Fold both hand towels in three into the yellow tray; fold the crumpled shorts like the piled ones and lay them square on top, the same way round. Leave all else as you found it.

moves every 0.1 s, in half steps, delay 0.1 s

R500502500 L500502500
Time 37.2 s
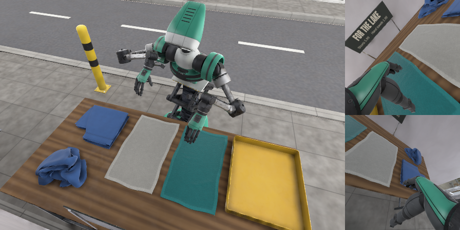C548 R455703490499600501441500419096t515488623i521606624m504606625r487607622l472604602e410686563 L526712406500600499559501581096t515512623i521394624m504394625r487393622l472396602e601716455

R501496502 L501496502
R501484502e507496495 L501482502e503478501
R501468502498500501500e513488499 L503466501498500501500e504458505
R503452503e518476501 L503450501e505442507
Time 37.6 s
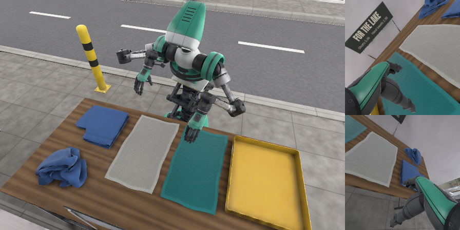C548 R455700490499600501441500419096t515488623i521606624m504606625r487607622l472604602e410686562 L526709406500600499559501580096t515512623i521394624m504394625r487393622l472396602e601715455

R503446503e517468500 L501446504e502440506
R501446502e517464500 L501446502e500440504
R497456499e515464505 L500456500e500444506
R500462500e514464507 L498462501e501448508
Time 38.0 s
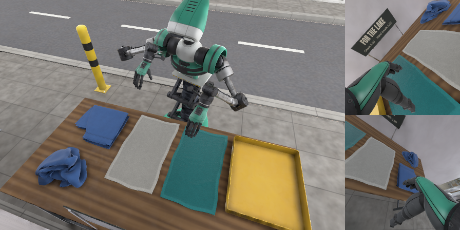C548 R455689491499600500441499419096t515488623i521606624m504606625r487607622l472604602e414680563 L526697406499600499559501580096t515512623i521394624m504394625r487393622l472396602e602702456

R500460500e513462506 L500460500e500448506
R500460500e513462506 L500460500e500450506
R500462500e512464504 L500460500e500450506
R500462500e514466503 L500462500e499452507
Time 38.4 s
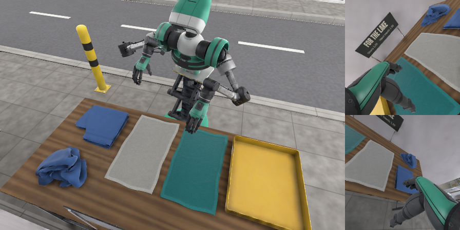C548 R455680491499600500441499419096t515488623i521606624m504606625r487607622l472604602e416673564 L526688406500600499559501580096t515512623i521394624m504394625r487393622l472396602e602692457

R500462500e513468501 L500462500e498452505
R499464498e513472501 L499466498e498454505
R497474499502500499500e514476503 L499474498e499458507
R497486499e514486503 L500486500502500499500e501466508
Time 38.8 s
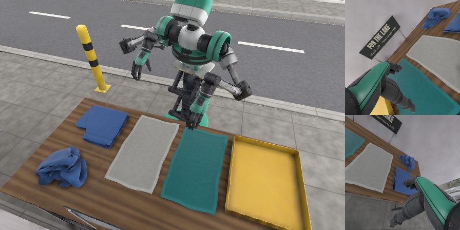C548 R455672491499600500441499419096t515488623i521606624m504606625r487607622l472604602e419666565 L526680406500600499559501581096t515512623i521394624m504394625r487393622l472396602e602682459

Re511500500 L500498500
hold
hold
hold
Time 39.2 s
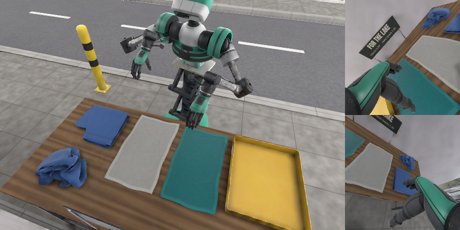C548 R455671491499600501441500419096t515488623i521606624m504606625r487607622l472604602e421666566 L526680406500600500559500581096t515512623i521394624m504394625r487393622l472396602e603678460

hold
B501502501
B504508505
B509518511
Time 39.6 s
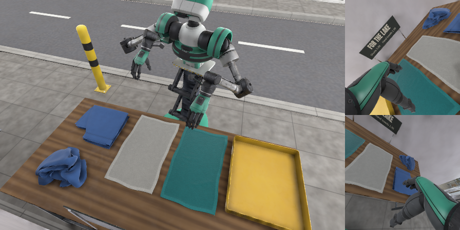C548 R455671490499600500441500419096t515488623i521606624m504606625r487607622l472604602e421666565 L526679405500600499559500581096t515512623i521394624m504394625r488393622l472396602e603678460

B515529519
B520539525
B524548531
B527555535
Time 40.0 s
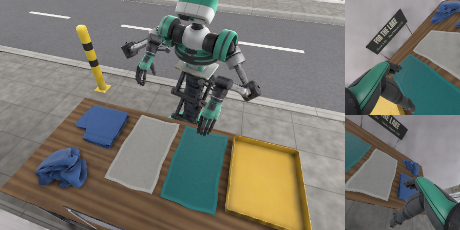C548 R465671473499600500446500416096t515488623i521606624m504606625r487607622l472604602e427666549 L542679392500600499554501584096t515512623i521394624m504394625r488393622l472396602e613678453

B529559538
B530561539
B530562539
B530560538
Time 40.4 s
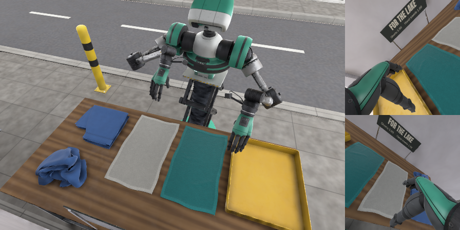C548 R489671441499600501455500411096t515488623i521606624m504606625r487607622l472604602e441666514 L573679369500600499545500589096t515512623i521394624m504394625r487393622l472396602e636678438

B528556536
B525550532
B521542527
B517532521
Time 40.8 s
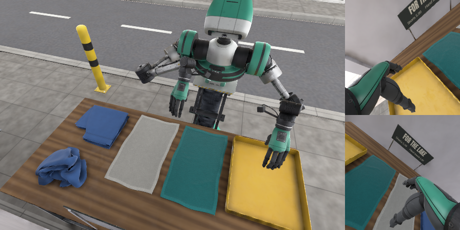C548 R513671414499600501464500407096t515488623i521606624m504606625r487607622l472604602e459666481 L604680351500600500536500593096t515512623i521394624m504394625r487393622l472396602e661678426

B511522515
B506511507
hold
hold
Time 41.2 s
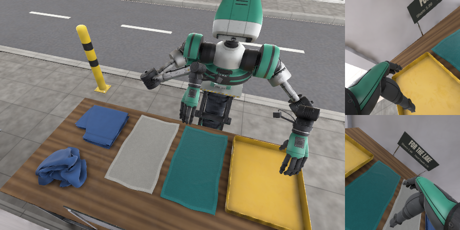C548 R522671405499600501468500405096t515488623i521606624m504606625r487607622l472604602e467666468 L616680346500600500532500595096t515512623i521394624m504394625r487393622l472396602e672678421

R495502504
L500502500
hold
hold
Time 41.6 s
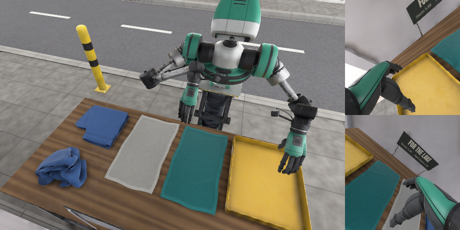C548 R521671406499600500468500405096t515488623i521606624m504606625r487607622l472604602e467666468 L615679347500600499533500595096t515512623i521394624m504394625r487393622l472396602e671678421

hold
hold
R498504501 L498504501
R500516500e508526493 L500518500e499512496
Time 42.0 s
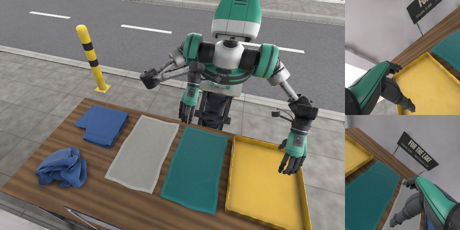C548 R521671406499600500468500405096t515488623i521606624m504606625r487607622l472604602e467666468 L615679346500600499533501595096t515512623i521394624m504394625r487393622l472396602e672678421

R501536497e513558484 L502538499e500532494
R501554497502500499500e512572480 L501554497502500499500e501548491
R499560498e499558486 L499558498e501552493
R497556499e490542491 L499554498e502550495
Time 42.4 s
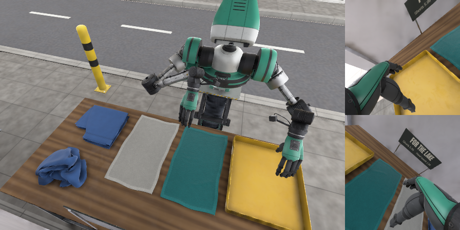C548 R522679406499600501468501405096t515488623i521606624m504606625r487607622l472604602e469675466 L615687346500600500533500595096t515512623i521394624m504394625r487393622l472396602e672684421

R501548502e487532490 L499550503e504548494
R501538504e490528485 L501538502e503542490
R501524502e491524478 L501524502e502536484
R501508502 L501506502498500501500
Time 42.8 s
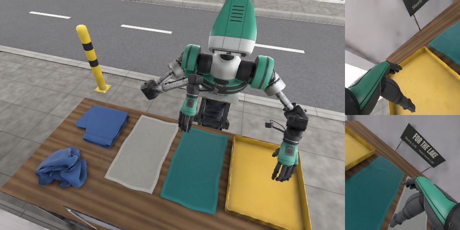C548 R521688406499600501468501405096t515488623i521606624m504606625r487607622l472604602e466684465 L615697346500600500533500595096t515512623i521394624m504394625r487393622l472396602e672695420

R501500502498500501500
hold
R501504504500500500500
hold
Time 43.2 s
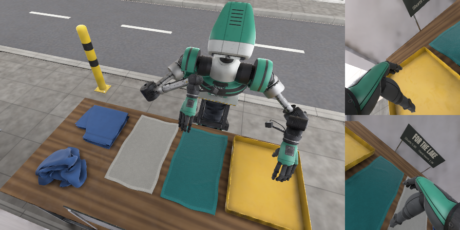C548 R522688406499600500468499405096t515488623i521606624m504606625r487607622l472604602e466685463 L615696346500600499533501595096t515512623i521394624m504394625r487393622l472396602e673697419

R499506496t500504501i500497501m500496500r500496500l500497502 L497506499t500497501i500503501m500504500r500504500l500503502
R496506491t500509501i500491501m500491500r500491500l500493504e496490500 L492504497t500491501i500509501m500509500r500510500l500507504
R494506485500498500500t500511501i500489501m500488500r500488500l500491504e491482504 L485504495500502500500t500488501i500511501m500512500r500512500l500509505
R490508474t500512500i500488500m500488500r500488500l501491504e487476505 L474506493t500489500i500512500m500512500r500512500l501509504
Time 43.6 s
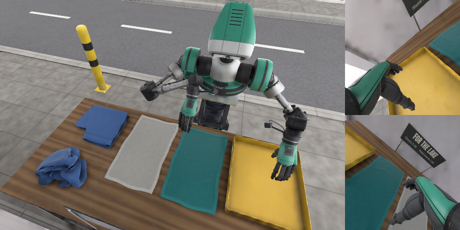C548 R521688405499600501468500405091t515494624i521599626m504600625r488600622l472600605e465685463 L614697346500600499533501595091t515506624i521401626m504400625r488400622l472400605e672697419

R484512461500496500500t500512500i500489500m500488500r500488500l501492503e486470508 L460508490500504500500t500489500i500511500m500512500r500512500l501510504
R479518448500496500500t500512500i500489500m500488500r500488500l500491502e489476504 L444512484500504500500t500488500i500511500m500512500r500512500l500509502
R475520437500494500500t500514500i500488500m500488500r500488500l500487502e496488500 L435514478500506500500t500486500i500512500m500512500r500512500l500510501
R471528428499494498500t500513500i500489500m500488500r500488500l500487501 L426520476500506500500t500488500i500511500m500512500r500512500l500512500
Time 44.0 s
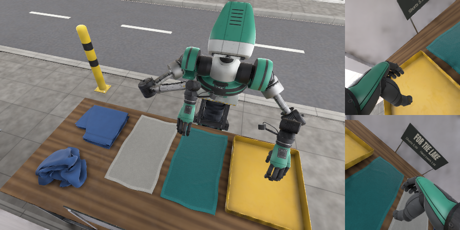C548 R518690397499600501470501405062t515508624i521585626m504585625r488585622l473588609e463680464 L605698343500600500535500594062t515492624i521415626m504415625r488415622l473413609e667698415

R471532421499494498500t500502500i500499500m500499500r500495500l500495500 L421522474500506500500t500499500i500501500m500501500r500505500l500506500
R470536419497494499500t501511498i500495499m500497499r500495500l500496500 L418526472500506500500t500489499i500505499m500503499r500505500l500505500
R471538421498492501500t499500500i500496500m500497500 L420528472501508502500t500499500i500504500m500503500
R470542424498492501500t500503500 L422532473501508502500t500497500l500502500
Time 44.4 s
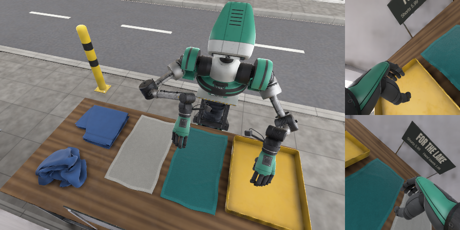C548 R512696380500600501475501403044t515519624i521578625m504579625r488577622l472579609e464681462 L588702338501600500539500592046t515482624i521422625m504421625r488423622l473421609e655699408

R470544424498492501500t500502500i500498500m500499500 L424534472498506501500t500497500i500502500m500501500
R472544425497494499500t501517497i500492499m500497499 L426536471498506501500t501482497i500508499m500503499
R473546427497494499500t500499500i500501500m500499500 L428536471498506501500t499500500i500501500m500501500
R474548429498492501500t500496501i500501500 L430538470500508500500t500504500i500499500
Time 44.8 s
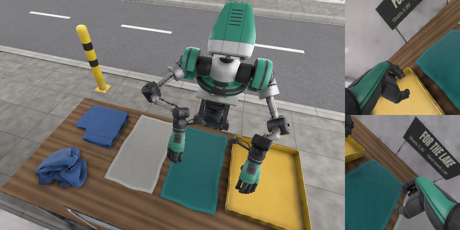C548 R506705365500600501480501402030t516527623i521571625m504575625r488575622l472577609e468683458 L573709332500600501544499590031t516473623i521429625m504425625r488425622l473423609e643699404

R474550431498492501500 L434538468500508500500
R475550432498494501500 L436542469
R474554435500496500500 L438544469499504503500
R477558436500496500500 L440548468499504503500
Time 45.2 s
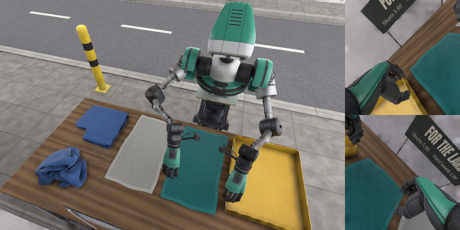C548 R500714350500600501485501401039t515520624i521574625m504575625r488575622l472577609e474685453 L559717326501600501548499588040t515481624i521426625m504426625r488425622l473423609e630698401

R478560440497496499500 L444552468498504501500
R481560447 L450552471498502501500
R482554455498498501500 L458548476
R488546464 L468540480498502501500
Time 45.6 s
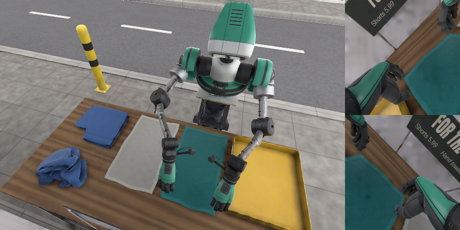C548 R495726339501600501487501401039t515520625i521574625m504575625r488575622l472577609e482686446 L547726319501600501550499586040t515481624i521426625m504426625r488425622l473423609e618695400

R491536473498498501500 L476532484
R495526483 L485522489
R498514490 L491514495
R500506496 L497506497
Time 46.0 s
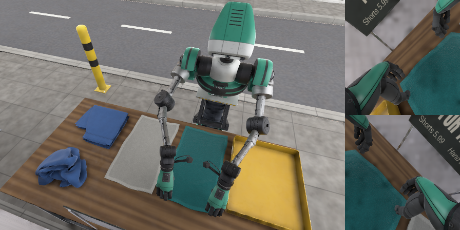C548 R493732333501600501488501401039t515520625i521574625m504575625r488575622l472577609e488686442 L543732316501600500551499586040t515481624i521426625m504426625r488425622l473423609e611692401

hold
R500502500
hold
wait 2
L500504500
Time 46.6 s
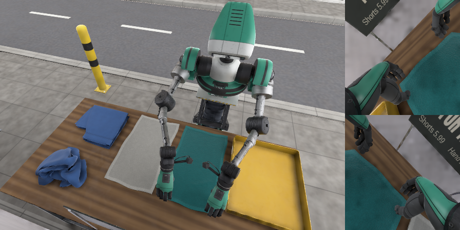C548 R493733333500600500488500401039t515520625i521574625m504575625r488575622l472577609e489686441 L543732316500600500551500586040t515481624i521426625m504426625r488425622l473423609e610692401

R502504499
hold
hold
hold
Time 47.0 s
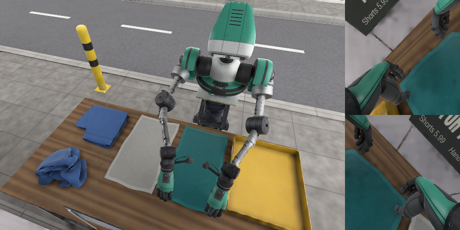C548 R493733333500600500488500401039t515520625i521574625m504575625r488575622l472577609e489686441 L543733316500600500551500586040t515481624i521426625m504426625r488425622l473423609e610692401

R499502503 L501502502
R499506503 L501506502
R499510503 L501512502501500502500
R499512503 L501514502
R500512504 L501514502
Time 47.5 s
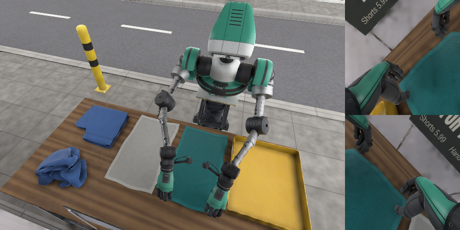C548 R493734333500600500488500401039t515520625i521574625m504575625r488575622l472577609e489686441 L543734316500600500551500586040t515481624i521426625m504426625r488425622l473423609e611692401

R500512504 L501514502
R499512503 L501514504
R499510503 L501512502
hold
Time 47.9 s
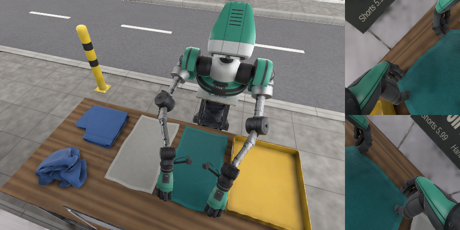C548 R492736334500600500488500401039t515520625i521574625m504575625r488575622l472577609e488687442 L543736317500600501551500586040t515481624i521426625m504426625r488425622l473423609e611693401

L498502501
hold
hold
R500504500
R500506500 L500506500
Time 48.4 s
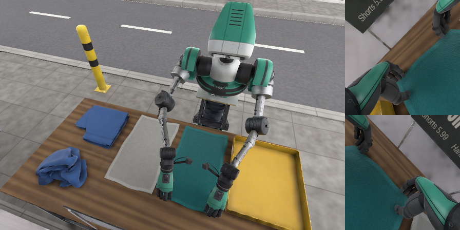C548 R492736334500600500488500401039t515520625i521574625m504575625r488575622l472577609e488688442 L543736317500600501551500586040t515481624i521426625m504426625r488425622l473423609e611694402

R500508500 L500508500
R500508500 L501510502
R500508500 L501508502
R500508500 L502508499
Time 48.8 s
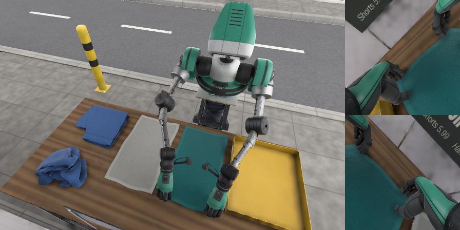C548 R492737334500600500488500401039t515520625i521574625m504575625r488575622l472577609e489688442 L543737317500600501551500586040t515481624i521426625m504426625r488425622l473423609e611694402

R501508502 L502508499
R501510502 L500510500
R500510500
R500510500
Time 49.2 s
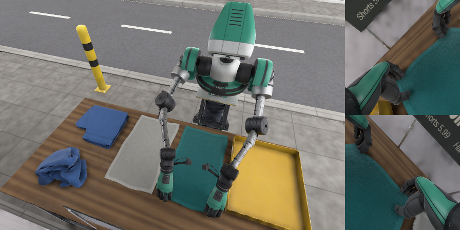C548 R492738334500600500488500401039t515520625i521574625m504575625r488575622l472577609e489688442 L543738317499600500551500586040t515481624i521426625m504426625r488425622l473423609e611694402

R500510500
Rt500499500 L500510500t500499501i500499501
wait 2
Ri500501501
hold
Lt499500500m499499501
Rt500504500i500496500m500496500r500495500l500496500 Lt500494500i500506500m500504501r500505500l500504500
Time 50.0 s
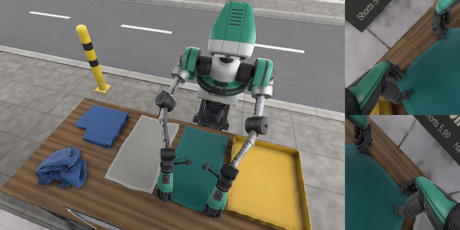C548 R492739334500600500488500401039t515520624i521574626m504574625r488575622l472577609e489688442 L543738317499600500551500586040t515481625i521426626m504426625r488425622l473423609e610694402

Rt500505500i500493500m500495500 Lm500505500l500505500
Rr500495500l500496500 Lt500493500i500507500m500505500r500505500l500505500
R500512500t500505500i500493499m500495500r500495500l500496500 L502512499t500493500i500507500m500506500r500505500l500505500
Rt500505500i500493499m500495500r500495500l500495500 Lt500493499i500507499m500505500r500505500l500505500
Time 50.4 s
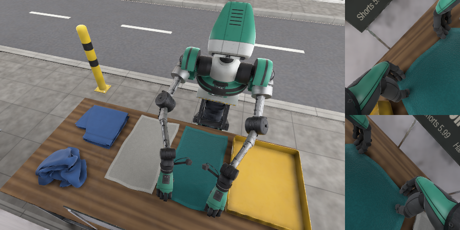C548 R492739334500600500488500401031t515523624i521569626m504570625r488570622l472573609e489688442 L542738317499600500551501586030t515476625i521431626m504430625r488430622l473428609e610694402

Ri500493500r500495500 Lt500493499i500508499m500505500r500505500l500505500
R498510501t500505500i500495500m500496500r500495500l500495500 Lt500493499i500507499m500505500r500505500l500505500
R497510499501500502500t501506500i500495500m500496500r500495500l500495500 Lm500505500r500505500l500505500
Rt501506500i500493500m500496501r500495500l500494500 Li500505500m500505500r500505500l500505500
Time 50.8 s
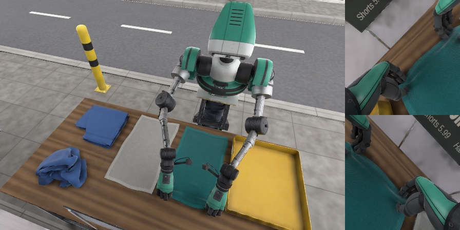C548 R493738334500600500488500401022t515526625i521563626m504565625r488564622l472568609e489688442 L542738317499600500551501586017t515470625i521439625m504437625r488436622l472434609e610694402

Rt500506500m500496501r500495500l500494500 Lt500496500i500505500m500505500r500505500l500505500
Rt500506499i500493499m500495500r500495500l500494500 Lt500496500i500505500m500505500r500505500l500505500
Rt500507499i500492499m500494499r500495500l500494500 Lt500496500i500506500m500505500r500505500l500505500
R496512501i500492499m500494499r500494500l500494500 Lt500495500i500506500m500505500r500505500l500505500
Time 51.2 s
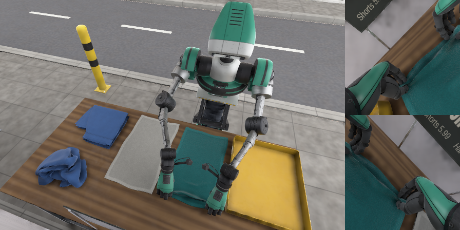C548 R493738334500600500489500401011t515532625i521557626m504559626r488558622l472560610e489688442 L542738317499600500551501586009t515466625i521443626m504442625r488443622l472440609e610694402

Rt500505500m500495500r500494500l500494500 Lt500494500i500507500m500505500r500505500l500505500
Rt500505500i500493498m500495500r500494500l501494500 Lt500493499i500508498m500505500r500505500l500505500
Rt500506500m500495500r500494500l501494500 Lt500497499i500503499m500506500r500506500l500505500
Rt500502499i499497499m500494499l501495500 L502512499m500506499r500505500l500505500
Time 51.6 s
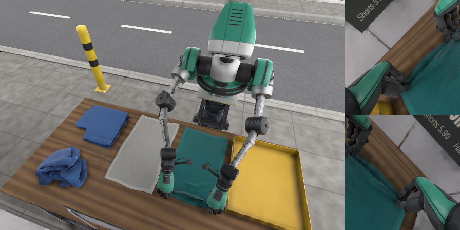C548 R493738334500600499489499401004t515534625i522553626m504555626r487551622l472553610e489689442 L542738317499600500551501586003t515466626i522449626m504447626r488448622l472446609e610694402

Rm500493499 Lm500506499l500504500
Rt501514496i498493498m500496498 Lt501482495i499508497m500503498
R496512501t503528490i498486494m500493496 Lt503469488i498515494m501505496
Rt505540481i498480490m501490493 Lt505458479i497522489m501509493
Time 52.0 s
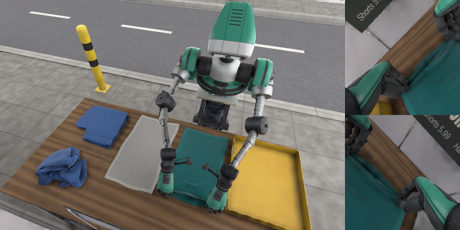C548 R493738334500600499489499401002t515535625i521551626m504553626r487547622l473549610e489688442 L542738317499600500551500586002t515466625i521450625m504450626r488453622l472451609e610694402

Rt505539480i499479490 Lt505459479m501510494
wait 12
R496512500
L504514499
hold
hold
R496510500 L502510499
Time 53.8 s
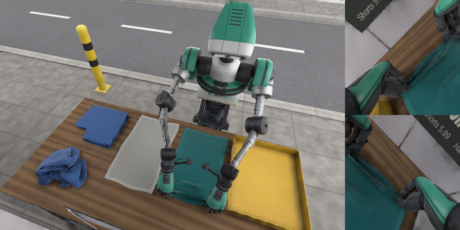C548 R493738334500600500489500401000t515538624i520552626m505552625r488547622l473549610e489689442 L542738317499600500551500586000t516464625i522449626m505449625r488453622l472451609e610694402

R496506501 L502508499
R497500503 L503502501
R497494503 L503496503
R498484505 L504486505
R501476508 L506478509499500498500
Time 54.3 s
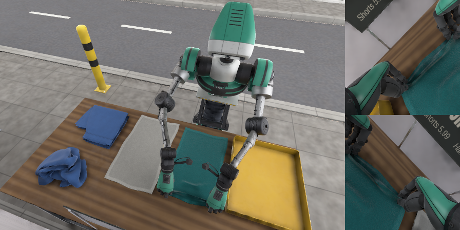C548 R493738334500600500488500401000t515539624i520553626m505552625r488547622l473549610e488689443 L542737317499600501551500586000t516464625i522449626m505449625r488453622l472451609e611695402

R503470512 L505472513
R504468516 L504470516
R504464520498500501500 L507466519498500501500
R506464526496500500500 L510464524496500500500
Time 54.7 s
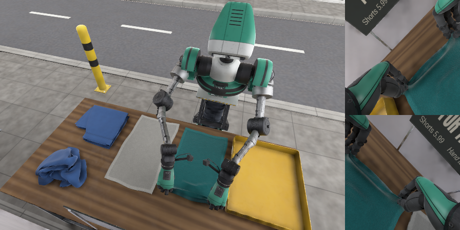C548 R493732337500600500488500401000t515539624i520553626m505552625r488547622l473549610e485688444 L543732320500600500551500586000t516464625i522449626m505449625r488453622l472451609e614695402

R511464532494500500500 L512464530494500500500
R512462536493500503500 L512464536493500503500
R511466539493500503500 L514468540493500503500
R513472542493500503500m500490495 L514474542493500503500
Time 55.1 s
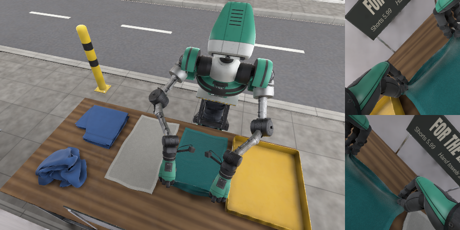C548 R495724342498600495488495401000t515539624i520553626m505552625r488547622l473549610e478689450 L545724325499600496551504586000t516464625i522449626m505449625r488453622l472451609e620699403

R513478544492500501500 L515478543492500501500
R514484546492500501500e469500536 L516482545492500501500
R514486546493500503500 L517486547493500503500
R516488550493500503500 L517488549493500503500
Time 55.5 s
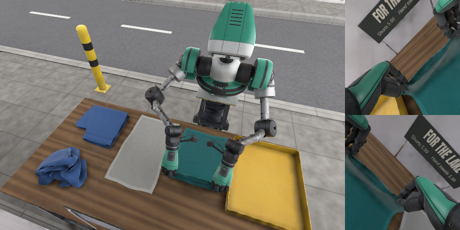C548 R498718351496599489488489401000t515539624i520553626m504552625r488547622l473549610e472690458 L548718334497599489551511586000t516464625i522449626m505449626r488453622l472451609e628704405

R516494550493500503500 L517494549493500503500
R516498550493500503500 L517498549492500501500
R516506550493500503500 L517506549492502501500
R516512550492500501500 L517512549493502503500e540518520
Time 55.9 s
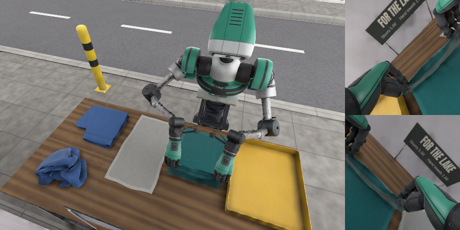C548 R502716361494598483489483402000t515539624i520553626m504552625r488547622l473549610e467692466 L552716344495598483550517585000t516463625i522448626m505449626r488453622l472451609e635709410

R517518547492500501500 L517520549491500504500e542518524
R517522547493500503500 L517524547491500504500
R514526546493500503500 L515526543492500501500
R513528544493500503500 L514528542492500501500
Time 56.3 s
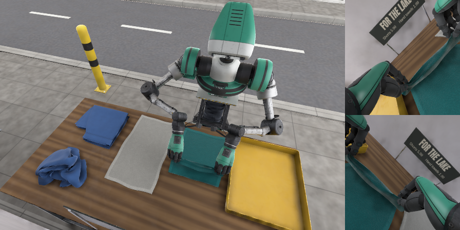C548 R505719371492597477489477403000t515539624i520553626m504552625r488547622l473549610e464694474 L555719354492597477550524583000t516463625i522448626m505448626r488453622l472451609e644713415

R511532539493500503500e490502534 L514530540493500503500
R510534537494500502500 L512534536494500502500
R511534532494500502500 L511534532496500501500
R509534529496500501500 L511534528496500500500
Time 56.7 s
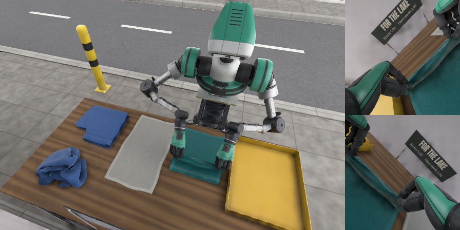C548 R508725379490596472489471405000t515539624i520553626m504552625r488547622l473549610e462695482 L558725362490595472550529582000t516463625i522448626m505448626r488453622l472451609e651716422

R506532521496500501500 L509532522496500501500t504462480
R505528517496500501500 L507530517496500501500
R503524514 L505524513
R503520512498500501500 L504518511
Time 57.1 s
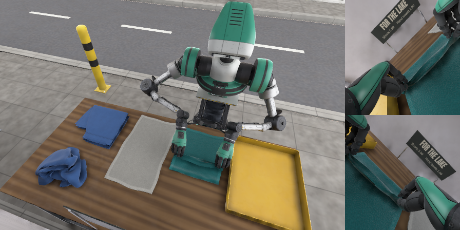C548 R509731383489595469490468406000t515539624i520553626m504552625r488547622l473549610e462698487 L559731367490595469549532581000t516462625i522447626m505448626r488453622l472451609e655718427

R501514508 L503514507
R500510504 L503510503498500501500
R501506502
hold
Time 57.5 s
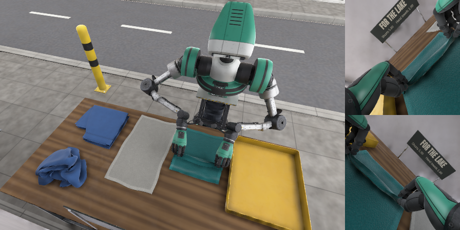C548 R510733385489594468490467406000t515539624i520553626m504552625r488547622l473549610e462698488 L560733368489594468549533581000t516462624i522447626m505448626r488453622l472451609e656719429

hold
hold
L500502500
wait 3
Rt504531484i499481491m500493495r500502500l499503500 L501502502t503468484i497521491m500508495r500498500l500498500
R499502503t501510495i500498498m500506499r499511501l497513501 L501502502502500499500t501488495i499501499m499495499r499489501l498488502
R500502504504500499500t500485500i501517499m500515500r499523502l497524501 L502504506504500499500t499514500i499483499m499481499r499477502l499476501
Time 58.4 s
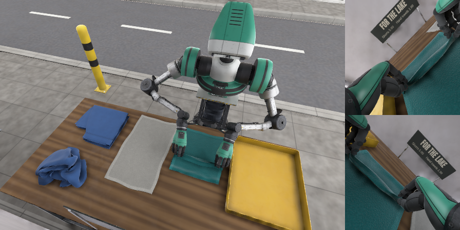C548 R510734385489594468490467406000t515539624i520553626m504552625r488547622l473549610e462698488 L560733368489594468549533580000t516462624i522447626m505448626r488452622l472451609e656719429

R502502506506500498500t499476501i500522499m500519500r499527500l501527499 L502504506506500498500t499522500i499477499m500477499r499470501l500475500
R505502507506500498500t500473501i500522499m500516500r501521499 L503502507506500498500t499526502i501479500r501480499l501485499
R506504509506500498500t500485500i500513499m500513500r501510498 L501502508506500498500i500486499l502492499
R504504509506500498500t500496500i500504500m500507501 L502502510507500497500t500505500l501495499
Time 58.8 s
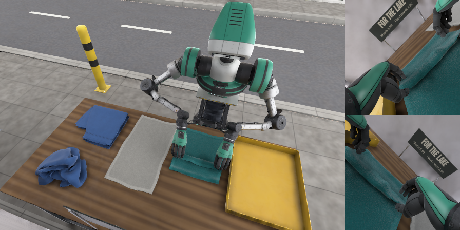C548 R510734386490595471489470405036t515521625i521573625m504570625r487574623l472576610e462698488 L560734369490595471550530582036t515478624i521428626m504426625r487424623l471425610e656719429

R503502507507500497500l500501500 L502502510507500497500
R503502507507500497500i500499500 L503502507507500497500
R503502507507500497500i500499500 L503504507506500498500
R503504507506500500500 L501504508506500498500
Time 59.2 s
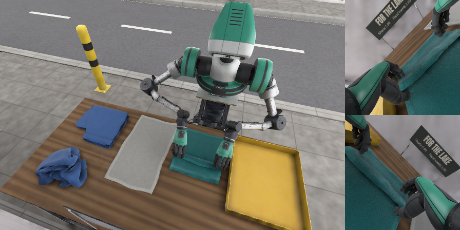C548 R511734388492597476489475404046t515516625i521578625m504577626r487577622l473580609e461698488 L561734371492597476550525583045t515483624i521423625m504423625r488423622l472421609e656719428

R503502507506500500500 L501504508506500498500
hold
R501502502 L501502504504500500500
R501504502502500499500
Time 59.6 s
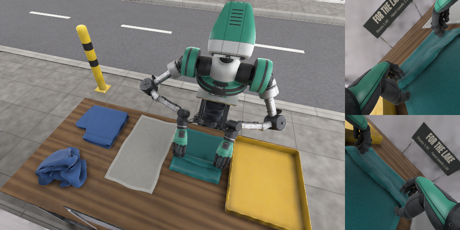C548 R512734390493598480489479403046t515516625i521577625m504577626r487577622l473580609e461697487 L561734373494598479550521584045t515483624i521423625m504423625r488423622l472421609e655719428

hold
hold
hold
R499500496504500499500 L499500496504500499500
R498500494509500496500 L497500493509500496500
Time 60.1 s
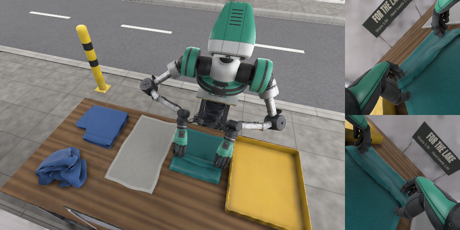C548 R512734390493598480489480403046t515516625i521577625m504577626r487577622l473580609e461697487 L561734373493598481550520584045t515483624i521423625m504423625r488423622l472421609e655719428

R494498491517500493500 L496498489515500494500
R496498489522500491500 L497498488520500492500
R496500491526500490500 L498498490527500491500
R500502494527498491500 L498502494529500491500
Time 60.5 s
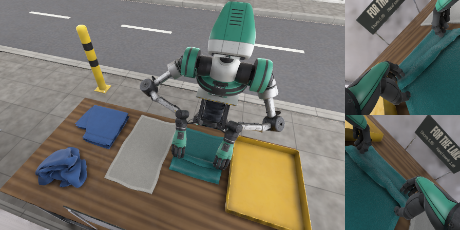C548 R511734389497600491488491401046t515516625i521577625m504577626r487577622l473580609e462696484 L561734372497599490551510586045t515483624i521423625m504423625r488423622l472421609e651718424

R499506496527498491500e504488466 L499504496527500491500e471488471
R499508498525500492500 L499506498525500492500
R500508500519500494500 L500508500519500494500
R503506501513500495500 L501508502513500495500
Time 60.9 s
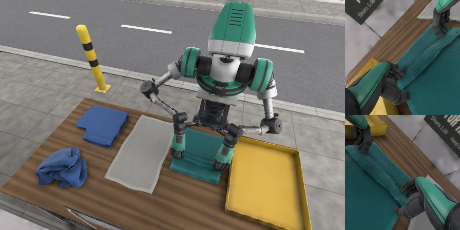C548 R511735389504599510489510401046t515516625i521577625m504577626r487577622l473580609e463695477 L561734371504599510551490585045t515483624i521423625m504423625r488423622l472421609e645716419

R501504502507500497500 L501506502507500497500
hold
Li500501500
hold
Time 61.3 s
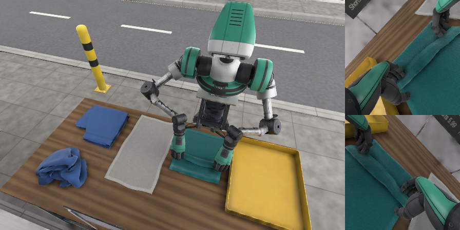C548 R511735389506599516489517402046t515516625i521577625m504577626r487577622l473580609e464695475 L561735372506598516551483585045t515483624i521423625m504423625r488423622l472421609e643715418

hold
R501504502 L501502504m500500501
R500504506 L502502506
R503502514 L504504511
R507502519m500499499 L507504519
R510502524 L509502527
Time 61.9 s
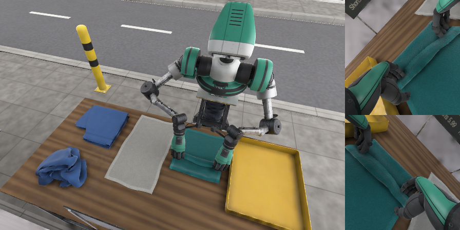C548 R511735390506599516489517402046t515516625i521577625m504577626r487577622l473580609e463695476 L561735373506599516551483585045t515483624i521423625m504423626r488423622l472421609e644716418

R509504529 L509502529
R510502530 L510504530
R510502530500502500500 L510504530m500500499
R510502530 L510502530
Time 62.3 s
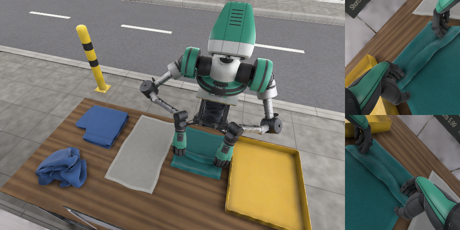C548 R513735396506599516489517402045t515516625i521577625m504577625r487577622l473580609e462695479 L563735378506599516551483585045t515483624i521423625m504423626r488423622l472421609e647717421

R510502530 L512502530
R510502530 L512502530
R510502530 L510502530
R512502530 L510502530
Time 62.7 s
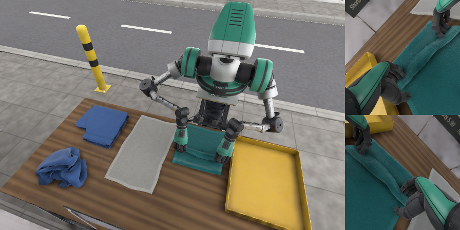C548 R515735402506599516488516402045t515516625i521577625m504577625r487577622l473580609e461695483 L566735385506599516551483585045t515483624i521423625m504423625r488423622l472421609e650718423

R509502529 L510504530
R509502527 L509504527
R507502523 L506502521
R506504515 L506502515
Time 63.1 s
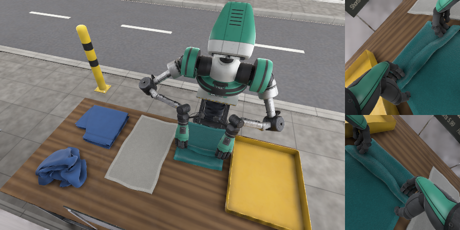C548 R518735408506599516488516402045t515516625i521577625m504577625r487577622l473580609e460694486 L568735391506599516551483585045t515483624i521423625m504423625r488423622l472421609e653719426

R503504507 L504502509m499500501
R501502504
hold
Lm500501500
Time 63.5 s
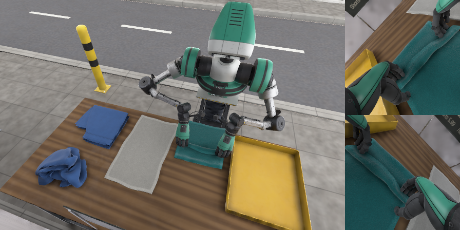C548 R518735410506599516488517402045t515516625i521577625m504577625r487577622l473580609e459694487 L568735393506599516551483585045t515483624i521423625m503423626r488423622l472421609e654719427

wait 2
R500500500 L501502502
R501498502 L501500502
R501496504 L501498504m501500499
R502496506 L502496506
R504498509 L504498511
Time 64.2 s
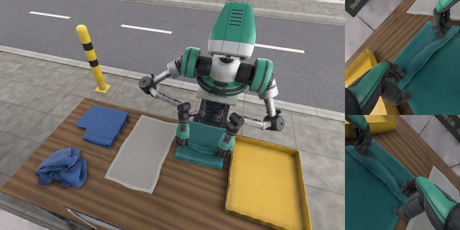C548 R518735410506599516488517402045t515516625i521577625m504577625r487577622l473580609e459694487 L568735393506599516551483585045t515483624i521423625m504423625r488423622l472421609e653719427

R505500513 L506500515
R505502517 L507502517
R505502517 L504502516m500500501
R505502517 L504502516
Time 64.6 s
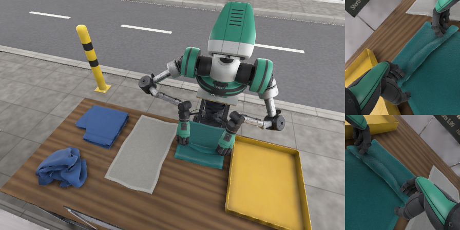C548 R519734413506599516488517402045t515516625i521577625m504577625r487577622l473580609e459693489 L569734396506599516551483585045t515483624i521423625m504423625r488423622l472421609e655719428

R507502517 L504502516
R506502515 L506502515
R503502514 L506502515
R502502510 L504502511
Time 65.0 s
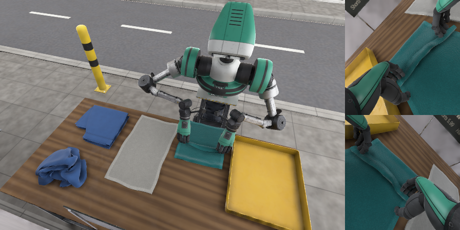C548 R520734416506599516488517402045t515516625i521577625m504577625r487577622l473580609e458693490 L570734399506599516551483585045t515483624i521423625m504423626r488423622l472421609e656719429

R502502506
L501504502
hold
hold
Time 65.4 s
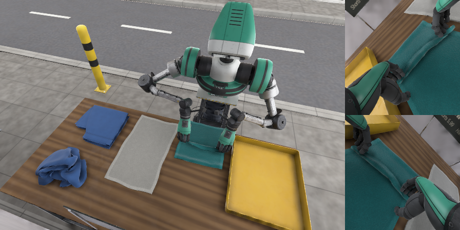C548 R521734417506599516488517402045t515516625i521577625m504577625r487577622l473580609e458693491 L571734400506599516551483585045t515483624i521423625m504423626r488423622l472421609e657719430

R501502502
hold
R501502502 L501502502
R501502504502500499500 L502502506502500499500
R502502510506500498500 L504502509504500499500
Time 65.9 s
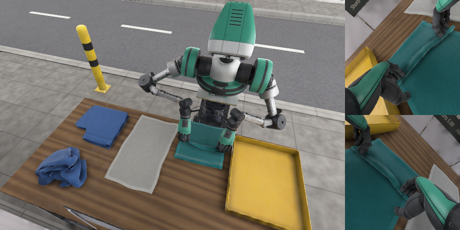C548 R521734418506599516488517402045t515516625i521577625m504577625r487577622l473580609e458693491 L571734400506599516551483585045t515483624i521423625m504423626r488423622l472421609e657719430

R503502514506500500500 L503500514506500500500
R504500516506498500500 L504500516508500499500
R507500517507498497500 L505500517507500497500
R505500517507500497500e496490500 L505500517507500497500
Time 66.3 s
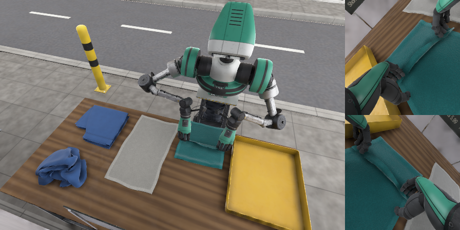C548 R522734420506598520489521403045t515516625i521577625m504577625r487577622l473580609e458693491 L572734403506598520550479584045t515483624i521423625m504423626r488423622l472421609e657719430

R507502517507500497500 L505500517507500497500
R506502515507500497500 L506500515507500497500
R506502515507500497500 L506502515506500500500
R503500512 L504502511504500500500
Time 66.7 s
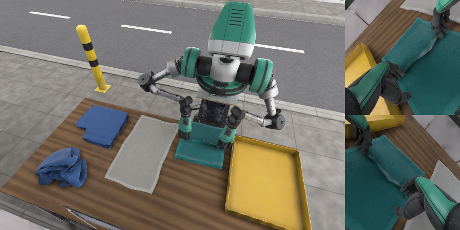C548 R523734424509596525489526404045t515516625i521577625m504576625r487577622l473580609e458692491 L573733407509596525550474583045t515483624i521423625m504423626r488423622l472421609e656720430

R503500507504500499500 L503502507504500499500
R501502504
hold
hold
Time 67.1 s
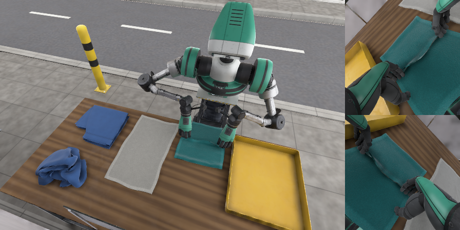C548 R524733426510596528490529405045t515516625i521577625m504576625r487577622l473580609e458692492 L574733408509596528550472582045t515483624i521423625m504423626r488423622l472421609e656720431

hold
B496500500
B486498500
B471496500
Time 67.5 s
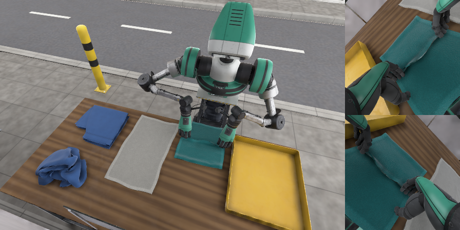C548 R524734426510595528490529405045t515516625i521577625m504576625r487577622l473580609e458691492 L574734409509596528550471582045t515483624i521423625m504423626r488423622l472421609e656720431

B456495500
B445494500
B440493500
B441493500
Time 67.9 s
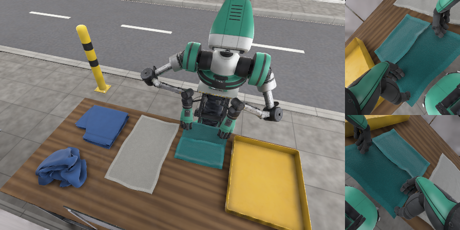C548 R528733445510596528490529405045t515516625i521577625m504576625r487577622l473580609e461692508 L578733428509596528550472582045t515483624i521423625m504423626r488423622l472421609e659720447

B447494500
B457495500
B470496501
B485498500
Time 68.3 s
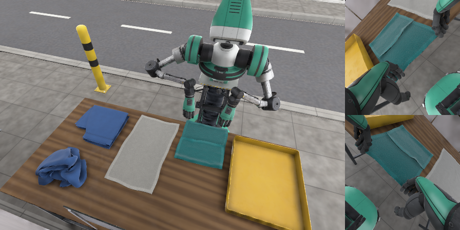C548 R532733466510596527490528405045t515516625i521577625m504576625r487577622l473580609e466691530 L582733449509596527550472582045t515483624i521423625m504423626r488423622l472421609e664720469

hold
hold
hold
hold
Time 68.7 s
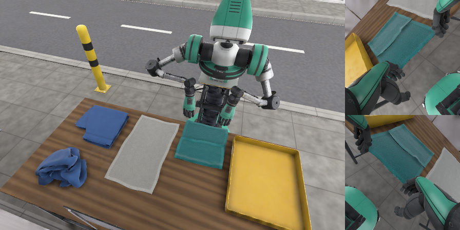C548 R532734467510595528490529405045t515516625i521577625m504576625r487577622l473580609e466692533 L582734449509596528550471582045t515483624i521423625m504423626r488423622l472421609e665720473

hold
hold
hold
hold
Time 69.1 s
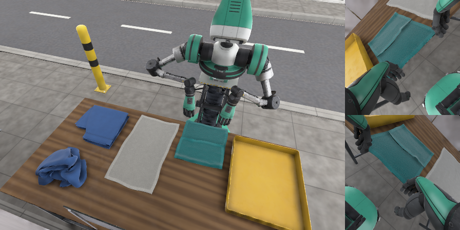C548 R532733467510596528490529405045t515516625i521577625m504576625r487577622l473580609e466691533 L582733450509596528550472582045t515483624i521423625m504423626r488423622l472421609e665720473

hold
hold
hold
R500504500e501494502 L500504500e501492502
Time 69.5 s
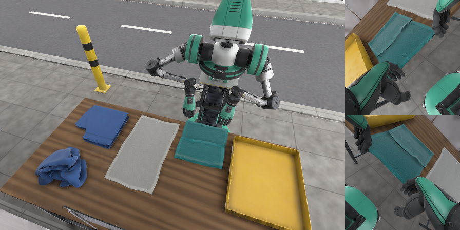C548 R532733467510596528490529405045t515516625i521577625m504576625r487577622l473580609e466692533 L582733450509596528550472582045t515483624i521423625m504423626r488423622l472421609e665720473

R500506500e504486505 Le506484509
Re506478509 L500504500e510472513
Re506474510 Le511466517
Re509470512 Le514460518
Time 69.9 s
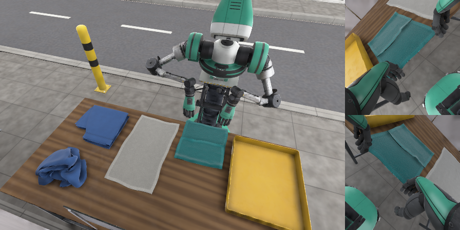C548 R532734467510596528490529405045t515516625i521577625m504576625r487577622l473580609e467689534 L582733450509596528550472582045t515483624i521423625m504423626r488423622l472421609e666717474

Re509468512 Le513458521
Re509466512 Le512456519
Re508466510 Le512458519
Re508468510 L501504502e509460516
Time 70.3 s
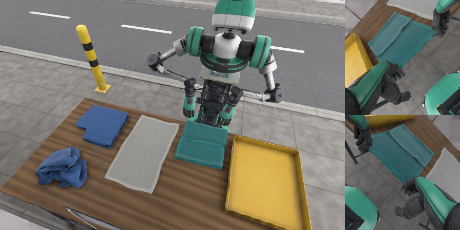C548 R532734467510596528490529405045t515516625i521577625m504576625r487577622l473580609e469683537 L582733450509596528550472582045t515483624i521423625m504423626r488423622l472421609e668709478

R501502502e507472508 L501502502e508466514
Re507478506 Le504472511
R500502500 L500502500
Re503490501 Le501490502
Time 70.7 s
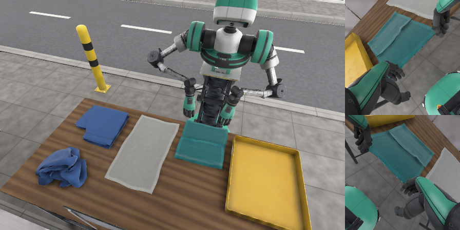C548 R533734467510595528490529405045t515516625i521577625m504576625r487577622l473580609e471678538 L583734450509596528550471582045t515483624i521423625m504423626r488423622l472421609e670702481

L500502500
hold
hold
hold
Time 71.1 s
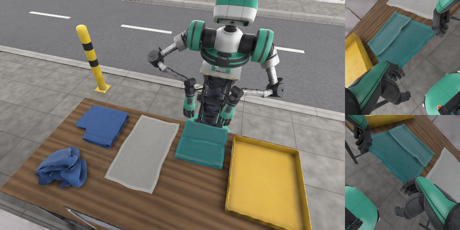C548 R533734467510596528490529405045t515516625i521577625m504576625r487577622l473580609e471677539 L582734450509596528550472582045t515483624i521423625m504423626r488423622l472421609e670700482

Rt500501500r500499500l500499500 Lm500501500r500501500l500501500
R500500500498500501500t500503499i500499500r500498500l500497500 L500502500498500501500t500497500i500502500r500502500l500503500
R500502500496500501500t501512498i500494499m500498500 L500502500496500501500t501490499i500505499m500503499
R502504499491500504500t500503500i500499500m500500501 L502504499491500504500t500497500i500502500m500502500
R503504497487500505500t501510499i500495500m500497500 L503504497486500503500t501490498i500505499m500504499
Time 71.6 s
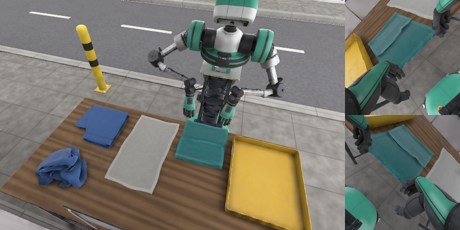C548 R532734467509596526489527404037t515523623i521574625m504576625r487575622l473577609e471677539 L582734450508596526550473582037t515478624i521427625m504425625r488424622l472423609e671700482

R505504496483500505500t499495501i500501501m500499500 L503506497483500505500t500504500i500499500m499500500
R502506495477500507500 L503506497479500506500i500499500
R502510495474500510500t499494501i500502500 L505508496473500509500m500499500
R505510496472500511500 L505510496470500510500
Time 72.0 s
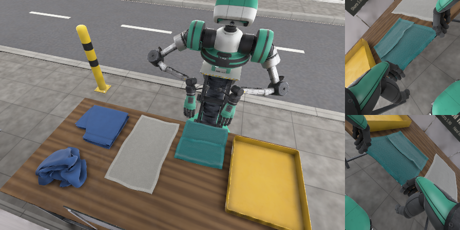C548 R533735466504599513489513402038t515521624i521574626m504574625r487575622l473577609e471677541 L583735449504599513551487585038t515479624i521427625m504426625r488425622l472423609e674699485

R507510495470500510500 L505510496470500510500
R507508495468500511500 L505510496470500510500
R505510496468500511500 L505510496470500510500
R503510497470500510500 L505510496470500510500
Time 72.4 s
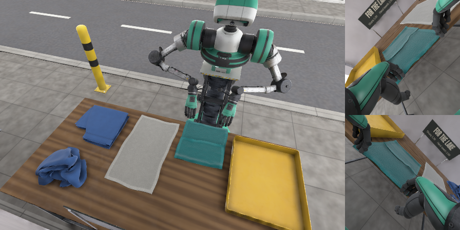C548 R534736464497600491488491401040t515520625i521574625m504574625r487575622l473577609e472680545 L584736447497600491551509586040t515481624i521426625m504426625r488425622l472423609e681698490

R504510499470500510500 L505510496470500510500
R504510499468500511500 L503510497468500511500
R504510499468500511500 L504510499468500511500
R506510498470500510500 L506510498470500510500
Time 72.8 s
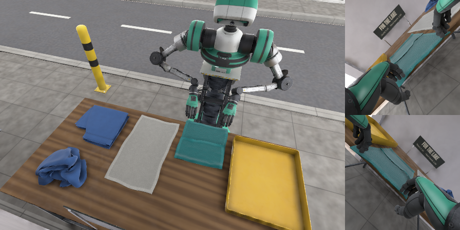C548 R534738462490595470490469406040t515520625i521574625m504574625r487575622l473577609e474683550 L584738445490595469550532581040t515481624i521426625m504426625r488425622l472423609e685696497

R506510498470500510500e512516508 L506510498470500510500
R504510499468500513500e511516506 L503510497468500511500
R503508497468500513500 L504510499468500511500
R504510499470500510500 L504510499470500510500
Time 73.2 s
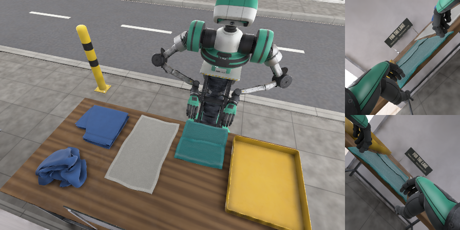C548 R535739461482585450493448415040t515520625i521574625m504574625r487575622l473577609e477687552 L585739444483585450546552572040t515481624i521426625m504426625r488425622l472423609e687696503

R504508499471500509500 L502508499471500509500
R504508500475500508500 L502508499475500508500
R502508499479500506500 L501506497479500506500
R502508499485500506500 L501506497483500507500
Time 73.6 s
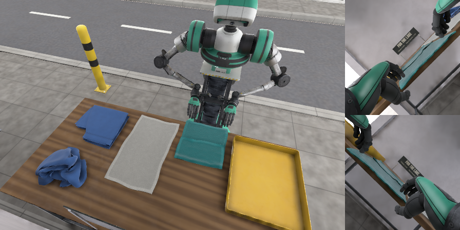C548 R535739460478572435497432426040t515520625i521574625m504574625r487575622l473577609e480691554 L585740443478573435543567560040t515481624i521426625m504426625r488425622l472423609e687697508

R500504500491500504500 L502504499489500504500
R500502500494500502500 L500504500494500502500
R500502500496500501500 L500502500
L500502500498500501500
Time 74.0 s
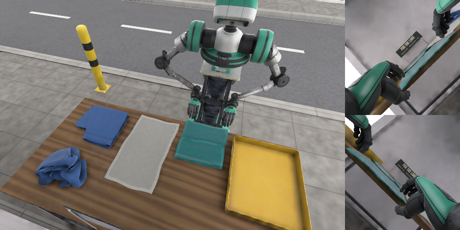C548 R535740460476567430499427431040t515520625i521574625m504574625r487575622l473577609e482692554 L585740443476567430541572556040t515481624i521426625m504426625r488425622l472423609e686698508

hold
hold
R498502494 L498502494
R495502487 L496502491
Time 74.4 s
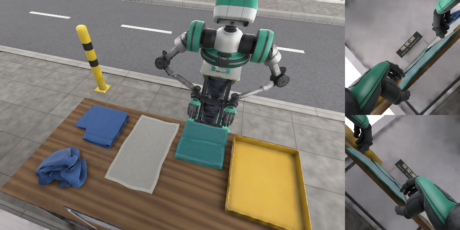C548 R535740460476567430499427431040t515520625i521574625m504574625r487575622l473577609e482692554 L585740443476567430541573555040t515481624i521426625m504426625r488425622l472423609e686698508

R492502480 L491502484
R490502474 L490504480
R487502473 L489504478
R487502473 L488504481e490506487
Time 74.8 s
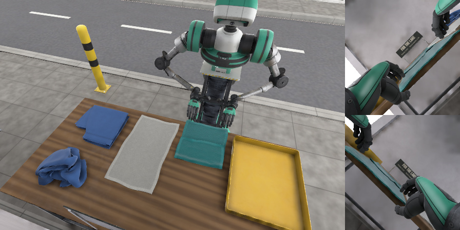C548 R533740455476567430499427431040t515520625i521574625m504574625r487575622l473577609e482692552 L583740440476567430541573555040t515481624i521426625m504426625r488425622l472423609e684699507

R489502478 L489502483
R493500483499500498500 L493502488
R496500491
hold
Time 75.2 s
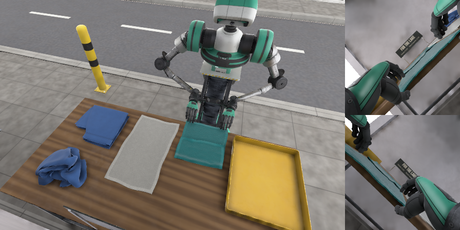C548 R532740451476567429498427432040t515520625i521574625m504574625r487575622l473577609e482692550 L582740436476567430541573555040t515481624i521426625m504426625r488425622l472423609e682700505

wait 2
Rt500506500i500495500m500495500r500495500l500494500 Lt500496500i500504500m500504500r500506500l500505500
hold
Rt500506500i500495500r500495500 Lm500504500r500506500l500505500
Rt500505500i500495500m500495500r500495500l500495500 Lt500497500i500504500m500504500r500506500l500505500
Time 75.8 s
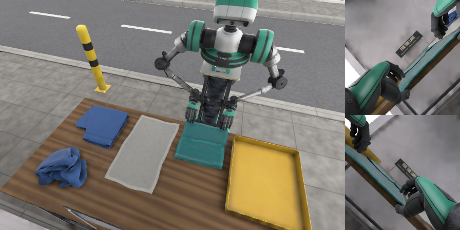C548 R531739451476567429498427432032t515523625i521571625m504571625r487572622l472572609e482692550 L582740436476567430541573555035t515478624i521429625m504429625r488429622l472427609e682700505

Rt500505500i500495500m500495500r500495500l500495500 Lt500497500m500504500r500506500l500505500
Rt500505500i500495500r500495500l500495500 Li500504500m500504500r500506500l500505500
Rt500505500i500495500m500495500r500495500l500495500 Lt500497500i500504500m500504500r500506500l500505500
Rt500505500i500495500m500495500r500495500l500495500 Lt500497500i500504500m500504500r500506500l500505500
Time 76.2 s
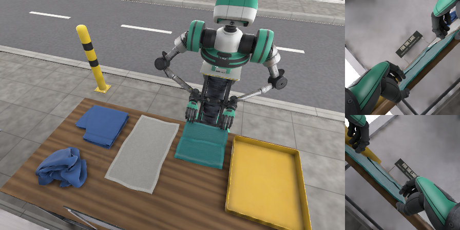C548 R531740451476567429498427432021t515529625i521565625m504566625r487566622l472567609e482692550 L582740436476567430541573555027t515475624i521433625m504433625r488436622l472433609e682700505

Rt500505500i500495500r500495500l500495500 Li500504500m500504500r500506500l501505500
Rt500505500i500495500m500495500r500495500l500495500 Lt500497500i500504500m500504500r500506499l501505500
Rt500505500i500495500m500495500r500495500l500495500 Lt499497500i500504500m500504500r500506499l500505500
Rt500505500i500495500m500495500r500495500l500495500 Lt499496500i500504500m500504500r500506500l500505500
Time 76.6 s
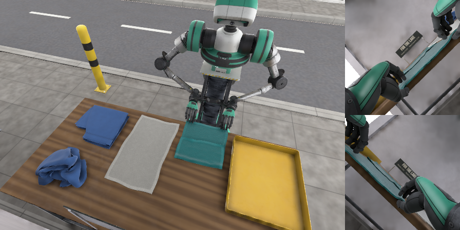C548 R531740451476567429498427432010t515535625i521559625m504560625r487560622l472561609e482692550 L582740436476567430541573555020t516472624i521438625m504438625r488443622l473439609e682700505

Rt500505500i500494500m500495500r500495500l500495500 Lt500496500i500504500m500504500l500505500
Rt500505500i500494500m500495500r500495500l500495500 Lt500496500i500504500m500504500r500505500l500505500
Rt500507499i500494499m500495500r500495500l501495500 Lt500496500i500504500m500504500r500505500l500505500
Ri500492498m500495500r500494500l501495500 Lt500496500i500504500m500505500l500505500
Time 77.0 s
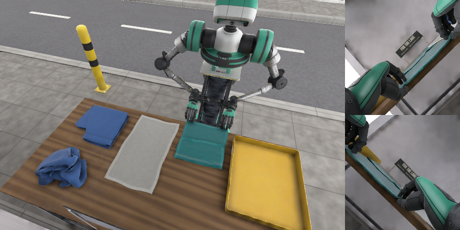C548 R531740451476567429498427432001t515539625i521555626m504554625r487554622l472555609e482692550 L582740436476567430541573555010t515468624i521442625m504443625r488449622l472445609e682700505

Rt500505499m500494500r500494500l500496500 Lt500496500i500504500m500505500l500505500
Ri500496499m500498499l500497500 Lt500496500i500505500m500505500
Rt502519493i498489496m500495497 Lt500496500i500505500m500505500
Rt503533486i498482493m501492495 Lt500495500i500506499m500505500
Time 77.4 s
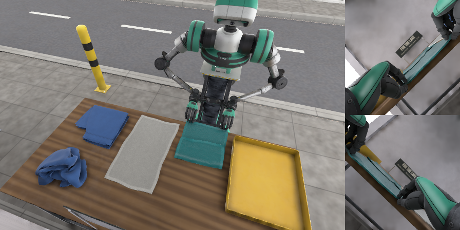C548 R531739451476567429498427432000t515538626i522553626m504551627r487547622l472549609e482692550 L582740436476567430541573555002t515464624i521446626m504448625r488453622l472451609e682700505

Rt505542478i497477489m501489493 Lt500494500i500506499
Rt506540479m501489494
Lt502483494i499510496m500505497
Lt504469487i498517493m501510495
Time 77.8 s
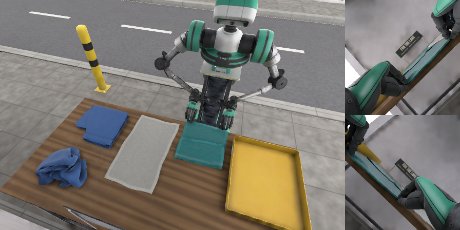C548 R531739451476567429498427432000t514542625i520553626m504551625r487546622l472549609e482692550 L582740436476567430541573555000t515465626i521450626m504450627r488453622l472451609e682700505

Lt505459478i497522489m501513492
Lt506459479m501513493
hold
hold
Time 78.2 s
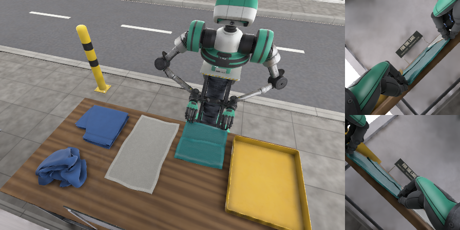C548 R532739451476567429498427432000t514543625i522551626m503551626r487546622l472549609e482692550 L582740436476567430541573555000t514463625i521452625m505451626r488453622l472451609e682700505

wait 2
R498500501502500499500 L499498498501500497500
R497494499 L499492498
R498484494504500500500 L499482496504500499500
R496472491506500500500 L497472493506500498500
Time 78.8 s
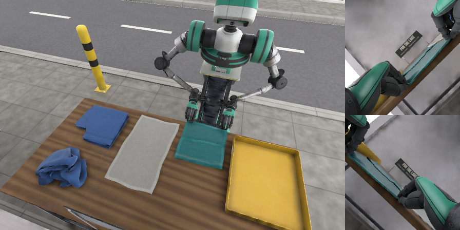C548 R531739451477568430498428431000t514543625i522551626m503551626r487546622l472549609e481692550 L581739436476567430541572556000t514463625i521452625m505451626r488453622l472451609e682700505

R495462487508500499500e482478492 L495462487507498497500
R493456481509500496500e480476488 L494454481509498496500
R490454476514500497500e480476487 L492452475514500497500
R490452470516500496500e481478484 L490452470517500495500
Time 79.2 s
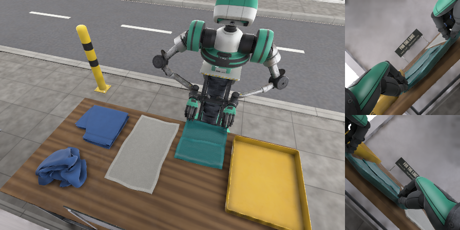C548 R530730448478572435497432426000t514544625i522551626m503551626r487546622l472549609e478689549 L580730433478572434542568560000t514463625i521452625m505451626r488453622l472451609e683699504

R489452466517500493500e482476477 L489452466517500493500
R486454460517500493500 L487454462517500493500
R486458458517500495500 L486460458517500495500
R485462457519500494500 L485464457519500494500
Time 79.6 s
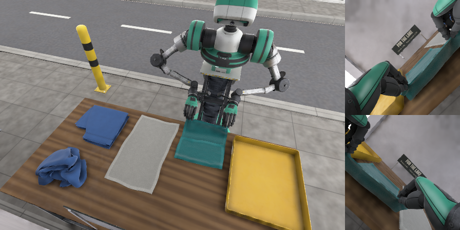C548 R528721441481580444495442419000t513544624i522551626m503552626r487546622l472549609e475684545 L578721426482580443545558568000t514463625i521452625m505451626r488453622l472451609e681699496

R483468453521500494500 L486468454521500494500
R483472451522500491500 L485472452525500492500
R484474448524500490500 L484476450525500492500e464488431
R484476450523500493500 L483476451523500493500
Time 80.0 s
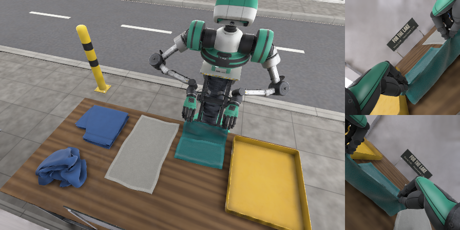C548 R525714432485589457492455411000t513544624i522551626m503552626r487546622l472549609e474681537 L575714417486589457548544576000t514463625i521452625m505451626r488453622l472451609e675699484

R484482455519500494500 L484482455521500494500
R487488462517500493500 L489488461517500493500
R490492476511500496500 L492494475511500496500
R494496485506500498500 L494496485506500498500
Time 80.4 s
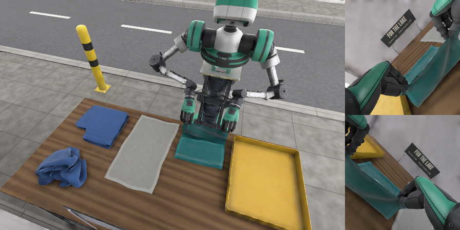C548 R522711424490595469491468406000t513545624i522551626m503553626r487546622l472549609e474678528 L572711409490595469550531581000t514463625i521452625m505452626r488453622l472451609e667697473

hold
hold
R500502500
hold
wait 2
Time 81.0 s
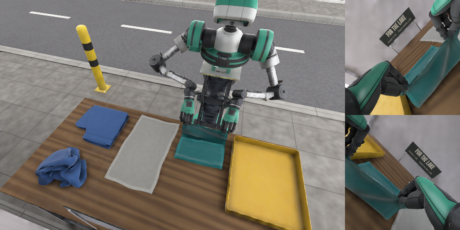C548 R522710422490595471490470405000t513545624i522551626m503553626r487546622l472549609e475678526 L571710408491595471550530582000t514463625i521452625m505452626r488453622l472451609e665696471

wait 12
R499502496502500499500 L500502496502500499500
R497504493504500499500 L498504490504500499500
R494506485508500499500 L495506483506500500500
R491506478510500498500 L492508475510500498500
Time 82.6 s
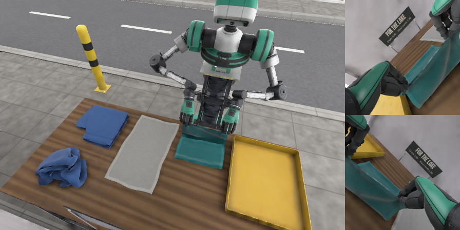C548 R522711421491596472490472405000t513546624i522551626m503553627r487546622l472549609e475678525 L571711407491596472550528582000t514463625i521452625m505452626r488453622l472451609e665696470

R489508468511502496500e507488469 L489510468514500497500
R487512462515502494500 L488512460516500496500
R485516457517500495500 L487516456516500496500
R485518457517500495500 L486518454517500495500
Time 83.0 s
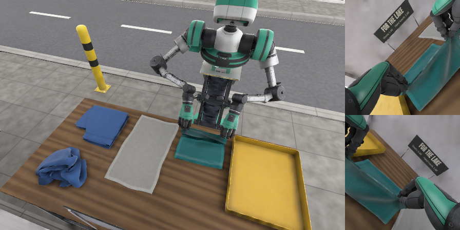C548 R519712415494598482489481402000t513546624i522551626m503553627r487546622l472549609e477676519 L569713400494598482550519584000t514463625i521452625m505452626r488453622l472451609e659695466

R485520457517500493500 L485520457517502493500
R486522458515500494500 L485522457515502494500
R484526459516500496500 L486528458515500494500
R486530460516500496500 L488530460516500496500
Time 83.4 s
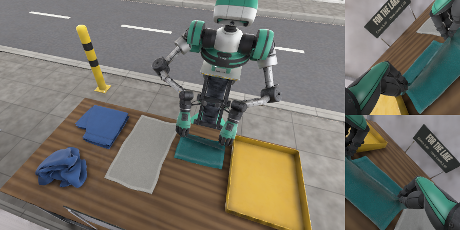C548 R516717406498600494488493401000t513546624i522551626m503553627r487546622l472549609e481675511 L566717391498600493551507586000t514463625i521453625m505452626r488453622l472451609e651692460

R487532462513500495500 L487534462514500497500
R488536464513500495500 L487536462513500495500
R486536465514500497500 L488538464513500495500
R487538467514500497500 L490538465513500495500
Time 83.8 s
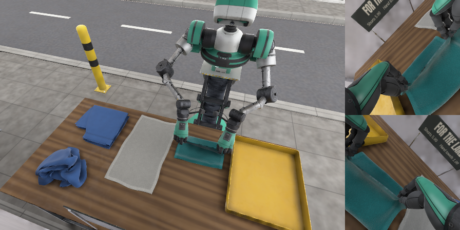C548 R514723399502600505488505401000t513546624i522551626m503553627r487546622l472549609e488675502 L563723384501600504551496586000t514463625i521453625m505452626r488453622l472451609e642689456

R490538470512502497500 L490540470513500495500
R491538473512502497500 L491538473511500496500
R492534480509500496500 L494534479509500496500
R494526485507500497500 L496528484506500498500
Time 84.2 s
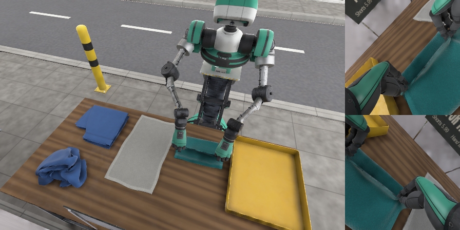C548 R512731393504599514488514402000t513546624i522551626m503553627r487546622l472549609e496674494 L561731378505599514551486585000t514463625i521453625m505452626r488453622l472451609e632684453

R496520491 L496520491504500499500
R498512494503500501500 L498512494502500499500
hold
hold
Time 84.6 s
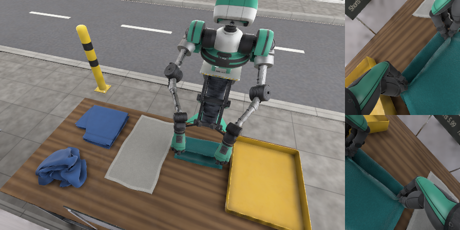C548 R511734391505598517488518402000t513546624i522551626m503553627r487546622l472549609e502673490 L560734376505598517551483584000t514463625i521453625m505452626r488453622l472451609e627681452

L502502499
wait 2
R497502499t506529484i497482492m502490494r500503500l499502500 Lt505464482i498516492m500509495r500498500l500498500
R499504496497500499500t504510494i498496497m501500497r500507500l499507501 L499502498t503482492i500501498m499497498r499490501l499491501
R497502493496500500500t503487500i499512500m501512499r499517500l499518501 L498504494498500501500t501504498i500484501m500484499r500485500l499481501
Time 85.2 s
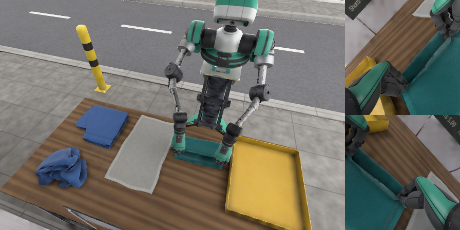C548 R511734391505598517488517402000t513546624i522551626m503553626r487548622l472549609e502673490 L561734376505599516551483584000t514463625i521452625m503452626r488452622l472450609e627681452

R495504493494500502500t502478501i499517500r499519500l500520500 L496504491494500502500t501513499i500480501m500480500r500483500l500480500
R496502489494500502500t504476501i499518500m501515499r500515500l500513500 L496502489493498503500t500521501i500482500m501483499r501489499
R497504488492498501500t501484501m500509500r501509500l501507499 L496502489493498503500t500514501i500489500m501491500r500491500l501494499
R497502486492498501500t500495500i500504500m500504500l501504499 L496502489493500503500t500504501i500496500m501497500l501497499
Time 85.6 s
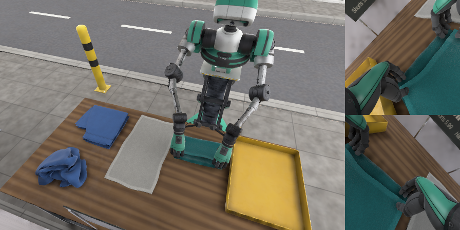C548 R510734389504599513488514402027t515525624i521568626m504568625r487567622l471569610e502673490 L560734374504599513550487585027t515475624i521433625m504432625r488435622l472430610e626681452

R497502488493500503500 L496502489492500501500
R497500488493500503500t500502500 L496502489492500501500t500499500
R498502490491500504500i500499500 L496502489493500503500m500501500
R496502491491500504500t500501500 L496502491493500503500
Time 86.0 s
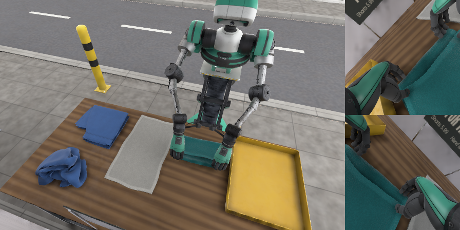C548 R509734386503600507489508401031t515523624i521570626m504569625r488570622l472572609e502673490 L559734371503600507551492586031t515476625i521430626m504430625r487431622l473428609e626681452

R496502491492500501500 L496500491493500503500
R496502491494500500500 L496500491493500503500
R497502493494500502500 L497502493493500503500
R500500494494500502500 L498502494
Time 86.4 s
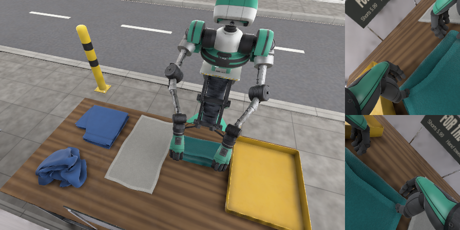C548 R508734384501600502488502401030t515524624i521569626m504569625r488570622l472572609e502674490 L558734369500600502551498586030t515476624i521430626m504431625r487431622l473428609e626682452

hold
L499500498498500501500
hold
hold
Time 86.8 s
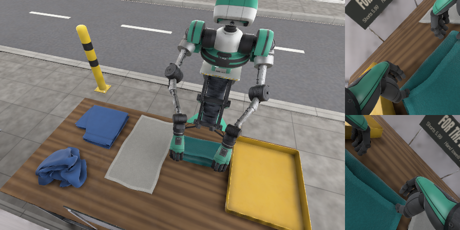C548 R508734383500600500488500401030t515524624i521569626m504569625r488570622l472572609e502674491 L558734368500600501551500586030t515476624i521430626m504431625r487431622l473428609e626682452

hold
R501500502t500494500i500506500m500506500r500506500l500505500 L501500502t500506500i500495500m500494500r500494500l500494500
R501494504t500489500i500511500m500511500r500511500l500510500 L502494506t500511500i500489500m500488500r500489500l500490500
R503488507t500484500i500516500m500516500r500516500l500516500 L503488512t500516500i500484500m500484500r500484500l500484500
R504484511t500487500i500513500m500513500r500513500l500513500 L505484517t500513500i500487500m500487500r500487500l500490501
R507488519501500502500e474498515 L506488526
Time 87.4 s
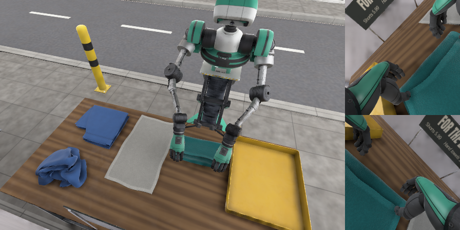C548 R509733384501600500488500401049t515515624i521579626m504579625r488580622l472582609e501674492 L558733369500600500551500586050t515485624i521421626m504420625r487421622l473418609e628683453

R510496526t500496500e470500521 L508496531499502498500l500499500
R513500532 L511502534l500498499
R512502536 L512502536500500500500e537514511
R513502538 L513502538
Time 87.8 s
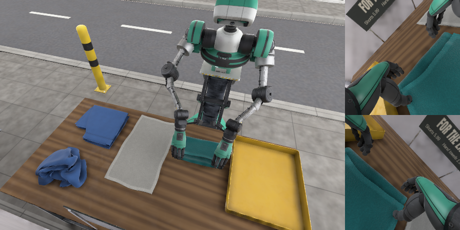C548 R511731389500600500488500401066t515506624i521587626m504587625r488587622l472590609e495675495 L560731375501600500551500586065t515493624i521413626m504413625r487413622l473413610e634687455

R513502538500500500500 L513500538
R514502535 L510502537
R511506532 L509504533
R508512525500496500500 L509512529500496500500
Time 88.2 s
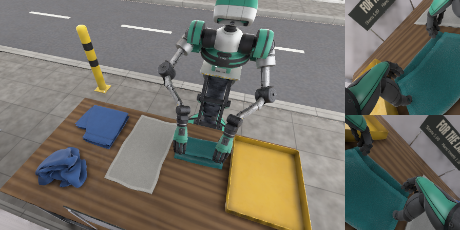C548 R513731397499600500488500401066t515506624i521587626m504587625r488588622l472590609e490677501 L562731383500600500551500586066t515494624i521413626m504413625r487413622l473414610e641690458

R506518519500494500500 L509518522500494500500
R505516513 L506516515
R503512507 L503512507502498499500
L501506504
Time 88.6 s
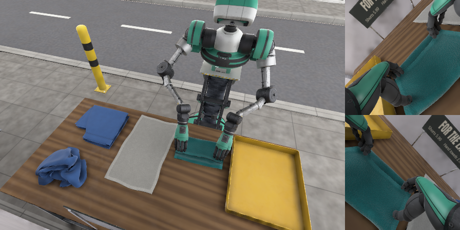C548 R515733401499600500491500400066t515506624i521587626m504587625r488588622l472590609e488679505 L564733388500600500549500587066t515494624i521413626m504413625r487413622l473414610e644693460

R501504502
hold
L500502500
hold
R500504500 L500506500
R500506500 L500508500
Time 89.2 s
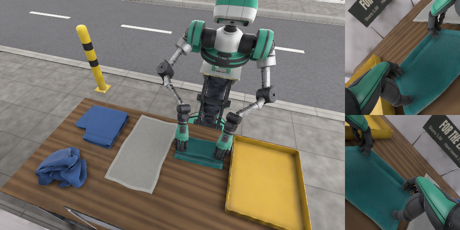C548 R515734402499600500491500400066t515506624i521587626m504587625r488588622l472590609e488679505 L564734388500600500548500588066t515494624i521413626m504413625r487413622l473414610e644693461

R500508500 L500510500
R500508500500498500500 L500508500
R500510500 L500508500
R500510500 L500508500
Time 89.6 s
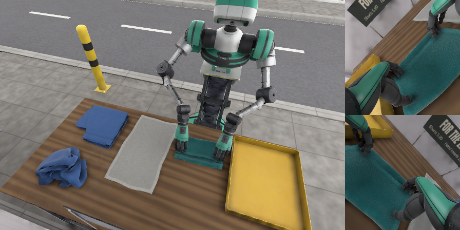C548 R515735402499600500491500400066t515506624i521587626m504587625r488588622l472590609e488679505 L564735388500600500548500588066t515494624i521413626m504413625r487413622l473414610e644693461

R500508500 L500510500
R500508500 L501510502
R500508500 L501510502
R500510500 L500508500
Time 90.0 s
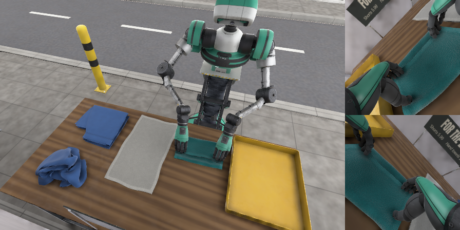C548 R515736402499600500492500400066t515506624i521587626m504587625r488588622l472590609e489680505 L564736388500600500548500588066t515494624i521413626m504413625r487413622l473414610e644694461

L500508500
L500508500
R500506500
Li499500499
Rt500501500i501501499 Lm499499500
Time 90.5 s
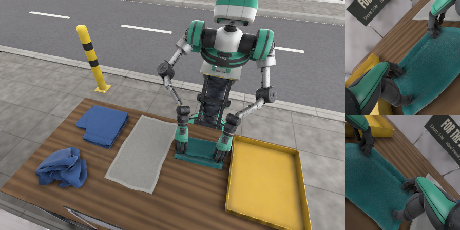C548 R515737402499600500492500400066t515506624i521587626m504587625r488588622l472590609e489680505 L564737388500600500548500588066t515494624i521413626m504413625r487413622l473414610e644694461

Lt500501500
Rt500504500i500499499m500497500r500498500l500497500 Lt500497500i500503500m500503500r500502500l499498499
R500506500t500506500i500494500m500495500r500495500l500495500 L500508500t500495500i500507500m500505500r500504500l499501499
R500508500i500493501l500495500 Ll499500499
Rt500505500i500493501m500495500r500495500l500495500 Lt500495500i500506500m500505500r500505500l499499499
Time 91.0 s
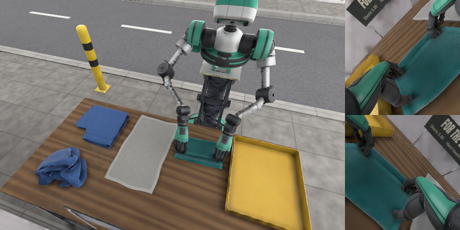C548 R515737402499600500492499400061t515509624i521585625m504585625r488585622l472585609e489680505 L564737388500600500548500588061t515492624i521416625m504415625r487415622l473416611e644694461

R500508500t500505500i500494500m500495500r500495500l500495500 Lt500495500i500506500m500505500r500505500l499497498
Rm500495500r500495500l500495500 L500510500t500495500m500505500r500505500l499497498
Rt500505500i500495500m500495500r500495500l500495500 Lt500495500i500505500m500505500r500505500l499492498
R500510500i500495500m500495500r500495500l500495500 Lt500495500i500504500m500505500r500505500
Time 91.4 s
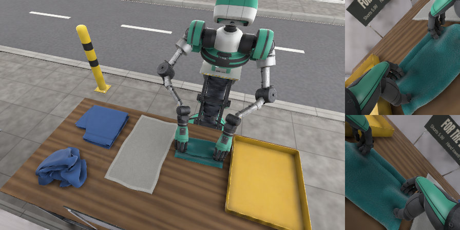C548 R515737401499600499492499400052t515512624i521579625m504579625r488579622l472580609e489680505 L564737388500600500548500588053t515488624i521421625m504420625r487420622l473417611e644694461

Rt500505500i500495500m500495500r500495500l500495500 Lt500495500i500504500r500506500
Rt500505500i500495500m500495500r500494500l500495500 Lt500495500i500504500m500504500r500506499
Ri500495500m500495500r500494500l500495500 Lt500495500i500504500m500504500r500506499
Rt500505500i500495500m500495500r500494500l500495500 L503510501i500504500m500504500r500506500
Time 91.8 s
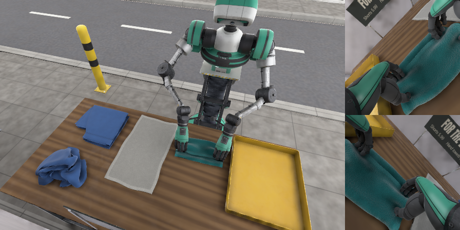C548 R515737401499600499492499400044t514515624i521575625m504574625r488573622l472573609e489680505 L564737388500600500548500587046t515485624i521424625m504425625r487427622l472410609e644694461

Rt501505500i500495500m500495500r500494500l500495500 Lt500495500i500504500m500504500
Rt501505500i500495500m500495500r500494500l500495500 Li500504500m500504500r500505500
Rt501506500i500495500m500495500r500494500l500495500 L502510499t500495500i500504500m500504500r500506500
Rt500506500i499494500m500495500r500494499l500495500 Lt500495500i500504500m500504500r500506500
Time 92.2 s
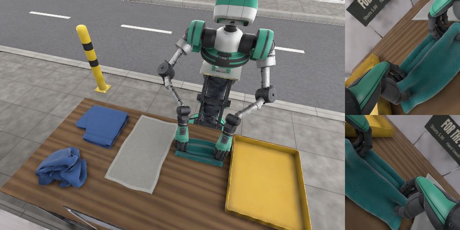C548 R515737401499600499492499400036t515519624i522570626m504569625r488566622l472567609e489680505 L564737388500600500549500587039t515482625i521428625m504428625r487432622l472410609e644694461

R496510501t500506500i499494500m500495500r500494499l500495500 Li500504500m500504500r500506500
Rt500506500i499494500m500495500r500494500l500495500 Lt500495499i500504500m500504500r500506500
R496512501t500507500i500493500m500495500r500495500l500495500 Lt501494499i500504500m500504500r500506499
Rt500507500i500493500m500495500r500495500l501495500 Lt501495500i500504500m500504500r500506499
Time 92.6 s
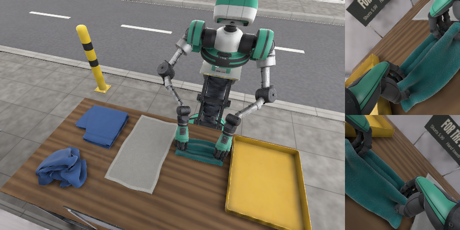C548 R515737401500600499492499400026t515523625i521565626m504564625r488560622l472561609e489680505 L564737388500600500549500587032t515479624i521432625m504432625r487438622l472410609e644694461

Rt500508499i500492499m500495500r500494500l501495500 Li500505500m500504500r500506499
R496510501t501509499i500491499m500495500l500495500 Lt500496500i500505500m500504500r500506500
Rt501509499i500491499m500495500r500494500l500495500 Lt500494500i500505500m500504500r500505500
Rt501503499i500492499m500494499r500494499l500495500 Li499505500m500504500r500506500
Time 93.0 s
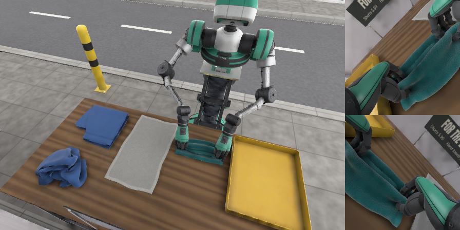C548 R515737401500600499492499400017t514527625i521559627m504560626r488554622l472555609e489680505 L564737388500600500549500587026t515477625i522436626m504436625r487443622l472410609e644694461

Ri499497498m500494499r500493499l500495500 Lt500494500i499506500m500504500r500507499
Rm500494499 Lt500493499i500506499m500505500r500507499
Ri499499499m500494500 Lt500492499i500507499m500505500r500507499
Rm500494500 Lt500497499i500507499m500505500
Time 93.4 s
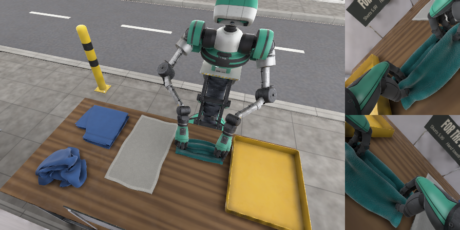C548 R515737401500600499492499400016t515525625i521558626m504556626r487549622l472550609e489680505 L564737388500600500549500587019t515474625i521440626m504441625r487449623l472410609e644694461

Rt501517496i500492497m500496497r500502500l500503500 Lm500505500
R497512503t503531490i499485494m500492495r500501500l500502500 Li500507499m500506499r501503499
Rt504541483i499479491m500489494 Li500507499m500506499
Rm500489494 L504510500i499507499m500506499
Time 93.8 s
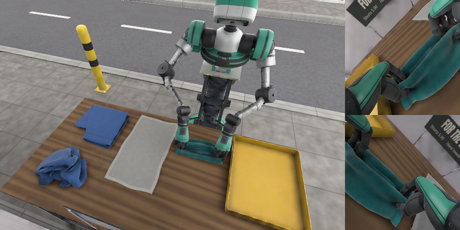C548 R515737401500600499492499400010t515530624i521556625m504555626r487550622l472551609e489680505 L564737388500600500549500587016t515475625i522444626m504444626r487452622l472410609e644694461

Rm501488494l500499500 Li499502499m500506499
Rt506537483i503480491r500498499l500498500 Lm500506499
Ri503479491m502487494r500497499 Lt500489498i499507498m500503498
L504512500t502475493i499515495m500506496l501501500
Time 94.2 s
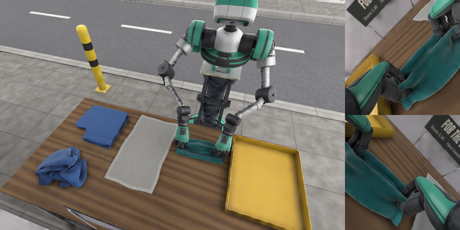C548 R515737401500600499492499400008t514532624i519555625m504555626r487550622l472550609e489680505 L564737388500600500549500587015t515476625i521445626m504447627r487452622l472410609e644694461

Rt505537483 Lt504463486i498521491m501510494
Rm500486494 Lt504461483i498522489m501511494l500502501
Rt504538483 Ll500502501
Ri497478491 Lt504463484i497521490
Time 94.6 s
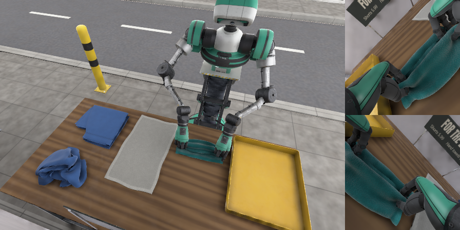C548 R515737401499600499492499400008t515531624i522555626m504554626r487549622l472549609e489680505 L564737388500600500548500587009t515471624i522447626m505447625r487452622l472411609e644694461

Rt504539482i497478490 Li497522490m500512494l500501500
Ri497477490m502486494 Lt504463484l500499500
Rt504540482 Li497523489
Lm499513494
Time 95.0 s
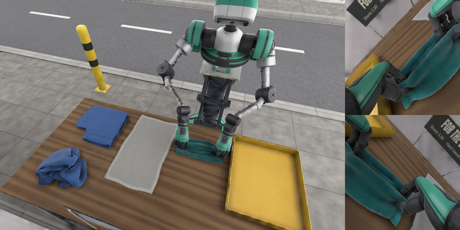C548 R515737401499600499492499400008t516531625i522554626m504553626r487549622l472549609e489680505 L564737388500600500548500587009t516471624i522448626m506447626r487452622l472413610e644694461

Ri497477489m500485493 Lt504462483
Rt504541481
Li496523489
Ri497476489
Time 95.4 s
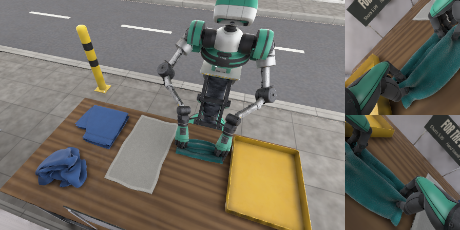C548 R515737401499600499492499400007t515531625i521554626m501552627r487548622l472549609e489680505 L564737388500600500548500588009t516471624i522448626m507448626r487452622l472412610e644694461

Rm504486493
hold
R496512501t505542480i497476489m504486493
hold
Rt505543480
Rm504486493
R496508501 L502506499
R496502501i497476489 L502500499
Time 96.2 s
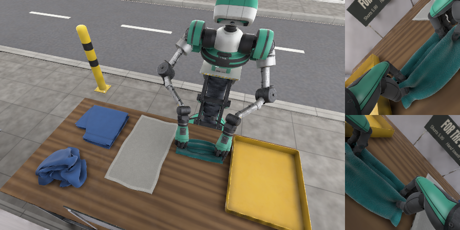C548 R515737401500600499492499400007t515530625i521553626m502552627r487548622l472549609e489680505 L564737388500600500548501588009t516472624i522448626m507448626r487452622l472412610e644694461

R498490501 L502490499
R498476501m501484492 L502478499
R498464501 L501466497
R498456501 L499458498
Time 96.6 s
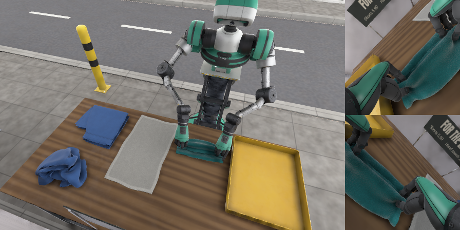C548 R515735401499600500492500400007t516530625i523553626m504552627r487548622l472549609e488679505 L564734388500600500548500588009t516471624i522448626m507448626r487452622l472412610e644694461

R498454501502502499500 L500456496
R499456498t504544480 L500456494500502500500
R499456496502504499500 L499456492
R499456496 L497456493500504500500
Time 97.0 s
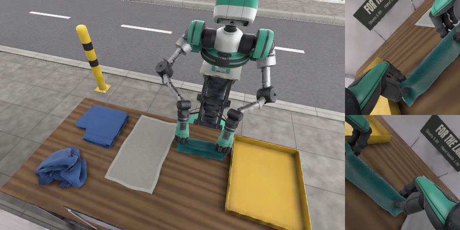C548 R515725401500600500491500400007t516530626i523553626m503552627r487548622l472549609e487676505 L564725388500600500549500587009t516471624i522448626m507448626r487452622l472412610e644691459

R499456496500502500500t504544479i496475488 L496456491
R498458494500502500500 L496458489
R498462494 L497460486501502497500
R499468496502502499500 L496466489
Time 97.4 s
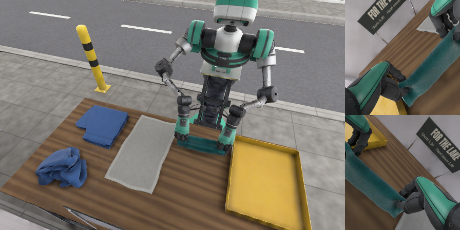C548 R515716400500600500489500401007t516530626i522553626m503552627r487548622l472549609e486674503 L563716386500600500550500587009t516471624i522448626m507448626r487452622l472412610e642688456

R499476496 L496478491
R499486498500502500500 L498488494
hold
L500498500
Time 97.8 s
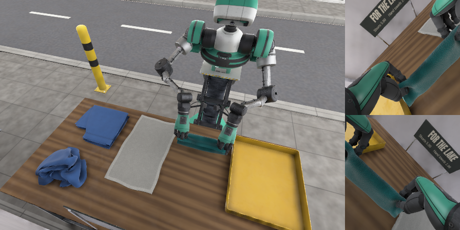C548 R515710400500600501488501401007t515530626i521553626m503552627r487548622l472549609e486672502 L562710384501600500551499586009t516471624i522448626m507448626r487452622l472412610e640685454

hold
hold
hold
hold
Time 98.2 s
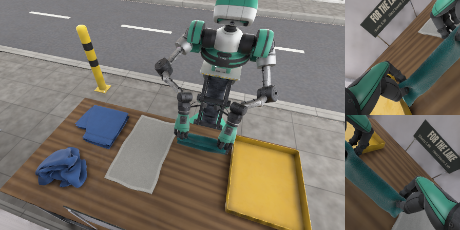C548 R515710400500600501488501401007t515530626i521553626m503552627r487548622l472549609e486672502 L562710383501600500551499586009t516471624i522448626m507448626r487452622l472412610e640685453

hold
hold
hold
hold
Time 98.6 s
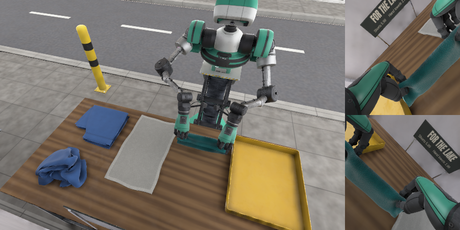C548 R515710400500600501488501401007t515530626i521553626m503552627r487548622l472549609e486672502 L562710383501600500551499586009t516471624i522448626m507448626r487452622l472412610e640685453

B501504500
B504513500
B507524500
B510534499
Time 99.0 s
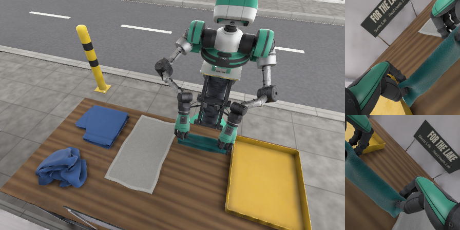C548 R515710399500600500488500401007t515530626i521553626m503552627r487548622l472549609e488672501 L563710383501600500551499586009t516471624i522448626m507448626r487452622l472412610e642685452

L510506494 B512542499
B514550499
B516557500
B518562499
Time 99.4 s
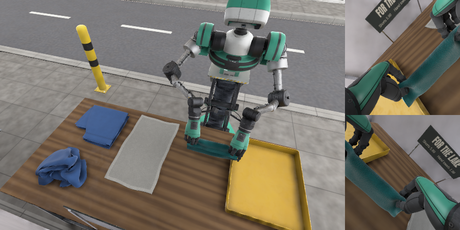C548 R530710389500600501487501401007t515530626i521553626m503552627r487548622l472549609e502672491 L578710373501600500551499586009t516471624i522448626m507448626r487452622l472412610e656685442

B519566499
B520568499
B520569499
B519568499
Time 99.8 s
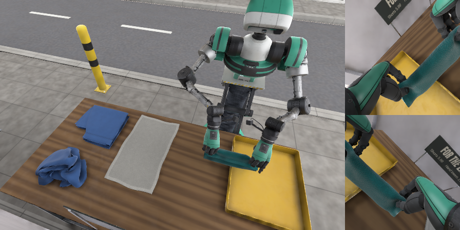C548 R553710373500600501487501401007t515530626i521553626m503552627r487548622l472549609e524672475 L600710357501600500551499586008t516471624i522448626m507448626r487452622l472412610e678685426

B518565499
B517561500
B516555500
B514548499
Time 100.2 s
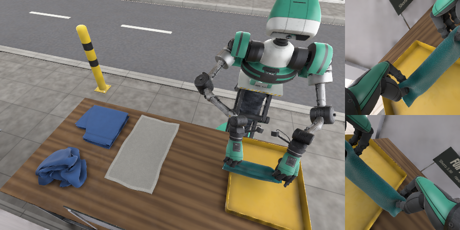C548 R576710357500600501487501401007t515530626i521553626m503552627r487548622l472549609e547672460 L623710340501600500551499586008t516471624i522448626m507448626r487452622l472412610e701685410

B512539499
B509531500
B506521500
R495500504 B503510500
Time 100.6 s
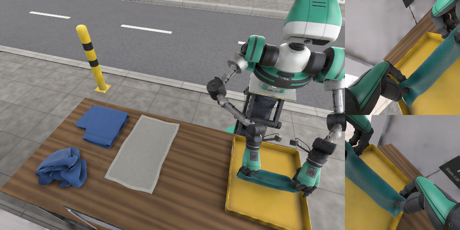C548 R590710346500600501487501401007t515530626i521553626m503552627r487548622l472549609e562672449 L638710330500600501551499586008t516471624i522448626m507448626r487452622l472412610e716685400

hold
hold
hold
hold
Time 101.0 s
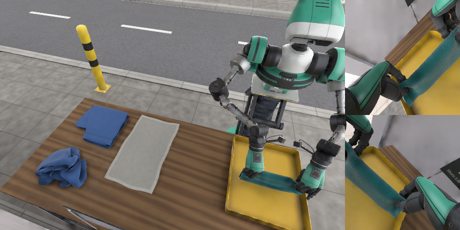C548 R592710345500600501487501401007t515530626i521553626m503552627r487548622l472549609e564672448 L639710329501600500551499586008t516471624i522448626m507448626r487452622l472412610e718685398

hold
L502502499
hold
hold
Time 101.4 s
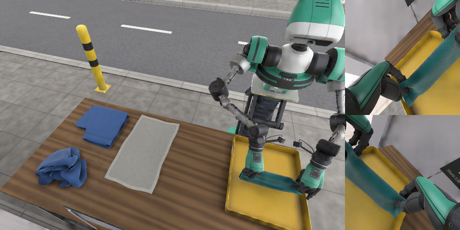C548 R592710345500600501487501401007t515530626i521553626m503552627r487548622l472549609e564672448 L640710329501600500551499586008t516471624i522448626m507448626r487452622l472412610e718685398

hold
hold
R500504494 L500504496
R497506488 L497508488
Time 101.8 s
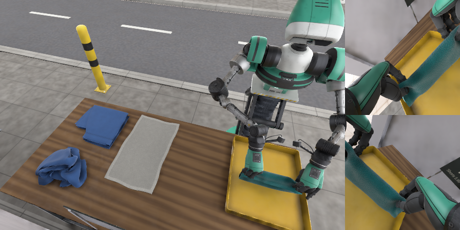C548 R592710345500600501487501401007t515530626i521553626m503552627r487548622l472549609e564672448 L639710329501600500551499586008t516471624i522448626m507448626r487452622l472412610e718685398

R496512478 L496514478
R494518470 L494518470
R495524465 L494524468
R494528470 L493530471
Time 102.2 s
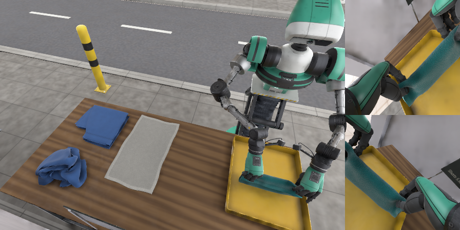C548 R591712341500600501487501401007t515530626i521553626m503552627r487548622l472549609e567671445 L638712325501600500551499586008t516471624i522448626m507448626r487452622l472412610e715684397

R496532478 L496532478
R497534486 L497534486
R499540492498498501500 L499538492
R500544494 L500544494499500503500
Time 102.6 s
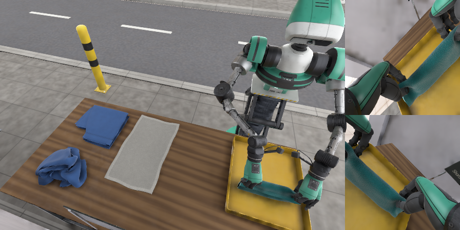C548 R590718336500600501487501401007t516530626i521553626m503552627r487548622l472549609e571672442 L637718320501600500551499586008t516471624i522448626m507448626r487452622l472412610e712683397

R498544494 L500544494
R499540496 L499542496
R501532497 L500532500
R500524500 L500522500
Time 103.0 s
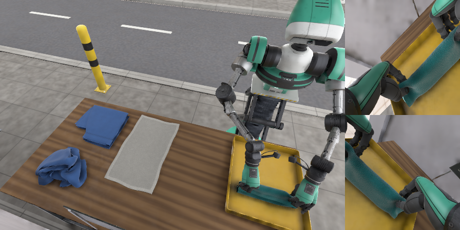C548 R590726334500600500488500401007t516530626i521553626m503552627r487548622l472549609e574675441 L637727318500600500552500586008t516471624i522448626m507448626r487452622l472412610e711685398

L500510500
hold
hold
hold
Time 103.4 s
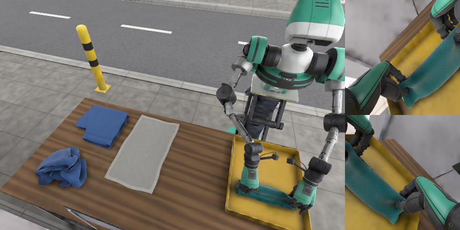C548 R589729334500600500488500401007t516530626i521553626m503552627r487548622l472549609e574676441 L637729318500600500551500586008t516471624i522448626m507448626r487452622l472412610e710686399

R500502500
hold
R498502501
hold
L498502501
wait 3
R501496502498498501500 L501494502498500501500
R501488502494498502500 L501488502494500502500
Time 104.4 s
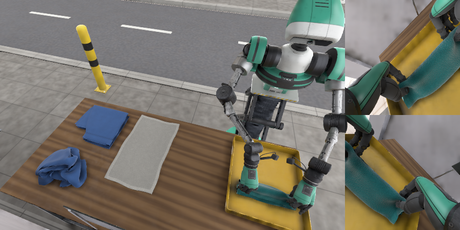C548 R589729334500600500488500401007t516530626i521553626m503552627r487548622l472549609e574676441 L637729318500600500551500586008t516471624i522448626m507448626r487452622l472412610e710686399

R497480499489500504500 L501480497488500503500
R499476496484500504500 L499476496484500504500
R498480494483500505500 L498480494483500505500
R494486491483500507500 L498486490483500507500
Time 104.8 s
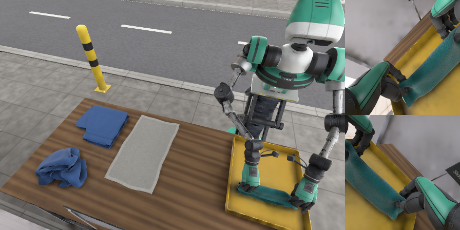C548 R589725334497600491489491401007t516530626i521553627m503552628r487548622l472549609e572676443 L636725318497600491551509585008t516471624i522448626m507448626r487452622l472412610e713687399

R495492487483500507500 L496492484483500507500
R493498483483500505500e493498505 L493496483485500506500i496524489m498513493
R494504481486500503500e499498498 L493504481488500503500
R493504481491500504500 L493504481490500502500
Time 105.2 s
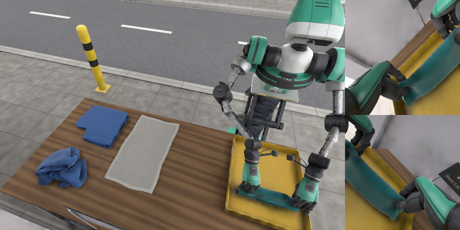C548 R588723330493598480489479403007t516531626i521554627m503553628r487548622l472549609e570677445 L635723314493598480551520584008t516471624i522448626m508448626r487452622l472412610e714688401

R497504488 L496504489t503462483
hold
L502502499
hold
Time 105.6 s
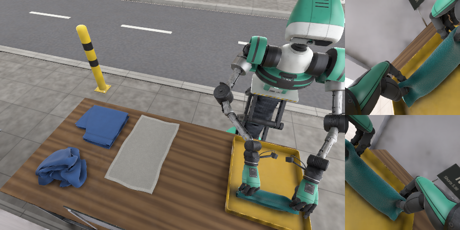C548 R587723328492597478489477403007t516531626i521554627m503553628r487548622l472549609e571677444 L634723312493597477551523583008t516471624i522448626m509448626r487452622l472412610e713688401

R500502500
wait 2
R501504502 L501504502
R502506506 L502508506
R502512510 L504514511
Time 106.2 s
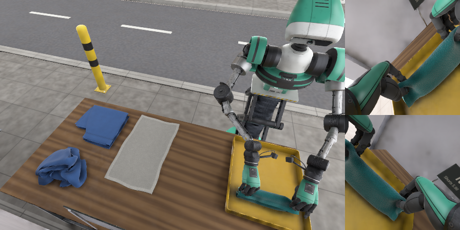C548 R587724328492597477489477403007t516531626i521554627m503553628r487548622l472549609e571677444 L634723312493597477550523583008t516471624i522448626m509448626r487452622l472412610e713688401

R503516514497500499500 L503518514
R504520516 L504518516
R505520517499500498500 L505520517501500502500
R504518516504500499500 L506518515503500501500
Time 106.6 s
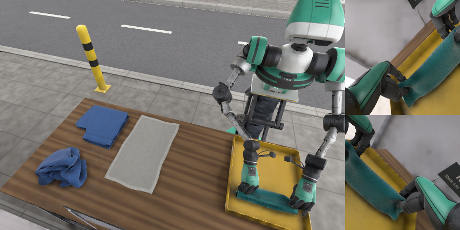C548 R588727331492597477489476404007t516531626i521554627m503553628r487548622l472549609e571679447 L635727315492597477550523583008t516471624i522448626m509448626r487452622l472412610e715690402

R505518513507500497500 L505518513506500498500
R505518513507500497500 L505516513509500496500
R504516511507500497500 L505516513509500496500
R504512511510500498500 L504512511509500496500
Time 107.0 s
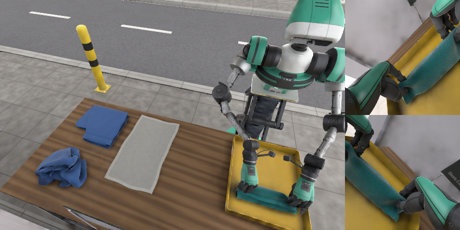C548 R589730334494598481489480403007t516531626i521554627m503553628r487548622l472549609e570680448 L636730318494598482551519584008t516471624i522448626m509448626r487452622l472412610e716692403

R504510509510500498500 L504512509507500497500
R502508506506500498500 L502508506506500498500
R500508504 L501508504504500499500m496513494
R499504503502500499500
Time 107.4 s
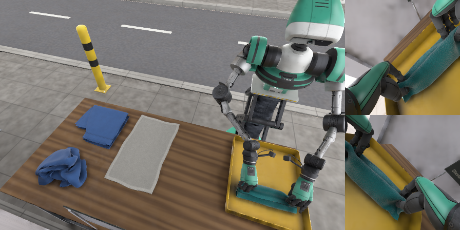C548 R590731336496599486489485402007t516531626i521553627m503552628r487547621l472549609e570680447 L637731320495599486551514585008t516471624i522448626m509448626r487452622l472412610e716692403

Lt504461483
R500502500 Li496524488m501514493
Lt504460482
hold
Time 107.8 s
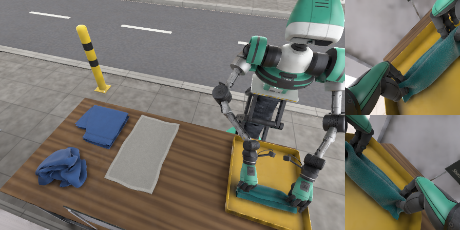C548 R590732336496599486489486402007t516531626i521553627m503552628r487547621l472549609e570680447 L637732320495599487551514585008t515471625i522448626m504449627r487452622l472412610e716691403

L500502500
L500502500502500499500
R499502498502500499500 L499502498
R498504494506500498500 L499504496506500498500
R497504493507500497500 L497504493508500499500
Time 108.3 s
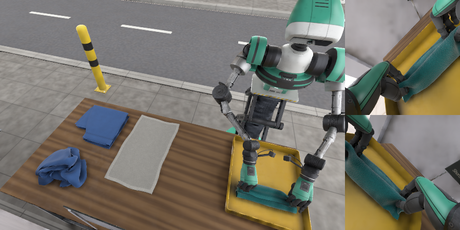C548 R590732336496599487489486402007t516531626i521553627m503552628r487547621l472549609e571680447 L637732320496599487551513585008t516471625i522448626m504449627r487452622l472412610e715691403

R496504491508500499500 L496502491508500499500
R496504491508500499500 L496504491507500497500
R496504491510500498500 L496506491509500496500
R496506489510500498500 L496506489509500496500
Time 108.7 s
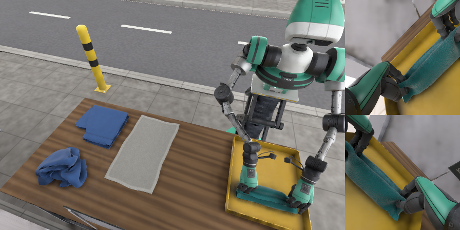C548 R589732334497600492489492401007t516531626i521553626m503552628r487547621l472549609e573678444 L637732318497600493551508586008t516471625i522448626m504449627r487452622l472412610e712689401

R495510487507500497500 L497510486507500497500
R496514489507500497500 L497514486507500497500
R498514490 L496514491
R498510494504500500500 L498512494504500499500
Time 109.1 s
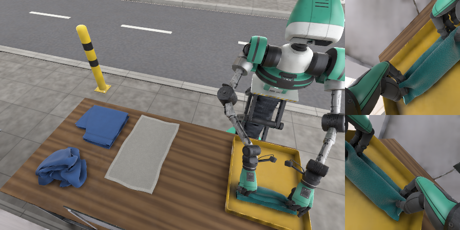C548 R588733332500600498488498401007t516530626i521553626m503552627r487547621l472549609e576676440 L636733316500600499551501586008t516471625i522449626m504449626r487452622l472412610e707685399

R499508498
hold
R497508499
hold
Rt504543480i497476488m502485492 Lt504461483i496523489r500500499
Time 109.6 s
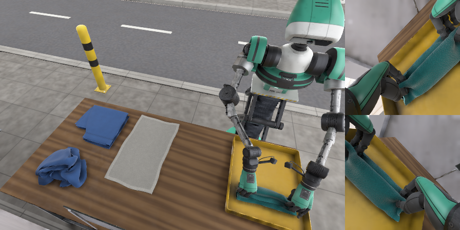C548 R588734332500600500489500401007t516530626i521553626m503552627r487547621l472549609e578676439 L635734316500600500551500586008t516472625i522449626m504449626r487453622l472412610e706684398

Rt502529489i499488495m501497496r499509502l497508502 Lt502473490i498510495m500502497r500496500
Rt499501498i500513501m500514500r498524503l498522503 Lt500500499i499486501m499486500r498475502l500498499
Rt498479499i500530499m499529500r498535501l501533501 Lt499519500i500470500m499468500r499464501
Rt498473499i499527499m500531498r501530499l503528499 Lt500524500i499469499m500471499r498467500
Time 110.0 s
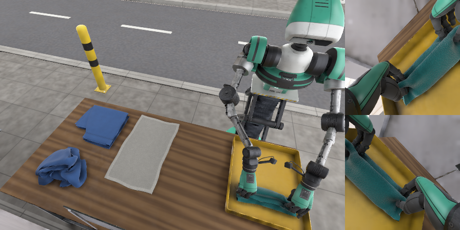C548 R588734332500600500488500401014t516531625i522560627m504560627r486561624l469563612e578676439 L635734316500600500551500586015t515471624i521442627m504441626r486440623l472412610e706684398

Rt499472498i498523497m501526497r502517498l503518497 Lt500525499i499473497m501477498r501485499
Rt499481497i498518496m501518496r502508498l501509498 Lt500518498i498480496m501482497r501492498l500496499
Rt499488497i498514496m501511497 Li499486496m501486497
Rm500504498 Lr501497499
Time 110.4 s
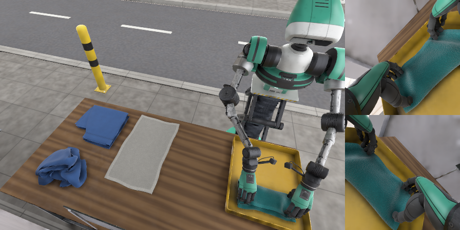C548 R588734332500600500488500401073t515501623i520589624m504591624r487585622l472588610e578676439 L635734316500600500551500586073t516498623i520410624m504411624r487415622l472412610e706684398

Rt501508501i500492501m500497501r500496500l500496500 Lt500494501i501506502m500502501r501503500l500503500
R502504499t502526501i501481502m500491502 Lt500479501i501517503m499510502r500506500l500507500
Rt502539498i501474501m500487501 L500504500t501465498i500524502m499514502r500505500
Rt502535495i500478499m500488500r500497500l500498499 Lt502463494i500523499m500513500
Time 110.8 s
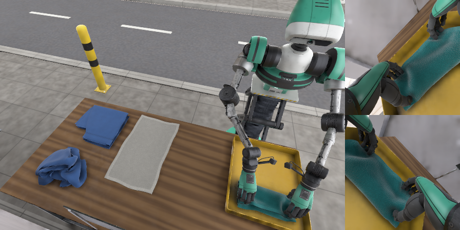C548 R588735332500600500488500401057t515513624i520582624m504588624r487583622l472584610e578676439 L635734316500600500551500586061t515489624i521415625m504412624r487417621l472416609e706684398

R500504500t501520496i500485499m500489500r500493500l500493500 Lt502476495i500517498m500512499r500506500l500505500
Rt500504499i500491499m500490500r500488500l500488500 Lt500493499m500511500r500511500l500511500
Rt499496501i500494500r500487500l500487500 Lt499504502i500506500r500514500l500513500
Rt499495502i500496500m500495500r500489500l500490500 L500504500t499506502m500505500r500511500l500511500
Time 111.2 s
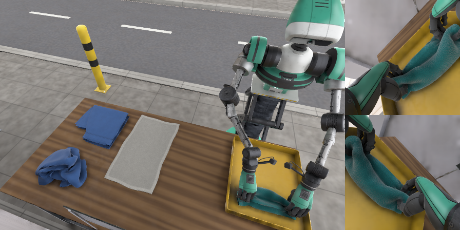C548 R588735332500600500488500401021t517534621i520567624m505574624r487574622l472575609e578676439 L635734316500600500551500586019t517464621i521432624m504427624r487426621l472424609e706684398

R500504500t499495502r500493500l500494500 Lt499506501m500503500r500508500l501507500
Rt499496502i500499501r500495500l500496500 Lt499505501i500502500m500503500r500505500l501505500
Rt499497501 Lt499504501m500501501
Rt500497501m500499501r500497500l501498500 Lt499503501i500500501
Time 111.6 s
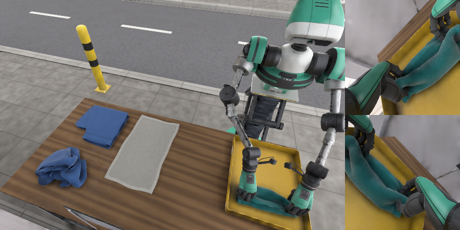C548 R588735332500600500488500401025t515528624i520565625m504571624r487565622l472567609e578676438 L635734316500600500551500586024t516471623i521434625m504431624r487435622l473434609e706684398

R500506500i500499500m500498501l501498500 Lt500502501r500502500
Rt500499500r500498500l500498500 Lm500501500l500501500
R500504500i501498500r500498500l500498500 Lr500503500l500502500
Rl500498500 Li500501500
L500506500m500501500
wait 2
L500504500
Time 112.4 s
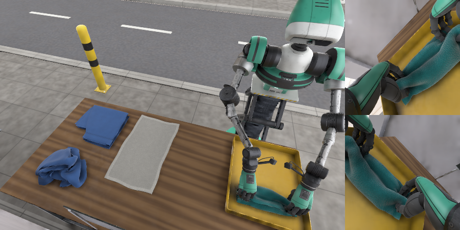C548 R588735332500600500488500401026t515525624i521564625m504569625r487562622l473563609e578676438 L635734316500600500551500586026t516474624i521435625m504432625r487438622l473437609e706684398

Rm500499500r500499500
hold
Ri499500500 Lt499500500
Rt500495501i500506501m499504501r500506500l499506501 Lt499505501i500494501m500495501r500494501l499494502
Rt500487501i500516501m499513501r500518501l499517502 Lt499514501i500484501m500486501r500485501l499482502
Rt500482500i500523500m500516500r501523500l499522501 Lt500519500i500478500m500483501r500479500l499476500
Rt500484500i500521499m500517499r501517500l500518499 Li500479499m500482499r501482499l501480498
Ri500516498m500513498r500512499l502510498 Lt500509499i501484498m500487499r501484498
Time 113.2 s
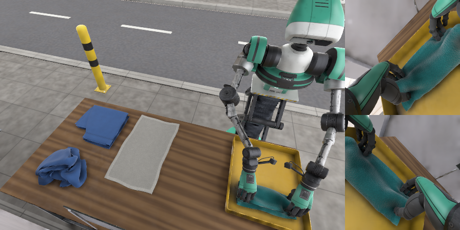C548 R588735332499600500488500401055t515512625i521581626m504582626r487580623l471582611e578676438 L635734316500600500551500586055t515489625i521419626m504418626r487422623l471416611e706684398

Rt500496500i500510499m500509499l501507498 Li501489499m500491499l501496499
R500504500i500506499 Li501493499m500495500r500496500
hold
R500504500t500502500i500501500m500502500r500499500l500499500 Li500499500
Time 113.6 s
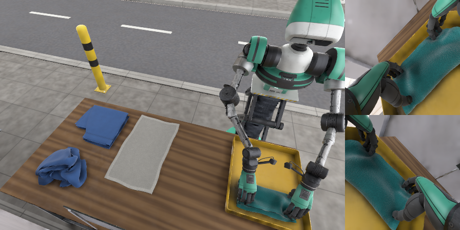C548 R588735332499600500488500401073t515505625i521593625m504593625r487588622l472591609e578676439 L635735316500600500551500586072t515494624i521407625m504407625r488410621l472410609e706684399

Rt500508500i500494501m500498501r500497500l500497501 Li500501500m500501500
Rt500514499i500490501m500495500 Lm500502500
R500506500t501517499i500489501m500494500 Li500502500m500503500
Rt500511499i500491500m500494500r500496500l500496500 Li500503501m500503501
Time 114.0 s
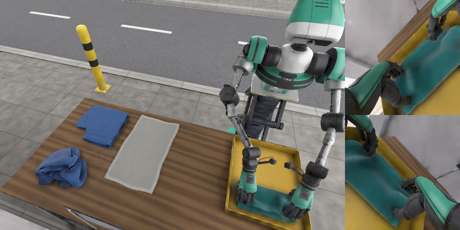C548 R588735332499600500488500401059t515514624i521587625m504590625r487586622l472588610e578676439 L635735316500600500551500586072t515495624i521408624m504408625r488411622l472410609e706684398

R500504500t500505500i500493500m500494501r500494500l500494500 Li500503501m500503501
R500504500t499500500m500494500r500493500l500493499 Li500503501m500503501
Rt500499500i500496500m500495500r500493500l500494499 Li500503500m500503500
Rr500494500l500495500 Li500503500m500503500
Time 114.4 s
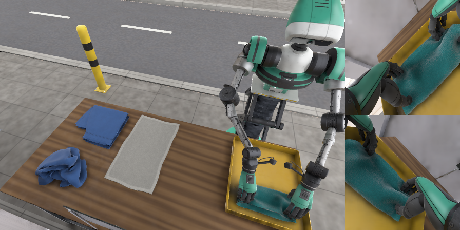C548 R588735332499600500488500401045t515521624i521580626m504583625r487580622l472581609e578676439 L635734315500600500551500586070t515495624i521410625m504410626r488411622l472410609e706684398

Rt500499500m500498500l500497500 Lm500503500
Rt500498500m500498500
Rr500498500l500499500
hold
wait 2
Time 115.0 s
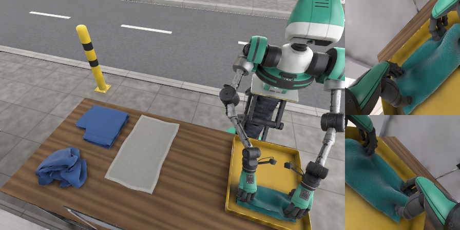C548 R588735332499600500488500401046t515518624i521579625m504580625r487575622l472576609e578676439 L635734316500600500551500586068t515495624i521412625m504412625r488411622l472410609e706684398

Rt500499501
hold
hold
Rl500499500 Li500500501
Rr500499500 Lm500501500
R500506500
hold
R500504500
Li500500499
Lm500500499
Li500499499
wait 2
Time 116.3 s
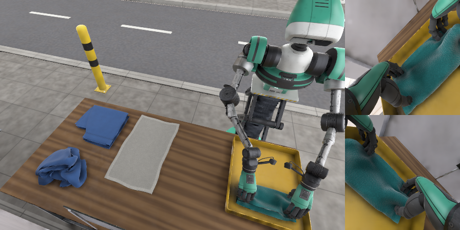C548 R588735332499600500488500401046t515518625i521578625m504580625r487574622l472576609e578676439 L635735316500600500551500586068t515495624i521412625m504411624r488411622l472410609e706684398

Rt500499500r500501500l500501500 Lm500501501
Rt500493500i500505500m500504501r500507500l500507501
Rt500487500i500510500m500509501r500514500l500514500
Rt500486500i500511500m500510500r500514500l500515498
Rt500488500i500510500m500509500r500511500
Rt500494499i500507499m500506499
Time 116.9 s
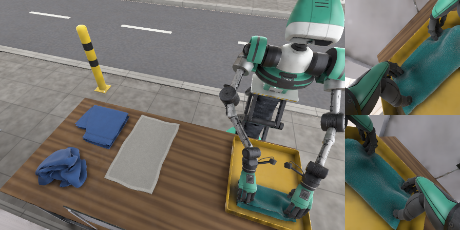C548 R588735332499600500488500401067t515506625i521587626m504589625r487587622l472590609e578676439 L635734316500600500551500586068t515495624i521412625m504412625r488411622l472410609e706684398

Rt500498500i500505500
Ri500502500m500501500r500499500l500502500
Rt500506500i500496500m500497500r500494500l500498500
Rt500511500i500493500m500495500
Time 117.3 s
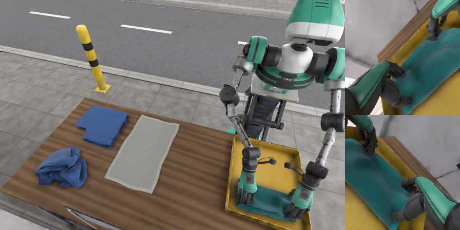C548 R588735332499600500488500401074t515503625i521592625m504593625r487590622l473590609e578676439 L635734316500600500551500586068t515495624i521412625m504412625r488411622l472410609e706684398

Rt501516500i500490500m500494500
Ri500491500m500494500r500496500l500497500 Li501500501m499500500
Rt500507499i500493500m500494500r500494500l500495500
Ri500494500m500494500r500492500l500493500
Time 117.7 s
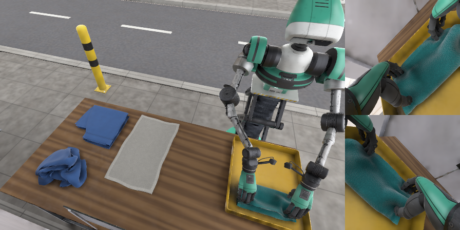C548 R588735332499600500488500401052t516517625i521583625m504586625r487584622l473586609e578676439 L635734316500600500551500586068t515495624i521412626m504412625r488411622l472410609e706684398

Rm500494501r500492500l499493500
Rt500499500l499494500
Ri500498500r500495499l500496500
Ri500498500m500498500l500497500 Li500500499m500501500
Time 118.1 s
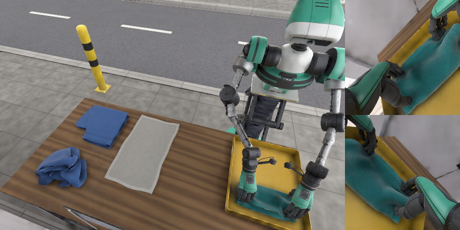C548 R588735332499600500488500401046t515518624i521578625m504579625r487575622l472577609e578676439 L635734316500600500551500586068t515495624i521412626m503412625r488411622l472410609e706684398

Rm500498500r500497500l500498500
Rr500498500l500498500
Ri500498500m500498500r500498500
Lm501500500
Rl500499500
Rr500498500
Rm500499500l500499500
R500502500l500499500
Li499500501
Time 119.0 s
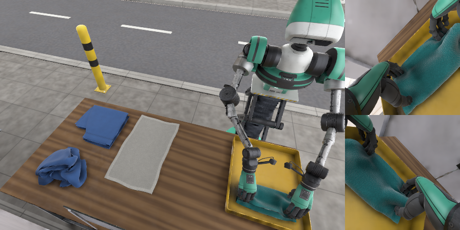C548 R588735332499600500488500401044t515518624i521576625m504577625r487571622l472573609e578676439 L635735316500600500551500586068t515495624i521412625m504412625r488411622l472410609e706684398

hold
Lm500500501
hold
Li500499500
R500502500t500499500r500501500l500501500 L500502500t500497501i500498500r500503500l500502500
R500496500t500495500i500505500m500504500r500508501l500507501 L500496500t500499500i500501499m500501499r500501500l500501500
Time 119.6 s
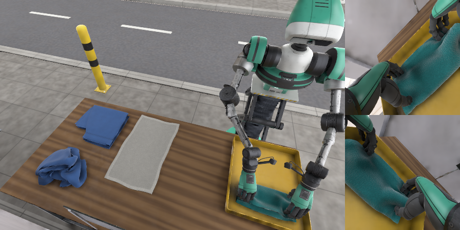C548 R588735332499600500488500401044t515518624i521576625m504577625r487571622l472573609e578676439 L635734316500600500551500586068t515495624i521412626m504412626r488411622l472410609e706684398

R500484500t500490500i500509500m500509500r500513500l501512501 L502486499
R500470500t500490500i500511500m500510500r500513500l501513500 L502474499t500496500i500499500r500503500l500502500
R498460501r500510499 L501464502t500501500i501500500r499500500l500499500
R500458504l500505499 L502460506t500501500l501500500
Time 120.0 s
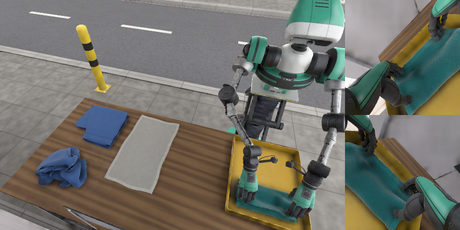C548 R588731332499600500488500401062t515508624i521586625m504585625r487584622l473586610e577675439 L636730316500600500551500586065t515492624i521412625m504413625r488413622l472412609e707684398

R501458508 L506460509i500501500r500498500l500498500
R501458514499502498500 L509460512
R501460519 L510460515
R501462523 L512462519
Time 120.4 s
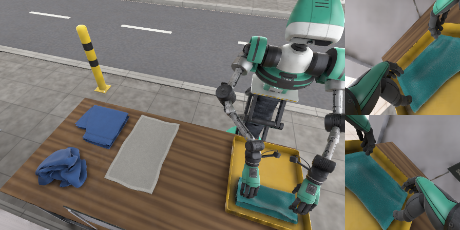C548 R588722334500600500488500401065t515507624i521587625m504587625r487587621l472590609e573673441 L637722318500600500551500586066t515494624i521412625m504413625r488412622l472410609e709684397

R502468521 L511468517
R502480516 L508478514
R502492510 L506490509
R500498504
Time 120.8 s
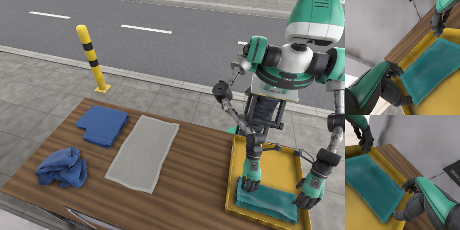C548 R589716338500600499487499401066t515506624i521587625m504587625r487587621l472589609e569673444 L639715321500600500551500586066t515494624i521412625m504413625r488412622l472410609e713684397

R500500500
hold
hold
R503514503t500505500i500495500m500495500r500495500l500496500 L499512503t500495500i500505500m500505500r500505500l500504500
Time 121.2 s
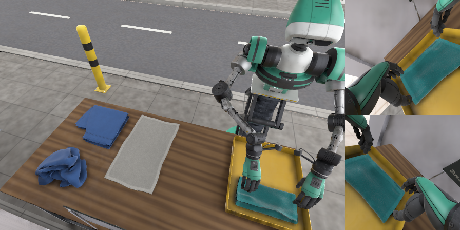C548 R589715338500600500487500401066t515506624i521587625m504587625r487587621l472589609e568673444 L639715321500600500551500586066t515494624i521412625m504413625r488412622l472410609e714685398

R506526504 L500524504
R509542507 L500540504l500504500
R510550509t500508500i500498500l500499500 L500548504t501492500i500503500
R511558511t500501500e504512505 L500554506t500499500i500501500
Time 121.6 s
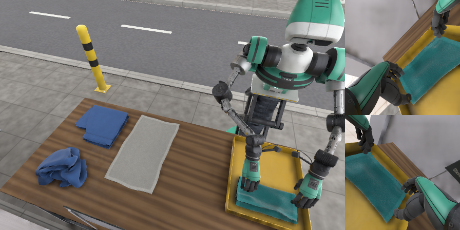C548 R590721339500600500488500401056t515511624i521583625m504582625r487583621l473585609e569674445 L639721322500600500551499586057t515489624i521417625m504417625r488417622l472415609e714686399

R510554509500502500500 L500554506498502501500
R509546507 L500544504
R509534505 L500534504
R503520503 L501518502
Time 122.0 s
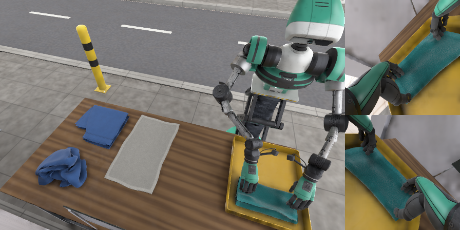C548 R592731341500600500487500401055t515512624i521582625m504582625r487583621l473585609e570678446 L639730323500600500552500585055t515488624i521418625m504417625r488417622l472415609e714689401

hold
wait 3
L500502500
R500504500 L500504500
R500506500 L500506500
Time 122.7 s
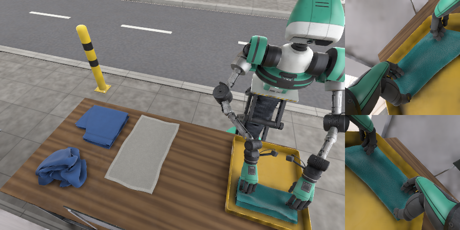C548 R592732341500600500487500401055t515512624i521582625m504582625r487583621l473585609e571678446 L639732323500600500552500586056t515488624i521418625m504417625r488417622l472415609e714689402

R501508502 L498508501
R501508502 L498508501
R500508500 L500508500
R500510500 L500508500
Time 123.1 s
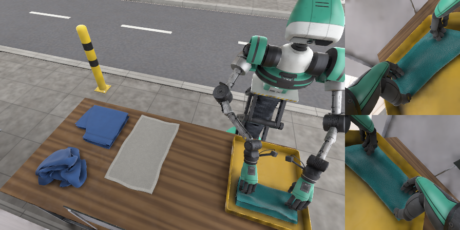C548 R592734341500600500487500401055t515512624i521582625m504582625r487583621l473585609e571679446 L639733323500600500552500586056t515488624i521418625m504417625r488417622l472415609e714689402

R500510500 L500508500
R500508500 L501508502
R500508500 L501508502
R500508500 L500508500
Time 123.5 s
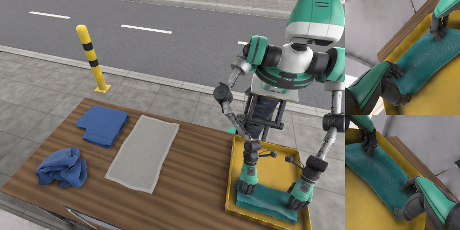C548 R592735341500600500487500401055t515512624i521582625m504582625r487583621l473585609e572679446 L639734323500600500552500585056t515488624i521418625m504417625r488417622l472415609e714690402

R500508500 L500508500
R500508500 L500508500
R501510502 L500508500
Ri501500500 L500508500
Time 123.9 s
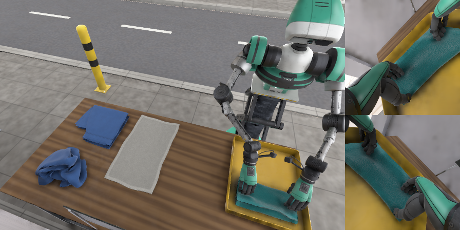C548 R592736341500600500487500401055t515512624i521582625m504582625r487583621l473585609e572680446 L639735323500600500552500586056t515488624i521418625m504418625r488417622l472415609e713690402

Rm501501500
R500506500i501500500 L500506500
Lt500501500m500500501
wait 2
L500506500
R500508500 Lm499500500
Rm500501500 L500508500
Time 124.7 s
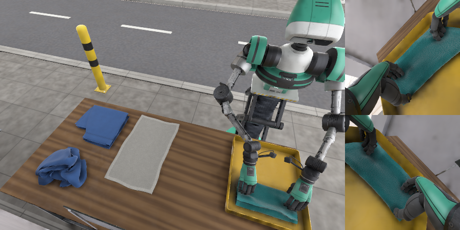C548 R592736341500600499487499401055t515512624i521582625m504582625r487583621l473585609e572680446 L639736323500600499552501586056t515489624i521418625m504418626r488417622l472415609e713690402

R502508499i500501500 Li501499500
Rm499501501
R500510500 L502508499
Ri500501500r501501500
L500508500i500499500r500501499
Ri500501500r501501501
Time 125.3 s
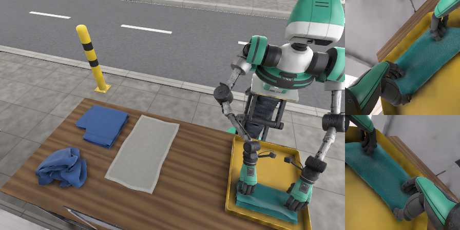C548 R592737341500600499487499401055t515512624i521582625m504582625r488583621l473585609e572680446 L639736323500600499552501585056t515489624i521418625m504418626r488417622l472415609e713690403

Lm501500500
Lt500501501
Lr500500501
Rt500505500i500495500m500495500r499495500l500496500 Lt500495500i500505500m500505500r500505501l500505500
Lt500496500
Rm500495500r500495499 L500508500m500505500r500505500
R501508502t500504500i500495500m500495500r500494499l500497500 L500510500t500496500i500505500m500505500r500505500l500504500
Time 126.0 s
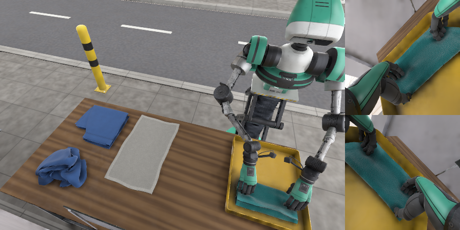C548 R592737341500600499487499401050t515515624i521580625m504580625r487580622l473581610e572680446 L639736323500600499552501586051t515486625i521420625m504420625r488421622l472419609e713690403

Rt500504500i500495500m500495500r500494500l500497500 Lt500496500i500505500m500505500r500505500l500505500
R501510502m500495500l500497500 Lt500496500i500505500m500505500r500505500
Rt500503500i500495500m500495500r500495500l500497500 Lt500495500i500505500m500505500r500505500l500505500
Rt500504500i500495500m500495500r500495500l500497500 Lt500495500i500505500m500505500r500505500l500505500
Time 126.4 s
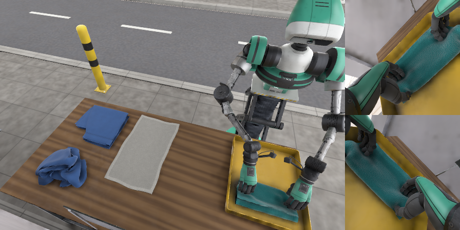C548 R592737341500600499487499401041t515519624i521575625m504575625r487574622l473578610e572680446 L639736323500600499552501585043t515483625i521425625m504425625r488426622l472424609e713690403

R499510503m500495500r500494500l500497500 Lt500495500i500505500m500505500r500505500l500505500
Rt500504500i500495500m500495500r500495500l500496500 Lt500494499i500505500m500505500r500506500l500505500
Rt500504500i500495500m500495500r500494500l500496500 Lt500494499i500505500m500505500r500506500l500505500
Ri500495500m500495500r500494500l500496500 Lt500494500i500505500m500505500r500506500l500505500
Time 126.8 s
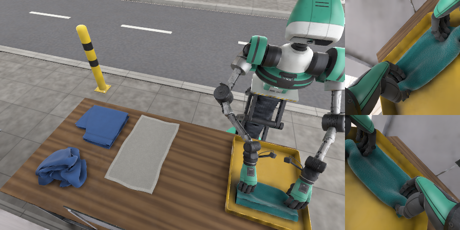C548 R592737341500600499487499401033t516522624i521571625m504570625r487568622l473574609e572680446 L639736323499600499552501585033t515478625i521430626m504431625r488431622l472430609e713690403

Rt499504500i500495500m500495500r500494500l500496500 Li500506500m500505500r500506500l500505500
R499512503t499504500i500495500m500495500r500494500l500495500 Lt500496500i500506500m500505500r500506500l500506500
Rt500505500i500495500m500495500r500494500l500495500 Lt499494500i500506500m500505500r500506499l500506500
Rt500505500i500494500m500495500r500494500l500494500 Li499506499m500505500r500506499l501506500
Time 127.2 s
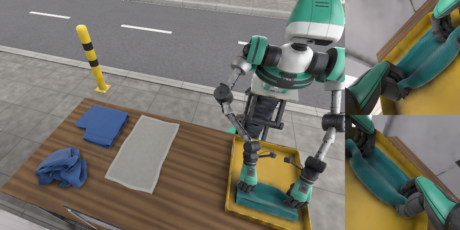C548 R592737341500600499487499401025t515525624i521566626m504565625r487562622l472569610e572680446 L638736323499600499552501585023t516473625i522435626m504436625r488438622l472436609e713690403

Rt500506500i500494500m500495500r500493499l500494500 Lt500494500i499507500m500505500r500506499l501506500
Rt500506500i500494500m500495500r500493499l500494500 Lt500492499m500505500r500505500l500506500
R496510501t500507500i500493500m500495500r500493499l500494500 Lt500491499i500506500m500505500r500505500l500505500
Rt500506499i500492499m500494499r500494500l500494500 L504512499t500496499i500509499m500506500r500505500l500506500
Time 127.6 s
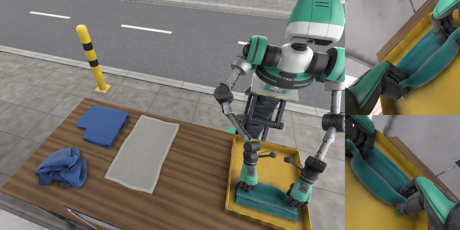C548 R593736341500600499487499401018t515528625i521561626m504561626r487555622l472562610e572680446 L638736323499600499552501585016t515470625i521440626m504440626r488444622l472444609e713690403

R497512503t500503499i500491499m500494499r500494500l500494500 Li500505499m500506499r500506499l500506500
Ri500494499m500493499r500495499l500494500 L504512500t500488497i499507497m500503498r500504499l500501500
Ri500496499l500494500 Lt502472491i499513494m500506496r500503499
Rm500494500l500494500 L504510500t504460483i498520491m500509495
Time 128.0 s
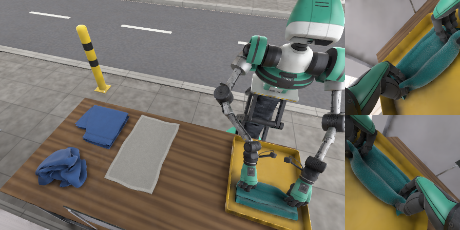C548 R593736341500600499487499401015t516526626i521556627m504557626r487550622l472555610e572680446 L638736323499600499552501585013t515471626i521443626m504443626r487448622l472450610e713690403

Rt500514497i499492497m500497498r501499500l501497499 Lt505459480i498522490m500511495
Rt501528491i498484494m500494496 L504510499
Rt503540484i498478491m501490494
Rt504540482i498477490
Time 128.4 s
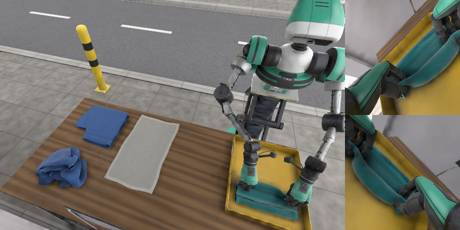C548 R593736341500600499487499401011t516529625i521555626m504555626r487549622l473549609e572680446 L639736323499600499552501585007t516465625i523444626m503443625r487448622l472448610e713690403

Rm501489495r500498499 Ll500501500
Rt504539482i498476489l500499500 Lt503462481r500503500
Rm500488495
R496512501i497475489
Rt504540481m501487494
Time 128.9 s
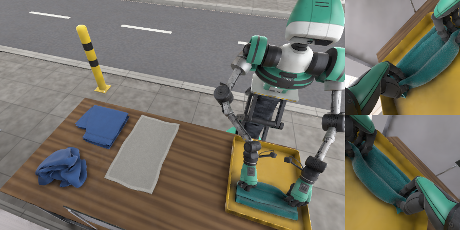C548 R593736341500600499487499401008t516532625i522554627m504555626r487549622l473549609e572680446 L639736323499600499552501585006t517465625i524444626m503444625r487449623l472449610e713690403

Rm501487494 Lr501502499
Ri497475488
R496512501
Rt504541481
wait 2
R496508500i497475488m501487494 L501508497
R495504498 L500504496
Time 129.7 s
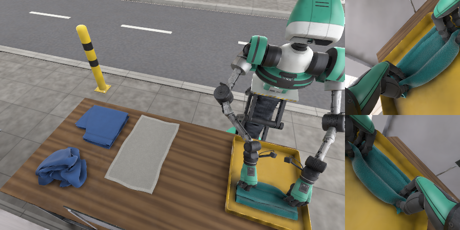C548 R593736341500600499487499401007t516531625i522553627m504554626r487549622l473549609e572680446 L639736323499600499552501585006t517465625i524444626m503444625r487449623l472449610e713690403

R493496494501500502500 L498496494
R491486488 L496486491500498500500
R491476482499500503500 L496476484498498501500
R492466480496500501500 L495468483496500501500
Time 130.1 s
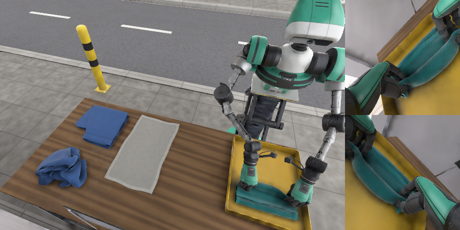C548 R592735340500600499487499401007t516531625i522554627m505554626r487548622l473549609e572679445 L638734322500600499552501586006t517465625i524444626m503444625r487449622l472449610e713689402

R491462478496498501500i497474488 L494464481496500501500
R491462478496498501500 L494462479496500501500
R490464476494500502500 L493464477494500502500i495523490
R490466476493500503500t504541480m500487493 L493464477490500502500
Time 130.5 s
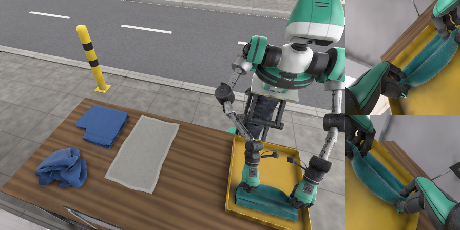C548 R590727335499600497488497401007t516531625i521554627m505554626r487548622l473549609e573676443 L637727318499600497551503586006t517464625i524443626m503444625r487449622l472449610e711687400

R492466475491500504500 L493466477488500503500
R490466476489500504500 L493466477488500503500
R490466474487500505500 L494468474489498504500t504463481m502511495
R489466472487500505500 L493468473489498504500i498525489
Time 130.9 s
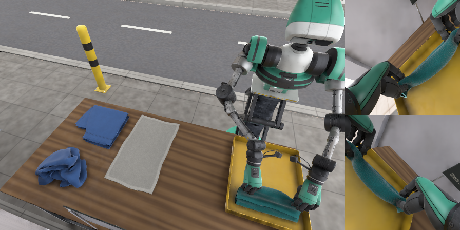C548 R588720330496600491488490401007t516532625i521554627m504554626r487548622l473549609e573674441 L635719313497599490551510585006t516463624i521442627m503444625r487449622l472449610e710684398

R489468472489500504500 L493468473489500504500r500502499l501501500
R490472474489500504500 L491472473490500502500
R489476478491500504500 L492476475490500502500
R491480482493500503500 L494480481492500501500
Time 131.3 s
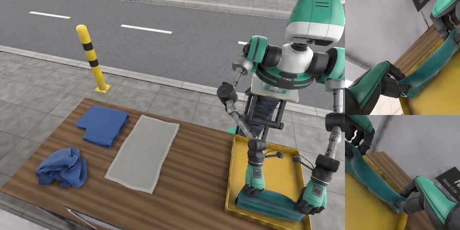C548 R586713324493598483488482402007t516532625i521554627m504554627r487548622l473549609e574671439 L633712307494598482551518584005t517463624i522442627m504443625r487450622l473449610e708681396

R495486487494500502500 L497488486494500502500
R496494491 L499492492
L500498496498500501500
hold
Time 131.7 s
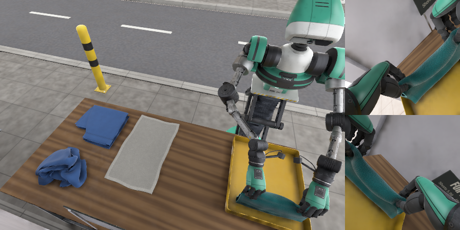C548 R585709320492597479489478403007t516532625i521554627m504554627r487548622l473549609e575670437 L632709304492597479550522584005t517463624i522442627m505443625r487450622l473450610e706680395

hold
hold
hold
hold
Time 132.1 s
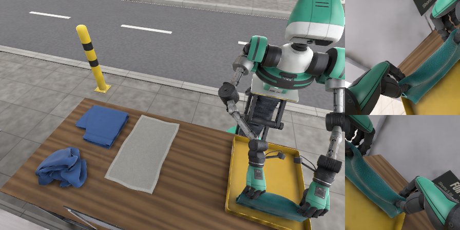C548 R585709320492597479489478403007t516532625i521554627m504554627r487548622l473549609e575670437 L632709304492597478550523583005t517463624i522442627m505443625r487450622l473450610e706680395

hold
hold
hold
hold
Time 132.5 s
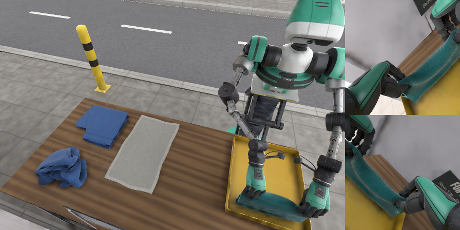C548 R585709320492597479489478403007t516532625i521554627m504554627r487548622l473549609e575670437 L632709304492597478550523583005t517463624i522442627m505443625r487450622l473450610e706680395

hold
hold
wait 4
R497500499498500501500 L499502498
R496500495 L499502492
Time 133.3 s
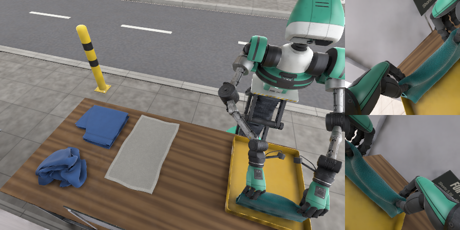C548 R585709320492597479489478403007t516532625i521554627m504554627r487548622l473549609e575670437 L632709304492597478550523583005t517463624i522442627m505443625r487450622l473450610e706680395

R495502487496500501500 L497500486498500501500
R493502481496500501500 L494502481496500500500
R490502476494500502500 L490502474494498500500
R489502472494500502500 L488504470493498503500
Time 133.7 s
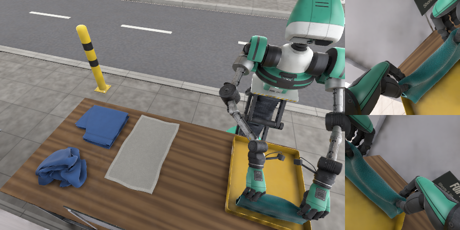C548 R584709318492597477489476404007t516532625i521554627m504554627r487548622l473549609e577669436 L631709301492597477550524583005t517463624i522442627m505443625r487450622l473450610e705678395

R490504474493500503500 L489506472493500503500
R491506478491500504500 L492508475492500501500
R495516487493500503500 L494516485494500500500
R498526494 L498524494
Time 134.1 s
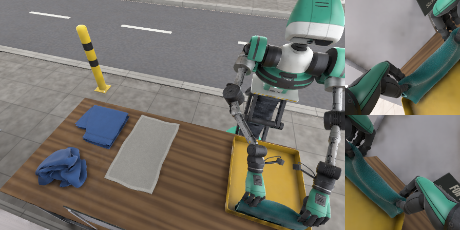C548 R582710312490596473489472405007t516532625i521554627m504554627r487548622l473549609e581668433 L629710295491596473550528582005t517463624i522442627m505443626r487450622l473450610e700674394

R501534502 L501534502
R502536506502500499500 L502536506502500499500
R504536516504500499500 L507534517504500499500
R508530525506500498500 L509530527506500498500
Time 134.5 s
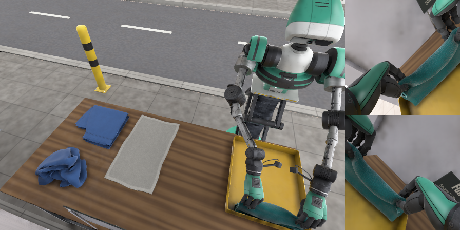C548 R582715312490595472489471405007t516532625i521554627m504554627r487548622l473549609e583670433 L629716295491596472550529582005t517463624i522442627m505443626r487450622l473450610e698675395

R509526533507500497500e471514520 L511528532507500497500
R510526535507500497500 L511524534507500497500
R509526533507500497500 L511526532510500498500
R510526530509500496500 L512526530510498498500
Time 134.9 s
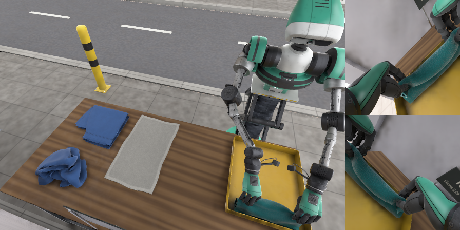C548 R584721318492597476489476404007t516532625i521554627m504554627r487548622l473549609e579673436 L631721301492597476550524583005t517463624i522442627m505443626r487450622l473450610e703681397

R510526530512500497500 L512526530509500496500
R510524530512500497500 L512524530509500496500
R510524530509500496500 L512524530511500496500
R510524530509500496500 L512524530511500496500e516506502
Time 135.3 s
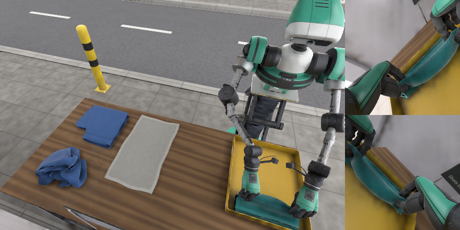C548 R586726325494598483488483402007t516532625i521554627m504554627r487548622l473549609e577676439 L633726308494598483551518584005t517463624i522442627m505443625r487450622l473450610e706685399

R507522529511500496500 L510524530511500496500
R507522529512500497500 L509522529511500496500
R509520527510500498500 L510520524509500496500
R509518522509500496500 L509518522509500496500
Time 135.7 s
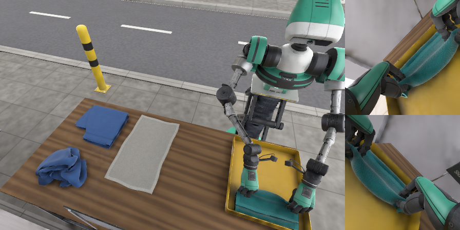C548 R588730331496599490488490401007t516532625i521554627m504554626r487547622l473549609e575678442 L635731314497599490551510585005t517463624i522442627m505443625r487450622l473450610e709687400

R505514517507500497500 L507514519508500499500
R503512514506498498500 L505510513506500500500
R502508510 L503508507504500499500
R500506506504500499500 L502504506
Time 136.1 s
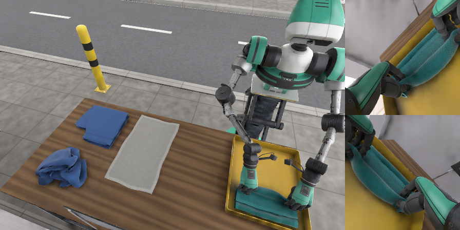C548 R590733335498600495488495401007t516532625i521553627m504553626r487547621l473549609e574679444 L637733318498600495551505586005t517463624i522443627m505444625r487450622l473450610e711689401

L501504504
hold
hold
hold
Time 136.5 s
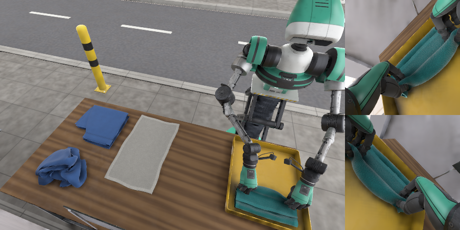C548 R590734336499600496488496401007t516532625i521553627m504553626r487547621l473549609e574679444 L637734319499600496551504586005t517463624i522443627m505444625r487450622l473450610e711689401

Rt503536484i498479491m501491495r500503501l499503501 Lt502468485i498520491m500508496r500499500l499497501
R501500502t501515495i500499499m500507499r499512502l496514503 L503500501502500499500t500491496i499502498m499494500r499485502l497485502
R501500504t499488500i500523501m500521500r499529502l497528503 L503500503t499517500i499479500m499478500r499474501l498470501
R502502506t499476500i500526499m499525500r499534500l501528501 L502500506t498527500i499474499m500474500r500472500l500469499
R503502507502500499500t499472500i499527497m500521499r501526498l503524498 L501502508502500499500t498531500i499476498m500477499r502483498
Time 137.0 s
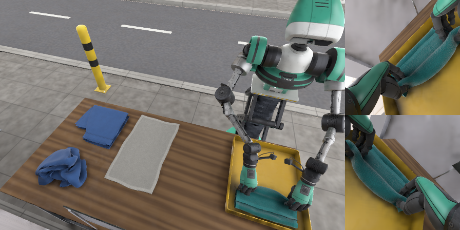C548 R590734336499600496488496401021t516529625i522565628m504566626r486566624l469568612e574679444 L637734319499600497551503586022t516469624i521432627m504431626r486432624l470429612e711689401

R506500509t500482499m500515499r501512498 L501500508t499519499m500489499r502491498l502489498
R504498509502500499500t500495499i500506499m500507499r501504499l501507498 L503500507502500499500t500506500i500496499m500497500r501494499
R504500509t500501500 L503500507t500499500i500501500
R504500509503500501500t500502500 L502500510502500499500
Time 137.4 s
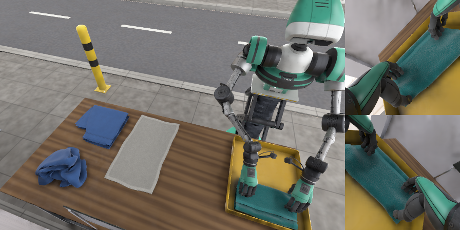C548 R591733338499600498488497401062t515507624i521586625m504585625r487584622l472586610e573679445 L638733321500600498551502586063t515493624i521414625m504415625r488417622l472413609e712689402

R504500509 L502500510
R503500507502500499500 L502500510502500499500
R503502507 L503500507504500499500
R505502507502500499500 L503500507
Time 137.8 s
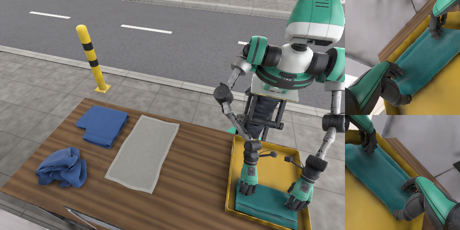C548 R591733340499600499488499401060t515509624i521585625m504585625r487585622l472586609e572679446 L638733323500600499551501586061t515491624i521416625m504415625r488416622l472413609e713690402

R503502507502500499500 L502500506
R502502506 L502502506
R501500504
hold
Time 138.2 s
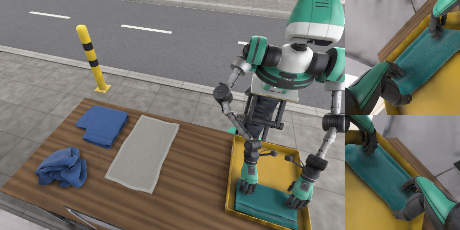C548 R592733341500600500488500401060t515509624i521585625m504585625r487585622l472586609e571680446 L639733324501600500551500586061t515491624i521416625m504415625r488416622l472413609e714690402

hold
hold
R498492501 L501490502501500502500
R496478501502500499500 L504476505
R494460502 L505460507
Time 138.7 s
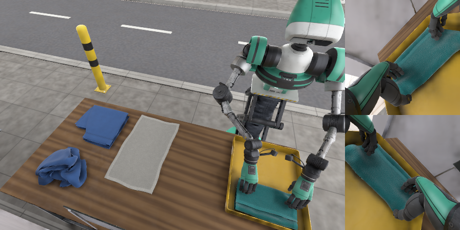C548 R592732341500600500488500401060t515509624i521585625m504585625r487585622l472586609e571680447 L639731324500600500551500586061t515491624i521416625m504415625r488416622l472413609e714690402

R497450503e482476499 L506450509
R500444506 L504444509
R502446510 L504446511
R504456509 L504456509
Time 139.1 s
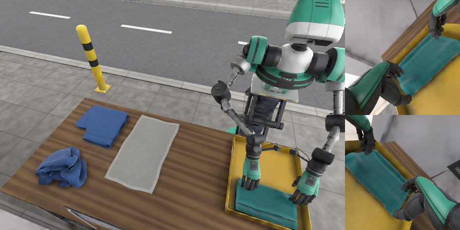C548 R592721342500600500488500401060t515509624i521585625m504585625r487585622l472586609e568676447 L640721326500600500551500586061t515491624i521416625m504415625r488416622l472413609e716689401

R503468507 L503468507
R502484506 L501484504
hold
hold
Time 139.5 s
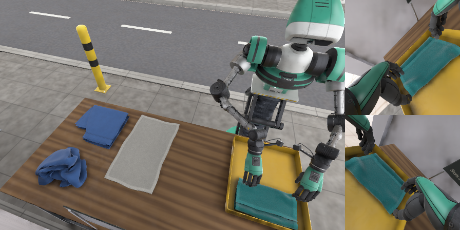C548 R592715344500600500488500401060t515509624i521585625m504585625r487585622l472586609e566674447 L641715327500600500551500586061t515491624i521416625m504415625r488416622l472413609e717688400

hold
B500498500
B501494500
B502488500
B503481500
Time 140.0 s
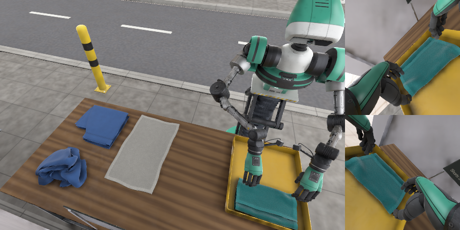C548 R592715344500600501488501401060t515509624i521585625m504585625r487585622l472586609e565674447 L640715327500600500551500586061t515491624i521416625m504415625r488416622l472413609e716688401

B503474500
B504467500
B505461500
B506456500
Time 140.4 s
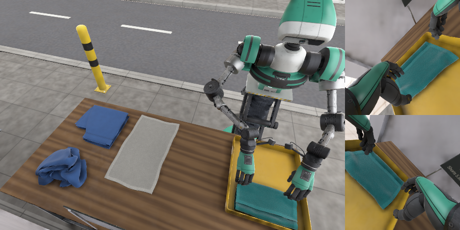C548 R582715346500600501488501401060t515509624i521585625m504585625r487585622l472586609e555674449 L630715329500600500551500586061t515491624i521416625m504415625r488416622l472413609e707688403

B507451500
B508446500
B508441500
B508437500
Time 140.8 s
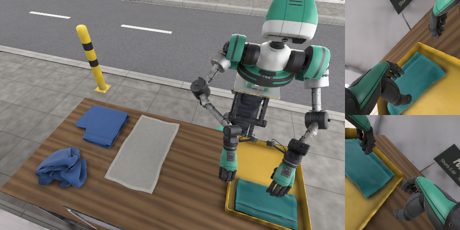C548 R562715350500600501488501401060t515509624i521585625m504585625r487585622l472586609e536674453 L611715333500600500551500586061t515491624i521416625m504415625r488416622l472413609e687688407

B509434500
B510431500
B510429500
B510427500
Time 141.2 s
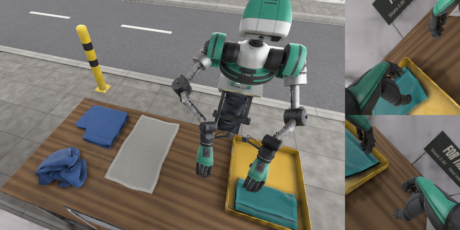C548 R535715355500600500488500401060t515509624i521585625m504585625r487585622l472586609e509674459 L584715339500600500551500586061t515491624i521416625m504415625r488416622l472413609e660688412

B510427500
B510426500
B510426500
B510426500
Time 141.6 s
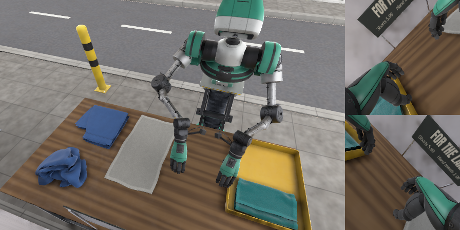C548 R505715361500600501488501401060t515509624i521585625m504585625r487585622l472586609e479674465 L554715345500600500551500586061t515491624i521416625m504415625r488416622l472413609e630688418

B510428499
B509430499
B509433500
B509436501
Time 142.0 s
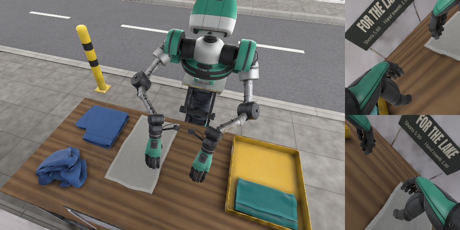C548 R475715368500600501488501401060t515509624i521585625m504585625r487585622l472586609e450674471 L523715351500600500551500586061t515491624i521416625m504415625r488416622l472413609e601688424

B508440500
B507445500
B507450500
B507454500
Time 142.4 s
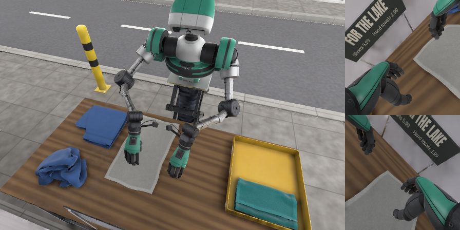C548 R450715373500600501488501401060t515509624i521585625m504585625r487585622l472586609e425674476 L499715356500600500551500586061t515491624i521416625m504415625r488416622l472413609e576688429

B506460500
B504466500
B503472500
B503478500
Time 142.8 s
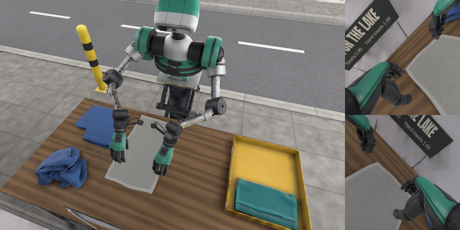C548 R433715376500600501488501401060t515509624i521585625m504585625r487585622l472586609e408674479 L482715359500600500551500586061t515491624i521416625m504415625r488416622l472413609e559688433

B502485500
B501492500
hold
hold
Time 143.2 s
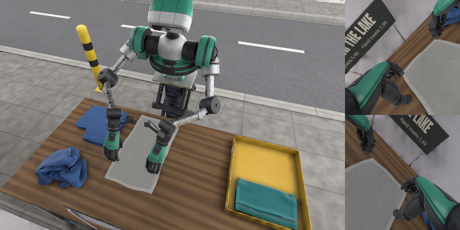C548 R427715378500600501488501401060t515509624i521585625m504585625r487585622l472586609e401674481 L475715361500600500551500586061t515491624i521416625m504415625r488416622l472413609e552688434

hold
hold
hold
R495504493t500503500i500497500m500497500r500497500l500498500 L495504493t500497500i500503500m500503500r500503500l500502500
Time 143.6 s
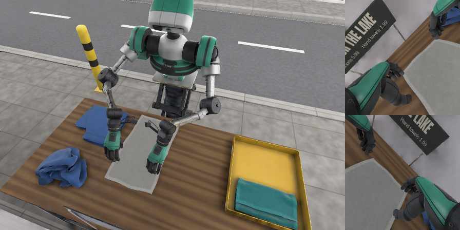C548 R428715377500600501488501401060t515509624i521585625m504585625r487585622l472586609e401674481 L476715361500600500551500586061t515491624i521416625m504415625r488416622l472413609e552688434

R492506486t500509500i500491500m500492500r500492500l500492500 L494506485t500491500i500509500m500508500r500508500l500508500
R487510473t500501500i500499500m500499500r500495500l500495500 L487512473t500498500i500501500m500501500r500506500l500506500
R480518465t500510499i500495500m500498500r500495500l500495500 L483518464t501489499i500505500m500502499r500505500l500506500
R477526458t500501500m500498500l500499500 L478526457t500499500m500502500l500501500
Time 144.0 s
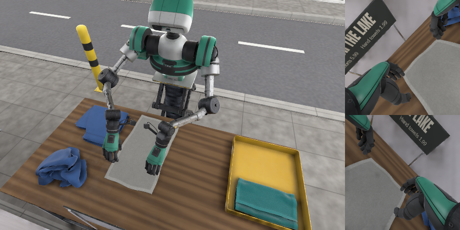C548 R426716375500600501488501401050t515514624i521579625m504579625r487579622l472580609e403674479 L474716358500600500551500586050t515486624i521422625m504420625r488422622l472419609e550687433

R475530458t500504500i500495500m500495500r500495500l500496500 L480530456t500496500i500505500m500505500r500504500l500504500
R478532461t500503500i500495500m500495500l500496500 L482534460t500497500i500505500l500504500
R481534464t500504500i500496500m500495500 L483536464m500505500
R485540467t500508499i500496499m500498500 L485540467t501491499i500504500m500502500
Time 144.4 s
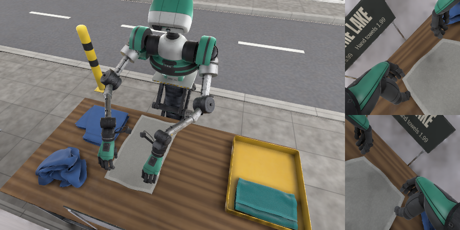C548 R421721366500600501488501401043t515518624i521575625m504577625r487575622l472577609e409672473 L470721349500600501551499586043t515482624i521425625m504423625r488425622l472423609e541682431

R486544471t501520496i500489498m500495499 L486544471t502479495i500511498m500506499
R489548477t500502500i500498500m500499500 L490548476t500498500i500502500m500501500
R491546482t500495501i500502501 L492546480t499506501i500497500m500501500
R494536490 L495536487
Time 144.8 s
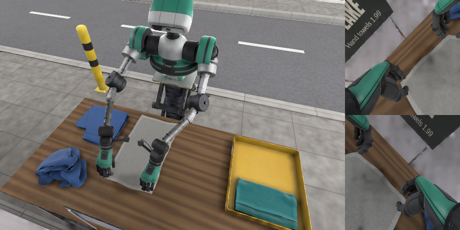C548 R418730360500600501488501401022t516532622i521567624m504572625r487574622l472575609e418671467 L467730343500600501551499586021t516467622i521434624m504428625r488426622l472425609e533677429

R498524494 L495524493
R499512498 L499512498497500499500
hold
hold
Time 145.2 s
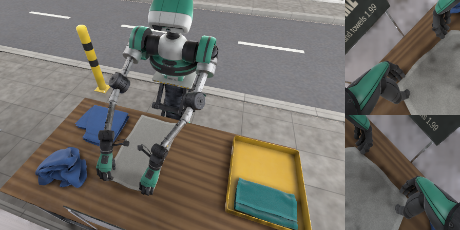C548 R417735358500600500488500401036t515521624i521572626m504573625r487574622l472575609e423671465 L466735341500600500551500586037t515479624i521427625m504427625r488426622l472425609e528674429

hold
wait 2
R501502497
L499502498
R503502497
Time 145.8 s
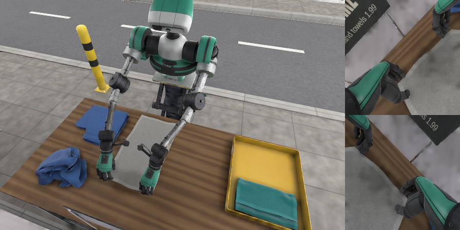C548 R417735358500600500488500401036t515521624i521572626m504573625r487574622l472575609e423671465 L467735341500600500551500586037t515479624i521427625m504427625r488426622l472425609e528674430

L499502498
hold
hold
L500504500
R498506501 L500506500
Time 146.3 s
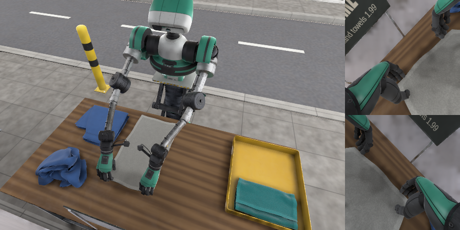C548 R417735358500600500488500401036t515521624i521572626m504573625r487574622l472575609e424670464 L467735341500600500551500586037t515479624i521427625m504427625r488426622l472425609e528674429

R500508500 L500508500
R500510500 L500508500
R500508500 L500508500
R500508500 L500508500
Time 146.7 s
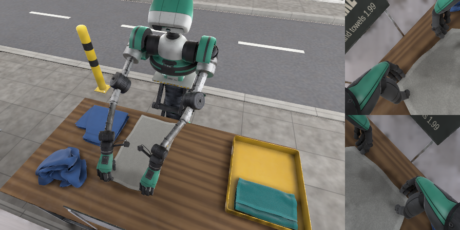C548 R417736358500600500488500401036t515521624i521572626m504573625r487574622l472575609e424670464 L467736341500600500551500586037t515479624i521427625m504427625r488426622l472425609e527674430

R500510500 L500508500
R500510500 L500510500
R500510500 L500510500
R502508499 L498508501
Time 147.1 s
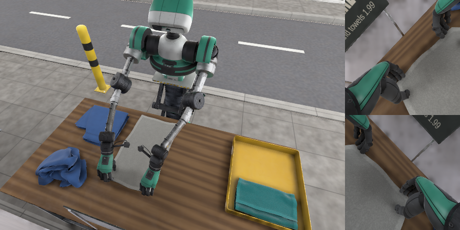C548 R417738358500600500488500401036t515521624i521572626m504573625r487574622l472575609e425670464 L467738341500600500551500586037t515479624i521427625m504427625r488426622l472425609e527673430

R502508499 L500508500
R499510498 L500510500
R499510498i500501500 Li500500501
hold
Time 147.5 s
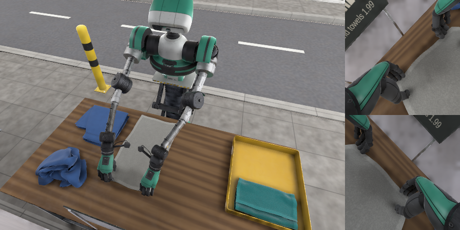C548 R417739358500600500488500401036t515521624i521572625m504573625r487574622l472575609e426670463 L467738341500600499551501586037t515479624i521427625m504427625r488426622l472425609e526673430

Lt501501501
hold
Rm500501501
Lm500499501
Ri501502500
R500510500t500505500i500496500m500495500r500495500l500496500 Lt500494500i500507500m500504501r500506500l500504500
Lm500505500
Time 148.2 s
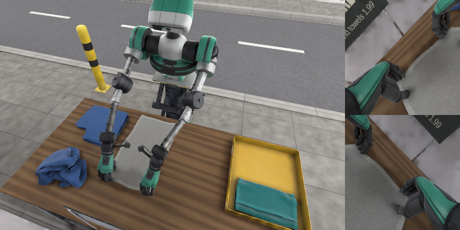C548 R417739358500600500488500401036t515521624i521572625m504572625r487574622l472575609e427670463 L467738341500600499551501586036t515479625i521427626m504427625r488426622l472425609e526673430

Rm500495500r500495500l500496500 Lt500494500i500507500m500506500r500506500l500504500
R498512501t500505500i500495500m500495500r500495500l500495500 Lt500493499i500508499m500506499r500506500l501505500
Ri500495500m500495500r500495500l500495500 L502512499i500507500m500505500r500506500l501505500
Rt500505500i500495500m500495500r500495500l500495500 Lt500494500i500507500m500505500r500506500l500505500
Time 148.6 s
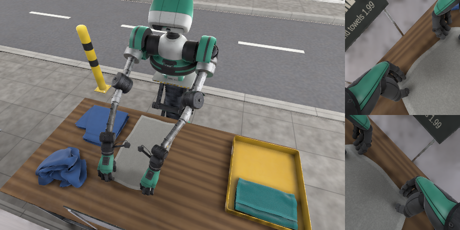C548 R417739358500600500488500401027t515525625i521567625m504566625r487567622l472569609e427670463 L466738341500600499551501586023t515473625i521436626m504434625r488434622l472431610e526673430

Rt500505500i500495500m500495500r500494500l500494500 L501510497502500499500i500506500m500504500r500506500l500505500
Rt500505500i500495500m500495500r500495500l500494500 Lt500496500i500508499m500505500r500506500l500506500
Rt500506500i500495500m500495500r500494500l500494500 L502512499t501494499i500508499m500505500r500506500l500506500
Rt500506500i500494500m500495500r500494500l500494500 Lt501493499i500507499m500505500r500506500l500506500
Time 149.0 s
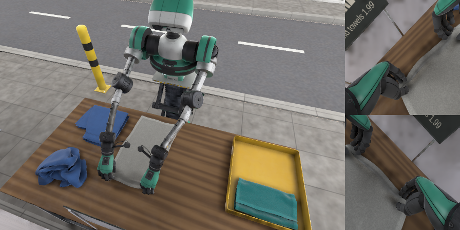C548 R417739358500600500488500401017t515529625i521562626m504561625r487560622l472562609e427670463 L466738341500600499551501586013t514469625i521443626m504440625r488442622l472437610e525672430

Rt500507500i500494500m500495500r500494500l500494500 Li500507499m500505500r500506500l500506500
R498512501t500507499i500494500m500495500r500494500l501494500 Lt500495500i500506499m500505500r500506499l500506500
Rt501508499i500493500m500495500r500494500l501494500 Lt500494500i500507499m500505500r500506499l500506500
Rt501503499i500492499m500494500r500494500l500494500 Lt500495500m500506500r500505500l500506500
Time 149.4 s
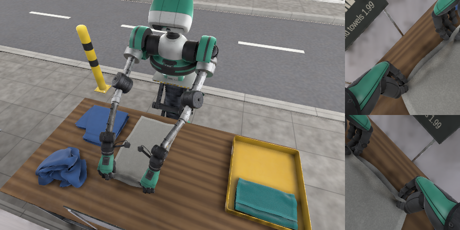C548 R417738358500600500488500401010t514532625i521557626m504556626r487553622l472555610e427670463 L466738341500600499552501586005t515465625i521447626m504445626r488449622l472445610e525672430

Ri500491498m500494499r500495499l500495500 Lt500498499m500506499l501506500
Ri500492498m500494499 Li499503499m500507499
Rm500494499 Lt500488497i499506498m500503499
Rt501517495i499491497m500496498r500499500 Lt502474491i498512495m501505497
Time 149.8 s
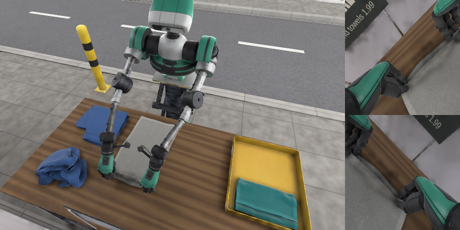C548 R417738358500600499488499401004t515532625i522551626m504551626r487548621l472550610e427670463 L466738341500600499552501586002t515466625i521449626m504450626r488453622l473451610e525672430

Rt503532488i498485494m501493496 Lt504462483i498519491m501507495
Rt505542480i497479490m501491494 Lt505459479i498522489m501509494
hold
Li498523489
Rm500489494
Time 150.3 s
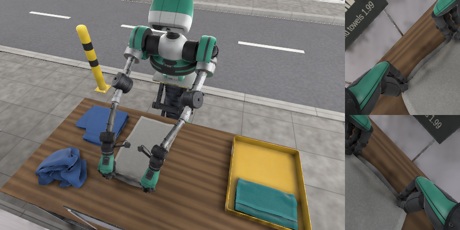C548 R417738358500600500488500401001t515534625i521550626m505551625r487547621l472549610e427670463 L466738341500600500552500586000t515463625i521448626m504450625r488453622l473451610e525672430

Li498524489m501510495
hold
Rt505540480i497478489m503490495
Lt504460479
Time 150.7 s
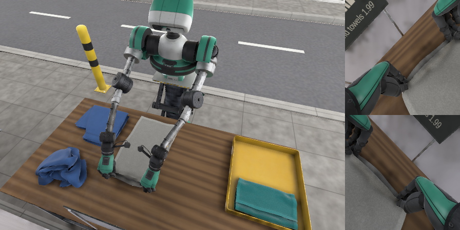C548 R417739358500600500488500401000t515534625i521550626m502549625r487547621l472549610e427670463 L466738341500600500551501586000t516463625i521448626m504450625r488453622l473451610e525672430

hold
hold
L504510499
R500508500 L504506499
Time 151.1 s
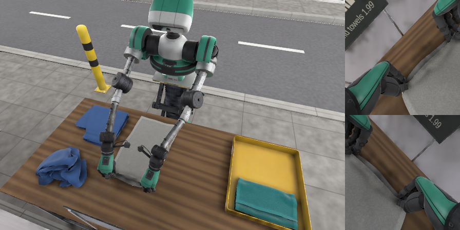C548 R417738358500600500488500401001t516535625i522551626m504550625r487547621l472549610e427670463 L466738341500600500551500586000t516463625i521448626m504450625r488453622l473451610e525672430

R501500502 L503500501
R501494504 L503494503
R501484508 L504486505
R504476509 L504476509
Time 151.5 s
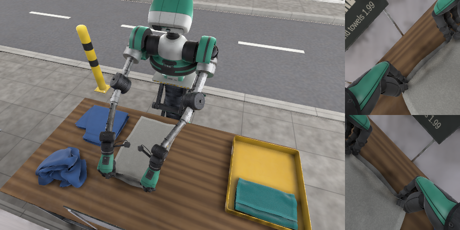C548 R417737358500600500488500401001t516535625i522551626m504550625r487547621l472549610e424671464 L467737342500600500551500586000t516463625i521448626m504450625r488453622l473451610e528674430

R505470513 L505470513
R507466517 L507468517
R507464523496500501500 L508464520498500501500
R509462527494500500500 L509462527494500502500
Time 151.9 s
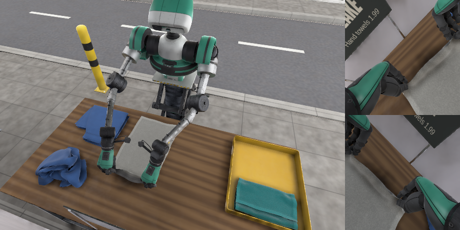C548 R419730361500600500488500401001t516535625i522551626m504550625r487547621l472549610e417673468 L468730344500600500551500586000t516463625i521448626m504450625r488453622l473451610e534679430

R511464532492500501500 L511464534493500503500
R512464536490500502500 L513466538493500503500
R514472542493500503500 L514472540493500503500
R514478542493500503500 L514478542493500503500
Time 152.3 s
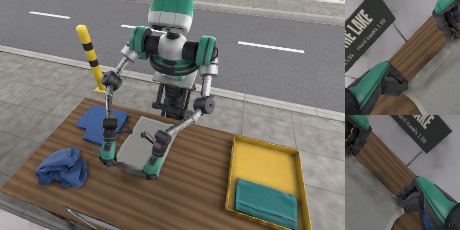C548 R421723368498600493488493401001t516535625i522551626m504550625r487547621l472549610e407676477 L470723351498600494551506586000t516463625i521448626m504450625r488453622l473451610e543686433

R515484543493500503500 L514484546493500503500
R515488548492500501500e465506542 L517486547492500501500
R516490550492498501500 L517490549490500502500
R516492550493498503500 L517494549493500503500
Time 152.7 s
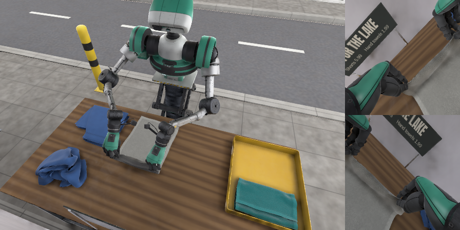C548 R424719377496599487488487402001t516535625i522552626m504550626r487547621l472549610e400679486 L473719360496599487551513585000t516462625i521448626m504450625r488453622l473451610e552692438

R517500549493500503500 L516500550493502503500
R517506547493500503500 L516504550493502503500
R517514547494500502500 L517514549494500502500e541516527
R515518548494500502500 L517518547494500502500
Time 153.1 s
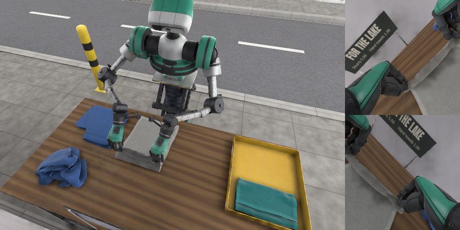C548 R427719387494598482489481403000t516536625i522552626m504551626r487547621l472549610e395681495 L477718371494598482551519584000t516462625i521448626m504450625r488453622l473451610e561697444

R517524547494500500500 L516524545494500502500
R516526545494500500500 L515526543494500502500
R514528542496500501500 L514530542496500500500
R512530536496500501500 L513530538496500500500
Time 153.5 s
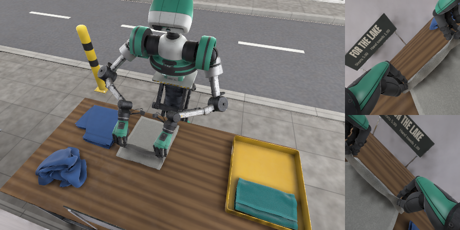C548 R431723397493597477489476403000t516536625i522552626m504551626r487547621l472549610e393684503 L480723380492597478550523583000t516462625i521448626m504450625r488453622l473451610e569700450

R511534532e494504524 L509532533
R509536529498500501500 L509534529498500501500
R507532523498500501500 L509534522498500501500
R506530519498500501500 L507530519
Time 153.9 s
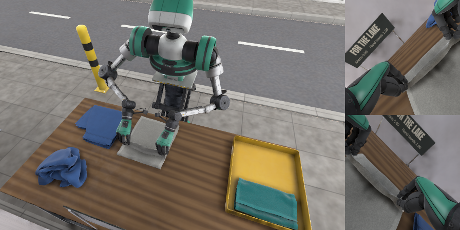C548 R433729403492597475489474404000t516536625i522552626m504551626r487547621l472549610e392685509 L482729386492597475550525583000t516462625i521448626m504450625r488453622l473451610e573703456

R504524516 L506524515
R504522511 L503520512498500501500
R503514507 L503516507
R501510504498500501500 L501510504
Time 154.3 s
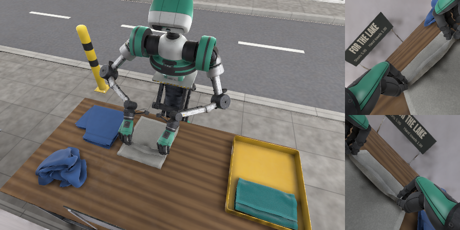C548 R434734406492596475489474404000t516536625i522552626m504551626r487547621l472549610e393687512 L483733389491596474550526582000t516462625i521448626m504450625r488453622l473451610e575704460

hold
R500504500 L500504500
hold
hold
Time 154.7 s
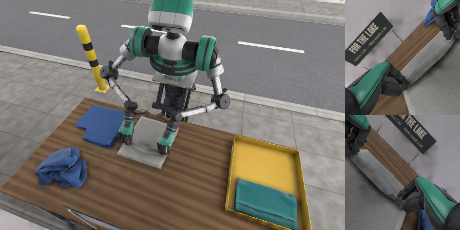C548 R434734406491596474489473404000t516536625i522552626m504551626r487547621l472549610e393688512 L483734389491596474550526582000t516462625i521448626m504450625r488453622l473451610e576704461

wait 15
R501502502502500499500t504537481i496477489 L501502504502500499500t504461480l499499500
R502502506504500499500t502526489i498488495m500498497r499508501l498506501 L500502506504500499500t503474488i499513494m500501497r499493501l498493501
R503502507508500499500t500501498i499510501m499515501r499516502l498516501 L501502508507500497500t500501498i500492500m500485501r499479502l497483502
R504502509512500497500t499483500i500521500m500527501r498530502l498526500 L503502512510500498500t499520500i499480500m500475500r499470501l500471500
R504500509516500496500t499478500i499524498m500523500r501521500l501521499 L503502512514500497500t499525500i499477498m500477500r500480499l501477499
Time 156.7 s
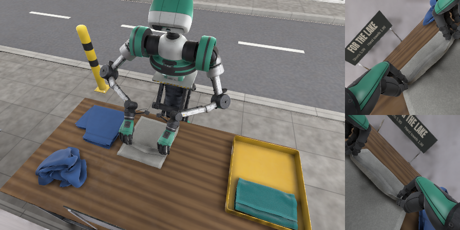C548 R434734407492597477489476404002t516537624i523554627m504554625r487554622l471555610e393687512 L483734390493597477551524583000t516461624i522445627m504447625r487446623l471445611e575704460

R504500511515500494500t499478501i499519498r502511498 L504502509515500494500i499480499r501492498l502487498
R504500509515500494500t500491500i499509499r502505498l502507499 L503500507515500494500t500509500i500491499m500494500r501496498l501495499
R503502507517500493500i499502500 L504502509516500496500t500501500i500498500
R503502507517500495500t500501500 L503500507517500495500
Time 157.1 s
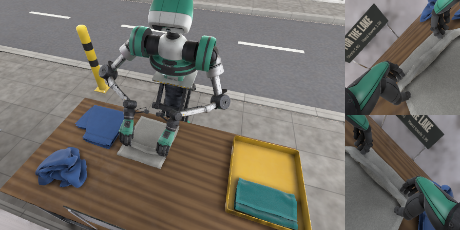C548 R435734410495599487488486402047t515515625i521578625m504577625r488574622l472576609e392686510 L484734393496599487551514585046t515484624i521422625m504424625r487426622l472422610e574703459

R503500507516500496500t500501500i500499500 L503500507517500493500
R502500506516500496500 L500500506515500494500
R501502502513500495500 L500502504513500495500
R500502500509500496500 L501502502509500496500
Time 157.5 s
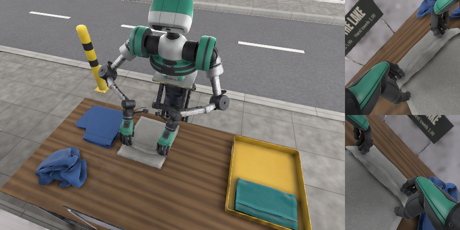C548 R436734411499600498488498401046t515516624i521577625m504577625r488577622l472579609e392685508 L485734395499600498551502586045t515483625i521423625m504423625r488423621l472421610e572703456

R501500502506500498500 L500500500506500498500
R501502502504500499500
L500502500
R500502500
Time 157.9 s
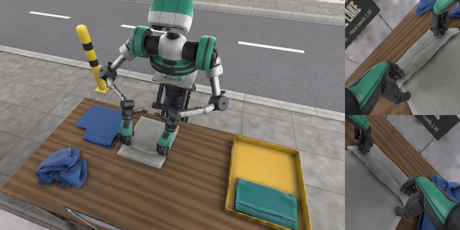C548 R436734412501600503488504401045t515516624i521577625m504577625r488577622l472579609e392684506 L485734395501600503551497586045t515483625i521423625m504423625r488423621l472421610e571702455

hold
hold
L500502500503500501500
hold
R500502500504500499500 L500502500504500499500
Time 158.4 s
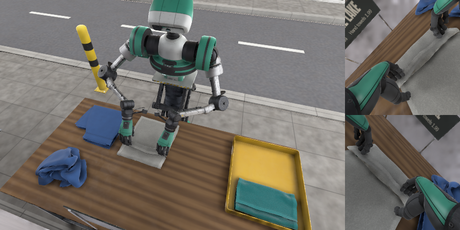C548 R436734412501600504488504401045t515516624i521577625m504577625r488577622l472579609e392684506 L485734395501600503551497586045t515483625i521423625m504423625r488423621l472421610e571702455

L501502502504500499500
R500502500506500498500 L501502502506500498500
R501502502507498497500e496490491 L501502502507500497500
R501502502509498496500 L500502500509500496500
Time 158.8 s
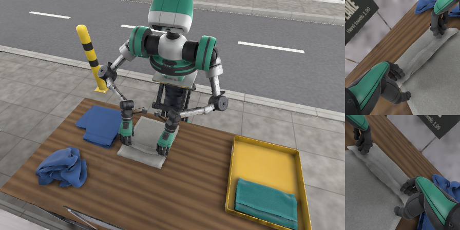C548 R436734412502600506488506401045t515516624i521577625m504577625r488577622l472579609e393684505 L485734395502600506551494586045t515483625i521423625m504423625r488423621l472421610e570702454

R499502503510500498500 L502502499510500498500
R501502502510500498500 L503504501510500498500
R501500502507500497500 L501502504509500496500
R504502509506500498500 L504502509507500497500
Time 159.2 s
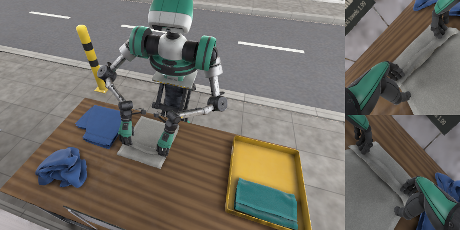C548 R436734413504599513489513402045t515516624i521577625m504577625r488577622l472579609e393683503 L485734396504599513551487585045t515483625i521423625m504423625r488423621l472421610e568702452

R505504517504500499500 L507502517
R508504525 L510502524502500499500e517498504
R509502529502500499500 L509502529502500499500
R509500529 L509502529
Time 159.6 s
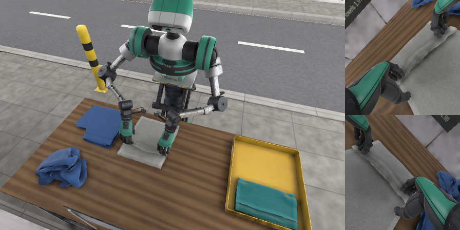C548 R437734416505599516489516402045t515516624i521577625m504577625r488577622l472579609e392683504 L487734399505598517551483584045t515483625i521423625m504423625r488423621l472421610e569702453

R509502529502500499500 L509502529502500499500
R509502529504500499500 L509502529504500499500
R509502529 L509502529
R509502527 L509500527
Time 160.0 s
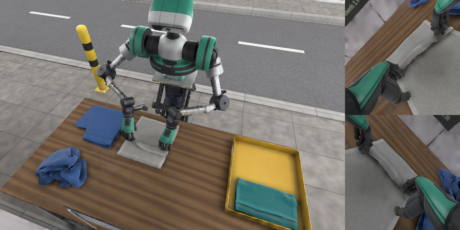C548 R439734422506598517489518402045t515516624i521577625m504577625r488577622l472579609e391683508 L489734405506598518551481584045t515483625i521423625m504423625r488423621l472421610e573702455

R508502525502500499500 L509502522502500499500
R508502520 L507502519
R506502515502500499500 L506502515502500499500
R504502509 L504502511502500499500
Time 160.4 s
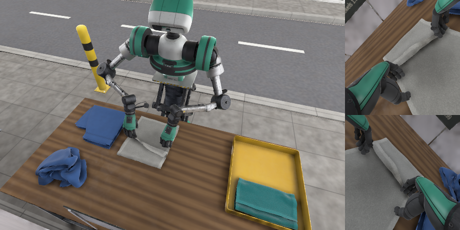C548 R441734427506598518489519402045t515516624i521577625m504577625r488577622l472579609e390683510 L490734410506598519551480584045t515483625i521423625m504423625r488423621l472421610e575702457

R502502506502500499500 L503502507
R501502504
hold
hold
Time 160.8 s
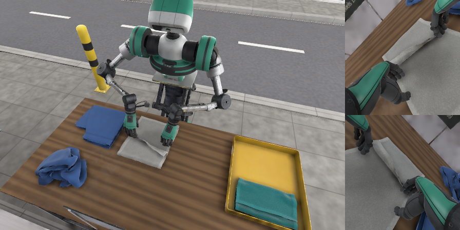C548 R442734428507598519489520403045t515516624i521577625m504577625r488577622l472579609e390683511 L491734412507598520551479584045t515483625i521423625m504423625r488423621l472421610e576703458

hold
hold
hold
hold
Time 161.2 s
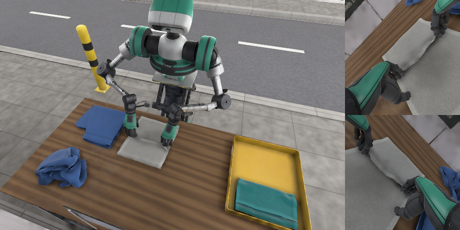C548 R442734428507598519489520403045t515516624i521577625m504577625r488577622l472579609e390683511 L491734412507598520551479584045t515483625i521423625m504423625r488423621l472421610e576703458

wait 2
R501504502 L501504502
R501506504 L501508504
R503510507 L503510507
R503510507 L501510508
R501510508 L501508508
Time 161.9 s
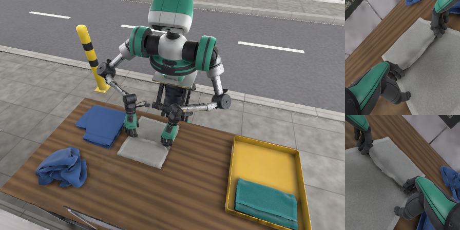C548 R442735429507598519489520403045t515516624i521577625m504577625r488577622l472579609e390683512 L491735412507598520551479584045t515483625i521423625m504423625r488423621l472421610e576703458

R500508506 L502508506
hold
L501504502
hold
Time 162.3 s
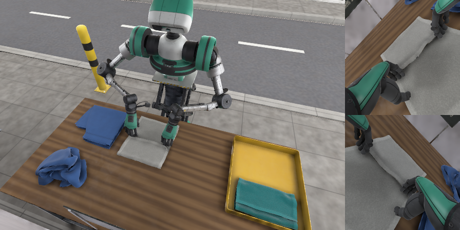C548 R442736430507598519489520403045t515516624i521577625m504577625r488577622l472579609e389683512 L491736413507598520551480584045t515483625i521423625m504423625r488423621l472421610e577703459

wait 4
R500504500
L500504500
R501504502
R501504502
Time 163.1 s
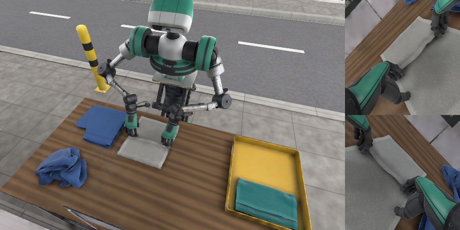C548 R442736430507598519489520403045t515516624i521577625m504577625r488577622l472579609e389683512 L491736413507598520551479584045t515483625i521423625m504423625r488423621l472421610e577703459

hold
R500504500 L500504500
R500504500
hold
hold
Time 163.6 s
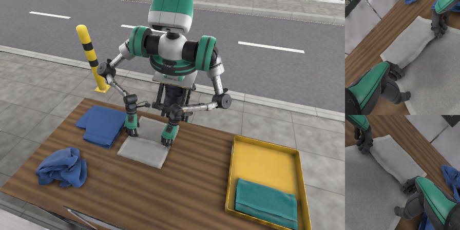C548 R442737430507598519489520403045t515516624i521577625m504577625r488577622l472579609e390683513 L491737413507598520551479584045t515483625i521423625m504423625r488423621l472421610e577703460

hold
R501502502 L501502502
R501504504 L501502504
R503504507 L504502509
R505504513 L505502513
R507504519 L506502519
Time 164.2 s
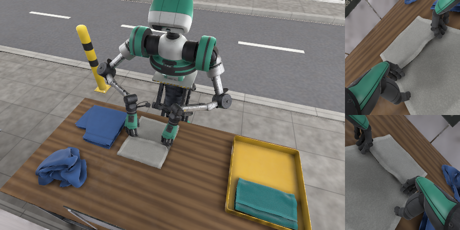C548 R442737431507598519489520403045t515516624i521577625m504577625r488577622l472579609e389683513 L492737414507598520551480584045t515483625i521423625m504423625r488423621l472421610e577703460

R507504523 L507502523
R508504525 L510504526
R508504525 L510502526
R509502527m500499500 L509502527
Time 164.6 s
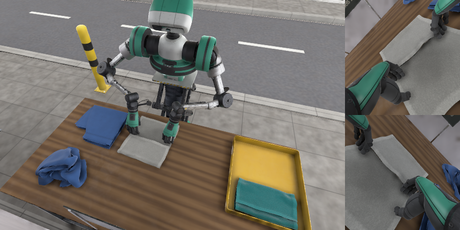C548 R444737435507598519489520403046t515516624i521577625m504577625r488577622l472579609e389683516 L493737419506598520551480584046t515483625i521423625m504423625r488423621l472421610e580703462

R509500527 L509500527
R508500525 L509502527
R510500524 L509502527
R510502524 L508502525
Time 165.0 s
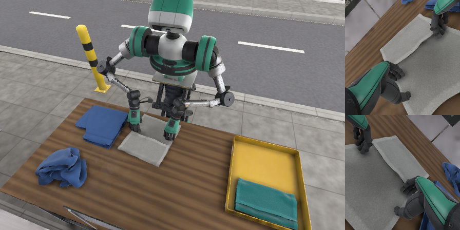C548 R446737441507598519489520403045t515516624i521577625m504577625r488577622l472579609e388683519 L495736424506598520551480584046t515483625i521423625m504423625r488423621l472421610e583703465

R508502525 L510502524
R507500523 L509502522
R507500519 L506504521
R506502515 L505504517
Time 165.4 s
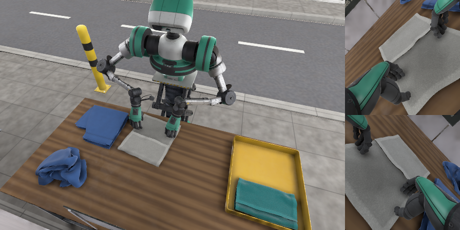C548 R447737446507598519489520403045t515516624i521577625m504576625r488577622l472579609e387682521 L497737429506598520551480584046t515483625i521423625m504423625r488423621l472421610e586702468

R502504510 L504504511
R502504506 L502504506
hold
hold
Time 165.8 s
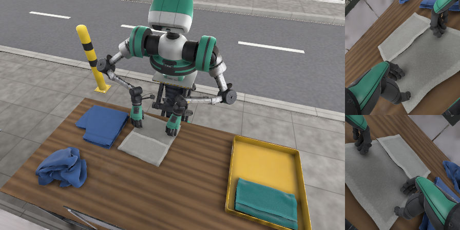C548 R448737448507598519489520403045t515516624i521577625m504576625r488577622l472579609e387682523 L498737432506598520551480584046t515483625i521423625m504423625r488423621l472421610e587702469

Lm500501500
hold
R500504500
L501504502
R501506502
R501506502
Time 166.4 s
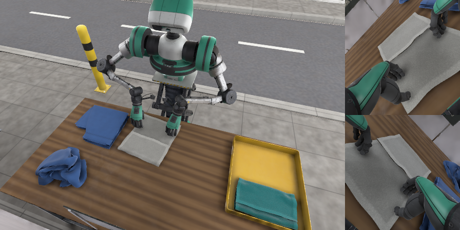C548 R448737448507598519489520403045t515516624i521577625m504576625r488577622l472579609e387682523 L498737432506598520551480584045t515483625i521423625m504423625r488423621l472421610e587702469

R501508502 L500504500
Rm500501500 L500506500
hold
hold
hold
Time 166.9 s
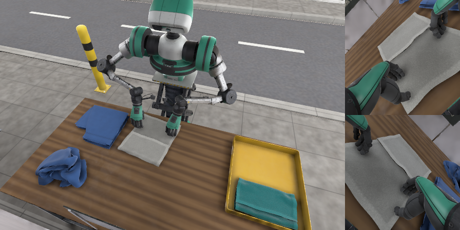C548 R448738448507598519489520403045t515516624i521577625m504576625r488577622l472579609e387682523 L498737432506598520551480584045t515483625i521423625m504424625r488423621l472421610e587702470

Rm500501501
R499506503
L501506502
Lm501499501
Rm500502501
Li500500501
Ri500499501
hold
Lm500499500
R501506502 L501506504502500499500m499499500
R502506506504500500500 L503504507504500499500
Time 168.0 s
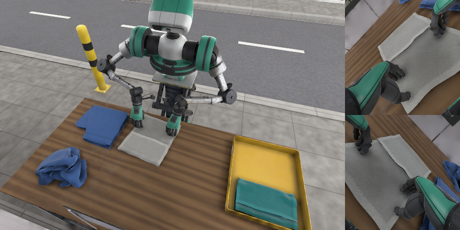C548 R448737448507598519489519402045t515516624i521576626m504577625r488577622l472579609e387682523 L498737432506598520551480584045t515483625i521423626m505424625r488423621l472421610e587702470

R503504507506500500500 L504504511506500498500i500500499
R504504511507500497500i500500499 L506504515507500497500
R504504516507502497500 L507502517507500497500i500500499
R505502517510502498500 L506502521507500497500
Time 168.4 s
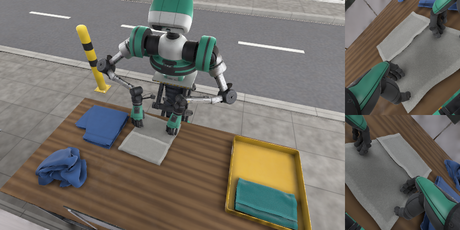C548 R449737450508597522489522403045t515516624i521576626m504578626r488577622l472579609e387682523 L499737434507597523550477583045t515483625i521423625m504423625r488423621l472421610e587702470

R505502517510500498500 L506502521507500497500
R506502515507500497500 L506502521507500497500
R504502516507500497500m500499500 L508500520507500497500
R504502516509500496500 L508500520507500497500
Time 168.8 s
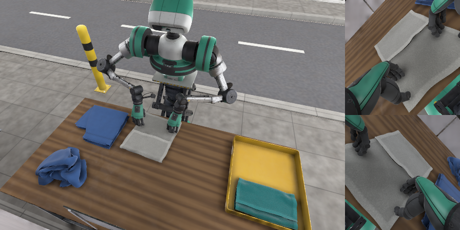C548 R450737453509596526489527404046t515516624i521576625m504578626r488577622l472579609e387682523 L500737439509596527550472582046t515483625i521423625m504423625r488423621l472421610e588702471

R506502515509500496500 L507500519507500497500
R506502515508500499500 L506500519507500497500
R506500515508500499500 L506500519507500497500
R505500513507500497500 L506500519507500497500m501500500
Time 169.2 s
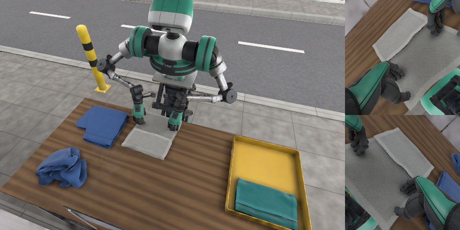C548 R451736456510594532489533406045t515516624i521576625m504577626r488577622l472579609e387682523 L502736443511594532549467580046t515483625i521423625m504423625r488423621l472421610e588702472

R504502511506500498500m500500499 L507500517506500498500
R504502509504500499500 L505502513504500499500m501501500
R502502506504500499500 L503506507504500499500m500501500
L501506504
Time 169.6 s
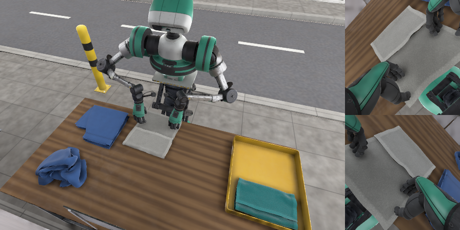C548 R452736459512593535490537407045t515516624i521576625m504577625r488577622l472579609e387682523 L503736446512593535549463579046t515483625i521423625m505423625r488423621l472421610e589702473

R500504500 L501504502m499500500
Rm500500501
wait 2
L501504502
hold
L502504506
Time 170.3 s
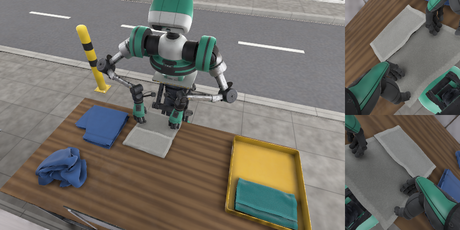C548 R452736459512593536490537408045t515516624i521576625m504577625r488577622l472579609e387682523 L503736446513592536549463579045t515483625i521423625m504423625r488423621l472421610e589702473

R501502502 L504504509
L503504514i500500501
R499502503 L503502514
R499498503 L504498509
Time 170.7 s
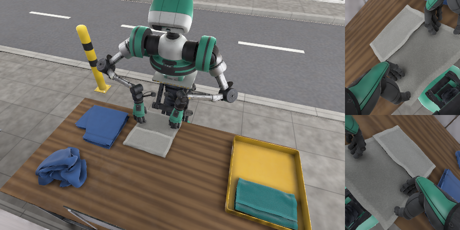C548 R452736459512593536490537408045t515516624i521576625m504577625r488577622l472579609e387682523 L503736448513593536549463579045t515483625i521423625m504423625r488423621l472421610e590702474

R501494502 L502494506
R500490500 L501490502
R502490499 L500488500
R500490500 L500490500
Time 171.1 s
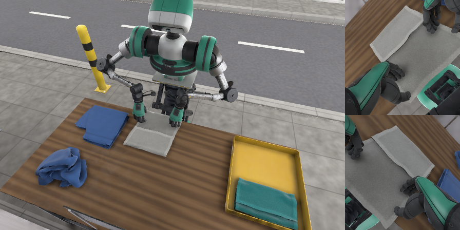C548 R452735459512592536490537408045t515516624i521576625m504577626r488577622l472579609e387681523 L504735450513592536549463579045t515483625i521423626m504423625r488423621l472421610e590702474

R500492500 L500492500
R500494500 L500494500
L500496500
R500500500
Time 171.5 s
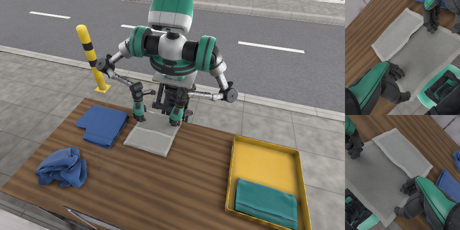C548 R452732459512592536490537408045t515516624i521576625m504577626r488577622l472579609e386681523 L504732449513592536549463579045t515483625i521423626m504423625r488423621l472421610e590702473

hold
hold
hold
B496500500
B485499500
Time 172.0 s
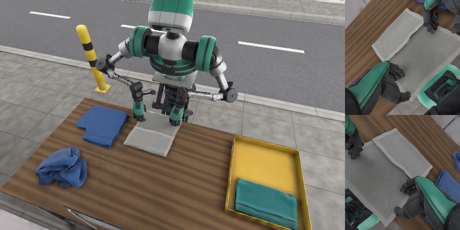C548 R452732459512592536490537408045t515516624i521576625m504577626r488577622l472579609e386681523 L504732449513592536549463579045t515483625i521423626m504423625r488423621l472421610e590702473

B469498500
R504498509 B455497499
B445496499
B441496499
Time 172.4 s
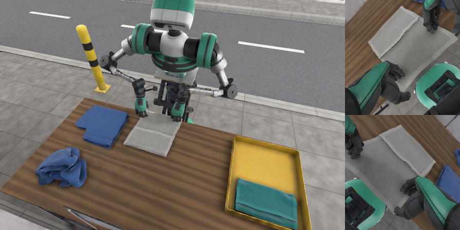C548 R456732472512592537490538408045t515516624i521576625m504577626r488577622l472579609e389681533 L507732462513592536549462579045t515483625i521423626m504423625r488423621l472421610e592702483

B443496499
B451497499
B463497500
L498504494 B479498500
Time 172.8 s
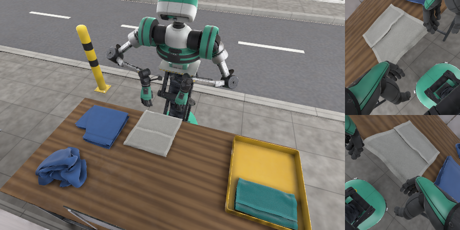C548 R462732495512593536490537408045t515516624i521576625m504577626r488577622l472579609e395681556 L514732485513593536549463579045t515483625i521423626m504423625r488423621l472421610e599702506

hold
hold
hold
hold
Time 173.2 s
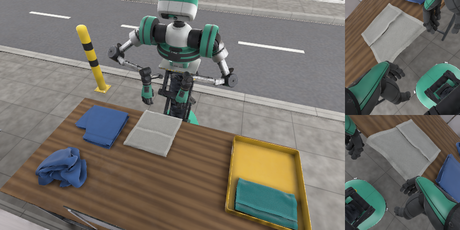C548 R462732497512592536490537408045t515516624i521576625m504577626r488577622l472579609e397681561 L514732487513592536549463579045t515483625i521423626m504423625r488423621l472421610e600702511

hold
hold
hold
hold
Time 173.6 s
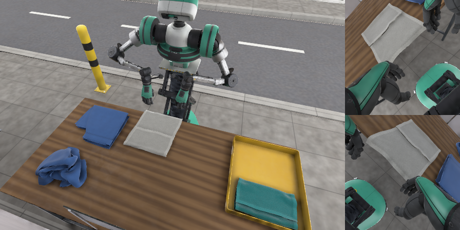C548 R463732498512593536490537408045t515516624i521576625m504577626r488577622l472579609e397681561 L514732488513592536549463579045t515483625i521423626m504423625r488423621l472421610e600702511

hold
hold
R500502500498500501500t500503500i500498500m500497500r500498500l500498500 L500502500498500501500t500497500i500503500m500503500r500502500l500501500
R502502499496500501500t500506499m500498499 L500502496496500501500t500495499i500504499m500501499l500502499
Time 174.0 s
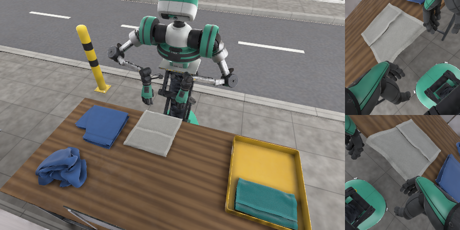C548 R462732497512592536490537408045t515516624i521576625m504577626r488577622l472579609e397681561 L514732487513592536549463579045t515483625i521423626m504423625r488423621l472421610e600702511

R501504497493500503500t500502500m500498500 L500504489493500503500t500498500i500502500m500502500l500500499
R502506495489500504500t500506499i500497500m500498499 L500506483489500504500l500501500
R503506492483500505500t500499500i500499500m500499500 L498506479483500505500i500499500
R505506491479500506500 L499506475479500506500
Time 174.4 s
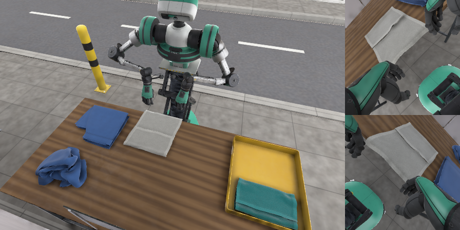C548 R463733496510595530489531406037t515522624i521573625m504574625r488575622l472577609e397681562 L514733484510595530550469581041t515481624i521426626m504425625r488425621l472422609e601701511

R503508490475500508500i500501500 L497508471474500510500
R503510490471500509500m500501500 L498510468472500511500
R503510490470500510500 L500512472470500510500
R503512490468500511500 L499510477470500510500
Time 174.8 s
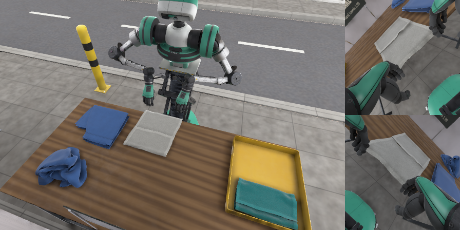C548 R463734493504599512488513402039t515520624i521574625m504574625r488575622l472577609e397682565 L513734478504599512551487585041t515481625i521425625m504425625r488425621l472423609e605699512

R503512490468500513500 L498510484468500511500
R501510493470500512500 L499512486468500511500
R501510491470500510500 L499512487468500511500
R499512492468500511500 L500512489470500510500
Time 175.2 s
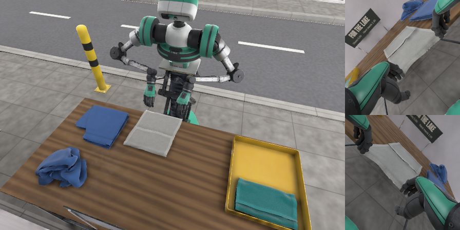C548 R463736491496599490488490401039t515520624i521574625m504575625r488575622l472577609e399684569 L512736473497599490551510585041t515481625i521425625m504425625r488425621l472423609e610696517

R501514491468500511500 L501512493470500510500
R501514493468500511500 L501514493468500513500
R500512494470500510500 L500512494468500513500
R498512494470500510500e508508510 L500512494468500511500
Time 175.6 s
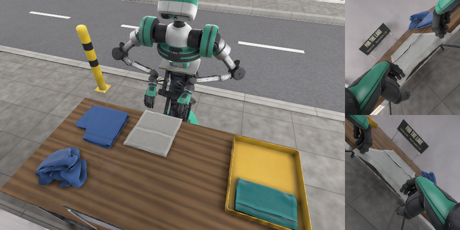C548 R463738488489594468489467406039t515520624i521574625m504575625r488575622l472577609e401686574 L512738471489594469550533580041t515481625i521425625m504425625r488425621l472423609e614693522

R498512494468500511500 L499510496470498510500e501500525
R500510494468500513500 L500512496470498510500
R500510496470500512500 L500510494468500511500
R499510496470500510500 L499510496470500510500
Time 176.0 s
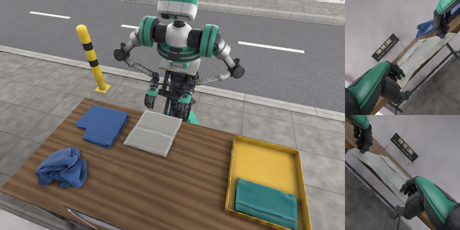C548 R462739486482584449493447416040t515520624i521574625m504575625r488575622l472577609e403688576 L512739469482584449546553571041t515481625i521425625m504425625r488425621l472423609e614693528

R499510496473500509500 L499508496473500509500
R499508498477500507500 L499508496475500508500
R499506496481500507500 L499506496481500506500
R501506497485500506500 L499506498484500504500
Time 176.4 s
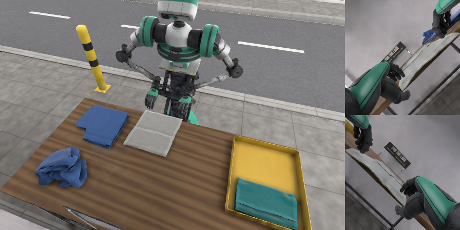C548 R462740485477572434496432427040t515520624i521574625m504575625r488575622l472577609e406691577 L511740468477572434542568560041t515481625i521425625m504425625r488425621l472423609e612695531

R500506500491500504500 L499504498489500504500
R500504500494500502500
L500502500498500501500
hold
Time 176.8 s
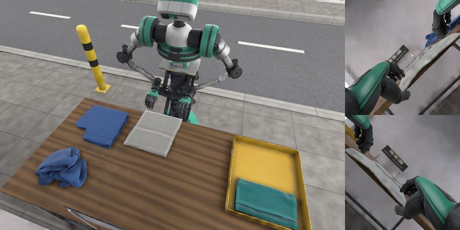C548 R462740484475567430498427431040t515520624i521574625m504575625r488575622l472577609e408693577 L511740467476567430541573555041t515481625i521425625m504425625r488425621l472423609e611696531

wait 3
R499504498 L499506498
R498508494 L499508496
R496512491 L496512491
R496512484 L495514487
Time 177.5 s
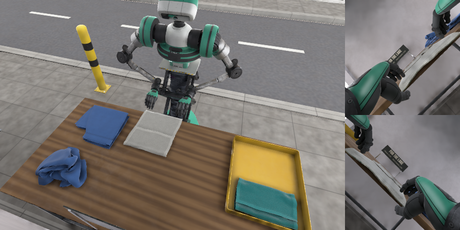C548 R462741484475567430498427431040t515520624i521574625m504575625r488575622l472577609e408693576 L511741467476567430541573555041t515481625i521425625m504425625r488425621l472423609e611696531

R495512483 L494512485
R493508481 L493508483
R493506481 L493506481
R494504481 L493504481
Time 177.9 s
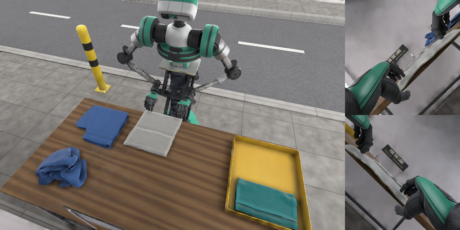C548 R461742481475567430498427431040t515520624i521574625m504575625r488575622l472577609e409694575 L510743464476567430541573555041t515481625i521425625m504425625r488425621l472423609e609698530

R494502481 L494502481
R493500483 L494500481
R495500487 L496500484
R496502491 L496500491
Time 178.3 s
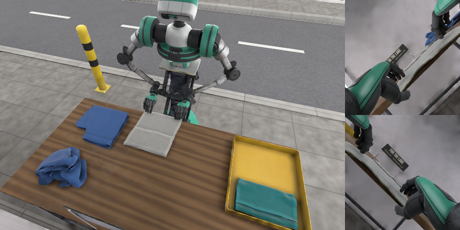C548 R459742477475567430498427431040t515520624i521574625m504575625r488575622l472577609e409694573 L508743460476567430541573555041t515481625i521425625m504425625r488425621l472423609e608699529

hold
R500502500499500498500 L499502498
hold
R500502500
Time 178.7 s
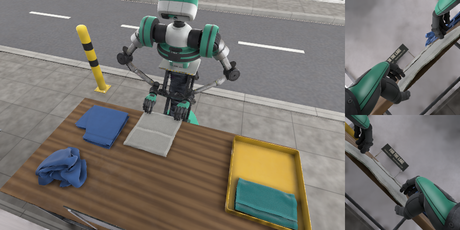C548 R459742475476567430498427431040t515520624i521574625m504575625r488575622l472577609e409695573 L508742459476567430541573555041t515481625i521425625m504425625r488425621l472423609e607699528

Rt500502500i500498500m500498500r500497500l500497500 Lt500497500i500503500m500503500r500502500l501502500
R500502500t500504500i500496500m500496500r500495500l500495500 Lt500494500i500505500m500505500r500504500l501504500
Ri500496500m500496500 Li500505500m500505500r500505500
Rt500503500i500496500m500496500r500495500l500495500 Lt500495500i500505500m500505500r500504500l500504500
Rt500503500i500496500m500496500r500495500l500495500 Lt500495500i500505500m500505500r500504500l500504500
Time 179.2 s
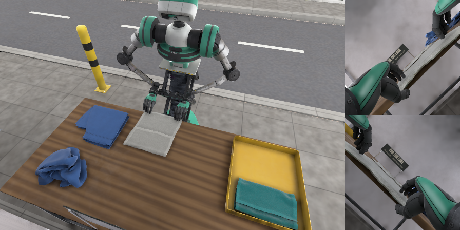C548 R459742475476567430498427431033t515523624i521571625m504572625r488571622l472573609e409694573 L508742459476567430541573555032t515476625i521430625m504430625r488428621l473426609e607699528

Ri500496500m500496500r500495500l500495500 Lt500495500i500505500m500505500r500504500l500504500
Rt500503500i500496500m500496500r500495500l500495500 Lt500495500i500505500m500505500r500504500l500505500
Rt500503500i500496500m500496500r500495500l500495500 Lt500495500i500505500m500505500r500504500l500505500
Rt500503500i500496500m500496500r500495500l501494500 Lt500495500i500506500m500505500r500504500l500505500
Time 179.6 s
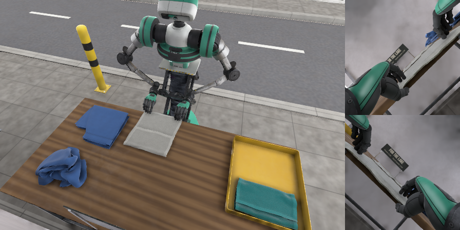C548 R459742476476567430498427431026t515525624i521566625m504567625r488565622l472567609e409694573 L508742459476567430541573555021t515471625i521434626m504435625r488433621l473431610e607699528

Rt500503500i500496500m500496500r500495500l501494500 Lt500495500i500507500m500505500r500504500l500506500
Rt499503500i500495500m500496500r500495500l500494500 Lt500495500i500508499m500506500r500504500l500506500
Rt499504500i500494500m500496500r500495500l500495500 L501504502t500495500m500506500r500504500l500506500
Rt500504500i500494499m500495500r500495500l500495500 Lt500495500i500504499m500507499r500504500l500506500
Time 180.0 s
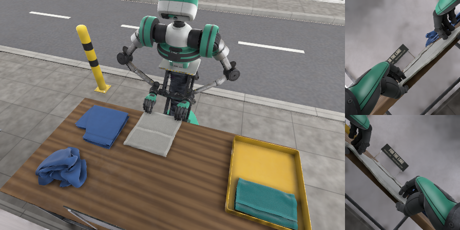C548 R459742475476567430498427432019t515529624i521564626m504562625r488559622l473560609e409694573 L508742459476567430541573555012t515465625i521437627m504440626r488438621l472438610e607699528

Rt500504500i500492499m500495500r500495500l500495500 Lt500495500m500508499r500504500l500506500
Rt500504500i500497499m500495500r500495500l500494500 Lt500495500m500506499r500504500l500506500
Rt500504500m500494499r500495500l500494500 Lt500494500m501503498r500504500l500506500
Rt500504500m500494499r500495500l500495500 Lt500494500r500504500l500506499
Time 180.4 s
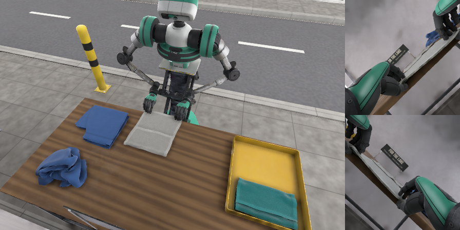C548 R459742475476567429498427432011t515533624i521561626m504558626r488554622l472554609e409694573 L508742459476567429541573555004t515460625i521439626m503442628r488443621l472445610e607699528

Rt500504500m500493499r500494500 Lt500494499r500504500
Rt500504500m500498499r500495499 Lt500493497i500507498m500507498r500505500l501499500
Rt500504500 Lt500491497i499510498m500509498r500506500l501499500
Rt500504500
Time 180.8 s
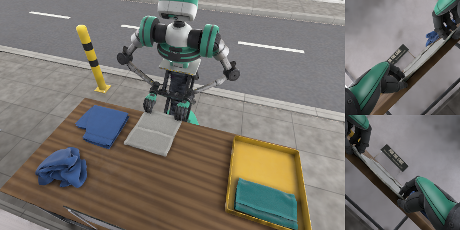C548 R459741475476566429498427432006t515538624i521561626m504557627r487550623l472549609e409694573 L508742459476567430541573555002t516456625i521438626m504441627r488447622l472451609e607699528

Rt500505500 L500508500
Rt500505500
Rt500506500
Rt500506500
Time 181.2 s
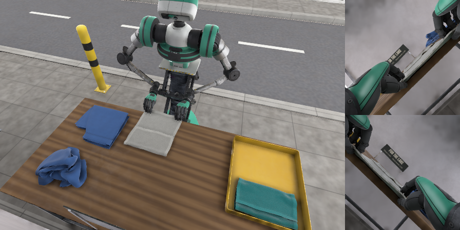C548 R459742475476566429498427432003t515541625i521561626m504558626r487550623l472549609e409694573 L508741459476566429541573555000t515457625i521440627m504443628r487450622l473450609e607699528

Rt501507497i500496499m500496498r501502499l500505500
Rt503521491i499487496m501490496r501500499l500504500
R498506501500500500500t503526489i499485495m501489496l500502500
Rt503523491r500496498
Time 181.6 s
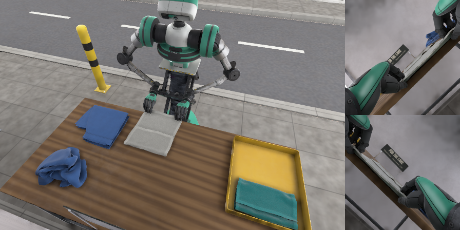C548 R459742475476567429498427432000t515544625i521560626m504558626r487552622l472552609e409694573 L508741459476566429541573555000t515457625i521440627m504443628r487450622l473450609e607699528

Rt502516494i499490497m500491497 L501508502
R499504503t501510496i500493498m500492497r500498499 L501506502
Rt501507497i500494498m500493497 L501506502
R499502503 L501504504t501490497i500509497m501507497
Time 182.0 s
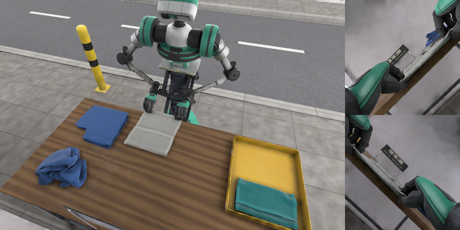C548 R459741476476566429498427432000t515545625i521560626m503558627r487550621l472552609e408694573 L508741459476567429541573555000t515457625i521440627m504443627r487451622l473450609e607699528

R501500504t501509497i499493498 L501502504t501489496m501508497
R501500504t501511497m501493498 L501502504t501488496i500510497
R501500504t501512496i499493498 L503500503t501487495m500508496
R501498502t502513495i500492497m501493497 L503500503t501486494i499510496
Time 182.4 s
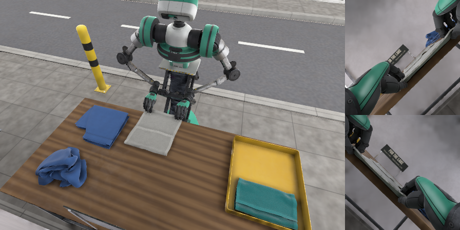C548 R459741476476566429498427432000t515544625i521559626m503558627r488549621l472552609e408694573 L508741460476567430541573555000t516456625i521441627m504444627r488452622l473450609e608699528

R501498502t502514495i500491497m501492497 L501500504t501485494i499511496
R501498502t502515494r500499500 L501500502t501484494
Rt502516494i499490497m500492497 L501500502t501483494i499512496m501507497
Rt501518493m500492496 L501500502t501481493
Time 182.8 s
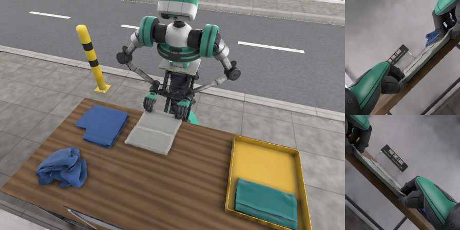C548 R459740477476567429498427432000t515545625i522559626m504557627r488549621l472552609e408694574 L508740460476567430541573555000t516456625i521441626m503446626r488452622l473450609e608699529

Ri499489496 Lt501480492i499513495m501508496
Rt502520492m501492496r500501500 L500502500t501480491i499514495
Rt502521491i499488495 Lt502479491m501509496
Rt502522491m501492496 Lt502478490i499515494
Rt502523490i499487495m501491496r500499499 Lt502476489i499516494
Rt502524490i499486495 Lt502475489m501510495
Rt502524489r500498499 Lt502474488i499517493
Rt502525488i498485494m501490495 Lt502473487
Rt502527487i498483494m501489495l501499500 Lt502472487i498518493
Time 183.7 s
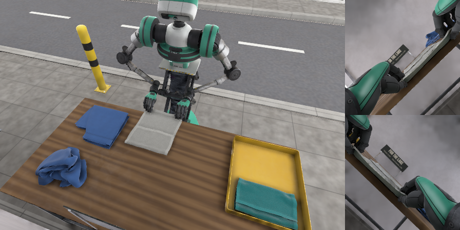C548 R459740477476567429498427432000t516546625i522559626m504556627r488547620l472552609e408694574 L508740460476567430541573555000t517455625i522441626m505445627r488452622l473450609e608698529

Rt503528487 Lt502471486m500511495
Rt503529486i498482493m500488495 Lt502470485i498519492m500511494
Rt503531485r501499500 Li499520492
Rt503532484i498481492 L500502500t503469484m501511494
R500500500t504533483i499480492m502488494 L500500500t503468483i499521491m501512494
R497496499502500499500t505534483m502487494 L499496498t503467482i498522491
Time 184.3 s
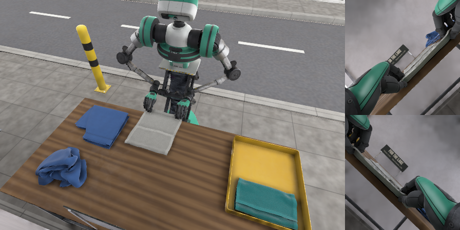C548 R459740477476567429498427432000t515546625i520559626m503555627r488546620l473551609e408694574 L508740460476567430541573555000t516455625i521441626m504446626r488452622l473450609e608698529

R497492497t505535482i499479491 L499492496502502499500t503466482
R498486494502500499500t504536481i499478491r500499500e489490494 L498488494t503465481i498523490
R497482493504500500500t505537480i499477490m501486493 L499482492502500499500t505465480m502511494
R496478491506500500500l500499500 L497476488503500497500
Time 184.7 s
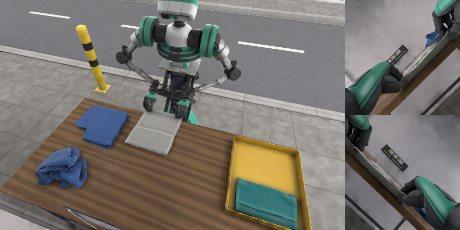C548 R459738476476567430498428431000t516547625i523559626m504555627r489546620l473551609e407693573 L508738460475568431542572556000t515454624i516440626m503447626r488452622l473450609e609698528

R496474489506500498500 L495472487506500498500
R494468485506500498500 L493468483506500498500t505466481
R492464480509500496500r500499500 L494464479509500496500
R490460474512500497500 L492460475511500496500
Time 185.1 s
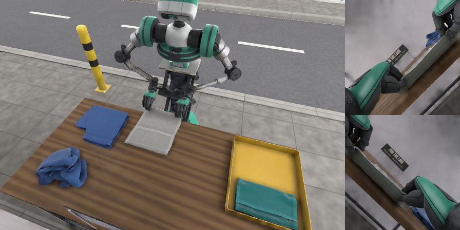C548 R458732474477571433497431428000t514548624i518560626m503554626r489545620l473550609e405691572 L507732457477570433543570558000t515454624i517440626m503447626r488452622l473450609e609698527

R487454468514500497500 L490454470514498497500
R487454467515500494500 L489454466516498496500e493502455
R486454465515500494500 L488454464515500494500
R486458460515500494500 L487458462515500494500
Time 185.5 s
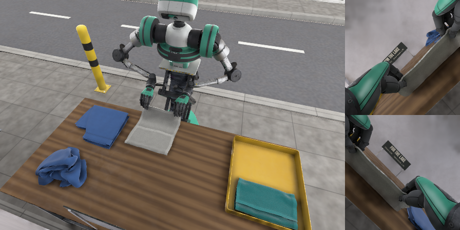C548 R456723468479577440495438422000t514548624i518560626m503554626r489544620l473550609e402687569 L505723451479577440544562564000t516453624i517440626m504447626r488452622l473450609e608698522

R486462458517502493500 L488464460517500495500
R484466455519502493500e489484455 L485468457519500494500
R483468453521500494500 L483468453521500494500
R482470449523500493500 L482470449523500493500
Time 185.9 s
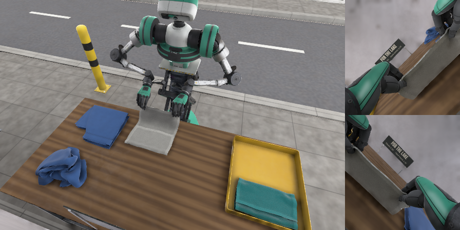C548 R453715460483585450492448415000t514548624i518560626m503554626r489544620l473550609e400685562 L502715444483584449547553571000t516453624i517440626m504447626r488452622l473450609e604699511

R483474447522500491500 L483474447523500493500
R482478445522500491500 L481478447523500493500
R480484445520500492500 L481484447523500493500
R481492447520500492500 L481492447521500494500
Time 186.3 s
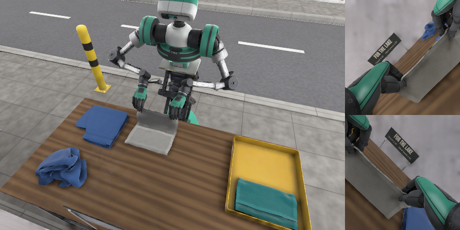C548 R450710450487592464490463408000t514548624i518560626m503554626r489544620l473550609e399682551 L499710433488592463549538578000t516453624i517440626m504447626r488452622l473450609e595699497

R483502447521500494500 L480502445521500494500
R482510445521500494500 L482510445521500494500
R482518445520500492500e514488449 L482518445521500494500
R482522445520500492500 L482522445519500493500
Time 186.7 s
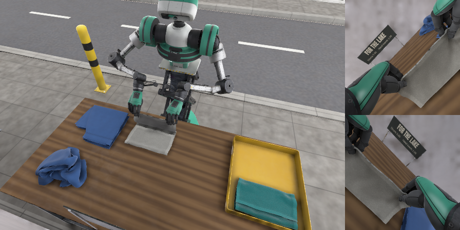C548 R446710439492597479489478403000t514548624i518560626m503554626r489544620l473550609e402681541 L495709423493597478551523583000t516453624i517440626m504447626r488452622l473450609e584698487

R481524447519500493500 L481524447519500493500
R483528451519500494500 L483526451519500494500
R483530453519500494500 L483530453519500494500
R486534454517500493500 L484534455517500493500
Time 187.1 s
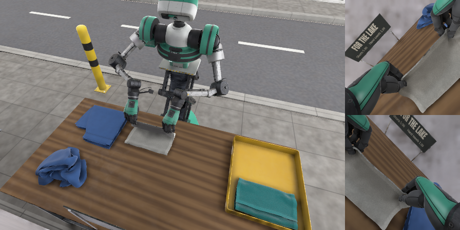C548 R442714429497600493488493401000t514548624i518560626m503554626r489544620l473550609e406679530 L491714412498600492552508585000t516453624i517440626m504447626r488452622l473450609e574695479

R487538456517500493500 L484538455517500493500
R486540460517500493500 L486540458517500495500
R488540464516500496500 L488538464516500496500
R489540468514500497500 L489538468513500495500
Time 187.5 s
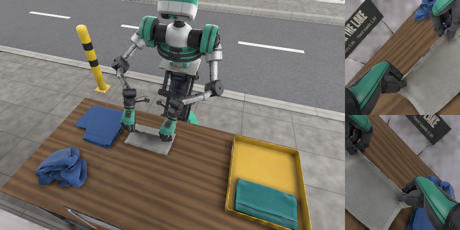C548 R440721420502600506488506401000t514548624i518560626m503554626r489544620l473550609e413678521 L488721403502600506552494585000t516453624i517440626m504447626r488452622l473450609e564690474

R491536473511500496500 L491536473511500496500
R492532480509500496500 L493532477509498496500
R493528483508500499500 L493528483507498497500
R496524484506500500500 L495524487506500498500
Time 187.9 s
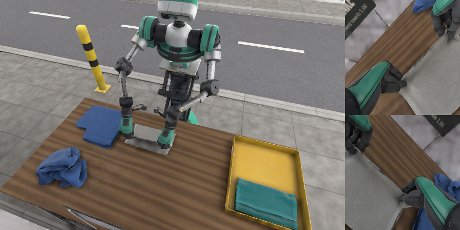C548 R438729414505599515489516402000t514548624i518560626m503554626r489544620l473550609e420677514 L486728398506599515552484584000t516453624i517440626m504447626r488452622l473450609e556686471

R497522488506500498500 L496520489504500499500
R497516493 L498516490504500499500
R499512496502500499500 L498512494
R499508498 L499508498
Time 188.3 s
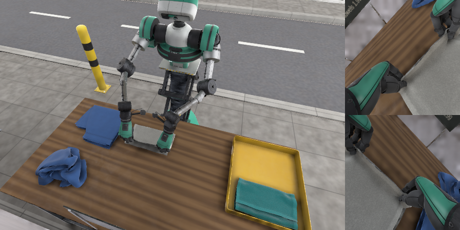C548 R437733412507598519489520403000t514548624i518560626m503554626r489544620l473550609e424675510 L485732395507598519551480584000t516453624i517440626m504447626r488452622l473450609e551683469

hold
hold
hold
hold
hold
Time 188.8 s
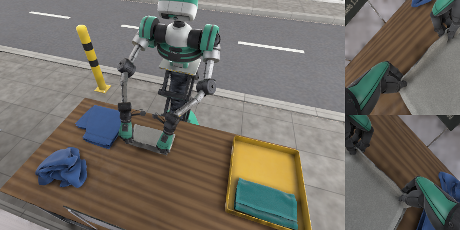C548 R437734412506598519489520403000t514548624i518560626m503554626r489544620l473550609e425675509 L485733395507598519551480584000t516453624i517440626m504447626r488452622l473450609e551683469

hold
hold
hold
R498502501
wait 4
R501500502t505533482i502477491m501489494r500501500l499501500 Lt503469483i503523491m501510495r500499500l499499500
R501500504498502501500t503516492i502488495m501499497r499509502l497509501 L501502502t501485492i503512495m501500498r499491501l498492502
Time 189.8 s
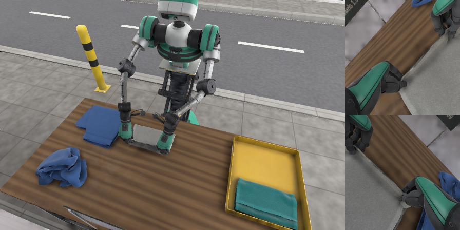C548 R437734412506598519489520403000t514548624i518560626m503554626r489544620l473550609e425675509 L485733395507598519551480584000t516453624i517440626m504447626r488452622l473450609e551683469

R502502506496502501500t499485501i500506499m501514500r499520503l498518501 L501504504497500503500t499513500i503494499m500485500r499478501l497481502
R500502506494500502500t496471500i496515499m501522500r499529502l499523500 L502504506495498504500t499527500i503485499m501479500r499475500l500477500
R501502502493500503500t498469500i498517499r500522501l502521499 L501502502493498503500t497532501i502483499m500481500r501483499l501483499
R499502496492500501500t499476499i499513499m500513499r500511499 L499502496493500503500i501487500m500487500r501490499
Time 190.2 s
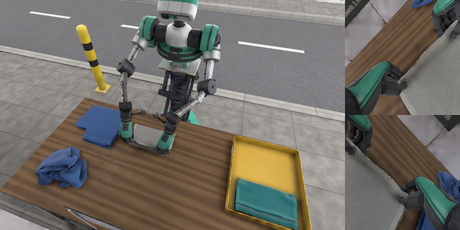C548 R437733413506598517488518402011t516539625i522565625m504565626r487562623l470565610e423676511 L485733395506598517551482584011t516461624i520435625m504436625r487434622l470433611e553685470

R497502493492500501500t500490500i499505500m500505500r500506499 L497502493491500504500t500510500i501495500m500495500r501495500l501494499
R496500491491500504500t500497500 L496502491491500504500t500501500
R498500490491500504500 L496502491490500502500i500501500
R498500490491500504500t500501500 L498500490490500502500
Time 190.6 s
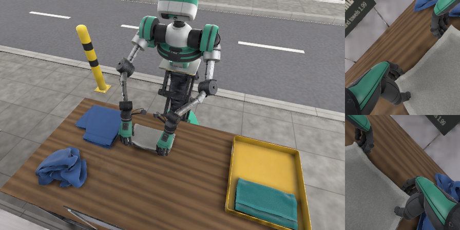C548 R436733411504599511488512401046t515516624i521577625m504577625r487576622l472578609e422678513 L485733394503599511551489585046t515484624i521423625m504424625r488424622l472423609e554686471

R496500489491500504500 L496500489491500504500
R496500489491500504500 L496500489491500504500
R496500489492500501500 L496500489493500503500
R498500490492500501500 L496500491493500503500
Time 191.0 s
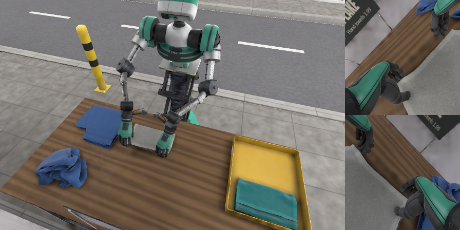C548 R435733409501600505487505401044t515517624i521577625m504577625r487577622l472578609e422678513 L484733392501600504551496586044t515483624i521424625m504424626r488423622l472422609e555687472

R497500493 L497500493
R499502496496500501500 L499500496496500501500
hold
L500502500
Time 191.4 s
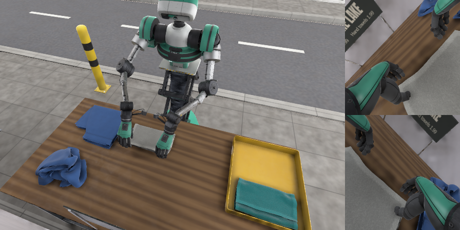C548 R435733407501600501487501401044t515517624i521577625m504577625r487577622l472578609e422678514 L483733390500600501552499586044t515483624i521424625m504424626r488423622l472422609e555687472

hold
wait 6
R504496505t500495500i500505500m500505500r500506500l500506500 L501496508t500505500i500495500m500495500r500494500l500494500
R508490514t500494500i500506500m500506500e482496509 L505490517t500506500i500494500m500494500
R513486527 L510486530e532512504
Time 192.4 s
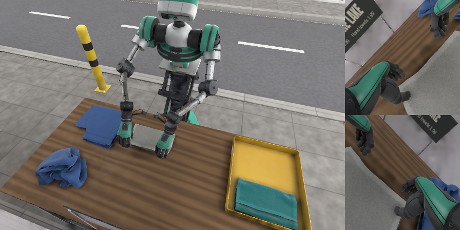C548 R435732407500600500487500401046t515516624i521577625m504577625r487578622l472579609e422679514 L483732390500600500552500586045t515483624i521423625m504423626r488422622l472421609e555688472

R518486540l500502500 L513488544
R521494552 L517494553
R520498556 L519500559
R520502561 L522502560
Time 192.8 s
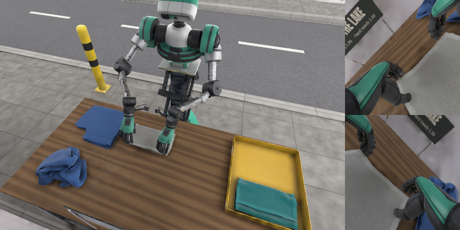C548 R439730414500600500487500401056t515511624i521582625m504582625r487582622l472585609e416680520 L486730398500600500552500586055t515488624i521418625m504418626r488418622l472416609e563692475

R519504559 L520504561
R518510555 L520510555
R517516547 L517516549
R512518536 L512518536
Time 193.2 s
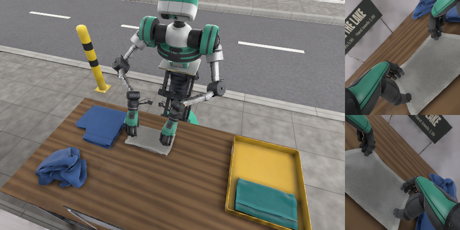C548 R443730427500600500487500401056t515511624i521582625m504583625r487582622l472585609e411683528 L490730411499600500551500586056t515488624i521418625m504418626r488418622l472416609e571697481

R509518522e491500514 L506516521
R504512509 L504512509
R501506502
R500502500500500500500
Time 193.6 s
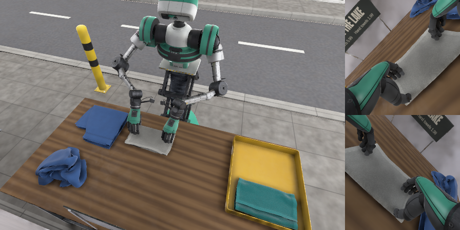C548 R445733432500600500488500401056t515511624i521582625m504583625r487582622l472585609e409684532 L492733416500600500551500586056t515488624i521418625m504418626r488418622l472416609e575698484

hold
hold
R500504500 L500504500
R500506500 L500506500
R500508500 L500510500
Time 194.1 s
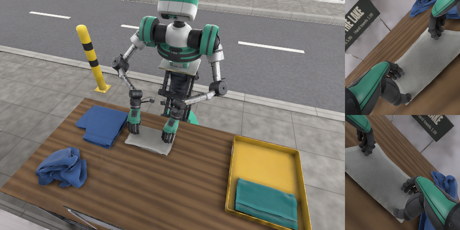C548 R444733432500600500487500401056t515511624i521582625m504583625r487582622l472585609e409684532 L492733416500600500552500586056t515488624i521418625m504418626r488418622l472416609e575698484

R500510500 L500510500
R500510500 L500510500499500498500
R500510500 L500508500
R500508500 L500508500
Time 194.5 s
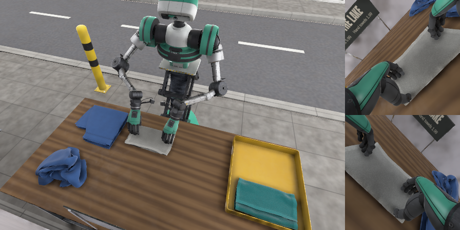C548 R445735432500600500488500401056t515511624i521582625m504583625r487582622l472585609e409685532 L492735416500600500552500586056t515488624i521418625m504418626r488418622l472416609e575699484

R500508500 L500506500
R500508500 L500506500
R500510500
R500510500 L500506500
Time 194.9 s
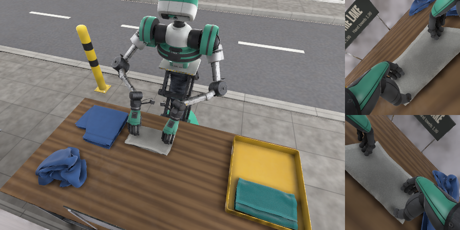C548 R445736432500600500488500401056t515511624i521582625m504583625r487582622l472585609e409685532 L492736416500600500552500586056t515488624i521418625m504418626r488418622l472416609e575699484

R501508502 L500506500
R501508502 L500508500
hold
R500506500 L500506500
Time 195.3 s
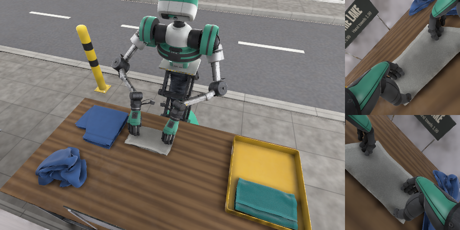C548 R445737432500600500488500401056t515511624i521583625m504583625r487583622l472585609e410685532 L492737416500600500552500586056t515488624i521418625m504418625r488418622l472416609e575699484

R500508500 L500506500
L500508500
Ri500499500
hold
R500508500m500499500 L500508500m500499500
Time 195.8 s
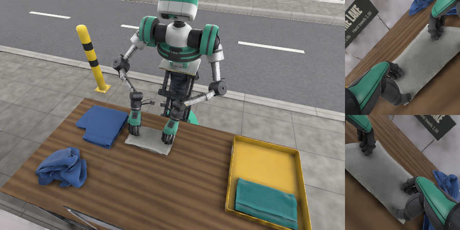C548 R445737432500600500488500401056t515511624i521582625m504582625r487583622l472585609e410686532 L492737416500600500552500586055t515488624i521418625m504418625r488418622l472416609e575699485

Ri499500500
Lt501501500
Li499499501
hold
Rt500503500i500497500m500497500r500497500l500498500 Lt500497500i500503500m500502500r500503500l500503500
R498508501t500505500i500495500m500495500r500495500l500496500 Lt500495500i500504499m500505500r500505500l500506500
Rr500495500
R498510501t500505500i500495500m500495500r500495500l500496500 L500508500t500495500i500505500m500505500r500505500l500505500
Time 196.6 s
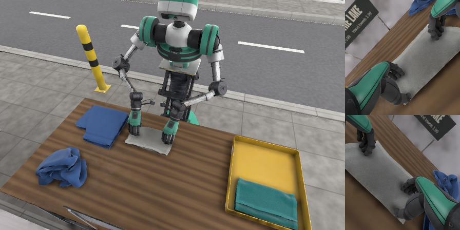C548 R445737432500600500488500401051t515514624i521580625m504580625r487579622l472582609e410686532 L492737416500600500552500586051t515486624i521420625m504420625r488420622l472420609e575699485

Rt500504500i500495500m500495500r500495500l500496500 Lt500496500i500505500m500505500r500505500l500506500
Rt500504500i500495500m500495500r500495500l500496500 L503510501t500496500r500505500
Rt500504500i500495500m500495500r500495500l500496500 Lt500496500i500505500m500505500r500505500l500506500
R499510503t500504500i500495500m500495500r500495500l500496500 Lt500496500i500505500m500504500r500506500l500505500
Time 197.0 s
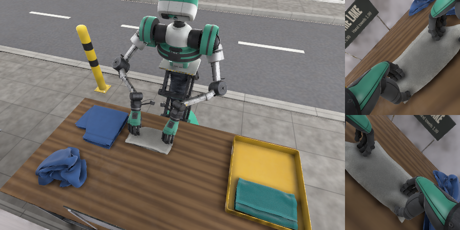C548 R445738432500600499488499401043t515517624i521576625m504575625r487574622l472577609e410686532 L492737416500600499552501586043t515482624i521424625m504425625r488426622l472426609e574699485

Rt500504500i500495500m500495500r500495500l500496500 L502508499502500499500t500496500m500504500r500506500l501505500
Rt500504500i500494500m500495500r500495500l500495500 Lt500496500i500505500m500504500r500506500l501505500
Rt500504500i500494500m500495500r500494500l500495500 L502510499t500495500i500505500m500504500r500506500l500505500
Rt500505500i500494500m500495500r500494500l500495500 Lt500495500i500505500m500504500r500506500l500505500
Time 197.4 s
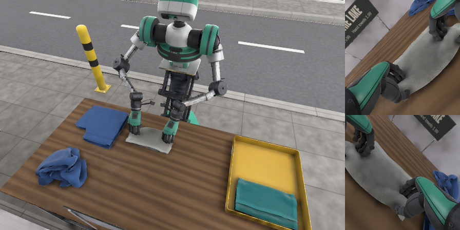C548 R445738432500600499488499401035t515521624i521571626m504570625r487569622l472572609e410686532 L491737416500600500552501585035t515478625i521428625m504429625r488432622l473433609e575699485

Rt500505500i500494500m500495500r500494500l501494500 Lt500495500i500505500m500504501r500506499l500505500
Rt500505500i500493500m500495500r500494500l501494500 Lt500495500i500506500m500504501r500507499l500505500
Rt500505500i500493499m500495500r500494500l500494500 Lt499494500i500506500m500504501r500506499l500505500
Rt500506500i500492499m500495500r500494499l500495500 Lt499494500i500506500m500506500r500505500l500505500
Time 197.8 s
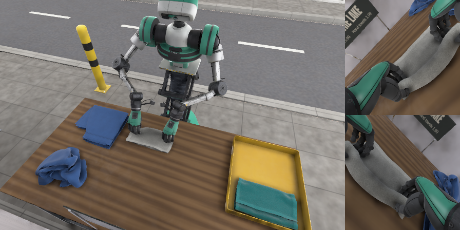C548 R445737432500600499488499401026t515525625i521566626m504565625r487562622l473565609e410686532 L491737416499600499552501585026t516474625i521433626m504433626r488438622l472439609e574699485

Rt500506500i500492499m500495500r500493499l500494500 Lt499494499i500507499m500506499r500505500l500505500
Rt500507500m500495500r500494499l500494500 Lt500493499i499508499m500506499r500505500l500505500
Rt500508499m500495500r500495500l500494500 Lt500493499i499507499m500506499r500506500l500505500
Rt500504499i499499499m500495500r500495500l500494500 L504510500i499506500r500506499l500505500
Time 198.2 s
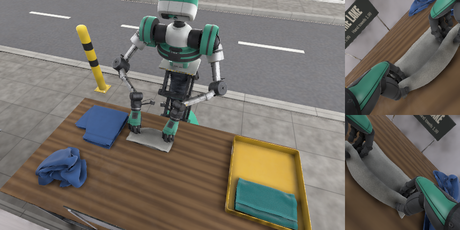C548 R445737432500600499488499401019t515527626i522561626m504561626r487556622l472558610e410686532 L491737416499600500552501585018t516470625i521438626m504437625r487443622l472445609e574699485

Rm500494500r500494500l500494500 Lt499499500m500505500r500507499l501505500
Rm500494499r500494499l500494500 Lt499499499i500502499m500506500r500507499
Rt501513497i500494499m500497498r501500499l500502500 Lr500506499
Rt502527491i499487496m500495496 Lm500507499r500505499l500501500
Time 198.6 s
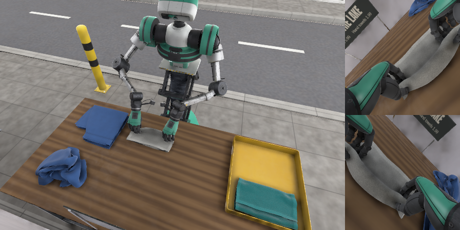C548 R445737432500600499488499401018t515527625i521561625m504558626r487551622l472551610e410686532 L491737416499600500552501585017t516472625i521439626m504441626r487449622l473450609e574699485

R497510503t504539484i499481493m500491495 Lt500489497i500506498m500503498r501498499l500496500
Rt504538482i499481492 Lt501475492i499513496m500506496
Rt504535483 Lt503463485i499519493m500509495l500496500
Rt504534483i499481492m501489495r500498500l500499500 Lt504463483i499520492m500511495
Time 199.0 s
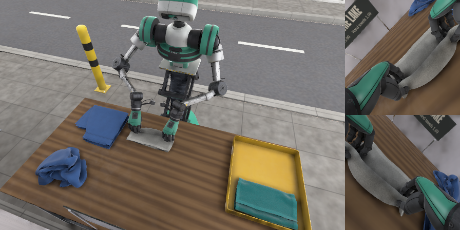C548 R445737432500600499488499401009t516535624i521559625m504559625r488554622l472555610e410686532 L491737416499600500552501585011t516467624i521441625m504442625r488448621l473447609e574699485

Rt504534483m501488495
R496512501t504535483i498480492 Lt504466483i498520491r500502500
Li497520492m501512495l500501500
R496510501r500498499l501499500 Lt503466483
Rm500487495r500497499 Lr500502500
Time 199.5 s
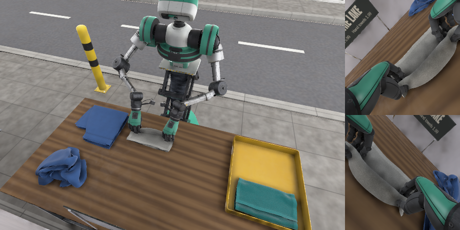C548 R445737432500600499488499401008t516535624i522559625m504558626r487554622l472554610e410686532 L491737416500600500552501585008t517465624i526443625m504442625r488447622l472447609e574699485

Lt502464483m501512495r500502500l500501500
Ri498480492 Lm501512495r500502500
Rt504536482i498479491l500499500 Ll500501500
Lm500513494r500502499l500501500
Lt501463482
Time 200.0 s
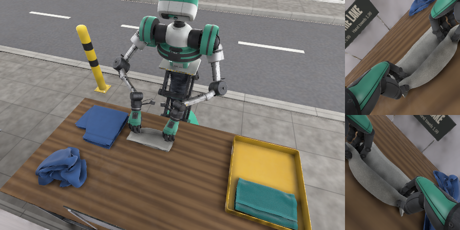C548 R445737432500600499488499401008t514535624i518558625m503558626r487553622l473553610e410686532 L492737416500600500552501586007t519465624i529445625m505442626r487449622l472448609e575699485

Ll500501500
hold
L502510499
R494508500r500497499 L502506499
R493502499501502502500 L501500497i491518492
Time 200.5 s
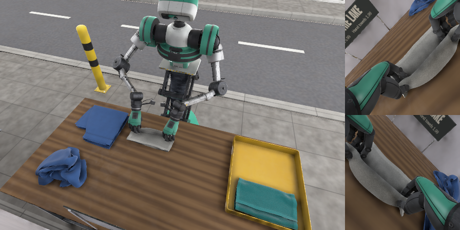C548 R445737432500600499488499401008t514535624i516558625m502557626r487553622l473553610e410686532 L492737416500600500552500586006t519465624i529445625m503443625r487450622l472449609e574699485

R492490497m502487494 L500490494498500501500
R493476492499502503500 L499478492
R493462488497502503500t506537482 L497464488496500500500m502512495r500501500
R494454485494500502500 L494456485496500500500
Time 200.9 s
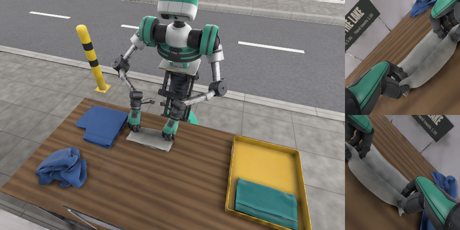C548 R444734431499600499487499401007t514535624i516558625m503557626r487552622l473553610e410685532 L491733415499600499552501586006t520465624i530445625m503444625r487450621l472449609e574699484

R493450483494500502500 L493452483494500500500
R493448481494500502500 L493450481493500503500i490519492m501513494r500501500l500501500
R493450477493502503500 L493452477493500503500
R490452474491502504500 L491452473493500503500t501463482i491521491
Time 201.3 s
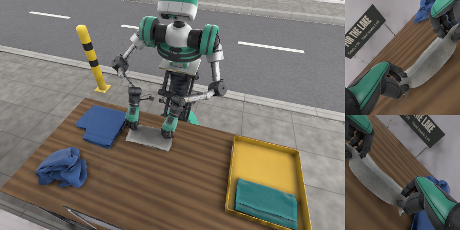C548 R443723427498600495488494401007t514535624i516558625m503557626r487552622l473553610e409682530 L490723411498600494551506586006t518464624i525442626m504444626r487451622l472450609e573697481

R489454472491500504500l500499500 L493454471491500504500i497524490r500501500
R489454472491500504500 L491452471491500504500
R490452474491500504500 L492452475490500502500i496525489r500502500
R492450480491500504500e495478487 L494450479490500502500m501514494l500501500
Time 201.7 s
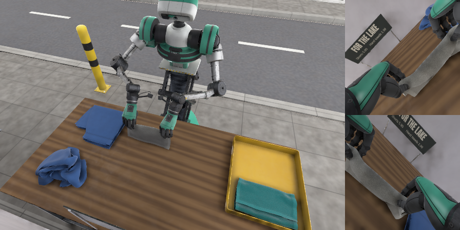C548 R441713421495599488488487402007t514536624i516559625m503558626r487552622l473552610e409680527 L488713405496599488551513585006t517463624i521441627m504443626r487451622l472450609e571694478

R494450485493500503500i503478491e493476488 L496452484492500501500t503464481
R496450491494502502500 L498452490493500503500m501515493
R498456494494502502500 L500456494t502463481
R500464496i493480491m502487494r501498500 L499464496496500501500
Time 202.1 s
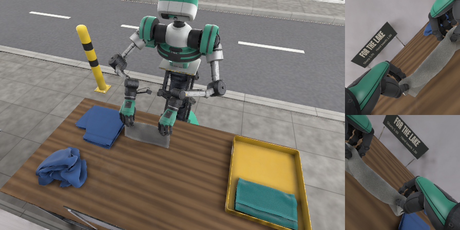C548 R440703418493598483487483402006t520536624i528556626m503556626r487551621l473552610e408676525 L487703402494598482551518584006t518463624i524442627m505443627r487452622l472451609e569691475

R501476497i491481492 L497476499
R502486499498498501500i490482492 L498486501498500501500
Rt499537481 L500494500
Ri493479491r500499500l500499500
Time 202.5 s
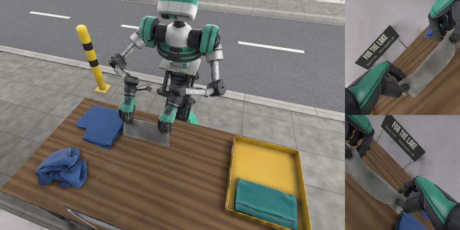C548 R440698417492598481488480403004t519537624i523559626m505555625r488549622l473552610e408674524 L487698402494598481551520584006t519463624i524442627m505443627r487452622l472451609e568689473

Rt501535482i499476490m500489495
hold
hold
hold
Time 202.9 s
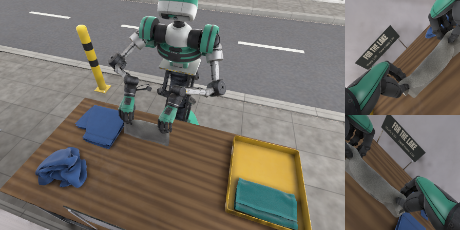C548 R440698417492598481488480403001t522539624i522559627m503553625r488549622l473551610e407674524 L487697401494598481551520584006t519463624i524442627m505443627r487452622l472451609e568689473

Rr500499500l500499500
hold
Rt498534482
Rm501490495
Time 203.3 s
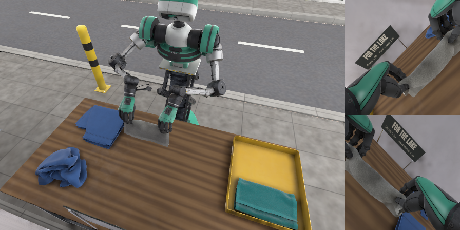C548 R440698417492598481488480403001t522539624i523559627m503553625r488548622l472550610e407674524 L487697401494598481551520584006t519463624i524442627m505443627r487452622l472451609e568689473

hold
Ri496475489
hold
hold
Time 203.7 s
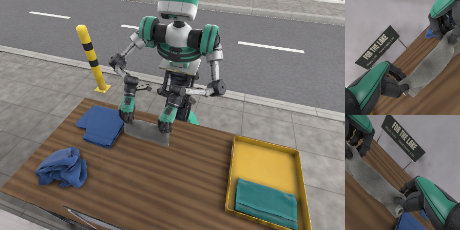C548 R440698417492598481488480403001t523540624i524559627m502551624r488548622l472550610e408674524 L487698401494598481551520584006t519463624i524442627m505443627r487452622l472451609e568689473

hold
hold
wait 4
B500501500
B500504500
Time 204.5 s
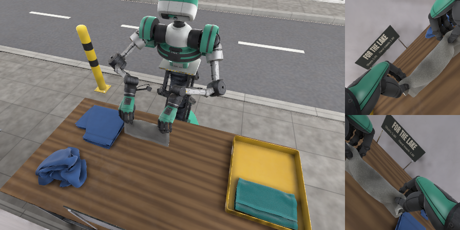C548 R440698417492598481488480403000t523540624i524559627m502551624r488548622l472550610e408674524 L487698401494598481551520584006t519463624i524442627m505443627r487452622l472451609e568689473

B500509500
B500516500
B501522500
B501528500
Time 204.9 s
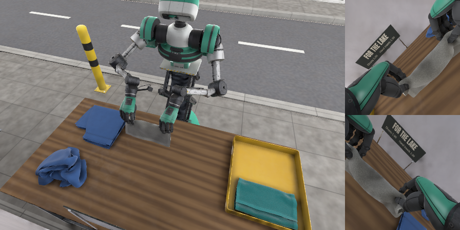C548 R442698416493598481488480403000t523540624i524559627m502551624r488548622l472550610e411674523 L489697401494598481551519584006t519463624i524442627m505443627r487452622l472451609e572689472

B501533500
B501538500
B501542500
B501547501
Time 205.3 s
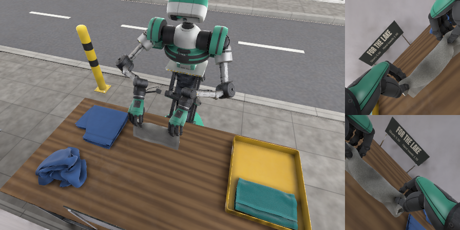C548 R455698411493598481488480403000t523540624i524559627m502551624r488548622l472550610e423674518 L502697396494598481551520584006t519463624i524442627m505443627r487452622l472451609e584689467

B501552501
B502556500
B502559500
B502562500
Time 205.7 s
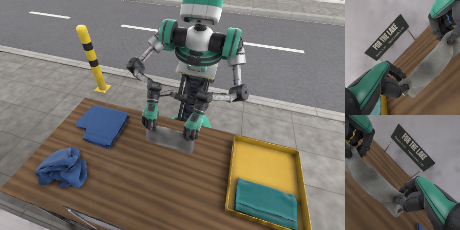C548 R475698404493598481488480403000t523540624i524559627m502551624r488548622l472550610e442674510 L521697388494598481551520584006t519463624i524442627m505443627r487452622l472451609e603689460

B502565501
B502567500
B502568501
B502569500
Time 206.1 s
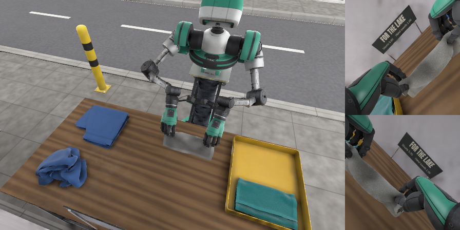C548 R500698394493598481488480403000t523540624i524559627m502551624r488548622l472550610e467674500 L546697378494598481551520584006t519463624i524442627m505443627r487452622l472451609e628689450

B502570501
B502570500
B502569501
B502568500
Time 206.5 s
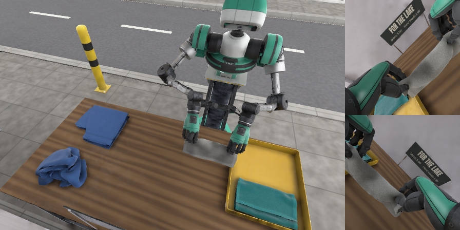C548 R527698384492598481488480403000t523540624i524559627m502551624r488548622l472550610e494674490 L574698368494598481551520584006t519463624i524442627m505443627r487452622l472451609e655689440

B501567500
B501565500
B502563501
B502560501
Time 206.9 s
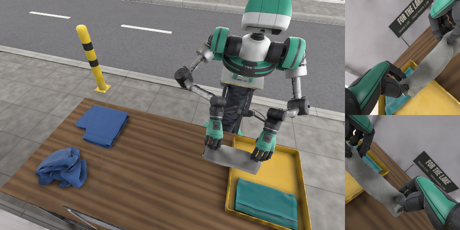C548 R553698374492598481489480403000t523540624i524559627m502551624r488548622l472550610e520674480 L600698358494598481551520584006t519463624i524442627m505443627r487452622l472451609e681689430

B502556500
R498502501 B501552500
B501548500
B501543500
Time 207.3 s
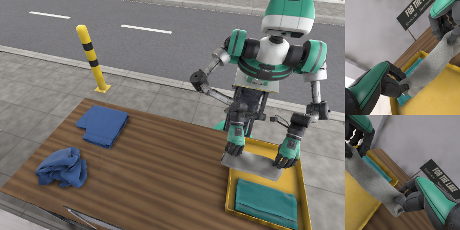C548 R575698365492598481489480403000t523540624i524559627m502551624r488548622l472550610e542674472 L622698350494598481551520584006t519463624i524442627m505443627r487452622l472451609e703689422

B501538500
B501533501
B501528501
B501523500
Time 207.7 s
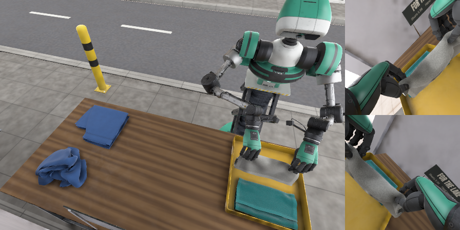C548 R591698360492598481489480403000t523540624i524559627m502551624r488548622l472550610e557674466 L638698344494598481551520584006t519463624i524442627m505443627r487452622l472451609e719689416

B501517500
B500511500
hold
hold
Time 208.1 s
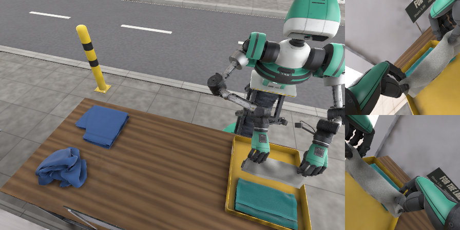C548 R598698357492598481489480403000t523540624i524559627m502551624r488548622l472550610e564674463 L645698341494598481550520584006t519463624i524442627m505443627r487452622l472451609e726689414

hold
hold
hold
hold
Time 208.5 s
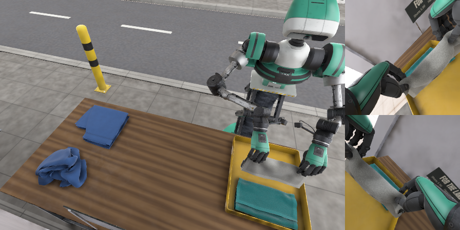C548 R597698357493598481489480403000t523540624i524559627m502551624r488548622l472550610e564674463 L644697342494598481551520584006t519463624i524442627m505443627r487452622l472451609e726689414

hold
hold
hold
hold
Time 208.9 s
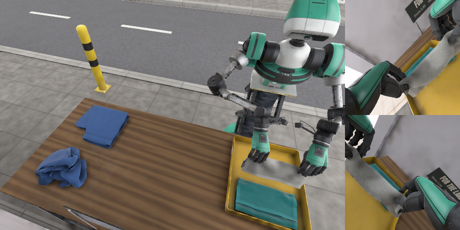C548 R598698357492598481489480403000t523540624i524559627m502551624r488548622l472550610e565674463 L645698341494598481551520584006t519463624i524442627m505443627r487452622l472451609e726689414

hold
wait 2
R500504500 L500504500
R500506500 L500506500
R500510500498500501500 L499510498498500501500
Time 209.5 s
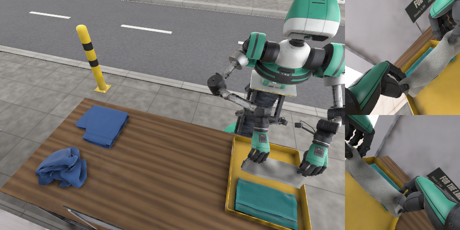C548 R598698357492598481489480403000t523540624i524559627m502551624r488548622l472550610e565674463 L644698341494598481551520584006t519463624i524442627m505443627r487452622l472451609e726689414

R497514499496500501500 L499514496496500501500
R497520499496500501500 L499520496496500501500
R497524499496500500500 L499524496494500502500
R499530498494500500500 L499530496494500502500
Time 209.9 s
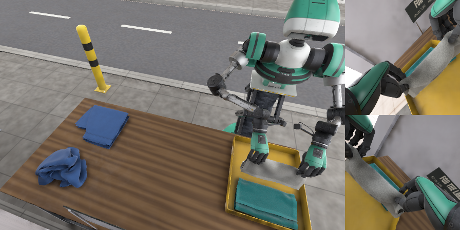C548 R597700357492598479489479403000t523540624i524559627m502551624r488548622l472550610e565675464 L644700341493598479550521584006t519463624i524442627m505443627r487452622l472451609e726690415

R497534499492500501500 L499536496493502503500
R497538499493500503500 L499538496493502503500
R500540500494500502500 L500542500493500503500
R501542502494500502500 L499542503494500502500
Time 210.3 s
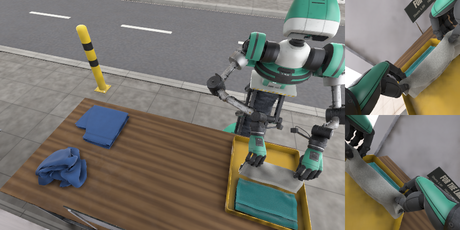C548 R597706356491596475489474404000t523540624i524559627m502551624r488548622l472550610e565679466 L644707340491596475551526582006t519463624i524441627m505443627r487452622l472451609e728693417

R501544504494500502500 L500542504494500502500
R500540504 L501538504
R503536507500500500500 L503536507500500500500
R506530515504500499500 L506532515504500499500
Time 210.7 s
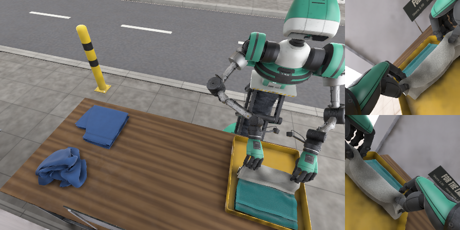C548 R597715356490595472489471405000t523540624i524559627m502551624r488548622l472550610e566682469 L644715340490595472550529581006t519463624i524441627m505443627r487452622l472451609e729696421

R510530524507500497500 L508530525506500498500
R510526530507500497500 L510526530507500497500
R511526532507500497500e491500514 L511524534508500499500
R511526532509500496500 L511524532510500498500
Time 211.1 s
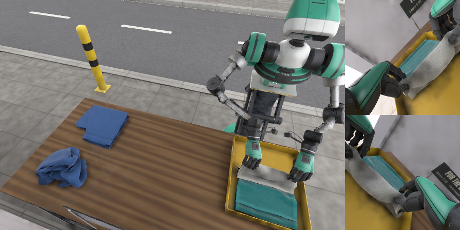C548 R599720361491596475489474404000t523540624i524559627m502551624r488548622l472550610e566684471 L645721344492597475551526582006t519463624i524441627m505443627r487452622l472451609e731698424

R510524530509500496500 L510526530509500496500
R510524530511500496500 L511526528509500496500
R509526529511500496500 L511524528511500496500
R511526528512500497500 L509522529511500496500
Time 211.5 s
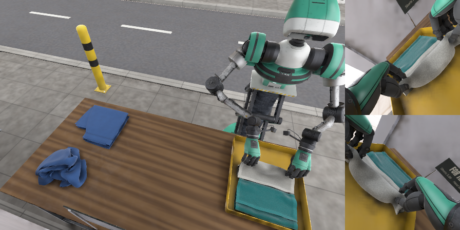C548 R601725367494598482488481403000t523540624i524559627m502551624r488548622l472550610e565685474 L648726351493598481551519584006t519463624i524442627m505443627r487452622l472451609e734699426

R512524530512500497500 L510522530511500496500
R509520529511500496500t498535482 L509524529511500496500
R509520527511500496500 L509520527511500496500
R507518523509500496500r500499500 L507518523510500498500i495525489
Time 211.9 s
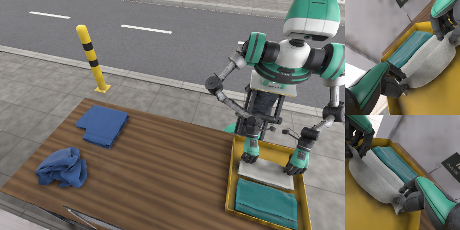C548 R603730373496599489488489401000t523539624i524559627m502551624r488548622l472550610e564686476 L650730357496599489551511585006t519464625i524442627m505443627r487452622l472451609e735700428

R508516520507500497500 L508516520510500498500
R506512515506500498500 L507512517507500497500
R505510513506500500500 L505508513506500498500
R502508510 L504508509
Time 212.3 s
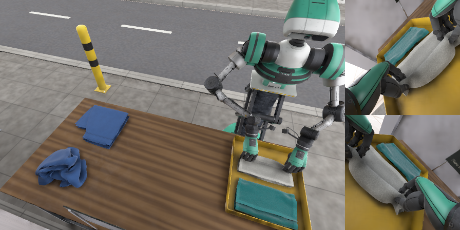C548 R605733378498600495487494401000t523540624i524559627m502551624r488547622l472550610e564686477 L651733362498600495552505585006t518464625i522442627m505444627r487453622l472451609e736701430

L502506506502500499500
R501502502
hold
hold
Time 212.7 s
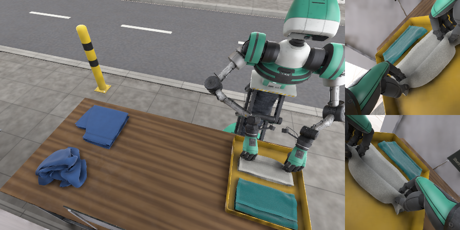C548 R605734379498600496487496401000t523540624i524559627m502551624r488547622l472550610e564686478 L652734363499600497552504585006t518464625i522442627m505444626r487453622l472451609e737701430

hold
R501502502t497534482i495476490m502492496r500501500 Lt502463482i497524489
Rt495520490i496487494m501502499r499509502l498508502 L501502502t500476490i498513495m499504497r499491501l497492502
R501502504501500497500t493491500i498508499m500517502r498524503l497523502 L501502504t498504499i499490500m499486500r499476502l497479503
R502502506t493472500i499519499m500528501r499531500l499531500 L502502506502500499500t497525500i499477499m499472500r498464501l500466500
R501502508502500499500t493467500i499524499m501525501l502527498 L503500507t498530500i498478499m501476499r501475500
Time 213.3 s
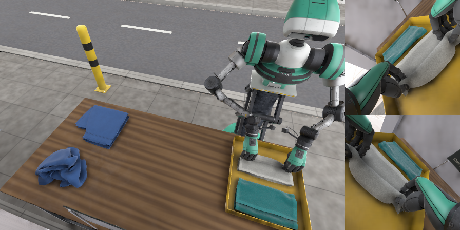C548 R605734380499600497487497401004t521539624i522561626m503555624r487556624l470558611e564687478 L652734363499600497552504585009t517464625i522440627m504440626r486444623l469443611e737701430

R501500508t496472499i499521498m502517499r502512498l502516498 L501500508502500499500t499527499i499479498m501481498r502489498
R503500507502500499500t499489499i499510499m501510499r501509499l502508498 L501500508502500499500t500510499i499491499m500494499r502494498l502492498
R503502507t500499500i500502500m500506500 L501502508t500501499i500497499
R502502510502500499500 L504502509502500499500t500497500m500501500
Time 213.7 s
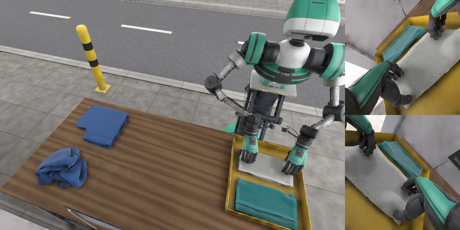C548 R606733381499600498487498401061t514507624i521585625m504581625r488580622l472585610e564686479 L652733365499600498552502585064t515494624i521415625m504414625r487420622l472416610e737701431

R502500510502498499500l500501500 L504500509m500501500
R503500507 L503500507502500499500e507494495
R503502507502500499500 L503500507502500499500
R503502507 L502500506502500499500
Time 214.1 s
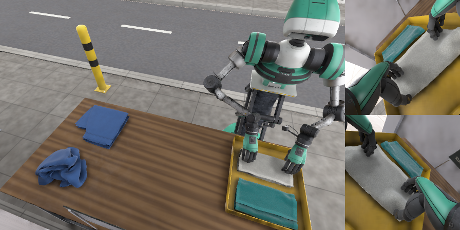C548 R606733383500600499488499401060t515509624i521585625m504585625r487584622l472587609e563686480 L653733367500600499552501585060t515491624i521416625m504415625r488415622l472413609e738701431

R503500507502500499500 L503502507
hold
R501502504 L501502504
R501502502
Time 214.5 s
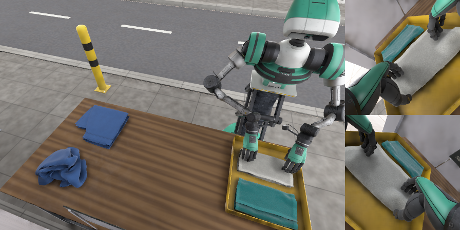C548 R607733384500600500488500401060t515509624i521585625m504585625r487584622l472587609e563686480 L653733368500600500552500585060t515491624i521416625m504415625r488415622l472413609e739701431

hold
hold
R498496501 L502496499
R496486500 L502488499
R494472500e489484494 L504474499
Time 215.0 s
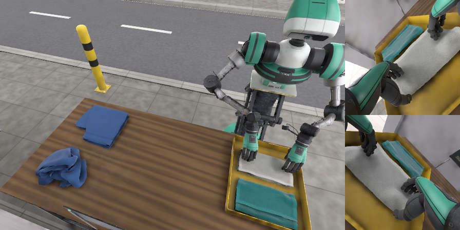C548 R607733385500600500488500401060t515509624i521585625m504585625r487584622l472587609e563686480 L654733368500600500552500585060t515491624i521416625m504415625r488415622l472413609e739701431

R494462500500502500500e486480491 L504462499
R495456498e489482489 L503454497502500499500
R496454495 L500454496
R497452493 L498452494
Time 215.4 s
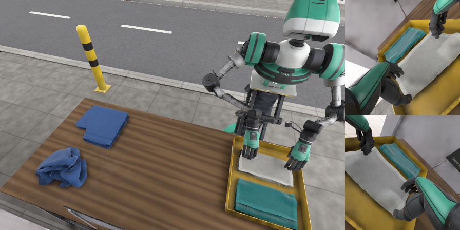C548 R606725385500600500487500401060t515509624i521585625m504585625r487584622l472587609e560683479 L654725368500600500552500586060t515491624i521416625m504415625r488415622l472413609e739700429

R497452493 L497452493
R498454490 L496454489
R496456489 L496458489
R496468491 L496468491
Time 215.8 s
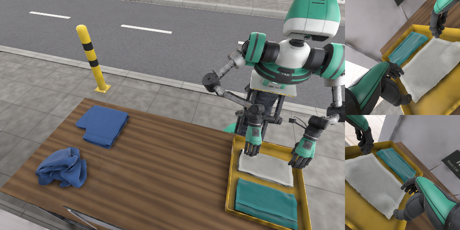C548 R605715383500600500487500401060t515509624i521585625m504585625r487584622l472587609e560680477 L654715366500600500552499586060t515491624i521416625m504415625r488415622l472413609e737697425

R498480494 L497480493
R499492498 L500492496
hold
hold
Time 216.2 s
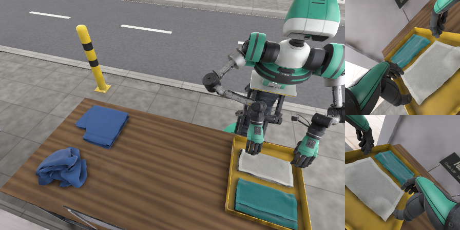C548 R605710382500600500487500401060t515509624i521585625m504585625r487584622l472587609e560679475 L653710365500600501552499586060t515491624i521416625m504415625r488415622l472413609e735696422

hold
B500499500
B501495500
B501491500
L496502501 B502486500
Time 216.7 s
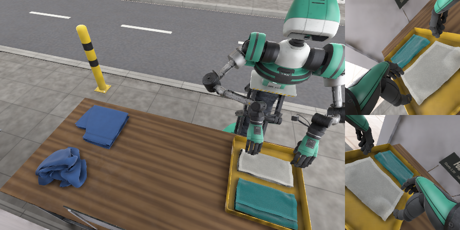C548 R604710382500600500487500401060t515509624i521585625m504585625r487584622l472587609e559679475 L653710365500600501552499586060t515491624i521416625m504415625r488415622l472413609e735696422

B503481500
B504475500
B504470500
B505466500
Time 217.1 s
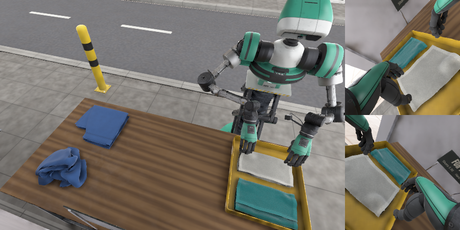C548 R595710383500600500487500401060t515509624i521585625m504585625r487584622l472587609e552679476 L644710366500600501552499586060t515491624i521416625m504415625r488415622l472413609e727696424

B506462500
B507458500
B507453501
B507450501
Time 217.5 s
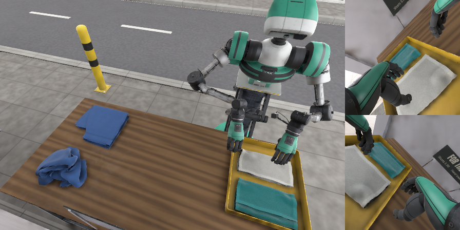C548 R579710386500600500487500401060t515509624i521585625m504585625r487584622l472587609e536679479 L628710369500600501552499586060t515491624i521416625m504415625r488415622l472413609e712696426

B508446500
B509443500
B509439500
B509436501
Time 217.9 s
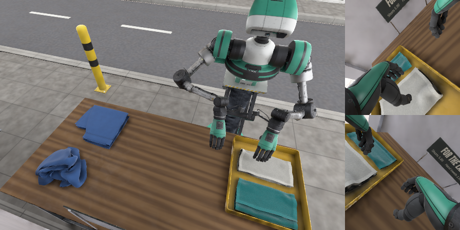C548 R557710391500600500487500401060t515509624i521585625m504585625r487584622l472587609e515679483 L605710374500600501552499586060t515491624i521416625m504415625r488415622l472413609e690696431

B510433500
B511432500
B511430500
B511428501
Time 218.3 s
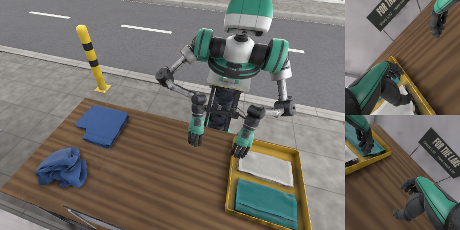C548 R529710396500600500487500401060t515509624i521585625m504585625r487584622l472587609e488679488 L578710379500600501552499586060t515491624i521416625m504415625r488415622l472413609e663696436

B511426501
B511426500
B511425500
B511425500
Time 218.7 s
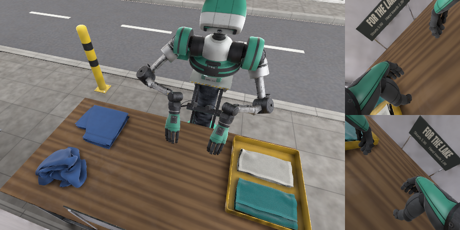C548 R499710401500600500487500401060t515509624i521585625m504585625r487584622l472587609e458679493 L548710384500600501552499586060t515491624i521416625m504415625r488415622l472413609e633696441

B511425501
B511425500
B512426500
B511427500
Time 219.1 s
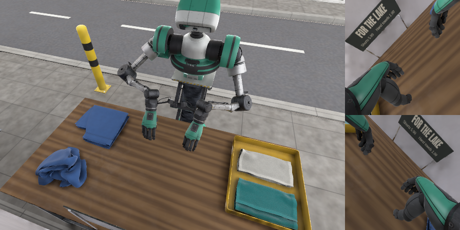C548 R468710407500600500488500401060t515509624i521585625m504585625r487584622l472587609e427679499 L517710390500600501551499586060t515491624i521416625m504415625r488415622l472413609e603696447

B511429501
B510430501
B510432500
B510434500
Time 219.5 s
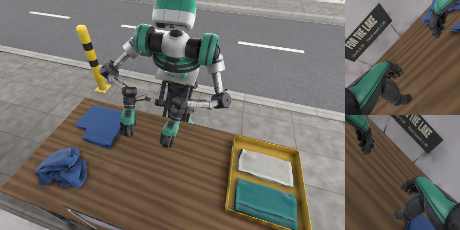C548 R439710412500600500488500401060t515509624i521585625m504585625r487584622l472587609e397679504 L488710395501600501551499586060t515491624i521416625m504415625r488415622l472413609e573696452

B510438500
B509441501
B508444500
B508447500
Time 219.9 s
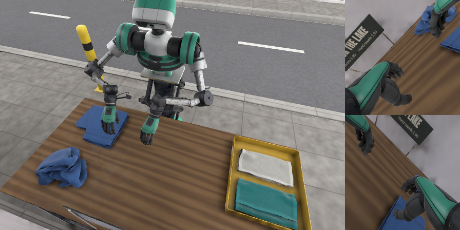C548 R414710416500600500488500401060t515509624i521585625m504585625r487584622l472587609e371679509 L463710400501600501551499586060t515491624i521416625m504415625r488415622l472413609e547696457

B508451500
B507455501
B506459500
B505463500
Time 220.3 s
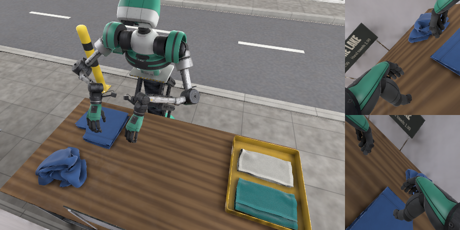C548 R394710420501600500488500401060t515509624i521585625m504585625r487584622l472587609e351679512 L443710403501600501551499586060t515491624i521416625m504415625r488415622l472413609e527696461

B505468500
B504473500
B503478500
B503482500
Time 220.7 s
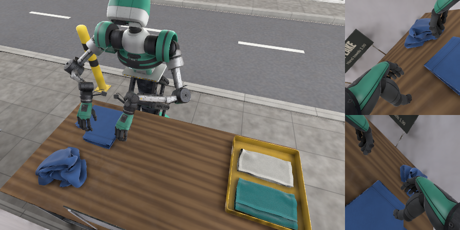C548 R381710422501600500488500401060t515509624i521585625m504585625r487584622l472587609e337679515 L430710406501600501551499586060t515491624i521416625m504415625r488415622l472413609e513696463

B502487500
B501492500
hold
hold
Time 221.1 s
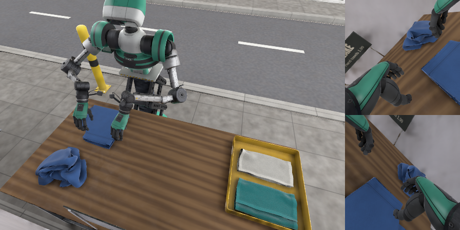C548 R376710423501600500488500401060t515509624i521585625m504585625r487584622l472587609e331679516 L425710406501600501551499586060t515491624i521416625m504415625r488415622l472413609e507696464

hold
hold
hold
R493500499 L493500499
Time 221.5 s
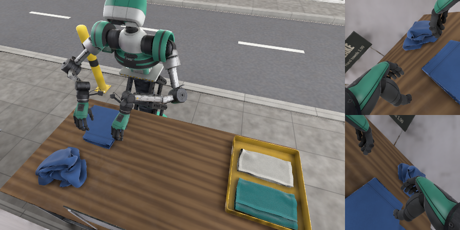C548 R377710423500600500488500401060t515509624i521585625m504585625r487584622l472587609e331679516 L426710406500600501551499586060t515491624i521416625m504415625r488415622l472413609e507696464

R485496495 L487496494
R471490488 L473490487
R460486481 L462484481
R447482476 L448480473
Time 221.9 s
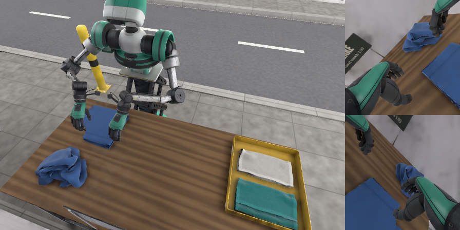C548 R373708421500600500488500401060t515509624i521585625m504585625r487584622l472587609e331678516 L422708405500600501551499586060t515491624i521416625m504415625r488415622l472413609e504695463

R437480471 L442478467
R433480467 L438480464
R435484466 L439484462
R436490463 L441490461
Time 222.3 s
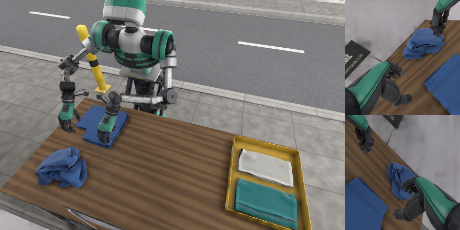C548 R360704415500600500488500401060t515509624i521585625m504585625r487584622l472587609e329675515 L410704398501600501551499586060t515491624i521416625m504415625r488415622l472413609e492691457

R436496463 L441494459498502501500e450460472
R437500461 L442498458498508501500e460452469
R438500458 L445500455498512501500e457452474
R440502457 L447502452499514503500e450456481
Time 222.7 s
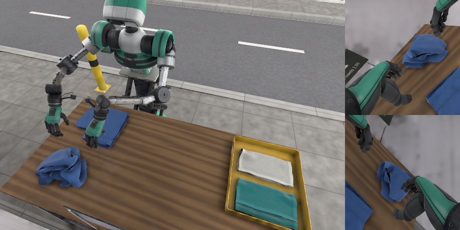C548 R347703407501600500488500401060t515509624i521585625m504585625r487584622l472587609e329672512 L398702389501600501554499584060t515491624i521416625m504415625r488415622l472413609e481683451

R440502457 L447502454499514503500
R448504461501502502500 L453502458499512503500
R457502468 L463502465498510501500
R471502477 L475502475498506501500
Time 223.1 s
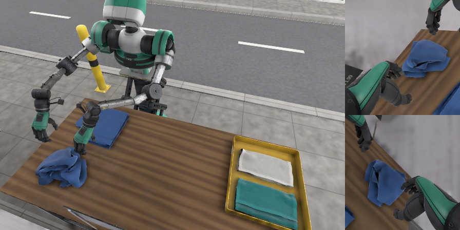C548 R335703399501600501487501401060t515509624i521585625m504585625r487584622l472587609e332669506 L388703380501600501562499579060t515491624i521416625m504415625r488415622l472413609e470674449

R483502485 L485502484499504503500
R493502492498500501500 L493502492
R499500498
hold
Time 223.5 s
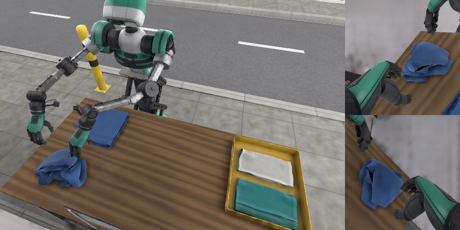C548 R332703396500600500487500401060t515509624i521585625m504585625r487584622l472587609e334668503 L385703377500600501564499577060t515491624i521416625m504415625r488415622l472413609e465670448

hold
R504502500t500504500i500497500m500497500r500497500l500497500 L507500501
R510502498t500509500i500492500m500492500r500492500l500491500 L517498504
R520502496t500504500i500498500m500499500r500495500l500495500 L529496508
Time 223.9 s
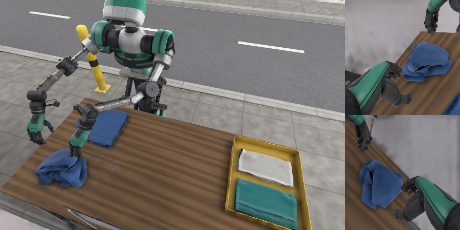C548 R332703396500600500487500401057t515511624i521583625m504583625r487583622l472585609e333668503 L385702377500600500564500577060t515491624i521416625m504415625r488415622l472413609e466670448

R530502494t501515498i500493499m500496499r500495500l500496500 L544492513
R540502493t500502500i500497500m500496500r500497500l500498500 L559490518
R548502491t500503500i500495500m500495500r500495500l500496500 L574488522
R555500491t500499501i500496500m500496500 L581488526
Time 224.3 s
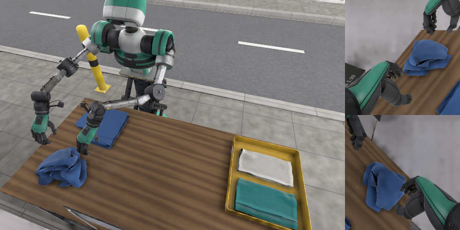C548 R339703394500600500487500401041t515521624i521576625m504578625r487577622l472579609e335669502 L395700380500600500563500577060t515491624i521416625m504415625r488415622l472413609e474675448

R557500492t500506500m500499500r500498500 L587488528
R555500491t501520496i500490498m500496499l500499500 L587490530
R555502491t500502500i500499500m500499500e513496484 L587492530
R553502492500494500500t500494501i500502501m500498501 L585498531501498497500
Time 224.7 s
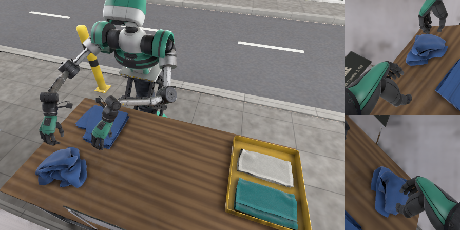C548 R350703392500600500487500401026t516530623i521569624m504574625r487574622l472576609e338670499 L413698386500600500564501577060t515491624i521416625m504415625r488415622l472413609e490682450

R553504494500488500500m500500501 L586500532e579512520
R552508494500482500500 L586502532500496500500e581508524
R550512495500478500500t500498500 L587502534500494500500
R550516495500478500500 L586502537502494499500
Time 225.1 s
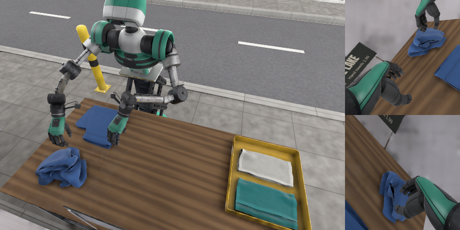C548 R361704391500600500496500400038t515520625i521573626m504573626r487574622l472576609e341670496 L430697393500600499562501579060t515491624i521416625m504415625r488415622l472413609e507686454

R548518496500478500500 L583502536502494499500
R546520497500478500500 L581502535502496499500
R542522496500480500500 L575502532502496499500
R537520496497484499500 L565502528500496500500
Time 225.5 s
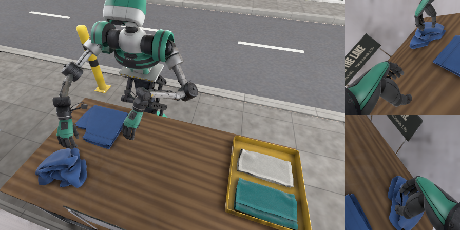C548 R370707390500600501512501401038t515520624i521573626m504573626r487574622l472576609e344671494 L447697400500600499559501581060t515491624i521416625m504415625r488415622l472413609e523687462

R527518498497488499500 L550502523500496500500
R518514501500490500500 L535502516
R511508500 L522502511502498499500
R506504498500498500500
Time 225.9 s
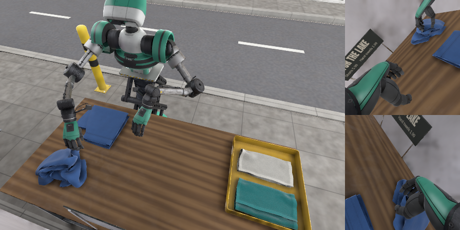C548 R376710390500600500521500402038t515520624i521573626m504573626r487574622l472576609e347673493 L457697404500600499557501582060t515491624i521416625m504415625r488415622l472413609e533685469

hold
hold
L500502500
hold
B505501500
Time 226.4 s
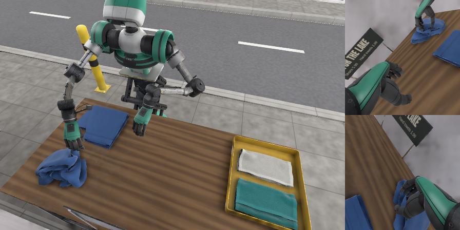C548 R376710389500600500521500402038t515520624i521573626m504573626r487574622l472576609e347673493 L457697405500600500557500582060t515491624i521416625m504415625r488415622l472413609e534685470

B514502500
R499504498 B524503500
B528504500
B526504500
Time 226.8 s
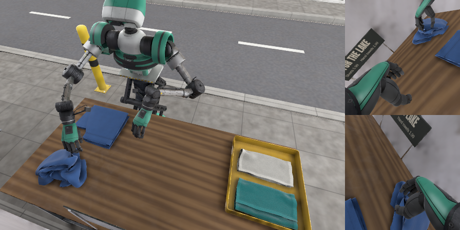C548 R375710384500600499521499402038t515520624i521573626m504573626r487574622l472576609e346673488 L456697399500600499557501582060t515491624i521416625m504415625r488415622l472413609e533685465

B519503500
B509501500
hold
hold
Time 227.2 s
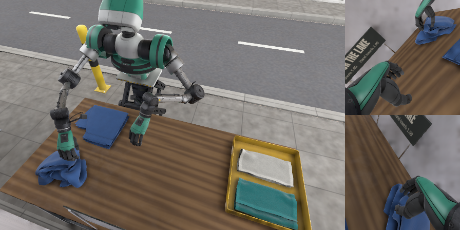C548 R374711375500600500521500402038t515520624i521573626m504573626r487574622l472576609e345673480 L455698390500600500557500582060t515491624i521416625m504415625r488415622l472413609e532685457

hold
hold
hold
hold
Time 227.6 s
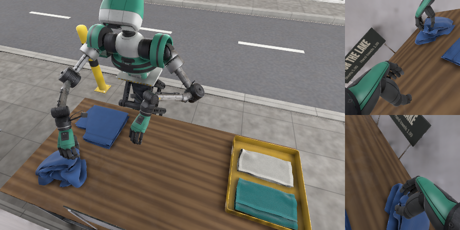C548 R374710377500600500521500402038t515520624i521573626m504573626r487574622l472576609e345673480 L455697392500600500557500582060t515491624i521416625m504415625r488415622l472413609e532685457

hold
hold
hold
hold
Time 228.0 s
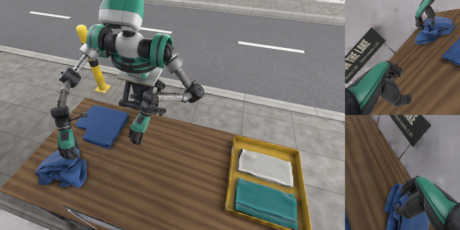C548 R374710377500600500521500402038t515520624i521573626m504573626r487574622l472576609e345673480 L455697392500600500557500582060t515491624i521416625m504415625r488415622l472413609e532685457

R505504496
R512506491499500503500
R520510481500500504500
R528514474499500507500
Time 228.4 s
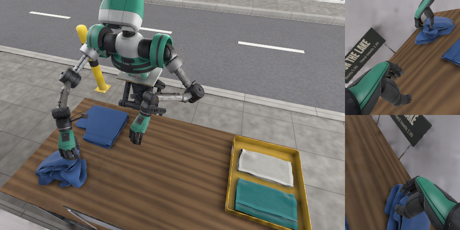C548 R375711375499600499521500402038t515520624i521573626m504573626r487574622l472576609e346673479 L455697392500600500557500582060t515491624i521416625m504415625r488415622l472413609e532685457

R533522470497500510500
R532528472497500510500
R524532480497498510500
R513538488497498510500
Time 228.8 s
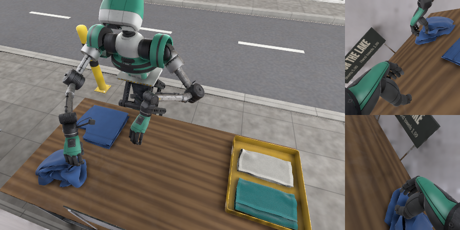C548 R381715369493600499521500402038t515520624i521573626m504573626r487574622l472576609e353672474 L455697392500600500557500582060t515491624i521416625m504415625r488415622l472413609e532685457

R503546497497500510500
R494552502497500508500
R491554504499500507500
R485556506499500507500
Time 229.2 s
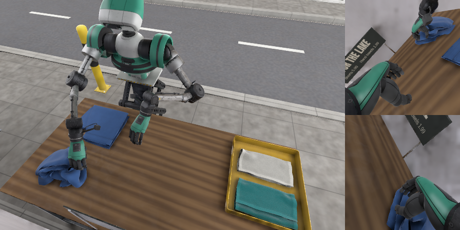C548 R381724368487599497522500402038t515520624i521573626m504573626r487574622l472576609e357674473 L455697392500600500557500582060t515491624i521416625m504415625r488415622l472413609e532685457

R485550510
R480540514499500503500
R478530520499500503500
R477522522
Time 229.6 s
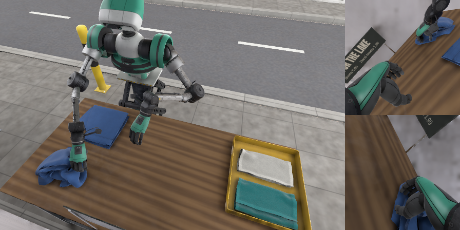C548 R377733371483599497522500402038t515520624i521573626m504573626r487574622l472576609e357677476 L455697392500600500557500582060t515491624i521416625m504415625r488415622l472413609e532685457

R481514518
R489508511
R496506506
R499504503
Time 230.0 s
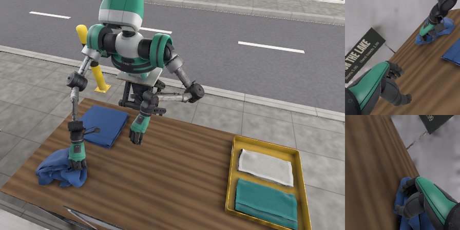C548 R374736374483598496522500402038t515520624i521573626m504573626r487574622l472576609e353679479 L455697392500600500557500582060t515491624i521416625m504415625r488415622l472413609e532685457

hold
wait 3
R500504500
R500506500
R498508501
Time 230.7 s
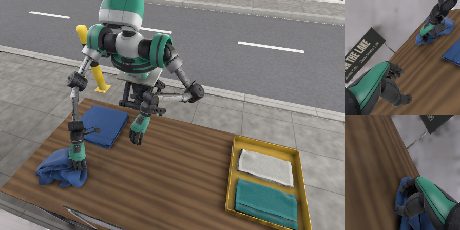C548 R374736374483598496522500402038t515520624i521573626m504573626r487574622l472576609e353680479 L455697392500600500557500582060t515491624i521416625m504415625r488415622l472413609e532685457

R498508501
R498510501
R500510500
R500510500
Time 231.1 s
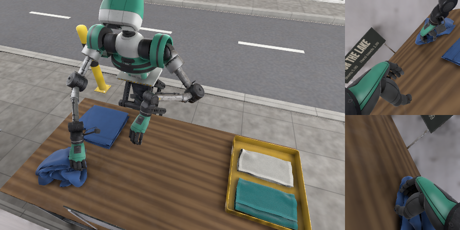C548 R374737374483598496522500402038t515520624i521573626m504573626r487574622l472576609e353680479 L455697392500600500557500582060t515491624i521416625m504415625r488415622l472413609e532685457

R500508500
R498508501
R497508499r500500499
R497510499
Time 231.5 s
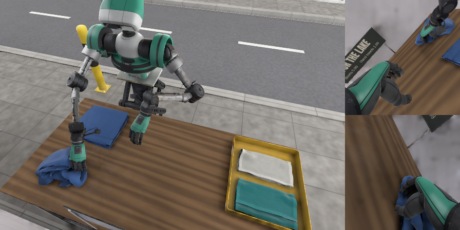C548 R374739374483598496522500402038t515520624i521573626m504573626r487574622l472576609e353680479 L455697392500600500557500582060t515491624i521416625m504415625r488415622l472413609e532685457

hold
R498508501
R498510501
Rr500500501
hold
Ri500501500
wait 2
Rt500505500i500495500m500495500r500495500l500495500
hold
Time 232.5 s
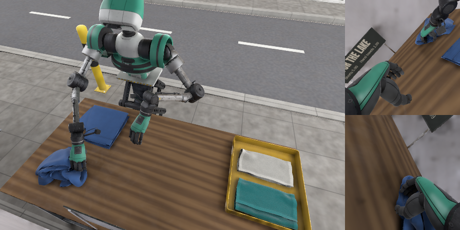C548 R374739374483598496522499402038t515520624i521573625m504573625r487573622l472576609e354681479 L455697392500600500557500582060t515491624i521416625m504415625r488415622l472413609e532685457

Rm500495500r500495500l500495500
Rt500504500i500495500m500495500r500495500l500495500
Rt500504500i500495500m500495500r500495500l500495500
Rt500504500i500495500m500495500r500495500l500495500
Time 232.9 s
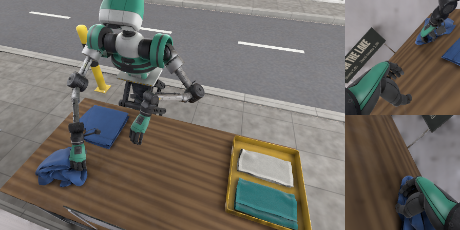C548 R374739374483598496522499402028t515525624i521569625m504568625r487569622l472570609e354681479 L455697392500600500557500582060t515491624i521416625m504415625r488415622l472413609e532685457

Rt500505500i500494500m500495500r500495500l500495500
Rt500505500i500494500m500495500r500495500l500495500
Rt500505500i500494500m500495500r500494500l500495500
Rt500505500i500493500m500494500r500494500l500494500
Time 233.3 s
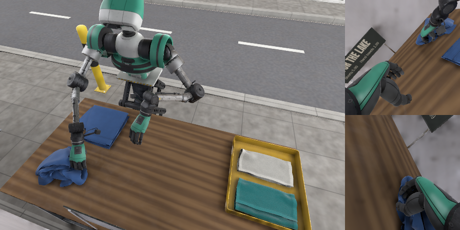C548 R374739374483598495522499402018t515529625i521564626m504562626r487563622l472564609e354680479 L455697392500600500557500582060t515491624i521416625m504415625r488415622l472413609e532685457

Rt500505500i501493500m500494500r500494500l500494500
Rt500506500i501492500m500494500r500494499l500494500
Rt500506500i500491499m500494500r500493499l500494500
Rt500507500i500496499m500494500r500494500l501494500
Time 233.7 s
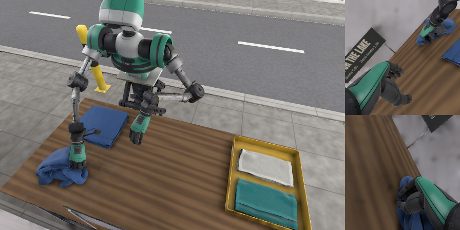C548 R374739373483598495522499402008t515533625i521558627m504555626r487557622l472557609e354680479 L455697392500600500557500582060t515491624i521416625m504415625r488415622l472413609e532685457

Rt500508499m500494499r501495500l501494500
Rt501509499m500495499r501495500
Rt502519494i499487496m501495497r500495500
Rt504531486i498479492m501492495
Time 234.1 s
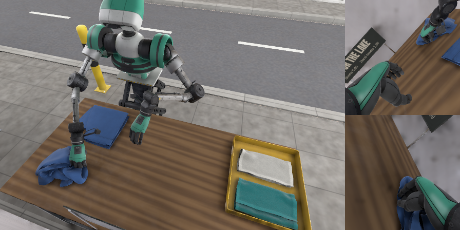C548 R374739374483598496522499402003t514536626i521557627m503550626r488550622l473550610e354680479 L455697392500600500557500582060t515491624i521416625m504415625r488415622l472413609e532685457

R499510503t506541478i498474489m502488493
Rt506539479l500499500
Ri497476489
R498510501
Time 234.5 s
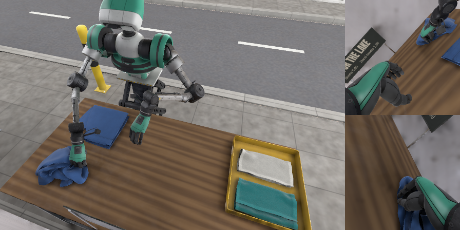C548 R374739374483598496522500402000t514540625i521554627m505551626r487547622l473549610e354680479 L455697392500600500557500582060t515491624i521416625m504415625r488415622l472413609e532685457

hold
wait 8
R501504502
R503498503
R510488503
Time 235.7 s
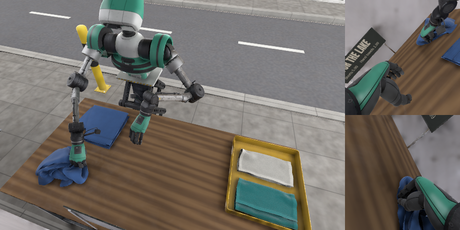C548 R374738374483598496522500402000t515540625i521554627m505551626r487547622l473549610e354680479 L455697392500600500557500582060t515491624i521416625m504415625r488415622l472413609e532685457

R517476504
R523462504499502498500
R525456503500502496500i498476489
R525456503503502492500
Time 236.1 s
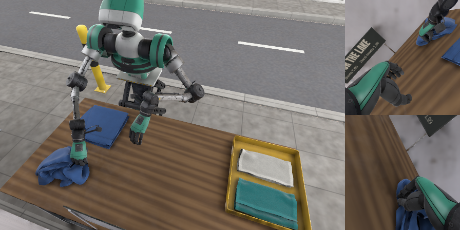C548 R378732375484599496521500402000t515540625i521554627m505551627r487547622l473549610e353680479 L455697392500600500557500582060t515491624i521416625m504415625r488415622l472413609e532685457

R526458505503502490500
R527458504502502488500
R527458502502502488500
R529458502504502488500
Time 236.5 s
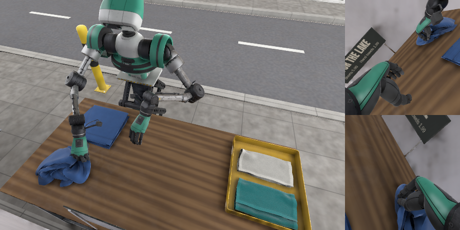C548 R383723375491600498520500402000t515540625i521554627m505551627r487547622l473549610e352678479 L455697392500600500557500582060t515491624i521416625m504415625r488415622l472413609e532685457

R529458503504502490500
R527464504503502490500
R523470504501502491500
R518478501501502493500
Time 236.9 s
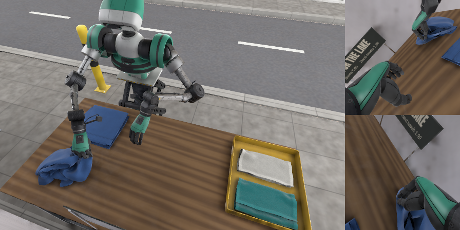C548 R389715376498600500518500402000t515540625i521554627m505551627r487547622l473549610e353677477 L455697392500600500557500582060t515491624i521416625m504415625r488415622l472413609e532685457

R511486500
hold
R502500499
hold
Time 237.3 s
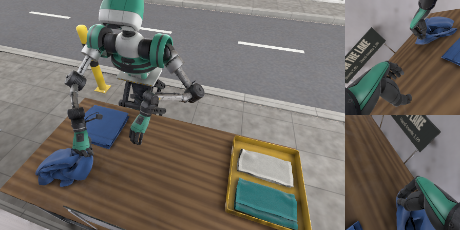C548 R391712376500600500518500402000t515540625i521554627m505551627r487547622l473549610e353676476 L455697392500600500557500582060t515491624i521416625m504415625r488415622l472413609e532685457

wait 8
R500498500
R500492500497500499500
R502482499
R502474499496500500500
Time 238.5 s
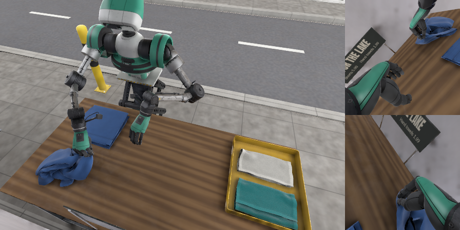C548 R391711376500600500518500402000t515540625i521554627m505551627r487547622l473549610e353676476 L455697392500600500557500582060t515491624i521416625m504415625r488415622l472413609e532685457

R506462498493500499500
R504456499490500497500e486484497
R506446498490500497500
R504438499488500498500
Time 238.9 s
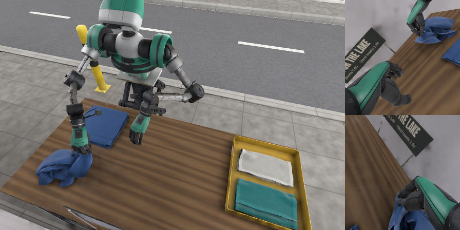C548 R392704375501600495518495402000t515540625i521554627m505551627r487547622l473549610e351674476 L455697392500600500557500582060t515491624i521416625m504415625r488415622l472413609e532685457

R504432499488500498500
R504432499488500498500
R504432499488500498500
R502432499488500496500
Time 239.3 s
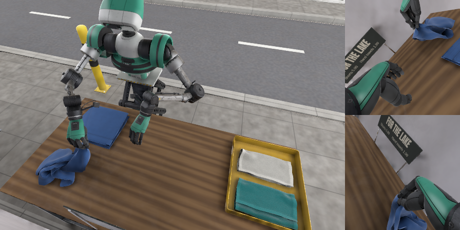C548 R393690375502599487518487402000t515540625i521554627m505551627r487547622l473549610e349671476 L455697392500600500557500582060t515491624i521416625m504415625r488415622l472413609e532685457

R501432502486500497500
R499432503484500498500
R499430503481500497500
R499432503481502497500
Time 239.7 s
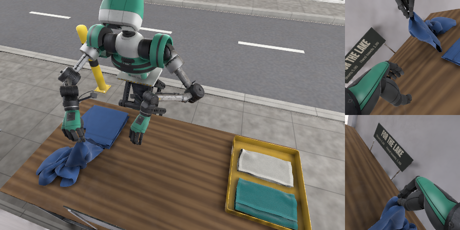C548 R393676374504597477517477404000t515540625i521554627m505551627r487547622l473549610e347668476 L455697392500600500557500582060t515491624i521416625m504415625r488415622l472413609e532685457

R500432504481502497500
R498434505481502497500
R495432504481502497500e486482501
R493432505481502497500e487480501
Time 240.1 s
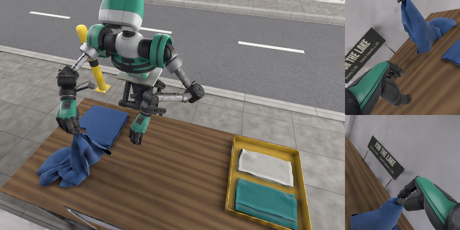C548 R393662375506593464516464408000t515540625i521554627m505551627r487547622l473549610e345667477 L455697392500600500557500582060t515491624i521416625m504415625r488415622l472413609e532685457

R495434504481500497500e489482500
R495436504481502497500
R495442504484502498500
R495448504486502497500
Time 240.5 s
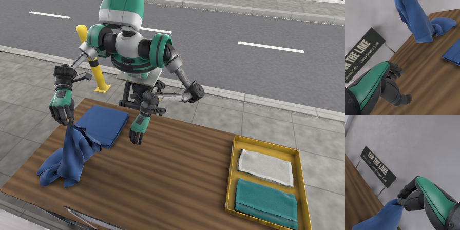C548 R392648375508587452514451414000t515540625i521554627m505551627r487547622l473549610e343664477 L455697392500600500557500582060t515491624i521416625m504415625r488415622l472413609e532685457

R495460504488500498500
R495470504491500499500
R497480503493500499500
R499488503
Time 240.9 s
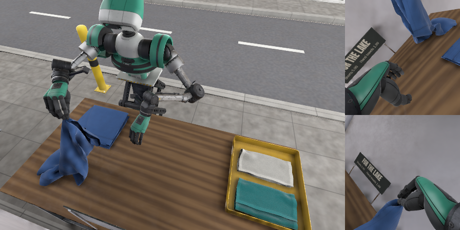C548 R391638375508583445513444418000t515540625i521554627m505551627r487547622l473549610e342662477 L455697392500600500557500582060t515491624i521416625m504415625r488415622l472413609e532685457

hold
hold
hold
hold
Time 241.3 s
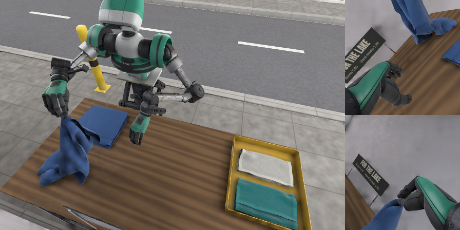C548 R391636376509582443512443419000t515540625i521554627m505551627r487547622l473549610e342662477 L455697392500600500557500582060t515491624i521416625m504415625r488415622l472413609e532685457

R500500500
hold
B500503500
B500510500
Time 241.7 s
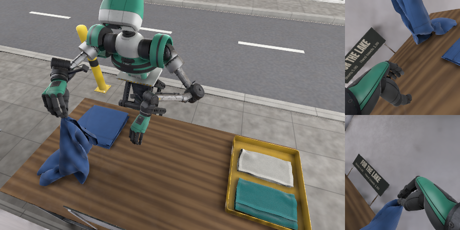C548 R391636375509582443512443419000t515540625i521554627m505551627r487547622l473549610e342662477 L455697392500600500557500582060t515491624i521416625m504415625r488415622l472413609e532685457

B500520500
B499530500
B499538500
B499544500
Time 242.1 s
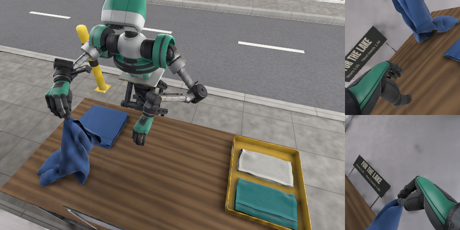C548 R396636373509582443512443419000t515540625i521554627m505551627r487547622l473549610e348662475 L461697390501600500557500582060t515491624i521416625m504415625r488415622l472413609e538685455

B499549500
B499554500
B499557500
B499559500
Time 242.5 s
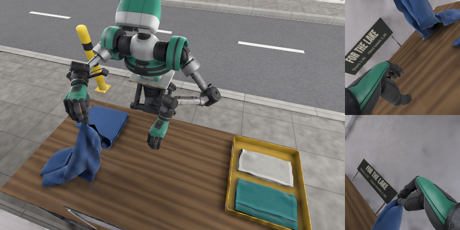C548 R416636367509582443512443419000t515540625i521554627m505551627r487547622l473549610e367662469 L480697384500600500557500582060t515491624i521416625m504415625r488415622l472413609e557685449

B499559500
B499557500
B499553500
B499549500
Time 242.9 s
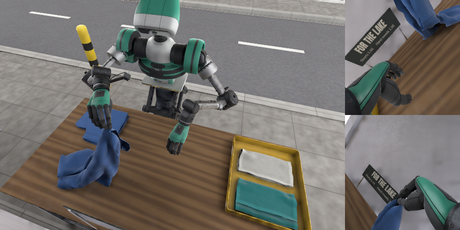C548 R440636360509582443512443419000t515540625i521554627m505551627r487547622l473549610e390662461 L504697376500600500557500582060t515491624i521416625m504415625r488415622l472413609e580685442

B499543500
B499536500
B499528500
B499520500
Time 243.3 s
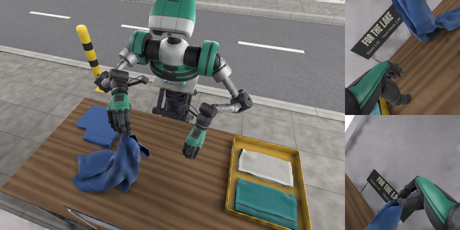C548 R458636354509582444512443419000t515540625i521554627m505551627r487547622l473549610e408662456 L521698370500600500557500582060t515491624i521416625m504415625r488415622l472413609e598685436

B500511500
hold
hold
hold
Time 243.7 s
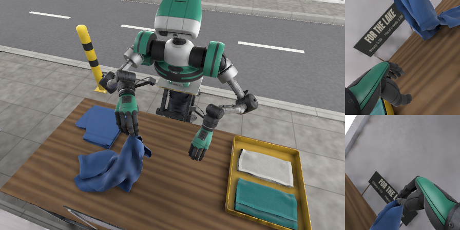C548 R463636353509582443512443419000t515540625i521554627m505551627r487547622l473549610e413662454 L527697369500600500557500582060t515491624i521416625m504415625r488415622l472413609e603685434

hold
hold
hold
hold
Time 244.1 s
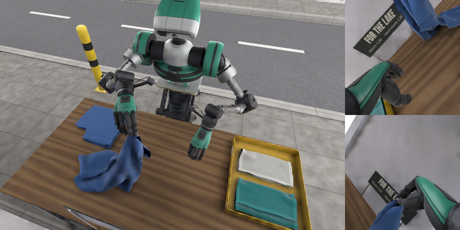C548 R462636353509582443512443419000t515540625i521554627m505551627r487547622l473549610e413662454 L526697369500600500557500582060t515491624i521416625m504415625r488415622l472413609e603685435

hold
hold
hold
hold
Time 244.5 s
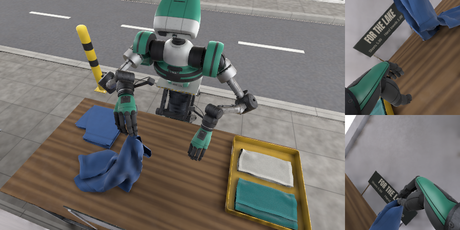C548 R462636353509582443512443419000t515540625i521554627m505551627r487547622l473549610e413662454 L526697369500600500557500582060t515491624i521416625m504415625r488415622l472413609e603685434

hold
hold
hold
hold
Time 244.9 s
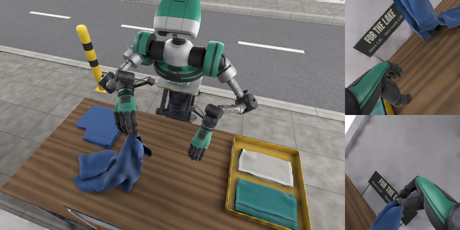C548 R462636353509582443512443419000t515540625i521554627m505551627r487547622l473549610e413662454 L526697369500600500557500582060t515491624i521416625m504415625r488415622l472413609e603685434

hold
L499502496498502501500t500496500i500504500m500503500r500503500l500504500
L494502490499506503500t500495500i500503500m500501500r500505500l500505500
L487504479497514503500t501484499i500508500m500504500
L482504471493520505500t500498500i500502500m500504500
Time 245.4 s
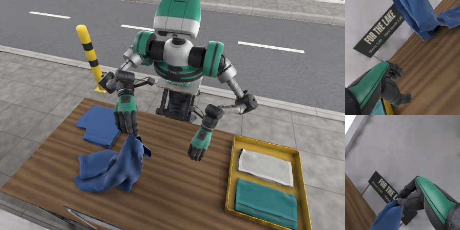C548 R462636353509582443512443419000t515540625i521554627m505551627r487547622l473549610e413662454 L526697368499600499558501581055t515488624i521418625m504417625r488418622l472417609e603685434

L473508465492526507500t500489499i500507500m500505500
L465510462493528509500t499506500i500499500m500502500
L462510464491530510500
L460512464490530508500t500507501m500499500
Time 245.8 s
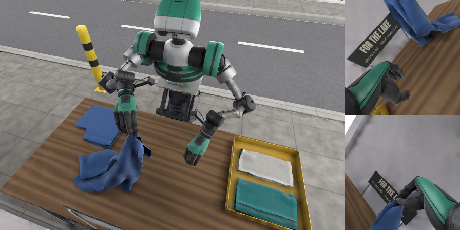C548 R462636353509582443512443419000t515540625i521554627m505551627r487547622l473549610e413662454 L520699361494600496571507570041t515479624i521424625m504421625r488420622l472418609e599686431

L458514470492528507500
L452516472495528509500
L447520476495526509500
L442522480497526508500
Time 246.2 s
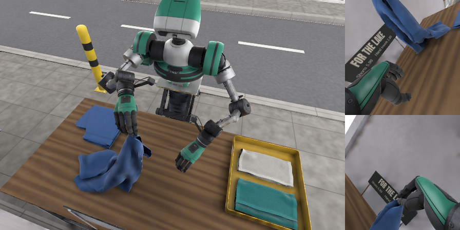C548 R462636353509582443512443419000t515540625i521554627m505551627r487547622l473549610e413662454 L511701354488599492583514553050t515486625i521421625m504421625r488420622l472418609e591687427

L443522486496524506500
L448520488496520506500
L463518493497514503500
L477512496499508503500
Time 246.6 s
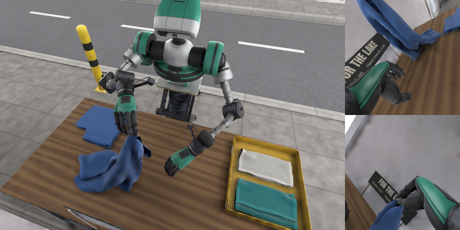C548 R462636353509582443512443419000t515540625i521554627m505551627r487547622l473549610e413662454 L499705351482598493591519538050t515486625i521421625m504421625r488420622l472418609e582688423

L489506500
hold
hold
hold
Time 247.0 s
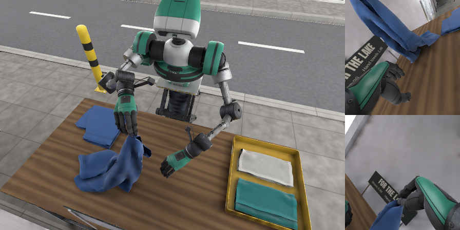C548 R462636353509582443512443419000t515540625i521554627m505551627r487547622l473549610e413662454 L496706350481598493592521534050t515486625i521421625m504421625r488420622l472418609e579688422

hold
R501498502 L504502500
R501492502498500501500 L509500501499502503500
R501482502497500499500 L516500502
R501474502496500500500 L523500504499502503500
R501464502494500500500 L530500505500502504500
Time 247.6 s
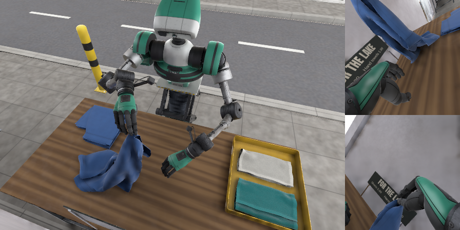C548 R462635353509581443512442419000t515540625i521554627m505551627r487547622l473549610e413661454 L497706350480598492592522534050t515486625i521421625m504421625r488420622l472418609e580688422

R501456502493500499500 L537498507499502507500
R501446504490500497500 L546498507497502508500
R502440506488500498500 L549496510497504508500
R502436506489500500500 L553496513497504510500
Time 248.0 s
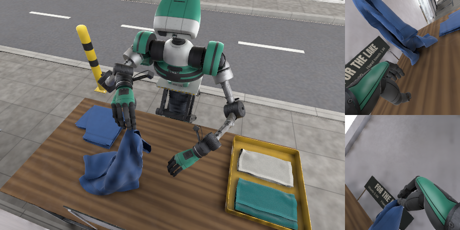C548 R462626353510578439512438422000t515540625i521554627m505551627r487547622l473549610e414658453 L505706351476597491591526532050t515486625i521421625m504421625r488420622l472418609e586689426

R500436506489500500500 L552496516497504510500
R501438508488500498500 L550498519497504510500
R501438508488500498500 L547498520497504510500
R501438508488502498500 L541500522497504510500
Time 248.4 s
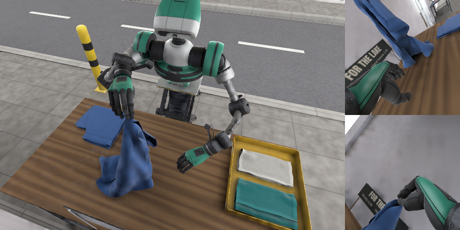C548 R462612354510573433511432427000t515540625i521554627m505551627r487547622l473549610e415653451 L515704354469594490590533529050t515486625i521421625m504421625r488420622l472418609e595690432

R503440507487502499500 L536500526497504508500
R503444507487500499500 L531502529497504508500
R502446510488500498500 L525502531497504510500
R503446512488500498500 L520502533498504512500
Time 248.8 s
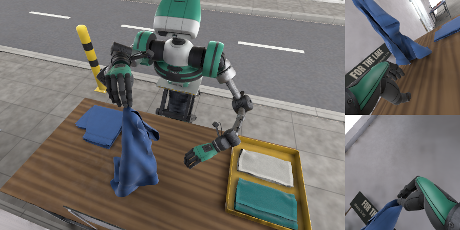C548 R463600355511567427510426434000t515540625i521554627m505551627r487547622l473549610e416648449 L522704359463592488588539525050t515486625i521421625m504421625r488420622l472418609e601691439

R504448516491500499500e501470497 L519502536498504512500
R507450523491500499500e501468497 L517504538497506514500
R510450530491500499500e500474500 L516504541497506514500
R513452538491500499500 L516504541497506514500
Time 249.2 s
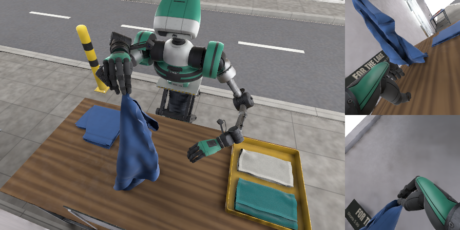C548 R464589357511562423509422438000t515540625i521554627m505551627r487547622l473549610e417643448 L526704366454588488585547522050t515486625i521421625m504421625r488420622l472418609e605693448

R513454544493500499500 L517504543497506514500
R516456550493500499500 L515504543497506514500
R516458552493500499500 L516504541499504513500
R517466547493500499500 L514504535498504512500
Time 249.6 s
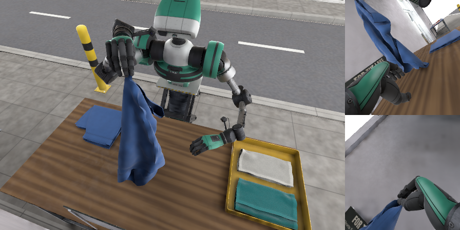C548 R466579366512558419508418443000t515540625i521554627m505551627r487547622l473549610e417639448 L529704375445583488581556517050t515486625i521421625m504421625r488420622l472418609e606696458

R514472542494500500500 L513504532497504510500
R511478532496500500500 L509502527499504507500
R509482527 L506502521500502506500
R506488519497500499500 L505502513500502504500
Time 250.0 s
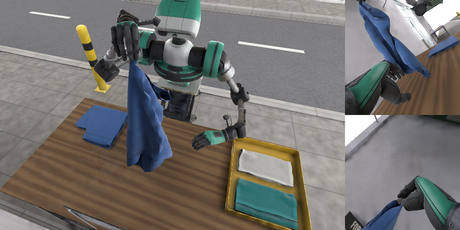C548 R470572374512554417508416447000t515540625i521554627m505551627r487547622l473549610e417637449 L532704382439578488577562514050t515486625i521421625m504421625r488420622l472418609e605698465

R504494511 L504504509
R502498506
hold
hold
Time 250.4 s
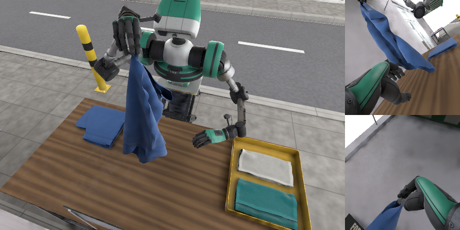C548 R471570377513553416508415448000t515540625i521554627m505551627r487547622l473549610e417636448 L532704384437577488576564514050t515486625i521421625m504421625r488420622l472418609e605699468

hold
hold
hold
hold
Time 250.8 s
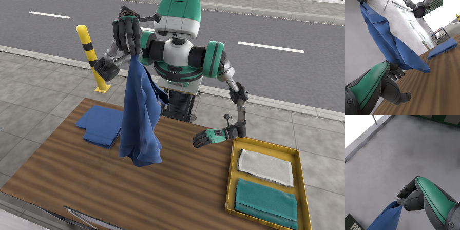C548 R471570377513553416508415448000t515540625i521554627m505551627r487547622l473549610e417636448 L532704384437577488576564514050t515486625i521421625m504421625r488420622l472418609e605699468

hold
hold
hold
hold
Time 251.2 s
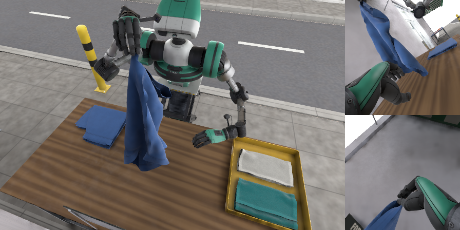C548 R471570377513553416508415448000t515540625i521554627m505551627r487547622l473549610e417636448 L532704383437577488576564514050t515486625i521421625m504421625r488420622l472418609e605699468

hold
hold
hold
hold
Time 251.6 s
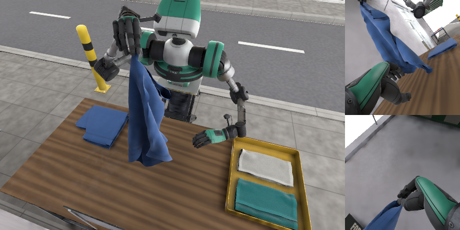C548 R471570377513553416508415448000t515540625i521554627m505551627r487547622l473549610e417636448 L532704383437577488576564514050t515486625i521421625m504421625r488420622l472418609e605699468

hold
hold
hold
hold
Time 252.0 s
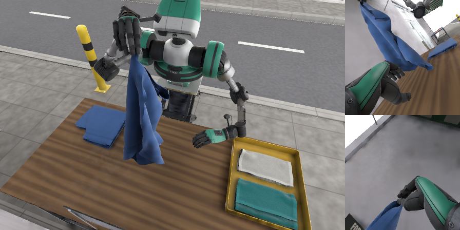C548 R471570377513553416508415448000t515540625i521554627m505551627r487547622l473549610e417636448 L532704383437577488576564514050t515486625i521421625m504421625r488420622l472418609e605699468

hold
hold
hold
hold
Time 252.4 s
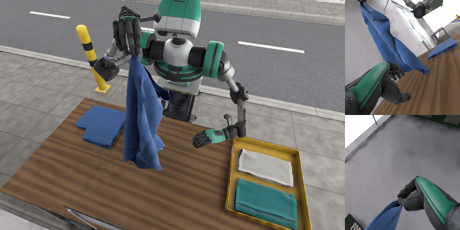C548 R471570377513553416508415448000t515540625i521554627m505551627r487547622l473549610e417636448 L532704383437577488576564514050t515486625i521421625m504421625r488420622l472418609e605699468

hold
hold
hold
hold
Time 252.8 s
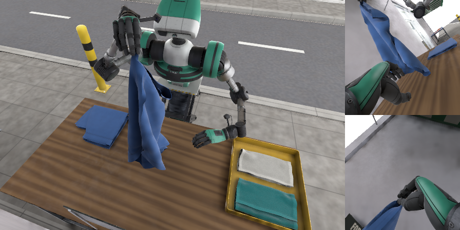C548 R471570377513553416508415448000t515540625i521554627m505551627r487547622l473549610e417636448 L532704383437577488576564514050t515486625i521421625m504421625r488420622l472418609e605699468

hold
hold
hold
hold
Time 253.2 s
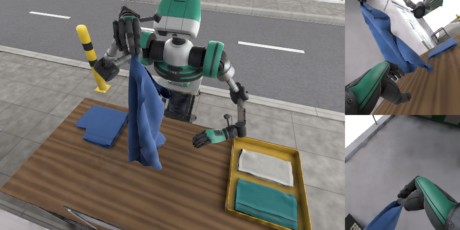C548 R471570377513553416508415448000t515540625i521554627m505551627r487547622l473549610e417636448 L532704383437577488576564514050t515486625i521421625m504421625r488420622l472418609e605699468

hold
hold
hold
hold
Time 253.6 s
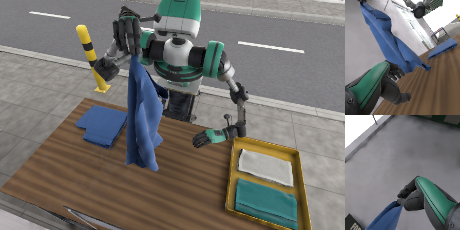C548 R471570377513553416508415448000t515540625i521554627m505551627r487547622l473549610e417636448 L532704383437577488576564514050t515486625i521421625m504421625r488420622l472418609e605699468

hold
hold
hold
hold
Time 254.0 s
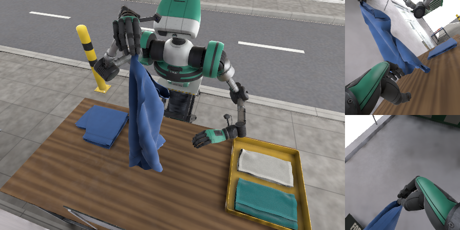C548 R471570377513553416508415448000t515540625i521554627m505551627r487547622l473549610e417636448 L532704383437577488576564514050t515486625i521421625m504421625r488420622l472418609e605699468

hold
hold
hold
hold
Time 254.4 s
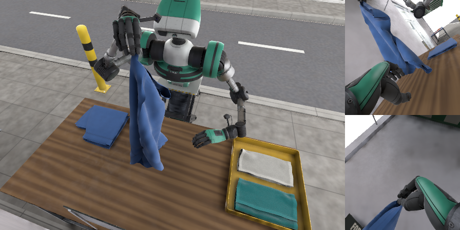C548 R471570377513553416508415448000t515540625i521554627m505551627r487547622l473549610e417636448 L532704383437577488576564514050t515486625i521421625m504421625r488420622l472418609e605699468

hold
hold
hold
hold
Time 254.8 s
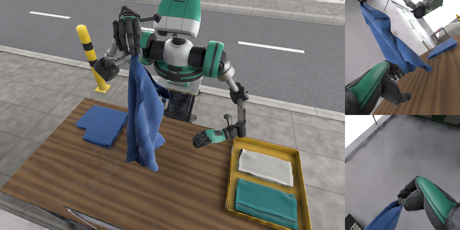C548 R471570377513553416508415448000t515540625i521554627m505551627r487547622l473549610e417636448 L532704383437577488576564514050t515486625i521421625m504421625r488420622l472418609e605699468

hold
hold
hold
hold
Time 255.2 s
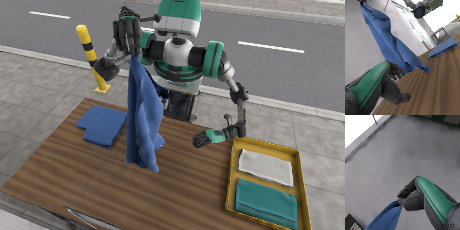C548 R471570377513553416508415448000t515540625i521554627m505551627r487547622l473549610e417636448 L532704383437577488576564514050t515486625i521421625m504421625r488420622l472418609e605699468

hold
hold
hold
hold
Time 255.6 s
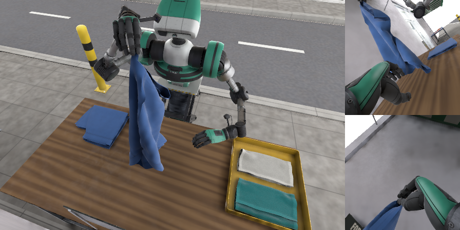C548 R471570377513553416508415448000t515540625i521554627m505551627r487547622l473549610e417636448 L532704383437577488576564514050t515486625i521421625m504421625r488420622l472418609e605699468

hold
hold
hold
hold
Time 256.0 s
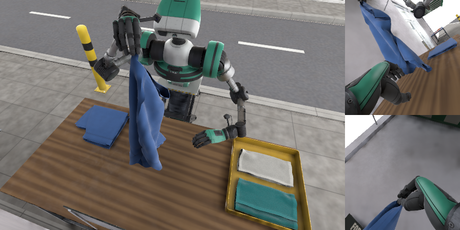C548 R471570377513553416508415448000t515540625i521554627m505551627r487547622l473549610e417636448 L532704383437577488576564514050t515486625i521421625m504421625r488420622l472418609e605699468

hold
hold
hold
hold
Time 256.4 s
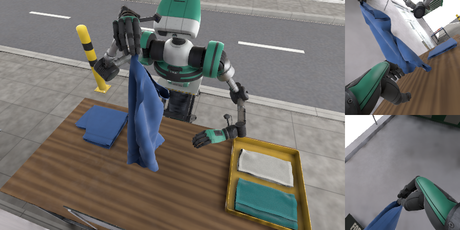C548 R471570377513553416508415448000t515540625i521554627m505551627r487547622l473549610e417636448 L532704383437577488576564514050t515486625i521421625m504421625r488420622l472418609e605699468

hold
hold
hold
hold
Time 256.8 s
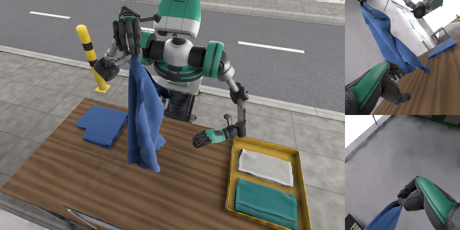C548 R471570377513553416508415448000t515540625i521554627m505551627r487547622l473549610e417636448 L532704383437577488576564514050t515486625i521421625m504421625r488420622l472418609e605699468

hold
hold
hold
hold
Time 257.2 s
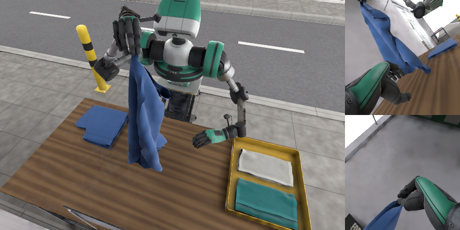C548 R471570377513553416508415448000t515540625i521554627m505551627r487547622l473549610e417636448 L532704383437577488576564514050t515486625i521421625m504421625r488420622l472418609e605699468

hold
hold
hold
hold
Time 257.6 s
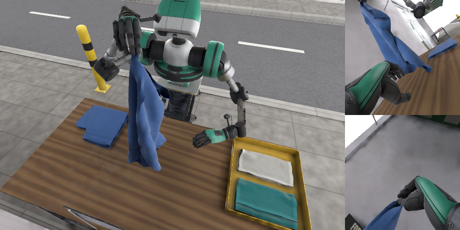C548 R471570377513553416508415448000t515540625i521554627m505551627r487547622l473549610e417636448 L532704383437577488576564514050t515486625i521421625m504421625r488420622l472418609e605699468

hold
hold
hold
hold
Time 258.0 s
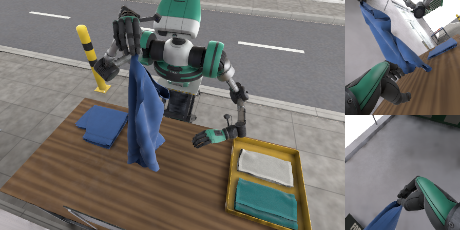C548 R471570377513553416508415448000t515540625i521554627m505551627r487547622l473549610e417636448 L532704383437577488576564514050t515486625i521421625m504421625r488420622l472418609e605699468

hold
hold
hold
hold
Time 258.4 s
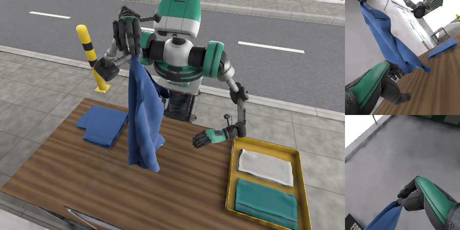C548 R471570377513553416508415448000t515540625i521554627m505551627r487547622l473549610e417636448 L532704383437577488576564514050t515486625i521421625m504421625r488420622l472418609e605699468

hold
hold
hold
hold
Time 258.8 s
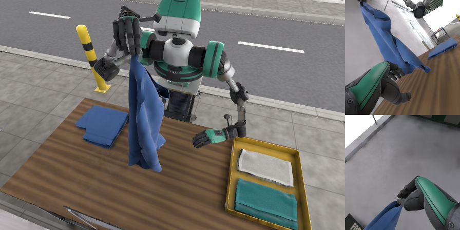C548 R471570377513553416508415448000t515540625i521554627m505551627r487547622l473549610e417636448 L532704383437577488576564514050t515486625i521421625m504421625r488420622l472418609e605699468

hold
hold
hold
hold
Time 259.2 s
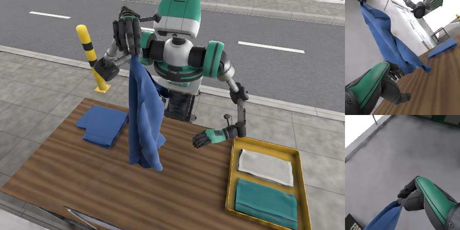C548 R471570377513553416508415448000t515540625i521554627m505551627r487547622l473549610e417636448 L532704383437577488576564514050t515486625i521421625m504421625r488420622l472418609e605699468

hold
hold
hold
hold
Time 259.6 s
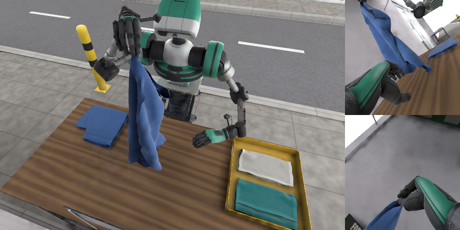C548 R471570377513553416508415448000t515540625i521554627m505551627r487547622l473549610e417636448 L532704383437577488576564514050t515486625i521421625m504421625r488420622l472418609e605699468

hold
hold
hold
hold
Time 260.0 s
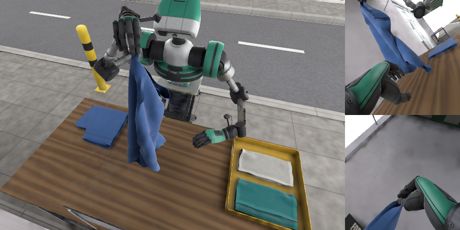C548 R471570377513553416508415448000t515540625i521554627m505551627r487547622l473549610e417636448 L532704383437577488576564514050t515486625i521421625m504421625r488420622l472418609e605699468

hold
hold
hold
hold
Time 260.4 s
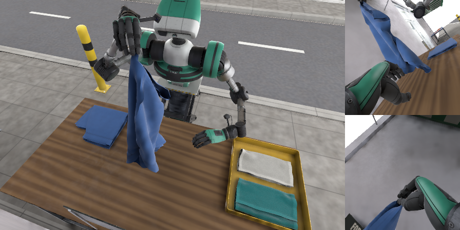C548 R471570377513553416508415448000t515540625i521554627m505551627r487547622l473549610e417636448 L532704383437577488576564514050t515486625i521421625m504421625r488420622l472418609e605699468

hold
hold
hold
hold
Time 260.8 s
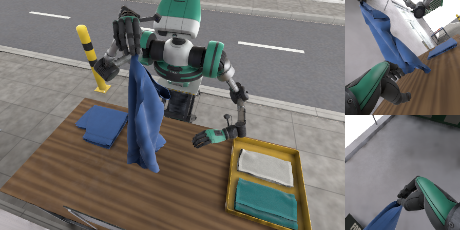C548 R471570377513553416508415448000t515540625i521554627m505551627r487547622l473549610e417636448 L532704383437577488576564514050t515486625i521421625m504421625r488420622l472418609e605699468

hold
hold
hold
hold
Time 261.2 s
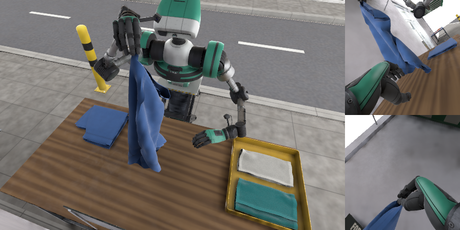C548 R471570377513553416508415448000t515540625i521554627m505551627r487547622l473549610e417636448 L532704383437577488576564514050t515486625i521421625m504421625r488420622l472418609e605699468

hold
hold
hold
hold
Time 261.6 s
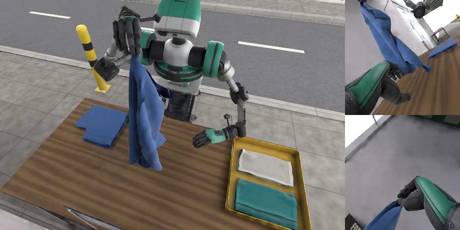C548 R471570377513553416508415448000t515540625i521554627m505551627r487547622l473549610e417636448 L532704383437577488576564514050t515486625i521421625m504421625r488420622l472418609e605699468

hold
hold
hold
hold
hold
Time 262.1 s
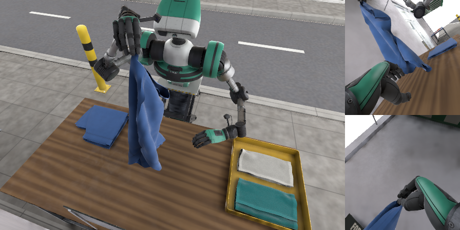C548 R471570377513553416508415448000t515540625i521554627m505551627r487547622l473549610e417636448 L532704383437577488576564514050t515486625i521421625m504421625r488420622l472418609e605699468

hold
hold
hold
hold
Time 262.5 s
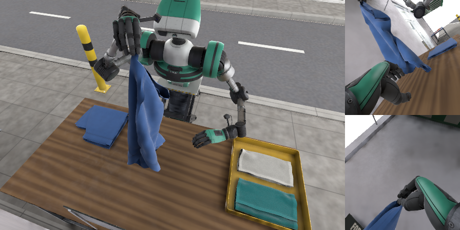C548 R471570377513553416508415448000t515540625i521554627m505551627r487547622l473549610e417636448 L532704383437577488576564514050t515486625i521421625m504421625r488420622l472418609e605699468

hold
hold
hold
hold
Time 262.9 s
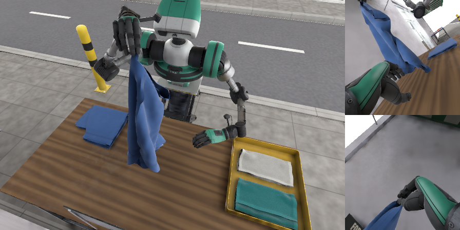C548 R471570377513553416508415448000t515540625i521554627m505551627r487547622l473549610e417636448 L532704383437577488576564514050t515486625i521421625m504421625r488420622l472418609e605699468

hold
hold
hold
hold
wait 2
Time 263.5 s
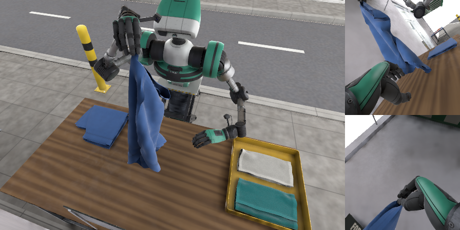C548 R471570377513553416508415448000t515540625i521554627m505551627r487547622l473549610e417636448 L532704383437577488576564514050t515486625i521421625m504421625r488420622l472418609e605699468

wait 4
R498500501
R494500502 B500502500
R493502503 B499504500
R491502504 B499506500
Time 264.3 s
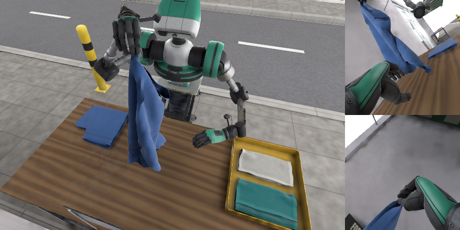C548 R470570377513553416508415448000t515540625i521554627m505551627r487547622l473549610e417636449 L532704383437577488576564514050t515486625i521421625m504421625r488420622l472418609e605699467

R490500502 L503502501501500502500 B499507500
R484500504 B499508500
R480502504 B498510500
R476500505 B498511500
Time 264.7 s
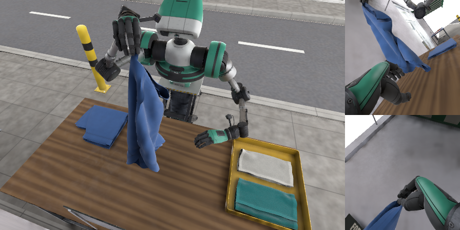C548 R470570377513553416508415448000t515540625i521554627m505551627r487547622l473549610e418637449 L535704383437576489575564514050t515486625i521421625m504421625r488420622l472418609e608699467

R476498505 B498513500
R474500506 B497514500
R472502505 B497515500
R471502507 B497516500
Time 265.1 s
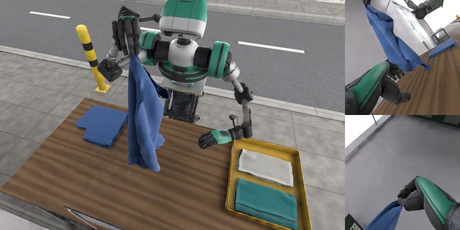C548 R470570377513553416508415448000t515540625i521554627m505551627r487547622l473549610e421638450 L540704382437577489575564514050t515486625i521421625m504421625r488420622l472418609e613699466

R468500506 B498516500
R465502505 B497517500
R465500505 B497517500
R466502507 B497517500
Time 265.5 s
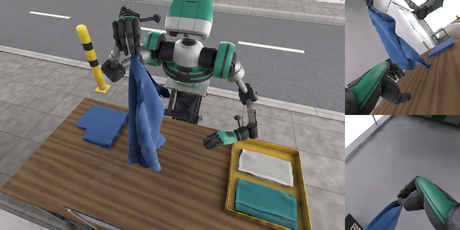C548 R471570377513553416508415448000t515540625i521554627m505551627r487547622l473549610e424639451 L547704381437577489575564514050t515486625i521421625m504421625r488420622l472418609e620699465

R469500508 B497517500
R468500506e481498516 B497517500
R467500504e483498516 B497516500
R470502506 B498515500
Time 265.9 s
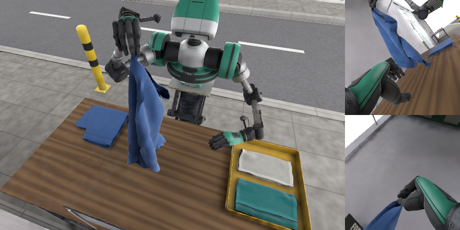C548 R471570377513553416508415448000t515540625i521554627m505551627r487547622l473549610e428640453 L554704380437577489575564514050t515486625i521421625m504421625r488420622l472418609e627699464

R470500506 B498514500
R473502507 B498514500
R476502505 B497512500
R480502504 B498511500
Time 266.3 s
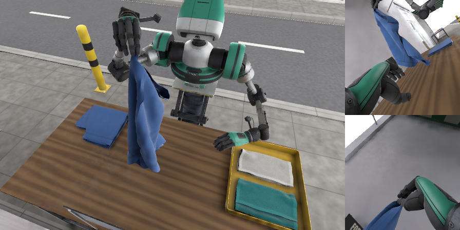C548 R471570376512553416508415448000t515540625i521554627m505551627r487547622l473549610e432641454 L560704379437577489575564514050t515486625i521421625m504421625r488420622l472418609e633699463

R483500505 B498509500
R481500506 B499508500
R486502501 B499506500
R490500502 B499505500
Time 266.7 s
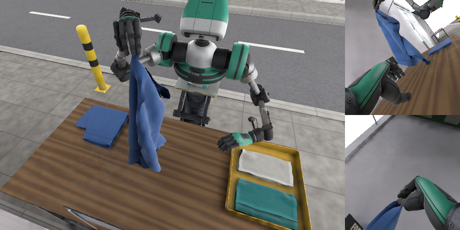C548 R471570377512553416508415448000t515540625i521554627m505551627r487547622l473549610e434642455 L564704379437576489575564514050t515486625i521421625m504421625r488420622l472418609e637699463

R494502502
R497500503
hold
hold
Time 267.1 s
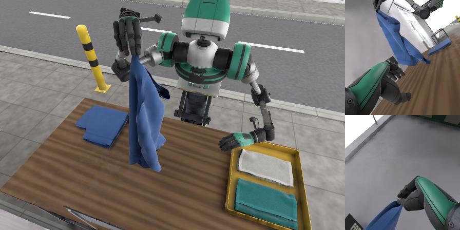C548 R471570377512553416508415448000t515540625i521554627m505551627r487547622l473549610e435642455 L566704379437576489575564514050t515486625i521421625m504421625r488420622l472418609e638699463

hold
hold
hold
hold
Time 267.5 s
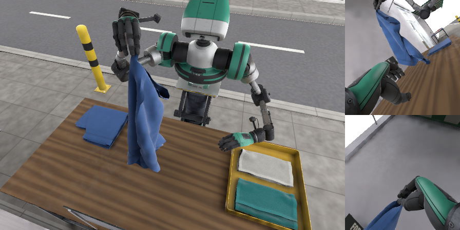C548 R471570377512553416508415447000t515540625i521554627m505551627r487547622l473549610e435642455 L565704378437577489575564514050t515486625i521421625m504421625r488420622l472418609e638699463

hold
hold
hold
hold
hold
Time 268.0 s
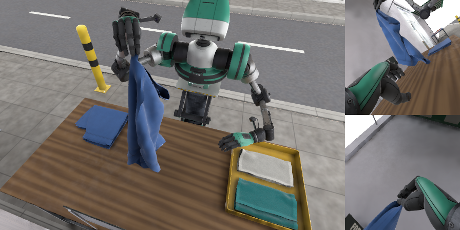C548 R471570377512553416508415448000t515540625i521554627m505551627r487547622l473549610e435642455 L565704378437577489575564514050t515486625i521421625m504421625r488420622l472418609e638699463

hold
hold
hold
hold
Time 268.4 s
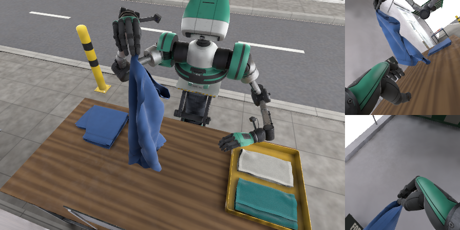C548 R471570377512553416508415448000t515540625i521554627m505551627r487547622l473549610e435642455 L565704379437577489575564514050t515486625i521421625m504421625r488420622l472418609e638699463

hold
hold
hold
hold
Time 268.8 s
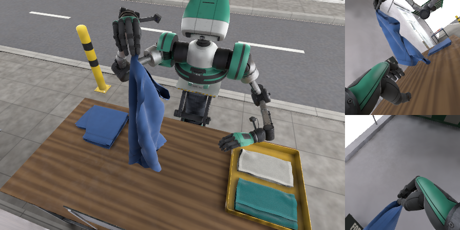C548 R471570377512553416508415448000t515540625i521554627m505551627r487547622l473549610e435642455 L565704379437577489575564514050t515486625i521421625m504421625r488420622l472418609e638699463

hold
hold
hold
hold
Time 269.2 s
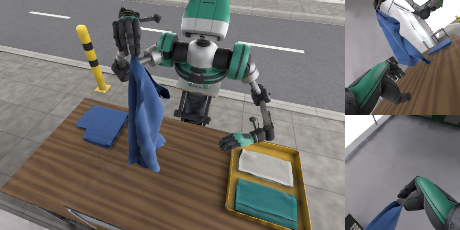C548 R471570377512553416508415448000t515540625i521554627m505551627r487547622l473549610e435642455 L565704379437577489575564514050t515486625i521421625m504421625r488420622l472418609e638699463

hold
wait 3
R498500501
R494500500
R487500501 L502500499500498500500
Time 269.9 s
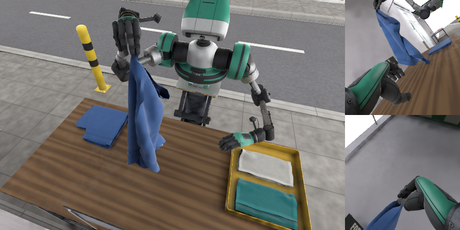C548 R471570376513553416508415447000t515540625i521554627m505551627r487547622l473549610e435642455 L565704379437577489575564514050t515486625i521421625m504421625r488420622l472418609e638699463

R480502499 L504498499
R473502498500502500500 L506498498501498497500
R467502498 L506498498501498497500
R460500497 L507496497501496497500
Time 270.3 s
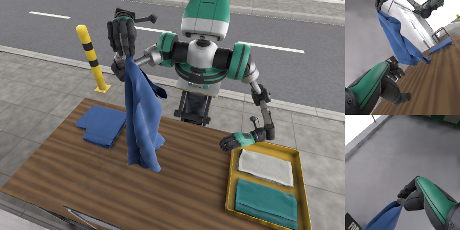C548 R466570376512553416507415447000t515540625i521554627m505551627r487547622l473549610e434642456 L566703378438577488576564515050t515486625i521421625m504421625r488420622l472418609e639698463

R454500497500502500500 L507494497501494497500
R449502497503502501500 L509494496500494496500
R447502496503504501500 L511494496500494496500
R441502493 L513492495500494496500
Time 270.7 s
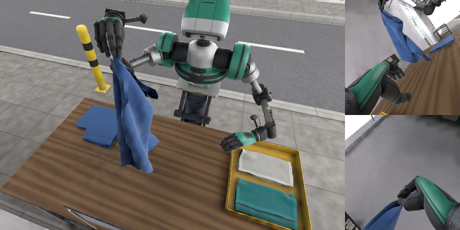C548 R456570375511554417507416446000t515540625i521554627m505551627r487547622l473549610e433643458 L568702377440579486577562518050t515486625i521421625m504421625r488420622l472418609e640697463

R439502492500504500500 L513492495502492495500
R437502493 L515490494502492495500
R436502495502504499500 L517490493502492495500
R436502495503504501500 L517488493502492495500
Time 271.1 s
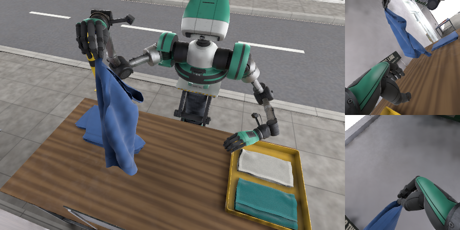C548 R444570373509554417506416446000t515540625i521554627m505551627r487547622l473549610e431642460 L571700376443581484578559523050t515486625i521421625m504421625r488420622l472418609e642696463

R438502495503504501500 L519488493501490493500
R442502495500506500500 L522486491501488493500
R447504497502506499500 L524486490501488493500
R454504499503506501500 L524486490501488493500
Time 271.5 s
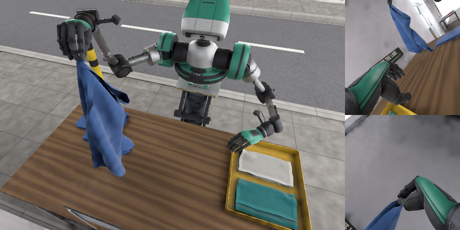C548 R431571372506556417504417444000t515540625i521554627m505551627r487547622l473549610e430640462 L575697374449584481578555530050t515486625i521421625m504421625r488420622l472418609e644693464

R464506501503506501500 L526486490503488492500
R475518503504504500500 L529484491503488492500
R483536505506502500500 L530482490501488493500
R491562504507502501500 L530484490501490493500
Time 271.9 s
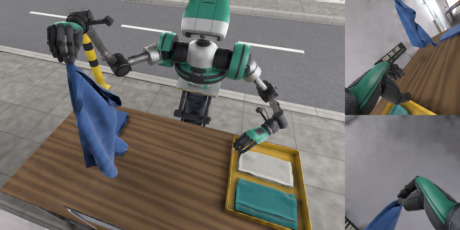C548 R424573372504558419502419442000t515540625i521554627m505551627r487547622l473549610e429640463 L581694372455587479578550538050t515486625i521421625m504421625r488420622l472418609e647691464

R494582502509500501500 L530486490503490492500
R507584501511498500500 L529488491504492494500
R519574505511498500500 L526490494504494494500
R538566509510498503500 L526492494502494495500
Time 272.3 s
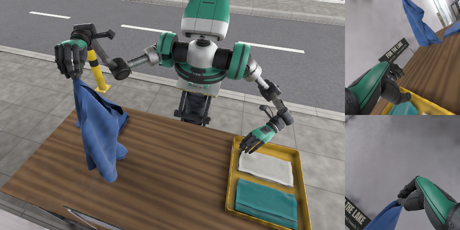C548 R424589373504563423503423437000t515540625i521554627m505551627r487547622l473549610e426649468 L587690369460589478578546544050t515486625i521421625m504421625r488420622l472418609e649688463

R550562512510498503500 L526492494502494495500
R560558515511496500500 L526494496504494494500
R567556516511496500500 L525494497504494494500
R573556516511498500500 L523494497504494494500
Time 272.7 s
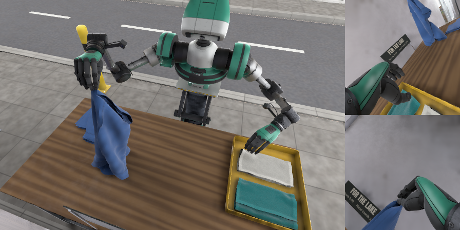C548 R434602375504569427504427432000t515540625i521554627m505551627r487547622l473549610e425657472 L592689368465591479577541548050t515486625i521421625m504421625r488420622l472418609e651686463

R578556516511498500500 L523494497502496495500
R579556516511496500500 L523496497504496494500e513484499
R578556516509496501500 L521496498504494494500e513484499
R573556516509498501500e501514508 L521494498504494494500e510486498
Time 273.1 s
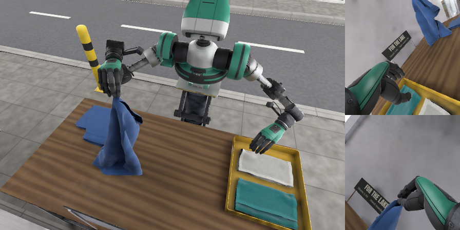C548 R450613378505573432506432427000t515541624i521554627m505551627r487547622l473549610e426663475 L597687368469593480577537552050t515486625i521421625m504421625r488420622l472418609e653684463

R566558515511498500500 L521494498502494495500e506490498
R561558512512496502500 L520494496502496495500
R559562513512496502500 L518496497505496496500
R558562511512496502500 L518494497505496496500
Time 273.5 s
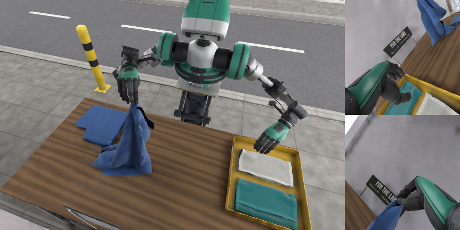C548 R464626381506578438508437422000t515541624i521554627m505551627r487547622l473549610e426667477 L602686367473594481577533555050t515486625i521421625m504421625r488420622l472418609e654681462

R558564511512496502500 L518494497504496494500
R558562511512496502500 L518496497502496495500
R556564512512496502500 L518496497503496497500
R556564512512496502500 L518494497505496496500
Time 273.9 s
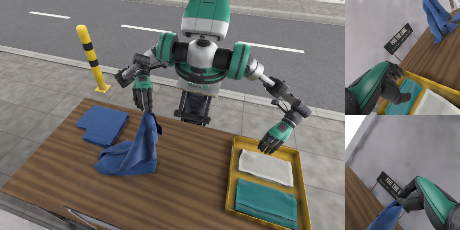C548 R476639384506583444510444418000t515541624i521554627m505552627r487547622l473549610e428671477 L605684367477596482576529558050t515486625i521421625m504421625r488420622l472418609e655679461

R556564510512496502500 L518494497504496494500
R558562509511496500500 L516496498504496494500
R558564511512498502500 L516496498502494495500
R556566512512498502500 L516496498502494495500
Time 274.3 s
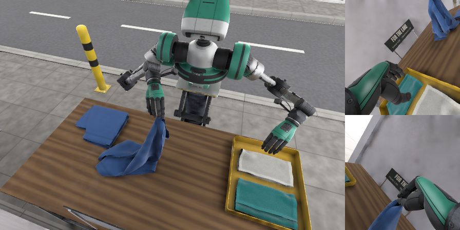C548 R487652386507587451513450414000t515541624i521554627m505552627r487547622l473549610e431675476 L609683366481597485575524562050t515486625i521421625m504421625r488420622l472418609e656677460

R556564512512496502500 L516496498505496496500
R558564511512496502500 L516496496505496496500
R558564511512496502500 L516496496505496496500
R558564509512496502500 L516496496502496495500
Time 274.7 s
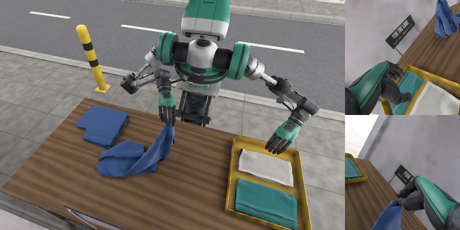C548 R499665389506591458515458411000t515541624i521554627m505552627r487547622l473549610e436680473 L613682365484598487573520565050t515486625i521421625m504421625r488420622l472418609e657676459

R558564509511496500500 L516496496502496495500
R558564511512496502500 L515498494503496497500
R556564512510496503500 L515498494503496497500
R558564511510496503500 L515496494503496497500
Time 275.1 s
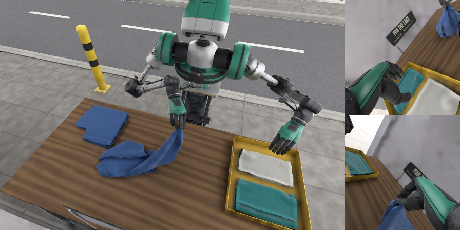C548 R511678391507594466518465408000t515541624i521554627m505552627r487547622l473549610e441685471 L616681364488599489572517567050t515486625i521421625m504421625r488420622l472418609e658674458

R558564511510496503500 L515496494503496497500
R558562511510496503500 L515496494503496497500
R558564511510496503500 L516498496503494497500
R558564511512496502500 L516496496
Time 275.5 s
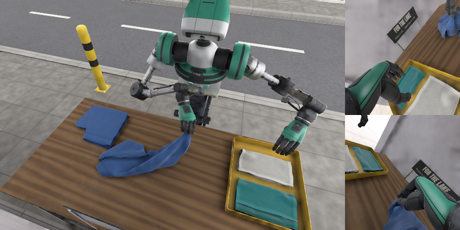C548 R523691393506596472521472406000t515541624i521554627m505552627r487547622l473549610e448690469 L619680363490599490570514570050t515486625i521421625m504421625r488420622l472418609e659672457

R554560511510498503500e533514485 L513498495502496499500
R535538507507498501500
L502502499502498499500
hold
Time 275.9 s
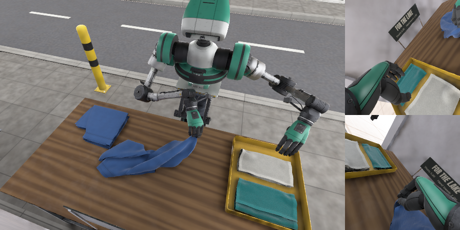C548 R532701395505598478523478405000t515541624i521554627m505552627r487547622l473549610e455693467 L621679362491599491569512572050t515486625i521421625m504421625r488420622l472418609e659671456

hold
hold
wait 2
R500502500
hold
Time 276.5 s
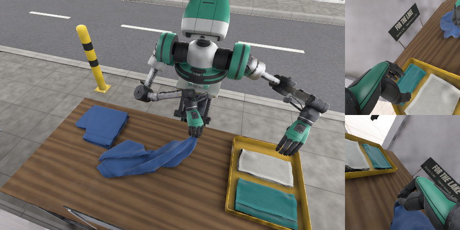C548 R531700395505598478523478405000t515541624i521554627m505552627r487547622l473549610e455693466 L621679362491599492568512572050t515486625i521421625m504421625r488420622l472418609e659671456

R514516503 L504500499
R537538507505498502500 L507500497501498497500
R551554510510496503500 L511500496503496497500
R553556509510496503500 L512500497503496497500
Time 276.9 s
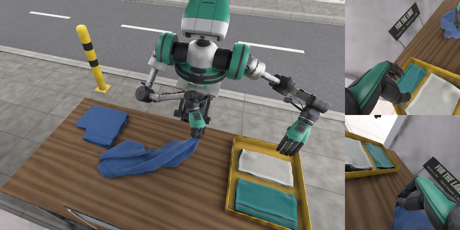C548 R536705396504598481524480405000t515541624i521554627m505552627r487547622l473549610e457694466 L622679362493599492568511573050t515486625i521421625m504421625r488420622l472418609e659670456

R551554510509496501500 L511500496501496497500
R549548509507496501500 L507500497501496497500
R544544508507498501500 L506502498503496497500
R542542507510498503500 L506502498505498496500
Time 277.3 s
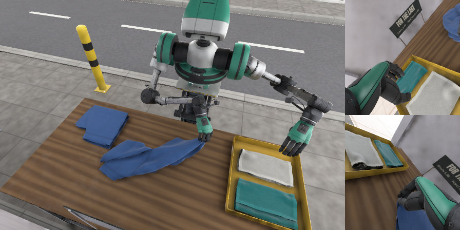C548 R546716397503599487527487405000t515541624i521554627m505552627r487547622l473549610e465697465 L624679361495600493566508575050t515486625i521421625m504421625r488420622l472418609e660669455

R540540508510496503500 L506502498505498496500
R537536507508496503500 L506502498503498497500
R533532506507496501500 L504502499504498499500
R530528505507498501500 L504502499504498499500
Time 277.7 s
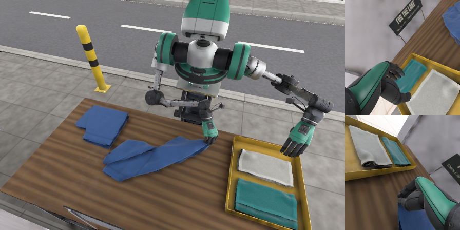C548 R554723399501600493529493405000t515541624i521554627m505552627r487547622l473549610e472699463 L626679361497600496565505576050t515486625i521421625m504421625r488420622l472418609e660667454

R527526504505498502500 L504502499503498497500
R526524505504498500500 L502502499503498497500
R521520504504498500500 L502502499
R519518503504498500500e512496493 L502502499502500499500
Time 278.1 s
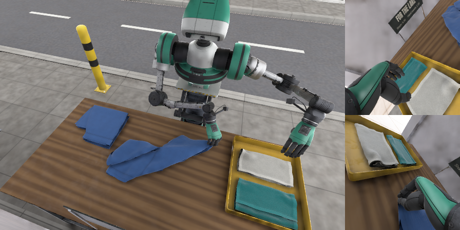C548 R559728400501600498530497405000t515541624i521554627m505552627r487547622l473549610e477700463 L626679361499600499564502577050t515486625i521421625m504421625r488420622l472418609e660665453

R514514503
R512512502 L500500500501500497500
R510508503502500499500 L500502500
R507506501
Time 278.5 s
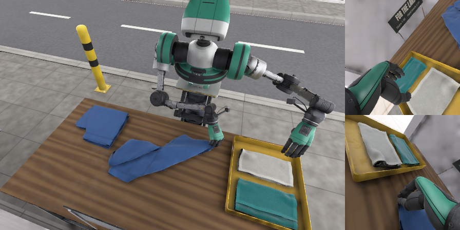C548 R562731400500600499531499405000t515541624i521554627m505552627r487547622l473549610e479699462 L627679361500600500564500577050t515486625i521421625m504421625r488420622l472418609e661664453

hold
R500504500
hold
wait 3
Rt504531484i498479491m499490494r500503500l499503500
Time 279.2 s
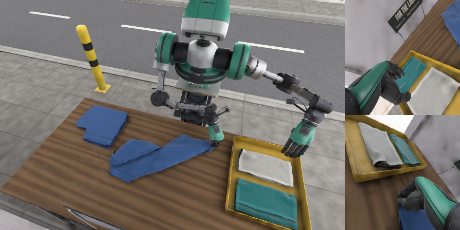C548 R563731401501600500531500405000t515541624i521554627m505552627r487547622l473549610e480699462 L627679361500600500564500577050t515486625i521421625m504421625r488420622l472418609e661664452

R500500500t502510495i499496498m499503498r500510501l498510501
R500498500t501488500i500512499m499516499r500520500l498523501
R502496499t502481500i499518499m501514499r500521500l500521500
R502496499t501477501i500519499m501514499
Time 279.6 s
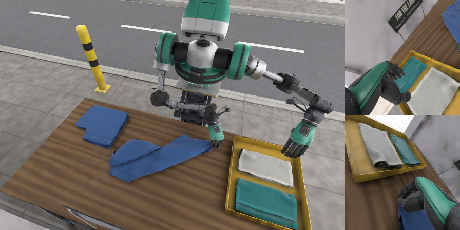C548 R563731401501600500531500405005t515539623i521558626m504560626r487560622l471563611e480699462 L627679361500600500564500577050t515486625i521421625m504421625r488420622l472418609e661664452

Rt500487501i500510500m500509500r500508500l502506499
R500498500t500496500i500503500m500505500
hold
hold
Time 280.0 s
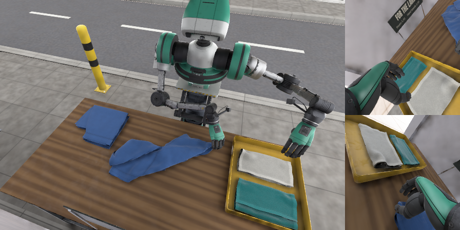C548 R563730400501600500531500405035t515522624i521572626m504571625r487571622l473573610e480699461 L627679360500600500564500577050t515486625i521421625m504421625r488420622l472418609e661664452

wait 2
R500498500
R500492500501500502500
R498484501
R496476500
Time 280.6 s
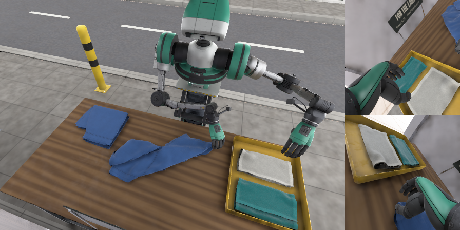C548 R563729400500600500531500405034t515522624i521572626m504571625r487571622l473573610e481699461 L627679361500600500564500577050t515486625i521421625m504421625r488420622l472418609e661664452

R494466500500502500500 L500500500
R492458501
R489452500500502500500
R485450500500502500500
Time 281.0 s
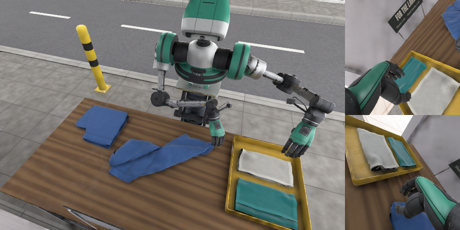C548 R561721401500600500530500405034t515522624i521572626m504571625r487571622l473573610e481698460 L627679360500600500564500577050t515486625i521421625m504421625r488420622l472418609e661664452

R478458500500506500500
R471468498500508500500 L498502501
R460474497501510502500e478490494 L494502502
R448478493501512502500 L491504504
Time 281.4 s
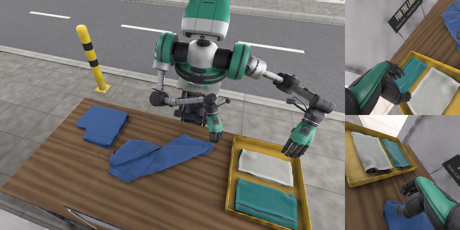C548 R557712400500600500526500403034t515522624i521572626m504571625r487571622l473573610e479696458 L627679361500600500564500577050t515486625i521421625m504421625r488420622l472418609e661664452

R433480488500514500500 L485504506
R422480488500514500500 L481504507
R412482485500514500500 L475504508e503494503
R405484482500514500500 L471506509
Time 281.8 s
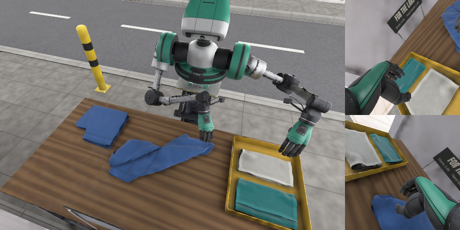C548 R542707398500600500517500401034t515522624i521572626m504571625r487571622l473573610e472695459 L623679362500600500564500577050t515486625i521421625m504421625r488420622l472418609e661665453

R399486478500514500500 L468506511
R394488478501514502500 L466504511
R392490477501514502500 L464506512
R390492477500514500500e441482526 L465506514
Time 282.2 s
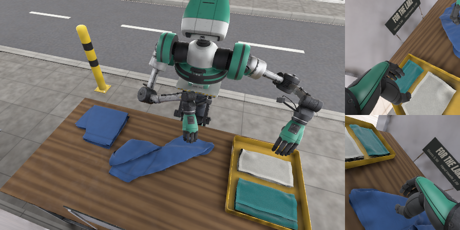C548 R521704394499600500507500400034t515522624i521572626m504571625r487571622l473573610e460694464 L617680364500600500564500577050t515486625i521421625m504421625r488420622l472418609e661664453

R392494477500514500500 L463506515
R393496476500514500500 L460506514
R398500476500514500500 L460508514
R402500477500516500500 L462506513
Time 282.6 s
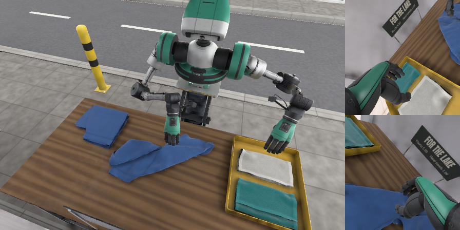C548 R499702389500600500497500400034t515522624i521572626m504571625r487571622l473573610e449692470 L609681367500600500564500577050t515486625i521421625m504421625r488420622l472418609e661664454

R405502478501516502500 L460506514
R408504479501518502500 L456506513500502500500
R407508477500518500500 L453508512500504500500
R405510478500518500500 L451508513501504502500
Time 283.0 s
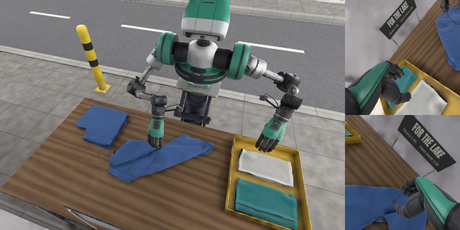C548 R480702385499600500485500401034t515522624i521572626m504571625r487571622l473573610e443689474 L600682370500600500565500576050t515486625i521421625m504421625r488420622l472418609e661663453

R402514477500518500500 L447506513501504502500
R404516476498518501500 L442506512
R406518475498518501500 L439508514500504500500
R407520477501518502500 L437510514
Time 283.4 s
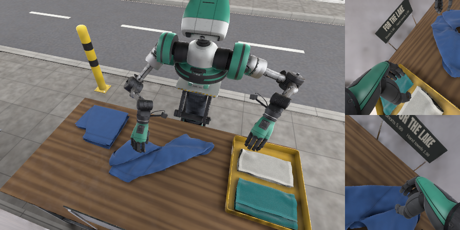C548 R460705380500600500473500404034t515522624i521572626m504571625r487571622l473573610e439687478 L589683372500600500566500575050t515486625i521421625m504421625r488420622l472418609e661659449

R411522475501518502500e487484499 L434510513500504500500
R413522472498518501500 L434510513
R418524472498518501500 L434510513499504503500
R422526473500518500500 L434510511499504503500
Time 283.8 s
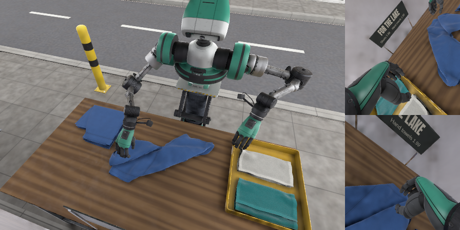C548 R441708374500600500460500408034t515522624i521572626m504571625r487571622l473573610e436684478 L576684375501600500568499573050t515486625i521421625m504421625r488420622l472418609e661647443

R433526473500516500500 L437510510e475412458
R444526473498514501500 L442510510500504500500e468426459
R454530477499512503500 L445510509500506500500e471440464
R462532481499510503500 L451510507501508502500e468446468
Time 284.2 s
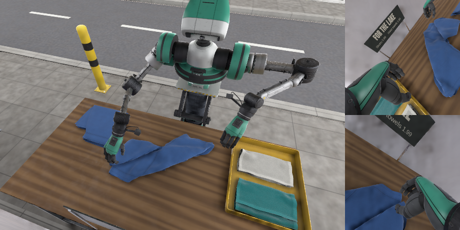C548 R428714369500600500451500413034t515522624i521572626m504571625r487571622l473573610e437683474 L563686377501600500570499571050t515486625i521421625m504421625r488420622l472418609e656629434

R471536481500508500500 L457510506501510502500e469458471
R476534484500508500500 L462510507498508501500
R480528488 L467508504498506501500
R486524491499504503500 L475508503500504500500
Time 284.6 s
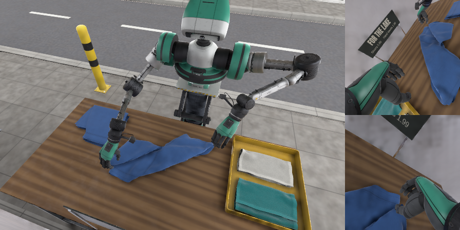C548 R422720365500600500445500416034t515522624i521572626m504571625r487571622l473573610e440683470 L554688379500600500574500567050t515486625i521421625m504421625r488420622l472418609e649620427

R491518493498504501500 L484504502501504502500
R494512496 L490502502
R497504499500502500500
R500502500
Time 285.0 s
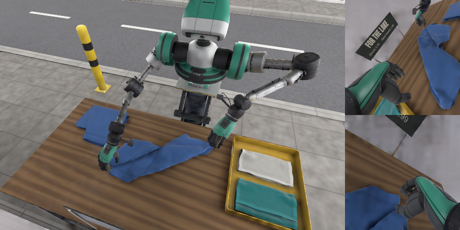C548 R420723364500600500444500417034t515522624i521572626m504571625r487571622l473573610e441683469 L551688379500600500576500565050t515486625i521421625m504421625r488420622l472418609e646617425

hold
hold
R499516498
R497530497
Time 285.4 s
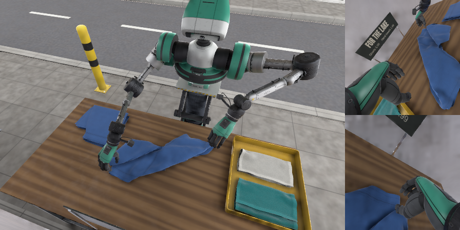C548 R420723364500600500443500418034t515522624i521572626m504571625r487571622l473573610e441683469 L551688379499600500576500565050t515486625i521421625m504421625r488420622l472418609e646617425

R495544498
R494548496
R496548495
R497538497
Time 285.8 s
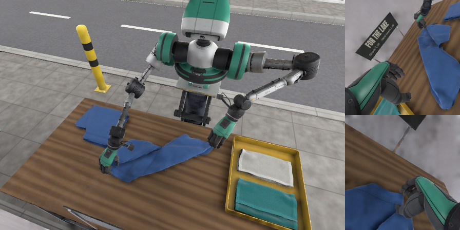C548 R419732363500600500443500418034t515522624i521572626m504571625r487571622l473573610e443684468 L551688379499600500576500565050t515486625i521421625m504421625r488420622l472418609e646617425

R497522499
hold
hold
hold
R500504500
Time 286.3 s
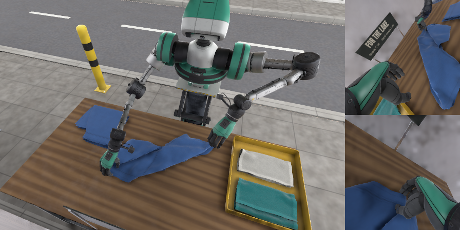C548 R418735363500600500443500418034t515522624i521572626m504571625r487571622l473573610e444685467 L551688379499600500576500565050t515486625i521421625m504421625r488420622l472418609e646617425

R500506500
R500508500
R500508500
R500510500
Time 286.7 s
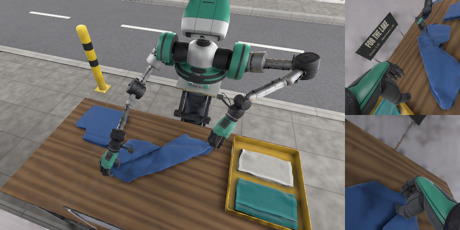C548 R418736363500600500443500418034t515522624i521572626m504571625r487571622l473573610e444685467 L551688379499600500576500565050t515486625i521421625m504421625r488420622l472418609e646617425

R500510500
R500508500
R500508500
R500508500
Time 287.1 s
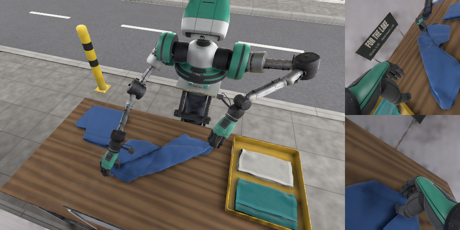C548 R418737363500600500443500418034t515522624i521572626m504571625r487571622l473573610e445685467 L551688379499600500576500565050t515486625i521421625m504421625r488420622l472418609e646617425

hold
R500506500
hold
R500506500t499500501
R500508500
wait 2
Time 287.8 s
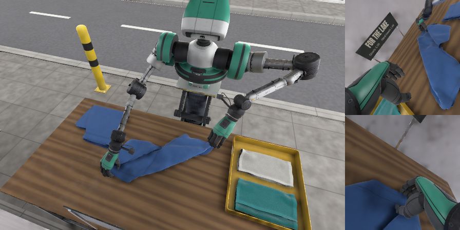C548 R418738362499600500443499418034t515522625i521572625m504571625r487571622l473573610e445685467 L551688379499600500576500565050t515486625i521421625m504421625r488420622l472418609e646617425

hold
Rt500507500i500495500m500496501r500494500l500496500
hold
R499510503i500495500m500495500r500494500
Rt500507499i500494500m500494500r500494499l500495500
R499510503t500507499i500494500r500494500l500495500
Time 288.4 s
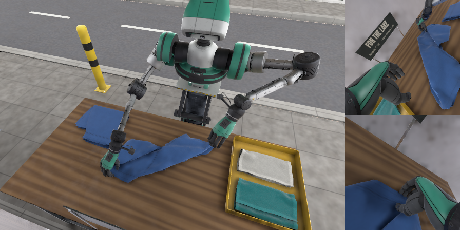C548 R418738362499600500443499418026t515527625i521567626m504567626r487566622l473570610e445685467 L551688379499600500576500565050t515486625i521421625m504421625r488420622l472418609e646617425

Ri500494500m500495500r500494500l500494500
Rt500506500i500494500m500495500r501495500l500494499
Rt500506500i500494500m500495500r500494500l500494500
Rt500507499i500493499m500495500r500494500l500494500
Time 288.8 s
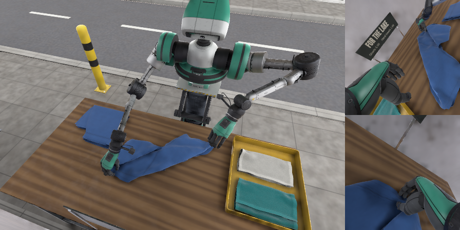C548 R418738363499600500443499418016t515530625i521561626m504562625r487559622l473563610e445685467 L551688379499600500576500565050t515486625i521421625m504421625r488420622l472418609e646617425

Rt500509499i500493499m500495500r500494500l500495500
R498510501t501509499i500493499m500495500r500494500l500494500
Rt501503499i500494500m500495500r500494500l500494500
Ri500494499m500495500r500495499l500495500
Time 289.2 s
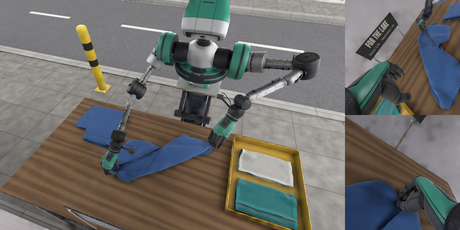C548 R418738363499600500443499418006t514534625i521555626m504556625r487552622l473556609e445685467 L551688379499600500576500565050t515486625i521421625m504421625r488420622l472418609e646617425

Ri500493499m500494500l500494500
Ri500494498m500494500
Rm500494499
Rt501518495i499493497m501496498
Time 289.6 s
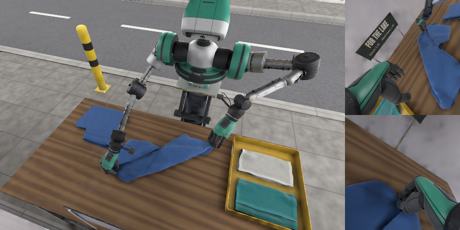C548 R418738362499600499443499418004t515532625i521550625m504551626r487547621l472550610e445685467 L551688379499600500576500565050t515486625i521421625m504421625r488420622l472418609e646617425

Rt503533488i498487494m501493496
Rt505543480i497482491m501491494
hold
Ri497481490m501491495
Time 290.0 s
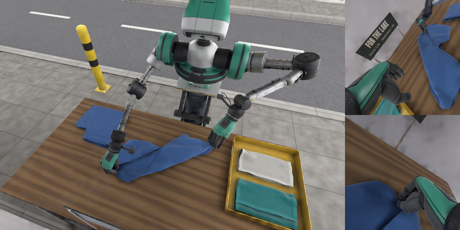C548 R418738363499600500443499418000t515534625i522547625m504549625r487547621l472549610e445685467 L551688379499600500576500565050t515486625i521421625m504421625r488420622l472418609e646617425

Rt505540480m501491496
hold
hold
Ri497478489
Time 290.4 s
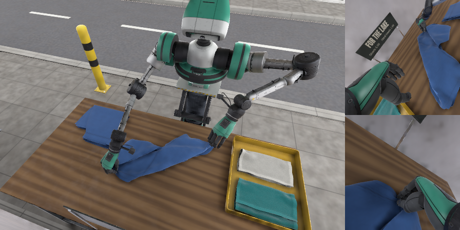C548 R418738363499600500443499418000t515536625i521550625m503549625r487547621l472549610e445685467 L551688379499600500576500565050t515486625i521421625m504421625r488420622l472418609e646617425

hold
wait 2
R501502502
R501492502500498500500
R505476502498498501500
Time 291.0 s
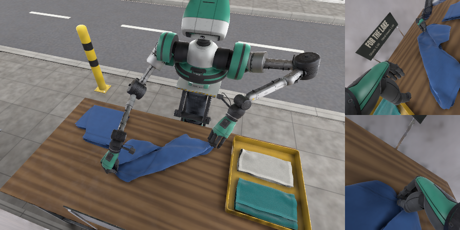C548 R419738363499600500443500418000t515537625i521550625m503548625r487547621l472549610e445685467 L551688379499600500576500565050t515486625i521421625m504421625r488420622l472418609e646617425

R510458504496498501500
R515448505494498502500
R516446507493498505500
R518446508493496505500
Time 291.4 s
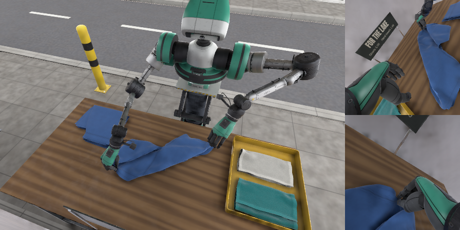C548 R421729363498600497445496417000t515537625i522550626m503548625r487547621l472549610e443686470 L551688379499600500576500565050t515486625i521421625m504421625r488420622l472418609e646617425

R518448508493496505500
R520450507491496504500
R518454508491498504500
R516464507494498502500
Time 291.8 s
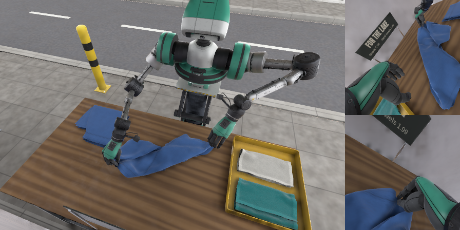C548 R425718365494599490447489416000t515537625i522550626m503548625r487547621l472549610e440686474 L551688379499600500576500565050t515486625i521421625m504421625r488420622l472418609e646617425

R510478504
R505492502498498501500
hold
R500502500500500500500
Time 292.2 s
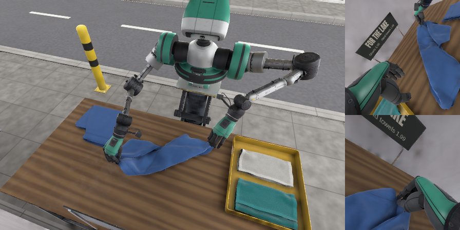C548 R427714366493599488448486415000t515537625i522550626m503548625r487547621l472549610e439686476 L551688379499600500576500565050t515486625i521421625m504421625r488420622l472418609e646617425

hold
hold
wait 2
Le506518500
Le512538497
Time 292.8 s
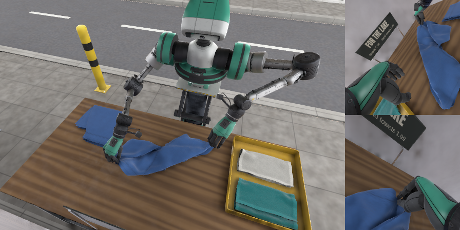C548 R427714366493599489448487415000t515537625i522550626m503548625r487547621l472549610e439686476 L551688379499600500576500565050t515486625i521421625m504421625r488420622l472418609e646617425

Le514548497
Le512544497
Le507540497
Le506536498
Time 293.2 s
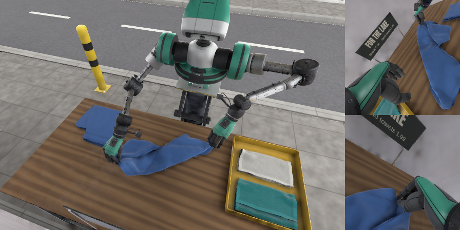C548 R427713366493599489448487416000t515537625i522550626m503548625r487547621l472549610e439686476 L551688379500600500576500565050t515486625i521421625m504421625r488420622l472418609e648626424

Le506530500
Le504528499
Le504524499
hold
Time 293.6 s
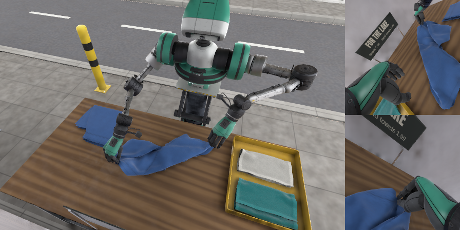C548 R427714366493599489448487415000t515537625i522550626m503548625r487547621l472549610e439686476 L551688379500600500576500565050t515486625i521421625m504421625r488420622l472418609e649632424

hold
hold
hold
L500504500
L506502498500498500500
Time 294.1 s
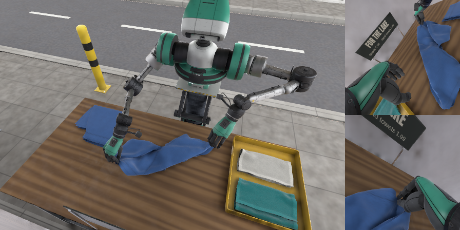C548 R427713366493599489448487415000t515537625i522550626m503548625r487547621l472549610e439686476 L551688379499600500576500565050t515486625i521421625m504421625r488420622l472418609e650634424

L514502492503496501500
L525500488503492503500
L534498482504490505500e517498527
L545496478505486507500e522498534
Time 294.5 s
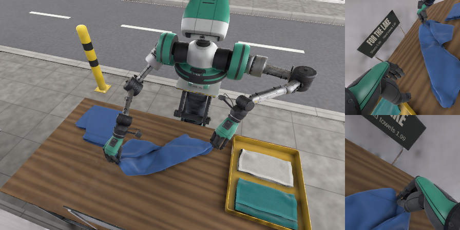C548 R427714366493599489448487415000t515537625i522550626m503548625r487547621l472549610e439686476 L554688377498600502573500568050t515486625i521421625m504421625r488420622l472418609e651635425

L551496476507482512500e524506540
L554496474509480516500e527518545
L554494474508480520500e527524547
L551496476510480526500e526532548
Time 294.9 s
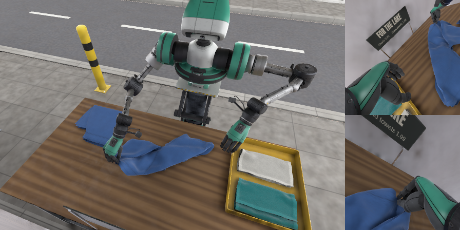C548 R427713366493599488448487415000t515537625i522550626m503548625r487547621l472549610e439686476 L564687372488599506564503577050t515486625i521421625m504421625r488420622l472418609e656636433

L541498479511480532500e522540545
Re494498500 L529500482510482537500e516554541
L516498485511486539500e510564535
L497496486510488548500e503574529
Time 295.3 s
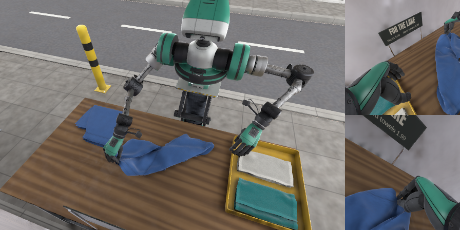C548 R427714366493599489448487415000t515537625i522550626m503548625r487547621l472549610e438686476 L571685368467594510553510584050t515486625i521421625m504421625r488420622l472418609e661644442

L480502488512490551500e495584519
L468498491510496546500e485578506
L460494492509500539500e481566497
L453492495509502538500e477560492
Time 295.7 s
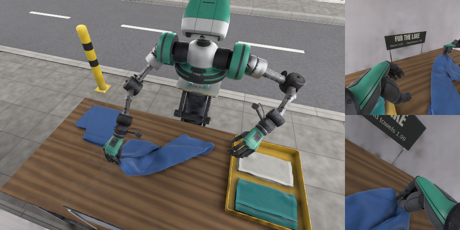C548 R427713366493599489448487415000t515537625i522550626m503548625r487547621l472549610e438685476 L566684366438577514544519588050t515486625i521421625m504421625r488420622l472418609e660659446

L451490496507502534500
L454486499503502529500
L461490500503502523500
L470492501502504516500e485520489
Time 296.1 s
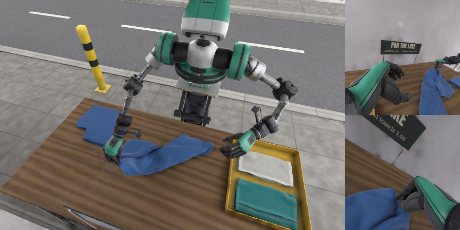C548 R427714366493599489448487416000t515537625i522550626m503548625r487547621l472549610e438685476 L556680366423560519540524588050t515486625i521421625m504421625r488420622l472418609e655670444

L480494499502502510500
L491498499
hold
hold
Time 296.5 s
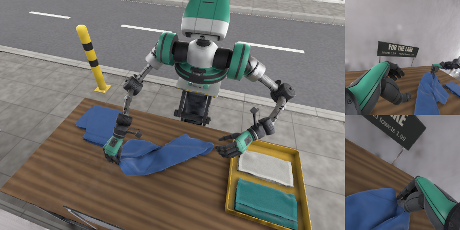C548 R427714366493599489448487415000t515537625i522550626m503548625r487547621l472549610e438685476 L552679366419555520540526588050t515486625i521421625m504421625r488420622l472418609e653673442

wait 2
R501498502
R503494501498500501500
R505486502496500501500
R506478504497498503500
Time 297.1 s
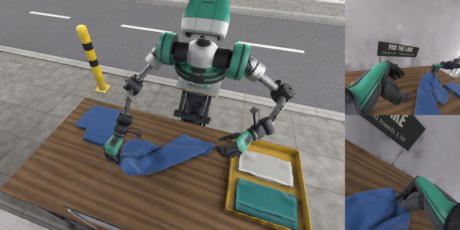C548 R427713366493599488448486416000t515537625i522550626m503548625r487547621l472549610e438685476 L552679366419555520540526588050t515486625i521421625m504421625r488420622l472418609e653673442

R509470507495498504500
R513462506493498505500
R516454509491498504500
R519444510489496504500
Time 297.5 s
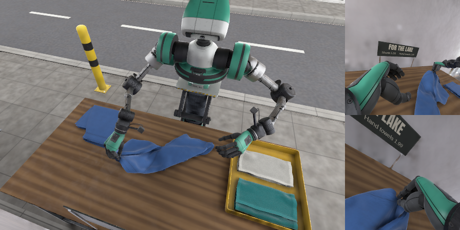C548 R429706367490598484450481416000t515537625i522550626m503548625r487547621l472549610e437685477 L552679366419555520540526588050t515486625i521421625m504421625r488420622l472418609e653673442

R520436512488496507500
R522430513488496507500
R526426511488496507500
R527424513486496508500
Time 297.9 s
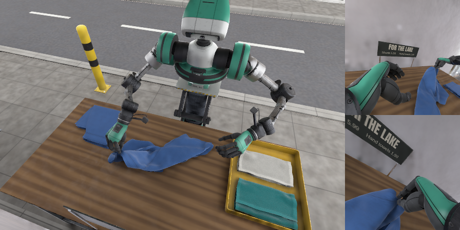C548 R434692369486596475453471416000t515537625i522550626m502548625r487547621l472549610e435684480 L552679366419555520540526588050t515486625i521421625m504421625r488420622l472418609e653673442

R525422514486496508500
R526422516486496508500
R527424515486494508500e488482496
R527424515485494506500
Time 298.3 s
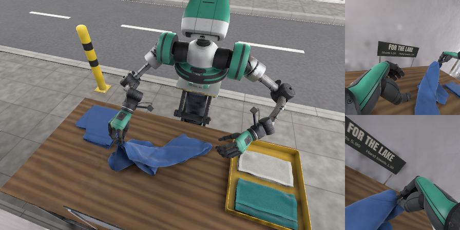C548 R439676371481592465458460418000t515537625i522550626m502548625r487547621l472549610e434682480 L552679366419555520540526588050t515486625i521421625m504421625r488420622l472418609e653673442

R527424515485496506500
R527424515485496506500
R529424514486494508500
R528424517484494509500
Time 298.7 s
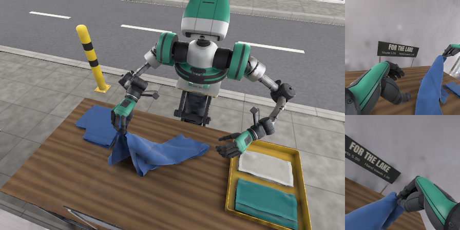C548 R445660374479587455463450422000t515537625i522550626m502549625r487547621l472549610e432679479 L552679366419555520540526588050t515486625i521421625m504421625r488420622l472418609e653673442

R528424517483496507500
R527424515485496506500
R525422514485496506500e497474475
R525422514485494506500e497470475
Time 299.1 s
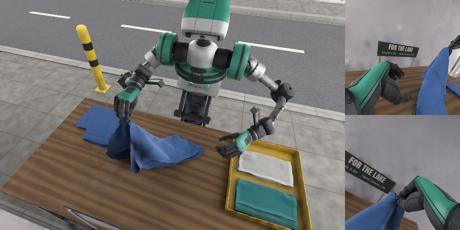C548 R450643377476580445468440427000t515538625i522550626m502549625r487547621l472549610e432676475 L552679366419555520540526588050t515486625i521421625m504421625r488420622l472418609e653673442

R525422514487496505500
R522422513487496505500
R522422513487496505500
R522422513489496504500
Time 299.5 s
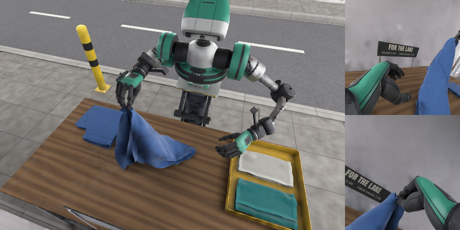C548 R455627379474573437473432432000t515538625i522550626m502549625r487547621l472549610e432671470 L552679366419555520540526588050t515486625i521421625m504421625r488420622l472418609e653673442

R522422511489498504500
R519426510489498504500
R517432510489496504500
R514438509490496502500
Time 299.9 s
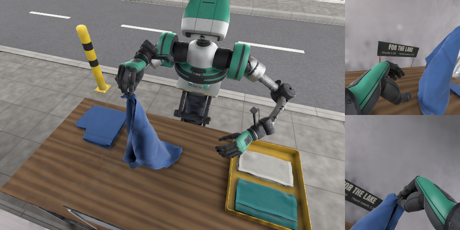C548 R459611381473567431477426437000t515538625i522550626m502549625r487547621l472549610e434664463 L552679366419555520540526588050t515486625i521421625m504421625r488420622l472418609e653673442

R512448508492498501500
R509456507494498502500
R509464505494498502500e500472489
R506472504494500502500
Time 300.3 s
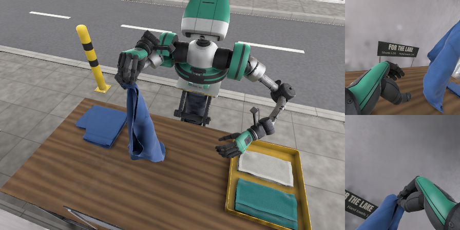C548 R462600382474564427479423440000t515538625i522550626m502549625r487547621l472549610e435658458 L552679366419555520540526588050t515486625i521421625m504421625r488420622l472418609e653673442

R503482503496500501500
R503490503
R501496502
hold
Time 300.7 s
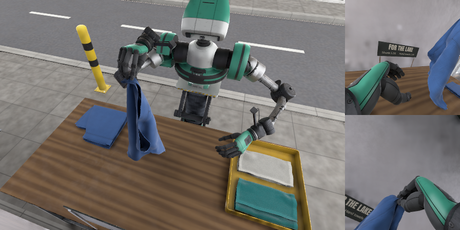C548 R462597382473562426480421442000t515538625i522550626m502549625r487547621l472549610e435655457 L552679366419555520540526588050t515486625i521421625m504421625r488420622l472418609e653673442

hold
hold
hold
hold
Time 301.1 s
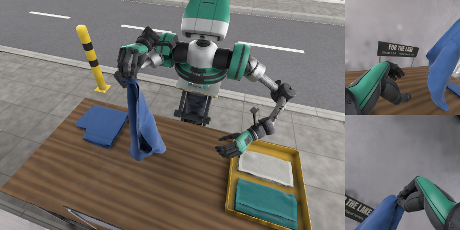C548 R462596382473562426480421442000t515538625i522550626m502549625r487547621l472549610e435655457 L552679366419555520540526588050t515486625i521421625m504421625r488420622l472418609e653673442

hold
hold
hold
hold
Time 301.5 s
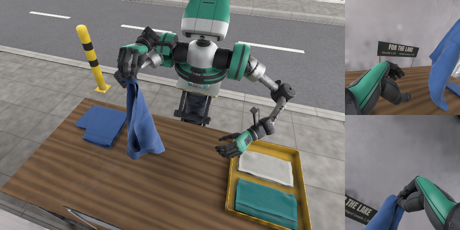C548 R462597382473562426480421442000t515538625i522550626m502549625r487547621l472549610e435655457 L552679366419555520540526588050t515486625i521421625m504421625r488420622l472418609e653673442

hold
hold
hold
hold
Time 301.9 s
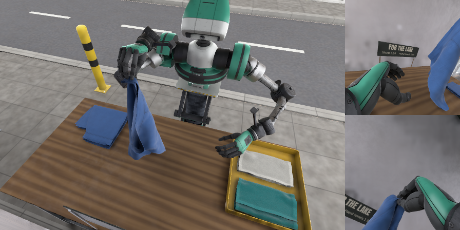C548 R462597382473562426480421442000t515538625i522550626m502549625r487547621l472549610e435655457 L552679366419555520540526588050t515486625i521421625m504421625r488420622l472418609e653673442

hold
hold
hold
hold
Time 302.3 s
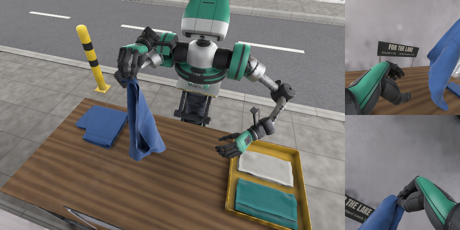C548 R462597382473562426480421442000t515538625i522550626m502549625r487547621l472549610e435655457 L552679366419555520540526588050t515486625i521421625m504421625r488420622l472418609e653673442

hold
hold
hold
hold
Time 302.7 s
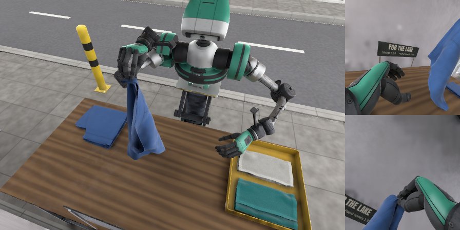C548 R462597382473562426480421442000t515538625i522550626m502549625r487547621l472549610e435655457 L552679366419555520540526588050t515486625i521421625m504421625r488420622l472418609e653673442

hold
hold
hold
hold
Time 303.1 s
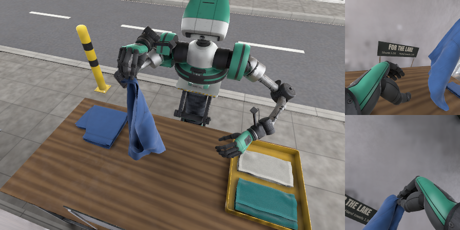C548 R462597382473562426480421442000t515538625i522550626m502549625r487547621l472549610e435655457 L552679366419555520540526588050t515486625i521421625m504421625r488420622l472418609e653673442

hold
hold
hold
hold
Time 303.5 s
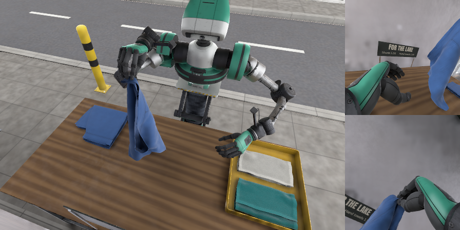C548 R462597382473562426480421442000t515538625i522550626m502549625r487547621l472549610e435655457 L552679366419555520540526588050t515486625i521421625m504421625r488420622l472418609e653673442

hold
hold
hold
hold
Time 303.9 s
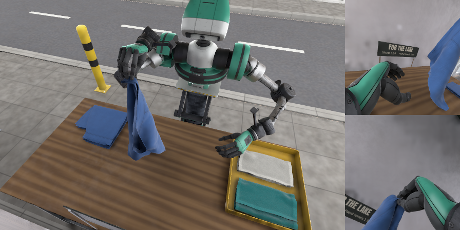C548 R462597382473562426480421442000t515538625i522550626m502549625r487547621l472549610e435655457 L552679366419555520540526588050t515486625i521421625m504421625r488420622l472418609e653673442

hold
hold
hold
hold
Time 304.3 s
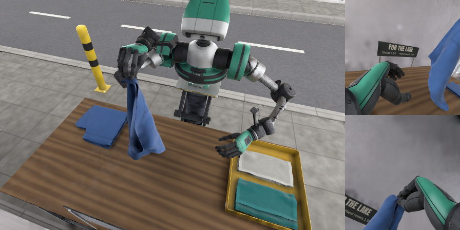C548 R462597382473562426480421442000t515538625i522550626m502549625r487547621l472549610e435655457 L552679366419555520540526588050t515486625i521421625m504421625r488420622l472418609e653673442

hold
hold
hold
hold
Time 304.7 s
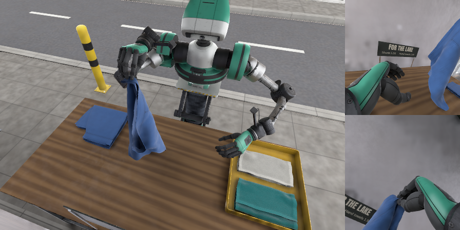C548 R462597382473562426480421442000t515538625i522550626m502549625r487547621l472549610e435655457 L552679366419555520540526588050t515486625i521421625m504421625r488420622l472418609e653673442

hold
hold
hold
hold
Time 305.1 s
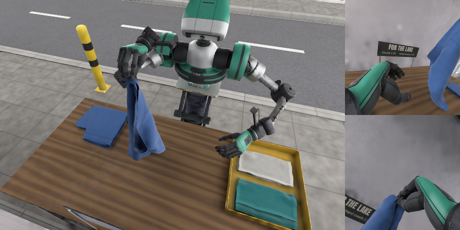C548 R462597382473562426480421442000t515538625i522550626m502549625r487547621l472549610e435655457 L552679366419555520540526588050t515486625i521421625m504421625r488420622l472418609e653673442

hold
hold
hold
hold
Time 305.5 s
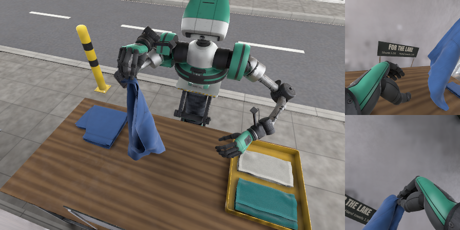C548 R462597382473562426480421442000t515538625i522550626m502549625r487547621l472549610e435655457 L552679366419555520540526588050t515486625i521421625m504421625r488420622l472418609e653673442

hold
hold
hold
hold
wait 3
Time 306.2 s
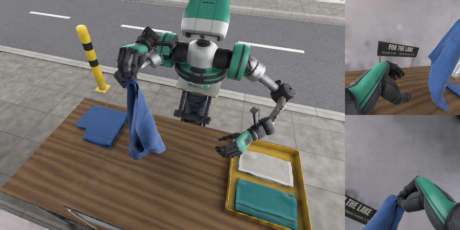C548 R462597382473562426480421442000t515538625i522550626m502549625r487547621l472549610e435655457 L552679366419555520540526588050t515486625i521421625m504421625r488420622l472418609e653673442

hold
hold
hold
hold
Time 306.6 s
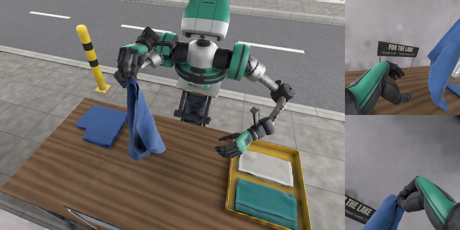C548 R462597382473562426480421442000t515538625i522550626m502549625r487547621l472549610e435655457 L552679366419555520540526588050t515486625i521421625m504421625r488420622l472418609e653673442

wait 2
L498500501t500503500i500496500m500496500r500496500l500497500
R501500504500498500500 L495496498502500499500t500508500i500492500m500492500r500492500l501495501
R502500506498496501500 L488490496504502499500
R501500508498492501500 L482484492504502499500
R502500510500490500500 L475478491506500498500l500498499
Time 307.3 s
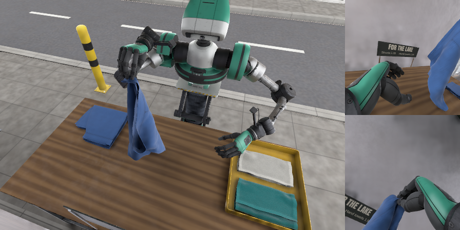C548 R463596383474562425480421442000t515538625i522550626m502549625r487547621l472549610e435655458 L551678365420556521540524588063t515492625i521415625m504414625r488414622l473413610e653673441

R501500513500490500500 L468472489509498496500
R504500516499488498500 L462468487509500494500
R504500516499486498500 L460466486509500494500
R504500516500486500500 L458466487511500496500l499496499
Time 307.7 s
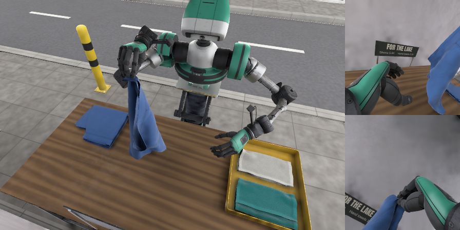C548 R463596385480561424485421441000t515538625i522550626m502549625r487547621l472549610e434657459 L545672363421556525541519589066t515494625i521413625m504413625r488412622l473414610e649671433

R502498516500486500500 L456466487511500496500
R502498516499484498500 L455468490509500496500
R504500516500484500500 L455470490507500497500
R506500515498486501500 L456472492507500497500
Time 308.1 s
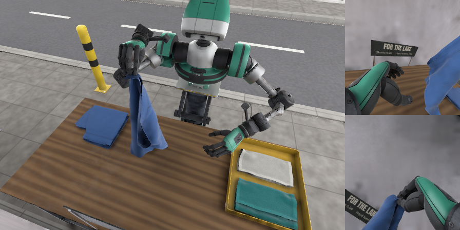C548 R464596388488561422491421439000t515538625i522550626m502549625r487547621l472549610e432659462 L536665361423557529542510590066t515494625i521413625m504413625r488412622l473411609e641671424

R504498516498486501500 L454472493
R503500514500486500500 L454474493503498497500
R503500514500486500500 L452474493503498497500
R504500516499486498500 L452474493504500499500
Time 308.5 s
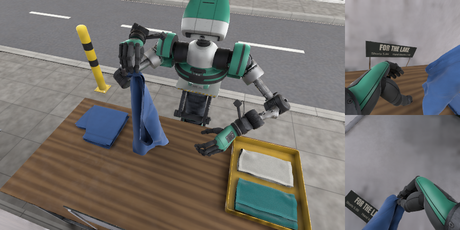C548 R466596390496561421497421439000t515538625i522550626m502549625r487547621l472549610e432661464 L526659359424557531542506591066t515494625i521413625m504413625r488412622l472410609e632671416

R504500516499486498500 L451474496504500499500
R503498514500486500500 L453478495504500499500
R504498511500488500500 L457480496504500499500
R504500509500490500500 L465484499504500499500
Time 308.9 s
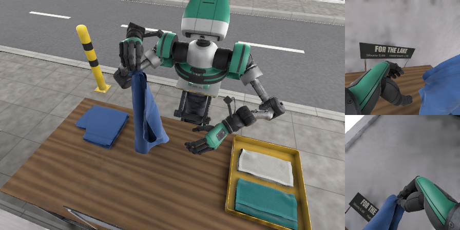C548 R467595393504561421503421439000t515538625i522550626m502549625r487547621l472549610e431662465 L516653358425557533542503591066t515494625i521413625m504413625r488412622l472410609e623669409

R504500509500492500500 L472488500
L481492501
R501500504500498500500 L489496500
R503502501500498500500 L496498500
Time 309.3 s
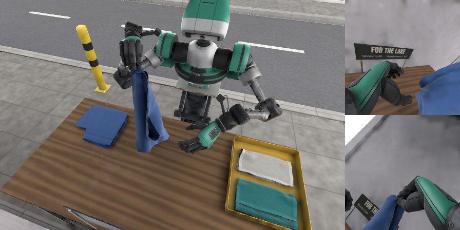C548 R467595395508561421507421439000t515538625i522550626m502549625r487547621l472549610e431663466 L510651357426557534542501591066t515494625i521413625m504413625r488412622l472410609e617668406

hold
R501502502 L500502500502500499500
hold
L501502502
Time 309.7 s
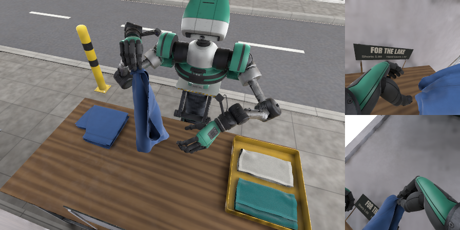C548 R468595395509561421507421439000t515538625i522550626m502549625r487547621l472549610e431663466 L509650357426557534542500591066t515494625i521413625m504413625r488412622l472410609e616667406

hold
R501500502
hold
hold
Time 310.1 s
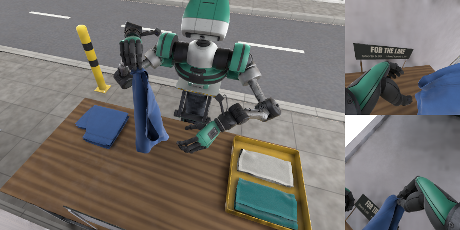C548 R468595395509561421507421439000t515538625i522550626m502549625r487547621l472549610e431663466 L509650357426557535542500591066t515494625i521413625m504413625r488412622l472410609e616667406

hold
hold
hold
hold
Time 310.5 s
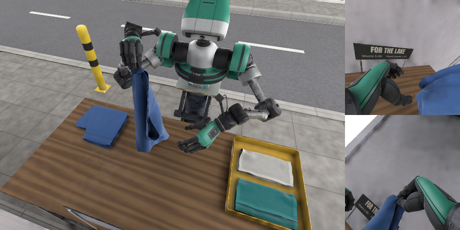C548 R468595395509561421507421439000t515538625i522550626m502549625r487547621l472549610e431663466 L509650357426557535542500591066t515494625i521413625m504413625r488412622l472410609e616667406

hold
hold
hold
hold
hold
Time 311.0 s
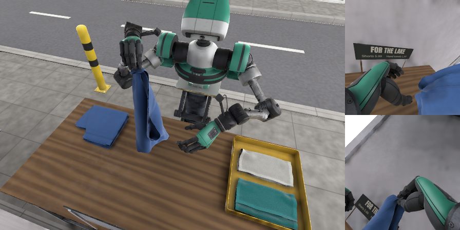C548 R468595395509561421507421439000t515538625i522550626m502549625r487547621l472549610e431663466 L509650357426557535542500591066t515494625i521413625m504413625r488412622l472410609e616667406

hold
hold
hold
hold
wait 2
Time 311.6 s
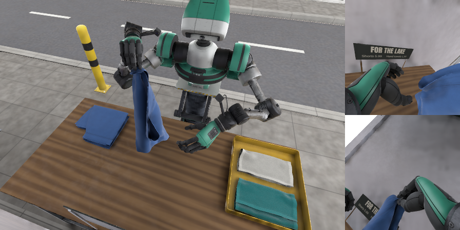C548 R468595395509561421507421439000t515538625i522550626m502549625r487547621l472549610e431663466 L509650357426557535542500591066t515494625i521413625m504413625r488412622l472410609e616667406

hold
hold
hold
hold
hold
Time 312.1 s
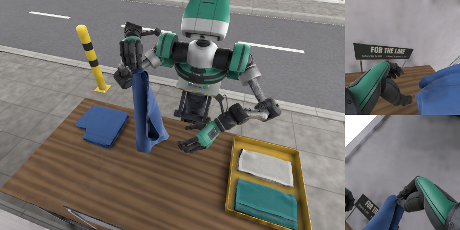C548 R468595395509561421507421439000t515538625i522550626m502549625r487547621l472549610e431663466 L509650357426557535542500591066t515494625i521413625m504413625r488412622l472410609e616667406

hold
hold
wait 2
L490506502
L478512504500502500500
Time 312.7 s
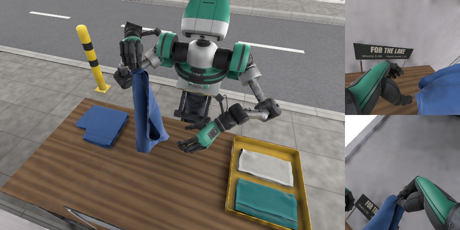C548 R468595395509561421507421439000t515538625i522550626m502549625r487547621l472549610e431663466 L509650357426557535542500591066t515494625i521413625m504413625r488412622l472410609e616667406

L461520509500504500500
L444526511502504499500
L436528513502506499500
L437528514502506499500
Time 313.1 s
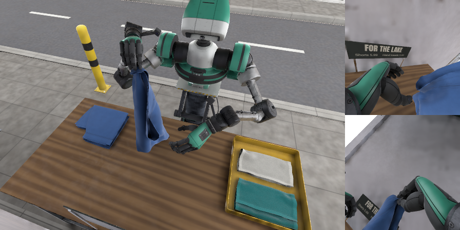C548 R468595395509561421507421439000t515538625i522550626m502549625r487547621l472549610e431663466 L500654359427557537545499590066t515494625i521413625m504413625r488412622l472410609e611669404

L439528514502506499500e458498491
L441528513502504499500
L452522510502504499500
L469516508
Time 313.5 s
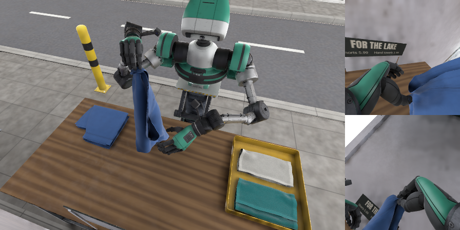C548 R468595395509561421507421439000t515538625i522550626m502549625r487547621l472549610e431663466 L488660362429557541548497587066t515494625i521413625m504413625r488412622l472410609e602669403

L486508503
hold
hold
hold
hold
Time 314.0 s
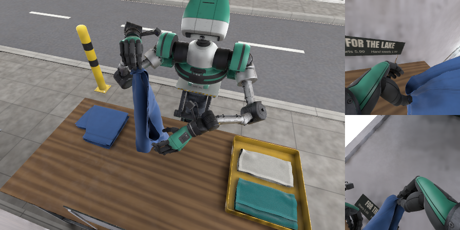C548 R468595395509561421507421439000t515538625i522550626m502549625r487547621l472549610e431663466 L485661362429557542549497587066t515494625i521413625m504413625r488412622l472410609e599670403

hold
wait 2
L495506504
L488510507
L478516511
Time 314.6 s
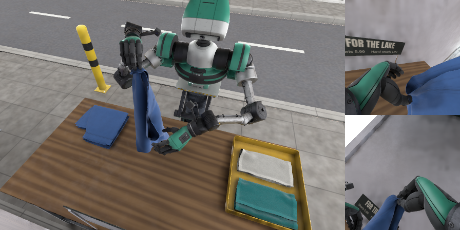C548 R468595395509561421507421439000t515538625i522550626m502549625r487547621l472549610e431663466 L485661363429557542549497587066t515494625i521413625m504413625r488412622l472410609e599670403

L471522514
L468526517
L468526517
L470524516
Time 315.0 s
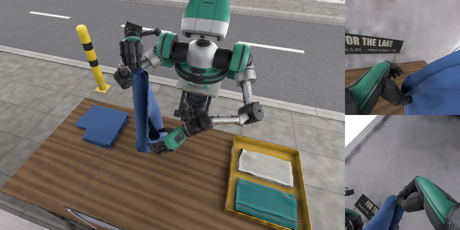C548 R468595395509561421507421439000t515538625i522550626m502549625r487547621l472549610e431663466 L479665365429557542549497587066t515494625i521413625m504413625r488412622l472410609e595671403

L470524516500502500500
L477518513
L484514509
hold
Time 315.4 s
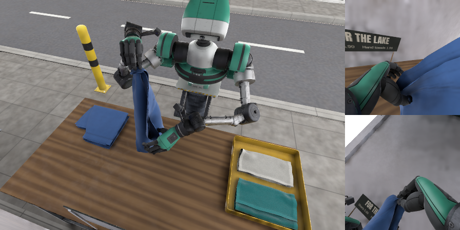C548 R468595395509561421507421439000t515538625i522550626m502549625r487547621l472549610e431663466 L473669368430557543550497587066t515494625i521413625m504413625r488412622l472410609e591673404

hold
hold
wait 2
Lt500498500i500504500m500503500r500503500l500502500
Lt500496500i500506500m500505500r500505500l500504500
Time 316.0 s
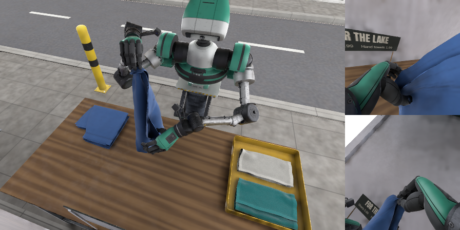C548 R468595395509561421507421439000t515538625i522550626m502549625r487547621l472549610e431663466 L472670369430557542550497587066t515494625i521413625m504413625r488412622l472410609e591673404

Lm500505500l500504500
Lt500496500i500505500m500505500r500505500l500505500
Lt500496500i500505500m500505500r500505500l500505500
Li500505500m500505500r500505500l500505500
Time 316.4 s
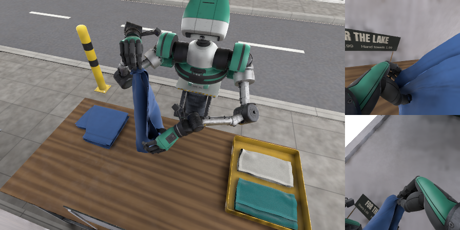C548 R468595395509561421507421439000t515538625i522550626m502549625r487547621l472549610e431663466 L472670369430557542550497587057t515490625i521419625m504418625r488417622l473415609e591673404

Lt500496500i500505500m500505500r500505500l500504500
Lt500496500i500504500m500505500r500505500l500505500
Lt500496500i500504500m500505500r500505500l500505500
Lt500495500i500504500m500505500r500505500l500505500
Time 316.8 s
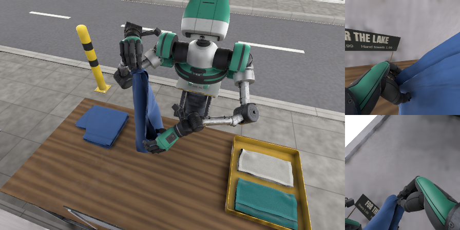C548 R468595395509561421507421439000t515538625i522550626m502549625r487547621l472549610e431663466 L472670369430557542550497587046t515486625i521425625m504424625r488424622l472421609e591673404

Lt500495500i500504500m500505500r500505500l500505500
Lt500495500i500504500m500505500r500505500l500505500
Lt500495500i500504500m500505500r500505500l500505500
Lt500495500i500504500m500505500r500505500l500505500
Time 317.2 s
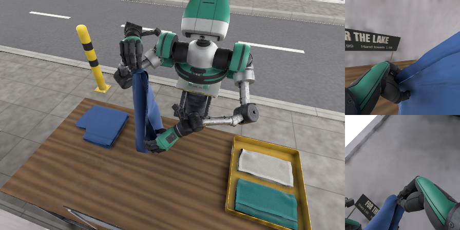C548 R468595395509561421507421439000t515538625i522550626m502549625r487547621l472549610e431663466 L472670369430557542550497587035t515480625i521430625m504430625r488430622l472428609e591673404

Lt500494500i500504500m500505500r500505500l500505500
Lt500494500i500504500m500505500r500505500l500505500
Lt499494500i500504500m500505500r500505500l500505500
Lt499494500i500504500m500505500r500505500l500505500
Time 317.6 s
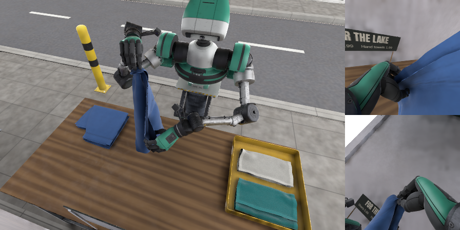C548 R468595395509561421507421439000t515538625i522550626m502549625r487547621l472549610e431663466 L472670369430557542550497587024t516474625i521435625m504436625r488436622l472434609e591673404

Lt500494500i500504500m500505500r500505500l500505500
Lt500494500i500504500m500505500r500505500l500505500
Lt500494499i500504500m500506499r500505500l500506500
Lt500494499i500505500m500506499r500505500l500506500
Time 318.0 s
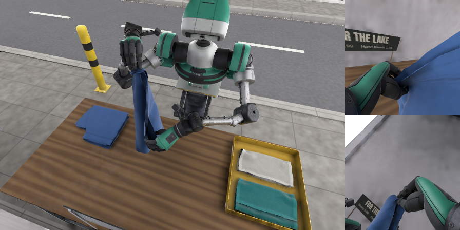C548 R468595395509561421507421439000t515538625i522550626m502549625r487547621l472549610e431663466 L472670369430557542550497587012t515468625i521440625m504442626r488442622l472440609e591673404

Lt500494500i500505500m500505500r500505500l501506500
Li500505500m500504500r500506500l501506500
Lt500496500i500505500m500504500r500506500l501506500
Lt500493500i500505500m500506500r500505500
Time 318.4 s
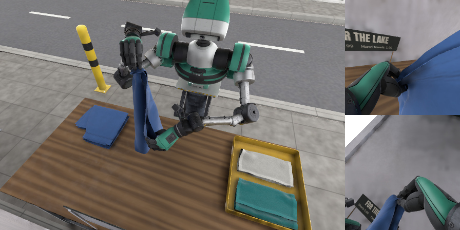C548 R468595395509561421507421439000t515538625i522550626m502549625r487547621l472549610e431663466 L472670369430557542550497587001t515462625i521445626m504448626r488448622l472447609e591673404

Lt500492499i500506499
Lt500494499i500507498
Lt501481493i500511496m501507496
Lt503468486i499517493m501510494
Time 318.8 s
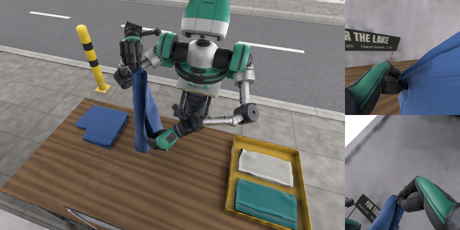C548 R468595395509561421507421439000t515538625i522550626m502549625r487547621l472549610e431663466 L472670369430557542550497587000t515462626i521447626m504450627r488453622l473451609e591673404

Lt505458478i497523489m501513492
Li495522490
Li492520491
Li494522489
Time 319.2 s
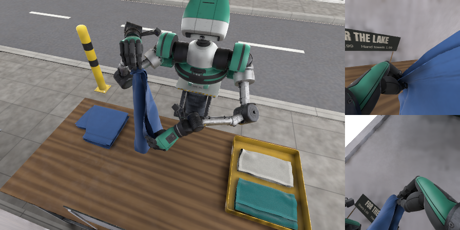C548 R468595395509561421507421439000t515538625i522550626m502549625r487547621l472549610e431663466 L472670369430557542550497587000t517458625i524447626m505450627r488453622l473451609e591673404

Lt503462479i496523489
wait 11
L503500501
L506500500497498499500
R500500504500502500500 L516498498495498498500
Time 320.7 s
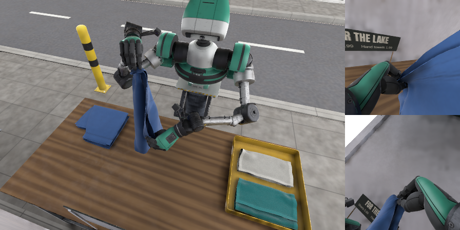C548 R468595395509561421507421439000t515538625i522550626m502549625r487547621l472549610e431663466 L473670369430557542550497587000t517458625i522446627m506450626r488453622l473451609e591673404

R498500505500504500500 L523496499492498497500
R499502507500506500500 L532494498488498498500
R497502508502506499500 L540492497486498497500
R497502508502508499500 L547486499483498496500
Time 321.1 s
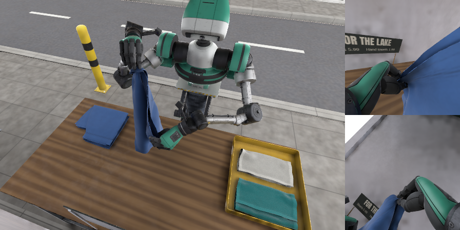C548 R467595396506561421505421439000t515538625i522550626m502549625r487547621l472549610e431663466 L478669368430561537548502588000t517458625i522446627m506450626r488453622l473451609e595673404

R495502509502508499500 L553482498481498495500
R496502510501510502500 L559478498478496494500e554482500
R496502510501510502500 L562474499475496493500
R496502512502510499500 L561470502475496493500
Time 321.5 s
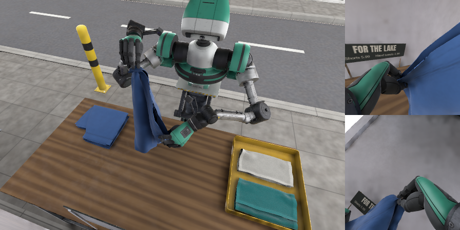C548 R466596397501562422501422438000t515538625i522550626m502549625r487547621l472549610e430662467 L489665367432569526546513588000t517458625i522446627m506450626r488453622l473451609e605672405

R496504512502510499500 L560468504475494493500
R496502510502510499500 L558464505475492491500
R496504510503510501500 L558460505475490491500
R496504510501508502500 L557454507475490491500
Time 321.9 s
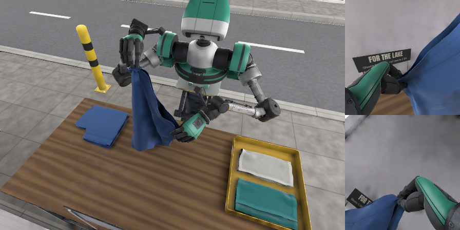C548 R465596399496563423496422437000t515538625i522550626m502549625r487547621l472549610e429660467 L501658367435576509543526587000t517458625i522446627m506450626r488453622l473451609e616668406

R497504510500508500500 L556450510475488491500
R497504510502508499500 L552446512474488489500
R498504512502510499500 L550446512474488489500
R498504512502510499500 L546444514475490491500
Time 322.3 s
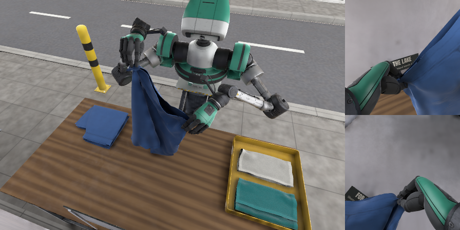C548 R464597401491564424493423437000t515538625i522550626m502549625r487547621l472549610e428659468 L513648368441580489537539584000t517458625i522447627m506450626r488453622l473451609e624663407

R497504510500508500500 L543442517475490491500
R497504510501508502500 L540442519477488490500e516460498
R497506510503508501500 L535442518477488490500
R497506510502508499500 L532442520478486489500
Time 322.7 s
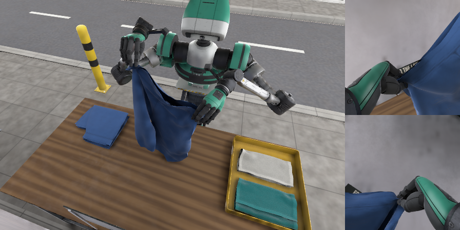C548 R463597403486564425489423437000t515538625i522550626m502549625r487547621l472549610e428658468 L522635370448580471533551579000t517458625i522447627m506450626r488453622l473451609e629656408

R497504510502508499500 L530442520479484491500
R497506510502510499500 L527440524479484491500
R497506510502510499500 L526440522479484491500
R497506510502508499500 L524438523481484490500
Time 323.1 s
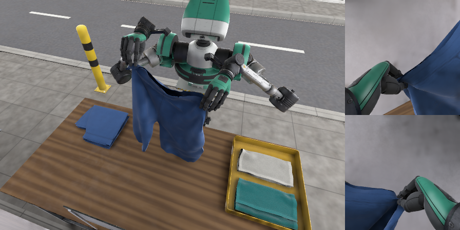C548 R462598405482565426484424437000t515538625i522550626m502549625r487547621l472549610e427656468 L528623374457577453529561574000t517458625i522447627m506450626r488453622l473451609e628650406

R497504510502508499500 L522438523482484492500
R497506510503508501500 L520442524482486492500
R499506509503508501500 L517448521484486493500
R500506506502506499500 L512456519487488494500
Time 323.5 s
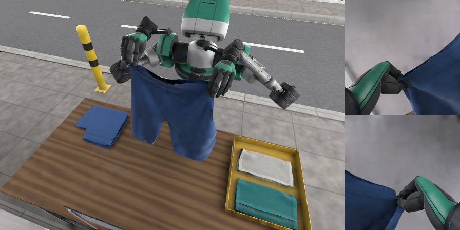C548 R461599407478566429481425437000t515538625i522550626m502549625r487547621l472549610e427655468 L533610378467572439525569568000t517458625i522447627m506450626r488453622l473451609e625642404

R500504504500504500500 L509462516489490494500e487462494
R500504504500504500500 L507470512490492496500
L504476511492494497500
R500502504502502499500 L504484509495496498500
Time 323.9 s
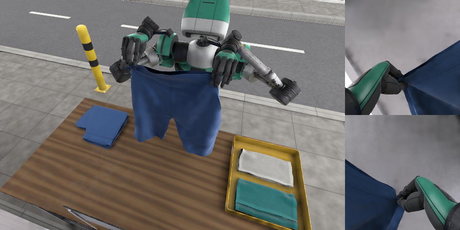C548 R461600408476567430478425437000t515538625i522550626m502549625r487547621l472549610e427654468 L535602381474568432522573564000t517458625i522447627m506450626r488453622l473451609e621635403

R499502503 L502490506
L501496502
hold
hold
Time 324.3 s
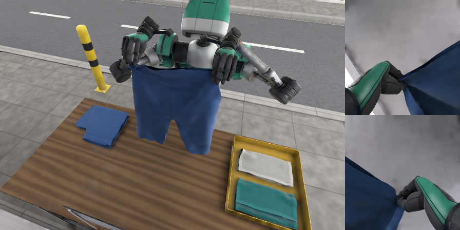C548 R461600408476567430478426437000t515538625i522550626m502549625r487547621l472549610e427653468 L536600381475567430522574564000t517458625i522447626m506450626r488453622l473451609e620633402

hold
hold
hold
hold
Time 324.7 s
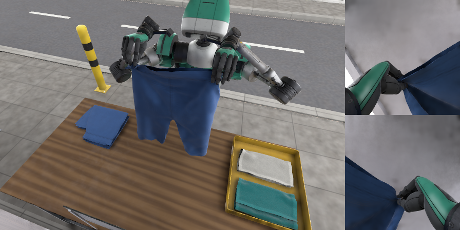C548 R461600408476567430478426437000t515538625i522550626m502549625r487547621l472549610e427653468 L536600381475567430522574564000t517458625i522447627m506450626r488453622l473451609e620633402

hold
hold
hold
hold
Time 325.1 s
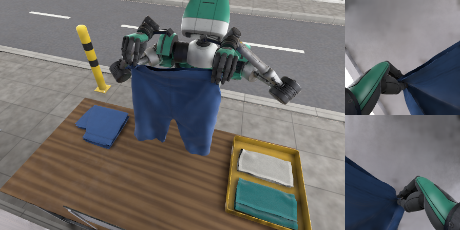C548 R461600408476567430478426437000t515538625i522550626m502549625r487547621l472549610e427653468 L536600381475567430522574564000t517458625i522447627m506450626r488453622l473451609e620633402

hold
hold
hold
hold
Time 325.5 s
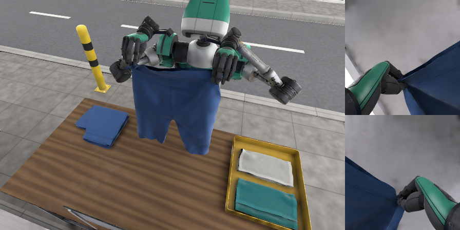C548 R461600408476567430478426437000t515538625i522550626m502549625r487547621l472549610e427653468 L536600381475567430522574564000t517458625i522447626m506450626r488453622l473451609e620633402

hold
hold
hold
hold
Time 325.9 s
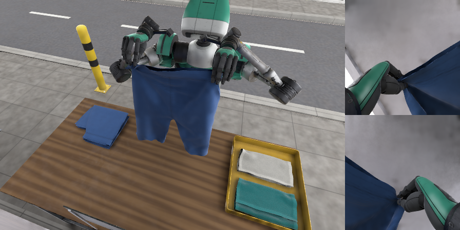C548 R461600408476567430478426437000t515538625i522550626m502549625r487547621l472549610e427653468 L536600381475567430522574564000t517458625i522447626m506450626r488453622l473451609e620633402

hold
hold
hold
hold
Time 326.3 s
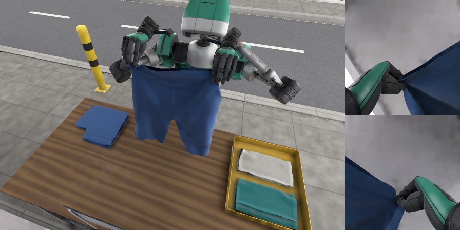C548 R461600408476567430478426437000t515538625i522550626m502549625r487547621l472549610e427653468 L536600381475567430522574564000t517458625i522447627m506450626r488453622l473451609e620633402

hold
hold
hold
hold
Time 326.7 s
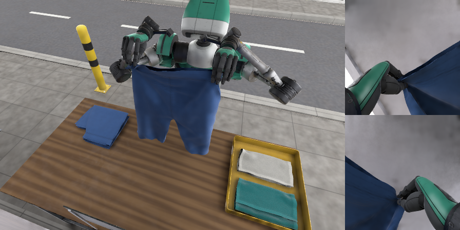C548 R461600408476567430478426437000t515538625i522550626m502549625r487547621l472549610e427653468 L536600381475567430522574564000t517458625i522447626m506450626r488453622l473451609e620633402

hold
hold
hold
hold
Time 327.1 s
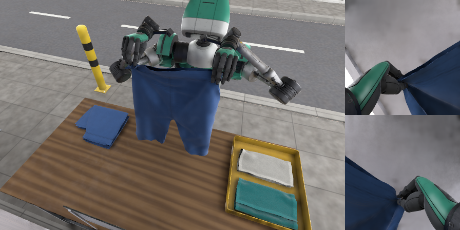C548 R461600408476567430478426437000t515538625i522550626m502549625r487547621l472549610e427653468 L536600381475567430522574564000t517458625i522447626m506450626r488453622l473451609e620633402

hold
hold
hold
hold
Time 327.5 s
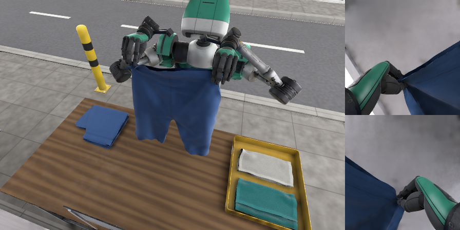C548 R461600408476567430478426437000t515538625i522550626m502549625r487547621l472549610e427653468 L536600381475567430522574564000t517458625i522447626m506450626r488453622l473451609e620633402

hold
hold
hold
hold
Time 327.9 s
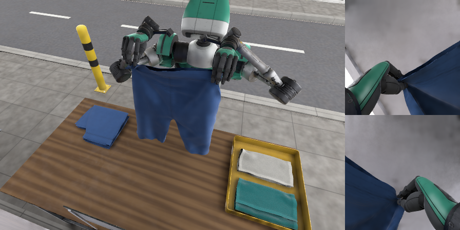C548 R461600408476567430478426437000t515538625i522550626m502549625r487547621l472549610e427653468 L536600381475567430522574564000t517458625i522447626m506450626r488453622l473451609e620633402

hold
hold
hold
hold
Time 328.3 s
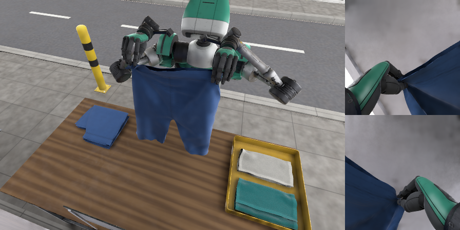C548 R461600408476567430478426437000t515538625i522550626m502549625r487547621l472549610e427653468 L536600381475567430522574564000t517458625i522447626m506450626r488453622l473451609e620633402

hold
hold
hold
hold
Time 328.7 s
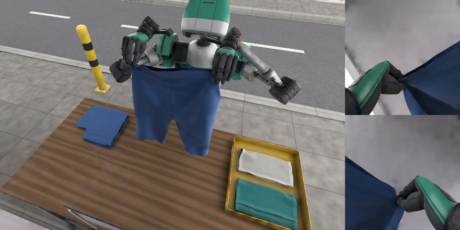C548 R461600408476567430478426437000t515538625i522550626m502549625r487547621l472549610e427653468 L536600381475567430522574564000t517458625i522447626m506450626r488453622l473451609e620633402

hold
hold
hold
hold
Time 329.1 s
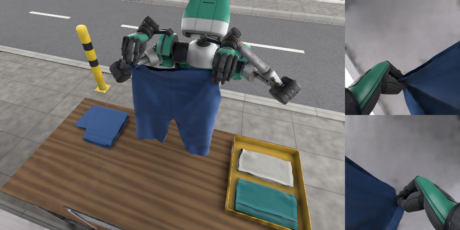C548 R461600408476567430478426437000t515538625i522550626m502549625r487547621l472549610e427653468 L536600381475567430522574564000t517458625i522447626m506450626r488453622l473451609e620633402

hold
hold
hold
hold
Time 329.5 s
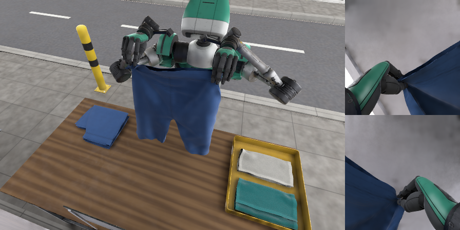C548 R461600408476567430478426437000t515538625i522550626m502549625r487547621l472549610e427653468 L536600381475567430522574564000t517458625i522447626m506450626r488453622l473451609e620633402

hold
hold
hold
hold
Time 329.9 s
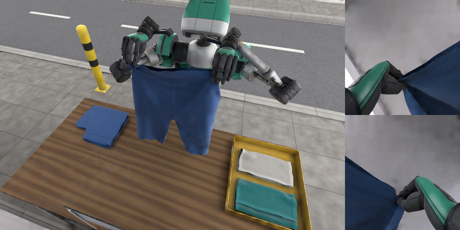C548 R461600408476567430478426437000t515538625i522550626m502549625r487547621l472549610e427653468 L536600381475567430522574564000t517458625i522447626m506450626r488453622l473451609e620633402

hold
hold
hold
hold
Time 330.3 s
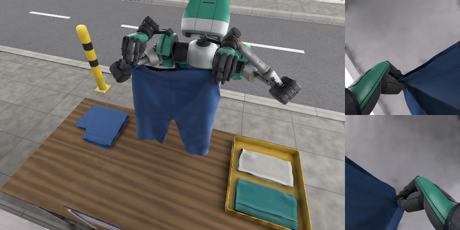C548 R461600408476567430478426437000t515538625i522550626m502549625r487547621l472549610e427653468 L536600381475567430522574564000t517458625i522447627m506450626r488453622l473451609e620633402

hold
hold
hold
hold
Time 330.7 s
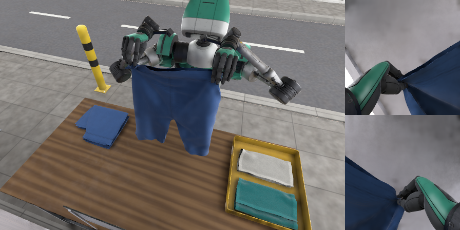C548 R461600408476567430478426437000t515538625i522550626m502549625r487547621l472549610e427653468 L536600381475567430522574564000t517458625i522447626m506450626r488453622l473451609e620633402

hold
hold
hold
hold
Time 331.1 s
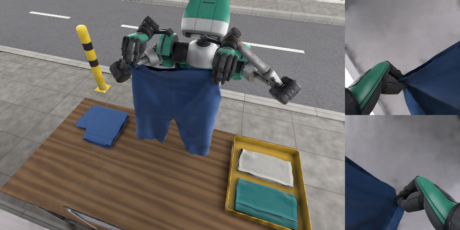C548 R461600408476567430478426437000t515538625i522550626m502549625r487547621l472549610e427653468 L536600381475567430522574564000t517458625i522447626m506450626r488453622l473451609e620633402

hold
hold
hold
hold
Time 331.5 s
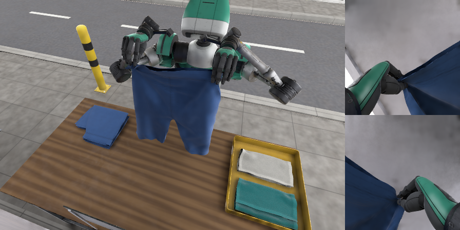C548 R461600408476567430478426437000t515538625i522550626m502549625r487547621l472549610e427653468 L536600381475567430522574564000t517458625i522447626m506450626r488453622l473451609e620633402

hold
hold
hold
hold
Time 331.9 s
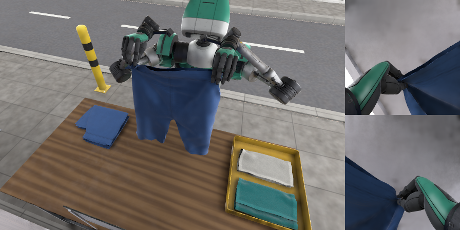C548 R461600408476567430478426437000t515538625i522550626m502549625r487547621l472549610e427653468 L536600381475567430522574564000t517458625i522447626m506450626r488453622l473451609e620633402

hold
hold
hold
hold
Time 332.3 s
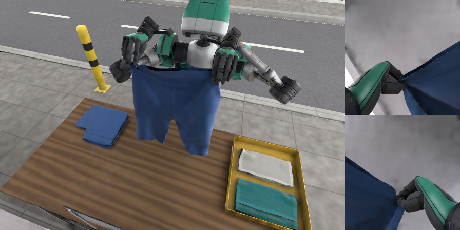C548 R461600408476567430478426437000t515538625i522550626m502549625r487547621l472549610e427653468 L536600381475567430522574564000t517458625i522447626m506450626r488453622l473451609e620633402

hold
hold
hold
hold
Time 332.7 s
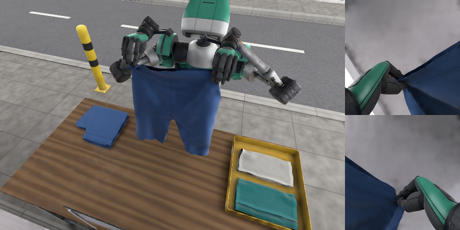C548 R461600408476567430478426437000t515538625i522550626m502549625r487547621l472549610e427653468 L536600381475567430522574564000t517458625i522447626m506450626r488453622l473451609e620633402

hold
hold
hold
hold
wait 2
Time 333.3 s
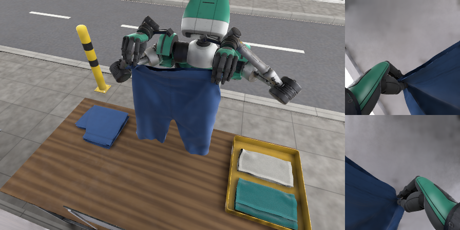C548 R461600408476567430478426437000t515538625i522550626m502549625r487547621l472549610e427653468 L536600381475567430522574564000t517458625i522447626m506450626r488453622l473451609e620633402

hold
hold
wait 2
B499500500
B493500500
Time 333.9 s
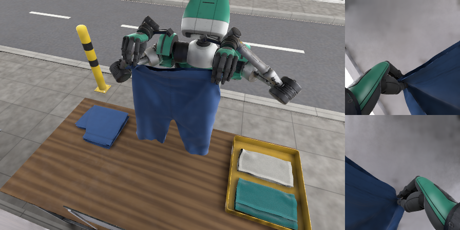C548 R461600408476567430478426437000t515538625i522550626m502549625r487547621l472549610e427653468 L536600381475567430522574564000t517458625i522447627m506450626r488453622l473451609e620633402

B482500500
B469500500
B457499500
B448499500
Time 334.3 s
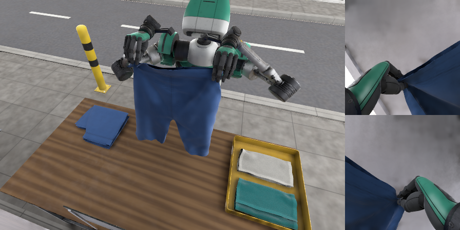C548 R463601414476568431477426436000t515538625i522550626m502549625r487547621l472549610e429653474 L538601388475568431522573564000t517458625i522447626m506450626r488453622l473451609e622633408

B440499500
B435499500
B432499500
B432499500
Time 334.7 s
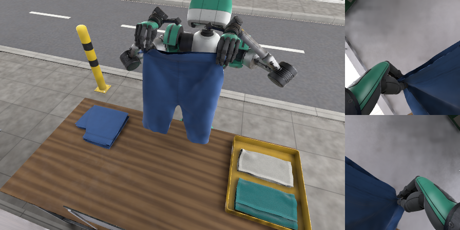C548 R471600440476567430478426436000t515538625i522550626m502549625r487547621l472549610e436653497 L546600413475567430522574564000t517458625i522447626m506450626r488453622l473451609e629633431

B433499500
B438499500
B445499500
B454500500
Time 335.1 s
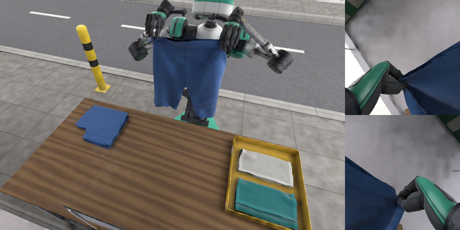C548 R480600467475567430478426437000t515538625i522550626m502549625r487547621l472549610e445653523 L554600440475567430522574563000t517458625i522447626m506450626r488453622l473451609e638633457

B464500500
B476500500
L499504492500500500500 B488499500
hold
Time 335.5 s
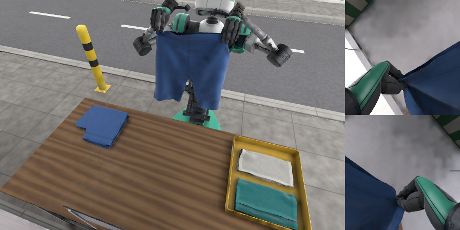C548 R485600480475567430478426437000t515538625i522550626m502549625r487547621l472549610e449653538 L559600453475567430522574563000t517458625i522447626m506450626r488453622l473451609e643633472

hold
hold
hold
hold
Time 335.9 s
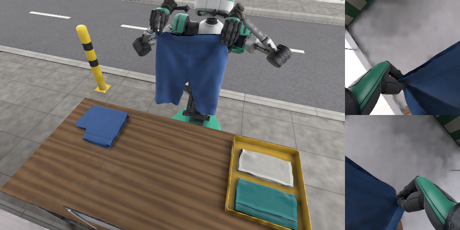C548 R483600478476567430478426436000t515538625i522550626m502549625r487547621l472549610e450653539 L558601451475567430522574564000t517458625i522447626m506450626r488453622l473451609e643633473

hold
hold
hold
hold
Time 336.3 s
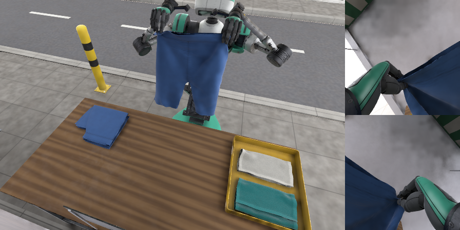C548 R484600479476567430478426437000t515538625i522550626m502549625r487547621l472549610e450653539 L558600452475567430522574563000t517458625i522447626m506450626r488453622l473451609e643633473

hold
hold
hold
hold
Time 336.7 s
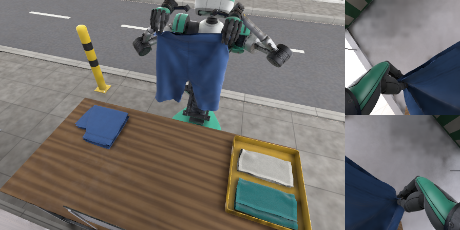C548 R484600479476567430478426437000t515538625i522550626m502549625r487547621l472549610e450653539 L558600452475567430522574563000t517458625i522447626m506450626r488453622l473451609e643633473

hold
hold
hold
hold
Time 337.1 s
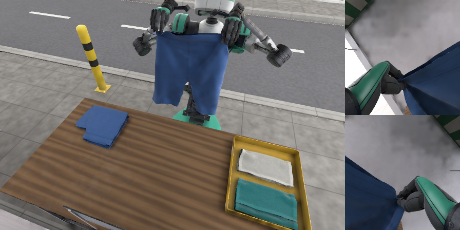C548 R484600479476567430478426437000t515538625i522550626m502549625r487547621l472549610e450653539 L558600452475567430522574563000t517458625i522447626m506450626r488453622l473451609e643633473

hold
hold
hold
hold
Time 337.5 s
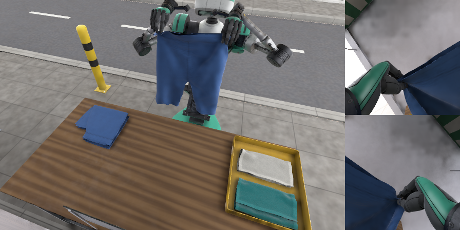C548 R484600479476567430478426437000t515538625i522550626m502549625r487547621l472549610e450653539 L558600452475567430522574563000t517458625i522447626m506450626r488453622l473451609e643633473

hold
hold
hold
hold
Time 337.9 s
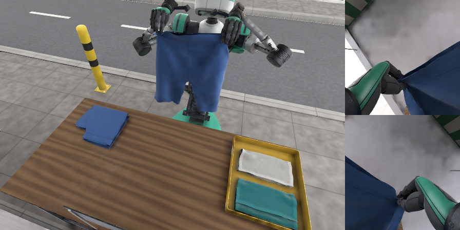C548 R484600479476567430478426437000t515538625i522550626m502549625r487547621l472549610e450653539 L558600452475567430522574563000t517458625i522447626m506450626r488453622l473451609e643633473

hold
hold
hold
hold
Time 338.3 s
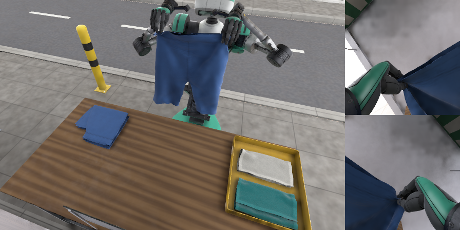C548 R484600479476567430478426437000t515538625i522550626m502549625r487547621l472549610e450653539 L558600452475567430522574563000t517458625i522447626m506450626r488453622l473451609e643633473

hold
hold
hold
hold
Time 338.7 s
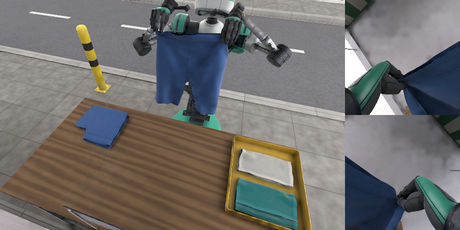C548 R484600479476567430478426437000t515538625i522550626m502549625r487547621l472549610e450653539 L558600452475567430522574563000t517458625i522447626m506450626r488453622l473451609e643633473

hold
hold
hold
hold
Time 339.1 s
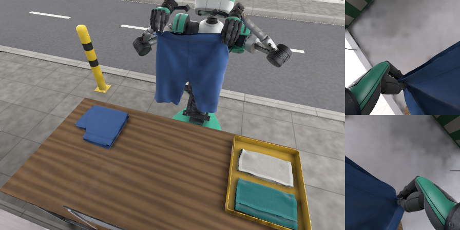C548 R484600479476567430478426437000t515538625i522550626m502549625r487547621l472549610e450653539 L558600452475567430522574563000t517458625i522447626m506450626r488453622l473451609e643633473

hold
hold
hold
hold
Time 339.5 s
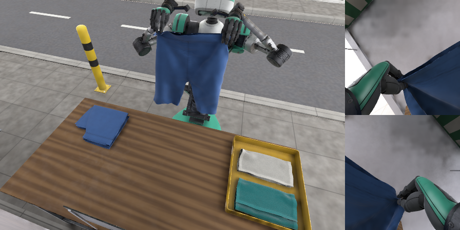C548 R484600479476567430478426437000t515538625i522550626m502549625r487547621l472549610e450653539 L558600452475567430522574563000t517458625i522447626m506450626r488453622l473451609e643633473

hold
hold
hold
hold
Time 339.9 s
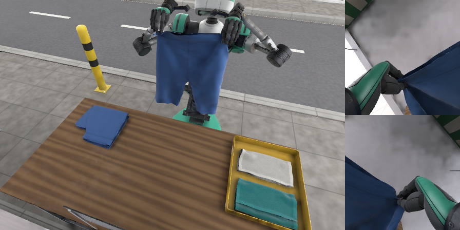C548 R484600479476567430478426437000t515538625i522550626m502549625r487547621l472549610e450653539 L558600452475567430522574563000t517458625i522447626m506450626r488453622l473451609e643633473

hold
hold
hold
hold
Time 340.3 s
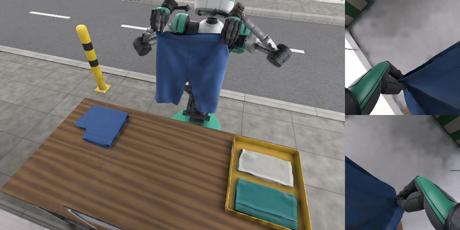C548 R484600479476567430478426437000t515538625i522550626m502549625r487547621l472549610e450653539 L558600452475567430522574563000t517458625i522447626m506450626r488453622l473451609e643633473

hold
hold
hold
hold
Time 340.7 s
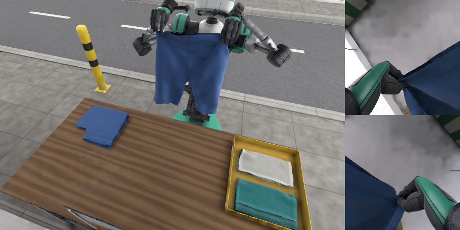C548 R484600479476567430478426437000t515538625i522550626m502549625r487547621l472549610e450653539 L558600452475567430522574563000t517458625i522447626m506450626r488453622l473451609e643633473

hold
hold
hold
hold
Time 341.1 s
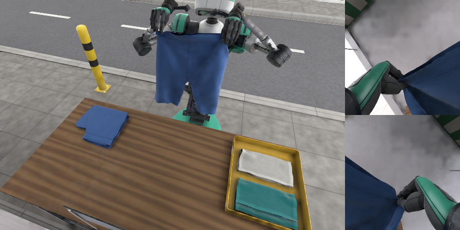C548 R484600479476567430478426437000t515538625i522550626m502549625r487547621l472549610e450653539 L558600452475567430522574563000t517458625i522447626m506450626r488453622l473451609e643633473

hold
hold
hold
hold
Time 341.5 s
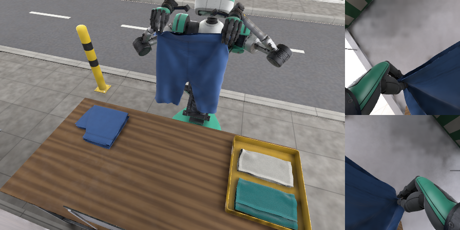C548 R484600479476567430478426437000t515538625i522550626m502549625r487547621l472549610e450653539 L558600452475567430522574563000t517458625i522447626m506450626r488453622l473451609e643633473

hold
L501504502
R501506502502500499500 L501506502502500499500
R498512501504500499500 L502512499504500499500
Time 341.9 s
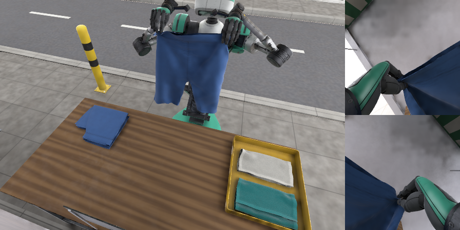C548 R484600479476567430478426436000t515538625i522550626m502549625r487547621l472549610e450653539 L558600452475567430522574563000t517458625i522447626m506450626r488453622l473451609e643633473

R498516501506500498500 L502516499506500498500
R498522501507500497500 L502522499506500498500
R498526501507500497500 L502526499507500497500
R496532501510500498500e490502517 L502532499511500496500
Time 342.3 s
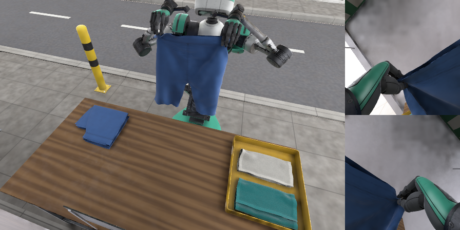C548 R484604479477571433476429433000t515538625i522550626m502549625r487547621l472549610e450654539 L559604452476570433523571566000t517458625i522447627m506450626r488453622l473451609e643634473

R496536500512500497500e481492529 L502536499513500495500
R496544500515500494500e478490537 L501542497514500497500
R496550500517500493500e480492536 L501548497516500496500
R496554500517502495500e487500527 L501552497517500493500
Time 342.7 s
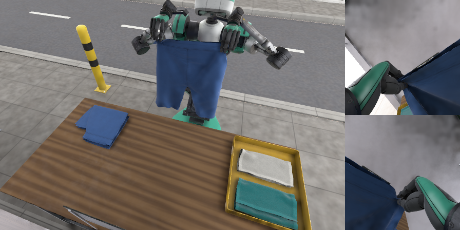C548 R483612479479577440474436427000t515538625i522550626m502549625r487547621l472549610e447655545 L559612452479577440525564573000t517458625i522447627m506450626r488453622l473451609e644636473

R497558497519502494500e488500524 L500558496519502493500
R497564493517500493500e486500536 L501564491517500493500
R494568491515500494500e487510538 L499568492516500496500
R494572490513500495500e493520531 L496570491513500495500
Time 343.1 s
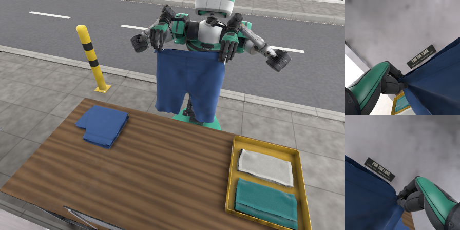C548 R482624478482585450471447420000t515538625i522550626m502549625r487547621l472549610e444655552 L559625451482585450528553580000t517458625i522447627m506450626r488453622l473451609e645641474

R495572487511500496500 L495574487511500496500
R493574483512500497500 L494574481511500496500
R493574481512500497500 L494574479512500497500
R492574480511500496500 L494574479512500497500
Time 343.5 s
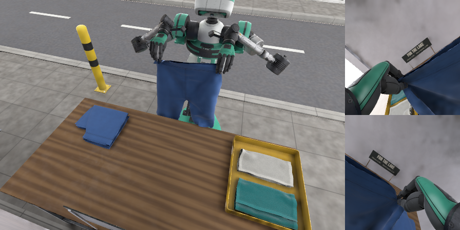C548 R481639475485589457470455416000t515538625i522550626m502549625r487547621l472549610e443660558 L558639448485589457530546584000t517458625i522446627m506450626r488453622l473451609e647647475

R492574480511500496500 L494574481511500496500
R493576481512500497500 L495574483511500496500e509518507
R493576483510500498500 L496574484509500496500
R494576485509500496500e508528514 L496574484509500496500
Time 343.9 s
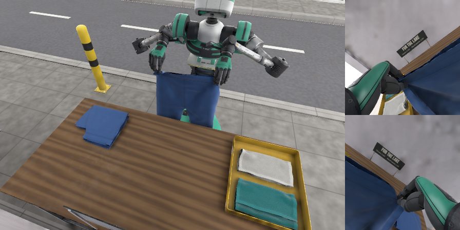C548 R480655471487593465469463413000t515538625i522550626m502549625r487547621l472549610e443665562 L556655444488593465531538587000t517458625i522446627m506450626r488453622l473451609e649653477

R494574485509500496500 L494574485509500496500
R493574483509500496500 L493574483510500498500
R493576483508500499500 L493574483510500498500
R493574481508500499500 L494572481507500497500
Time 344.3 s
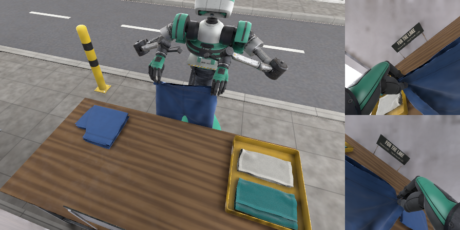C548 R478670468490595471468469410000t515538625i522550626m502549625r487547621l472549610e445670565 L555670441490595471532531590000t517458625i522446627m506450626r488453622l473451609e650658478

R492572480507500497500 L494572479507500497500
R491572478507502497500 L493572477506500498500
R492572475 L492572475504500499500
R491572471502500499500 L491572471504500499500e494516502
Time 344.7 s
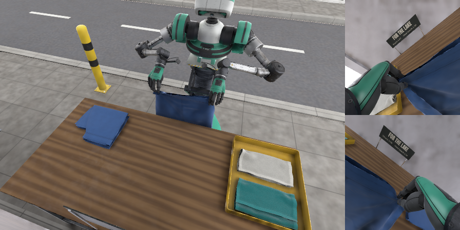C548 R477685464491597476467475409000t515538625i522550626m502549625r487547621l472549610e447675566 L554685436492597476532526591000t517458625i522446627m506450626r488453622l473451609e650663479

R490572470502500499500 L489572468e492514501
R489572466502500499500 L488570464503500501500
R488572464503500501500 L487570462
R486568460502500499500 L486568460502500499500
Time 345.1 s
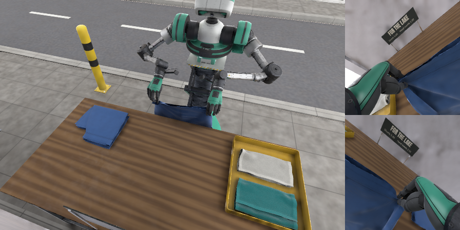C548 R475699457492597478467477409000t515538625i522550626m502549625r487547621l472549610e450679565 L551700430492597478533523592000t517458625i522446627m506450626r488453622l473451609e648667480

R486564458502500499500 L486562458502500499500
R484556455502500499500 L484556455
R484552455502500499500 L483552453500500500500
R483544453500500500500 L483546453
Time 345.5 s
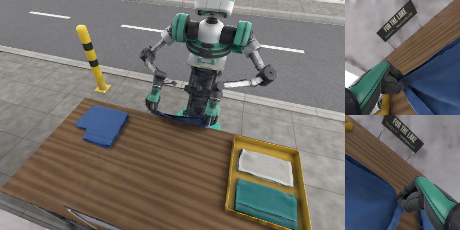C548 R471712448493598480467479408000t515538625i522550626m502549625r487547621l472549610e454684561 L548712421493598480533521592000t517458625i522446627m506450627r488453622l473451609e642672480

R483540451496500501500 L483540451496500501500
R481536447494500502500 L483534447494500502500e468504491
R482534445493500503500 L481532443493500503500e466502490
R482530445493500503500 L479528442493500503500
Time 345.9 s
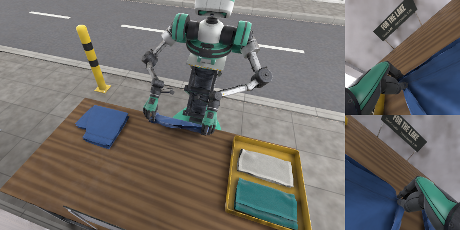C548 R467720437492597478467477408000t515538625i522550626m502549625r487547621l472549610e459687554 L544720410492597478533523592000t517458625i522446627m506450627r488453622l473451609e636674479

R481526447494500502500 L480526445494500502500
R482520449494500502500 L482520449494500502500
R483518453494500502500 L483516453494500502500
R485516457494500502500e515490466 L485516457494500502500
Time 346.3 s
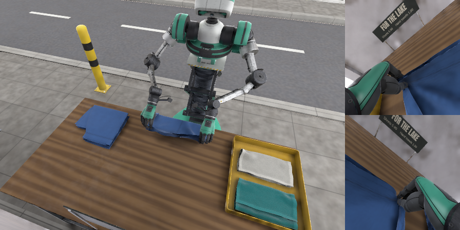C548 R464725426491596474468473409000t515538625i522550626m502549625r487547621l472549610e463688546 L540725399491596475533527591000t517458625i522446627m506450627r488453622l473451609e627675477

R486512460 L486512458
R489508466496500501500 L488510464496500501500
R491508471 L490506470496500501500
R493506477 L492504475
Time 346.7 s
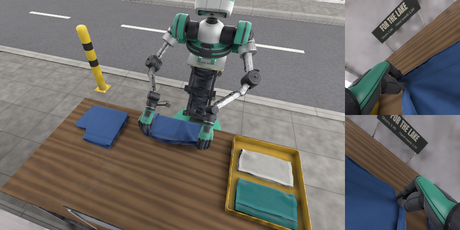C548 R461727418490596472468470410000t515538625i522550626m502549625r487547621l472549610e467686539 L537727391490596472532529590000t517458625i522446627m506450627r488453622l473451609e619675476

R493504481498500501500 L494504481
R495504487 L497504488498500501500
R496504491 L497502493
hold
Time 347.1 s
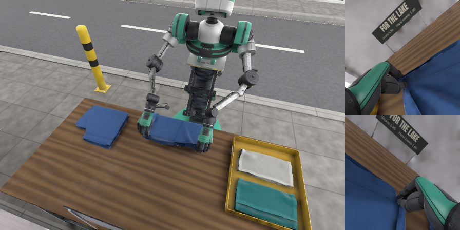C548 R459727415490595471468470410000t515538625i522550626m502549625r487547621l472549610e469685535 L536727387490595471532531590000t517458625i522446627m506450627r488453622l473451609e615675476

R500502500 L499502498
hold
hold
hold
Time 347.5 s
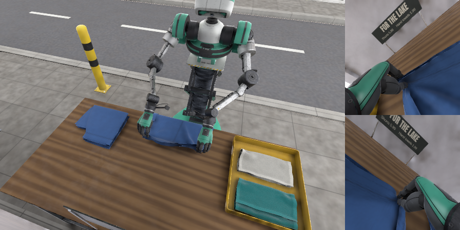C548 R459727414490595471468470410000t515538625i522550626m502549625r487547621l472549610e469685535 L536727387490595471532531590000t517458625i522446627m506450627r488453622l473451609e614675476

hold
hold
hold
hold
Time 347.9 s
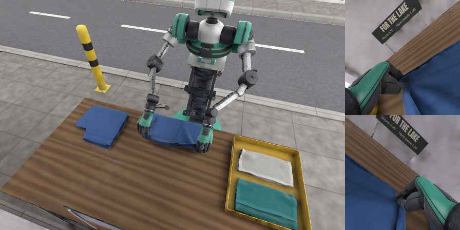C548 R459727414490595471468470410000t515538625i522550626m502549625r487547621l472549610e469685535 L536727387490595471532531590000t517458625i522446627m506450627r488453622l473451609e614675476

hold
hold
hold
hold
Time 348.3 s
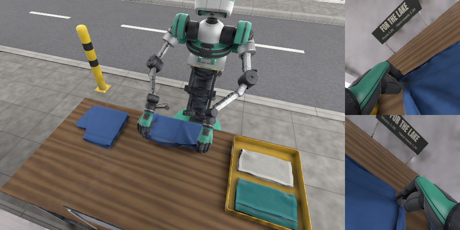C548 R459727414490595471468470410000t515538625i522550626m502549625r487547621l472549610e469685535 L536727387490595471532531590000t517458625i522446627m506450627r488453622l473451609e614675476

hold
hold
hold
hold
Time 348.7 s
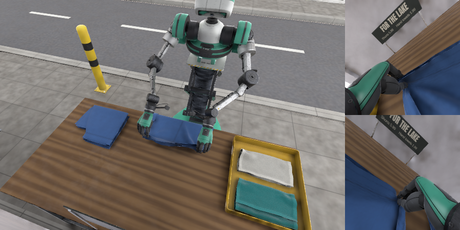C548 R459727414490595471468470410000t515538625i522550626m502549625r487547621l472549610e469685535 L536727387490595471532531590000t517458625i522446627m506450627r488453622l473451609e615675476

hold
hold
hold
hold
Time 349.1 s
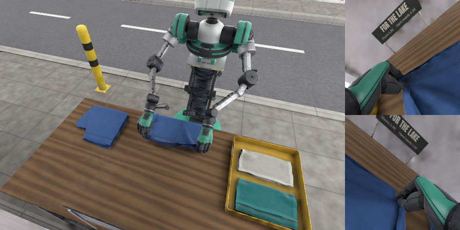C548 R459727414490595471468470410000t515538625i522550626m502549625r487547621l472549610e469685535 L536727387490595471532531590000t517458625i522446627m506450627r488453622l473451609e615675476

hold
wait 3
B503500500
B507500500
B512500500
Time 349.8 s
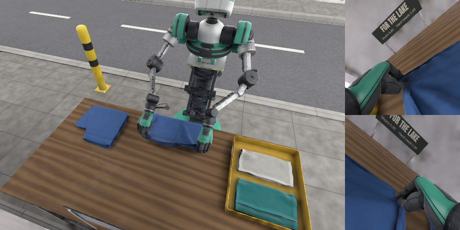C548 R459727414490595471468469410000t515538625i522550626m502549625r487547621l472549610e469685535 L536727387490595471532531589000t517458625i522446627m506450627r488453622l473451609e614675476

B517500500
B521500500
B525499500
B528499500
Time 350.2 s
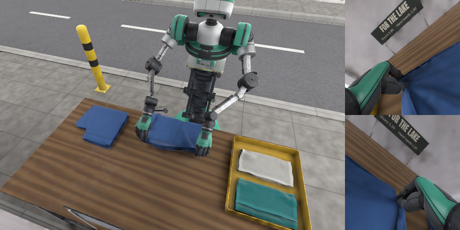C548 R457727407490595471468470410000t515538625i522550626m502549625r487547621l472549610e467685529 L534727380490595471532531590000t517458625i522446627m506450627r488453622l473451609e612675470

B532500500
B534500500
B536500500
B538499500
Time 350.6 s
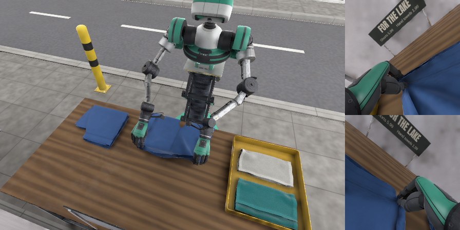C548 R452727395490595471468469410000t515538625i522550626m502549625r487547621l472549610e463685517 L529727367490595471532531590000t517458625i522446627m506450627r488453622l473451609e608675458

B540499500
B541499500
B540500500
B540500500
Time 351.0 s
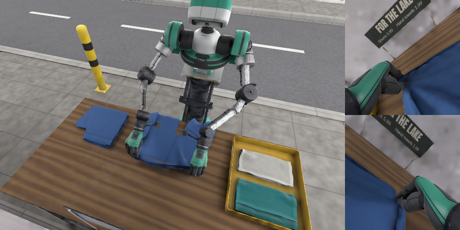C548 R447727379490595471468470410000t515538625i522550626m502549625r487547621l472549610e457685501 L523727352490595471532531590000t517458625i522446627m506450627r488453622l473451609e603675442

B540500500
B539499500
B536499500
R498502501 B534499500
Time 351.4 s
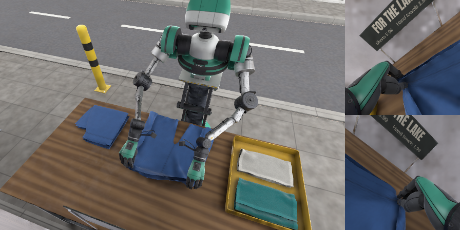C548 R442727363490595471468470410000t515538625i522550626m502549625r487547621l472549610e452685486 L518728336490595471532531590000t517458625i522446627m506450627r488453622l473451609e597675427

B532500500
B529500500
B525500500
B521500500
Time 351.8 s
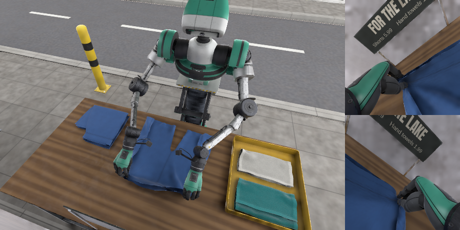C548 R437727351490595471468470410000t515538625i522550626m502549625r487547621l472549610e448684473 L514728324490595471532531590000t517458625i522446627m506450627r488453622l473451609e593675414

B517500500
B512500500
B508500500
hold
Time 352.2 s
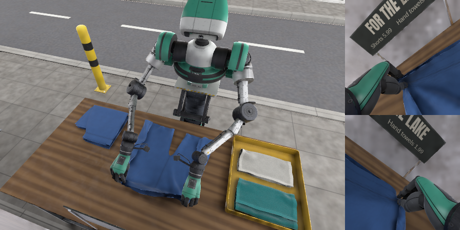C548 R435728345490595471468470410000t515538625i522550626m502549625r487547621l472549610e445684466 L512728318490595471532531590000t517458625i522446627m506450627r488453622l473451609e590675407

hold
hold
hold
hold
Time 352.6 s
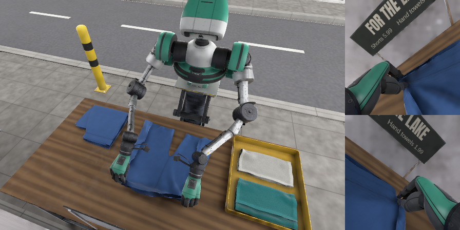C548 R435727345490595471468469410000t515538625i522550626m502549625r487547621l472549610e445684465 L512727318490595471532531590000t517458625i522446627m506450627r488453622l473451609e590675407

hold
R499506498502500499500 L499508498
R499512498 L499514498
R499522496504500499500 L499522498
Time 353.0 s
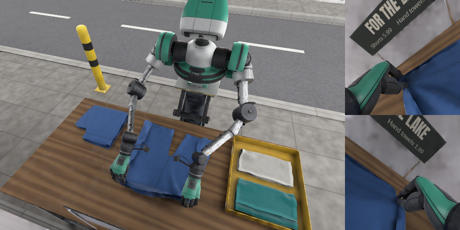C548 R435728345490595472468470410000t515538625i522550626m502549625r487547621l472549610e445684465 L512728317490595471532531590000t517458625i522446627m506450627r488453622l473451609e590675407

R499530496506500500500 L499528496
R498532494506500500500 L498532494
R498530494506500498500 L500532494
R499526496 L499526496
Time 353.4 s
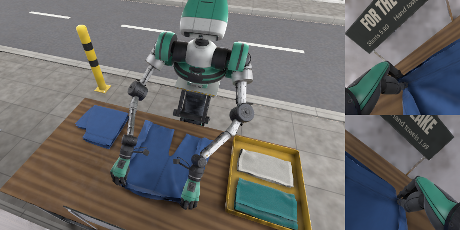C548 R435734344491597475468474409000t515538625i522550626m502549625r487547621l472549610e447684463 L511734316490595471532531590000t517458625i522446627m506450627r488453622l473451609e587676407

R497520499504500499500 L501518497
L499510498
hold
R500502500
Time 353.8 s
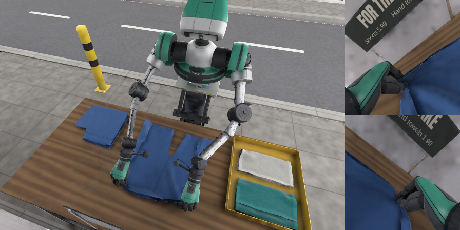C548 R434737344492597477467476409000t515538625i522550626m502549625r487547621l472549610e449683460 L511737316490595471532531590000t517458625i522446627m506450627r488453622l473451609e584677408

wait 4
R499504498t505534482i497480490m502492495r500501501l500502500
Rt503518492i499494496m501503498r499509502l498509501
Rt501493499i499513501m501517500r498522501l498522501
R500502500503500501500t500480501i499522500m501520501r499524500l499523500
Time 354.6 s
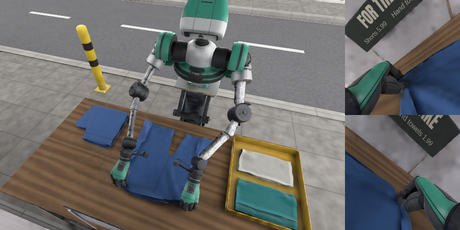C548 R434737343492597477467476409000t515539624i522551626m502550625r487549622l472551610e450683460 L511737316490595471532531590000t517458625i522446627m506450627r488453622l473451609e584677408

R500500500t500476501i499522499m501521500r501516499l501516499
R500498500t500483501m501513500r502509499l501507499
R500496500t500494500i500506500r501504499l501505499
R500494500i500501500m500501500
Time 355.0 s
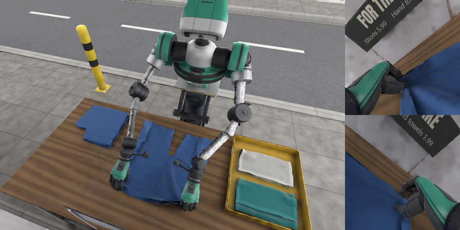C548 R434736343492597479467477408039t515519624i521574625m504573625r487572622l472573610e450683460 L511737316490595471532531590000t517458625i522446627m506450627r488453622l473451609e584677408

Rt500501500i500499500
R501498502r500501500
hold
R500500500
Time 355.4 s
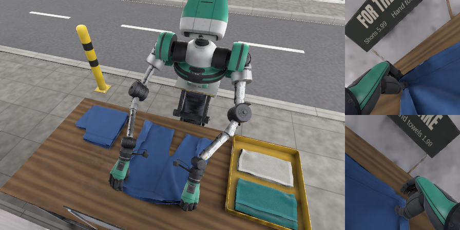C548 R434735344492597479467477408041t515519624i521575625m504574625r487574621l472577609e449683460 L511737316490595471532531590000t517458625i522446627m506450627r488453622l473451609e584677408

hold
hold
R501484504
R505464507
R504452509499500498500
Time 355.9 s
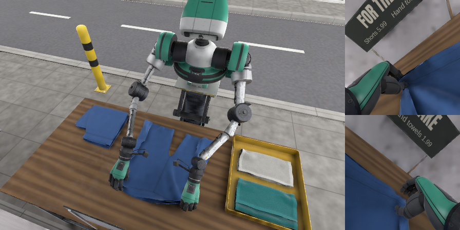C548 R434734344492597479467477408040t515519624i521575625m504574625r487575621l472577609e448683461 L511737316490595471532531590000t517458625i522446627m506450627r488453622l473451609e584677408

R505456507
R501472504
hold
R500500500
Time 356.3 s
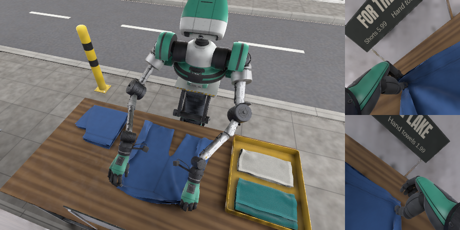C548 R435725345493597478467477408040t515519624i521575625m504574625r487575621l472577609e445682463 L511737316490595471532531590000t517458625i522446627m506450627r488453622l473451609e584677408

hold
Rt500497500i500503500m500503500r500503500l500503500
R501502504502500499500t500492500i500508500m500509500r500509500l500509500
R503502507t500486500i500513500m500514500r500514500l501511500
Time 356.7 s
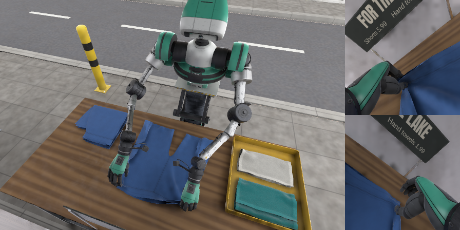C548 R435725345493597478467477408043t515518624i521576625m504576625r487576621l472578609e445682463 L511737316490595471532531590000t517458625i522446627m506450627r488453622l473451609e584677408

R507500517t500483500i500517500m500517500r500517500l501512499
R510500526501500497500t500482500i500517500m500518500r500515500l501512497
R514500535503500497500t500483499i500517499m501517500r500513500l500512495
R516498541505500496500r500509500l499510495
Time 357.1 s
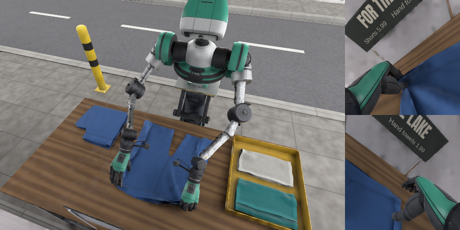C548 R437725350494598480467479408083t515498625i521596626m503596625r487595622l473594607e443683466 L511737316490595471532531590000t517458625i522446627m506450627r488453622l473451609e584677408

R523498551507500495500r500507500l499507496e472504539
R526498559506500493500i500501500r500505500l499506497
R528500564506500493500
R530500565506500493500
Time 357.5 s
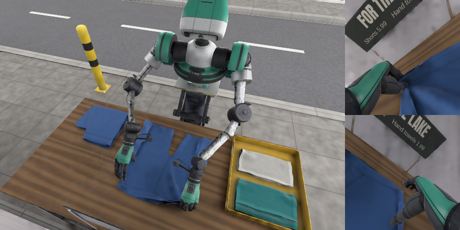C548 R442724360497599483466483407096t515490624i521605625m504604625r487604622l473601604e439685474 L511737316490595471532531590000t517458625i522446627m506450627r488453622l473451609e584677408

R530500565509500494500
R530502565509498494500
R531502567507498495500
R531502567506500493500
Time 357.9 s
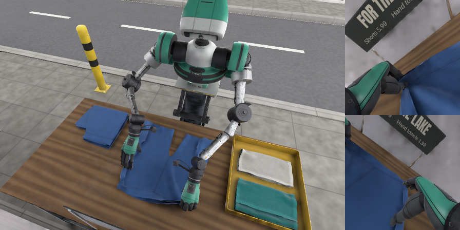C548 R448724374500599488466488407096t515490624i521604625m504604625r487605622l472603603e434687484 L511737316490595471532531590000t517458625i522446627m506450627r488453622l473451609e584677408

R533504567506500493500
R536506568506500493500e480492542
R536508568505500496500e482490542
R536510568505500496500
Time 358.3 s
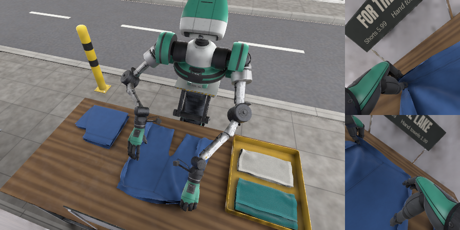C548 R456724388504599491466493406096t515490624i521604625m504604625r487605622l472603603e431687494 L511737316490595471532531590000t517458625i522446627m506450627r488453622l473451609e584677408

R535510566507500495500
R535512566507500495500
R532512565505500496500
R532514563504498494500
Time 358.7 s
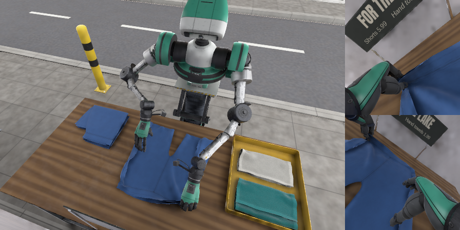C548 R463726402507600494466497406096t515490624i521604625m504604625r487605622l472603603e429685503 L511737316490595471532531590000t517458625i522446627m506450627r488453622l473451609e584677408

R529518557
R526522554503500497500
R521528548
R518530540
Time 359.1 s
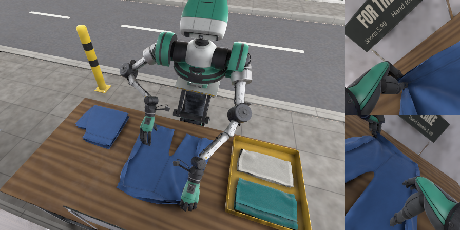C548 R469729414510599496466499406096t515490624i521604625m504604625r487605622l472603603e427683511 L511737316490595471532531590000t517458625i522446627m506450627r488453622l473451609e584677408

R514530531502500499500
R511526523
R508520514
R504512509e494492502
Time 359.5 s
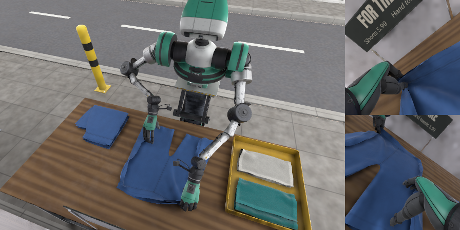C548 R472735420510599497466500406096t515490624i521604625m504604625r487605622l472603603e427683516 L511737316490595471532531590000t517458625i522446627m506450627r488453622l473451609e584677408

hold
hold
R500502500
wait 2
R498502501
R496504501
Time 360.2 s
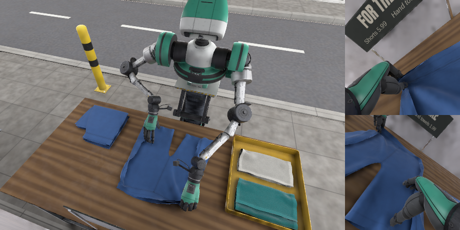C548 R472735421510599497466500406096t515490624i521604625m504604625r487605622l472603603e427682516 L511737316490595471532531590000t517458625i522446627m506450627r488453622l473451609e584677408

R493504503
R491506504
R484506504
R481508506
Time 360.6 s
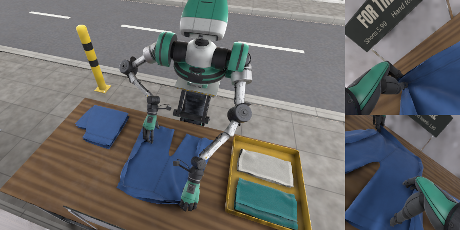C548 R471736422510599497466500406096t515490624i521604625m504604625r487605622l472603603e426681517 L511737316490595471532531590000t517458625i522446627m506450627r488453622l473451609e584677408

R476506510501498502500
R474504510
R470502510
R470504510
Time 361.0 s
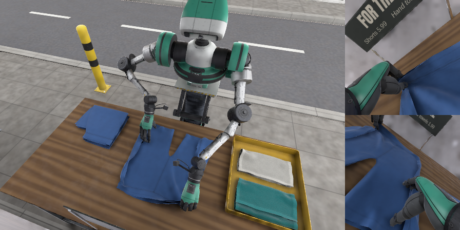C548 R465737423510600497467500406096t515490624i521604625m504604625r487605622l472603603e424677519 L511737316490595471532531590000t517458625i522446627m506450627r488453622l473451609e584677408

R470504512
R468502511
R468502511
R468502513
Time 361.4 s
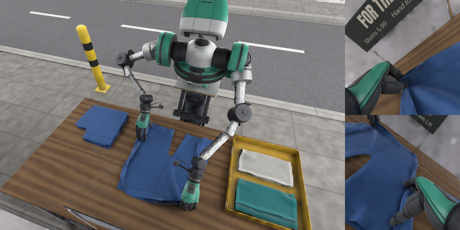C548 R459737426509600497467500406096t515490624i521604625m504604625r487605622l472603603e421670522 L511737316490595471532531590000t517458625i522446627m506450627r488453622l473451609e584677408

R468502513
R468502513
R468502513
R468502513m499500500
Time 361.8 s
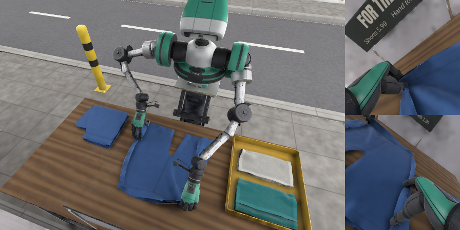C548 R453737428510600497467500406096t515490624i521604625m505604625r487605622l472603603e419662524 L511737316490595471532531590000t517458625i522446627m506450627r488453622l473451609e584677408

R468502511
R470502510
R470502512
R469504514
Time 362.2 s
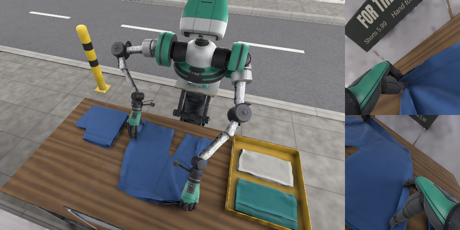C548 R446736430510599497467500406096t515489624i521604625m504604625r487605622l472603603e417654525 L511737316490595471532531590000t517458625i522446627m506450627r488453622l473451609e584677408

R468504513
R470504512
R476502510
R478500511498500501500
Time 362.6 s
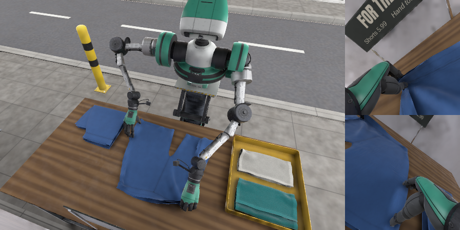C548 R440737433510599497467501406096t515489624i521604625m504604625r487605622l472603603e416646525 L511737316490595471532531590000t517458625i522446627m506450627r488453622l473451609e584677408

R481502507
R485502506
R491502504
hold
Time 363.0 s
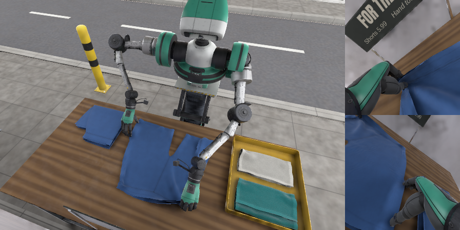C548 R437737435509599496467500406096t515489624i521604625m504604625r487605622l472603603e416642525 L511737316490595471532531590000t517458625i522446627m506450627r488453622l473451609e584677408

R498502501
hold
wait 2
R502498499t500508501i500493501m500494500r500494500l500496502
R504494499500498500500t500513501i500487501m500489500r500489500l500491504
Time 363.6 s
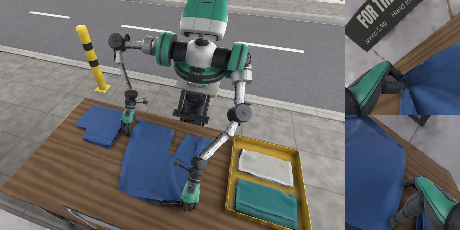C548 R436737435509599496467500406096t515489624i521604625m504604625r487605622l472603603e416641525 L511737316490595471532531590000t517458625i522446627m506450627r488453622l473451609e584677408

R505484496498496501500t500513500i500487500m500488500r500488500l500490505
R505474496494494502500t500511500i500490500m500488500r500488500l500489503
R509464494493492503500t500511500i500490500m500488500r500488500l500488501
R513462495493490503500t500513500i500488500m500488500r500488500l500488501
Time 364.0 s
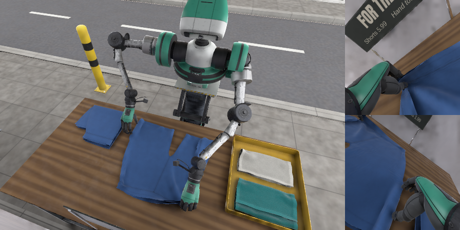C548 R437733434509599495469498405072t515504624i521590625m504592625r487592622l473591609e416637525 L511737316490595471532531590000t517458625i522446627m506450627r488453622l473451609e584677408

R518464491493486503500t500512500i500490500m500488500r500488500l500495500
R522472491491482504500t500500499i500501500m500499500r500494500
R532476489488478503500t501513498i500494499m500496499r500494500l500497500
R540478488488474503500t500499500i500497500m500498500r500498500l500498500
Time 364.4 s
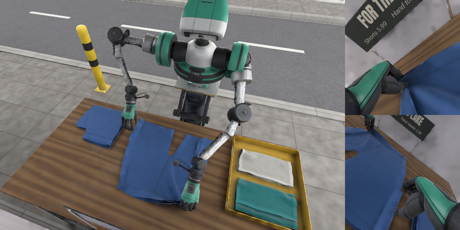C548 R440726432507599490478492403048t515516624i521579626m504579625r487578622l473581609e416631525 L511737316490595471532531590000t517458625i522446627m506450627r488453622l473451609e584677408

R548480485488470503500t500503500i500495499m500495500r500497500l500497500
R555480480487470501500t500501500i500498500m500499500
R558484479487470501500t501517497i500492499m500497499
R561486480487470501500t500501500i500499500m500498500
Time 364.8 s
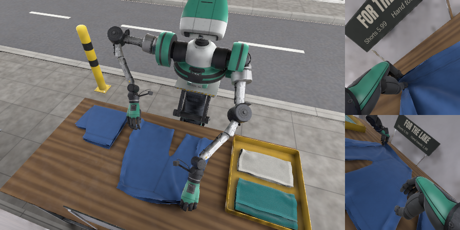C548 R450721429508598483498483401042t515519624i521575625m504576625r487576622l473578609e416631525 L511737316490595471532531590000t517458625i522446627m506450627r488453622l473451609e584677408

R563490479486468501500t500506500i500496500m500497500
R564494477486470501500t499491502i500503501m500500501
R564498477488470503500
R560500478487470501500i500503500
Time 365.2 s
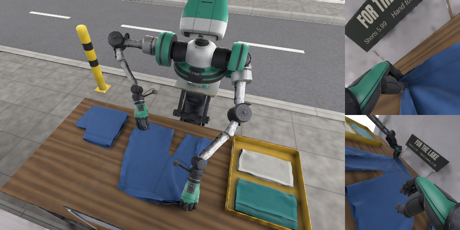C548 R463718424511596476520474406032t515525624i521571625m504574625r487575622l473577609e416640524 L511737316490595471532531590000t517458625i522446627m506450627r488453622l473451609e584677408

R559500481487470499500
R562502482485468495500
R564504483487468494500
R567506484489468494500
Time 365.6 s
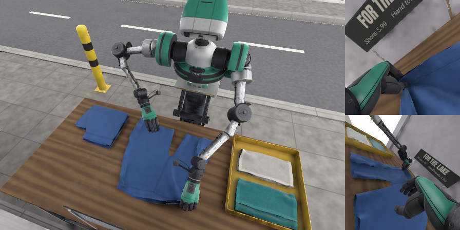C548 R476718420518594471539466415040t515520625i521574625m504575625r487575622l473577609e418657525 L511737316490595471532531590000t517458625i522446627m506450627r488453622l473451609e584677408

R568506488489468494500e510548470
R568506492489468494500e512546471
R569508494489468494500
R569510494489468494500
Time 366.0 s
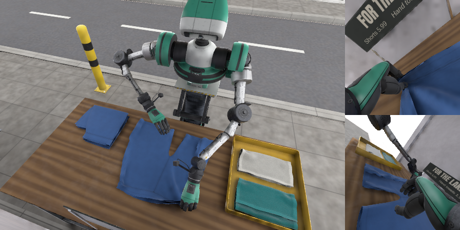C548 R490718418529590469555458428040t515519625i521574625m504575625r487575622l473577609e420668519 L511737316490595471532531590000t517458625i522446627m506450627r488453622l473451609e584677408

R569510494486470493500
R571510493486470493500
R571512495490470491500
R567516495493470492500
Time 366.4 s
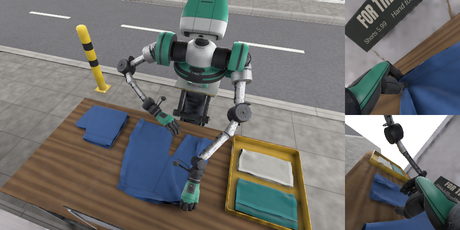C548 R504720416541586469567449446040t515519625i521574625m504575625r487575622l473577609e425679513 L511737316490595471532531590000t517458625i522446627m506450627r488453622l473451609e584677408

R561520495494472491500
R556522495494476491500
R549522498495480493500
R542520498496484495500
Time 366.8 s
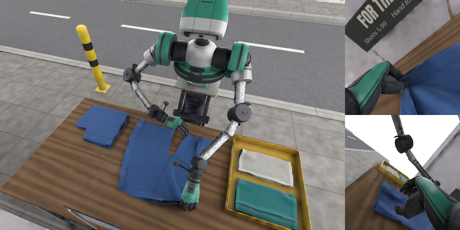C548 R518723415552582474573442463040t515519625i521574625m504575625r487575622l473577609e433691506 L511737316490595471532531590000t517458625i522446627m506450627r488453622l473451609e584677408

R534518499498486494500
R526514500499488496500
R517510500499492498500
R511508500499496498500
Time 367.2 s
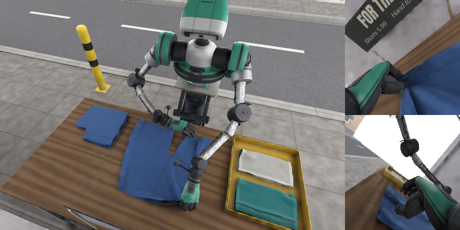C548 R525726415557579479574439472040t515519625i521574625m504575625r487575622l473577609e439696502 L511737316490595471532531590000t517458625i522446627m506450627r488453622l473451609e584677408

hold
hold
hold
R502502499 L502502499
R504502499 L504502499 B500499500
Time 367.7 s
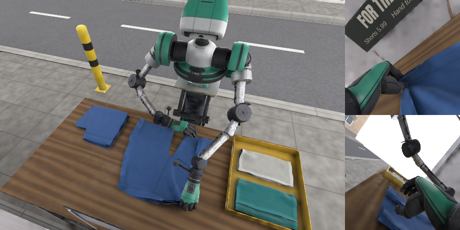C548 R527727415558579479574438473040t515519625i521574625m504575625r487575622l473577609e440697501 L511737316490595471532531590000t517458625i522446627m506450627r488453622l473451609e584677408

R507502497 L508502499 B500497499
R510502498 L512502497 B500495499
R512502497 L516502498 B501494498
R516502498500498500500 L520504496500498500500 B501493498
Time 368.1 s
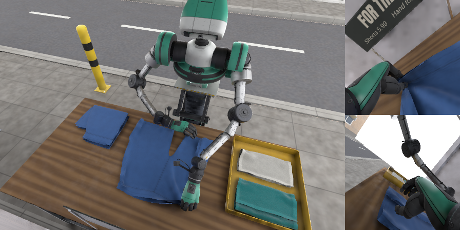C548 R527727415558579479574438473040t515519625i521574625m504575625r487575622l473577609e440697501 L512737316490595471532531589000t517458625i522446627m506450627r488453622l473451609e585677408

R520502496 L524504495 B501492497
R524502495 L526504494 B501490497
R526502494 L530502494 B501489497
R526502496500498500500 L534502493500498500500 B501488497
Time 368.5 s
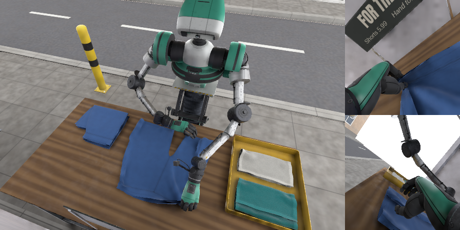C548 R527727415558579479574438473040t515519625i521574625m504575625r487575622l473577609e438698500 L512737316490595471532531590000t517458625i522446627m506450627r488453622l473451609e584678409

R530502494 L536502492 B502487496
R534500493500498500500 L539502491500498500500 B502485496
R534502493e510504477 L539502491500498500500 B502485496
R536502492500498500500e512504476 L542502492e535492497 B502484495
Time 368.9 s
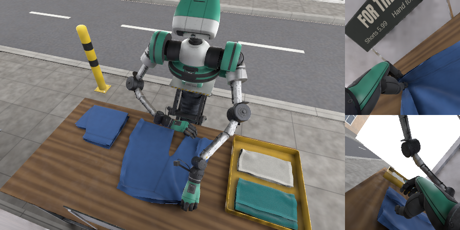C548 R527727415558579480574439473040t515519625i521574625m504575625r487575622l473577609e436700498 L512737316490595471532531590000t517458625i522446627m506450627r488453622l473451609e584678409

R538502493e514504475 L545502493500498500500e535490497 B502484495
R540500493500498500500 L548502490 B501483495
R538502493500498500500 L546504492500498500500 B501483495
R540500493 L548502491500498500500 B502482495
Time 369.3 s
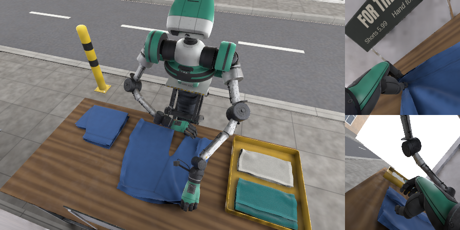C548 R527727415558579480574439473040t515519625i521574625m504575625r487575622l473577609e433701496 L512737316490595471532531590000t517458625i522446627m506450627r488453622l473451609e583677410

R540502493500498500500 L548502491500498500500 B502482495
R539502491 L548502490500498500500 B502482495
R539502491500498500500 L546502490500498500500 B502483495
R541502494498498501500 L546502490500498500500 B502483495
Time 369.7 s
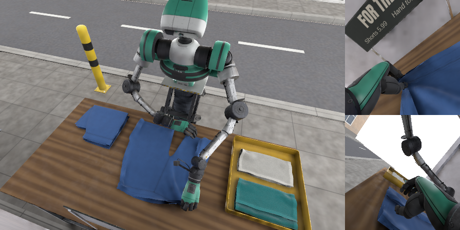C548 R527727415558579480574439473040t515519625i521574625m504575625r487575622l473577609e430703495 L512737316490595471532531590000t517458625i522446627m506450627r488453622l473451609e581676412

R538502493499498498500 L546502490500498500500 B502483495
R536502492500498500500 L544502491500498500500 B502484495
R536502492500498500500 L542502492500498500500 B502485495
R536500492 L540504493 B502485496
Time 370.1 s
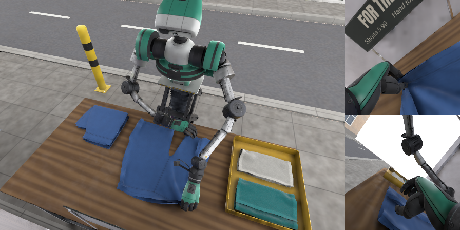C548 R527727415558579480574438473040t515519625i521574625m504575625r487575622l473577609e428704493 L512736316490595471532531590000t517458625i522446627m506450627r488453622l473451609e578675414

R532502494500498500500 L538504493500498500500 B502486496
R528502495 L535502495 B501487496
R526502496 L530502494500498500500e517486500 B501489496
R525502497 L530502494 B501489497
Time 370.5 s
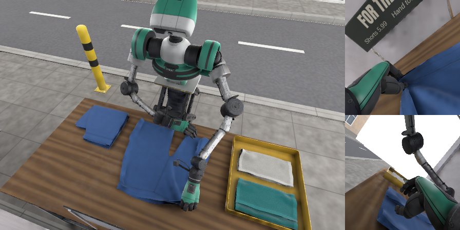C548 R527727415558579480574438473040t515519625i521574625m504575625r487575622l473577609e427704492 L511737316490595471532531590000t517458625i522446627m506450627r488453622l473451609e575674415

R522502496498498501500 L526500494 B501491498
R517504495 L522504496 B501492498
R514500497 L517502495 B501494498
R512502497 L516502496500498500500 B501495498
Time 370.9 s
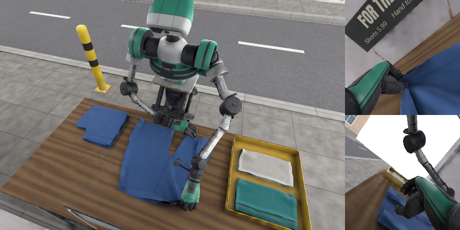C548 R527727415558579479574438474040t515519625i521574625m504575625r487575622l473577609e426704492 L511737316490595471532531589000t517458625i522446627m506450627r488453622l473451609e574673416

R508502499 L510502498 B500496499
hold
R502502499
L500502500
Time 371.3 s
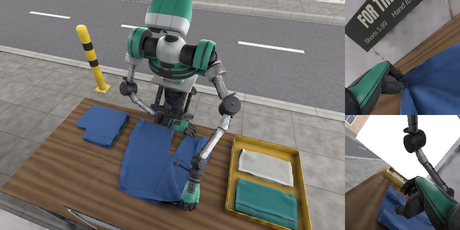C548 R526727415558579479574439473040t515519625i521574625m504575625r487575622l473577609e426704492 L511737316490595471532531590000t517458625i522446627m506450627r488453622l473451609e573672416

hold
hold
hold
R506502498501500502500
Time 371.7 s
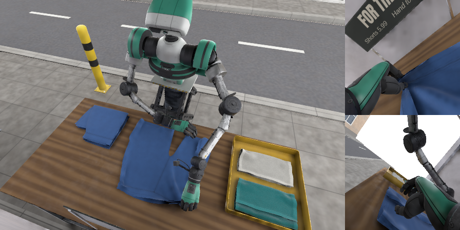C548 R527727415558579479574439473040t515519625i521574625m504575625r487575622l473577609e426704492 L512737316490595471532531590000t517458625i522446627m506450627r488453622l473451609e573672416

R514504492501500504500
R525508486502500506500
R532514483503500507500
R536514481504500509500
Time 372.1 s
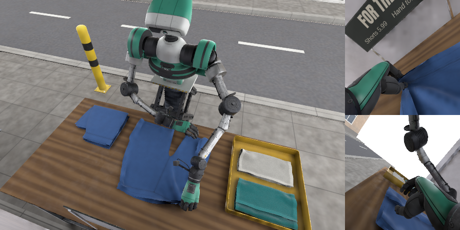C548 R529727414556580480576440473040t515519625i521574625m504575625r487575622l473577609e428704489 L512737316490595471532531590000t517458625i522446627m506450627r488453622l473451609e573672416

R536518481503500512500
R534520482502500510500
R530520484504500509500
R523518489503500507500
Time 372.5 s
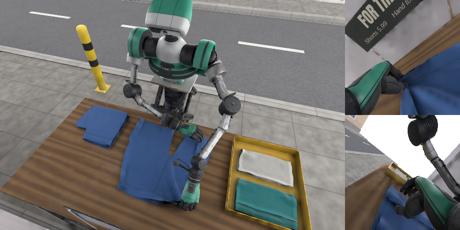C548 R536731410550584482580446472040t515519625i521574625m504575625r487575622l473577609e435702483 L512737316490595471532531590000t517458625i522446627m506450627r488453622l473451609e573672416

R517514493
R507508497
hold
hold
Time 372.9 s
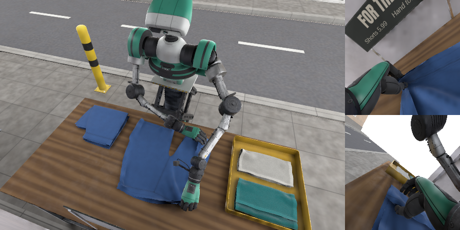C548 R540734408547586483581450471040t515519625i521574625m504575625r487575622l473577609e439701480 L512737316490595471532531590000t517458625i522446627m506450627r488453622l473451609e573672416

R500502500
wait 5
R500504500
hold
hold
hold
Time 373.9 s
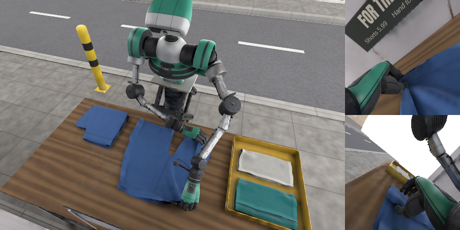C548 R540734408548586483581449471040t515519625i521574625m504575625r487575622l473577609e439701481 L512737316490595471532531590000t517458625i522446627m506450627r488453622l473451609e573672416

hold
hold
hold
hold
hold
R500504500
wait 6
R500504500
hold
R500504500
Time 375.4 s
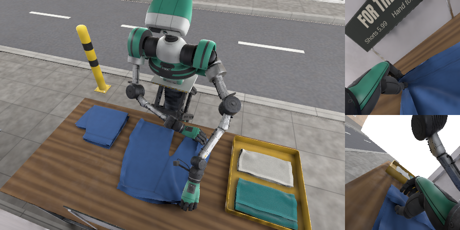C548 R540734408548586483581449471040t515519625i521574625m504575625r487575622l473577609e439701481 L512737316490595471532531590000t517458625i522446627m506450627r488453622l473451609e573672416

R500504500
R500506500
hold
hold
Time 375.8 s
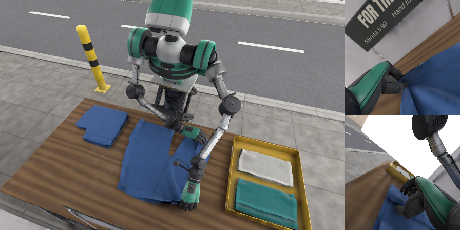C548 R540735408548586483581449471040t515519625i521574625m504575625r487575622l473577609e439701481 L512737316490595471532531590000t517458625i522446627m506450627r488453622l473451609e573672416

R500504500
hold
R500504500
R500504500
hold
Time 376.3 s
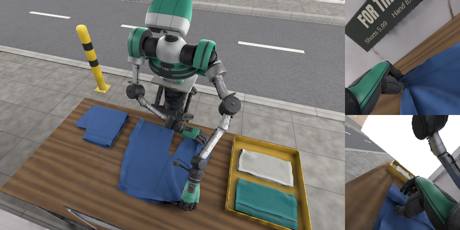C548 R540735408548586483581449471040t515519625i521574625m504575625r487575622l473577609e439701481 L512737316490595471532531590000t517458625i522446627m506450627r488453622l473451609e573672416

R500504500
R500504500
R500506500
hold
hold
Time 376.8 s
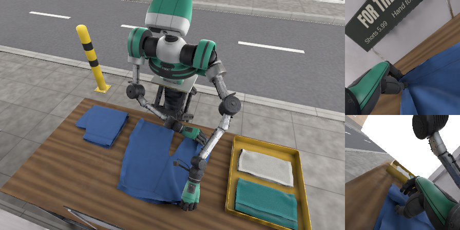C548 R540735408548586483581449471040t515519625i521574625m504575625r487575622l473577609e440701481 L512737316490595471532531590000t517458625i522446627m506450627r488453622l473451609e573672416

hold
R500504500
hold
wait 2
R502502499501500502500
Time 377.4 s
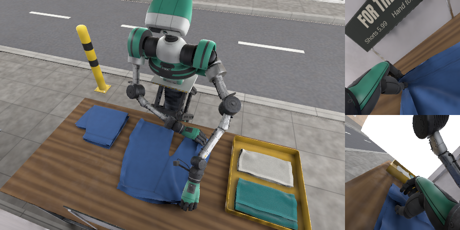C548 R540736408548586483581449471040t515519625i521574625m504575625r487575622l473577609e440701481 L512737316490595471532531590000t517458625i522446627m506450627r488453622l473451609e573672416

R504500499e495490487
R509498496e494486481
R511498496e496484480
R513500495e501486482
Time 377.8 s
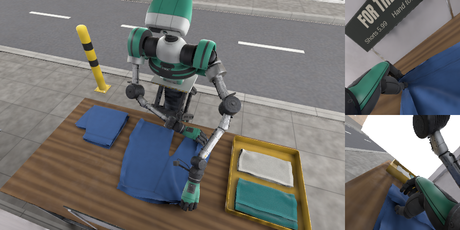C548 R541735408547587483582450471040t515519625i521574625m504575625r487575622l473577609e439700479 L512737316490595471532531590000t517458625i522446627m506450627r488453622l473451609e573672416

R513502495e504486483
R515504494e506488483
R516502496e507488484
R516502496e507488484
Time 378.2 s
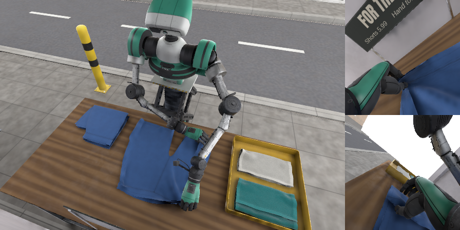C548 R544735407547587483582450471040t515519625i521574625m504575625r487575622l473577609e440697476 L512737316490595471532531590000t517458625i522446627m506450627r488453622l473451609e572672416

R513502495e507486484
R511502496e505488485
R507502497e501488487
R504502499
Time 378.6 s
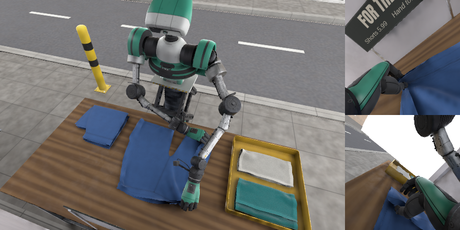C548 R546735406547587483582450471040t515519625i521574625m504575625r487575622l473577609e442695473 L512737316490595471532531590000t517458625i522446627m506450627r488453622l473451609e572672416

hold
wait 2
Rt500504500i500498500m500497500r500497500l500498500
Rt500506500i500496500m500495500r500495500l500495500e492492490
R498504501t500506500i500496500m500495500r500495500
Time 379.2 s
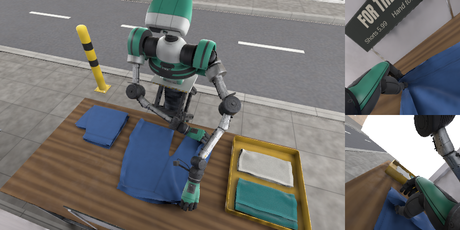C548 R547735406547587483582450471037t515521625i521574625m504573625r487574622l473576609e442694472 L512737316490595471532531590000t517458625i522446627m506450627r488453622l473451609e572672416

Rt500506500i500496500m500495500r500495500l500495500e489490489
R498504501t500505500i500496500m500495500r500495500l500495500
R498504501498498501500t500505500i500496500m500495500r500495500l500495500
R498506501t500505500i500496500m500495500r500495500l500495500
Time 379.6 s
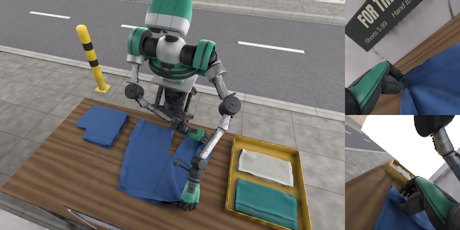C548 R546736406547587483582450471025t515528625i521568625m504567625r487567622l473570609e440693470 L512737316490595471532531590000t517458625i522446627m506450627r488453622l473451609e573672416

R498506501500500500500t500505500i500496500m500495500r500495500l500495500
R500506500t500505500i500496500m500494500r500495500l500495500
R498506501t500505500i500496500m500494500r500495500l500495500
R498506501t500505500i500495500m500494500r500495500l500495500
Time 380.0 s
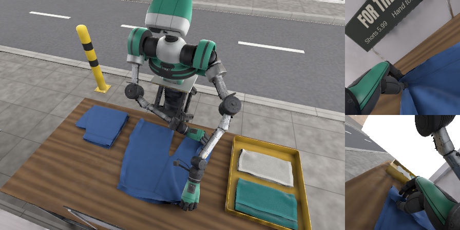C548 R546736406547587483582450471014t515533625i521564625m504560626r487561622l473564609e440693471 L512737316490595471532531590000t517458625i522446627m506450627r488453622l473451609e573672416

R498506501t500506500i500495500m500494500r500495500l500495500
R500506500t500506499i500495500m500494499r500494500l500495500
R498506501t500506499i500495500m500494499r500494500l500495500
Rt500507500i500495500m500494500r500494500l500495500
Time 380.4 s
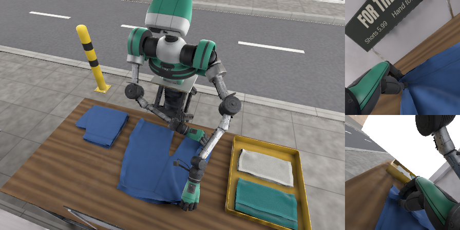C548 R546737406547587483582450471002t515539625i521558626m504554625r487555622l473558609e440693471 L512737316490595471532531590000t517458625i522446627m506450627r488453622l473451609e573672416

R498506501i500494500m500495500r500494500l500495500
Rt500507499i500493499m500494499r500495500l500495500
Rt500503499i500492499l500495500
Rt500503498i500492498m501497498
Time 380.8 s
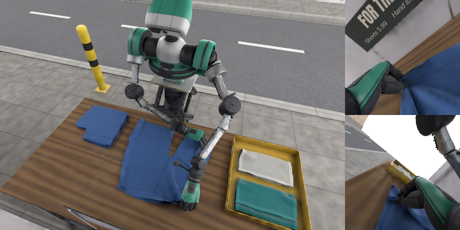C548 R545737406547587483582450471000t515539626i521555626m503551627r487548622l472552609e440694472 L512737316490595471532531590000t517458625i522446627m506450627r488453622l473451609e573672416

Rt500506498i500495499m501497499
Rt502521493i499491496m501494497
Rt503534486i498485493m501490495
Rt505543478i497480490m501487493
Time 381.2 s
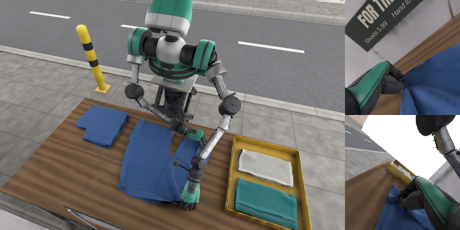C548 R545738406547587483582450471000t515538626i522552626m504550626r487547622l472549609e440694472 L512737316490595471532531590000t517458625i522446627m506450627r488453622l473451609e573672416

hold
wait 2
R499502498
R500498500 L500500500
R500492500 L500496500
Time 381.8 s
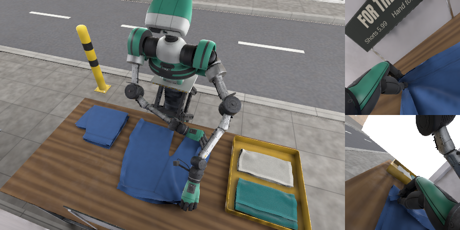C548 R545737406547587483582450471000t515540626i523552626m506551627r487547622l472549609e440694471 L512737316490595471532531590000t517458625i522446627m506450627r488453622l473451609e573672416

R500484500 L500492500
R500478500499502498500 L498490501
R498472501 L498488501
R496466501499502498500 L496484501
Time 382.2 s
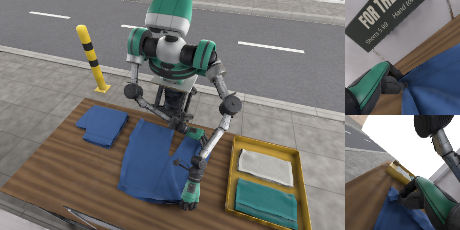C548 R545734406547587483581450471000t515540626i523552626m506551627r487547622l472549609e438692471 L511735316490595471532531590000t517458625i522446627m506450627r488453622l473451609e573672416

R494460502 L496482501
R493456503499502498500e474480489 L493478503
R491452504 L491476504
R490450506499502496500 L489474504
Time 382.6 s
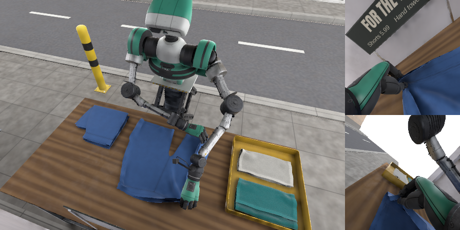C548 R544726407548586482581449470000t515541626i523552626m506551627r487547622l472549609e434690469 L511731316490595471532531590000t517458625i522446627m506450627r488453622l473451609e575670416

R488450507 L489474504
R488452507499502498500 L487472505
R485452506499502498500 L485470506
R481452507501502497500 L483470507
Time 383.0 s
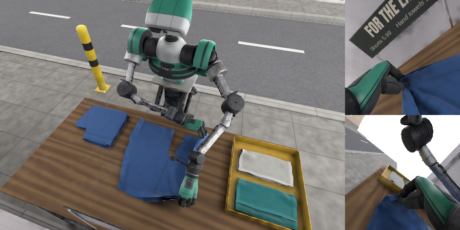C548 R542715408549585480579448469000t515541626i523552626m506551627r487547622l472549609e429687469 L508725317490595471532531590000t517458625i522446627m506450627r488453622l473451609e576669416

R478452509501504497500 L480468508
R477452511 L474466510
R473452513499502498500 L472466511
R469452514499502498500 L468466513
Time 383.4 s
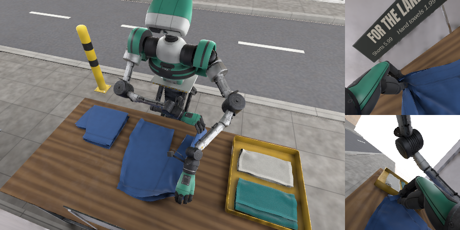C548 R538705410549585479578447467000t515541626i523552626m506551627r487547622l472549609e424686470 L504718319490595471532531590000t517458625i522446627m506450626r488453622l473451609e576667415

R465458516500504500500 L465468514
R464464517500504500500 L465472514e490486491
R464468517 L465476514
R463474515499502498500 L464480512
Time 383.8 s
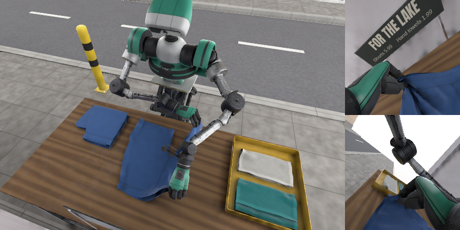C548 R531696413549584478577446466000t515541626i523552626m506551627r487547622l472549609e417685472 L497712322490595471532531590000t517458625i522446627m506450626r488453622l473451609e574665414

R461480516499504498500 L461484516
R459484516 L460484514
R455484518500502500500 L461486516
R454486519501502502500 L457488517
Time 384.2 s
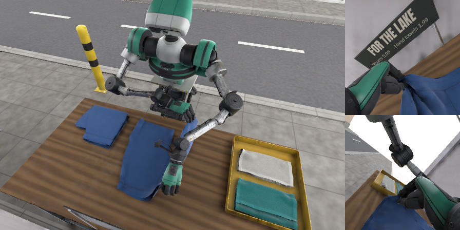C548 R523691416550584476575445464000t515541626i523552626m506551627r487547622l472549609e410684476 L490708325490595471532531590000t517458625i522446627m506450626r488453622l473451609e571665413

R452488519503504501500 L457490517
R455490518 L457492517
R457492517500502500500 L461496516
R463496515500502500500 L467498513
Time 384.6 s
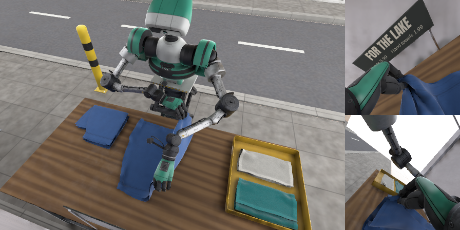C548 R513688420549584476575446462000t515541626i523552626m506551627r487547622l472549609e402682482 L481705328490595471532531590000t517458625i522446627m506450626r488453622l473451609e566666411

R467500513500502500500 L472498511
R474500510e474486517 L478500509
R480500508 L481500507
R485502506 L487502505e492492497
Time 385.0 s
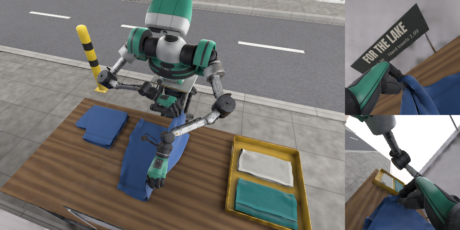C548 R506687423548584475574445462000t515541626i523552626m506551627r487547622l472549609e397680487 L475704331490595471532531590000t517458625i522446627m506450626r488453622l473451609e562666411

R491502504500502500500 L492500501
hold
hold
hold
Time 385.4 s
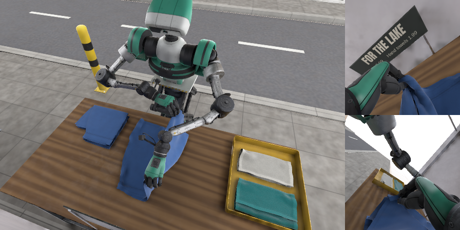C548 R504687423548584474574445461000t515541626i523552626m506551627r487547622l472549609e395679489 L473704331490595471532531590000t517458625i522446627m506450626r488453622l473451609e560666410

hold
hold
L501502502
hold
R504502500 L506502500 B500499499
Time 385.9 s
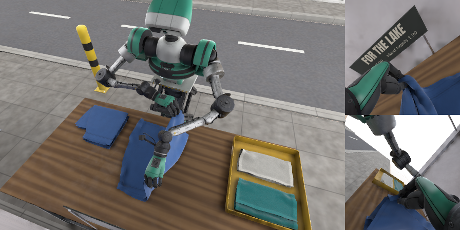C548 R504687423548584474574446461000t515541626i523552626m506551627r487547622l472549609e395679489 L473704331490595471532531590000t517458625i522446627m506450626r488453622l473451609e560666410

R508502499500498500500 L512502497 B501497498
R513502499 L518502497 B501495497
R516500498500498500500 L522502496500498500500 B501493496
R523502497 L526500496 B501492494
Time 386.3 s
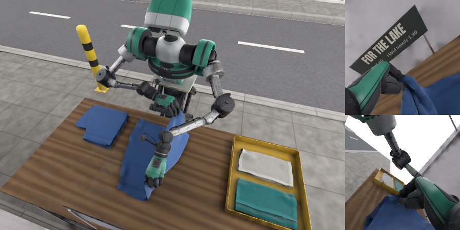C548 R504687423548584475574446461000t515541626i523552626m506551627r487547622l472549609e395680488 L474705331490595471532531590000t517458625i522446627m506450626r488453622l473451609e561666410

R527502498500498500500 L535500495500496500500 B502490493
R532502498500496500500 L540502493 B502489492
R533502496 L546504490500496500500 B503488492
R535500497500496500500 L548502491 B503487491
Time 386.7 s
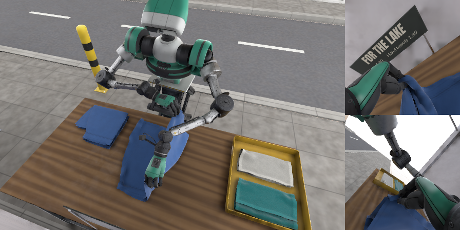C548 R504687423548584475575446461000t515541626i523552626m506551627r487547622l472549609e394681487 L473704331490595471532531590000t517458625i522446627m506450626r488453622l473451609e560665411

R542500496499496498500 L555500491500496500500 B503485490
R543500496499496498500 L555500491500496500500 B503484489
R544502497500496500500 L557500492500496500500 B503484489
R543502496500496500500 L559502492500496500500e540484510 B503484489
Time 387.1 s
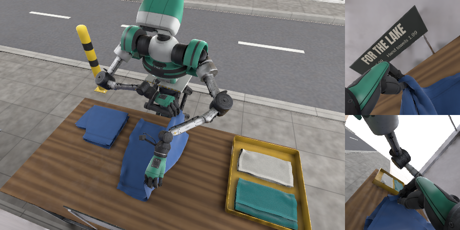C548 R504687423548584475574445461000t515541626i523552626m506551627r487547622l472549609e394682486 L473704331490595471532531590000t517458625i522446627m506450626r488453622l473451609e559664413

R547502494500496500500 L562502488500494500500 B503483489
R547500494500496500500 L562502488500494500500 B503483488
R545500495500496500500 L560502489500496500500 B503483488
R544500497500496500500 L558500490500496500500 B503483488
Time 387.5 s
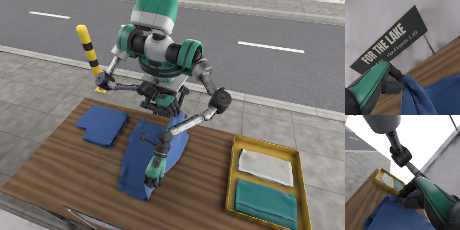C548 R504687423548584475574446461000t515541626i523552626m506551627r487547622l472549609e394683485 L473704331490595471532531590000t517458625i522446627m506450626r488453622l473451609e557662415

R546500497498496501500 L559500492500496500500 B503483489
R543502496498496501500 L555502491500496500500 B503484490
R539502495499496498500 L555502491500496500500 B503486490
R537502496499496498500 L550502491500496500500 B503487491
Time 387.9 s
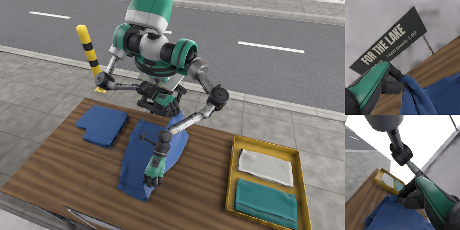C548 R504687424548584475575446461000t515541626i523552626m506551627r487547622l472549609e393683485 L473704332490595471532531590000t517458625i522446627m506450626r488453622l473451609e555660418

R535502497 L546502492500496500500 B502487491
R533500497500498500500 L540502493500496500500 B502488492
R525500499500498500500 L535500495 B502490493
R521500498500498500500 L528500495500498500500 B502492495
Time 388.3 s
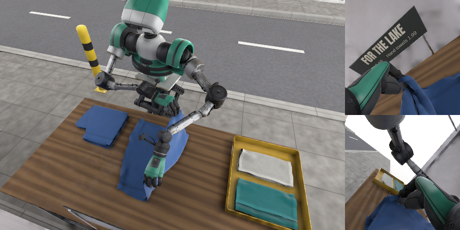C548 R504687424548584475574445461000t515541626i523552626m506551627r487547622l472549609e393683485 L472704332490595471532531590000t517458625i522446627m506450626r488453622l473451609e553658420

R518502497500498500500 L524504495 B501493496
R514502499 L520504496500498500500 B501495497
R509502501 L513502499 B501497498
R504502500 L504500500
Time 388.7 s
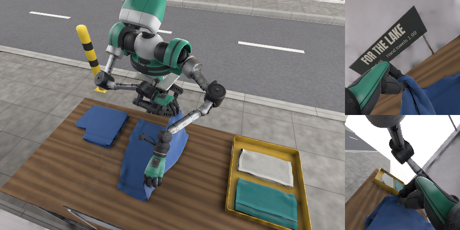C548 R503687424548584475574445461000t515541626i523552626m506551627r487547622l472549609e393682486 L473704332490595471532531590000t517458625i522446627m506450626r488453622l473451609e551657421

hold
hold
hold
hold
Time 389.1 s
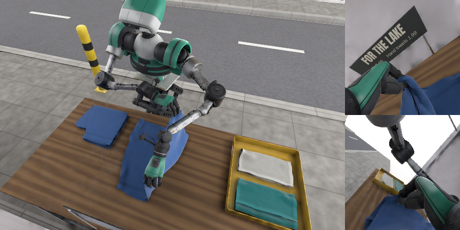C548 R504687423548584475574446461000t515541626i523552626m506551627r487547622l472549609e393683485 L473704332490595471532531590000t517458625i522446627m506450626r488453622l473451609e551657422

hold
hold
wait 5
L500502500500498500500
R498502501 L498502501
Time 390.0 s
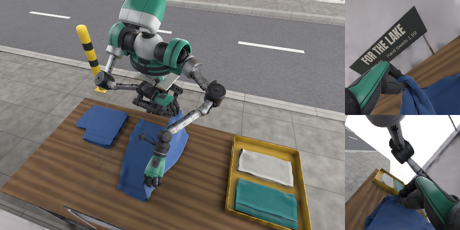C548 R504687423548584475574445461000t515541626i523552626m506551627r487547622l472549609e393683485 L473704332490595471532531590000t517458625i522446627m506450626r488453622l473451609e551657421

R494502502 L494502502500494500500
R491502506 L493502503500492500500
R490502506 L491502504503488501500
R487502505 L489502504503486501500
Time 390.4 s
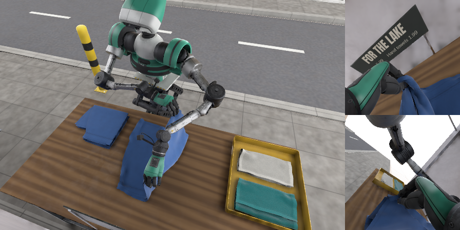C548 R503687424548584475574446461000t515541626i523552626m506551627r487547622l472549609e392683486 L472704332491595471529531591000t517458625i522446627m506450626r488453622l473451609e550657421

R483504507500502500500 L485504506503482501500
R480504510501502502500 L483506507503478501500
R477506511 L481506507503476501500
R475506512 L478506509503474501500
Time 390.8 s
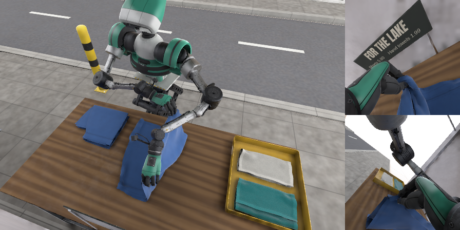C548 R499687425548584474574446460000t515541626i523552626m506551627r487547622l472549609e389683488 L469705333493596472517529594000t517458625i522446627m506450626r488453622l473451609e547660419

R472510511500502500500 L478508509503472501500
R472510511 L478510509503472501500
R472512511501502502500 L477510507503472501500
R473512513 L475510508504472500500
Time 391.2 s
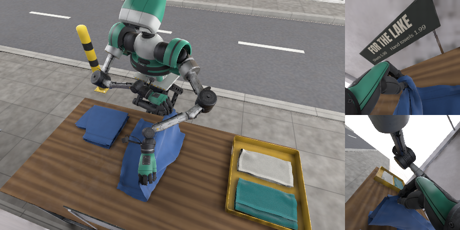C548 R494689428547584474574446459000t515541626i523552626m506551627r487547622l472549609e385684491 L465706335497596473498527596000t517458625i522446627m506450626r488453622l473451609e539663417

R470512512 L478512509504472500500
R471514514502502499500 L478512509503472503500
R470518512503502501500 L478514509501472504500
R471524514 L475516508502472506500
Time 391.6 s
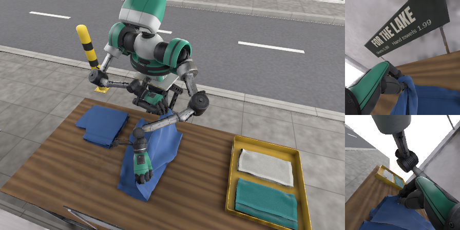C548 R488691430546585474574447458000t515541626i523552626m506551627r487547622l472549609e380685496 L461708337501597476479524595000t517458625i522446627m506450626r488453622l473451609e530667415

R468528513501500504500 L475518508502472506500
R467532515 L478520509502472506500e455504494
R467532515 L478520509502474506500
R468534513501500502500 L478520509503474507500
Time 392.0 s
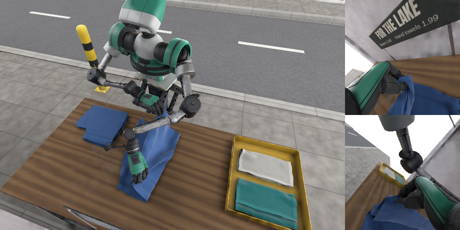C548 R482696433545586474574449457000t515541626i523552626m506551627r487547622l472549609e375685501 L456712338502597478459521589000t517458625i522446627m506450626r488453622l473451609e520669414

R468536513501500504500 L478520509503476507500
R469534514 L480520508502478506500
R469532514501500504500 L481518507502480506500
R470534512 L481518507500482506500
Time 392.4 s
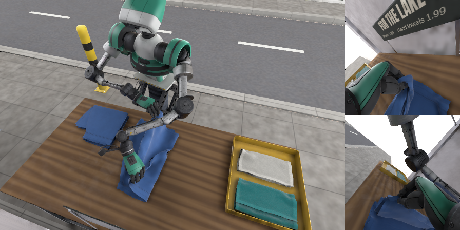C548 R475703436543587475575450457000t515541626i523552626m506551627r487547622l472549609e370685507 L451716340501598480444517581000t518458625i522446627m506450626r488453622l473451609e511671414

R470534512503500503500 L483518507500484504500
R470534512503500503500 L484518509501486504500
R472530511501500504500 L485516506501486504500
R474530510501500504500 L487514505500488506500
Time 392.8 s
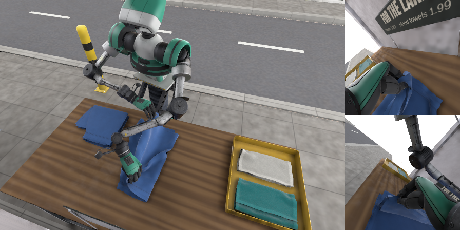C548 R469709438542588476576452456000t515541626i523552626m506551627r487547622l472549609e366685512 L448719342500598481434514574000t518458625i522446627m506450626r488453622l473451609e504672415

R478526509 L489512504500490504500
R483522507 L491512506501490504500
R487518505501500502500 L493508503501492502500
R490516506 L494508502499494503500
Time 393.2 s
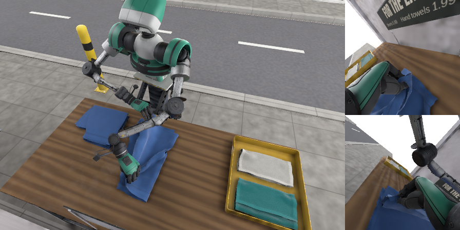C548 R464714440540589477577454456000t515541626i523552626m506551627r487547622l472549609e364684516 L445721343498598481428511568000t518457625i522446627m506450626r488453622l473451609e500673416

R491510506
R494506502 L498504501501498502500
R498504501 L498502501
hold
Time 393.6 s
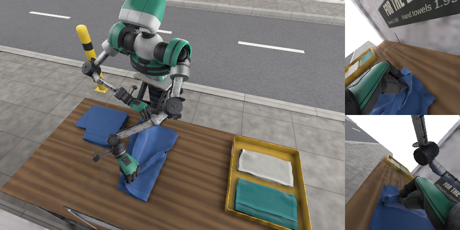C548 R462716441540589477577454456000t515541626i523552626m506551627r487547622l472549609e363684517 L444722343497598481426511566000t518457625i522446627m506451626r488453622l473451609e498673416

hold
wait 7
R502498499 L502498499
R504496499 L504496499
R509490496 L507492497499502498500
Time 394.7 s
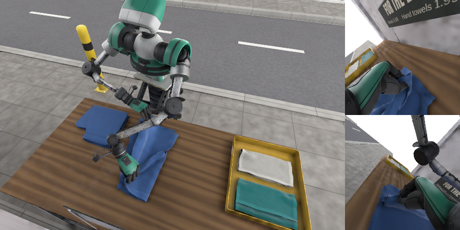C548 R463716441540589477577454456000t515541626i523552626m506551627r487547622l472549609e363684517 L444722343497598481426510566000t518457625i522446627m506450626r488453622l473451609e498673416

R514486497 L512486497
R519478494499500498500 L516480498499504498500
R524474495 L520476496499506498500
R529470493499500496500 L526474494499506498500
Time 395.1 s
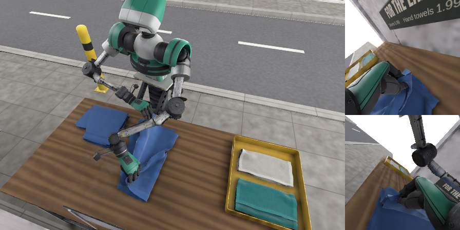C548 R466712439540589477577454456000t515541626i523552626m506551627r487547622l472549609e364684515 L447718343498598481427511568000t518457625i522446627m506450626r488453622l473451609e501673416

R531468492 L529474491499506498500
R530468490499500496500 L530476490499506498500
R530468490 L533478491499506496500
R530472490497500497500 L535482490499506496500
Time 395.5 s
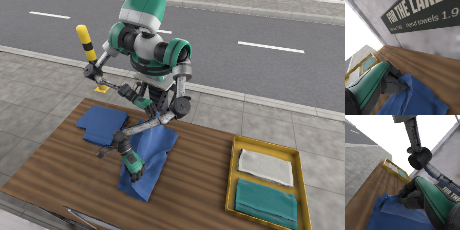C548 R472705437542588477576452457000t515541626i523552626m506551627r487547622l472549609e368685510 L453713341499598481431513571000t518457625i522446627m506450626r488453622l473451609e508671414

R530476490 L536488488499508498500e539486495
R530476490499500498500 L540490486499508498500e541484494
R530476490499500498500 L543490485500510496500
R529480491499500498500 L545494484500510496500
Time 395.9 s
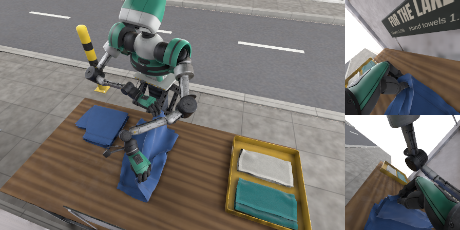C548 R478700435543587476576450457000t515541626i523552626m506551627r487547622l472549609e372685505 L461710338500598480435515575000t518457625i522446627m506450626r488453622l473451609e516669413

R529480491 L545496484499510496500
R527482493499500498500 L545496484499510496500
R526486494 L545498484500510496500
R521492494499500498500 L543504485501510497500
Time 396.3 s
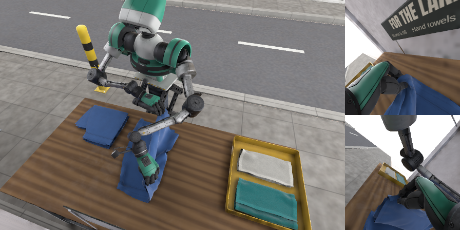C548 R484696433544586475575449457000t515541626i523552626m506551627r487548622l472549609e376686500 L470709335501598480441517579000t518457625i522446627m506450626r488453622l473451609e524668414

R517494495 L542510486501510497500
R514496497499500496500 L535516486499508498500
R512496497 L532520487499508498500
R508498499 L526520490500506500500
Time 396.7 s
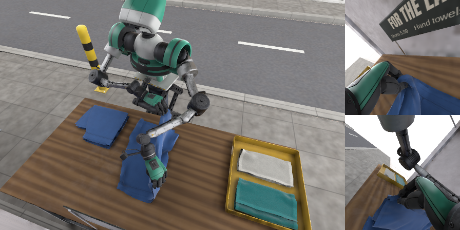C548 R488694432546585475574448458000t515541626i523552626m506551627r487548622l472549609e379686498 L478711332502598480447518583000t518458625i522446627m506450626r488453622l473451609e531667415

R506500500 L520518490500504500500
L512514493500504500500
R503502501 L507510497
hold
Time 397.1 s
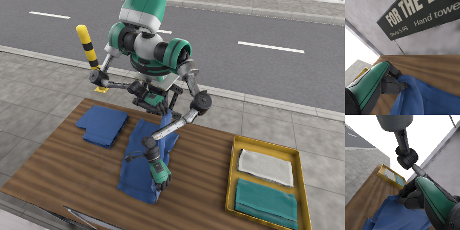C548 R489694431546585475574448458000t515541626i523552626m506551627r487549623l472549609e380686497 L482714330501598481450517585000t518458625i522446627m506450626r488453622l473451609e534667416

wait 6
R497500503 L497500499
R495500504 L496500501500498500500
R492500507 L491502506
R487502510 L488502509500496500500
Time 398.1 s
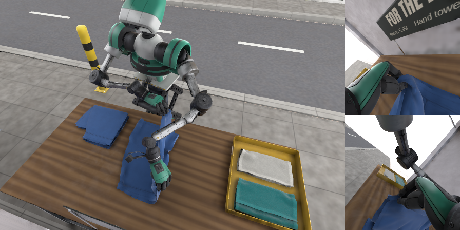C548 R489694431546585475574448458000t515541626i523552626m506551627r487549623l472549609e380686497 L482714330501598481450517585000t518458625i522446627m506450626r488453622l473451609e535667417

R481502512 L485502510500496500500
R477500513 L480500514499494503500
R474500515498500501500 L476502516499494503500
R470502516 L473502519501492502500e483498494
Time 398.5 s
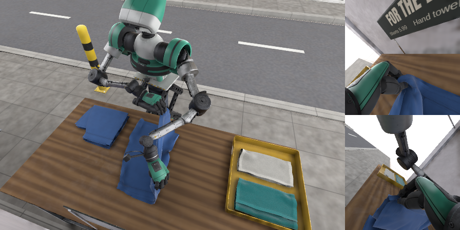C548 R485694433546585475574448458000t515541626i523552626m506551627r487549623l472549609e377686500 L479714332501598481447517583000t518458625i522446627m506450626r488453622l473451609e533668416

R466502518 L471504520501492502500
R464502519501502502500 L470502521501490502500
R462504519 L470506521501490502500
R462506519 L469508519499490503500
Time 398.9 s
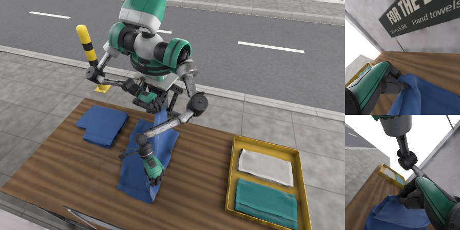C548 R479694437545585474574448458000t515541626i523552626m506551627r487549623l472549609e372685505 L474715337501598481442516580000t518458625i522446627m506450626r488453622l473451609e529669416

R462512517 L471512518499492503500
R464518519501500502500e468484528 L473514517499492503500
R466524518 L473516517499492503500
R465526516 L472518516499492503500
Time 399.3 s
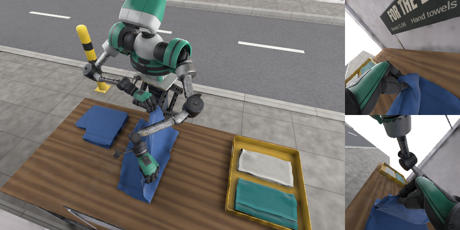C548 R471696441544586474574448458000t515541626i523552626m506551627r487549623l472549609e365683511 L468716340500598481437515576000t518457625i522446627m506450626r488453622l473451609e524671415

R467526513503500501500 L473518513500492504500
R468528513 L475518512500490504500
R470530512501500504500 L474518510501490502500
R472532511 L473518509501492502500
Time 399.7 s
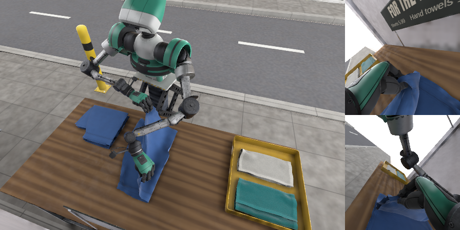C548 R464701443544586475575449457000t515541626i523552626m506551627r487548623l472549609e361681518 L462720343499598481432514572000t518457625i522446627m506450626r488453622l473451609e519674416

R473534509501500504500 L473518507501492504500
R473536509 L475520508501492504500
R475538508501500504500 L475518508501492502500
R478538509 L477518507499492503500
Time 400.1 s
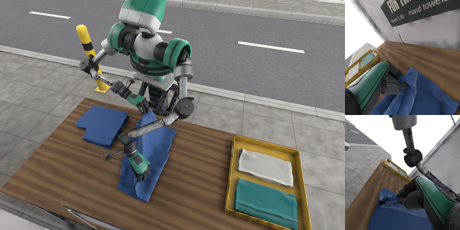C548 R459707445542587475576451457000t515541626i523552626m506551627r487548622l472549609e359680523 L457723345498598482428511568000t518457625i522446627m506450626r488453622l473451609e512676416

R479538506503500503500 L476518505499492503500
R481538506504500505500 L478518504499492503500
R483536505 L478514504499494503500
R484534504501500504500 L482514503501496502500
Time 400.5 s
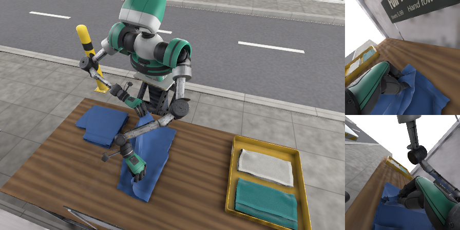C548 R454715447540589477577454456000t515541626i523552626m506551627r487548622l472549609e358680526 L452727346498598481424511564000t518457625i522446627m506450626r488453622l473451609e506677417

R486530503501500504500 L483512500501496502500
R488526503501500504500 L485510500499496503500
R492522501 L489508500499496503500e487492499
R494518500501500502500 L492508501e490492497
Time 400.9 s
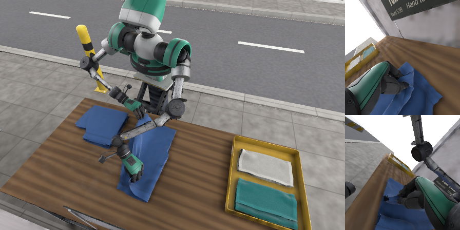C548 R451721448538590478578456456000t515541625i523552626m506551627r487548622l472549609e358681528 L448729346497598481422509562000t518457625i522446627m506450626r488453622l473451609e502677418

R496512501 L496506500500498500500
R498508501 L496506501
R498504501
hold
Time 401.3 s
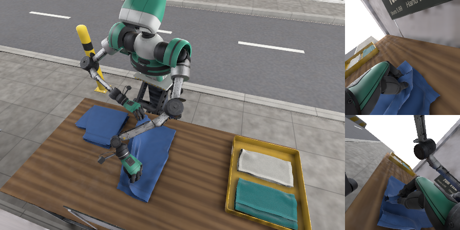C548 R450723448537590479579457455000t515541625i523552626m506551627r487548622l472549609e358681528 L447730346497598481421509561000t518457625i522446627m506451626r488453622l473451609e500676418

hold
R500502500
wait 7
R500504500
R498508501501500502500 L498502501
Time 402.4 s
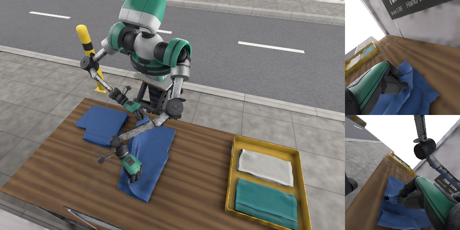C548 R450723448537590478579457455000t515541625i523552626m506551627r487548622l472549609e358681528 L447730346497598481421509561000t518457625i522446627m506451626r488453622l473451609e500676418

R496514500 L496506501
R493518499501500504500 L494508500
R491522499503500503500 L492508501
R492524501504500505500 L490508502
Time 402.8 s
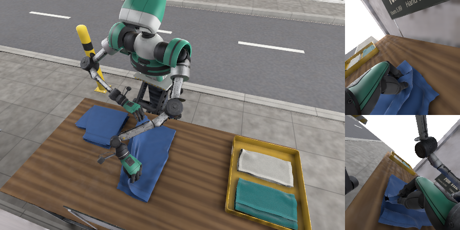C548 R450726447536591479579458455000t515541625i523552626m506551627r487548622l472549609e358681528 L446731347497598481421509561000t518457625i522446627m506451626r488453622l473451609e499677418

R492526501502500506500 L492510501
R492526501502500506500 L492512501
R493526499501500504500 L492512501
R493526499501500504500 L490514502501500502500
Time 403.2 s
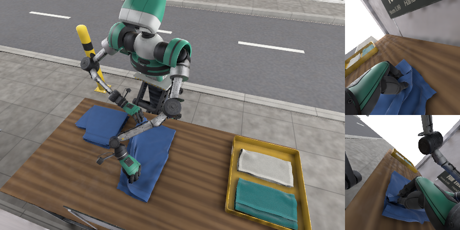C548 R448730448533593481581462454000t515541625i523552626m506551627r487548622l472549609e358682528 L445732347497598481421509561000t518457625i522446627m506451626r488453622l473451609e497677419

R494524500501500504500 L492514501
R496522500501500504500 L494514500
R497518499503500503500 L496510500
R498512501 L496508500
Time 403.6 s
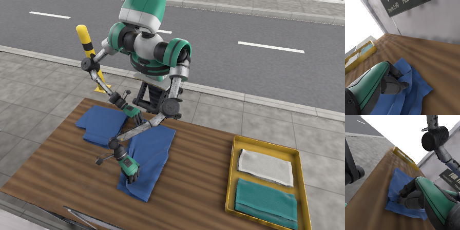C548 R446735447531594482581465454000t515541625i523552626m506551627r487547622l472549609e359683528 L443734347496598481421508561000t518457625i522446627m506451626r488453622l473451609e495677420

R498506501
hold
R500502500
hold
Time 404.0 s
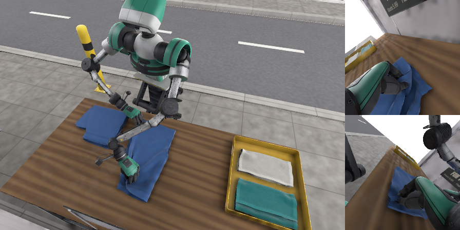C548 R446736448530594483582466454000t515541625i523552626m506551627r487547622l472549609e359683527 L442735347496598481421508561000t518457625i522446627m506451626r488453622l473451609e494677420

hold
hold
hold
L499504498
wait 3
Rt504535482i497483492m499489494r500502500l499502500 Lt502468483i497521491m499510494r500498500l499498500
Rt502515493i498499498m499502498r500511501l499507501 Lt499487493i499503498m498497498r500493500l497489501
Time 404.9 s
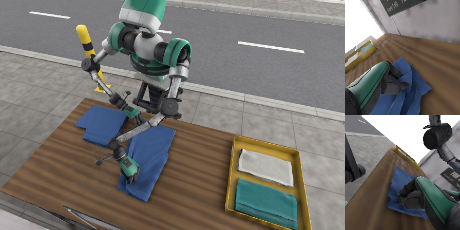C548 R446736447530594483582466454000t515541625i523552626m506551627r487547622l472549609e359683527 L442735347496598481421508561000t518457625i522446627m506451626r488453622l473451609e494677420

Rt500490499i499513501m498518501r500520500l499519501 Lt498512499i499489499m498486500r499483500l498481501
Rt501480500i502517500m500519499r500520500l499521500 Lt497521500i499484499m499483500r500481500l500480500
Rt500476500i501518499m500518499r501514499l501517499 Lt497525500i499482499m500485499r500486500l501488499
Rt500485500i501510499m500508498r501507499 Lt499515500i499489499m500488499r501491500l501493499
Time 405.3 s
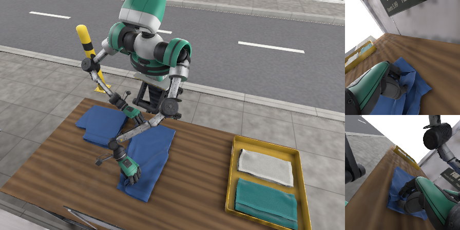C548 R446736447530594483582466454020t515531625i521566626m504567626r487567622l471568610e359683527 L442735347496598481421508561019t516469624i521434626m504437626r487436622l471432610e494677420

Rt500495499i500503499l501504499 Lt500505500i499497500m500493500r500494500l501495499
Ri500499500 Lt500499501
R498502501t500501500m500499500 L498502501i500502500m500499500
L496502501t500499500
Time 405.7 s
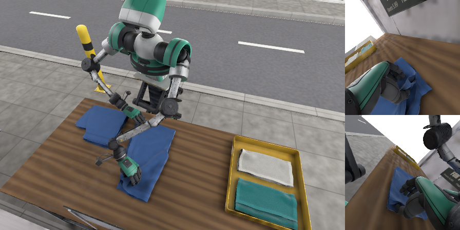C548 R446736447530594483582466454035t515522624i521572625m504572625r488571621l472574609e359683527 L442735347496598481421508561036t515479624i521428626m504428625r487428622l472426609e494677420

R496502501 L494500502
R496502501 L494500502
R494502502 L493500503
L493502503
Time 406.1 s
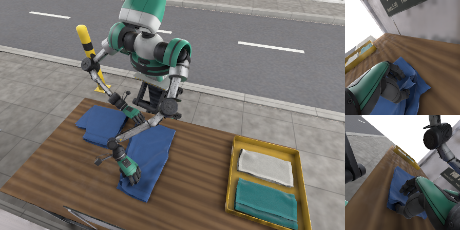C548 R445736448530594483582466454033t515523624i521572625m504571625r488571621l472574609e359683528 L441735347496598481421508561034t515478624i521429625m504428625r487428622l472426609e493677420

R496502501 L493502503
R494500502 L493502503
R494500502 L493500503498500501500
R494502502 L494500502
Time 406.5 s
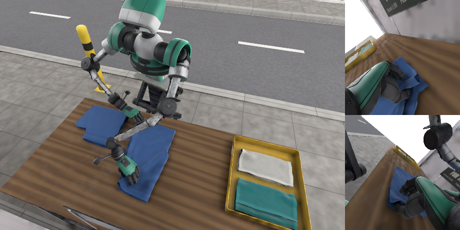C548 R444736448530594483582466454034t515523624i521572625m504571625r488571621l472574609e359682529 L440735348496598481421508561034t515478624i521429625m504428625r487428622l472426609e491677420

L494502502
R496502501 L494502502
L494502502
hold
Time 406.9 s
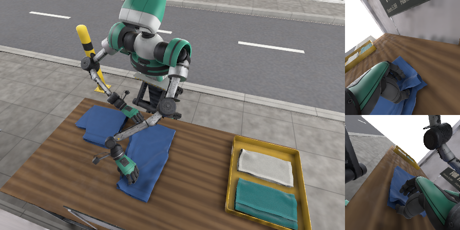C548 R444736448530594483582466454034t515523624i521572625m504571625r488571621l472574609e358682529 L439735348496598481421509561034t515478624i521429625m504428625r487428622l472426609e491677421

R498502501 L498502501
hold
hold
hold
R500500500 L496502501
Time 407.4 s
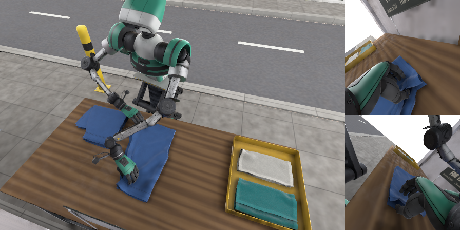C548 R443736449530594483582466454034t515523624i521572625m504571625r488571621l472574609e358682529 L438735348496598481421509561034t515478624i521429625m504428625r487428622l472426609e490677421

R500498500 L491502504
R497496499 L483502507499500498500
R496494501 L476502510
R496492501 L474504510
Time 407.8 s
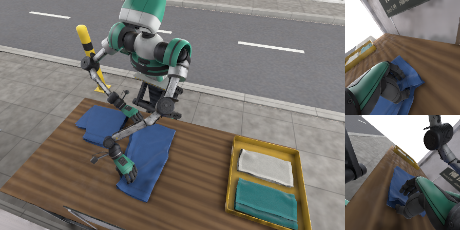C548 R443735448530594483582466454034t515523624i521572625m504571625r488571621l472574609e358682529 L436735349496598480421509561034t515478624i521429625m504428625r487428622l472426609e488677421

R496490501498500501500 L472504511
R496490501 L474502510502500499500
R496492501 L476502510
R496494501 L480502508
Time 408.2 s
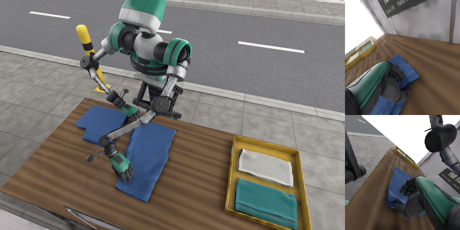C548 R442733449530594483582466454034t515523624i521572625m504571625r488571621l472574609e357681530 L430735352497598481421509561034t515478624i521429625m504428625r487428622l472426609e482676423

L487504505
L492502501
hold
hold
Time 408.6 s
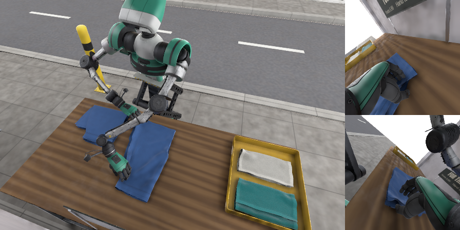C548 R442732449530594483582466454034t515523624i521572625m504571625r488571621l472574609e357680531 L428735352497598481421509561034t515478624i521429625m504428625r487428622l472426609e479675425

hold
R499498498500502500500t500494500i500506500m500506500r500507500l500506500 L501498502500502500500t500506500i500494500m500494500r500494500l500494500
R499492498501504502500t500488500i500511500m500512500r500512500l501510500 L501492504500504500500t500512500i500488500m500489500r500488500l500490500
R500484496503506501500i500511500 L502484506500506500500l501491500
R501478493503510503500 L505474507502508499500
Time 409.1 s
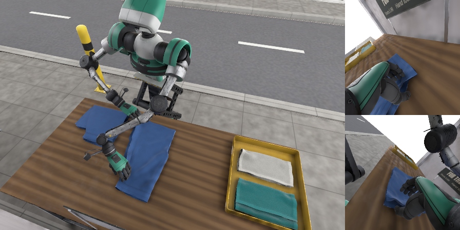C548 R442731449529594482581466452048t515515624i521579626m504579625r488580621l473581609e357680531 L428734353497598481422509562049t515485624i521421625m504421625r487420622l472419609e480675424

R500470489503514503500l500503500e492484490 L504464511502512499500l500497500
R499464487504516505500e494486490 L506458515502516499500m500499500
R498466484505518507500 L507458519504520499500
R501472480505520507500 L511462522504524499500e554494479
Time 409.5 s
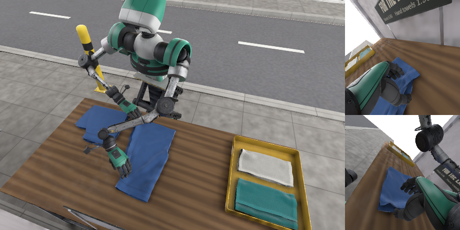C548 R441724446524595483577470443057t515511624i521583625m504583625r488583621l473586609e356678529 L429726356495598482429509569058t515490624i521417625m504417625r487416622l472415609e488676421

R501480476506524504500 L519472525505528496500
R500486472506526504500 L530478527505530496500
R498490468506526504500 L541484527505530496500
R497490467506526504500 L549484526504532499500
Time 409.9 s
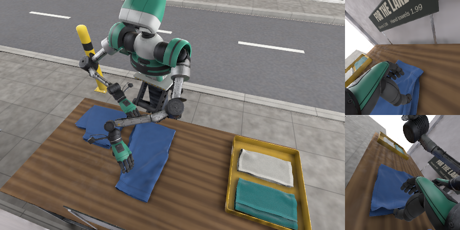C548 R441720441518597483567475430057t515511624i521583625m504583625r488583621l473586609e357680526 L434720361495599486444508582058t515490624i521417625m504417625r487416622l472414609e501676417

R499494466506526504500 L559486524504532499500
R499494466506526504500 L565486522506532498500
R499498466506526504500 L567490523505532496500
R499496464506526504500 L569492522505532496500e602468509
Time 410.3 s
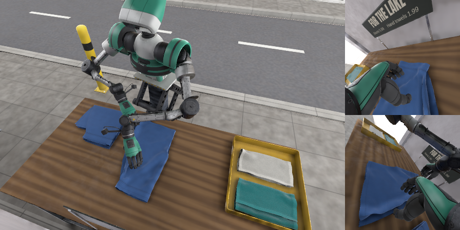C548 R440718434512598485554481418057t515511624i521583625m504583625r488583621l473586609e361683521 L446717366494599490464507593058t515490624i521417625m504417625r487416622l472414609e520675417

R501498465507526506500 L569494522506532498500
R501498465505526507500 L566496521506532498500
R501500465504526505500 L561498523506532498500
R501502465506526504500 L556500523503532497500
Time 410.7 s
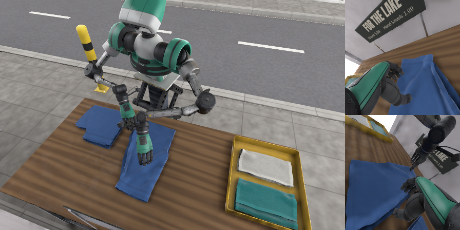C548 R440717427506599487538486408057t515511624i521583625m504583625r488583621l473586609e367686514 L460715371494600495487505599058t515490624i521417625m504417625r487416622l472414609e540669420

R502504467507526501500 L551504525503532497500
R502504467507524501500e526500462 L547506526503532497500
R502506467507524501500 L545508527501532497500
R504508466505524502500 L545512527501532497500
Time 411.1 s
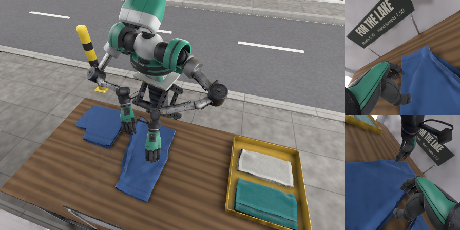C548 R440718420503600492521491403057t515511624i521583625m504583625r488583621l473586609e373688507 L470716376496600497510503599058t515490624i521417625m504417625r487416622l472414609e555660426

R504510468505524502500 L543514526501532497500
R504512468507524501500 L541516527503532497500
R504512468506524500500 L538516526503530497500
R504512473504522500500 L535518523501528497500
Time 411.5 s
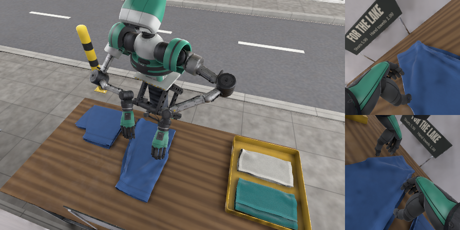C548 R441720413501600496503496400057t515511624i521583625m504583625r488583621l473586609e379688500 L479718382498600499533502594058t515490624i521417625m504417625r487416622l472414609e566650432

R504512477503518501500 L530518520501524497500
R503510481503514501500 L524516516501520497500
R504510483503512501500 L519514514502516499500
R503508486503510501500 L513512512500512500500
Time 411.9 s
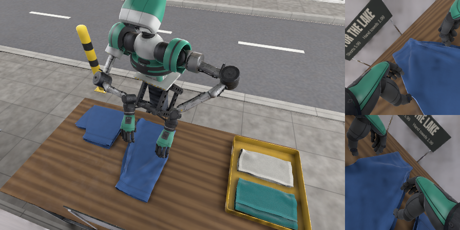C548 R441721408500600499491499400057t515511624i521583625m504583625r488583621l473586609e385689495 L485721386500600500548501588058t515490624i521417625m504417625r487416622l472414609e570642437

R503506490503506501500 L509508507500508500500
R500504496502504499500 L506506504500506500500
R499504498500502500500
hold
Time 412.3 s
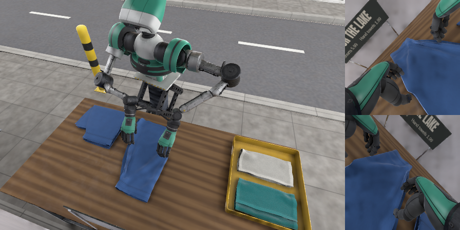C548 R442722407500600501486501401057t515511624i521583625m504583625r488583621l473586609e388688493 L487723387499600500553501585058t515490624i521417625m504417625r487416622l472414609e571639439

R500502500
hold
L498502501
R496502500 L495502498 B499500501
R490502497500502500500 L489502494 B497500504
R483502494 L481502490500502500500 B495501507
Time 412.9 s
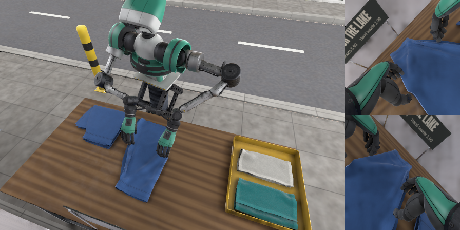C548 R442722406500600500486500401057t515511624i521583625m504583625r488583621l473586609e388688493 L487723387499600500553500585058t515490624i521417625m504417625r487416622l472414609e571640439

R476502494500504500500 L474502489500504500500 B493501509
R470502490500504500500 L468502485500506500500 B491501511
R465502488500506500500 L462502481500506500500 B489501514
R459502488500506500500 L454500477500506500500 B487501516
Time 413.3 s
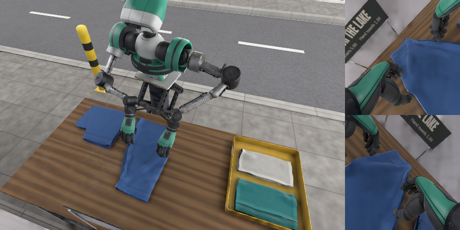C548 R441723406500600500486500401057t515511624i521583625m504583625r488583621l473586609e389688494 L487723387500600500553500585058t515490624i521417625m504417625r487416622l472414609e572645440

R456502487500508500500 L451502474500506500500 B486501518
R453500484500508500500e479488502 L447502474500508500500 B485502519
R448500484500508500500e477486503 L444500473498508501500 B484502520
R448502482500508500500 L443502471498508501500 B483502520
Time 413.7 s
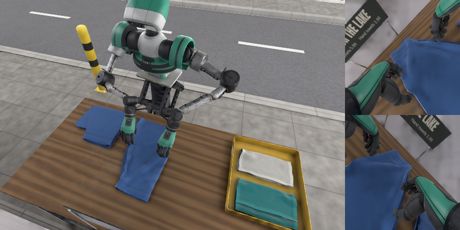C548 R442722406500600500486500401057t515511624i521583625m504583625r488583621l473586609e391687495 L487723387500600500553500585058t515490624i521417625m504417625r487416622l472414609e574654444

R448504482500508500500 L441502470498508501500 B483501521
R446502483500508500500 L439502471500508500500e451530464 B484502522
R446502483500508500500 L441502472500508500500 B484502521
R448502484500508500500 L445502470500508500500 B484502520
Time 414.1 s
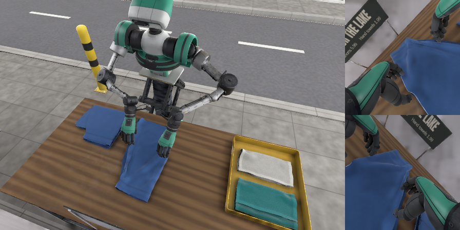C548 R442722406500600501487501401057t515511624i521583625m504583625r488583621l473586609e393685497 L487723387500600500552500585058t515490624i521417625m504417625r487416622l472414609e573662449

R453504484500508500500 L448504473500508500500 B485501519
R456502487498506501500 L452500476498506501500 B486501518
R458502487498506501500 L455502479498506501500 B487501516
R464502486500506500500 L460502480 B489501514
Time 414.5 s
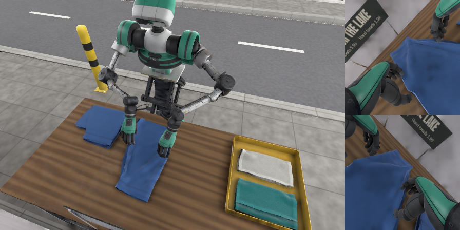C548 R442722406500600500487500401057t515511624i521583625m504583625r488583621l473586609e395684499 L487723387500600500552500585058t515490624i521417625m504417625r487416622l472414609e572667454

R472502490 L467502483500504500500 B491501512
R477502492500504500500 L475502486500504500500 B493501509
R483502494 L483504490 B495501506
R490502497 L491502495 B497500504
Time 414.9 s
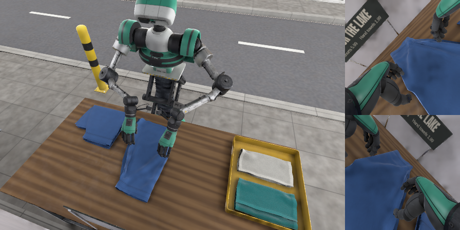C548 R442722406500600500487500401057t515511624i521583625m504583625r488583621l473586609e396684500 L488723387500600500552500585058t515490624i521417625m504417625r487416622l472414609e570669457

L495502498
hold
hold
hold
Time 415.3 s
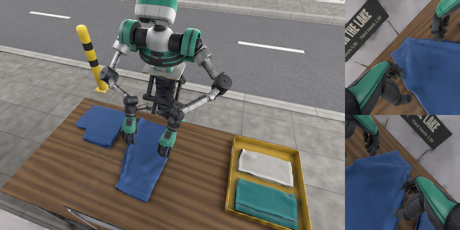C548 R442722406500600500487500401057t515511624i521583625m504583625r488583621l473586609e396684500 L488723387500600500552500586058t515490624i521417625m504417625r487416622l472414609e570670458

hold
R500510500 L498508501500502500500
R499518498500502500500 L496518501
R497530499500504500500 L494530500500504500500
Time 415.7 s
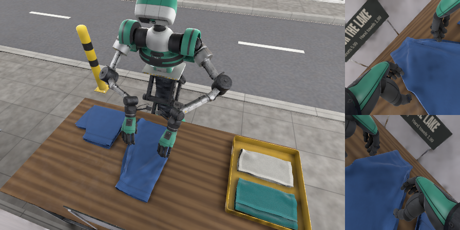C548 R442723406500600500487500401057t515511624i521583625m504583625r488583621l473586609e396684500 L488723387500600500552500585058t515490624i521417625m504417625r487416622l472414609e569670458

R499536496500504500500 L493536499500506500500
R499540498500504500500 L491538499500506500500
R499538498 L492538501500506500500
R499532498498504501500 L494530500
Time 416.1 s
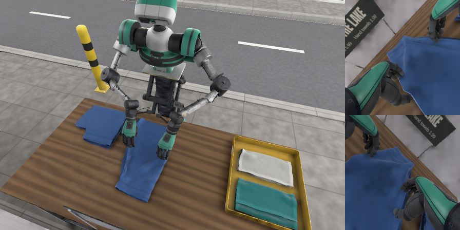C548 R442729406500600500485501401057t515511624i521583625m504583625r488583621l473586609e398686500 L486730387500600500555500584058t515490624i521417625m504417625r487416622l472414609e567672458

R499524498 L496524500500504500500
R500514500
hold
hold
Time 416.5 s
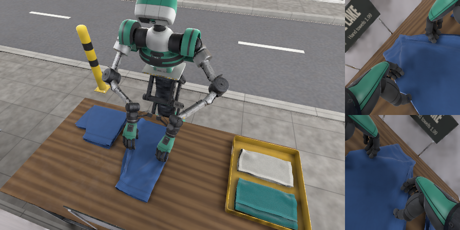C548 R442734405500600500483500401057t515511624i521583625m504583625r488583621l473586609e399687501 L485734387500600500558500582058t515490624i521417625m504417625r487416622l472414609e566674458

hold
L500504500
R500506500 L500506500
R500508500 L500508500
R500510500 L501508502
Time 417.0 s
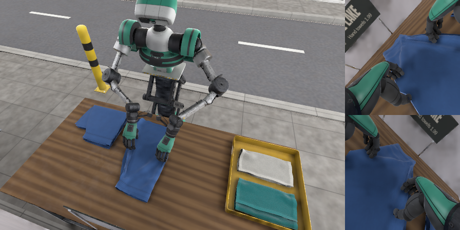C548 R442734405500600500483500401057t515511624i521583625m504583625r488583621l473586609e399687501 L485734387500600500557500582058t515490624i521417625m504417625r487416622l472414609e566674458

R500508500 L501508502
R500508500 L500508500
R500508500 L500508500
R500508500 L500508500
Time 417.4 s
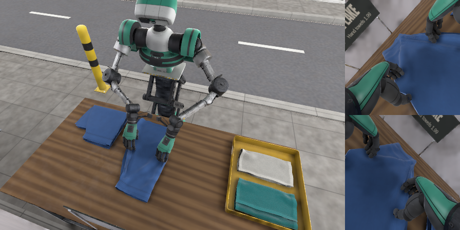C548 R442736405500600500483500401057t515511624i521583625m504583625r488583621l473586609e400688501 L485736387500600500557500582058t515490624i521417625m504417625r487416622l472414609e566675458

R500508500 L500508500
R500508500 L500510500
R500508500
R500508500 L500506500
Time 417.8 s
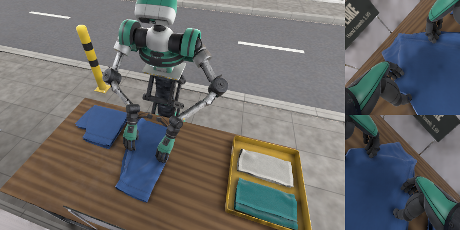C548 R442737405500600500483500401057t515511624i521583625m504583625r488583621l473586609e400688502 L485737387500600500557500582058t515490624i521417625m504417625r487416622l472414609e565675458

R500508500 L500506500
R500510500
R500510500 L500506500r500500499
L500508500
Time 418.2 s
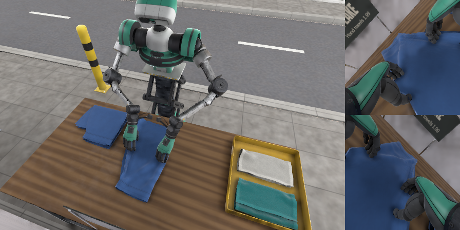C548 R442738405500600500483500401057t515511624i521583625m504583625r488583621l473586609e400688502 L485737387500600500558500582058t515490624i521417625m504417625r488416622l472414609e565675458

Rr499501500
R500508500m500501501
L502506499r500501501
Rt500500501
Lm500500501
L500506500
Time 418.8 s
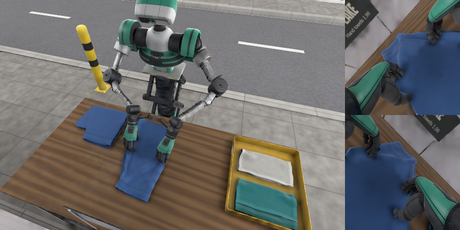C548 R442739405500600499483499401057t515510624i521583625m504583625r487584621l473586609e400688502 L485738387500600500558500582058t515490624i521417625m504417625r488415621l472414609e565675458

Rm500502500
Lr499502500
R498510501 L500508500m500499500
L500510500
hold
Ri499500500 L502510499
R500512500t500499499
Li501499500r500502501
L501512502
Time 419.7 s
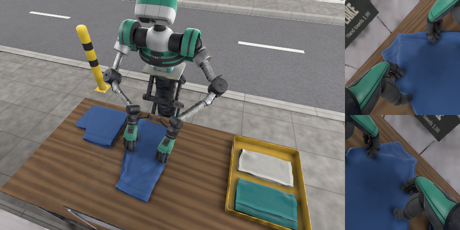C548 R442739405500600499483499401058t515510624i521583625m504583625r487584621l473586609e401688502 L485738387500600500558501582058t515490624i521417625m504417625r487416621l472414609e565676458

R498510501
Lm501498500r500503500
Rm500502501
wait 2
Rt500506500i500495500m500495500r500495500l500494500 Lt500495500i500505500m500504500r500506499l500506500
Lr500505499
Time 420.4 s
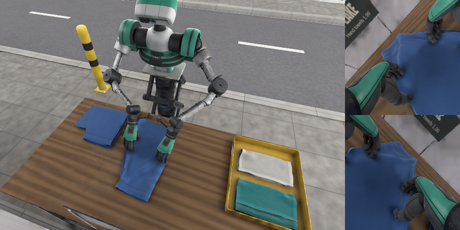C548 R442739405500600499483499401058t515510624i521583625m504583625r487584621l473586609e400688502 L485738387499600499557501582058t515490624i521417625m505417625r488416622l472415609e565676458

R500512500m500495500r500495500 Lt500495500i500505500m499505500l500506500
Rt500505500i500495500m500495500r500495500l500495500 Lt500495500i500505500m499504500r500505500l500506500
Ri500495500m500495500r500495500l500494500 Li500505500m500504500l500506500
Rt500505500i500495500m500495500r500495500 Lt500496500i500505500m500504500r500505500l500506500
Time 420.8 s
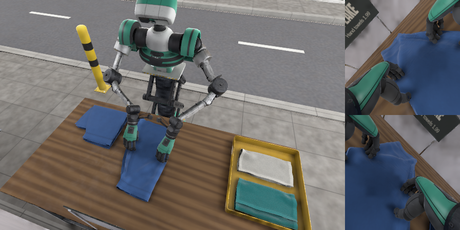C548 R442739405500600499483499401050t515513624i521579626m504578625r487578621l473578609e401688502 L485738387499600500557501582049t515486624i521421625m504422625r488420621l472423609e565676458

Ri500495500m500495500r501495500l500495500 L500512500t500496500i500505500m500504501r500505500l500506500
Rt500505500i500495500m500495500r501495500l500495500 Lt500495500i500505500m500504501r500505500l500505500
Ri500494500m500495500r500495500l500495500 Li500505500m500504500r500505500l500505500
Rt501505500i500494500m500495500r500495500l500495500 L503512501t500495500i500505500m500505500r500505500l500505500
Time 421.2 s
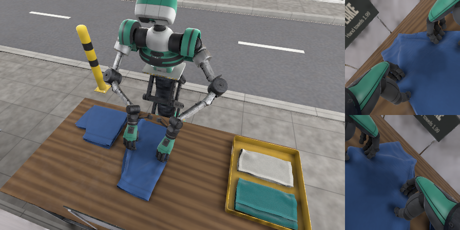C548 R442739405500600499483499401044t514515624i521575626m504573625r488572621l473571609e401688502 L485738387499600500557501582042t515483624i521426625m504426625r488424622l472430609e565676458

Rt501505500i500494500m500495500r500495500l500495500 Lt500495500i500505500m500505500r500505500l500505500
Rt500506500i500493499m500495500r500495500l500495500 Lt500495500i500505500m500505500r500505500l500505500
Rt500506500i500493499m500495500r500495500l500495500 Lt499494500i500505500m500505500r500505500l500505500
Rt500506500i500493500m500495500r500495500l500495500 Lt499494500i500506500m500505500r500505500l500505500
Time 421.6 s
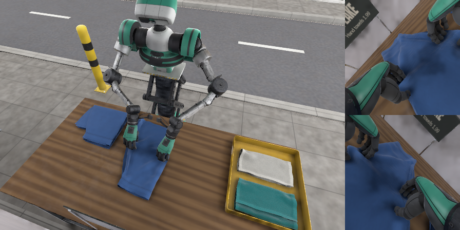C548 R442739405500600499483499401036t515517624i521570626m504568625r488566621l473565609e401688502 L485738387499600500557501582035t516480625i521430626m504431625r488429622l472436609e565676458

R498510501t500506500i500495500m500495500r500495500l500495500 Lt500493500i500506500m500505500r500505500l501505500
Rt500507500i500495500m500495500r500495500l500495500 Lt500493500i500506500m500505500r500505500l501505500
R498512501t500507500i500493500m500495500r500495500l500495500 Lt500492499i500506499m500505500r500505500l500505500
Rt500508500m500495500r500495500l500495500 Lt500492499i500507499m500505500r500506500l500505500
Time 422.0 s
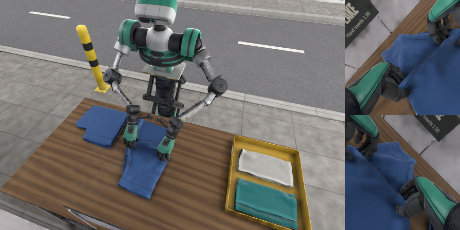C548 R442739405500600499483499401028t515521625i521564626m504563625r488560622l473559609e401688502 L485738387499600500557501582025t515476625i521436626m504437625r488434622l473442609e565676458

Rt500508500i500493500m500495500r500495500l500495500 L501512502t500492499i500506500m500505500r500506500l500505500
Rt500509499i500492499m500495500r500495500l500495500 Li500505500m500505500r500506500l500505500
Rt501510499i500492499m500494500r500495500l500495500 Lt500493500i500506500m500505500r500506499l500505500
Rt501505499i500492499m500494500r500494500l500495500 Lt500493500i500507500m500505500r500506499
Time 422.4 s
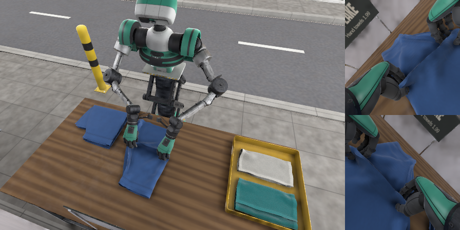C548 R442738405500600499483499401017t515526625i521557626m504558626r487555622l472553609e400688502 L485738387500600500557500582014t515471625i521441626m504442625r487440622l472448609e565676458

Ri500493499m500494499r500494500 Lt500493500i500507500m500505500r500506499
R498512501i500492498m500494499r500495500 Lt500495499i500508499m500506500r500505500
Ri500492498m500494499 L503512501t500497499i500504499m500506500r500505500
Rm500494500 Lm500507499r500505500
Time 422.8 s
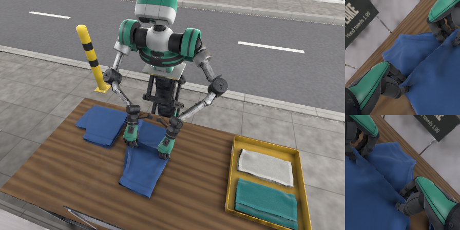C548 R442738405500600499483499401010t515527625i522552626m503552626r487549622l472549609e401688502 L485738387499600500557501582008t515469626i521446627m504446626r487447622l472451609e565676458

Rt500510498i499496498m501498499 Lt500493499i499504499m500503499r500506500
Rt501525493i498489496m501494497 L503512501t501480494i499512496m500504497
Rt503538485i497482491m501491494 Lt503467487i498519492m501508495
Rt504540482i498480490m501490494 Lt504459480i497524489m501511494
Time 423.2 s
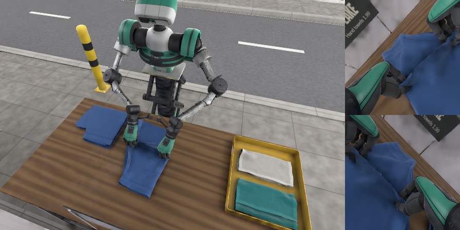C548 R442739405500600499483499401004t516530625i521549625m504549625r487548622l472549609e401688502 L485738387499600500557500582004t516467625i521447626m504448626r487452622l472451609e565676458

Rm501491495r500499499
hold
R498512501t504537482i498478489m501490495 Lm501511494
Rt504538482i498477489 Lt504461481
hold
Rm502489495
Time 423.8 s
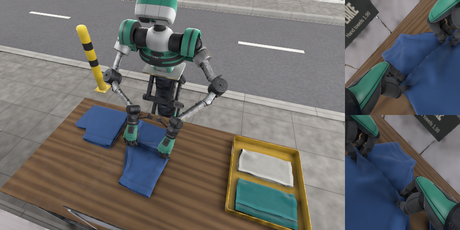C548 R442739405500600499483499401002t516532624i521551626m503549625r487548622l472549609e401688502 L485738387499600500557500582002t516465625i522448626m504449626r487452622l472451609e565676458

Li496524488m501512494
Rt504539482
hold
Lt503461480
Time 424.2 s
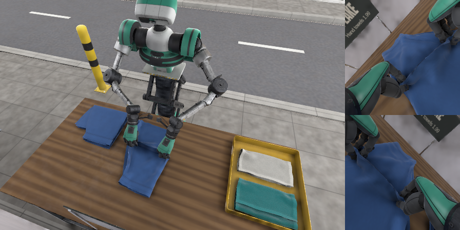C548 R442739405500600499483499401002t516532624i521550626m503548625r487548622l472549609e401688502 L485738387500600500557500582002t517465625i522447626m509449626r487452622l472451609e565676458

Rm502489494 Lm496511494
hold
hold
hold
R498510501 L500508500
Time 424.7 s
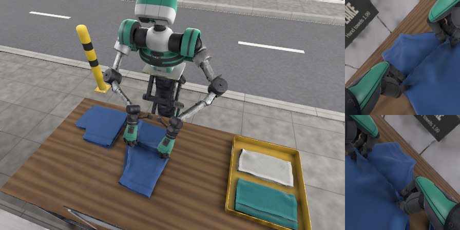C548 R442739405500600499483499401002t516532625i521550626m504548625r487548622l472549609e401688502 L485738387500600500557500582002t517465625i522447626m503449626r487453622l472451609e565676458

R498508501 L500506500
R497502499 L502500499
R498494501 L502492499
R498484501m501488494 L500484500
R497476499 L500476500
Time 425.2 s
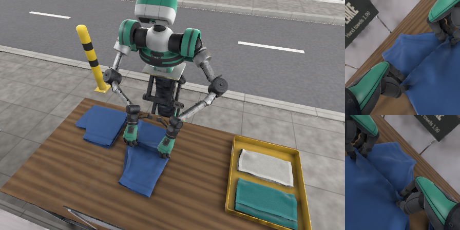C548 R442738405500600500483500401002t516532625i521550626m504549626r487548622l472549609e400688502 L485737387500600500557500582002t517465625i522447626m503449626r487453622l472451609e565675458

R497470499 L500470500
R500470500502500499500 L500470500
R500470500 L500470500499500498500
R500470500t504539481 L500470500
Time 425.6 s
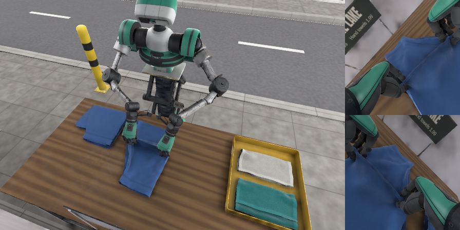C548 R441732405500600500483500402002t516532625i521550626m505549626r487548622l472549609e399687501 L485731387500600500557500582001t517465625i522447626m503449626r487452622l472451609e566673458

R498470501 L499470498
R498470501 L500470500
R500470500 L500470500
R500470500 L502472499
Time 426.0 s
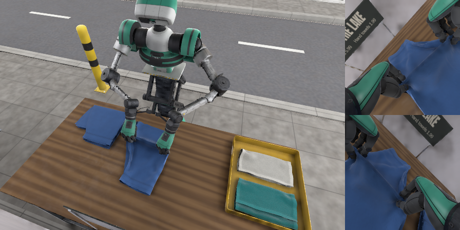C548 R441725405500600500483500402002t516532625i521550626m505549626r487548622l472549609e398685500 L485725387500600500557500582001t517465625i522447626m503449626r487452622l472451609e567672457

R500470500 L502472499
R500470500 L500470500
R500470500 L500470500
R500472500 L500474500
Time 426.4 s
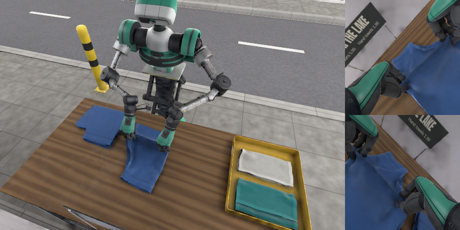C548 R441719405500600500483500402002t516532625i521550626m505549626r487548622l472549609e398683499 L485718387500600500557500582001t517464625i522447626m503449626r487452622l472451609e568670456

R498478501 L500478500
R498482501e494486491 L500482500
R498488501 L500488500
R500492500 L500494500
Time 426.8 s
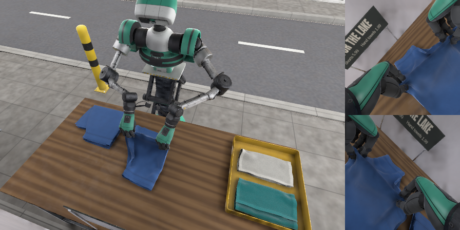C548 R441714405500600500483500401002t516532625i521550626m505549626r487548622l472549609e397682498 L485713387501600500557500582001t517464625i522447626m503449626r487452622l472451609e568668456

hold
hold
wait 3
R500500500 L501498502
R500496500 L501494502
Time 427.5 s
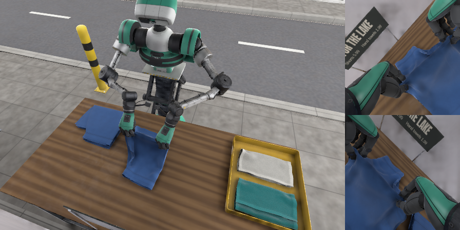C548 R441713405500600500483500402002t516532625i521550626m505549626r487548622l472549609e397681497 L485712387501600500557500582001t517465625i522447626m503449626r487452622l472451609e568668456

R501488502 L502488499498500501500
R501480502498500501500 L502484499
R501474502 L501476502498500501500
R499468503498500501500 L501468502498500501500
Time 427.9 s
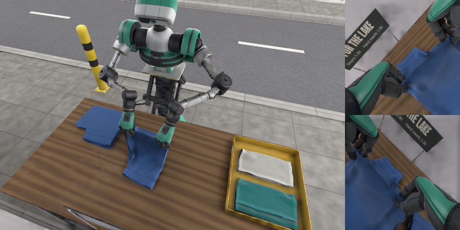C548 R442710405500600500483500401002t516532625i521550626m505549626r487548622l472549609e397680497 L485710387500600499557500582001t517465625i522447626m503449626r487452622l472451609e569667456

R501460502496500501500 L501460502496500501500
R500454500 L501454502496500501500e509478496
R501450502496500501500 L501452502496500501500
R501448502496500501500 L501450502496500501500
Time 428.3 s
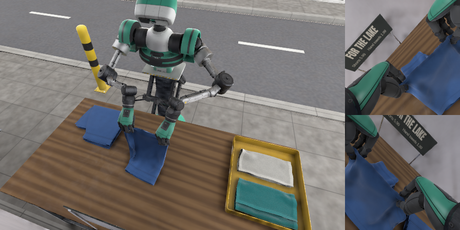C548 R442702405499600498483498402002t516532625i521550626m505549626r487548622l472549609e396678496 L485702387499600497557503582001t517464625i522447626m503449626r487452622l472451609e570664455

R501448502494500502500 L503450501496500501500
R500448500 L500446500494500502500
R500446500494500502500 L501448502494498502500
R498446501495500504500e495470487 L501446502494498502500
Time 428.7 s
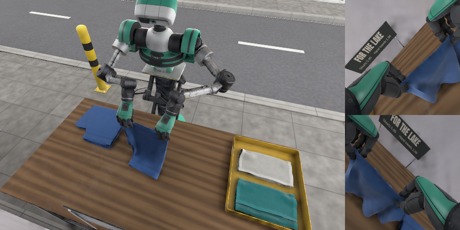C548 R442691405498600494483494402002t516532625i521550626m505549626r487548622l472549609e396675494 L485691387498600494557506582001t517464625i522447626m503449626r487452622l472451609e571661455

R498444501494498502500 L499444503494500502500
R498444501494498502500 L498444501494500502500
R496446501494498502500 L498446501494498502500
R496446500494498502500 L496448501494498502500
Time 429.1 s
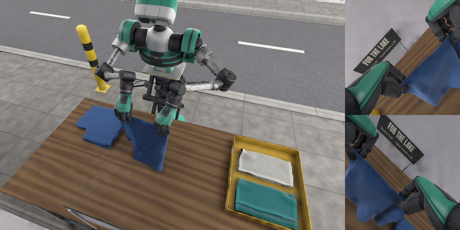C548 R441680405496599490484490402002t516532625i521550626m505549626r487548622l472549609e395670491 L485680387496599490557510582001t517464625i522447626m503449626r487452622l472451609e571658454

R495452498494498502500 L496452501494498502500
R493458499494498502500 L494458502494498502500
R486464497494498502500 L487462501494498502500
R477468496496498501500 L480466499494496502500
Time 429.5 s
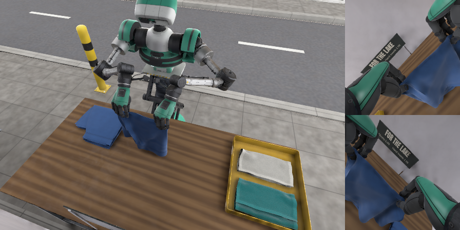C548 R440670404494599486485486402002t516532625i521550626m505549626r487548622l472549609e395666490 L484670387495599486555515582001t517464625i522447626m503449626r487452622l472451609e570656453

R467470494496496501500 L469472497
R458474493496496501500 L461474498496496501500
R456480492496496501500 L459480499496496501500e467488481
R458486493496498501500 L462484498496496501500
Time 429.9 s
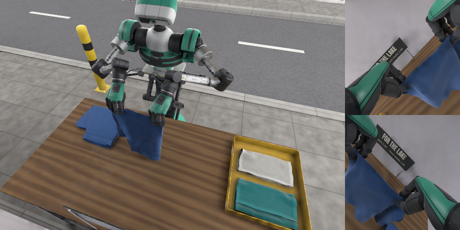C548 R434663403493598483488483402002t516532625i521550626m505549627r487548622l472549609e392663490 L478663387494598483553518583001t516464625i522447626m503449626r487452622l472451609e565655449

R465490494496498501500 L470490499
R473494496498498501500 L474494500498498501500
R481496497 L483496500
R488498498 L489498500
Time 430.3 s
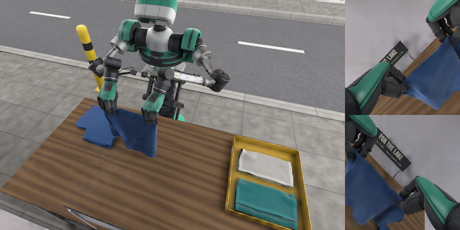C548 R427661401493598481490481402002t516532625i521550626m505549627r487548622l472549609e389662492 L471660386493598481551519584001t516464625i522447626m503449626r487452622l472451609e559653447

L496500500498500501500
R498500501
hold
hold
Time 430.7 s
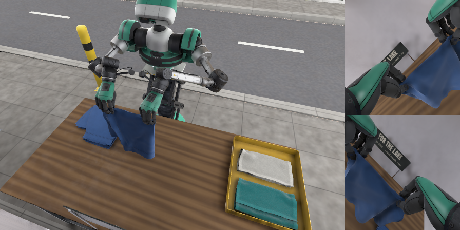C548 R425660401493598481490481402002t516532625i521550626m505549627r487548622l472549609e388662493 L469660386493598480551520584001t516464625i522447626m503449626r487452622l472451609e558653446

hold
hold
L501500504
hold
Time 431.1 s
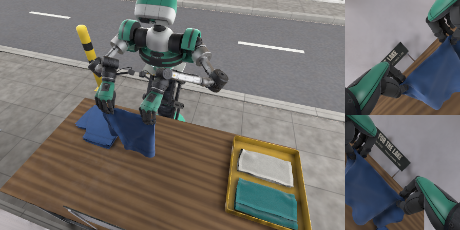C548 R425660401493598481490481402002t516532625i521550626m505549627r487548622l472549609e388662493 L469660386493598480551520584001t516464625i522447626m503449626r487452622l472451609e558653446

hold
hold
hold
hold
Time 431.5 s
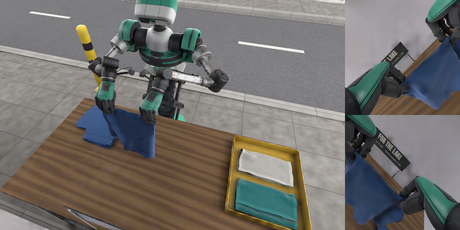C548 R425660401493598481490481402002t516532625i521550626m505549627r487548622l472549609e388662493 L470660386493598480551520584001t516464625i522447626m503449626r487452622l472451609e558653446

hold
hold
hold
hold
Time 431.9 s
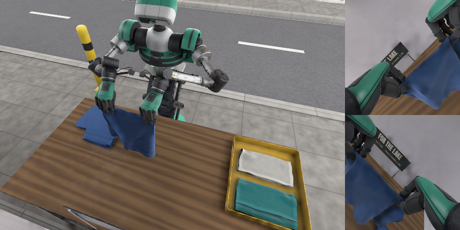C548 R425660401493598481490481402002t516532625i521550626m505549627r487548622l472549609e388662493 L470660386493598480551520584001t516464625i522447626m503449626r487452622l472451609e558653446

hold
hold
hold
hold
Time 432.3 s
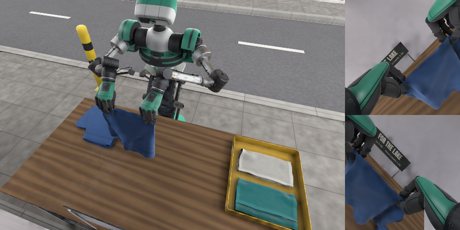C548 R425660401493598481490481402002t516532625i521550626m505549627r487548622l472549609e388662493 L470660386493598480551520584001t516464625i522447626m503449626r487452622l472451609e558653446

hold
hold
hold
hold
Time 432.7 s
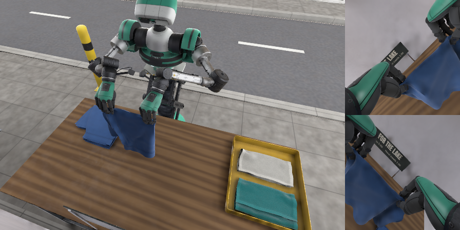C548 R425660401493598481490481402002t516532625i521550626m505549627r487548622l472549609e388662493 L470660386493598480551520584001t516464625i522447626m503449626r487452622l472451609e558653446

hold
hold
hold
hold
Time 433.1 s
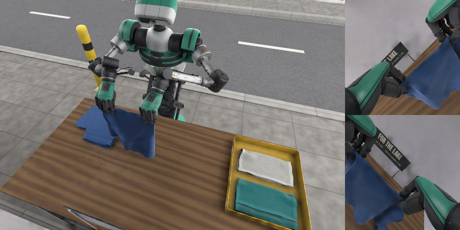C548 R425660401493598481490481402002t516532625i521550626m505549627r487548622l472549609e388662493 L470660386493598480551520584001t516464625i522447626m503449626r487452622l472451609e558653446

hold
hold
hold
hold
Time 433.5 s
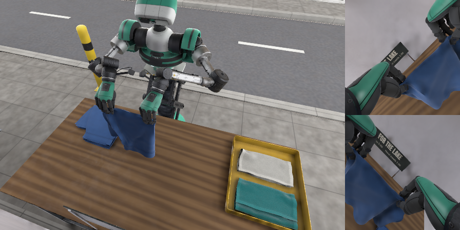C548 R425660401493598481490481402002t516532625i521550626m505549627r487548622l472549609e388662493 L470660386493598480551520584001t516464625i522447626m503449626r487452622l472451609e558653446

hold
hold
hold
hold
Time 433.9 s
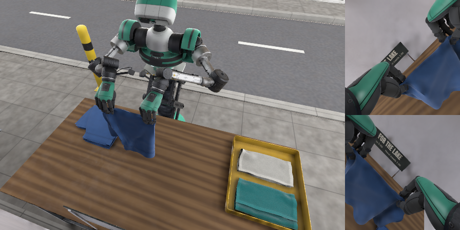C548 R425660401493598481490481402002t516532625i521550626m505549627r487548622l472549609e388662493 L470660386493598480551520584001t516464625i522447626m503449626r487452622l472451609e558653446

hold
B499498500
B498491500
B496482500
L495498504499500498500 B493472501
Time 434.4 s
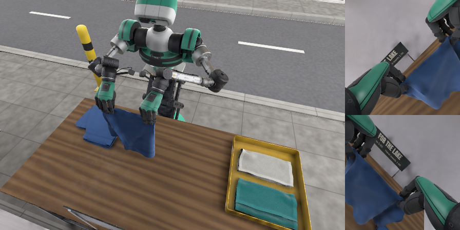C548 R425660401493598481490481402002t516532625i521550626m505549627r487548622l472549609e387662493 L469660386493598481551520584001t516464625i522447626m503449626r487452622l472451609e557653447

B491463501
L492498507 B489455500
B488451500
B487448501
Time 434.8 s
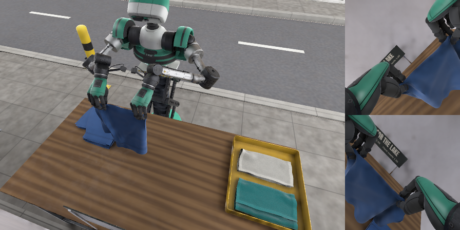C548 R413660409493598481490481402002t516532625i521550626m505549627r487548622l472549609e375662501 L457660394493598480551520584001t516464625i522447626m503449626r487452622l472451609e544653455

B486446501
B486446501
B487448501
B489452501
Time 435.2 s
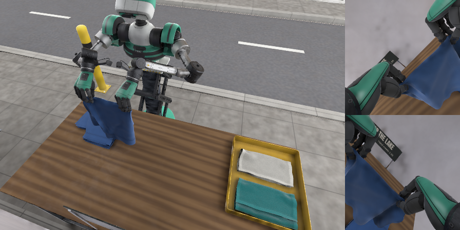C548 R394660422493598481490481402002t516532625i521550626m505549627r487548622l472549609e356662513 L438660407494598480551520584001t516464625i522447626m503449626r487452622l472451609e526653467

B490458500
B491466500
B493475500
L508502499 B496484500
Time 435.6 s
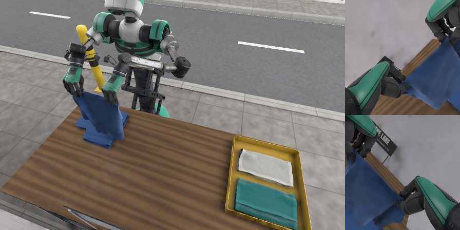C548 R377660432493598481490480402002t516532625i521550626m505549627r487548622l472549609e341662523 L422660417494598480551520584001t516464625i522447626m503449626r487452622l472451609e510653477

hold
hold
hold
hold
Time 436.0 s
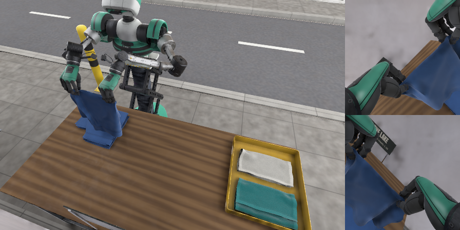C548 R374660434493598481490480402002t516532625i521550626m505549627r487548622l472549609e337662525 L419660420494598480551520584001t516464625i522447626m503449626r487452622l472451609e507653480

hold
hold
hold
hold
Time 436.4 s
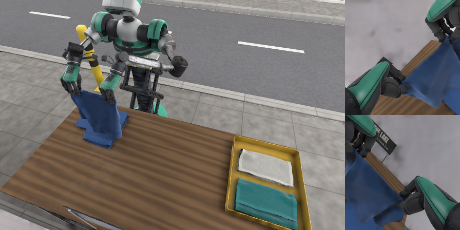C548 R375660434493598481490481402002t516532625i521550626m505549627r487548622l472549609e337662525 L419660419494598480551520584001t516464625i522447626m503449626r487452622l472451609e507653480

hold
hold
hold
hold
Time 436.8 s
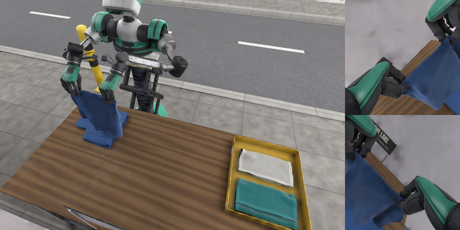C548 R375660434493598481490481402002t516532625i521550626m505549627r487548622l472549609e337662525 L419660419494598480550520584001t516464625i522447626m503449626r487452622l472451609e507653480

hold
hold
hold
R497500499 L497502499
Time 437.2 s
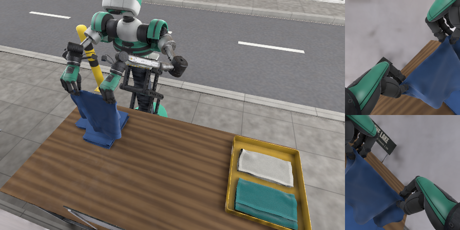C548 R375660434493598481490481402002t516532625i521550626m505549627r487548622l472549609e337662525 L419660419494598480551520584001t516464625i522447626m503449626r487452622l472451609e507653480

R494500496 L494502496
R488502492 L488502492
R482504488 L482502488
R474504483 L477504481
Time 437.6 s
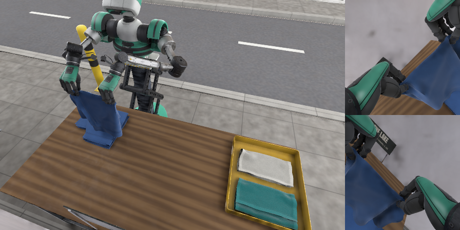C548 R374660433493598481490481402002t516532625i521550626m505549627r487548622l472549609e337662525 L418660418494598480551520584001t516464625i522447626m503449626r487452622l472451609e506653479

R470504480 L471504477
R467504477 L468504474
R467504477 L468504474
R466504475 L468504474
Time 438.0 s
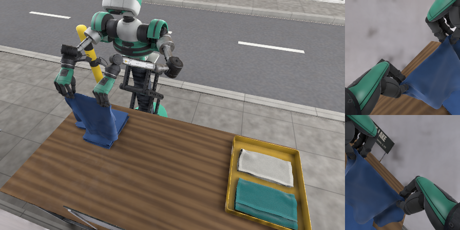C548 R368661429493598481490481402002t516532625i521550626m505549627r487548622l472549609e337661525 L412661414494598481551520584001t516464625i522447626m503449626r487452622l472451609e499653477

R467504477 L468504474
R467504477 L468504474
R467504477 L468504474
R466504475498500501500 L468504474
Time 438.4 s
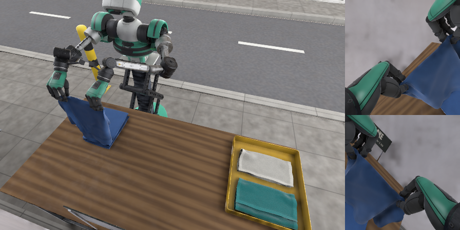C548 R361661423493598481490481402002t516532625i521550626m505549627r487548622l472549609e337660525 L406662408494598481551520584001t517464625i522447626m503449626r487452622l472451609e491652475

R466504475 L469504476
R467504477 L471504475
R470504478 L471502475
R473502481 L475504480
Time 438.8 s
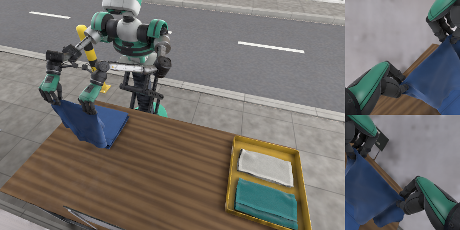C548 R354662418493598481490480402002t516532625i521550626m505549627r487548622l472549609e338658524 L399662403494598481551520584001t517464625i522447626m503449626r487452622l472451609e482650475

R477502485 L481504484
R486502491 L487502488
R491502495 L493500492
hold
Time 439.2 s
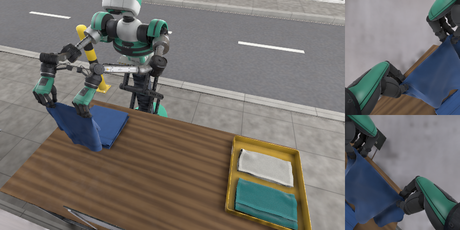C548 R349663414493598481490480402002t516532625i521550626m505549627r487548622l472549609e339656522 L394663399494598480551520584001t517464625i522447626m503449626r487452622l472451609e476649475

hold
hold
hold
L503500501500502500500
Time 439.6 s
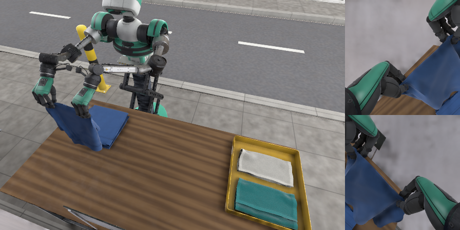C548 R349663414493598481490480403002t516532625i521550626m505549627r487548622l472549609e339656522 L394663398494598480551520584001t517464625i522447626m503449626r487452622l472451609e475649475

hold
hold
hold
hold
hold
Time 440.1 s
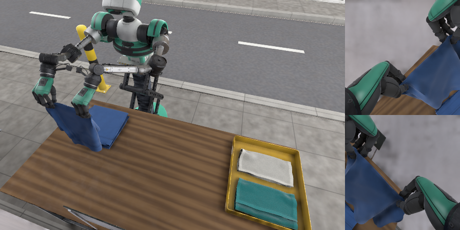C548 R349663414493598481490480403002t516532625i521550626m505549627r487548622l472549609e339656522 L394663398493598480551520583001t517464625i522447626m503449626r487452622l472451609e476649475

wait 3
L501502502
R499502503 L501504502
R499506503 L501506502
R499510503 L500508500
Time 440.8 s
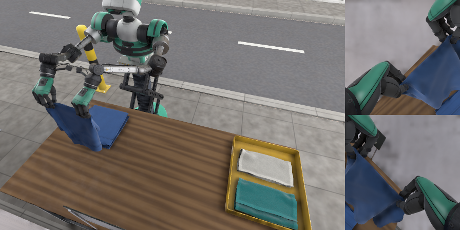C548 R349663414493598481490480403002t516532625i521550626m505549627r487548622l472549609e339656522 L394663398493598480551520583001t517464625i522447626m503449626r487452622l472451609e476649475

R499512503 L501512502500498500500
R501514502 L501516502
R501516502498498501500 L503518501498498501500
R501520502 L503520501
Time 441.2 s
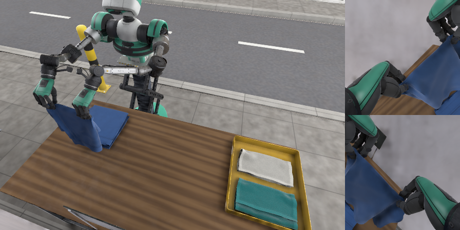C548 R349665414493598481490480403002t516532625i521550626m505549627r487548622l472549609e338657523 L393665399493598481551520584001t517464625i522447626m503449626r487452622l472451609e476650475

R499522503 L501522504
R500526504 L502524506
R500526504498500501500 L502526506498498501500e511506500
R500528504 L502528506
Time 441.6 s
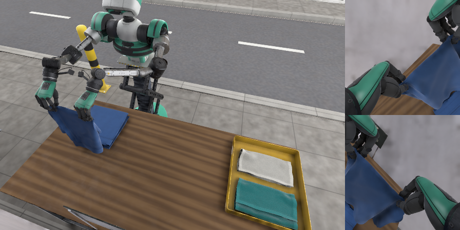C548 R349669414493598480491479403002t516532625i521550626m505549627r487548622l472549609e338660524 L394669399493598480550521584001t517464625i522447626m503449626r487452622l472451609e477653475

R500528504497498499500 L503528507
R500526506 L503528507
R501526508498498501500 L503528507498500501500
R504526509498500501500 L504528511496500501500
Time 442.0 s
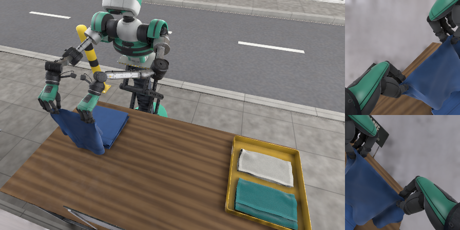C548 R349675415493597478492478403002t516532625i521550626m505549627r487548622l472549609e337664526 L394675400493597479549522584001t517464625i522447626m503449626r487452622l472451609e479655475

R503528512496500501500 L505526513496500501500
R503526514496500501500e485514517 L506526515496498501500
R505528517496500501500 L507526517
R506526519 L507528519496500501500
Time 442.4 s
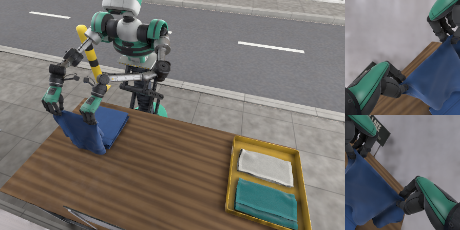C548 R350680417492597476492475403002t516532625i521550626m505549627r487547622l472549609e335668529 L395680402492597476549524584001t517464625i522447626m503449626r487452622l472451609e483659476

R506524521496500501500 L507526519
R506522521496500501500 L506524521496500501500
R507522523 L509520522496500500500
R507520523498500501500 L507518523496500500500
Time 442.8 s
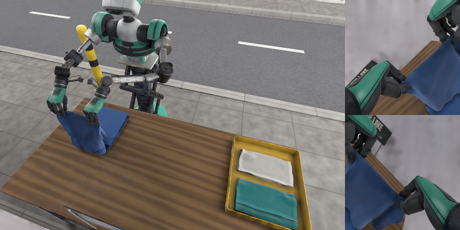C548 R351685421491596474492473404002t516533625i521550626m505549627r487547622l472549609e332672534 L396685406491596474548527583001t517464625i522447626m503449626r487452622l472451609e487663477

R507518523496500501500 L509516522496500501500
R507516523496500501500 L508516520
R507514523496500500500 L509516522498500501500e521502504
R505514524 L509514522496500501500
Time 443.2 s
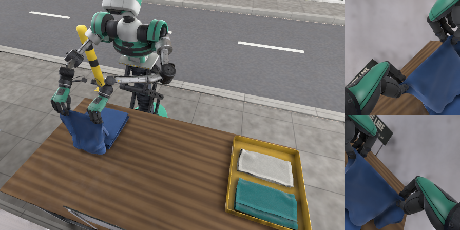C548 R353688425490595471493471405002t516533625i521550626m505549627r487547622l472549609e330675538 L397688410490595472548529582001t517464625i522447626m503449626r487452622l472451609e491666479

R506512526496500501500 L508512525496500501500
R508512525 L509512527496500501500
R508510525496500501500 L509510527
R508510525 L510510524498500501500
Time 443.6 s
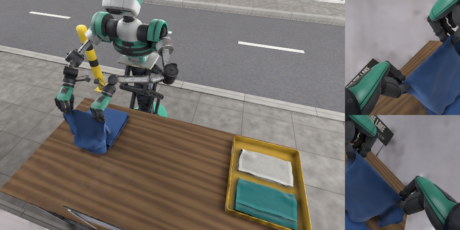C548 R354691430490594469493468406002t516533625i521551626m505549627r487547622l472549609e329678543 L399691415489595469548532582001t517464625i522447626m503449626r487452622l472451609e495667480

R507508523498500501500 L509510522498500501500
R506506521498500501500 L508508520496500500500
R506506519 L507506519
R502506516498500501500 L506504515
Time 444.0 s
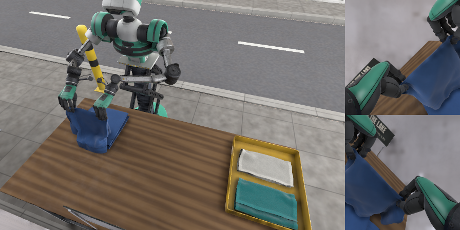C548 R356692434489594467493466406002t516533625i521551626m505549627r487547622l472549609e327680547 L401692420489594467548534581001t517464625i522447626m503449626r487452622l472451609e499669482

R503502512 L504502511
R502502510 L504502509498500501500
R503502507 L503502507
hold
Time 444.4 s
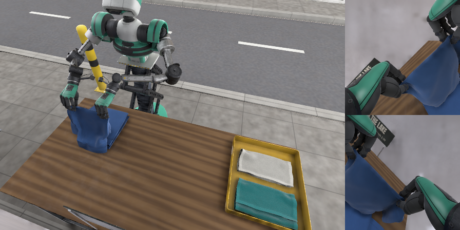C548 R357693437489593466493465406002t516533625i521551626m505549627r487547622l472549609e326681549 L401693422489593466548535581001t517464625i522447626m503449626r487452622l472451609e500670482

R499502503 L503502501
hold
hold
R500500500498500501500
hold
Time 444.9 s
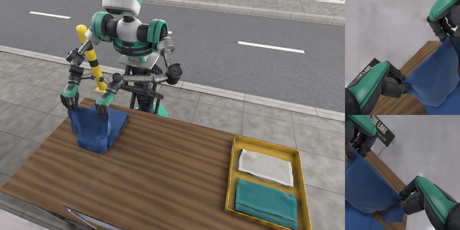C548 R357693438489593466493465406002t516533625i521551626m505549627r487547622l472549609e326681549 L402693423489593466548535580001t517464625i522447626m503449626r487452622l472451609e501670483

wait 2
R499502503 L501502502
R500502504 L501502504
R501500508 L503502507
R503500512 L504502511498500501500
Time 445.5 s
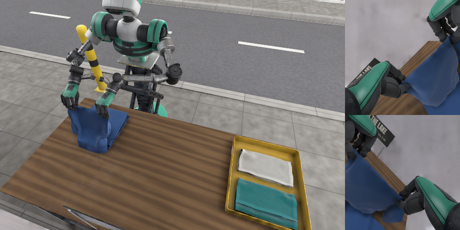C548 R357693438489593466493465407002t516533625i521551626m505549627r487547622l472549609e326682550 L402693423489593466548535580001t517464625i522447626m503449626r487452622l472451609e501670483

R503502514498500501500 L506502515
R505504517496500501500 L507502517496500501500
R506502521 L508502520
R507502523496500501500 L510502524496500501500
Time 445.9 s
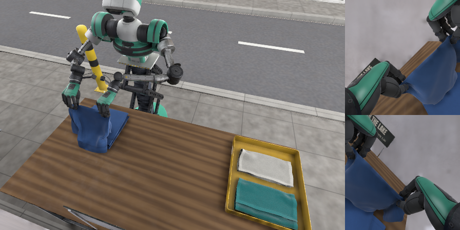C548 R358693440488593464493463407002t516533625i521551626m505549627r487547622l472549609e325682552 L403693426488593465548537580001t517464625i522447626m503449626r487452622l472451609e503671484

R508504525496500501500e488498520 L510504524496500501500
R507506527496500501500 L510504524496500501500
R507504527496500501500 L510504524496500500500
R507506527496500501500 L510506526496498500500
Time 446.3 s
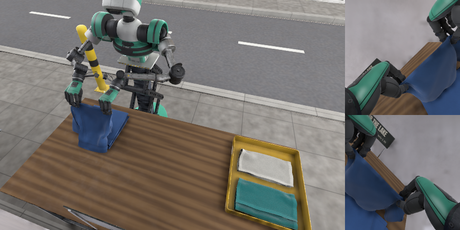C548 R359693445487592462494461408002t516533625i521551626m505549627r487547622l472549609e324683556 L404693431487592462547539579001t517464625i522447627m503449626r487452622l472451609e506672485

R508506525496500501500 L510506524496498501500e517498504
R508506525496500501500 L511506523496500501500
R505506524496500501500 L511506523494500502500
R505506524494500502500 L510506524494500502500
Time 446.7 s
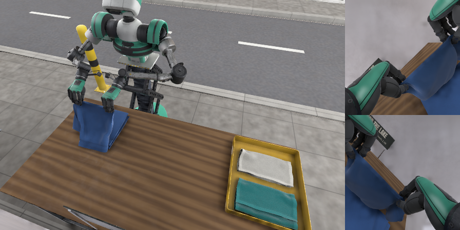C548 R361694450487590459494458409002t517533625i521551626m505549627r487547622l472549609e322684560 L406694436486590460547542578001t517464625i522447627m503449626r487452622l472451609e509672487

R505510524494500502500 L509510522494500500500
R505512524494500502500 L509510522494500500500
R505514524494500502500 L509514522
R507516523494500502500 L509516522496500501500
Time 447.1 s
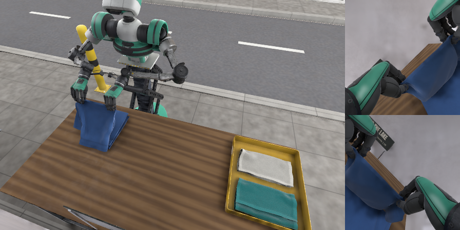C548 R363695455485589456495455411002t517533624i521551626m505549627r487547622l472549609e322685565 L407695440485588456546546576001t517464625i522447627m503449626r487452622l472451609e511674489

R505518524494500502500 L510518520494500502500
R506518521494500502500 L510520520492500501500
R506520521494500502500 L508520520
R504520520i497476488 L508520520494498500500
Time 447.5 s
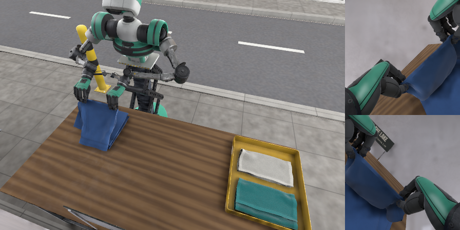C548 R364698459484586452495451413002t517533624i521551626m505549627r487547622l472549609e322687570 L409698444484586452546549574001t517464625i522447627m503449626r487452622l472451609e514676491

R503520518496500501500 L507518517
R504518516496500501500 L506516515496500501500
R503516514496500501500 L506514510496500501500
R502512510 L506512509
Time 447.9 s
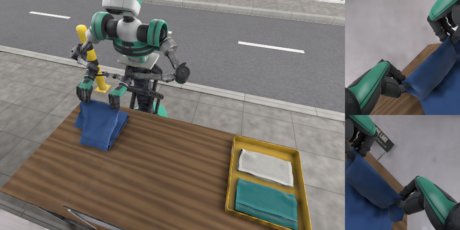C548 R365702462484585450496448414002t517533624i521551626m505549627r487547622l472549609e322688574 L410702448484585450545552573001t517464625i522447627m503449626r487452622l472451609e515678494

R500508506498500501500 L504508505498500501500
R500506504 L503506503
hold
hold
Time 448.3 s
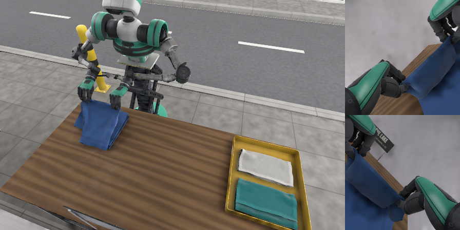C548 R366703464483584448496447415002t517533624i521551626m505549627r487547622l472549609e322689576 L410703449483584449545553572001t517464625i522447627m503449626r487452622l472451609e516678495

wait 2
R499504503
L503504501
R501504504498500501500 L503504503
R502504506 L504506505497500499500
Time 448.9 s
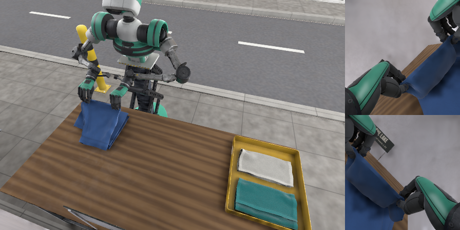C548 R366703464483584448496447415002t517533624i521551626m505550627r487547622l472549609e322689576 L410703449483584449545553572001t517464625i522447627m503449626r487452622l472451609e516679495

R504506509498500501500e495494504 L505506507
R503508512498500501500 L506508510496500501500
R503510512496500501500 L507508512
R505514513 L507510512496498501500
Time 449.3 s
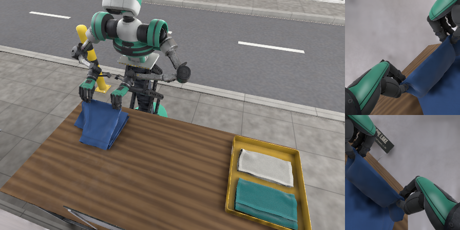C548 R366704465483583447496445416002t517533624i521551626m505550627r487547622l472549609e322688577 L411705451482583447545555571001t517464625i522447627m503449626r487452622l472451609e517679496

R507514517496500501500 L508512514496498500500
R505516517496500501500 L507516517496500500500e506500504
R505516517496500501500 L507516517494500500500
R507518517494500502500 L508516514
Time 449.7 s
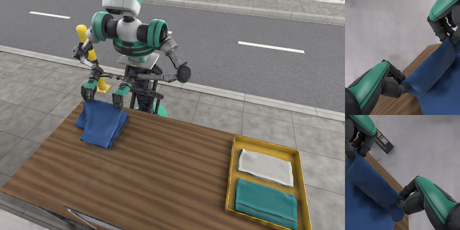C548 R368707468482581445497443418002t517533624i521551626m505550627r487547622l472549609e322689580 L412707454482581445544557569001t517464625i522447627m503449626r487452622l472451609e518680497

R507518517494500502500 L508518514496500501500
R506520515494500502500 L508518514494500502500
R503520514496500501500 L505518513494500500500
R503522514496500501500 L505520513494500500500
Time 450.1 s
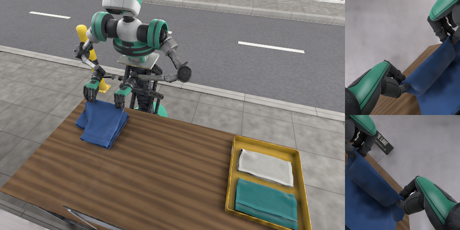C548 R369710471481579441498440420002t517533624i521551626m505550627r487547622l472549609e323691584 L414710456481579442544560567001t517464625i522447627m503449626r487452622l472451609e519681499

R503522512494500502500 L504522511494500502500
R503524512494500502500 L504522511494500502500
R503524512494500502500 L504524511
R503524512494500502500 L506524509494500500500
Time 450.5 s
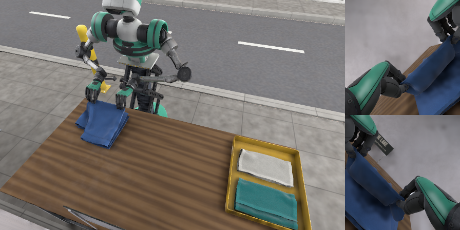C548 R370713473480576439498437422002t517533624i521551626m505550627r487547622l472549609e324692587 L414713459480576439543563565001t517464625i522447627m503449626r487452622l472451609e520683501

R502524510494500502500 L506524509494500500500
R502524510496500501500 L506524509494500502500
R502524510496500501500 L505524507494500502500
R504526509494500502500 L505526507
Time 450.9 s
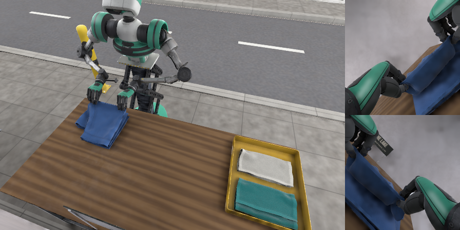C548 R370718475479574436499435424002t517534624i521551626m505550627r487547622l472549609e326693590 L415718460479574436542566562001t517464625i522446627m503449626r487452622l472451609e520685503

R503526507 L503524507496498500500
R501526508496500501500 L503524507496498501500
R501524508496500501500e501500504 L503524507494500502500e499502503
R501526508496500501500 L505524507
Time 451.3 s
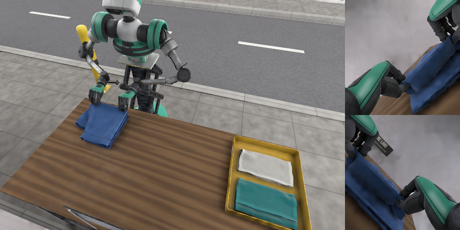C548 R371722476478572434500432427002t517534624i521551626m505550627r487547622l472549609e327694592 L415722462479572434541568560001t517464625i522447627m503449626r487452622l472451609e520687505

R500526506496500501500 L504524505496500500500
R502526506496500501500 L502524506496500501500
R502522506496500501500 L501522504494500502500
R501522504496500501500 L503520503
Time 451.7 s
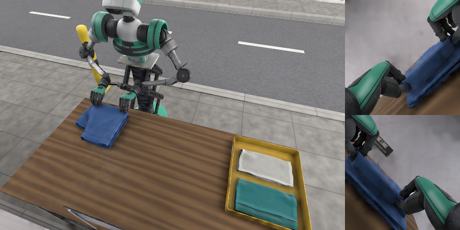C548 R371726477478569431501430429002t517534624i521552626m505550627r487547622l472549609e329695593 L416726463478569431541571558001t517464625i522446627m503449626r487452622l472451609e520688506

R499520503496500501500 L503520501
R499518503 L502518499498500501500
R499516503498500501500 L502514499
R501514502 L502514499497498499500t503463481
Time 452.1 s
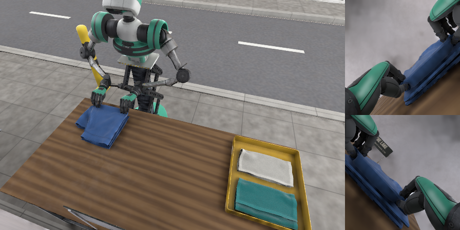C548 R371728478477567430501428431002t517534624i521552626m505550627r487548622l472549609e330696594 L416728463477567430540572556001t517463624i522446627m503449626r487452622l472451609e519689507

R498514501 L502514499
R497514499
Rt503537482
hold
hold
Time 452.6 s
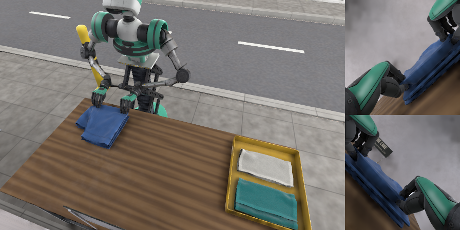C548 R371729478477567429501427431002t517534624i521552626m505550627r487548622l472549609e330696594 L416729463477566429540573556001t517463624i522446627m503449626r487452622l472451609e518690507

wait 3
R497510499 L499508498
R497506499 L500504500502502499500
R497504497 L500500500
R497502497 L499500498
R497502499 L499502498
hold
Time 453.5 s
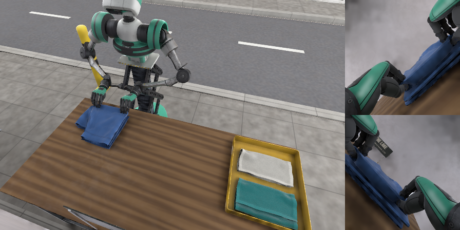C548 R371728478477567429501428431002t517534624i521552626m505550627r487548622l472549609e330696594 L416728463477567429540573556001t517463624i522446627m503449626r487452622l472451609e519689507

hold
Rt503533485i497479490m500489493r500501500l499502500 L500502500t502467484i497522490m502509495r500498500l500498500
R500504500t500516494i499495498m499502497r500508501l498508501 Lt500485493i499507496m501497498r499489501l499492501
R501502502t499496499i499512499m499516498r499518501l499519501 L501500502t498506499i499489500m501485500r499477502l499482501
R501500504t498488500i499518499m501519499r500520501l500521500 L501498504t498515500i499484499m500481500r500483500l500480500
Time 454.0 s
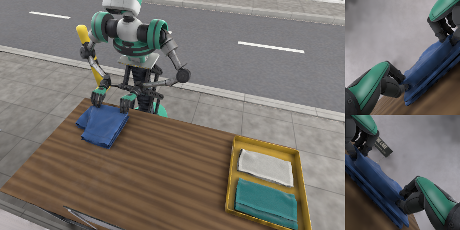C548 R371728478477567429501428431002t517535624i522553626m503551627r487550622l472551609e330696594 L416728463477567429540573556002t517463624i522445627m504447626r487450622l472449609e519689507

R502498506t498484501i499518498m501517499r501513499 L500496506t498519501i499482499m500483500r501485499l501486499
R503496507i500513499r501509499l502508499 L501496508t499514501i499488498m500491499r501494498l501493499
R503496507t500496501i500504500m500503500l501504500 L502496510t500505500i500496499m500498499l501495500
R504496509 L502496510t500499500i500501500m500501500
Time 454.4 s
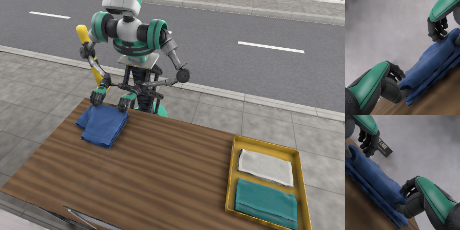C548 R371727479477567430501428431034t515522624i521572625m504571625r487569622l472572609e330696595 L416727464477567429540572556036t515478624i521427625m504428625r487429622l472430609e520689507

R504498509l500501500 L502498510
R504500511t500501500i500499500 L504500509
R504502511i500499500 L504500511i500501500
R504500511 L504500511
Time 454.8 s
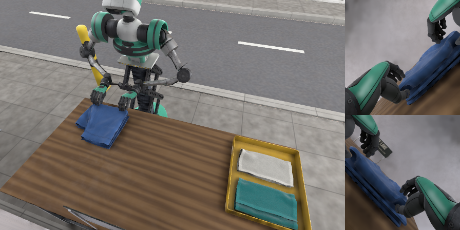C548 R372726481477567430501428431035t515522625i521572625m504572625r487572622l473574609e329695596 L417726466477567430541572556034t515478624i521428625m504429625r487428622l473426610e520689508

R504500509 L504502509
R502500510 L504502509
R502502510 L502500510
R503502507 L501500508
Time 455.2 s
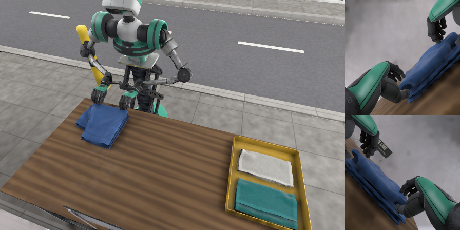C548 R373726483477567430501428431034t515522625i521571625m504572625r487572622l473574609e329694597 L418726469477567429540572556034t515477624i521428625m504429625r487428622l473426610e521689509

R502502506 L500502506
hold
R501502502 L501502502
hold
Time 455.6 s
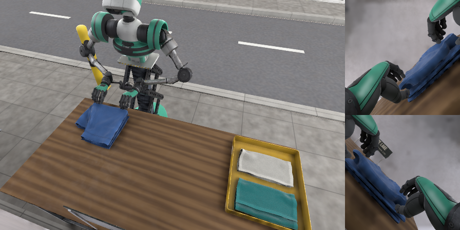C548 R373726484477567430501428431034t515522625i521571625m504572625r487572622l473574609e329694598 L418725470477567430541572556034t515477624i521428625m504429625r487428622l473426610e521689509

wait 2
R496504495509502496500t500503499i500499500r500498500l500498500 L500504496510500498500t500498500i500501500m500501500r500502500l500502500e500492489
R490504491517502493500t501510498i500496499m500498499 L500506489519500494500t501490498i500505499m500503499
R487504490520500492500t500503499i500499500m500499500r500498500l500498500 L499506486523500493500t500498500i500501500m500501500
R490506491520500492500t501508498i500496499m500498499 L499506487521500494500t501490498i500506499m500503499
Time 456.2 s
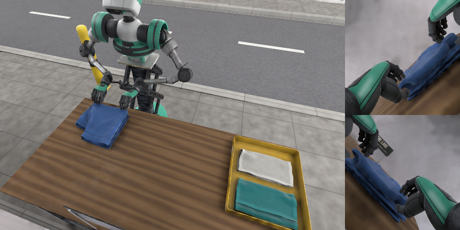C548 R373726484478572434499432427030t515525624i521570625m504571625r487571622l473572609e328694597 L418726469478572434542568560030t515475624i521430625m504430625r487430621l473427610e522688508

R494504496515500494500t501513497i500494499m500496499 L500504494514498497500t499504501i500500501m500501501
Rt500499500i500501500m500500501
Rt500502500i500498500m500499500r500495500l500495500 L500502500
Rt499489503i500504501m500501501r500499500l500499500 Li500499500
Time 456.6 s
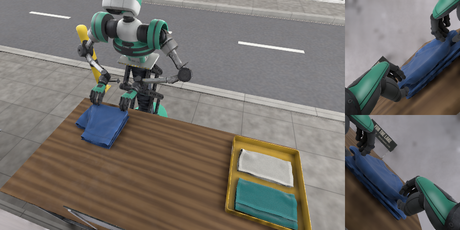C548 R371727483481579442497440420016t516536622i521565624m504568624r487570622l473572609e326693595 L418727468481579442543560567026t515473624i521432626m504432625r487430621l473428610e522687506

hold
Ri500502501r500502500l500502500
hold
Rt500499500r500501500l500501500
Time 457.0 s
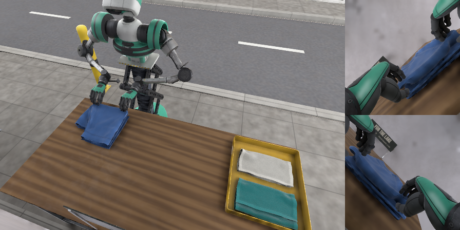C548 R371727483481579441497440420029t515525625i521569626m504569625r487569622l473571609e326693595 L418727468481579441543560567029t515475624i521431626m504432626r487430621l473428610e522687506

R500504500 L500504500
R502506499 L500506500
R502508499 L500510500
R500510500 L500512500
R498514501 L500512500
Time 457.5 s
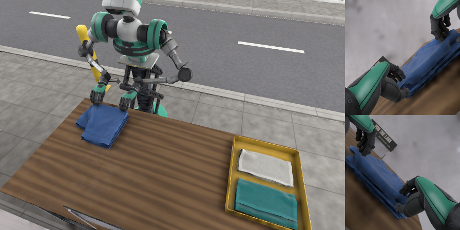C548 R371728483481579441497440420029t515525625i521569626m504569625r487569622l473571609e327693595 L418728468481579441543560567029t515475624i521431626m504432626r487430621l473428610e522687507

R500514500e497496497 L500514500
R500514500 L500514500499502498500
R500514500499498503500 L500514500
R500516500 L502514499
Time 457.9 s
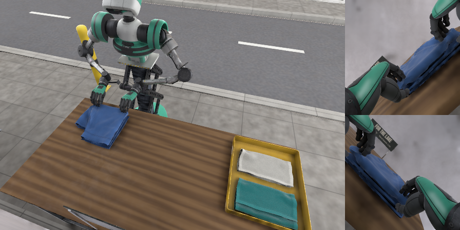C548 R371730483481579441497440420029t515525625i521569626m504569625r487569622l473571609e327693595 L418730468481579441544560567029t515475624i521431626m504432626r487430621l473428610e521687507

R500514500500500500500 L500514500m500499499
R500512500 L500514500
R500512500 L500514500
R499510498 L500512500
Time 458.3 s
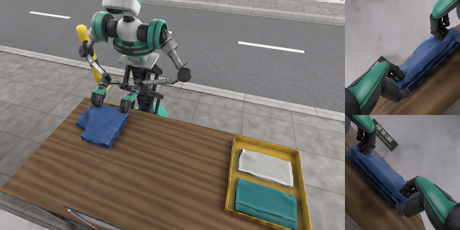C548 R371732483481578441497439420029t515525625i521569626m504569625r487569622l473571609e327693595 L418732468481578441544561566030t515475624i521431626m504431625r487430621l473428610e521688507

hold
L501508497i500502499
Ri500499499
Lm500501500
Li500503500m500501501
Rm500499500
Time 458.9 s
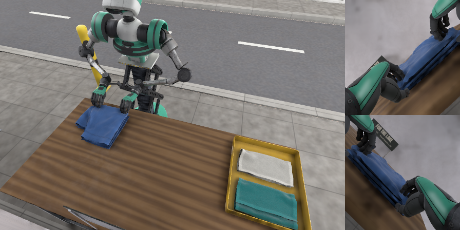C548 R371733483481578441498439421029t515525625i521569625m504569625r487570622l473571609e328694595 L418733468481578441544561566030t515475624i521430625m504431625r487430621l473428610e521688508

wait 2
R500502500r500500499 L500502500i501503500
R500496500 L500498500
R501484502 L500488500i500503500
R501474502i501498501 L500476500
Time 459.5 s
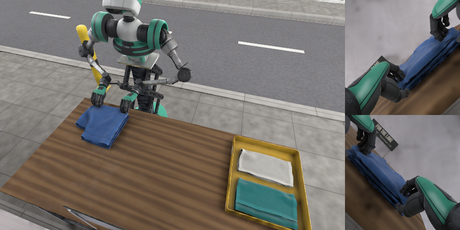C548 R371732483481579441497440420029t515525625i521569625m504569625r487570621l473571609e327693595 L418732468481579441544561566029t515475624i522432626m504431626r487430621l473428610e521688508

R499464503i500499501r500500501 L500466500
R496462501500498500500 L500462500e506484487
R490464502500492500500i500501500m500501500 L502462499i500499500
R481472501499486498500 L502464499503502501500i500498500
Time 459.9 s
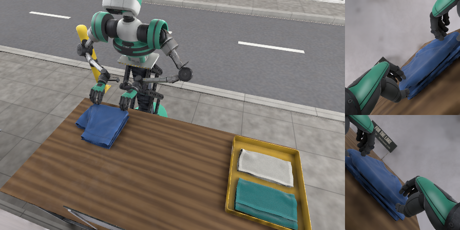C548 R371724484482579441498440420028t515525625i521568626m504568625r487570622l473571609e325691595 L418725468481579441544560566028t515475624i521433625m504431626r487430621l473428610e522686506

R464476501499480496500 L507468495503502503500
R449480501500476496500 L512472493503502503500
R435482498500474496500 L518476491503502503500
R423486496500474496500 L521478487503502503500
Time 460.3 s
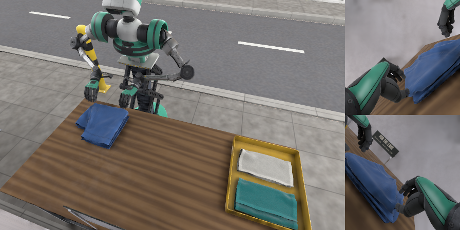C548 R363719484492579439509440421029t515525625i521569626m504569625r487570622l473571609e316679598 L420718467479580443544559567029t515475624i521432625m504431626r487430621l473428610e525682505

R420490493500474494500 L522480485
R422492493498476494500e479436513 L524482484503502501500
R439496492499480496500e492468512 L521486487503502501500
R464496486499480496500e512520519 L518490491503502501500
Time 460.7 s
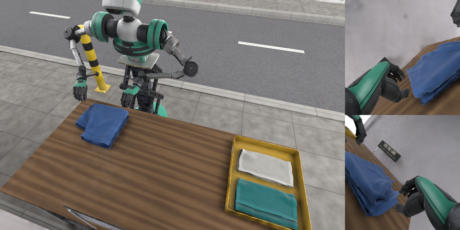C548 R348716482506578438521438424029t515525625i521569626m504569625r487570622l473571609e310663601 L424713464477581445544559568029t515475624i521431625m504431626r487430621l473428610e530676506

R477498485500482496500e552594539 L514492492503502501500
R453512491503488497500e586634543 L517490489505500502500
R435520494503488497500e587622517 L522486485507500501500
R443516482500480494500e557584475 L526484479507500501500
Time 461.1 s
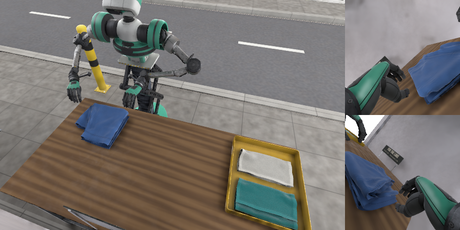C548 R341717479515579440528438426029t515525625i521569626m504569625r487570622l473571609e319679607 L428711462476582448544557569029t515475624i521431625m504431626r487430621l473428610e534671506

R453516469498476494500e528554446 L529484476506500500500
R455522462498478494500 L530484473508500499500
R457528461498478494500 L532486472509502501500
R461528462498480494500 L531486475507502501500
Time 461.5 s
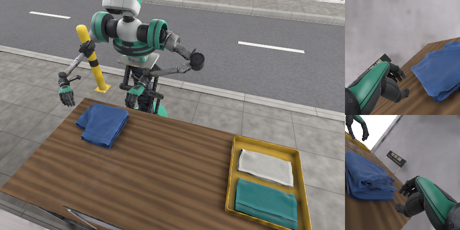C548 R331720473527577442536436432029t515525625i521569626m504569625r487570622l473571609e328693599 L434707457476585453544553572029t515475624i521431625m504431626r487430621l473428610e539663508

R466528464498482494500 L529490476506500500500
R475528469499484496500 L526492479504500500500
R479524474499488498500 L521494483504500500500
R486518480499492498500 L514496488
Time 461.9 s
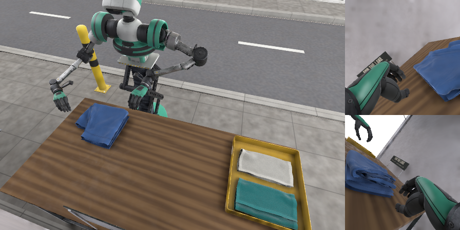C548 R324725467537575445543434439029t515525625i521569626m504569625r487570622l473571609e328695582 L439705453475586456544550574029t515475624i521431625m504431626r487430621l473428610e543656510

R490512487501494497500 L510498492
R495508493 L507502495
hold
L500502500502500499500
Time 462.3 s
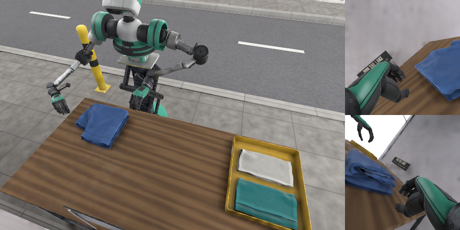C548 R322727464540574447544433440029t515525625i521569626m504569625r487570622l473571609e328695574 L441704451475587457545550575029t515475624i521431625m504431626r487430621l473428610e544654511

hold
hold
hold
R501496502501502502500
R501490504
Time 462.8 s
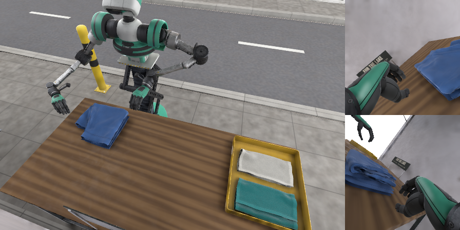C548 R322727464540575446544433440029t515525625i521569626m504569625r487570622l473571609e328695575 L441704451475587458545549575029t515475624i521431625m504431626r487430621l473428610e544654511

R505476507503506501500
R507464508503510503500
R513450512506512504500
R520444513507514506500
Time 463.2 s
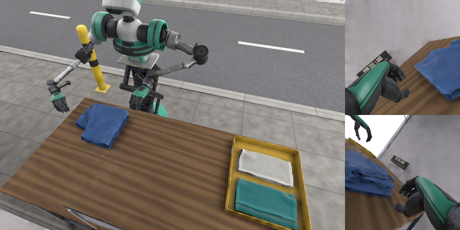C548 R323722465536576446542435437029t515525625i521569626m504569625r487570622l473571609e326694580 L441704451475587458545549575029t515475624i521431625m504431626r487430621l473428610e544654511

R526442511507516506500e474470553
R532448509509516505500
R535458507509510505500
R539468506511504506500
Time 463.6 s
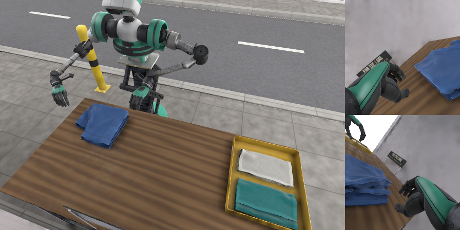C548 R329711468527580447538440429029t515525625i521569626m504569625r487570622l473571609e321688590 L441704451475587458545549575029t515475624i521431625m504431626r487430621l473428610e544654511

R546476501514498507500
R551476497514496507500
R556478495514496507500
R562480494514496507500
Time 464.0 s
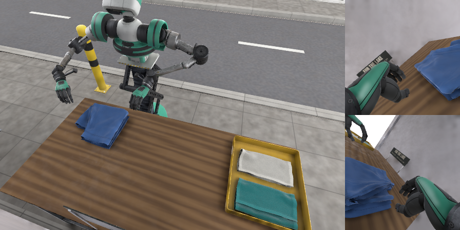C548 R338705468523586455540449424029t515525625i521569626m504569625r487570622l473571609e314678591 L441704451475587458545549575029t515475624i521431625m504431626r487430621l473428610e544654511

R570484492514496507500
R575486487514496507500
R578488486513496506500
R578492484513496506500
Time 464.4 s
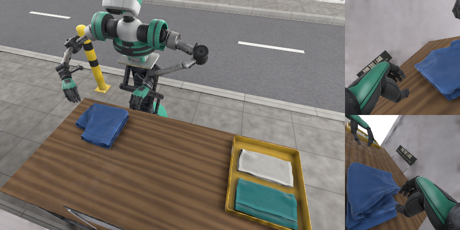C548 R352702467519591464545459420029t515525625i521569626m504569625r487570622l473571609e313676584 L441704451475587458545549575029t515475624i521431625m504431626r487430621l473428610e544654511

R568496486511496506500
R556498489509496505500
R538500493505498502500
R525500497e514514481
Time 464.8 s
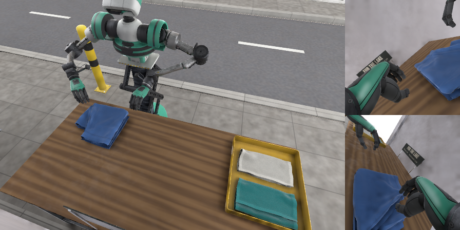C548 R365700465516595472549468419029t515525625i521569626m504569625r487570622l473571609e316680574 L441704451475587458545549575029t515475624i521431625m504431626r487430621l473428610e544654511

R510500498
R504502500500500500500
hold
hold
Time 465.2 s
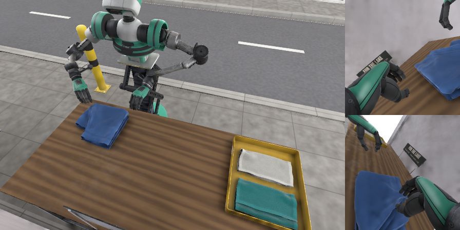C548 R369700464515595473549469418029t515525625i521569626m504569625r487570622l473571609e318682572 L441704451475587458545549575029t515475624i521431625m504431626r487430621l473428610e544654511

hold
B500502500
B500506500
B500511500
R504502499 B501515500
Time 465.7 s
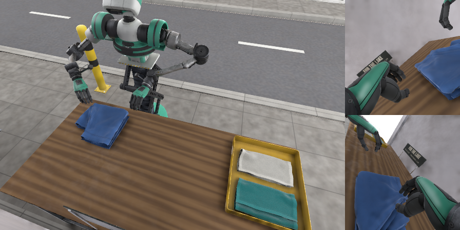C548 R369700464516595473549469419029t515525625i521569626m504569625r487570622l473571609e318682571 L442704451475587458545549575029t515475624i521431625m504431626r487430621l473428610e545654511

B501519500
B501523500
B501528499
B502532499
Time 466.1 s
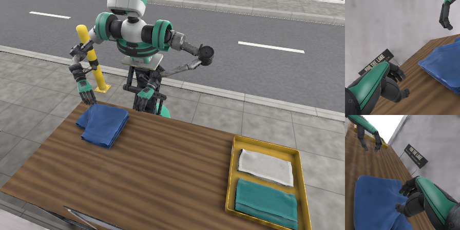C548 R377700461516595473549469418029t515525625i521569626m504569625r487570622l473571609e325682568 L450704448475587458545549575029t515475624i521431625m504431626r487430621l473428610e552654508

B502536500
B501539500
B501543500
B502547500
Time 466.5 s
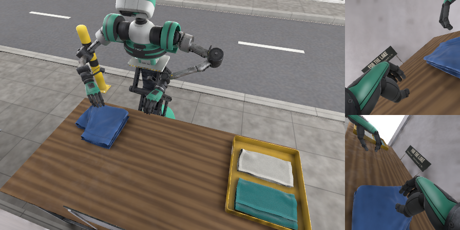C548 R391700455516595473549469418029t515525625i521569626m504569625r487570622l473571609e339682563 L464704442475587458545549575029t515475624i521431625m504431626r487430621l473428610e565654503

B502550500
B502553499
B502555499
B503558500
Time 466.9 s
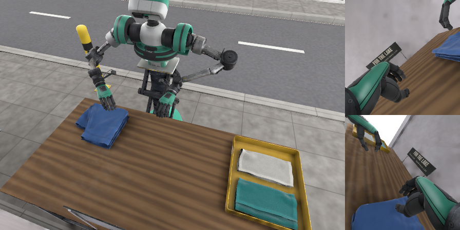C548 R411700448516595473549469418029t515525625i521569626m504569625r487570622l473571609e358682556 L483704434475587458545549575029t515475624i521431625m504431626r487430621l473428610e584654495

B503560500
B503562500
B502564499
B502565499
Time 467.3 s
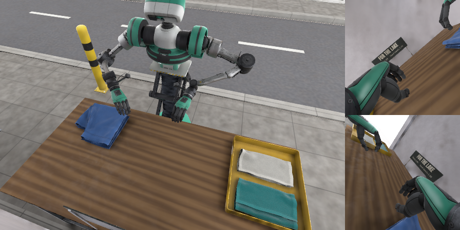C548 R434700438516595473549469418029t515525625i521569626m504569625r487570622l473571609e381682547 L507704425475587458545549575029t515475624i521431625m504431626r487430621l473428610e607654486

B503566499
B503567500
B503568500
B503568500
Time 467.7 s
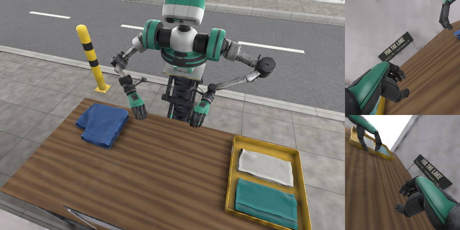C548 R460700429515595473548469418029t515525625i521569626m504569625r487570622l473571609e406682537 L532704415475587458545549575029t515475624i521431625m504431626r487430621l473428610e632654476

B503568499
B503568499
B503567499
B503566500
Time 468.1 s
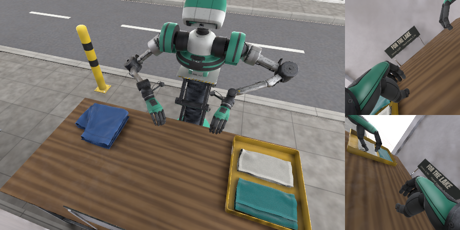C548 R486700418515595473548469418029t515525625i521569626m504569625r487570622l473571609e432682527 L558704405475587458545549575029t515475624i521431625m504431626r487430621l473428610e658654465

B502564500
B502563500
B502561499
B503560499
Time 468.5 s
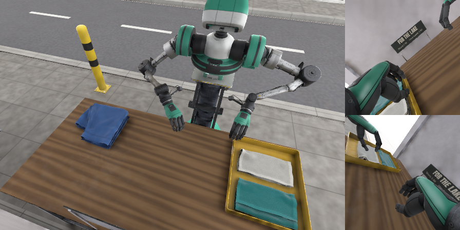C548 R510700409515595473548469418029t515525625i521569626m504569625r487570622l473571609e457682517 L583704395475587458545549575029t515475624i521431625m504431626r487430621l473428610e683654456

B503557500
B502554500
B502551500
B502549499
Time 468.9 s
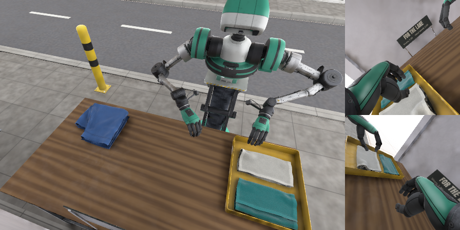C548 R532700400515595473548469418029t515525625i521569626m504569625r487570622l473571609e479682509 L604705386475587458545549575029t515475624i521431625m504431626r487430621l473428610e705654447

B502546500
B501542500
B502538500
B502534499
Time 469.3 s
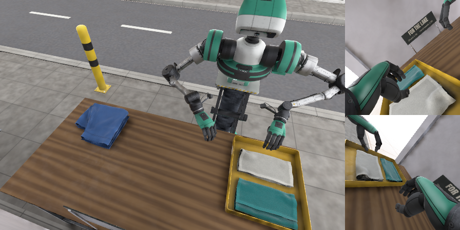C548 R549700393515595473548469418029t515525625i521569626m504569625r487570622l473571609e497682502 L621705379475587458545549575029t515475624i521431625m504431626r487430621l473428610e723654440

B501530500
B501526500
B501522500
B501518500
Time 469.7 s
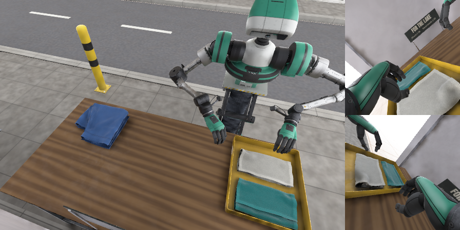C548 R560700389515595473548469418029t515525625i521569626m504569625r487570622l473571609e509682497 L632704375475587458545549574029t515475624i521431625m504431626r487430621l473428610e735654435

B500513500
B500509500
hold
hold
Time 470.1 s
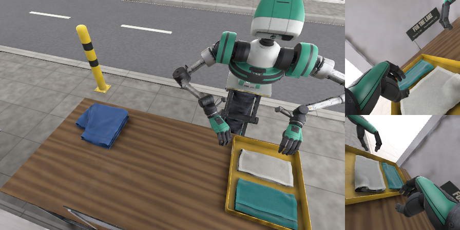C548 R565700387515595473548469418029t515525625i521569626m504569625r487570622l473571609e514682495 L637704373475587458545549574029t515475624i521431625m504431626r487430621l473428610e740654432

hold
hold
hold
hold
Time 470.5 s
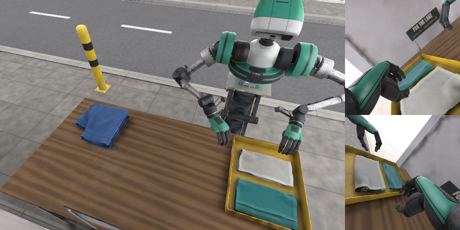C548 R564700387515595473548469418029t515525625i521569626m504569625r487570622l473571609e515682495 L637704373475587458545549574029t515475624i521431625m504431626r487430621l473428610e741654432

L500502500500502500500t500496500i500504500m500505500r500504500l500504500
L496502501502504499500t500495500i500505500r500505500l500505500
L494504502501506497500t500495500r500505500
L493504503503510497500t500496499i500503499m500502499l500503500
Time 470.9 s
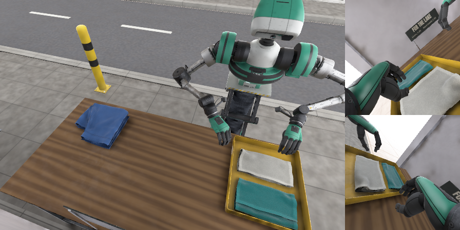C548 R565700387515595473548469418029t515525625i521569626m504569625r487570622l473571609e515682495 L636704373474588459547548574022t515472624i521435626m504436626r487434622l473432610e741653432

L491506504505514496500t501489497i500506498m500504498
L489508504506518493500t500499500i500501500m500501500
L485510506506522493500t501495499i500503500m500502500
L481512507507526491500t500505502i500497501m500498501
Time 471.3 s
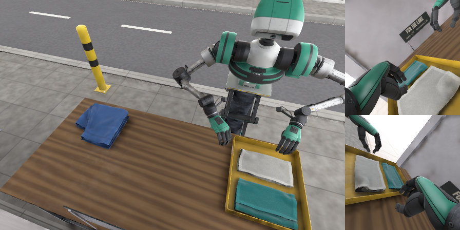C548 R565700387515595473548469418029t515525625i521569626m504569625r487570622l473571609e515682495 L634706374474590465557544570012t515466623i521439625m504438625r487436621l472434610e740653432

L479512506507528491500
L475512508510530492500
L475516508510530492500
L475516508509530490500
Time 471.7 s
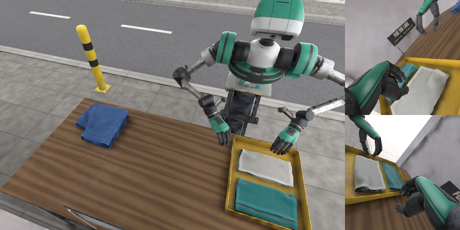C548 R565700387515595473548469418029t515525625i521569626m504569625r487570622l473571609e515682495 L630708376474593476572536559018t515469625i521437625m504437625r487436621l472434610e739654430

L474516510509530490500
L474516510507530491500
L471518509507528491500
L471520509507528491500
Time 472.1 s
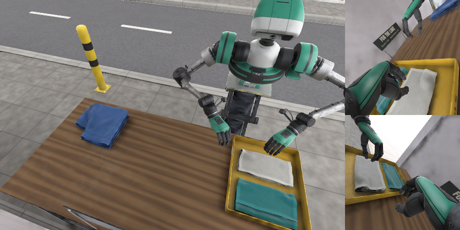C548 R565700387515595473548469418029t515525625i521569626m504569625r487570622l473571609e515682495 L624711378476596486585528544018t515469625i521437625m504437625r487436621l472434610e735655425

L472520511506530489500
L472522511504530488500
L470522512501530487500
L468524513501530487500
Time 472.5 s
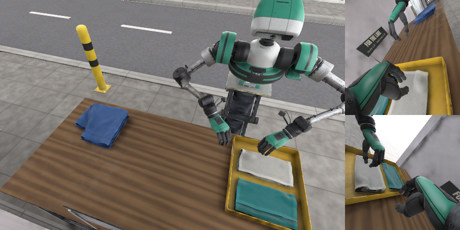C548 R565700387515595473548469418029t515525625i521569626m504569625r487570622l473571609e515682495 L619715381482598494595519526018t515469625i521437625m504437625r487436621l472434610e729657418

L467526513502530488500e459506467
L466528511502528488500
L468528511502528488500
L468528513502526488500
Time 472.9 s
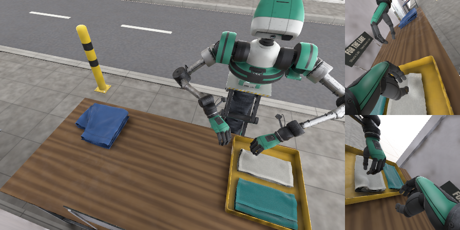C548 R564700387515595473548469418029t515525625i521569626m504569625r487570622l473571609e515682495 L612720383490599498599510506018t515469625i521437625m504437625r487436621l472434610e720659411

L472526511500524489500
L476522510501520491500
L480518508501516493500
L483514507500512494500
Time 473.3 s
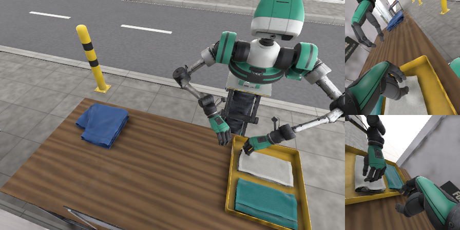C548 R564700387515595473548469418029t515525625i521569626m504569625r487570622l473571609e515682495 L607725386497600500599503490018t515469625i521437625m504437625r487436621l472434610e711662407

L489510504500508496500
L494508502499506498500
hold
hold
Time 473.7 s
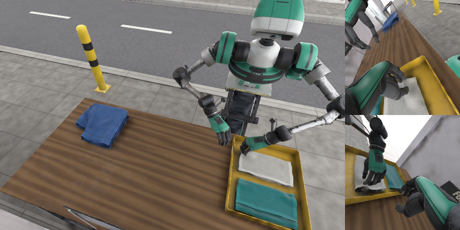C548 R564700387515595473548469418029t515525625i521569626m504569625r487570622l473571609e515682495 L605727386500600500599500484018t515469625i521437625m504437625r487436621l472434610e706663405

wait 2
L500504500
L500506500
L500508500
L500510500
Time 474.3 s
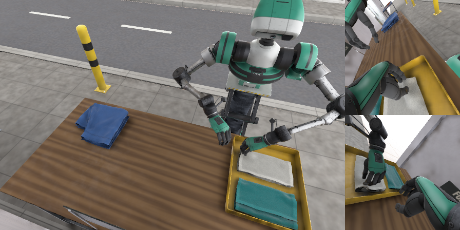C548 R564700387515595473548469418029t515525625i521569626m504569625r487570622l473571609e515682495 L605727386500600500599500484018t515469625i521437625m504437625r487436621l472434610e706663405

L498512501
L498514501
L500514500
L500514500
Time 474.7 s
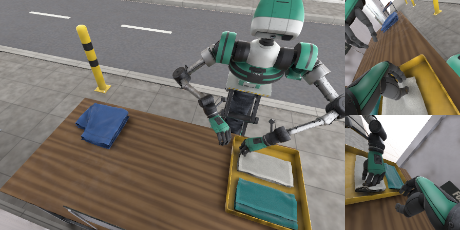C548 R564700387515595473548469418029t515525625i521569626m504569625r487570622l473571609e515682495 L605729386500600500599500484018t515469625i521437625m504437625r487436621l472434610e706664405

L500514500
L500516500
L500514500
L498514501
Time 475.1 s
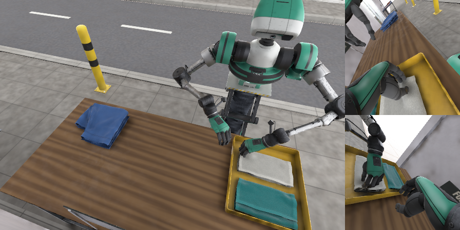C548 R564700387515595473548469418029t515525625i521569626m504569625r487570622l473571609e515682495 L605732386500600500599500484018t515469625i521437625m504437625r487436621l472434610e705665406

L498514501
L498514501502500499500
L500514500
L500514500
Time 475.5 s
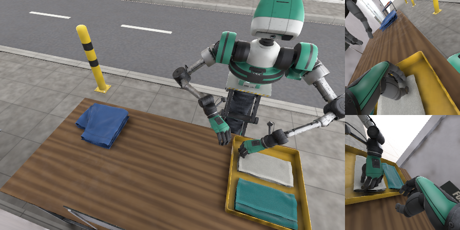C548 R564700387515595473548469418029t515525625i521569626m504569625r487570622l473571609e515682495 L604734386500600500599500484018t515469625i521437625m504437625r487436621l472434610e705666406

L500514500
L500512500
L500510500
L500510500
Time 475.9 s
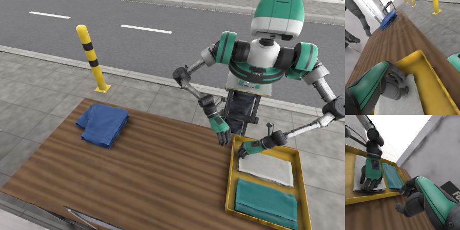C548 R565700387515595473548469418029t515525625i521569626m504569625r487570622l473571609e515682495 L604736386500600501599500484018t515469625i521437625m504437625r487436621l472434610e704667406

L500502500t499500499
hold
hold
hold
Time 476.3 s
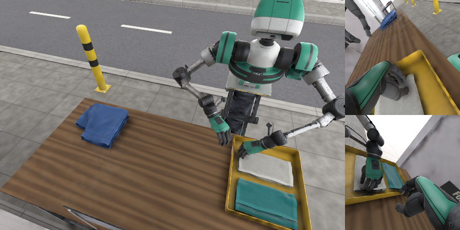C548 R565700387515595473548469418029t515525625i521569626m504569625r487570622l473571609e515682495 L604736386500600500599500484018t515470624i521437625m504437625r487436621l472434610e704667406

hold
Lt500500501
Lt500501501r500501500l500501500
L500502500t500497500i500502500m500501500r500506500l500506500
L500498500t501492498i500504499m500503499l500507500
L500490500t501494498r500506500
L500482500t500497499i500502500m500501500
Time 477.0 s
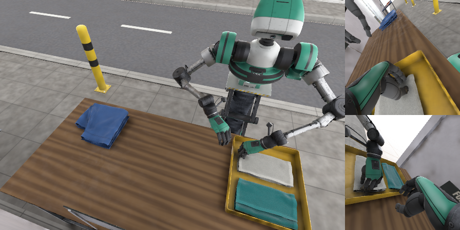C548 R564700387515595473548469418029t515525625i521569626m504569625r487570622l473571609e515682495 L604735386500600500599500484012t515466624i521439625m504439625r487441622l472440610e704667406

L502472499t500501500
L502466499t499506502i500496501m500497501r500498500l500498500
L504458499499494503500r500493500l500494500
L507454497500488504500l500494500
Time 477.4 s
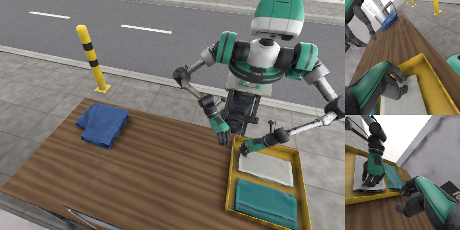C548 R564700387515595473548469418029t515525625i521569626m504569625r487570622l473571609e515682495 L604729386500600500599500484014t515467624i521439625m504438625r487442622l472440610e705665405

L517452493501482508500
L525454492501478508500
L530456490499478509500
L532458487499478509500
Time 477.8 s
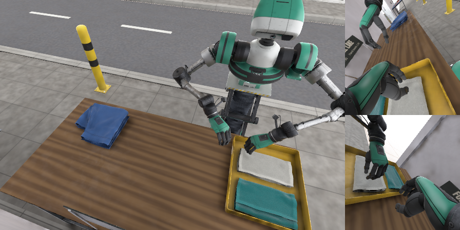C548 R564700387515595473548469418029t515525625i521569626m504569625r487570622l473571609e515682495 L608719385495600500600505498018t515470625i521437625m504437625r487436622l472435610e712661407

L533460487500478511500
L532464487500474511500
L532468489497472510500
L532468489496472510500
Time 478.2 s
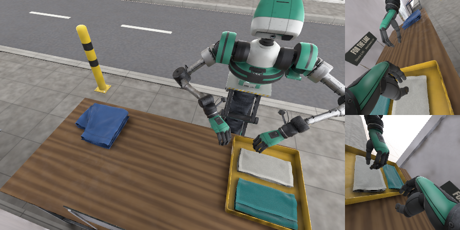C548 R564700387515595473548469418029t515525625i521569626m504569625r487570622l473571609e515682495 L614710382487599498598513515018t515470625i521437625m504437625r487436622l472435610e722657412

L534470489496472510500
L536472488496470510500
L536474488496470510500
L536476488496472510500
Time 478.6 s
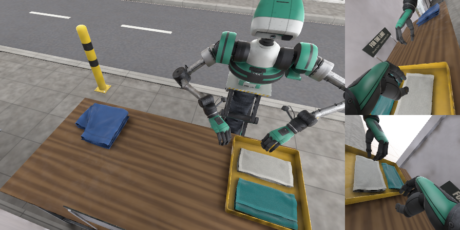C548 R565700387515595473548469418029t515525625i521569626m504569625r487570622l473571609e515682495 L621704380481598491592521534018t515470625i521437625m504437625r487436622l472435610e731654419

L536480488497474510500
L532482487497476510500
L528488489499478507500
L522492491498484505500
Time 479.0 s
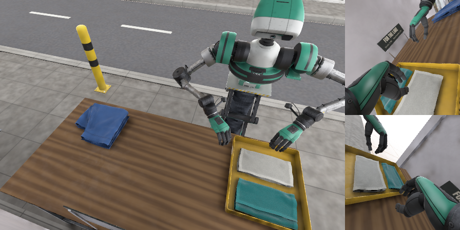C548 R565700387515595473548469418029t515525625i521569626m504569625r487570622l473571609e515682495 L628699377476596485582528550018t515470625i521437625m504437625r487436622l472435610e737650426

L515494494497488503500
L509498496499492503500
L506502498
hold
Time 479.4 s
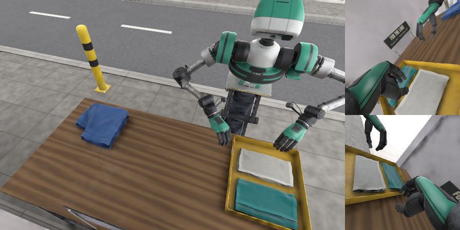C548 R565700387515595473548469418029t515525625i521569626m504569625r487570622l473571609e515682495 L631698375475595482577531556018t515470625i521437625m504437625r487436622l472435610e739648429

L501502502
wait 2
L500502500l500499500
R498500501t500494500i500506500m500506500r500506500l500506500 L500500500500498500500t500506500i500494500m500494500r500494500l500494500
R497498503497500499500t500488500i500512500m500511500r500511500l500510500 L500498500t500511500i500489500m500488500r500490500l501490500
R498496505497502499500t500483500i500516500m500516500r500516500l500516500e501504508 L500496500500496500500t500516500i500484500m500485500r501489500l500484500
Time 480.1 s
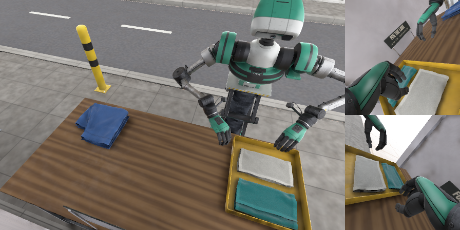C548 R564700387515595473548469418031t515524625i521570626m504570625r487570622l473572609e515682495 L631698375475595482577531556020t515470625i521436625m504436625r487435622l472433610e740648430

R496496506497502497500t500482500i500518500m500518500r500518500l500517498e504508509 L502494499498494501500t500518500i500482500m500484500r500486500l500482499
R496494506497502497500t500481500i500518500m500518500r500517500l500516496e503506512 L502492499498494501500t500519500i500482500m500482500r500485501l500482498
R494492507497502497500t500483500i499515500m500518500r500515499l500514494e501502513 L504490499498494501500t500519500i500482500m500481500r500483501l500484496
R495492509495502498500t500484498i500514498m500516499r500512500l500512494e501502513 L503490497498494501500t500519499i500486500m500481500r500479500l500486495
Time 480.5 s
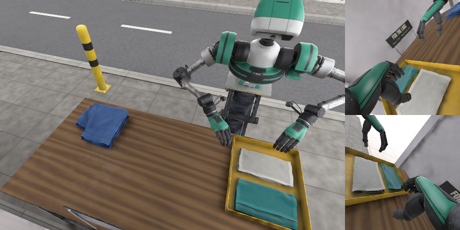C548 R564699388517594470547466418072t515504625i521591626m504591626r487591622l472592608e515683497 L632696375475595481575531558060t515490625i521415626m504416625r487419622l472412609e740648430

R495494509495502498500i500509498r500508500e501504513 L502492499501494502500t501516498i500485499m500484500r500482499l500490495
R495494509497502497500m500505500r500506500l500503499e500504511 L502490499501494502500
R494492507497502497500r500504500e500502511 L504490499498494501500r500493499l499495497
R496492506497502497500l499500500e500500511 L504492499498492501500l499496498
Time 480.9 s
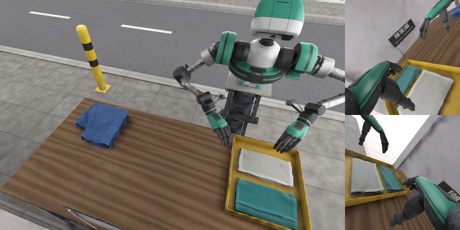C548 R563697389518593467545463419096t515488623i521605624m504606625r487604622l472604602e515684500 L632694375475595479572532561096t515511623i521396625m504395626r487397622l473400604e740647430

R496492506495504498500e501500513 L502490499498492501500
R497492508l499502499e501502513 L502490499498494501500
R495492509495502498500e501502513 L502490499500494500500
R496494506e500502511 L502492499500494500500
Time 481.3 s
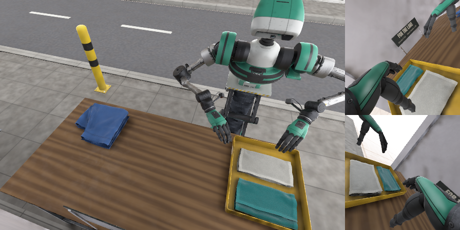C548 R562695391518591464543460419096t515488623i521606624m504607626r487607622l472602604e516684503 L633691374476594477569533565096t516512623i521395624m504394626r487393621l472396602e741647431

R495496504497502497500e499502509 L502494499498496501500
R497496503e500502506 L502494499498496501500
R497498503497502499500e504506505
R499498503e508508503 L500498500500498500500
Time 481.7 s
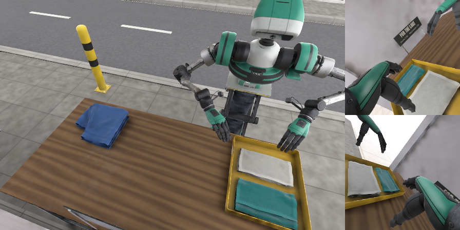C548 R561693392520590462541457420096t515488623i521606624m504607626r487607622l472604602e516685505 L633689374476594475566534567096t516512623i521395624m504394626r487393621l472396602e741646431

Re506508500
hold
hold
hold
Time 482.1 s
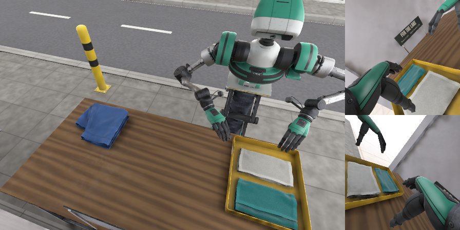C548 R561693392520590461541456420096t515488623i521606624m504607626r487607622l472604602e517687506 L633689374477594475565534568096t516512623i521395624m504394626r487393621l472396602e741646431

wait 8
B499499500
B494495500
B486489500
B478482500
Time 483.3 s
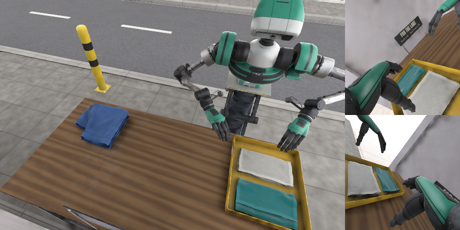C548 R561693393519590461541457420096t515488623i521606624m504607626r487607622l472604602e517687506 L633689375476594476565534568096t516512623i521395624m504394626r487393621l472396602e740646432

B471476500
B466471500
B462468500
B460467500
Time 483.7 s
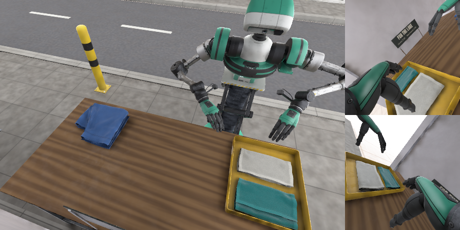C548 R555693409520590461541456420096t515488623i521606624m504607626r487607622l472604602e512687520 L627689391476594475565534567096t516512623i521395624m504394626r487393621l472396602e736646445

B459466500
B459467499
B461468499
B466472500
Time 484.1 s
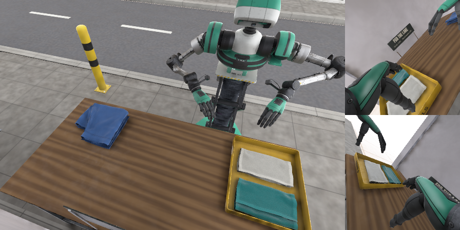C548 R547693429520590461540456420096t515488623i521606624m504607626r487607622l472604602e504687540 L619689411477594475566534567096t516512623i521395624m504394626r487393621l472396602e728646466

B471476500
B478481500
B485487500
B493494500
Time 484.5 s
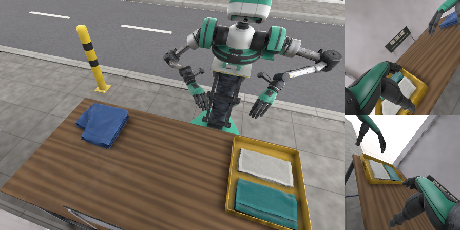C548 R542692444520590460540456420096t515488623i521606624m504607626r487607622l472604602e499687556 L614688426477594475566534567096t516512623i521395624m504394626r487393621l472396602e722646481

hold
hold
hold
hold
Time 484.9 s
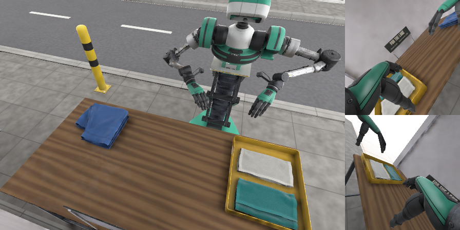C548 R542693444519590461540456420096t515488623i521606624m504607626r487607622l472604602e498687558 L614689426476594475566534567096t516512623i521395624m504394626r487393621l472396602e722646483

hold
hold
hold
hold
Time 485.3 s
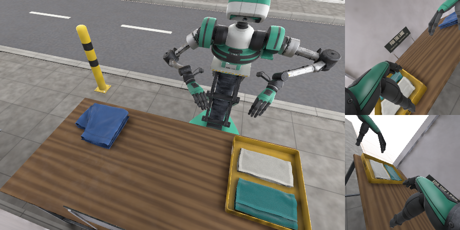C548 R542693444519590461540456420096t515488623i521606624m504607626r487607622l472604602e498687558 L614689426477594475566534567096t516512623i521395624m504394626r487393621l472396602e722646483

hold
hold
hold
hold
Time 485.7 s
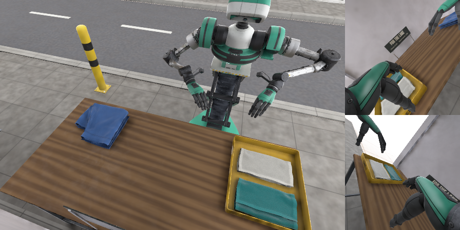C548 R542693444519590461540456420096t515488623i521606624m504607626r487607622l472604602e498687558 L614689426477594475566534567096t516512623i521395624m504394626r487393621l472396602e722646483

hold
hold
hold
hold
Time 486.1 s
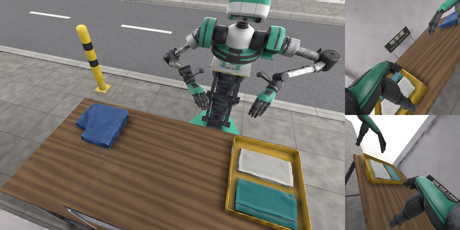C548 R542693444519590461540456420096t515488623i521606624m504607626r487607622l472604602e498687558 L614689426477594475566534567096t516512623i521395624m504394626r487393621l472396602e722646483

done
